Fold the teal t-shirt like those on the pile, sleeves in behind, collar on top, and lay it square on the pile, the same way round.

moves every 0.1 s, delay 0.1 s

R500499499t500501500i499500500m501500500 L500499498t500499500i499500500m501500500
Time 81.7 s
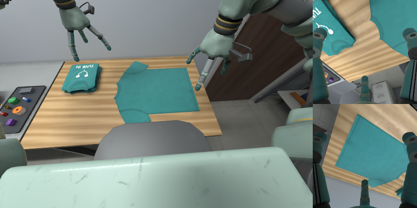C559 R544575330500600500400500493142t500418647i571541647m429541647e608537312 L423574369500600500600500507142t500582647i571459647m429459647e394522305

R500500499500499500500t500503501i496498502m504498502 L502500497t500497501i496502502m504502502
R501501499500498500500t500507502i491495503m509495503 L504501495t500493502i491505503m509505503
R501502498500496500500t500503501i496497502m504497502 L507503492500499500500t500496501i495503502m505503502
R502503498500495500500t500509502i488493503m512493503 L508504489t500489503i486508504m514508504
R502504498500493500500t500499499i502501499m498501499 L510506487t500502499i502499499m498499499
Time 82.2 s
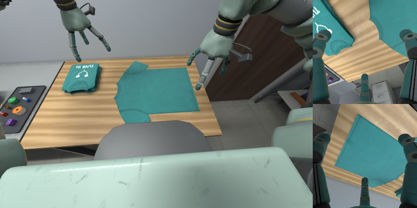C559 R544576330500600500400500491134t500423648i564537649m436537649e609537312 L424575368500600500600500507135t500577648i565462649m435462649e394523305

R502505498500493500500t500509502i489494502m511494502 L511507486500499500500t500493502i490506502m510506502
R502505498500492500500t500498498i505503497m495503497 L512508485500498500500t500503497i506497496m494497496
R503506498500491500500t500505500i496498500m504498500 L513509484t500500498i504498497m496498497
R503507498501490500500t500512501i486492501m514492501 L514510483500498500500t500500497i505497496m495497496
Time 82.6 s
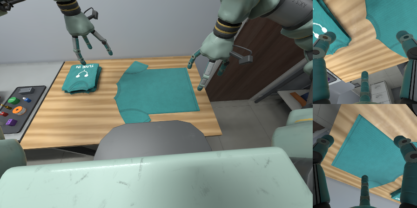C559 R545577330500600499401500484121t500429649i558534650m442534650e609538311 L428577365500600500600500508122t500572649i558466650m442466650e392524304

R503508498501490500500t500501499i503502498m497502498 L515511481500498500500i501499499m499499499
R503509498500489500500t500507499i495497500m505497500 L516512480500498500500t500489501i489506502m511506502
R503510498500489500500t500495497i508504496m492504496 L517512478500497500500t500496500i497502500m503502500
R504511497500488500500t500499498i503502497m497502497 L518513478t500497500i498501499m502501499
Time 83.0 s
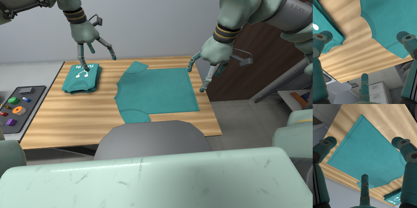C559 R546580330500600500404500472115t500434648i556533649m444533649e611539310 L432581359499600500599501511125t500570647i561464648m439464648e390526303

R504512497500487500500t500498499i502501498m498501498 L518514477500497499500t500500499i500500498m500500498
R504513497500486500500t500503500i498499499m502499499 L518515476t500494500i498501499m502501499
R504513497500486500500t500504500i498499500m502499500 L519515474500497499500t500497500i496503500m504502500
R504514497500486500500t500513500i488493501m512493501 L519516473500497500500t500495500i496503500m504503500
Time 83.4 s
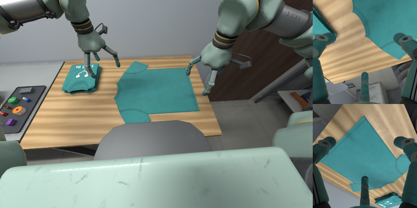C559 R547585329500600500410500457115t500435647i557533647m443533647e613542309 L439587351500600500599500514114t500563647i557467647m443467647e387531302

R504515497500486500500t500503500i497498500m503498500 L519517473500497500500t500498500i495503500m505503500
R504516497500485500500t500501500i497498499m503498499 L519518473500497500500t500492500i491505500m509506500
R504517497501485500500t500499500i498499499m502499499 L519518472t500492500i495503500m505503500
R504517497501485500500t500507500 L519518471500497500500t500492500i491505500m509505500
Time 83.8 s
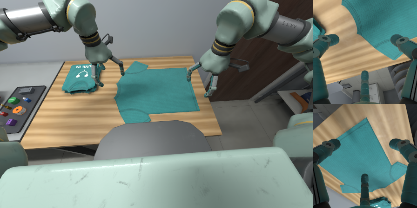C559 R549590329500600499417500445103t500440647i551530647m449530647e614544308 L444592344500600500599500517103t500559647i551471647m449470647e387534303

R505518496500485500500t500504500i496497500m504497500 L519518471500497500500t500494500i495503500m505503500
R504519496500484500500t500509500i495497500m505497500 L519518471500497500500t500495500i491505500m509505500
R504519496500484500500t500502500i495497500m505497500 L518519471500497499500t500494500i495503500m505503500
R504520497500484500500t500508500i495498500m505498500 L518519471500497499500t500491500i496502500m504502500
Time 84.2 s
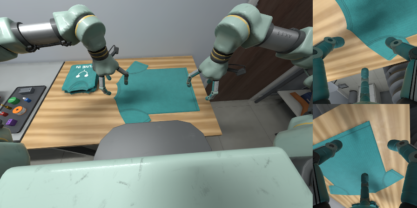C559 R550596328500600500428500431092t500446647i547527646m453527646e616546306 L451598335499600500598500520084t500550647i543475647m457475647e387538304

R504519497500485500500t500507500i495497500m505497500 L517520471500497500500t500495500i496502500m504502500
R504519497500485500500t500509500i495498500m505498500 L517519471500497500500t500495500i496502500m504502500
R504519496501485500500t500505500i495497500m505497500 L516519471500496500500t500495500i496502500m504502500
R504519496501485500500t500505500i496497500m504497500 L516519471499496500500t500495500i496502500m504503500
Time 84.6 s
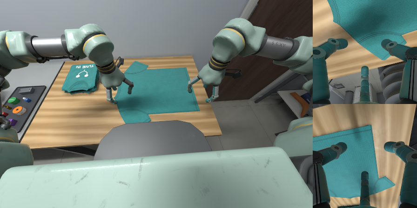C559 R551603327500600500441500419078t500455647i541524646m459524646e618549305 L456605326500600501597500524071t500543647i538478647m462478647e389543306

R503519496501485500500t500505500i495497500m505497500 L515518472500496500500t500495500i496503500m504503500
R504519496500486500500t500505500 L514518472500496500500t500496500i496503500m504503500
R503519497500486500500t500505500i496498500m504498500 L513518473500496499500t500496500i496503500m505502500
R503518497500488500500t500505500i496498500m504498500 L512518474500496499500t500497500i495502500m505502500
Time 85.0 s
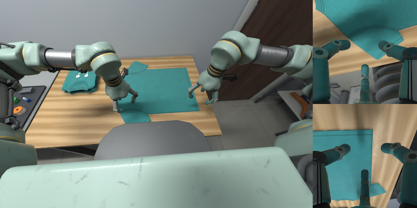C559 R557611321500600500457500410065t500462647i536521647m464521647e624554298 L466613310499600501596500529059t500536647i533481647m467481647e397551304

R503518496500490500500t500504500i496498500m504498500 L511517475500496500500t500493499i492504498m508504498
R503517496500492500500i496498500m504498500 L510516476500496500500t500486496i483510494m517510494
R503517496500493500500t500502500i496497500m504497500 L510515477500496500500t500496499i496503499m504503499
R502517496500493500500i496497500m504497500 L509515478t500494498i492504498m508505498
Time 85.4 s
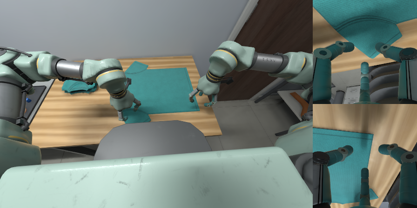C559 R554616326500600500467500406056t500466647i532519647m468519647e620555302 L465617309500600501595500532040t500528645i524486645m476486645e396554311

R502516497500494500500t500507498i493496498m507496498 L509514479500498500500t500506502i506496503m493496503
R502515497501494500500t500514496i485492495m515492495 L507513481500498500500t500505502
R502514497501495500500t500503499i496498499m504498499 L506512482
R502513497500495500500t500503500i494497499m506497499 L505511484
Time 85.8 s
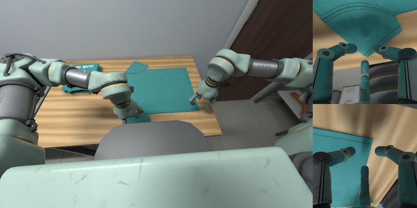C559 R559623320500600500475500403032t500476644i521512644m479512644e625560296 L473624296500600500593500536042t500530646i525486646m475486646e405562308

R501512497500496500500t500493502i506503503m494503503 L505510485m500500501
R501510498500496500500 L504509487
R500509498500497500500 L503508488
R500506498 L502506491t500499500
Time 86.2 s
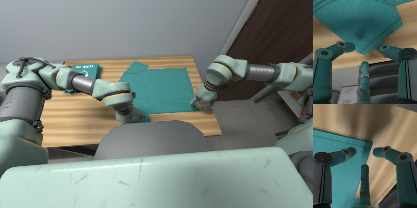C559 R560627319500600500479500402039t500472646i524514646m476514646e626561295 L475627292500600500593500536045t500530646i526485646m474485647e407565308

hold
hold
hold
hold
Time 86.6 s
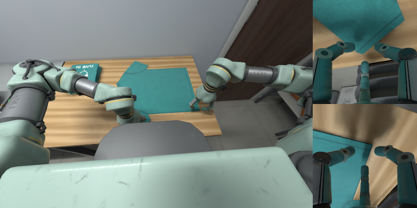C559 R560629319500600500481500402044t500470646i526515646m474515646e626562295 L475629290500600500593500536044t500530646i526485646m474485647e408566309

hold
hold
R499498499 L499498498
R499497498
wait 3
R499499499
R499500500 L499500499
R499502500 L499502499
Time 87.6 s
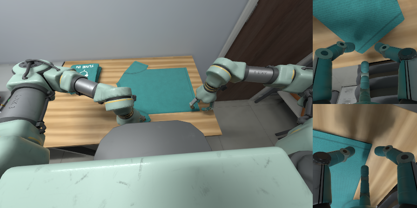C559 R560629319500600500481500402044t500470646i526515646m474515646e626562295 L475629290500600500593500536044t500530646i526485646m474485647e408566309

R499503500 L499504499
R500505500 L499505499
R500506501 L499506499
R500507501 L499507500
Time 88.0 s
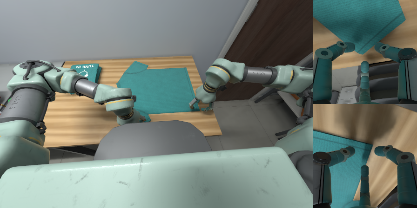C559 R560630319500600500481500402044t500470646i526515646m474515646e625563295 L475630290500600500593500536044t500530646i526485646m474485647e408567308

R499507501 L499508500
R499507501 L499508500
R499507500 L499507499
R499506500 L499506499
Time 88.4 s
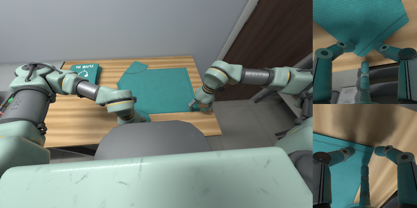C559 R560633320500600500481500402044t500470646i526515646m474515646e625564295 L475633290500600500593500536044t500530646i526485646m474485647e408569308

R500505500 L499505499
R500503500 L499504499
hold
R499500500
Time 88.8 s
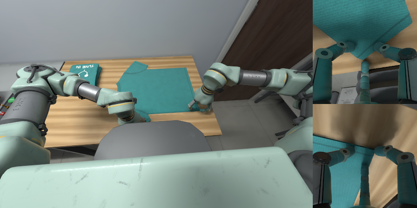C559 R560635320500600500481500402044t500470646i526515646m474515646e625565295 L475635290500600500593500536044t500530646i526485646m474485647e408570308

hold
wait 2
R500500499 L500500499
L500501499
R500501499 L499502499
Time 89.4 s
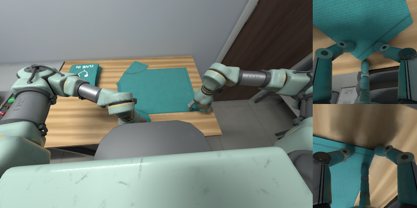C559 R560635320500600500481500402044t500470646i526515646m474515646e625565295 L475635290500600500593500536044t500529646i526485646m474485647e408571307

R499501499 L499502499
R499501499t500500501 Lt500501500
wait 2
Lt500501501
Li500501501
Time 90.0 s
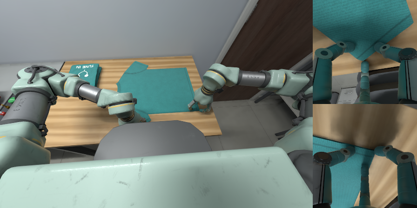C559 R560636321500600500481500402043t500471647i526515646m474515646e625566296 L475636291500600501593500536044t500529647i526485646m474485647e407571308

Lm500499499
Rt500503499i497498499m503498499 Lt500498500i498502500m505502499
R499501499t500507498i491495497m509495497 L500502500t500492498i490506497m512507496
Rt500511496i486492495m513492495 Lt500487495i485509493m517510493
Rt500509497m511494496 Lt500490496i488507495m512507495
Rt500504499i496498499m505498499 L499500499t500496499i496502499m504502499
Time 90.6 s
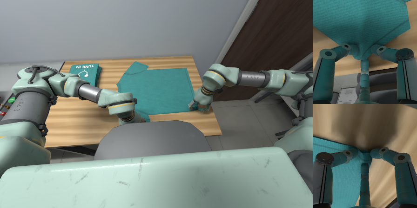C559 R560636321500600500481500402023t500479644i516509643m483509643e625566296 L475636291500600501593500536019t500520643i515491642m487492642e408571307

Rt500500501i501501501m499501501 Lt500501502i502498503m497499503
Rt500498502i503502502m497502502 Lt500503502i504498503m496498503
R499499500t500496502i505503503m495503503 Lt500505503i505497503m494496503
R499499500t500494502i507504503m493504503 L499500500t500507503i507496503m491495503
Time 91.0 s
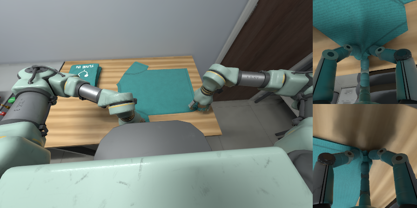C559 R560636320500600500481500402021t500480644i515509644m484509644e625566296 L475636291500600500593500536019t500519644i515491644m486492644e408571307

Rt500493502i507504502m493504502 Lt500507502i507496502m491495502
Rt500493502m493503502 Lt500508502i507496502
Rt500494502i503502501m494503502 Lt500507502i507496502
R499500500t500500501i497498499m501499500 L500501500t500504502i505497502m500500501
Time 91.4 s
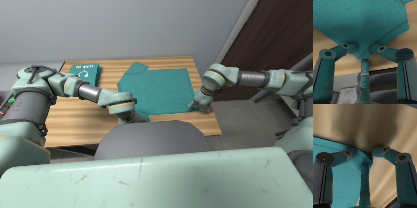C559 R560636321500600500481500402034t500475646i523513646m478512646e625566296 L475636291500600501593500536035t500525646i521488646m477487646e407571308

Rt500506498i490494496m509495497 Lt500499500i498501500m504502499
Rt500511496i484491493m515492494 Lt500493498i491505497m510506496
Rt500510496i486492494m513492494 Lt500488495i485509493m516509492
Rt500504499i495497498m505497498 Lt500491497i489507495m511506495
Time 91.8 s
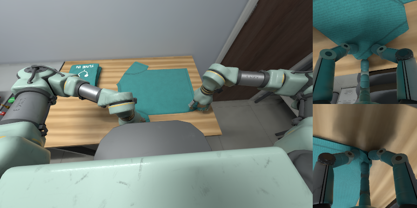C559 R560636321500600500481500402013t500483643i511507642m488507642e624566296 L475636291500600501593500536024t500521645i517490644m483490644e407571307

Rt500499502i502501502m498501502 L499500499t500497500i496502499m503502500
Rt500497503i504503504m496503504 Lt500502502i502499503m497498503
R499499499t500497502i504503503m496503503 Lt500503502i503498503m496498503
R498499500t500495502i505503503m495503503 L500499500t500505502i505497503m494497503
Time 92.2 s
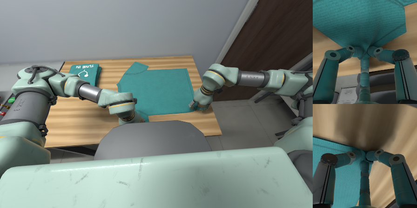C559 R560636321500600500481500402012t500484644i511506643m488507644e624566296 L475636291500600500593500536012t500516643i511494643m489493643e407571307

Rt500493502i507504502m493504502 Lt500507503i508496503m493496503
Rt500493502i507504502m493504502 Lt500507503i508495503m493496503
Rt500493502m493504502 Lt500507503i508496503
Rt500494502i503502501m494504502 Lt500507502i507496502
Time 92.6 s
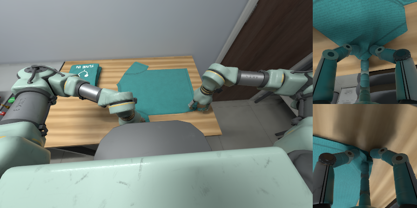C559 R559636321500600500481500402025t500480645i518511646m483510645e624566296 L475636291500600500593500536025t500520645i517490645m481489646e407571308

Rt500499501i498499500m501500501 Lt500504502i504497502m500499500
Rt500505499i492495497m507496498 Lt500503502m501500500
R499501500t500510496i486492493m513493494 L499502501t500502501i501499501m502501499
Rt500510496i486492493m513493493 Lt500496499i495503498m507505497
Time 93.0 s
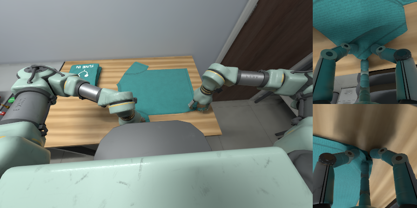C559 R559636321500600500481500402019t500481645i515509645m486508645e624566296 L475636291500600501593500536029t500522646i519489646m481488647e407571308

Ri491495496m509495496 Lt500491496i488507494m513508493
R498499500t500501501i497499500m503499500 Lt500486494i482511491m519511490
Rt500498502i500501501m500501501 L499501499t500488495i485509492
Rt500497502i501502502m499502502 Lt500494498i493504497m507504497
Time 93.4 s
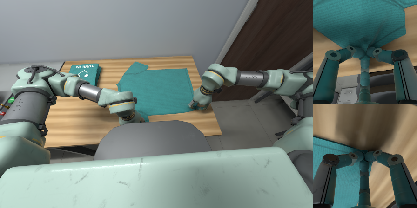C559 R559636321500600500481500402005t500488643i509504642m491504642e624566296 L475636292500600500593500536004t500512642i509496641m493497641e407571307

Rt500497502i502502502m498502502 L500499499t500498500i497501500m503501500
Rt500497502i502502502m498502502 Lt500499500i498500500m502500500
Rt500496502i504502502m496502502 L500499500t500501501i499499501m500499501
R499499500t500496503i505503503m494504503 Lt500498500i496502499m504501499
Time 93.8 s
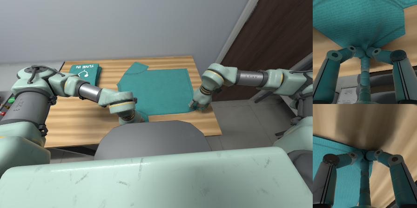C559 R559636321500600500481500402009t500487644i510506644m490506644e624566296 L475636292500600500593500536005t500512643i509495643m492496642e407571307

Rt500495503m494504503 L500500501
R499500500t500495503i504503502m494504503 Li497501499m503501499
Ri504502502 Lt500500501i499500500m501500500
Rt500495502m495503502 Lt500501501i500499501m500499501
Rt500498501i501500500m498501501 Li499500500m501500500
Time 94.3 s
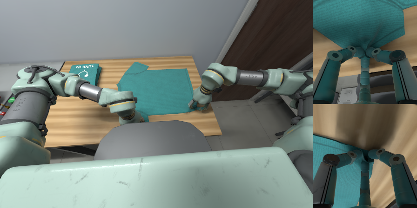C559 R559636322500600500481500402018t500484646i516509647m486509646e624566297 L475636292500600500593500536006t500511644i509495644m492495644e407571308

R499501500t500503499i493496497m505497498 Lt500499500i497501499m503501499
Rt500508496i487492493m511493494 Li498501499m502501499
Rt500511495i484491491m515491492 Lt500500501i499500500m501501500
R499501499i489494494m510494494 Lt500501501i500500501m500500501
Rt500504499i494497497m506497497 Lt500502501i501499501m499500501
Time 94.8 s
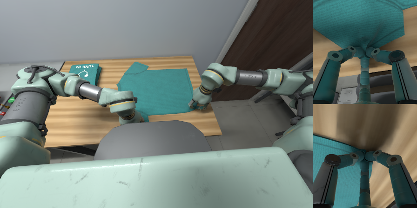C559 R559636322500600500481500402003t500490643i508504643m492504643e623566297 L475636292500600500593500536005t500511644i509495644m492495644e407571307

Rt500508496i488494493m512495493 L499501500t500499500i497502499m503502499
R499499499m512494493 Lt500496498i494504496m508504496
R498499500t500514492i480490486m520490486 Lt500491495i488508492m514508491
Rt500516490i478489484m522489484 L500501501t500486492i482511487m519511486
Rt500519488i475487480m525487480 Lt500480488i475514480m525514479
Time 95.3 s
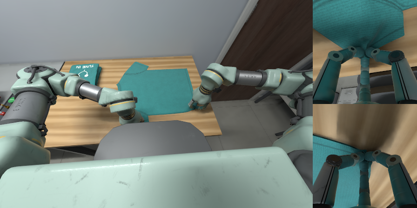C559 R558636322500600500481500402001t500492643i508503643m492503643e623566297 L475636292500600500593500536003t500510644i508495644m492496644e407571307

R499499500 Lt500479487i474515479m526515478
Rt500519488i474487480m526488480 Lm527515478
R499499500i474487479m526488480
L499501500
R498500500t500519487 L499501501m527515477
hold
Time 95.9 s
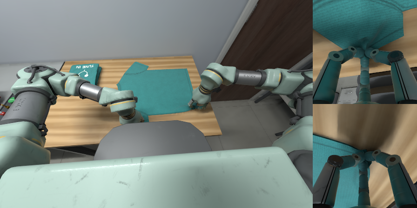C559 R558636322500600500481500402000t500493643i508503643m493500642e623566297 L475636293500600500593500536002t500509644i508495643m493496644e407571308

R498500500 L500501501
hold
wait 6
R499498499 L499498501
R499496499 L499495502
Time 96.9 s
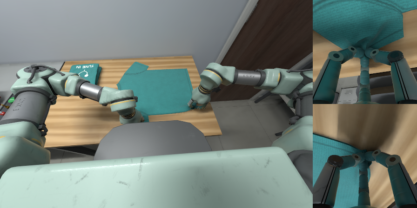C559 R558636322500600500481500402000t500493643i508503643m493500642e623566298 L475636293500600500593500536002t500509644i508495643m493496644e407570308

R499493500 L498491504i474515478
R500491500 L498487505
R500489500 L498484507
R500488499 L498482508
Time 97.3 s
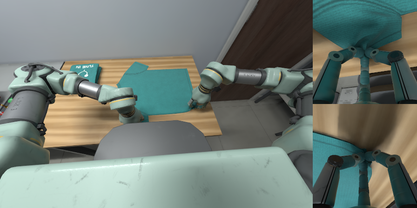C559 R557635322500600500481500402000t500493643i508503643m493500642e623566298 L475634294500600500593500536002t500509644i508495643m493496644e407569307

R499487500 L499481509
R499487501 L498480510
R499487502 L499480511
R500488503 L499481511
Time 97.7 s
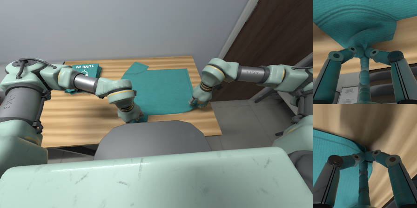C559 R558631323500600500481500402000t500493643i508503643m493500642e623564298 L475628298500600500593500536002t500509644i508495643m493496644e406564308

R500489504 L499483510
R500490504 L499485509
R500492504 L499487508
R500493503 L499490506
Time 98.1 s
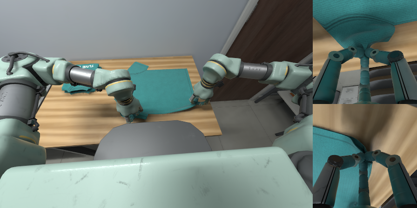C559 R558628324500600500481500402000t500493643i508503643m493500642e623562298 L474623301500600500593500536002t500509644i508495643m493496644e405560308

L499493504
R500497501
hold
hold
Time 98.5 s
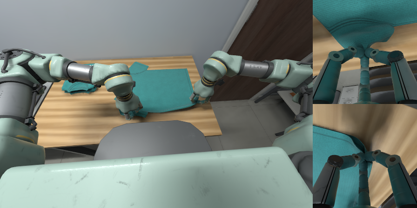C559 R558627325500600500481500402000t500493643i508503643m493500642e623561298 L474621303500600500593500536002t500509644i508495643m493496644e405557308

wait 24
R499498500 L499496501e498502499
R499497501 L499493504
R499496503 L499489507
R499495504 L498487509
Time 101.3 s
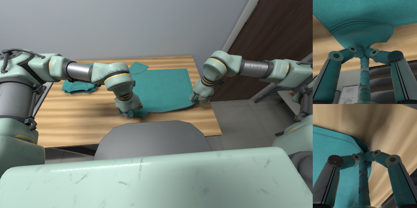C559 R558627325500600500481500402000t500493643i508503643m493500642e623561299 L474620304500600500593500536002t500509644i508495643m493496644e405558308

R500495504 L498485511
R500495505 L498484513
R500495506 L498484516
R499496507 L498484518
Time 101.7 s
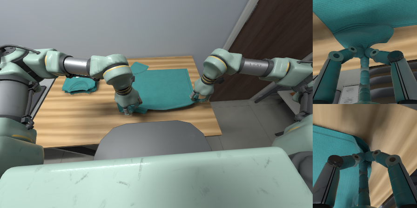C559 R558626327500600500481500402000t500493643i507503643m493500642e622560299 L474616307500600500593500536002t500509644i508495643m493496644e404555308

R499496508 L497484521
R499496508 L497485523
R499496509 L497486525
R499496510 L497488527
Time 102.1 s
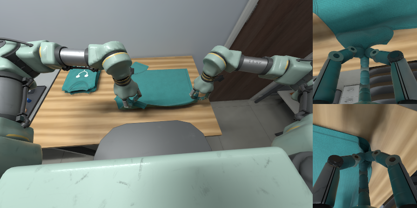C559 R558625330500600500481500402000t500493643i507502643m493500642e621560300 L473611315500600500593500536002t500509644i508495643m493496644e404549307

R499496511 L497489529
R499497511 L496491531
R499498510 L496495532
R499499510 L496498532
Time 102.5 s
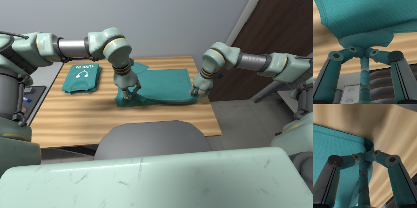C559 R558624334500600500481500402000t500493643i507502643m493500642e620559301 L472608324500600500593500536002t500509644i508495643m493496644e404547308

R499500510 L497501531
R499501510 L497504531
R499501510 L498506530
R500502509 L498507528
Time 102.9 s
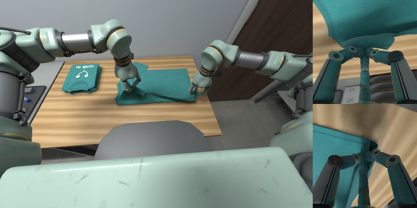C559 R558624337500600500481500402000t500493643i507503643m492500642e619559303 L471608334500600500593500536002t500509644i508495643m493496644e406546309

R499502509 L498508525
R499502508 L498509523
R499502507 L498511520
R499502506 L497512518
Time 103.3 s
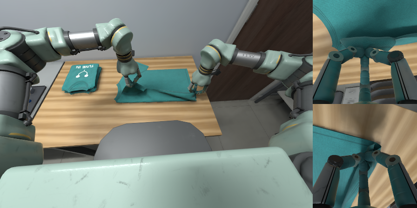C559 R558625340500600500481499402000t500493643i507503643m492500642e617560304 L471611343500600500593500536002t500509644i508495643m493496644e409547310

R499503505 L498512515
R499502504 L498511513
R499502504 L499510511
R499501503 L498508508
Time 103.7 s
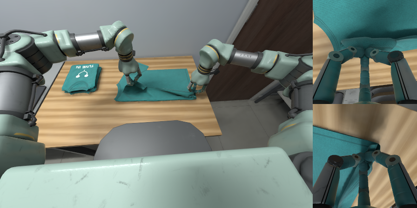C559 R557627343500600500481500402000t500493643i507503643m492500642e616560304 L470616350500600500593500536002t500509644i508495643m493496644e412550311

L499505505
hold
hold
hold
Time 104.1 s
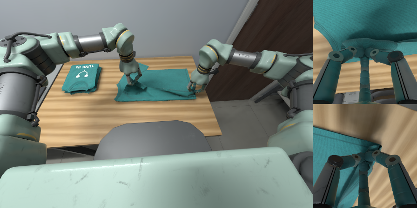C559 R557627343500600500481500402000t500493643i507503643m492500642e616561305 L470618352500600500593500536002t500509644i508495643m493496644e412551312

hold
hold
hold
hold
hold
hold
R500499499
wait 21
L499496496
R499497498 L499493493
L498489489
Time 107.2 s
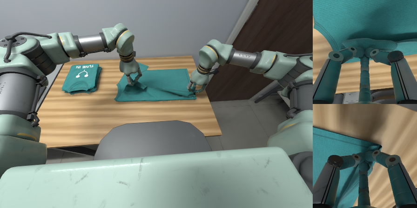C559 R557628344500600500481500402000t500493643i507503643m492500642e616561305 L470617351500600500593500536002t500509644i508495643m493496644e412551312

R500496497 L498486486
R500496497 L498484483
R500496497 L499483481
R500496497 L499485478
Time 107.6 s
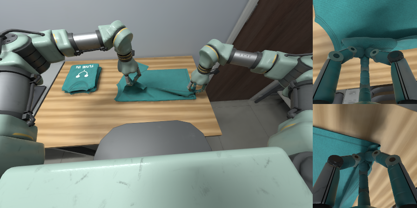C559 R557627343500600500481500402000t500493643i507503643m492500642e616560304 L470613347500600501593500536002t500509644i508495643m493496644e410549311

R500495498 L499486477
R500495497 L499489475
R500495497 L500492473
R500495497 L501496472
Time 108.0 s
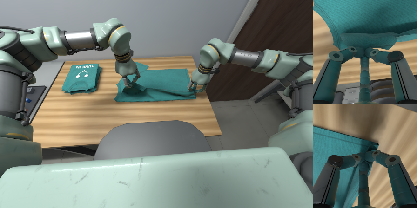C559 R558626342500600500481500402000t500493643i507503643m492500642e617560304 L470609340500600501593500536002t500509644i508495643m493496644e407546309

R500495497 L501498472e494506497
R500495497 L502499473
R500496497 L501499474
R500496498 L501499476499500500500
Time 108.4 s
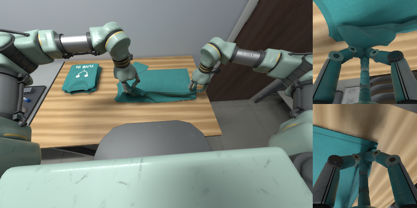C559 R558624342500600500481500402000t500493643i507503643m492500642e617559304 L471609330500600501593500536002t500509644i508495643m493496644e404547308

R500496498 L501499478
L501499481
R500497498 L501499485
L500499490
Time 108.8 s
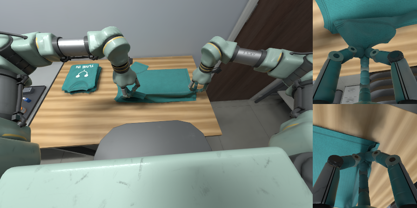C559 R558624342500600500481500402000t500493643i507503643m492500642e617559304 L471609325500600500593500536002t500509644i508495643m493496644e403547307

hold
hold
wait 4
L499500496
R499499498 L499502493
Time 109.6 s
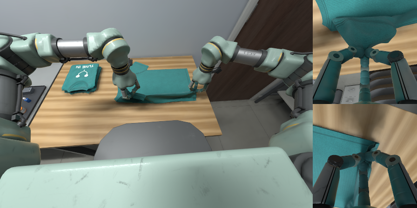C559 R558623341500600500481500402000t500493643i507503643m492500642e617558304 L471609323500600500593500536002t500509644i508495643m493496644e403547307

L499505489
R499500497 L499507486
R500500497 L499508484
R500500497 L499508483
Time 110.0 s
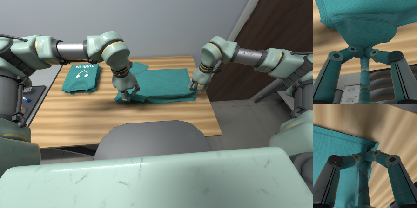C559 R558624341500600500481500402000t500493643i507503643m492500642e617559304 L471610320500600500593500536002t500509644i508495643m493496644e402549307

R500500498 L500507485
L500506488
R500500499 L499504495
R500500500 L499502501
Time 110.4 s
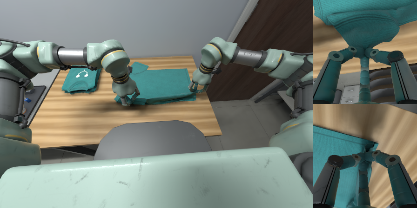C559 R558624341500600500481500402000t500493643i507503643m492500642e618559304 L471613316500600500593500536002t500509644i508495643m493496644e402551306

R499500501 L499501507
R499500501 L499500510
R499500502 L499500512
R499501502 L498501514
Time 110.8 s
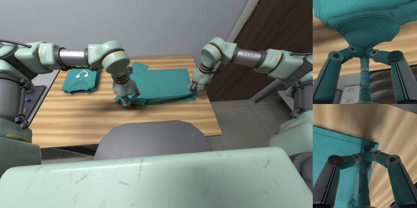C559 R558624341500600500481500402000t500493643i507503643m492500642e617559304 L471614317500600500593500536002t500509644i508495643m493496644e402551306

R499501503 L498502516
R499501503 L498502517
R499501503 L498503518
R500502503 L498503519
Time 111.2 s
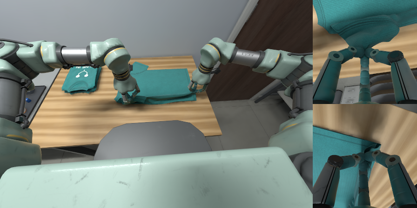C559 R558625342500600500481500402000t500493643i507503643m492500642e617559304 L470615323500600500593500536002t500509644i508495643m493496644e402551307

R500502504 L498505520
R500502504 L498506521501500500500
R499502504 L498507521
R499503504 L498508522
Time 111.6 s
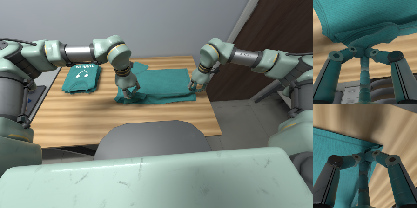C559 R558626344500600500481500402000t500493643i507503643m492500642e616560305 L470616329500600500593500536002t500509644i508495643m493496644e404552307

R499503504 L499509522
R499503504 L499510522
R499503504 L499511522
R499503504 L499512521
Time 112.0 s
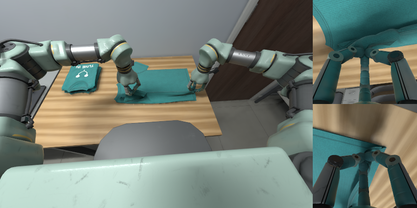C559 R558628345500600500481500402000t500493643i507503643m492500642e615561305 L470620337500600500593500536002t500509644i508495643m493496644e406553308

R499503504 L499511521
R499503503 L499511520
R499503503 L499510520
R499503503 L499509519
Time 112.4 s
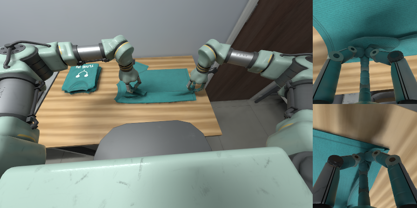C559 R558629347500600500481500402000t500493643i507503643m492500642e614562306 L469624345500600500593500536002t500509644i508495643m493496644e409556310

R499503502 L499509518
R499502502 L499508517
R499502502 L499508515
R500502502 L499507514
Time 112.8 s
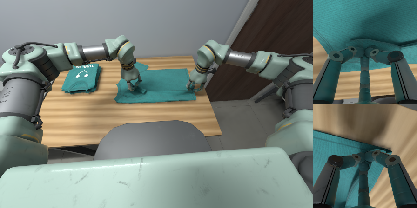C559 R557631348500600500481500402000t500493643i507503643m492500642e614562306 L469627350500600500593500536002t500509644i508495643m493496644e412557311

R500502501 L499506512
R499501501 L500505511
R499501501 L499504509
L499504508
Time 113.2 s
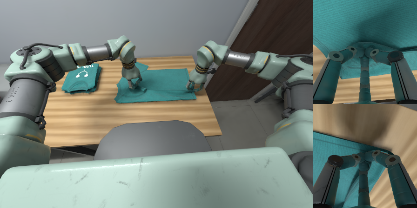C559 R558632349500600500481500402000t500493643i507503643m492500642e613563306 L469630355500600500593500536002t500509644i508495643m493496644e414558312

hold
hold
hold
hold
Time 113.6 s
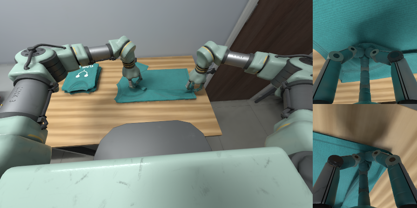C559 R557632349500600500481500402000t500493643i507503643m492500642e613563307 L469631357500600500593500536002t500509644i508495643m493496644e416559313

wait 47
L500499501
R500499500 L500499504
L500499506
L500500506
L500500506
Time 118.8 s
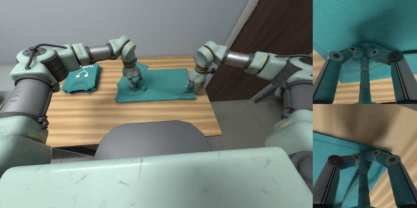C559 R558632350500600500481500402000t500493643i507503643m492500642e613563307 L469631358500600500593500536002t500509644i508495643m493496644e417559313

R499499500 L500500506
L500499506
R500499500 L500499506
hold
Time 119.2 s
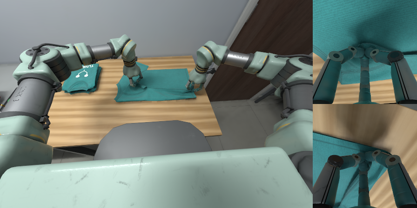C559 R557632350500600500481500402000t500493643i507503643m492500642e613563307 L469631361500600500593500536002t500509644i508495643m493496644e418559314

hold
hold
hold
R499498500 L499499500
R499498501t500517489i475487481m525490482 L499499502i475515480m526515479
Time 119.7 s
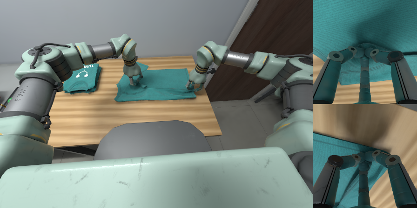C559 R558632350500600500481500402000t500493643i507503643m492500642e613563307 L469631362500600500593500536002t500509644i508495643m493496644e419559314

R499498502t500514491i478489484m522492485 L500499503t500482489i477514482m524514481
R499498502t500513492i480490486m520492487 L500499503t500483490i477513483m523513482
R499498502t500509495i485493491m515495492 L500499503t500488493i483510489m517510488
R499498502t500498501i497500499m503502500 L499498503t500499499i496502498m504502497
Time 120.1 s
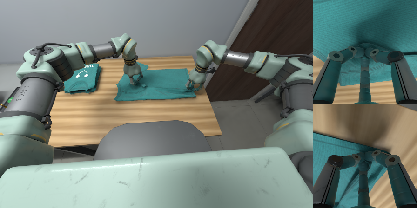C559 R558632351500600500481500402000t500493643i507503644m492500642e612563307 L470632363500600500593500536002t500509644i508495644m493496644e420559314

R499498502t500491503i506505503m494507504 L499498502t500506502i505497502m494496502
R499498503t500489503i508506503m492509504 L499498502t500509503i509495503m491494503
Rt500489502i510507502m490510503 L500499502t500510503i510494503m490494503
R499498503t500495501i505504501m495505501 L500499503t500506501m493496501
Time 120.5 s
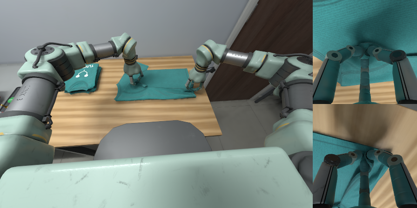C559 R557632352500600500481500402015t500484646i513507646m487507646e612563308 L469631364500600500593500536016t500517646i513492646m487492646e421559314

Rt500497500i504502500m496503500 L500499503t500503500
R499498503t500497500i503502500m497501500 L500499503t500502500i502499500m497499500
R499498502t500497500m497501500 L499498503t500503500i502499500m498499500
R499498502t500497500i503502500m497501500 L499498503t500503500i503499500m497498500
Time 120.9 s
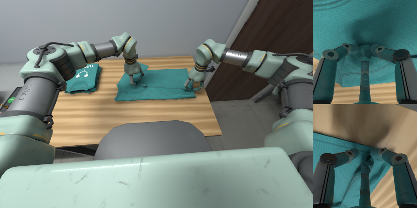C559 R557632353500600500481500402027t500478647i519511647m481511647e611563308 L470632366500600500593500536028t500522647i519489647m481489647e422559315

R499498502t500497500i503502500m497502500 L499498502t500504500i503498500m497498500
R499498502t500497500i503502500m497502500 L500499502
R499498502t500496500i504502500m497502500 L500499502t500504500i503498500m497498500
R499499502m497502500 L500499503m497498500
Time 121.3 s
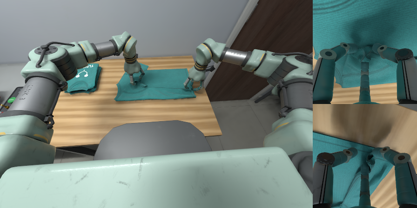C559 R557632354500600500481500402035t500475647i522513647m478513647e611563308 L470631367500600500593500536035t500526647i522487647m478487647e423559315

R499499503t500496500i504502500m496502500 L500499503t500504500i504498500m496498500
L500499503
R499498501
L499498500
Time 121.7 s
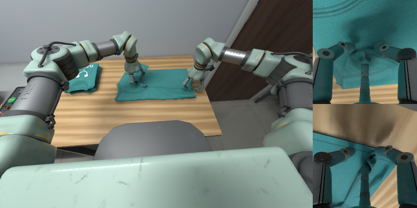C559 R557632355500600500481500402043t500470647i526515647m474515647e610563309 L470632369500600500593500536043t500530647i525485647m474485647e424559315

hold
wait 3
Rt500503499i497498499m503498499 L499499498t500497499i496502499m503502499
R500499498t500509497i490494496m510494496 L499499497t500492497i490506496m509505496
R500499497t500502499i498499499m502499499 Lt500498499i497502499m502501499
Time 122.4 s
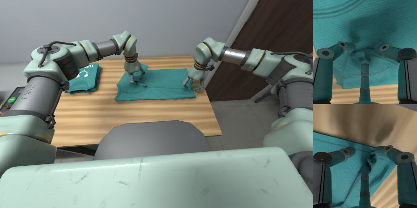C559 R557632355500600500481500402041t500472646i525514646m475514646e610563309 L470631369500600500593500536041t500529646i524486647m475486646e425559315

Rt500508497i490494496m510494496 L499499497t500491497i490506495m510506496
R499499497t500499502i501500502m499501502 L499499497t500500502i501500502m499499502
R499499497t500501502i500500502m500500502 L499499496t500499502i499500502m500500502
R499499497t500500502i500500503m499501503 Lt500499502i501499503m499500503
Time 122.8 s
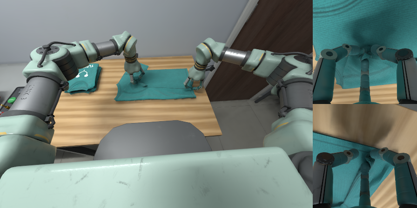C559 R557632355500600500481500402028t500477645i519511645m481511645e610563309 L470632368500600500593500536028t500523646i518490645m481489645e424559315

R499499497t500504500i498499501m502499501 L499499496t500496500i497501501m502501501
R499499497t500505500i496498500m504498500 Lt500495500i497502500m504502500
R499499497t500505500i495497500m504498500 L498499496t500495500i496503500m505502500
R500499497t500504500m504498500 Lt500495500i496502500m504502500
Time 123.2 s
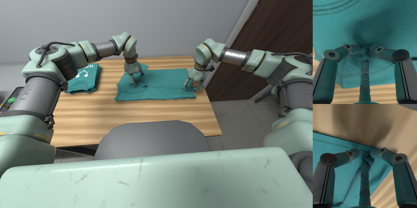C559 R557632354500600500481500402023t500481646i517510647m483510646e610563309 L470632367500600500593500536023t500519647i516490647m482490647e423559315

R500499497t500503499i496498498m504498498 L498499496t500495500i496502500m504503500
R500499497t500511495i485492492m515491492 Lt500496500i496502500m504503500
R499499497t500504500i496498500m504498500 L499499497t500490495i487508493m513508493
R499499497i500500502m500500502 L499499497t500480488i475515482m525514482
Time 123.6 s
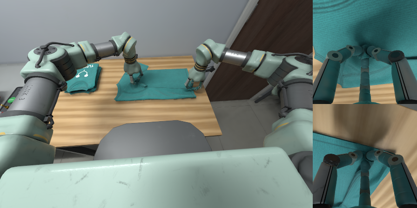C559 R557632353500600500481500402004t500489644i508505643m491505643e611563308 L469632367500600500593500536012t500513647i512493647m487493647e423559315

R499499497t500499503i505504503m494504503 L499499496t500475484i470517474m530517475
R499499497t500502501 Lt500477485i472516476
R499499497t500504501 L499498497
Rt500505500 L499498497
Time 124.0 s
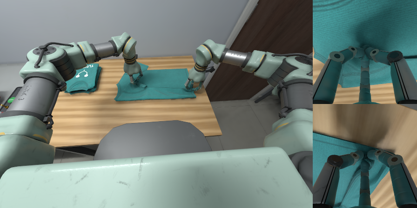C559 R557633353500600500481500402012t500489647i513508647m486508646e611563308 L469632366500600500593500536003t500509644i508495644m491495644e422559315

Rt500505500i501500500
Rt500506500
Rt500505500
R500499498t500505500 L499499498
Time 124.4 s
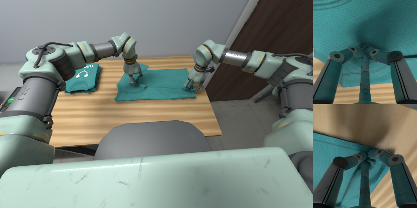C559 R557633353500600500481500402009t500496647i514508647m485508647e611563308 L469632366500600500593500536003t500509644i508495644m491495644e422559315

R500499497t500510494i486492493m514492493 L499499496
R500498495t500519486i474485482m526485482 L499498494
R500498494t500524481i468481474m532482475 L499498491
R500498493t500522483i471483476m528483477 L499498490
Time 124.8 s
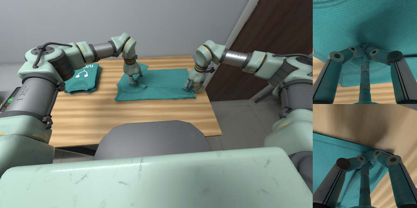C559 R557633352500600500481500402000t500502644i509505644m491506644e611563308 L469632365500600500593500536003t500509644i508495644m491495644e421559314

R500498493 L499498489
R500498492 L499498488
R500498492 L499498488
R500498492 L499498488
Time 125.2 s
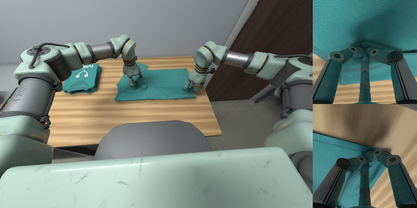C559 R558633350500600500481500402000t500502644i509504644m491505644e613563307 L469631361500600500593500536003t500509644i508495644m491495644e419559314

R500498492 L499498488
R500498492 L499498489
R500498493 L499498490
R500498494 L499498491
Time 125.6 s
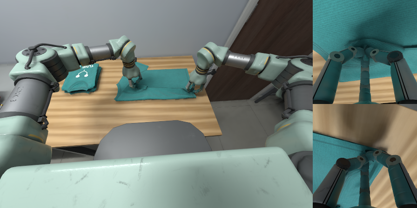C559 R558632348500600500481500402000t500502644i509504644m491505644e614563306 L469631358500600500593500536003t500509644i508495644m491495644e416559313

R500498495 L499499493e497505498
Re498497502 L499499495
hold
hold
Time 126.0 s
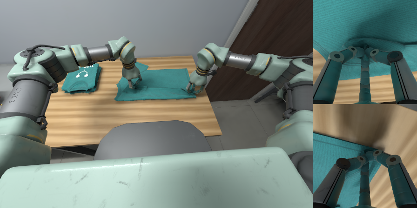C559 R558632347500600500481500402000t500502644i509504644m491505644e615562306 L469631356500600500593500536003t500509644i508495644m491495644e415560312

hold
hold
R499497498 L500496497499500499500
R499496498498499500500 L500494495497500499500
R500494498497499500500 L500491493496500499500
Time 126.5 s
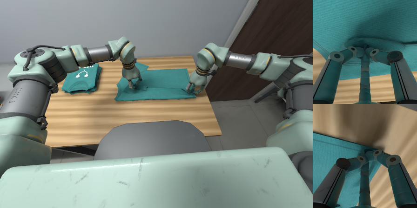C559 R558632346500600500481500402000t500502644i509504644m491505644e614562306 L469631356500600500593500536003t500509644i508495644m491495644e415560312

R500493498496500499500 L500489492495500500500
R500493497495500499500 L500487491494500500500
R499492497495500499500 L501486490493500500500
R499492497494500500500 L500485488493500499500
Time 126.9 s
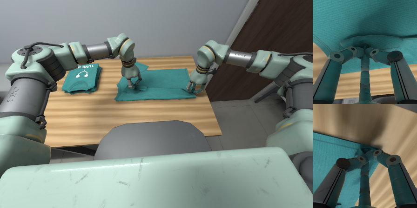C559 R558630346500600494481494402000t500502644i509504644m491505644e613561307 L469627353500600493593502536003t500509644i508495644m491495644e415557313

R499491497494500500500 L501484486492500499500
R499491496493500500500 L500483485491500499500
R499491496492500499500 L500482484490500499500
R500493496492500499500 L501481483489500499500
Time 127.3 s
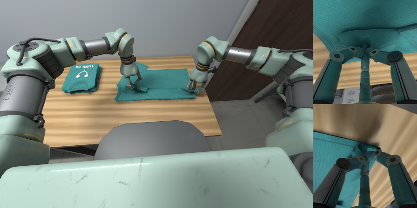C559 R558628345500599488481488402000t500502644i509504644m491505644e612559308 L469623349501599485593504536003t500509644i508495644m491495644e415555313

R500493496492500499500 L501481482489500499500
R500494495491500499500t500519484i472484476m527485478 L501479481488500499500
R500494495491500499500t500514488i478488483m521489484 L500478481488500499500
R500494494491500499500t500508493i485492490m514493491 L500478480487500499500
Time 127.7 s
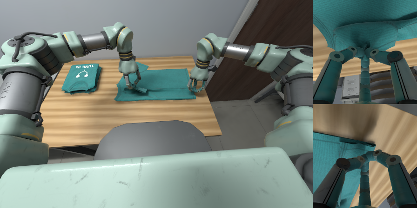C559 R558626343501598478481479404000t500502644i509504644m491505644e610558310 L470617343502596472593508535003t500509644i508496644m491496644e416552313

R500494495491500499500t500502497i493497496m506498497 L500480479487500499500
R499494495491500500500t500493502i503504502m496504503 L500482479487500499500
R499495495492500500500i501503503m497503503 L500485479488500499500
R499495494492500500500i501503502 L500489479488500499500
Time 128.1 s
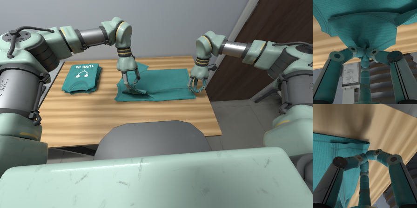C559 R558625342502594467481468407005t500495645i511506646m488507646e607556312 L470610336504590457593512534003t500509644i508496644m491496644e416548313

R500496494492500499500i499500501m501500501 L500493479489500500500
R500496494492500499500t500500501i497498500m503499500 L500496479489500500500
R500497495493500499500t500501501m504498500 L500499479490501500500
R500497495493500499500i496498500m504498500 L500500480490500499500
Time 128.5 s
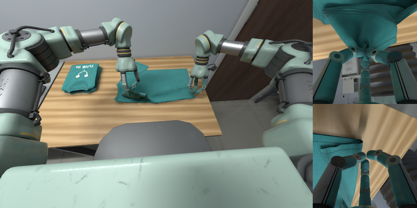C559 R558624340503592460481461410005t500494646i510506647m489507647e605556313 L470608330504585448593516532003t500509644i508496644m491496644e416548313

R499498495494500499500t500501500i496497500m504497500 L500500481491500499500
R499498495494500499500t500501500i495497500m504497500 L500500482492500499500
R499498496495500500500t500502499i497498498m502498498 L500501483493500499500
R500498496496500500500t500505498i494496496m505497497 L500501486495500500500
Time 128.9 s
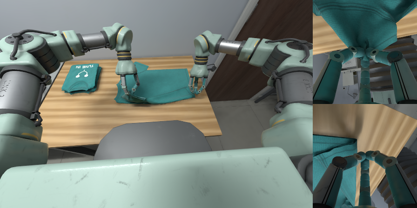C559 R558624339503588453480455413000t500493647i507505648m492505648e603555314 L470609324504580440594518530003t500509644i508496644m491496644e416550313

Rm505497497 L500500490497500500500
Rm505497497 L500499495
hold
hold
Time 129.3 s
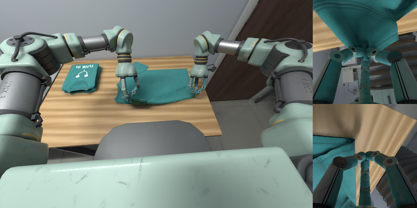C559 R559623338503587451480452414000t500494647i507505647m493505647e602555315 L471609321504577437594519529003t500509644i508496644m491496644e415551313

hold
Ri495497497
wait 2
R499499500501500500500 L500500500
R499499501502500500500 L500501503499500500500
R499499503503500500500t500502498i497498497m503498498 L499502506
R499499505504500500500t500499499i499499499m501499499 L499504508498500500500
R499500507505500500500t500493500i504502500m497501500 L499505510498500500500
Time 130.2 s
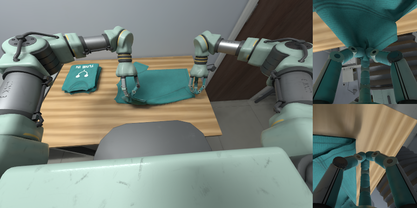C559 R554622344503588452480454414000t500494647i507505647m493505647e598554320 L466608328504577436594519529003t500509644i508496644m491496644e412550319

R499500508506500500500t500495500i503501500m498501500 L500506512497500499500
R499500509507500500500t500493500i505503500m495503500 L500507514497500499500
R498500510507500501500t500497500i503501500m497501500 L500508516496500499500
R498500510508500501500t500495500i505503500m495503500 L499509517
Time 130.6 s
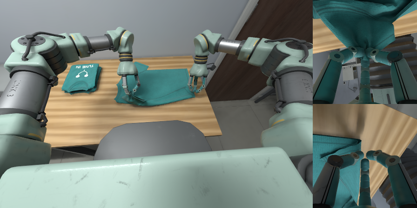C559 R558624342503591458480459411008t500488646i510506647m490506647e602555315 L471612326505575434594519529003t500509644i508496644m491496644e421552315

R498501511508500501500t500497500i503501500m497501500 L499509517
R498501511508500500500t500495500i504502500m496502500 L499509517501500500500
R498501511508500500500t500498500i502501500m498501500 L499509517503500501500
R497500511508500500500t500496500i504502500m496502500 L499509516505500501500
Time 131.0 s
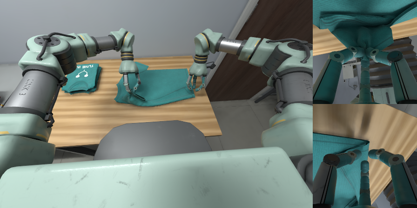C559 R558625346502594466481467408017t500483646i515508647m486508647e603556314 L470615332505573432594520528003t500509644i508496644m491496644e428553316

R498500511508500501500t500498500i502501500m498502500 L499509515506500501500
R498500510508500501500t500496500i504502500m496502500 L499509514506500500500
R498501509507500501500i502501500 L499508514506500500500
R498500508506500500500t500496500i503502500m497502500 L499507513505500500500
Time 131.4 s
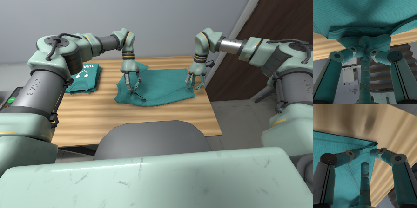C559 R557625350502597474481475405025t500480646i518510647m483510647e603556314 L470618338505577436594519529003t500509644i508496644m491496644e432554317

R498500507506500500500 L499506511505500500500
R498500506505500500500t500498500i502502500m498502500 L498505508504500500500
R498500504504500500500i502501500m498501500 L499504506
R499499503503500500500t500499500 L499503503502500500500
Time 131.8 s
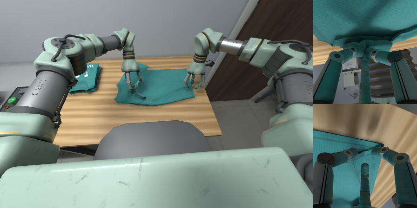C559 R557626353501598480481481404032t500476646i520512647m480512647e604557314 L470621343504580440594518530003t500509644i508496644m491496644e434555318

hold
hold
hold
hold
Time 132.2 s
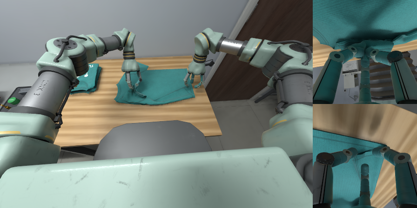C559 R557626354501599483481483403034t500475646i522513647m478513647e604557313 L470622344504581441594517531003t500509644i508496644m491496644e435556318

hold
hold
L499498497
L499498496
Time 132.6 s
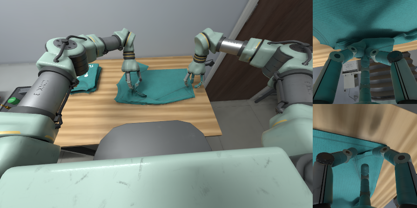C559 R557626354501599483481483403034t500475646i522513647m478513647e604557313 L470622344504581441594517531003t500509644i508496644m491496644e435556318

hold
hold
hold
hold
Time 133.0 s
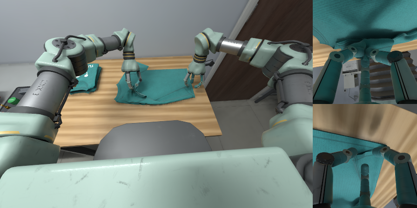C559 R557626354501599483481483403034t500475646i522513647m478513647e604557313 L470622344504581441594517531003t500509644i508496644m491496644e435556318

hold
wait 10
R497499497
R495500496
R492501494
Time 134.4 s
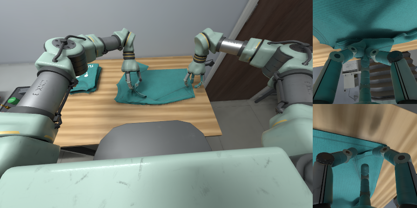C559 R556626354501599483481483403034t500475646i522513647m478513647e604557313 L470622344504581441594517531003t500509644i508496644m492496644e435555318

R490501494 L499499498
R488502493
R488504492
R488506492
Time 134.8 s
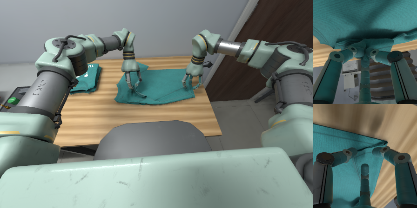C559 R553627352501599483481483403034t500475646i522513647m478513647e603558314 L470622344504581441594517531003t500509644i508496644m492496644e435556318

R489507492
R489507493
R490507494
R492507495
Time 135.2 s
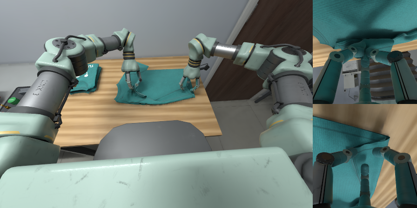C559 R550630350501599483481483403034t500475646i522513647m478513647e602560314 L470622344504581441594517531003t500509644i508496644m492496644e435556318

R493508495
R495507496
R496506497
R497503498
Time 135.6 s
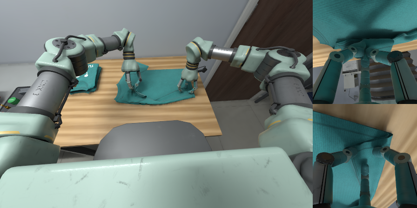C559 R548633349501598483481483403034t500475646i522513647m478513647e601562315 L470622344504581441594517531003t500509644i508496644m492496644e435556318

hold
hold
hold
R500499498
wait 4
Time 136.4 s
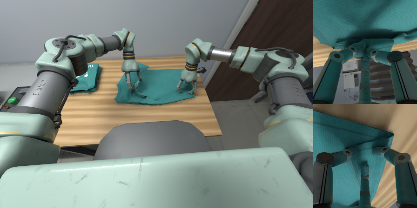C559 R548634349501599483481483403034t500475647i522513647m478513647e601562315 L470622344504581441594517531003t500509644i508495644m492496644e435556318

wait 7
Rt500500501
hold
hold
hold
hold
hold
Rt500500499
hold
hold
hold
hold
R501499500
R504499500
R506499500
R506499500
R506498500
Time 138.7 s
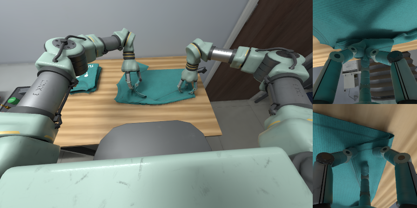C559 R549634349501599483481483403034t500475646i522513647m478513647e601562314 L470622344504581441594517531003t500509644i508495644m492496644e435556318

R506498500
R507498500t500500501
R507499500
R506499501
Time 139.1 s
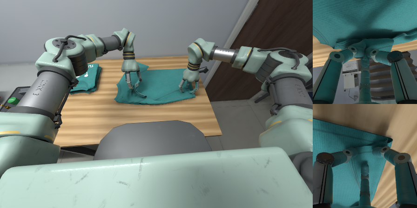C559 R551634349501599483481483403034t500475646i522513647m478513647e602562314 L470622344504581441594517531003t500509644i507495644m492496644e435556318

R506499500
R504499500
Rt500499500
hold
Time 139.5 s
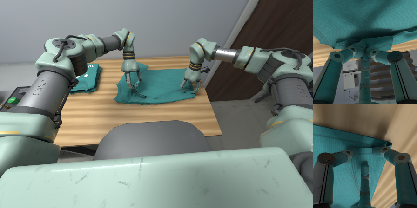C559 R553634350501599483481483403034t500476647i522513647m478513647e604562313 L470622344504581441594517531003t500509644i507495644m492496644e435556318

hold
Rt500499500
hold
hold
Rt500499500
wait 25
R499499499502500496500
R499499499503500493500
R499500498505499489500t500499501
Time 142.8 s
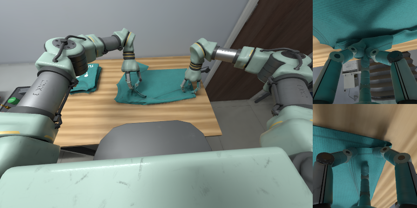C559 R553634350502599483481484403034t500475646i522513647m478513647e604562313 L470622344504581441594517531003t500510644i507495644m491496644e435556318

R499500498505499489500 L499499498
R501500498504499492500 L499500500501500500500
R503499499 L499502502502500500500
R504499499501500498500 L499503504503500500500
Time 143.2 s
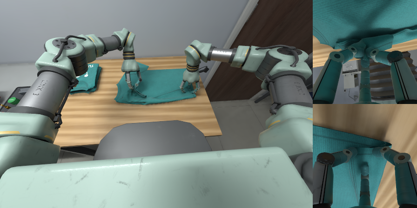C559 R553634350513598488480491402035t500475647i522513647m478513647e601560315 L470622344504581442594517531003t500510644i507495644m491496644e435556318

R505499499 L500504505504500500500
R505499499 L499504505504500500500
R505499499t500500499 L499504505504500501500
R505499500m501500500 L498504505504500501500
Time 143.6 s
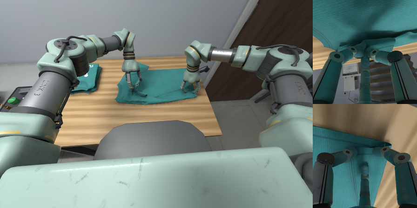C559 R555634350515598489480492402035t500474647i522513647m478513647e601560315 L470624346504583445594516531003t500510644i507495644m491496644e436556318

R505499500 L499503505504500500500
R505499500 L499503505504500500500
R505499499 L499503505504500500500
R505499499 L499504505504500500500
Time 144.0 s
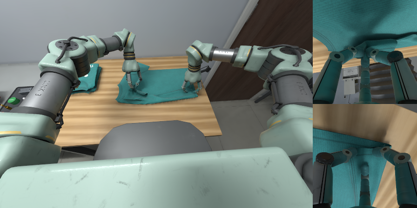C559 R557634350515598489480492402035t500475646i522513647m478513647e602559314 L470625349504585448594515532003t500510644i507495644m491496644e436557318

R505499499 L499504505504500500500
R505499499 L499504505504500500500
R504499499 L499504505504500500500
R504499499m501499500 L499504505504500500500
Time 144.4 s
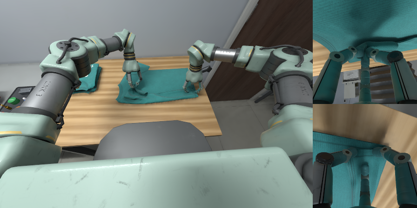C559 R558634351515598489480492402035t500475646i522513647m478513647e603559314 L470627351504587452594514533003t500510644i507495644m492496644e436557318

R504499499 L499503504504500500500
R505499500 L498503505505500501500
R505499500 L498503504504500501500
hold
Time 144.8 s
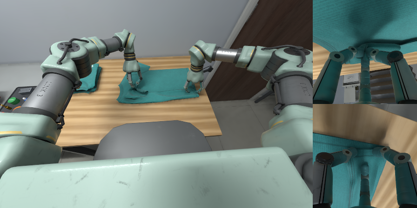C559 R560634351515598489480492402034t500475646i522513647m478512647e604559313 L470629353503590456593513533003t500510645i507495644m492496644e437558318

L499501500502500500500
hold
hold
hold
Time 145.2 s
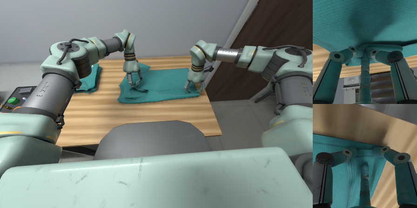C559 R561634351515598489480492402034t500475646i522513647m478512647e605559313 L469630355503591458593513534003t500510645i507495644m492496644e436558318

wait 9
Rm501500500
hold
hold
R500497499 L500499499500498501500
R500496499 L500499499500495502500
R500494499 L500499499500492503500
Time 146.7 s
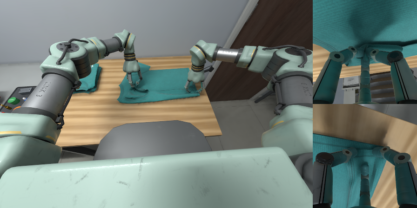C559 R561634351515598489480492402034t500475646i522513647m479512647e605559313 L469630355503591458593513534003t500510645i507495644m492496644e436558318

R499493499m499501500 L500499499500490504500
R499491499 L500499500501489504500
R499490500m499500500 L501499500501487505500
R499490500 L501499501501485506500
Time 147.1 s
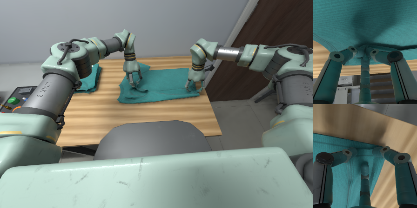C559 R561632351515598489480492402035t500474646i522513647m478513647e605558313 L470630355504591459588517544003t500510645i507495644m492496644e436559318

R499490501t500499500i501501500m499500500 L501499501501484507500
R499491501 L501500501501483507500
R499491502501500501500i501501500m499501500 L501500501501482507500m527515477
R499492502502500502500t500499500 L501500501501481508500
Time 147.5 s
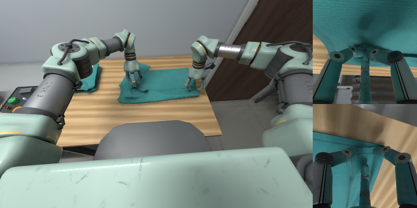C559 R561630351515598489480492402036t500474646i523513647m477513647e605556313 L470630356504592460577522560003t500510645i508496644m492496644e437559318

R500491503503500503500i501500500m499501500 L501499501501480508500
R500492504503500504500 L501499501502479509500
R500492506503500504500t500499500i501501500 L501499501502479508500
R499493507503500504500m499500500 L501499502502479508500
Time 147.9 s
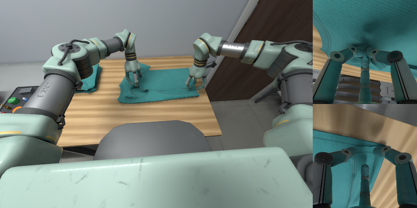C559 R561628353511599492481494402038t500473646i523513647m476514647e606556312 L471630357504593462559528575003t500510645i508496644m492496644e437559318

R499493508503500504500t500499500i501501500 L501499502501479508500
R499494508503500504500 L501499502501480508500
R499494509503500504500t500499500i501500500m499501500 L501499501501481508500
R499495509 L501499501501482508500
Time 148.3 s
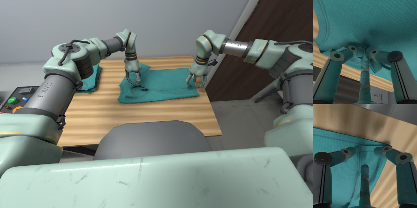C559 R561626356506600495481497402040t500472646i524514647m476514647e608556311 L471631359504594465535532588003t500510645i508496644m492496644e437559318

R498495510502500503500t500499500i501500500m499501500 L501499501501482507500
R498496510502500503500 L501499501501483507500
R498496509503500503500t500499500 L501499500501485506500
R499497508 L501499500501487506500i472515477
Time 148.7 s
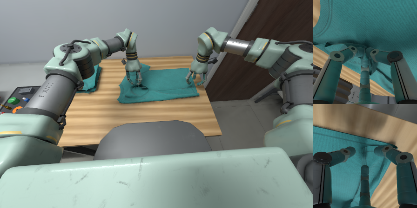C559 R560625360503600497481498402042t500471646i525514647m475515647e608556311 L472631360503594466517533593002t500509644i508496644m492496644e438560318

R499497507502500502500 L501499500501488505500
R499498506 L501499500501490504500
R499498505501500502500 L500499499501491503500
R499499503501500501500
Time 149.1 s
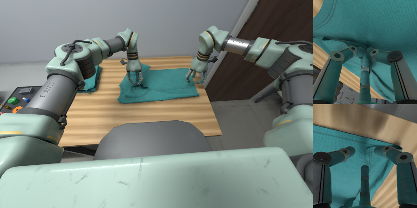C559 R560625362501600499481499402043t500470646i525514647m475515647e607556311 L473631361502595467502533595002t500509644i508496644m492496644e439560318

L499499498500497501500
hold
L499499498
hold
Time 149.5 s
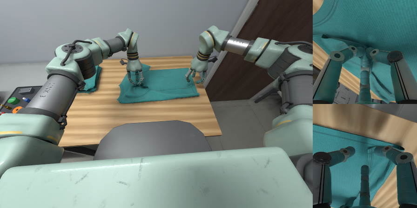C559 R560625363500600500481500402043t500470646i525514647m475515647e607556311 L473631361502595468498533595002t500509644i508496644m492496644e439560318

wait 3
L499499499502500500500
L499499501503500500500
L499500503504500500500
L499500503504500500500
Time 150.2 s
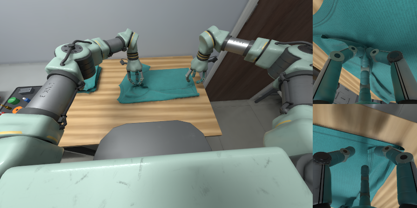C559 R560625363500600500481500402043t500470646i525514647m475515647e607556311 L473631361502595469499531595002t500509644i508496644m492496644e439560318

L500500502504500500500
Lt500479487i474514479m525514480
L500499499502500500500t500482489i477512483m522512483
L499499499502500500500t500483490i478511484m520511485
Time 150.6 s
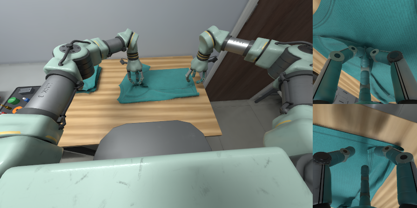C559 R560625363500600500481500402043t500470646i525514647m475515647e607556311 L473632363502596473498527596003t500510645i508497644m492496644e438560318

L499499500t500488493i483508490m515508490
L499499500502500500500t500499499i496501498m503502498
L499499500502500500500t500506502i505496502m495497502
Lt500508502i507494503m492495503
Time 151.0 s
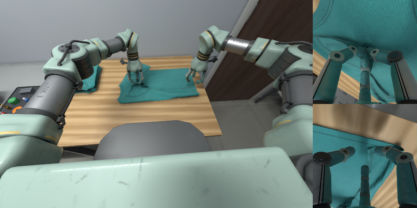C559 R560625363500600500481500402043t500470646i525514647m475515647e607556311 L473632363502597474498526597004t500510645i509496644m492496644e437560318

L499499499502500500500t500509502i509493503m491494503
L499499500i506496501m494496501
L499499500502500500500t500503500i504498500m496498500
L499499500t500502500m498499500
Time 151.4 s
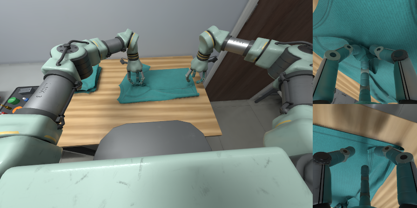C559 R560625363500600500481500402043t500470646i525514647m475515647e607556311 L473632364502597476499524597023t500520647i517490647m483490647e436560318

L499499499502500500500t500503500i503499500m497499500
L499499499t500503500i503498500m497498500
L499499499502500500500t500503500i503498500m497498500
L499499500
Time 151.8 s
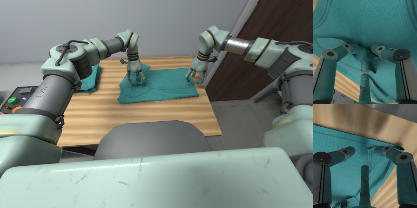C559 R560625363500600500481500402043t500470646i525514647m475515647e607556311 L473632364502598478498522598029t500523647i519489647m481489647e435560318

L500499502503500500500
L500499505504500500500
L500499506505500501500
L500499507506500501500e503505500
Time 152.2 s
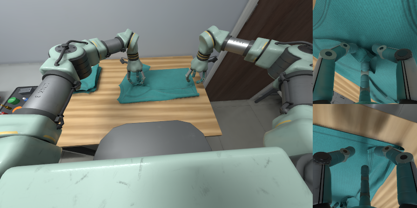C559 R560625363500600500481500402043t500470646i525514647m475515647e607556311 L473632366501598481498519598033t500524647i521488647m479488647e435560318

L500499507506500501500
L500499508506500500500
L500499508506500500500
L500498507506500500500
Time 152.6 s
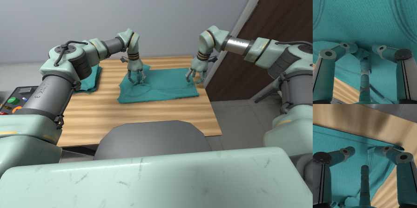C559 R560625363500600500481500402043t500470646i525514647m475515647e607556311 L473632368500599487498513599034t500524647i521488647m479488647e435560318

L500498507506500500500
L499498507505500500500
L499499508505500500500
L500499508505500500500
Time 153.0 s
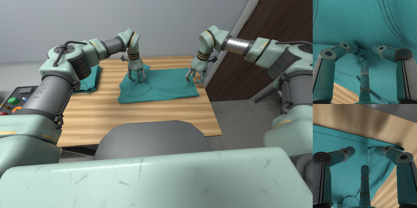C559 R560624363500600500481500402043t500470646i525514647m475515647e607556311 L473632372500600493498507600034t500524647i521488647m479488647e434560317

L500499507505500500500
L500498507505500500500
L499499507505500501500
L499499508505499501500
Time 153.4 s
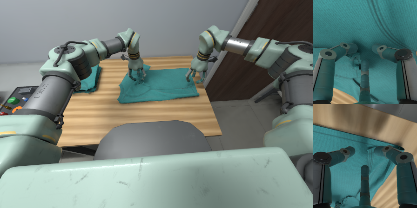C559 R560624363500600500481500402043t500470646i525514647m475515647e607556311 L473632375500600498498502600034t500524647i521488647m479488647e434560317

L500499508506500500500
L500498508506500500500
L500498507506500500500
L499498507505500500500
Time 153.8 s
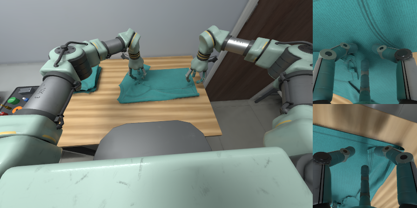C559 R560625363500600500481500402043t500470646i525514647m475515647e607556311 L473632378500600504498496600034t500524647i521488647m479488647e434561317

hold
L499499502502500500500
hold
hold
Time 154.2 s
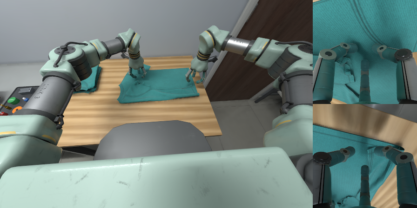C559 R560624363500600500481500402043t500470646i525514647m475515647e607556311 L473632380499600508498492600034t500524647i521488647m479488647e434561317

hold
R499498500500498500500 L499498499500502500500
R499498501500496500500 L499497500501504501500t500501500i501500500m499500500
R499498503500495499500 L499496502502507502500
R499498504501494499500 L499495503502508502500m499499500
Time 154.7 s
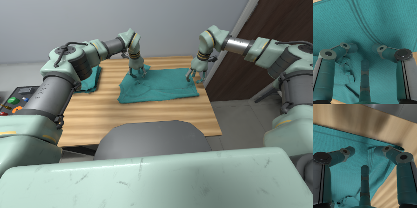C559 R560624364500600500483500402043t500470646i525514647m475515647e607556311 L473632381499600509500491600034t500525647i521488647m478488647e435561317

R498498504501493499500 L499495503502510502500i501499500
R498498505501492499500 L499495503502511502500t500501500
R498498506500490499500 L499495504503512502500
R498498507500490499500 L499495505503513502500t500501500m499500500
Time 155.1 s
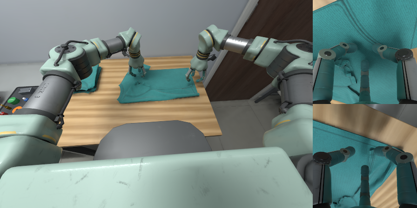C559 R560624365501600500490501401043t500470646i525514647m475515647e606556312 L473631382498599511510489599036t500526647i523487647m478487647e435560318

R499498507500489499500 L499495505503514503500
R499499508501489499500 L499495506503514503500t500501500i501499500
R499499508501487499500 L499494506503515503500m499499500
R498499508501487499500 L498494507504516503500t500502500i501499500
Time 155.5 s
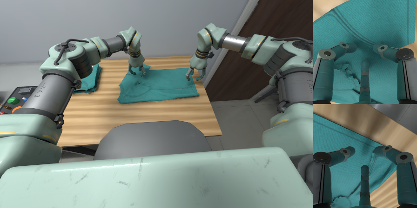C559 R560624368502600501502500400043t500470646i525514647m475515647e604555314 L473630384497599515525487596037t500527647i523487647m477487647e436559318

R498498509500486499500 L498494507504518504500
R498498509500486499500 L498494507504518504500i501500500m499499500
R499498510500485499500 L498495508504519504500
R499498510501485499500 L499495508504519504500t500501500i502499500m498499500
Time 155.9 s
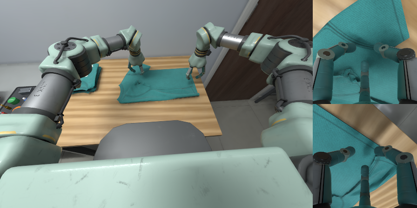C559 R559624371503600501517501401043t500470646i525514647m475515647e601554315 L473628387496598519544484589040t500528647i524486647m476486647e436557318

R499498511501484499500 L499496509504520504500
R498498512501484498500 L499496509504521504500t500502500
R498498512501484498500 L498496509505521504500
R498498512501483498500 L498497509505522505500
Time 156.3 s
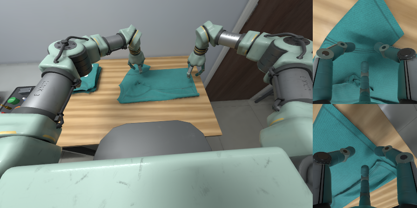C559 R559624375503600502534501406043t500470646i525514647m475515647e598553317 L473627391496597524563483576044t500529647i526485647m474485647e437557318

R499498512501483499500 L498497510505521506500
R498498512500483499500 L499498510504521508500
R499499512500483498500 L500498510504520509500
R499499512501483497500 L499499510504520509500
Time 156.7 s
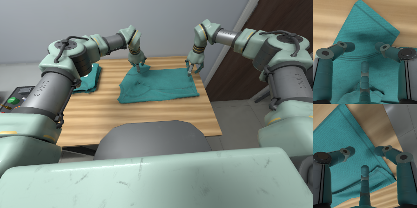C559 R559624380504600504552501414043t500470646i525514647m475515647e595553319 L473627395497595530580485558045t500530647i526485647m474485647e437557318

R499500511501483497500 L499499510505520509500
R499500511501483497500 L498499510505520509500
R498501511501483497500 L499499510505520509500
R498501512501484497500 L499499510504520510500
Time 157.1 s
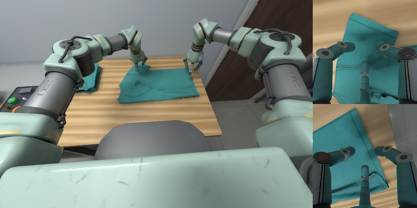C559 R559625384506600505567499426043t500470646i525514647m475515647e590552320 L472627399494593536592491537045t500531647i526485647m474485647e440557318

R499502512501484497500 L499499510504519510500
R499502511500484497500 L499499509504519509500
R499502510500485498500 L499499509504518508500
R498502510501485498500 L498499508504518508500
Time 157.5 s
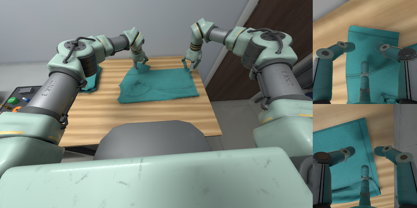C559 R559626388509599507580497439043t500470646i525514647m475515647e586553322 L473627403493591541599501516045t500531647i526485647m474485647e442557318

R498503509501486498500 L498500508504517508500
R499503509501486497500 L499500508504516508500
R499503508501487498500 L499500508504515508500
R499502508501488498500 L499500507503515507500
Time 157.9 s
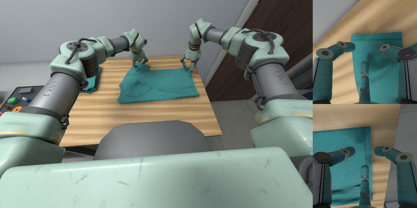C559 R558627392509599509588496453043t500470646i525514647m475515647e582554323 L472627407493588546599510496045t500531647i526485647m474485647e443558318

R500502508501489498500 L499500506503514507500
R499502507501489498500 L499500505503513506500
R499502506500490498500 L499500505503512506500
R499502505500490498500 L498500505503511505500
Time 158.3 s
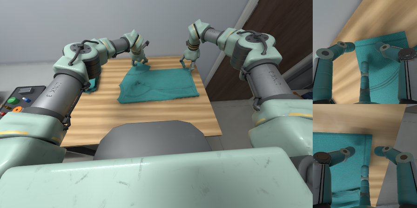C559 R558628395510599511594494465043t500470646i525514647m475515647e578555324 L472628410494586550596518481045t500531647i526485647m474485647e444560318

R499502505500491498500 L499499504502510505500
R499501504501492499500 L498499503502509504500
R500501503501493499500 L499499502502508504500
R500500502501495499500 L499500502502507503500
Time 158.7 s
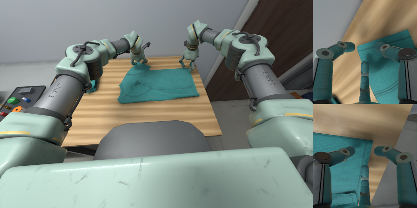C559 R558630398511599512597492476043t500470646i525514647m475515647e575557325 L472628412495585553592524470045t500531647i526485647m474485647e445561318

R499499500500496499500
hold
hold
R500498498
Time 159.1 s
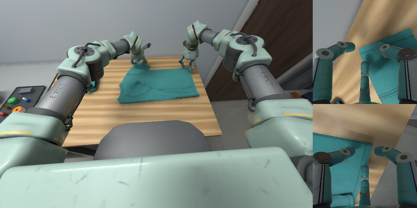C559 R558630399511599513598491481043t500470646i525514647m475515647e573557325 L472629413496584554590527465045t500531647i526485647m474485647e446562318

hold
hold
hold
hold
hold
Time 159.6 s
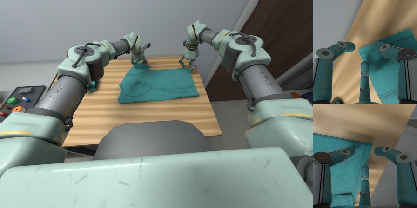C559 R558630399511599513598491481043t500470646i525514647m475515647e573557325 L472629413496584554590527465045t500531647i526485647m474485647e446562318

R499498495 L499497496
hold
hold
hold
hold
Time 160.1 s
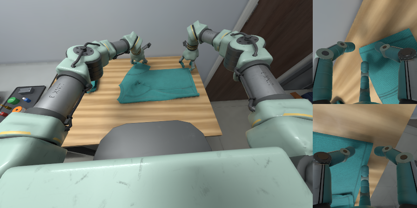C559 R558630399511599513598491481043t500470646i525514647m475515647e574557325 L472629413496584554590527465045t500531647i526485647m474485647e445561318

R500499498 L499499497
R500500498 L498500497
R500502498 L498502497
R499503498 L497503497
R499504499 L497505497
R499504499 L497505497
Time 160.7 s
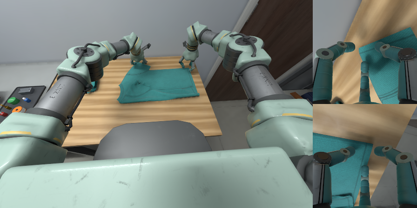C559 R558631399511599513598491481043t500470646i525514647m475515647e573558325 L471630413496584554590527465045t500531647i526485647m474485647e445562318

R499505499 L496506497
R500505499 L496505497
R499505498 L496505497
R499504498 L496504497
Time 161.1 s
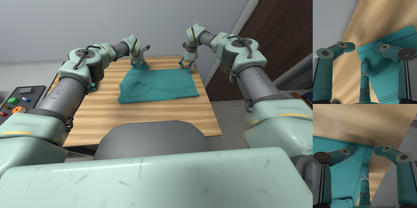C559 R558633400511599513598491481043t500470646i525514647m475515647e571559325 L471632413496584554590527465045t500531647i526485647m474485647e445564318

R499503498 L497503497
R500502498 L498502497
hold
Rm499500500 Lm499500500
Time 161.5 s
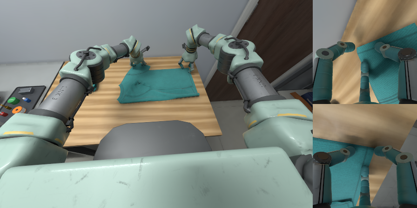C559 R558635400511599513598491481043t500470646i525514647m475515647e570561325 L470633413496584555590527465044t500530647i526485647m474485647e445565318

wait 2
R499500497t500502499i496498498m503498499 L499501497t500498500i499501500m500501500
R499500496t500507498i490494496m509495497 L499501496t500496500i497502500m502502500
R498500496t500511496i485491493m515492494 L499501495t500495498i493504497m506504498
R498499496t500512496i485492494m515492494 Lt500490496i486508494m513508495
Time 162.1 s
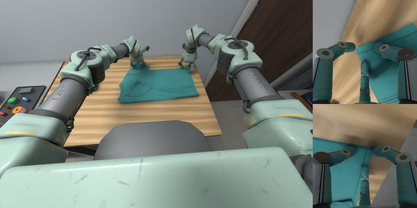C559 R558635400511599513598491481036t500473645i522512645m477513645e569561326 L470634414496584555590527465041t500528647i525486647m475485646e446565318

R498498496t500509497i489494495m511494495 L499500495t500487495i483510492m516510493
R498498495t500506499i493496498m506496498 L499499495
Rt500504499i496497499m504497499 Lt500493498i492505497m508505497
R499498495t500501501i500500502m500499502 L500498495t500498501i498501501m502501501
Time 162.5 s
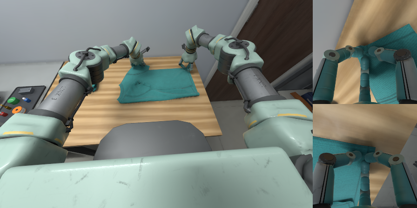C559 R558635399511599513598491481006t500485642i507504639m492505639e570561325 L470635413496584554590527465008t500515642i509495640m491495640e444565318

R499498495t500491505i510506507m490506507 L500498495t500508505i511493507m489494507
R498498495t500495503i504503504m496503504 L500499495t500506504i506496505m494496505
Rt500497503i508505504m493504504 L499499495t500504503i508495505m493496504
R497499496t500501501i498499500m502499500 L500499495t500498500i498501500m503501499
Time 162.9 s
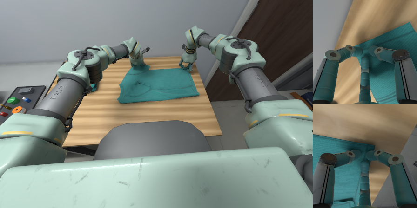C559 R557635399511599513598491481015t500482645i512507644m487507645e572560325 L470634412496584554590527465017t500518645i513492644m486492645e443565318

R498499496t500506498i492495496m508495496 L499499495t500493497i491505495m510505495
Rt500510495i485491492m515492492 L499500495t500489495i485509492m515509492
R498499495t500509496i487493493 L499499495
Ri492496496m508496496 L500499495t500497499i495503498m504503498
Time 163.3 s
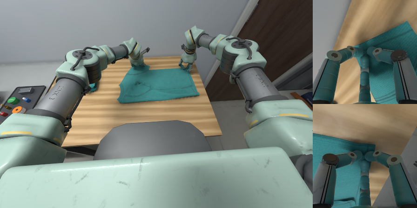C559 R557636398511599513598491481002t500488643i506503642m493504642e572560325 L470635411496584554590527465003t500512643i507496642m493496642e442564318

R498498495t500504499 Lt500496499i493503497m507503497
Ri492497496m508497496 L499499495i492503496
R499498496t500505498 L499499495t500495498m508503496
R498498496i491496496m509496496 Lt500502504i503497505m497497505
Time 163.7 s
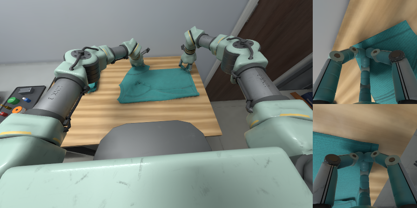C559 R556636398511599513598491481000t500490643i506502642m494502642e573560325 L470635411496584554590527465000t500510643i506498642m494498642e442564318

Ri491496495 L500499495
R498499496t500505498 Lt500500503i501498504m499498504
Rt500506498i490496495 L500500496t500497501i497501501m502501501
R499500497m510496495 Lt500496501i496502500m503502501
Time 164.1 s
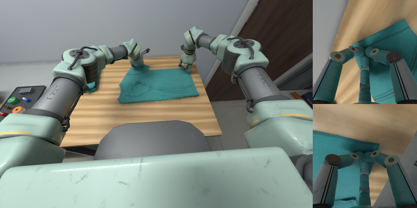C559 R556636397511599513598491481000t500490643i506501643m494502643e573560325 L470635410496584555590527465003t500510646i509495647m493496646e440564318

Rm510496494 Lt500496500i495503499m504503500
Rt500507497i489495494m511495494 Lt500495500i494503499m504503500
L499501498t500494500i493504499m505504500
Lt500494499i492504498m505504499
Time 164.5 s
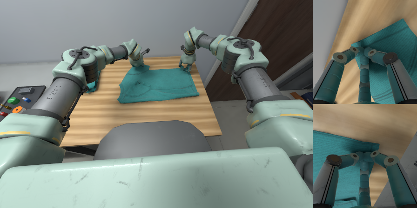C559 R556636397511599513598491481000t500491644i505501643m494502643e573560325 L470635410496584555590527465000t500506647i508496648m495496648e440564318

Rt500507496i488495493 Lt500493496i489506494m509506495
Rm512495493 Lt500486492i482511488m517511489
Lt500482490i477514484m522514484
hold
hold
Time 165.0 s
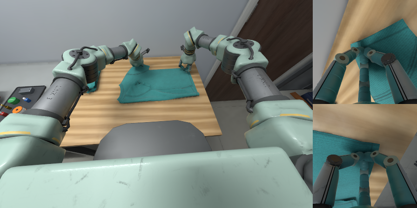C559 R556636397511599513598491481000t500491644i505502644m494502643e573560325 L470635410496584555590527465000t500505648i507496649m496495649e440564318

R500498497m511495493 L499498497
R500497497 L498495497
R500495497 L498491498
R499494497 L498489498
R499492496 L498489498
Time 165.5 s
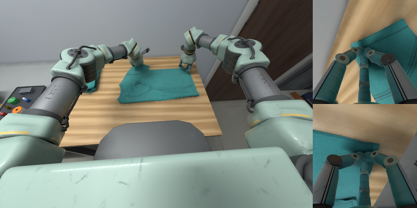C559 R556636397511599513598491481000t500491644i505502644m494502643e574560325 L470634410496584554590527465000t500505648i506496649m496495649e440563318

R499491496 L498492498m521514485
R500491496 L497496499t500489493i484510489m515511489
R500492496 L497498500t500495496i492505494m507506494
R500492496t500499503i500502503m500502503 L496498500501501499500t500507498i504498497m494499497
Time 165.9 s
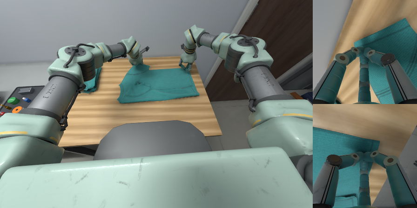C559 R556633396511599513598491481000t500491644i505502644m494502644e575558325 L469632410496584554590527465000t500505648i507496649m495496649e439562318

R500492496 L496498500t500501499i499501498m499501498
R500493496t500501502i499501502m501501502 L495497500t500508500i506497499m493497499
R499494497t500504500i497499500m504498500 L495497501501500499500t500504500i503498500m496498500
Rt500505500 L495497501501500499500t500510500i508495500m491495500
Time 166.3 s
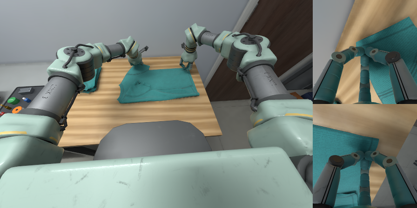C559 R556632396511599513598491481001t500490647i507503647m493504647e577557324 L468632411497583555590527464006t500511647i509495647m491495647e438562318

Rt500503500m503499499 L496498500i506496500
Rt500505497i493496496m507497496 Lt500505500
Rt500505497i492496496m507496496
Lm499500500
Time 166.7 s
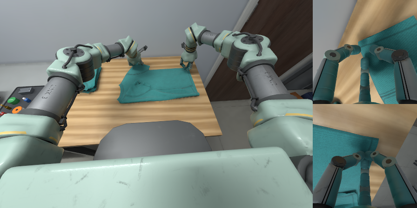C559 R551630401511599513598491480000t500492647i506503647m494504647e572555329 L463631417498583556590526464022t500519647i516491647m484490647e433561323

R500498498500499500500 Lt500499500m501500500
R500498499500497500500 L499498498t500501500m499500500
R500499500501494500500t500504498i494497497m505497497 Lm499500500
R501499501501492500500t500502499i497499498m503499498 L498498498i501499500m499499500
R501499501501490500500t500496500i504503499m496502499 L498498498t500501500m499499500
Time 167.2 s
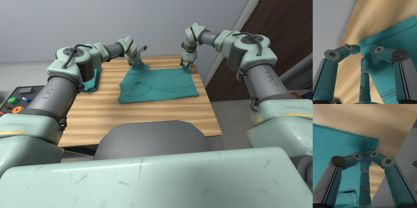C559 R556631396511599513598491483000t500492647i506503648m494503647e577556324 L467632412498583556590526465023t500520647i516491647m483490647e437562317

R501499502501489500500t500499500i501501499m500500499 L498498499t500501500i502499500m499499500
R501499503501487501500t500494500i506504500m494504500 L498498499501500499500t500502500i502499500m498499500
R501499503502486501500t500499500i502501500m498501500 L498498499t500501500
R502499503502485501500t500493500i507504500m493504500 L497498499t500502500i502499500m498499500
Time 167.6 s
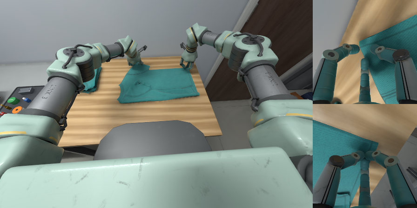C559 R556631397509598515600492495004t500489647i508505647m492505647e578557324 L466632412498583556590526465026t500521647i518489647m482489647e437562317

R502499503502484500500t500499500i501501500m499501500 L497498500
R502499504502484500500t500493500i507504500m493504500 L496498500t500503500i503498500m497499500
R502499505502483500500t500499500i501501500m499501500 Lt500501500i501499500m499499500
R502499505502483500500t500492500i507504500m493504500 L497498499501501499500t500503500i503498500m497498500
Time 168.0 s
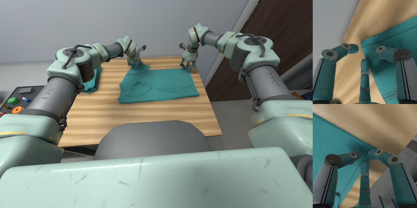C559 R557632399505598518599492513015t500484647i513508647m487508647e579557324 L466632413499583556590526465031t500523647i520488647m480488647e437563317

R502499504501483500500t500499500i501501500m499501500 L497498499t500501500i501500500m499499500
R502499503501483501500t500493500i507504500m493504500 L496498499t500504500i503499500m497498500
R501499503501484501500t500499500i501501500m499501500 L496497499t500501500i501500500m499500500
R501499503502485501500t500493500i506503500m494504500 L497498499t500503500i503498500m497498500
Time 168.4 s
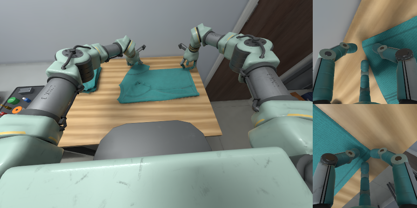C559 R557632401501598520595492531025t500479647i518511647m482510647e579558324 L465631413500582557590525464036t500526647i522487647m478487647e436563317

R501499503502486500500t500499500i501500500m499501500 L498498499t500501500i501499500m499499500
R502499503502488500500t500494500i506503500m494503500 L498498499501500500500t500503500i503498500m498499500
R501499502501489500500t500499500i501501500m499500500 L498498499t500501500i501499500
R501498501501491500500t500495500i505503500m496502500 Lt500502500i502499500m498499500
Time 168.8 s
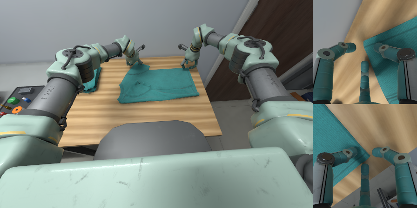C559 R558632403497598522588492546035t500474647i522513647m478513647e580559323 L464631414500582557590525464041t500528647i524486647m476486647e437563317

R500498501501492500500 L498498498
R500499500501494500500 L498499498
R500500499
R500501497 L499501497
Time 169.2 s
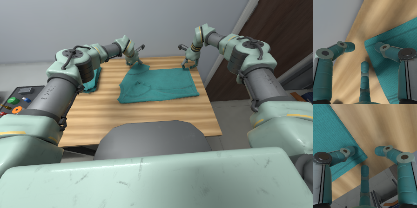C559 R554631410495597522584492554044t500470647i526515647m475515647e574559329 L459630420500582557590525464045t500530647i526485647m474485647e432562323

R500502497 L500502497
R500503497 L500504497
R499504497 L499504497
R499503497 L499503497
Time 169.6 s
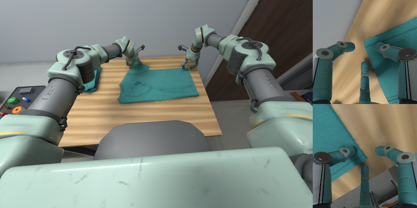C559 R558633405494597522583492555045t500469647i527516647m474515647e579561324 L463632414500582557590525464045t500530647i526485647m474485647e437564317

R499502497 L500502497
hold
Rm499500500
Rt500500499
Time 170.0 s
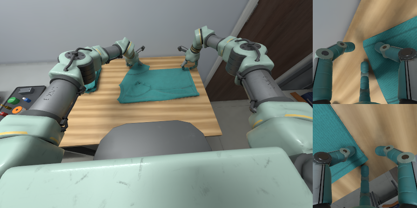C559 R558635405494597522583492555045t500469647i527516647m474515646e578562324 L463634414500582558590525464045t500530647i526485647m474484646e437565317

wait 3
R499500497i499499499m500499500 Lt500499500i499501500m500502500
Rt500505499i493496498m506496498 L501500497t500497500i497502500m501502500
R498500496t500511496i485491494m514491494 Lt500494498i492504497m506505498
Rt500512496i484491494m516491494 L502500497t500489496i485509494m514509495
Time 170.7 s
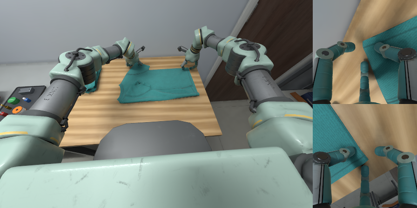C559 R558635405495597522583492555042t500470646i525514646m476514646e578562324 L463634414500582557590525464042t500529647i525486647m475485646e437565317

R498498496t500516494i480488490m520489490 L501500496t500483493i479512489m521513490
Rt500515494i483490490m517490491 L501499496t500485494i481511490m519511490
R498497496t500512496i488493494m512493494 L501498496t500489496m513508493
R498498496t500504500i494498499m505498499 L501498496t500512506i512492508m488493508
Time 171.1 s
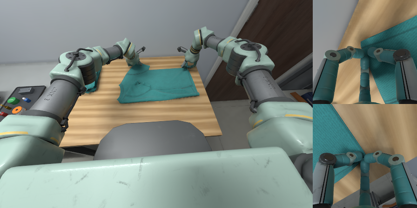C559 R557635404495597522583492555000t500488640i506502638m495502637e579562323 L464634414500582557590525464002t500512640i506497638m493496638e437565317

Rt500499503i498501502m502501502 Lt500512507i514491509m487491509
R498499496t500498502i499502502m501501502 L502499496t500509505i510493507m490493506
Rt500497502i502503502m498502502 Li505497503m496497503
R497498496t500496503i506505504m494505504 L502500496t500498501m499499501
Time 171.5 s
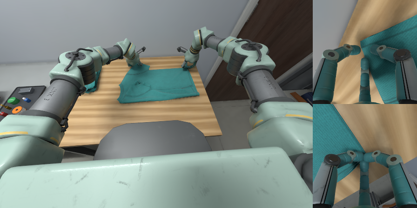C559 R557635404494597522583492555001t500489642i507502641m493503641e579562323 L465634414500582558590525464024t500521646i517490646m484491646e437565317

R497498496t500494503i509506505m491506505 Lt500495499i496502498m503502499
Rt500496502i507505504 Lt500491497i490506495m509506495
R498499496t500497502 L501500497t500486493i482510490m516511490
L501499497t500484492i479512487m520512487
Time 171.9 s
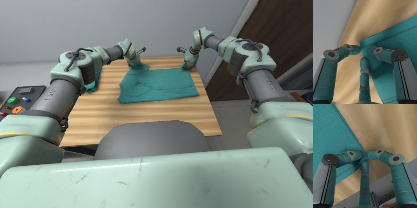C559 R556635403494597522583492555016t500484645i514508645m486508646e580561323 L465635413500582557590525464015t500515645i514492645m487492645e437565317

R498499496t500505498i493496497m507496497 L502498496t500487493i483510489m516510489
R498499496t500511495i485491492m514492492 Lt500488494i488507492
R497499496t500515492i480488488m520488488 L501498496t500487493i488507492m516510489
Rt500512494 L501499497i487507491
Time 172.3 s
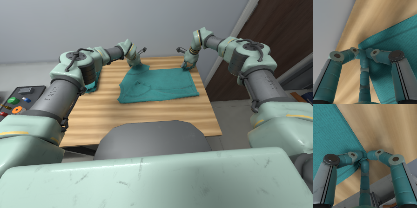C559 R556635403494597522583492555006t500488644i509505643m491505643e580561323 L466635413500582557590525464000t500509643i504498640m493496641e437565317

R498498496t500511495i486493491 L501499497m517510489
R498498496t500511494i485493491m516492490 L502499497t500486493
Rt500512494i485493490m517491489 L502499496t500486492
R498499497t500512493i484492489 L502499496i486507491m518511488
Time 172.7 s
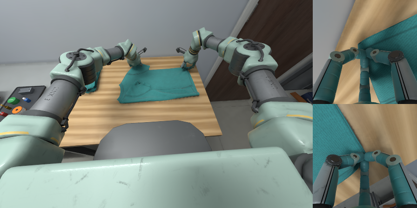C559 R555636402495597522583492555001t500491643i507502642m491504643e581561323 L466635413500582557590525464000t500509643i504498640m493495642e438565317

R498499497i483492489m518490488 L501499496t500486491i486508490m518511487
R497499496t500513493m519489488 L501499497
R497499496t500513492i483492488m519489487 Lm518511487
R498500497t500514492i482492487m520489486 L501500498
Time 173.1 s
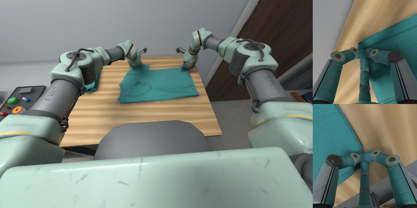C559 R555636402494597522583492555001t500491643i507502642m492504643e581561323 L467636412500582557590525464000t500509643i504498641m493495643e438565317

Ri481492487
hold
R499499498
hold
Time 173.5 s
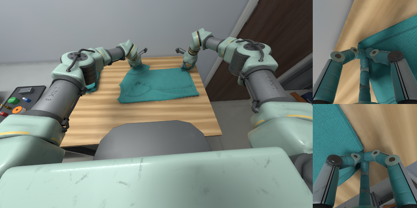C559 R554636402494597522583492555001t500491644i507501642m492504643e581561323 L467636413500582558590525464000t500509643i504498641m493495643e438566317

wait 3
R499498497 L500497497
R499496497 L500495496
R500494496 L500492495
R500492495m521488486 L499489493
R501491494 L499486492
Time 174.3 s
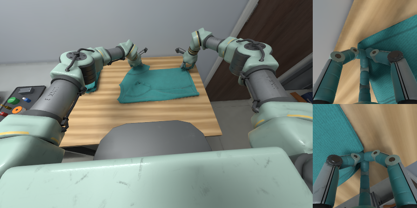C559 R554635401494597522583492555001t500491644i507501642m492504643e581561323 L468635412500582557590525464000t500509643i504498641m493495643e438565317

R501490493 L499486490
R501490493t500515491 L500485490498500500500
R500489493i481492486 L501486489497500500500
R501490493 L501487488496500500500
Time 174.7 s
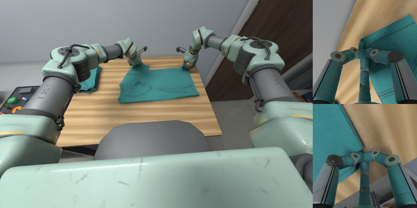C559 R555633400494597522583492555001t500491644i507501643m492504644e584559322 L468631410500582557590525464000t500509643i504498641m493495643e434561317

R501490493m521488485 L501488488496500500500
R501491492 L501488488
R501492493 L501490488497500500500
R501493494 L501492489
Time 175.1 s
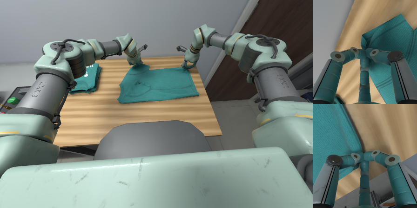C559 R555630398494597523583492555001t500491644i507501643m492504644e587557321 L468628407500584554590524463000t500509643i504498641m494495643e432557317

R500494495 L501493491498500500500
hold
hold
hold
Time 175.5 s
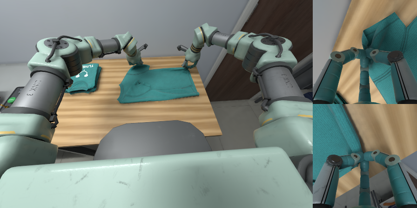C559 R555629397495597523583492555001t500491644i507501643m492504644e589555321 L469626404500585552590523463000t500509643i504498641m494495643e430555317

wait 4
L500499499
hold
hold
hold
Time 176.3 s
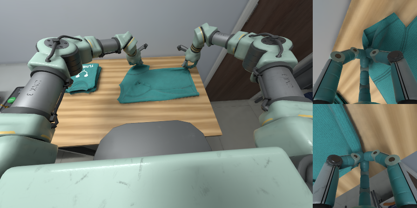C559 R555629397494597522583492555001t500491644i507501643m492504644e589555321 L469626404500586552590523463000t500509643i504498641m494495643e430555317

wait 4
L499498498
hold
Lt500485492
hold
Li485508490
Lt500486491i484508489m518510487
Lt500485491m518510487
Lt500504503i507495505m495497504
Lt500501503i504497505m498499504
Lt500500502i503497505
Lt500496500i499500502m502501501
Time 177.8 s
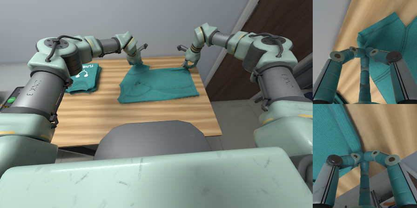C559 R555629397494597522583492555001t500491644i507501643m492504644e589555321 L469626404500586552590523463003t500510646i508496644m492495645e430555317

Lt500495500i497502500m504502500
R500498498 L500497497i496503500m504502500
R500497497 L500495495t500499499i498501499m502501499
R500497497501500499500 Lt500495498i494504497m506504497
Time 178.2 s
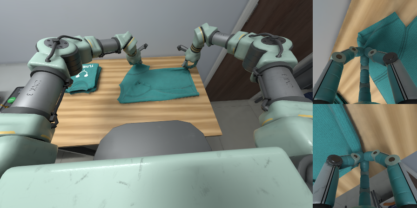C559 R555629397494597522583492555001t500491644i507501643m492504644e589555321 L469626404500586552590523463000t500507647i508495647m493495647e430555317

Lt500494497
Lm506504497
hold
hold
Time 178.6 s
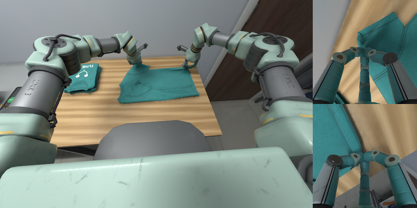C559 R556628397495597523583491555001t500491644i507501643m492504644e589555321 L469625403500586552590523463000t500506647i507496647m494496647e430554317

hold
L499499499
L499499500t500495498
L499500501t500498498i496502498m503502498
L498500502t500501499i500500499m500500499
L498500502501500500500t500507499i505497499m494497499
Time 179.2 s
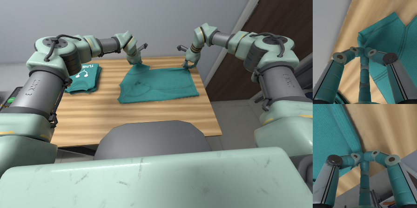C559 R556628397495597523583491555001t500491644i507501643m492504644e589555321 L469625404500586552590523463000t500507647i507496647m493496647e430554317

L497500503t500504500i502499500m497498500
L498500503t500508500i507496500m493496500
L497500504t500504500i504498500m496498500
L497501504t500508500i507496500m493496500
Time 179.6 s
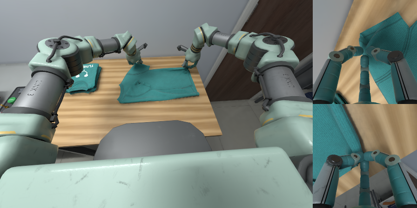C559 R556628397495597523583491555001t500491644i507501643m492504644e589555321 L468626406500585552590523463012t500514647i512493647m488493647e431555317

L497501504501500501500t500503500i503498500m497498500
L497501505t500507500i507496500m493496500
L497501505t500503500i504498500m496498500
L497501505501499500500t500508500i507496500m493496500
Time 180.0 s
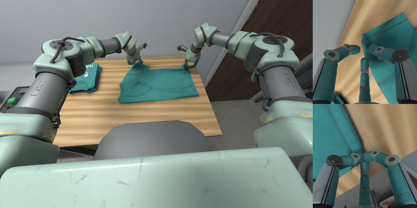C559 R556628397495597523583491555001t500491644i507501643m492504644e589555321 L467626408499585553590524463025t500521647i518490646m482489646e433557317

L497501505t500504500i503498500m497498500
L497500505t500507500i506496500m494497500
L497500504501500500500t500503500i504498500m496498500
L498500504t500506500i506497500m494497500
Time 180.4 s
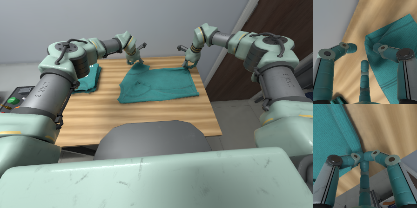C559 R556628397495597523583491555001t500491644i507501643m492504644e589555321 L466627410499585553590524464040t500528647i524486646m476486647e435558318

L497501503501500501500t500504500m496498500
L498501503t500505500i505497500m495497500
L497500502
L498499501501500500500t500504500i503498500m497498500
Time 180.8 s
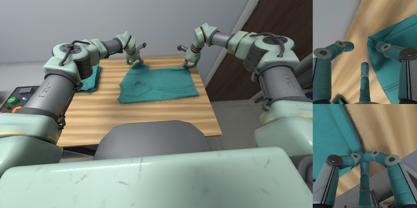C559 R556628397495597523583491555001t500491644i507501643m492504644e589555321 L466628412498584554590525464051t500533647i529483646m471483647e437560318

L498499500t500502500
R499498498 L499499499
hold
L500498498
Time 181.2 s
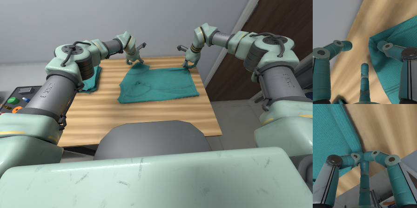C559 R555628396495597523583491555001t500491644i507501643m492504644e589555321 L465628413498584554590526464056t500536647i531482647m469482647e438560318

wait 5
L499498497
hold
hold
L499498497
hold
hold
L500499497
L500501498
L500502498
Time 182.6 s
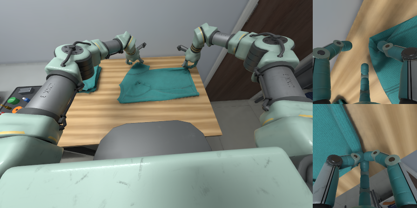C559 R555628396495597523583491555001t500491644i507501643m492504644e589555321 L465628413498584554590526464056t500536647i531482647m469482647e438560318

L500504499
L500504499
L501506499
L501506499
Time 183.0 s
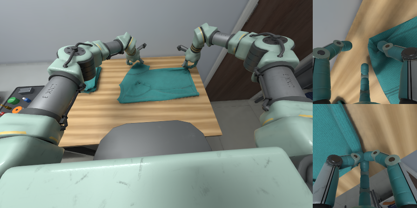C559 R555628397495597523583491555001t500491644i507501643m492504644e589555321 L465630413498584554590526464056t500536647i531482647m469482647e439562318

L501506500
L501505500
L501504499
L500504498
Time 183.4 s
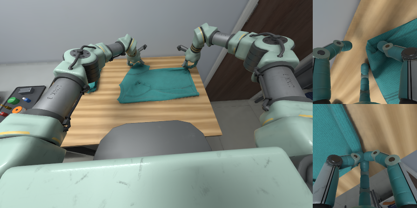C559 R555628396495597523583491555001t500491644i507501643m492504644e589555321 L466632414498584554590526464056t500536647i531482647m469482647e442564318

L500502498
L500501498
hold
Lt500501500
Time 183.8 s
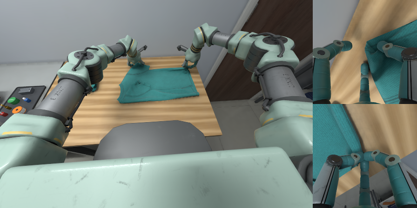C559 R555628397495597523583491555001t500491644i507501643m492504644e589555321 L466633415498584554590526464055t500535647i531482647m470482646e444565318

L499500497m499501500
hold
Lm498501500
Lt500498500i496502499m503503500
L499500496t500491498i489507497m511507497
Lt500486496i482511494m518511494
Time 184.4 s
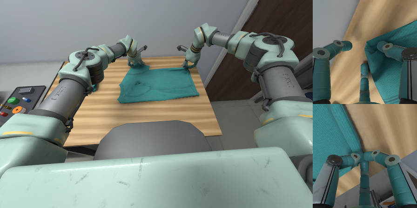C559 R555628397495597523583491555001t500491644i507501643m492504644e589555321 L466633415498584554590526464052t500534646i529483646m471483646e444566318

Lt500502501i502499501m497499501
Lt500508502i508495503
Lt500509503
Lt500505501
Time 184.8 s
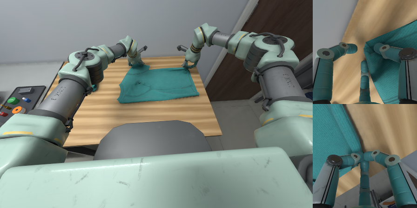C559 R555628396495597523583491555001t500491644i507501643m492504644e589555320 L466634414498584554590526464042t500530645i525486646m475486646e444565318

Lt500503501m497498501
L499498497t500503501m497498501
Lt500503501
L499499497t500499500i498501499m501501500
L500500496t500491497i488507496m511507496
L500501496t500483494i479512491m520512491
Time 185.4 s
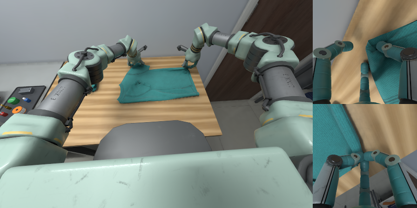C559 R555628397495597523583491555001t500491644i507501643m492504644e589555321 L466633415498584554590526464051t500534647i529483647m472483647e444565318

Lt500479492i474515487m526515487
L499499496t500487496i485509493m515509493
Lt500498501i498501501m502501501
Lt500504503i505497505m495497505
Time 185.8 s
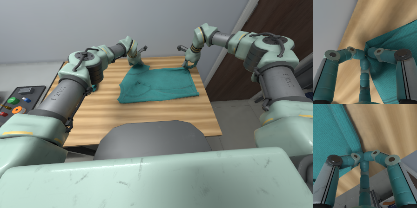C559 R555628396495597523583491555001t500491644i507501643m492504644e589555321 L466634414498584554590526464002t500513640i506497637m494497637e444566318

L499498496t500508504i510493506m490494506
Lt500511504i514491506m486492506
Lt500510503i513492505m487492505
Lt500530504i500500501m500500501
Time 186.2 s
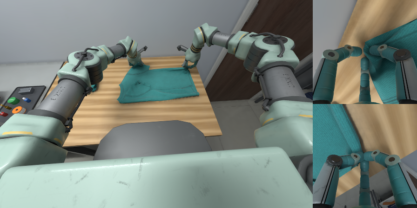C559 R555628397495597523583491555001t500491644i507501643m492504644e589555321 L466634414498584554590526464022t500521644i515491643m485491643e443566318

Lt500528503i483510496m517510496
Lt500520502i485509496m515509496
L501504495t500501501i498501500m502501500
Lt500487499i512493503m488493503
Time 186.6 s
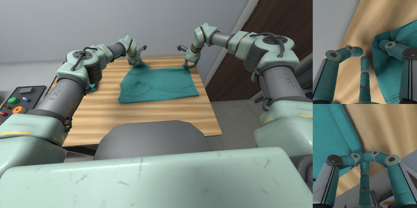C559 R555628397495597523583491555001t500491644i507501643m492504644e589555321 L466633415498584555590526464025t500541647i509495643m491495643e443565318

L501504495t500485499i514492504m486492504
Lt500487499
Lt500492499m495497501
Lt500495500
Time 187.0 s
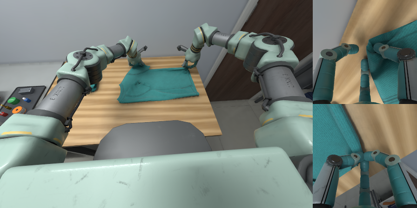C559 R555629397495597523583491555001t500491644i507501643m492504644e589555321 L467634414498584554590525464033t500526646i520488646m480488646e443565318

Lt500498500
Lt500501500m497499501
Lt500501500i499501500m499500501
hold
L499499496
Lt500492497i489506495m509506496
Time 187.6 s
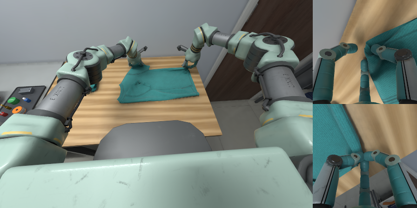C559 R555628397495597523583491555001t500491644i507501643m492504644e589555321 L466634414498584554590526464031t500522646i521488646m480488646e443565318

L499500496t500485494i481511490m518511491
Lt500484493i480512489m520512489
Lt500495499i494504498m507504497
Lt500505504i506496505m494497505
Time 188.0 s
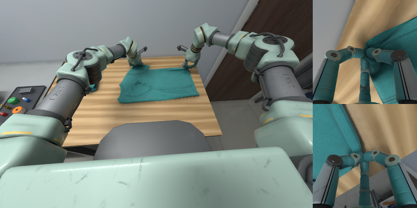C559 R555628397495597523583491555001t500491644i507501643m492504644e589555321 L467635413498584554590526464002t500511641i507496640m493496640e442565317

Lm493496505
Lt500505503i506496504
Lt500504501i505497502m495497502
L500498496t500505501i505497502m495497502
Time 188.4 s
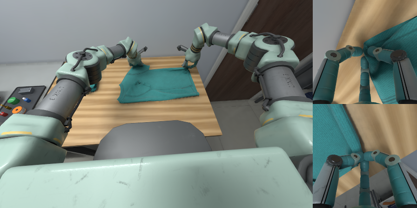C559 R555628396495597523583491555001t500491644i507501643m492504644e589555321 L466635413498584554590526464014t500515645i512493644m487493645e442565318

Lt500503501i503498502m497498502
hold
L499499496t500498500i497502499m503502499
Lt500496499i494504497m505503497
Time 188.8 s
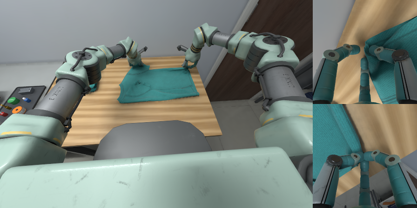C559 R555628397495597523583491555001t500491644i507501643m492504644e589555321 L467635413498584554590526464021t500518646i517490647m484491646e442565318

Lt500498499i496502498m503502498
L499499497i498501499m502501499
Lt500498500i498501500m502501500
Lt500496499i496503498m505503498
L500499496i495503498
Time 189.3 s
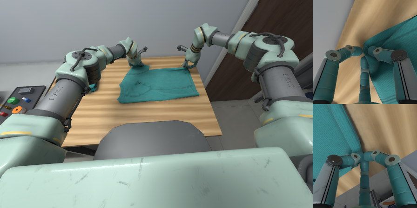C559 R555628396495597523583491555001t500491644i507501643m492504644e589555321 L466635413498584554590526464013t500515645i512493645m488493644e442565317

Li497502499m503502499
Li500500501m500500501
Lt500501501i502499502m498499502
hold
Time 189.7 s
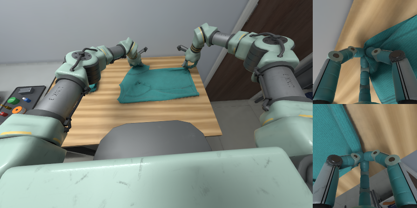C559 R555628396495597523583491555001t500491644i507501643m492504644e589555321 L467635413498584554590526464006t500512645i509495644m491495644e442565317

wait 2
L499499496t500497499i497502498m504502498
Lt500494498i492504496m508505496
L499499496t500493497i492505495m508505495
Li492504496m508505496
Lt500493497i492505495m508505495
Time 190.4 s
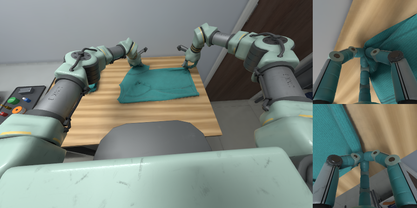C559 R555628396495597523583491555001t500491644i507501643m492504644e589555321 L467635413498584554590526464002t500510644i507496644m493496644e441565317

Li491505495
Lm509506495
Lt500492496i490506494m510506494
hold
Lt500491495i489507493m511507493
Li488507493
Lt500490495i488507492m512508492
Li487507492
L500497496t500489494i487508491m513508491
L500495496i486508491
L499491494t500488493i486508490m514509490
L499488493i485509490
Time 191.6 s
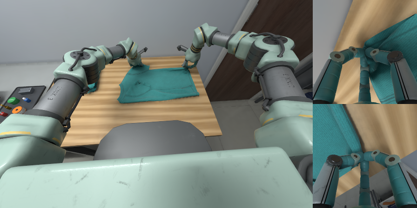C559 R555628397495597523583491555001t500491644i507501643m492504644e589555321 L467635412498584554590526464001t500509644i507496644m494496644e441565317

L499485491m515509489
L500484490499500501500t500487493i484509489m515510489
L500484488m516510489
L501485486498499501500t500486492i483510488m516510488
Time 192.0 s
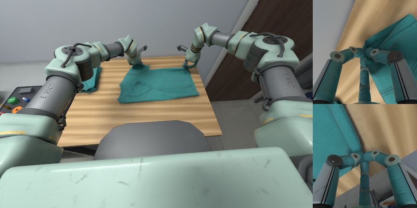C559 R555628396495597523583491555001t500491644i507501643m492504644e589555321 L467631410498584554590526464001t500509644i507496644m494496644e437561318

L500486485
L500487485498499500500m517511488
L500489486498500500500t500485492i482511487m517511487
L499491487t500485491m518511486
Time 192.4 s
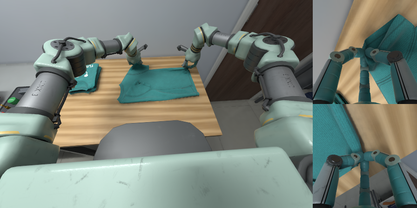C559 R555628396495597523583491555001t500491644i507501643m492504644e589555321 L467626406497585552590526464001t500509645i507496644m494496644e432555317

L499494490t500484491i481511486
L499496493499500501500m519512486
Lt500484490i480512485m519512485
Lt500483490
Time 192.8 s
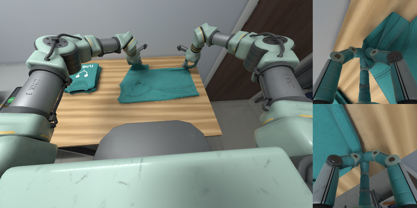C559 R555628397495597523583491555001t500491644i507501643m492504644e589555321 L467625403496586552590526464000t500509645i507496644m494495644e430554317

Lm520513485
hold
hold
Li479512484m520513484
L500498499
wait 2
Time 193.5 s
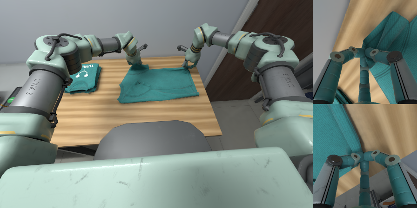C559 R555628397495597523583491555001t500491644i507501643m492504644e589555321 L467625403496586551589526464000t500509645i507496644m494495644e431553317

L500499499
hold
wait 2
R499497497 L500496496
R500497496501500500500 L500494494
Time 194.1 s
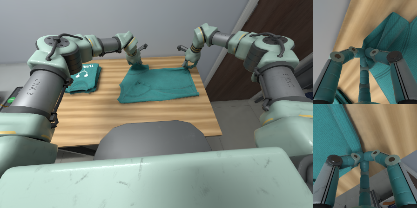C559 R555628397495597523583491555001t500491644i507501643m492504644e589555321 L467625404496586551589526464000t500509645i507496644m494495644e431554317

R500496495 L499491492
R500496494502500499500 L499490491501500500500
R500495494 L499489489
R499495493502500499500 L500489488
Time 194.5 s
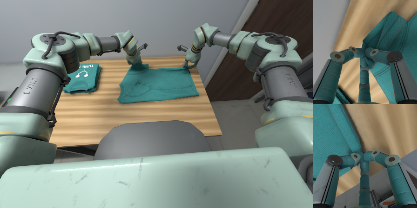C559 R556628396495597524583490555001t500491644i507501643m492504644e591554320 L467623402496586551589526464000t500509645i507496644m494495644e429552317

R500494493502500499500 L500488487
R500495492503500500500 L500488486
R501495492503500500500 L500487485
R501495491503500499500 L500487483501500500500
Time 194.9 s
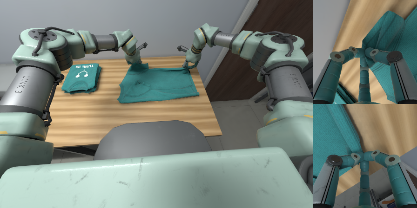C559 R556627394496596526583488555001t500491644i507501643m492504644e594553319 L467620399496585552589526464000t500509645i507496644m494495644e426548316

R501495491503501499500 L500489482
R501496490503501499500 L500489481
R501496490503501499500 L501491480
R501496489503500500500 L500492478
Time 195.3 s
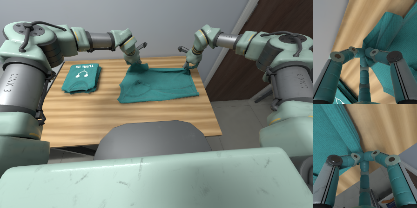C559 R556626392497595530583486554001t500491644i507501643m492504644e597552317 L468617394496585553589527464000t500509645i507496644m494495644e422544315

R501496489504500500500 L500493476
R501497488504500500500 L500493475
R502497488504500500500 L500494474
R502497488504500500500 L500494474
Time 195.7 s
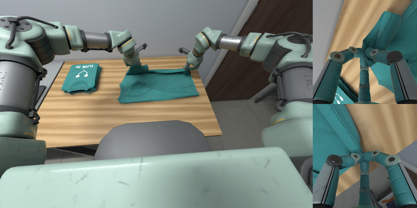C559 R557625389498594533583483553001t500491644i507501643m492504644e601552315 L468615386496585553589527464000t500509645i507496644m494495644e418541313

R502497488504500501500 L501495473
R502498488504500501500 L501497473
R502499488504500500500 L501499474
R501499487504500500500 L501502475
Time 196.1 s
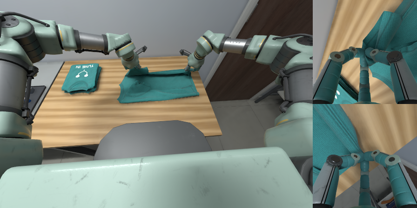C559 R558625385497593538583481552001t500491644i507501643m492504644e606551313 L468613378496585553589527464000t500509645i507496644m494495644e415538312

R501500488504500500500 L500505476
R501501488504500500500 L500508476
R501502489504500500500 L500509476
R501503489504500500500 L501511477
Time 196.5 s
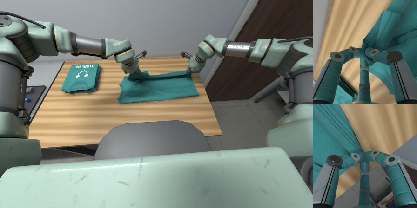C559 R558625382497591542583479551001t500491644i507501643m492504644e609552310 L469615371496585553589527464000t500509645i507496644m494495644e413538311

R502503489504500500500 L501511478
R501503490 L501511479
R501503490502500500500 L501510480
R501503491 L500509482
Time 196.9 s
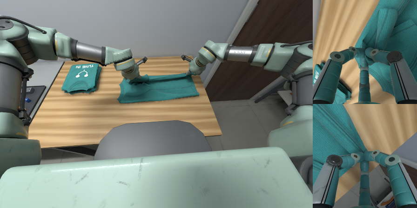C559 R559626379497589546583477550001t500491644i507501643m492504644e612553308 L469619364496585553589527464000t500509645i507496644m494495644e411539310

R501503492 L500509483
R501503493 L500508484
R500502493 L500508485
R500502494 L500507486
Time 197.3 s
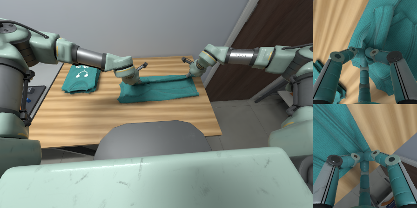C559 R559628377497589546583477550001t500491644i507501643m492504644e614554307 L469622358496585553589527464000t500509645i507496644m494495644e411541310

R500502494 L500507488
R500502495 L500506489
R500502495 L500505491
R500501496 L500504492
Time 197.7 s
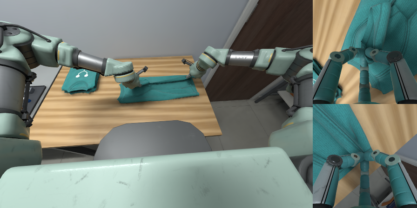C559 R559629375497589546583477550001t500491644i507501643m492504644e614555306 L470625355496585553589527464000t500509645i507496644m494495644e411542311

L500503494
L500501496
hold
hold
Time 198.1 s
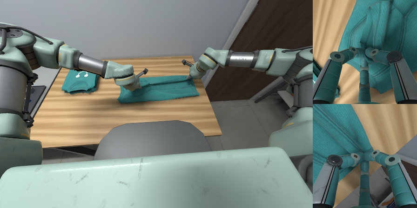C559 R560630374497589546583477550001t500491644i507501643m492504644e615555306 L470626353496585553589527464000t500509645i507496644m494495644e411543311

hold
R499499498 L500499498500502501500
L500499498500504502500
R500499497 L500500497499507503500
R500499497499500500500 L499500496499509504500
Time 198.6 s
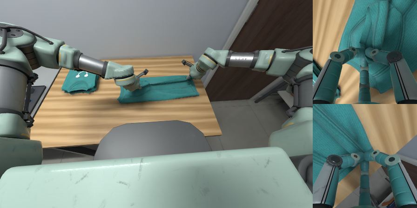C559 R560630374497589546583477550001t500491644i507501643m492504644e615555306 L470626352496585553588528462000t500509645i507496644m494495644e411543311

R500500496 L499500495498511506500
R500500496498500500500 L499500495498513507500
R500500496 L500501495497515508500
R500500496498500500500 L500501494497516508500
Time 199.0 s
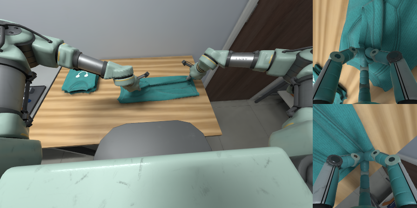C559 R560630373497589545583477550001t500491644i507501643m492504644e615555306 L470627351497586551581533451000t500509645i507496644m494495644e411542311

R500500495498500500500 L501502494497517508500
R500500495498500500500 L500502493497517509500
R500500495498500500500 L500501493497518509500
R501500495498500500500 L500501493497518510500
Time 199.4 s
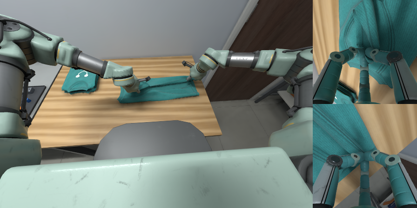C559 R560631372497590543583479551001t500491644i507501643m492504644e615555306 L470628350498587549566538435000t500509645i506496644m494495644e413539311

R501500495498500500500 L500501493497518510500
R501500495498500499500 L500502494497518510500
R500501495498500499500 L500502494497517509500
R500501495498500499500 L500502494497517509500
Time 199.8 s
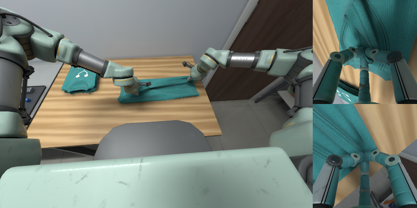C559 R561631371497591541583480551001t500491644i507501643m492504644e615555306 L471629348498589546547542422000t500509645i506496644m494495644e415536311

R499500495498500500500 L500501494497515508500
R500500495498500500500 L500501494497514508500
L500501495498513507500
R500500496499500500500 L500501495498512506500
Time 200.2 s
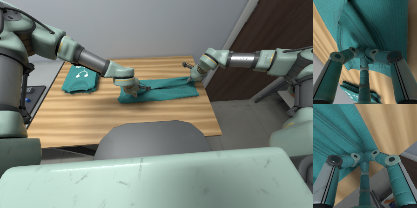C559 R561632369497592539583481552001t500491644i507501643m492504644e615555306 L471630346497590543527542414000t500509645i506495644m494495644e418533312

R500500497499500500500 L499500496498510505500
L499500496499508504500
R500499498
L500499498500503501500
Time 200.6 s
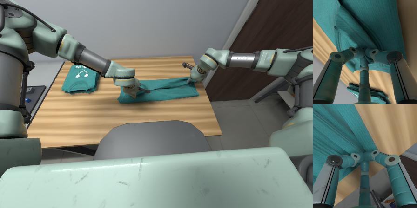C559 R561632369497593538583481552001t500491644i507501643m492504644e615555306 L471630345497591542517542411000t500509645i506495644m494495644e419531312

hold
hold
hold
R499497500 L499497500500498499500
R499495501 L499494502500496498500
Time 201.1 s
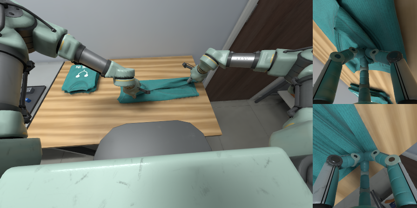C559 R561632369497593538583481552001t500491644i507501643m492504644e615555306 L471630345497591542515542411000t500509645i506495644m494495644e420531312

R499494502501500500500 L498491504501494497500
R498492503502500500500 L498489505501493497500
R498492504503500500500 L498488506501491496500
R498490505503500500500 L498487508501490495500
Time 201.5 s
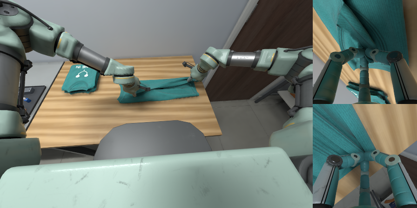C559 R561631370497592539583481552001t500491644i507501643m492504644e615554306 L471628346497590543522542412000t500509645i506495644m494495644e419530312

R498490505503500500500 L498485510502489494500
R498490506503500500500 L498484512502488494500
R498490507504500500500 L498483513502487494500
R498491509504500500500 L498483514502486493500
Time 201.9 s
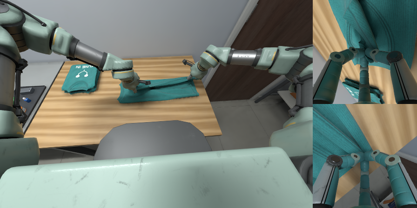C559 R560628372497591542583479551001t500491644i507501643m492504644e615553306 L470623350497590544536542416000t500509645i506495644m494495644e416529311

R498491510504500500500 L498483516502485493500
R498491510504500500500 L498483518502484492500
R497491511504500500500 L498483520502484492500
R498492512504500500500 L497482521503484492500
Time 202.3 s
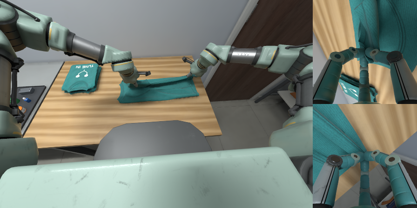C559 R560626375497589546583477550001t500491644i507501643m492504644e615553306 L470618356497589545553540425000t500509645i506495644m495495644e415529310

R497492513504500500500 L497482522503484492500
R498493513504500500500 L497482524504484491500
R497494513504499501500 L497483525504484491500
R497495513504500501500 L497486526504484492500
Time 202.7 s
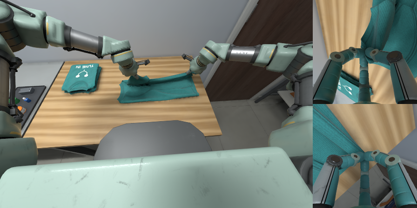C559 R559624380497587549583475549001t500491644i507501643m492504644e613553307 L469613364497588547569536437000t500509645i506495644m495495644e414529309

R497496512504500500500 L497489526503485492500
R497497512504500500500 L497493525503486493500
R498499511504500500500 L497496524503489493500
R497500511 L498499522503491495500
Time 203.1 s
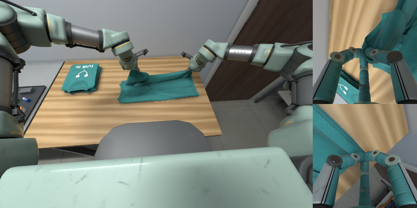C559 R558623385496584553583473548001t500491644i507501643m492504644e612554309 L468610373496587550582531452000t500509645i506495644m495495644e415531310

R497500510503500500500 L498501521503493496500
R497500509503500500500 L499503520502494496500
R498501507 L498504518502495497500
R498501506502500500500 L498504516502495497500
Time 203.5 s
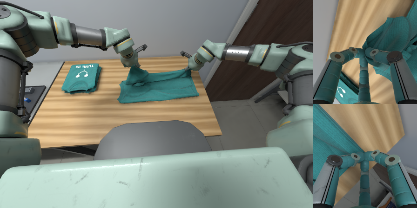C559 R557623388496583556583472547001t500491644i507501643m492504644e610555309 L468611380496586551587528459000t500509645i506495644m495495644e416534311

R498501506 L498504514502496498500
R498500504502500500500 L498504511502496498500
R499500501 L499502504
R500499498 L500501496
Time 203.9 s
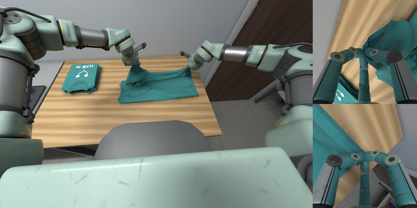C559 R557624390496582557584471547001t500491644i507501643m492504644e609556310 L467612385496585553589527464000t500509645i506495644m495495644e418537312

R500498494501500500500 L501500489
R501498492501500500500 L500500485501500500500
R501499491 L500501482
R501499490502500500500 L500502480501500500500
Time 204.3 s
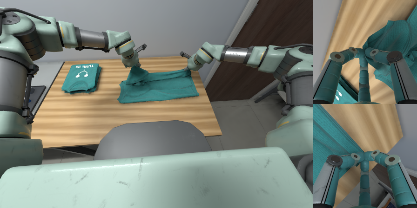C559 R557624389496581558584471547001t500491644i507501643m492504644e610556310 L468613382496584554589527464000t500509645i506495644m495495644e417537312

R501500489 L501503478
R500500488502500500500 L501504477
R501500488 L501505475
R501501488502500500500 L501507475
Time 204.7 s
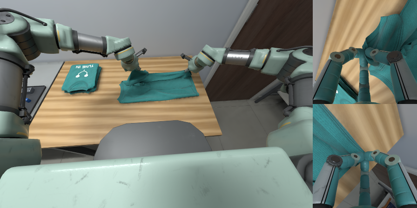C559 R558625386496580559584470546001t500491644i507501643m492504644e612556308 L468614375496584554589527465000t500509645i506495644m495495644e415536311

R502502488 L501509475
R501503488 L501511475
R501504488501500500500 L501512476
R501504488 L501512477
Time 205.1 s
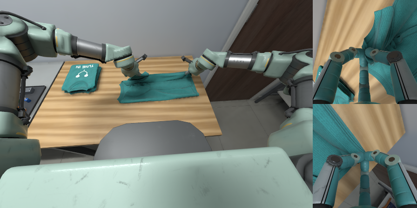C559 R558626383496579561584470546001t500491644i507501643m492504644e614557306 L469617368496584554589527465000t500509645i506495644m495495644e413537311

R501504489501500500500 L501512479
R501503490 L501511480
R501503491 L501510483
R501503492 L500509484
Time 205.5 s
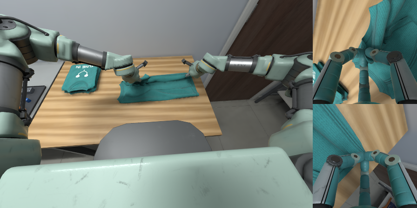C559 R559627379496579561584469545001t500491644i507501643m492504644e616558305 L469622361496584554589527465000t500509645i506495644m495495644e412539311

R501502494 L500508488
R500502495 L500506490
L500504493
hold
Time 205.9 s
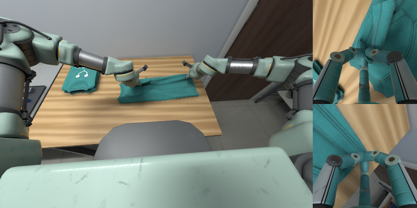C559 R559629378496579561584469545001t500491644i507501643m492504644e617559304 L469624357496584554589527465000t500509645i506495644m495495644e412540311

hold
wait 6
R499497500 L499496502
R499496501 L499492504
R499494503499500500500 L498488508
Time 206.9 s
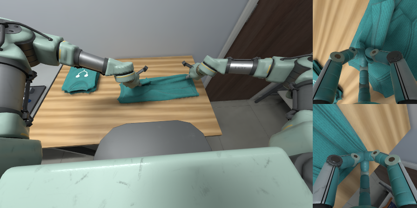C559 R559629378496579561584469545001t500491644i507501643m492504644e617559304 L470625357496584554589527465000t500509645i506495644m495495644e412541311

R498494503 L498486510e500492499
R498493504498500500500 L498485512e501489499
R498493504 L498484514
R499493506498500500500 L498483516
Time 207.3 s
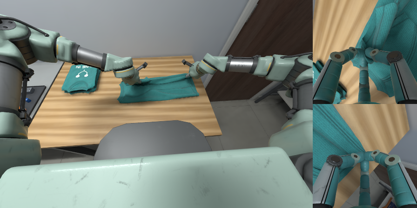C559 R559628379496580560584470546001t500491644i507501643m492504644e616558305 L469621360496584554589527465000t500509645i506495644m495495644e412538311

R498492506 L498482519
R498492507498500500500 L498481521
R498493507498500500500 L498482523
R498494508497500500500 L498483525
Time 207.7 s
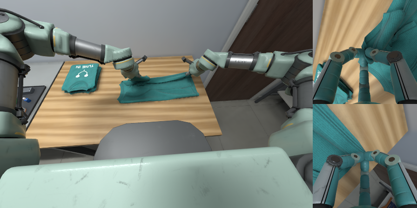C559 R559626381496581559584471546001t500491644i507501643m492504644e615557306 L469616366496584554589527465000t500509645i506495644m495495644e413535310

R497495509497500500500 L498483527
R497496510497500499500 L497484529501500500500
R497497510497500499500 L497484530
R497498510496500499500 L497486531
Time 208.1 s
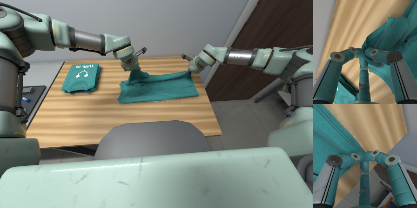C559 R558625384496583556584472547001t500491644i507501643m492504644e613556308 L468611375496584554589527465000t500509645i506495644m495495644e415533311

R498498510496500500500 L497488531
R498498511495500500500 L497493532
R498499510495500500500 L497498532
R497499510495500499500 L497503532
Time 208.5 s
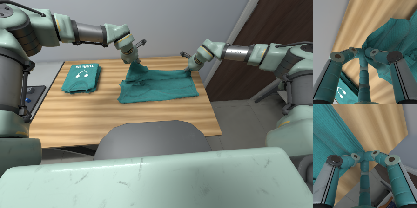C559 R557624388496585552583474549001t500491644i507501643m492504644e609555310 L467607386496584554589527465000t500509645i506495644m495495644e418534312

R497499509496500500500 L497507531
R497499508496500500500 L498510527
R498500507497500500500 L498513522
R498501506497500499500 L499514516
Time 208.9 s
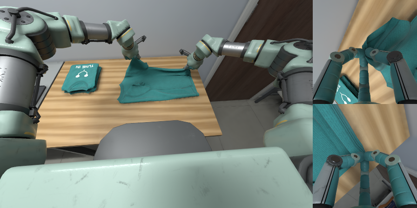C559 R557625391496588547583477550001t500491644i507501643m492504644e605554313 L467610397496584554589527465000t500509645i506495644m495495644e425540315

R498502505497500499500 L499515511
R498503505 L499515507
R498503504498500500500 L499516504
R499503503498500500500 L499515503
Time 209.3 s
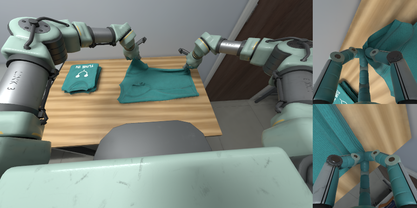C559 R556626393497590544583478551001t500491644i507501643m492504644e602554315 L467615401496584554589527465000t500509645i506495644m495495644e427544316

R498502502 L499513501
L500509500
hold
hold
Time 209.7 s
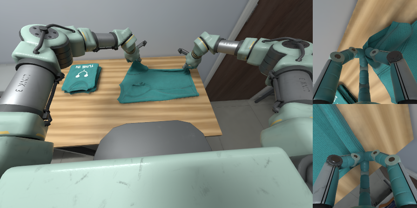C559 R556627394497590542583479551001t500491644i507501643m492504644e601555315 L467620402496584554589527465000t500509645i506495644m495495644e428547317

hold
hold
R500498498 L499497495
R500497497501500500500 L499496493
R500497495 L499494490
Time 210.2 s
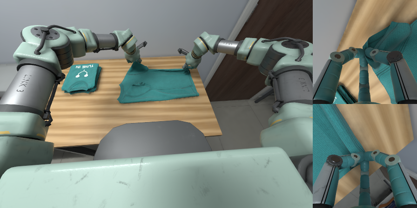C559 R556627394497590543583479551001t500491644i507501643m492504644e601555315 L467620402496584554589528465000t500509645i506495644m495495644e428547316

R500496494502500500500 L500494488
R500496494503500500500 L500493485
R500496493503500500500 L500493484
R501496493504500500500e505497497 L500493482
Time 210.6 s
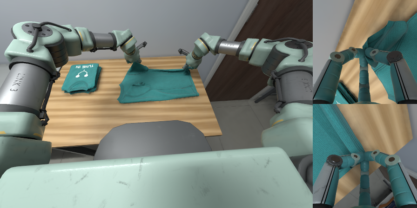C559 R556627393497589545583478551001t500491644i507501643m492504644e602555315 L467618399496584555589528465000t500509645i506495644m495495644e426545316

R501496492504500500500e504498498 L501492481
R501496492504500500500 L501492480
R500496491504500501500 L501493478
R501497490504500501500 L501494476
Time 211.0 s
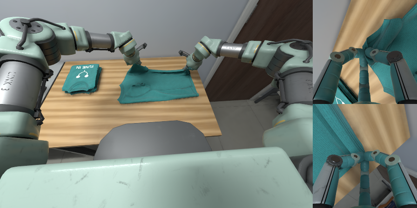C559 R557627391497587548583476550001t500491644i507501643m492504644e605555313 L468617393496584555589528465000t500509645i506495644m495495644e423542315

R501497490504500500500 L500494475
R501497489504500500500 L501493474
R502497489504500500500 L501494473
R502497489504500500500 L501495472
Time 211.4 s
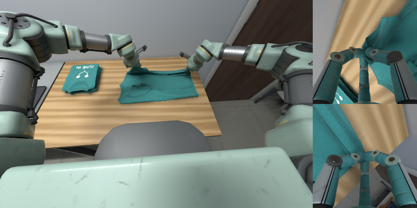C559 R557626389496585552583474548001t500491644i507501643m492504644e608555311 L468616385496584555589528465000t500509645i506495644m495495644e419539313

R501498489505500500500 L501496472
R501498489505500500500 L501498473
R501499489504500501500 L500500473
R501499490504500501500 L500504474
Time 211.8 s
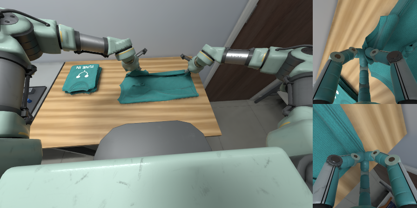C559 R558626385496582557584471547001t500491644i507501643m492504644e612556308 L468615376496584555589528465000t500509645i506495644m495495644e415536311

R501500490 L500507474
R501502490503500500500 L500510475
R501503491503500500500 L501512476
R501504491 L500513478
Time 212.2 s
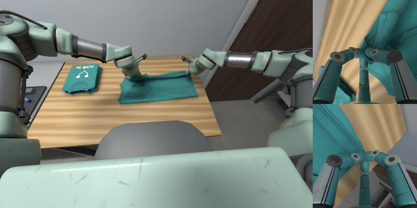C559 R558627383496580559584471546001t500491644i507501643m492504644e614557307 L469618369496584555589528465000t500509645i506495644m495495644e414536311

R501503491502500500500 L501512479
R501502492 L500511480
R500502492 L501510481
R500502493 L500510483
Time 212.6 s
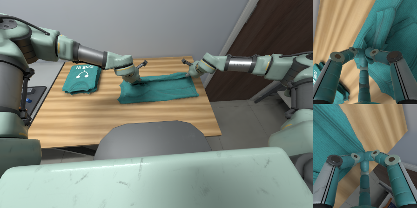C559 R559628380495579561584470546001t500491644i507501643m492504644e616559305 L469622362496584555589528465000t500509645i506495644m495495644e413538311

R500502493 L501509485
R500502494 L500508487
R501502495 L501508488
R500501496 L500507489
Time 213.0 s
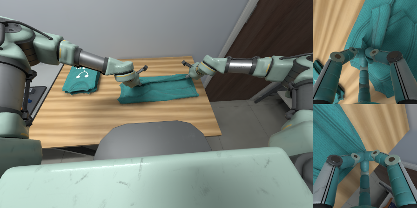C559 R559629379495579561584470546001t500491644i507501643m492504644e617559304 L469625358496584555589527465000t500509645i506495644m495495644e413540311

R500501496 L500506491
L499503494
hold
hold
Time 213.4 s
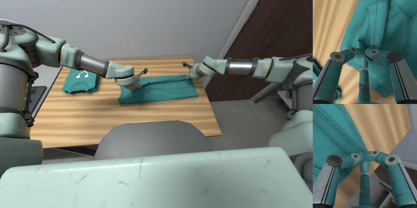C559 R559630378495579561584470546001t500491644i507501643m492504644e617560304 L470627355496584555589528465000t500509645i506495644m495495644e413542311

L500499498
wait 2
L499499499499500500500
R500498499499500500500i481492487 Lt500485491i483511487m516512487
R499497499497500500500t500514492i482493488m519489487 L499498500498500499500t500489494i487509491m512509491
R499497499497500499500t500513493i483494489m518490488 L499498500498500499500t500490495i489508493m510508493
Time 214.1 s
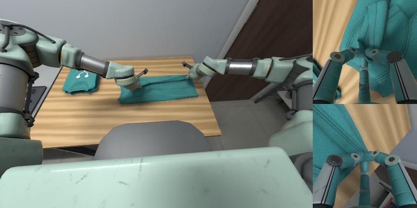C559 R559630378495579561584470546001t500491644i507501643m492504644e617560304 L470628355496584554589527465000t500509645i506495644m495495644e413542311

R499497499496500499500t500509495i488496493m514493492 L499498499497500500500t500494497i493505496m506506496
Rt500499500i499503500m502499499 Lt500502500i502500500m497501500
R500498500497500500500t500493502i506507503m495503502 L500498499498500500500t500507501i508497502m491497502
R499498499497500500500t500490503i509509504m492505503 L500499499498500500500t500507502i509496503m490497503
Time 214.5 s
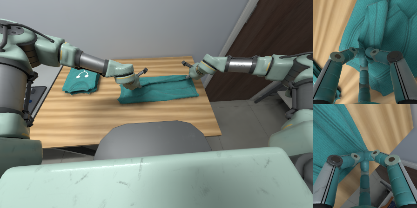C559 R559630378496582558584471547002t500491644i507501643m492505644e616558305 L469627355496586551590526464002t500510645i506495644m494495644e412542311

R499498500496500500500t500490502i511509503m490505502 L500498499498500499500t500508501i509495502m491495502
R499498499496500500500t500494501i507504502m494503502 L499499499497500499500
Rt500497500m496502500 Lt500504500i504497500m496497500
R499498499497500499500t500497500i503501500m497502500 L499499500498500500500t500504500i504498500m496498500
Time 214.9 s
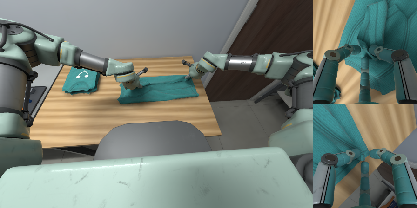C559 R559630378496584554584473548024t500480647i517511647m483510647e615557306 L470627355496587549590525463022t500519646i516491646m484491646e412541311

R499498499497500499500 L500498499498500500500i503498500m496498500
R499498499496500499500t500497500i503502500m497502500 L500498499498500500500t500504500i504498500m496498500
R500498499496500500500t500497500i503502500m497502500 L500498499497500500500t500503500m497498500
R500498499496500500500t500497500i503502500m497502500 Lt500504500i504498500m496498500
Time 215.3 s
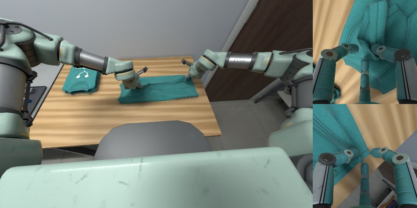C559 R559630378497586551583474549030t500477647i520512647m480511647e614557306 L470627355496588547590524463031t500523646i520488646m480488646e412541311

R500497499497500500500t500496500i503502500m497502500 L500499499498500500500t500504500i503498500
R499497499497500500500 L499499499498500500500
Lt500501500
hold
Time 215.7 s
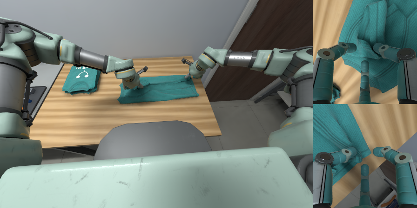C559 R559630378496588548583476550038t500473647i523514647m477514647e614556307 L470627355496589545590523462039t500528646i524486646m476486646e412541311

hold
hold
R499497499499500500500 L501497501498500499500
R499496500498500500500 L501494503497500499500
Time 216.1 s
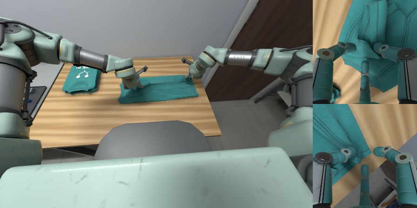C559 R559629378496588547583477550040t500472647i524514647m476514647e613555307 L470627355496590544590522462040t500528646i524486646m476486646e412541311

R498493500497500499500 L502491506496500499500
R498492501496500499500 L502490507495500500500
R498491501495500499500 L503490509494500500500
R498491503494500500500 L504491511493500500500
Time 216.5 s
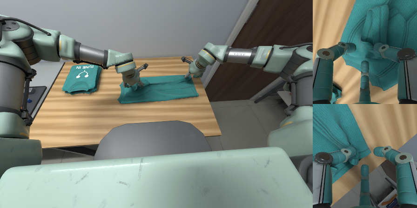C559 R559628378497590544583478551040t500472647i524514647m476514647e612554308 L470625357497592539590520461040t500528646i524486646m476486646e413540311

R498492503494500500500 L504493514493500499500
R496493504493500500500 L505496516494500499500
R495495506493500499500 L505498519494500499500
R495496508492500499500 L505499521495500499500
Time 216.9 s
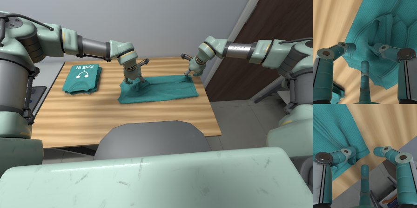C559 R558626379497593537583482552040t500472647i524514647m476514647e610552310 L472624362497595532590516459040t500528646i524486646m476486646e416539312

R494497511492500499500 L504500524495500499500
R493498513492500499500 L505500525495500499500
R492499514493500500500 L504500525494500500500
R492501515493500500500 L505500524494500500500
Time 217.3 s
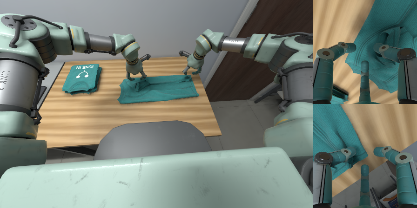C559 R557626383498596528583486554040t500472647i524514647m476514647e604551314 L474624370498597526590513458040t500528646i524486646m476486646e421541314

R493502514493500499500 L504501522495500500500
R493502513493500499500 L503502519495500499500
R494502509494500499500 L502503516496500499500
R495503505496500500500 L501503513497500499500
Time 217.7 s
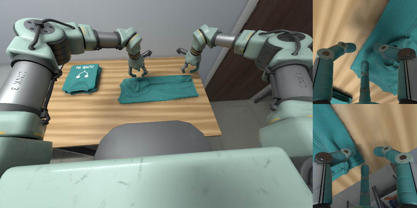C559 R554627387499598520583490555040t500472647i524514647m476514647e595551318 L475625377498598520590510458040t500528646i524486646m476486646e429544316

R496505501 L501506509
R497507500499500500500 L501509506499500500500
R498508499 L501512505
R498509499 L500513504
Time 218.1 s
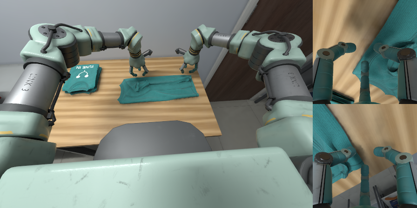C559 R553629389499598517583491555040t500472647i524514647m476514647e592553320 L476628380499599517590508457040t500528646i524486646m476486646e433547317

R498508499 L500513503
R499506499 L500510501
R499503496 L500505496
R500501493 L500502490
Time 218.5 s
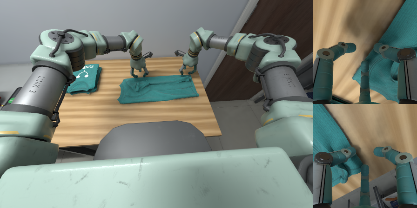C559 R553632389499599517583492555040t500472647i524514647m476514647e590555320 L476632382499599517590508457040t500528646i524486646m476486646e436551318

R500499490 L500499486
R500499490 L500498485
R500498490 L500498485
R500499490 L500499485
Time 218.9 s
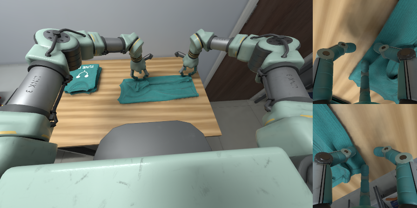C559 R553633386499598517583491555040t500472647i524514647m476514647e592555319 L476632378499598517590509457040t500528646i524486646m476486646e433550318

R500498489 L500498485
R500498489 L500498485
R500498489 L500497485
R501498490 L500497485
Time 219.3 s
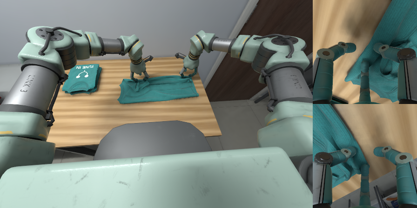C559 R553633383499598517583491555040t500472647i524514647m476514647e595554318 L477632373499598517590509457040t500528646i524486646m476486646e430548317

R500499490 L500496486
R500499490 L501495486
R500499489 L501494486
R500498490 L500495486
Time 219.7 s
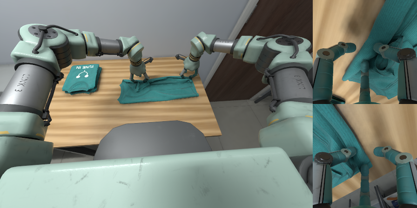C559 R554633380499598517583491555040t500472647i524514647m476514647e597554317 L477631369499598517590509457040t500528646i524486646m476486646e428547316

R500498490 L500496485
R500498490 L500497485
R500499489 L501498485
R500499489 L500498485
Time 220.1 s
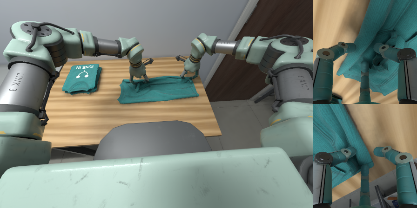C559 R554633378499598517583491555040t500472647i524514647m476514647e599553316 L477630365499598517590509457040t500528646i524486646m476486646e426545316

R500499489 L500498485
R500499490 L500498486
R500498490 L500498486
R500498491 L501499486
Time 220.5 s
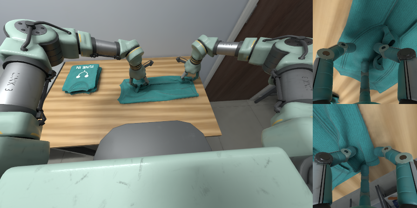C559 R554633375499598517583491555040t500472647i524514647m476514647e601553315 L477630361499598517590509457040t500528646i524486646m476486646e424544315

R500498493 L500499489
hold
hold
R499499498
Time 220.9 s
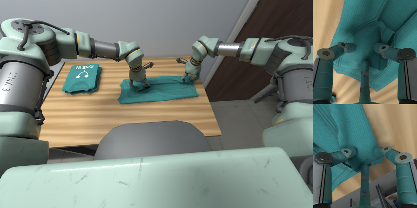C559 R554633373499598517583491555040t500472647i524514647m476514647e603553315 L478630358499599517590509457040t500528646i524486646m476486646e423543315

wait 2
R500496499 L500499497
R500493499 L500499494
R500489500 L501499491
R500487500 L501499489
R500485500 L501499488
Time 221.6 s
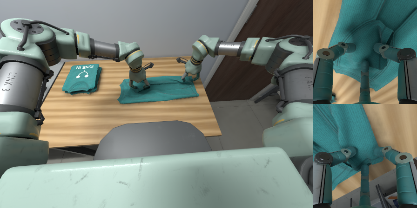C559 R554632373499598517583491555040t500472647i524514647m476514647e603552314 L478630357499598517590509457040t500528646i524486646m476486646e422543315

R500484499 L501499487
R501482499499501500500 L501499486
R501481499498502500500i501500500m499500500 L501499484
R502480498497503500500 L501499483
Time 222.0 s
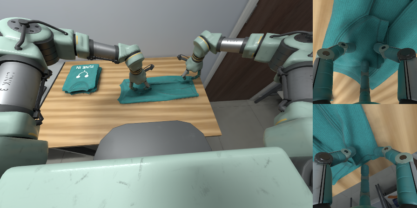C559 R555627373499599517583492555040t500472647i524514647m476514647e603550314 L478630353499598517590509457040t500528646i524486646m476486646e422543315

R502480497495505500500t500499500i501501500m499501500 L502499482
R503480495494505500500 L502498481
R505480494494506500500t500499500i501501500m499501500 L502498479
R506481492494506500500 L502498478
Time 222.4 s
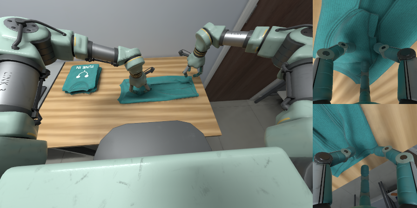C559 R555621372499599513585494552041t500471647i525515647m475514647e603546314 L479630348499598517590509457040t500528646i524486646m476486646e421542314

R507482491495506500500t500499500 L502498478
R507483490495505500500m499500500 L502497478
R507485490495505500500 L501497479t500501500i501500500m499499500
R506486490495504500500 L500494480499500500500
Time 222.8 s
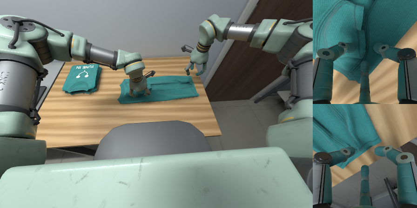C559 R558616370500600507589497546043t500470647i526515647m474515647e604542313 L480630341499598517590509457040t500528646i524486646m476486646e420541314

R505488491496504500500t500499500i501500500 L498492480497500500500i501499500
R505490492497503499500 L495487481497500500500
R504491493497503500500 L492484481496500500500t500501500i501499500m499500500
L490481482
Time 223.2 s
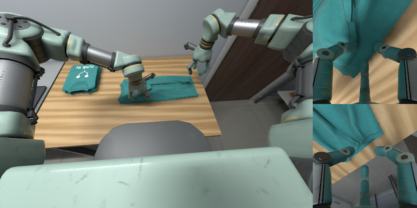C559 R560612367500600502591500542044t500469647i526515647m474515647e605540313 L480628335499599515590508457042t500529646i525485646m475485646e418539313

R501496497499501500500 L488480483497500500500t500501500m499499500
L487480485496500499500i501500500
L486481487496500499500
L486483489496500500500
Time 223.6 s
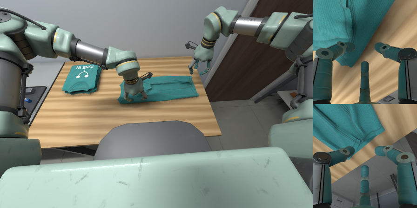C559 R561611366500600500591500541045t500469647i526515647m474515647e605539312 L476622329499599512590506457044t500530646i526485647m474485646e414535311

L486485491497500500500
L485487493497500500500
L485488494497500500500
L484489494497500500500
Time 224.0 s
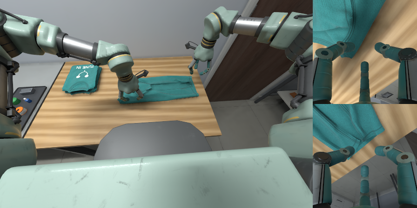C559 R561611366500600500591500541045t500469647i526515647m474515647e605539312 L472617327499600508590504457044t500530646i526485647m474485647e409532308

L483490494497500500500
L483491494
L483492495498500500500
L483492496498500500500
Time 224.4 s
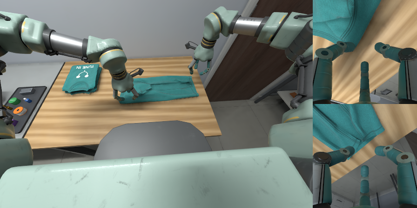C559 R561611366500600500591500541045t500469647i526515647m474515647e605539312 L466614325500600505590502457045t500530646i526485647m474485647e403529304

L484493496498500500500
L484494497498500500500
L486495497498500500500
L487495497498500500500
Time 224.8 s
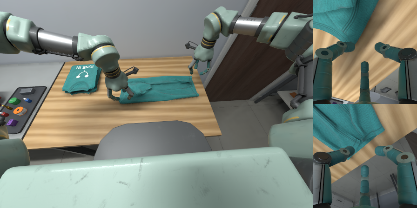C559 R556609371500600500591500540045t500469647i526515647m474515647e601538317 L457611329500600503590502456045t500530646i526485647m474485647e395527307

L488495498
L489496498499500500500
L490496498499500500500
hold
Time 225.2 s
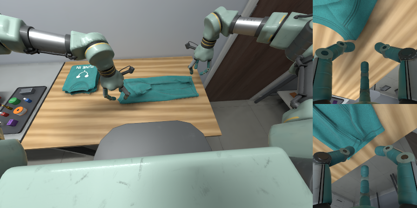C559 R557609371500600500591500540045t500469647i526515647m474515647e601538317 L453610329500600501590501456045t500530646i526485647m474485647e392527304

hold
L499499499
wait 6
R496498496 L500499502500498500500
R492498494 L500499506500497500500
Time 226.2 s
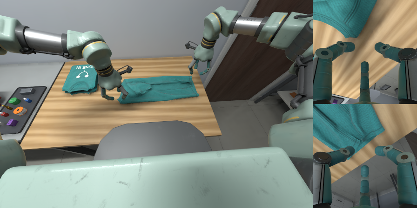C559 R557609371500600500591500540045t500469647i526515647m474515647e601538317 L452609329500600500590500456045t500530646i526485647m474485647e390526304

R487498491501499500500 L499499509500495500500
R485497490 L499499512500494500500
R483497488 L499499513499493500500
R481497487501499500500t500501500 L499499515499491500500
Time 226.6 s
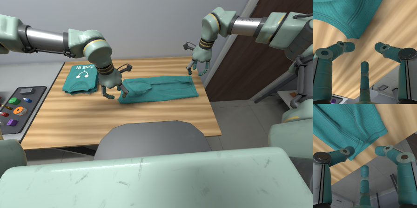C559 R553609369500600501591500541045t500469647i526515647m474515647e600538317 L451610331500600500592500460045t500530646i526485647m474485647e391527304

R479498486 L499499516499490500500
R477497485501498500500 L499500518500490500500
R475497485 L499500519500489500500
R473497484501498500500i499500500 L499500520500489500500t500499500i499501500m501501500
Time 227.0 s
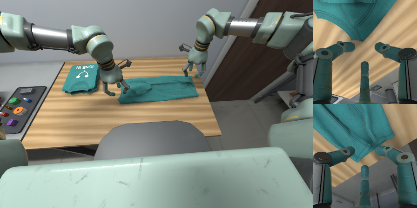C559 R547609366500600501591499542044t500470647i526515647m474515647e599537318 L451610337500600499595500470045t500530646i526485647m474485647e393528306

R471498483 L499500521500487500500i499500500m500501500
R470498482501498500500 L499500522499487500500
R468498481 L499501522499486501500
R467498481501498500500m501500500 L499501523499486501500i499501500m501500500
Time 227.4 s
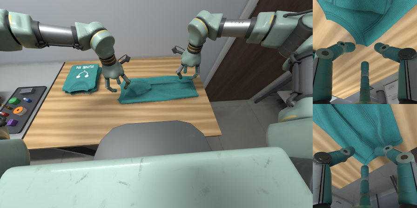C559 R537608360500600503590499544044t500470647i526515647m474515647e594537321 L451610345500600498599500485043t500529646i525485647m474485646e396529308

R465498481501498500500 L499501523500485501500
R464498482501498501500 L499502523500485500500
R462498482501498501500 L499502523500485500500
R462499482501498500500t500501500i500499500 L499502524499485500500i499500500
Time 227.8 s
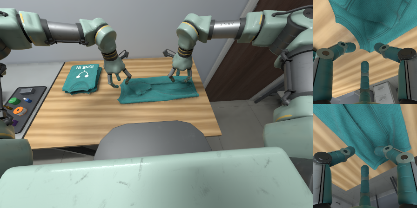C559 R527608355500600504589498546043t500470647i526515647m475515647e590536323 L451611352499600497600501500042t500529646i525486647m475485646e399531310

R461499482501498500500 L499502524499484500500i500499500
R460499483501498500500 L499503523499484501500i500499500
R459499484501498500500 L499503522500484501500i501500500
R458499484502497500500 L499503521500485501500i500501500
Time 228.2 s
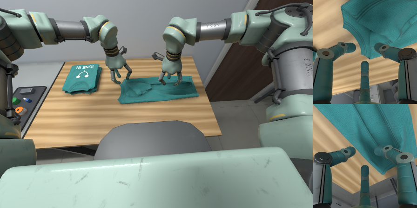C559 R514608350500600505588498547042t500471647i526514647m475515647e581536327 L450612360500600495598501517042t500529646i524485646m475485646e403533313

R457500484 L499504520500486500500t500496499i495503498m505503498
R456501484502497501500i499500500 L499505519499488500500t500501500i499500500m500501500
R455502484 L499507519499489500500t500496499i495503499m505503499
R455502485501498500500 L499509518499490501500t500501501i502499501m498499501
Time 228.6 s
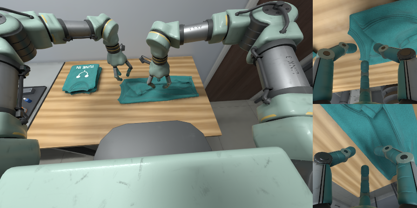C559 R500609345500600506587497550042t500471647i526514647m475515647e569537330 L450614367500600494594501533037t500527646i522487646m477487646e408536316

R456503486501498500500 L500512516499491501500
R457504487502498500500 L500513515500492501500
R459505487502498500500 L500515513500492501500
R460505488502498500500t500501500m501499500 L500514512500492501500
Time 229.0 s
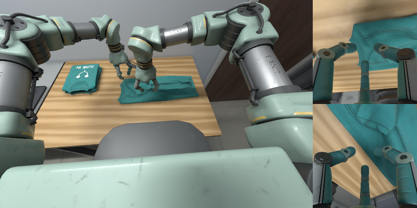C559 R486610341500600508585496552042t500471647i525514647m475515647e555538331 L450618373500600493590503543039t500528647i523486646m476486646e414540319

R462506489501498500500 L500514511499493501500
R464506490501498501500 L500513510499494500500
R467507492501498501500 L500512509499495500500
R470507493501498501500 L500511507500495500500
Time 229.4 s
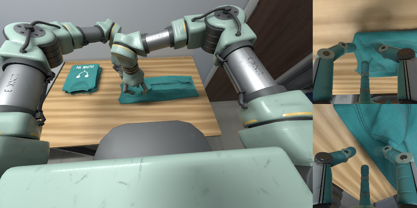C559 R473612337500600509584495554040t500472647i525514647m476514647e542539331 L450623377500600492586504550040t500528647i524486646m476486646e419545321

R473508494501498500500 L501509506500495501500
R475509494 L500507504500496501500
R478511495 L500504502
R480514496
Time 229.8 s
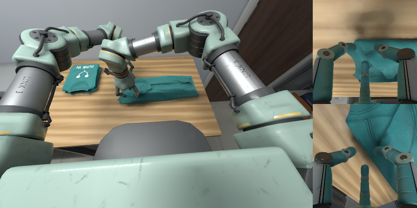C559 R463615335500600510583495555040t500472647i525514647m476514647e532541329 L450627380501600491583505555040t500528647i524486646m476486646e423548322

R482516496
R484518497
R486517497
R488516497
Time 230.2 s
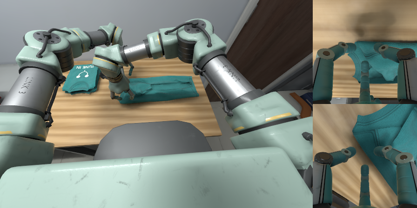C559 R457620335500599510583494556040t500472647i525514647m476514647e525545328 L449627380500600491583505556040t500528647i524486646m476486646e423549322

R490514497
R492512498
R495508498
hold
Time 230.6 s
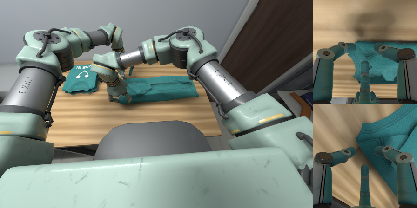C559 R453626334500599510583495556040t500472647i525514647m476514647e521549326 L449627380500600491583505556040t500528647i524486646m476486646e423549322

hold
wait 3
R502499499 L502498498
hold
hold
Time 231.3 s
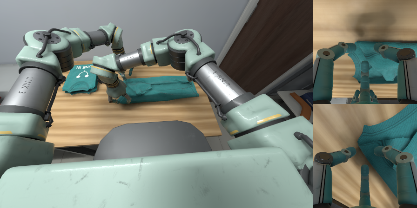C559 R452627334500599510583495556040t500472647i525514647m476514647e520550326 L449627380500600491583505556040t500528647i524486646m476486646e423549322

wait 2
R502500499 L501500498
R502501500 L501501498
R502503500 L502503499
R502505499 L502504499
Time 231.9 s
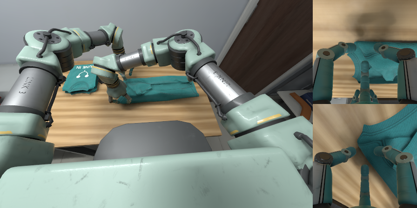C559 R452627334500599510583495556040t500472647i525514647m476514647e521551326 L450627380500600491583505556040t500528647i524486646m476486646e424549322

R502506499 L503506499
R502507498 L503507499
R502508499 L503508499
R502508499 L503508499
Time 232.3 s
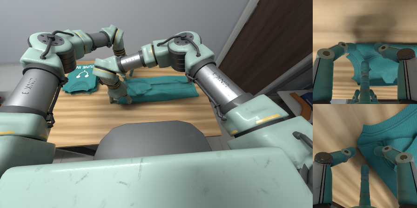C559 R453630334500599510583495556040t500472647i525514647m476514647e521552326 L450630380500600491583505556040t500528647i524486646m476486646e425551322

R502508499 L503508499
R502508499 L503508499
R502508499e502512500 L502507499
R502507499 L502506499
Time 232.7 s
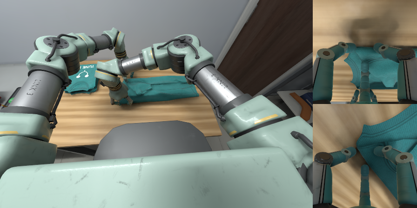C559 R453633334500599510583495556040t500472647i525514647m476514647e521554326 L451633381500600491583505556040t500528647i524486646m476486646e426553323

R502505499 L501505499
R501503499 L502503498
L501501498
hold
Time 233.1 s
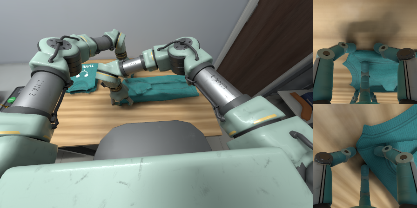C559 R453634334500599510583495556040t500472647i525514647m476514647e521556326 L451634381500600491583505555040t500528647i524486646m476486646e427554323

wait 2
Rt500499500
Rt500503499i496498499m504498499 Lt500497499i498501499m502501499
R501499500t500507498i491495497m509495497 L501499497t500493498i493504498m507504498
Rt500513495i484491493m515491493 L501499496t500489496i487508495m513508495
R501499501t500518492i478487488m521488488 L501499496t500484493i481511490m520511490
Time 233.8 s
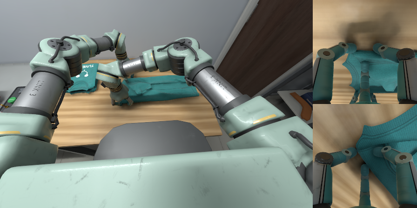C559 R453634334500599510583495556029t500477645i520511645m481511645e521556326 L451634381500600491583505556031t500523645i520488645m479488645e427554323

R501499501t500516493i481489489m518489489 L501498496t500484493i480512489m520512489
R501498501t500509497i489494495m510494495 L501498496t500489496i487507493m513508493
R501498501t500505499m509497497 L501498496t500493498i490505496m510505496
R501498501t500504499i493496497m507497498 L501498496t500494499i492504497m509504497
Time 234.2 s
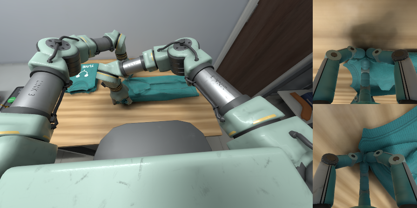C559 R453634335500599510583495556004t500489641i508504640m491503639e521556326 L451634380500600491583505555005t500512641i508496640m491496640e426554323

R501498502t500506498i490495495m510496496 L501498496t500492497i490505495m511505495
Rt500505499i493496497m507497498 L501498496t500494498i492504497m509504497
R501498501t500507497i490495495m510496495 Lt500493497i491504496m509504496
R501499501t500507497m510496495 L501499496t500494498i492503497m508504497
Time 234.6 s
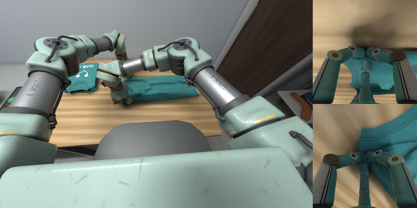C559 R453634335500599510583495556004t500489643i509504642m491503642e521556326 L451634379500600491583505556005t500512643i508496642m491496642e425554322

R501499502t500510495i487493492m513494492 L501499496t500490496i488505494m512506494
Rm513494493 L501499496t500491496i489505494
R501498501t500511495i485492491m515493491 L501498496t500487493i485508490m516508490
R501498501t500512494i484491490 L501498496t500487493
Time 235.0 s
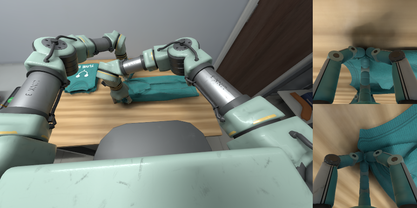C559 R453634336500599510583495556003t500490643i508504642m492503642e521556326 L451634379500600491583505556004t500511644i508496643m491496643e424553322

R501498501m516492490 L501498496t500486493i484508489m517509489
R501499501t500512493 L501499496i483509489
R501499501i483491489 L501499496
R501499501t500513493 L501499496t500486492
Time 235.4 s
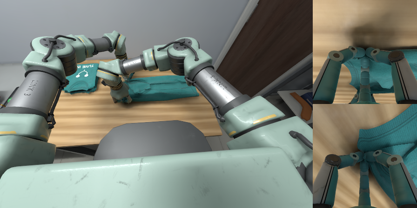C559 R453634337500599510583495556003t500490643i508504643m492503642e521556326 L452634378500600491583505556003t500510644i508497643m491495643e423553322

R501498501 L501498496m518510488
R501498501m517492489 L501498496
R501499501 L501499496
R501500501
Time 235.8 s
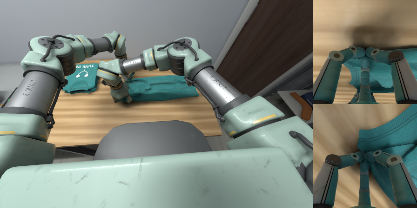C559 R453634337500599510583495556003t500490644i508505643m492503643e521556326 L452634378500600491583505556003t500510644i508497643m491496643e423553322

Ri483490489 L501500497
hold
hold
hold
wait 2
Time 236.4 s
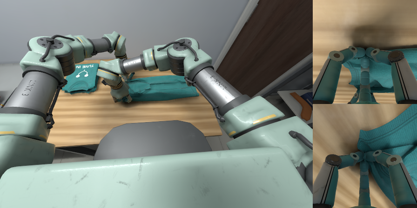C559 R453634338500599510583495556003t500490644i508504643m492503643e521556326 L452635377500600491583505556003t500510644i508497643m491496643e422553322

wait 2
R501497499501500501500 L501497498
R502494499 L501494498501500501500
R503491499501500502500 L502491499
R504489499500500502500 L503489499501500502500
R504488499500500503500 L504488499501500503500
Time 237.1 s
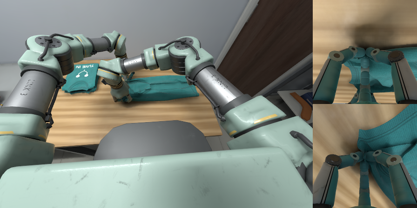C559 R453633338498599511583495556003t500490644i508504643m492503643e522555326 L452633377500600492583505556003t500510644i508497643m491496643e422552322

R505487499500500503500 L505487499501500503500
R506486499501500503500 L505485499502500503500
R507485499501500503500 L506485499502500503500
R507485499501500504500 L507484499502500504500
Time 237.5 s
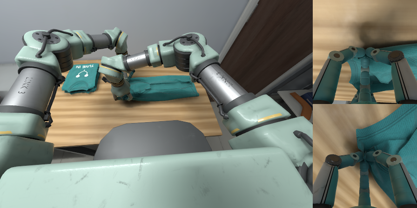C559 R455629338495599511583498556003t500490644i508504643m492503643e525553328 L453630377497600493583507556003t500510644i508497643m491496643e423549322

R508484499500500504500 L508484499502500504500
R510484500500500505500 L510483499502500505500
R512483500501499505500 L511483499502500506500i483509488
R514483500501499505500 L513482499503500506500
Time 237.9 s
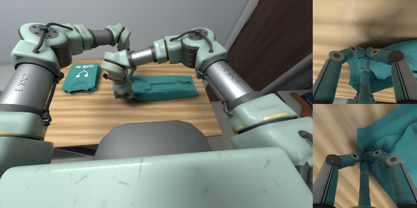C559 R457624338491599512583501556003t500490644i508504643m492503643e530551329 L455625378492600495582509556003t500510644i508497643m491496643e424545322

R515483500501500505500 L515483499503500506500
R516483500501500506500 L517483499503501506500
R518484500501500506500 L518484499503501506500
R519486500501500506500 L519486499503500506500
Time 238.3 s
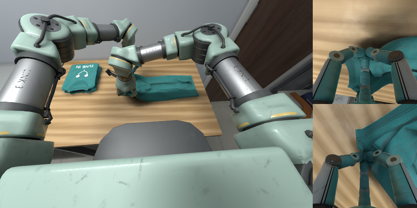C559 R461619338485598513583506556003t500490644i508504643m492503643e538548331 L460620378485599498582513556003t500510644i508497643m491496643e429541323

R519488501501500506500 L519487500503500506500
R519490501501500505500 L519489500503500506500
R518491500501499505500 L518491500504500506500
R518492500501499505500 L518492499504500505500
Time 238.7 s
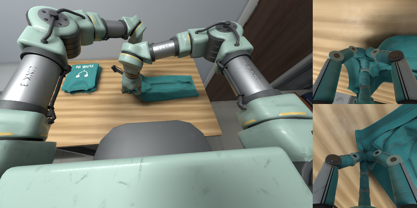C559 R467616339478597514582510556003t500490644i508504643m492503643e548547332 L465616378479598502581517556003t500510644i508497643m491496643e436538323

R518493500502500505500 L518493499504501505500
R518494500502500505500 L518494499503501505500
R518495500501500505500 L518494500503500505500
R518496500501500504500 L517495500503500504500
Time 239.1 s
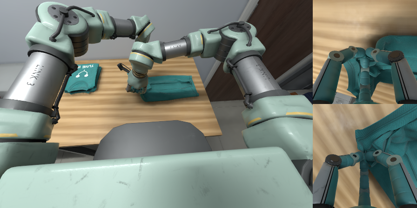C559 R472614339473595516581514557003t500490644i508504643m492503643e557548332 L471614379473596506580519556003t500510644i508497643m491496643e442536324

R517496500501500504500 L516496500503500504500
R515497500501500503500 L515497499503500504500
R514497500501500503500 L514497499502500504500
R513498500501500503500 L513497499502500503500
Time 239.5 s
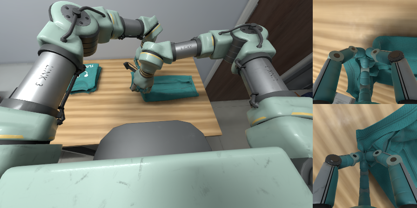C559 R478613340468593517580517557003t500490644i508504643m492503643e565549331 L476613379469595509579521557003t500510644i508497643m491496643e449536323

R512498500 L512497500502501503500
R510498500501500502500 L510498499
R508498500501500502500 L508499499501500502500
L504499499501500501500
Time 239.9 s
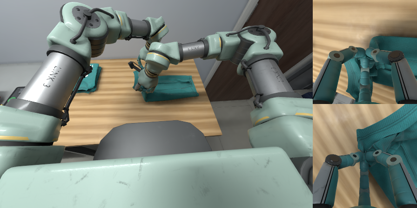C559 R486614335466592518580519558003t500490644i508504643m492503643e575551325 L484614374466593511579523557003t500510644i508497643m491496643e458537318

hold
hold
R500499499
hold
hold
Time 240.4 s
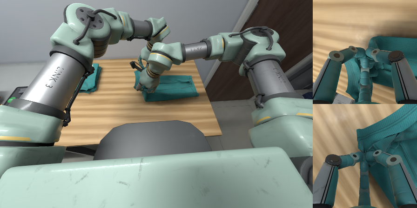C559 R487614335465592518579519558003t500490644i508504643m492503643e577551325 L485614374465593511579523557003t500510644i508497643m491496643e460538317

hold
hold
R498499498 L498499498
hold
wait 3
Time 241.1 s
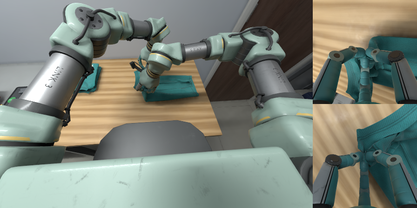C559 R487614335465592518579519558003t500490644i508504643m492503643e577551325 L485614374465593511579523557003t500510644i508497643m491496643e460538317

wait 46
B500497500
B500488500
B500473500
B500458500
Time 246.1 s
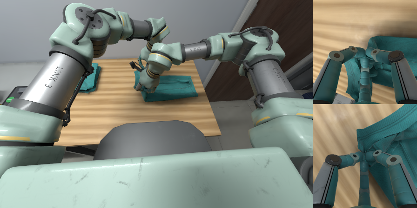C559 R488614335465592518580519558003t500490644i508504643m492503643e578551325 L486614374466593511579522557003t500510644i508497643m491496643e461538318

B500449500
B500446500
B500451500
B500462500
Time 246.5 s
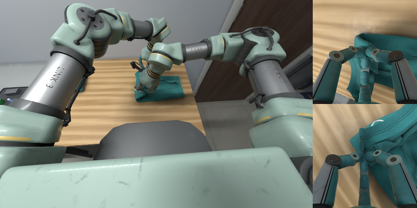C559 R488612339464592518579520558003t500490644i508504643m492503643e575549329 L486612378465593511578523558003t500511644i508497643m491496643e458536321

B500477500
hold
hold
hold
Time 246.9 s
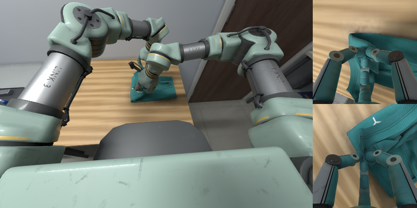C559 R486612336465592518579519558003t500490644i508504643m492503643e576550327 L485613376465593511579523557003t500510644i508497643m491496643e459536319

hold
hold
hold
hold
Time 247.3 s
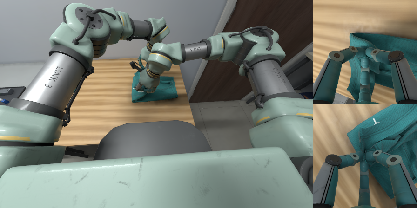C559 R483611341465592518579519558003t500490644i508504643m492503643e573548331 L481611380465593511579523557003t500510644i508497643m491496643e456534324

hold
hold
hold
hold
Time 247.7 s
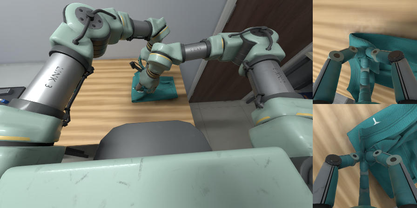C559 R483611341465592518579519558003t500490644i508504643m492503643e573548331 L481611380465593511579523557003t500510644i508497643m491496643e456534323

hold
R502500499 L501499498
R503500499 L503500498501500500500
R506502499501500501500 L505501499
R507502499 L507502499502500500500
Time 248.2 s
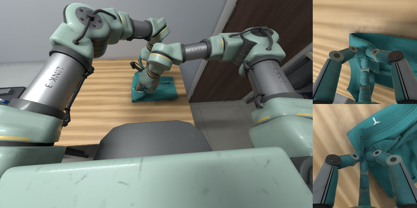C559 R483611341465592518579519558003t500490644i508504643m492503643e573548331 L481611380465593511579523558003t500510644i508497643m491496643e456535323

R509503499501500502500 L508503499502501500500
R510504500 L509504499502501500500
R511505500501500502500 L510505499502501500500
R512505500 L511505499503500500500
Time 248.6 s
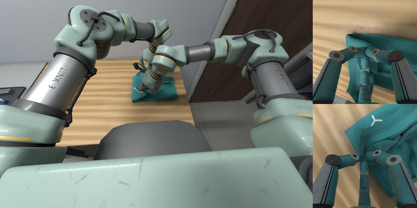C559 R486612341463591519579520558003t500490644i508504643m492503643e577550330 L484612380465593513579522557003t500510644i508497643m491496643e458536323

R513506500501501502500 L512505499503500500500
R513506500501501502500 L513505499503501500500
R513507500502501502500 L513506499503501500500
R513507500502500502500 L513507499503501500500
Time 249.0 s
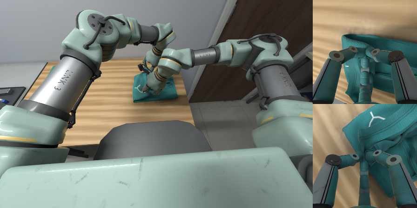C559 R490614341461590520579521558003t500490644i508504643m492503643e582552328 L488614381465592516579520558003t500510644i508497643m491496643e461538323

R513507500502500501500 L513507499503501500500
R513507500502500501500 L512507499503500499500
R513507500502500501500 L512506499504501499500
R512507500502500501500 L511506499
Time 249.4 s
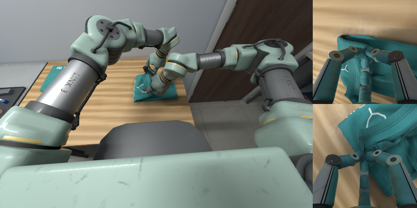C559 R495617342460589522579521558003t500490644i508504643m492503643e588555325 L493618381465592519580518558003t500511644i508497643m491496643e466541322

R511506500502500501500 L511506499503501498500
R510505500502500501500 L510506499503501498500
R509505500 L509505499e505514500
R508504500502501500500 L508504499502500499500e505515499
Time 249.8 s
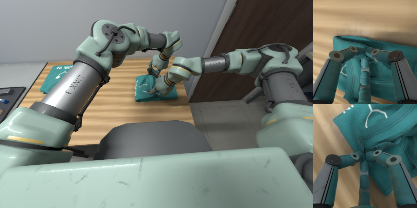C559 R498619342458588524578521558003t500490644i508504643m492503643e591557324 L496620382467592522580515557003t500511644i508497643m492496643e467542322

R506504500 L506503499502500499500
R505503499 L504503499
R503501499501500500500 L502501499
R501500499
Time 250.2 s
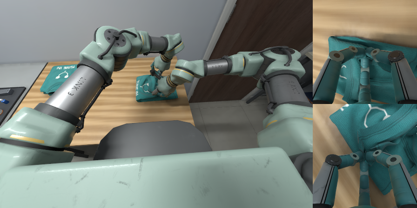C559 R501621343459587525579520558003t500490644i508504643m492503643e594558323 L499621382468591525581513558003t500511644i508497643m492496643e468545322

hold
hold
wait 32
R501499499 L500499498
R502499499 L502499498501500499500
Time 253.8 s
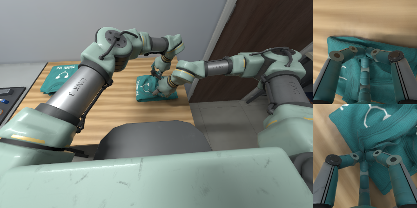C559 R501622343458587526579520558003t500490644i508504643m492503643e594558322 L499622382468591525581513558003t500511644i508497643m492496643e468546322

R504499499 L504499499
R506500499 L505499499501501498500
R507500499501500500500 L506499499501501497500
R508500499 L507500499501501496500
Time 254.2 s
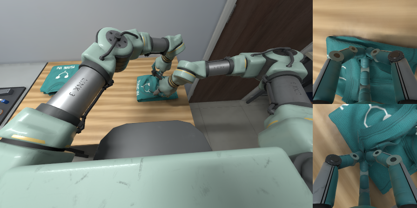C559 R502622343458587526579520558003t500490644i508504643m492503643e596558322 L501622382469591525581512558003t500511644i508497643m492496643e469546322

R509500499 L508500499
R509500499 L508500499501500497500
R508500499 L508499499501500497500
R508500499501500500500 L507499499501501497500
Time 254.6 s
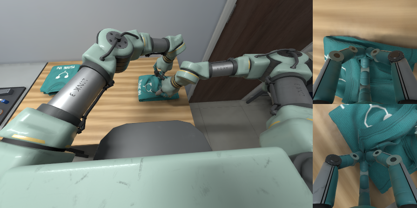C559 R505622343458587527579520559003t500490644i508504643m492503643e598558320 L504622382472592526582508557003t500511644i508497643m492496643e469547322

R506500499 L505499499501501497500
R504500499 L504499498
R502499499 L502499498
L501499498500500499500
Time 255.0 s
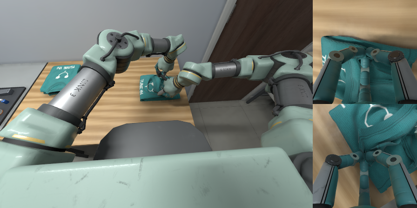C559 R508623343458587527579520559003t500490644i508504643m492503643e601559319 L506623382475593527582505556003t500511644i508497643m492496643e469547322

hold
hold
hold
R498497499 L497497499
R497495499 L496495498
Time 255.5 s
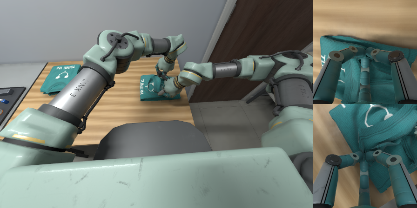C559 R508623343458587527579520559003t500490644i508504643m492503643e601559318 L506623382476593527582505556003t500511644i508497643m492496643e469547322

R496493499 L495492498
R495492499 L494491498
R494490498 L494490498500500501500
R494489498 L494489498
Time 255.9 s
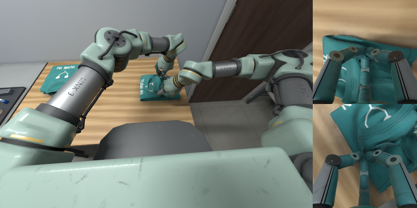C559 R507621343458587527579520559003t500490644i508504643m492503643e600558319 L505621382476593527582505556003t500511644i508497643m492496643e468546322

R494487498 L494488498
R494486499 L494486498
R495485499 L495485498
R496485499 L496484498500500501500
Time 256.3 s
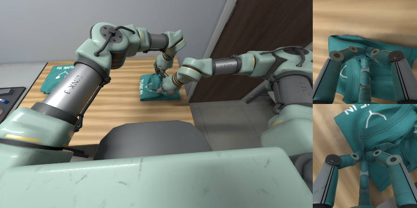C559 R506618343458587527579520559003t500490644i508504643m492503643e599556320 L504618382475593527582506556003t500511644i508497643m492496643e466543322

R498485499 L497484499
R499485499501501500500 L499484499
R500485498 L500485499501499500500
R501485498 L500485498
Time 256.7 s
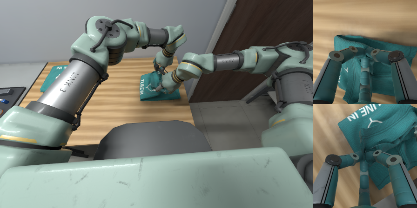C559 R505613343458587527579519559003t500490644i508504643m492503643e599553321 L503613382474593527582506556003t500511644i508497643m492496643e466539322

R501485499 L500485498501500500500
R501486499 L500486498501500500500
R501487499501500500500 L501487498
R502489499 L502489498
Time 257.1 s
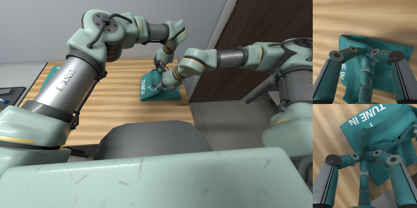C559 R505609343458586528579519558003t500490644i508504643m492503643e599550320 L503609382474592528582506557003t500511644i508497643m492496643e466536322

R502490499 L502490499
R501492499 L502492499501500500500
L501494499
R500497499
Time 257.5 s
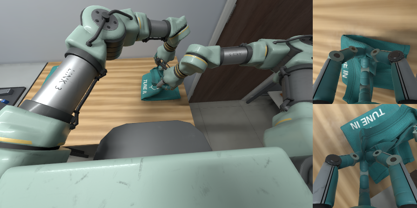C559 R506606343458586529579519558003t500490644i508504643m492503643e600548320 L504606382474592528582506557003t500511644i508497643m492496643e466535322

hold
hold
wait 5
R500500499 L499500498
R501502499 L501502498500500499500
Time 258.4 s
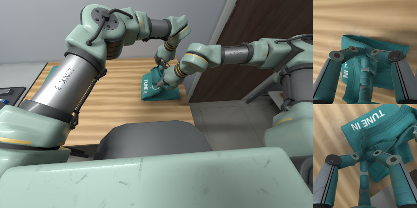C559 R507605343458586529579519558003t500490644i508504643m492503643e600548320 L505606382474592529582505557003t500511644i508497643m492496643e467534322

R503504499 L502504498
R504505499 L503505499500501498500
R505507499 L504506499500501498500
R505508499 L505507499500501497500
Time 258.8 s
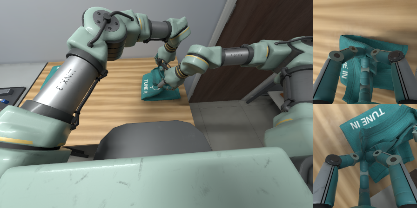C559 R508607343458586529579519558003t500490644i508504643m492503643e601549319 L506607382475592529582505556003t500511644i508497643m492496643e467535322

R505509499 L505509499501500497500
R505510499 L505510499501500497500
R505511499 L505511499501500497500
R505512499 L505512499500501497500
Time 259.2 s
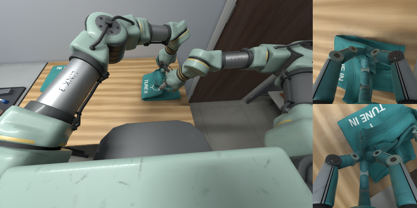C559 R510610343458586529579519558003t500490644i508504643m492503643e603551318 L508611382478593529583502556003t500511644i508497643m492496643e467538322

R505512499 L504512499500501497500
R505513499 L503513498500501497500
R504513499 L503512498
R503513499 L503512499501500498500
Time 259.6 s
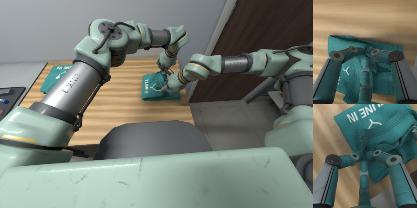C559 R511615344458586529579519558003t500490644i508504643m492503643e604554317 L509615383481594529583499555003t500511644i508497643m492496643e467541322

R502511500 L502511499
R502511499 L502511499500500498500
R502510499 L501509499
R501508499 L501508498
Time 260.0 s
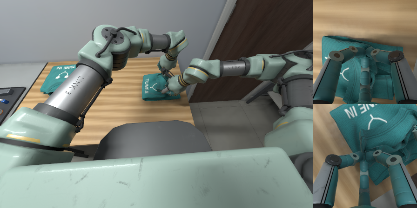C559 R512619344458586529579519558003t500490644i508504643m492503643e605557316 L511619383483594530583498556003t500511644i508497643m492496643e467544322

R501507499 L500507498
R500505499 L500505498
R500503499 L500503498501500499500
hold
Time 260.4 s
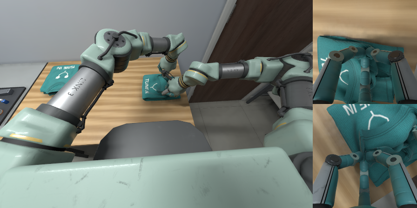C559 R513622344458586529579519558003t500490644i508504643m492503643e606558315 L511622383484594529583497556003t500511644i508497643m492496643e468547322

hold
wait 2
R499499498 L498498499
R499499498500500499500e498497502 L498498500
R499499497e496494503
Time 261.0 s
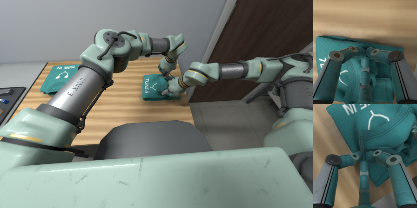C559 R513622344458586529579519558003t500490644i508504643m492503643e606559315 L511622383484594530583496555003t500511644i508497643m492496643e467547322

R499498497500500498500t500512493i484491489m516493490e497495503 L499498500t500487493i485507490m515508490
Rt500510495i487493492m513494492 L499499500500501499500t500490495i488505493m512506493
R499498497500500498500t500509496i488494493m512495494 Lt500492496i490504495m510505495
Rt500506497i492496495m508497496 L499499500501500499500t500495497i493502497m507503497
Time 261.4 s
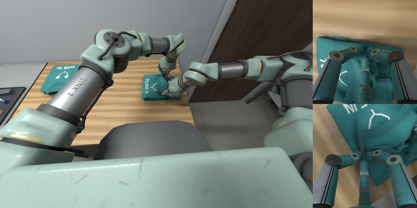C559 R513622343460587529579518558003t500490644i508504643m492503643e605557316 L511622383484594530583496555003t500511645i508497643m491496643e467547322

R499498497500500498500t500497501i501501501m499503501 L499498499501500499500t500503500i502497501m498499501
Rt500492502i507505503m492506503 L499498500t500508502i508494503m493495503
R499498497500500498500t500491502i509505503m491507503 Lt500508502i509494503m492495503
Rt500491502i510506503m490507503 L498498500501500499500t500508501i509494502m490494502
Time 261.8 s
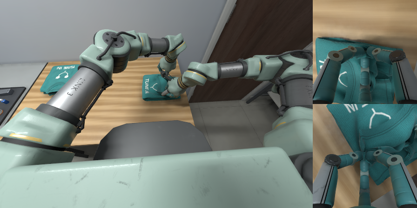C559 R513622343461588529580516558009t500486645i511506645m490505644e604557317 L511622384486594531583495555010t500514645i510494645m489494645e467547323

R499499497500501498500t500495501i506503501m495503501 Li505497501m495497501
Rt500496500i504502500m496502500 L498498500t500504500i504497500m496498500
R499499497499501498500t500497500i502501500m497501500 L498498501500500499500t500504500i504498500m497498500
Rt500496500i503502500m496502500 Lt500504500i504498500m496498500
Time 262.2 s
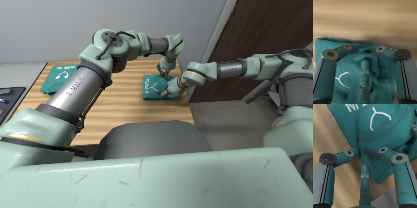C559 R513622342463588529580515558028t500478647i519511647m481511647e603556317 L511622384486594531583494555028t500522646i519489647m481489647e466547323

R499498497499500498500i503502500 L499498500500500499500
R499496498500500498500 L498496499
R498493498500501498500t500498500i502501500m498501500 L498494499501501499500t500501500i501499500m499499500
R498490499499502497500m499501500 L497490499
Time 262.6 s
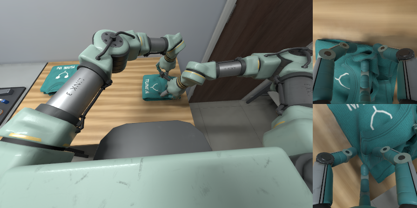C559 R513622342464589528581514557036t500474647i522513647m477513647e602555318 L511622385487594531583493555036t500526646i522487647m478487647e466547323

R497488499499503497500t500498500i502501500m498501500 L496488499501501498500t500501500i501499500m499499500
R496486499498503496500 L495485499500500498500
R497485498498503496500t500498500i502501500m498501500 L495484499500500498500t500501500i501499500m499499500
R496483498498503495500 L495483500500500498500t500501500
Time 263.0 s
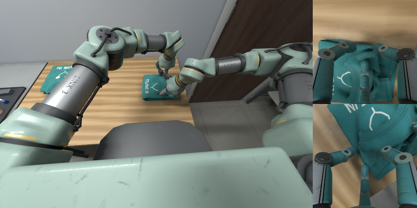C559 R513619342468591528583512555040t500472647i524514647m476514647e600552320 L510619385489594532584491554038t500527646i523486647m477486647e463545323

R496483498498504495500t500498500i502501500m498501500 L495483499500500498500t500502500i501499500m499500500
R496483499498504495500m499501500 L495484500500500498500t500501500i501500500m499500500
R497485499498503496500m499501500 L495485499500500498500
R497487499499503497500t500499500 L496488499
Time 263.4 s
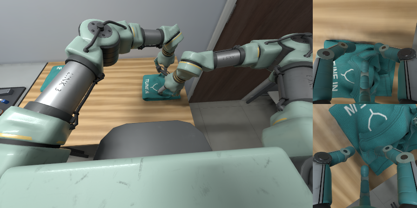C559 R512613342475593527586509551044t500470647i526515647m474515647e595546322 L509614385491594532583490554041t500529646i524486647m476486647e460541324

R498490499499502498500 L497489499
R498493499
hold
R499498499500500499500
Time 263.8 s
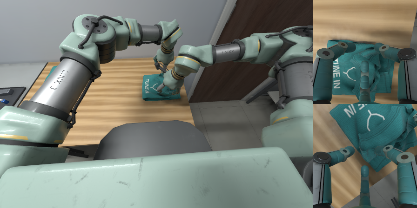C559 R512611342477594526587507549045t500469647i526515647m473515647e594544323 L508611385492594532583489554041t500529646i525486647m475486647e459539324

hold
hold
hold
R497498500499501500500 L494496498500500499500
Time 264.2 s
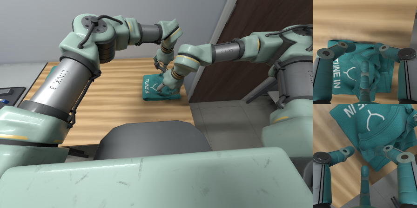C559 R512610342478594526587507549045t500469647i526515647m473515647e594544323 L508611385492594532583489554041t500529646i525486647m475486647e459539324

R494498501 L489493498
R491498502498502500500 L482490497499500498500
R488499502497503499500 L478488497498500498500
R487499503496504499500 L475487496
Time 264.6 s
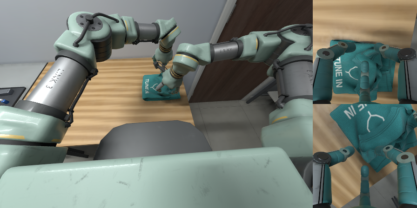C559 R510610342478594525587507548045t500469647i526515647m473515647e592544324 L506609385493595532583488554041t500529646i525486647m475486647e455538324

R486499504495504499500 L472485495497501498500
R485500506495504499500 L468485494
R484500507495505499500 L465484493497501498500
R483500508494505499500 L463484493497500498500
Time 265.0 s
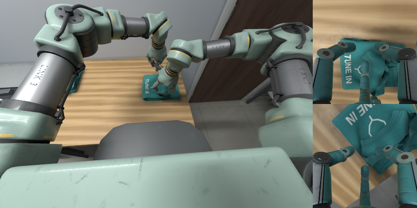C559 R507610344480596521590509544045t500469647i526515647m473515647e587544326 L498605384495595529583488554041t500529646i525486647m475486647e446534324

R482500508494506500500 L460484492496500498500
R481500510494507500500 L458485491496500498500
R480501512494508500500 L456486490496500498500
R479502514494509499500 L456487489496500498500
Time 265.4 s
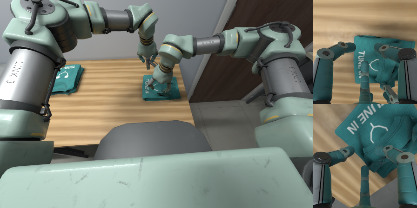C559 R501611347482597516592511537045t500469647i526515647m473515647e581544329 L486601382497597526583488554041t500529646i525486647m475486647e433530323

R479504516493509499500 L455488488496500499500
R479505517493509499500 L455488487495500500500
R481506517493509499500 L454489485495500500500
R483507515493510499500 L455490484495500500500
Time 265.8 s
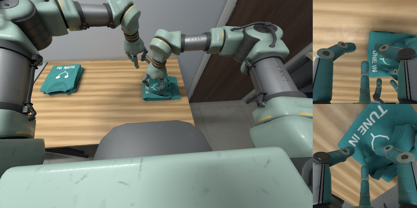C559 R495612352484598510596513527045t500469647i526515647m473515647e572546331 L471597378499598522583489554041t500529646i525486647m475486647e420527319

R486508513494510499500 L455490483496500500500
R489509511494509500500 L457491482496500500500
R493509508495508500500 L459492482496500500500
R496510506496506500500 L461493483496500500500
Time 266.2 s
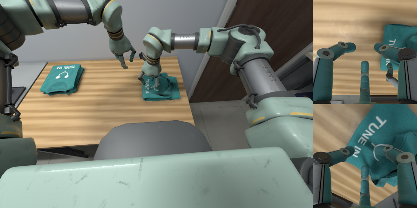C559 R490615357486599504598513515045t500469647i526515647m473515647e564548332 L457594373499599517583492555041t500529646i525486647m475486647e408524314

R499511504497504500500 L463494483496500500500
R501513503498503500500 L466495484496500500500
R501514501 L469495484
R501514500499502500500 L473496485497500500500
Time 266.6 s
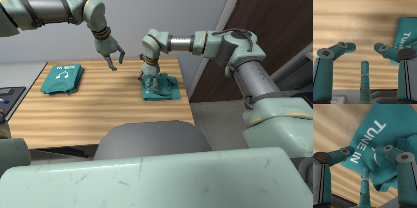C559 R489619358486599500599513509045t500469647i526515647m473515647e562551332 L444593368499599513583494555041t500529646i525486647m475486647e398523308

R501513500 L475497486
R502511500 L479498489498500500500
R503509500500501500500 L483498490
R507506500 L490498493
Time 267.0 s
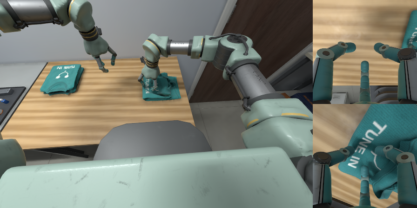C559 R489624359487599499599513507045t500469647i526515647m473515647e561554332 L435592364499599510583495555041t500529646i525486647m475486647e392523303

R512502500 L495498496499499500500
R516500500
R517499500 L501499499
R517498500
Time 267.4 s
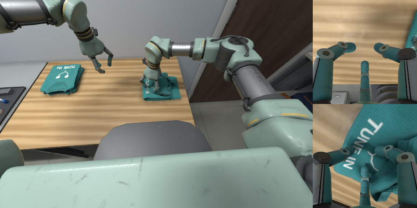C559 R492626359487599499599513506045t500469647i526515647m473515647e564555332 L433592362500600509583495556041t500529646i525486647m475486647e390523302

R516498500
R516498500
R517498500
R516497500
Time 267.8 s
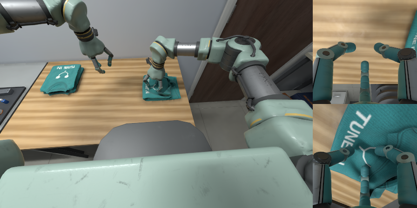C559 R497626360487599499599513506045t500469647i526515647m473515647e568555332 L432592362500600509583495556041t500529646i525486647m475486647e390523302

R516495500
R516494500
R516494500
R516494500
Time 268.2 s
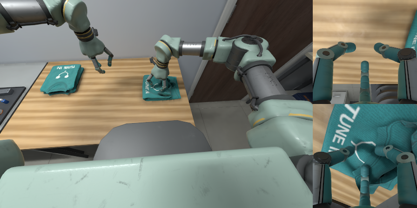C559 R502625360487599499599513506045t500469647i526515647m473515647e573554331 L433592362500600509583496556041t500529646i525486647m475486647e390523302

R516495500
R516495500
R516496500
R516496499
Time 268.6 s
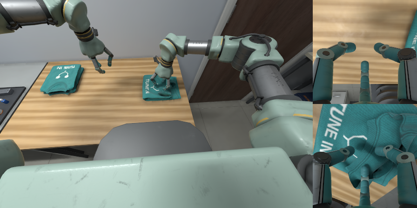C559 R507624360487599499599513506045t500469647i526515647m473515647e577553330 L433592362500600509583496556041t500529646i525486647m475486647e390523302

R517497500
R516497500
R516498500
R511498500
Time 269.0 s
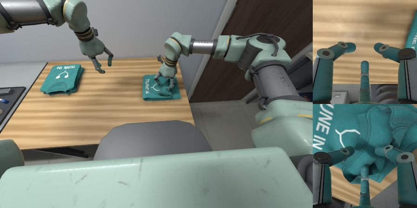C559 R512623361487599499599513506045t500469647i526515647m473515647e581552328 L433592362500600509583496556041t500529646i525486647m475486647e390523302

hold
hold
hold
hold
hold
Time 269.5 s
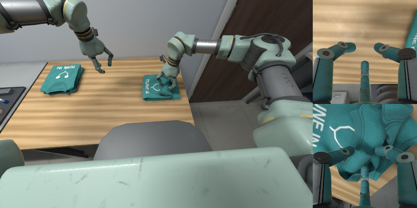C559 R514623361487599499599513506045t500469647i526515647m473515647e584552328 L432592362500600509583496556041t500529646i525486647m475486647e390523302

hold
R502498499 L502498499
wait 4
R502495499 L505500499500501499500t500501500i501499500m499499500
R504490500500500499500 L509501498500503498500t500502500i502499500m498499500
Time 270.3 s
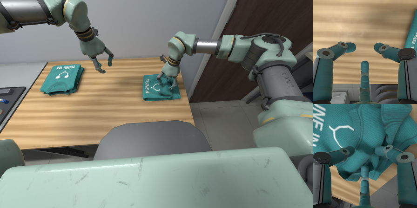C559 R515622361487599499599513506045t500469647i526515647m473515647e584552328 L433592362500600509583496556041t500529646i525486647m475486647e390523302

R506484502 L514502497500504497500
R508481503500500498500 L518502497501504497500t500502500i502499500m498499500
R510478505 L521503497501505496500
R512476505500500498500 L523504496501506495500t500502500i502499500m498499500
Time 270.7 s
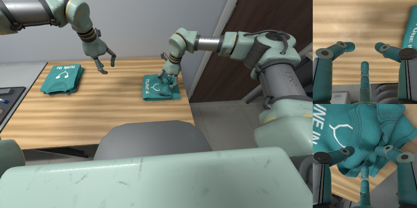C559 R516619362488599499599512506045t500469647i526515647m473515647e584549327 L436593362502600509584493553045t500531646i526485647m474485647e390524303

R516476507500501498500 L525506496500506494500t500502500
R518477508500502497500 L527506496501507494500t500503500i503498500m497498500
R521478509500503497500 L529508496501507493500i502499500m498499500
R523478510500504497500 L531509496501508493500t500503500i503498500m497498500
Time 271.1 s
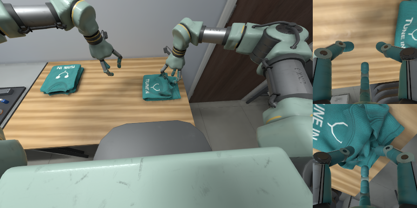C559 R521612364490599499599510506045t500469647i526515647m473515647e586544327 L444595361509599509587488547050t500533646i528484647m472484647e392526305

R525478511500504497500 L532510496501508492500
R527479512500505497500 L533511496501509492500t500503500i503498500m497498500
R529480513500505497500 L534512496501509491500
R530481513500505497500 L535514496501509491500t500504500i503498500m497498500
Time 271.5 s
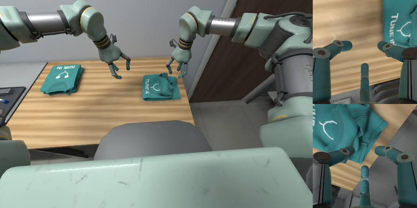C559 R529605368493600500600507501045t500469647i526515647m473515647e589538325 L455598361518598509590480539057t500536646i531482647m469482647e393530307

R531483513500505497500 L536514497501510491500
R530485513500505497500 L536515497501510491500t500504500i503498500m497498500
R530488512500505497500 L536515498501510491500
R529490512500504497500 L536516498501509491500
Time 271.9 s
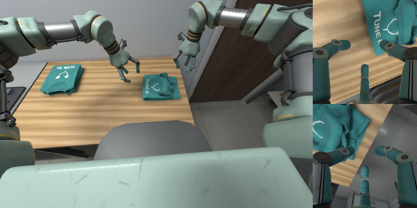C559 R538600373496600500600504495045t500469647i526515647m473515647e591534323 L467603360528596507591471529064t500540646i534480647m466480647e397537310

R527492511500503497500 L535516498501508491500
R524493510500503498500 L534517498502508492500
R520495508500503498500 L533518498502507493500
R517497506 L533518498503506494500
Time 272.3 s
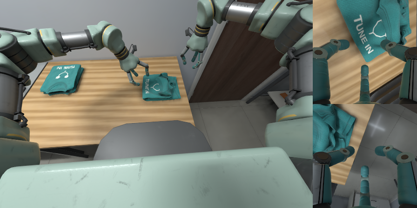C559 R547597377499600500600501491045t500469647i526515647m473515647e593532322 L478609359538593505591462519067t500542646i536479647m464479647e401544314

R511498503 L531518498502505494500
L529519498502505494500
L527518498502505494500
R500498499 L524518499503505495500
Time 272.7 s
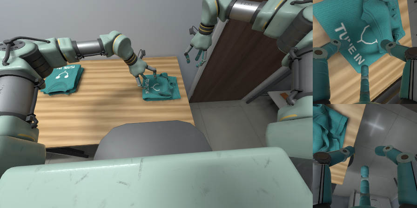C559 R552597379500600500599500489045t500469647i526515647m473515647e594532322 L489615359544590504589456513067t500542646i536479647m464479647e406550316

L521517499502504496500
L518517500502503496500
L515516500
L512515499
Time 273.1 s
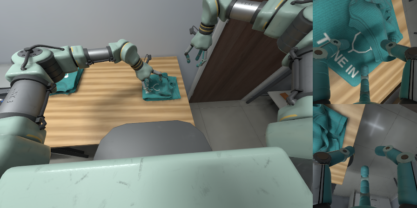C559 R552597379500600500599500489045t500469647i526515647m473515647e594532322 L497621359549587504587451507067t500542646i536479647m464479647e410557318

L510513499
L508511499
L508507499
L509503499
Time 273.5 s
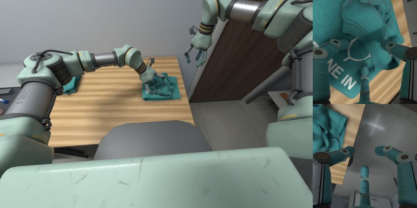C559 R552597379500600500599500489045t500469647i526515647m473515647e594532322 L500626360550587504586450506067t500542646i536479647m464479647e414560319

L510500499
L511499500i501500500
L510499500
L510499500
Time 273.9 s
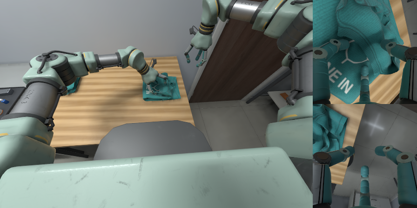C559 R552596379500600500599500489045t500469647i526515647m473515647e594532322 L504627360550587504586450506067t500542646i536479647m464479647e416561320

L510499499
L511498499
L511498499
L510497500i500500499
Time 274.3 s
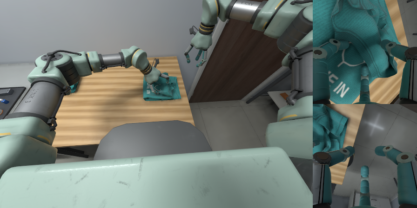C559 R552597379500600500599500489045t500469647i526515647m473515647e594532322 L507627360550587504586450506068t500542646i536479647m464479647e419561320

L510496500
L510495500
L510494499
L509494499
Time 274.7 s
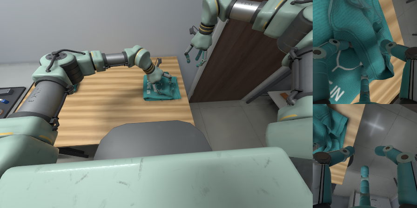C559 R552597379500600500599500489045t500469647i526515647m473515647e594532322 L511626360550587504586450506068t500542646i536479646m464479647e422561321

L506495499i500500501
hold
hold
hold
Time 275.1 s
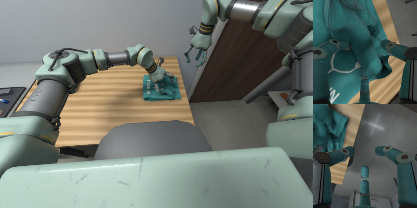C559 R552597379500600500599500489045t500469647i526515647m473515647e594532322 L513625360550587504586450506068t500542646i536479647m464479647e424561322

hold
hold
hold
R498499498 L498499498
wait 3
R499498499
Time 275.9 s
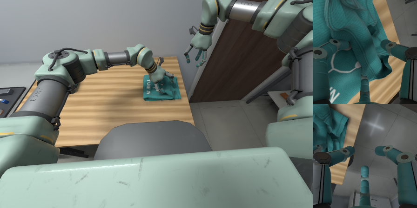C559 R552597379500600500599500489045t500469647i526515647m473515647e594532322 L513625360550587504586450506068t500542646i536479647m464479647e424561322

hold
L500498499
L503497500
L507495500
L510494500
L512494500
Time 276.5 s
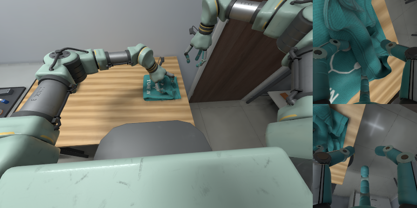C559 R552597379500600500599500489045t500469647i526515647m473515647e594532322 L514625361550587504586450506068t500542646i536479647m464479647e425560322

L512494500
L512494500
L512494500
L512495499
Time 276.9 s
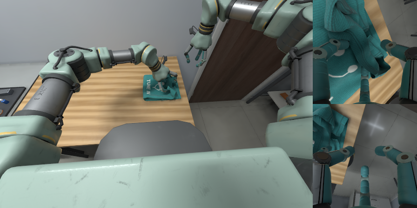C559 R552597379500600500599500489045t500469647i526515647m473515647e593532322 L518623361550587504586450506068t500542646i536479647m464479647e429560323

L512495499
L512495499
L512495500
L512496500
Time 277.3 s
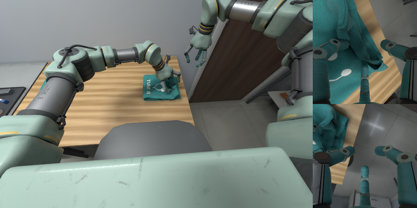C559 R552597379500600500599500489045t500469647i526515647m473515647e593532322 L522622361550587504586450506068t500542646i536479647m464479647e432559324

L512497500
L512497499
L512497499
L512497499
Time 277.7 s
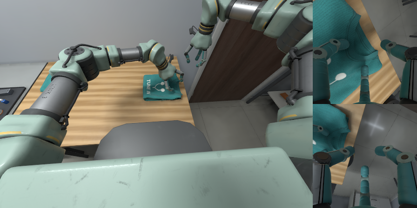C559 R552597379500600500599500489045t500469647i526515647m473515647e593532322 L526622362550587504586450506068t500542646i536479647m464479647e436559324

L512498500
L511498500
L508498499
hold
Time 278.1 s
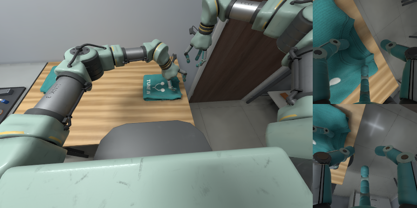C559 R552597379500600500599500489045t500469647i526515647m473515647e593532322 L531621362550587504586450506068t500542646i536479647m464479647e440559324

L501499499
hold
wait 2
R498499499500501500500 L499496497499498501500
R496500500 L498492496498496502500i499501500m501501500
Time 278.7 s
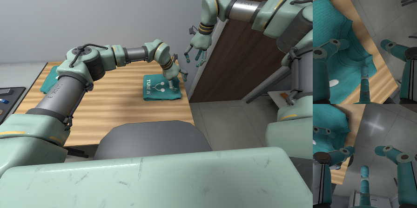C559 R552597379500600500599500489045t500469647i526515647m473515647e593532322 L532621362550587504586450506068t500542646i536479647m464479647e442559324

R494501502500502500500 L497489494497494504500t500499500m500501500
R493501503500503500500 L497487494497492504500t500500501m501501500
R492502504500503499500 L497485493496490505500t500496500i495503499m506503499
R491502504499503499500 L497484492495488506500t500498500i498501500m502501500
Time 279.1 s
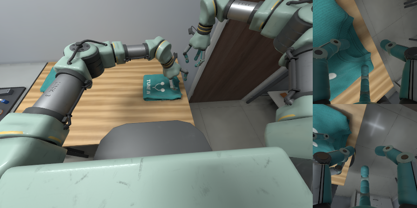C559 R550597380500600499599500487045t500469647i526515647m473515647e592532323 L531619361546589504587454514066t500541647i536480647m465480647e442556325

R490503504499503499500 L497483491494487507500t500494498i493504498m507504498
R489503505499504500500 L497484490494486507500t500499500i499500500m501500500
R488504505499504500500 L497486490494485507500m499499500
R488504505499505500500t500501500 L496489489494483507500t500501501i501500501m499499501
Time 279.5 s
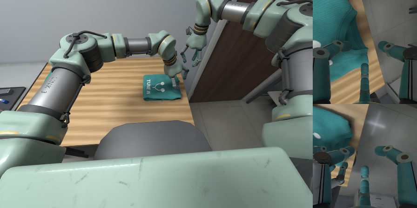C559 R547599382501600498599499483045t500469647i526515647m473515647e588533325 L530614358539592505587461530056t500537646i531482646m470482646e444550325

R487504505499505500500 L496492489495481506500t500499500i501500500m499500500
R486505505499505500500 L496495488496480505500t500499500
R485505505499505500500 L496496487497479504500t500496499i495503499m505503499
R485505504499505499500 L496497487497478504500t500498500i499501500m501501500
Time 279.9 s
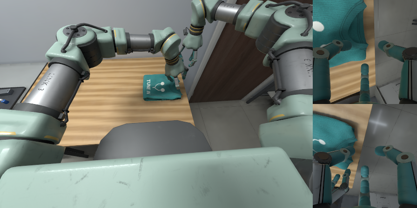C559 R543601384501600496598499478045t500470647i526515647m473515647e583535327 L529612355531595507581469550058t500537647i532482646m469482646e445545325

R485505503499505499500 L497497487497477504500t500495499i494504499m506504499
R485505502499505499500 L497497487497476504500t500499501i500500501m499500501
R484506501498505500500 L497497486497476504500t500497499i496502499m504502499
R484506501498505500500 L496497487497476504500t500501500i500499500m500499500
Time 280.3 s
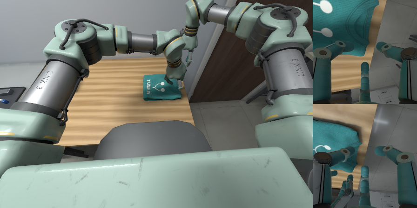C559 R539603385501600495596497472045t500470647i526515647m473515647e577536329 L528611351525596511567475570050t500533646i528484646m472484646e447542325

R483506501498505500500 L497498487497476505500i501499500m499499500
R484505501499505499500 L497498487497476504500t500501501i501499501m499500501
R484505501499505499500 L498498487497477504500t500496499i496503499m504503499
R485505500499505499500 L497498488498478504500t500498500i499500500m500500501
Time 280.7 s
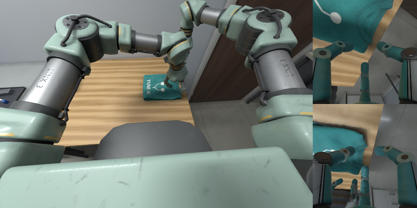C559 R534605386501600493594497467045t500470647i526515647m473515647e571538330 L527611348517598513546480586050t500534646i528484646m472484646e449539325

R484506500499504500500 L498498488498479504500t500495499i494503498m506503498
R485505499499504500500 L498498489498479504500t500500501i501499501m499499501
R486505499499504500500 L498498489497480504500t500499500i497502500m503502499
R487504499499504499500 L498498490498481503500t500501501i502499501m499499501
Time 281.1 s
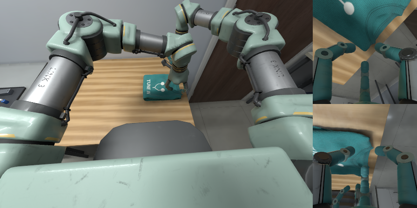C559 R529607387501600491593496462045t500470647i526515647m473515647e566540332 L526611344509599514525484596043t500530646i525485646m475486646e453537324

R488504499499504499500 L498498490498483503500m498499501
R488503498499503499500 L499499490498485503500m498499501
R490503498499503500500 L499499492498486503500
R491502498499502500500 L499499493499488502500
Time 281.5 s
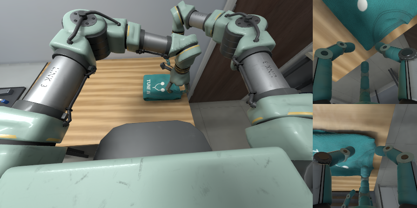C559 R525609387501599490591494459045t500470647i526515647m473515647e561542332 L526611341503599513507487599045t500531647i526485646m474485647e456537324

R493502498499502500500 L499498494499489502500
R493501498500502500500 L499498494499491501500
hold
R497499498
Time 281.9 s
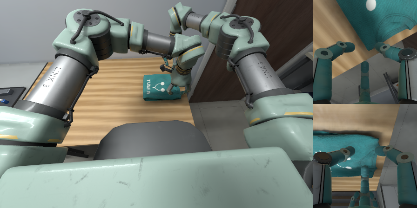C559 R523610387501599489590494456045t500470647i526515647m473515647e558543333 L526611340500599512495488599045t500531647i526485646m474485647e458536323

hold
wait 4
R500498497
hold
hold
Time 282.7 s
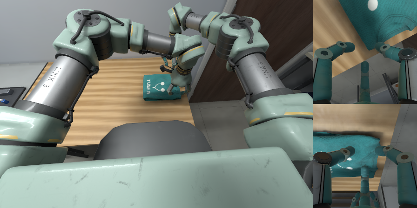C559 R522610387501599489590494456045t500470647i526515647m473515647e558543333 L526611339499599511493489599045t500531647i526485646m474485647e458536323

hold
hold
B500508500
B500523500
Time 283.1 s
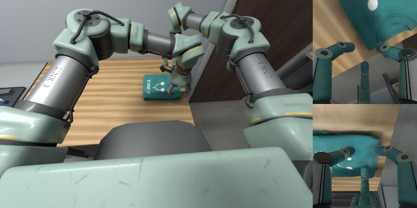C559 R522610387501599489590494456045t500470647i526515647m473515647e558543333 L526611339499599511493489599045t500531647i526485646m474485647e458536323

R497499497500500499500 B500539499
R492498497 B500551500
B500558500
L498499498500500500500 B500558500
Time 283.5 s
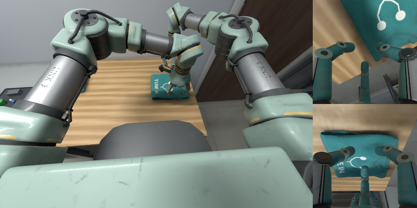C559 R519611384501599489590494457045t500470647i526515647m473515647e558544330 L523612337499599511493489599045t500531647i526485646m474485647e457537321

B500552500
B500541500
B500526500
hold
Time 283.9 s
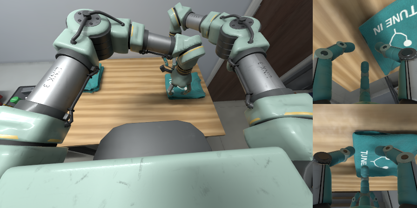C558 R525608387502599489589493455045t500470647i526515647m473515647e563541333 L528609340500599511494489599045t500531647i526485646m474485647e463535324

hold
hold
hold
hold
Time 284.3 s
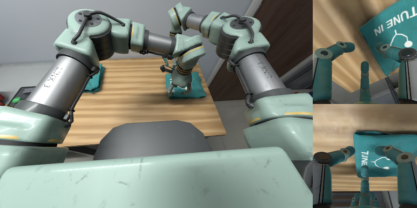C558 R526609387501599489589494455045t500470647i526515647m473515647e561541333 L529609340499599511494489599045t500531647i526485646m474485647e461535324

hold
hold
hold
hold
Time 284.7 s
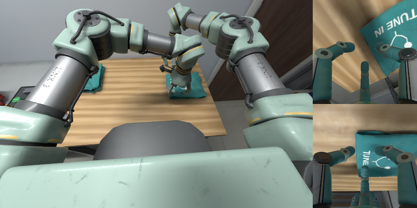C558 R526608387501599489589494455045t500470647i526515647m473515647e561541333 L529609340499599511494489599045t500531647i526485646m474485647e462535324

hold
hold
hold
R499500499 L499500499
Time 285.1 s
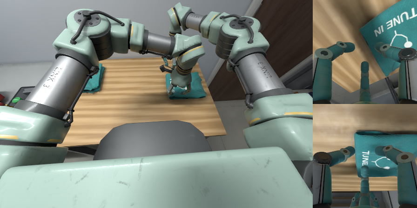C558 R526608387501599489589494455045t500470647i526515647m473515647e561541333 L529609340499599511494489599045t500531647i526485646m474485647e461535324

R500502500501500500500 L499502500
R500504501 L500504500
R501506501502500500500 L500506501
R500507502502500500500 L501507501
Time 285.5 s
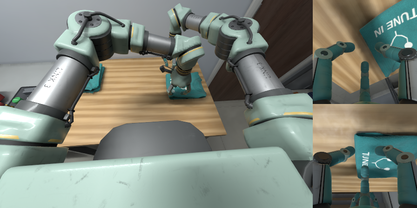C558 R526610388501599490589494455045t500470647i526515647m473515647e561542333 L529610340499599511494489599045t500531647i526485646m474485647e462535324

R500508502502500500500 L501509501
R500509503502500500500 L501510501
R501510503503500500500 L501510501
R501511503 L500511502
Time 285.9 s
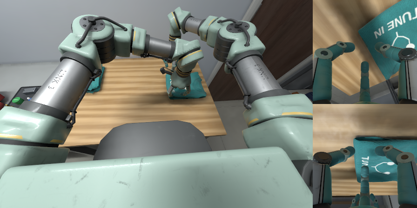C558 R526613389501600491589495455045t500470647i526515647m473515647e560544333 L529613341499599511494489599045t500531647i526485646m474485647e462537324

R501512502503499500500 L501512502
R500513501503499501500 L500513501
R500513501503499501500 L500513501
R500513500503500501500 L500513501
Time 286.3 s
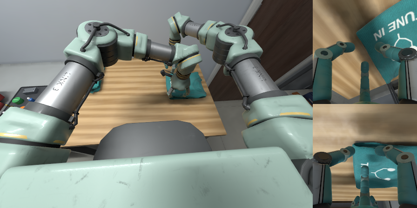C558 R527617391501600495590497456045t500470647i526515647m473515647e561546333 L530618342499599511494489599045t500531647i526485646m474485647e463540324

R500514499 L500513501500499499500
R500514498 L500513500
R500514498 L500513500
R500512499500500499500 L499513500500500500500
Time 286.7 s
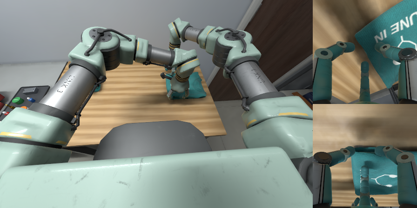C558 R527622391500600496590499456045t500470647i526515647m473515647e562549333 L530622342500599511493489599045t500531647i526485646m474485647e464544325

R500512498 L499512500
R500511498 L499511500
R500510497499500500500 L500510500
R500509498 L500509499
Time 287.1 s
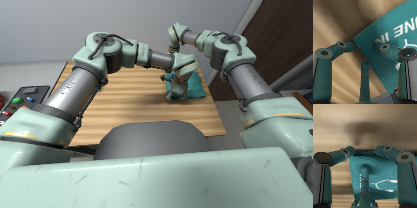C558 R527627391501600496590498456045t500470647i526515647m473515647e561552333 L530627343499599511494489599045t500531647i526485646m474485647e464547324

R500508497 L500508499
R500507497 L499506499
R499505497 L499504499
R499503498 L499502499
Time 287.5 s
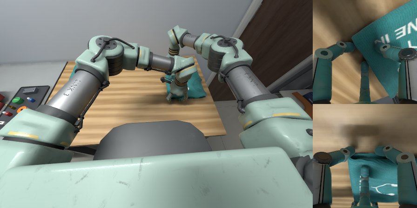C558 R527630391500600495590498456044t500470647i526515647m474515646e559555333 L530630343499599511494489599045t500531647i526485646m474485647e465549324

hold
hold
hold
R500501497500500500500t500503499i496498499m502499500 L499500500t500498499i498501500m503502499
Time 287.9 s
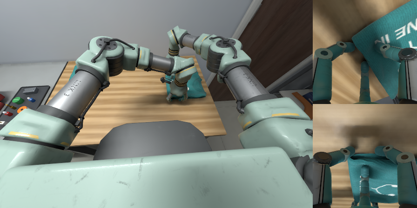C558 R527630391500600495590498456044t500470647i526515647m474515646e559555333 L530630343499599511494489599045t500530647i526485646m474485647e465550325

R500501497499500500500t500507498i491495497m507496498 L499500501t500492498i492505498m510506497
R500501496t500502499i498499499m501499500 L499500501501500500500t500499500i499501500m502501500
R500501496t500507498i492495497m508495498 L499500501t500492498i491506497m509505497
Rt500500501i501500501m500500501 Lt500484494i482510491m517510491
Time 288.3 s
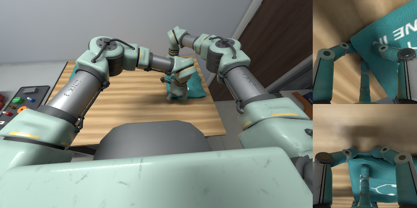C558 R527630391500600494590497456036t500474646i521512645m477514645e558555333 L530630344499599511494488599035t500527646i522487645m479488646e465550325

R500500496499500499500t500501500i498499500m502498500 L499500501501500500500t500479491i476514487m524514486
R500500497t500508497i489494495m512493495 Lt500483493m519511489
R500501496t500518492i478488488m522488489 L499499501t500488496i489506495m511507495
R500500496500500500500t500518492i478487487m523487488 L499499500501500500500t500490497i491505496m509505496
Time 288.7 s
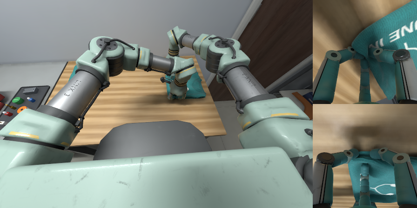C558 R527630390501600492590496456021t500481644i514508643m483510643e558555333 L530630344499599513494487599003t500514641i507496639m494497639e465550325

R500499496499500500500t500513494i485491491 L499499501t500489495i490506494m511506494
R500498496t500508497i488494494m514493493 L499499501501500500500t500490496i491506495m509506495
Rm515493493 L499499501501500500500t500492498i494504498m506504498
R500499496499500500500t500508497i488495494m516492492 L499499501t500493498i495503499m505503499
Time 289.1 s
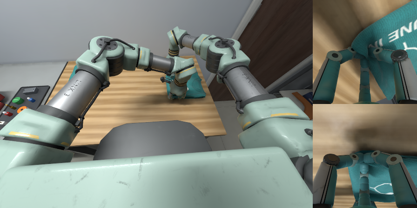C558 R527630390501600492590496456001t500491640i505501639m490504641e558555333 L530630345499599514494486599003t500513643i506496641m494496640e465550325

R500499496t500510495i486494492m517492490 L499500501501500500500t500491496i493505496m507505496
R500499495499500500500t500510496i486495493m517492491 L499500501t500491496i492506495m508506495
Rt500511495i486494492 L499500502502500500500t500489495i490507494m510507494
R500500495499500500500t500512494i484494490m519491489 L499499502t500485492i485510489m515510489
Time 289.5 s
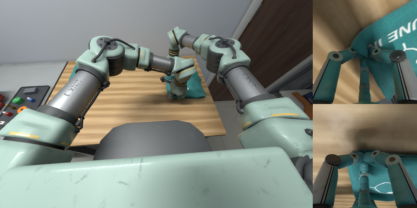C558 R527630389501600491590495456001t500492642i506501641m490504643e558555333 L530630345499599515493485599002t500512644i506495642m495495642e465549324

R500500495i483493489 L499499502t500484492i484510489m516511489
Rt500513493m520490487 L499499502t500484491i484511488m516511488
R500500495i483492488 L499500502
R499500495i482492488 L499500502t500483491i483511488m517511488
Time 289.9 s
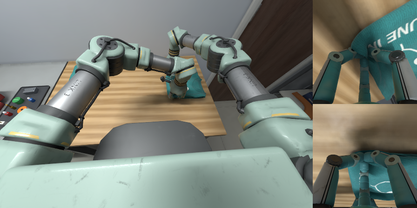C558 R528630388500600490590495456000t500492643i506501642m490504643e559555333 L530630346499599516494484599002t500512644i506495642m495496642e465549325

R499500495 L499499502
R499500495 L499499502m517511487
R500500495t500513492m521489486 L499499502t500483490i483512487
L499500502m518512487
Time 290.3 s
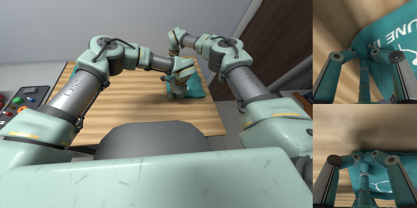C558 R527630388500600490590495456000t500492643i506501642m490504643e560555333 L530630347499599516493484599002t500511645i506495643m495495642e465549325

R500501496 L499501501
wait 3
Lt500482490
hold
Lm518512486
hold
hold
R500499497 L499499499
R500497496 L499497498
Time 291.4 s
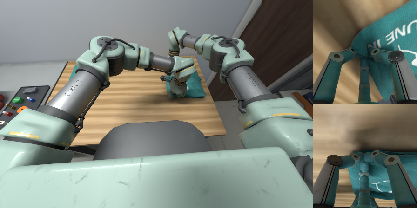C558 R528630387500600490590495456000t500492643i506501642m490504644e561555333 L530630347499599516494484599002t500511645i506495643m495495643e465549325

R500495495 L499494497
R500492494 L499492496i482512486
R500490493 L500489495
R501488493t500514492 L500488494
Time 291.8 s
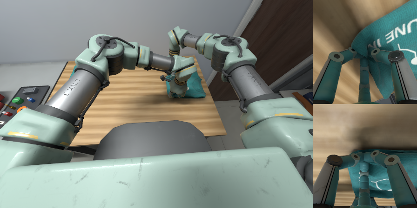C558 R528629386501599490590495456000t500492643i506501642m490504644e562554332 L530629346499599516493484599002t500512645i506495643m495496643e465548324

R501487492499500500500 L501487493
R501487492i481492487 L501487492
R501487491498500499500 L501488492
R501488491 L501488491
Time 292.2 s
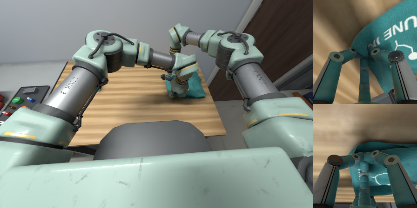C558 R528625384500599489590495456000t500492643i506501642m490504644e565551332 L531625344499599516494484599002t500512645i506495643m495496643e465546324

R502489491498500499500m521489485 L501490491
R502490491498500500500 L502491491
R502492492 L502492493
R501494493 L501493494
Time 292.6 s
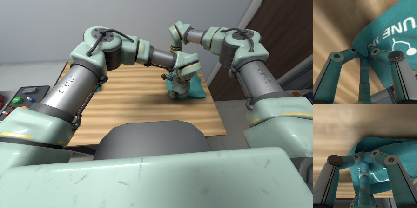C558 R529622382501599487590493456000t500492643i506501642m490504644e567549332 L531622342499599516494484599002t500512645i506495643m495496643e465544324

R500496495
L499497497
hold
hold
R500498498
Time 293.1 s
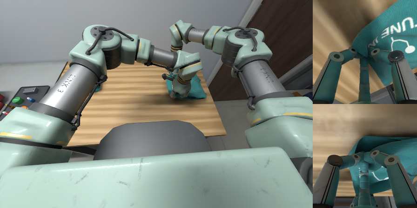C558 R529621381501599486590493456000t500492643i506501642m490504644e569548332 L532621341499599516494484599002t500512645i506495643m495496643e465543324

hold
R499500498 L499500499
R499502499 L499502499
R498504500 L499504499
R498505500 L499506498
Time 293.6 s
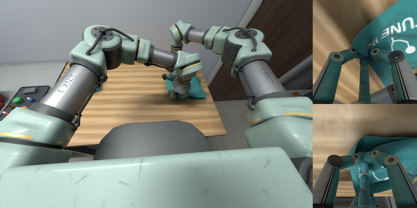C558 R529622381501599486590493456000t500492643i506501642m490504644e569548332 L532622341499599516494484599002t500512645i506495643m495496643e465543324

R498506500 L498507498
R498507500 L498508498
R498507500 L498508499
R498507500 L499508499
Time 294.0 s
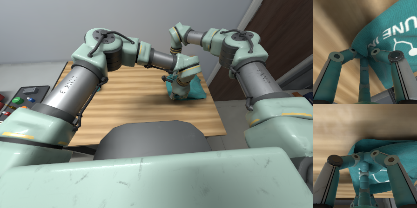C558 R529624381501599486590493456000t500492643i506501642m490504644e568550332 L531624341499599516493484599002t500512645i506495643m495496643e465545324

R498506500 L499506499
R499505500 L499505499
hold
R499499499t500513492i482492488m520490487
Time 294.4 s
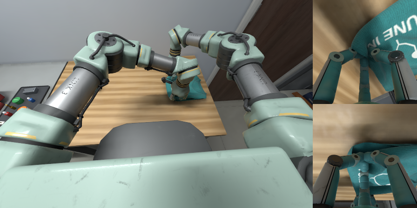C558 R528627382501599486590493456000t500492643i506501642m490504644e566551332 L531627341499599516494484599002t500512645i506495643m495496643e465546324

Rt500511494i485493490m517491489
R499497499501500500500t500510494i486494491m516492490
R499497499t500506497i491497495m512495494
R499497500502500500500t500497501i501503501m502500499
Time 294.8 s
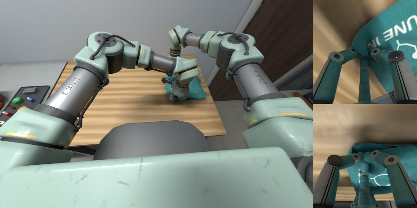C558 R528627382501599487590493456000t500492644i506501642m490504644e566552332 L531627341499599516494484599002t500512645i506495643m495496643e465547324

R499496500t500491503i509507504m495504502
Rt500490503i510508504m494505502
R499497499501500500500t500490502i511508503m491506503
R499497499t500495500i506504501m495503501
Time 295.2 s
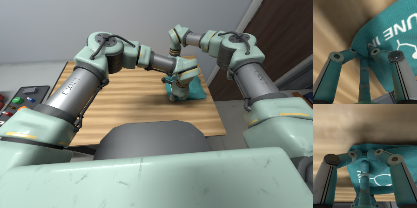C558 R528626383501599488590494456019t500482647i515508646m485509646e566551332 L531627341499599516494484599002t500512645i506495643m495496643e465547324

R499497499501500500500t500495500i505503500m495503500
R499496500501501500500m497502500
R498494499502502499500t500497500i503502500m497502500
R497491498502503499500t500496500i504502500m496502500
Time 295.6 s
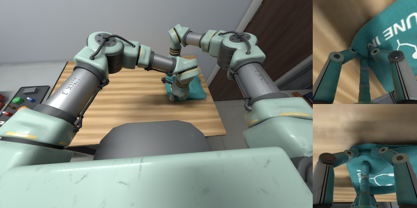C558 R528626383501599489590494456029t500477647i519511646m481511646e567551332 L531627341499599516494484599002t500512645i506495643m495496643e465547324

R497487497502505498500
R497484496502506497500t500496500i503502500m497502500
R496482496502508496500t500497500i503502500m497502500
R495483496503508496500t500496500i503502500m497502500
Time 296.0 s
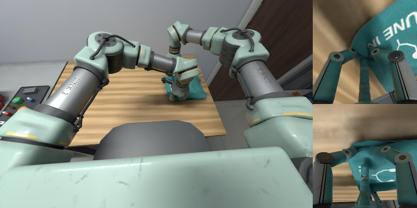C558 R527621383503600492586493450038t500473647i524514646m477513646e567547332 L531627341499599516494484599002t500512645i506495643m495496643e465547324

R494487496503510496500
R494491495504510495500i502501500m498501500
R494494495504511495500
R493495495504512495500t500499500
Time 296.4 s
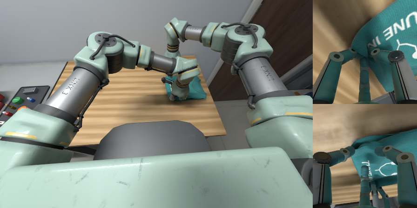C558 R526618382507600494581491441044t500470647i526515646m474515646e567545332 L531627341499599516494484599002t500512645i506495643m495496643e465547324

R493496495504512495500
R493496495504512495500m499501500
R494497495504512494500
R494497495504512495500i501501500
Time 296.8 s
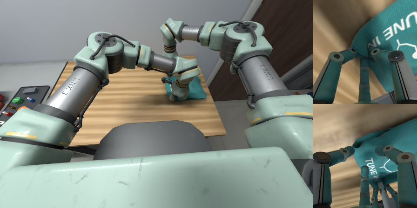C558 R524617381512599497571490431045t500469647i526515646m473515646e566544332 L531627341499599516493484599002t500512645i506495643m495496643e465547324

R494498494504511495500
R494498495504510496500
R495498495503509496500
R495498496503508496500t500499500m499500500
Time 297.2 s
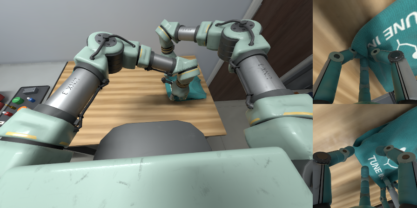C558 R523617380517599500562489422046t500469647i527516647m473516646e563543333 L531627341499599516494484599002t500512645i506495643m495496643e465547324

R496498496502507497500
R497499496502505497500
R498499497
R499499498501502499500
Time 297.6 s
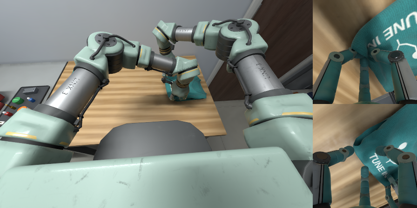C558 R522617379520598501555489417048t500468647i527516647m472516647e561543333 L531627341499599516494484599002t500512645i506495643m495496643e465547324

hold
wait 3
R499498498
R498499497
R497501497
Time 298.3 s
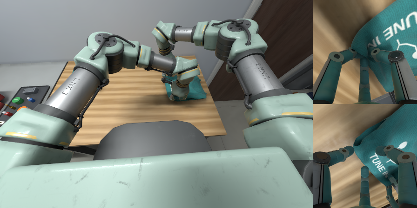C558 R521617379521598501554490417048t500468647i527516647m472516647e561542333 L531627341499599516494484599002t500512645i506495643m495496643e465547324

R494503496
R492506495
R491507495
R491509494
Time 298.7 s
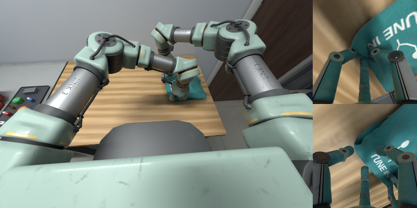C558 R520618378521598501554490417048t500468647i527516647m472516647e560543333 L531627341499599516494484599002t500512645i506495643m495496643e465547324

R493511495
R495513495
R497514496
R499514497
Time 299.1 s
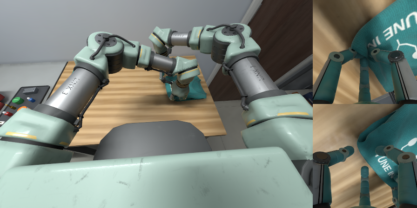C558 R518622377521598501554489417048t500468647i527516647m472516647e559546333 L531627341499599516494484599002t500512645i506495643m495496643e465547324

R499513498
R500513498
R499511498
R499509498
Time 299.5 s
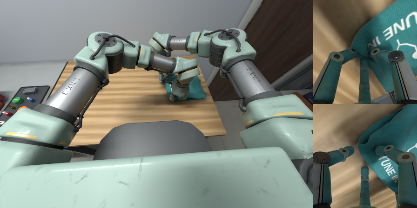C558 R518627376521598501554489417048t500468647i527516647m472516647e558549333 L531627341499599516494484599002t500512645i506495643m495496643e465547324

R499506498
hold
hold
hold
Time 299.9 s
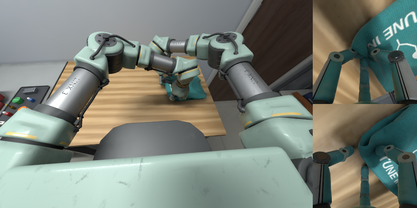C558 R517630376521598501554490417048t500468647i527516647m472516647e558551333 L531627341499599516494484599002t500512645i506495643m495496643e465547324

hold
hold
hold
R499499499i501500500
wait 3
R500499499t500504499i496497499m504498499
R500500499500500499500t500511496i486492495m513492495
R501500499t500518493i477487490m522487490
R502499499t500517494i478488490m521488490
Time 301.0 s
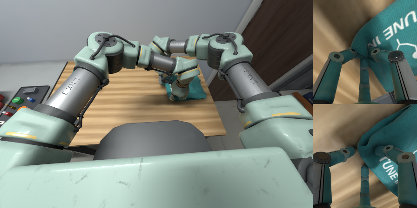C558 R517630377521598501554489417039t500473645i524514645m476513645e557551333 L531627341499599516494484599002t500512645i506495643m495496643e465547324

R503499499500500499500t500494503i505503503m495503503
Rt500498502i500500502m499501503
R503499499500500499500t500506498i492495497m508496497
R503499499500500498500t500515494i484491491m517491491
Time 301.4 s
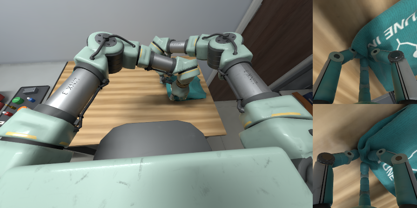C558 R518630377522598501554489417020t500479644i514508643m485508643e557551333 L531627341499599516494484599002t500512645i506495643m495496643e465547324

Rt500513495i484491491m516491491
R502499499t500510496
R502499499501500498500i487493493m513494493
R503499499t500510496i486493492m514493492
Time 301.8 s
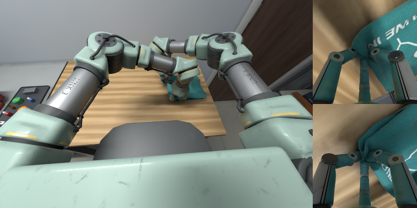C558 R519630377524597501554488417005t500488642i509504641m492504641e557551333 L531627341499599516494484599002t500512645i506495643m495496643e465547324

R503499499501500498500t500511495i484492491m516492491
R503500499500500498500t500512494i483491489m516492490
R503500499500500497500t500513494m517491489
R503500499500500496500t500513493i482491488
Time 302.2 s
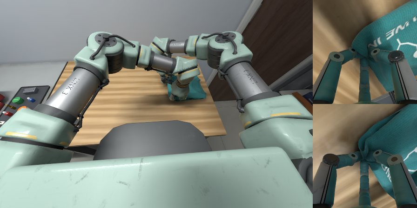C558 R520630377526597502554487416004t500488643i508504642m492503642e557551333 L531627341499599516494484599002t500512645i506495643m495496643e466547324

hold
Rt500513493m518491488e492497500
hold
R501499499500500497500e489493499
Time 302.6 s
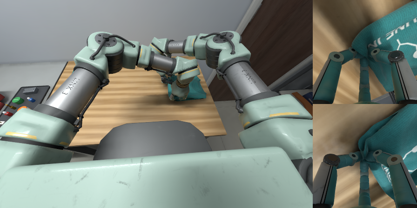C558 R521630377529596502553486417004t500488643i508504642m492503642e556550333 L531627341499599516494484599002t500512645i506495643m495496643e466547324

R501500499500500495500i482490488
R501500499501500495500
R500500499501500496500t500514493
R501499499
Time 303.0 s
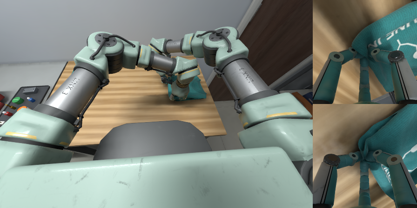C558 R521630377532595502553484417004t500488643i508504642m492503642e552548333 L531627341499599516494484599002t500512645i506495643m495496643e465547324

Rt500514492i481490487
Rm519490488
Rt500514492
hold
Rm519490487
hold
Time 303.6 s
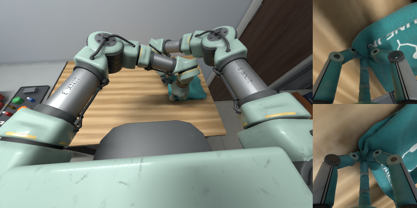C558 R522630377534594502552483416004t500489644i508504643m492503643e551547333 L531627341499599516494484599002t500512645i506495643m495496643e465547324

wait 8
R501497498499500500500 L500497499
R501493498499500501500 L500494499
R502489499 L500491499
R502485499499500502500 L500489499
R503482499499500502500t500515492 L501487499499500500500
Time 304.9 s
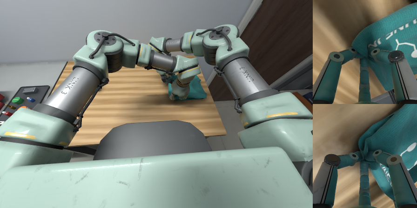C558 R522628377534594502552483417004t500489644i508504643m492503643e552546333 L531625341499599516493484599002t500512645i506495643m495496643e466546324

R503479499499500503500 L501485498
R503477499499500503500 L501484499
R504476499498500503500i480489486 L501483498499500500500
R504476499498500503500 L501482499
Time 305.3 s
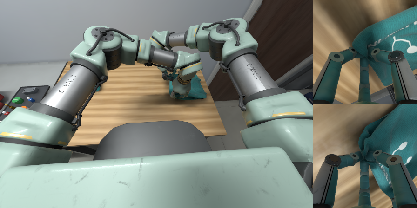C558 R523622377530595500553483417003t500489644i508504643m492504643e555542333 L532621341499599515494485599002t500512645i506495643m495496643e466543324

R504475499498500503500m520490486 L501482499499500500500
R503476499498500502500t500515491 L501483499
R503477499498501502500 L501483499499500500500
R503479499498501502500 L501485499499500500500
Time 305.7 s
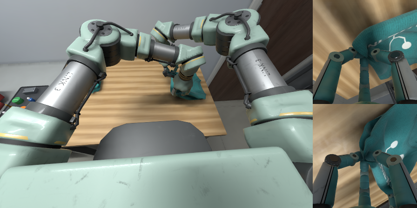C558 R524615377527596498553483417003t500489644i508504643m492504643e558538333 L532616341499599514494486599002t500512645i506495643m495496643e466540324

R503481499 L500486499
R502484499499500502500 L500489499499500499500
R501488498 L500490499
R501491499
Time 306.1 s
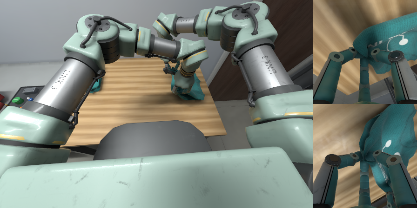C558 R525609377525597496553483417003t500489644i508504643m492504643e560534332 L533612341499599513494487599002t500512645i506495643m495496643e466537324

L500496499500500500500
R500497499
hold
hold
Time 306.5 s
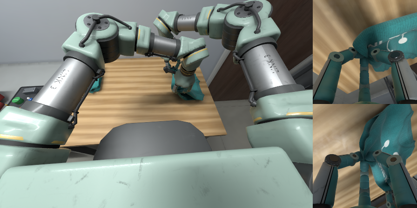C558 R526608377525597496553483417003t500489644i508504643m492504643e561533332 L533611341499599512494488599002t500512645i506495643m495496643e466536324

hold
R500495499500500501500 L499494498
R502491499 L500490498
R504487499 L502486499
R504485499499501501500 L502484499500501500500
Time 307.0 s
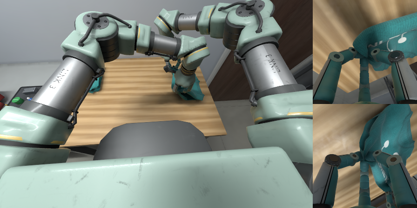C558 R526607377524597496553483417003t500489644i508504643m492504643e561532332 L533609341499599512494488599002t500512645i506495643m495496643e466535324

R505483499499501502500 L503482499
R505481500498501502500 L502480499
R506479500499501502500 L502479499
R506479500499501502500 L502477499500501500500
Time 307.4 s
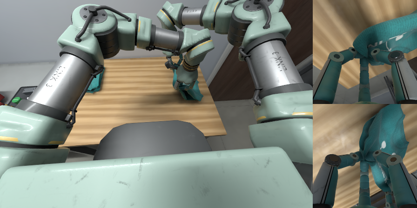C558 R528602377522597495553483417003t500489644i508504643m492504643e563529331 L534604341499599512494488599002t500512645i506495643m495496643e466532323

R506477500499501503500 L501476499
R506476499498501503500 L501475499500501500500
R506474499498501503500 L501474500
R506473499498501503500 L500473499500501500500
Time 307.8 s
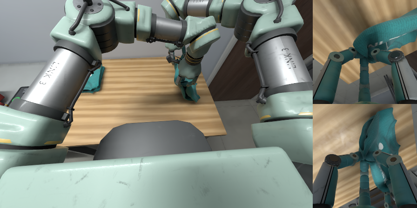C558 R530595378519598493552484416003t500489644i508504643m492503643e566526330 L535597341499599512495488599002t500512645i506495643m495496643e467527322

R506471500498501503500 L500472499
R506470499498501503500 L499472499500502500500
R505469499498501503500 L498471500500503500500
R504469499498502503500 L496470500500506500500
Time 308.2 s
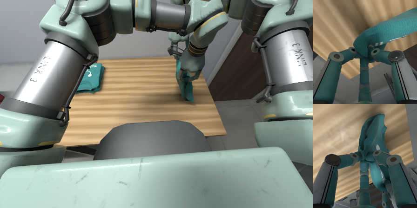C558 R532586378515598490552484416003t500489644i508504643m492503643e567521329 L535588341500599512497488599002t500512645i506495643m495496643e467522321

R504467499499507504500 L492468500500510500500
R504465498500513504500 L487468500500513500500
R504463497500517504500 L480468500500515500500
R503463497500519504500 L476469500500516500500
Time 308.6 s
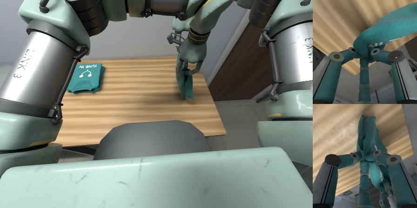C558 R534576378510599488545485412003t500489644i508504643m492503643e568516327 L533579342501599512508488599001t500512645i506495643m495496643e465515319

R502467497500520504500 L473472500500517500500
R501472496501520504500 L472477500500518500500
R500478496501521503500 L472482501500519500500
R499483495501521502500 L472485502499520500500
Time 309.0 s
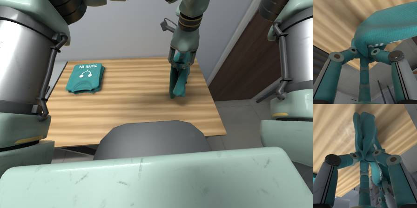C558 R534566378503599487525487404003t500489644i508503643m492503643e570511325 L525570342503599512527487596001t500512645i505495643m495496643e456509318

R497487493501521502500 L472487503499521500500
R495489492501521501500 L471488504500521500500
R494490490501521501500 L471490505500521500500i483512487
R493490489501521501500 L470491505500521500500
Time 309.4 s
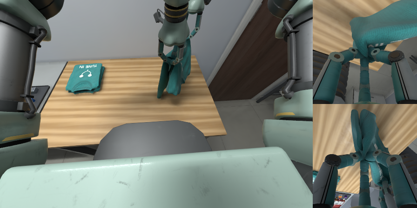C558 R533562376498599489502489401003t500489644i509503643m492503643e573510324 L516566344506599511548488587001t500512645i505495642m495496643e446507317

R492491488501521502500 L470492505500520500500
R491492488501520502500 L469493505500520500500
R490494488501520502500 L470494505500520500500
R490495488501520501500 L470495505500520500500
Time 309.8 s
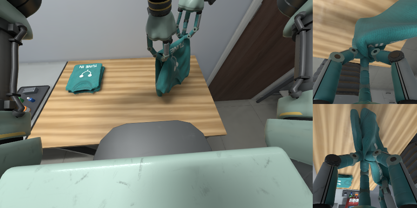C558 R531559373494599491479490403003t500489644i509503643m492504643e577509322 L507564346508599509567488573001t500512645i505495643m494496643e437506316

R489496487500519501500 L471495505500519500500
R489496487500519501500 L471496505500519500500
R487496487500518501500 L472496505500518500500
R486496487500518500500e500506503 L472497504500518500500t500481489
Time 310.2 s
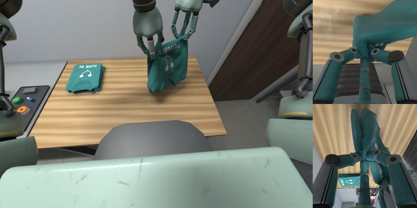C558 R527558369490599493456490411003t500489644i509503643m493503643e580509321 L496563348510599507583488555001t500512645i505495643m494496643e426506314

R484497486500517500500e499505503 L473497504500517500500
R484497486500516500500 L474497504500516500500
R483498486500515500500 L475498504500515500500
R483498486500515500500 L476498504500514500500
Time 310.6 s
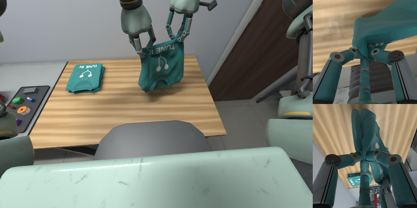C558 R523558366490599495442490419003t500489644i509503643m493503643e581510322 L489563350511599505591488540001t500512645i505495643m494496643e421507313

R483498486500514500500 L478498504500514500500
R483497486500513500500 L479498503500513500500
R484498487500512500500 L480498503500512500500
R485498488500511500500 L481498502500511500500
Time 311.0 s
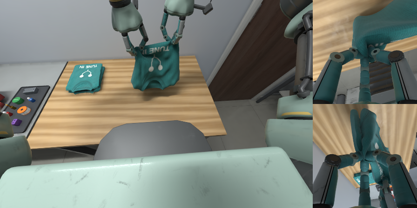C558 R517557362489599497430490429003t500489644i509503643m493503643e580510322 L482562352512599503596487526001t500512645i505495643m494496643e416507312

R486498489500510500500 L483498502500510500500
R487498489500509500500 L485498502500509500500
R488498490500508500500 L487499502500508501500
R490499491500507500500 L489499501500507501500
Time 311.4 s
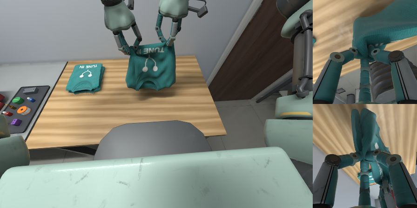C558 R512557358489599498422490438003t500489644i509502643m493503643e578510323 L476562353513599501598487515001t500512645i505495643m494496643e413508310

L492499500
hold
R499498498
hold
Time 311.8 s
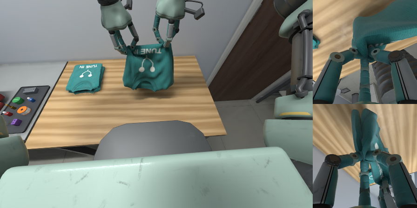C558 R510557357489599499419490442003t500489644i509502643m493503643e577510323 L474562353512599501599488510001t500512645i505495643m494496643e411508309

hold
hold
hold
hold
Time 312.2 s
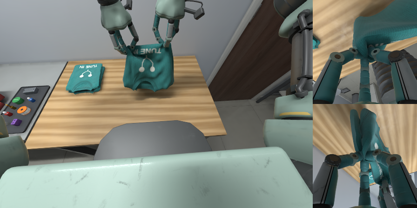C558 R510557357489599499419490442003t500489644i509502643m493503643e577510323 L474562353512599501599488510001t500512645i505495643m494496643e411508309

hold
hold
hold
hold
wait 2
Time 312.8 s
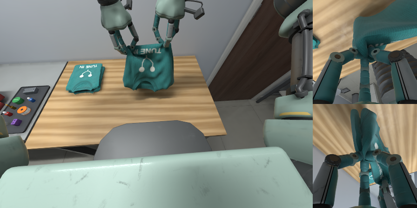C558 R510557357489599499420490441003t500489644i509502643m493503643e577510323 L474562353512599501599488510001t500512645i505495643m494496643e411508309

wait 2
B500504500
B500511500
B500520500
B500530500
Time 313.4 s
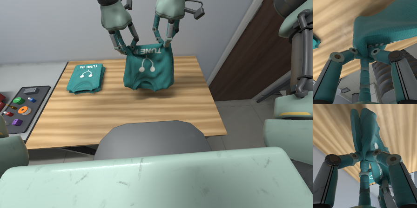C558 R510557357488599499420490441003t500489644i509502643m493503643e575510323 L473562353511599501599489510001t500512645i505495643m494496643e409508309

B500539501
B500547501
B500554501
B500560500
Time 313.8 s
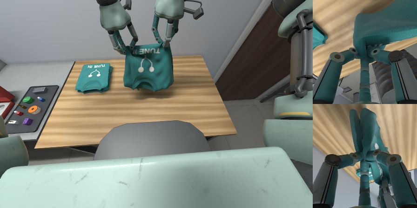C559 R502560354489599498420490440003t500489644i509502643m493503643e569513321 L466565350512599501599488512001t500512645i505495643m494496643e403510305

B500565500
B500568501
B500570501
B500571501
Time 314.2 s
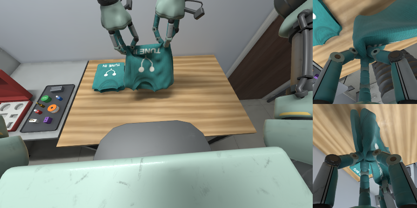C559 R508559352489599498420490441003t500489644i509502643m493503643e575512319 L472564348512599501599488511001t500512645i505495643m494496643e409510304

B500571500
B500568501
B500565501
B500560501
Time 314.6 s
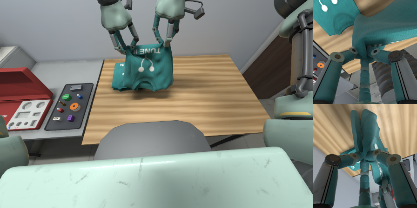C559 R504559355489599498420490441003t500489644i509502643m493503643e571512322 L468564351512599501599488511001t500512645i505495643m494496643e406509307

B500554500
B500547500
B500539500
B500531501
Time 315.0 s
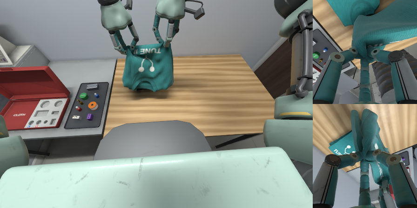C560 R506557359489599498420490440003t500489644i509502643m493503643e574510326 L470562354512599501599488512001t500512645i505495643m494496643e408507310

B500521501
B500512500
hold
hold
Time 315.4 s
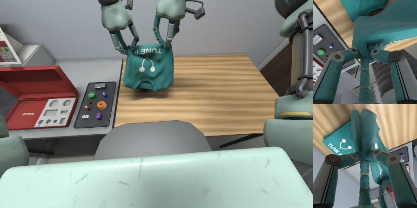C559 R509559353489599498420490441003t500489644i509502643m493503643e577512319 L473564349512599501599488511001t500512645i505495643m494496643e411509305

hold
hold
hold
hold
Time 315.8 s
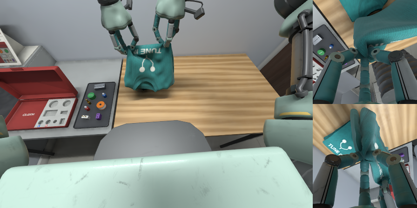C559 R508559353489599498420490441003t500489644i509502643m493503643e575512319 L472564349512599501599488511001t500512645i505495643m494496643e409509304

hold
hold
hold
hold
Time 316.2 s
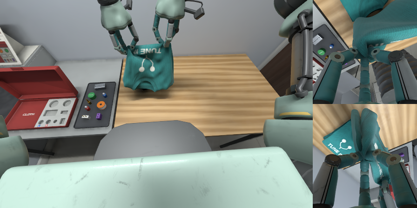C559 R509559353489599498420490441003t500489644i509502643m493503643e576512319 L472564349512599501599488511001t500512645i505495643m494496643e410509304

hold
hold
hold
hold
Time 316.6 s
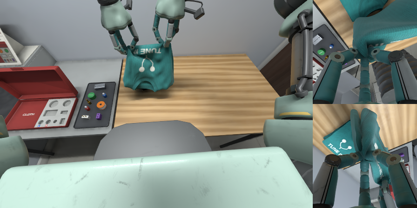C559 R508559353489599498420490441003t500489644i509502643m493503643e576512319 L472564349512599501599488511001t500512645i505495643m494496643e410509304

hold
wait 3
R500502499 L500502499
R500505499 L500505499
R500509499 L500508499
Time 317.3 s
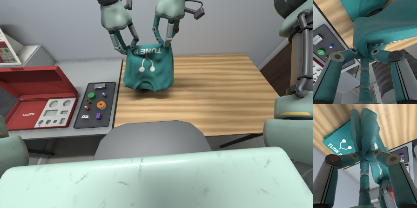C559 R508559353489599498420490441003t500489644i509502643m493503643e576512319 L472564349512599501599488511001t500512645i505495643m494496643e410509304

R500511500501501500500 L500511499501501500500
R500513500 L500513500
R500515501 L499515501
R499516502501501500500 L499516501501501500500
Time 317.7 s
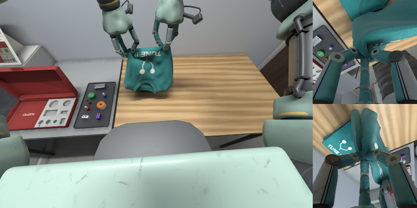C559 R508563353489599499420491441003t500489644i509502643m493503643e576514320 L472568349512599501599488510001t500512645i504495643m494496643e409511305

R499518503 L499517502
R499519504502501500500 L499518504502501500500
R499518504 L499518505
R499518506502500500500 L499518506
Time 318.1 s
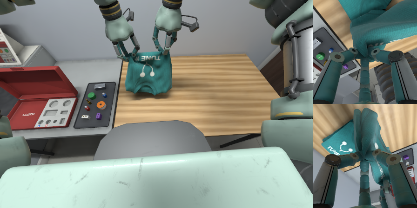C559 R508569354489599500419491442003t500489644i509502643m493503643e577518322 L472574350512599502599488509001t500512645i504495643m494496643e408515306

R500517508503500500500 L499517506502500500500
R499516510 L499516508
R499515511503500500500 L499516509502500500500
R499514512503500501500 L499514510502500500500
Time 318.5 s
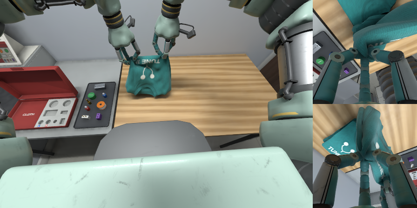C559 R508575357489599503419493442003t500489644i509502643m493503643e577522323 L471580353512599504599488509001t500512645i504495643m494496643e408519308

R499512512503500501500 L499513511
R500510511503500500500 L499511511
R500508510 L499509510501500500500
R500506509502500500500 L500507508
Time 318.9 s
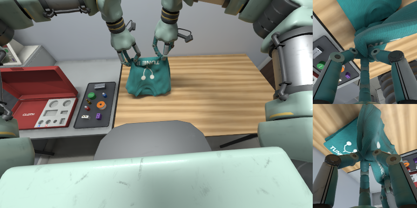C559 R507580362488599506419494442003t500489644i509502643m493503643e576525324 L471585356512599505599488509001t500512645i504495643m494496643e409522309

R499505508 L500505507502500500500
L500503504
R500501502501501500500 L500501502501500500500
L500499499
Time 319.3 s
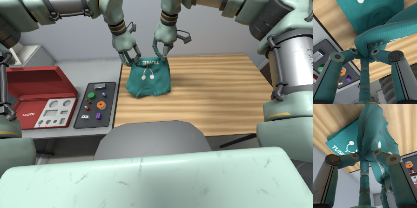C559 R507582365488599507419495441003t500489644i509502643m493503643e575526324 L471587359512599507599488508001t500512645i504495643m494496643e410523310

hold
hold
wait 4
R500500501 L500500501
R500501505501500500500 L500502504
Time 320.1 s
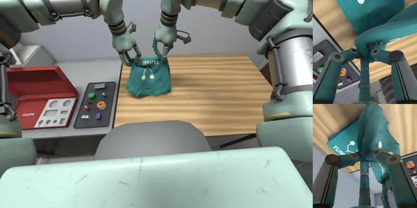C559 R507582365489599508419495442003t500489644i509502643m493503643e575526324 L471587359512599507599487509001t500512645i504495643m494496643e410523310

R499503510502499500500 L500505507501500500500
R500505513503500500500 L500507510502500500500
R500507516503500500500 L500509512
R500508518504500500500 L500510514503500500500
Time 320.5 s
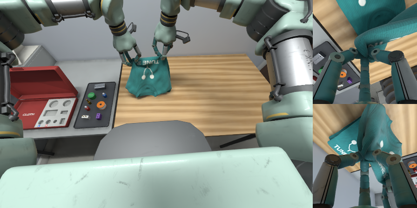C559 R507583368488599509419496442003t500489644i509502643m493503643e574527325 L471589362512599507599487509001t500512645i504495643m494496643e411525311

R499509520504500500500 L500511515
R499511521505500501500 L499512516503500500500
R499513522505500501500 L499513517503500501500
R500514522505500501500 L499515518504500501500
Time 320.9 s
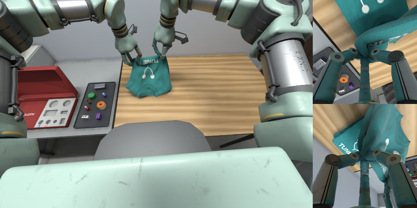C559 R507587375488598513419498442003t500489644i509502643m493503643e571530326 L471592367512599510599487508001t500512645i504495643m494496643e413527312

R500514523505500500500 L500515518504500501500
R500516522505500500500 L500515519504500500500
R499516522506500500500 L499516518504500500500
R499517521506500500500 L499516518504500500500
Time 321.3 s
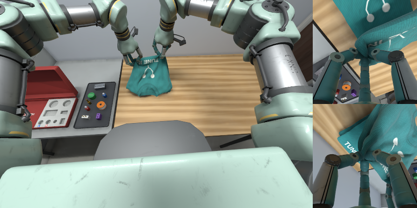C559 R506592383488598518419501441003t500489644i509502643m493503643e569534327 L471598373511598514599488508001t500512645i504495643m494496643e415531314

R500517521506500500500 L500515517504500500500
R500517519505500500500 L500515517504500500500
R500517517504500501500 L500513516
R500516515504500501500 L499513514503500500500
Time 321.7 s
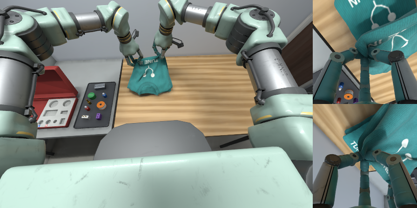C559 R506598390488596524419504441003t500489644i509502643m493503643e566538328 L470603380511598517599487507001t500512645i504495643m494496643e418535316

R500515514504500501500 L500511512503500500500
R500514511504500500500 L500510510503500500500
R500511509 L500508508
R500509507503500500500 L500506507502500501500
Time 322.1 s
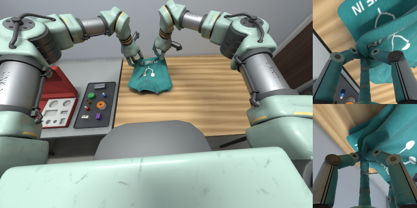C559 R506603395487595528419506442003t500489644i509502643m493503643e564543328 L470608384511597520599487507001t500512645i504495643m494497643e420539317

L500504504
hold
L500500499501500500500
hold
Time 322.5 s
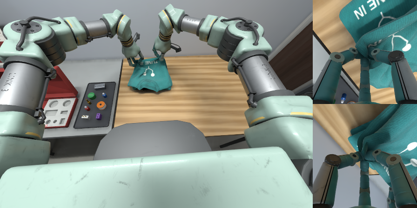C559 R506606397487595530419507442003t500489644i509502643m493503643e563545329 L470610387511597522599488507001t500512645i504495643m494496643e422541318

hold
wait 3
R501499499
hold
hold
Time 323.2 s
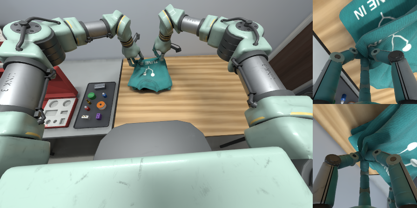C559 R506606398487595530419507442003t500489644i509502643m493503643e563545329 L470610387511597522599487507001t500512645i504495643m494496643e421541317

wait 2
R500500500 L500499500
R500501502501500500500 L500501502
R500504505 L500503505501500500500
R501505507502500500500 L501504507
R501508509503500500500 L501505508502500500500
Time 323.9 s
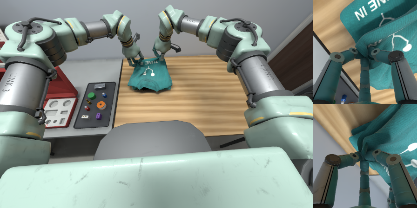C559 R506607399487594530419507442003t500489644i509502643m493503643e562546329 L470610388511597522599487507001t500512645i504495643m494496643e422541318

R501509510 L500506509502500500500
R500510511504500500500 L500507510503500500500
R500511511 L500508511503500500500
R500512511504500500500 L500509511503500500500
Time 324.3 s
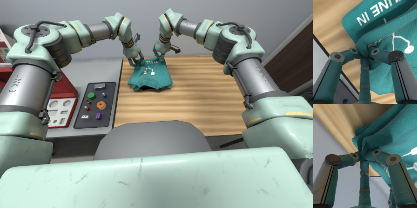C559 R506610402487594533419509442003t500489644i509502643m493503643e560548329 L470613391511596524599487506001t500512645i504495643m494496643e424544318

R501512511504501501500 L500509511503500501500
R501512510504501501500 L499509510503500501500
R500512508504500500500 L500508510503500501500
R500511507503500500500 L500508508503500500500
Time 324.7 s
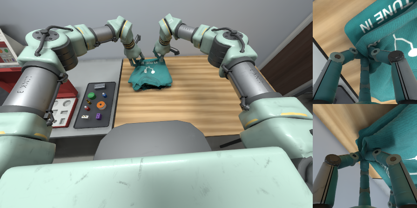C559 R506614407486592537419511443003t500489644i509502643m493503643e557552329 L470616395511596527599487506001t500512645i504495643m494497643e428547319

R500510506503500500500 L500506508
R501508505 L500505506502500500500
R500507503502500500500 L500504504
R500503502
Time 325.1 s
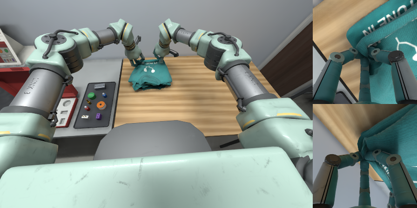C559 R506618409486591539419512443003t500489644i509502643m493503643e555555329 L470619399511595529599487506001t500512645i504495643m494497643e430549320

R500501500 L500501500501500500500
hold
hold
hold
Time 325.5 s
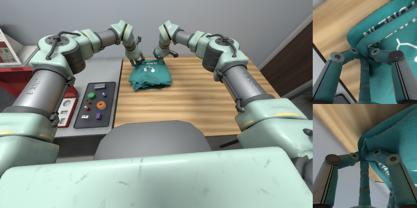C559 R506619410486591540419513443003t500489644i509502643m493503643e554556329 L470620399510595530599487506001t500512645i504495643m494497643e431550320

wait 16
R501494497 L500494497
R501489496500500500500 L500490496499500500500
R501483494499500500500 L500484494
R500479493498500500500 L501481493498500500500
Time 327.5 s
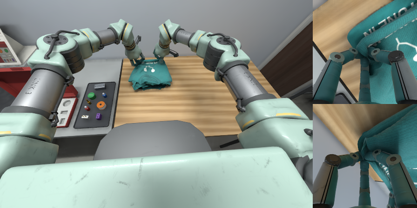C559 R506618410486591540419513443003t500489644i509502643m493503643e555555329 L470618399510595530599487506001t500512645i504495643m494497643e431549320

R500475491497500500500 L501478491
R501473490497500500500 L500475491498500500500
R501470489497500500500 L500473489498500500500
R501468488497500500500 L500470489497500500500
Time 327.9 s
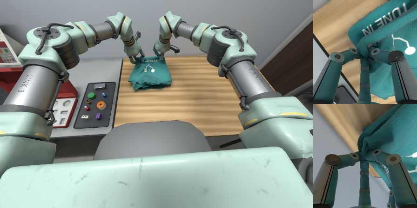C559 R506610408486592537419511443003t500489644i509502643m493503643e556550329 L470611397510595528599487506001t500512645i504495643m494497643e429545319

R501466486497500500500 L501468487497500500500
R501464484496500500500 L501467486497500500500
R502463483495500500500 L501465484497500500500
R502461482494500499500 L501463483496500499500
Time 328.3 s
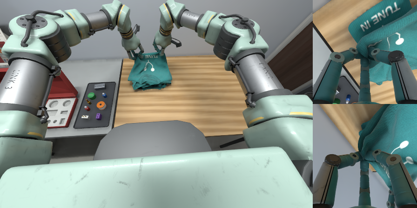C559 R506600404487593534419509442003t500489644i509502643m493503643e559543329 L470602393510596525599488506001t500512645i504495643m494497643e427538319

R502460479494500499500 L501462482495500499500
R502459478494500499500 L502462481495500499500
R502459476494500500500 L502462479495500500500
R502460475493500500500 L503463477495500500500
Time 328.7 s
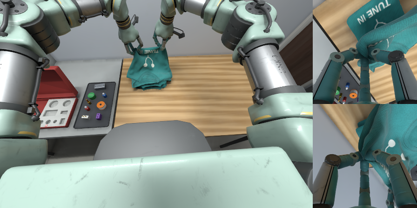C559 R507587397487595528419506442003t500489644i509502643m493503643e561535328 L471590388511597520599487507001t500512645i504495643m494497643e425530317

R503461473493500500500 L502465476495500500500
R503463473493499499500 L503467475495499500500
R504465472493498499500 L503470474495498499500
R503467472493497499500 L504472473495496499500
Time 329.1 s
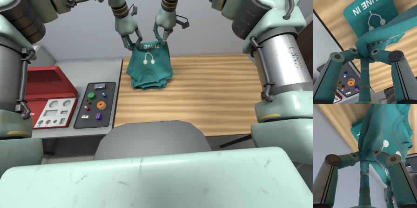C559 R508575389488597520419502441003t500489644i509502643m493503643e563526326 L472579381511598515599487508001t500512645i504495642m494496643e423522314

R505469471493496499500 L505475472495495499500
R505472471493495499500 L506476471496495500500
R506474472493494499500 L506478471496495500500
R507476472493494499500 L506480472496495500500
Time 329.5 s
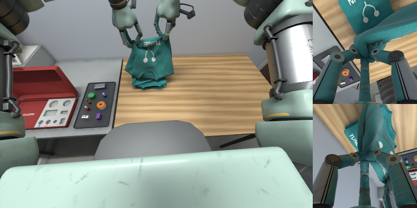C559 R509565379488599511422498437003t500489644i509502643m493503643e567517323 L474570371511599511598487515001t500512645i504495643m494496643e420515311

R507479474493495499500 L506483473496495499500
R506481475494496499500 L507485474496496499500
R506483477495496499500 L506487476497497499500
R505485479496496499500 L506489478497497500500
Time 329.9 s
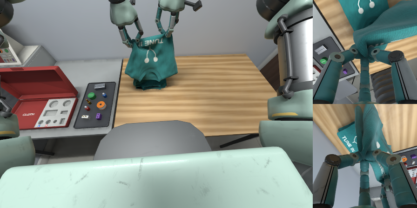C559 R511559372489599505425495434003t500489644i509502643m493503643e568513321 L476566363512599508597487520001t500512645i504495643m494496643e419512309

R505487481496496499500 L504491481497497500500
R504490484 L504493484
R503493489497498500500 L502495489
L501496493499499500500
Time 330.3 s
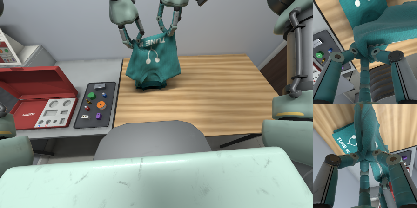C559 R513556367489599501428493431003t500489644i509502643m493503643e570510320 L477563358512599505597487523001t500512645i505495643m494496643e417510308

hold
R501498498500500500500
hold
hold
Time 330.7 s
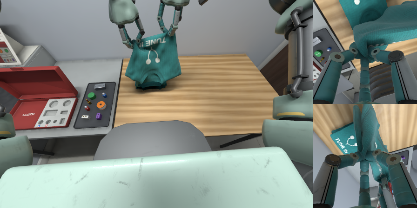C559 R513555366489599499428492431003t500489644i509503643m493503643e571510319 L477563357512599504596488524001t500512645i505495643m494496643e417509307

R500499499
R500499499 L500499499
hold
hold
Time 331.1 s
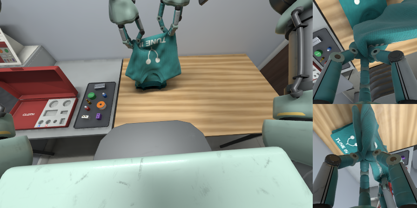C559 R513555366489599499428492431003t500489644i509503643m493503643e571510319 L477563357512599504596488524001t500512645i505495643m494496643e417509308

B500497500
B500490500
B500481500
B500472500
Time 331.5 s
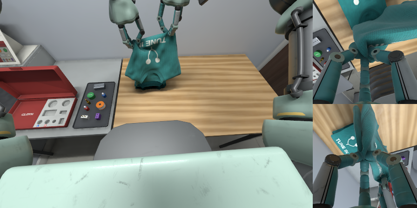C559 R514555366490599499428492431003t500489644i509503643m493503643e572510319 L478563357512599504596487524001t500512645i505495643m494496643e419509308

B500464499
B500456499
B500449499
B500443499
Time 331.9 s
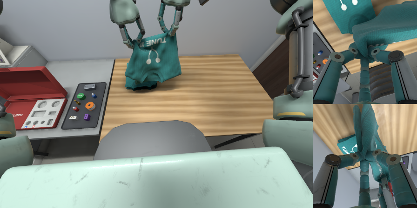C559 R516555367489599499429492430003t500489644i509503643m493503643e572509321 L480562358512599505596488525001t500512645i505495643m494496643e419508308

B500439499
B500435499
B500431499
B500428499
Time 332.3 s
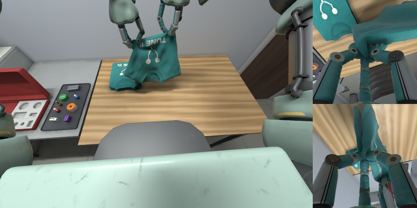C558 R515554372489599499429492430003t500489644i509503643m493503643e570508326 L479561362512599505596487525001t500512645i505495643m494496643e417508312

B500428499
B500428499
L500499498 B500429499
B500432499
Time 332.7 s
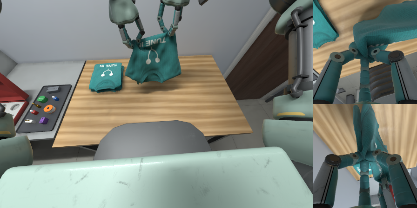C559 R515559374489599499429492431003t500489644i509503643m493503643e569513327 L479566365512599504596488524001t500512645i505495643m494496643e416513315

B500436499
B500440499
B500445499
B500452499
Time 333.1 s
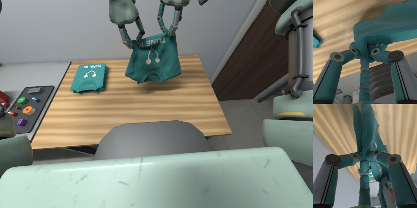C558 R514556369489599499428491431003t500489644i509503643m493503643e568511323 L478564361511599504596488523001t500512645i505495643m494496643e415510311

B500459499
B500467500
B500476500
B500484500
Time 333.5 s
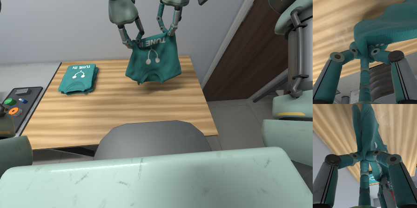C559 R516558367489599499428491431003t500489644i509503643m493503643e572512320 L480565358511599504597488523001t500512645i505495643m494496643e419512309

hold
hold
hold
hold
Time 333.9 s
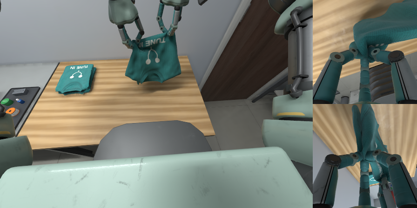C559 R509552366489599499428492431003t500489644i509503643m493503643e567507320 L473560358512599504596488523001t500512645i505495643m494496643e413506308

hold
hold
hold
hold
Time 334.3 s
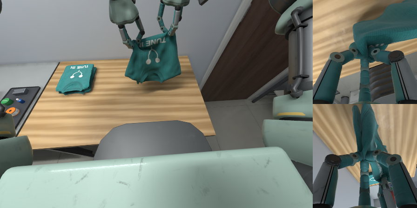C559 R510552367489599499428492431003t500489644i509503643m493503643e568507320 L474560358512599504596488523001t500512645i505495643m494496643e414506309

hold
hold
hold
hold
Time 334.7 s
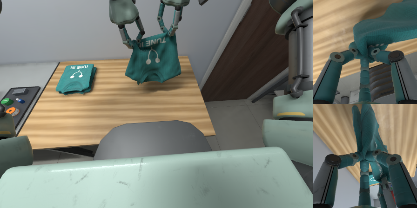C559 R510552367489599499428492431003t500489644i509503643m493503643e568507320 L474560358512599504596488523001t500512645i505495643m494496643e414506309

hold
hold
hold
hold
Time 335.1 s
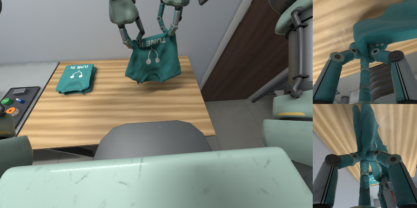C559 R510552367489599499428492431003t500489644i509503643m493503643e568507320 L474560358512599504596488523001t500512645i505495643m494496643e414506309

hold
hold
hold
hold
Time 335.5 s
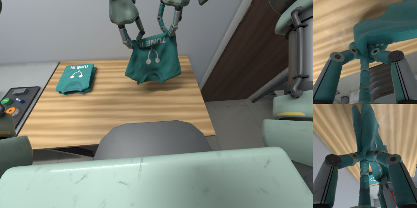C559 R510552367489599499428492431003t500489644i509503643m493503643e568507320 L474560358512599504596488523001t500512645i505495643m494496643e414506309

hold
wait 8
R501499498500498500500 L503499495500498500500
R503499498500496500500 L506499492500495500500
R505499498500493500500 L510499488499493500500
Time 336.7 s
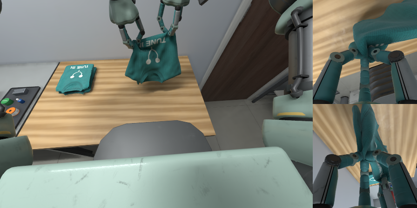C559 R510552367489599499429492430003t500489644i509503643m493503643e568507320 L475560357512599504596488524001t500512645i505495643m494496643e414506309

R507499498500491500500 L512499486499491500500
R508499498500490500500 L515500485499490499500
R509500498500489500500 L516500483499488499500
R510500498500487500500 L519500482499486499500
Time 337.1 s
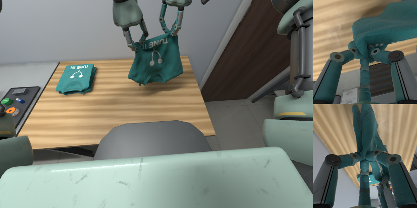C559 R512552366489599498436492424003t500489644i509503643m493503643e569507320 L479560353512599505593488534001t500512645i505495643m494496643e415506309

R510500498499486500500 L520500480499485499500
R511500498499485500500 L523501479499484499500
R512501498499484500500 L524501478498483499500
R513501498500483500500 L527501478498482499500
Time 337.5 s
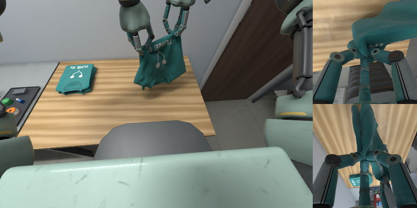C559 R516553366490599496449491415003t500489644i509503643m493503643e571506319 L485561347512599505586487549001t500512645i505495643m494496643e417505309

R514501498500482500500 L528501479498481499500
R514501498500481499500 L530501480498481499500
R514502498499481499500 L531502480498480499500
R515502497499481499500 L532502481498480499500
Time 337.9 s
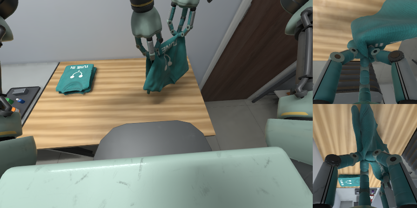C559 R521554366491599493470491405003t500489644i509503643m493503643e573506318 L496561340511599506572488569001t500512645i505495643m495496643e424505311

R515503497499480500500 L532502482499479498500
R515502497500480500500 L533502483499480497500
R515502497500480499500 L534503484499481497500
R515502497500480498500 L534503486499481497500
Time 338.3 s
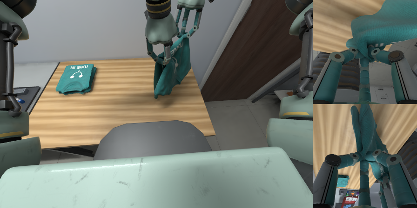C559 R525555366493599491489490401003t500489644i509503643m493503643e575506318 L505562336512599507556488582001t500512645i505496643m495496643e430505312

R515503497499480498500 L534503487499482496500
R514503497499481498500i479490486 L534503488499482496500
R514503497499481498500 L533503488499483496500
R513503497500482499500 L533503489499483497500
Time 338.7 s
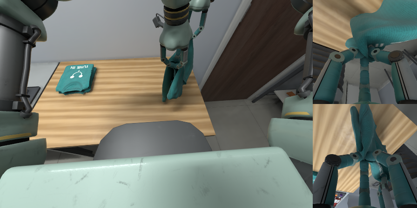C559 R531556365498599489513489401003t500489644i509503643m493503643e576505317 L518564331514599508535487593001t500512645i505496643m495496643e440507314

R513503497500483499500t500515491 L531503490499484497500i482511486
R512503497500484499500 L530503491499485497500
R511503497500485498500 L528503492499486497500
R510503497500486498500 L526503494499487497500
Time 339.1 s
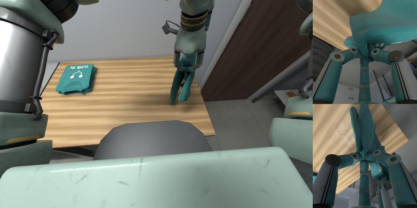C559 R535558365500599488529489405003t500489644i509503643m493503643e578505316 L527565329516598510520487597001t500512645i505496643m495496643e447508315

R509502497500487499500 L524502495499488497500
R508502497500488499500 L522502496500489498500
R508501498500489499500 L520502496500490498500
R507501498500491499500 L517501497500491498500
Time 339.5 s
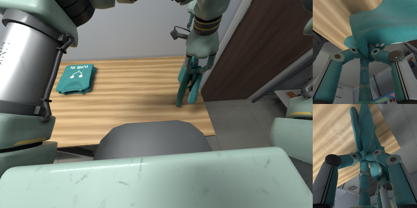C559 R538559364504599489543488410003t500489644i509503643m493503643e580505316 L535566328517598511506488599001t500512645i505496643m495496643e455509314

R505501498500492499500 L514502497500493498500
R500504498 L508504498500495499500
R496508498500496500500 L503508498500497500500
R493512498 L498511498500498501500
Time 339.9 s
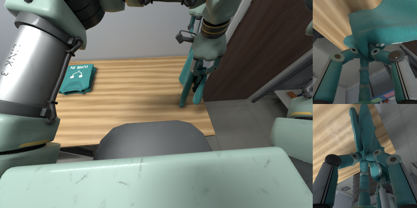C559 R540560364505599489550488414002t500489644i509503643m493503643e580505315 L540568327517598512499488599001t500512645i505496643m495496643e459510314

R491514498500498500500 L495514498500498501500
R489517497500498499500 L493517498500498501500
R487519497500497499500 L492519498500497501500
R485520497500497499500 L491520498500497501500
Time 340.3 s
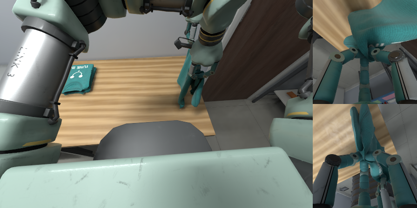C559 R537565364506599489552487416002t500489644i509503643m493503643e580507317 L539573327516598512496488599001t500512645i505496643m495496643e460512315

R483522498500497499500 L490521498500497502500
R481523497500497499500 L488522498500497502500
R479523497 L486522497500497502500
R477524497500498499500 L483522497500498502500
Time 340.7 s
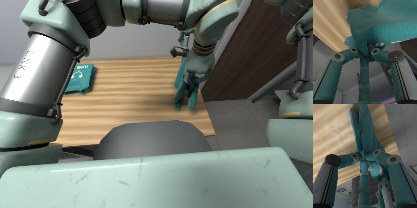C559 R532573363507599489555486417002t500489644i509503643m493503643e578511319 L536580327513598513493488599001t500512645i505496643m495496643e458516316

R474524497 L480522497500499503500
R471524496 L476522497500499503500
R469524496 L473521497500499503500
R468524496501500499500 L471521497500499504500
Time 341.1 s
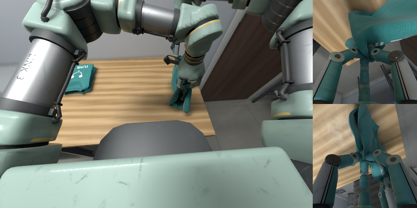C559 R524581363509599489556486418002t500489644i509503643m493503643e573516323 L529588327510599513492488599001t500512645i505496643m495496643e455519318

R468524496 L471520497499500504500
R476517497 L479514497
hold
L495502498
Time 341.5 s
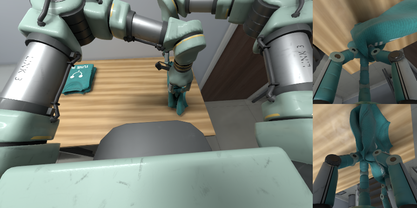C559 R514589362510599489556486418002t500489644i509503643m493503643e565521326 L521594326507599512492488599001t500512645i505496643m495496643e449522319

hold
hold
hold
R489508498 L490507498
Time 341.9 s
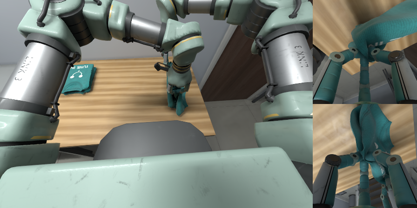C559 R514589362509599489556486418002t500489644i509503643m493503643e565522326 L521595326506599512492488599001t500512645i505496643m495496643e448522320

R479517497 L481515497500500501500
R470525496500500499500 L474522497500500502500
R467527496 L472523497
R467527496500500499500 L471523497500500502500
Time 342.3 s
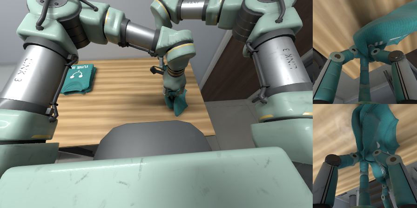C559 R508595362510599489555486418002t500489644i509503643m493503643e561525327 L515600326505599512493488599001t500512645i505496643m495496643e445524320

R468527496500500499500 L472523496
R469527496 L472523496500500502500
R469526496501499499500 L473522496
R470525496502500499500 L473521496500499502500
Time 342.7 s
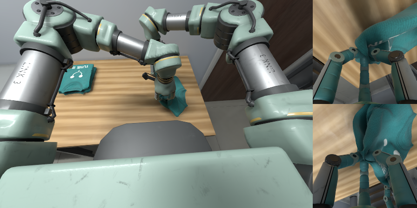C559 R498604361511599489555485418002t500489644i509503643m493503643e551531329 L506607325503599512493488599001t500512645i505496643m495496643e438529321

R471524496 L474520497
R472523496503500499500 L475519497500500502500
R474522496 L476518497
R475520496503499499500 L477517497500500501500
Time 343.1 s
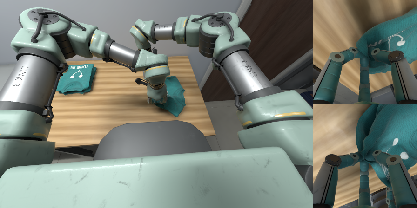C559 R489612360512599491555486418002t500489644i509503643m493503643e541537329 L498614324501599512493488599001t500512645i505496643m495496643e432533321

R476519497 L478515498
R478516497503500499500 L480514497500500501500
R480515497 L481513497500500502500
R482513497502500500500 L484511497
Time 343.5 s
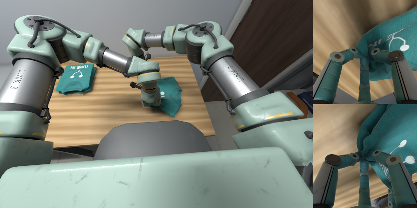C559 R481619360514599493555487418002t500489644i509503643m493503643e533542328 L491620324501599512493488599001t500512645i505496643m495496643e426536320

R484512497502500500500 L486509498
R487510497 L488508498
R489509497 L489507498
R493505498
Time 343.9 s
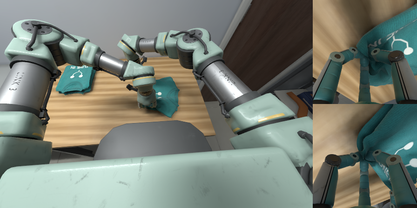C559 R476623359514599495555488418002t500489644i509503643m493503643e527546327 L486623323499599512493488599001t500512645i505496643m495496643e422538320

hold
hold
hold
hold
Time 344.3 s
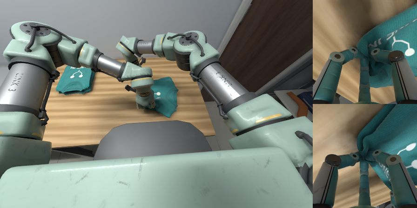C559 R474624359514599495555489417002t500489644i509503643m493503643e524547326 L485624323499599512493488599001t500512645i505496643m495496643e421539319

L500499499
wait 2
R500499499t500514492i481490487m518491488 L500499498t500483490i484510488m516510488
Rt500513493i482491488m517492489 Lt500490495i492505495m508505495
R499499498t500511494i484492490m515493491 L500499497t500501500i505498502m495498502
R499498498500500499500t500505498i492497496m506498497 Lt500505501i509496504m490495504
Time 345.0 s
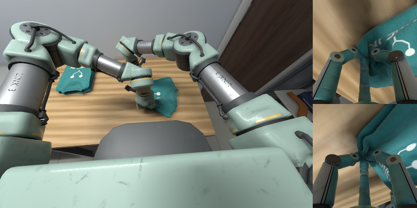C559 R474625359514599495555489418003t500489644i509503643m493502643e524547326 L484624323499599512493488599002t500512646i506496643m495496643e420539319

Rt500497501i502503501m496504502 Lt500505501i510495504m489495504
Rt500494502i506505503m493506503 Lt500504501i508497503m491496503
Rt500490502i509507503m489508503 L501499498t500504501i505497501m494497501
R501499499i508506502m492505502 Lt500503500i503499500m497499500
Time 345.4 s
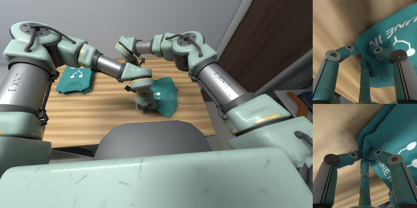C559 R473624359515599495555488418013t500485646i512507645m488507645e523547325 L484624323499599512493488599020t500517647i515491647m484491647e420539319

R500499499t500497501i504503501m496502501 L501499498
Ri501500500
Rt500498500i502501500m498501500 L500498498t500503500i503498500m498498500
hold
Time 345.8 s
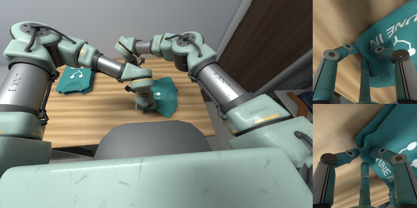C559 R473624359515599495555488418025t500480647i518511647m482510647e522547325 L484625322499599512493488599025t500520647i518490647m482490647e421539319

Ri502501500
Rm499501500
R500498498t500497500i503501500m497502500 L501499498t500504500i503498500m497499500
Rt500497500m497502500
Ri502501500
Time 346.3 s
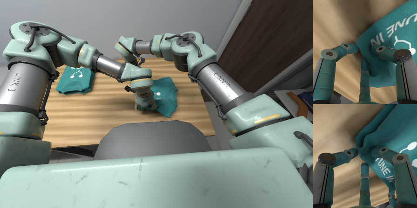C559 R473624359515599495555488418031t500477647i520512647m480511647e522547325 L484624322499599512493488599031t500523647i521488647m480488647e420539319

L500499498m499499500
Rt500496500i503502500m497502500 Lt500503500i503498500m497498500
R500499499t500497500 L500499498
hold
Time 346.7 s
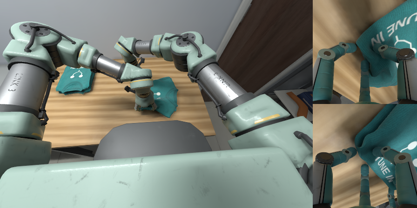C559 R473624359515599495555488418038t500472647i523513647m477514647e522547325 L484624322499599512493488599039t500528647i524486647m477487647e420539319

hold
R501496498 L501497499
R501490498 L501494499
R501484499t500499500m499500500 L501490499
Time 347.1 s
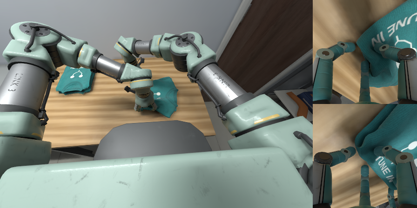C559 R473624359515599495555488418041t500471647i525514647m475514647e522547325 L484624322499599512493488599042t500529647i525485647m475486647e420539319

R501479499 L501488498
R502477500i501501500 L501486498m499500500
R503476500 L502484499
R504478501500501500500 L503482499
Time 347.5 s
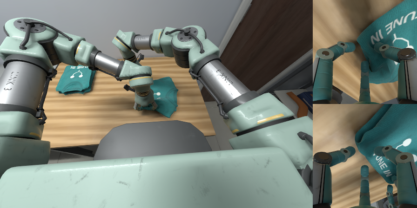C559 R473618359515599496555488418043t500471647i525515647m474514647e522544325 L484621321499599512493488599042t500529647i525485647m475486647e420537319

R504482502501504501500 L503482499
R507487503501509501500t500499500m499501500 L504483498t500501500i501500500m500499500
R510490504501514501500 L504485499
R515492506501517501500 L505488498500502500500
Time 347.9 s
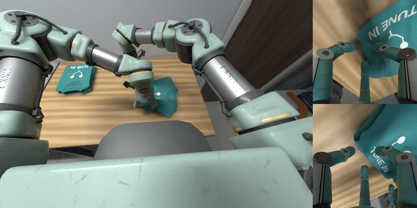C559 R474613360514599495551489414044t500470647i526515647m474515647e524540326 L485615321499599512493488599043t500529647i526485647m475485647e420533319

R519492509501519501500 L506491497500504501500
R524493511501521501500i501500500 L509492496501508501500m499500500
R528494513501522501500 L512493494501510500500
R531495514501522501500 L514494492501512500500
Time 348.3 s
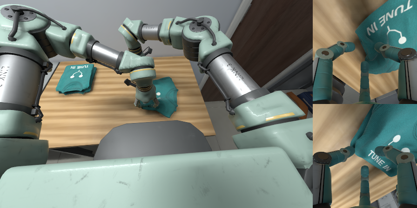C559 R480611364511599494531490405045t500470647i526515647m473515647e529539327 L487613321499599512498488599044t500530647i526485647m474485647e422530319

R532496515501522501500 L516495491500512500500
R532496515501522501500 L518496490500513500500t500501500
R531497514502523501500 L520496489501513500500
R530498512502523500500 L520497489501513500500
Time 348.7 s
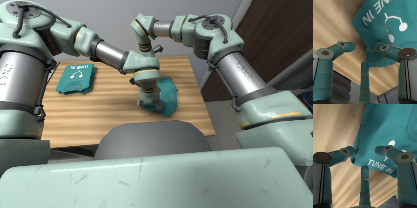C559 R490610369509599492507492401045t500470647i527515647m473515647e537538329 L492611318501599513512487598045t500530647i526485647m474485647e426529319

R527500511501523500500 L520497489501513500500
R525501510501522499500e513511502 L518499491500512500500
R524502510500522499500e511512501 L517500492500511500500
R522503509500521499500e510510500 L516502493500510500500
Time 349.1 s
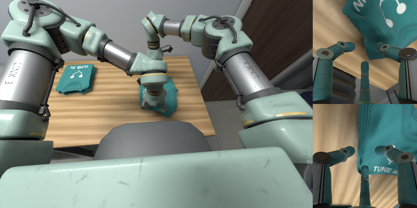C559 R498610373507599492481493402045t500470647i527515647m473515647e545539330 L498611315503599513526487596045t500531647i526485647m474485647e432528320

R522504508500521500500 L515504493500510499500
R520505507501519500500 L514506494500510499500
R519505506501518499500 L514508494500509500500
R517506506501517499500 L513509495500508500500
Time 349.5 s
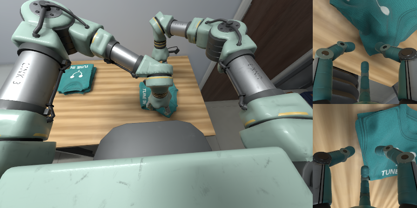C559 R505612376505599491459493409045t500470647i527515647m473515647e549542330 L503612313505599512536487592045t500531647i526485647m474485647e436529321

R516506505500516499500 L512509495500508500500
R514506505500514500500 L510508496501507500500
R512505504500512500500 L509508496501506500500
R510504503501511500500 L508507496500505500500
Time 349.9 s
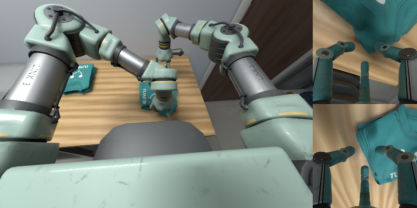C559 R510614378504599490444494418045t500470647i527515647m473515647e552544330 L507616312506599512544486589045t500531647i526485647m474485647e441531321

R509504502501510499500 L507507497500505500500
R507502501501507499500 L505505498
R504501500 L503502498
R502499499500502500500
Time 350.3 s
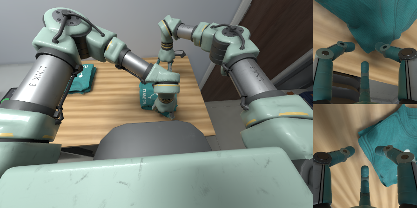C559 R513616379503599490435495424045t500470647i527515647m473515647e554545330 L509618312506599512549487586045t500531647i526485647m474485647e443533322

hold
hold
R500499498
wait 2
R499499498
hold
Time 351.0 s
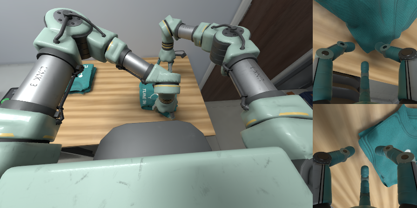C559 R513616380503599490434495425045t500470647i527515647m473515647e554545330 L510618311506599512549486586045t500531647i526485647m474485647e444533322

hold
R499500498 L500501498
R500502498501500500500 L500503497
R500505498 L500505496
R500507498502500501500 L500506495
R499509498502500501500 L500508495
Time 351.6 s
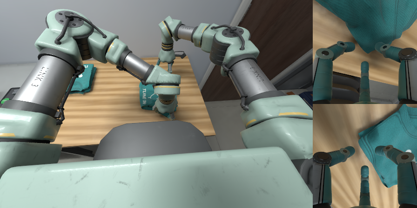C559 R513617380503600491435495425045t500470647i527515647m473515647e554546330 L510619311506599512549486586045t500531647i526485647m474485647e444534322

R499510498503500501500 L501510495
R499511498503500501500 L501511496
R500511498 L500511497
R500511498 L499511498
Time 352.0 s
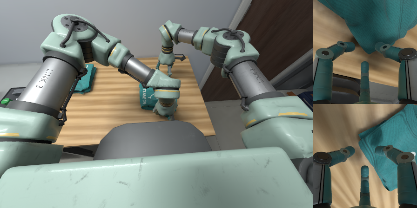C559 R513620380502600493435496424045t500470647i527515647m473515647e556548330 L510622310506599512549486586045t500531647i526485647m474485647e445537322

R500511498501500500500 L499511498
R500510498 L500511498
R499509498 L500510498
R500507499 L500508499
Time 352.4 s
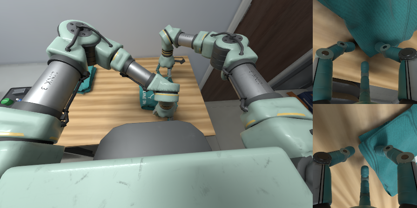C559 R513625379502600494435497424045t500470647i527515647m473515647e557551330 L510626309506599512549487586045t500531647i526485647m474485647e446540322

R500506499 L499506499
L499503499
hold
L499500499499500500500i500499500
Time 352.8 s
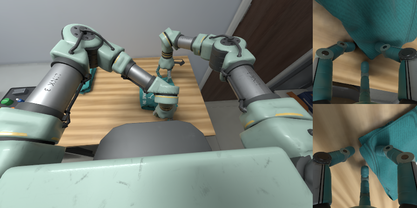C559 R513627379502600495435497424045t500470647i527515647m473515647e556552329 L510629309506599512549486586045t500531647i526485647m474485647e446542322

Lm499499500
Li501499500
hold
R499499498499500500500t500501500i498499500m501499500 Lt500497499i496502499m503502499
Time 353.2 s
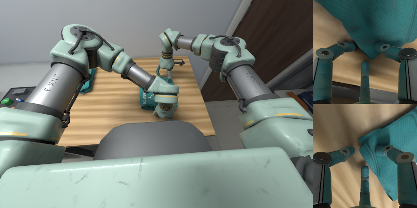C559 R513627380502600495435497424045t500470647i527515647m473515647e556552330 L510629310506599511549487586045t500531647i526485647m474485647e446542322

R499499498498500499500 L499500499501500500500t500494498i492504497m508504497
R499500498497500499500t500503499i496498499m503498499 L500500499t500489496i485508494m514508494
R500499498t500510497i488493495m512494496 L500500500t500483494i479512490m521512490
R500499496t500501500i498499500m501500500 L501499501t500485495m517510492
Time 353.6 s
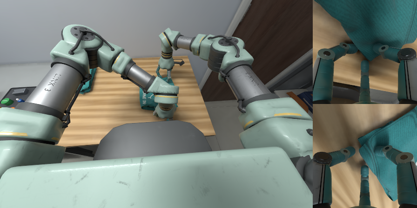C559 R513627379502600493435496424042t500471647i525514647m475514647e555553330 L510629310506599512549487586030t500525645i519489644m481489644e446542322

R501499496t500506498i492495497m508496497 Lt500487494i485509492m515509492
R501499496t500500502i501501502m499500502 L501499501t500492497i492505497m508505497
R501499496t500504499i495497498m505497498 L501499501t500497500i498501501m502501501
R501498495499500500500t500511495i486492493m514492493 L501499502501500499500m502500501
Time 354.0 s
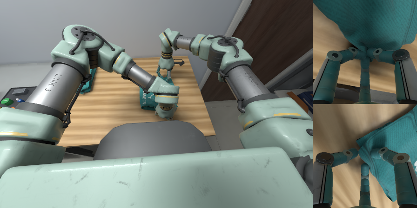C559 R513628379503600492435495425027t500477645i518510645m482511645e555553329 L510629310506599512549487586001t500513641i505497638m494497638e446542322

R501498495t500520490i476486485m524486485 L501499502t500497500i500500501m500500502
R501498495i480489488m520488488 L501499502i500500502m499499502
R501499496t500511496i485492492m514493492 L501499501t500500501i504497504m496497504
R501499496500500499500m514494493 L501499501t500504503i507496505m493496505
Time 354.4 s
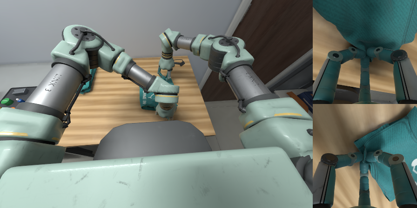C559 R513628378502600491435495425005t500488641i509504640m491503640e556553329 L511629311507599513549486586003t500512643i507496642m493496642e446542322

R501499496t500511495i485492491m515493492 L502499501t500505503i508496504m493496504
R501499495t500512494i484491490m516493491 L501499502501500499500t500502501i501500501m498499501
R501499495499500500500t500513494i483491489m517492490 L501499502502500499500t500494498i491505496m508505496
L501499502503500499500t500487494i482510490m517510490
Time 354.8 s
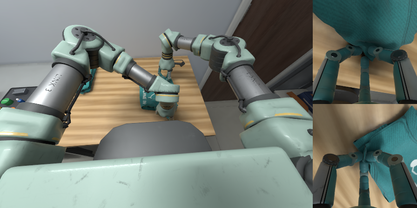C559 R514628377503600491435495425004t500488643i509504642m491503641e556552329 L511629312507599513549485586015t500516645i513493646m487492646e446542322

R501498496498500499500t500513493i482491488 L501499501503501499500t500483490i478513484m522513484
R500498496498500499500t500514492m518492488 L501499501503501498500t500484491i482511486m518511487
R500498496498500499500 L500499500503500498500
L500499500
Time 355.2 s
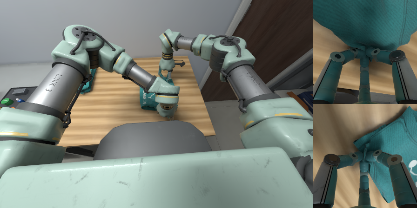C559 R514628376504599489435494425004t500488643i508504642m491503642e556552329 L512629313509598516549482585000t500511644i505496642m495496642e446542322

hold
hold
R500499498
hold
hold
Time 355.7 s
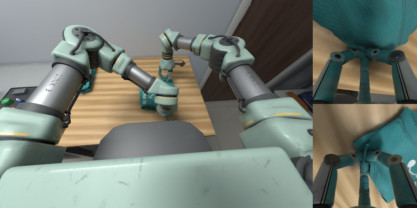C559 R514628376504599488435493425004t500489643i508504642m491503642e556552330 L512629313510598517548480585000t500511644i505496642m494496642e446542322

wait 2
R499497498 L499498499
R499495498 L499495500
R498491498 L498492500
R498488498 L498489500e496489500
R497486498 L497486500
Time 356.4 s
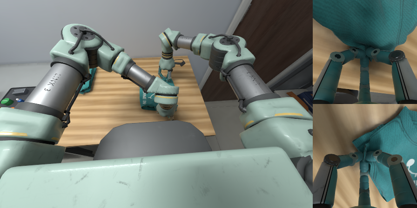C559 R514626375504599488435493425004t500489643i508504642m491503642e556552330 L512628313510598518548480585000t500511644i505496642m494496642e446541322

R497484498 L497484500
R497482498 L497482501
R496481498 L497482501
R496482499 L497483501
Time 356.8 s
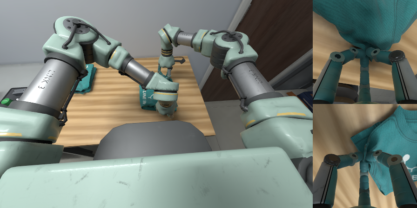C559 R513622375504599488435493425004t500489643i508504642m491503642e556549330 L511624314510598517548480585000t500511644i505496642m494496642e445537322

R496483499 L497484501
R497485498 L497486500
R498488498 L497488500
R499491498 L498491500
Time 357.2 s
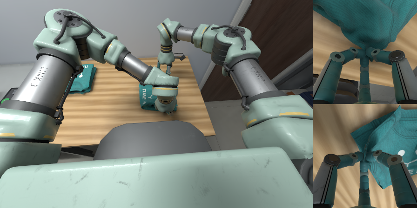C559 R512617375504599488435493425004t500489643i508504642m491503642e555546330 L510619314510598518548480585000t500511644i505496642m494496642e443534322

L499494499
hold
hold
hold
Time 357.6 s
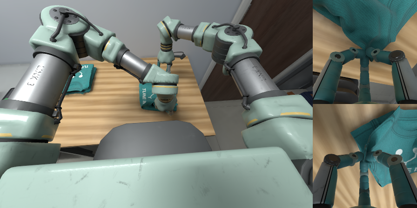C559 R512615375504599488435493425004t500489643i508504642m491503642e555545330 L510617314510598517548480585000t500511644i505496642m494496642e443532322

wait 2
R498496498501500499500 L498496499500500499500
R496493498 L497493499
R494488498502500498500 L496489499501500498500
R492486498502500497500 L495486498501500497500
R491483498503500496500 L493484498501500496500
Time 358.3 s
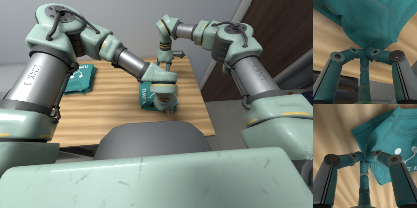C559 R511613375505599489434495425004t500489643i508504642m491503642e555543330 L509615314511598518548479585000t500511644i505496642m494496642e441531321

R490481498503500496500 L493482498500500496500
R489479498504500496500 L492481498500500495500
R489479497504500496500 L492480498500500495500
R489479497504500496500 L492480498500500495500
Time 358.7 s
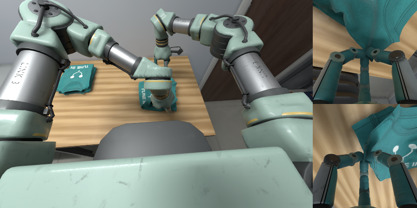C559 R508608375510599493434501425004t500489643i508504642m491503642e552539330 L507610314516597518547476585000t500511644i505496642m494496642e436529321

R489479498503500496500 L492479498501500496500
R490480498503500496500 L493481498501500496500
R491482498503501496500 L494483498500500496500
R493485498 L495486498
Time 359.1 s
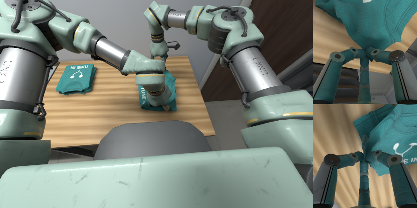C559 R504602375514599496435507425004t500489643i508504642m491503642e548534329 L505604314521596519546473585000t500511644i505496642m494496642e429526319

R495488498502500497500 L496489498500500498500
R497492498 L498492498
R499496498501500499500
hold
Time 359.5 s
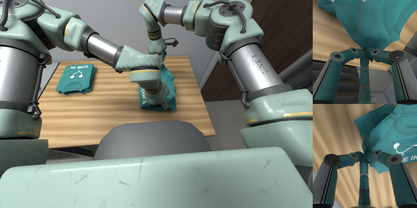C559 R503598375517598498435510425004t500489643i508504642m491503642e545531329 L504600313523595519545472585000t500511644i505496642m494496642e426524318

L500499499
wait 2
B500501500
B500507500
B500517500
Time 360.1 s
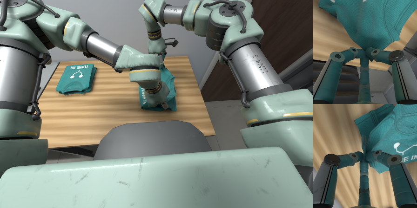C559 R503598375517599498434510425004t500489643i509504642m491503642e544531329 L504600313523596519545473585000t500511644i505496642m494496642e425524318

B500530501
B500542501
B500553502
B500560502
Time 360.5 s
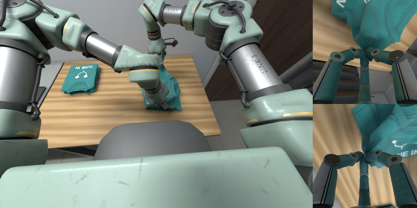C559 R504605372517599498435510425004t500489643i509504642m491503642e545538325 L505607310522596519545473585000t500511644i505496642m494496642e425530314

B500564502
B500565502
B500564502
B500560502
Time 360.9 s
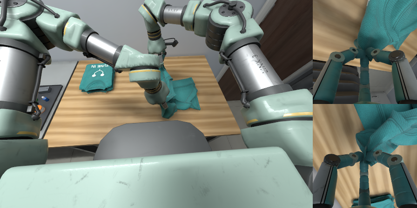C558 R505601380517598498433510427004t500489643i509504642m491503642e547534332 L505603318524595518547472584000t500511644i505496642m494496642e427526324

B500553501
B500544501
B500533501
B500520501
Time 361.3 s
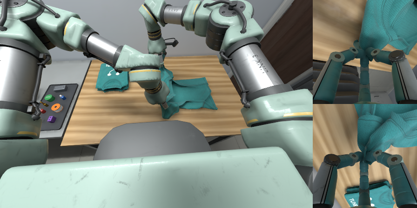C558 R504600376518598498434511425004t500489643i508504642m491503642e547533330 L505602314524595519545472585000t500511644i505496642m494496642e427526320

hold
hold
hold
hold
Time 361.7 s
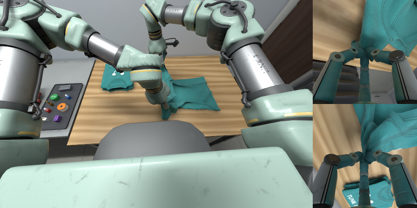C559 R507604375517598499435510425004t500489643i508504642m491503642e550537329 L508606314523595519544472585000t500511644i505496642m494496642e430530318

hold
R497498498
hold
hold
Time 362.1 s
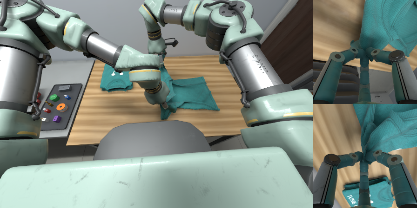C559 R503603376517598498434510425004t500489643i508504642m491503642e545536329 L504605314523595519545472585000t500511644i505496642m494496642e426529319

hold
hold
R500499498
R497501498501500499500 L497501498500500498500
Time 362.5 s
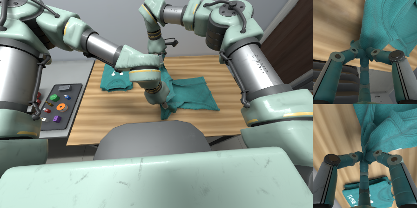C559 R503603376517599498434510425004t500489643i508504642m491503642e545536329 L504605314523595519545472585000t500511644i505496642m494496642e426529319

R494504498 L494503497500500496500
R490507498502501497500 L490507497501500494500
R487509497503501497500 L487509497501501492500
R485512497504501496500 L485512496501501490500
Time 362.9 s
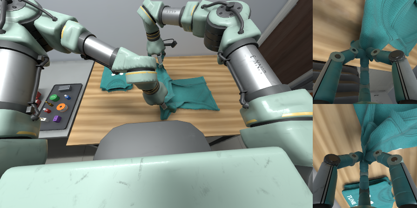C559 R501604376519598500434512426004t500489643i508504642m491503642e542537329 L502606314527594519544470585000t500511644i505496642m494496642e420532318

R484514497505501495500 L484513495501501488500
R482517497505501494500 L483516494501501487500
R482519497506502494500 L482518495501501486500
R482520497505502494500 L482519495501500486500
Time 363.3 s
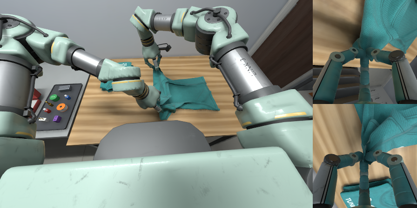C559 R496609375525597504434520427004t500489643i509504642m491503642e535540329 L498611313540590520540464584000t500511644i505496642m495496642e406543315

R483521497505502494500 L483520495501500487500
R485522498504501494500 L484521494501500488500
R486523498504501495500 L486521494501500489500e465533475
R488522498504501495500 L487521495501500490500
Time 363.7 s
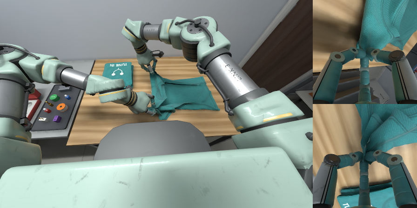C559 R491616375530595508434527430004t500489643i509504642m492503642e528544327 L493617312551584520535458584000t500511644i505496642m495496642e396553309

R489521499503501495500 L489520496501500491500
R491519499503501495500 L491518496501500492500
R492518499502501496500 L492517496501500493500
R494514499502501497500 L494514497501500495500
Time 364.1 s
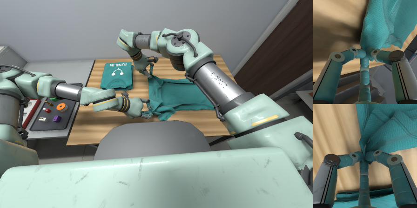C559 R487623376536593511435533431004t500489643i509504642m492503642e518551324 L489623311560577521531454583000t500511644i505496642m495496642e386562301

R496511498502500498500 L495511497500500496500
R498506498 L498507498
R500503498501500499500
hold
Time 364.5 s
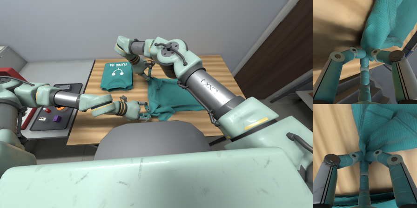C559 R485627376539591512436536432004t500488643i509504642m492503642e513556322 L488628310564574521528452583000t500511644i505496642m495496642e382568297

R502499498
hold
hold
hold
hold
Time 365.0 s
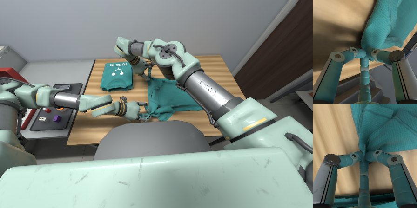C559 R485628376540591513436537433004t500488643i509504642m492503642e512556321 L487628310564574521528452583000t500511644i505496642m495496642e382568296

R503498498 L502498499
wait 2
L502499499
R502498498
hold
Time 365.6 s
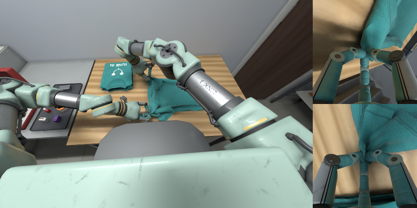C559 R485628376540591513436537433004t500488643i509504642m492503642e512556321 L488628310564574521528452583000t500511644i505496642m495496642e382568296

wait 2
R502498498 L500498499t500486492i484510488m515510489
L500498498t500488494i487508491m513508492
R501498498t500512494i483491490m516493491 L499498498t500489494i488508491m512507492
Rt500509495i486493492m513495493 Lt500493496i493505495m507505495
R501498498t500508496i488494494m511496495 L499498498t500502500i503499501m497499501
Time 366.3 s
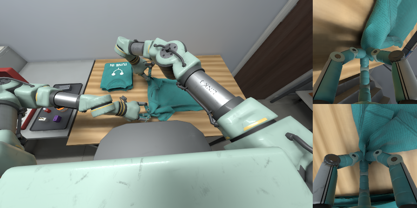C559 R485628376540591513436537433004t500488644i509504643m492503642e512556321 L487628310564574521528452583000t500511644i505496643m495496642e382568296

Rt500505497i492497496m507499497 Lt500509502i512494504m489494504
R501497499t500497501i502503501m497504502 L499498498i512493504m488494504
Rt500490502i510507503m490508503 Lt500511502i513493503m487493503
Rt500491503m490508504 L499498498t500505501i506496501m494497501
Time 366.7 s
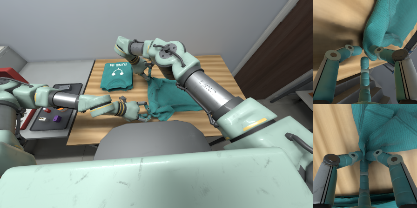C559 R485627376540591513436537433008t500486644i510505644m490504644e512556321 L487627310564574521528452583020t500519646i515491646m485491646e382568296

Rt500489502i512507503m488508503 Lt500506500i507496500m493496500
R502498498t500495500i506504501m494504501 L499498498t500503500i504498500m496498500
Rt500493500i507504501m493504500 Lt500506500i506497500m494497500
R502496498m496502500 L499498498
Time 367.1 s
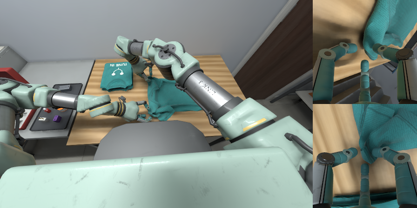C559 R485627376540591513436537433034t500475646i522512647m478513647e511556321 L486627309564574521528452583036t500526646i522487647m478487646e381567295

R502491498i503502500 L499497498
R502483498 L499495499t500502500i502499500m498499500
R502476497 L499494499
R502471497t500499500i501500500m499501500 L499492499m499499500
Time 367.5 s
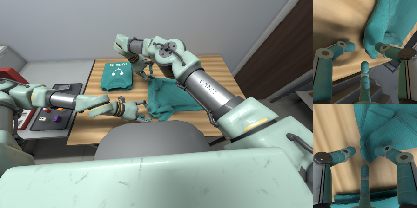C559 R485624377540591513436537433042t500471647i525515647m475514647e511555321 L486626309564574521528452583044t500530647i526485647m474485646e380567295

R503469496 L498492499e497491499
R504470496 L498491499t500501500i501499500m499499500e496490499
R507474496499498502500 L498490499e497490499
R510479496498495505500i500501500m499500500 L498489499t500501500e496489499
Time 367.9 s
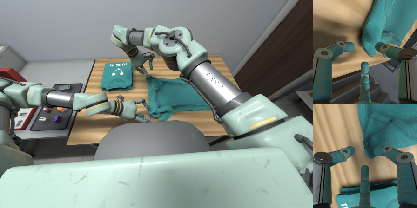C559 R485615376539591513436537433043t500470647i526514647m474515647e514548323 L485624309564574521528452583047t500531647i527485647m473484647e379565294

R518482496498492508500 L497488499e496489498
R527484496497489510500 L497488500t500501500i501499500m499499500e496488498
R539485496497488512500 L498488500e496489498
R548486496497487513500t500499500i501500500 L499489500t500501500m499499500e497489499
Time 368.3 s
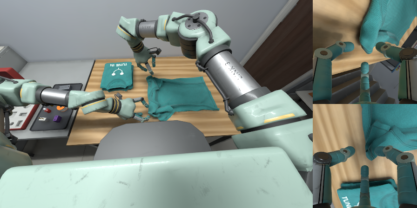C559 R491610375531594514440530426044t500470647i526515647m474515647e527540327 L484621310564574521528452583049t500532647i528484647m472484647e378561294

R558487497497487514500 L500489500500500501500t500501500i501500500m499500500
R565489497496486514500 L500490500499500502500t500501500i501500500m499500500
R569491496496486514500 L501490501498501504500t500501500
R570493496496485513500 L501490502497501506500t500501500i501499500m499499500
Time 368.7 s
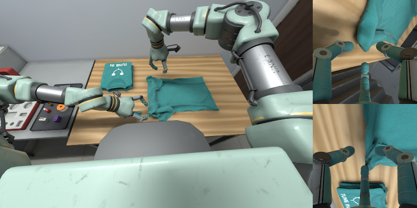C559 R508607375514598513448519417045t500469647i526515647m474515647e556536330 L483618310563575521528453583051t500533647i529483647m471483647e378558294

R567495495496485511500 L502490504496501507500t500501500
R563497495497486507500 L502490504496501507500t500502500i501499500m499499500
R559499495498486504500 L501490505496501507500t500501500
R556500495499487501500 L501490505496501507500t500501500i501499500m499500500
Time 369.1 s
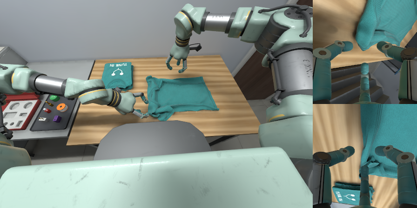C559 R531606373500599511463510408045t500469647i526515647m474515647e586537323 L483615312557580516533459585054t500535647i530483647m470482647e381550299

R555501495499487499500 L501491506496501507500
R554502495499487498500 L501491506496501507500t500501500i501500500m499499500e517475512
R552504495499487498500 L502492506496501507500i501500500m499499500e515478511
R551505494500488499500 L502492507496501507500t500501500i501500500m499499500e514479510
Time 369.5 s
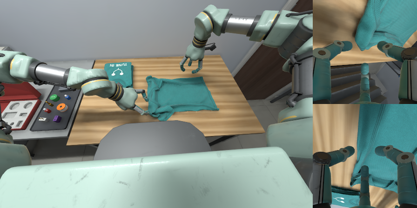C559 R547606372499600510475509404045t500469647i526515647m474515647e596537318 L483613313552585512537465586055t500536647i531482647m469482647e384544301

R549506494500489499500 L502493507497501506500e515483509
R547506494500489499500 L502494507497501506500t500501500i501499500m499500500
R543506495500489499500 L502494506497501505500
R540507495500490499500 L502496507497501505500t500501500i501499500
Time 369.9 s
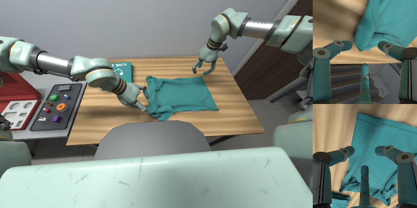C559 R563608371499600509488509401045t500469647i526515647m474515647e607538312 L483610316546589508540471587057t500537647i531482647m469482647e389538304

R538508495500491498500 L502496506497501505500
R535508495500492498500 L502496506498501505500
R531507495500493499500 L502496505498501504500
R527507496500493499500 L502497505498501503500t500501500i501500500m499499500
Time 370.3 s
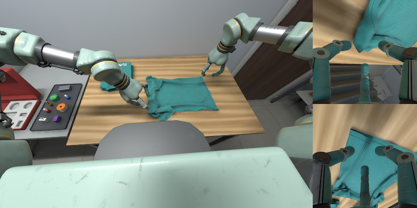C559 R575612369499600509499509400045t500469647i526515647m474515647e613539306 L484610318541591505542476587058t500537647i532481647m468482647e393534307

R524506496500494499500 L502498504498500503500
R519505496500495499500 L501498503
R513502497 L500498502499500502500
hold
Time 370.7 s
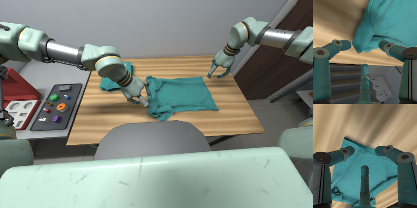C559 R583614368499600509505509401045t500469647i526515647m474515647e617541303 L484609320538593503543480588060t500538647i533481647m468481647e396533308

hold
hold
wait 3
R497498499 L498499498
R496498500
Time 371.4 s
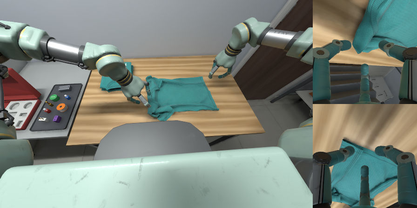C559 R584614368499600509506509401045t500469647i526515647m474515647e618541302 L484609320537593502544480588060t500538647i533481647m467481647e397532308

hold
hold
hold
hold
R499498495500499500500 L502499500500500502500
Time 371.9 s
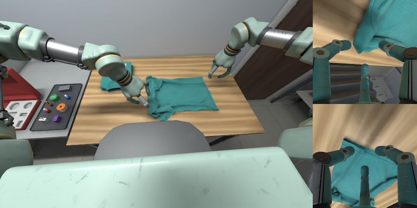C559 R583614369499600509506509401045t500469647i526515647m474515647e617541302 L484609320537593502544480588060t500538647i533481647m467481647e396532308

R499497492500498500500 L505499502500500504500
R500495488500497500500 L509499504500500506500
R501495486500496500500 L512499505500499507500
R501494484500495499500 L513500506500499509500
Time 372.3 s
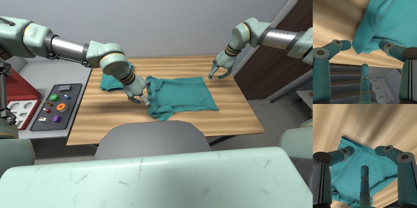C559 R583614367499600509508509401045t500469647i526515647m474515647e618541301 L486609321533594502544483588060t500538647i533481647m467481647e400531310

R500494482500495499500 L514500507499499510500
R500494480500494499500 L515500508499499512500
R500494478501494500500 L517500509499499513500
R501494476501493500500 L518500510500499514500
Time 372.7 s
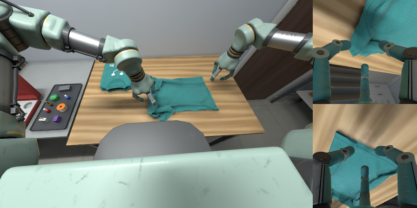C559 R584612361499600509514509401045t500469647i526515647m474515647e621540298 L490610324522598501545489589060t500538647i533481647m467481647e410527314

R501494475501493499500 L518501511500499514500
R501495474500493499500 L518501512499499515500
R500496472500492499500 L517502513499499516500
R501497471500492499500 L516503513499499517500
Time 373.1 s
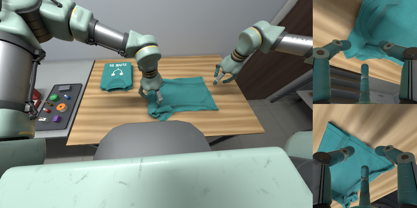C559 R584611353499599510522510403045t500469647i526515647m474515647e625540292 L496611328505600501545497589060t500538647i533481647m467481647e426524318

R501497471500492499500 L516503513499499518500
R501497471501494500500 L515504514499499518500
R500498471 L514505515499499518500
R499499470 L513508517499499517500
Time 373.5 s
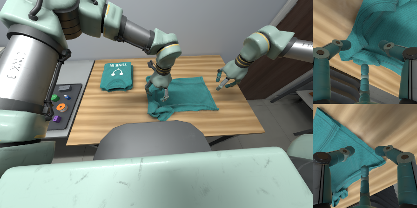C559 R585610344499599511530510405045t500469647i526515647m474515647e630540286 L500612333485599499544508590060t500538647i533481647m467481647e445522319

R498500470500501501500 L512510518499499517500
R498502471501502501500 L511512517499498517500e554526496
R497503472501503501500 L510513516500498517500e551532495
R496504473 L508515512500499516500e546537495
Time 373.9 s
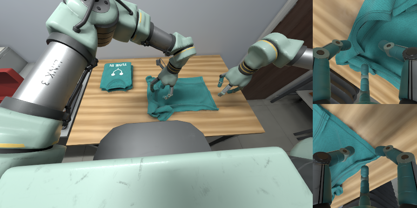C559 R584611335498599512529512405045t500469647i526515647m474515647e633542279 L504616339466594497540518590060t500538647i533481647m467481647e463526318

R495504474500503501500 L505516509500499515500e541536493
R495505475 L502516504499499512500e531534494
R495505476501502501500 L500516501500499509500e521529495
R495505478501502501500 L498516499500500505500e510525498
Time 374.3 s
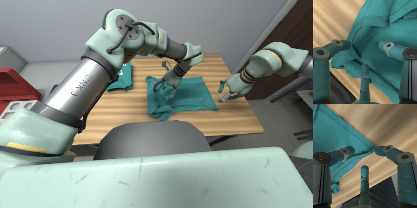C559 R583613327497599512526512404045t500469647i526515647m474515647e636544274 L505621342452587495535525590060t500538647i533481647m467481647e476537316

R495505480 L496517499e504524501
R495505482500502501500 L495517498500500502500e500524501
R496505484 L494516499e499523502
R496504486 L494515499500500502500e500520501
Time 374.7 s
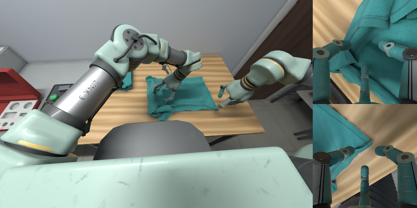C559 R581615321497599513524513404045t500469647i526515647m474515647e637546270 L504627342448585495534526590060t500538647i533481647m467481647e478544316

R497503488501501500500 L495512499e501515500
L496508498e502512499
hold
R499499498500500500500
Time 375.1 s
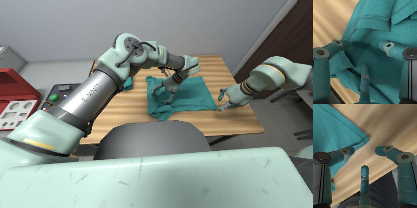C559 R581616317497599514523514404045t500469647i526515647m474515647e638546267 L503631342447585495534527590060t500538647i533481647m467481647e477549317

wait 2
R499498499
L498499499
L496499499
L494499498e496505502
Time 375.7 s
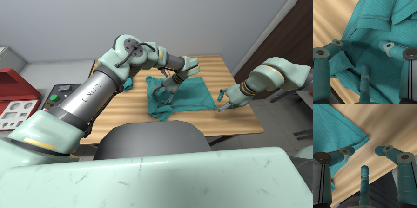C559 R581617317496599513523514404045t500469647i526515647m474515647e638547268 L503631342447585495534527590060t500538647i533481647m467481647e477550317

L492499498e491506503
L491500498e489506503
L490500498
L489500498
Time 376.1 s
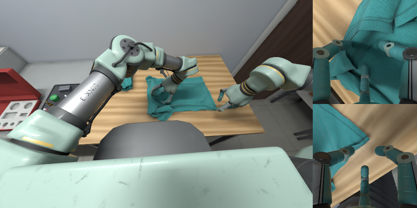C559 R581617317496599513523514404045t500469647i526515647m474515647e638547268 L501631342447585495534527590060t500538647i533481647m467481647e474551318

L488499498
L487499498
L486499498
L485499497
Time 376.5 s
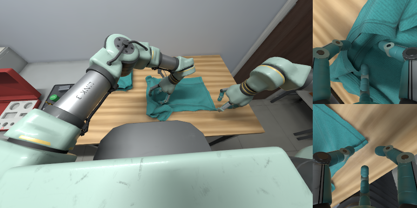C559 R581617317496599514523514404045t500469647i526515647m474515647e638547268 L498632342447585495534527590060t500538647i533481647m467481647e470550319

L484499497
L483499497m499500500
L482498497
L482498497
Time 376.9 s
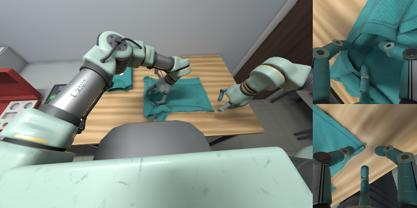C559 R581617317496599513523514404045t500469647i526515647m474515647e638547268 L493632341447585495534526590060t500538647i533481647m467481647e465549321

L481498496
L481498496
L480498497
L480498497
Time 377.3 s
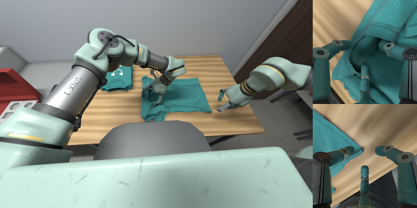C559 R581617317496599513523514404045t500469647i526515647m474515647e638547267 L487631340447585495534526590061t500538647i533481647m467481647e460548322

L480498497
L480498496
L479498496
L479498496
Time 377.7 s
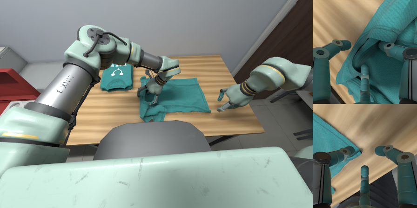C559 R581617317496599513523514404045t500469647i526515647m474515647e638547267 L481631340447585495534526590061t500538647i533481647m467481647e454547323

L478498496
L478498496
L477498496
L477498496
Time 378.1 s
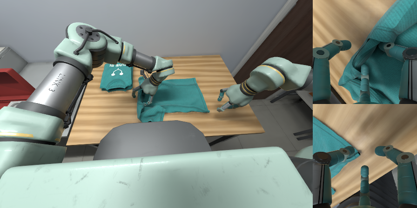C559 R581617317496599513523514404045t500469647i526515647m474515647e638547267 L474631339447585495534527590061t500538647i533481647m467481647e447545323

L477497496
L479497496
L482498496
L486497497
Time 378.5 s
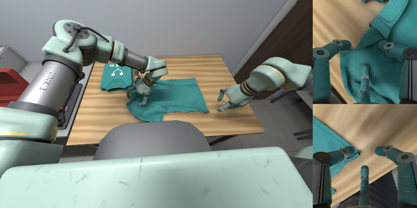C559 R581617317496599513523514404045t500469647i526515647m474515647e638547267 L467630338447585495534526590061t500538647i533481647m467481647e439544323

L489496497500500499500
L492494498501500497500
L493491498501500496500
L494489498501500496500
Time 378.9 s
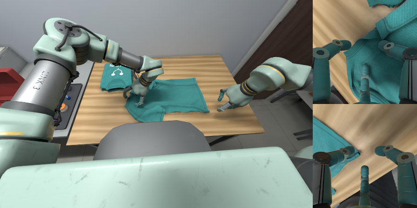C559 R581617317496599513523514404045t500469647i526515647m474515647e638547267 L464630337448585495534526590061t500538647i533481647m467481647e436543323

L495486498500500497500
L496485498500500497500
L496484499500500497500
L496484499500500497500
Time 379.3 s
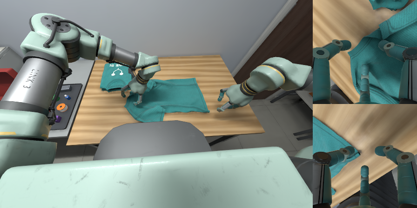C559 R581617317496599513523514404045t500469647i526515647m474515647e638547267 L462626337451587496535524590061t500538647i533481647m467481647e432540322

L497484499500500497500
L497485498
L498486499500500498500
L498487499
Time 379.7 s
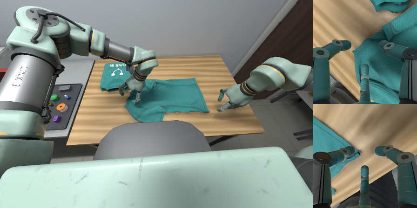C559 R581617317496599513523514404045t500469647i526515647m474515647e638547267 L462621337454589496536523590061t500538647i533481647m467481647e428536321

L499488499500500498500
L499491498
hold
L499497499
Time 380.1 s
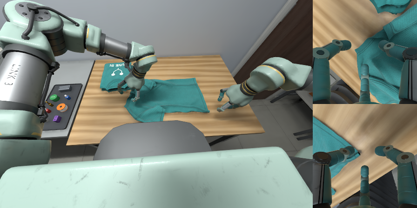C559 R581617317496599513523514404045t500469647i526515647m474515647e638547267 L461618337456590496536522590061t500538647i533481647m467481647e427534321

hold
hold
hold
R498499502499502500500
R496499506499503501500
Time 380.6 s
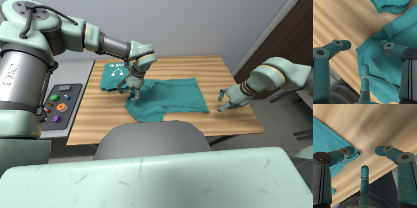C559 R581617317496599513523514404045t500469647i526515647m474515647e638547267 L461617337456590496536522590061t500538647i533481647m467481647e427533321

R495499510498505501500
R494499512498506501500
R493499515498507501500
R492499517498508501500
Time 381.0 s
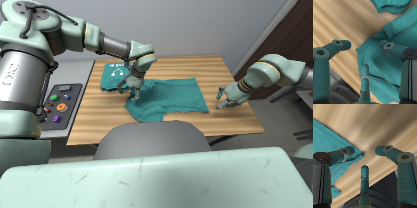C559 R580617321496599511518512402045t500469647i526515647m474515647e637546271 L461617337456590496536522590061t500538647i533481647m467481647e427533321

R491500518497509502500
R491500519496510502500
R491501521496511502500e488495525
R491502522496512502500e487495525
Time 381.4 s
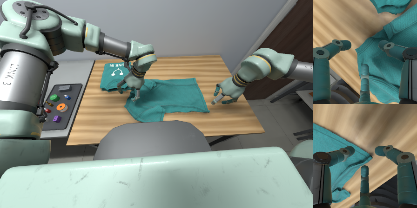C559 R577617327495600508507508401045t500469647i526515647m474515647e634545278 L461617337456590496536522590061t500538647i533481647m467481647e427533321

R491503523496513503500
R491503522496513503500
R491503522496513503500
R490504522496513502500
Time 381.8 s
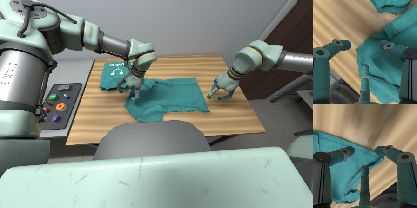C559 R575618334493600504493504400045t500469647i526515647m474515647e630543285 L461616337456590496536522590061t500538647i533481647m467481647e427532320

R491506522496514502500
R491507521497514501500
R491510521498514500500
R491513520498513499500
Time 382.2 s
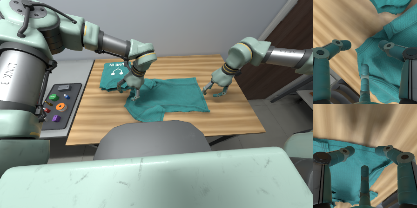C559 R572620342491600501478499403045t500469647i526515647m474515647e626544292 L461616337456590496536522590061t500538647i533481647m467481647e427532320

R492515518498513499500
R494516515499512499500
R496516510499510499500
R497515505499508499500
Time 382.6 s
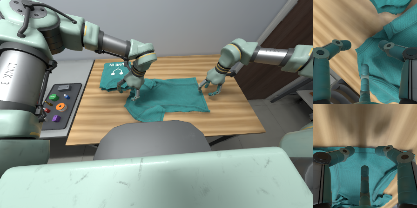C559 R570625348492600500464497407045t500469647i526515647m474515647e621546298 L461616336456590496536522590061t500538647i533481647m467481647e427532320

R498514501
R499513500
R499512499
R499510499
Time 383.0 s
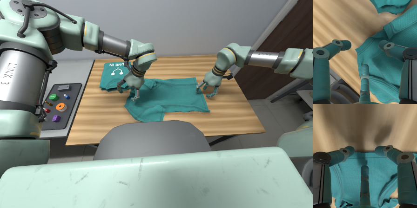C559 R569630349493600499459496409045t500469647i526515647m474515647e620549300 L462616336456590496536522590061t500538647i533481647m467481647e427532320

R499506499
hold
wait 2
R499499499501500498500t500503499i496498499m504498499
R499500499501500497500t500507498i491495497m509495497
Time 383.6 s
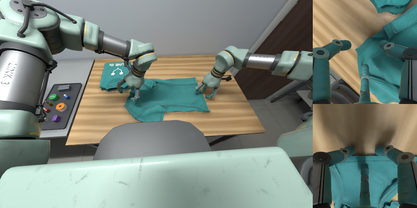C559 R569633349493600499459496409045t500469647i526515647m474515647e619551301 L462616336456590496536522590061t500538647i533481647m467481647e427532320

R498499499t500514495i483490493m517490493
R497499498t500514495i483490492m517490492
R496498498500500499500t500516494i481489490m519489490
R496499498t500493504i508505505m492505505
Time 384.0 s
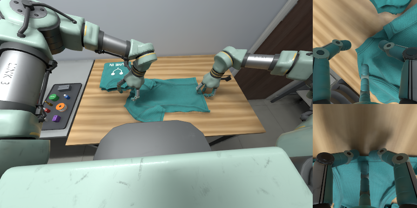C559 R569633349495600500459498409014t500482642i512507641m488507641e619550301 L461616336456590496536522590061t500538647i533481647m467481647e427532320

R496499499t500493504i507504506m493504506
R496499499t500490505i511507507m489507507
R496498499t500501500i500500501m500500501
R496498498t500508497i491495496m509495496
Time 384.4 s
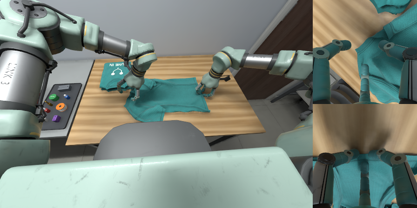C559 R568633349496600499459498409021t500479645i515508645m485508645e618550302 L462616336456590496536522590061t500538647i533481647m467481647e427532320

R496499498t500516493i482490490m518490490
Rt500518492i479488486m521488486
R496499499500500499500i485491490m516491490
R496498499t500509496i486493491
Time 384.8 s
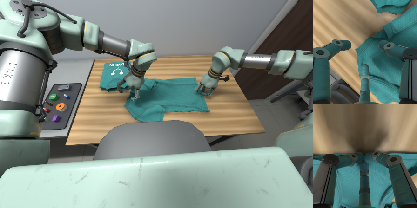C559 R567633348496600499459498409000t500491641i506502640m494502640e617550303 L462616336456590496536522590061t500538647i533481647m467481647e427532320

R496498499t500509496
R496498498t500510495i485493490m515493490
Rt500511495i484492490m516492490
R496499498500500501500t500511494m516492489
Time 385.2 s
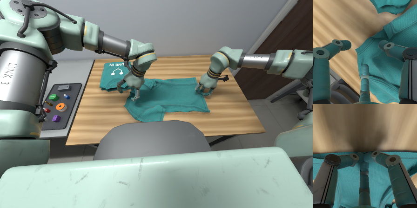C559 R566633348497600499459498409000t500491642i506502641m495501641e617550303 L462616336456590496536522590061t500538647i533481647m467481647e427532320

hold
R497499499t500512493i483492488m517492488
R498498499500500501500
hold
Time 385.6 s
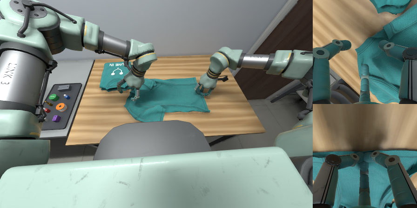C559 R565633348496600499459498409000t500491642i505502642m495501641e617551303 L462616336456590496536522590061t500538647i533481647m467481647e427532320

R499498499
R499498499500500501500
hold
hold
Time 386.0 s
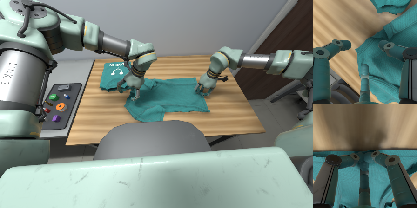C559 R565633348495600499459497409000t500492642i505502642m495501642e617551303 L462616336456590496536522590061t500538647i533481647m467481647e427532320

R500499499
hold
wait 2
R501496499
R504494500
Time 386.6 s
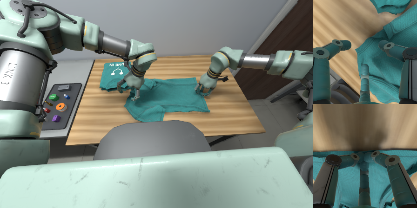C559 R565633348494600499459497409000t500492642i505502642m495501642e617551303 L462616336456590496536522590061t500538647i533481647m467481647e427532320

R507492500
R509491501
R512493501
R514495502t500495504i504504505m496504505
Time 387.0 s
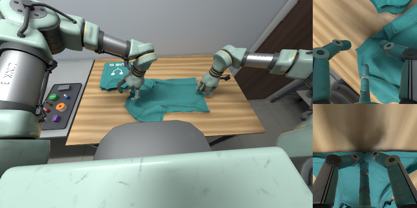C559 R568631349494600499459497409000t500492642i505502642m495501642e618550302 L462616336456590496536522590061t500538647i533481647m467481647e427532320

R516497502t500496504i503503505m497503505
R517497503t500498503i502502504m498502504
R519497503t500502501i498499501m502500501
R520497504t500504500i496498500m504498500
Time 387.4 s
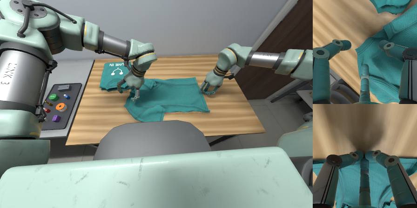C559 R573631350494600499459497409004t500488646i508504646m492504646e620549300 L462616336456590496536522590061t500538647i533481647m467481647e427532320

R515498503t500504500i496498500m504498500
R509498502t500504500m504498500
Rt500505500
Rt500504499i494497497m506497497
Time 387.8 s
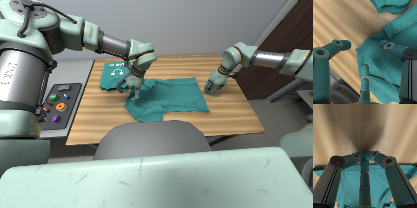C559 R578631351494600499459497409000t500491647i507504648m493504648e622549298 L461616336456590496536522590061t500538647i533481647m467481647e426532320

Rt500505498i492496496m508496496
R498497499t500503497i493496496m507496496
R496495499t500501498i497498497m503498497
R493491499500500499500t500497499i502502498m497502498
R491489498500500498500t500497500i504503499m496503499
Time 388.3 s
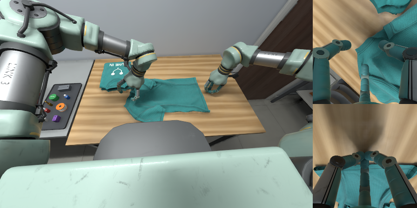C559 R578630351494600499459497409000t500491647i507503647m494503647e622549298 L461616336456590496536522590061t500538647i533481647m467481647e426532320

R488487498t500494500i506504500m494504500
R487486498501500497500
R485485498501500497500t500493500i507504500m493504500
R483486498501500497500i505503500
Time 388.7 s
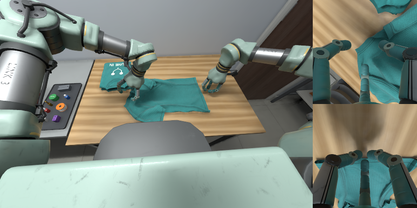C559 R574626351497600500459499409014t500484647i513508646m487507647e620547300 L461616336456590496536522590061t500538647i533481647m467481647e427532320

R481489498500500497500t500493500i506504500m494504500
R479493498
R477495498t500494500i505503500m495503500
R475497497i504502500m496502500
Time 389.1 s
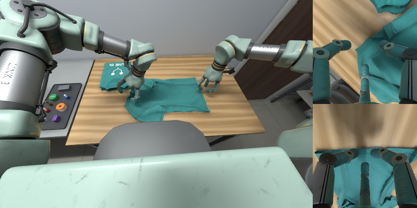C559 R568623351500600500459500409027t500478647i518511646m482511647e617545303 L461616336456590496536522590061t500538647i533481647m467481647e427532320

R473498497t500495500i506503500m494503500
R471499496t500496500i504502500
R470499496t500494500i505503500m495503500
R470499496i504502500m496502500
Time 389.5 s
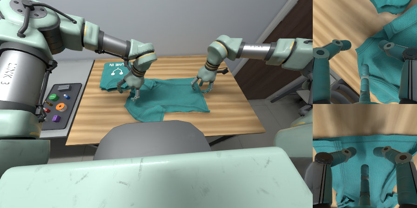C559 R560623350500600500459500409039t500472647i524514646m476514647e613545307 L462616336456590496536522590061t500538647i533481647m467481647e427532320

R471498496t500494500i505503500m495503500
R472498497
R473499497t500496500i504503500m496502500
R475500497i503502500
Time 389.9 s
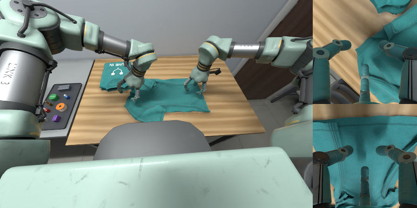C559 R551623349500600500459500409051t500466647i529517646m471517647e608546311 L462616336456590496536522590061t500538647i533481647m467481647e427532320

R477504496t500497500i503502500m497502500
R480509496
R484513496t500498500i502501500m498501500
R489515497
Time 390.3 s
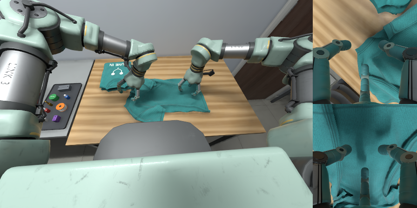C559 R544625348500600500459500409058t500463647i532519647m468519647e603547315 L462616336456590496536522590061t500538647i533481647m467481647e427532320

R494514498
R497514498
R498512499
R499511499
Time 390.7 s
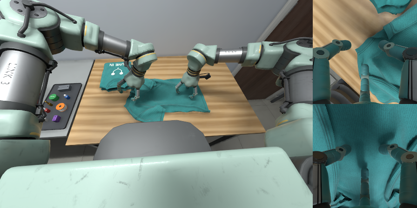C559 R542630348500600500459500409060t500462647i533519647m467519647e601551316 L462616336456590496536522590061t500538647i533481647m467481647e427532320

R500508499
R503505499
R505501499
R508500499
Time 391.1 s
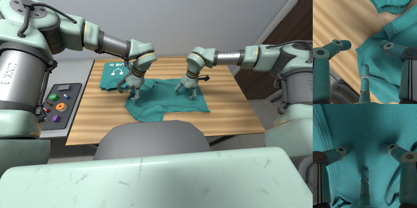C559 R542633348500600500459500409060t500462647i532519646m467519647e601553316 L462616336456590496536522590061t500538647i533481647m467481647e427532320

R511500500
R513500500
R514500500
R514500500e506497496
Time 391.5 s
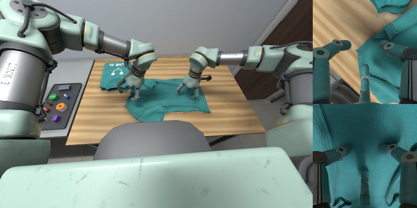C559 R545633348500600500459500409060t500462647i532519646m467519647e603552315 L462616336456590496536522590061t500538647i533481647m467481647e427532320

R513500500i501499501m501500500
R513500500
R512500500i502499501
R510500500
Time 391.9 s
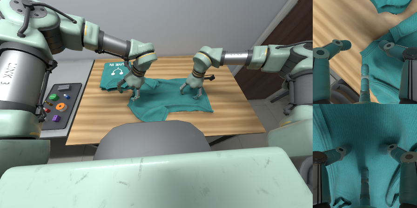C559 R553631350500600500459500409059t500462647i532519647m467519647e609550315 L465614338456590496536522591061t500538647i533481647m467481647e430531321

R507501499t500499500
hold
hold
Ri503500500
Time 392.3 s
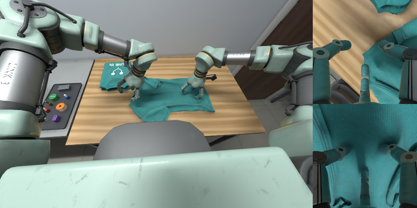C559 R555631350500600500459500409060t500462646i532519647m467519647e611550314 L465614338456590496536522591061t500538647i533481647m467481647e430531321

Rm501499500
hold
R501500499
R503500499
R505500499
R508500499
R510500500m501500500
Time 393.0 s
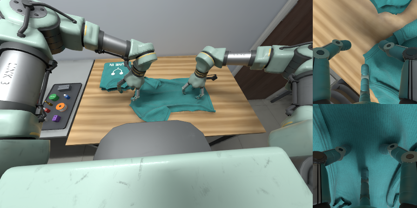C559 R556631350500600500459500409060t500462646i533519646m467519647e611549313 L465614338456590496536522591061t500538647i533481647m467481647e430531321

R511500500
R512500500t500500501
R514500501501501499500i502500501
R515500501
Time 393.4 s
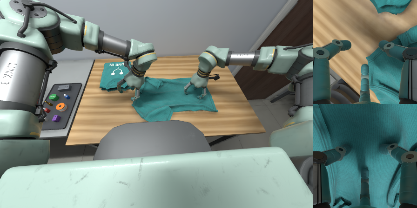C559 R559631351500600500459500409060t500462647i533519646m467519647e613549312 L465614338456590496536522591061t500538647i533481647m467481647e430531321

R517500502
R517501502500501500500m501499500
R518501503
R519501503t500500499
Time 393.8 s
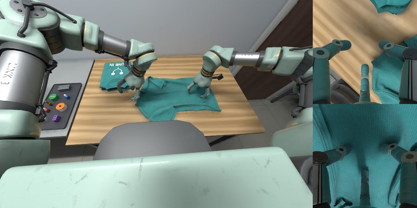C559 R564631352500600500458500409060t500462647i533519647m467519647e615549310 L465614338456590496536522591061t500538647i533481647m467481647e430531321

R519501503
R519501503i501500500
R519500504500501500500t500499500
R519500505
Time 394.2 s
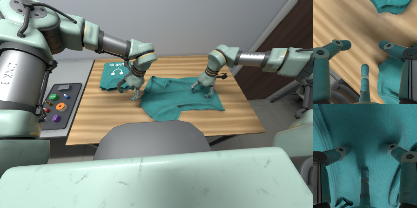C559 R570631353500600500457500410059t500462646i533519646m468519647e618549307 L465614338456590496536522591061t500538647i533481647m467481647e430531321

R519500505
R518500505501502499500i502499501
R517500505
R515500505m500499500
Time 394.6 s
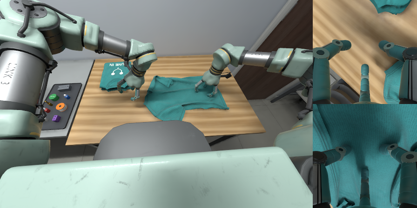C559 R576631355500600500456500410060t500462646i533519647m468519647e620549305 L465614338456590496536522591061t500538647i533481647m467481647e430531321

R514500506500501500500
R513501506
R512501505500501500500
R511500504
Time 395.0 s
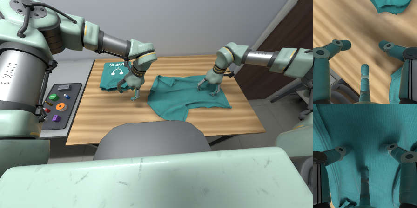C559 R580631357500600500455500411060t500462646i533519647m467519647e621549304 L465614338456590496536522591061t500538647i533481647m467481647e430531321

R509500503
R508500503i500499500m501499500
R505496502t500501500m501500500
R503491500t500500501
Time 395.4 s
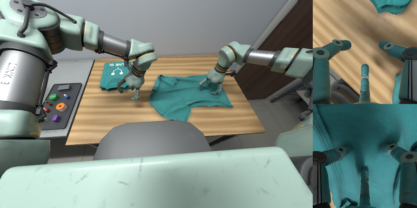C559 R583631359500600500455500411059t500462646i533519647m467519647e621549304 L465614338456590496536522591061t500538647i533481647m467481647e430531321

R502484499t500506499i492495498m508495498
R501479499t500513497i483490495m516490495
R501476498501497500500t500521493i475486490m525486490
R502475496502494500500t500499501i502502502m498502502
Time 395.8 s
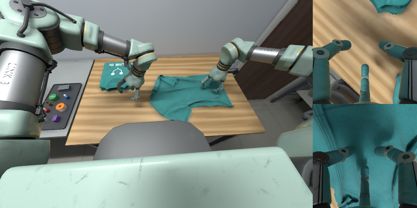C559 R583627359500600500454500411036t500471645i522512644m478512644e622547303 L465614337456590496536522591061t500538647i533481647m467481647e430531321

R506475492503490500500t500491503i511507504m489507504
R511476489503489499500t500490504m486508506
R515478485503488499500
R517479482503488499500i501501501m499500501
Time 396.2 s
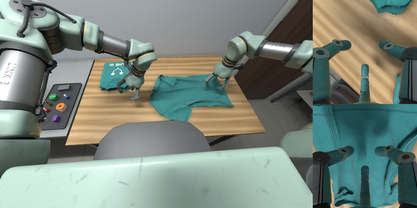C559 R586619357500600503464503407047t500468647i527516646m473516646e625544299 L465614338456590496536522591061t500538647i533481647m467481647e430531321

R518482480503489500500t500501500
R518485480502490500500i501500500
R516489482502492500500t500501500i499499500
R514492485501493500500
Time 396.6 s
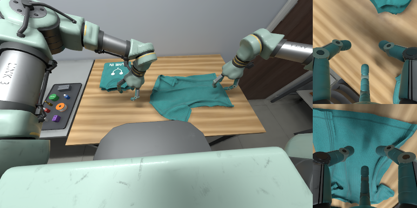C559 R592614351500600506476506403048t500468647i528516647m473516647e631541291 L465614338456590496536522591061t500538647i533481647m467481647e430531321

R509494490
hold
hold
hold
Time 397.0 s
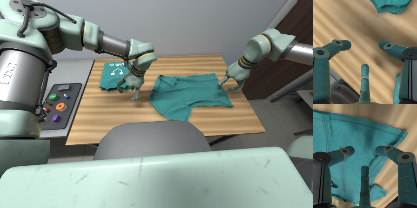C559 R595613348499600507480507402046t500469647i527516647m473516647e634541286 L465614338456590496536522590061t500538647i533481647m467481647e430531321

hold
R498498499
R497498499e498496503 B500498500
R495498499 B500496500
R493499499 B500494500
R492499498 B500493500
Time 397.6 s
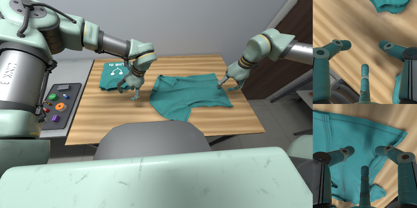C559 R595613348499600507480507402046t500469647i527516647m473516647e634540286 L465614338456590496536522591061t500538647i533481647m467481647e430531321

R490499498 B500492500
R488498498 B500491500
R485498498 B500489500
R484498498 B500488500
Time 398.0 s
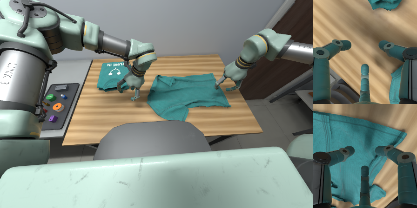C559 R590615347499600507480507402046t500469647i527516647m473516647e632542287 L464616337456590496536522590061t500538647i533481647m467481647e429533320

R483499498 B500487500
R482499498 B500486499
R480498498 B500485499
R480498498 B500484500
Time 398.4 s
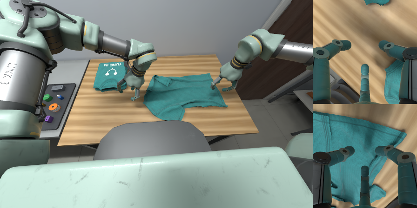C559 R585617345499600507480507402046t500469647i527516647m473516647e630544288 L464619336456590496536522590061t500538647i533481647m467481647e428535319

R479498497 B500484500
R478499497 B500483500
R477499497 B500483500
R476498498 B500482500
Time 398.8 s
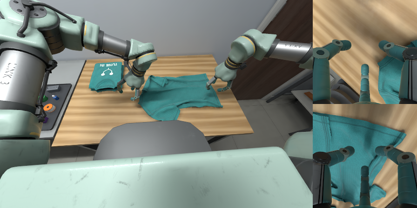C559 R577613347499600507480507402046t500469647i527516647m473516647e627540295 L464615338456590496536522590061t500538647i533481647m467481647e429531321

R477498498 B500482499
R477498498 B500482499
R477499497 B500483500
R477499497 B500483500
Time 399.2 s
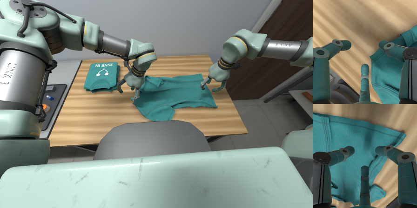C559 R572615348499600507482507402046t500469647i527516647m473516647e626541301 L465616337456590495534522591061t500538647i533481647m467481647e430533320

R477498497 B500483500
R478498498 B500484500
R479498498 B500485500
R480499498 B500485500
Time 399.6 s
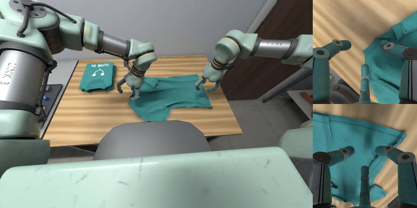C558 R564610347499600507480507402046t500469647i527516647m473516647e620537303 L464612340456590496537522590061t500538647i533481647m467481647e428528323

R481499497 B500486500
R483499497 B500487500
R484498498e488497511 B500489499
R485498498 B500490499
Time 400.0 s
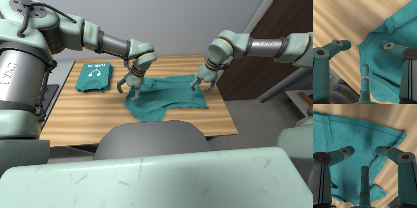C559 R559617344499600507480507402046t500469647i527516647m473516647e618544304 L465619337456590496537522590061t500538647i533481647m467481647e429535320

R487498498 B500491500
R488498498 B500492500
R491499498 B500494500
R492498499 B500495500
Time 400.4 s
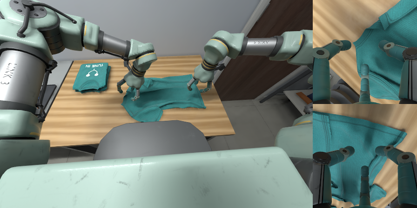C559 R554613345499600507480507402046t500469647i527516647m473516647e614539308 L464615338456590496536522590061t500538647i533481647m467481647e428531321

hold
R496498499 B500498500
hold
hold
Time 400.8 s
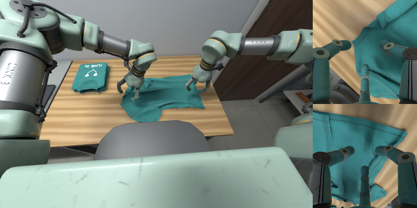C559 R553612346499600507480507402046t500469647i527516647m473516647e614538310 L465613338456590496537522590061t500538647i533481647m467481647e430530322

hold
R499498501 L501498500500502499500
R499498503500499500500 L503496502500504498500t500499500m501500500
R499498506500498500500 L505495504500506497500
R499499507500497500500 L506494505500508497500i498501500
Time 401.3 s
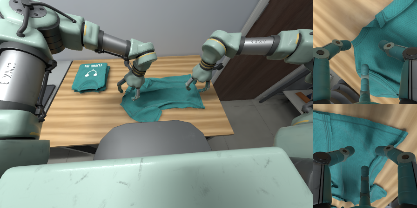C559 R553612347499600507481506402046t500469647i527516647m473516647e614538310 L465613339457590497539522589060t500538647i533481647m467481647e430530322

R498499509500497499500 L507494506499510497500i499500500
R498499510500497499500 L509494507499511496500t500499500i498501500m501501500
R498498511500496499500 L510493508499512495500i499500500
R499498513501496500500 L510493509499513494500i499501500
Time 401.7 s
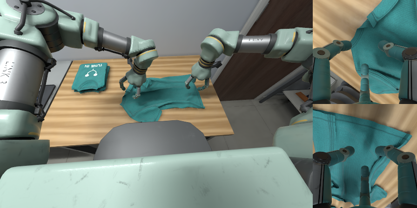C559 R553612350500600506485506401046t500469647i527516647m473516647e612537312 L469611342461592501551521584058t500537647i531482647m468482647e430528322

R498498514501495500500 L511493509499515494500t500499500m501501500
R498499514501495500500 L511494510499516494500i498501500
R498499515500495499500 L512495511499516494500t500496499i494503498m506503499
R498499515500495499500 L511496512499517493500t500498500i499501500m502501500
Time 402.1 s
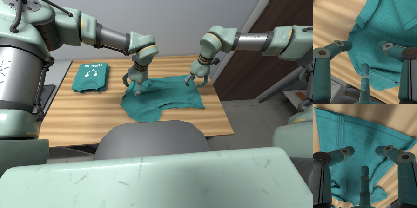C559 R553612355499600507490507401046t500469647i527516647m473516647e610537313 L473610346468594506566518573054t500535646i529483647m470483647e430527322

R498499516500495499500 L512497513499517493500t500496499i495503499m505502499
R498499515500495500500 L511498513499518493500t500501500i501500500m501500500
R498499515501495500500 L511498514499518493500t500500501i501499500m499499500
R498500515501496500500 L510499514498518494500t500500501m499499501
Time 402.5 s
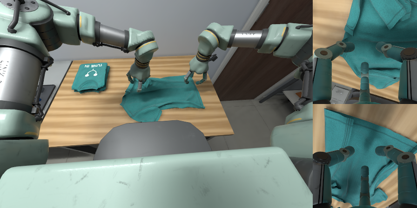C559 R552612361499600507496507400046t500469647i527516647m473516647e608537315 L477609350477597510580514558049t500534646i528484646m472484646e429527321

R497502515501496500500 L510500514497518495500
R497504515500496499500 L510502514497518495500t500498499i499501500m501501500
R497505514 L510504514497518495500t500499500i500500501m500501500
R497506513500497499500 L509505513497517496500i500500501m501501499
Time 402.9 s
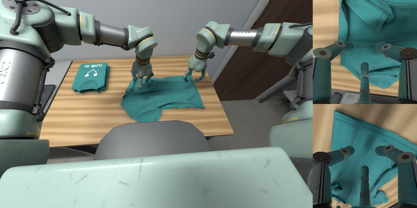C559 R552613365499600507500507400046t500469647i527516647m473516647e605538317 L480610355483598510590511543049t500532646i528484646m472484647e429528322

R497507512500497500500 L508505513497516496500m501500500
R497507511501497500500 L507505512497515496500t500499500i498501500m502501500
R497507510501497500500 L506506512498514496500i499501500m500500501
R497507509 L505506510498513497500
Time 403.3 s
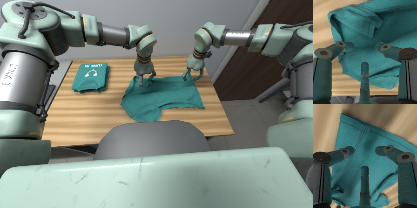C559 R551616370500600507503507400046t500469647i527516647m473516647e602539319 L484612359489599509596508526048t500532647i528484647m473484647e430531322

R497506508500498500500 L504506509498512497500
R498505507500498500500 L504505508498511498500i499500500m501500500
R498504506 L503505507499509498500
R498503504 L503504505499507498500
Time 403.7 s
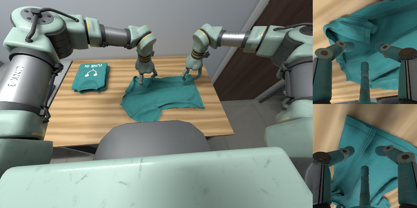C559 R550618373499600507505507400046t500469647i527516647m473516647e600541320 L485614363493599508599506512047t500531647i527484647m473484647e431534323

R498502502500499500500 L501502503
hold
L499499500
hold
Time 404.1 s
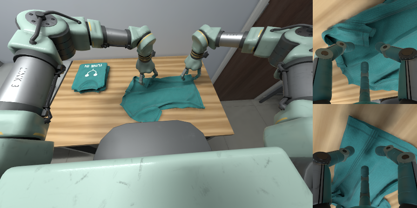C559 R550619374499600507507507400046t500469647i527516647m473516647e599542321 L486615364495600507600504507047t500531647i527484647m473484647e432535323

hold
R499500498 L499500502500501499500
R500501498 L499500505500502499500
R500503497 L499501510500503498500
R500505496 L499502512500504498500
R499506495 L500504514499504497500
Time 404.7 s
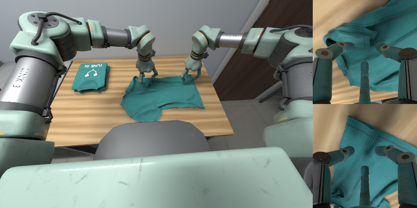C559 R550620374499600507507507400046t500469647i527516647m473516647e599542321 L486616366496600507600503505047t500531647i527484647m473484647e432536323

R499507495499500499500 L500506515499505497500
R499508496 L499508514499505497500
R499509496 L499509512500506496500
R499510497 L499510509500505496500
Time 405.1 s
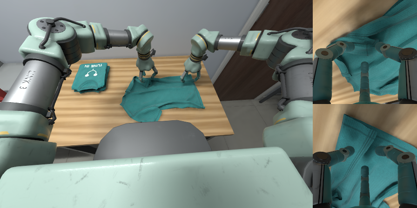C559 R550623372500600506507506400046t500469647i527516647m473516647e599544321 L486618371500600506600500500047t500531647i527484647m473484647e434539324

R500510497 L499511505500505497500
R500509498 L499512502
R500509499 L499513499
R499508499 L499514499
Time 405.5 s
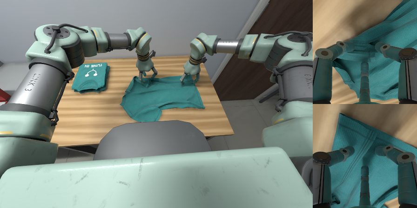C559 R550627372500600506507506400046t500469647i527516647m473516647e599546321 L487622373503600505600497495047t500531647i527484647m473484647e434543324

R499507499 L499513499
R499505499 L499511499
R499504499 L499509498
hold
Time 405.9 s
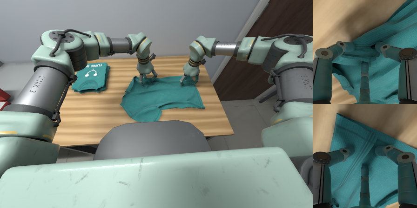C559 R550630372500600506507506400046t500469647i527516647m473516647e598548321 L486627373503600505600497494046t500531647i527484647m473484647e435546324

L499502499
L499500499
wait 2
Li498501499m501502499
Lt500494498i492505497m508505497
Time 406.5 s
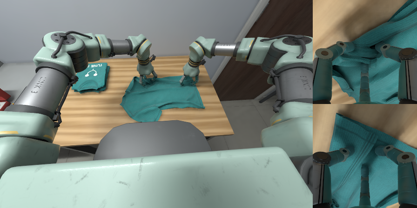C559 R550630372500600506507506400046t500469647i527515647m473516647e598548322 L486628374503600506600497494046t500531647i527484647m474484647e435547324

L499499498501500499500t500486495i483510493m517510493
Lt500480492i476514488m524514488
L498499497t500482492i478513488m522513488
L498499497501500499500t500487495i485509492m515509492
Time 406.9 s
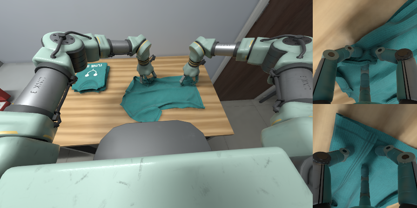C559 R550630372500600506507506400046t500469647i527515647m473516647e598548322 L486628373504600506600496494008t500515641i509495639m491496639e434547324

L498499496t500493498i489505495m511505495
Rm500500499 L498499496t500492498i488505495m512505495
L498499496501500499500
L498499497i488505495m512505495
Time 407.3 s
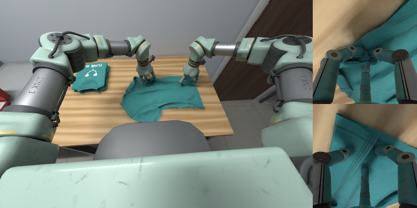C559 R550630372500600506507506400046t500469647i527515647m473515646e598548322 L486629373505600507600496494006t500513642i509497641m491497641e433547324

Rm499500500 L497499497t500492497i489504495m510504495
L497499497t500491496i488505493m512505493
Rm500500501 L497499497501500500500t500489495i485506492m515506492
L498499497t500488494i484507490m516507490
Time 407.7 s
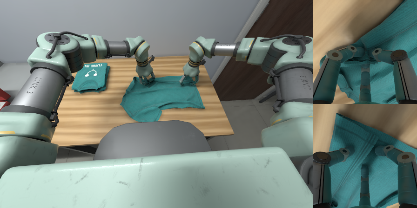C559 R550630372500600506507506400046t500469647i527515647m473515646e598548322 L485629372505600508600495494005t500513643i509497642m491497642e431547324

L498499496t500486493i482508489m517508489
L498499496i482509488m518509488
hold
L498499497t500486492i481509488
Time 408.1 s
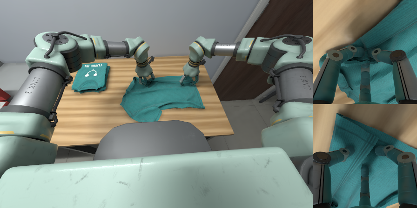C559 R550630372500600506507506400046t500469647i527515647m474515647e598548322 L485629371505600508600495494005t500512643i509497642m492497642e430547324

L498499497499500500500
L498499498498500501500m519509488
Rm499500500 L499499498497500501500t500485492
L500499499497500502500i481509487
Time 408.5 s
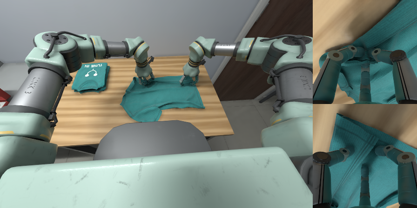C559 R550630372500600506507506400046t500469647i527515647m474515647e598548322 L485629371505600507600496494005t500512644i509497643m492497643e430547324

L500499500496500502500
Ri499501500 L500500500496500503500m519510487
hold
hold
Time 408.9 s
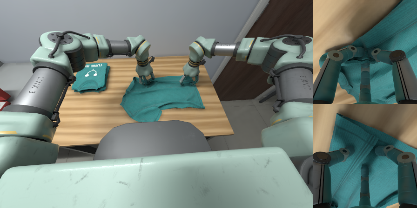C559 R550630372500600506507506400046t500469647i527516646m473515646e598548322 L485629371502600503600498494005t500512644i509497643m492497643e433547324

hold
Rm499500501 L499498499
L499496499
Ri500500501 L499493499
L499489499
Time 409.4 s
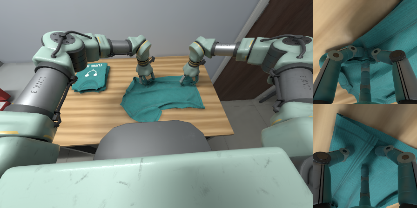C559 R550630372500600506507506400046t500469647i526516646m473515647e598548322 L485629371501600502600499494005t500512644i509497643m492497643e435547324

L499485498
L499482498
Ri501500500 L499481498
L499481499
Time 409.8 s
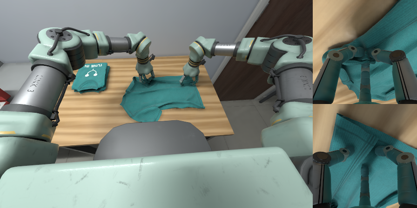C559 R550630372500600506507506400046t500469647i526516647m473515647e598548322 L485624371501600502600499494005t500512644i509497643m492497643e434543324

L499482499
Rm499501500 L499485499
Ri501500500 L499487499
hold
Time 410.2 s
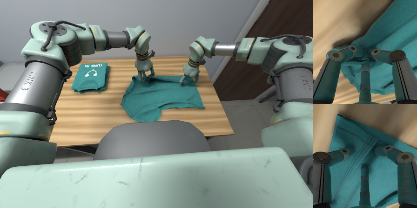C559 R550630372500600506507506400046t500469647i527516647m473515647e598548322 L485620371501600502600499494005t500512644i509497643m492497643e433541324

hold
Ri501500500
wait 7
Rm498500500
hold
hold
L500497498500501500500
L500496496500502500500
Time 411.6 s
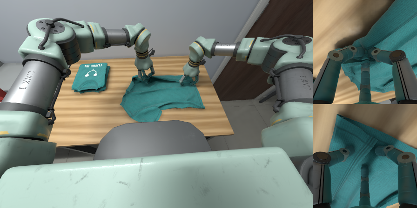C559 R550630372500600506507506400046t500469647i527516646m472515646e598548322 L485618371501600502600499494005t500512644i509497643m492497643e433540324

L500495494500503500500
L500495492500505500500
Rm500501501 L500495492500506500500
L500495491500507500500
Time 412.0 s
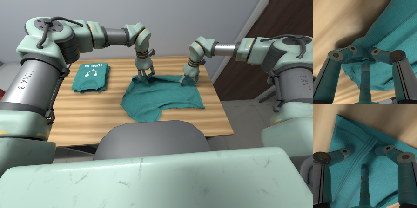C559 R550630372500600506507506400046t500469647i527516646m472515646e598548322 L485617370501600502600499491005t500512644i509497643m492497643e433539324

L501495490500508500500
L501496489500509500500
L501497488500509499500
L501498487500510499500
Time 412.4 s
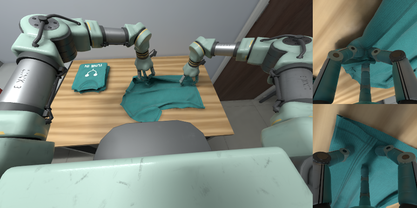C559 R550630372500600506507506400046t500469647i527516646m473515647e598548322 L486616367501600502598499483005t500512644i509497643m492497643e432537323

L501499487500510500500
R500500499500500500500m500501500 L502500487500511500500
L502503487500511500500
L502505487500510500500
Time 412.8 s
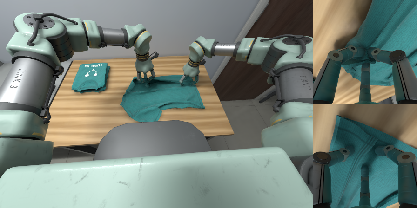C559 R550630372500600506507506400046t500469647i527516646m473515647e598548322 L486616363502600502596499472005t500512644i509497643m491497643e430537323

L502508488500510500500
Rt500501500i501499501 L502510489500510500500
L502512489500509500500
L502512489500509500500
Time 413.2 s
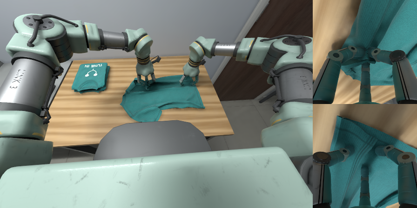C559 R550630372500600506507506400046t500469647i527516647m473516647e598548322 L487618360502600502592499461005t500512644i509497643m491497643e429537323

L502512491500508500500
Rt500499500 L502511492500507500500
Ri501500500 L501510493500506500500i481510487
L501509494500505500500
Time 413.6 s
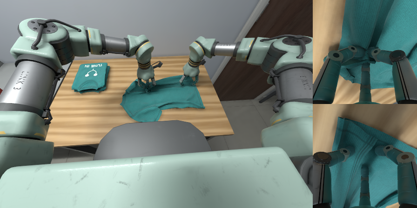C559 R550630372500600506507506400045t500470647i527515647m473516647e598548322 L488623357502600501588499452005t500512644i508497643m491497643e429540323

hold
L500503497t500484491
hold
hold
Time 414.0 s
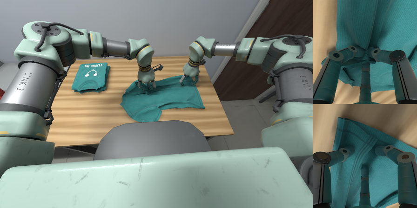C559 R550630372500600506507506400046t500469647i527515647m473516647e598548322 L488625356502600501586499448004t500512644i508497643m491497643e429541323

Lm520509486
hold
L499498499
L499495500500499499500
L499492502500498500500i480510486
L499488504500497500500
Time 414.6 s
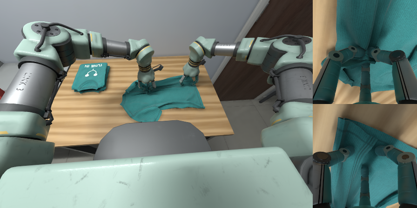C559 R550630372500600506507506400046t500469647i527515647m473516647e598548322 L488625356502600501586499449004t500512644i508497643m491497643e429541323

L499486505500496500500
L499485506500496500500
L499484507500495500500
L498483508500494500500
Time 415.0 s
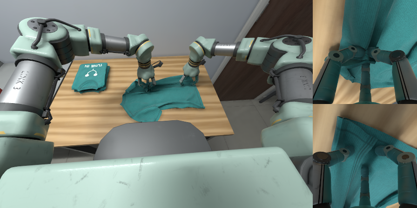C559 R550630372500600506507506400046t500469647i527515647m473516647e598548322 L488621358502600501588499453004t500512644i508497643m491497643e429539323

L498482509500494500500
L498483511500493500500
L498484512501493500500
L498485514502491500500
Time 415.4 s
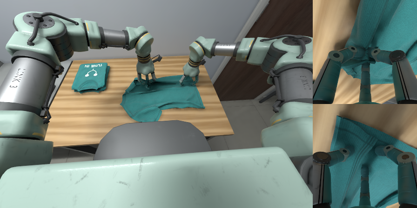C559 R550630372500600506507506400046t500469647i527515647m473516647e598548322 L488616361502600501591499459004t500512644i508497643m491497643e430536323

Rt500499500 L497486515503490499500
L496488518504488499500
L496489519505487499500
L496490522506486499500
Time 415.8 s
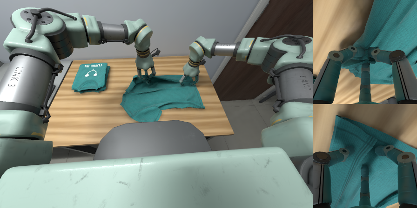C559 R550630372500600506507506400046t500469647i527515647m473516647e598548322 L487612367502600504595499470004t500512644i508497643m491497643e431534323

L496490522507486499500
L495491524507486500500
Ri500501501m501500500 L495492524507486500500
Rt500501500 L496494524507486499500
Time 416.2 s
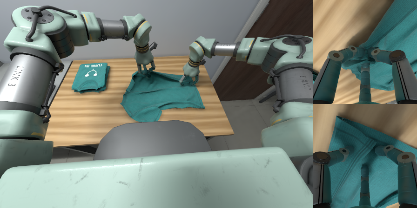C559 R550630372500600506507506400047t500468647i527515647m473516647e598548322 L486609375502599512599500485004t500512644i509497643m491497643e432534323

L496496523507487499500
Ri501500500 L496499522507488499500
L496501521506489498500
L496504520506490498500
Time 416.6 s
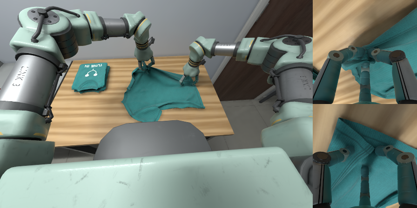C559 R550630372500600506507506400046t500469646i527516647m473516647e598548322 L485608384500598520600499501004t500512644i509497643m492496643e435535324

L497505519506490498500
L497507517505491498500
L497507516505492498500
L497508515505492498500
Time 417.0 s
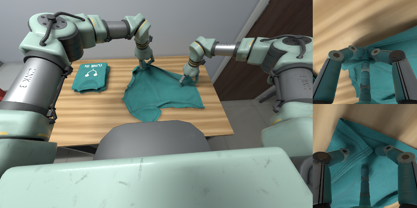C559 R550630372500600506507506400046t500469646i527516647m473515647e598548322 L484610390500597525599497511004t500512644i509497643m492496643e437537324

Rm500501500 L497508514505493499500
L498508512504493499500
L498508510504494499500
L498507508503495499500
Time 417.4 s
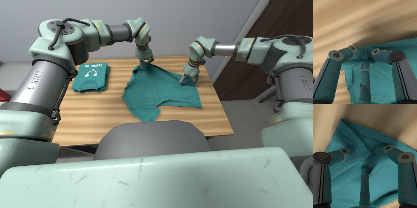C559 R550630372500600506507506400046t500469646i527516647m473515647e598548322 L484613394499596529598495519004t500512644i509497643m492496643e439541325

L498505507503496499500
L498503504
hold
hold
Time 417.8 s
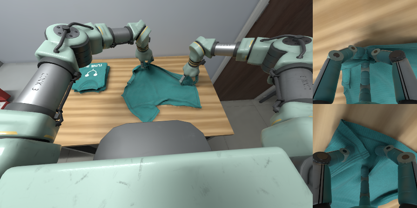C559 R550630372500600506507506400046t500469647i527516647m473515647e598548322 L483616397499595531597494523004t500512644i509497643m492496643e440543325

hold
Rt500499500
hold
L499498497500502501500
L499498495499504501500
L499498493498506501500
Rt500501500 L499499492497507502500
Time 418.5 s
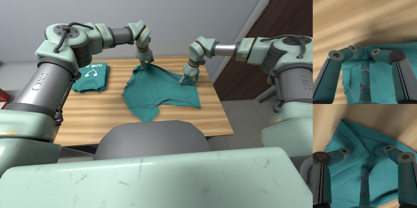C559 R550630372500600506507506400047t500468647i527516647m473515647e598548322 L483616396499595531598495519004t500512644i509497643m492496643e440543325

L499500490497509502500
L500501489497510503500
L500501488496511503500
L500502488496512503500
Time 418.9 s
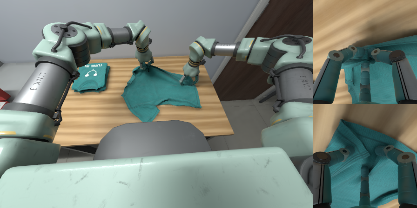C559 R550630372500600506507506400046t500469646i527516647m473515647e598548322 L484616394499596528599498510004t500512644i509497643m492496643e439542325

L500503488496513502500
L500506487496514502500
L499508487496514502500
L499511488496513502500
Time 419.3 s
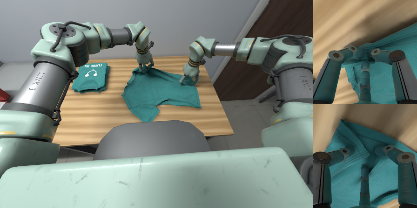C559 R550630372500600506507506400046t500469646i527516647m473515647e598548322 L484618390500597524600501496004t500512644i509497643m492496643e438542325

L499512489497512502500
L499514489497512502500
Rt500500501 L499513490497511502500
L499512491498510502500
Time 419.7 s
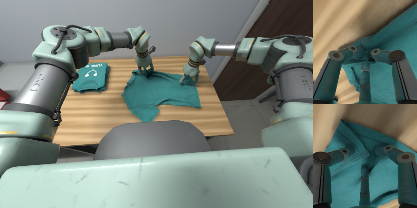C559 R550630372500600506507506400046t500469647i527516647m473515647e598548322 L484622387501598520598503482004t500512644i509497643m492497643e437544325

L499510493498508501500
L499508494499506501500
Ri501499501 L498505495
L498502496
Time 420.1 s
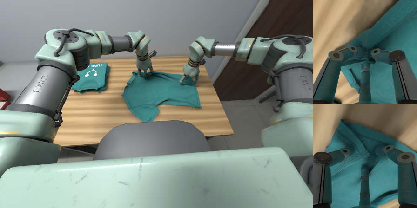C559 R550630372500600506507506400046t500469647i527516647m473516647e598548322 L484626385501598518596504473004t500512644i509497643m491497643e437546325

Rt500500499 L498500496
Lt500485492i481509487m519510487
Ri501500500 L498499497t500491495i488505493m513506493
L498499497t500501500i500498500m500498500
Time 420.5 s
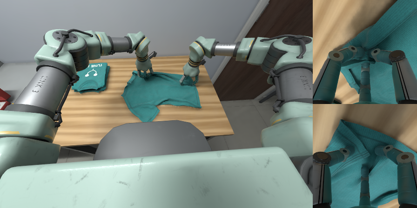C559 R550630372500600506507506400046t500469646i527515647m473516647e598548322 L483626384501598517596504472005t500512644i509497643m491497643e436546325

L498499497t500507502i507494503m493494503
L498499496t500510502i511492503m489492503
Lt500510502i511492503m489493503
L498499497t500507501i507495501
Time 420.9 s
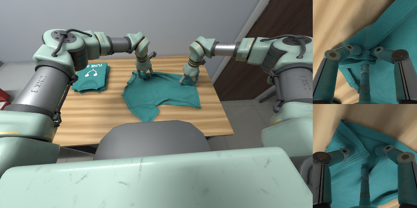C559 R550630372500600506507506400046t500469646i527515647m473516647e598548322 L483627383501598517596504472022t500520646i516491646m484491646e436546324

L498499497
L498499497t500504500i504498500m496498500
L498499496
Lt500505500i504498500m496498500
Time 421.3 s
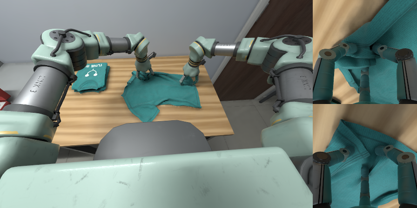C559 R550630372500600506507506400046t500469646i527515647m473516646e598548322 L482627383501598517596504472036t500526647i522487647m478487647e435546324

L498499497i503498500m497498500
L498499497t500505500i504498500m496497500
L498499497t500504500i504498500m496498500
L498498496
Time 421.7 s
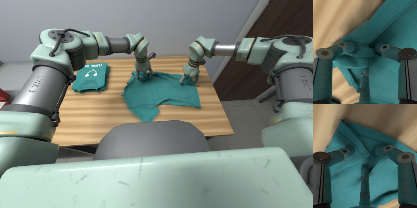C559 R550630372500600506507506400046t500469646i527515647m473516646e598548322 L482627382501598517596504472046t500531647i526485647m473485647e434546324

L497496497
L497492497
L496488497
Rm500500501 L496485496
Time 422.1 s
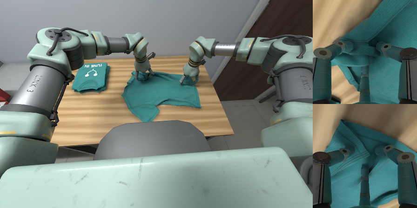C559 R550630372500600506507506400046t500469646i527515647m473516646e598548322 L481626382501598518596504472050t500533647i529484647m471484647e433545324

L496483495
L496482495
L495481495
L495480495
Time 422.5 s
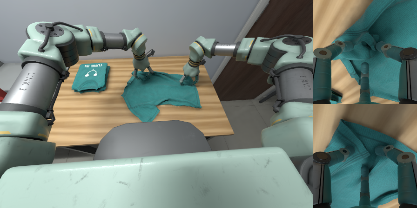C559 R550630372500600506507506400046t500469646i527515647m473515647e598548322 L480621381501598518596504472050t500533647i529484647m471484647e431541324

L495481495
Rm499501500 L496483496
Ri501501500 L496486496
L497489497
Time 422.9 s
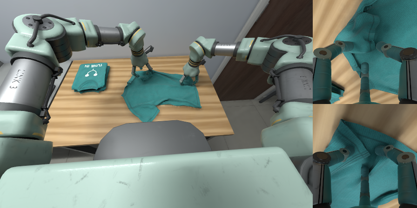C559 R550630372500600506507506400046t500469646i527515647m473515647e598548322 L479615379501598518596504472050t500533647i529484647m471484647e429537323

hold
hold
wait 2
L498499497500498501500
Rm499500500 L496499496501495501500t500499500i499500500m501500500
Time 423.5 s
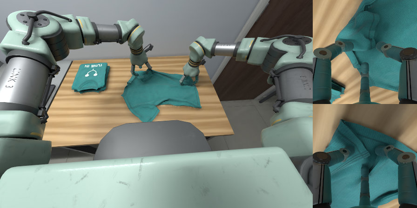C559 R550630372500600506507506400046t500469646i527516646m473516647e598548322 L478613379501598517596504472050t500533647i529484647m471484647e428535322

L495499494502492502500
L493499493503490503500i498501499m502501499
L493499492503488503500i499500500m501500500
Ri500500501 L492499491503486504500t500499500i499501500m502501500
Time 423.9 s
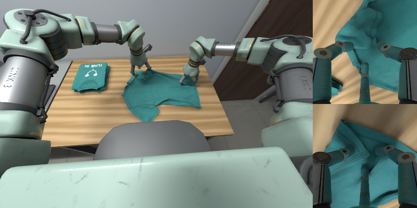C559 R550630372500600506507506400046t500469646i527516646m473515646e598548322 L477613378498598519598506479049t500532647i528484646m472484647e427534322

L491499490503485504500m500501500
L491499491503483504500m501501500
Ri501500501 L491500490504482505500
L491501490504481505500t500499500m501500500
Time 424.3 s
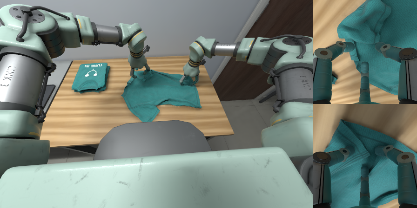C559 R550630372500600506507506400046t500469646i527515647m473515647e598548322 L474613375490597521599511496047t500531647i527485646m473485647e427532322

L491502491505480506500i499500500
Ri501500500m500501500 L490502492505479506500m501500500
L491502492505479506500t500496499i495503499m506503499e511505503
L491502493505479506500t500499500i500501500m501500500e512505503
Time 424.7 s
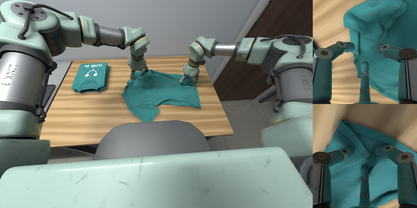C559 R550630372500600506507506400046t500469646i527515647m473515646e598548322 L471614373479595523597516519045t500530647i526485646m474485647e429531322

L492503493505478505500t500496499i496503499m504503499
L492504494505478505500t500501500i500500501m499500500
L493505495504479505500t500500501
L494505496504480506500t500501500i500499500m500499500
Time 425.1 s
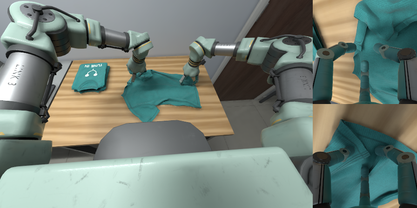C559 R550630372500600506507506400046t500469646i527515647m473516646e598548322 L468615371468592522588520543038t500527646i523487646m477487646e432532323

L495505497504481506500i500499500m499499500
L495506498504483506500t500499500
L495510498504488506500i501500500
L496514499504494507500
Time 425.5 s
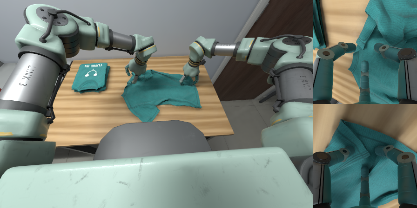C559 R550630372500600506507506400046t500469646i527515647m473516646e598548322 L466617370458589517575523562040t500528646i524486646m476486646e438534324

L497519499503498507500
Ri502501500 L498522499503499507500
L498522499503500506500
Rm500500501 L498518499502500505500
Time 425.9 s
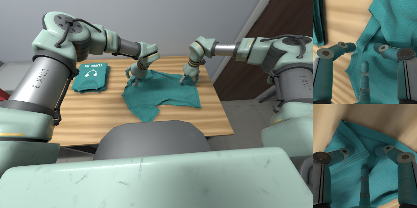C559 R550630372500600506507506400046t500469646i527516646m473516646e598548322 L465624370449584518569527567040t500528647i525486646m476486646e444539325

Ri501500501 L498512499
L499505499501500502500
hold
hold
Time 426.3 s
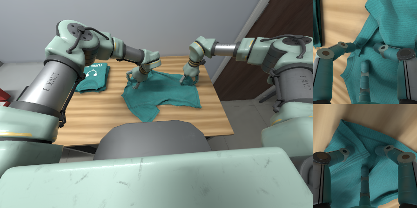C559 R550630372500600506507506400046t500469646i527516647m473515647e598548322 L464628370446582519568529567040t500528647i525486646m476486646e446542325

hold
L497499499
L495499499
L493499500
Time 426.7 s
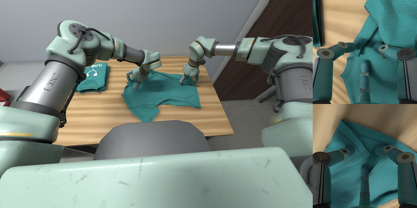C559 R550630372500600506507506400046t500469646i527515647m473515647e598548322 L464628370446582520568529567040t500528647i525486646m476486646e446542325

L493499500
Rm500501500 L492500501
L491500501
L490500501
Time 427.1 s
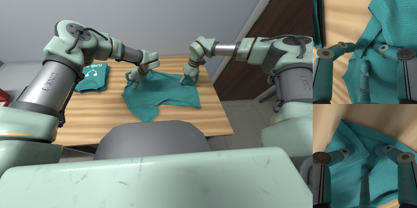C559 R550630372500600506507506400046t500469646i527515647m473515647e598548322 L462628371446582520568529567040t500528647i525486646m476486646e445542325

L489499501
L489499501
L488499502
L488499502
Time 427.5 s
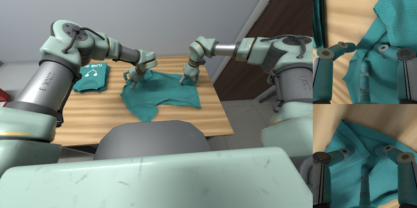C559 R550630372500600506507506400046t500469646i527515647m473516647e598548322 L459628371446582520568529567040t500528647i525486646m476486646e443542325

Rm500500499 L487499502
L486498502
L485499502
L485498503t500501500
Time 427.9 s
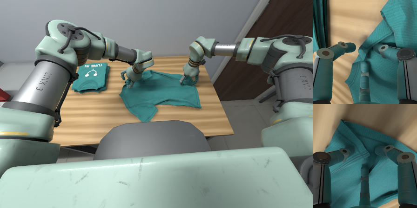C559 R550630372500600506507506400046t500469646i527515647m473515646e598548322 L455628372446582520568529567040t500528647i525486646m476486646e440541325

L484499503
Ri501501500m500500501 L484498503
L484499503
L483498503
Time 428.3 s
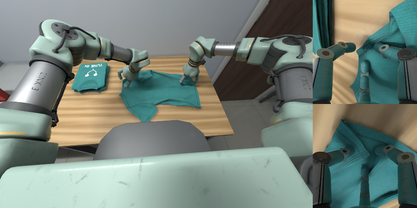C559 R550630372500600506507506400046t500469646i527516647m473516646e598548322 L450628374446582520568529567041t500528647i525486646m476486646e436541324

L482498503
L482498503
L483498503
L483498503
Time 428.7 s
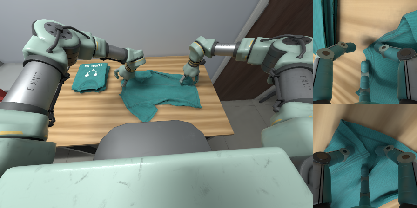C559 R550630372500600506507506400046t500469646i527516646m473515647e598548322 L445628375446582520568529567041t500528647i525486646m476486646e433541324

L484498503
L484496503
L485494503
L487490502
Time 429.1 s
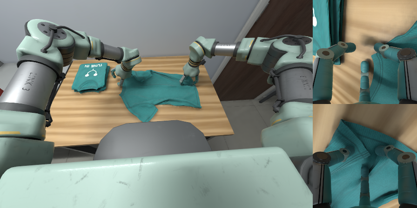C559 R550630372500600506507506400046t500469646i527516646m473515647e598548322 L440628376446582520568529567041t500528647i525486646m476486646e429541323

L489487502
Ri500500501 L492485501499500498500
L495485500499500497500
L498485499498500495500
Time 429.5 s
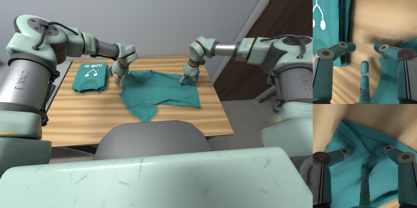C559 R550630372500600506507506400046t500469646i527516647m473515647e598548322 L436624377447582519568528567041t500528647i525486646m476486646e426538322

L499485499498500494500
L499485499498500494500
L499485499498500494500
Ri501500500 L500486499498500494500
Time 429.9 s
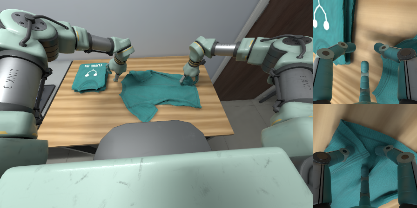C559 R550630372500600506507506400046t500469646i527515647m473515647e598548322 L436619377452586518570525567041t500528647i525486646m476486646e423535321

Rm499500500 L500486499498500494500
L501487499498500494500
L501487499498500495500
L501488498498500495500
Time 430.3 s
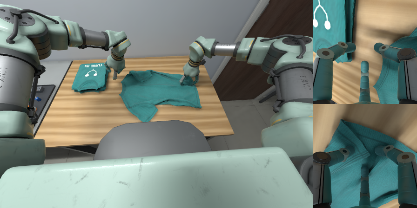C559 R550630372500600506507506400046t500469646i527515647m473515647e598548322 L437616377458589516572522566041t500528647i525486646m476486646e420532320

L501489498498500496500
Rm500501500 L501490498499500496500
L502491498499500496500
L502491499499500497500
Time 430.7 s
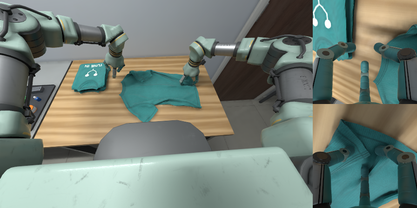C559 R550630372500600506507506400046t500469646i527515647m473515646e598548322 L437612377462592514573520566041t500528647i525486646m476486646e418531319

L501492499499500497500
L501494499
hold
hold
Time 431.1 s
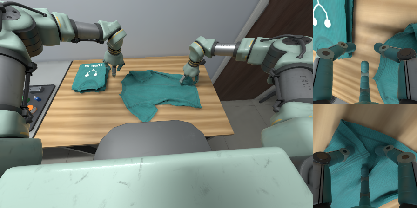C559 R550630372500600506507506400046t500469646i527515647m473516646e598548322 L438610377465593513573518565041t500528647i525486646m476486646e416529318

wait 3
L503499498500498499500
L506499498501496498500
Ri500501500m499500501 L510499498501494497500
L513499498502492496500m499500500
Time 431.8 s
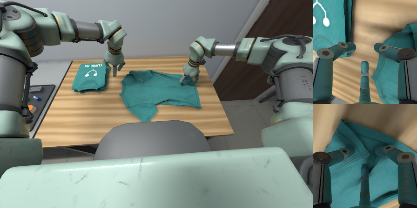C559 R550630372500600506507506400046t500469646i527515647m473516646e598548322 L439610377466593513572517567041t500528647i525486646m476486646e417530318

L516499498502491495500
L518499497502489494500t500501500i501499500
L520499497502488494500
L521499497502487493500
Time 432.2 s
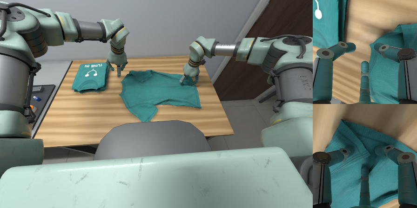C559 R550630372500600506507506400046t500469646i527516646m473515647e598548322 L444610376470595511565512575042t500529647i525486646m475486646e418530319

L522500497503486493500
L523500497503485492500t500501500i501500500m499499500
L524500497503484492500
Rm499501500 L524500497503484491500t500501500m499499500
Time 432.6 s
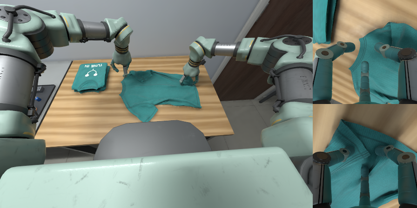C559 R550630372500600506507506400046t500469646i527516646m473515647e598548322 L452611376476597510553505585044t500530647i526485647m475485646e420532320

L524501496503484491500
Ri500500501 L523501496503483491500t500501500i501499500m499500500
L523501496503483492500
L522502496502483492500m499500500
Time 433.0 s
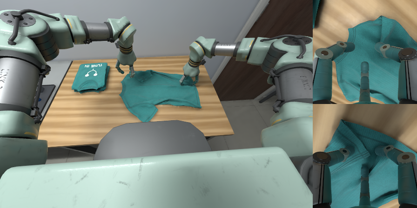C559 R550630372500600506507506400046t500469646i527516647m473516647e598548322 L460611375484598509537498593045t500531647i527485647m474485646e421535321

L521504496502483492500
L520506497501483492500m499499500
Ri501500500 L518508497501484493500
L516510497500485494500
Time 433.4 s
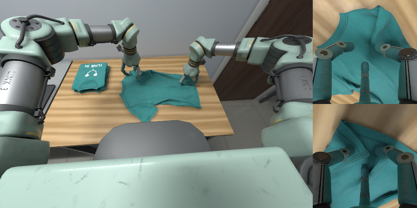C559 R550630372500600506507506400046t500469646i527515647m473516647e598548322 L467613374491599508518493598047t500531647i527484647m473484646e423538321

L514510497501486495500
L513511497500487495500
L512510497501488495500
L510509497500490495500t500501500i501500500
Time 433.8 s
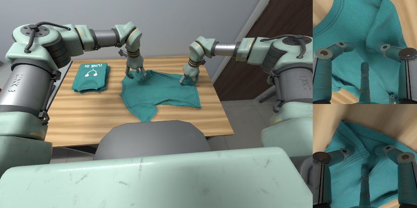C559 R550630372500600506507506400046t500469646i527516647m473516647e598548322 L472617373495600507501493600047t500531647i527484647m472484646e424542322

L509508497500491496500
L506506498500493497500
L504504498
hold
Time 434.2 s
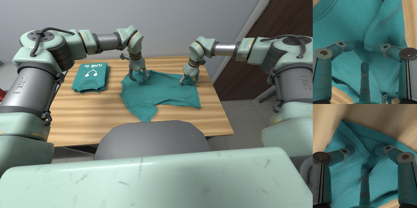C559 R550630372500600506507506400046t500469646i527516647m473516647e598548322 L475620373499600507491493599048t500532647i528484647m472484646e425545322

hold
hold
Rm500500501 L500501499
L500503499
L500505499
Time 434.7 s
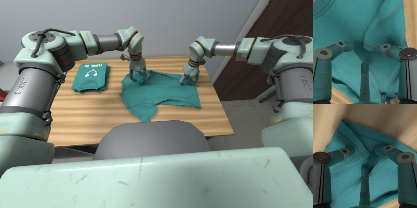C559 R550630372500600506507506400046t500469646i527515647m473515647e598548322 L476620373499600507490493599048t500532647i528484647m472484646e425546322

Rm499500500 L500507500
L501509500
L501511500
L501512500
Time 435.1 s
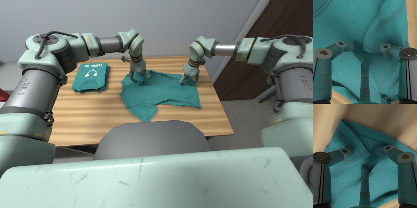C559 R550630372500600506507506400046t500469646i527515647m473515647e598548322 L476623373499600507490493599048t500532647i528484647m472484646e425548323

L501512500
Rm500501500 L501511500
L501509500
L500508500
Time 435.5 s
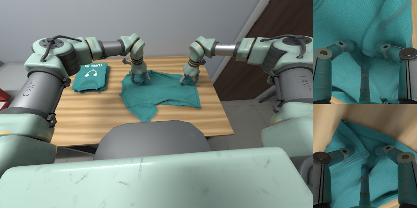C559 R550630372500600506507506400046t500469646i527515647m473515647e598548322 L477627374499600507490493599048t500532647i528484647m472484646e427550323

L500506499t500499500i499500500
L500504499501500500500t500495498i494503498m506503498
Lt500497500i497501500m502501500
L500500500t500495499i493504498m507504498
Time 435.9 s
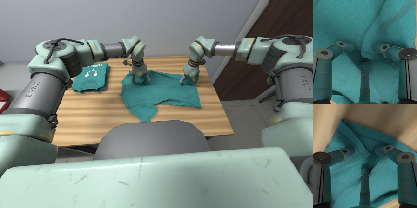C559 R550630372500600506507506400046t500469646i527515647m473516647e598548322 L477630374499600508490492599043t500529646i525486646m475485646e427552323

L499499501t500487496i484509494m515509494
L499499502t500479491i475514486m525514487
L499499502t500481492i478513488m522513488
L499499502t500488495i487508493m514508493
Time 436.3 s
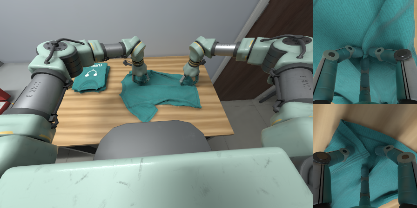C559 R550630372500600506507506400046t500469646i527515647m473516647e598548322 L477630375499600508490492599005t500513640i508496638m492495638e428552323

Lt500494499i491504497m509504497
L499498502i492503497m508504497
L499498502t500493498i490504496m509504496
L499499502501500500500t500494499i492503498m507503498
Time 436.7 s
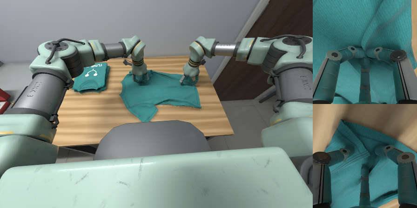C559 R550630372500600506507506400046t500469646i527515647m473516647e598548322 L477630375499600508490492599003t500511642i508497640m492496640e428553323

L499499502t500495499i494502500m505502500
L499499502t500498500i497500501m502501501
L499499502t500506504i507495505m494496505
L499499502501500500500t500507504i508495504m493496505
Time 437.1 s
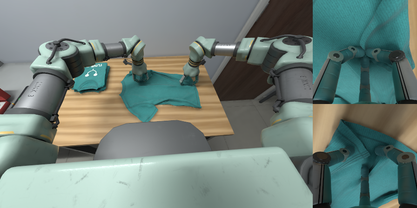C559 R550630372500600506507506400046t500469646i527515647m473516647e598548322 L477630377499600509490491599004t500511644i508496644m492495643e429553323

L499499502502499500500t500505503i505497503
L499499502503499500500t500495498i493504497m506503497
L499499501503500500500t500487494i483510491m514508492
L499500501503500500500t500481490i476514484m522513485
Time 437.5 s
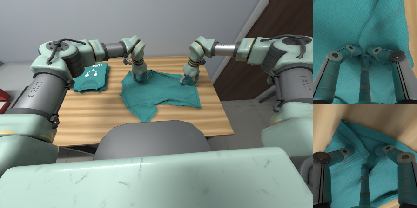C559 R550630372500600506507506400046t500469646i527515647m473516647e598548322 L477630378499599511490489599008t500513646i510494645m490494645e429553323

L499499501503500500500t500483490i478512484m521512485
L499499500503500500500t500483490i478512484m521512485
hold
Ri501501500 L500499499502500500500
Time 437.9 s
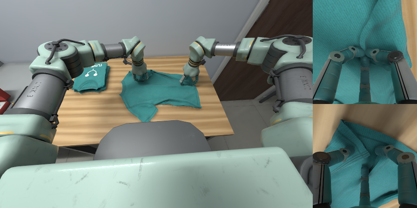C559 R550630372500600506507506400046t500469646i527515647m473516647e598548322 L476630378499599514490486599002t500510645i508496644m493496644e428553323

Lm521512484
hold
hold
hold
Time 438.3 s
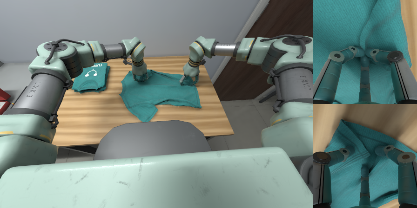C559 R550630372500600506507506400046t500469646i527516646m473516646e598548322 L477630378499599515490485598002t500510645i508496644m493496644e427553323

Rm499500500
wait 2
L499496499
Ri500500501 L499493499
Rm500500501 L499489499
L499486499
L498484500
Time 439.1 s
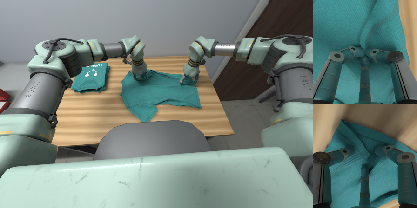C559 R550630372500600506507506400046t500469646i527516647m473515647e598548322 L476628378499599515490485598002t500510645i508496644m493496644e427552323

L498482500
L498480500
L499478500
L498477500
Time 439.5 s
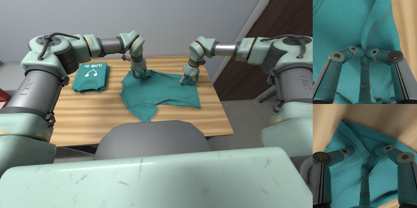C559 R550630372500600506507506400046t500469646i527515647m473515647e598548322 L476623379499599515490485598002t500510645i508496644m493496644e426549323

L498476500
L498475501
L498474501
Ri501500500m499501500 L498475501
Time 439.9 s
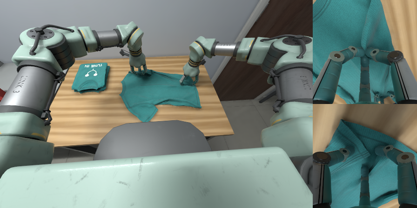C559 R550630372500600506507506400046t500469646i527515647m473515647e598548322 L476615379499599515490485598002t500510645i508496644m493496644e426544323

L498475501
L498476501
L498476501
L498478500
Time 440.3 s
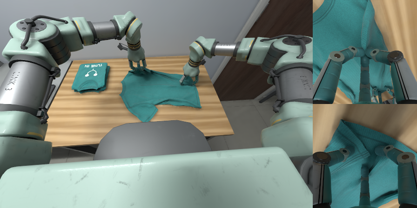C559 R550630372500600506507506400046t500469646i527515647m473516647e598548322 L475607380499599515490485598002t500510645i508496644m493496644e426539322

L499480500
L499482500
L499484500
L498486501
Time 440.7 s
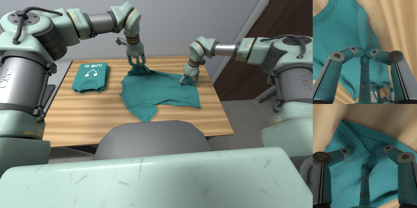C559 R550630372500600506507506400046t500469646i527515647m473516647e598548322 L475601380499599515490485598002t500510645i508496644m493496644e426535322

L498488500
hold
hold
hold
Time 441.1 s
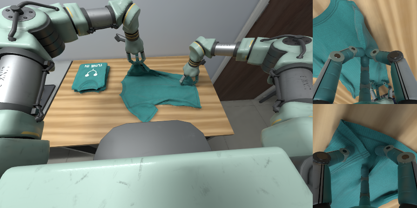C559 R550630372500600506507506400046t500469646i527515647m473516647e598548322 L475598381499599515490485598002t500510645i508496644m493496644e426533322

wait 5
Rm500500499 L500499496
L500500493
L500502490
L499503488499500500500
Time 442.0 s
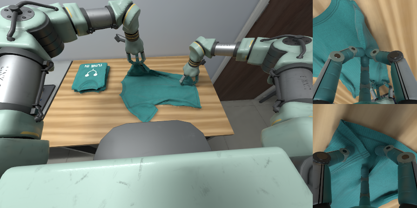C559 R550630372500600506507506400046t500469646i527515647m473515646e598548322 L475598380499599515490485598002t500510645i508496644m493496644e425532321

Rm500500501 L499505486
L499506485e494509500
L500507483499500500500
L500508482498500500500
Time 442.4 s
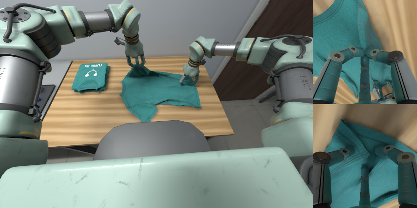C559 R550630372500600506507506400046t500469646i527515647m473515646e598548322 L475600376498599514490486598002t500510645i508496644m493496644e423533321

Ri501501500 L500509481
L500510481498500500500
L500512481
L500514481
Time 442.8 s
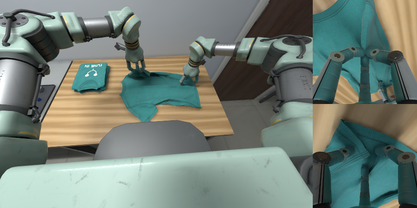C559 R550630372500600506507506400046t500469646i527516646m473515647e598548322 L475604370498599512490488599002t500510645i508496644m493496644e420535320

L500516481499500500500
L500517481
L500518482499500500500
L500518483
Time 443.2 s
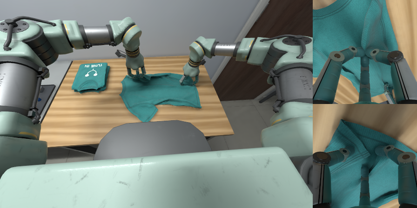C559 R550630372500600506507506400046t500469646i527516646m473515646e598548322 L475609364498599511490488599002t500510645i508496644m493496644e418538320

Ri500500501 L501518485
L501518486499500499500
L501517488
L500517488
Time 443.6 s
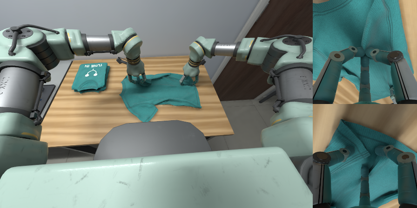C559 R550630372500600506507506400046t500469646i527515647m473515647e598548322 L475615359499599510490490599002t500510645i508496644m493496644e416542320

L500516490500500500500
L500515491
L500514492
Rm500501500 L500512493
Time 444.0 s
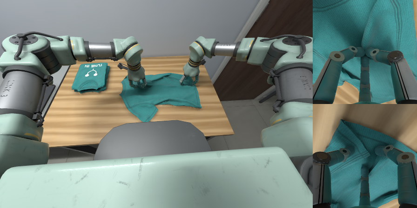C559 R550630372500600506507506400046t500469646i527515647m473515647e598548322 L476621356499599510490490599002t500510645i508496644m493496644e415546320

L500511494
L500509495
hold
hold
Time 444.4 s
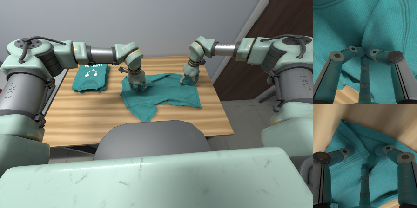C559 R550630372500600506507506400046t500469646i527515647m473516646e598548322 L476625355499599510490490599002t500510645i508496644m493496644e415549319

hold
L499499499
hold
Rm500500501
hold
R500499498i501501500
R500497499
R500495499
R500491499
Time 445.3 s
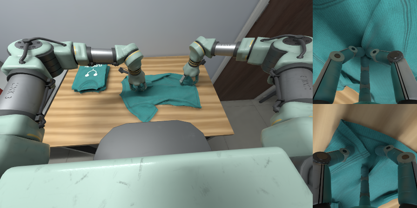C559 R550630372500600506507506400046t500469646i527516647m473515647e598548322 L476625355499599510490490599002t500510645i508496644m493496644e415549319

R501487499i500499500m500501500
R501484499m500500499
R501483499
R500484498i499500500
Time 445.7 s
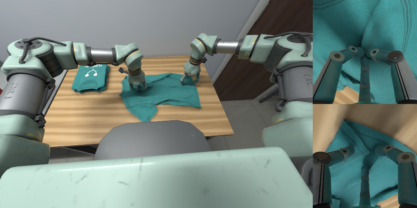C559 R551626372500600506507506400046t500469646i527515647m473516647e599546321 L476625355499599510490490599002t500510645i508496644m493496644e414549319

R500485499
R500486499
R500489499
R500492499
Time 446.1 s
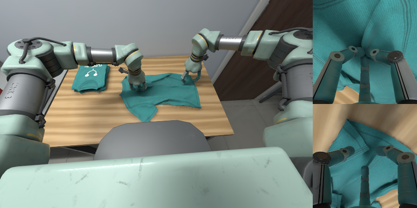C559 R551622372500600506507506400046t500469646i527515647m473515646e600544321 L476625355499599510490490599002t500510645i508496644m493496644e414549319

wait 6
R500499498
hold
hold
hold
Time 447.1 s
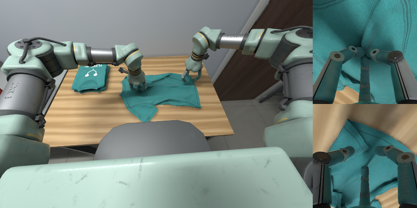C559 R551621372500600506507506400046t500469646i527515647m473515646e600543321 L476625355499599510490490599002t500510645i508496644m493496644e414549319

R497497501
R494495504501499500500i499499500m501499500
R491493507502499500500i500499500m501500500
R489491509503498500500i500500499
R487491510503498500500i500501500
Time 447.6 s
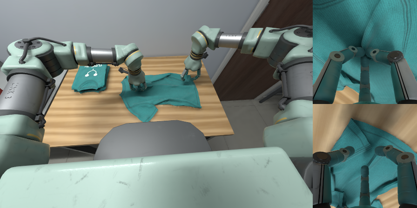C559 R549620374500600507507507401045t500469646i526515647m474515646e599542321 L476625355499599510490490599002t500510645i508496644m493496644e414549319

R486490512503498501500i499500500
R484491513504498501500t500501500
R482491515504497501500
R481492516505497500500
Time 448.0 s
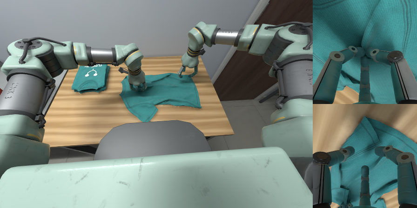C559 R545617378499599510510510401044t500470646i526515646m474515646e595542323 L476625355499599510490490599002t500510645i508496644m493496644e415549319

R480492517505497500500m500499500
R479494518505497500500t500504499i495497498m505497498
R478495519505496501500t500499500i500499500m500499500
R478497520506496501500t500500501i501500500
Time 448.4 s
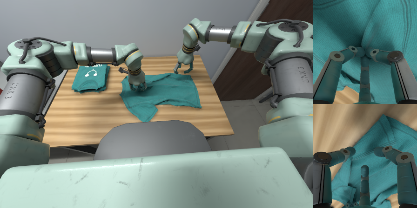C559 R539615384498599515513515402039t500472646i523514646m476514646e590541326 L476625355499599510490490599002t500510645i508496644m493496644e415549319

R478497520506496501500t500499501i502501501m498501501
R477499521506497501500
R476500523506497501500
R475504524506496501500
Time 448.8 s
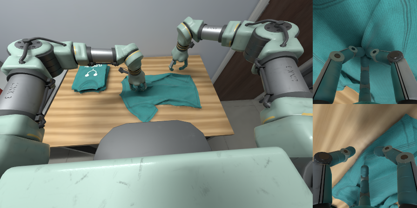C559 R531615392496598521517522404042t500471647i525514646m475514646e583542328 L476625355499599510490490599002t500510645i508496644m493496644e415549319

R476506523506496501500
R480508520506496501500
R484508515505497501500
R490509509504498501500
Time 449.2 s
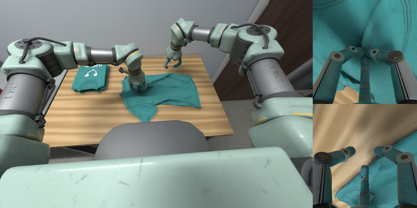C559 R524617399494596527521528406042t500471647i525514646m475514646e574546331 L476625355499599510490490599002t500510645i508496644m493496644e415549319

R494510504503498501500
R498512501
R499514499
R500514498501500500500
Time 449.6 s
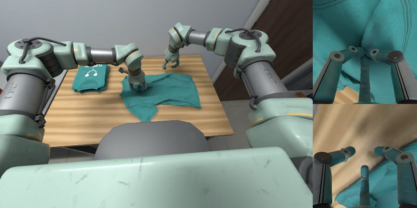C559 R522621402492595529523530407042t500471647i525514646m475514646e571549331 L476625355499599510490490599002t500510645i508496644m493496644e415549319

R500513497
R501509495
R501504494
R501500493
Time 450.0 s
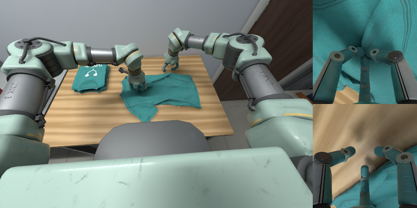C559 R522626401493595530523531408042t500471647i525514646m475514646e571552331 L476625355499599510490490599002t500510645i508496644m493496644e415549319

R501499491
R502499490499500500500
R502500489
R502500489
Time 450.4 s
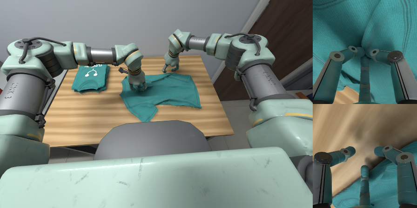C559 R522626399493595530523531408042t500471647i525514646m475514646e573552331 L476625355499599510490490599002t500510645i508496644m493496644e415549319

R502500488
R503500487499500499500
R503500486
R504501485
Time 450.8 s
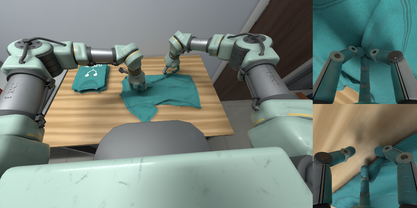C559 R523626395493596529523530407042t500471647i525514646m475514646e576551330 L476625355499599510490490599002t500510645i508496644m493496644e415549319

R504501485499500500500
R505501484
R505501483499500500500
R506501483
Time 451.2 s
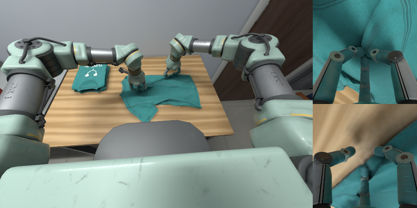C559 R524627391493596528523529407042t500471647i525514646m475514646e579551329 L476625355499599510490490599002t500510645i508496644m493496644e415549319

R506500483499500500500
R506499482
R506499481
R507500480
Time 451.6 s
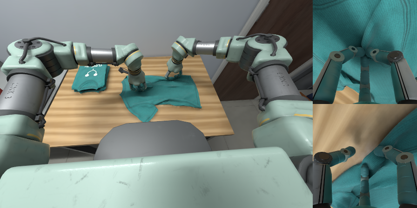C559 R526628385493596527523528407042t500471647i525514646m474514646e583550328 L476625355499599510490490599002t500510645i508496644m493496644e415549319

R507500480
R507499481e511497496
R506499483e508495497
R504499488e505498498
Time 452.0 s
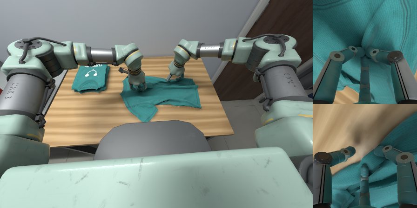C559 R528628379493596527523528407042t500471647i525514646m474514646e588550326 L476625355499599510490490599002t500510645i508496644m493496644e415549319

hold
hold
R500499498
Rm500501501
hold
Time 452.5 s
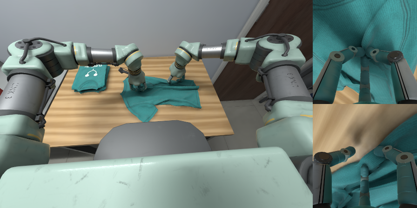C558 R527630377493596527523528407042t500471647i525514646m474514647e588551325 L473628355499599510490490599002t500510645i508496644m493496644e412551319

R500498498
R501498496
R503498493499500499500m500502500
R504497492498500499500
R504494492497500499500
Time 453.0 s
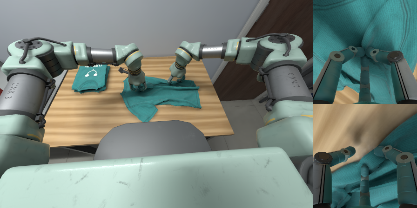C558 R527630376493596526523527407042t500471647i525514646m475515647e588551325 L473628355499599510490490599002t500510645i508496644m493496644e412551319

R504491493497500499500
R503488494497500499500
R503486494497500499500m500499500
R502485495496500499500
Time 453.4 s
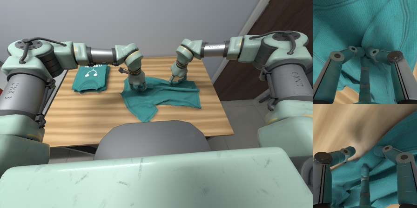C558 R529628374495597523523524406043t500471647i525514646m475516647e589549325 L473628355499599510490490599002t500510645i508496644m493496644e412551319

R502485496
R501485497497500499500
R501486497
R501487497498500500500
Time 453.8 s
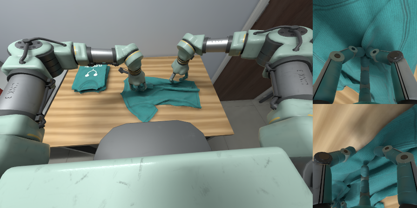C558 R530623373495598520523520405042t500471647i525514646m474515647e590546325 L473628355499599510490490599002t500510645i508496644m493496644e412551319

R501489498498500500500
R501490499498500500500
R500492499
hold
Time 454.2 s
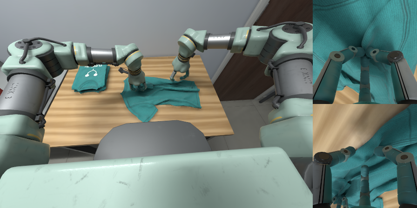C558 R530620373495598517523518404042t500471647i525514646m474515647e590544325 L473628355499599510490490599002t500510645i508496644m493496644e412551319

hold
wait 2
R503499498499499499500
R506499496499497499500
R511499494498495499500
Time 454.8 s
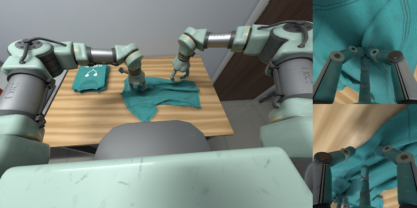C558 R530620373496598517524517404042t500471647i525514646m474515647e590543325 L473628355499599510490490599002t500510645i508496644m493496644e412551319

R514498493498494499500
R517498491498493499500
R519498490497492499500
R521498489497491498500
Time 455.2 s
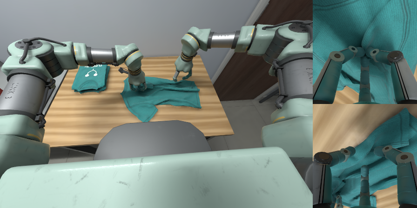C558 R534619371496599514530515406042t500471647i525514646m474515647e593542323 L473628355499599510490490599002t500510645i508496644m493496644e412551319

R523497490496490498500
R523497489496490498500
R524497489496490498500
R523498488496490498500
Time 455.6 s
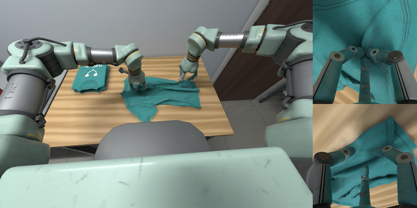C558 R541619368496599510540511409042t500471647i525514646m474515647e598541320 L473628355499599510490490599002t500510645i508496644m493496644e412551319

R522498489497490498500
R519498490497491499500
R517498491497492499500
R514498492497494499500
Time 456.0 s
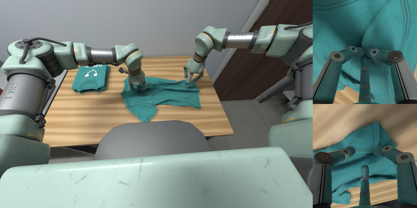C558 R549619364497600506550507414042t500471647i525514646m474515647e603540317 L473628355499599510490490599002t500510645i508496644m493496644e412551319

R511498494498495499500
R507498496
hold
hold
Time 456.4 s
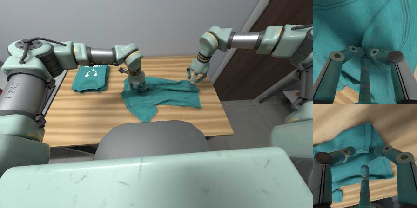C558 R553619362498600503555504417042t500471647i525514646m474515647e605540315 L473628355499599510490490599002t500510645i508496644m493496644e412551319

hold
R500499499500498500500
R501499500500495500500
R502499501500492500500
R503500501501489500500
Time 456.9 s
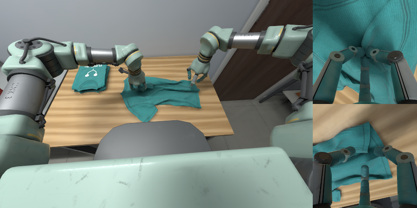C558 R553619362498600503557504418042t500471647i525514646m474515647e605539315 L473628355499599510490490599002t500510645i508496644m493496644e412551319

R503502501501487501500
R503504501501485501500
R503506501501484501500
R503507502501483501500
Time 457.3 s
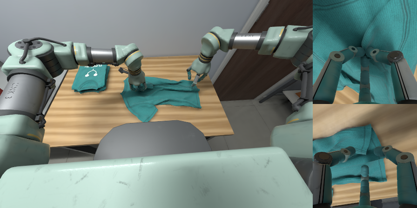C558 R554620363496600503568505427042t500471647i525514646m474515647e606540315 L473628355499599510490490599002t500510645i508496644m493496644e412551319

R503509501501482501500
R502511501501482501500
R501512500501483501500
R500512500501485500500
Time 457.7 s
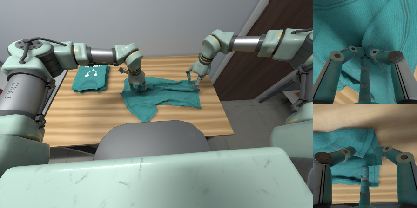C558 R555623364495600503581506441042t500471647i525514646m474515647e607542315 L473628355499599510490490599002t500510645i508496644m493496644e412551319

R500514499501490500500
R499517498
R499517499
R499515499
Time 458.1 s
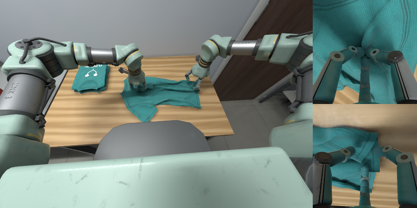C558 R556628364494600503588507453042t500471647i525514646m474515647e606544315 L473628355499599510490490599002t500510645i508496644m493496644e412551319

hold
R500504499
hold
Rm499501500
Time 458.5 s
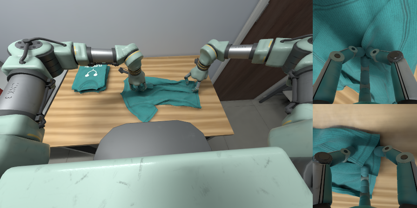C558 R556632364494600503588507453042t500471647i525514646m475514646e606547315 L473627355499599510490490599002t500510645i508496644m493496644e412551319

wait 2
Rt500503499i497498499m503499500
Rt500508498i491495497m508495498
Rt500512496i486492495m514492495
R500500498t500510496
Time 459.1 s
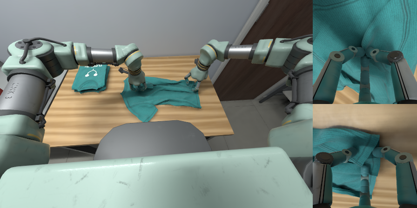C558 R556632364494600503588507453031t500476646i520511645m480512645e606547316 L473628355499599510490490599002t500510645i508496644m493496644e412551319

Rt500508498i491495497m509495497
R499499499t500502500i498499500m502499500
R498498499t500500502i501501502m499501502
R497498500i503502503m497502503
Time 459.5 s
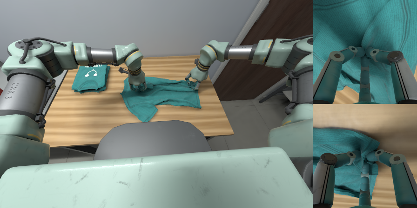C558 R556632364494600503588507453012t500484643i511506642m489506642e606547315 L473628355499599510490490599002t500510645i508496644m493496644e412551319

R497499500t500499501
R497499500t500497501i504502502m496502502
R497499500t500496502i505503502m495503502
Ri504502502m495503503
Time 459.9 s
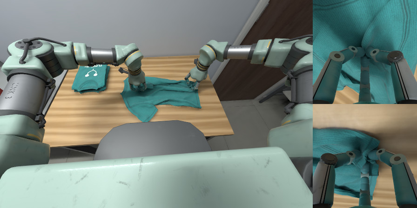C558 R555632364494600503588507453018t500482645i514508645m486508645e605547316 L473628355499599510490490599002t500510645i508496644m493496644e412551319

R497499500t500501500i498499500m501499500
R497499500500500501500t500510496i487492494m513492494
Rt500518491i478487486m522487486
R497499500t500518491i478487485m522487485
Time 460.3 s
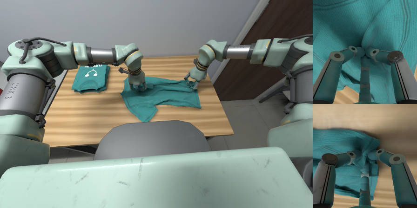C558 R554632365493600503588508453008t500486644i510506643m490506643e605547316 L473628355499599510490490599002t500510645i508496644m493496644e412551319

Rm517491489
R497499499501500501500i483491489
R497499499t500513493
R497499499502500502500m517491489
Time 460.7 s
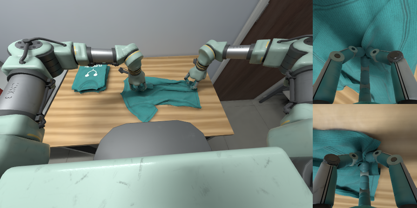C558 R554633365492600504588508453003t500488643i508504642m492504642e605547316 L473628355499599510490490599002t500510645i508496644m493496644e412551319

Rt500514492
R499498499501500502500i482490488m518491488
R499498499501500502500
hold
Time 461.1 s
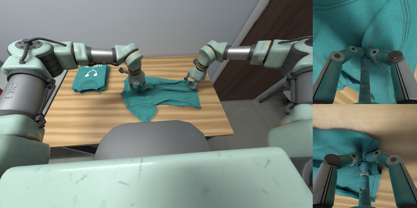C558 R553633365490599505588511453003t500488643i507503642m492503642e606548316 L473628355499599510490490599002t500510645i508496644m493496644e412551319

R500499499501500501500
R500499499501500501500t500515492m518491488
hold
hold
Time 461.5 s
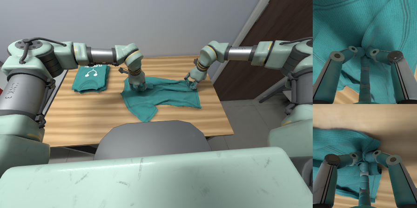C558 R553633365489599506587513453003t500488644i507503642m492503642e607548315 L473628355499599510490490599002t500510645i508496644m493496644e412551319

hold
Ri481490487
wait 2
R500496499500499500500m519490487 L499496500
R500494499500498500500t500515491 L499493502
R500491500500496500500 L499488504
R501490501500496500500 L499486505
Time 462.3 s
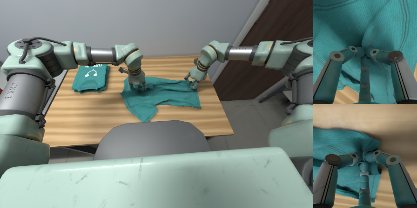C558 R553632365488599506588513454003t500488644i507503643m492503642e607548315 L473627355499599510490490599002t500510645i508496644m493496644e412551319

R501488502500495500500 L499483506
R501487502500494500500 L499482507
R501486503501493500500 L499480509
R502486504501493500500 L499479511
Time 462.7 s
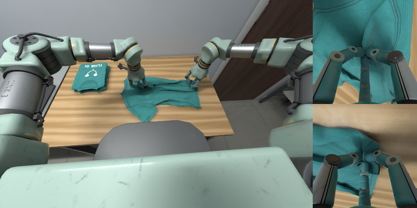C558 R554629366488599505590513459003t500488644i507503643m492503642e607546314 L473622357499599510490490599002t500510645i508496644m493496644e412548319

R502486506502493500500 L498478512501500500500
R502486507502494500500 L498478513502500500500
R502487508502494500500 L498478513503500500500
R501487508502494500500 L498480513504500500500
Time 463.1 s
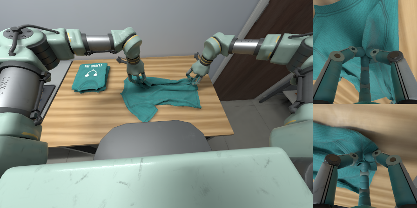C558 R555625368487599506593514466003t500488644i507503643m492503642e607544314 L473616361499599511490489599002t500510645i508496644m493496644e413544320

R501488509502494499500 L498481514505500501500
R501489510502494499500 L498482513
R501491510502495500500 L498484512504500500500
R501492509502496500500 L498486511503500500500
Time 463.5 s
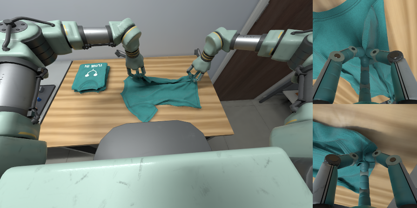C558 R555621371487599507595514473003t500488644i507503643m492503642e606543315 L472610366498599515490485598002t500510645i508496644m493496644e414540320

R500493508501496500500 L498488509503500500500
R500494506501497500500 L499490507
L499493504
L499496502501500500500
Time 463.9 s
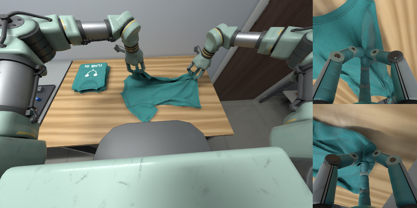C558 R556620374487599508596514477003t500488644i507503643m492503642e605542316 L472606370498598518490482598002t500510645i508496644m493496644e415538320

hold
hold
hold
hold
hold
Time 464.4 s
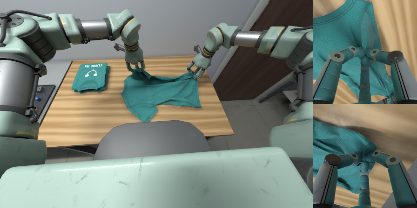C558 R556619375487599508596515478003t500488644i507504643m492503642e605542316 L472605371498598519490481598002t500510645i508496644m493496644e415537320

hold
R500499500500499500500 L499497501
R500499501 L499495503501500500500
R500500502500498500500 L499492506502500500500
R501500502500498499500 L498490509
R501501503500497499500 L498489511503500500500
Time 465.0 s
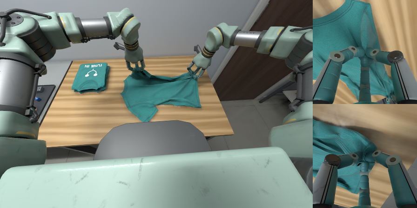C558 R556620376486599508597515479003t500488644i507504643m492503642e605542316 L472604372498598520490480597002t500510645i508496644m493496644e416537320

R502502504500497499500 L498488513503500500500
R502502504500496500500 L498488514504500500500
R502502505500496500500 L498487516504500500500
R502502505499496500500 L498488517504500500500
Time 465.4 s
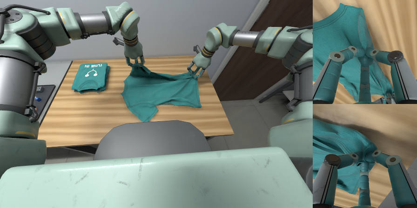C558 R557621377487599507597514483003t500488644i507504643m492503642e604543317 L471601377498597523490477597002t500510645i508496644m493496644e417535320

R503503505499496500500 L497489519504500500500
R503504505499495500500 L497491520505500500500
R503504505500495499500 L496492520505500500500
R503504505500495499500 L497494521506500501500
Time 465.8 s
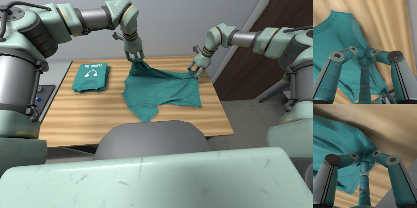C558 R558622379486599505598514487003t500488644i507504643m492503642e602544318 L471597384498596527490473596002t500510645i508496644m493496644e419534320

R503504505499496499500 L497496521506500501500
R503504505499496500500 L497498521506500501500
R503504505499496500500 L496499521507500500500
R503504504499496500500 L496500520507500500500
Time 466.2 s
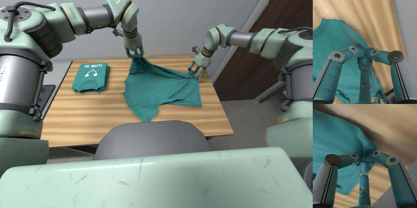C558 R559624381487599503599513492003t500488644i507504643m492503642e600545319 L470596391497594533490467594002t500510645i508496644m493496644e422535321

R502504504499496500500 L497500519507500500500
R502504503499496500500 L497500518506500500500
R502504502 L497500517506500500500
R502503502499497499500 L497500515505500500500
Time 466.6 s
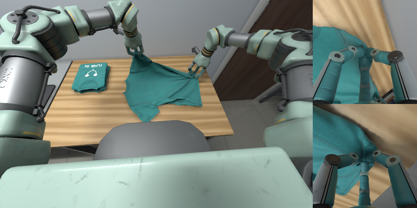C559 R560626383486599501599514497003t500488644i507504643m492503643e598547320 L469597398497592540490460591002t500510645i508496644m493496644e423537322

R502503502 L497501513504500501500
R501502501500498499500 L497501511504500501500
R501501501500498500500 L497501509
L498500505
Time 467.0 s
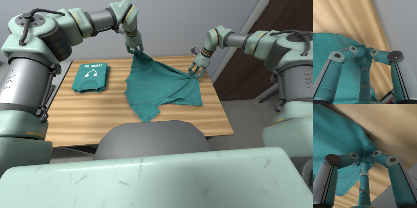C559 R561628384487599500599513499003t500488644i507504643m492503643e596548321 L469598403496590544491456589002t500510645i508496644m493496644e425538322

R500499499
hold
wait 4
L500498496
L501498493499500499500
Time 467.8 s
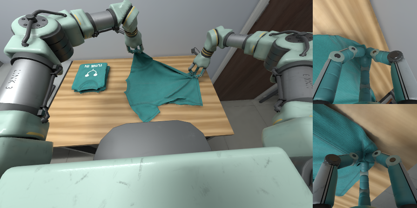C559 R561628384487599500599513500003t500488644i507504643m492503643e596548321 L468598404496589545491455589002t500510645i508496644m493496644e426539323

L502498489498500499500
L503498487497500499500
L504499485496500500500
L504499483496500500500
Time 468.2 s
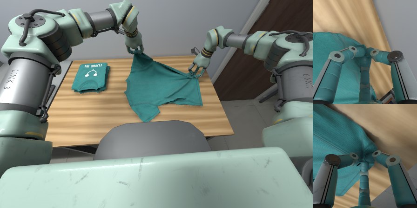C559 R561628384487599500599513500003t500488644i507504643m492503643e596548321 L469598402497590543490457590002t500510645i508496644m493496644e425539322

R500499498 L505500481495500500500
L505499480495500499500
L505499479494500499500
L505499478494500499500
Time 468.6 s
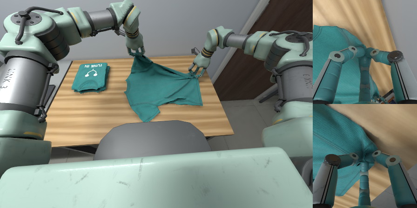C559 R561628384487599500599513500003t500488644i507504643m492503643e596548321 L471598396497592539490461592002t500510645i508496644m493496644e424537322

L505500477493500500500
L505501476493500500500
R500498498 L505503476493500500500
L505506475493500499500
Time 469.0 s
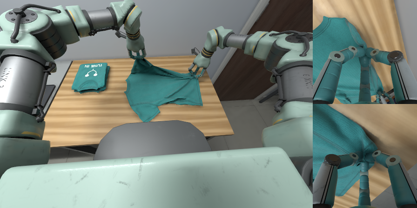C559 R561628384487599500599513500003t500489644i507504643m492503643e596548321 L473598389497595532490468594002t500510645i508496644m493496644e424536322

R500499497 L505509475492500499500
L505512474492500499500
L505514475492500499500
L504516475493500500500
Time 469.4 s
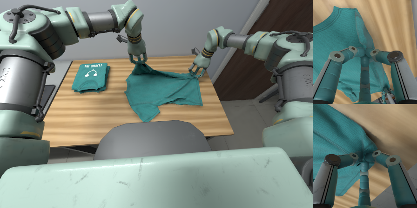C559 R561628383487599500599513500003t500489644i507504643m492503643e597548321 L475601382498597524490476597002t500510645i508496644m493496644e422536321

L503516476493500500500
L503517477494500500500
R500498498 L502518478494500499500
L502519479495500499500
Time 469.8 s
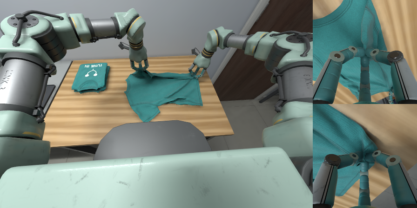C559 R561628383487599500599513500003t500489644i507504643m492503643e597548321 L476607374498599516490484598002t500510645i508496644m493496644e422539322

R500499497 L502518481495500499500
L502518482496500500500
L501519484496500500500
L501518486497500500500
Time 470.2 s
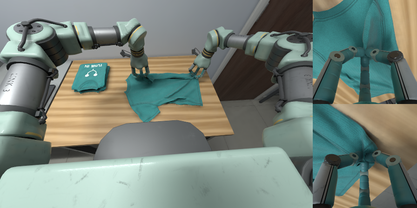C559 R562628383487599500599513500003t500489644i507504643m492503643e597548321 L477613368499599511490489599002t500510645i508496644m493496644e421543322

L500518487497500499500
L500517489
L500516490498500500500
R499498498 L500515490
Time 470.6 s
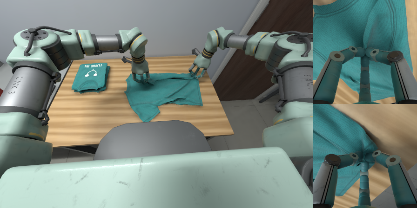C559 R562628383487599500599513500003t500489644i507504643m492503643e597548321 L478620363499600507490493599002t500510645i508496644m493496644e420547322

L500514491499500500500
L500512493499500500500
L500511495
L500509496
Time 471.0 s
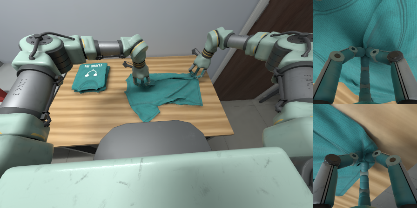C559 R562628383487599500599513500003t500489644i507504643m492503643e597548321 L478625361499600506490494599002t500510645i508496644m493496644e420550322

R500499498
hold
L499499498
R500498498t500514493i484491489m517492489 L499499498
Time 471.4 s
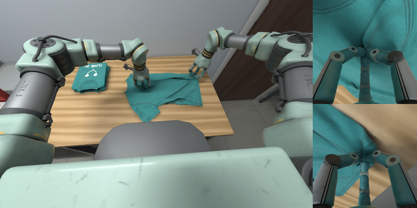C559 R562629383487599500599513500003t500489644i507504643m492503643e597548321 L478627360499600505490495599002t500510645i508496644m493496644e420551322

R500498499t500510495i488493492m513494493
R500498499t500509496i489494494m512495494
R500498499t500505497i494496496m508497496
Rt500499500i502501501m499502501
R500498498t500494502i508505503m493505503
Rt500494502i509505503m492506503
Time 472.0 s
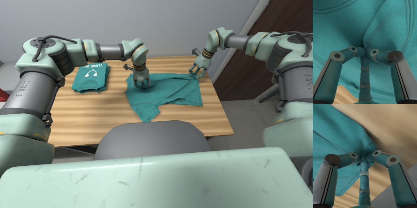C559 R562629383487599500599513500006t500487645i508505644m491504644e598548321 L478628360499600505490495599002t500510645i508496644m493496644e420552322

Rt500495502i508505503m493505503
Rt500496500i505503501m495504501
Rt500497500m497502500
R500498499
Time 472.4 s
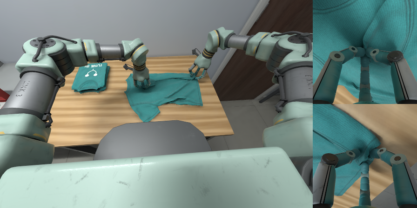C558 R562628383487599500599513500023t500480647i517510647m483510647e598548320 L478628360499600505490495599002t500510645i508496644m493496644e420552322

hold
Rt500497500i503502500m498501500
hold
Rt500498500i502501500
hold
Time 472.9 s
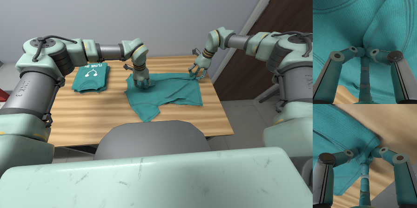C558 R562628383487599500599513500030t500477647i520512647m480511646e598548320 L478628360499600505490495599002t500510645i508496644m493496644e420552322

Rt500497500i502501500m497502500
R500499498
Rt500498500
Ri501501500
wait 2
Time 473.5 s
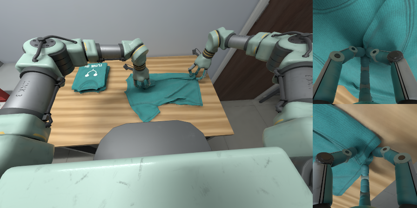C558 R563629383487599500599513500036t500474647i522513647m478513646e598548320 L478628360499600505490495599002t500510645i508496644m493496644e420552322

R500497499i501500500 L499499498
R500495498t500499500m499500500 L499499497m520512485
R501493498 L499500496t500488494i484509490m515509490
R501492497i501501500 L500500496t500499499i497501498m503501498
R501491497t500499500 L500500496t500506502i506496502m494496502
R501490497t500499500i502501500m499501500 L500500496t500508502i507495502m492495502
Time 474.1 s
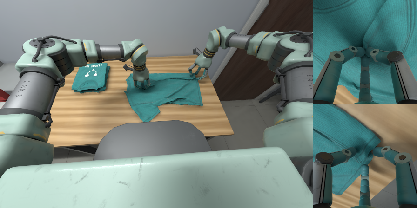C559 R563627382487599500599513500038t500473647i523513647m477513646e599547320 L478628359499600505490494599004t500511645i509496645m492496644e419552321

R502489497t500499500i501501500 L499500496t500511502i510493502m489494502
R502489496t500498500i501501500m498501500 L499500496t500505500i506496501m494497501
R502489496 L499500496t500505500i505497501m494497501
R501489496i501501500 L500500496t500503500i503498500m497498500
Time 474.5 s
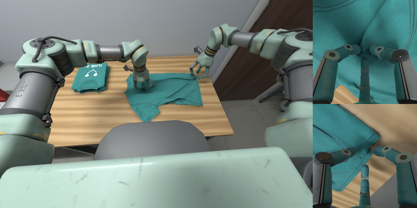C558 R564625382487599500599513500040t500472647i524514647m476514646e600546319 L478628359499600505490494599024t500520647i517490647m483490646e419552321

R501490497 L499501496t500505500i505497500m495497500
R501491497 Li503498500m497498500
R501492497 L499500496t500506500i505497500m495497500
R500493497t500499500i501500500m499501500 L500500496t500504500
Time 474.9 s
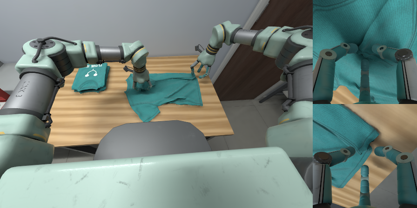C558 R564622381487599500599513500043t500471647i525515647m475514647e601544319 L478629358499600505490495599034t500525647i522487647m478488647e419552321

R500494495500502500500 L500499494
R499494493500505500500 L500498492t500501500i502499500
R499494491500507499500 L499496489t500501500
R499493489500509499500 L500495487m499499500
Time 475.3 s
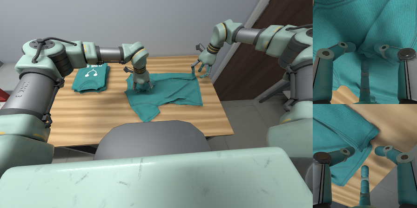C559 R565620380487599500599513498044t500470647i526515647m474515647e602543318 L478629356499600505490495599042t500529647i525485647m475486647e418552321

R498493487500510499500e506494495 L500494486
R498492485500512500500e508494494 L500494485
R498492483500513499500e509492492 L500492484
R498492482500514499500 L501490482500501500500t500501500i501500500
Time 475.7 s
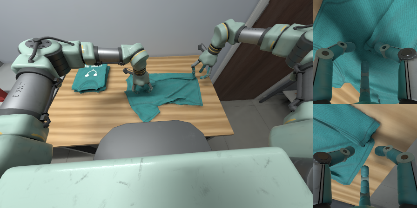C558 R565618376488599502598513485044t500470647i526515647m474515647e606540315 L479627352499600505490494599044t500530647i526485647m474485647e416551321

R498492480500515499500 L501487481501501500500
R498492479501516499500 L501484481
R498492478501517499500 L501481481502501500500
R497493477501518499500 L501479481502501500500m499500500
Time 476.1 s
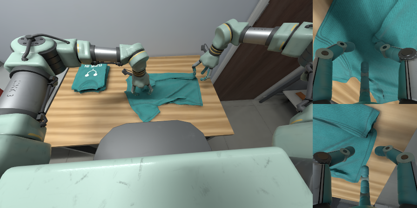C559 R567614371489599504595512471044t500470647i526515647m474515647e612536312 L482622347499600506491494599045t500530647i526485647m474485647e417547320

R497494476500519499500 L502479480502502500500
R497495475500520499500t500499500 L502480479502502500500
R497496474500521499500 L502484477502502500500
R496496474500521499500 L502489477
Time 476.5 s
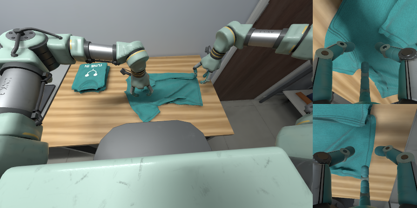C559 R566613364492599507587511452045t500470647i526515647m474515647e616535308 L482616341499600509492491599045t500530647i526485647m473485647e416543320

R496497473500521500500 L502494475
R496498472500521500500 L502497475
R496499472500521500500 L502498474
R496500472500521500500 L502499473
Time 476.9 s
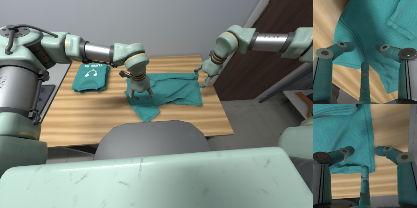C559 R565612356494599509573510433045t500469647i526515647m474515647e620535305 L483613334499599510493490599045t500530647i526485647m473485647e415541320

R496501473500521501500 L501500472
R496503473500520501500 L501501473
R495504473500520501500 L501501473
R495504473499519501500 L502501473
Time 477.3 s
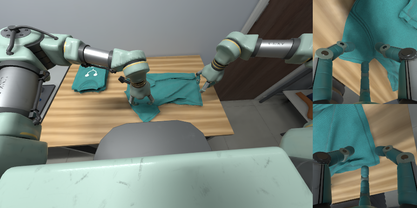C559 R564613346496599510553511416045t500469647i526515647m474515647e623537301 L484613324499599510493490599045t500530647i526485647m473485647e416542320

R495505474499519501500 L502501474
R496505475499518501500e503503497 L502502475
R495506477500517500500 L501502476
R496505478500516500500 L501503477
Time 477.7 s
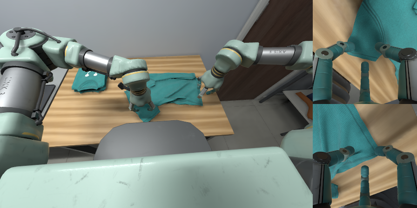C559 R563615339497599510536511407045t500469647i526515647m474515647e624538300 L485614317499599510493490599045t500530647i526485647m473485647e417543320

R496506479500514500500 L501503478
R496506481499513501500 L501503479
R497505483500512501500 L501503481
R497505484500511500500 L500503483
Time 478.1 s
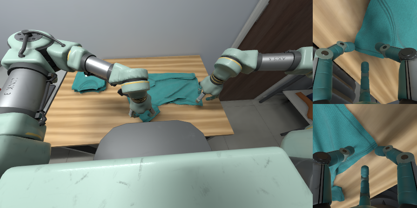C558 R560619333498599511520511403045t500469647i526515647m474515647e623542299 L483617310499599510493490599045t500530647i526485647m473485647e417547321

R497504486500509500500 L500503485
R497503489500507500500 L500502488
R497502492500505500500 L500501492
hold
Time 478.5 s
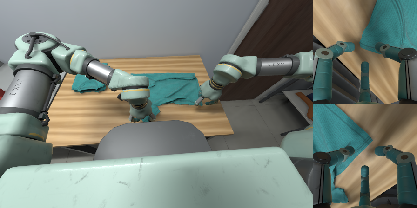C558 R559621328499599511509511401045t500469647i526515647m474515647e623544299 L483619305499599510493490599045t500530647i526485647m473485647e419549322

hold
L499499498
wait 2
R500500500 L500501498t500501500
R501502502500499500500i501501500m499501500 L500504498i501499500m499499500
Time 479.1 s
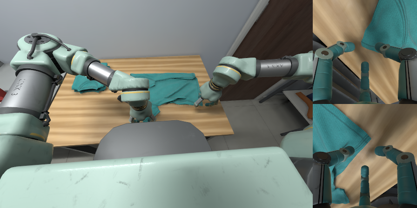C558 R559622327499599511506511401045t500469647i526515647m474515647e623544299 L483619304499600510493490599045t500530647i526485647m473485647e419549322

R501504503 L501507498
R502506504499499500500t500499500i501501500 L502509498t500501500
R502508505499498500500m499500500 L503511498
R502509505i501500500m499500500 L502512498t500501500i501500500
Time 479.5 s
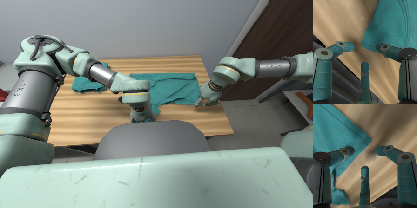C558 R559623328499599510507510401047t500469647i527516647m473516647e623545299 L484621304499600510493490599048t500531647i527484647m472484647e420551322

R501510504500498500500 L501514498
R501511502500498500500 L501514499
R500511501 L501514499
R500511499 L500514499
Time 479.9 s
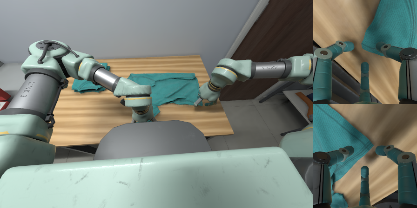C558 R560627330499600510509510401048t500468647i528516647m472516647e623546300 L485626304499600510493490599049t500532647i528484647m472484647e421554322

R499511499 L500513499
R499510499 L499512498
R499508499 L499509499
R499506499t500501500i498499500m501499500 L499507499t500499500i498501500m501501500
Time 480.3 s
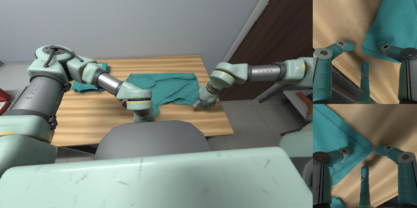C558 R560631330499600509510509401048t500468647i528516647m472516647e622549300 L485630304499600510493490599049t500532647i528484647m472484647e422558322

R499503499499500500500t500504499i494497498m505497498 L499505499t500496499i494503498m506503498
Rt500503500i497499500m503498500 L499502499499500499500t500497500i497501500m503502500
R499500500t500506498i492495497m508496497 L499501500t500496499i494503498m505503498
R499499501t500512496i486492494m514492495 L499500501t500490497i488507496m511507496
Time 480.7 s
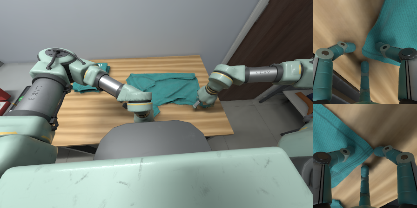C558 R560633330499600509510509401041t500471646i524514646m475514646e622550301 L485632304499600510493490599041t500530646i525486646m476486646e421559322

R499499502t500519492i477487488m523487488 L500500502t500484494i480512491m519511491
R499499502t500518492i478488488m521488488 L499499502t500484494i481511490m519511491
R499499502t500512496i486492493m514492493 L499499502t500489496i487507493
R499499502t500505500i496497500m504498500 L499499502501500500500t500508506i512492508m489493508
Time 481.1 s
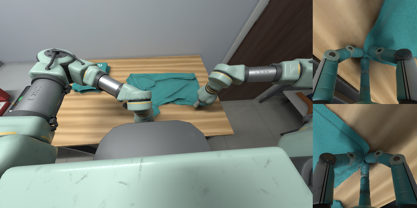C558 R560633331499600508510508401001t500487640i505503637m495503637e622550301 L485633304500600509493491599005t500513641i508497639m492496639e420560322

R499498502t500503501i498498501m501499502 L499499502t500508505i505495506m494495506
R499498502t500502500i499499501m501500502 L499499502t500502502i499499502m500500502
R499498502t500504500i499499502m501500502 L499499502t500493497i490506496m509505496
R499499502i499499502m501500502 L499499502t500493498
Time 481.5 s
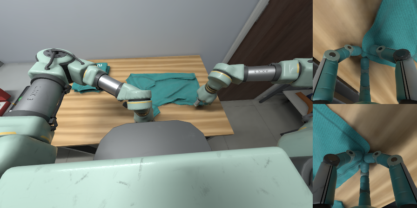C558 R560633332499600508510508401002t500487643i506504640m493503640e621550301 L485633305499600509493491599017t500519645i513493644m487492644e420559322

R499499502t500502500i501500502m499501502 L499499502t500497499i496502499m504502499
R499499502t500499500i505502503m495503503 L499499502t500498500i497501499m503501499
R499499502t500495502i508504504m493504504 L499499502501500500500t500495498i492504496m508504496
R499499502t500497502m495503503 L499499502t500493497i489505494m511505494
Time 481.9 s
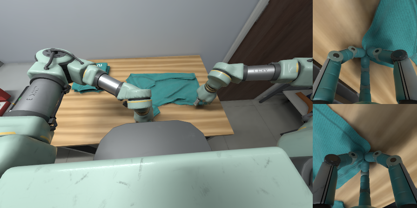C558 R560633333499600508510508401005t500488644i507505643m491505644e621550302 L485633306499600510493490599005t500513643i508496643m491496643e420559322

R499499502t500497501i503501501m498501501 Lt500487494i483509489m517509489
R499499502501500500500t500504498i494496497m505497497 L499499501502500500500t500487493i482509488m518509488
R499499502502500500500t500511495i485491492m514491492 L499499502503500500500t500486493i481510487m519509487
R499499502503500500500t500518491i478487485m522487485 L499499502503500500500t500486492m519510487
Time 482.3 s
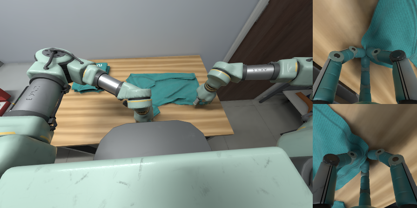C558 R560633334499600508510509401012t500485645i512507645m488507645e621550302 L485633307499599511493489599003t500511643i507497643m492497643e420559322

R499498501503500500500t500516491i481489486m519489486 L499499501503500500500
Rt500516491i481489486m518489487 L499499500
R499498500502500500500 L499499500502500500500i480510486
hold
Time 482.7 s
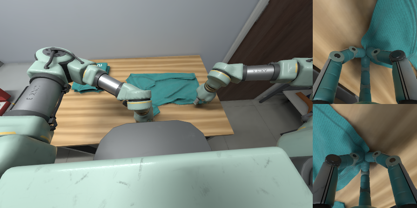C558 R560633335499599511510511401001t500489644i506504643m494504642e621550302 L484633308499599514493486599002t500511643i507497643m492497643e420559322

R499499499i481488486
L500499499501500500500m520510486
Lt500485492
Rt500516491
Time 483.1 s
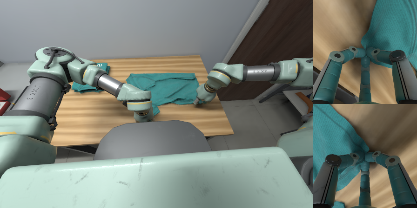C558 R559633335499599512510512401000t500489644i506504643m494504643e621550302 L484633308499599515493485599002t500511644i507497643m492497643e421558322

hold
Li480511486
Ri481488485
Rm518489486 Li480511485
Lt500485491
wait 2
R499497499 L499498498
R499495498 L499496498499500500500
R499493497 L499494498
R500491497 L499492498498500500500
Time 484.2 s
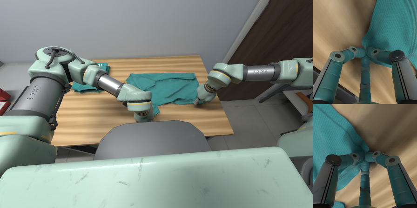C558 R559632335499599512510512401000t500489644i506504643m494504643e621550302 L485633308499599515493485599002t500511644i507497643m492497643e421558322

R500491496 L499492497498500500500
R500491496 L499491497497500500500
R500492495 L499492496497500500500
R500494495 L499493496497500500500
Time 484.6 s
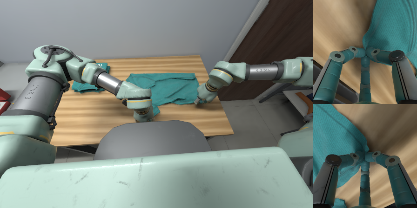C558 R560630334498599512510512401000t500489644i506504643m494504643e622549301 L485630307499599512493488599002t500511644i507497643m492497643e420557322

R500496494 L498495494496500500500
R501497493e501496498 L498495493496500499500
R501497491 L498496492496500499500
R501497490 L498496492496500499500
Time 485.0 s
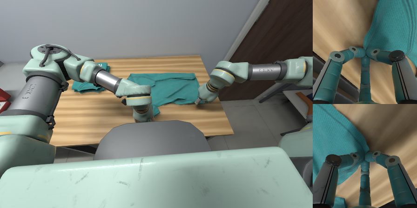C558 R560629332498599512510512401000t500489644i506504643m494504643e623548300 L484629306499600508493492599002t500511644i507497643m492497643e419556322

R501497489 L498497491496500500500
R501498489 L498497490495500500500
R502498488 L497497489495500500500
R502498487 L497497488495500500500
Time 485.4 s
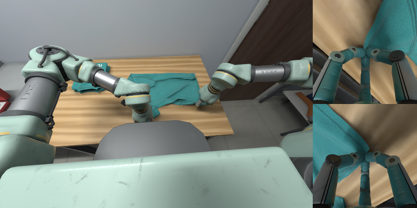C558 R561629329498599512510512401000t500489644i506504643m495504643e624547299 L484628303500600504493496600002t500511644i507497643m492497643e418557321

R502498486 L497497488496500499500
R502498486 L497498487496500500500
R502498486 L496498487496500500500
R502498487 L496499487496500500500
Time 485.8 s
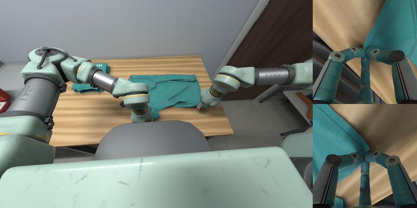C558 R561628325498599512510513401000t500489644i506504643m495504643e625548296 L483627300500600499493501600002t500511644i507497643m492497643e417558321

R502499487 L497499488496500499500
R501499487 L497499488497500499500
R501499488 L497498489497500500500
R501498489 L497498490497500500500
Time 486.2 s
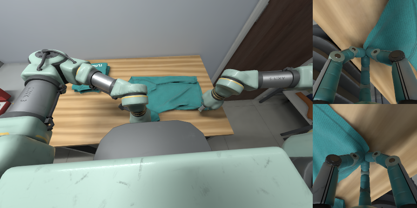C558 R562628321498599512510512401000t500489644i506504643m495504643e627548294 L482627296500600494493506600002t500511644i507497643m493497643e416560320

R501499490 L498499491
R501499491 L498499492
L498499494499500500500
hold
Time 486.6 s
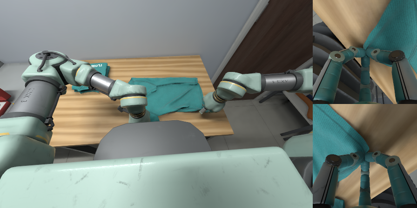C558 R563628318498599512510512401000t500489644i506504643m495504643e628549293 L482627293500600492493508599002t500511644i507497643m493497643e416561320

L499499498
hold
hold
R499497499501501500500 L499496500
R499496500 L499493502501500500500
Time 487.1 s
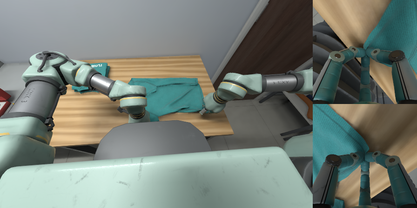C558 R563629318499599512510512401000t500489644i506504643m495504643e628549292 L482627292500600491493509599002t500511644i507497643m493497643e416561320

R500495501 L499489504502500500500
R500495502 L499486505
R500495502500501500500 L499484506502500500500
R500494503 L499482508503500500500
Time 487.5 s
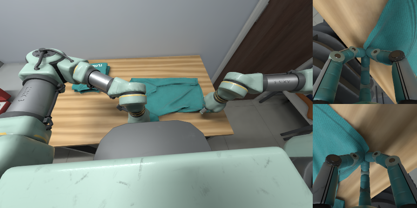C558 R563627318499599513509513401000t500489644i506504643m495504643e628548292 L481624294500600493493507600002t500511644i507497643m493497643e416558320

R500494503501502500500 L498481509503500500500
R500493504 L498480511503500500500
R500493504501502500500 L498479512503500500500
R500493505 L499478513503500500500
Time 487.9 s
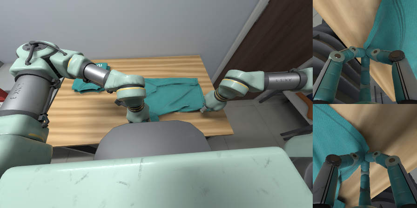C558 R563626320499599514507514401000t500489644i506504643m495504643e628548292 L481617298500600496493504600002t500511644i507497643m493497643e415552320

R500493506499501500500 L498478515504500500500
R500493506 L498478516504500500500
R500492506498500499500 L498478519
R500492507498500499500 L498478520502500500500
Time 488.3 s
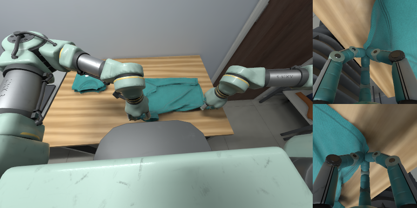C558 R564624322499599513507513401000t500489644i506504643m495504643e628547292 L481611303500600500493500600002t500511644i507497643m493497643e414547320

R500492508498500499500 L498478522502500500500
R499493508498500500500 L498478523
R499494508497500500500 L499480524502500500500
R500494508 L499482525502500500500
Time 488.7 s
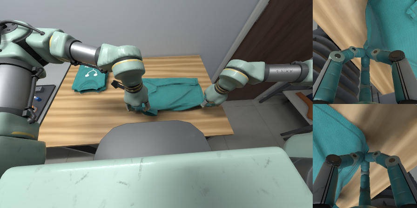C558 R564622325499599510507510401000t500489644i506504643m495504643e627545293 L480604310500600502493498600002t500511644i507497643m493497643e412541319

R500495508497501500500 L499484525
R500495508497502500500 L498486525501501500500
R500495508497502500500 L498488524
R500496507497502500500 L498490525500502500500
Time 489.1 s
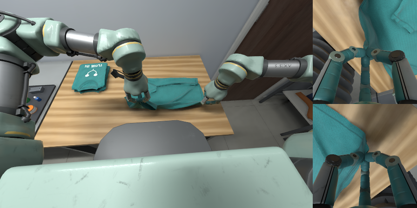C558 R564621327499600507506507400000t500489644i506504643m495504643e626544295 L480600319500600503494497600002t500511644i507497643m493497643e411536318

R500496507497502499500e495495507 L499491524499502500500
R500497507e495495507 L499492522499502500500
R500497507498502499500e493495508 L499493521499502500500
R499497506498501500500 L499493519e504492500
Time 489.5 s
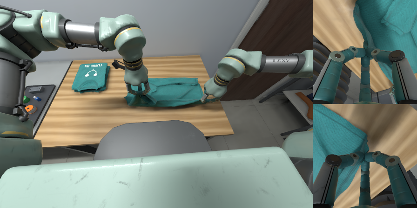C559 R567618330500600504504504400000t500489644i506504643m495504643e627541296 L483595327500600502496498600002t500511644i507497643m493497643e413531318

R499497505498501500500 L499495518499502500500
R500497504498501500500 L499495516
R500498504498501500500 L499497513
L499497511500501500500
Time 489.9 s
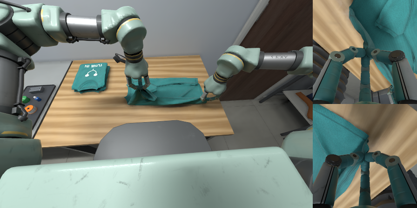C558 R564620332500600501502501400000t500489644i506504643m495504643e624542298 L480596333500600500498500600002t500511644i507497643m493497643e412531318

R499499501 L499498507
hold
hold
R499498499
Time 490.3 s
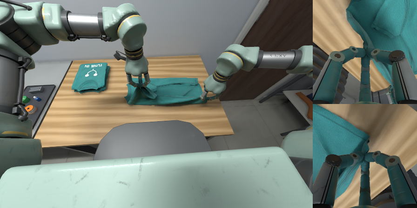C558 R564620332500600500502500400000t500489644i506504643m495504643e623542298 L480595335500600500499500600002t500511644i507497643m493497643e412531318

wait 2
R499498500 L499499502
R499499501 L500500505
R499499503499501500500 L500501508
R499499503 L500502510
R499499504498500500500 L499502512500501500500
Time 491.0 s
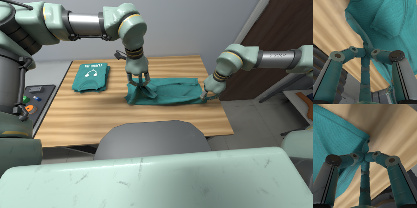C558 R564620333500600500502500400000t500489644i506504643m495504643e623542299 L480596337500600500499500600002t500511644i507497643m493497643e413531318

R499499504 L499503514
R499500505498500499500 L500504515
R499500505 L500505516500501500500
R499501506498500499500 L500507517
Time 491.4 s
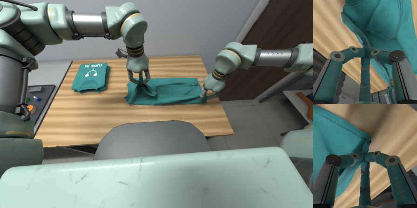C558 R564620335500600498502498400000t500489644i506504643m495504643e622542300 L480597341500600500499500600002t500511644i507497643m493497643e414532318

R500501506498500500500 L500508519499501500500
R499501506497500500500 L500510520498500499500
R499501506497500500500 L500511520498500499500
R499502507497500500500 L499513520498500499500
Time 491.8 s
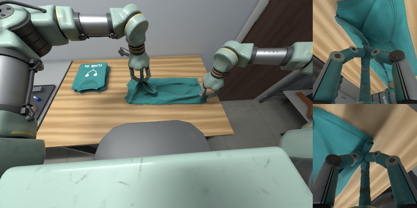C558 R564621337500600495502495400000t500489644i506504643m495504643e621542302 L481600348500600499500501600002t500511644i507497643m493497643e417534320

R499503507497500500500 L499514520498500500500
R499504506497500500500 L499515519497500500500
R499505506496500499500 L500516518497500500500
R500505506496500499500 L500517518497500500500
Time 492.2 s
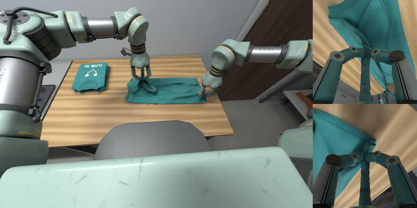C559 R567620339500600492502492400000t500489644i506504643m495504643e621540304 L483602354500600496500504600002t500511644i507497643m493497643e423535321

R499505505496500499500 L499518517
R499505505497500500500 L499519516498500500500
R499505505497500500500 L499518515498500499500
R499505504497500500500 L500518513498500499500
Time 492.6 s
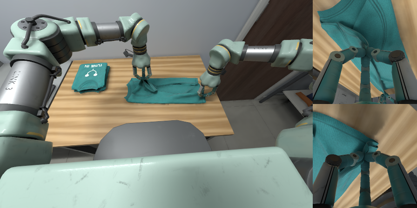C559 R567622341501599487501487401000t500489644i506504643m495504643e618541307 L483609360500600492500508600002t500511644i507497643m493497643e427539323

R499505504497500500500 L500518512498500500500
R500505503497500499500 L499518510498500500500
R500504503 L499517509
R500504503498500500500 L499515508499500500500
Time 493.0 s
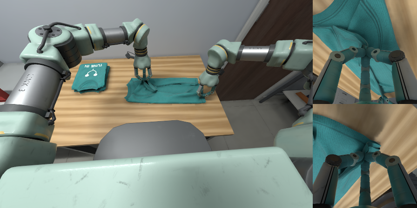C559 R567624343501599484502484401000t500489644i506504643m495504643e616542308 L484615365501599489500511599002t500511644i507497643m493497643e432544324

R499503503498500500500 L499514506499500500500
R499503502498500500500 L500513505
R499503502 L499512504499500500500
R499502501498500500500 L499510504
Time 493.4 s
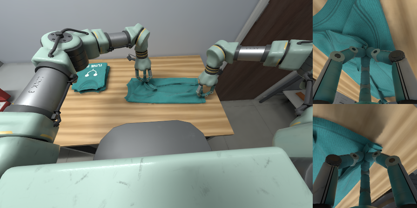C559 R567626344501598481501481402000t500489644i506504643m495504643e615543310 L483620367501599488500512599002t500511644i507497643m493497643e435547324

R499502500 L499508502
L499505501
hold
hold
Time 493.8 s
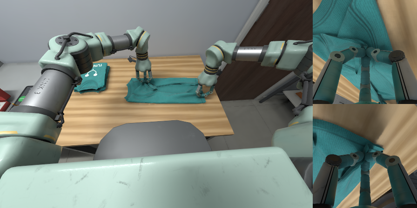C559 R567627344501598479501479402000t500489644i506504643m495504643e614544311 L484624369501599487500513599002t500511644i507497643m493497643e437550325

R499498499
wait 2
R499499501 L499499500499500499500
R499499503 L499500502
R499499505 L499501503
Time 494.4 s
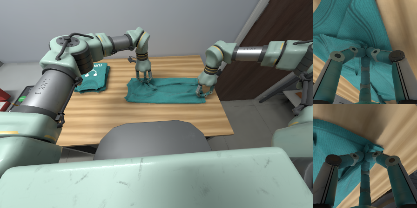C559 R567627345501598479501479402000t500489644i506504643m495504643e614544311 L483624369501599486500514599002t500511644i507497643m493497643e437550325

R499499505 L499501503500500500500
R499499504
R499499502i482489487m516490488 L499500501
R499498502t500513493i484490489m514491490 Lt500486492i481510486m519510487
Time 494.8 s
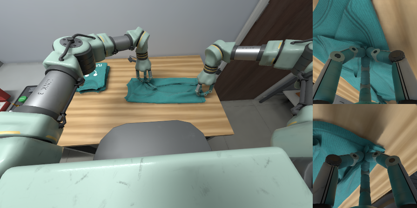C559 R567627346501598479502479402000t500489644i506504643m495504643e613544312 L483625370501599486501514599002t500511644i507497643m493497643e439551325

Ri485491490m513491491 L499499500m519509487
R499498502t500509496i490494494m509494495 L499499500t500490495i487507491m513506492
Rt500499500i501500500m498501501 L499499500t500501500i499500499m501499499
R499499502t500493501i509504502m490505503 L499500500t500507503i508494503m493494503
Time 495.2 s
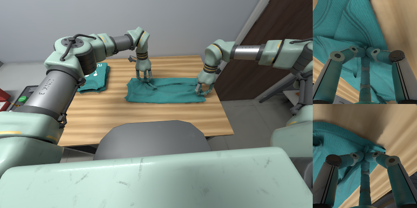C559 R567627347501598479501479402001t500489645i506505644m494504643e612544312 L483625371501599486500514599002t500511644i507497644m492497643e440551325

Rt500493502i510505503m489505504 L499499500t500509503i510493503m490493503
R499499501t500491502i512506503m488506503 L499499500t500510502i512493503m489493503
R499499501t500495501i507504501m494503501 L499499500t500505500i506496501m494496501
R499499501t500495500i506503500m495503500 L499499500t500504500i505497501m495497501
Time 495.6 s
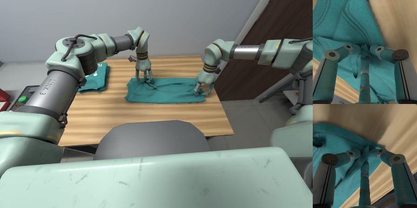C559 R566627348501598479501479402023t500480647i517510647m483510647e612544312 L483625372501599486501514599025t500521647i517490647m483490646e440551325

R499499501i503501500 L499500500t500503500i503498500
R499498502t500495500i504502500m496503500 L499499500t500504500i504498500m496498500
Ri503502500 L499499500t500503500
R499498502t500495500i504503500m495503500 L499499500t500505500i504498500m496498500
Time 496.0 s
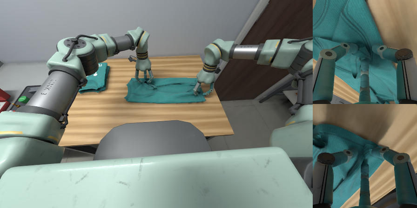C559 R566627349501598479501479402033t500475647i521512647m479512647e611544313 L483625372501599486501514599034t500525647i521488647m479488647e441551325

Ri503502500 L499499500
Lt500502500
hold
hold
hold
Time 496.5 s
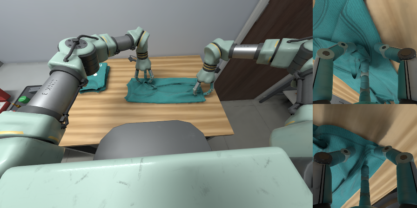C559 R566627350501598479501479402042t500471647i525514647m475515647e611544313 L483625373501599486501514599041t500529647i525486647m476486647e442551325

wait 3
L499498498
hold
hold
R499497499 L499493498
R499495500 L499488497
R499493500 L499482497
R499492500 L499481496
R499491500 L499484496503503499500
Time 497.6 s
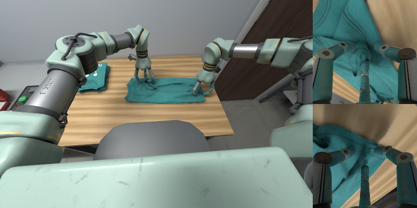C559 R566627350501598479501479402042t500471647i525514647m475515647e611544313 L483623372501599486501514599041t500529647i525486647m476486647e441550325

R500490500 L500490494506506499500
R500490500 L499495491510509498500
R499489499 L500497488512511498500
R499489499 L500497485514512497500
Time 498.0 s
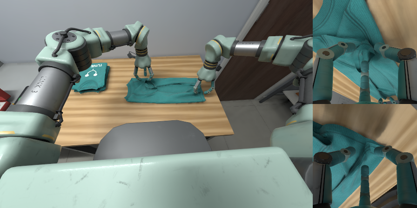C559 R566624350501598479501479402042t500471647i525514647m475515647e611542313 L483619371501600491506509599041t500529647i525486647m476486647e436547324

R499488499 L501497482514513496500
R499489499 L501497479515513496500
R499489499 L502498478515514496500
R499490499501502499500 L502498477515514497500
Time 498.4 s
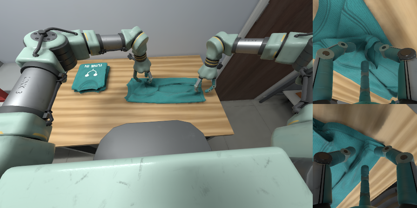C559 R567621350501598479501479402042t500471647i525514647m475515647e611541313 L484619367505600507520492598041t500529647i525486647m476486647e425545322

R499490499503503499500t500501500i498499500m501499500 L502499477515514497500
R498490498504505500500i499500500 L501499478514513497500
R497489497504505500500i499499500 L501500479513513497500
R496489497504505500500 L500502482510510497500
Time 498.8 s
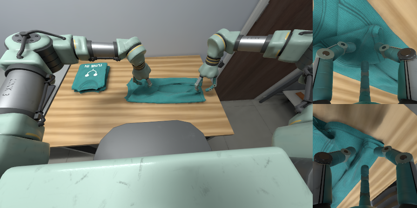C559 R566618350501598481499481402040t500472647i524514647m475514647e612539312 L485618361510597523534475591041t500529647i525486647m476486647e416545320

R495489496504505500500t500501500i499499500m501499500 L500506484507507498500
R494490496504506500500i500500499m501500500 L500512487
R493490495504506500500i499500500m501500500 L500517489
R492490494504506500500i500501500 L500518491
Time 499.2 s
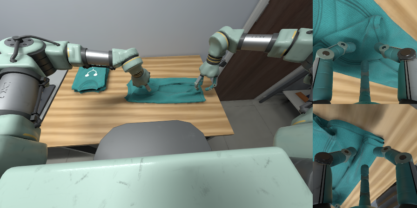C558 R563617350500599486493486401038t500473647i523513646m476514647e612540310 L483622356515594531541466584041t500529647i525486647m476486647e409549318

R491490494505506500500i500500501m501499500 L500517493
R490490493505505500500 L501510497
R489491493505505500500i499499500 L502505501
R488491492504505500500t500501500 L503501506
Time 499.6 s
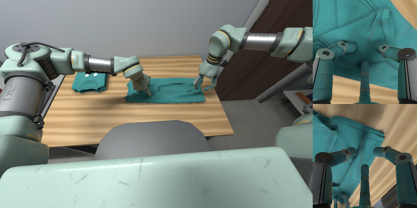C559 R563612348499600491486491401038t500473647i523514647m477513647e615537309 L486626354515594531542466584041t500529647i525486647m476486647e411551318

R487492492504506500500i498499499m501500500 L504499509
R487492492504506500500t500501500i499500500 L506499511
R486492492504505500500i499499500 L507498512
R486493491504505500500t500501500 L508499514
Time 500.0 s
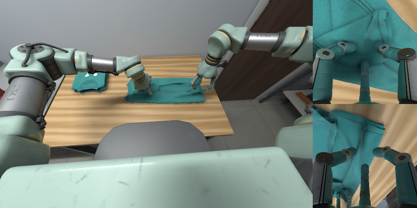C558 R556612346499600496480496402035t500474646i522513646m478513647e613539309 L485629356515594531542466584041t500529647i525486647m476486647e411554319

R486494490504505500500 L508499516
R486494490503505500500 L508499517
R486495491503505500500i499500500m501499500 L509498517
R486495491503504500500i500501500 L509498517
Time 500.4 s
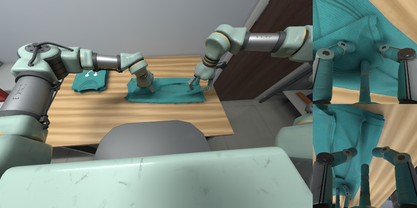C559 R555608344499600500474500403034t500475646i521512647m478513646e615536309 L490627362515594531542466584041t500529647i525486647m476486647e417552320

R486496491503504500500i501500500 L509499518
R487496491503504500500i501500500 L509499518
R487497491503504500500i499499500 L509499517
R487497492503503500500t500501500i499500500 L508499515
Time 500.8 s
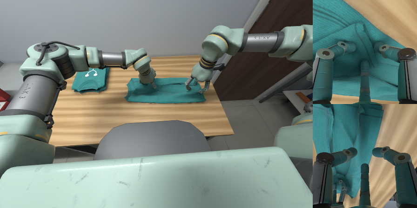C559 R550607341499600504470503405034t500475646i522512647m479512646e614536310 L493627368515594531542466584041t500529647i525486647m476486647e422553322

R488498492503503500500 L507499514
R489498492502503500500e494498505 L506499513
R490498493502503500500e493497505 L506498512
R491498494 L505498510
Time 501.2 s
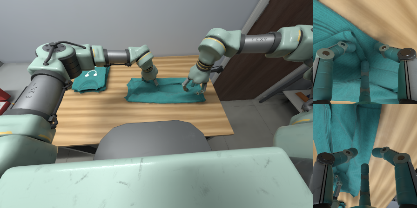C559 R547607339499600507466506406033t500476646i521512647m479512646e612536312 L496627373515594531542466584041t500529647i525486647m476486647e427554323

R492498495502502500500 L504498507
R495499496
hold
hold
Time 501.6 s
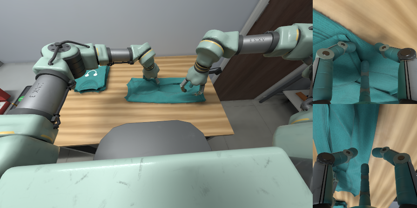C559 R544607338499600509464508407033t500476646i521512647m479512646e611535313 L497626376515594531542466584041t500529647i525486647m476486647e429554323

L500499499
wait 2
R494498498 L499495499
R488498498 L499492499
R482498497500501499500 L498488500
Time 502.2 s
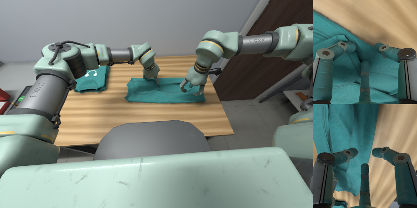C559 R544607338499600509464508407033t500476646i521512647m479512646e611535313 L498626376515594531542466584041t500529647i525486647m476486647e430554323

R478499498 L497486500
R475499497 L497484500
R472500498500501500500 L496483500
R469500497 L496484500
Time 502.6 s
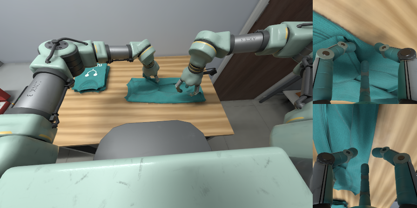C559 R537607337500600509463508407033t500476646i521512647m479512646e603535318 L497622377515594531542466584041t500529647i525486647m476486647e429551323

R466500497500502500500 L495486501
R463500497 L493491502498500500500
R462501498500502499500 L492494502496500501500t500499500i499500500
R460502498500502499500 L489497503494499502500
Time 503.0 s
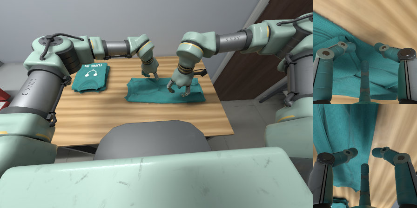C559 R526607337500600509461508408033t500476646i521512647m479512646e592536324 L496618377515594530542467584041t500529647i525486647m476486647e428548323

R459502498 L487498503493499502500i499501500m502501500
R457502498500502500500 L483498504492499502500t500499500m501500500
R457503498500502500500 L480498504491500502500i499501500m501501500
R456504498500503500500 L477498505491500502500t500499500
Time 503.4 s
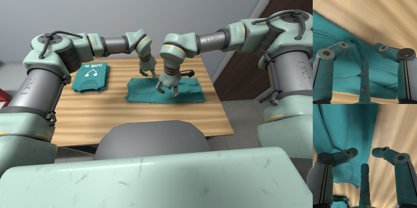C559 R515608336501600509460508409033t500476646i521512647m479512646e582537328 L492618378513596524542473587039t500528647i524486647m476486647e429548323

R456505498 L475499505491500502500m501501500
R456505499500502499500 L473499505492499502500t500499500i499500500
R457505499500502499500 L472499504492499502500m501501500
R458505499 L472498504492499502500t500496499i494503498m506503498
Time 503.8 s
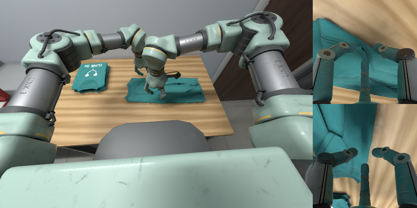C559 R500610336502600508457508410033t500476646i521512647m479512646e568539331 L484618380511599514542483589037t500527647i523487647m477487647e428547323

R459506499500502500500 L472498504492500502500t500498500i499501500m501500500
R460506499500502500500 L474498503492500503500t500497499i496503498m505502498
R461507500500503500500 L475499503492500503500t500501500i501500500m499500500
R463507500 L477499502492499503500t500500501i501499501m499499501
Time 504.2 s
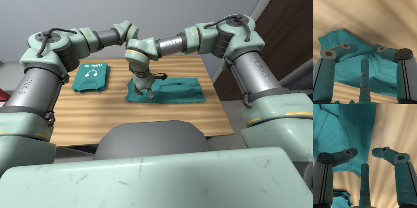C559 R486614336504600508456508411033t500476646i521512647m479512646e553542332 L474620381508600504541492591031t500524646i520489646m480488646e427548322

R466507500500502500500 L479499501493499502500t500501501m498499501
R468508500 L482499500494500502500
R470508500 L485500498495500501500
R473510501 L487502498
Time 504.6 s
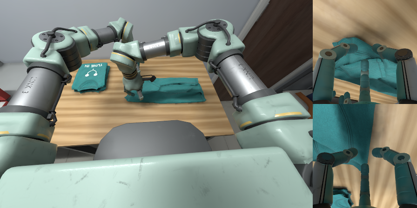C559 R473617336504600507453508412033t500476646i521512647m479512646e538545330 L466620381506600495541502591033t500524647i521488647m479488647e429548323

R476511502 L488505497
R479513502 L489507497
R481512502 L491508497
R484511502 L493508498
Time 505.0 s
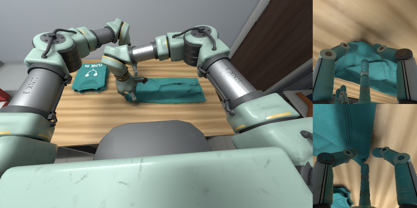C559 R465621337504600507453508412033t500476646i521512647m479512646e532548329 L462622381506600493541504591033t500524647i521488647m479488647e428549322

R487508501 L494506498
R492505500 L497504498
hold
hold
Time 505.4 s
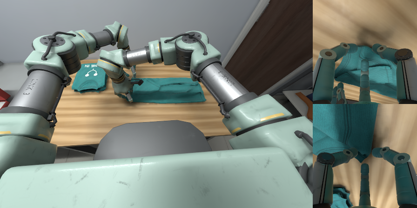C559 R460624337504600507453508412033t500476646i521512647m479512646e527551328 L460624381505600493541504591033t500524647i521488647m479488647e427550322

hold
hold
hold
R502499499
L502498498
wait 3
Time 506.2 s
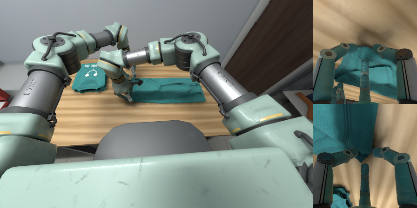C559 R460624338504600507453508412033t500476646i521512647m479512646e527551328 L460625381505600493541504591033t500524647i521488647m479488647e427551322

hold
R502500499 L501500498
R501501499 L501501498
R501504499501500499500 L502504498499500500500
R501505498 L502505497
R501507498502500499500 L502507497498500499500
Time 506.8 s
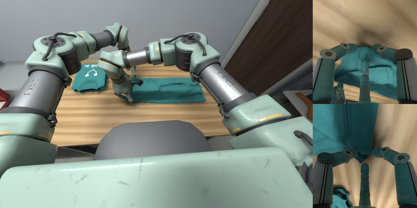C559 R460625338504600508453509412033t500476646i521512647m479512646e527551328 L460625381505600493541504591033t500524647i521488647m479488647e427551322

R501508498 L501507496
R500509497502500499500 L501508496498500499500
R500509497502500499500 L502508496498500499500
R500508498502500499500 L502508496
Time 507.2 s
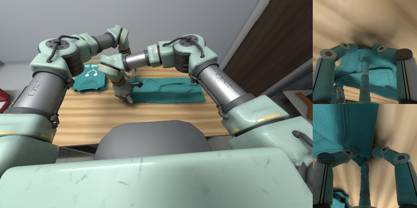C559 R460628337505599509454511412033t500476646i521512647m479512646e526553327 L461628380506599491541505591033t500524647i521488647m479488647e429553322

R501507498502500499500 L502507497499500499500
R501505499 L501506497499500499500
R501504498502500500500 L501504497t500499500i499501500m501501500
Rt500506498i492495497m508495497 L501502497t500495498i494504498m505503498
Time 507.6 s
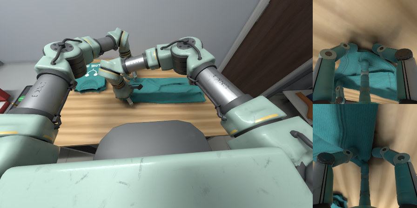C559 R460631337507599511454513412033t500476646i521512647m479512646e524554327 L461631380508599489541507591033t500524647i521488647m479488647e430555322

R501501499500500501500t500513495i483490492m516491492 L501500497501500500500t500497500i497502500m502501500
Rt500520491i476486486m524486486 Lt500493497i491505496m509505496
R502499501t500517492i480488487m521488487 L501499497t500486494i483510491m517510491
Ri486492491m514492492 L502499497t500480490i476514484m524514484
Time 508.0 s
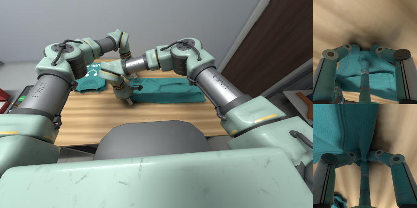C559 R460632337506599512454513412005t500487642i508505641m491504641e525555327 L461632380508599489541506591023t500520646i517491646m483490645e429556322

R502499500499500500500t500511495 Lt500488495i486508492m514508492
R502499500t500512495i485492491m514493492 L502498497501500501500t500497500i495502499m505502499
R502499500t500512494i484492491m514493491 L502498497t500500501i498500501m502500501
R502499500t500513493i483491489m515492490 L502499496t500499500i497501499m503501499
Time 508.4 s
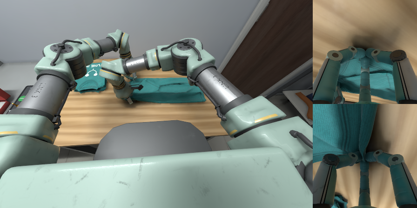C559 R460632337506599511454512412003t500488643i509504642m493503641e525555327 L461632379508599490541506591003t500511643i508497642m492496642e429556322

R502499501t500514493 Lt500497500i496501499m504502499
Ri482490489m516491490 L502499497t500497499i495502498m505502498
R502499501499500501500m516491489 L502499497
R502499501t500514492i482490488 L502499497t500496499i494502498m506503498
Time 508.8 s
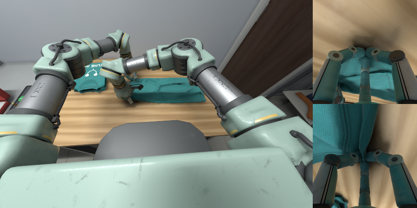C559 R461632338506599511454512412003t500489643i508505642m493504642e525555327 L462632379507599490541506591003t500511644i508496643m492496643e428556322

R502500501t500515492i481489487m517491488 L502499496
R502500500501500500500
Lt500495498i493503497m507503497
R501499499502500499500t500515491m517490488 L501499498499500500500i493503496
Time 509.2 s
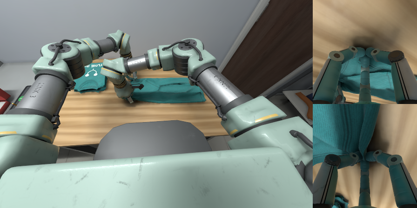C559 R461632338505599510453511412003t500489644i508504643m493504642e526555327 L462632378507599490541506591003t500511644i508496644m492496643e428555322

Lt500494497
R501500499
Lm507504496
R501500499 L500500499499500499500
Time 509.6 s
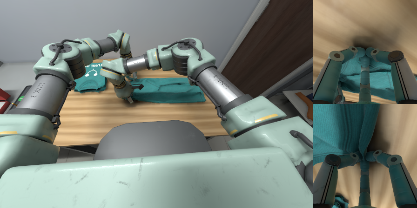C559 R461632338506599511454513412003t500489644i508504643m494504642e525555327 L462632378507599490541506591002t500510644i508497644m492496644e428556322

R501500498501500500500
hold
Lt500492496i490505494m510505494
Rt500516491 Lt500490495i487506493m512506493
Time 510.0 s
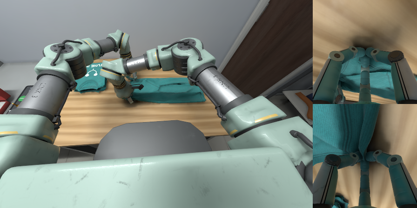C559 R461632338506599512454514412003t500489644i508504643m493504642e525555327 L462632379509599489541507591002t500510644i508497644m492496644e429556322

Lt500488494i485508491m515508491
Lt500486492i483509488m517509488
Ri480489486 Lt500484491i480510486m520511486
Lt500483490i479511485m521511485
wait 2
R501497499 L501497498501500501500
R502494499500500501500 L502494498501500502500
R503490499 L502490498502500503500
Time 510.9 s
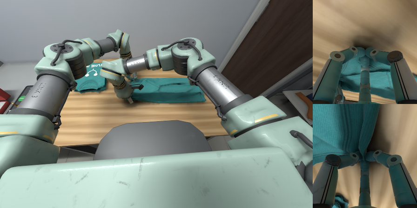C559 R461632338506599512454514412003t500489644i508504643m493504642e525555327 L462632379508599489541507591001t500509645i507497644m493496644e429556322

R504487499500500502500m518490487 L503486498502500503500t500485491i482510487m518510487
R504484499500500503500 L504484498502500503500t500491496i489505494m511506494
R504483499500500504500 L504482498502500503500t500494497i492504496m508504496
R504483499 L504482498502500503500
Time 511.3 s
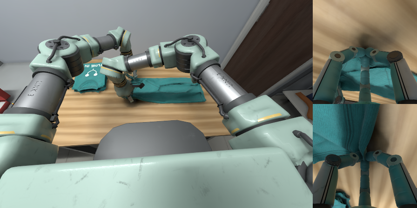C559 R462628338504599512453513412002t500489644i508504643m494504643e527553328 L463628378505599491541506591002t500510645i507497644m493496644e428553322

R504484499499500503500 L503483498502500503500i491504495
R503486499 L503486498502500503500
R502488500500500502500 L502489498
R502492500 L502492498
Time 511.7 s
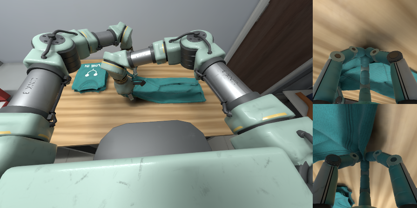C559 R462623338501599512453511412002t500489644i508504643m494504643e531550329 L464623378502600493541506591002t500510645i508496644m492496644e428549322

hold
hold
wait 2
R502495498500500501500 L502495498501500501500
R504491498 L504492498501500502500
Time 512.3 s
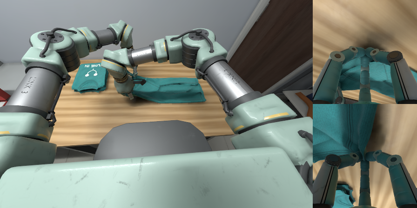C559 R463622338500599512453511412002t500489644i508504643m494504643e532549329 L464622378501600493541506591002t500510645i508496644m492496644e428548322

R506487499499500502500 L506487498502500502500
R508484499499500502500 L508484498502500503500
R510482500499500503500 L509481498502500503500
R512480499499500503500 L511480498502501504500
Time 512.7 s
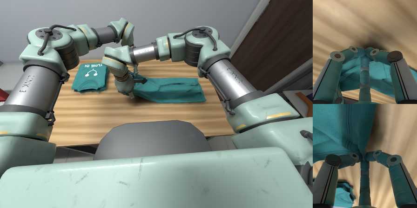C559 R464619338498599511453509412002t500489644i508504643m494504643e534548330 L465619378500600495541505591002t500510645i508496644m492496644e428545322

R515479499499500504500 L513478498502500504500
R516478499499500504500 L516478498503500504500
R518478499499500504500 L518478498503500504500
R519478499499500504500 L519479498503501504500
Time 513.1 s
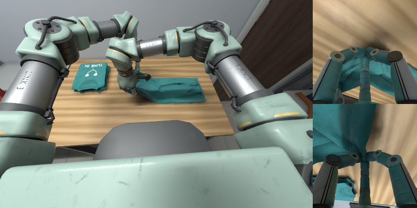C559 R468613338494599510452506412002t500489644i508504643m494504643e541545331 L469613378495600497541504591002t500510645i508496644m492496644e431541323

R521480499499500504500 L520480498503501505500
R522481500499500504500 L521481498504501505500
R523483500499500504500 L522482498504501505500
R523483500499500505500 L523484498504501505500
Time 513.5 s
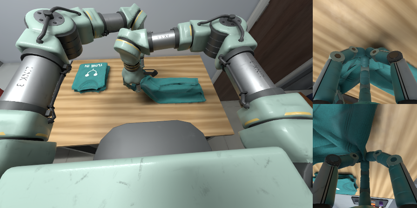C559 R474607338490599509452503412002t500489644i508504643m494504643e550542332 L475607378490600501541503591002t500510645i508496644m492496644e437536323

R523485499499500504500 L523486498503501505500
R522487499499500504500 L522487499503500504500
R520489499499500503500 L520489498503500504500
R519491499499500503500 L518491498503500503500
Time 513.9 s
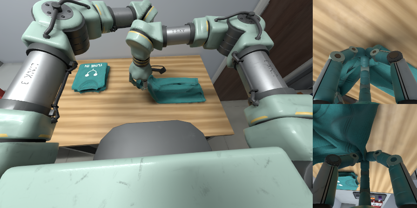C559 R482600339485599508452500412002t500489644i508504643m494504643e561539332 L483600379485599505542502591002t500510645i508496644m492496644e446531324

R516493499499500503500 L516493498502501503500t500493497
R513495499 L513494499
R508497499
L503497498501500501500m509505495
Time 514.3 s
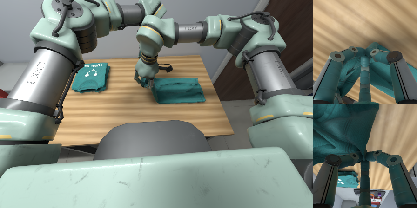C559 R488598339481598507452497412002t500489644i508504643m494504643e569539331 L489598379482598507543501590002t500509645i507496644m492496644e452530323

Li491505495
hold
hold
hold
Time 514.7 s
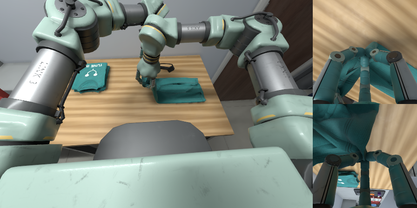C559 R489598339481598507452497412002t500489644i508504643m494504643e570539331 L490598379481598508543501590002t500509645i508496645m492496644e453529323

Lt500493496
hold
R498498499 L498499499
hold
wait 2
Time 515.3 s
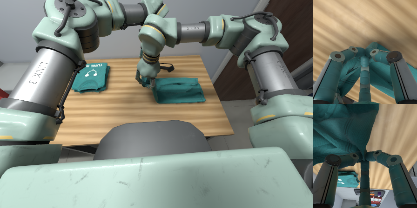C559 R489598340481598507452497412002t500489644i508504643m494504643e570539331 L489598379481598508543501590002t500509645i507496645m492496644e453529323

R500499499
L500499498
hold
B500499500
B500492500
B500480500
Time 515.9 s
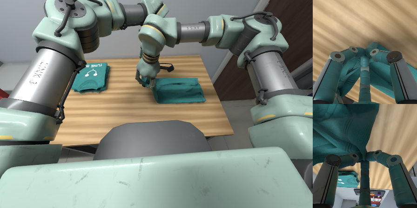C559 R489598340481598507452497412002t500489644i508504643m494504643e570539331 L490598379481598508543501590002t500509645i507496645m493496644e453530323

B500465500
B500453500
B500444500
R503499499500500501500 B500441499
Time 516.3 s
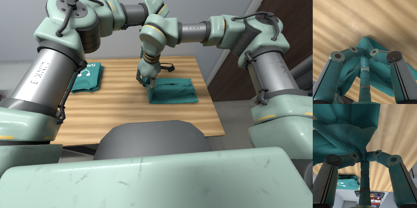C559 R492601338482598507452497412002t500489644i508504643m494504643e571542329 L493601377481598508542501591002t500509645i507496645m493496644e454533321

B500442499
B500448500
B500457500
B500469500
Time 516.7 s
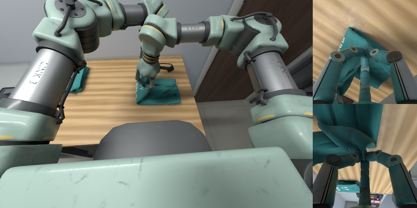C558 R492599340481598507450497413002t500489644i508504643m494504643e570540330 L493599379480598508544501590002t500509645i507496645m493496644e453530324

B500484500
hold
hold
hold
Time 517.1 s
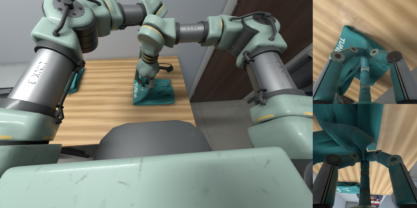C559 R485601340481598507452497412002t500489644i508504643m494504643e566542331 L486601379481598508543501590002t500509645i507496645m493496644e449533324

hold
hold
hold
hold
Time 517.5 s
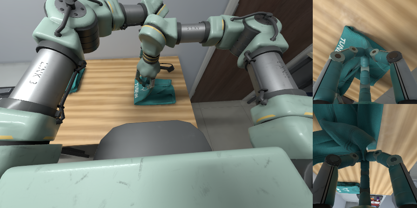C558 R488604342481598507453497412002t500489644i508504643m494504643e568545334 L488604382480598508542501591002t500509645i507496645m493496644e452535325

hold
R501498498 L501498498
R505498498500500501500 L504498497501500501500
R510497497500500502500 L509497496501500502500
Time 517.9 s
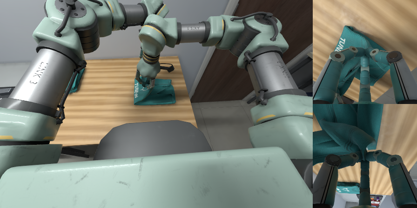C558 R487604342481598507453497412002t500489644i508504643m494504643e568545334 L488604382481598508542501591002t500509645i507496645m493496644e452535325

R513497496 L512496495502501503500
R515496496500500503500 L515496495502501503500
R516496496500500503500 L516496495502501503500
R517496496500500503500 L516496495502501503500
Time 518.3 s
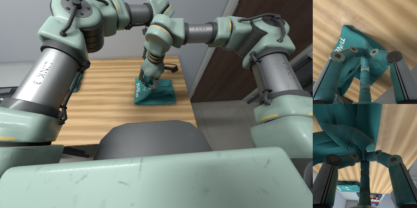C558 R491603341478597507453496412002t500489644i508504643m494504643e573546333 L492603381478597510542501591002t500509645i507496645m493496644e455535325

R517496495500500503500 L516496495503501503500
R516496495500500503500 L516496495503501503500
R514497496500500503500 L514496495502500503500
R512497497 L512496496502500503500
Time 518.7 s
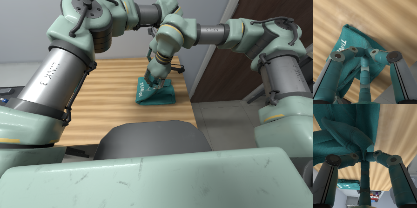C558 R497602340475596507453494412002t500489644i508505643m494504643e580547332 L497602380474596513543500590002t500509645i507496645m493496644e461534324

R509497497500499502500 L508497496
L505497497
R502498498
hold
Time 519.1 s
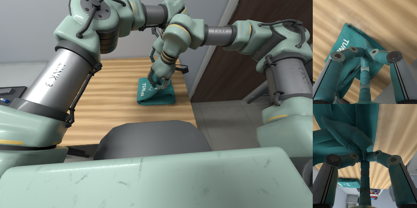C558 R499602340472596506454493412002t500489644i508505643m494504643e585548330 L500602379472595514543500590002t500509645i507496645m493496644e465534323

hold
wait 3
R501501498 L501502498
R503504498 L503504498501501501500
R506508497500500501500 L505508498
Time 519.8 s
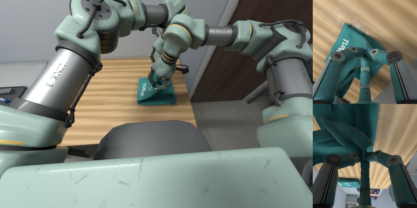C558 R500602340472596506454493412002t500489644i508505643m494504643e586548330 L500602379472595514543500590002t500509645i507496645m493496644e465534323

R508510497 L507510498502501502500
R510512497500500502500 L508513498502500502500
R510514497500500502500 L509515498502501502500
R511517496500500503500 L509517498502501503500
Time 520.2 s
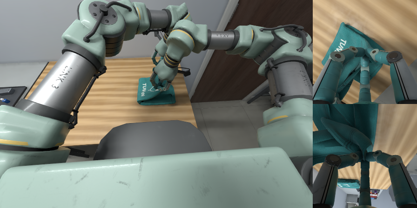C558 R502605339471596506454492412002t500489644i508504643m494504643e589550329 L503605379471594515544499590002t500509645i507496645m493496644e468537323

R511519496 L509518497503501503500
R511520496500501503500 L510520497503501503500
R510521496 L509521497
R510521497499500503500 L508521498502501502500
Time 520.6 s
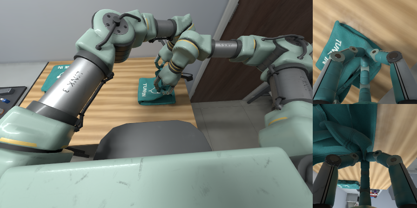C558 R506611339468595506454490412002t500489644i508504643m494504643e594556326 L506611379468593518545498589002t500509645i507496645m493496644e473541322

R509521497 L507521497502501503500
R508521498500500502500 L506520498
R507520497500500502500 L506519497502501503500
R505518497500500502500 L504517498
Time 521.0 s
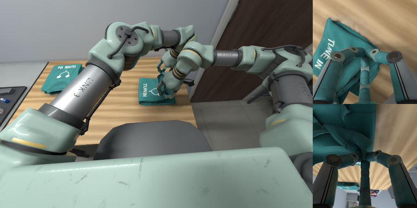C558 R509618338466594505455488412002t500489644i508504643m494504642e598561324 L509618379465592520546498589002t500509645i507496645m493496644e478547321

R504516498500500502500e505510495 L503516497e511523496
R503513498e506509495 L502513497501500501500e508524498
R502510499 L501510497e505523498
R501506498500500501500 L500506498501500501500e505517497
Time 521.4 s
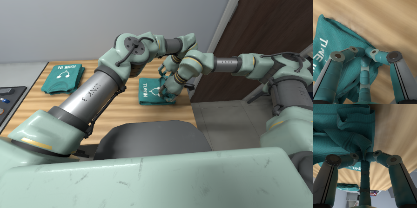C559 R511622335463593506454487412002t500489644i508504643m494504642e601563318 L511622377464591522547498588002t500509645i507496645m493496644e481551318

L499502498
hold
hold
hold
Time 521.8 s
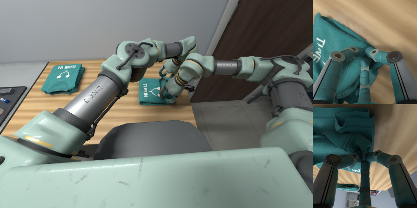C559 R512624335463593506454487412002t500489644i508504643m494504642e602564317 L512624376463590522547498588002t500509645i507496645m493496644e481554318

hold
hold
L498498498
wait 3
R500500499500500499500 L498500498500500499500
R500502499500500497500 L498502499500500498500
R500505499501500496500 L499504499500500496500
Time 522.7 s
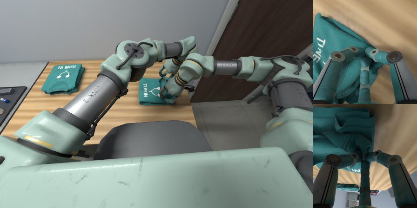C559 R512624335463593506454487412002t500489644i508504643m494504642e602564318 L511624376463590522547498588002t500509645i507496645m493496644e481554318

R500506499501500495500 L499506499500500495500
R500506498501500495500 L499506498500500495500
R500505498500500496500 L499505498500500496500
R500503498500500496500 L499503498500500496500t500494497i492504496m508504496
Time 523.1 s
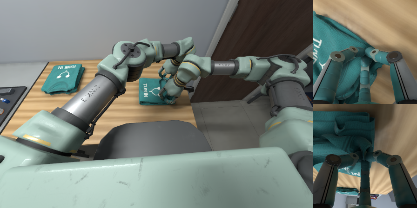C559 R512626335467594506453490412002t500489644i508504643m494504642e600564319 L512626377467592522547496588002t500509645i507496645m493496644e478555319

R500501499500500496500 L500501499500500496500
R500499499 L500499499500500496500t500496498i495502497m505503497
R500499499501500497500i481489487 L500498498500500496500t500502500i501499500m499499500
R500499499501500497500t500511494i486492491m512493492 L499498498500500497500t500505501i505496502m495497502
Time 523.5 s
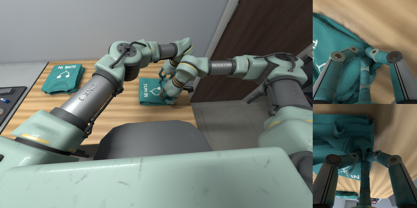C558 R512629337471596506454491412002t500489644i508504643m494504642e598566323 L511629379471593522546494589002t500510645i508496645m492496645e475558322

R500499499500500496500t500501500i498499500m499500500 L500498499500500497500t500507501i507495502m493496502
R500498499500500496500t500494502i507504503m491504503 L500498499500500496500t500507501i508495502m493496502
R500498499500500496500t500491502i510506503m488506504 L500499498500500496500i505497501m495497501
R501498499500500496500t500490502i511506503m487507504 L500499498500500496500t500504500i504498500m494496500
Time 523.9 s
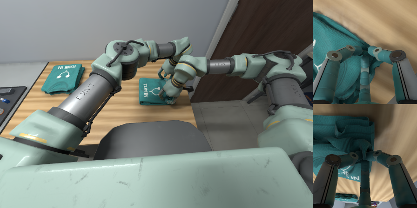C558 R512629337474596506454494412006t500487645i509505644m492505644e596565324 L512629379474594522546492589016t500516646i514492647m487492646e473557323

Rt500494501i506504501m493504502 L500499498499500497500t500503500m494496500
R500499499500500497500t500496500i504502500m496502500 L500498498499500497500t500504500i504498500m493496500
R500499499501500497500t500497500i503502500m497502500 L500498499499500496500t500504500m493496500
R500499499501500496500t500496500i503502500 L500498499500499496500t500505500i504497500m493496500
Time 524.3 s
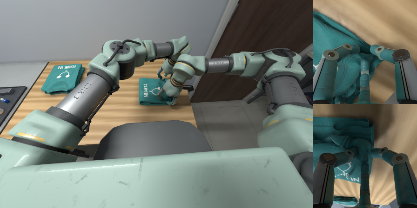C558 R513629337478597506454495412028t500478646i519511646m481511647e595563326 L512629379478595521545491589028t500522646i519489647m480488646e471557324

R500499499501500496500t500496500i504502500m497502500 L500499499500499496500t500504500i504498500m494497500
R500499499500500496500t500496500i504502500m497502500 L499499498500500497500t500504500i504498499m497499500
R500499499500500496500t500497500m497502500 L499498498500500497500t500505500i505497500
R500498499t500496500i504502500m496502500 L500498498500500496500m499499501
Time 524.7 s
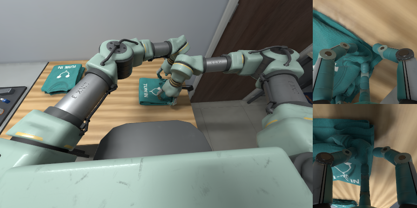C558 R513629337482598507453498412036t500474646i523513646m478513647e593562326 L513629379481596520544490589039t500526646i522487647m474485646e469558324

R500498499500500497500 Lt500503500
Ri502501500 L500499499500500497500
hold
hold
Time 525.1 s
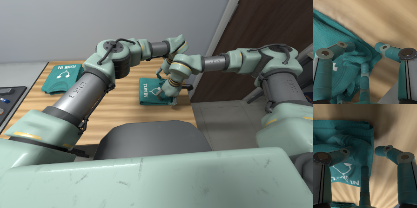C558 R514629337485599507453499412044t500470646i526515647m474515647e591561327 L513629379485597520544488589045t500530646i526485647m474485647e467558325

hold
R500497498 L497494499500500499500
R500494498t500499500i501501500m499501500 L496490499500500498500
R500491497 L494486499500500496500
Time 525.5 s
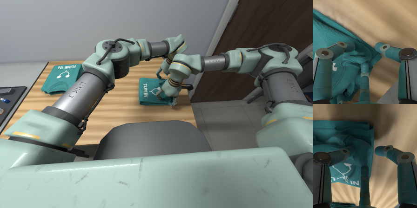C558 R514629337486599507453499412045t500470646i526515647m474515647e591561327 L513629379486597520544488589045t500531646i526485647m474484647e466558325

R500488497t500498500i501501500m499501500 L493484499500500495500
R500486496t500499500 L491483499500500495500
R500485497t500499500i501500500m499501500 L490483499501500494500t500499500m501501500
R500485497 L489485498501500492500
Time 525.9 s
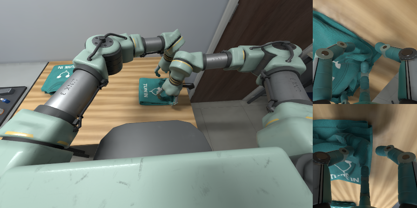C558 R514625337486599507453499412048t500468647i527516647m473516647e592558327 L511624379491598520543485589045t500530647i526485647m474484647e459554326

R500486497t500499500i501500500 L488488498500501490500t500499500i499501500
R500488497m499500500 L485491497500501489500t500496499i494503498m506503498
R499490497t500499500i501501500 L484493496500502487500t500497500i498501500m502501500
R499492498500498499500 L482493494500502485500t500494498i493504497m508505497
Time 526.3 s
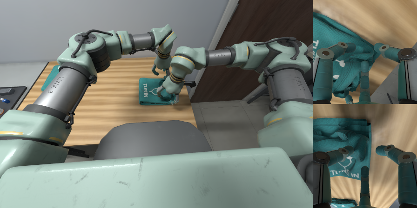C558 R515622336486599507453499412049t500467647i528516647m472516647e592557327 L507621379501598521542480588039t500528646i523486646m477486646e450554327

R499494499499497498500t500499500m499501500 L481494493500502484500t500498501i499501501m501501501
R499496501499494498500 L480494491500502483500t500496499i494504498m506504498
R499497502498493497500t500499500i501500500 L479495490499503483500t500500501i500500501m499500501
R499497502497492497500 L478495489499503482500t500497499i497502499m504502499
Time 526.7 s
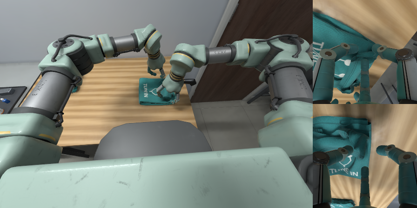C558 R515620336487599505457499410051t500466647i529517647m471517647e592555328 L502619377519596521540473587029t500524646i519489645m481489645e434557326

R499496503497491496500t500499500i502501500m499501500 L477496488499503482500t500493498i492505497m509505497
R498496503496490496500t500499500i501501500 L477497486500503481500t500499500i499501500m502501500
R498497504496488496500t500498500i502501500m498501500 L477497486500502481500t500494498i492504497m508504497
R498497504496487496500i501501500 L477498485500502481500t500502501i503498502m498499502
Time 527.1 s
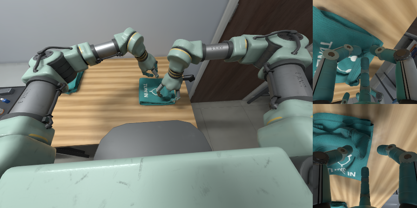C558 R515619337491600500466497406054t500465647i530517647m470518647e590553329 L496618373539590520537465586020t500520645i515492644m486492644e417564322

R498497505496487495500t500498500i502501500m498501500 L477499485500502483500t500496499i495503498m505503498
R498497506496486495500 L477501482499502488500t500502502i503498503m496498503
R497497507495485495500t500498500i502501500m498501500 L478502479498501493500t500499500i498501500m502501500
R497497508495484495500 L479505476497501497500t500493497i491505496m510505495
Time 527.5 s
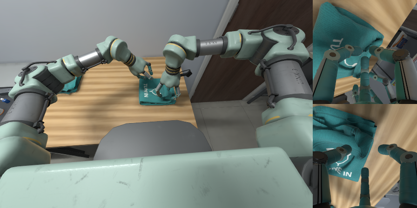C558 R514619339496600495481494402058t500463647i532518647m468519647e586550330 L489618368554582518532460586017t500519645i514492645m487493645e403572314

R497498508495484494500t500498500i502501500m498501500 L480507475497500499500t500497501i500500501m500500501
R497498508495484494500 L482509477497500500500
R496499509494484494500t500498500i502501500m498501500 L485510481497500500500t500503502i502499502m498499502
R496498510494483494500 L489512486t500494497i491505496m508505496
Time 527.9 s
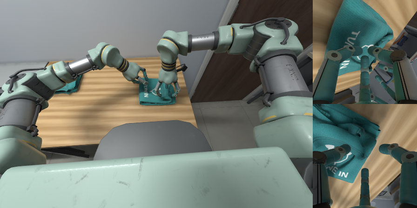C558 R513619342504599489498489401062t500461647i534519647m466520647e579547332 L483621361556582516531462587013t500516646i512493645m488493645e395575309

R496499510494483494500t500498500 L493513490t500500501i501499501m498499501
R494499511497483493500i501501500 L496515494t500501501
R492500511500484492500i501501500m499501500 L498516496
R488501513502484491500 L498517497
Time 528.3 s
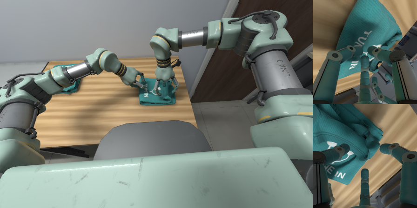C558 R512619346514598485516482403065t500459647i535520647m465520647e570544334 L480625358556582515532463587013t500515646i512493646m488493646e392577306

R485503514503484490500t500499500i501501500m498501500 L498516498
R483504514503485490500 L499514498
R482505514503485491500t500499500i501501500 L500513499
R484507512502486491500t500499500 L501508499
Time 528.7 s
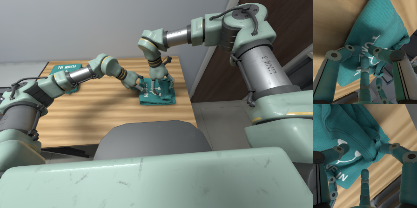C558 R507620351527596491531482407068t500458647i536521647m464521647e557541335 L480631358556582514532463587015t500516646i513492646m487492646e392580304

R487508510502486492500i501500500
R491508506502488493500
R494508503502489494500
R498510501502493496500
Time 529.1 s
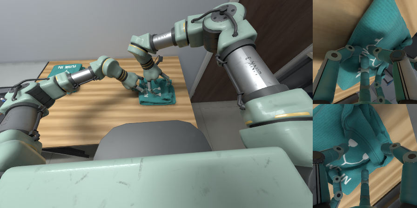C558 R503623354537593498544480413069t500458647i537521647m463521647e543541334 L480633358556582515532463587015t500516646i513492646m487492646e393581304

R499512500 Li501500501
R501515499
R501516499 L501499499i502500501
R501515499
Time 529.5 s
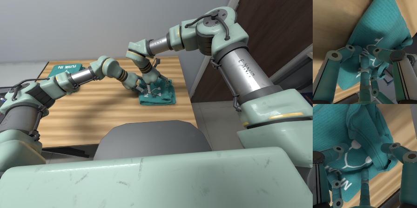C558 R503627355539592500547480414069t500458647i537521647m463521647e541543334 L480633358556582515532463587015t500516646i513493647m487492646e393581304

R501513499 Li502499500
hold
R501504499
hold
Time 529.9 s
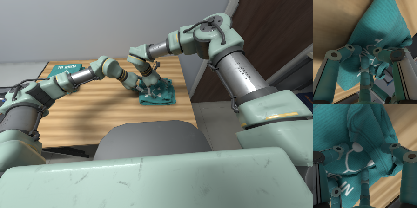C558 R503631355539592500547481414069t500458647i537521647m464521647e541546335 L480633358556582514532463587016t500516646i514493646m487492646e393581304

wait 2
Rm499500499 Li500499501
hold
L502499499
R502499499m499500500 L503499500i500499500
R503499499
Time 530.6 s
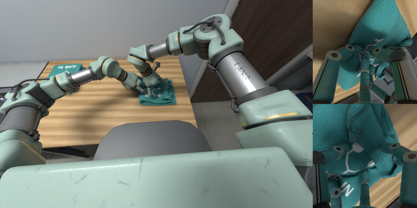C558 R503632355539592500547481414069t500458647i537521647m463521646e541547335 L480633358556582515532463587016t500516646i514492647m487492646e393581304

hold
hold
Rm499500501
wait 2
R502499499
R504500499 Li501500500
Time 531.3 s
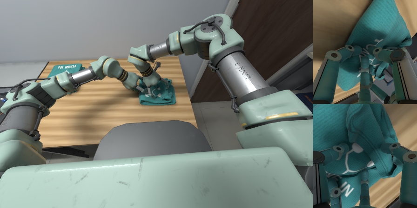C558 R503632355539592500547481414069t500458647i537521647m463521647e541546335 L480633358556582515532463587016t500516646i513492647m487492646e393582304

R507500499
R509501499
R511500499
R513500499m500501500
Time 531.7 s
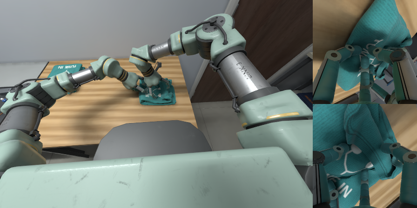C558 R505632355539592500547481414069t500458647i537521647m462521647e543546335 L480633358556582515532463587016t500516646i514492646m487492646e393582304

R514500499m501501500
R515500499
R516499500
R517499499
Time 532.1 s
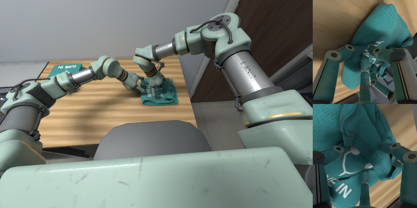C558 R509632355539592500547481414069t500458647i537521647m463521647e546546335 L480633358556582515532463587016t500516646i514492646m487492646e393582304

R518499499
R519499499
R520499500
R520499500m501500500
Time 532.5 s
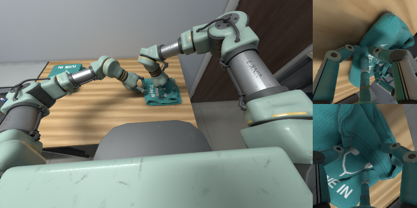C558 R515632355539592500547481414069t500458647i537521647m463522647e551545336 L480633358556582514532463587016t500516646i514492647m487492646e393582304

R520499500
R520499500
R521499499 Li499500500
R521499499
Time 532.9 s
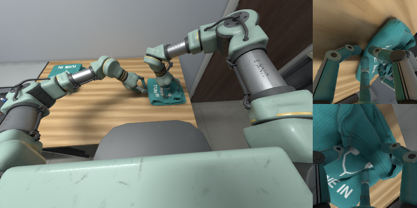C558 R521632355539592500547481414069t500458647i537521647m463522647e557544335 L480633358556582514532463587016t500516646i514492647m487492646e393582304

R520499499t500499500
R520499499
R519499499
R519499499
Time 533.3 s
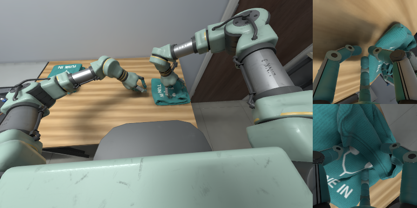C558 R527632355539592500547481414069t500457646i537521647m463522647e562543335 L480633358556582515532463587015t500516646i513492647m487492646e393582304

R517499499
R517499499
R515499499t500501501
R515499500m499500500
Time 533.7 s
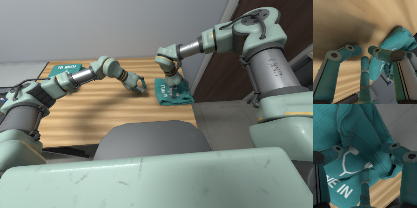C558 R532632355539592500547481414069t500457647i537521647m464521647e567543334 L480633358556582515532463587015t500516646i513492647m487492646e393582304

R513499499t500501500
R512499499
R510499499
R509499499
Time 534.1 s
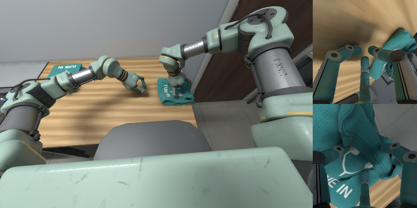C558 R536632355539592500547481414069t500458647i537521647m463521647e571542334 L480633358556582515532463587015t500516646i513492647m487492646e393582304

R506499499
R504499499
hold
Rm501500500
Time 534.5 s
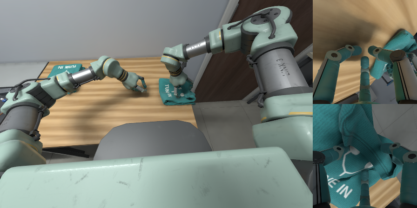C558 R538632356539592500547481414069t500458647i537521647m463521647e573542333 L480633358556582515532463587015t500516646i513492647m487492646e393582304

hold
hold
Rt500499500
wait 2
R499500499 L501497499
R498500499 L500495499
R496500499 L500492499
R495500498 L499490499
R492500498 L498488498
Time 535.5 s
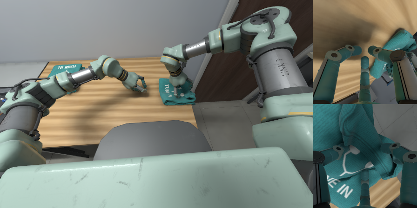C558 R538632356539592500547481414069t500457647i537521647m464522647e572542334 L480632358556582514532463587015t500516646i513492647m487492646e393581305

R490499497m499499500 L497487498
R488499497 L497486498
R488499497m498499500 L496486498
R486499497t500500499 L496486498
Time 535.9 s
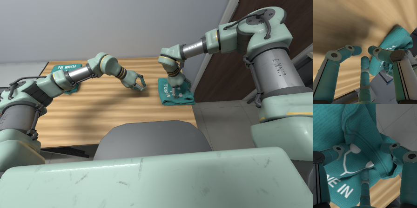C558 R535632355539592500547481414068t500457647i537521647m464521646e570542334 L479628358556582515532463587015t500516646i513492647m487492646e392579304

R485499496 L495487497
R483499496m498499500 L494488497
R482499496m497499500 L494491497
R481499497t500500501 L493493497
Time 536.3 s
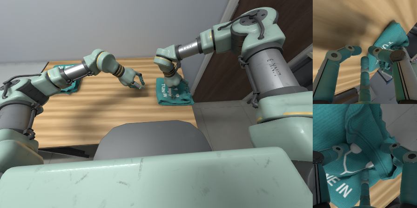C558 R530632354539592500547480414068t500457646i537521647m464521646e566543335 L478625357556582515532463587015t500516646i513492647m487492646e390577304

R480499497 L492495496
R479499496m498500500 L491496496
R478499496 L490496495
R477499495 L489497495
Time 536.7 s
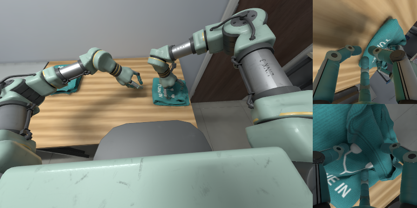C558 R523632353539592500547481414069t500458647i537521647m463521646e560544335 L475623356556582515531463587015t500516646i513492647m487492646e388576303

R477499495 L488497494
R476499495m498501500 L487497494
R476499495 L487497493
R475500495m499501501 L486497493
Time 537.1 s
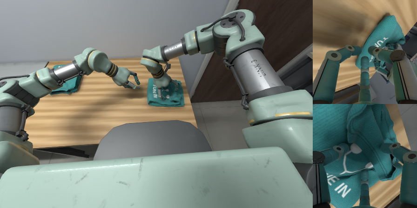C558 R516632352539592500547481414069t500458647i537521647m463521646e553544336 L471622355556582515531463587015t500516646i513492647m487492646e385575300

R475500496 L486498493
R476499496 L486498493
R476499496 L486498493
R476499495m498499500 L486498492
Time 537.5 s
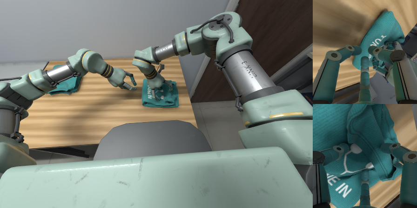C558 R508632351539592500547481414069t500458647i537521647m463522647e546546335 L466622353556582515531463587015t500516646i513492647m487492646e382574297

R476499495t500499500 L486498493
R477499495 L487498493
R477499496 L488498494
R479499496 L489498494
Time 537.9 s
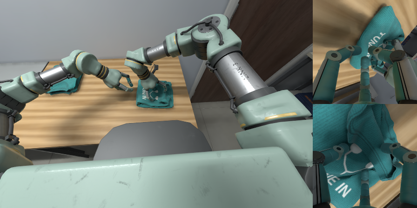C558 R500632350539592500547480414069t500457647i537521647m463521647e538547334 L462622351556582515531463587015t500516646i513492647m487492646e378574293

R479499496 L491498494
R480499496 L492498495
R481499496 L493499495
R482500496
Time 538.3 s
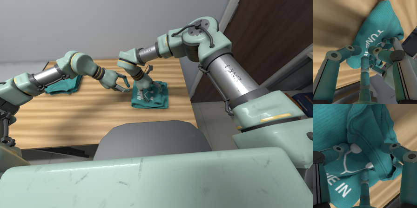C558 R493632349539592500547481414069t500457647i537521647m463521647e532548333 L458622349556582515531463587015t500516646i513492647m487492646e376573290

R483499496
R484499496
R486499497
R488499497
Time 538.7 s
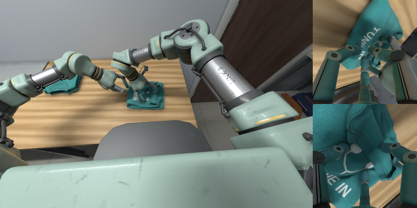C558 R487632348539592500547480414069t500457647i537521647m463521647e526549331 L457622349556582515532463587015t500516646i513492647m487492646e375573289

R489499498
R491499498
R492499498
R495499498
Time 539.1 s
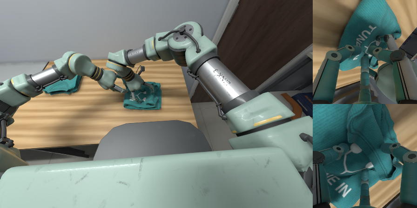C558 R482632347539592500547481414069t500457647i537521647m463521647e522549330 L457622349556582514532463587015t500516646i513492647m487492646e375573289

hold
hold
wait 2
L501500499
L501503499
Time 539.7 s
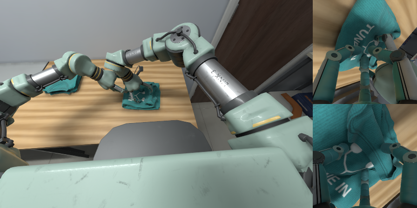C558 R481632347539592500547481414069t500457647i537521647m463521647e521549329 L457622349556582515532463587015t500516646i513492647m487492646e375573289

L501506499
L502508498
L502509498
L503511498
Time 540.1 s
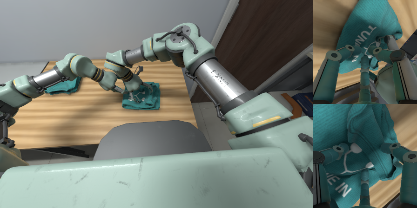C558 R481632347539592500547481414069t500457647i537521647m463521647e521549329 L457624348556582514532463587015t500516646i513492647m487492646e376574289

L503512499
L503513499
R502498499 L503513498
R503497499 L503512498
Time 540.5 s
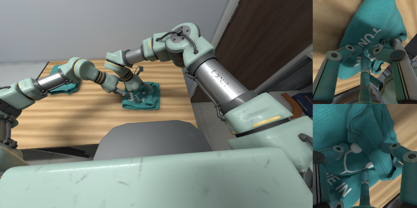C558 R481632347539592500547481414069t500457647i537521647m463521647e521549329 L458629348556582514532463587015t500516646i513492647m487492646e376577289

L503511498
R503497499 L502510499
Rm499501500 L502508499
R503497499 L502506499i501500500
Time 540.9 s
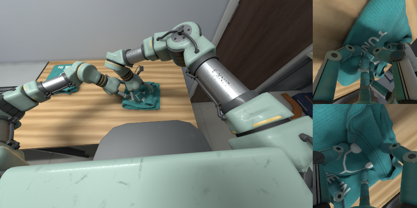C558 R481632347539592500547481414069t500457647i537521647m462521647e521549330 L458632348556582514532463587015t500516646i513492646m487492646e377578289

R504498499
R505498499m500501500
R508498499 L501500499
R510498499
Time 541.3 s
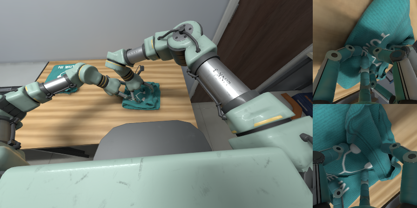C558 R482631347539592500547481414070t500457647i537521647m462521647e522549330 L458634348556582515532463587015t500516646i513493646m487492646e377579289

R512499499m501500500
R513499499 Li502499501
R514499499
R515499499m501500500
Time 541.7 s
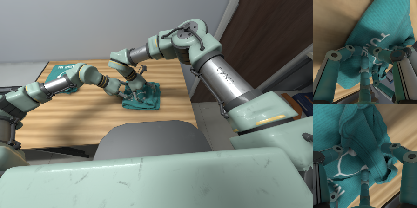C558 R486631347539592500547481414070t500457647i537521647m462522647e525548331 L458634348556582515532463587015t500516646i513493646m487492646e377579289

R515499499
R514499499 Li503499502
R513499499m501500500
R512499500
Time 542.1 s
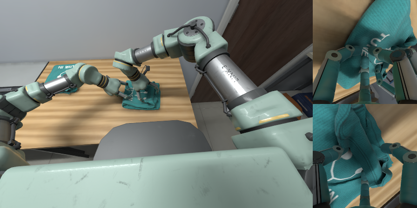C558 R490631347539592500547481414070t500457647i537521647m463522647e529547332 L458634348556582514532463587015t500516646i513493646m487492646e377579289

R511499499 Li503498501
R509499500
R506499499
hold
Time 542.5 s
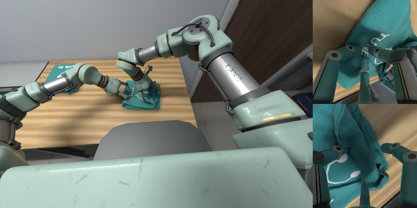C558 R493631347539592500547481414069t500457647i537521647m463522647e532546333 L458634348556582514532463587015t500516646i513493646m487492646e377579289

Rt500501500
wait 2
R503499499 Li504498502
R505499499
R508499499
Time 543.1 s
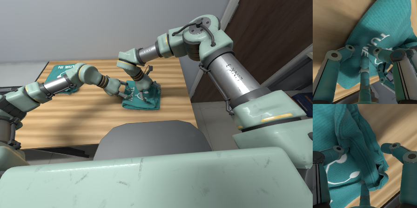C558 R493631347539592500547481414069t500458647i537521647m463522647e533546333 L458634348556582515532463587015t500516646i513492646m487492646e377579289

R510498499
R512499500
R513499500
R515499499
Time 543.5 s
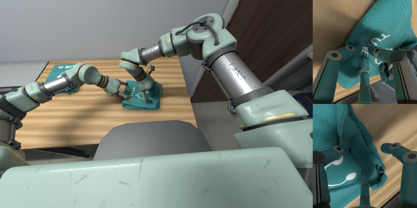C558 R496631347539592500547481414069t500458647i537521647m463522647e535546334 L458634348556582515532463587015t500516646i513492647m487492646e377579289

R516499499
R517499499
R518499500
R518499500 Li504497501
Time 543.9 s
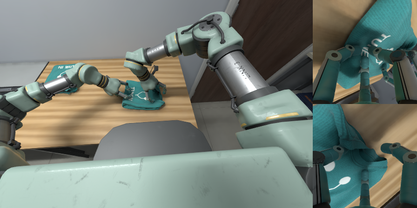C558 R501631347539592500547481414069t500458647i537521647m463522647e540545335 L458634348556582514532463587015t500516646i513492647m487492646e377579289

R518499499
R518499499
R519499499
R518499499 Li504498502
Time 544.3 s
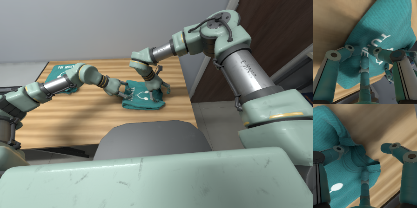C558 R507631348539592500547481414069t500458647i537521647m463522647e545544335 L458634348556582515532463587016t500516646i513492646m487492646e377579289

R517499499
R516499499e513503501
R515499500
R513499499
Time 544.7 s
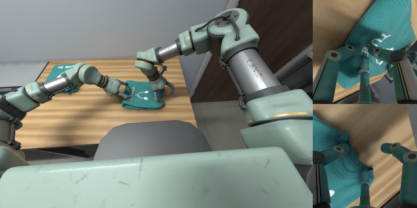C558 R512631348539592500547481414069t500458647i537521647m463522647e550544336 L458634348556582515532463587015t500516646i513492646m487492646e377579289

R512499500
R510499499
R509499499
R506499499
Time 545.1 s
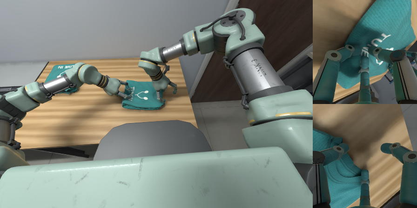C558 R515631348539592500547481414069t500458647i537521647m463522647e554544336 L458634348556582514532463587015t500516646i513492646m487492646e377579289

hold
Li505497502
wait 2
R501496499 L501496499500500501500
R501494499 L501492499t500501500m499499500
R501491499 L501488499500500502500
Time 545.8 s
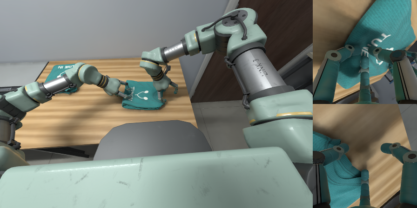C558 R516631348539592500547481414069t500458647i537521647m463522647e555543336 L458633348556582514532463587016t500516646i514492646m487492646e377579289

R501490499 L501486499500500502500t500501500i504497502m499499500
R502489499 L501484499500500503500i502499501
R502488499 L501483499500500503500t500501500i499501499m499499500
R503487499 L501483499500500504500i497502498
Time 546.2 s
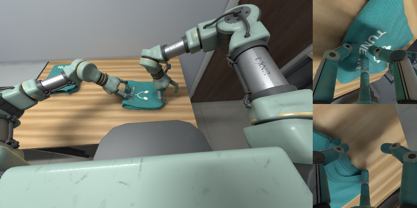C558 R517628348539592500547481414069t500458647i537521647m463522647e555541335 L458629348553583514532464588021t500517646i518489649m486491646e377576290

R503486499 L502484499499500504500t500504500i500500498m496498500
R503485499 L502487499498497505500
R503485499 L503489499497494505500t500504500i503498500m496498500
R504486499501501501500 L503491499495492505500t500504500i504498500m496498500
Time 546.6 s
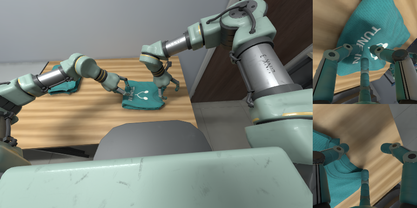C558 R517624348539592500547481414069t500458647i537521647m463522647e556538335 L458625348550585514533466588024t500520646i517490647m483490646e377573292

R504486499501503502500i499500500m501499500 L504492499494491505500t500504500i504498500m496498500
R505486499502505504500 L505492499494490505500t500506500i505497500m495497500
R505486499503507505500t500501500 L507492499494489505500t500504500
R507486499504508506500t500505499i495497499m505497499 L508492498494488505500t500506500i506497500m494497500
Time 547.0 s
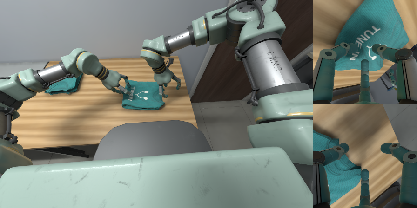C558 R518620348537593500545482412068t500458647i536521647m464521647e559535334 L459623348544589513526473593034t500525646i522488647m478487646e379571295

R507486498504508506500t500501500i500499500m501500500 L509492498494488506500t500504500i504498500m496498500
R508485497504508506500t500504499i495497499m505497499 L509493498493488506500t500507500i506496500m494496500
R509485497503509506500t500501500i499499500m501499500 L510493498493488506500t500504500i503498500m497498500
R510485497504509507500t500500501i500500501m499500500 L511493498493488506500t500508500i507496500m493496500
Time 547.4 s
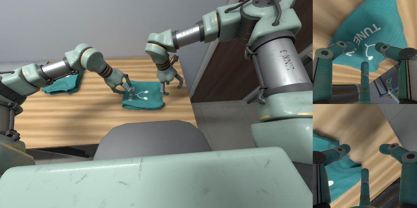C558 R520616347531595501538489408062t500461646i534519646m466520646e566533333 L461621348537592512515481597047t500532646i527485647m473484646e382568299

R511486496504509507500i500500501m500500501 L512494498493487506500t500504500i504498500m496498500
R511487496504509507500t500500501i501500500m499500500 L512495499493487507500t500508500i508495500m492496500
R512487496504509507500t500501499i499499499m501500500 L512496499493487507500t500503500i503498500m497498500
R512487495503509507500t500502500i499500500 L512496499493487506500t500508500i508495500m492496500
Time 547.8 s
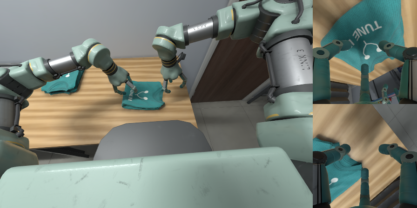C558 R522612347524597503529496404061t500461647i533519647m467519647e574532331 L464620347529595509502490599061t500539646i533481647m467481647e387566304

R513487495504509506500t500502500i499500500 L512496499493488506500t500504500i503498500m497498500
R513488494503509506500t500505499i495497499m505497499 L511497499493488506500t500509500i508495500m492495500
R514489494504509506500t500502500i499499500m502499500 L510497499494488506500t500503500i503498500m497498500
R514490494503508506500t500504499i495497499m504497499 L510499499495488506500t500508500i508496500m492495500
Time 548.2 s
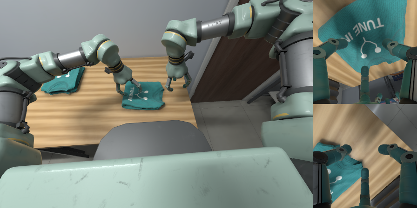C558 R526608346517598505519501402057t500464647i532518646m468519646e583531329 L467619347521598505488498599076t500546646i539477647m461477647e394564310

R514491494504508506500t500500501i500500501m500500501 L510499499497488507500t500503500i503498500m497498500
R514492494503508506500t500499500 L509500500498488507500t500508500i507496500m493496500
R514492494503508506500t500499501 L509500500499489507500t500504500i503498500m497498500
R514493494503507505500 L508501500499489506500t500508500i507496500m493496500
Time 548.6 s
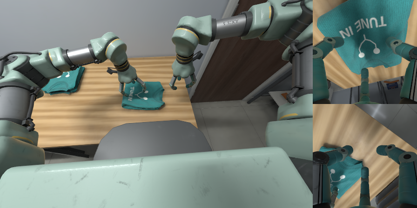C558 R530605344511599507510506401053t500466647i530517647m470517647e591532325 L470619347514599503475501597090t500553647i546474647m454474647e399562314

R513494494503507505500t500501500m501499500 L508501499499490506500t500503500i503498500m497498500
R512495495503506505500 L508501499499490506500t500506500i506497500m494497500
R512495495503506505500i499500500 L508501499499491506500t500503500i503498500m497498500
R511496495502505504500 L507501500499491505500t500506500i505497500m495497500
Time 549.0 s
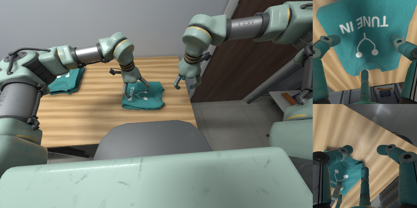C558 R534603343505599510501510401053t500466647i530517647m470517647e599533322 L472620347506600502463500593103t500560647i551470647m449470647e405561317

R511497495502505504500 L506501500499492505500t500502500i502499500m498499500
R509497495502505503500 L505501500499493504500t500504500i504498500m496498500
R508497495502504503500t500501499i498499499m502499499 L505502499499494504500
R507497496502504502500t500501500i499499500m501500500 L505501499499495503500t500504500i504498500m496498500
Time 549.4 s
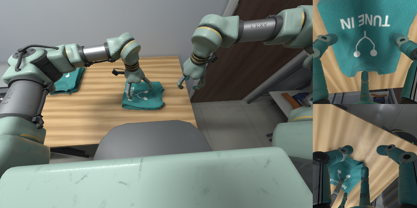C558 R538603342501599512495512401052t500466647i529517647m471517647e605534318 L474620348500600501455499589112t500564647i555468647m445468647e409560319

R506498496501503502500 L504501499499495503500
L502500499
R502499498
hold
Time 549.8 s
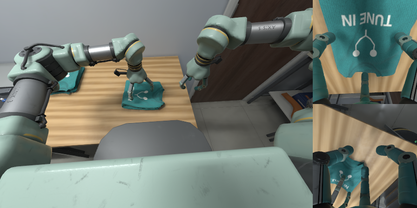C558 R540602341499599514491514401050t500467647i528516647m471517647e608535316 L476621348497600500449498586120t500568647i559466647m441466647e413560321

hold
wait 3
R499498499 L498499499
R498498499
hold
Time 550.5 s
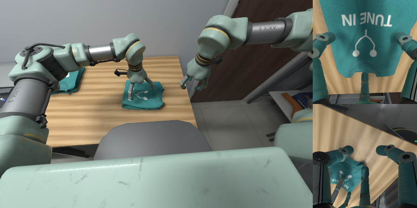C558 R540602341499599514491513401050t500467647i528516647m471517647e608535316 L476621348497600500449498586120t500568647i559466647m441466647e413560321

hold
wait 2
L500501499
L500503499
L499506500
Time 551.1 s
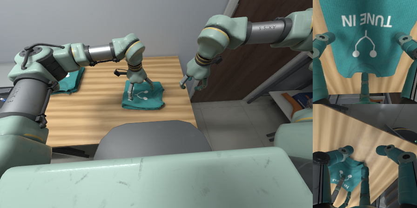C558 R540602341499599514491513401050t500467647i528516647m471517647e608535316 L475621348497600500449498586120t500568647i559466647m441466647e412560321

L499508501
L499511501500501500500
L499512501
L499514501
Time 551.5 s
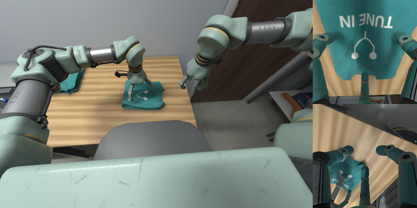C558 R540602341499599514491513401050t500467647i528516647m471517647e608535316 L475624348497600500449499586120t500568647i559466647m441466647e413562321

L499514502
L500514502
L500513502
L500512501501501500500
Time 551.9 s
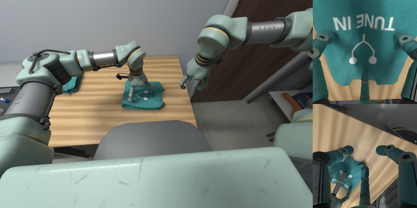C558 R540602341499599514491513401050t500467647i528516647m471517647e608535316 L475629349497600500450499587120t500568647i559466647m441466647e413565320

L499511501
L499509501
L499507501
hold
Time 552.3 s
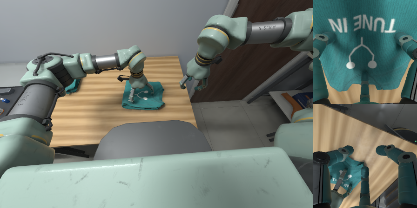C558 R540602341499599514491513401050t500467647i528516647m471517647e608535316 L475633350497600500451498587120t500568647i559466647m441466647e414567320

L499502499i500500499
L497501498500501500500
L494501497500503500500i499501499m500501499
L492501495500505501500i499501500
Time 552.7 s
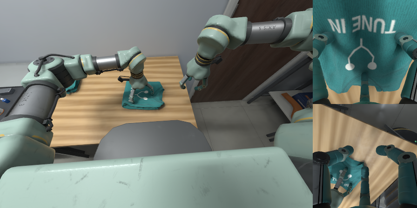C558 R540602341499599514491514401050t500467647i528516647m471517647e608535316 L475634350497600501451498587121t500568647i559465646m441466647e414568320

L489501493500506501500
L488500492500507501500
L486500491500508500500m502500501
L484500490500509500500
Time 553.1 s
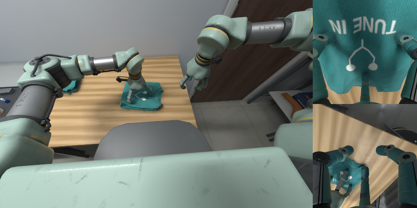C558 R540602341499599514491513401050t500467647i528516647m471517647e608535316 L473634349496600501456498590121t500568647i558466646m440466646e411567319

L483500489500510500500
L481500489499511500500i501500500m503500501
L480500488499511501500
L479500488500512501500t500499500m504500501
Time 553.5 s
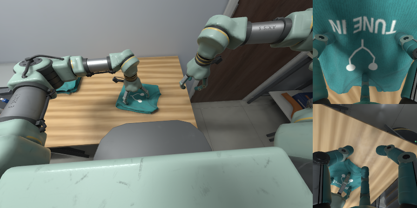C558 R540602341499599514491513401050t500467647i528516647m471517647e608535316 L468634346497600501466498594121t500568647i558466646m440466646e406567317

L479500487500512501500i502500501
L478501486500513500500
L477501486499514500500
L476501486500514500500
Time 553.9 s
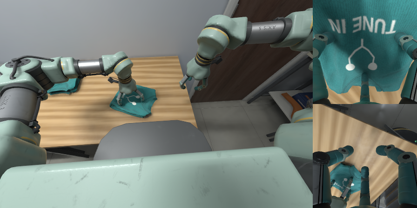C558 R540602341499599514491513401050t500467647i528516647m471517647e608535316 L462634343497600502478498598121t500568647i559466647m441466647e400565314

L476500486500514501500
L476500486500514501500
L476500486500515501500
L475501487500515500500i500500499
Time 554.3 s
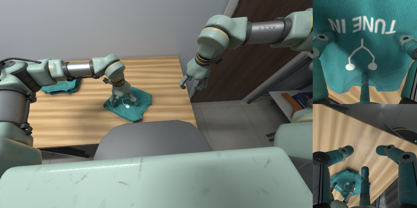C558 R540602341499599514491513401050t500467647i528516647m471517647e608535316 L455634339497600502494498600121t500568647i559466647m441466647e393563310

L476501487500515500500
L476501487500514500500
L477500487500514501500m503499501
L477500488500513501500
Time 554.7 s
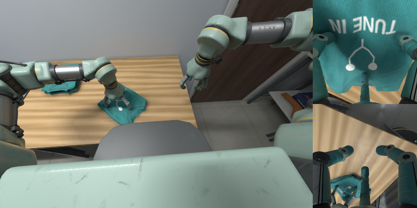C558 R540602341499599514491513401050t500467647i528516647m471517647e608535316 L447634335498600503510498599120t500568647i559466646m441466647e386562304

L479500489500513501500
L480501489500512500500t500500499
L481501489500511500500
L482501490500511501500
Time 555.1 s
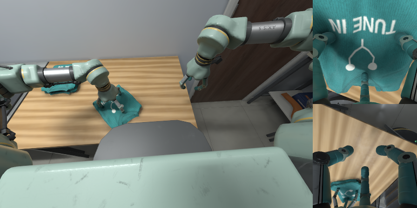C558 R540602341499599514491513401050t500467647i528516647m471517647e608535316 L440634331498600503526498597120t500568646i559466646m441466647e379560298

L484501491500510501500m503500500
L485500492500509501500t500500501
L487500493500508500500
L488500493500507500500t500500501
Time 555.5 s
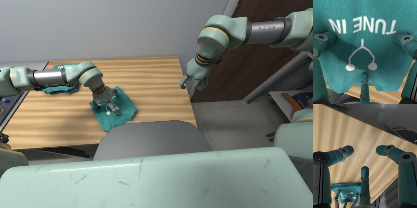C558 R540602341499599514491513401050t500467647i528516647m471517647e608535316 L435634329498600503535498594120t500568646i559466646m442466647e376559295

L490501494500506500500
hold
hold
Lm501499500
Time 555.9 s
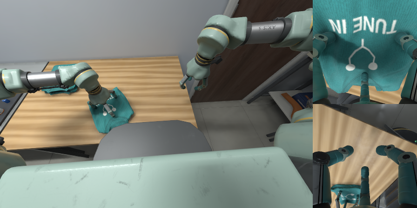C558 R540602341499599514491513401050t500467647i528516647m471517647e608535316 L432634328499600503541498591120t500569647i559466646m442466647e374558292

Lt500499500
L499500499i501499500
hold
Lt500499500
L497500497501501501500
L494500496501502501500m501499501
L491500495500504501500
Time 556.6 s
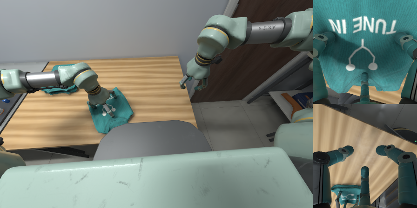C558 R540602341499599514491513401050t500467647i528516647m471517647e608535316 L432634328498600503542498591120t500568647i559466646m442466646e374558292

L489500495500505500500m501499501
L487501494500505500500
L485501494500506500500
L484501493500506500500
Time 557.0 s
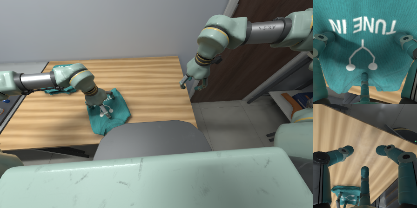C558 R540602341499599514491513401050t500467647i528516647m471517647e608535316 L428634326499600503546498589121t500568647i559466646m440465647e372557289

L482500492500507501500m502500500
L481500492501507501500i500500501
L480500492501508501500
L479500492501508500500
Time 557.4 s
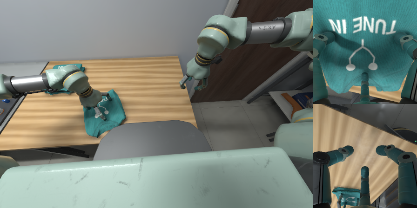C558 R540602341499599514491513401050t500467647i528516647m471517647e608535316 L423634324499600503552498585121t500568647i559466647m441466647e368557284

L477501492500509500500
L476501491500509500500
L475501492500510500500
L474500492500510500500i500499499m502500500
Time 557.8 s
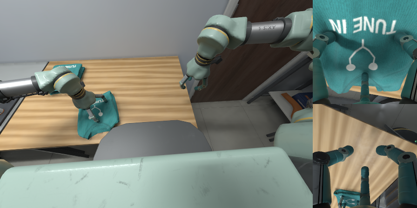C558 R540602341499599514491513401050t500467647i528516647m471517647e608535316 L416634322499600503560498580120t500568647i559466647m441466647e365556278

L473500492500510500500
L472500492500510501500
L472500492500511501500m502499501
L471500493501511500500
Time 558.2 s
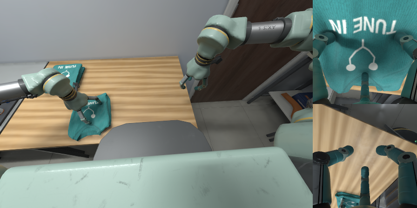C558 R540602341499599514491513401050t500467647i528516647m471517647e608535316 L408634320499600503569498572120t500568647i559466647m441467646e361555271

L471500494501511500500
L470500494501508500500
L470501495500506501500
L470501495m502499500
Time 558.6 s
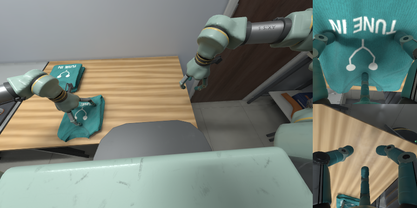C558 R540602341499599514491513401050t500467647i528516647m471517647e608535316 L398634318500600504576498564120t500568647i559466646m441466647e359554263

L470501495500502500500i501500500
L469500495
L469500495501501500500
L470500496
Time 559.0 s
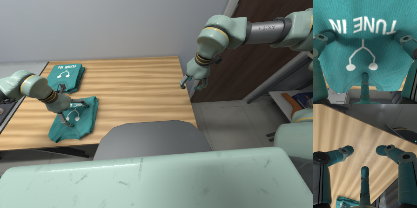C558 R540602341499599514491513401050t500467647i528516647m471517647e608535317 L389634317500600503578498563120t500568647i559466646m441466647e357554257

L471500496501502501500
L471500496m502498500
L472500496t500500501i500499500
L472500496500501500500
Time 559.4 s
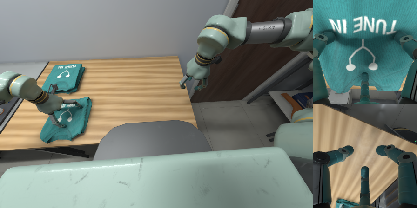C558 R540602341499599514491513401050t500467647i528516647m471517647e608535317 L380634316500600503579498562120t500568647i559466646m441466646e356554252

L473500497
L474500497500502500500m501499501
L475500497
L477500497t500499499
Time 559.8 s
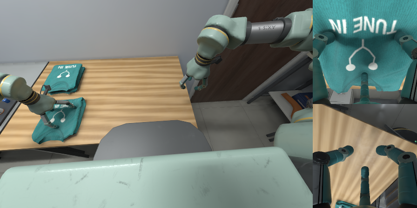C558 R540602341499599514491513401050t500467647i528516647m471517647e608535317 L371634315500600503579498561121t500569647i559466646m441465647e355554248

L478500497
L479500497501501500500m502500500
L480500497
L482500497
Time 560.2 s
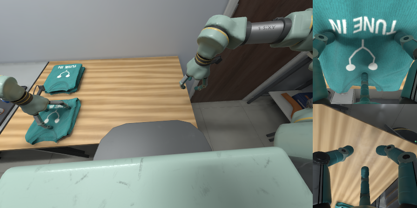C558 R540602341499599514491513401050t500467647i528516647m471517647e608535317 L364634315500600503580498560120t500568646i559466646m441466647e355554246

L483500497
L484500498
L486500498500501501500
L488500498
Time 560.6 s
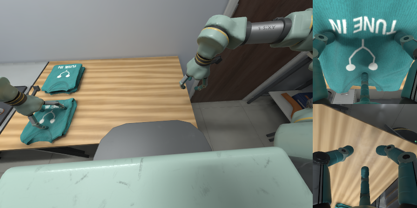C558 R540602341499599514491513401050t500467647i528516647m471517647e608535317 L358634314500600503580498560120t500568646i559466646m441466647e355555245

L490500498
L493500498m501500501
hold
hold
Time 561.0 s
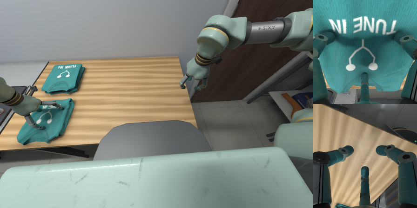C558 R540602341499599514491513401050t500467647i528516647m471517647e608535317 L356634314500600503581499559120t500568646i559466646m441466647e355555245

hold
L500497499t500499501i500499501m502499500
L500494499i499500501m500499500
L500490499t500495501i494504501m505502501
L500487500t500490501i487508501m512507501
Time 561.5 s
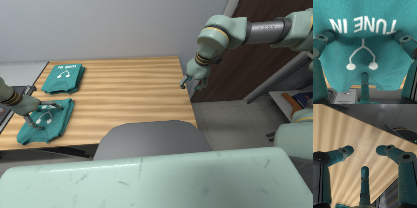C558 R540602341499599514491513401050t500467647i528516647m471517647e608535317 L355633314500600503581499559120t500567647i559466647m441466647e355554244

L501484500t500483500i478513500m522512501
L501483500t500479499i473515498m526515498
L500482500t500507499i509494499m491495499
L499482501t500511499i515491499m486492499
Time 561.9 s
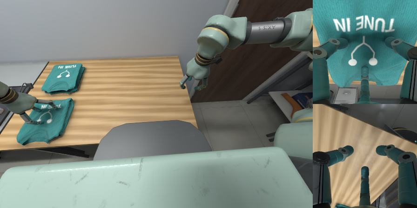C558 R540602341499599514491513401050t500467647i528516647m471517647e609535316 L355628314500600503581498559074t500550647i536479647m463478648e355554243

L498482501500500499500t500513499m484491499
L497483502500501498500t500500499i504498499m497498499
L495483503
L494483504500501498500t500494500i497502500m502501500
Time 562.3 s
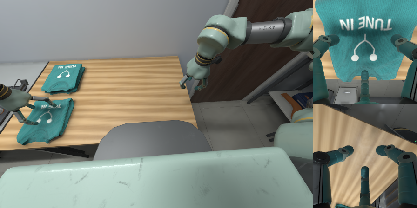C558 R540602341499599514491513401050t500467647i528516647m471517647e609535316 L354624315501600503581497559105t500560646i552470647m448470647e355553243

L492482506500500498500i496502500m503502500
L490483506499500498500t500494501i496502500m503502500
Re499501501 L487483507499500498500t500498501i496502500m503502500e502492514
L485484509499501498500t500495500i496502500m503502500
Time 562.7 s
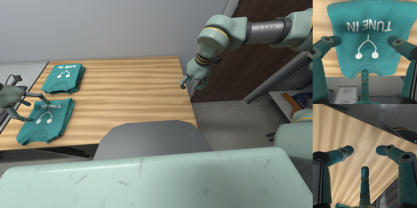C558 R540602341499599514491513401050t500467647i528516647m471517647e609535317 L351619317503600503581496558095t500554647i548472647m451472647e355552244

L483484510500501498500t500500499i496503500m504502500
L482485510500501498500t500495500i496503500m507504500
L482487510499501498500i496503500m504502500
L481488511t500496500i496502500m504502500
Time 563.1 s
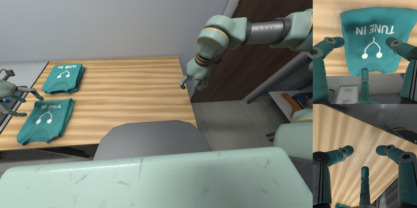C558 R540602341499599514491513401050t500467647i528516647m471517647e609535316 L346615320506600502582494558085t500551647i544475647m456475647e356550249

L481489512499500498500t500496500i496502500m504502500
L480491512500500498500t500495500i496502500m504503500
L481492511t500495500i496503500m504503500
L482494510500501499500t500495500i496503500m504503500
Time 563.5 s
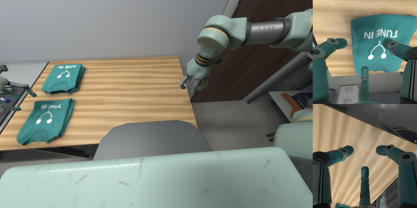C558 R540602341499599514491513401050t500467647i528516647m471517647e609535316 L339612324509600501582492557075t500545647i539477647m460477647e357548256

L483494509t500495500i496503500m505502500
L485495509500501499500t500495500i495502500m505502500
L487496507t500496499i495502499m505502499
L490497506t500490497i487507496m513508496
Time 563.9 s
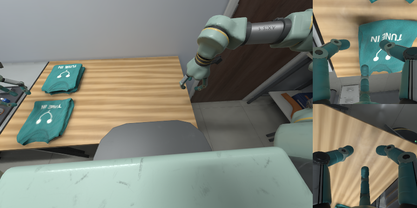C558 R540602341499599514491514401050t500467647i528516647m471517647e609535316 L333610327510599501582491556063t500539647i534480647m465480647e359547263

L493497503500500500500t500499500i499500500m501501500
Lt500502501
hold
hold
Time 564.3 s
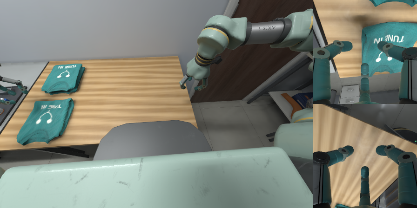C558 R540602341499599514491513401050t500467647i528516647m471517647e609535316 L331610328511599501582491557057t500537646i531482646m469482647e361547267

Li501500500
hold
hold
hold
L503498500
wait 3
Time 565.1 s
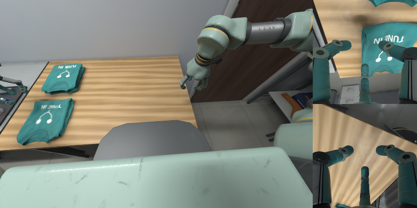C558 R540602341499599514491513401050t500467647i528516647m471517647e609535316 L331610329511599501582491557059t500538647i532481647m468481647e361547267

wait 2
L502498499
B500501500
L503498499
L503498498 B500502500
L504498498 B500503500
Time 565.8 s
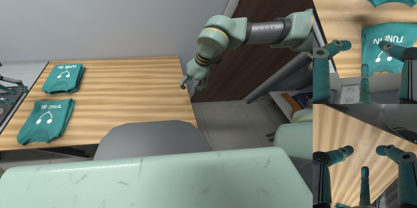C558 R540602341499599514491513401050t500467647i528516647m471517647e609535316 L331610329511599501582491557059t500538647i532481647m468481647e360547267

L505498499 B500503500
L505498499 B500503500
L507498500 B500504500
L508497500 B500505500
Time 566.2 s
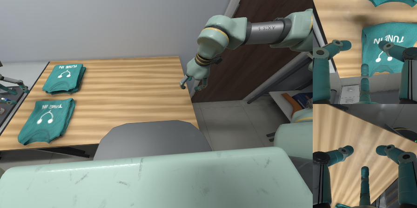C558 R540602341499599514491514401050t500467647i528516647m471517647e609535316 L332610329511599501582491557059t500538647i532481647m468481647e360547266

L507498499 B500505500
L508498499 B500506500
L509498499 B500506500
L509498499 B500507500
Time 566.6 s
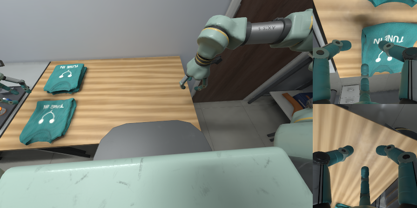C559 R541594337499599514490513401050t500467647i528516647m471517647e609527312 L335602327511599501583491556059t500538647i532481647m468481647e360539263

L510498499 B500507500
L511498500 B500508500
L511499500 B500508500
L512498500 B500509500
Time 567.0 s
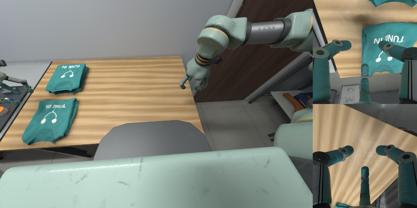C558 R543597337500599514488513402050t500467647i528516647m471517647e611530310 L339605331511599501584491554059t500538647i533481647m468481647e360542265

L512498499 B500509500
L513498500 B500509500
L513499500 B500510500
L514498500 B500510500
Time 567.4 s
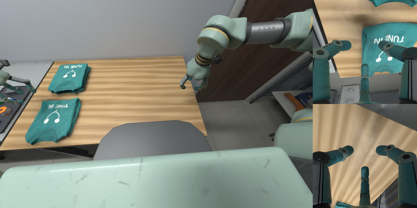C559 R538598337500599514490513401050t500467647i528516647m471517647e607531312 L338606328511599501583491556059t500538647i533481647m468481647e356543260

L514499499 B500511500
L515498499 B500511500
L516498500 B500512500
L516498500 B500512500
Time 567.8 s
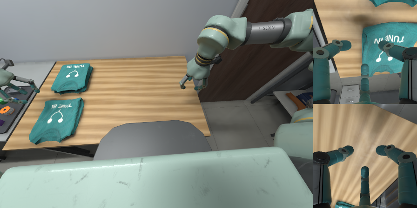C559 R542602334499599514490513401050t500467647i528516647m471517647e610534309 L346609325511599501582491556059t500538647i533481647m468481647e359547256

L517498501 B500512500
L517498500 B500513500
L518498500 B500513500
L518498500 B500514500
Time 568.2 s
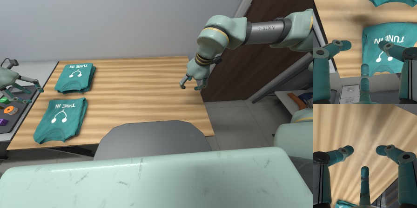C559 R541600337499599514489513401050t500467647i528516647m471517647e609533312 L350608329510599501583491556059t500538647i533481647m468481647e358546259

L518499500 B500514500
L519498500 B500514500
L519498500 B500514500
L520498500 B500515500
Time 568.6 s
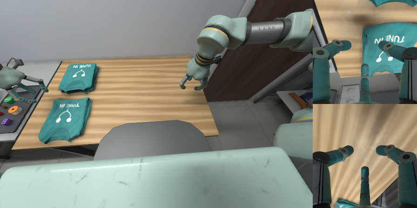C559 R535597335499599514491513401050t500467647i528516647m471517647e604529311 L351604324510599501582491557059t500538647i533481647m468481647e354542253

L521498501 B500516499
L520499501 B500516500
L521498501 B500516500
L521498500 B500516500
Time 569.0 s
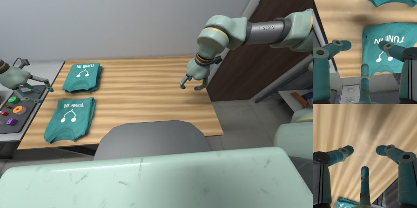C559 R539602336499599514490513401050t500467647i528516647m471517647e607535311 L360610327510599501582491556059t500538647i533481647m468481647e356548255

L522498500 B500516500
L522498500 B500516500
L522498500 B500517500
L523498501 B500518500
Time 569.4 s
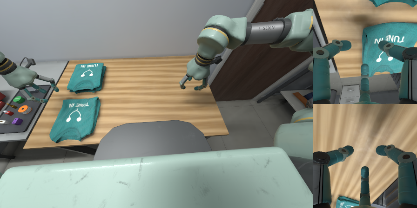C559 R538598338499599514490513401050t500467647i528516647m471517647e606530313 L367605330510599501582491556059t500538647i533481647m468481647e355543259

L522499501 B500518500
L523499501 B500517500
L523498501 B500517500
L524498501 B500518500
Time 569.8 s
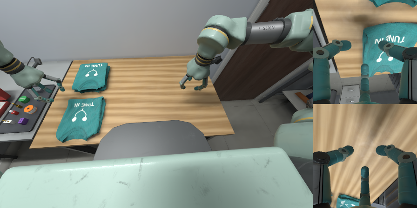C559 R540598337500599514490513401050t500467647i528516647m471517647e608531312 L375606330511599501582491556059t500538647i533481647m468481647e358544259

L524498501 B500518500
L523499500 B500518500
L524498500 B500518500
L524498500e504497511 B500519500
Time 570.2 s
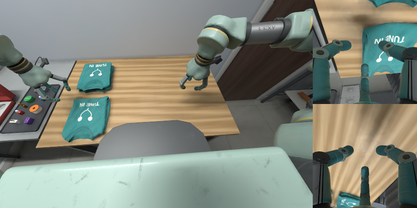C559 R540598337499599514491513401050t500467647i528516647m471517647e609531312 L382606329510599501582491557059t500538647i533481647m468481647e359544260

L524498501e504497511 B500519500
L524499501e505496513 B500519500
L524498501 B500518500
L525498500 B500518500
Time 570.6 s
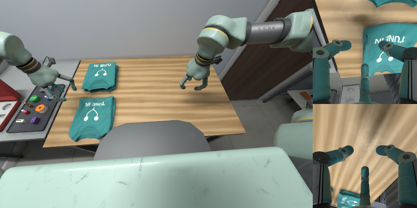C558 R539598340500599514489513402050t500467647i528516647m471517647e607531314 L389606336510599501583491555059t500538647i533481647m468481647e358543269

L525498500 B500519500
L525498500 B500519499
L524499501 B500519499
L524499501 B500519500
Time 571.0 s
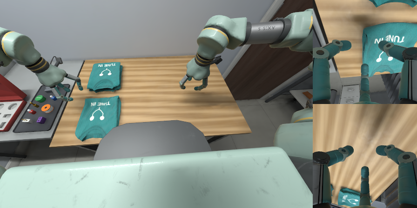C559 R540596337500599514489513401050t500467647i528516647m471517647e607529311 L399604332510599501583491556059t500538647i533481647m468481647e360541269

L525498501 B500519500
L525498500 B500519500
L525498500 B500519500
L524499500 B500518500
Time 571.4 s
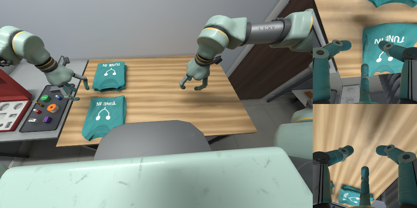C559 R540602335499599514490513401050t500467647i528516647m471517647e608534310 L405609330510599501582491556059t500538647i533481647m468481647e362546269

L524499501 B500518500
L524499501 B500518500
L524498501 B500519500
L523499501 B500519500
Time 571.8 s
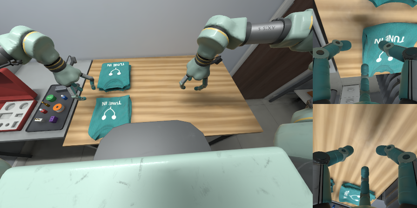C558 R537599336499599514489513401050t500467647i528516647m471517647e605531310 L410606332510599501583491556059t500538647i533481647m468481647e361543275

L523499501 B500518500
L523499500 B500518500
L524498500 B500518500
L524498500 B500518500
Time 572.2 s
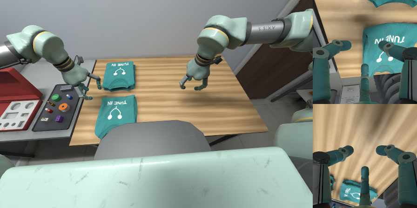C559 R540600337500599514490513401050t500467647i528516647m471517647e608532312 L420607333511599501582491556059t500538647i533481647m468481647e367544281

L522499501 B500517500
L522499501 B500517500
L522498501 B500517500
L522498500 B500517500
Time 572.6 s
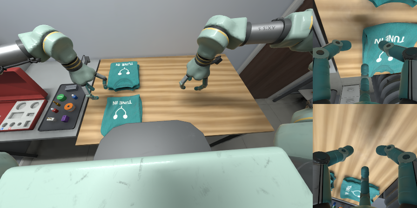C559 R540598338499599514490513401050t500467647i528516647m471517647e608531313 L427606334510599501582491556059t500538647i533481647m468481647e370543285

L521499500 B500516500
L521499500 B500516500
L521499500 B500516500
L521498500 B500516500
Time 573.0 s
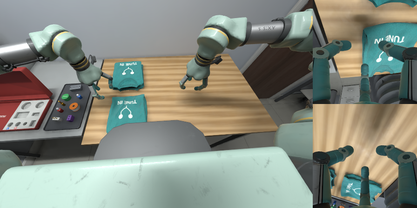C559 R537598335499599514490513401050t500467647i528516647m471517647e605531310 L432606332510599501582491556059t500538647i533481647m468481647e371543287

L520499500 B500516500
L519499500 B500515500
L519499500 B500515500
L519498500 B500514500
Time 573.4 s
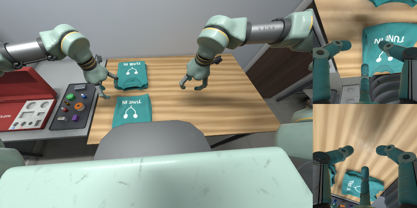C559 R539599337500599514489513402050t500467647i528516647m471517647e607532311 L440607335510599501583491555059t500538647i533481647m468481647e376544295

L519498501 B500514500
L518499501 B500514500
L517499501 B500514500
L516499500 B500513500
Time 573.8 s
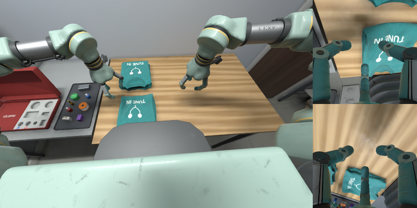C559 R538598335499599514490513401050t500467647i528516647m471517647e606531309 L445606333510599501583491556059t500538647i533481647m468481647e379543296

L516498500 B500512500
L516498500 B500512500
L516499500 B500512500
L515499500 B500512500
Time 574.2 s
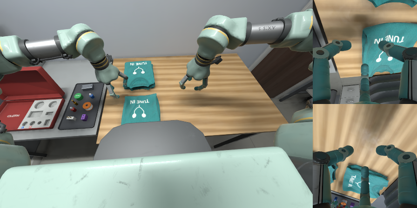C559 R540599335499599514490513401050t500467647i528516647m471517647e608532310 L453607333510599501583491556059t500538647i533481647m468481647e385544300

L514499500 B500511500
L513499500 B500511500
L513499500 B500510500
L513499499 B500510500
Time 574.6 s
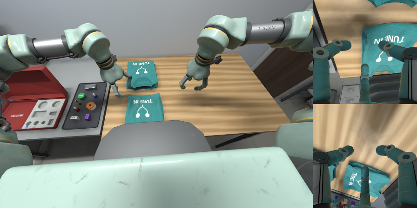C559 R542599338499599514490513401050t500467647i528516647m471517647e610532312 L459607336510599501582491556059t500538647i533481647m468481647e390544305

L512499499 B500509500
L512499499 B500509500
L511499500 B500508500
L510498500 B500508500
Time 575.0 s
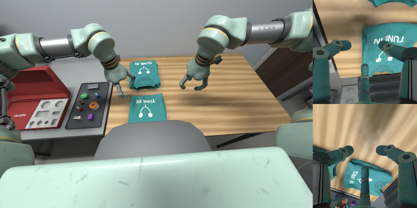C559 R545602337499599514489513402050t500467647i528516647m471517647e612534311 L465609336510599501583491555059t500538647i533481647m468481647e395547307

L509498500 B500507500
L509498499 B500507500
L508499499 B500507500
L508499499 B500506500
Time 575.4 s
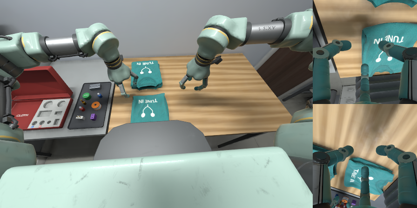C559 R539600336499599514490513401050t500467647i528516647m471517647e607533311 L464608335510599501582491556059t500538647i533481647m468481647e393546307

L507499499 B500505500
L507499500 B500505500
L506499500 B500505500
L505499500 B500504500
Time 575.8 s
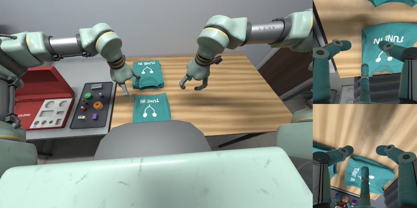C559 R540600336499599514490513401050t500467647i528516647m471517647e608533311 L466608335510599501582491556059t500538647i533481647m468481647e395546308

L504498499 B500503500
L504498499 B500503500
hold
L502499499 B500502500
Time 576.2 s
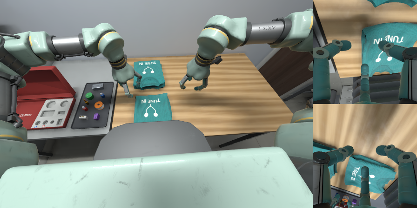C559 R542599336499599514489513401050t500467647i528516647m471517647e610531311 L470606336511599501583491556059t500538647i533481647m468481647e398544310

L502499499
hold
hold
hold
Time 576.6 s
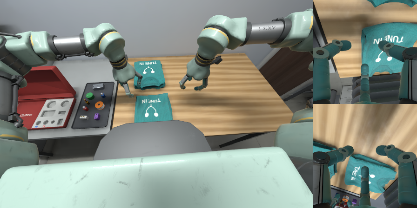C559 R542599336499599514490513401050t500467647i528516647m471517647e610531311 L471606336511599501583491556059t500538647i533481647m468481647e399544311

R498499500499502500500 L500500499
R495499501499503500500 L500501500499499500500
R492499502498505499500 L501502500
R491500503497507499500 L501503501498499501500t500499500m501500500
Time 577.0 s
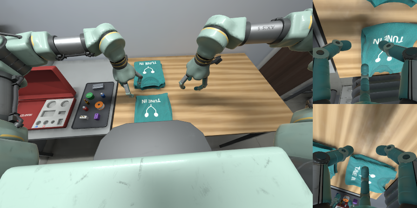C559 R541599337500599513488513402050t500467647i528516647m471517647e609531311 L471606336510599501583491556059t500538647i533481647m468481647e399544311

R490500503497508499500 L502504501498499501500
R489501504496510499500 L502504502498499501500i499501500m501501500
R487502504496511499500 L502505502497498501500
R486503505495512499500t500501500m501499500 L503505502497498501500t500499500m501501500
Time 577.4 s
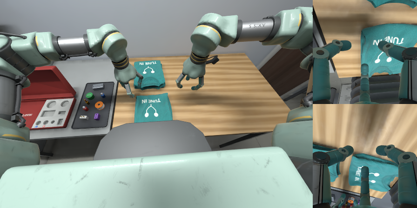C559 R538599338502600509480510402050t500467647i528516647m471517647e605531314 L471608337510600498582493557058t500537647i532481647m468481647e400545312

R485505505495512499500 L503506502497498501500
R485506506495513499500 L503507502497498501500i499500500m501501500
R484507506495514499500 L503507502497498501500t500499500
R483509506494515499500i499500500 L503508503496497501500
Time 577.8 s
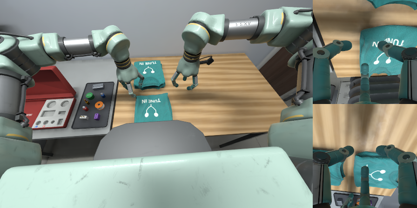C559 R534601340504600503467504406049t500468647i528516647m472516647e599533318 L472610337509600495581496559056t500536647i532482647m469482647e403546313

R483510506494515499500 L504507503496497501500t500496499i495503499m505503499
R483511506494515499500 L504508503496497501500t500498500i498501500m501500500
R483513505494515499500 L504508503497498501500t500496499i495503499m506503499
R483513505494515498500t500501500 L504508503497498501500t500501500i500500501m501500500
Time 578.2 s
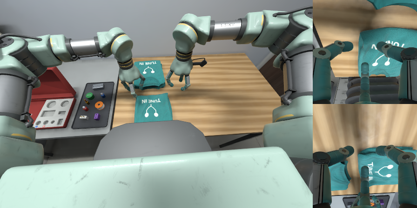C559 R528604342505600496451499413048t500468647i528516647m472516647e592536322 L473613339508599491579500562050t500533646i529483646m472484646e406548314

R484514505494516498500i500499500 L504508503497498501500t500500501m499500500
R484514505494515499500 L504507503496497501500t500500501m498499501
R485514505494515499500 L503507503496497501500m499499500
R485514504494514499500i499500500m501500500 L504507503496498501500i499501500
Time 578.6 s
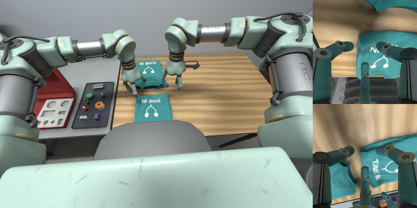C559 R523609344506599488437494423047t500469647i528516647m472516647e585540326 L475616340507599487577503564050t500533647i528483647m472484646e408550316

R486513504495514499500 L504507503497498501500
R487513503495513499500 L503506502497498501500t500499500m501500500
R488513503497512499500 L503505502497498501500
R489514502499511500500 L503505502i498501499
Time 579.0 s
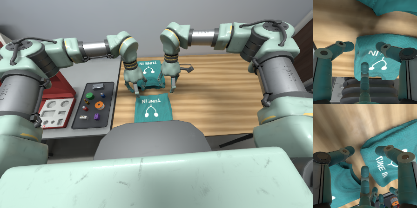C559 R518614345504598480425490434046t500469647i527516647m473516647e580545328 L476618341506598483575507565048t500532647i528484647m472484646e411551317

R491513501500510500500 L503505502498499501500i499500500
R492513501500509500500 L502504501498499501500m500501500
R493511501500507500500 L502503501
R494509500500506500500 L501502500499499501500
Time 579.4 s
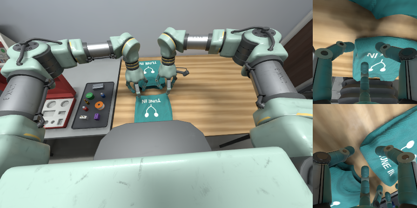C559 R515618346502598479418489444046t500469647i527516647m473516647e577549328 L477620342505598480574509566047t500531647i527484647m473484646e414552318

L501501500
R498502499
hold
hold
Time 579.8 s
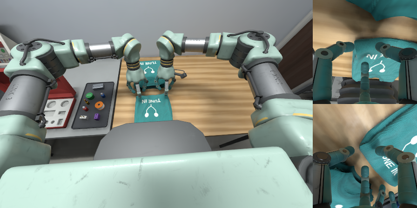C559 R514621346501598478415489448046t500469647i527516647m473516647e576551329 L477621342505598479574511567047t500531647i527484647m473485646e415553318

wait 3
L499499499
L498499499
hold
hold
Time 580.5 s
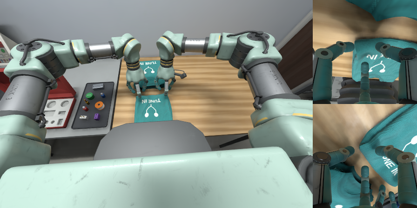C559 R513621346501598478415489448046t500469647i527516647m473516647e576552329 L477621342504598479574511567047t500531647i527484647m473485646e415553318

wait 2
R500500499 L500500499
R500502499 L501502499
R499505499 L501505499
R499506499 L501507499
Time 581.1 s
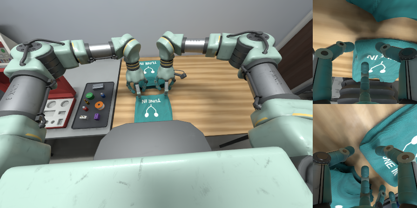C559 R513622346501598478415489448046t500469647i527516647m473516647e576552329 L477622342504598479574511567047t500531647i527484647m473485646e415553318

R499508499 L501508500
R499509499 L501509500
R499510499 L501510500499500500500
R498510499 L501510500
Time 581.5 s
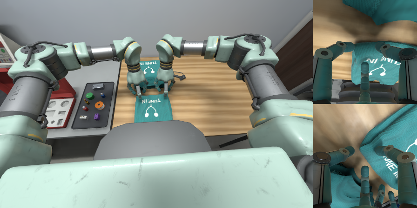C559 R513625346501598478415489448046t500469647i527516647m473516647e575554329 L477625343504598479574511567047t500531647i527484647m473485646e415555318

R498510499 L501510500
R498510498 L502510500
R499510498 L502509500
R499508498 L502508499
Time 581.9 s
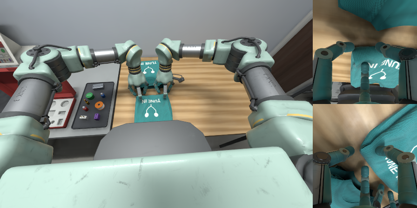C559 R512629346501598478415489448046t500469647i527516647m473516647e574556329 L477629343504597478574512567047t500531647i527484647m473485646e416557318

R499507499 L501507499
R499505499i499499500m500499500 L501505499t500498500i499501500m502501500
Rt500505499i494496498m506496498 L500503499t500495499i494504498m505502499
R500501498t500503500i497498500m503498500 L500501498t500497500i497502500m502501501
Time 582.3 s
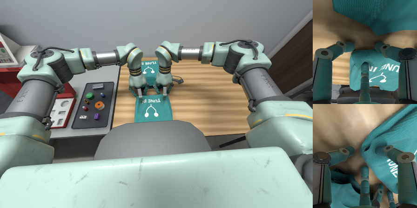C559 R512631346501598478415489448046t500469647i526515647m473516647e573558329 L478631343504597478574511567045t500530647i526485647m473485646e417559318

R500500497t500504498i494497498m505497498 L500500497t500496499i495503498m505503499
Rt500510496i487493495m512493495 L500500497t500491497i489506496m512507496
R500500497t500502500i497499500m502499500 L501500497t500484494i481511491m520511491
R500499497499500500500t500506499i492496497m507496498 L501500497t500480491i476514486m525514486
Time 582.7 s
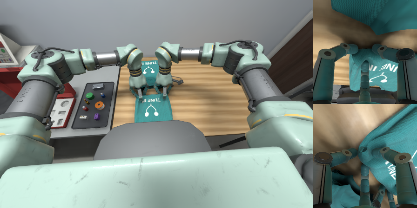C559 R512632346501598478415489448026t500477644i518510644m482510643e574558329 L478632343504597478574511567027t500522645i517490644m481489645e417559318

R500499496t500496503i504502503m495503503 L501499496i482511489m519511489
R501499496t500505499i493496498m507496498 L500499496499500499500t500491497i488506494m514507493
R500500496499500500500t500513495i484490492m516491492 L500499496t500494499i491503497m512505495
R500500496t500519491i477486486m524486486 L500500496t500492497i488504495m514507493
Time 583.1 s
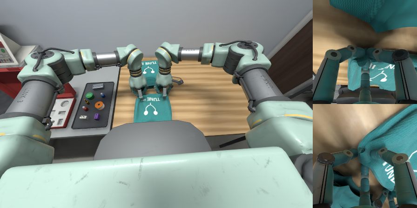C559 R512632345501597477415489448022t500479645i515509644m484509644e574558329 L478632342505597478574511567008t500513642i509497640m488494642e417559318

R500500496499500500500t500516493i481489488 L501500496499500500500t500491496i487505493m515508492
R501499496499500500500m517491490 L501500496498500500500t500489495i486506492m516508491
R501499496498500500500i483490490 L501500496i485506492m517508490
Rt500511494i483490489m518491489 L501501496498500500500t500488494i484507491m518509489
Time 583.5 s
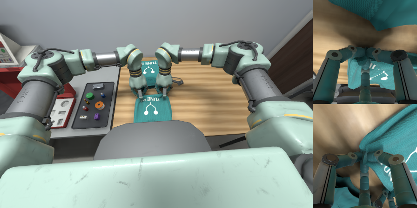C559 R512632344501597476415488448007t500488642i509506642m490505642e574559329 L479631341506597476574512566008t500512643i509497641m488494643e417560318

R500500497498500500500t500512494i482490488 L500501496498500500500t500487493i483507490m519510488
R500500496498500500500i482490488m519490488 L500501496498500500500i483508489m520510488
R500500496497500500500 L500501496497500499500
R501500496495500500500 L501501495495500499500
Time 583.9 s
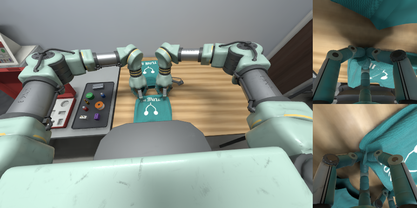C559 R512632343501596474415487449007t500488643i509505643m490504643e574559329 L479632340506596474574513566007t500512643i509497642m488495643e417560318

R500500496494500500500t500513493i482489487 L501501495494500499500t500486493i482508489
R500500497493500500500m520490487 L501501496493500499500m520510487
R500500497494500499500 L500501497494500499500
R500500497495500499500i481489487 L500501497495500499500
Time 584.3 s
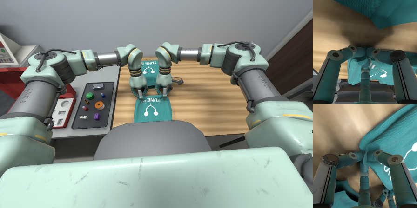C559 R512632342501595467415483450006t500488643i509505643m490504643e572559329 L479632339507595468574516565007t500511643i509497642m488494643e418560319

R500500498 L499501497497500499500t500486492
R500500499498500500500
L500500498498500500500m521511486
hold
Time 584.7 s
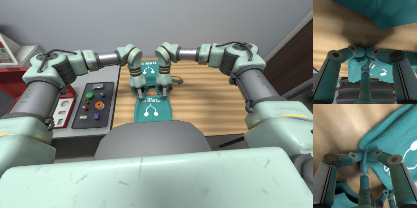C559 R512632342501593464415482450006t500488643i509505643m490504643e571560329 L479632339508593465574518565007t500511643i509497642m488494644e419561319

hold
hold
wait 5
R500497499 L499498499501500500500
R500495499 L499496499
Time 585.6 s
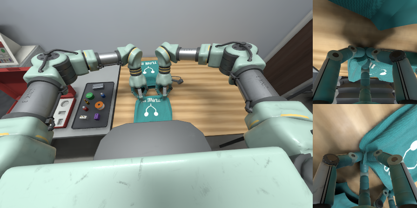C559 R512632342501593463415482451006t500488643i509505643m490504643e571560329 L479632339508593464574519565007t500511643i509497642m488494644e419561319

R500492499501500500500 L499493499502500500500
R500490500502500500500 L499491500
R500487501503500500500 L499488501502500500500
R500486502503500500500 L499487502503500500500i482509488
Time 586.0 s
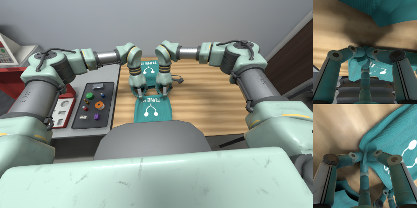C559 R512629342501594465415483450006t500488643i509505643m490504643e571558329 L479629339508594466574517565007t500511643i509497642m488495644e418559319

R500486503503500500500 L499485503503500500500
R500485504503500501500 L499485503503500501500
R500484505503500501500 L499484504503500501500
R500484505504500501500 L499484505504500501500
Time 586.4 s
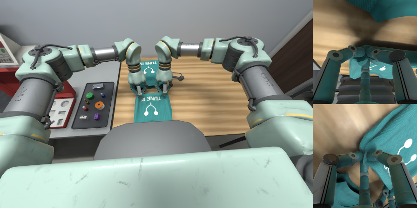C559 R512626344501595468415484450006t500488643i509505643m490504643e572556329 L478626341508595468574516565007t500511643i509497642m488495644e417557319

R500484506504500500500 L498483507504500500500
R499483508504500500500 L497483508504500500500
R499482511504500500500 L497483510504500500500
R498482512505500500500 L497482512505500500500
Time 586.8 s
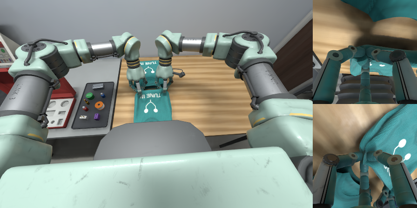C559 R512621346501596472415485449006t500488643i509505643m490504643e572552329 L478621343508596472574513566007t500511643i509497642m488495644e417553319

R498483514505500500500 L497483514505500501500
R498484514505500500500 L497485514505500501500
R498487515505500500500 L497488515505500501500
R498490516505500500500 L496490516505500500500
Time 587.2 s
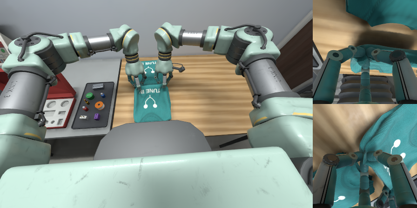C559 R511616351500597477415488448006t500488643i509505643m490504643e571548330 L477616348507597478574510567007t500511643i509497642m488495644e417549319

R498493516506500501500 L496493516506500500500
R498495516506500501500 L496495516506500500500
R498496516506500501500 L497496516506500501500
R498496516506500500500t500513493 L497496516506500501500
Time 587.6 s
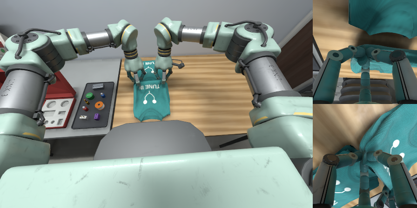C559 R510614357500599483415491448006t500488643i509505643m490504643e570546330 L476614354507598484574506567007t500512643i509497642m488495644e417547319

R498497516506500500500 L498497516506500501500
R498497516505500500500 L497497516505500500500
R498498515505500500500 L497498515505500500500
R498498515505500500500 L497497514505500500500t500485492
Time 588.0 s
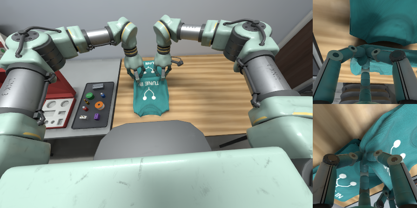C559 R509613363500599489415494447006t500488643i509505643m490504643e568545330 L475613360507599490574502567007t500512643i509497642m488495644e418546319

R498498513505500500500 L498498514505500501500
R499498513504500500500 L498498513504500501500i481508488
R499498511504500501500 L499498512504500501500
R499498510 L499498510
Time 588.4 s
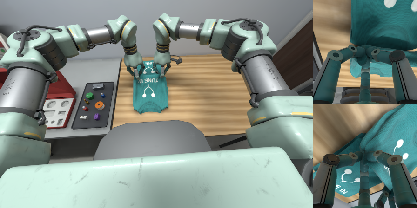C559 R509613368499600494415496447006t500488643i509505643m490504643e566545330 L474613365506600495574499568007t500511644i509497642m488495644e420546320

R499498509503500500500 L499498508503500500500i481509487
R499498507503500500500 L498499507m521511486
L498499504502500500500
R500499502 L499499502
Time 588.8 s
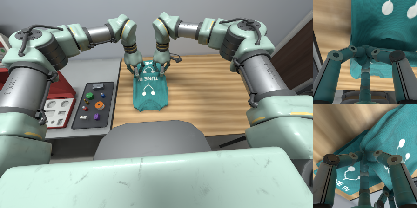C559 R508613371499600497415497447006t500488643i509505643m490504643e565545330 L474613368506600497574498568007t500511644i509497642m488495644e420546320

hold
hold
hold
R500498500 L500499500501500500500
R500498502501500500500 L499499502
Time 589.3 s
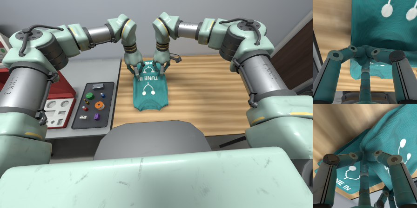C559 R508613372499600497415498447006t500488643i509505643m490504643e565545330 L474613369506600498574497567007t500511644i509497642m488495644e421546320

R500498504502500500500 L499499504502500500500
R499499506503500500500 L499499505503500500500
R499499507504500500500 L499499507504500500500
R499499508504500500500 L498499508504500501500
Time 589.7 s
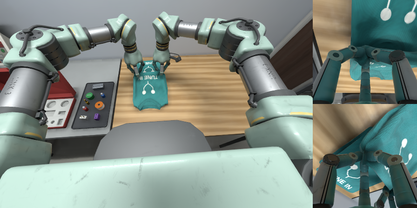C559 R508613373499600499415499447006t500488643i509505643m490504643e564545330 L474613370506600500574496567007t500511644i509497642m488495644e421546320

R499499509504500500500 L498499509504500501500
R499499510504500501500 L498499510504500501500
R499500512505500501500 L498499511505500500500
R499500512505500501500 L498499512506500500500
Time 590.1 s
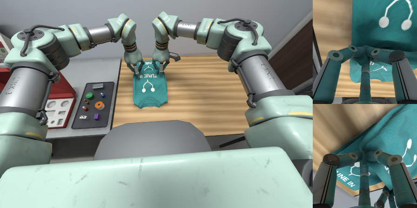C559 R507613377499600504415501447006t500488643i509505643m490504643e563545331 L473613374505600504574493567007t500511644i509497642m488495644e421546320

R499500513506500500500t500514493 L498500513506500500500
R499499514506500500500 L498500513506500501500
R499500514506500500500 L498500513506500501500
R499500514506500500500i480488486m521489486 L498500514506500501500
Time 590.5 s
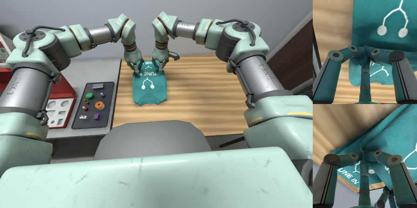C559 R507613382498600510415504447006t500488643i509505643m490504643e562546331 L472614379505599511574489567007t500511644i509497642m488495644e422547320

R498500514506500500500 L498500514505500500500
R498500515506500500500t500514492 L498500514505500500500
R498500514505500501500 L498500514505500500500
R499501514505500501500 L498500514506500501500
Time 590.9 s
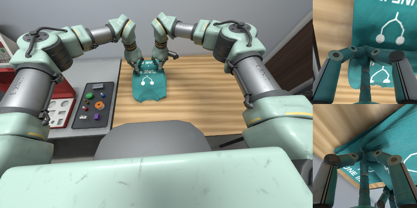C559 R506614387498599516415507447006t500488644i509505643m490504644e560547331 L472614384505599516574486566006t500511644i509497642m488495644e423547321

R500501514505500501500 L499500514505500501500
R500501514505500500500 L499500513505500501500
R499500513505500500500 L499501512505500500500
R499500511504500500500 L499501511505500500500
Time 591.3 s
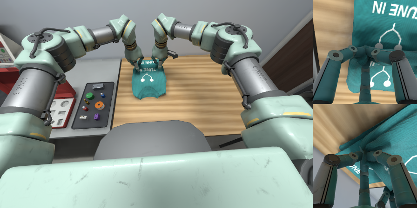C559 R506615392497598521415509448006t500488644i509505643m490504644e558548331 L472615389504598521574483565006t500511644i509497642m489495644e425548321

R499500510504500500500t500515492 L498501510504500500500
R499500509504500500500 L498500509504500500500
R500500509 L499500508
R500500508503500501500m522489485 L499500507503500501500
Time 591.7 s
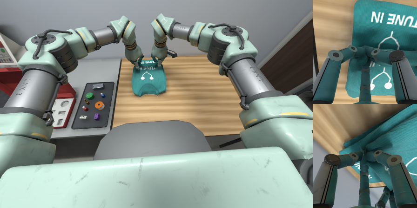C559 R505615396497597525415511448006t500488644i509505643m490504644e556549331 L471615393504597526574480564006t500512644i509497642m489495644e426549321

R500500506503500501500 L499500506
R500500504 L499500505503500501500
R500499502502500500500 L500499503502500500500
hold
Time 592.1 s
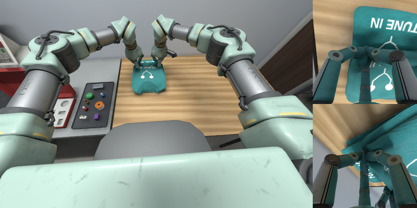C559 R505616399496596527415512448006t500488644i509505643m490504644e555550331 L471616395504596528574479564006t500512644i509497642m489495644e427550322

L500498499
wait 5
R501498498
hold
hold
R501499500 L500499500t500484491
R501499502501500500500 L500499502
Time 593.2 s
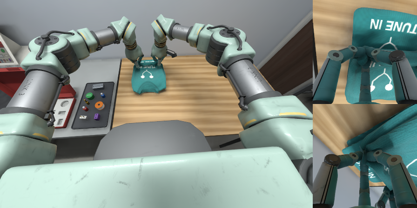C559 R505616399497596528415512448006t500488644i509505643m490504644e555550331 L471616395504596529574478563006t500512644i509497642m489495644e427550322

R501499503 L500499503501500500500
R501499505502500500500 L500499505502500500500i480509487
R501499506 L500499506
R501499507502500500500 L500499507502500500500m521511486
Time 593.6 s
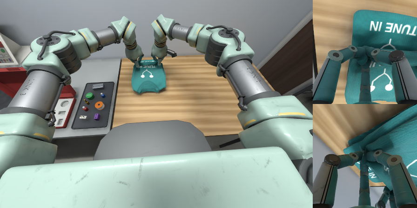C559 R505616400497596529415512448006t500488644i509505643m490504644e554550331 L471616397504596529574477563006t500511644i509497643m489495644e428551322

R501499508503500500500 L500499507503500501500
R501499508 L500500508
R501500509503500500500 L500500509503500501500
R501500509503500500500 L500501510503500500500
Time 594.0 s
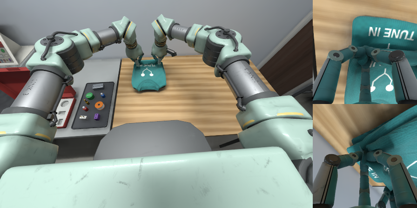C559 R505616404497595531415514449006t500488644i509505643m490504644e553551331 L471616400504595532574476563006t500512644i509497643m489495644e430551322

R501501509503500500500 L500500510503500500500
R501501509503500500500 L500501509503500500500
R501501509503500500500 L500501509503500500500
R501501509 L500501509503500500500
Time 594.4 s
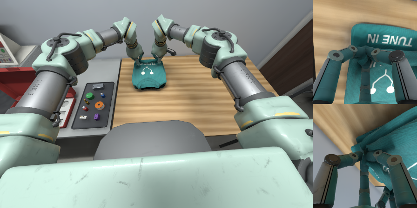C559 R505617408497594534415515449006t500488644i509505643m490504644e549553331 L471617404504594535574474562006t500512644i509498643m489495644e433553323

R501502508503500500500 L500501508
R501502507 L500502507502500501500
R500502506 L499502506502500501500
R500501505502500500500 L500502505
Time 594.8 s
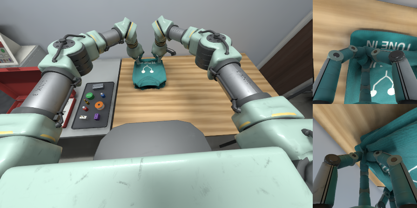C559 R505618411497593536415516449006t500488644i509505643m490504644e547554330 L471617407504593536574473561006t500512644i509498643m489495644e436554323

R501501504 L499501504502500500500
R501501502 L499501503
hold
L500500500
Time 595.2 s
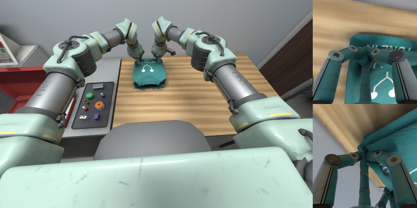C559 R505618413496593537415517450006t500488644i509505643m490504644e543555330 L471618409503592538574472561006t500512644i509498643m489495644e438555323

hold
hold
hold
hold
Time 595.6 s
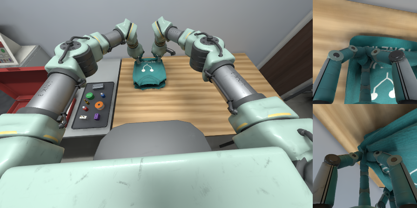C559 R505619413496593537415517450006t500488644i509505643m490504644e542555330 L471619410503592538574472561006t500512644i509498643m489495644e439555323

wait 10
R501499498501500501500 L500499498501500500500
R501500499502500501500 L500500499
R501501499 L500501499502500500500
R501501499502500500500 L500501499
hold
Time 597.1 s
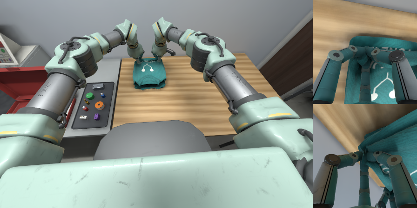C559 R505619414496592539415517450006t500488644i509505643m490504644e543556330 L471619410503592539574471560006t500512644i509498643m489495643e439555323

L499500499
R501499498501500500500 L499499499501500500500
R501498499i480488487m521489486 Lm521510487
Rt500513493i482489488m519490487 L499498499t500485492i482508488m520509488
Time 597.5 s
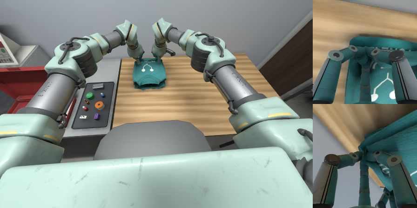C559 R505619414496592539415518450006t500488644i509505643m490504644e544556330 L471619410504592540574471560006t500512644i509498643m489495643e438556323

R501498499501500500500i483490489m519491488 L499498500501500501500t500486492i482507489m519509488
R501498498t500509496i488493493m514494492 Lt500490495i487504493m514506493
R501498498t500499500i499499500m502500499 L500498499t500500499i499498500m503500499
R501497499501501500500t500493502i507504503m494505502 L500497499501500500500t500507502i507493503m496496503
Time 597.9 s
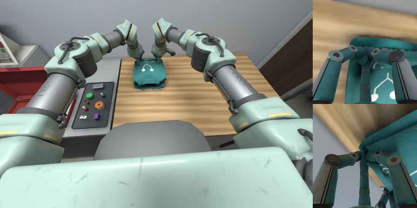C559 R505619414496592540415518450007t500488645i509506644m490504645e544556330 L471619411503591540575471560007t500512645i509497643m488495644e438556323

Rt500492502i509505503m493506502 Lt500509502i509492503m494494503
R500497498501500500500t500492501i511506502m492506501 L499498499501500500500t500510502i509491503m493494503
Ri510505501 L500498498501500500500i507493502m493494502
R501497497501500500500t500496500i510505501m496503500 L500498498i504497500m491494501
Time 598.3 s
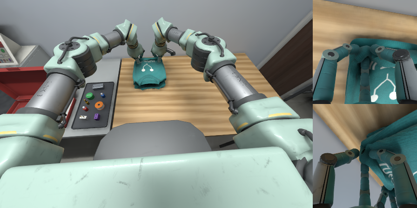C559 R505618415496591541415518451025t500478647i517510646m482510647e544556330 L471618411503591541574470560026t500522647i519489647m484491646e438555323

R501498497501500500500t500497500i510505501m497502500 L500498498501500500500t500502500m491493501
R501498498t500497500i510505501m497501500 L500498498t500502500i502500500m490493501
Rt500496500i510505501m496502500 L500498498501500500500t500503500i503499500m490493501
R501498498i509505501 L500498498t500504500m490493501
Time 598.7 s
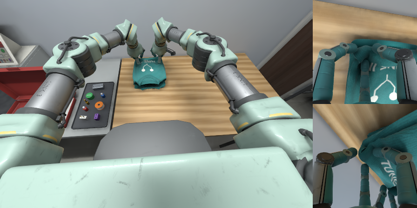C559 R505618415496591542415519451036t500474646i524514646m478513647e545555330 L471618411503591542575470560035t500525647i522487647m478487646e438555323

R500498497501500500500t500495500i510505501m496502500 L500498498i503498499m490493501
R500498497t500497500i510505501 Lt500504500i503498500m490493502
R501498497t500496500i511506501m496502500 L500498498501500500500t500504499i504498500m489493501
Rt500497500 Lt500504499i504498500m489493501
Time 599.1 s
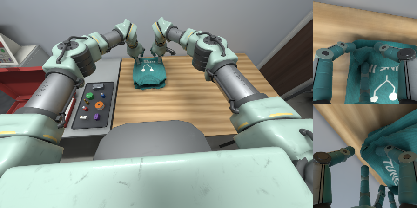C559 R505617415496591542415519451047t500469646i529516645m473515647e545555330 L470617412503590543575470559046t500531647i526485646m472484646e437555323

Ri508505502
R501499497 Lt500501500m492495502
L501500497
Ri506504502
Ri505503502 Lm494496502
Lm495496502
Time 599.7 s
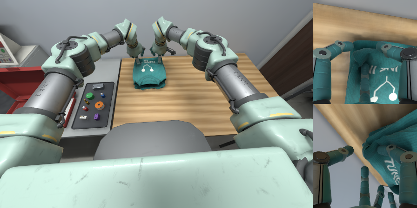C559 R505617415496591542415519451051t500467646i530518646m471516647e545555330 L470617412503590543575469559052t500533646i529483646m469482646e437555323

Ri505503502
Ri504502502 Lm495496502
R500500498501500500500 L501500498
R500500499 L500500499501500500500m496497502
R501500500 L499500501m496497502
R501499501502500501500i503502501 L499500502502500500500
R501499501 L498500503m497498502
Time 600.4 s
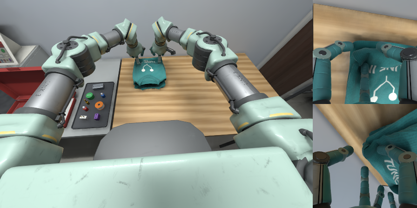C559 R505617416496590543415520451051t500467646i531517647m471516647e544555330 L470617412503590544574469559052t500533646i529483646m470482647e437555323

R501499502503500500500i502501501 L498500504502500500500
R500499503503500500500 L497500506503500500500m499499501
R500499504503500500500i500501500 L497500507503500501500m501499500
R500499505503500500500i499500500 L497500507503500501500m502500500
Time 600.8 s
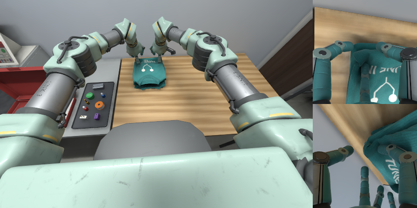C559 R505616417496589545415520451052t500467646i532518648m471516647e544555331 L470616414503589545574468558053t500533646i529483646m467482648e438555324

R501498505503500500500 L497500506503500501500m502500500
R501498504503500500500i498499500 L497499506504500500500m502500500
R501497503503500500500i498499499 L497498505m503500499
R500497502503500500500i498498499 L497498505503500500500
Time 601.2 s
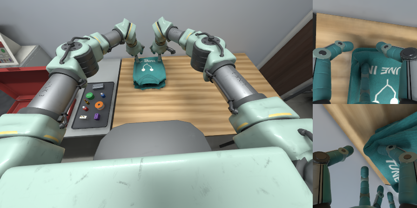C559 R505616419496588547415521452052t500467646i531518648m471516647e543555330 L469616416503588548575467557052t500533646i529483646m469482648e440556323

R500497502503500500500i498498499 L498498504503500500500m503500499
R501497501 L499498503
R501498500502500500500 L499498501m502500500
Ri499499500 L499498500m502501500
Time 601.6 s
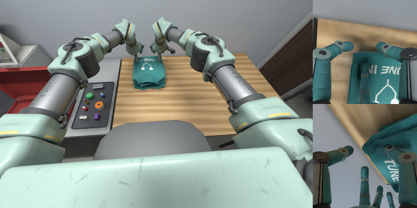C559 R505616421496587549415523453050t500467646i529517647m471516647e543556330 L468616418503587550575465557051t500533646i529483646m471483647e440556323

R501498498
hold
Ri499500500
hold
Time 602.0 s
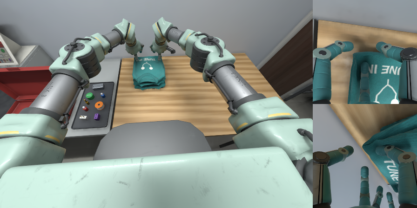C559 R505615421496586550415523453049t500467646i528516646m471516647e543556330 L468616419503586550575465556050t500533646i529483646m472483647e441556323

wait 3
R501498496 L500498495
R501498495
Ri501500500 Lm500501500
Lm499500500
hold
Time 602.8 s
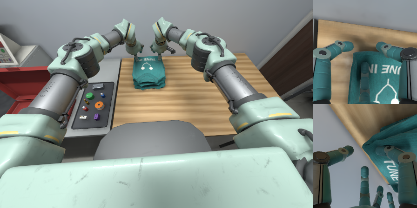C559 R505615421496586550415523453049t500467646i528516646m471516647e544555330 L468616419503586551575465556050t500533646i529483646m472484647e440556323

hold
R501495497 L500494497
R501490496 L500490496
R501486495 L500486495
R501483494 L500483494
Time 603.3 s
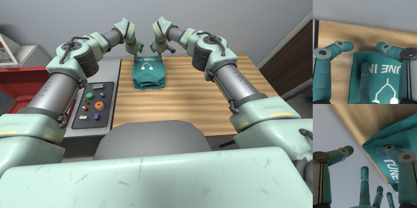C559 R505614420496586550415523453050t500467646i528516646m471516647e544555330 L468615419503586551575465556050t500533646i529483646m472484647e440556323

R501481493 L501481493
R501480493m500501500 L500480492t500501500
R501480491499499500500 L500480491
R502480490498499500500t500499500i501501500m499501500 L499480490498500501500i501500500m499499500
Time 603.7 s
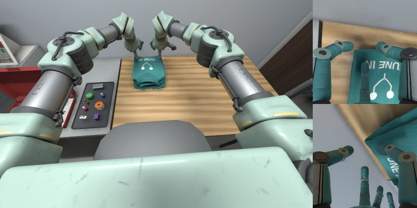C559 R505609419496586550415523453050t500467646i529516646m471517647e548551331 L468609417503586551575464556050t500533646i529483646m472484647e437552323

R504480487497498500500 L499480487497501501500
R507480485496497500500t500498500i502501500m498501500 L497479484496501501500t500501500i501499500m498499500
R510480482495497500500 L495480480495501500500i501499500e487489497
R513479479495497500500t500498500i502501500 L493480477495501500500t500502500i502499500m498499500e484491498
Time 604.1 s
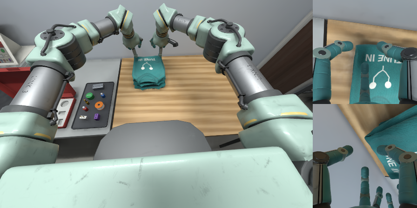C559 R507603416495588547416522450053t500466647i530517647m470518647e552547331 L467603413502588548575467557053t500534646i530483646m470483647e433547323

R515480476495497499500i501501500 L491480473494501500500e481488496
R517480474495496499500t500498500i501501500m498501500 L490479471494502500500t500502500i502499500m498499500e478485494
R520482472494496499500 L488481468494502500500e476484493
R521482471494496499500t500498500i502501500 L487482467494501501500t500502500e476487492
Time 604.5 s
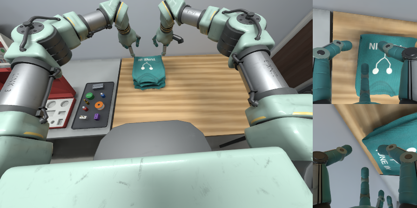C559 R511597408494590542418520446057t500463647i531518647m469518647e561541330 L464597405503590543576470558057t500536646i532482646m468482647e425542321

R522483470494496499500 L487483467493501501500i501499500m499499500e478487491
R521485469494496499500i502501500m499501500 L487485467493501501500t500502500i501499500m498499500
R520487470494495499500t500499500 L487486468494502500500i501499500m499499500
R519487471494494500500t500499500m498501500 L487487468494502499500i502499500m499499500
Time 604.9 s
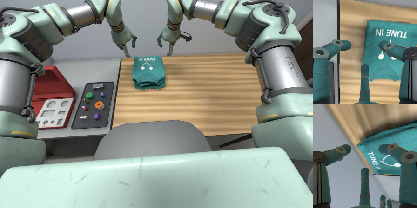C559 R518592399493593536421517441060t500462647i533519647m467519647e572536328 L460592395502593536577475559060t500538646i533481646m467481647e416537318

R518488471495493500500t500499500 L487488469495503498500t500501500
R518488472495493500500t500498500i501501500 L487489469495503498500t500501500m498499500
R518490472496493500500 L487489469495503498500t500501500
R518490472496493500500i502501500m499501500 L487489470496503498500t500502500i501499500
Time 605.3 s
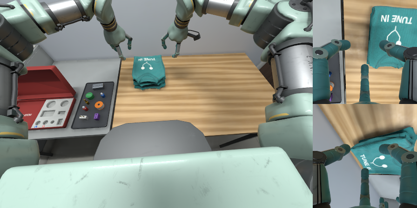C559 R524588390491595530426514434063t500460647i534520647m466520647e582532325 L456588385505595531579477557063t500539646i534480646m466480647e408534314

R517491472496493500500t500499500 L487491470496502498500
R517491473496493500500t500499500m498501500 L487492471496502498500i502499500m499499500
R516492474496494500500 L487492472496502498500
R516493475496494500500t500499500i501501500 L488493473496503498500t500501500m499499500
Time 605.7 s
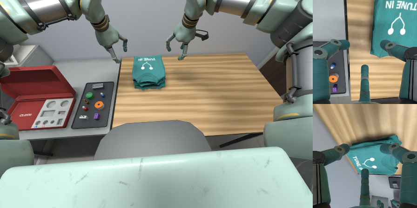C559 R529585381488596526431511428065t500459647i535520647m465521647e590530322 L452586376508596527580478556066t500541646i535480646m465479647e399532309

R514494476496494500500 L489494474496502499500
R514495478497495500500t500499500i501501500m499500500 L489495476496502499500t500501500m499500500
R513496479497495500500t500499500 L490496478497502499500
R512496481497496500500i501500500 L490496479497502499500m499500500
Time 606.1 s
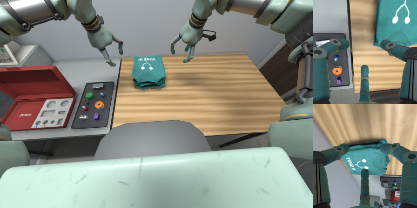C559 R534584374487597521436508424067t500458647i536521647m464521647e597529318 L448584368510597523581479555068t500542646i536479646m464479647e393531305

R511497482497496500500 L491497481497502499500
R509497484498496501500t500499500m499501500 L492497482t500501500i501499500
R509498486498497501500 L493498485498501499500
R507498488499497500500 L495498487498501499500
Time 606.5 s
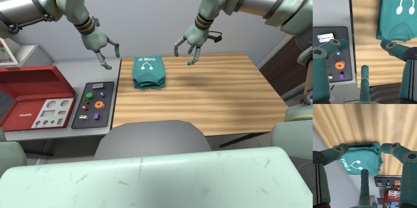C559 R538583368485597518439505421068t500458646i536521646m463521647e602529315 L445583362512597520582479554068t500542646i536479646m464479647e389530301

R505498491 L496498491
hold
hold
L500499499
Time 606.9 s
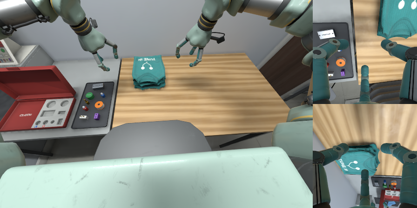C559 R539583366485597517441505419069t500457646i537521646m463521647e605529314 L444583359513598518582480554069t500543646i537479646m464479647e386530299

hold
hold
R500499499
hold
R499500501 L500499500
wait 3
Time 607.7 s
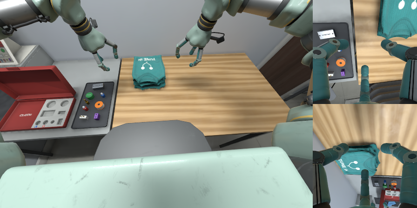C559 R539583366485597517441505420069t500457646i536521646m463521647e604529314 L444583360512598518582480554069t500543646i537479646m464479647e387530299

L501499499
hold
hold
hold
L500499499
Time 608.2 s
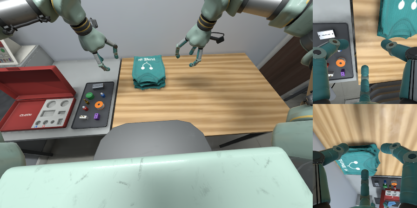C559 R539583366485597517441505420069t500457646i537521646m463521647e604529314 L444583360512598518582480554069t500543646i537479646m464479647e387530299

hold
hold
hold
hold
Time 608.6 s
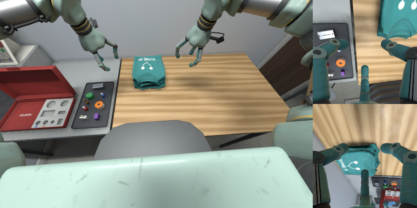C559 R539583366485597517441505420069t500457646i536521646m463521647e604529314 L444583360512598518582480554069t500543646i537479646m464479647e387531299

hold
hold
hold
hold
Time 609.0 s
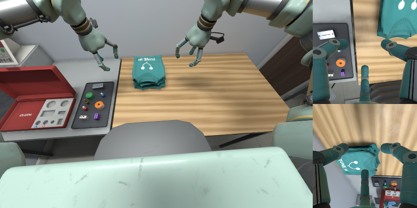C559 R539583366485597517441505420069t500457646i537521646m463521647e604529314 L444583360512598518582480554069t500543646i537479646m464479647e387531299

done
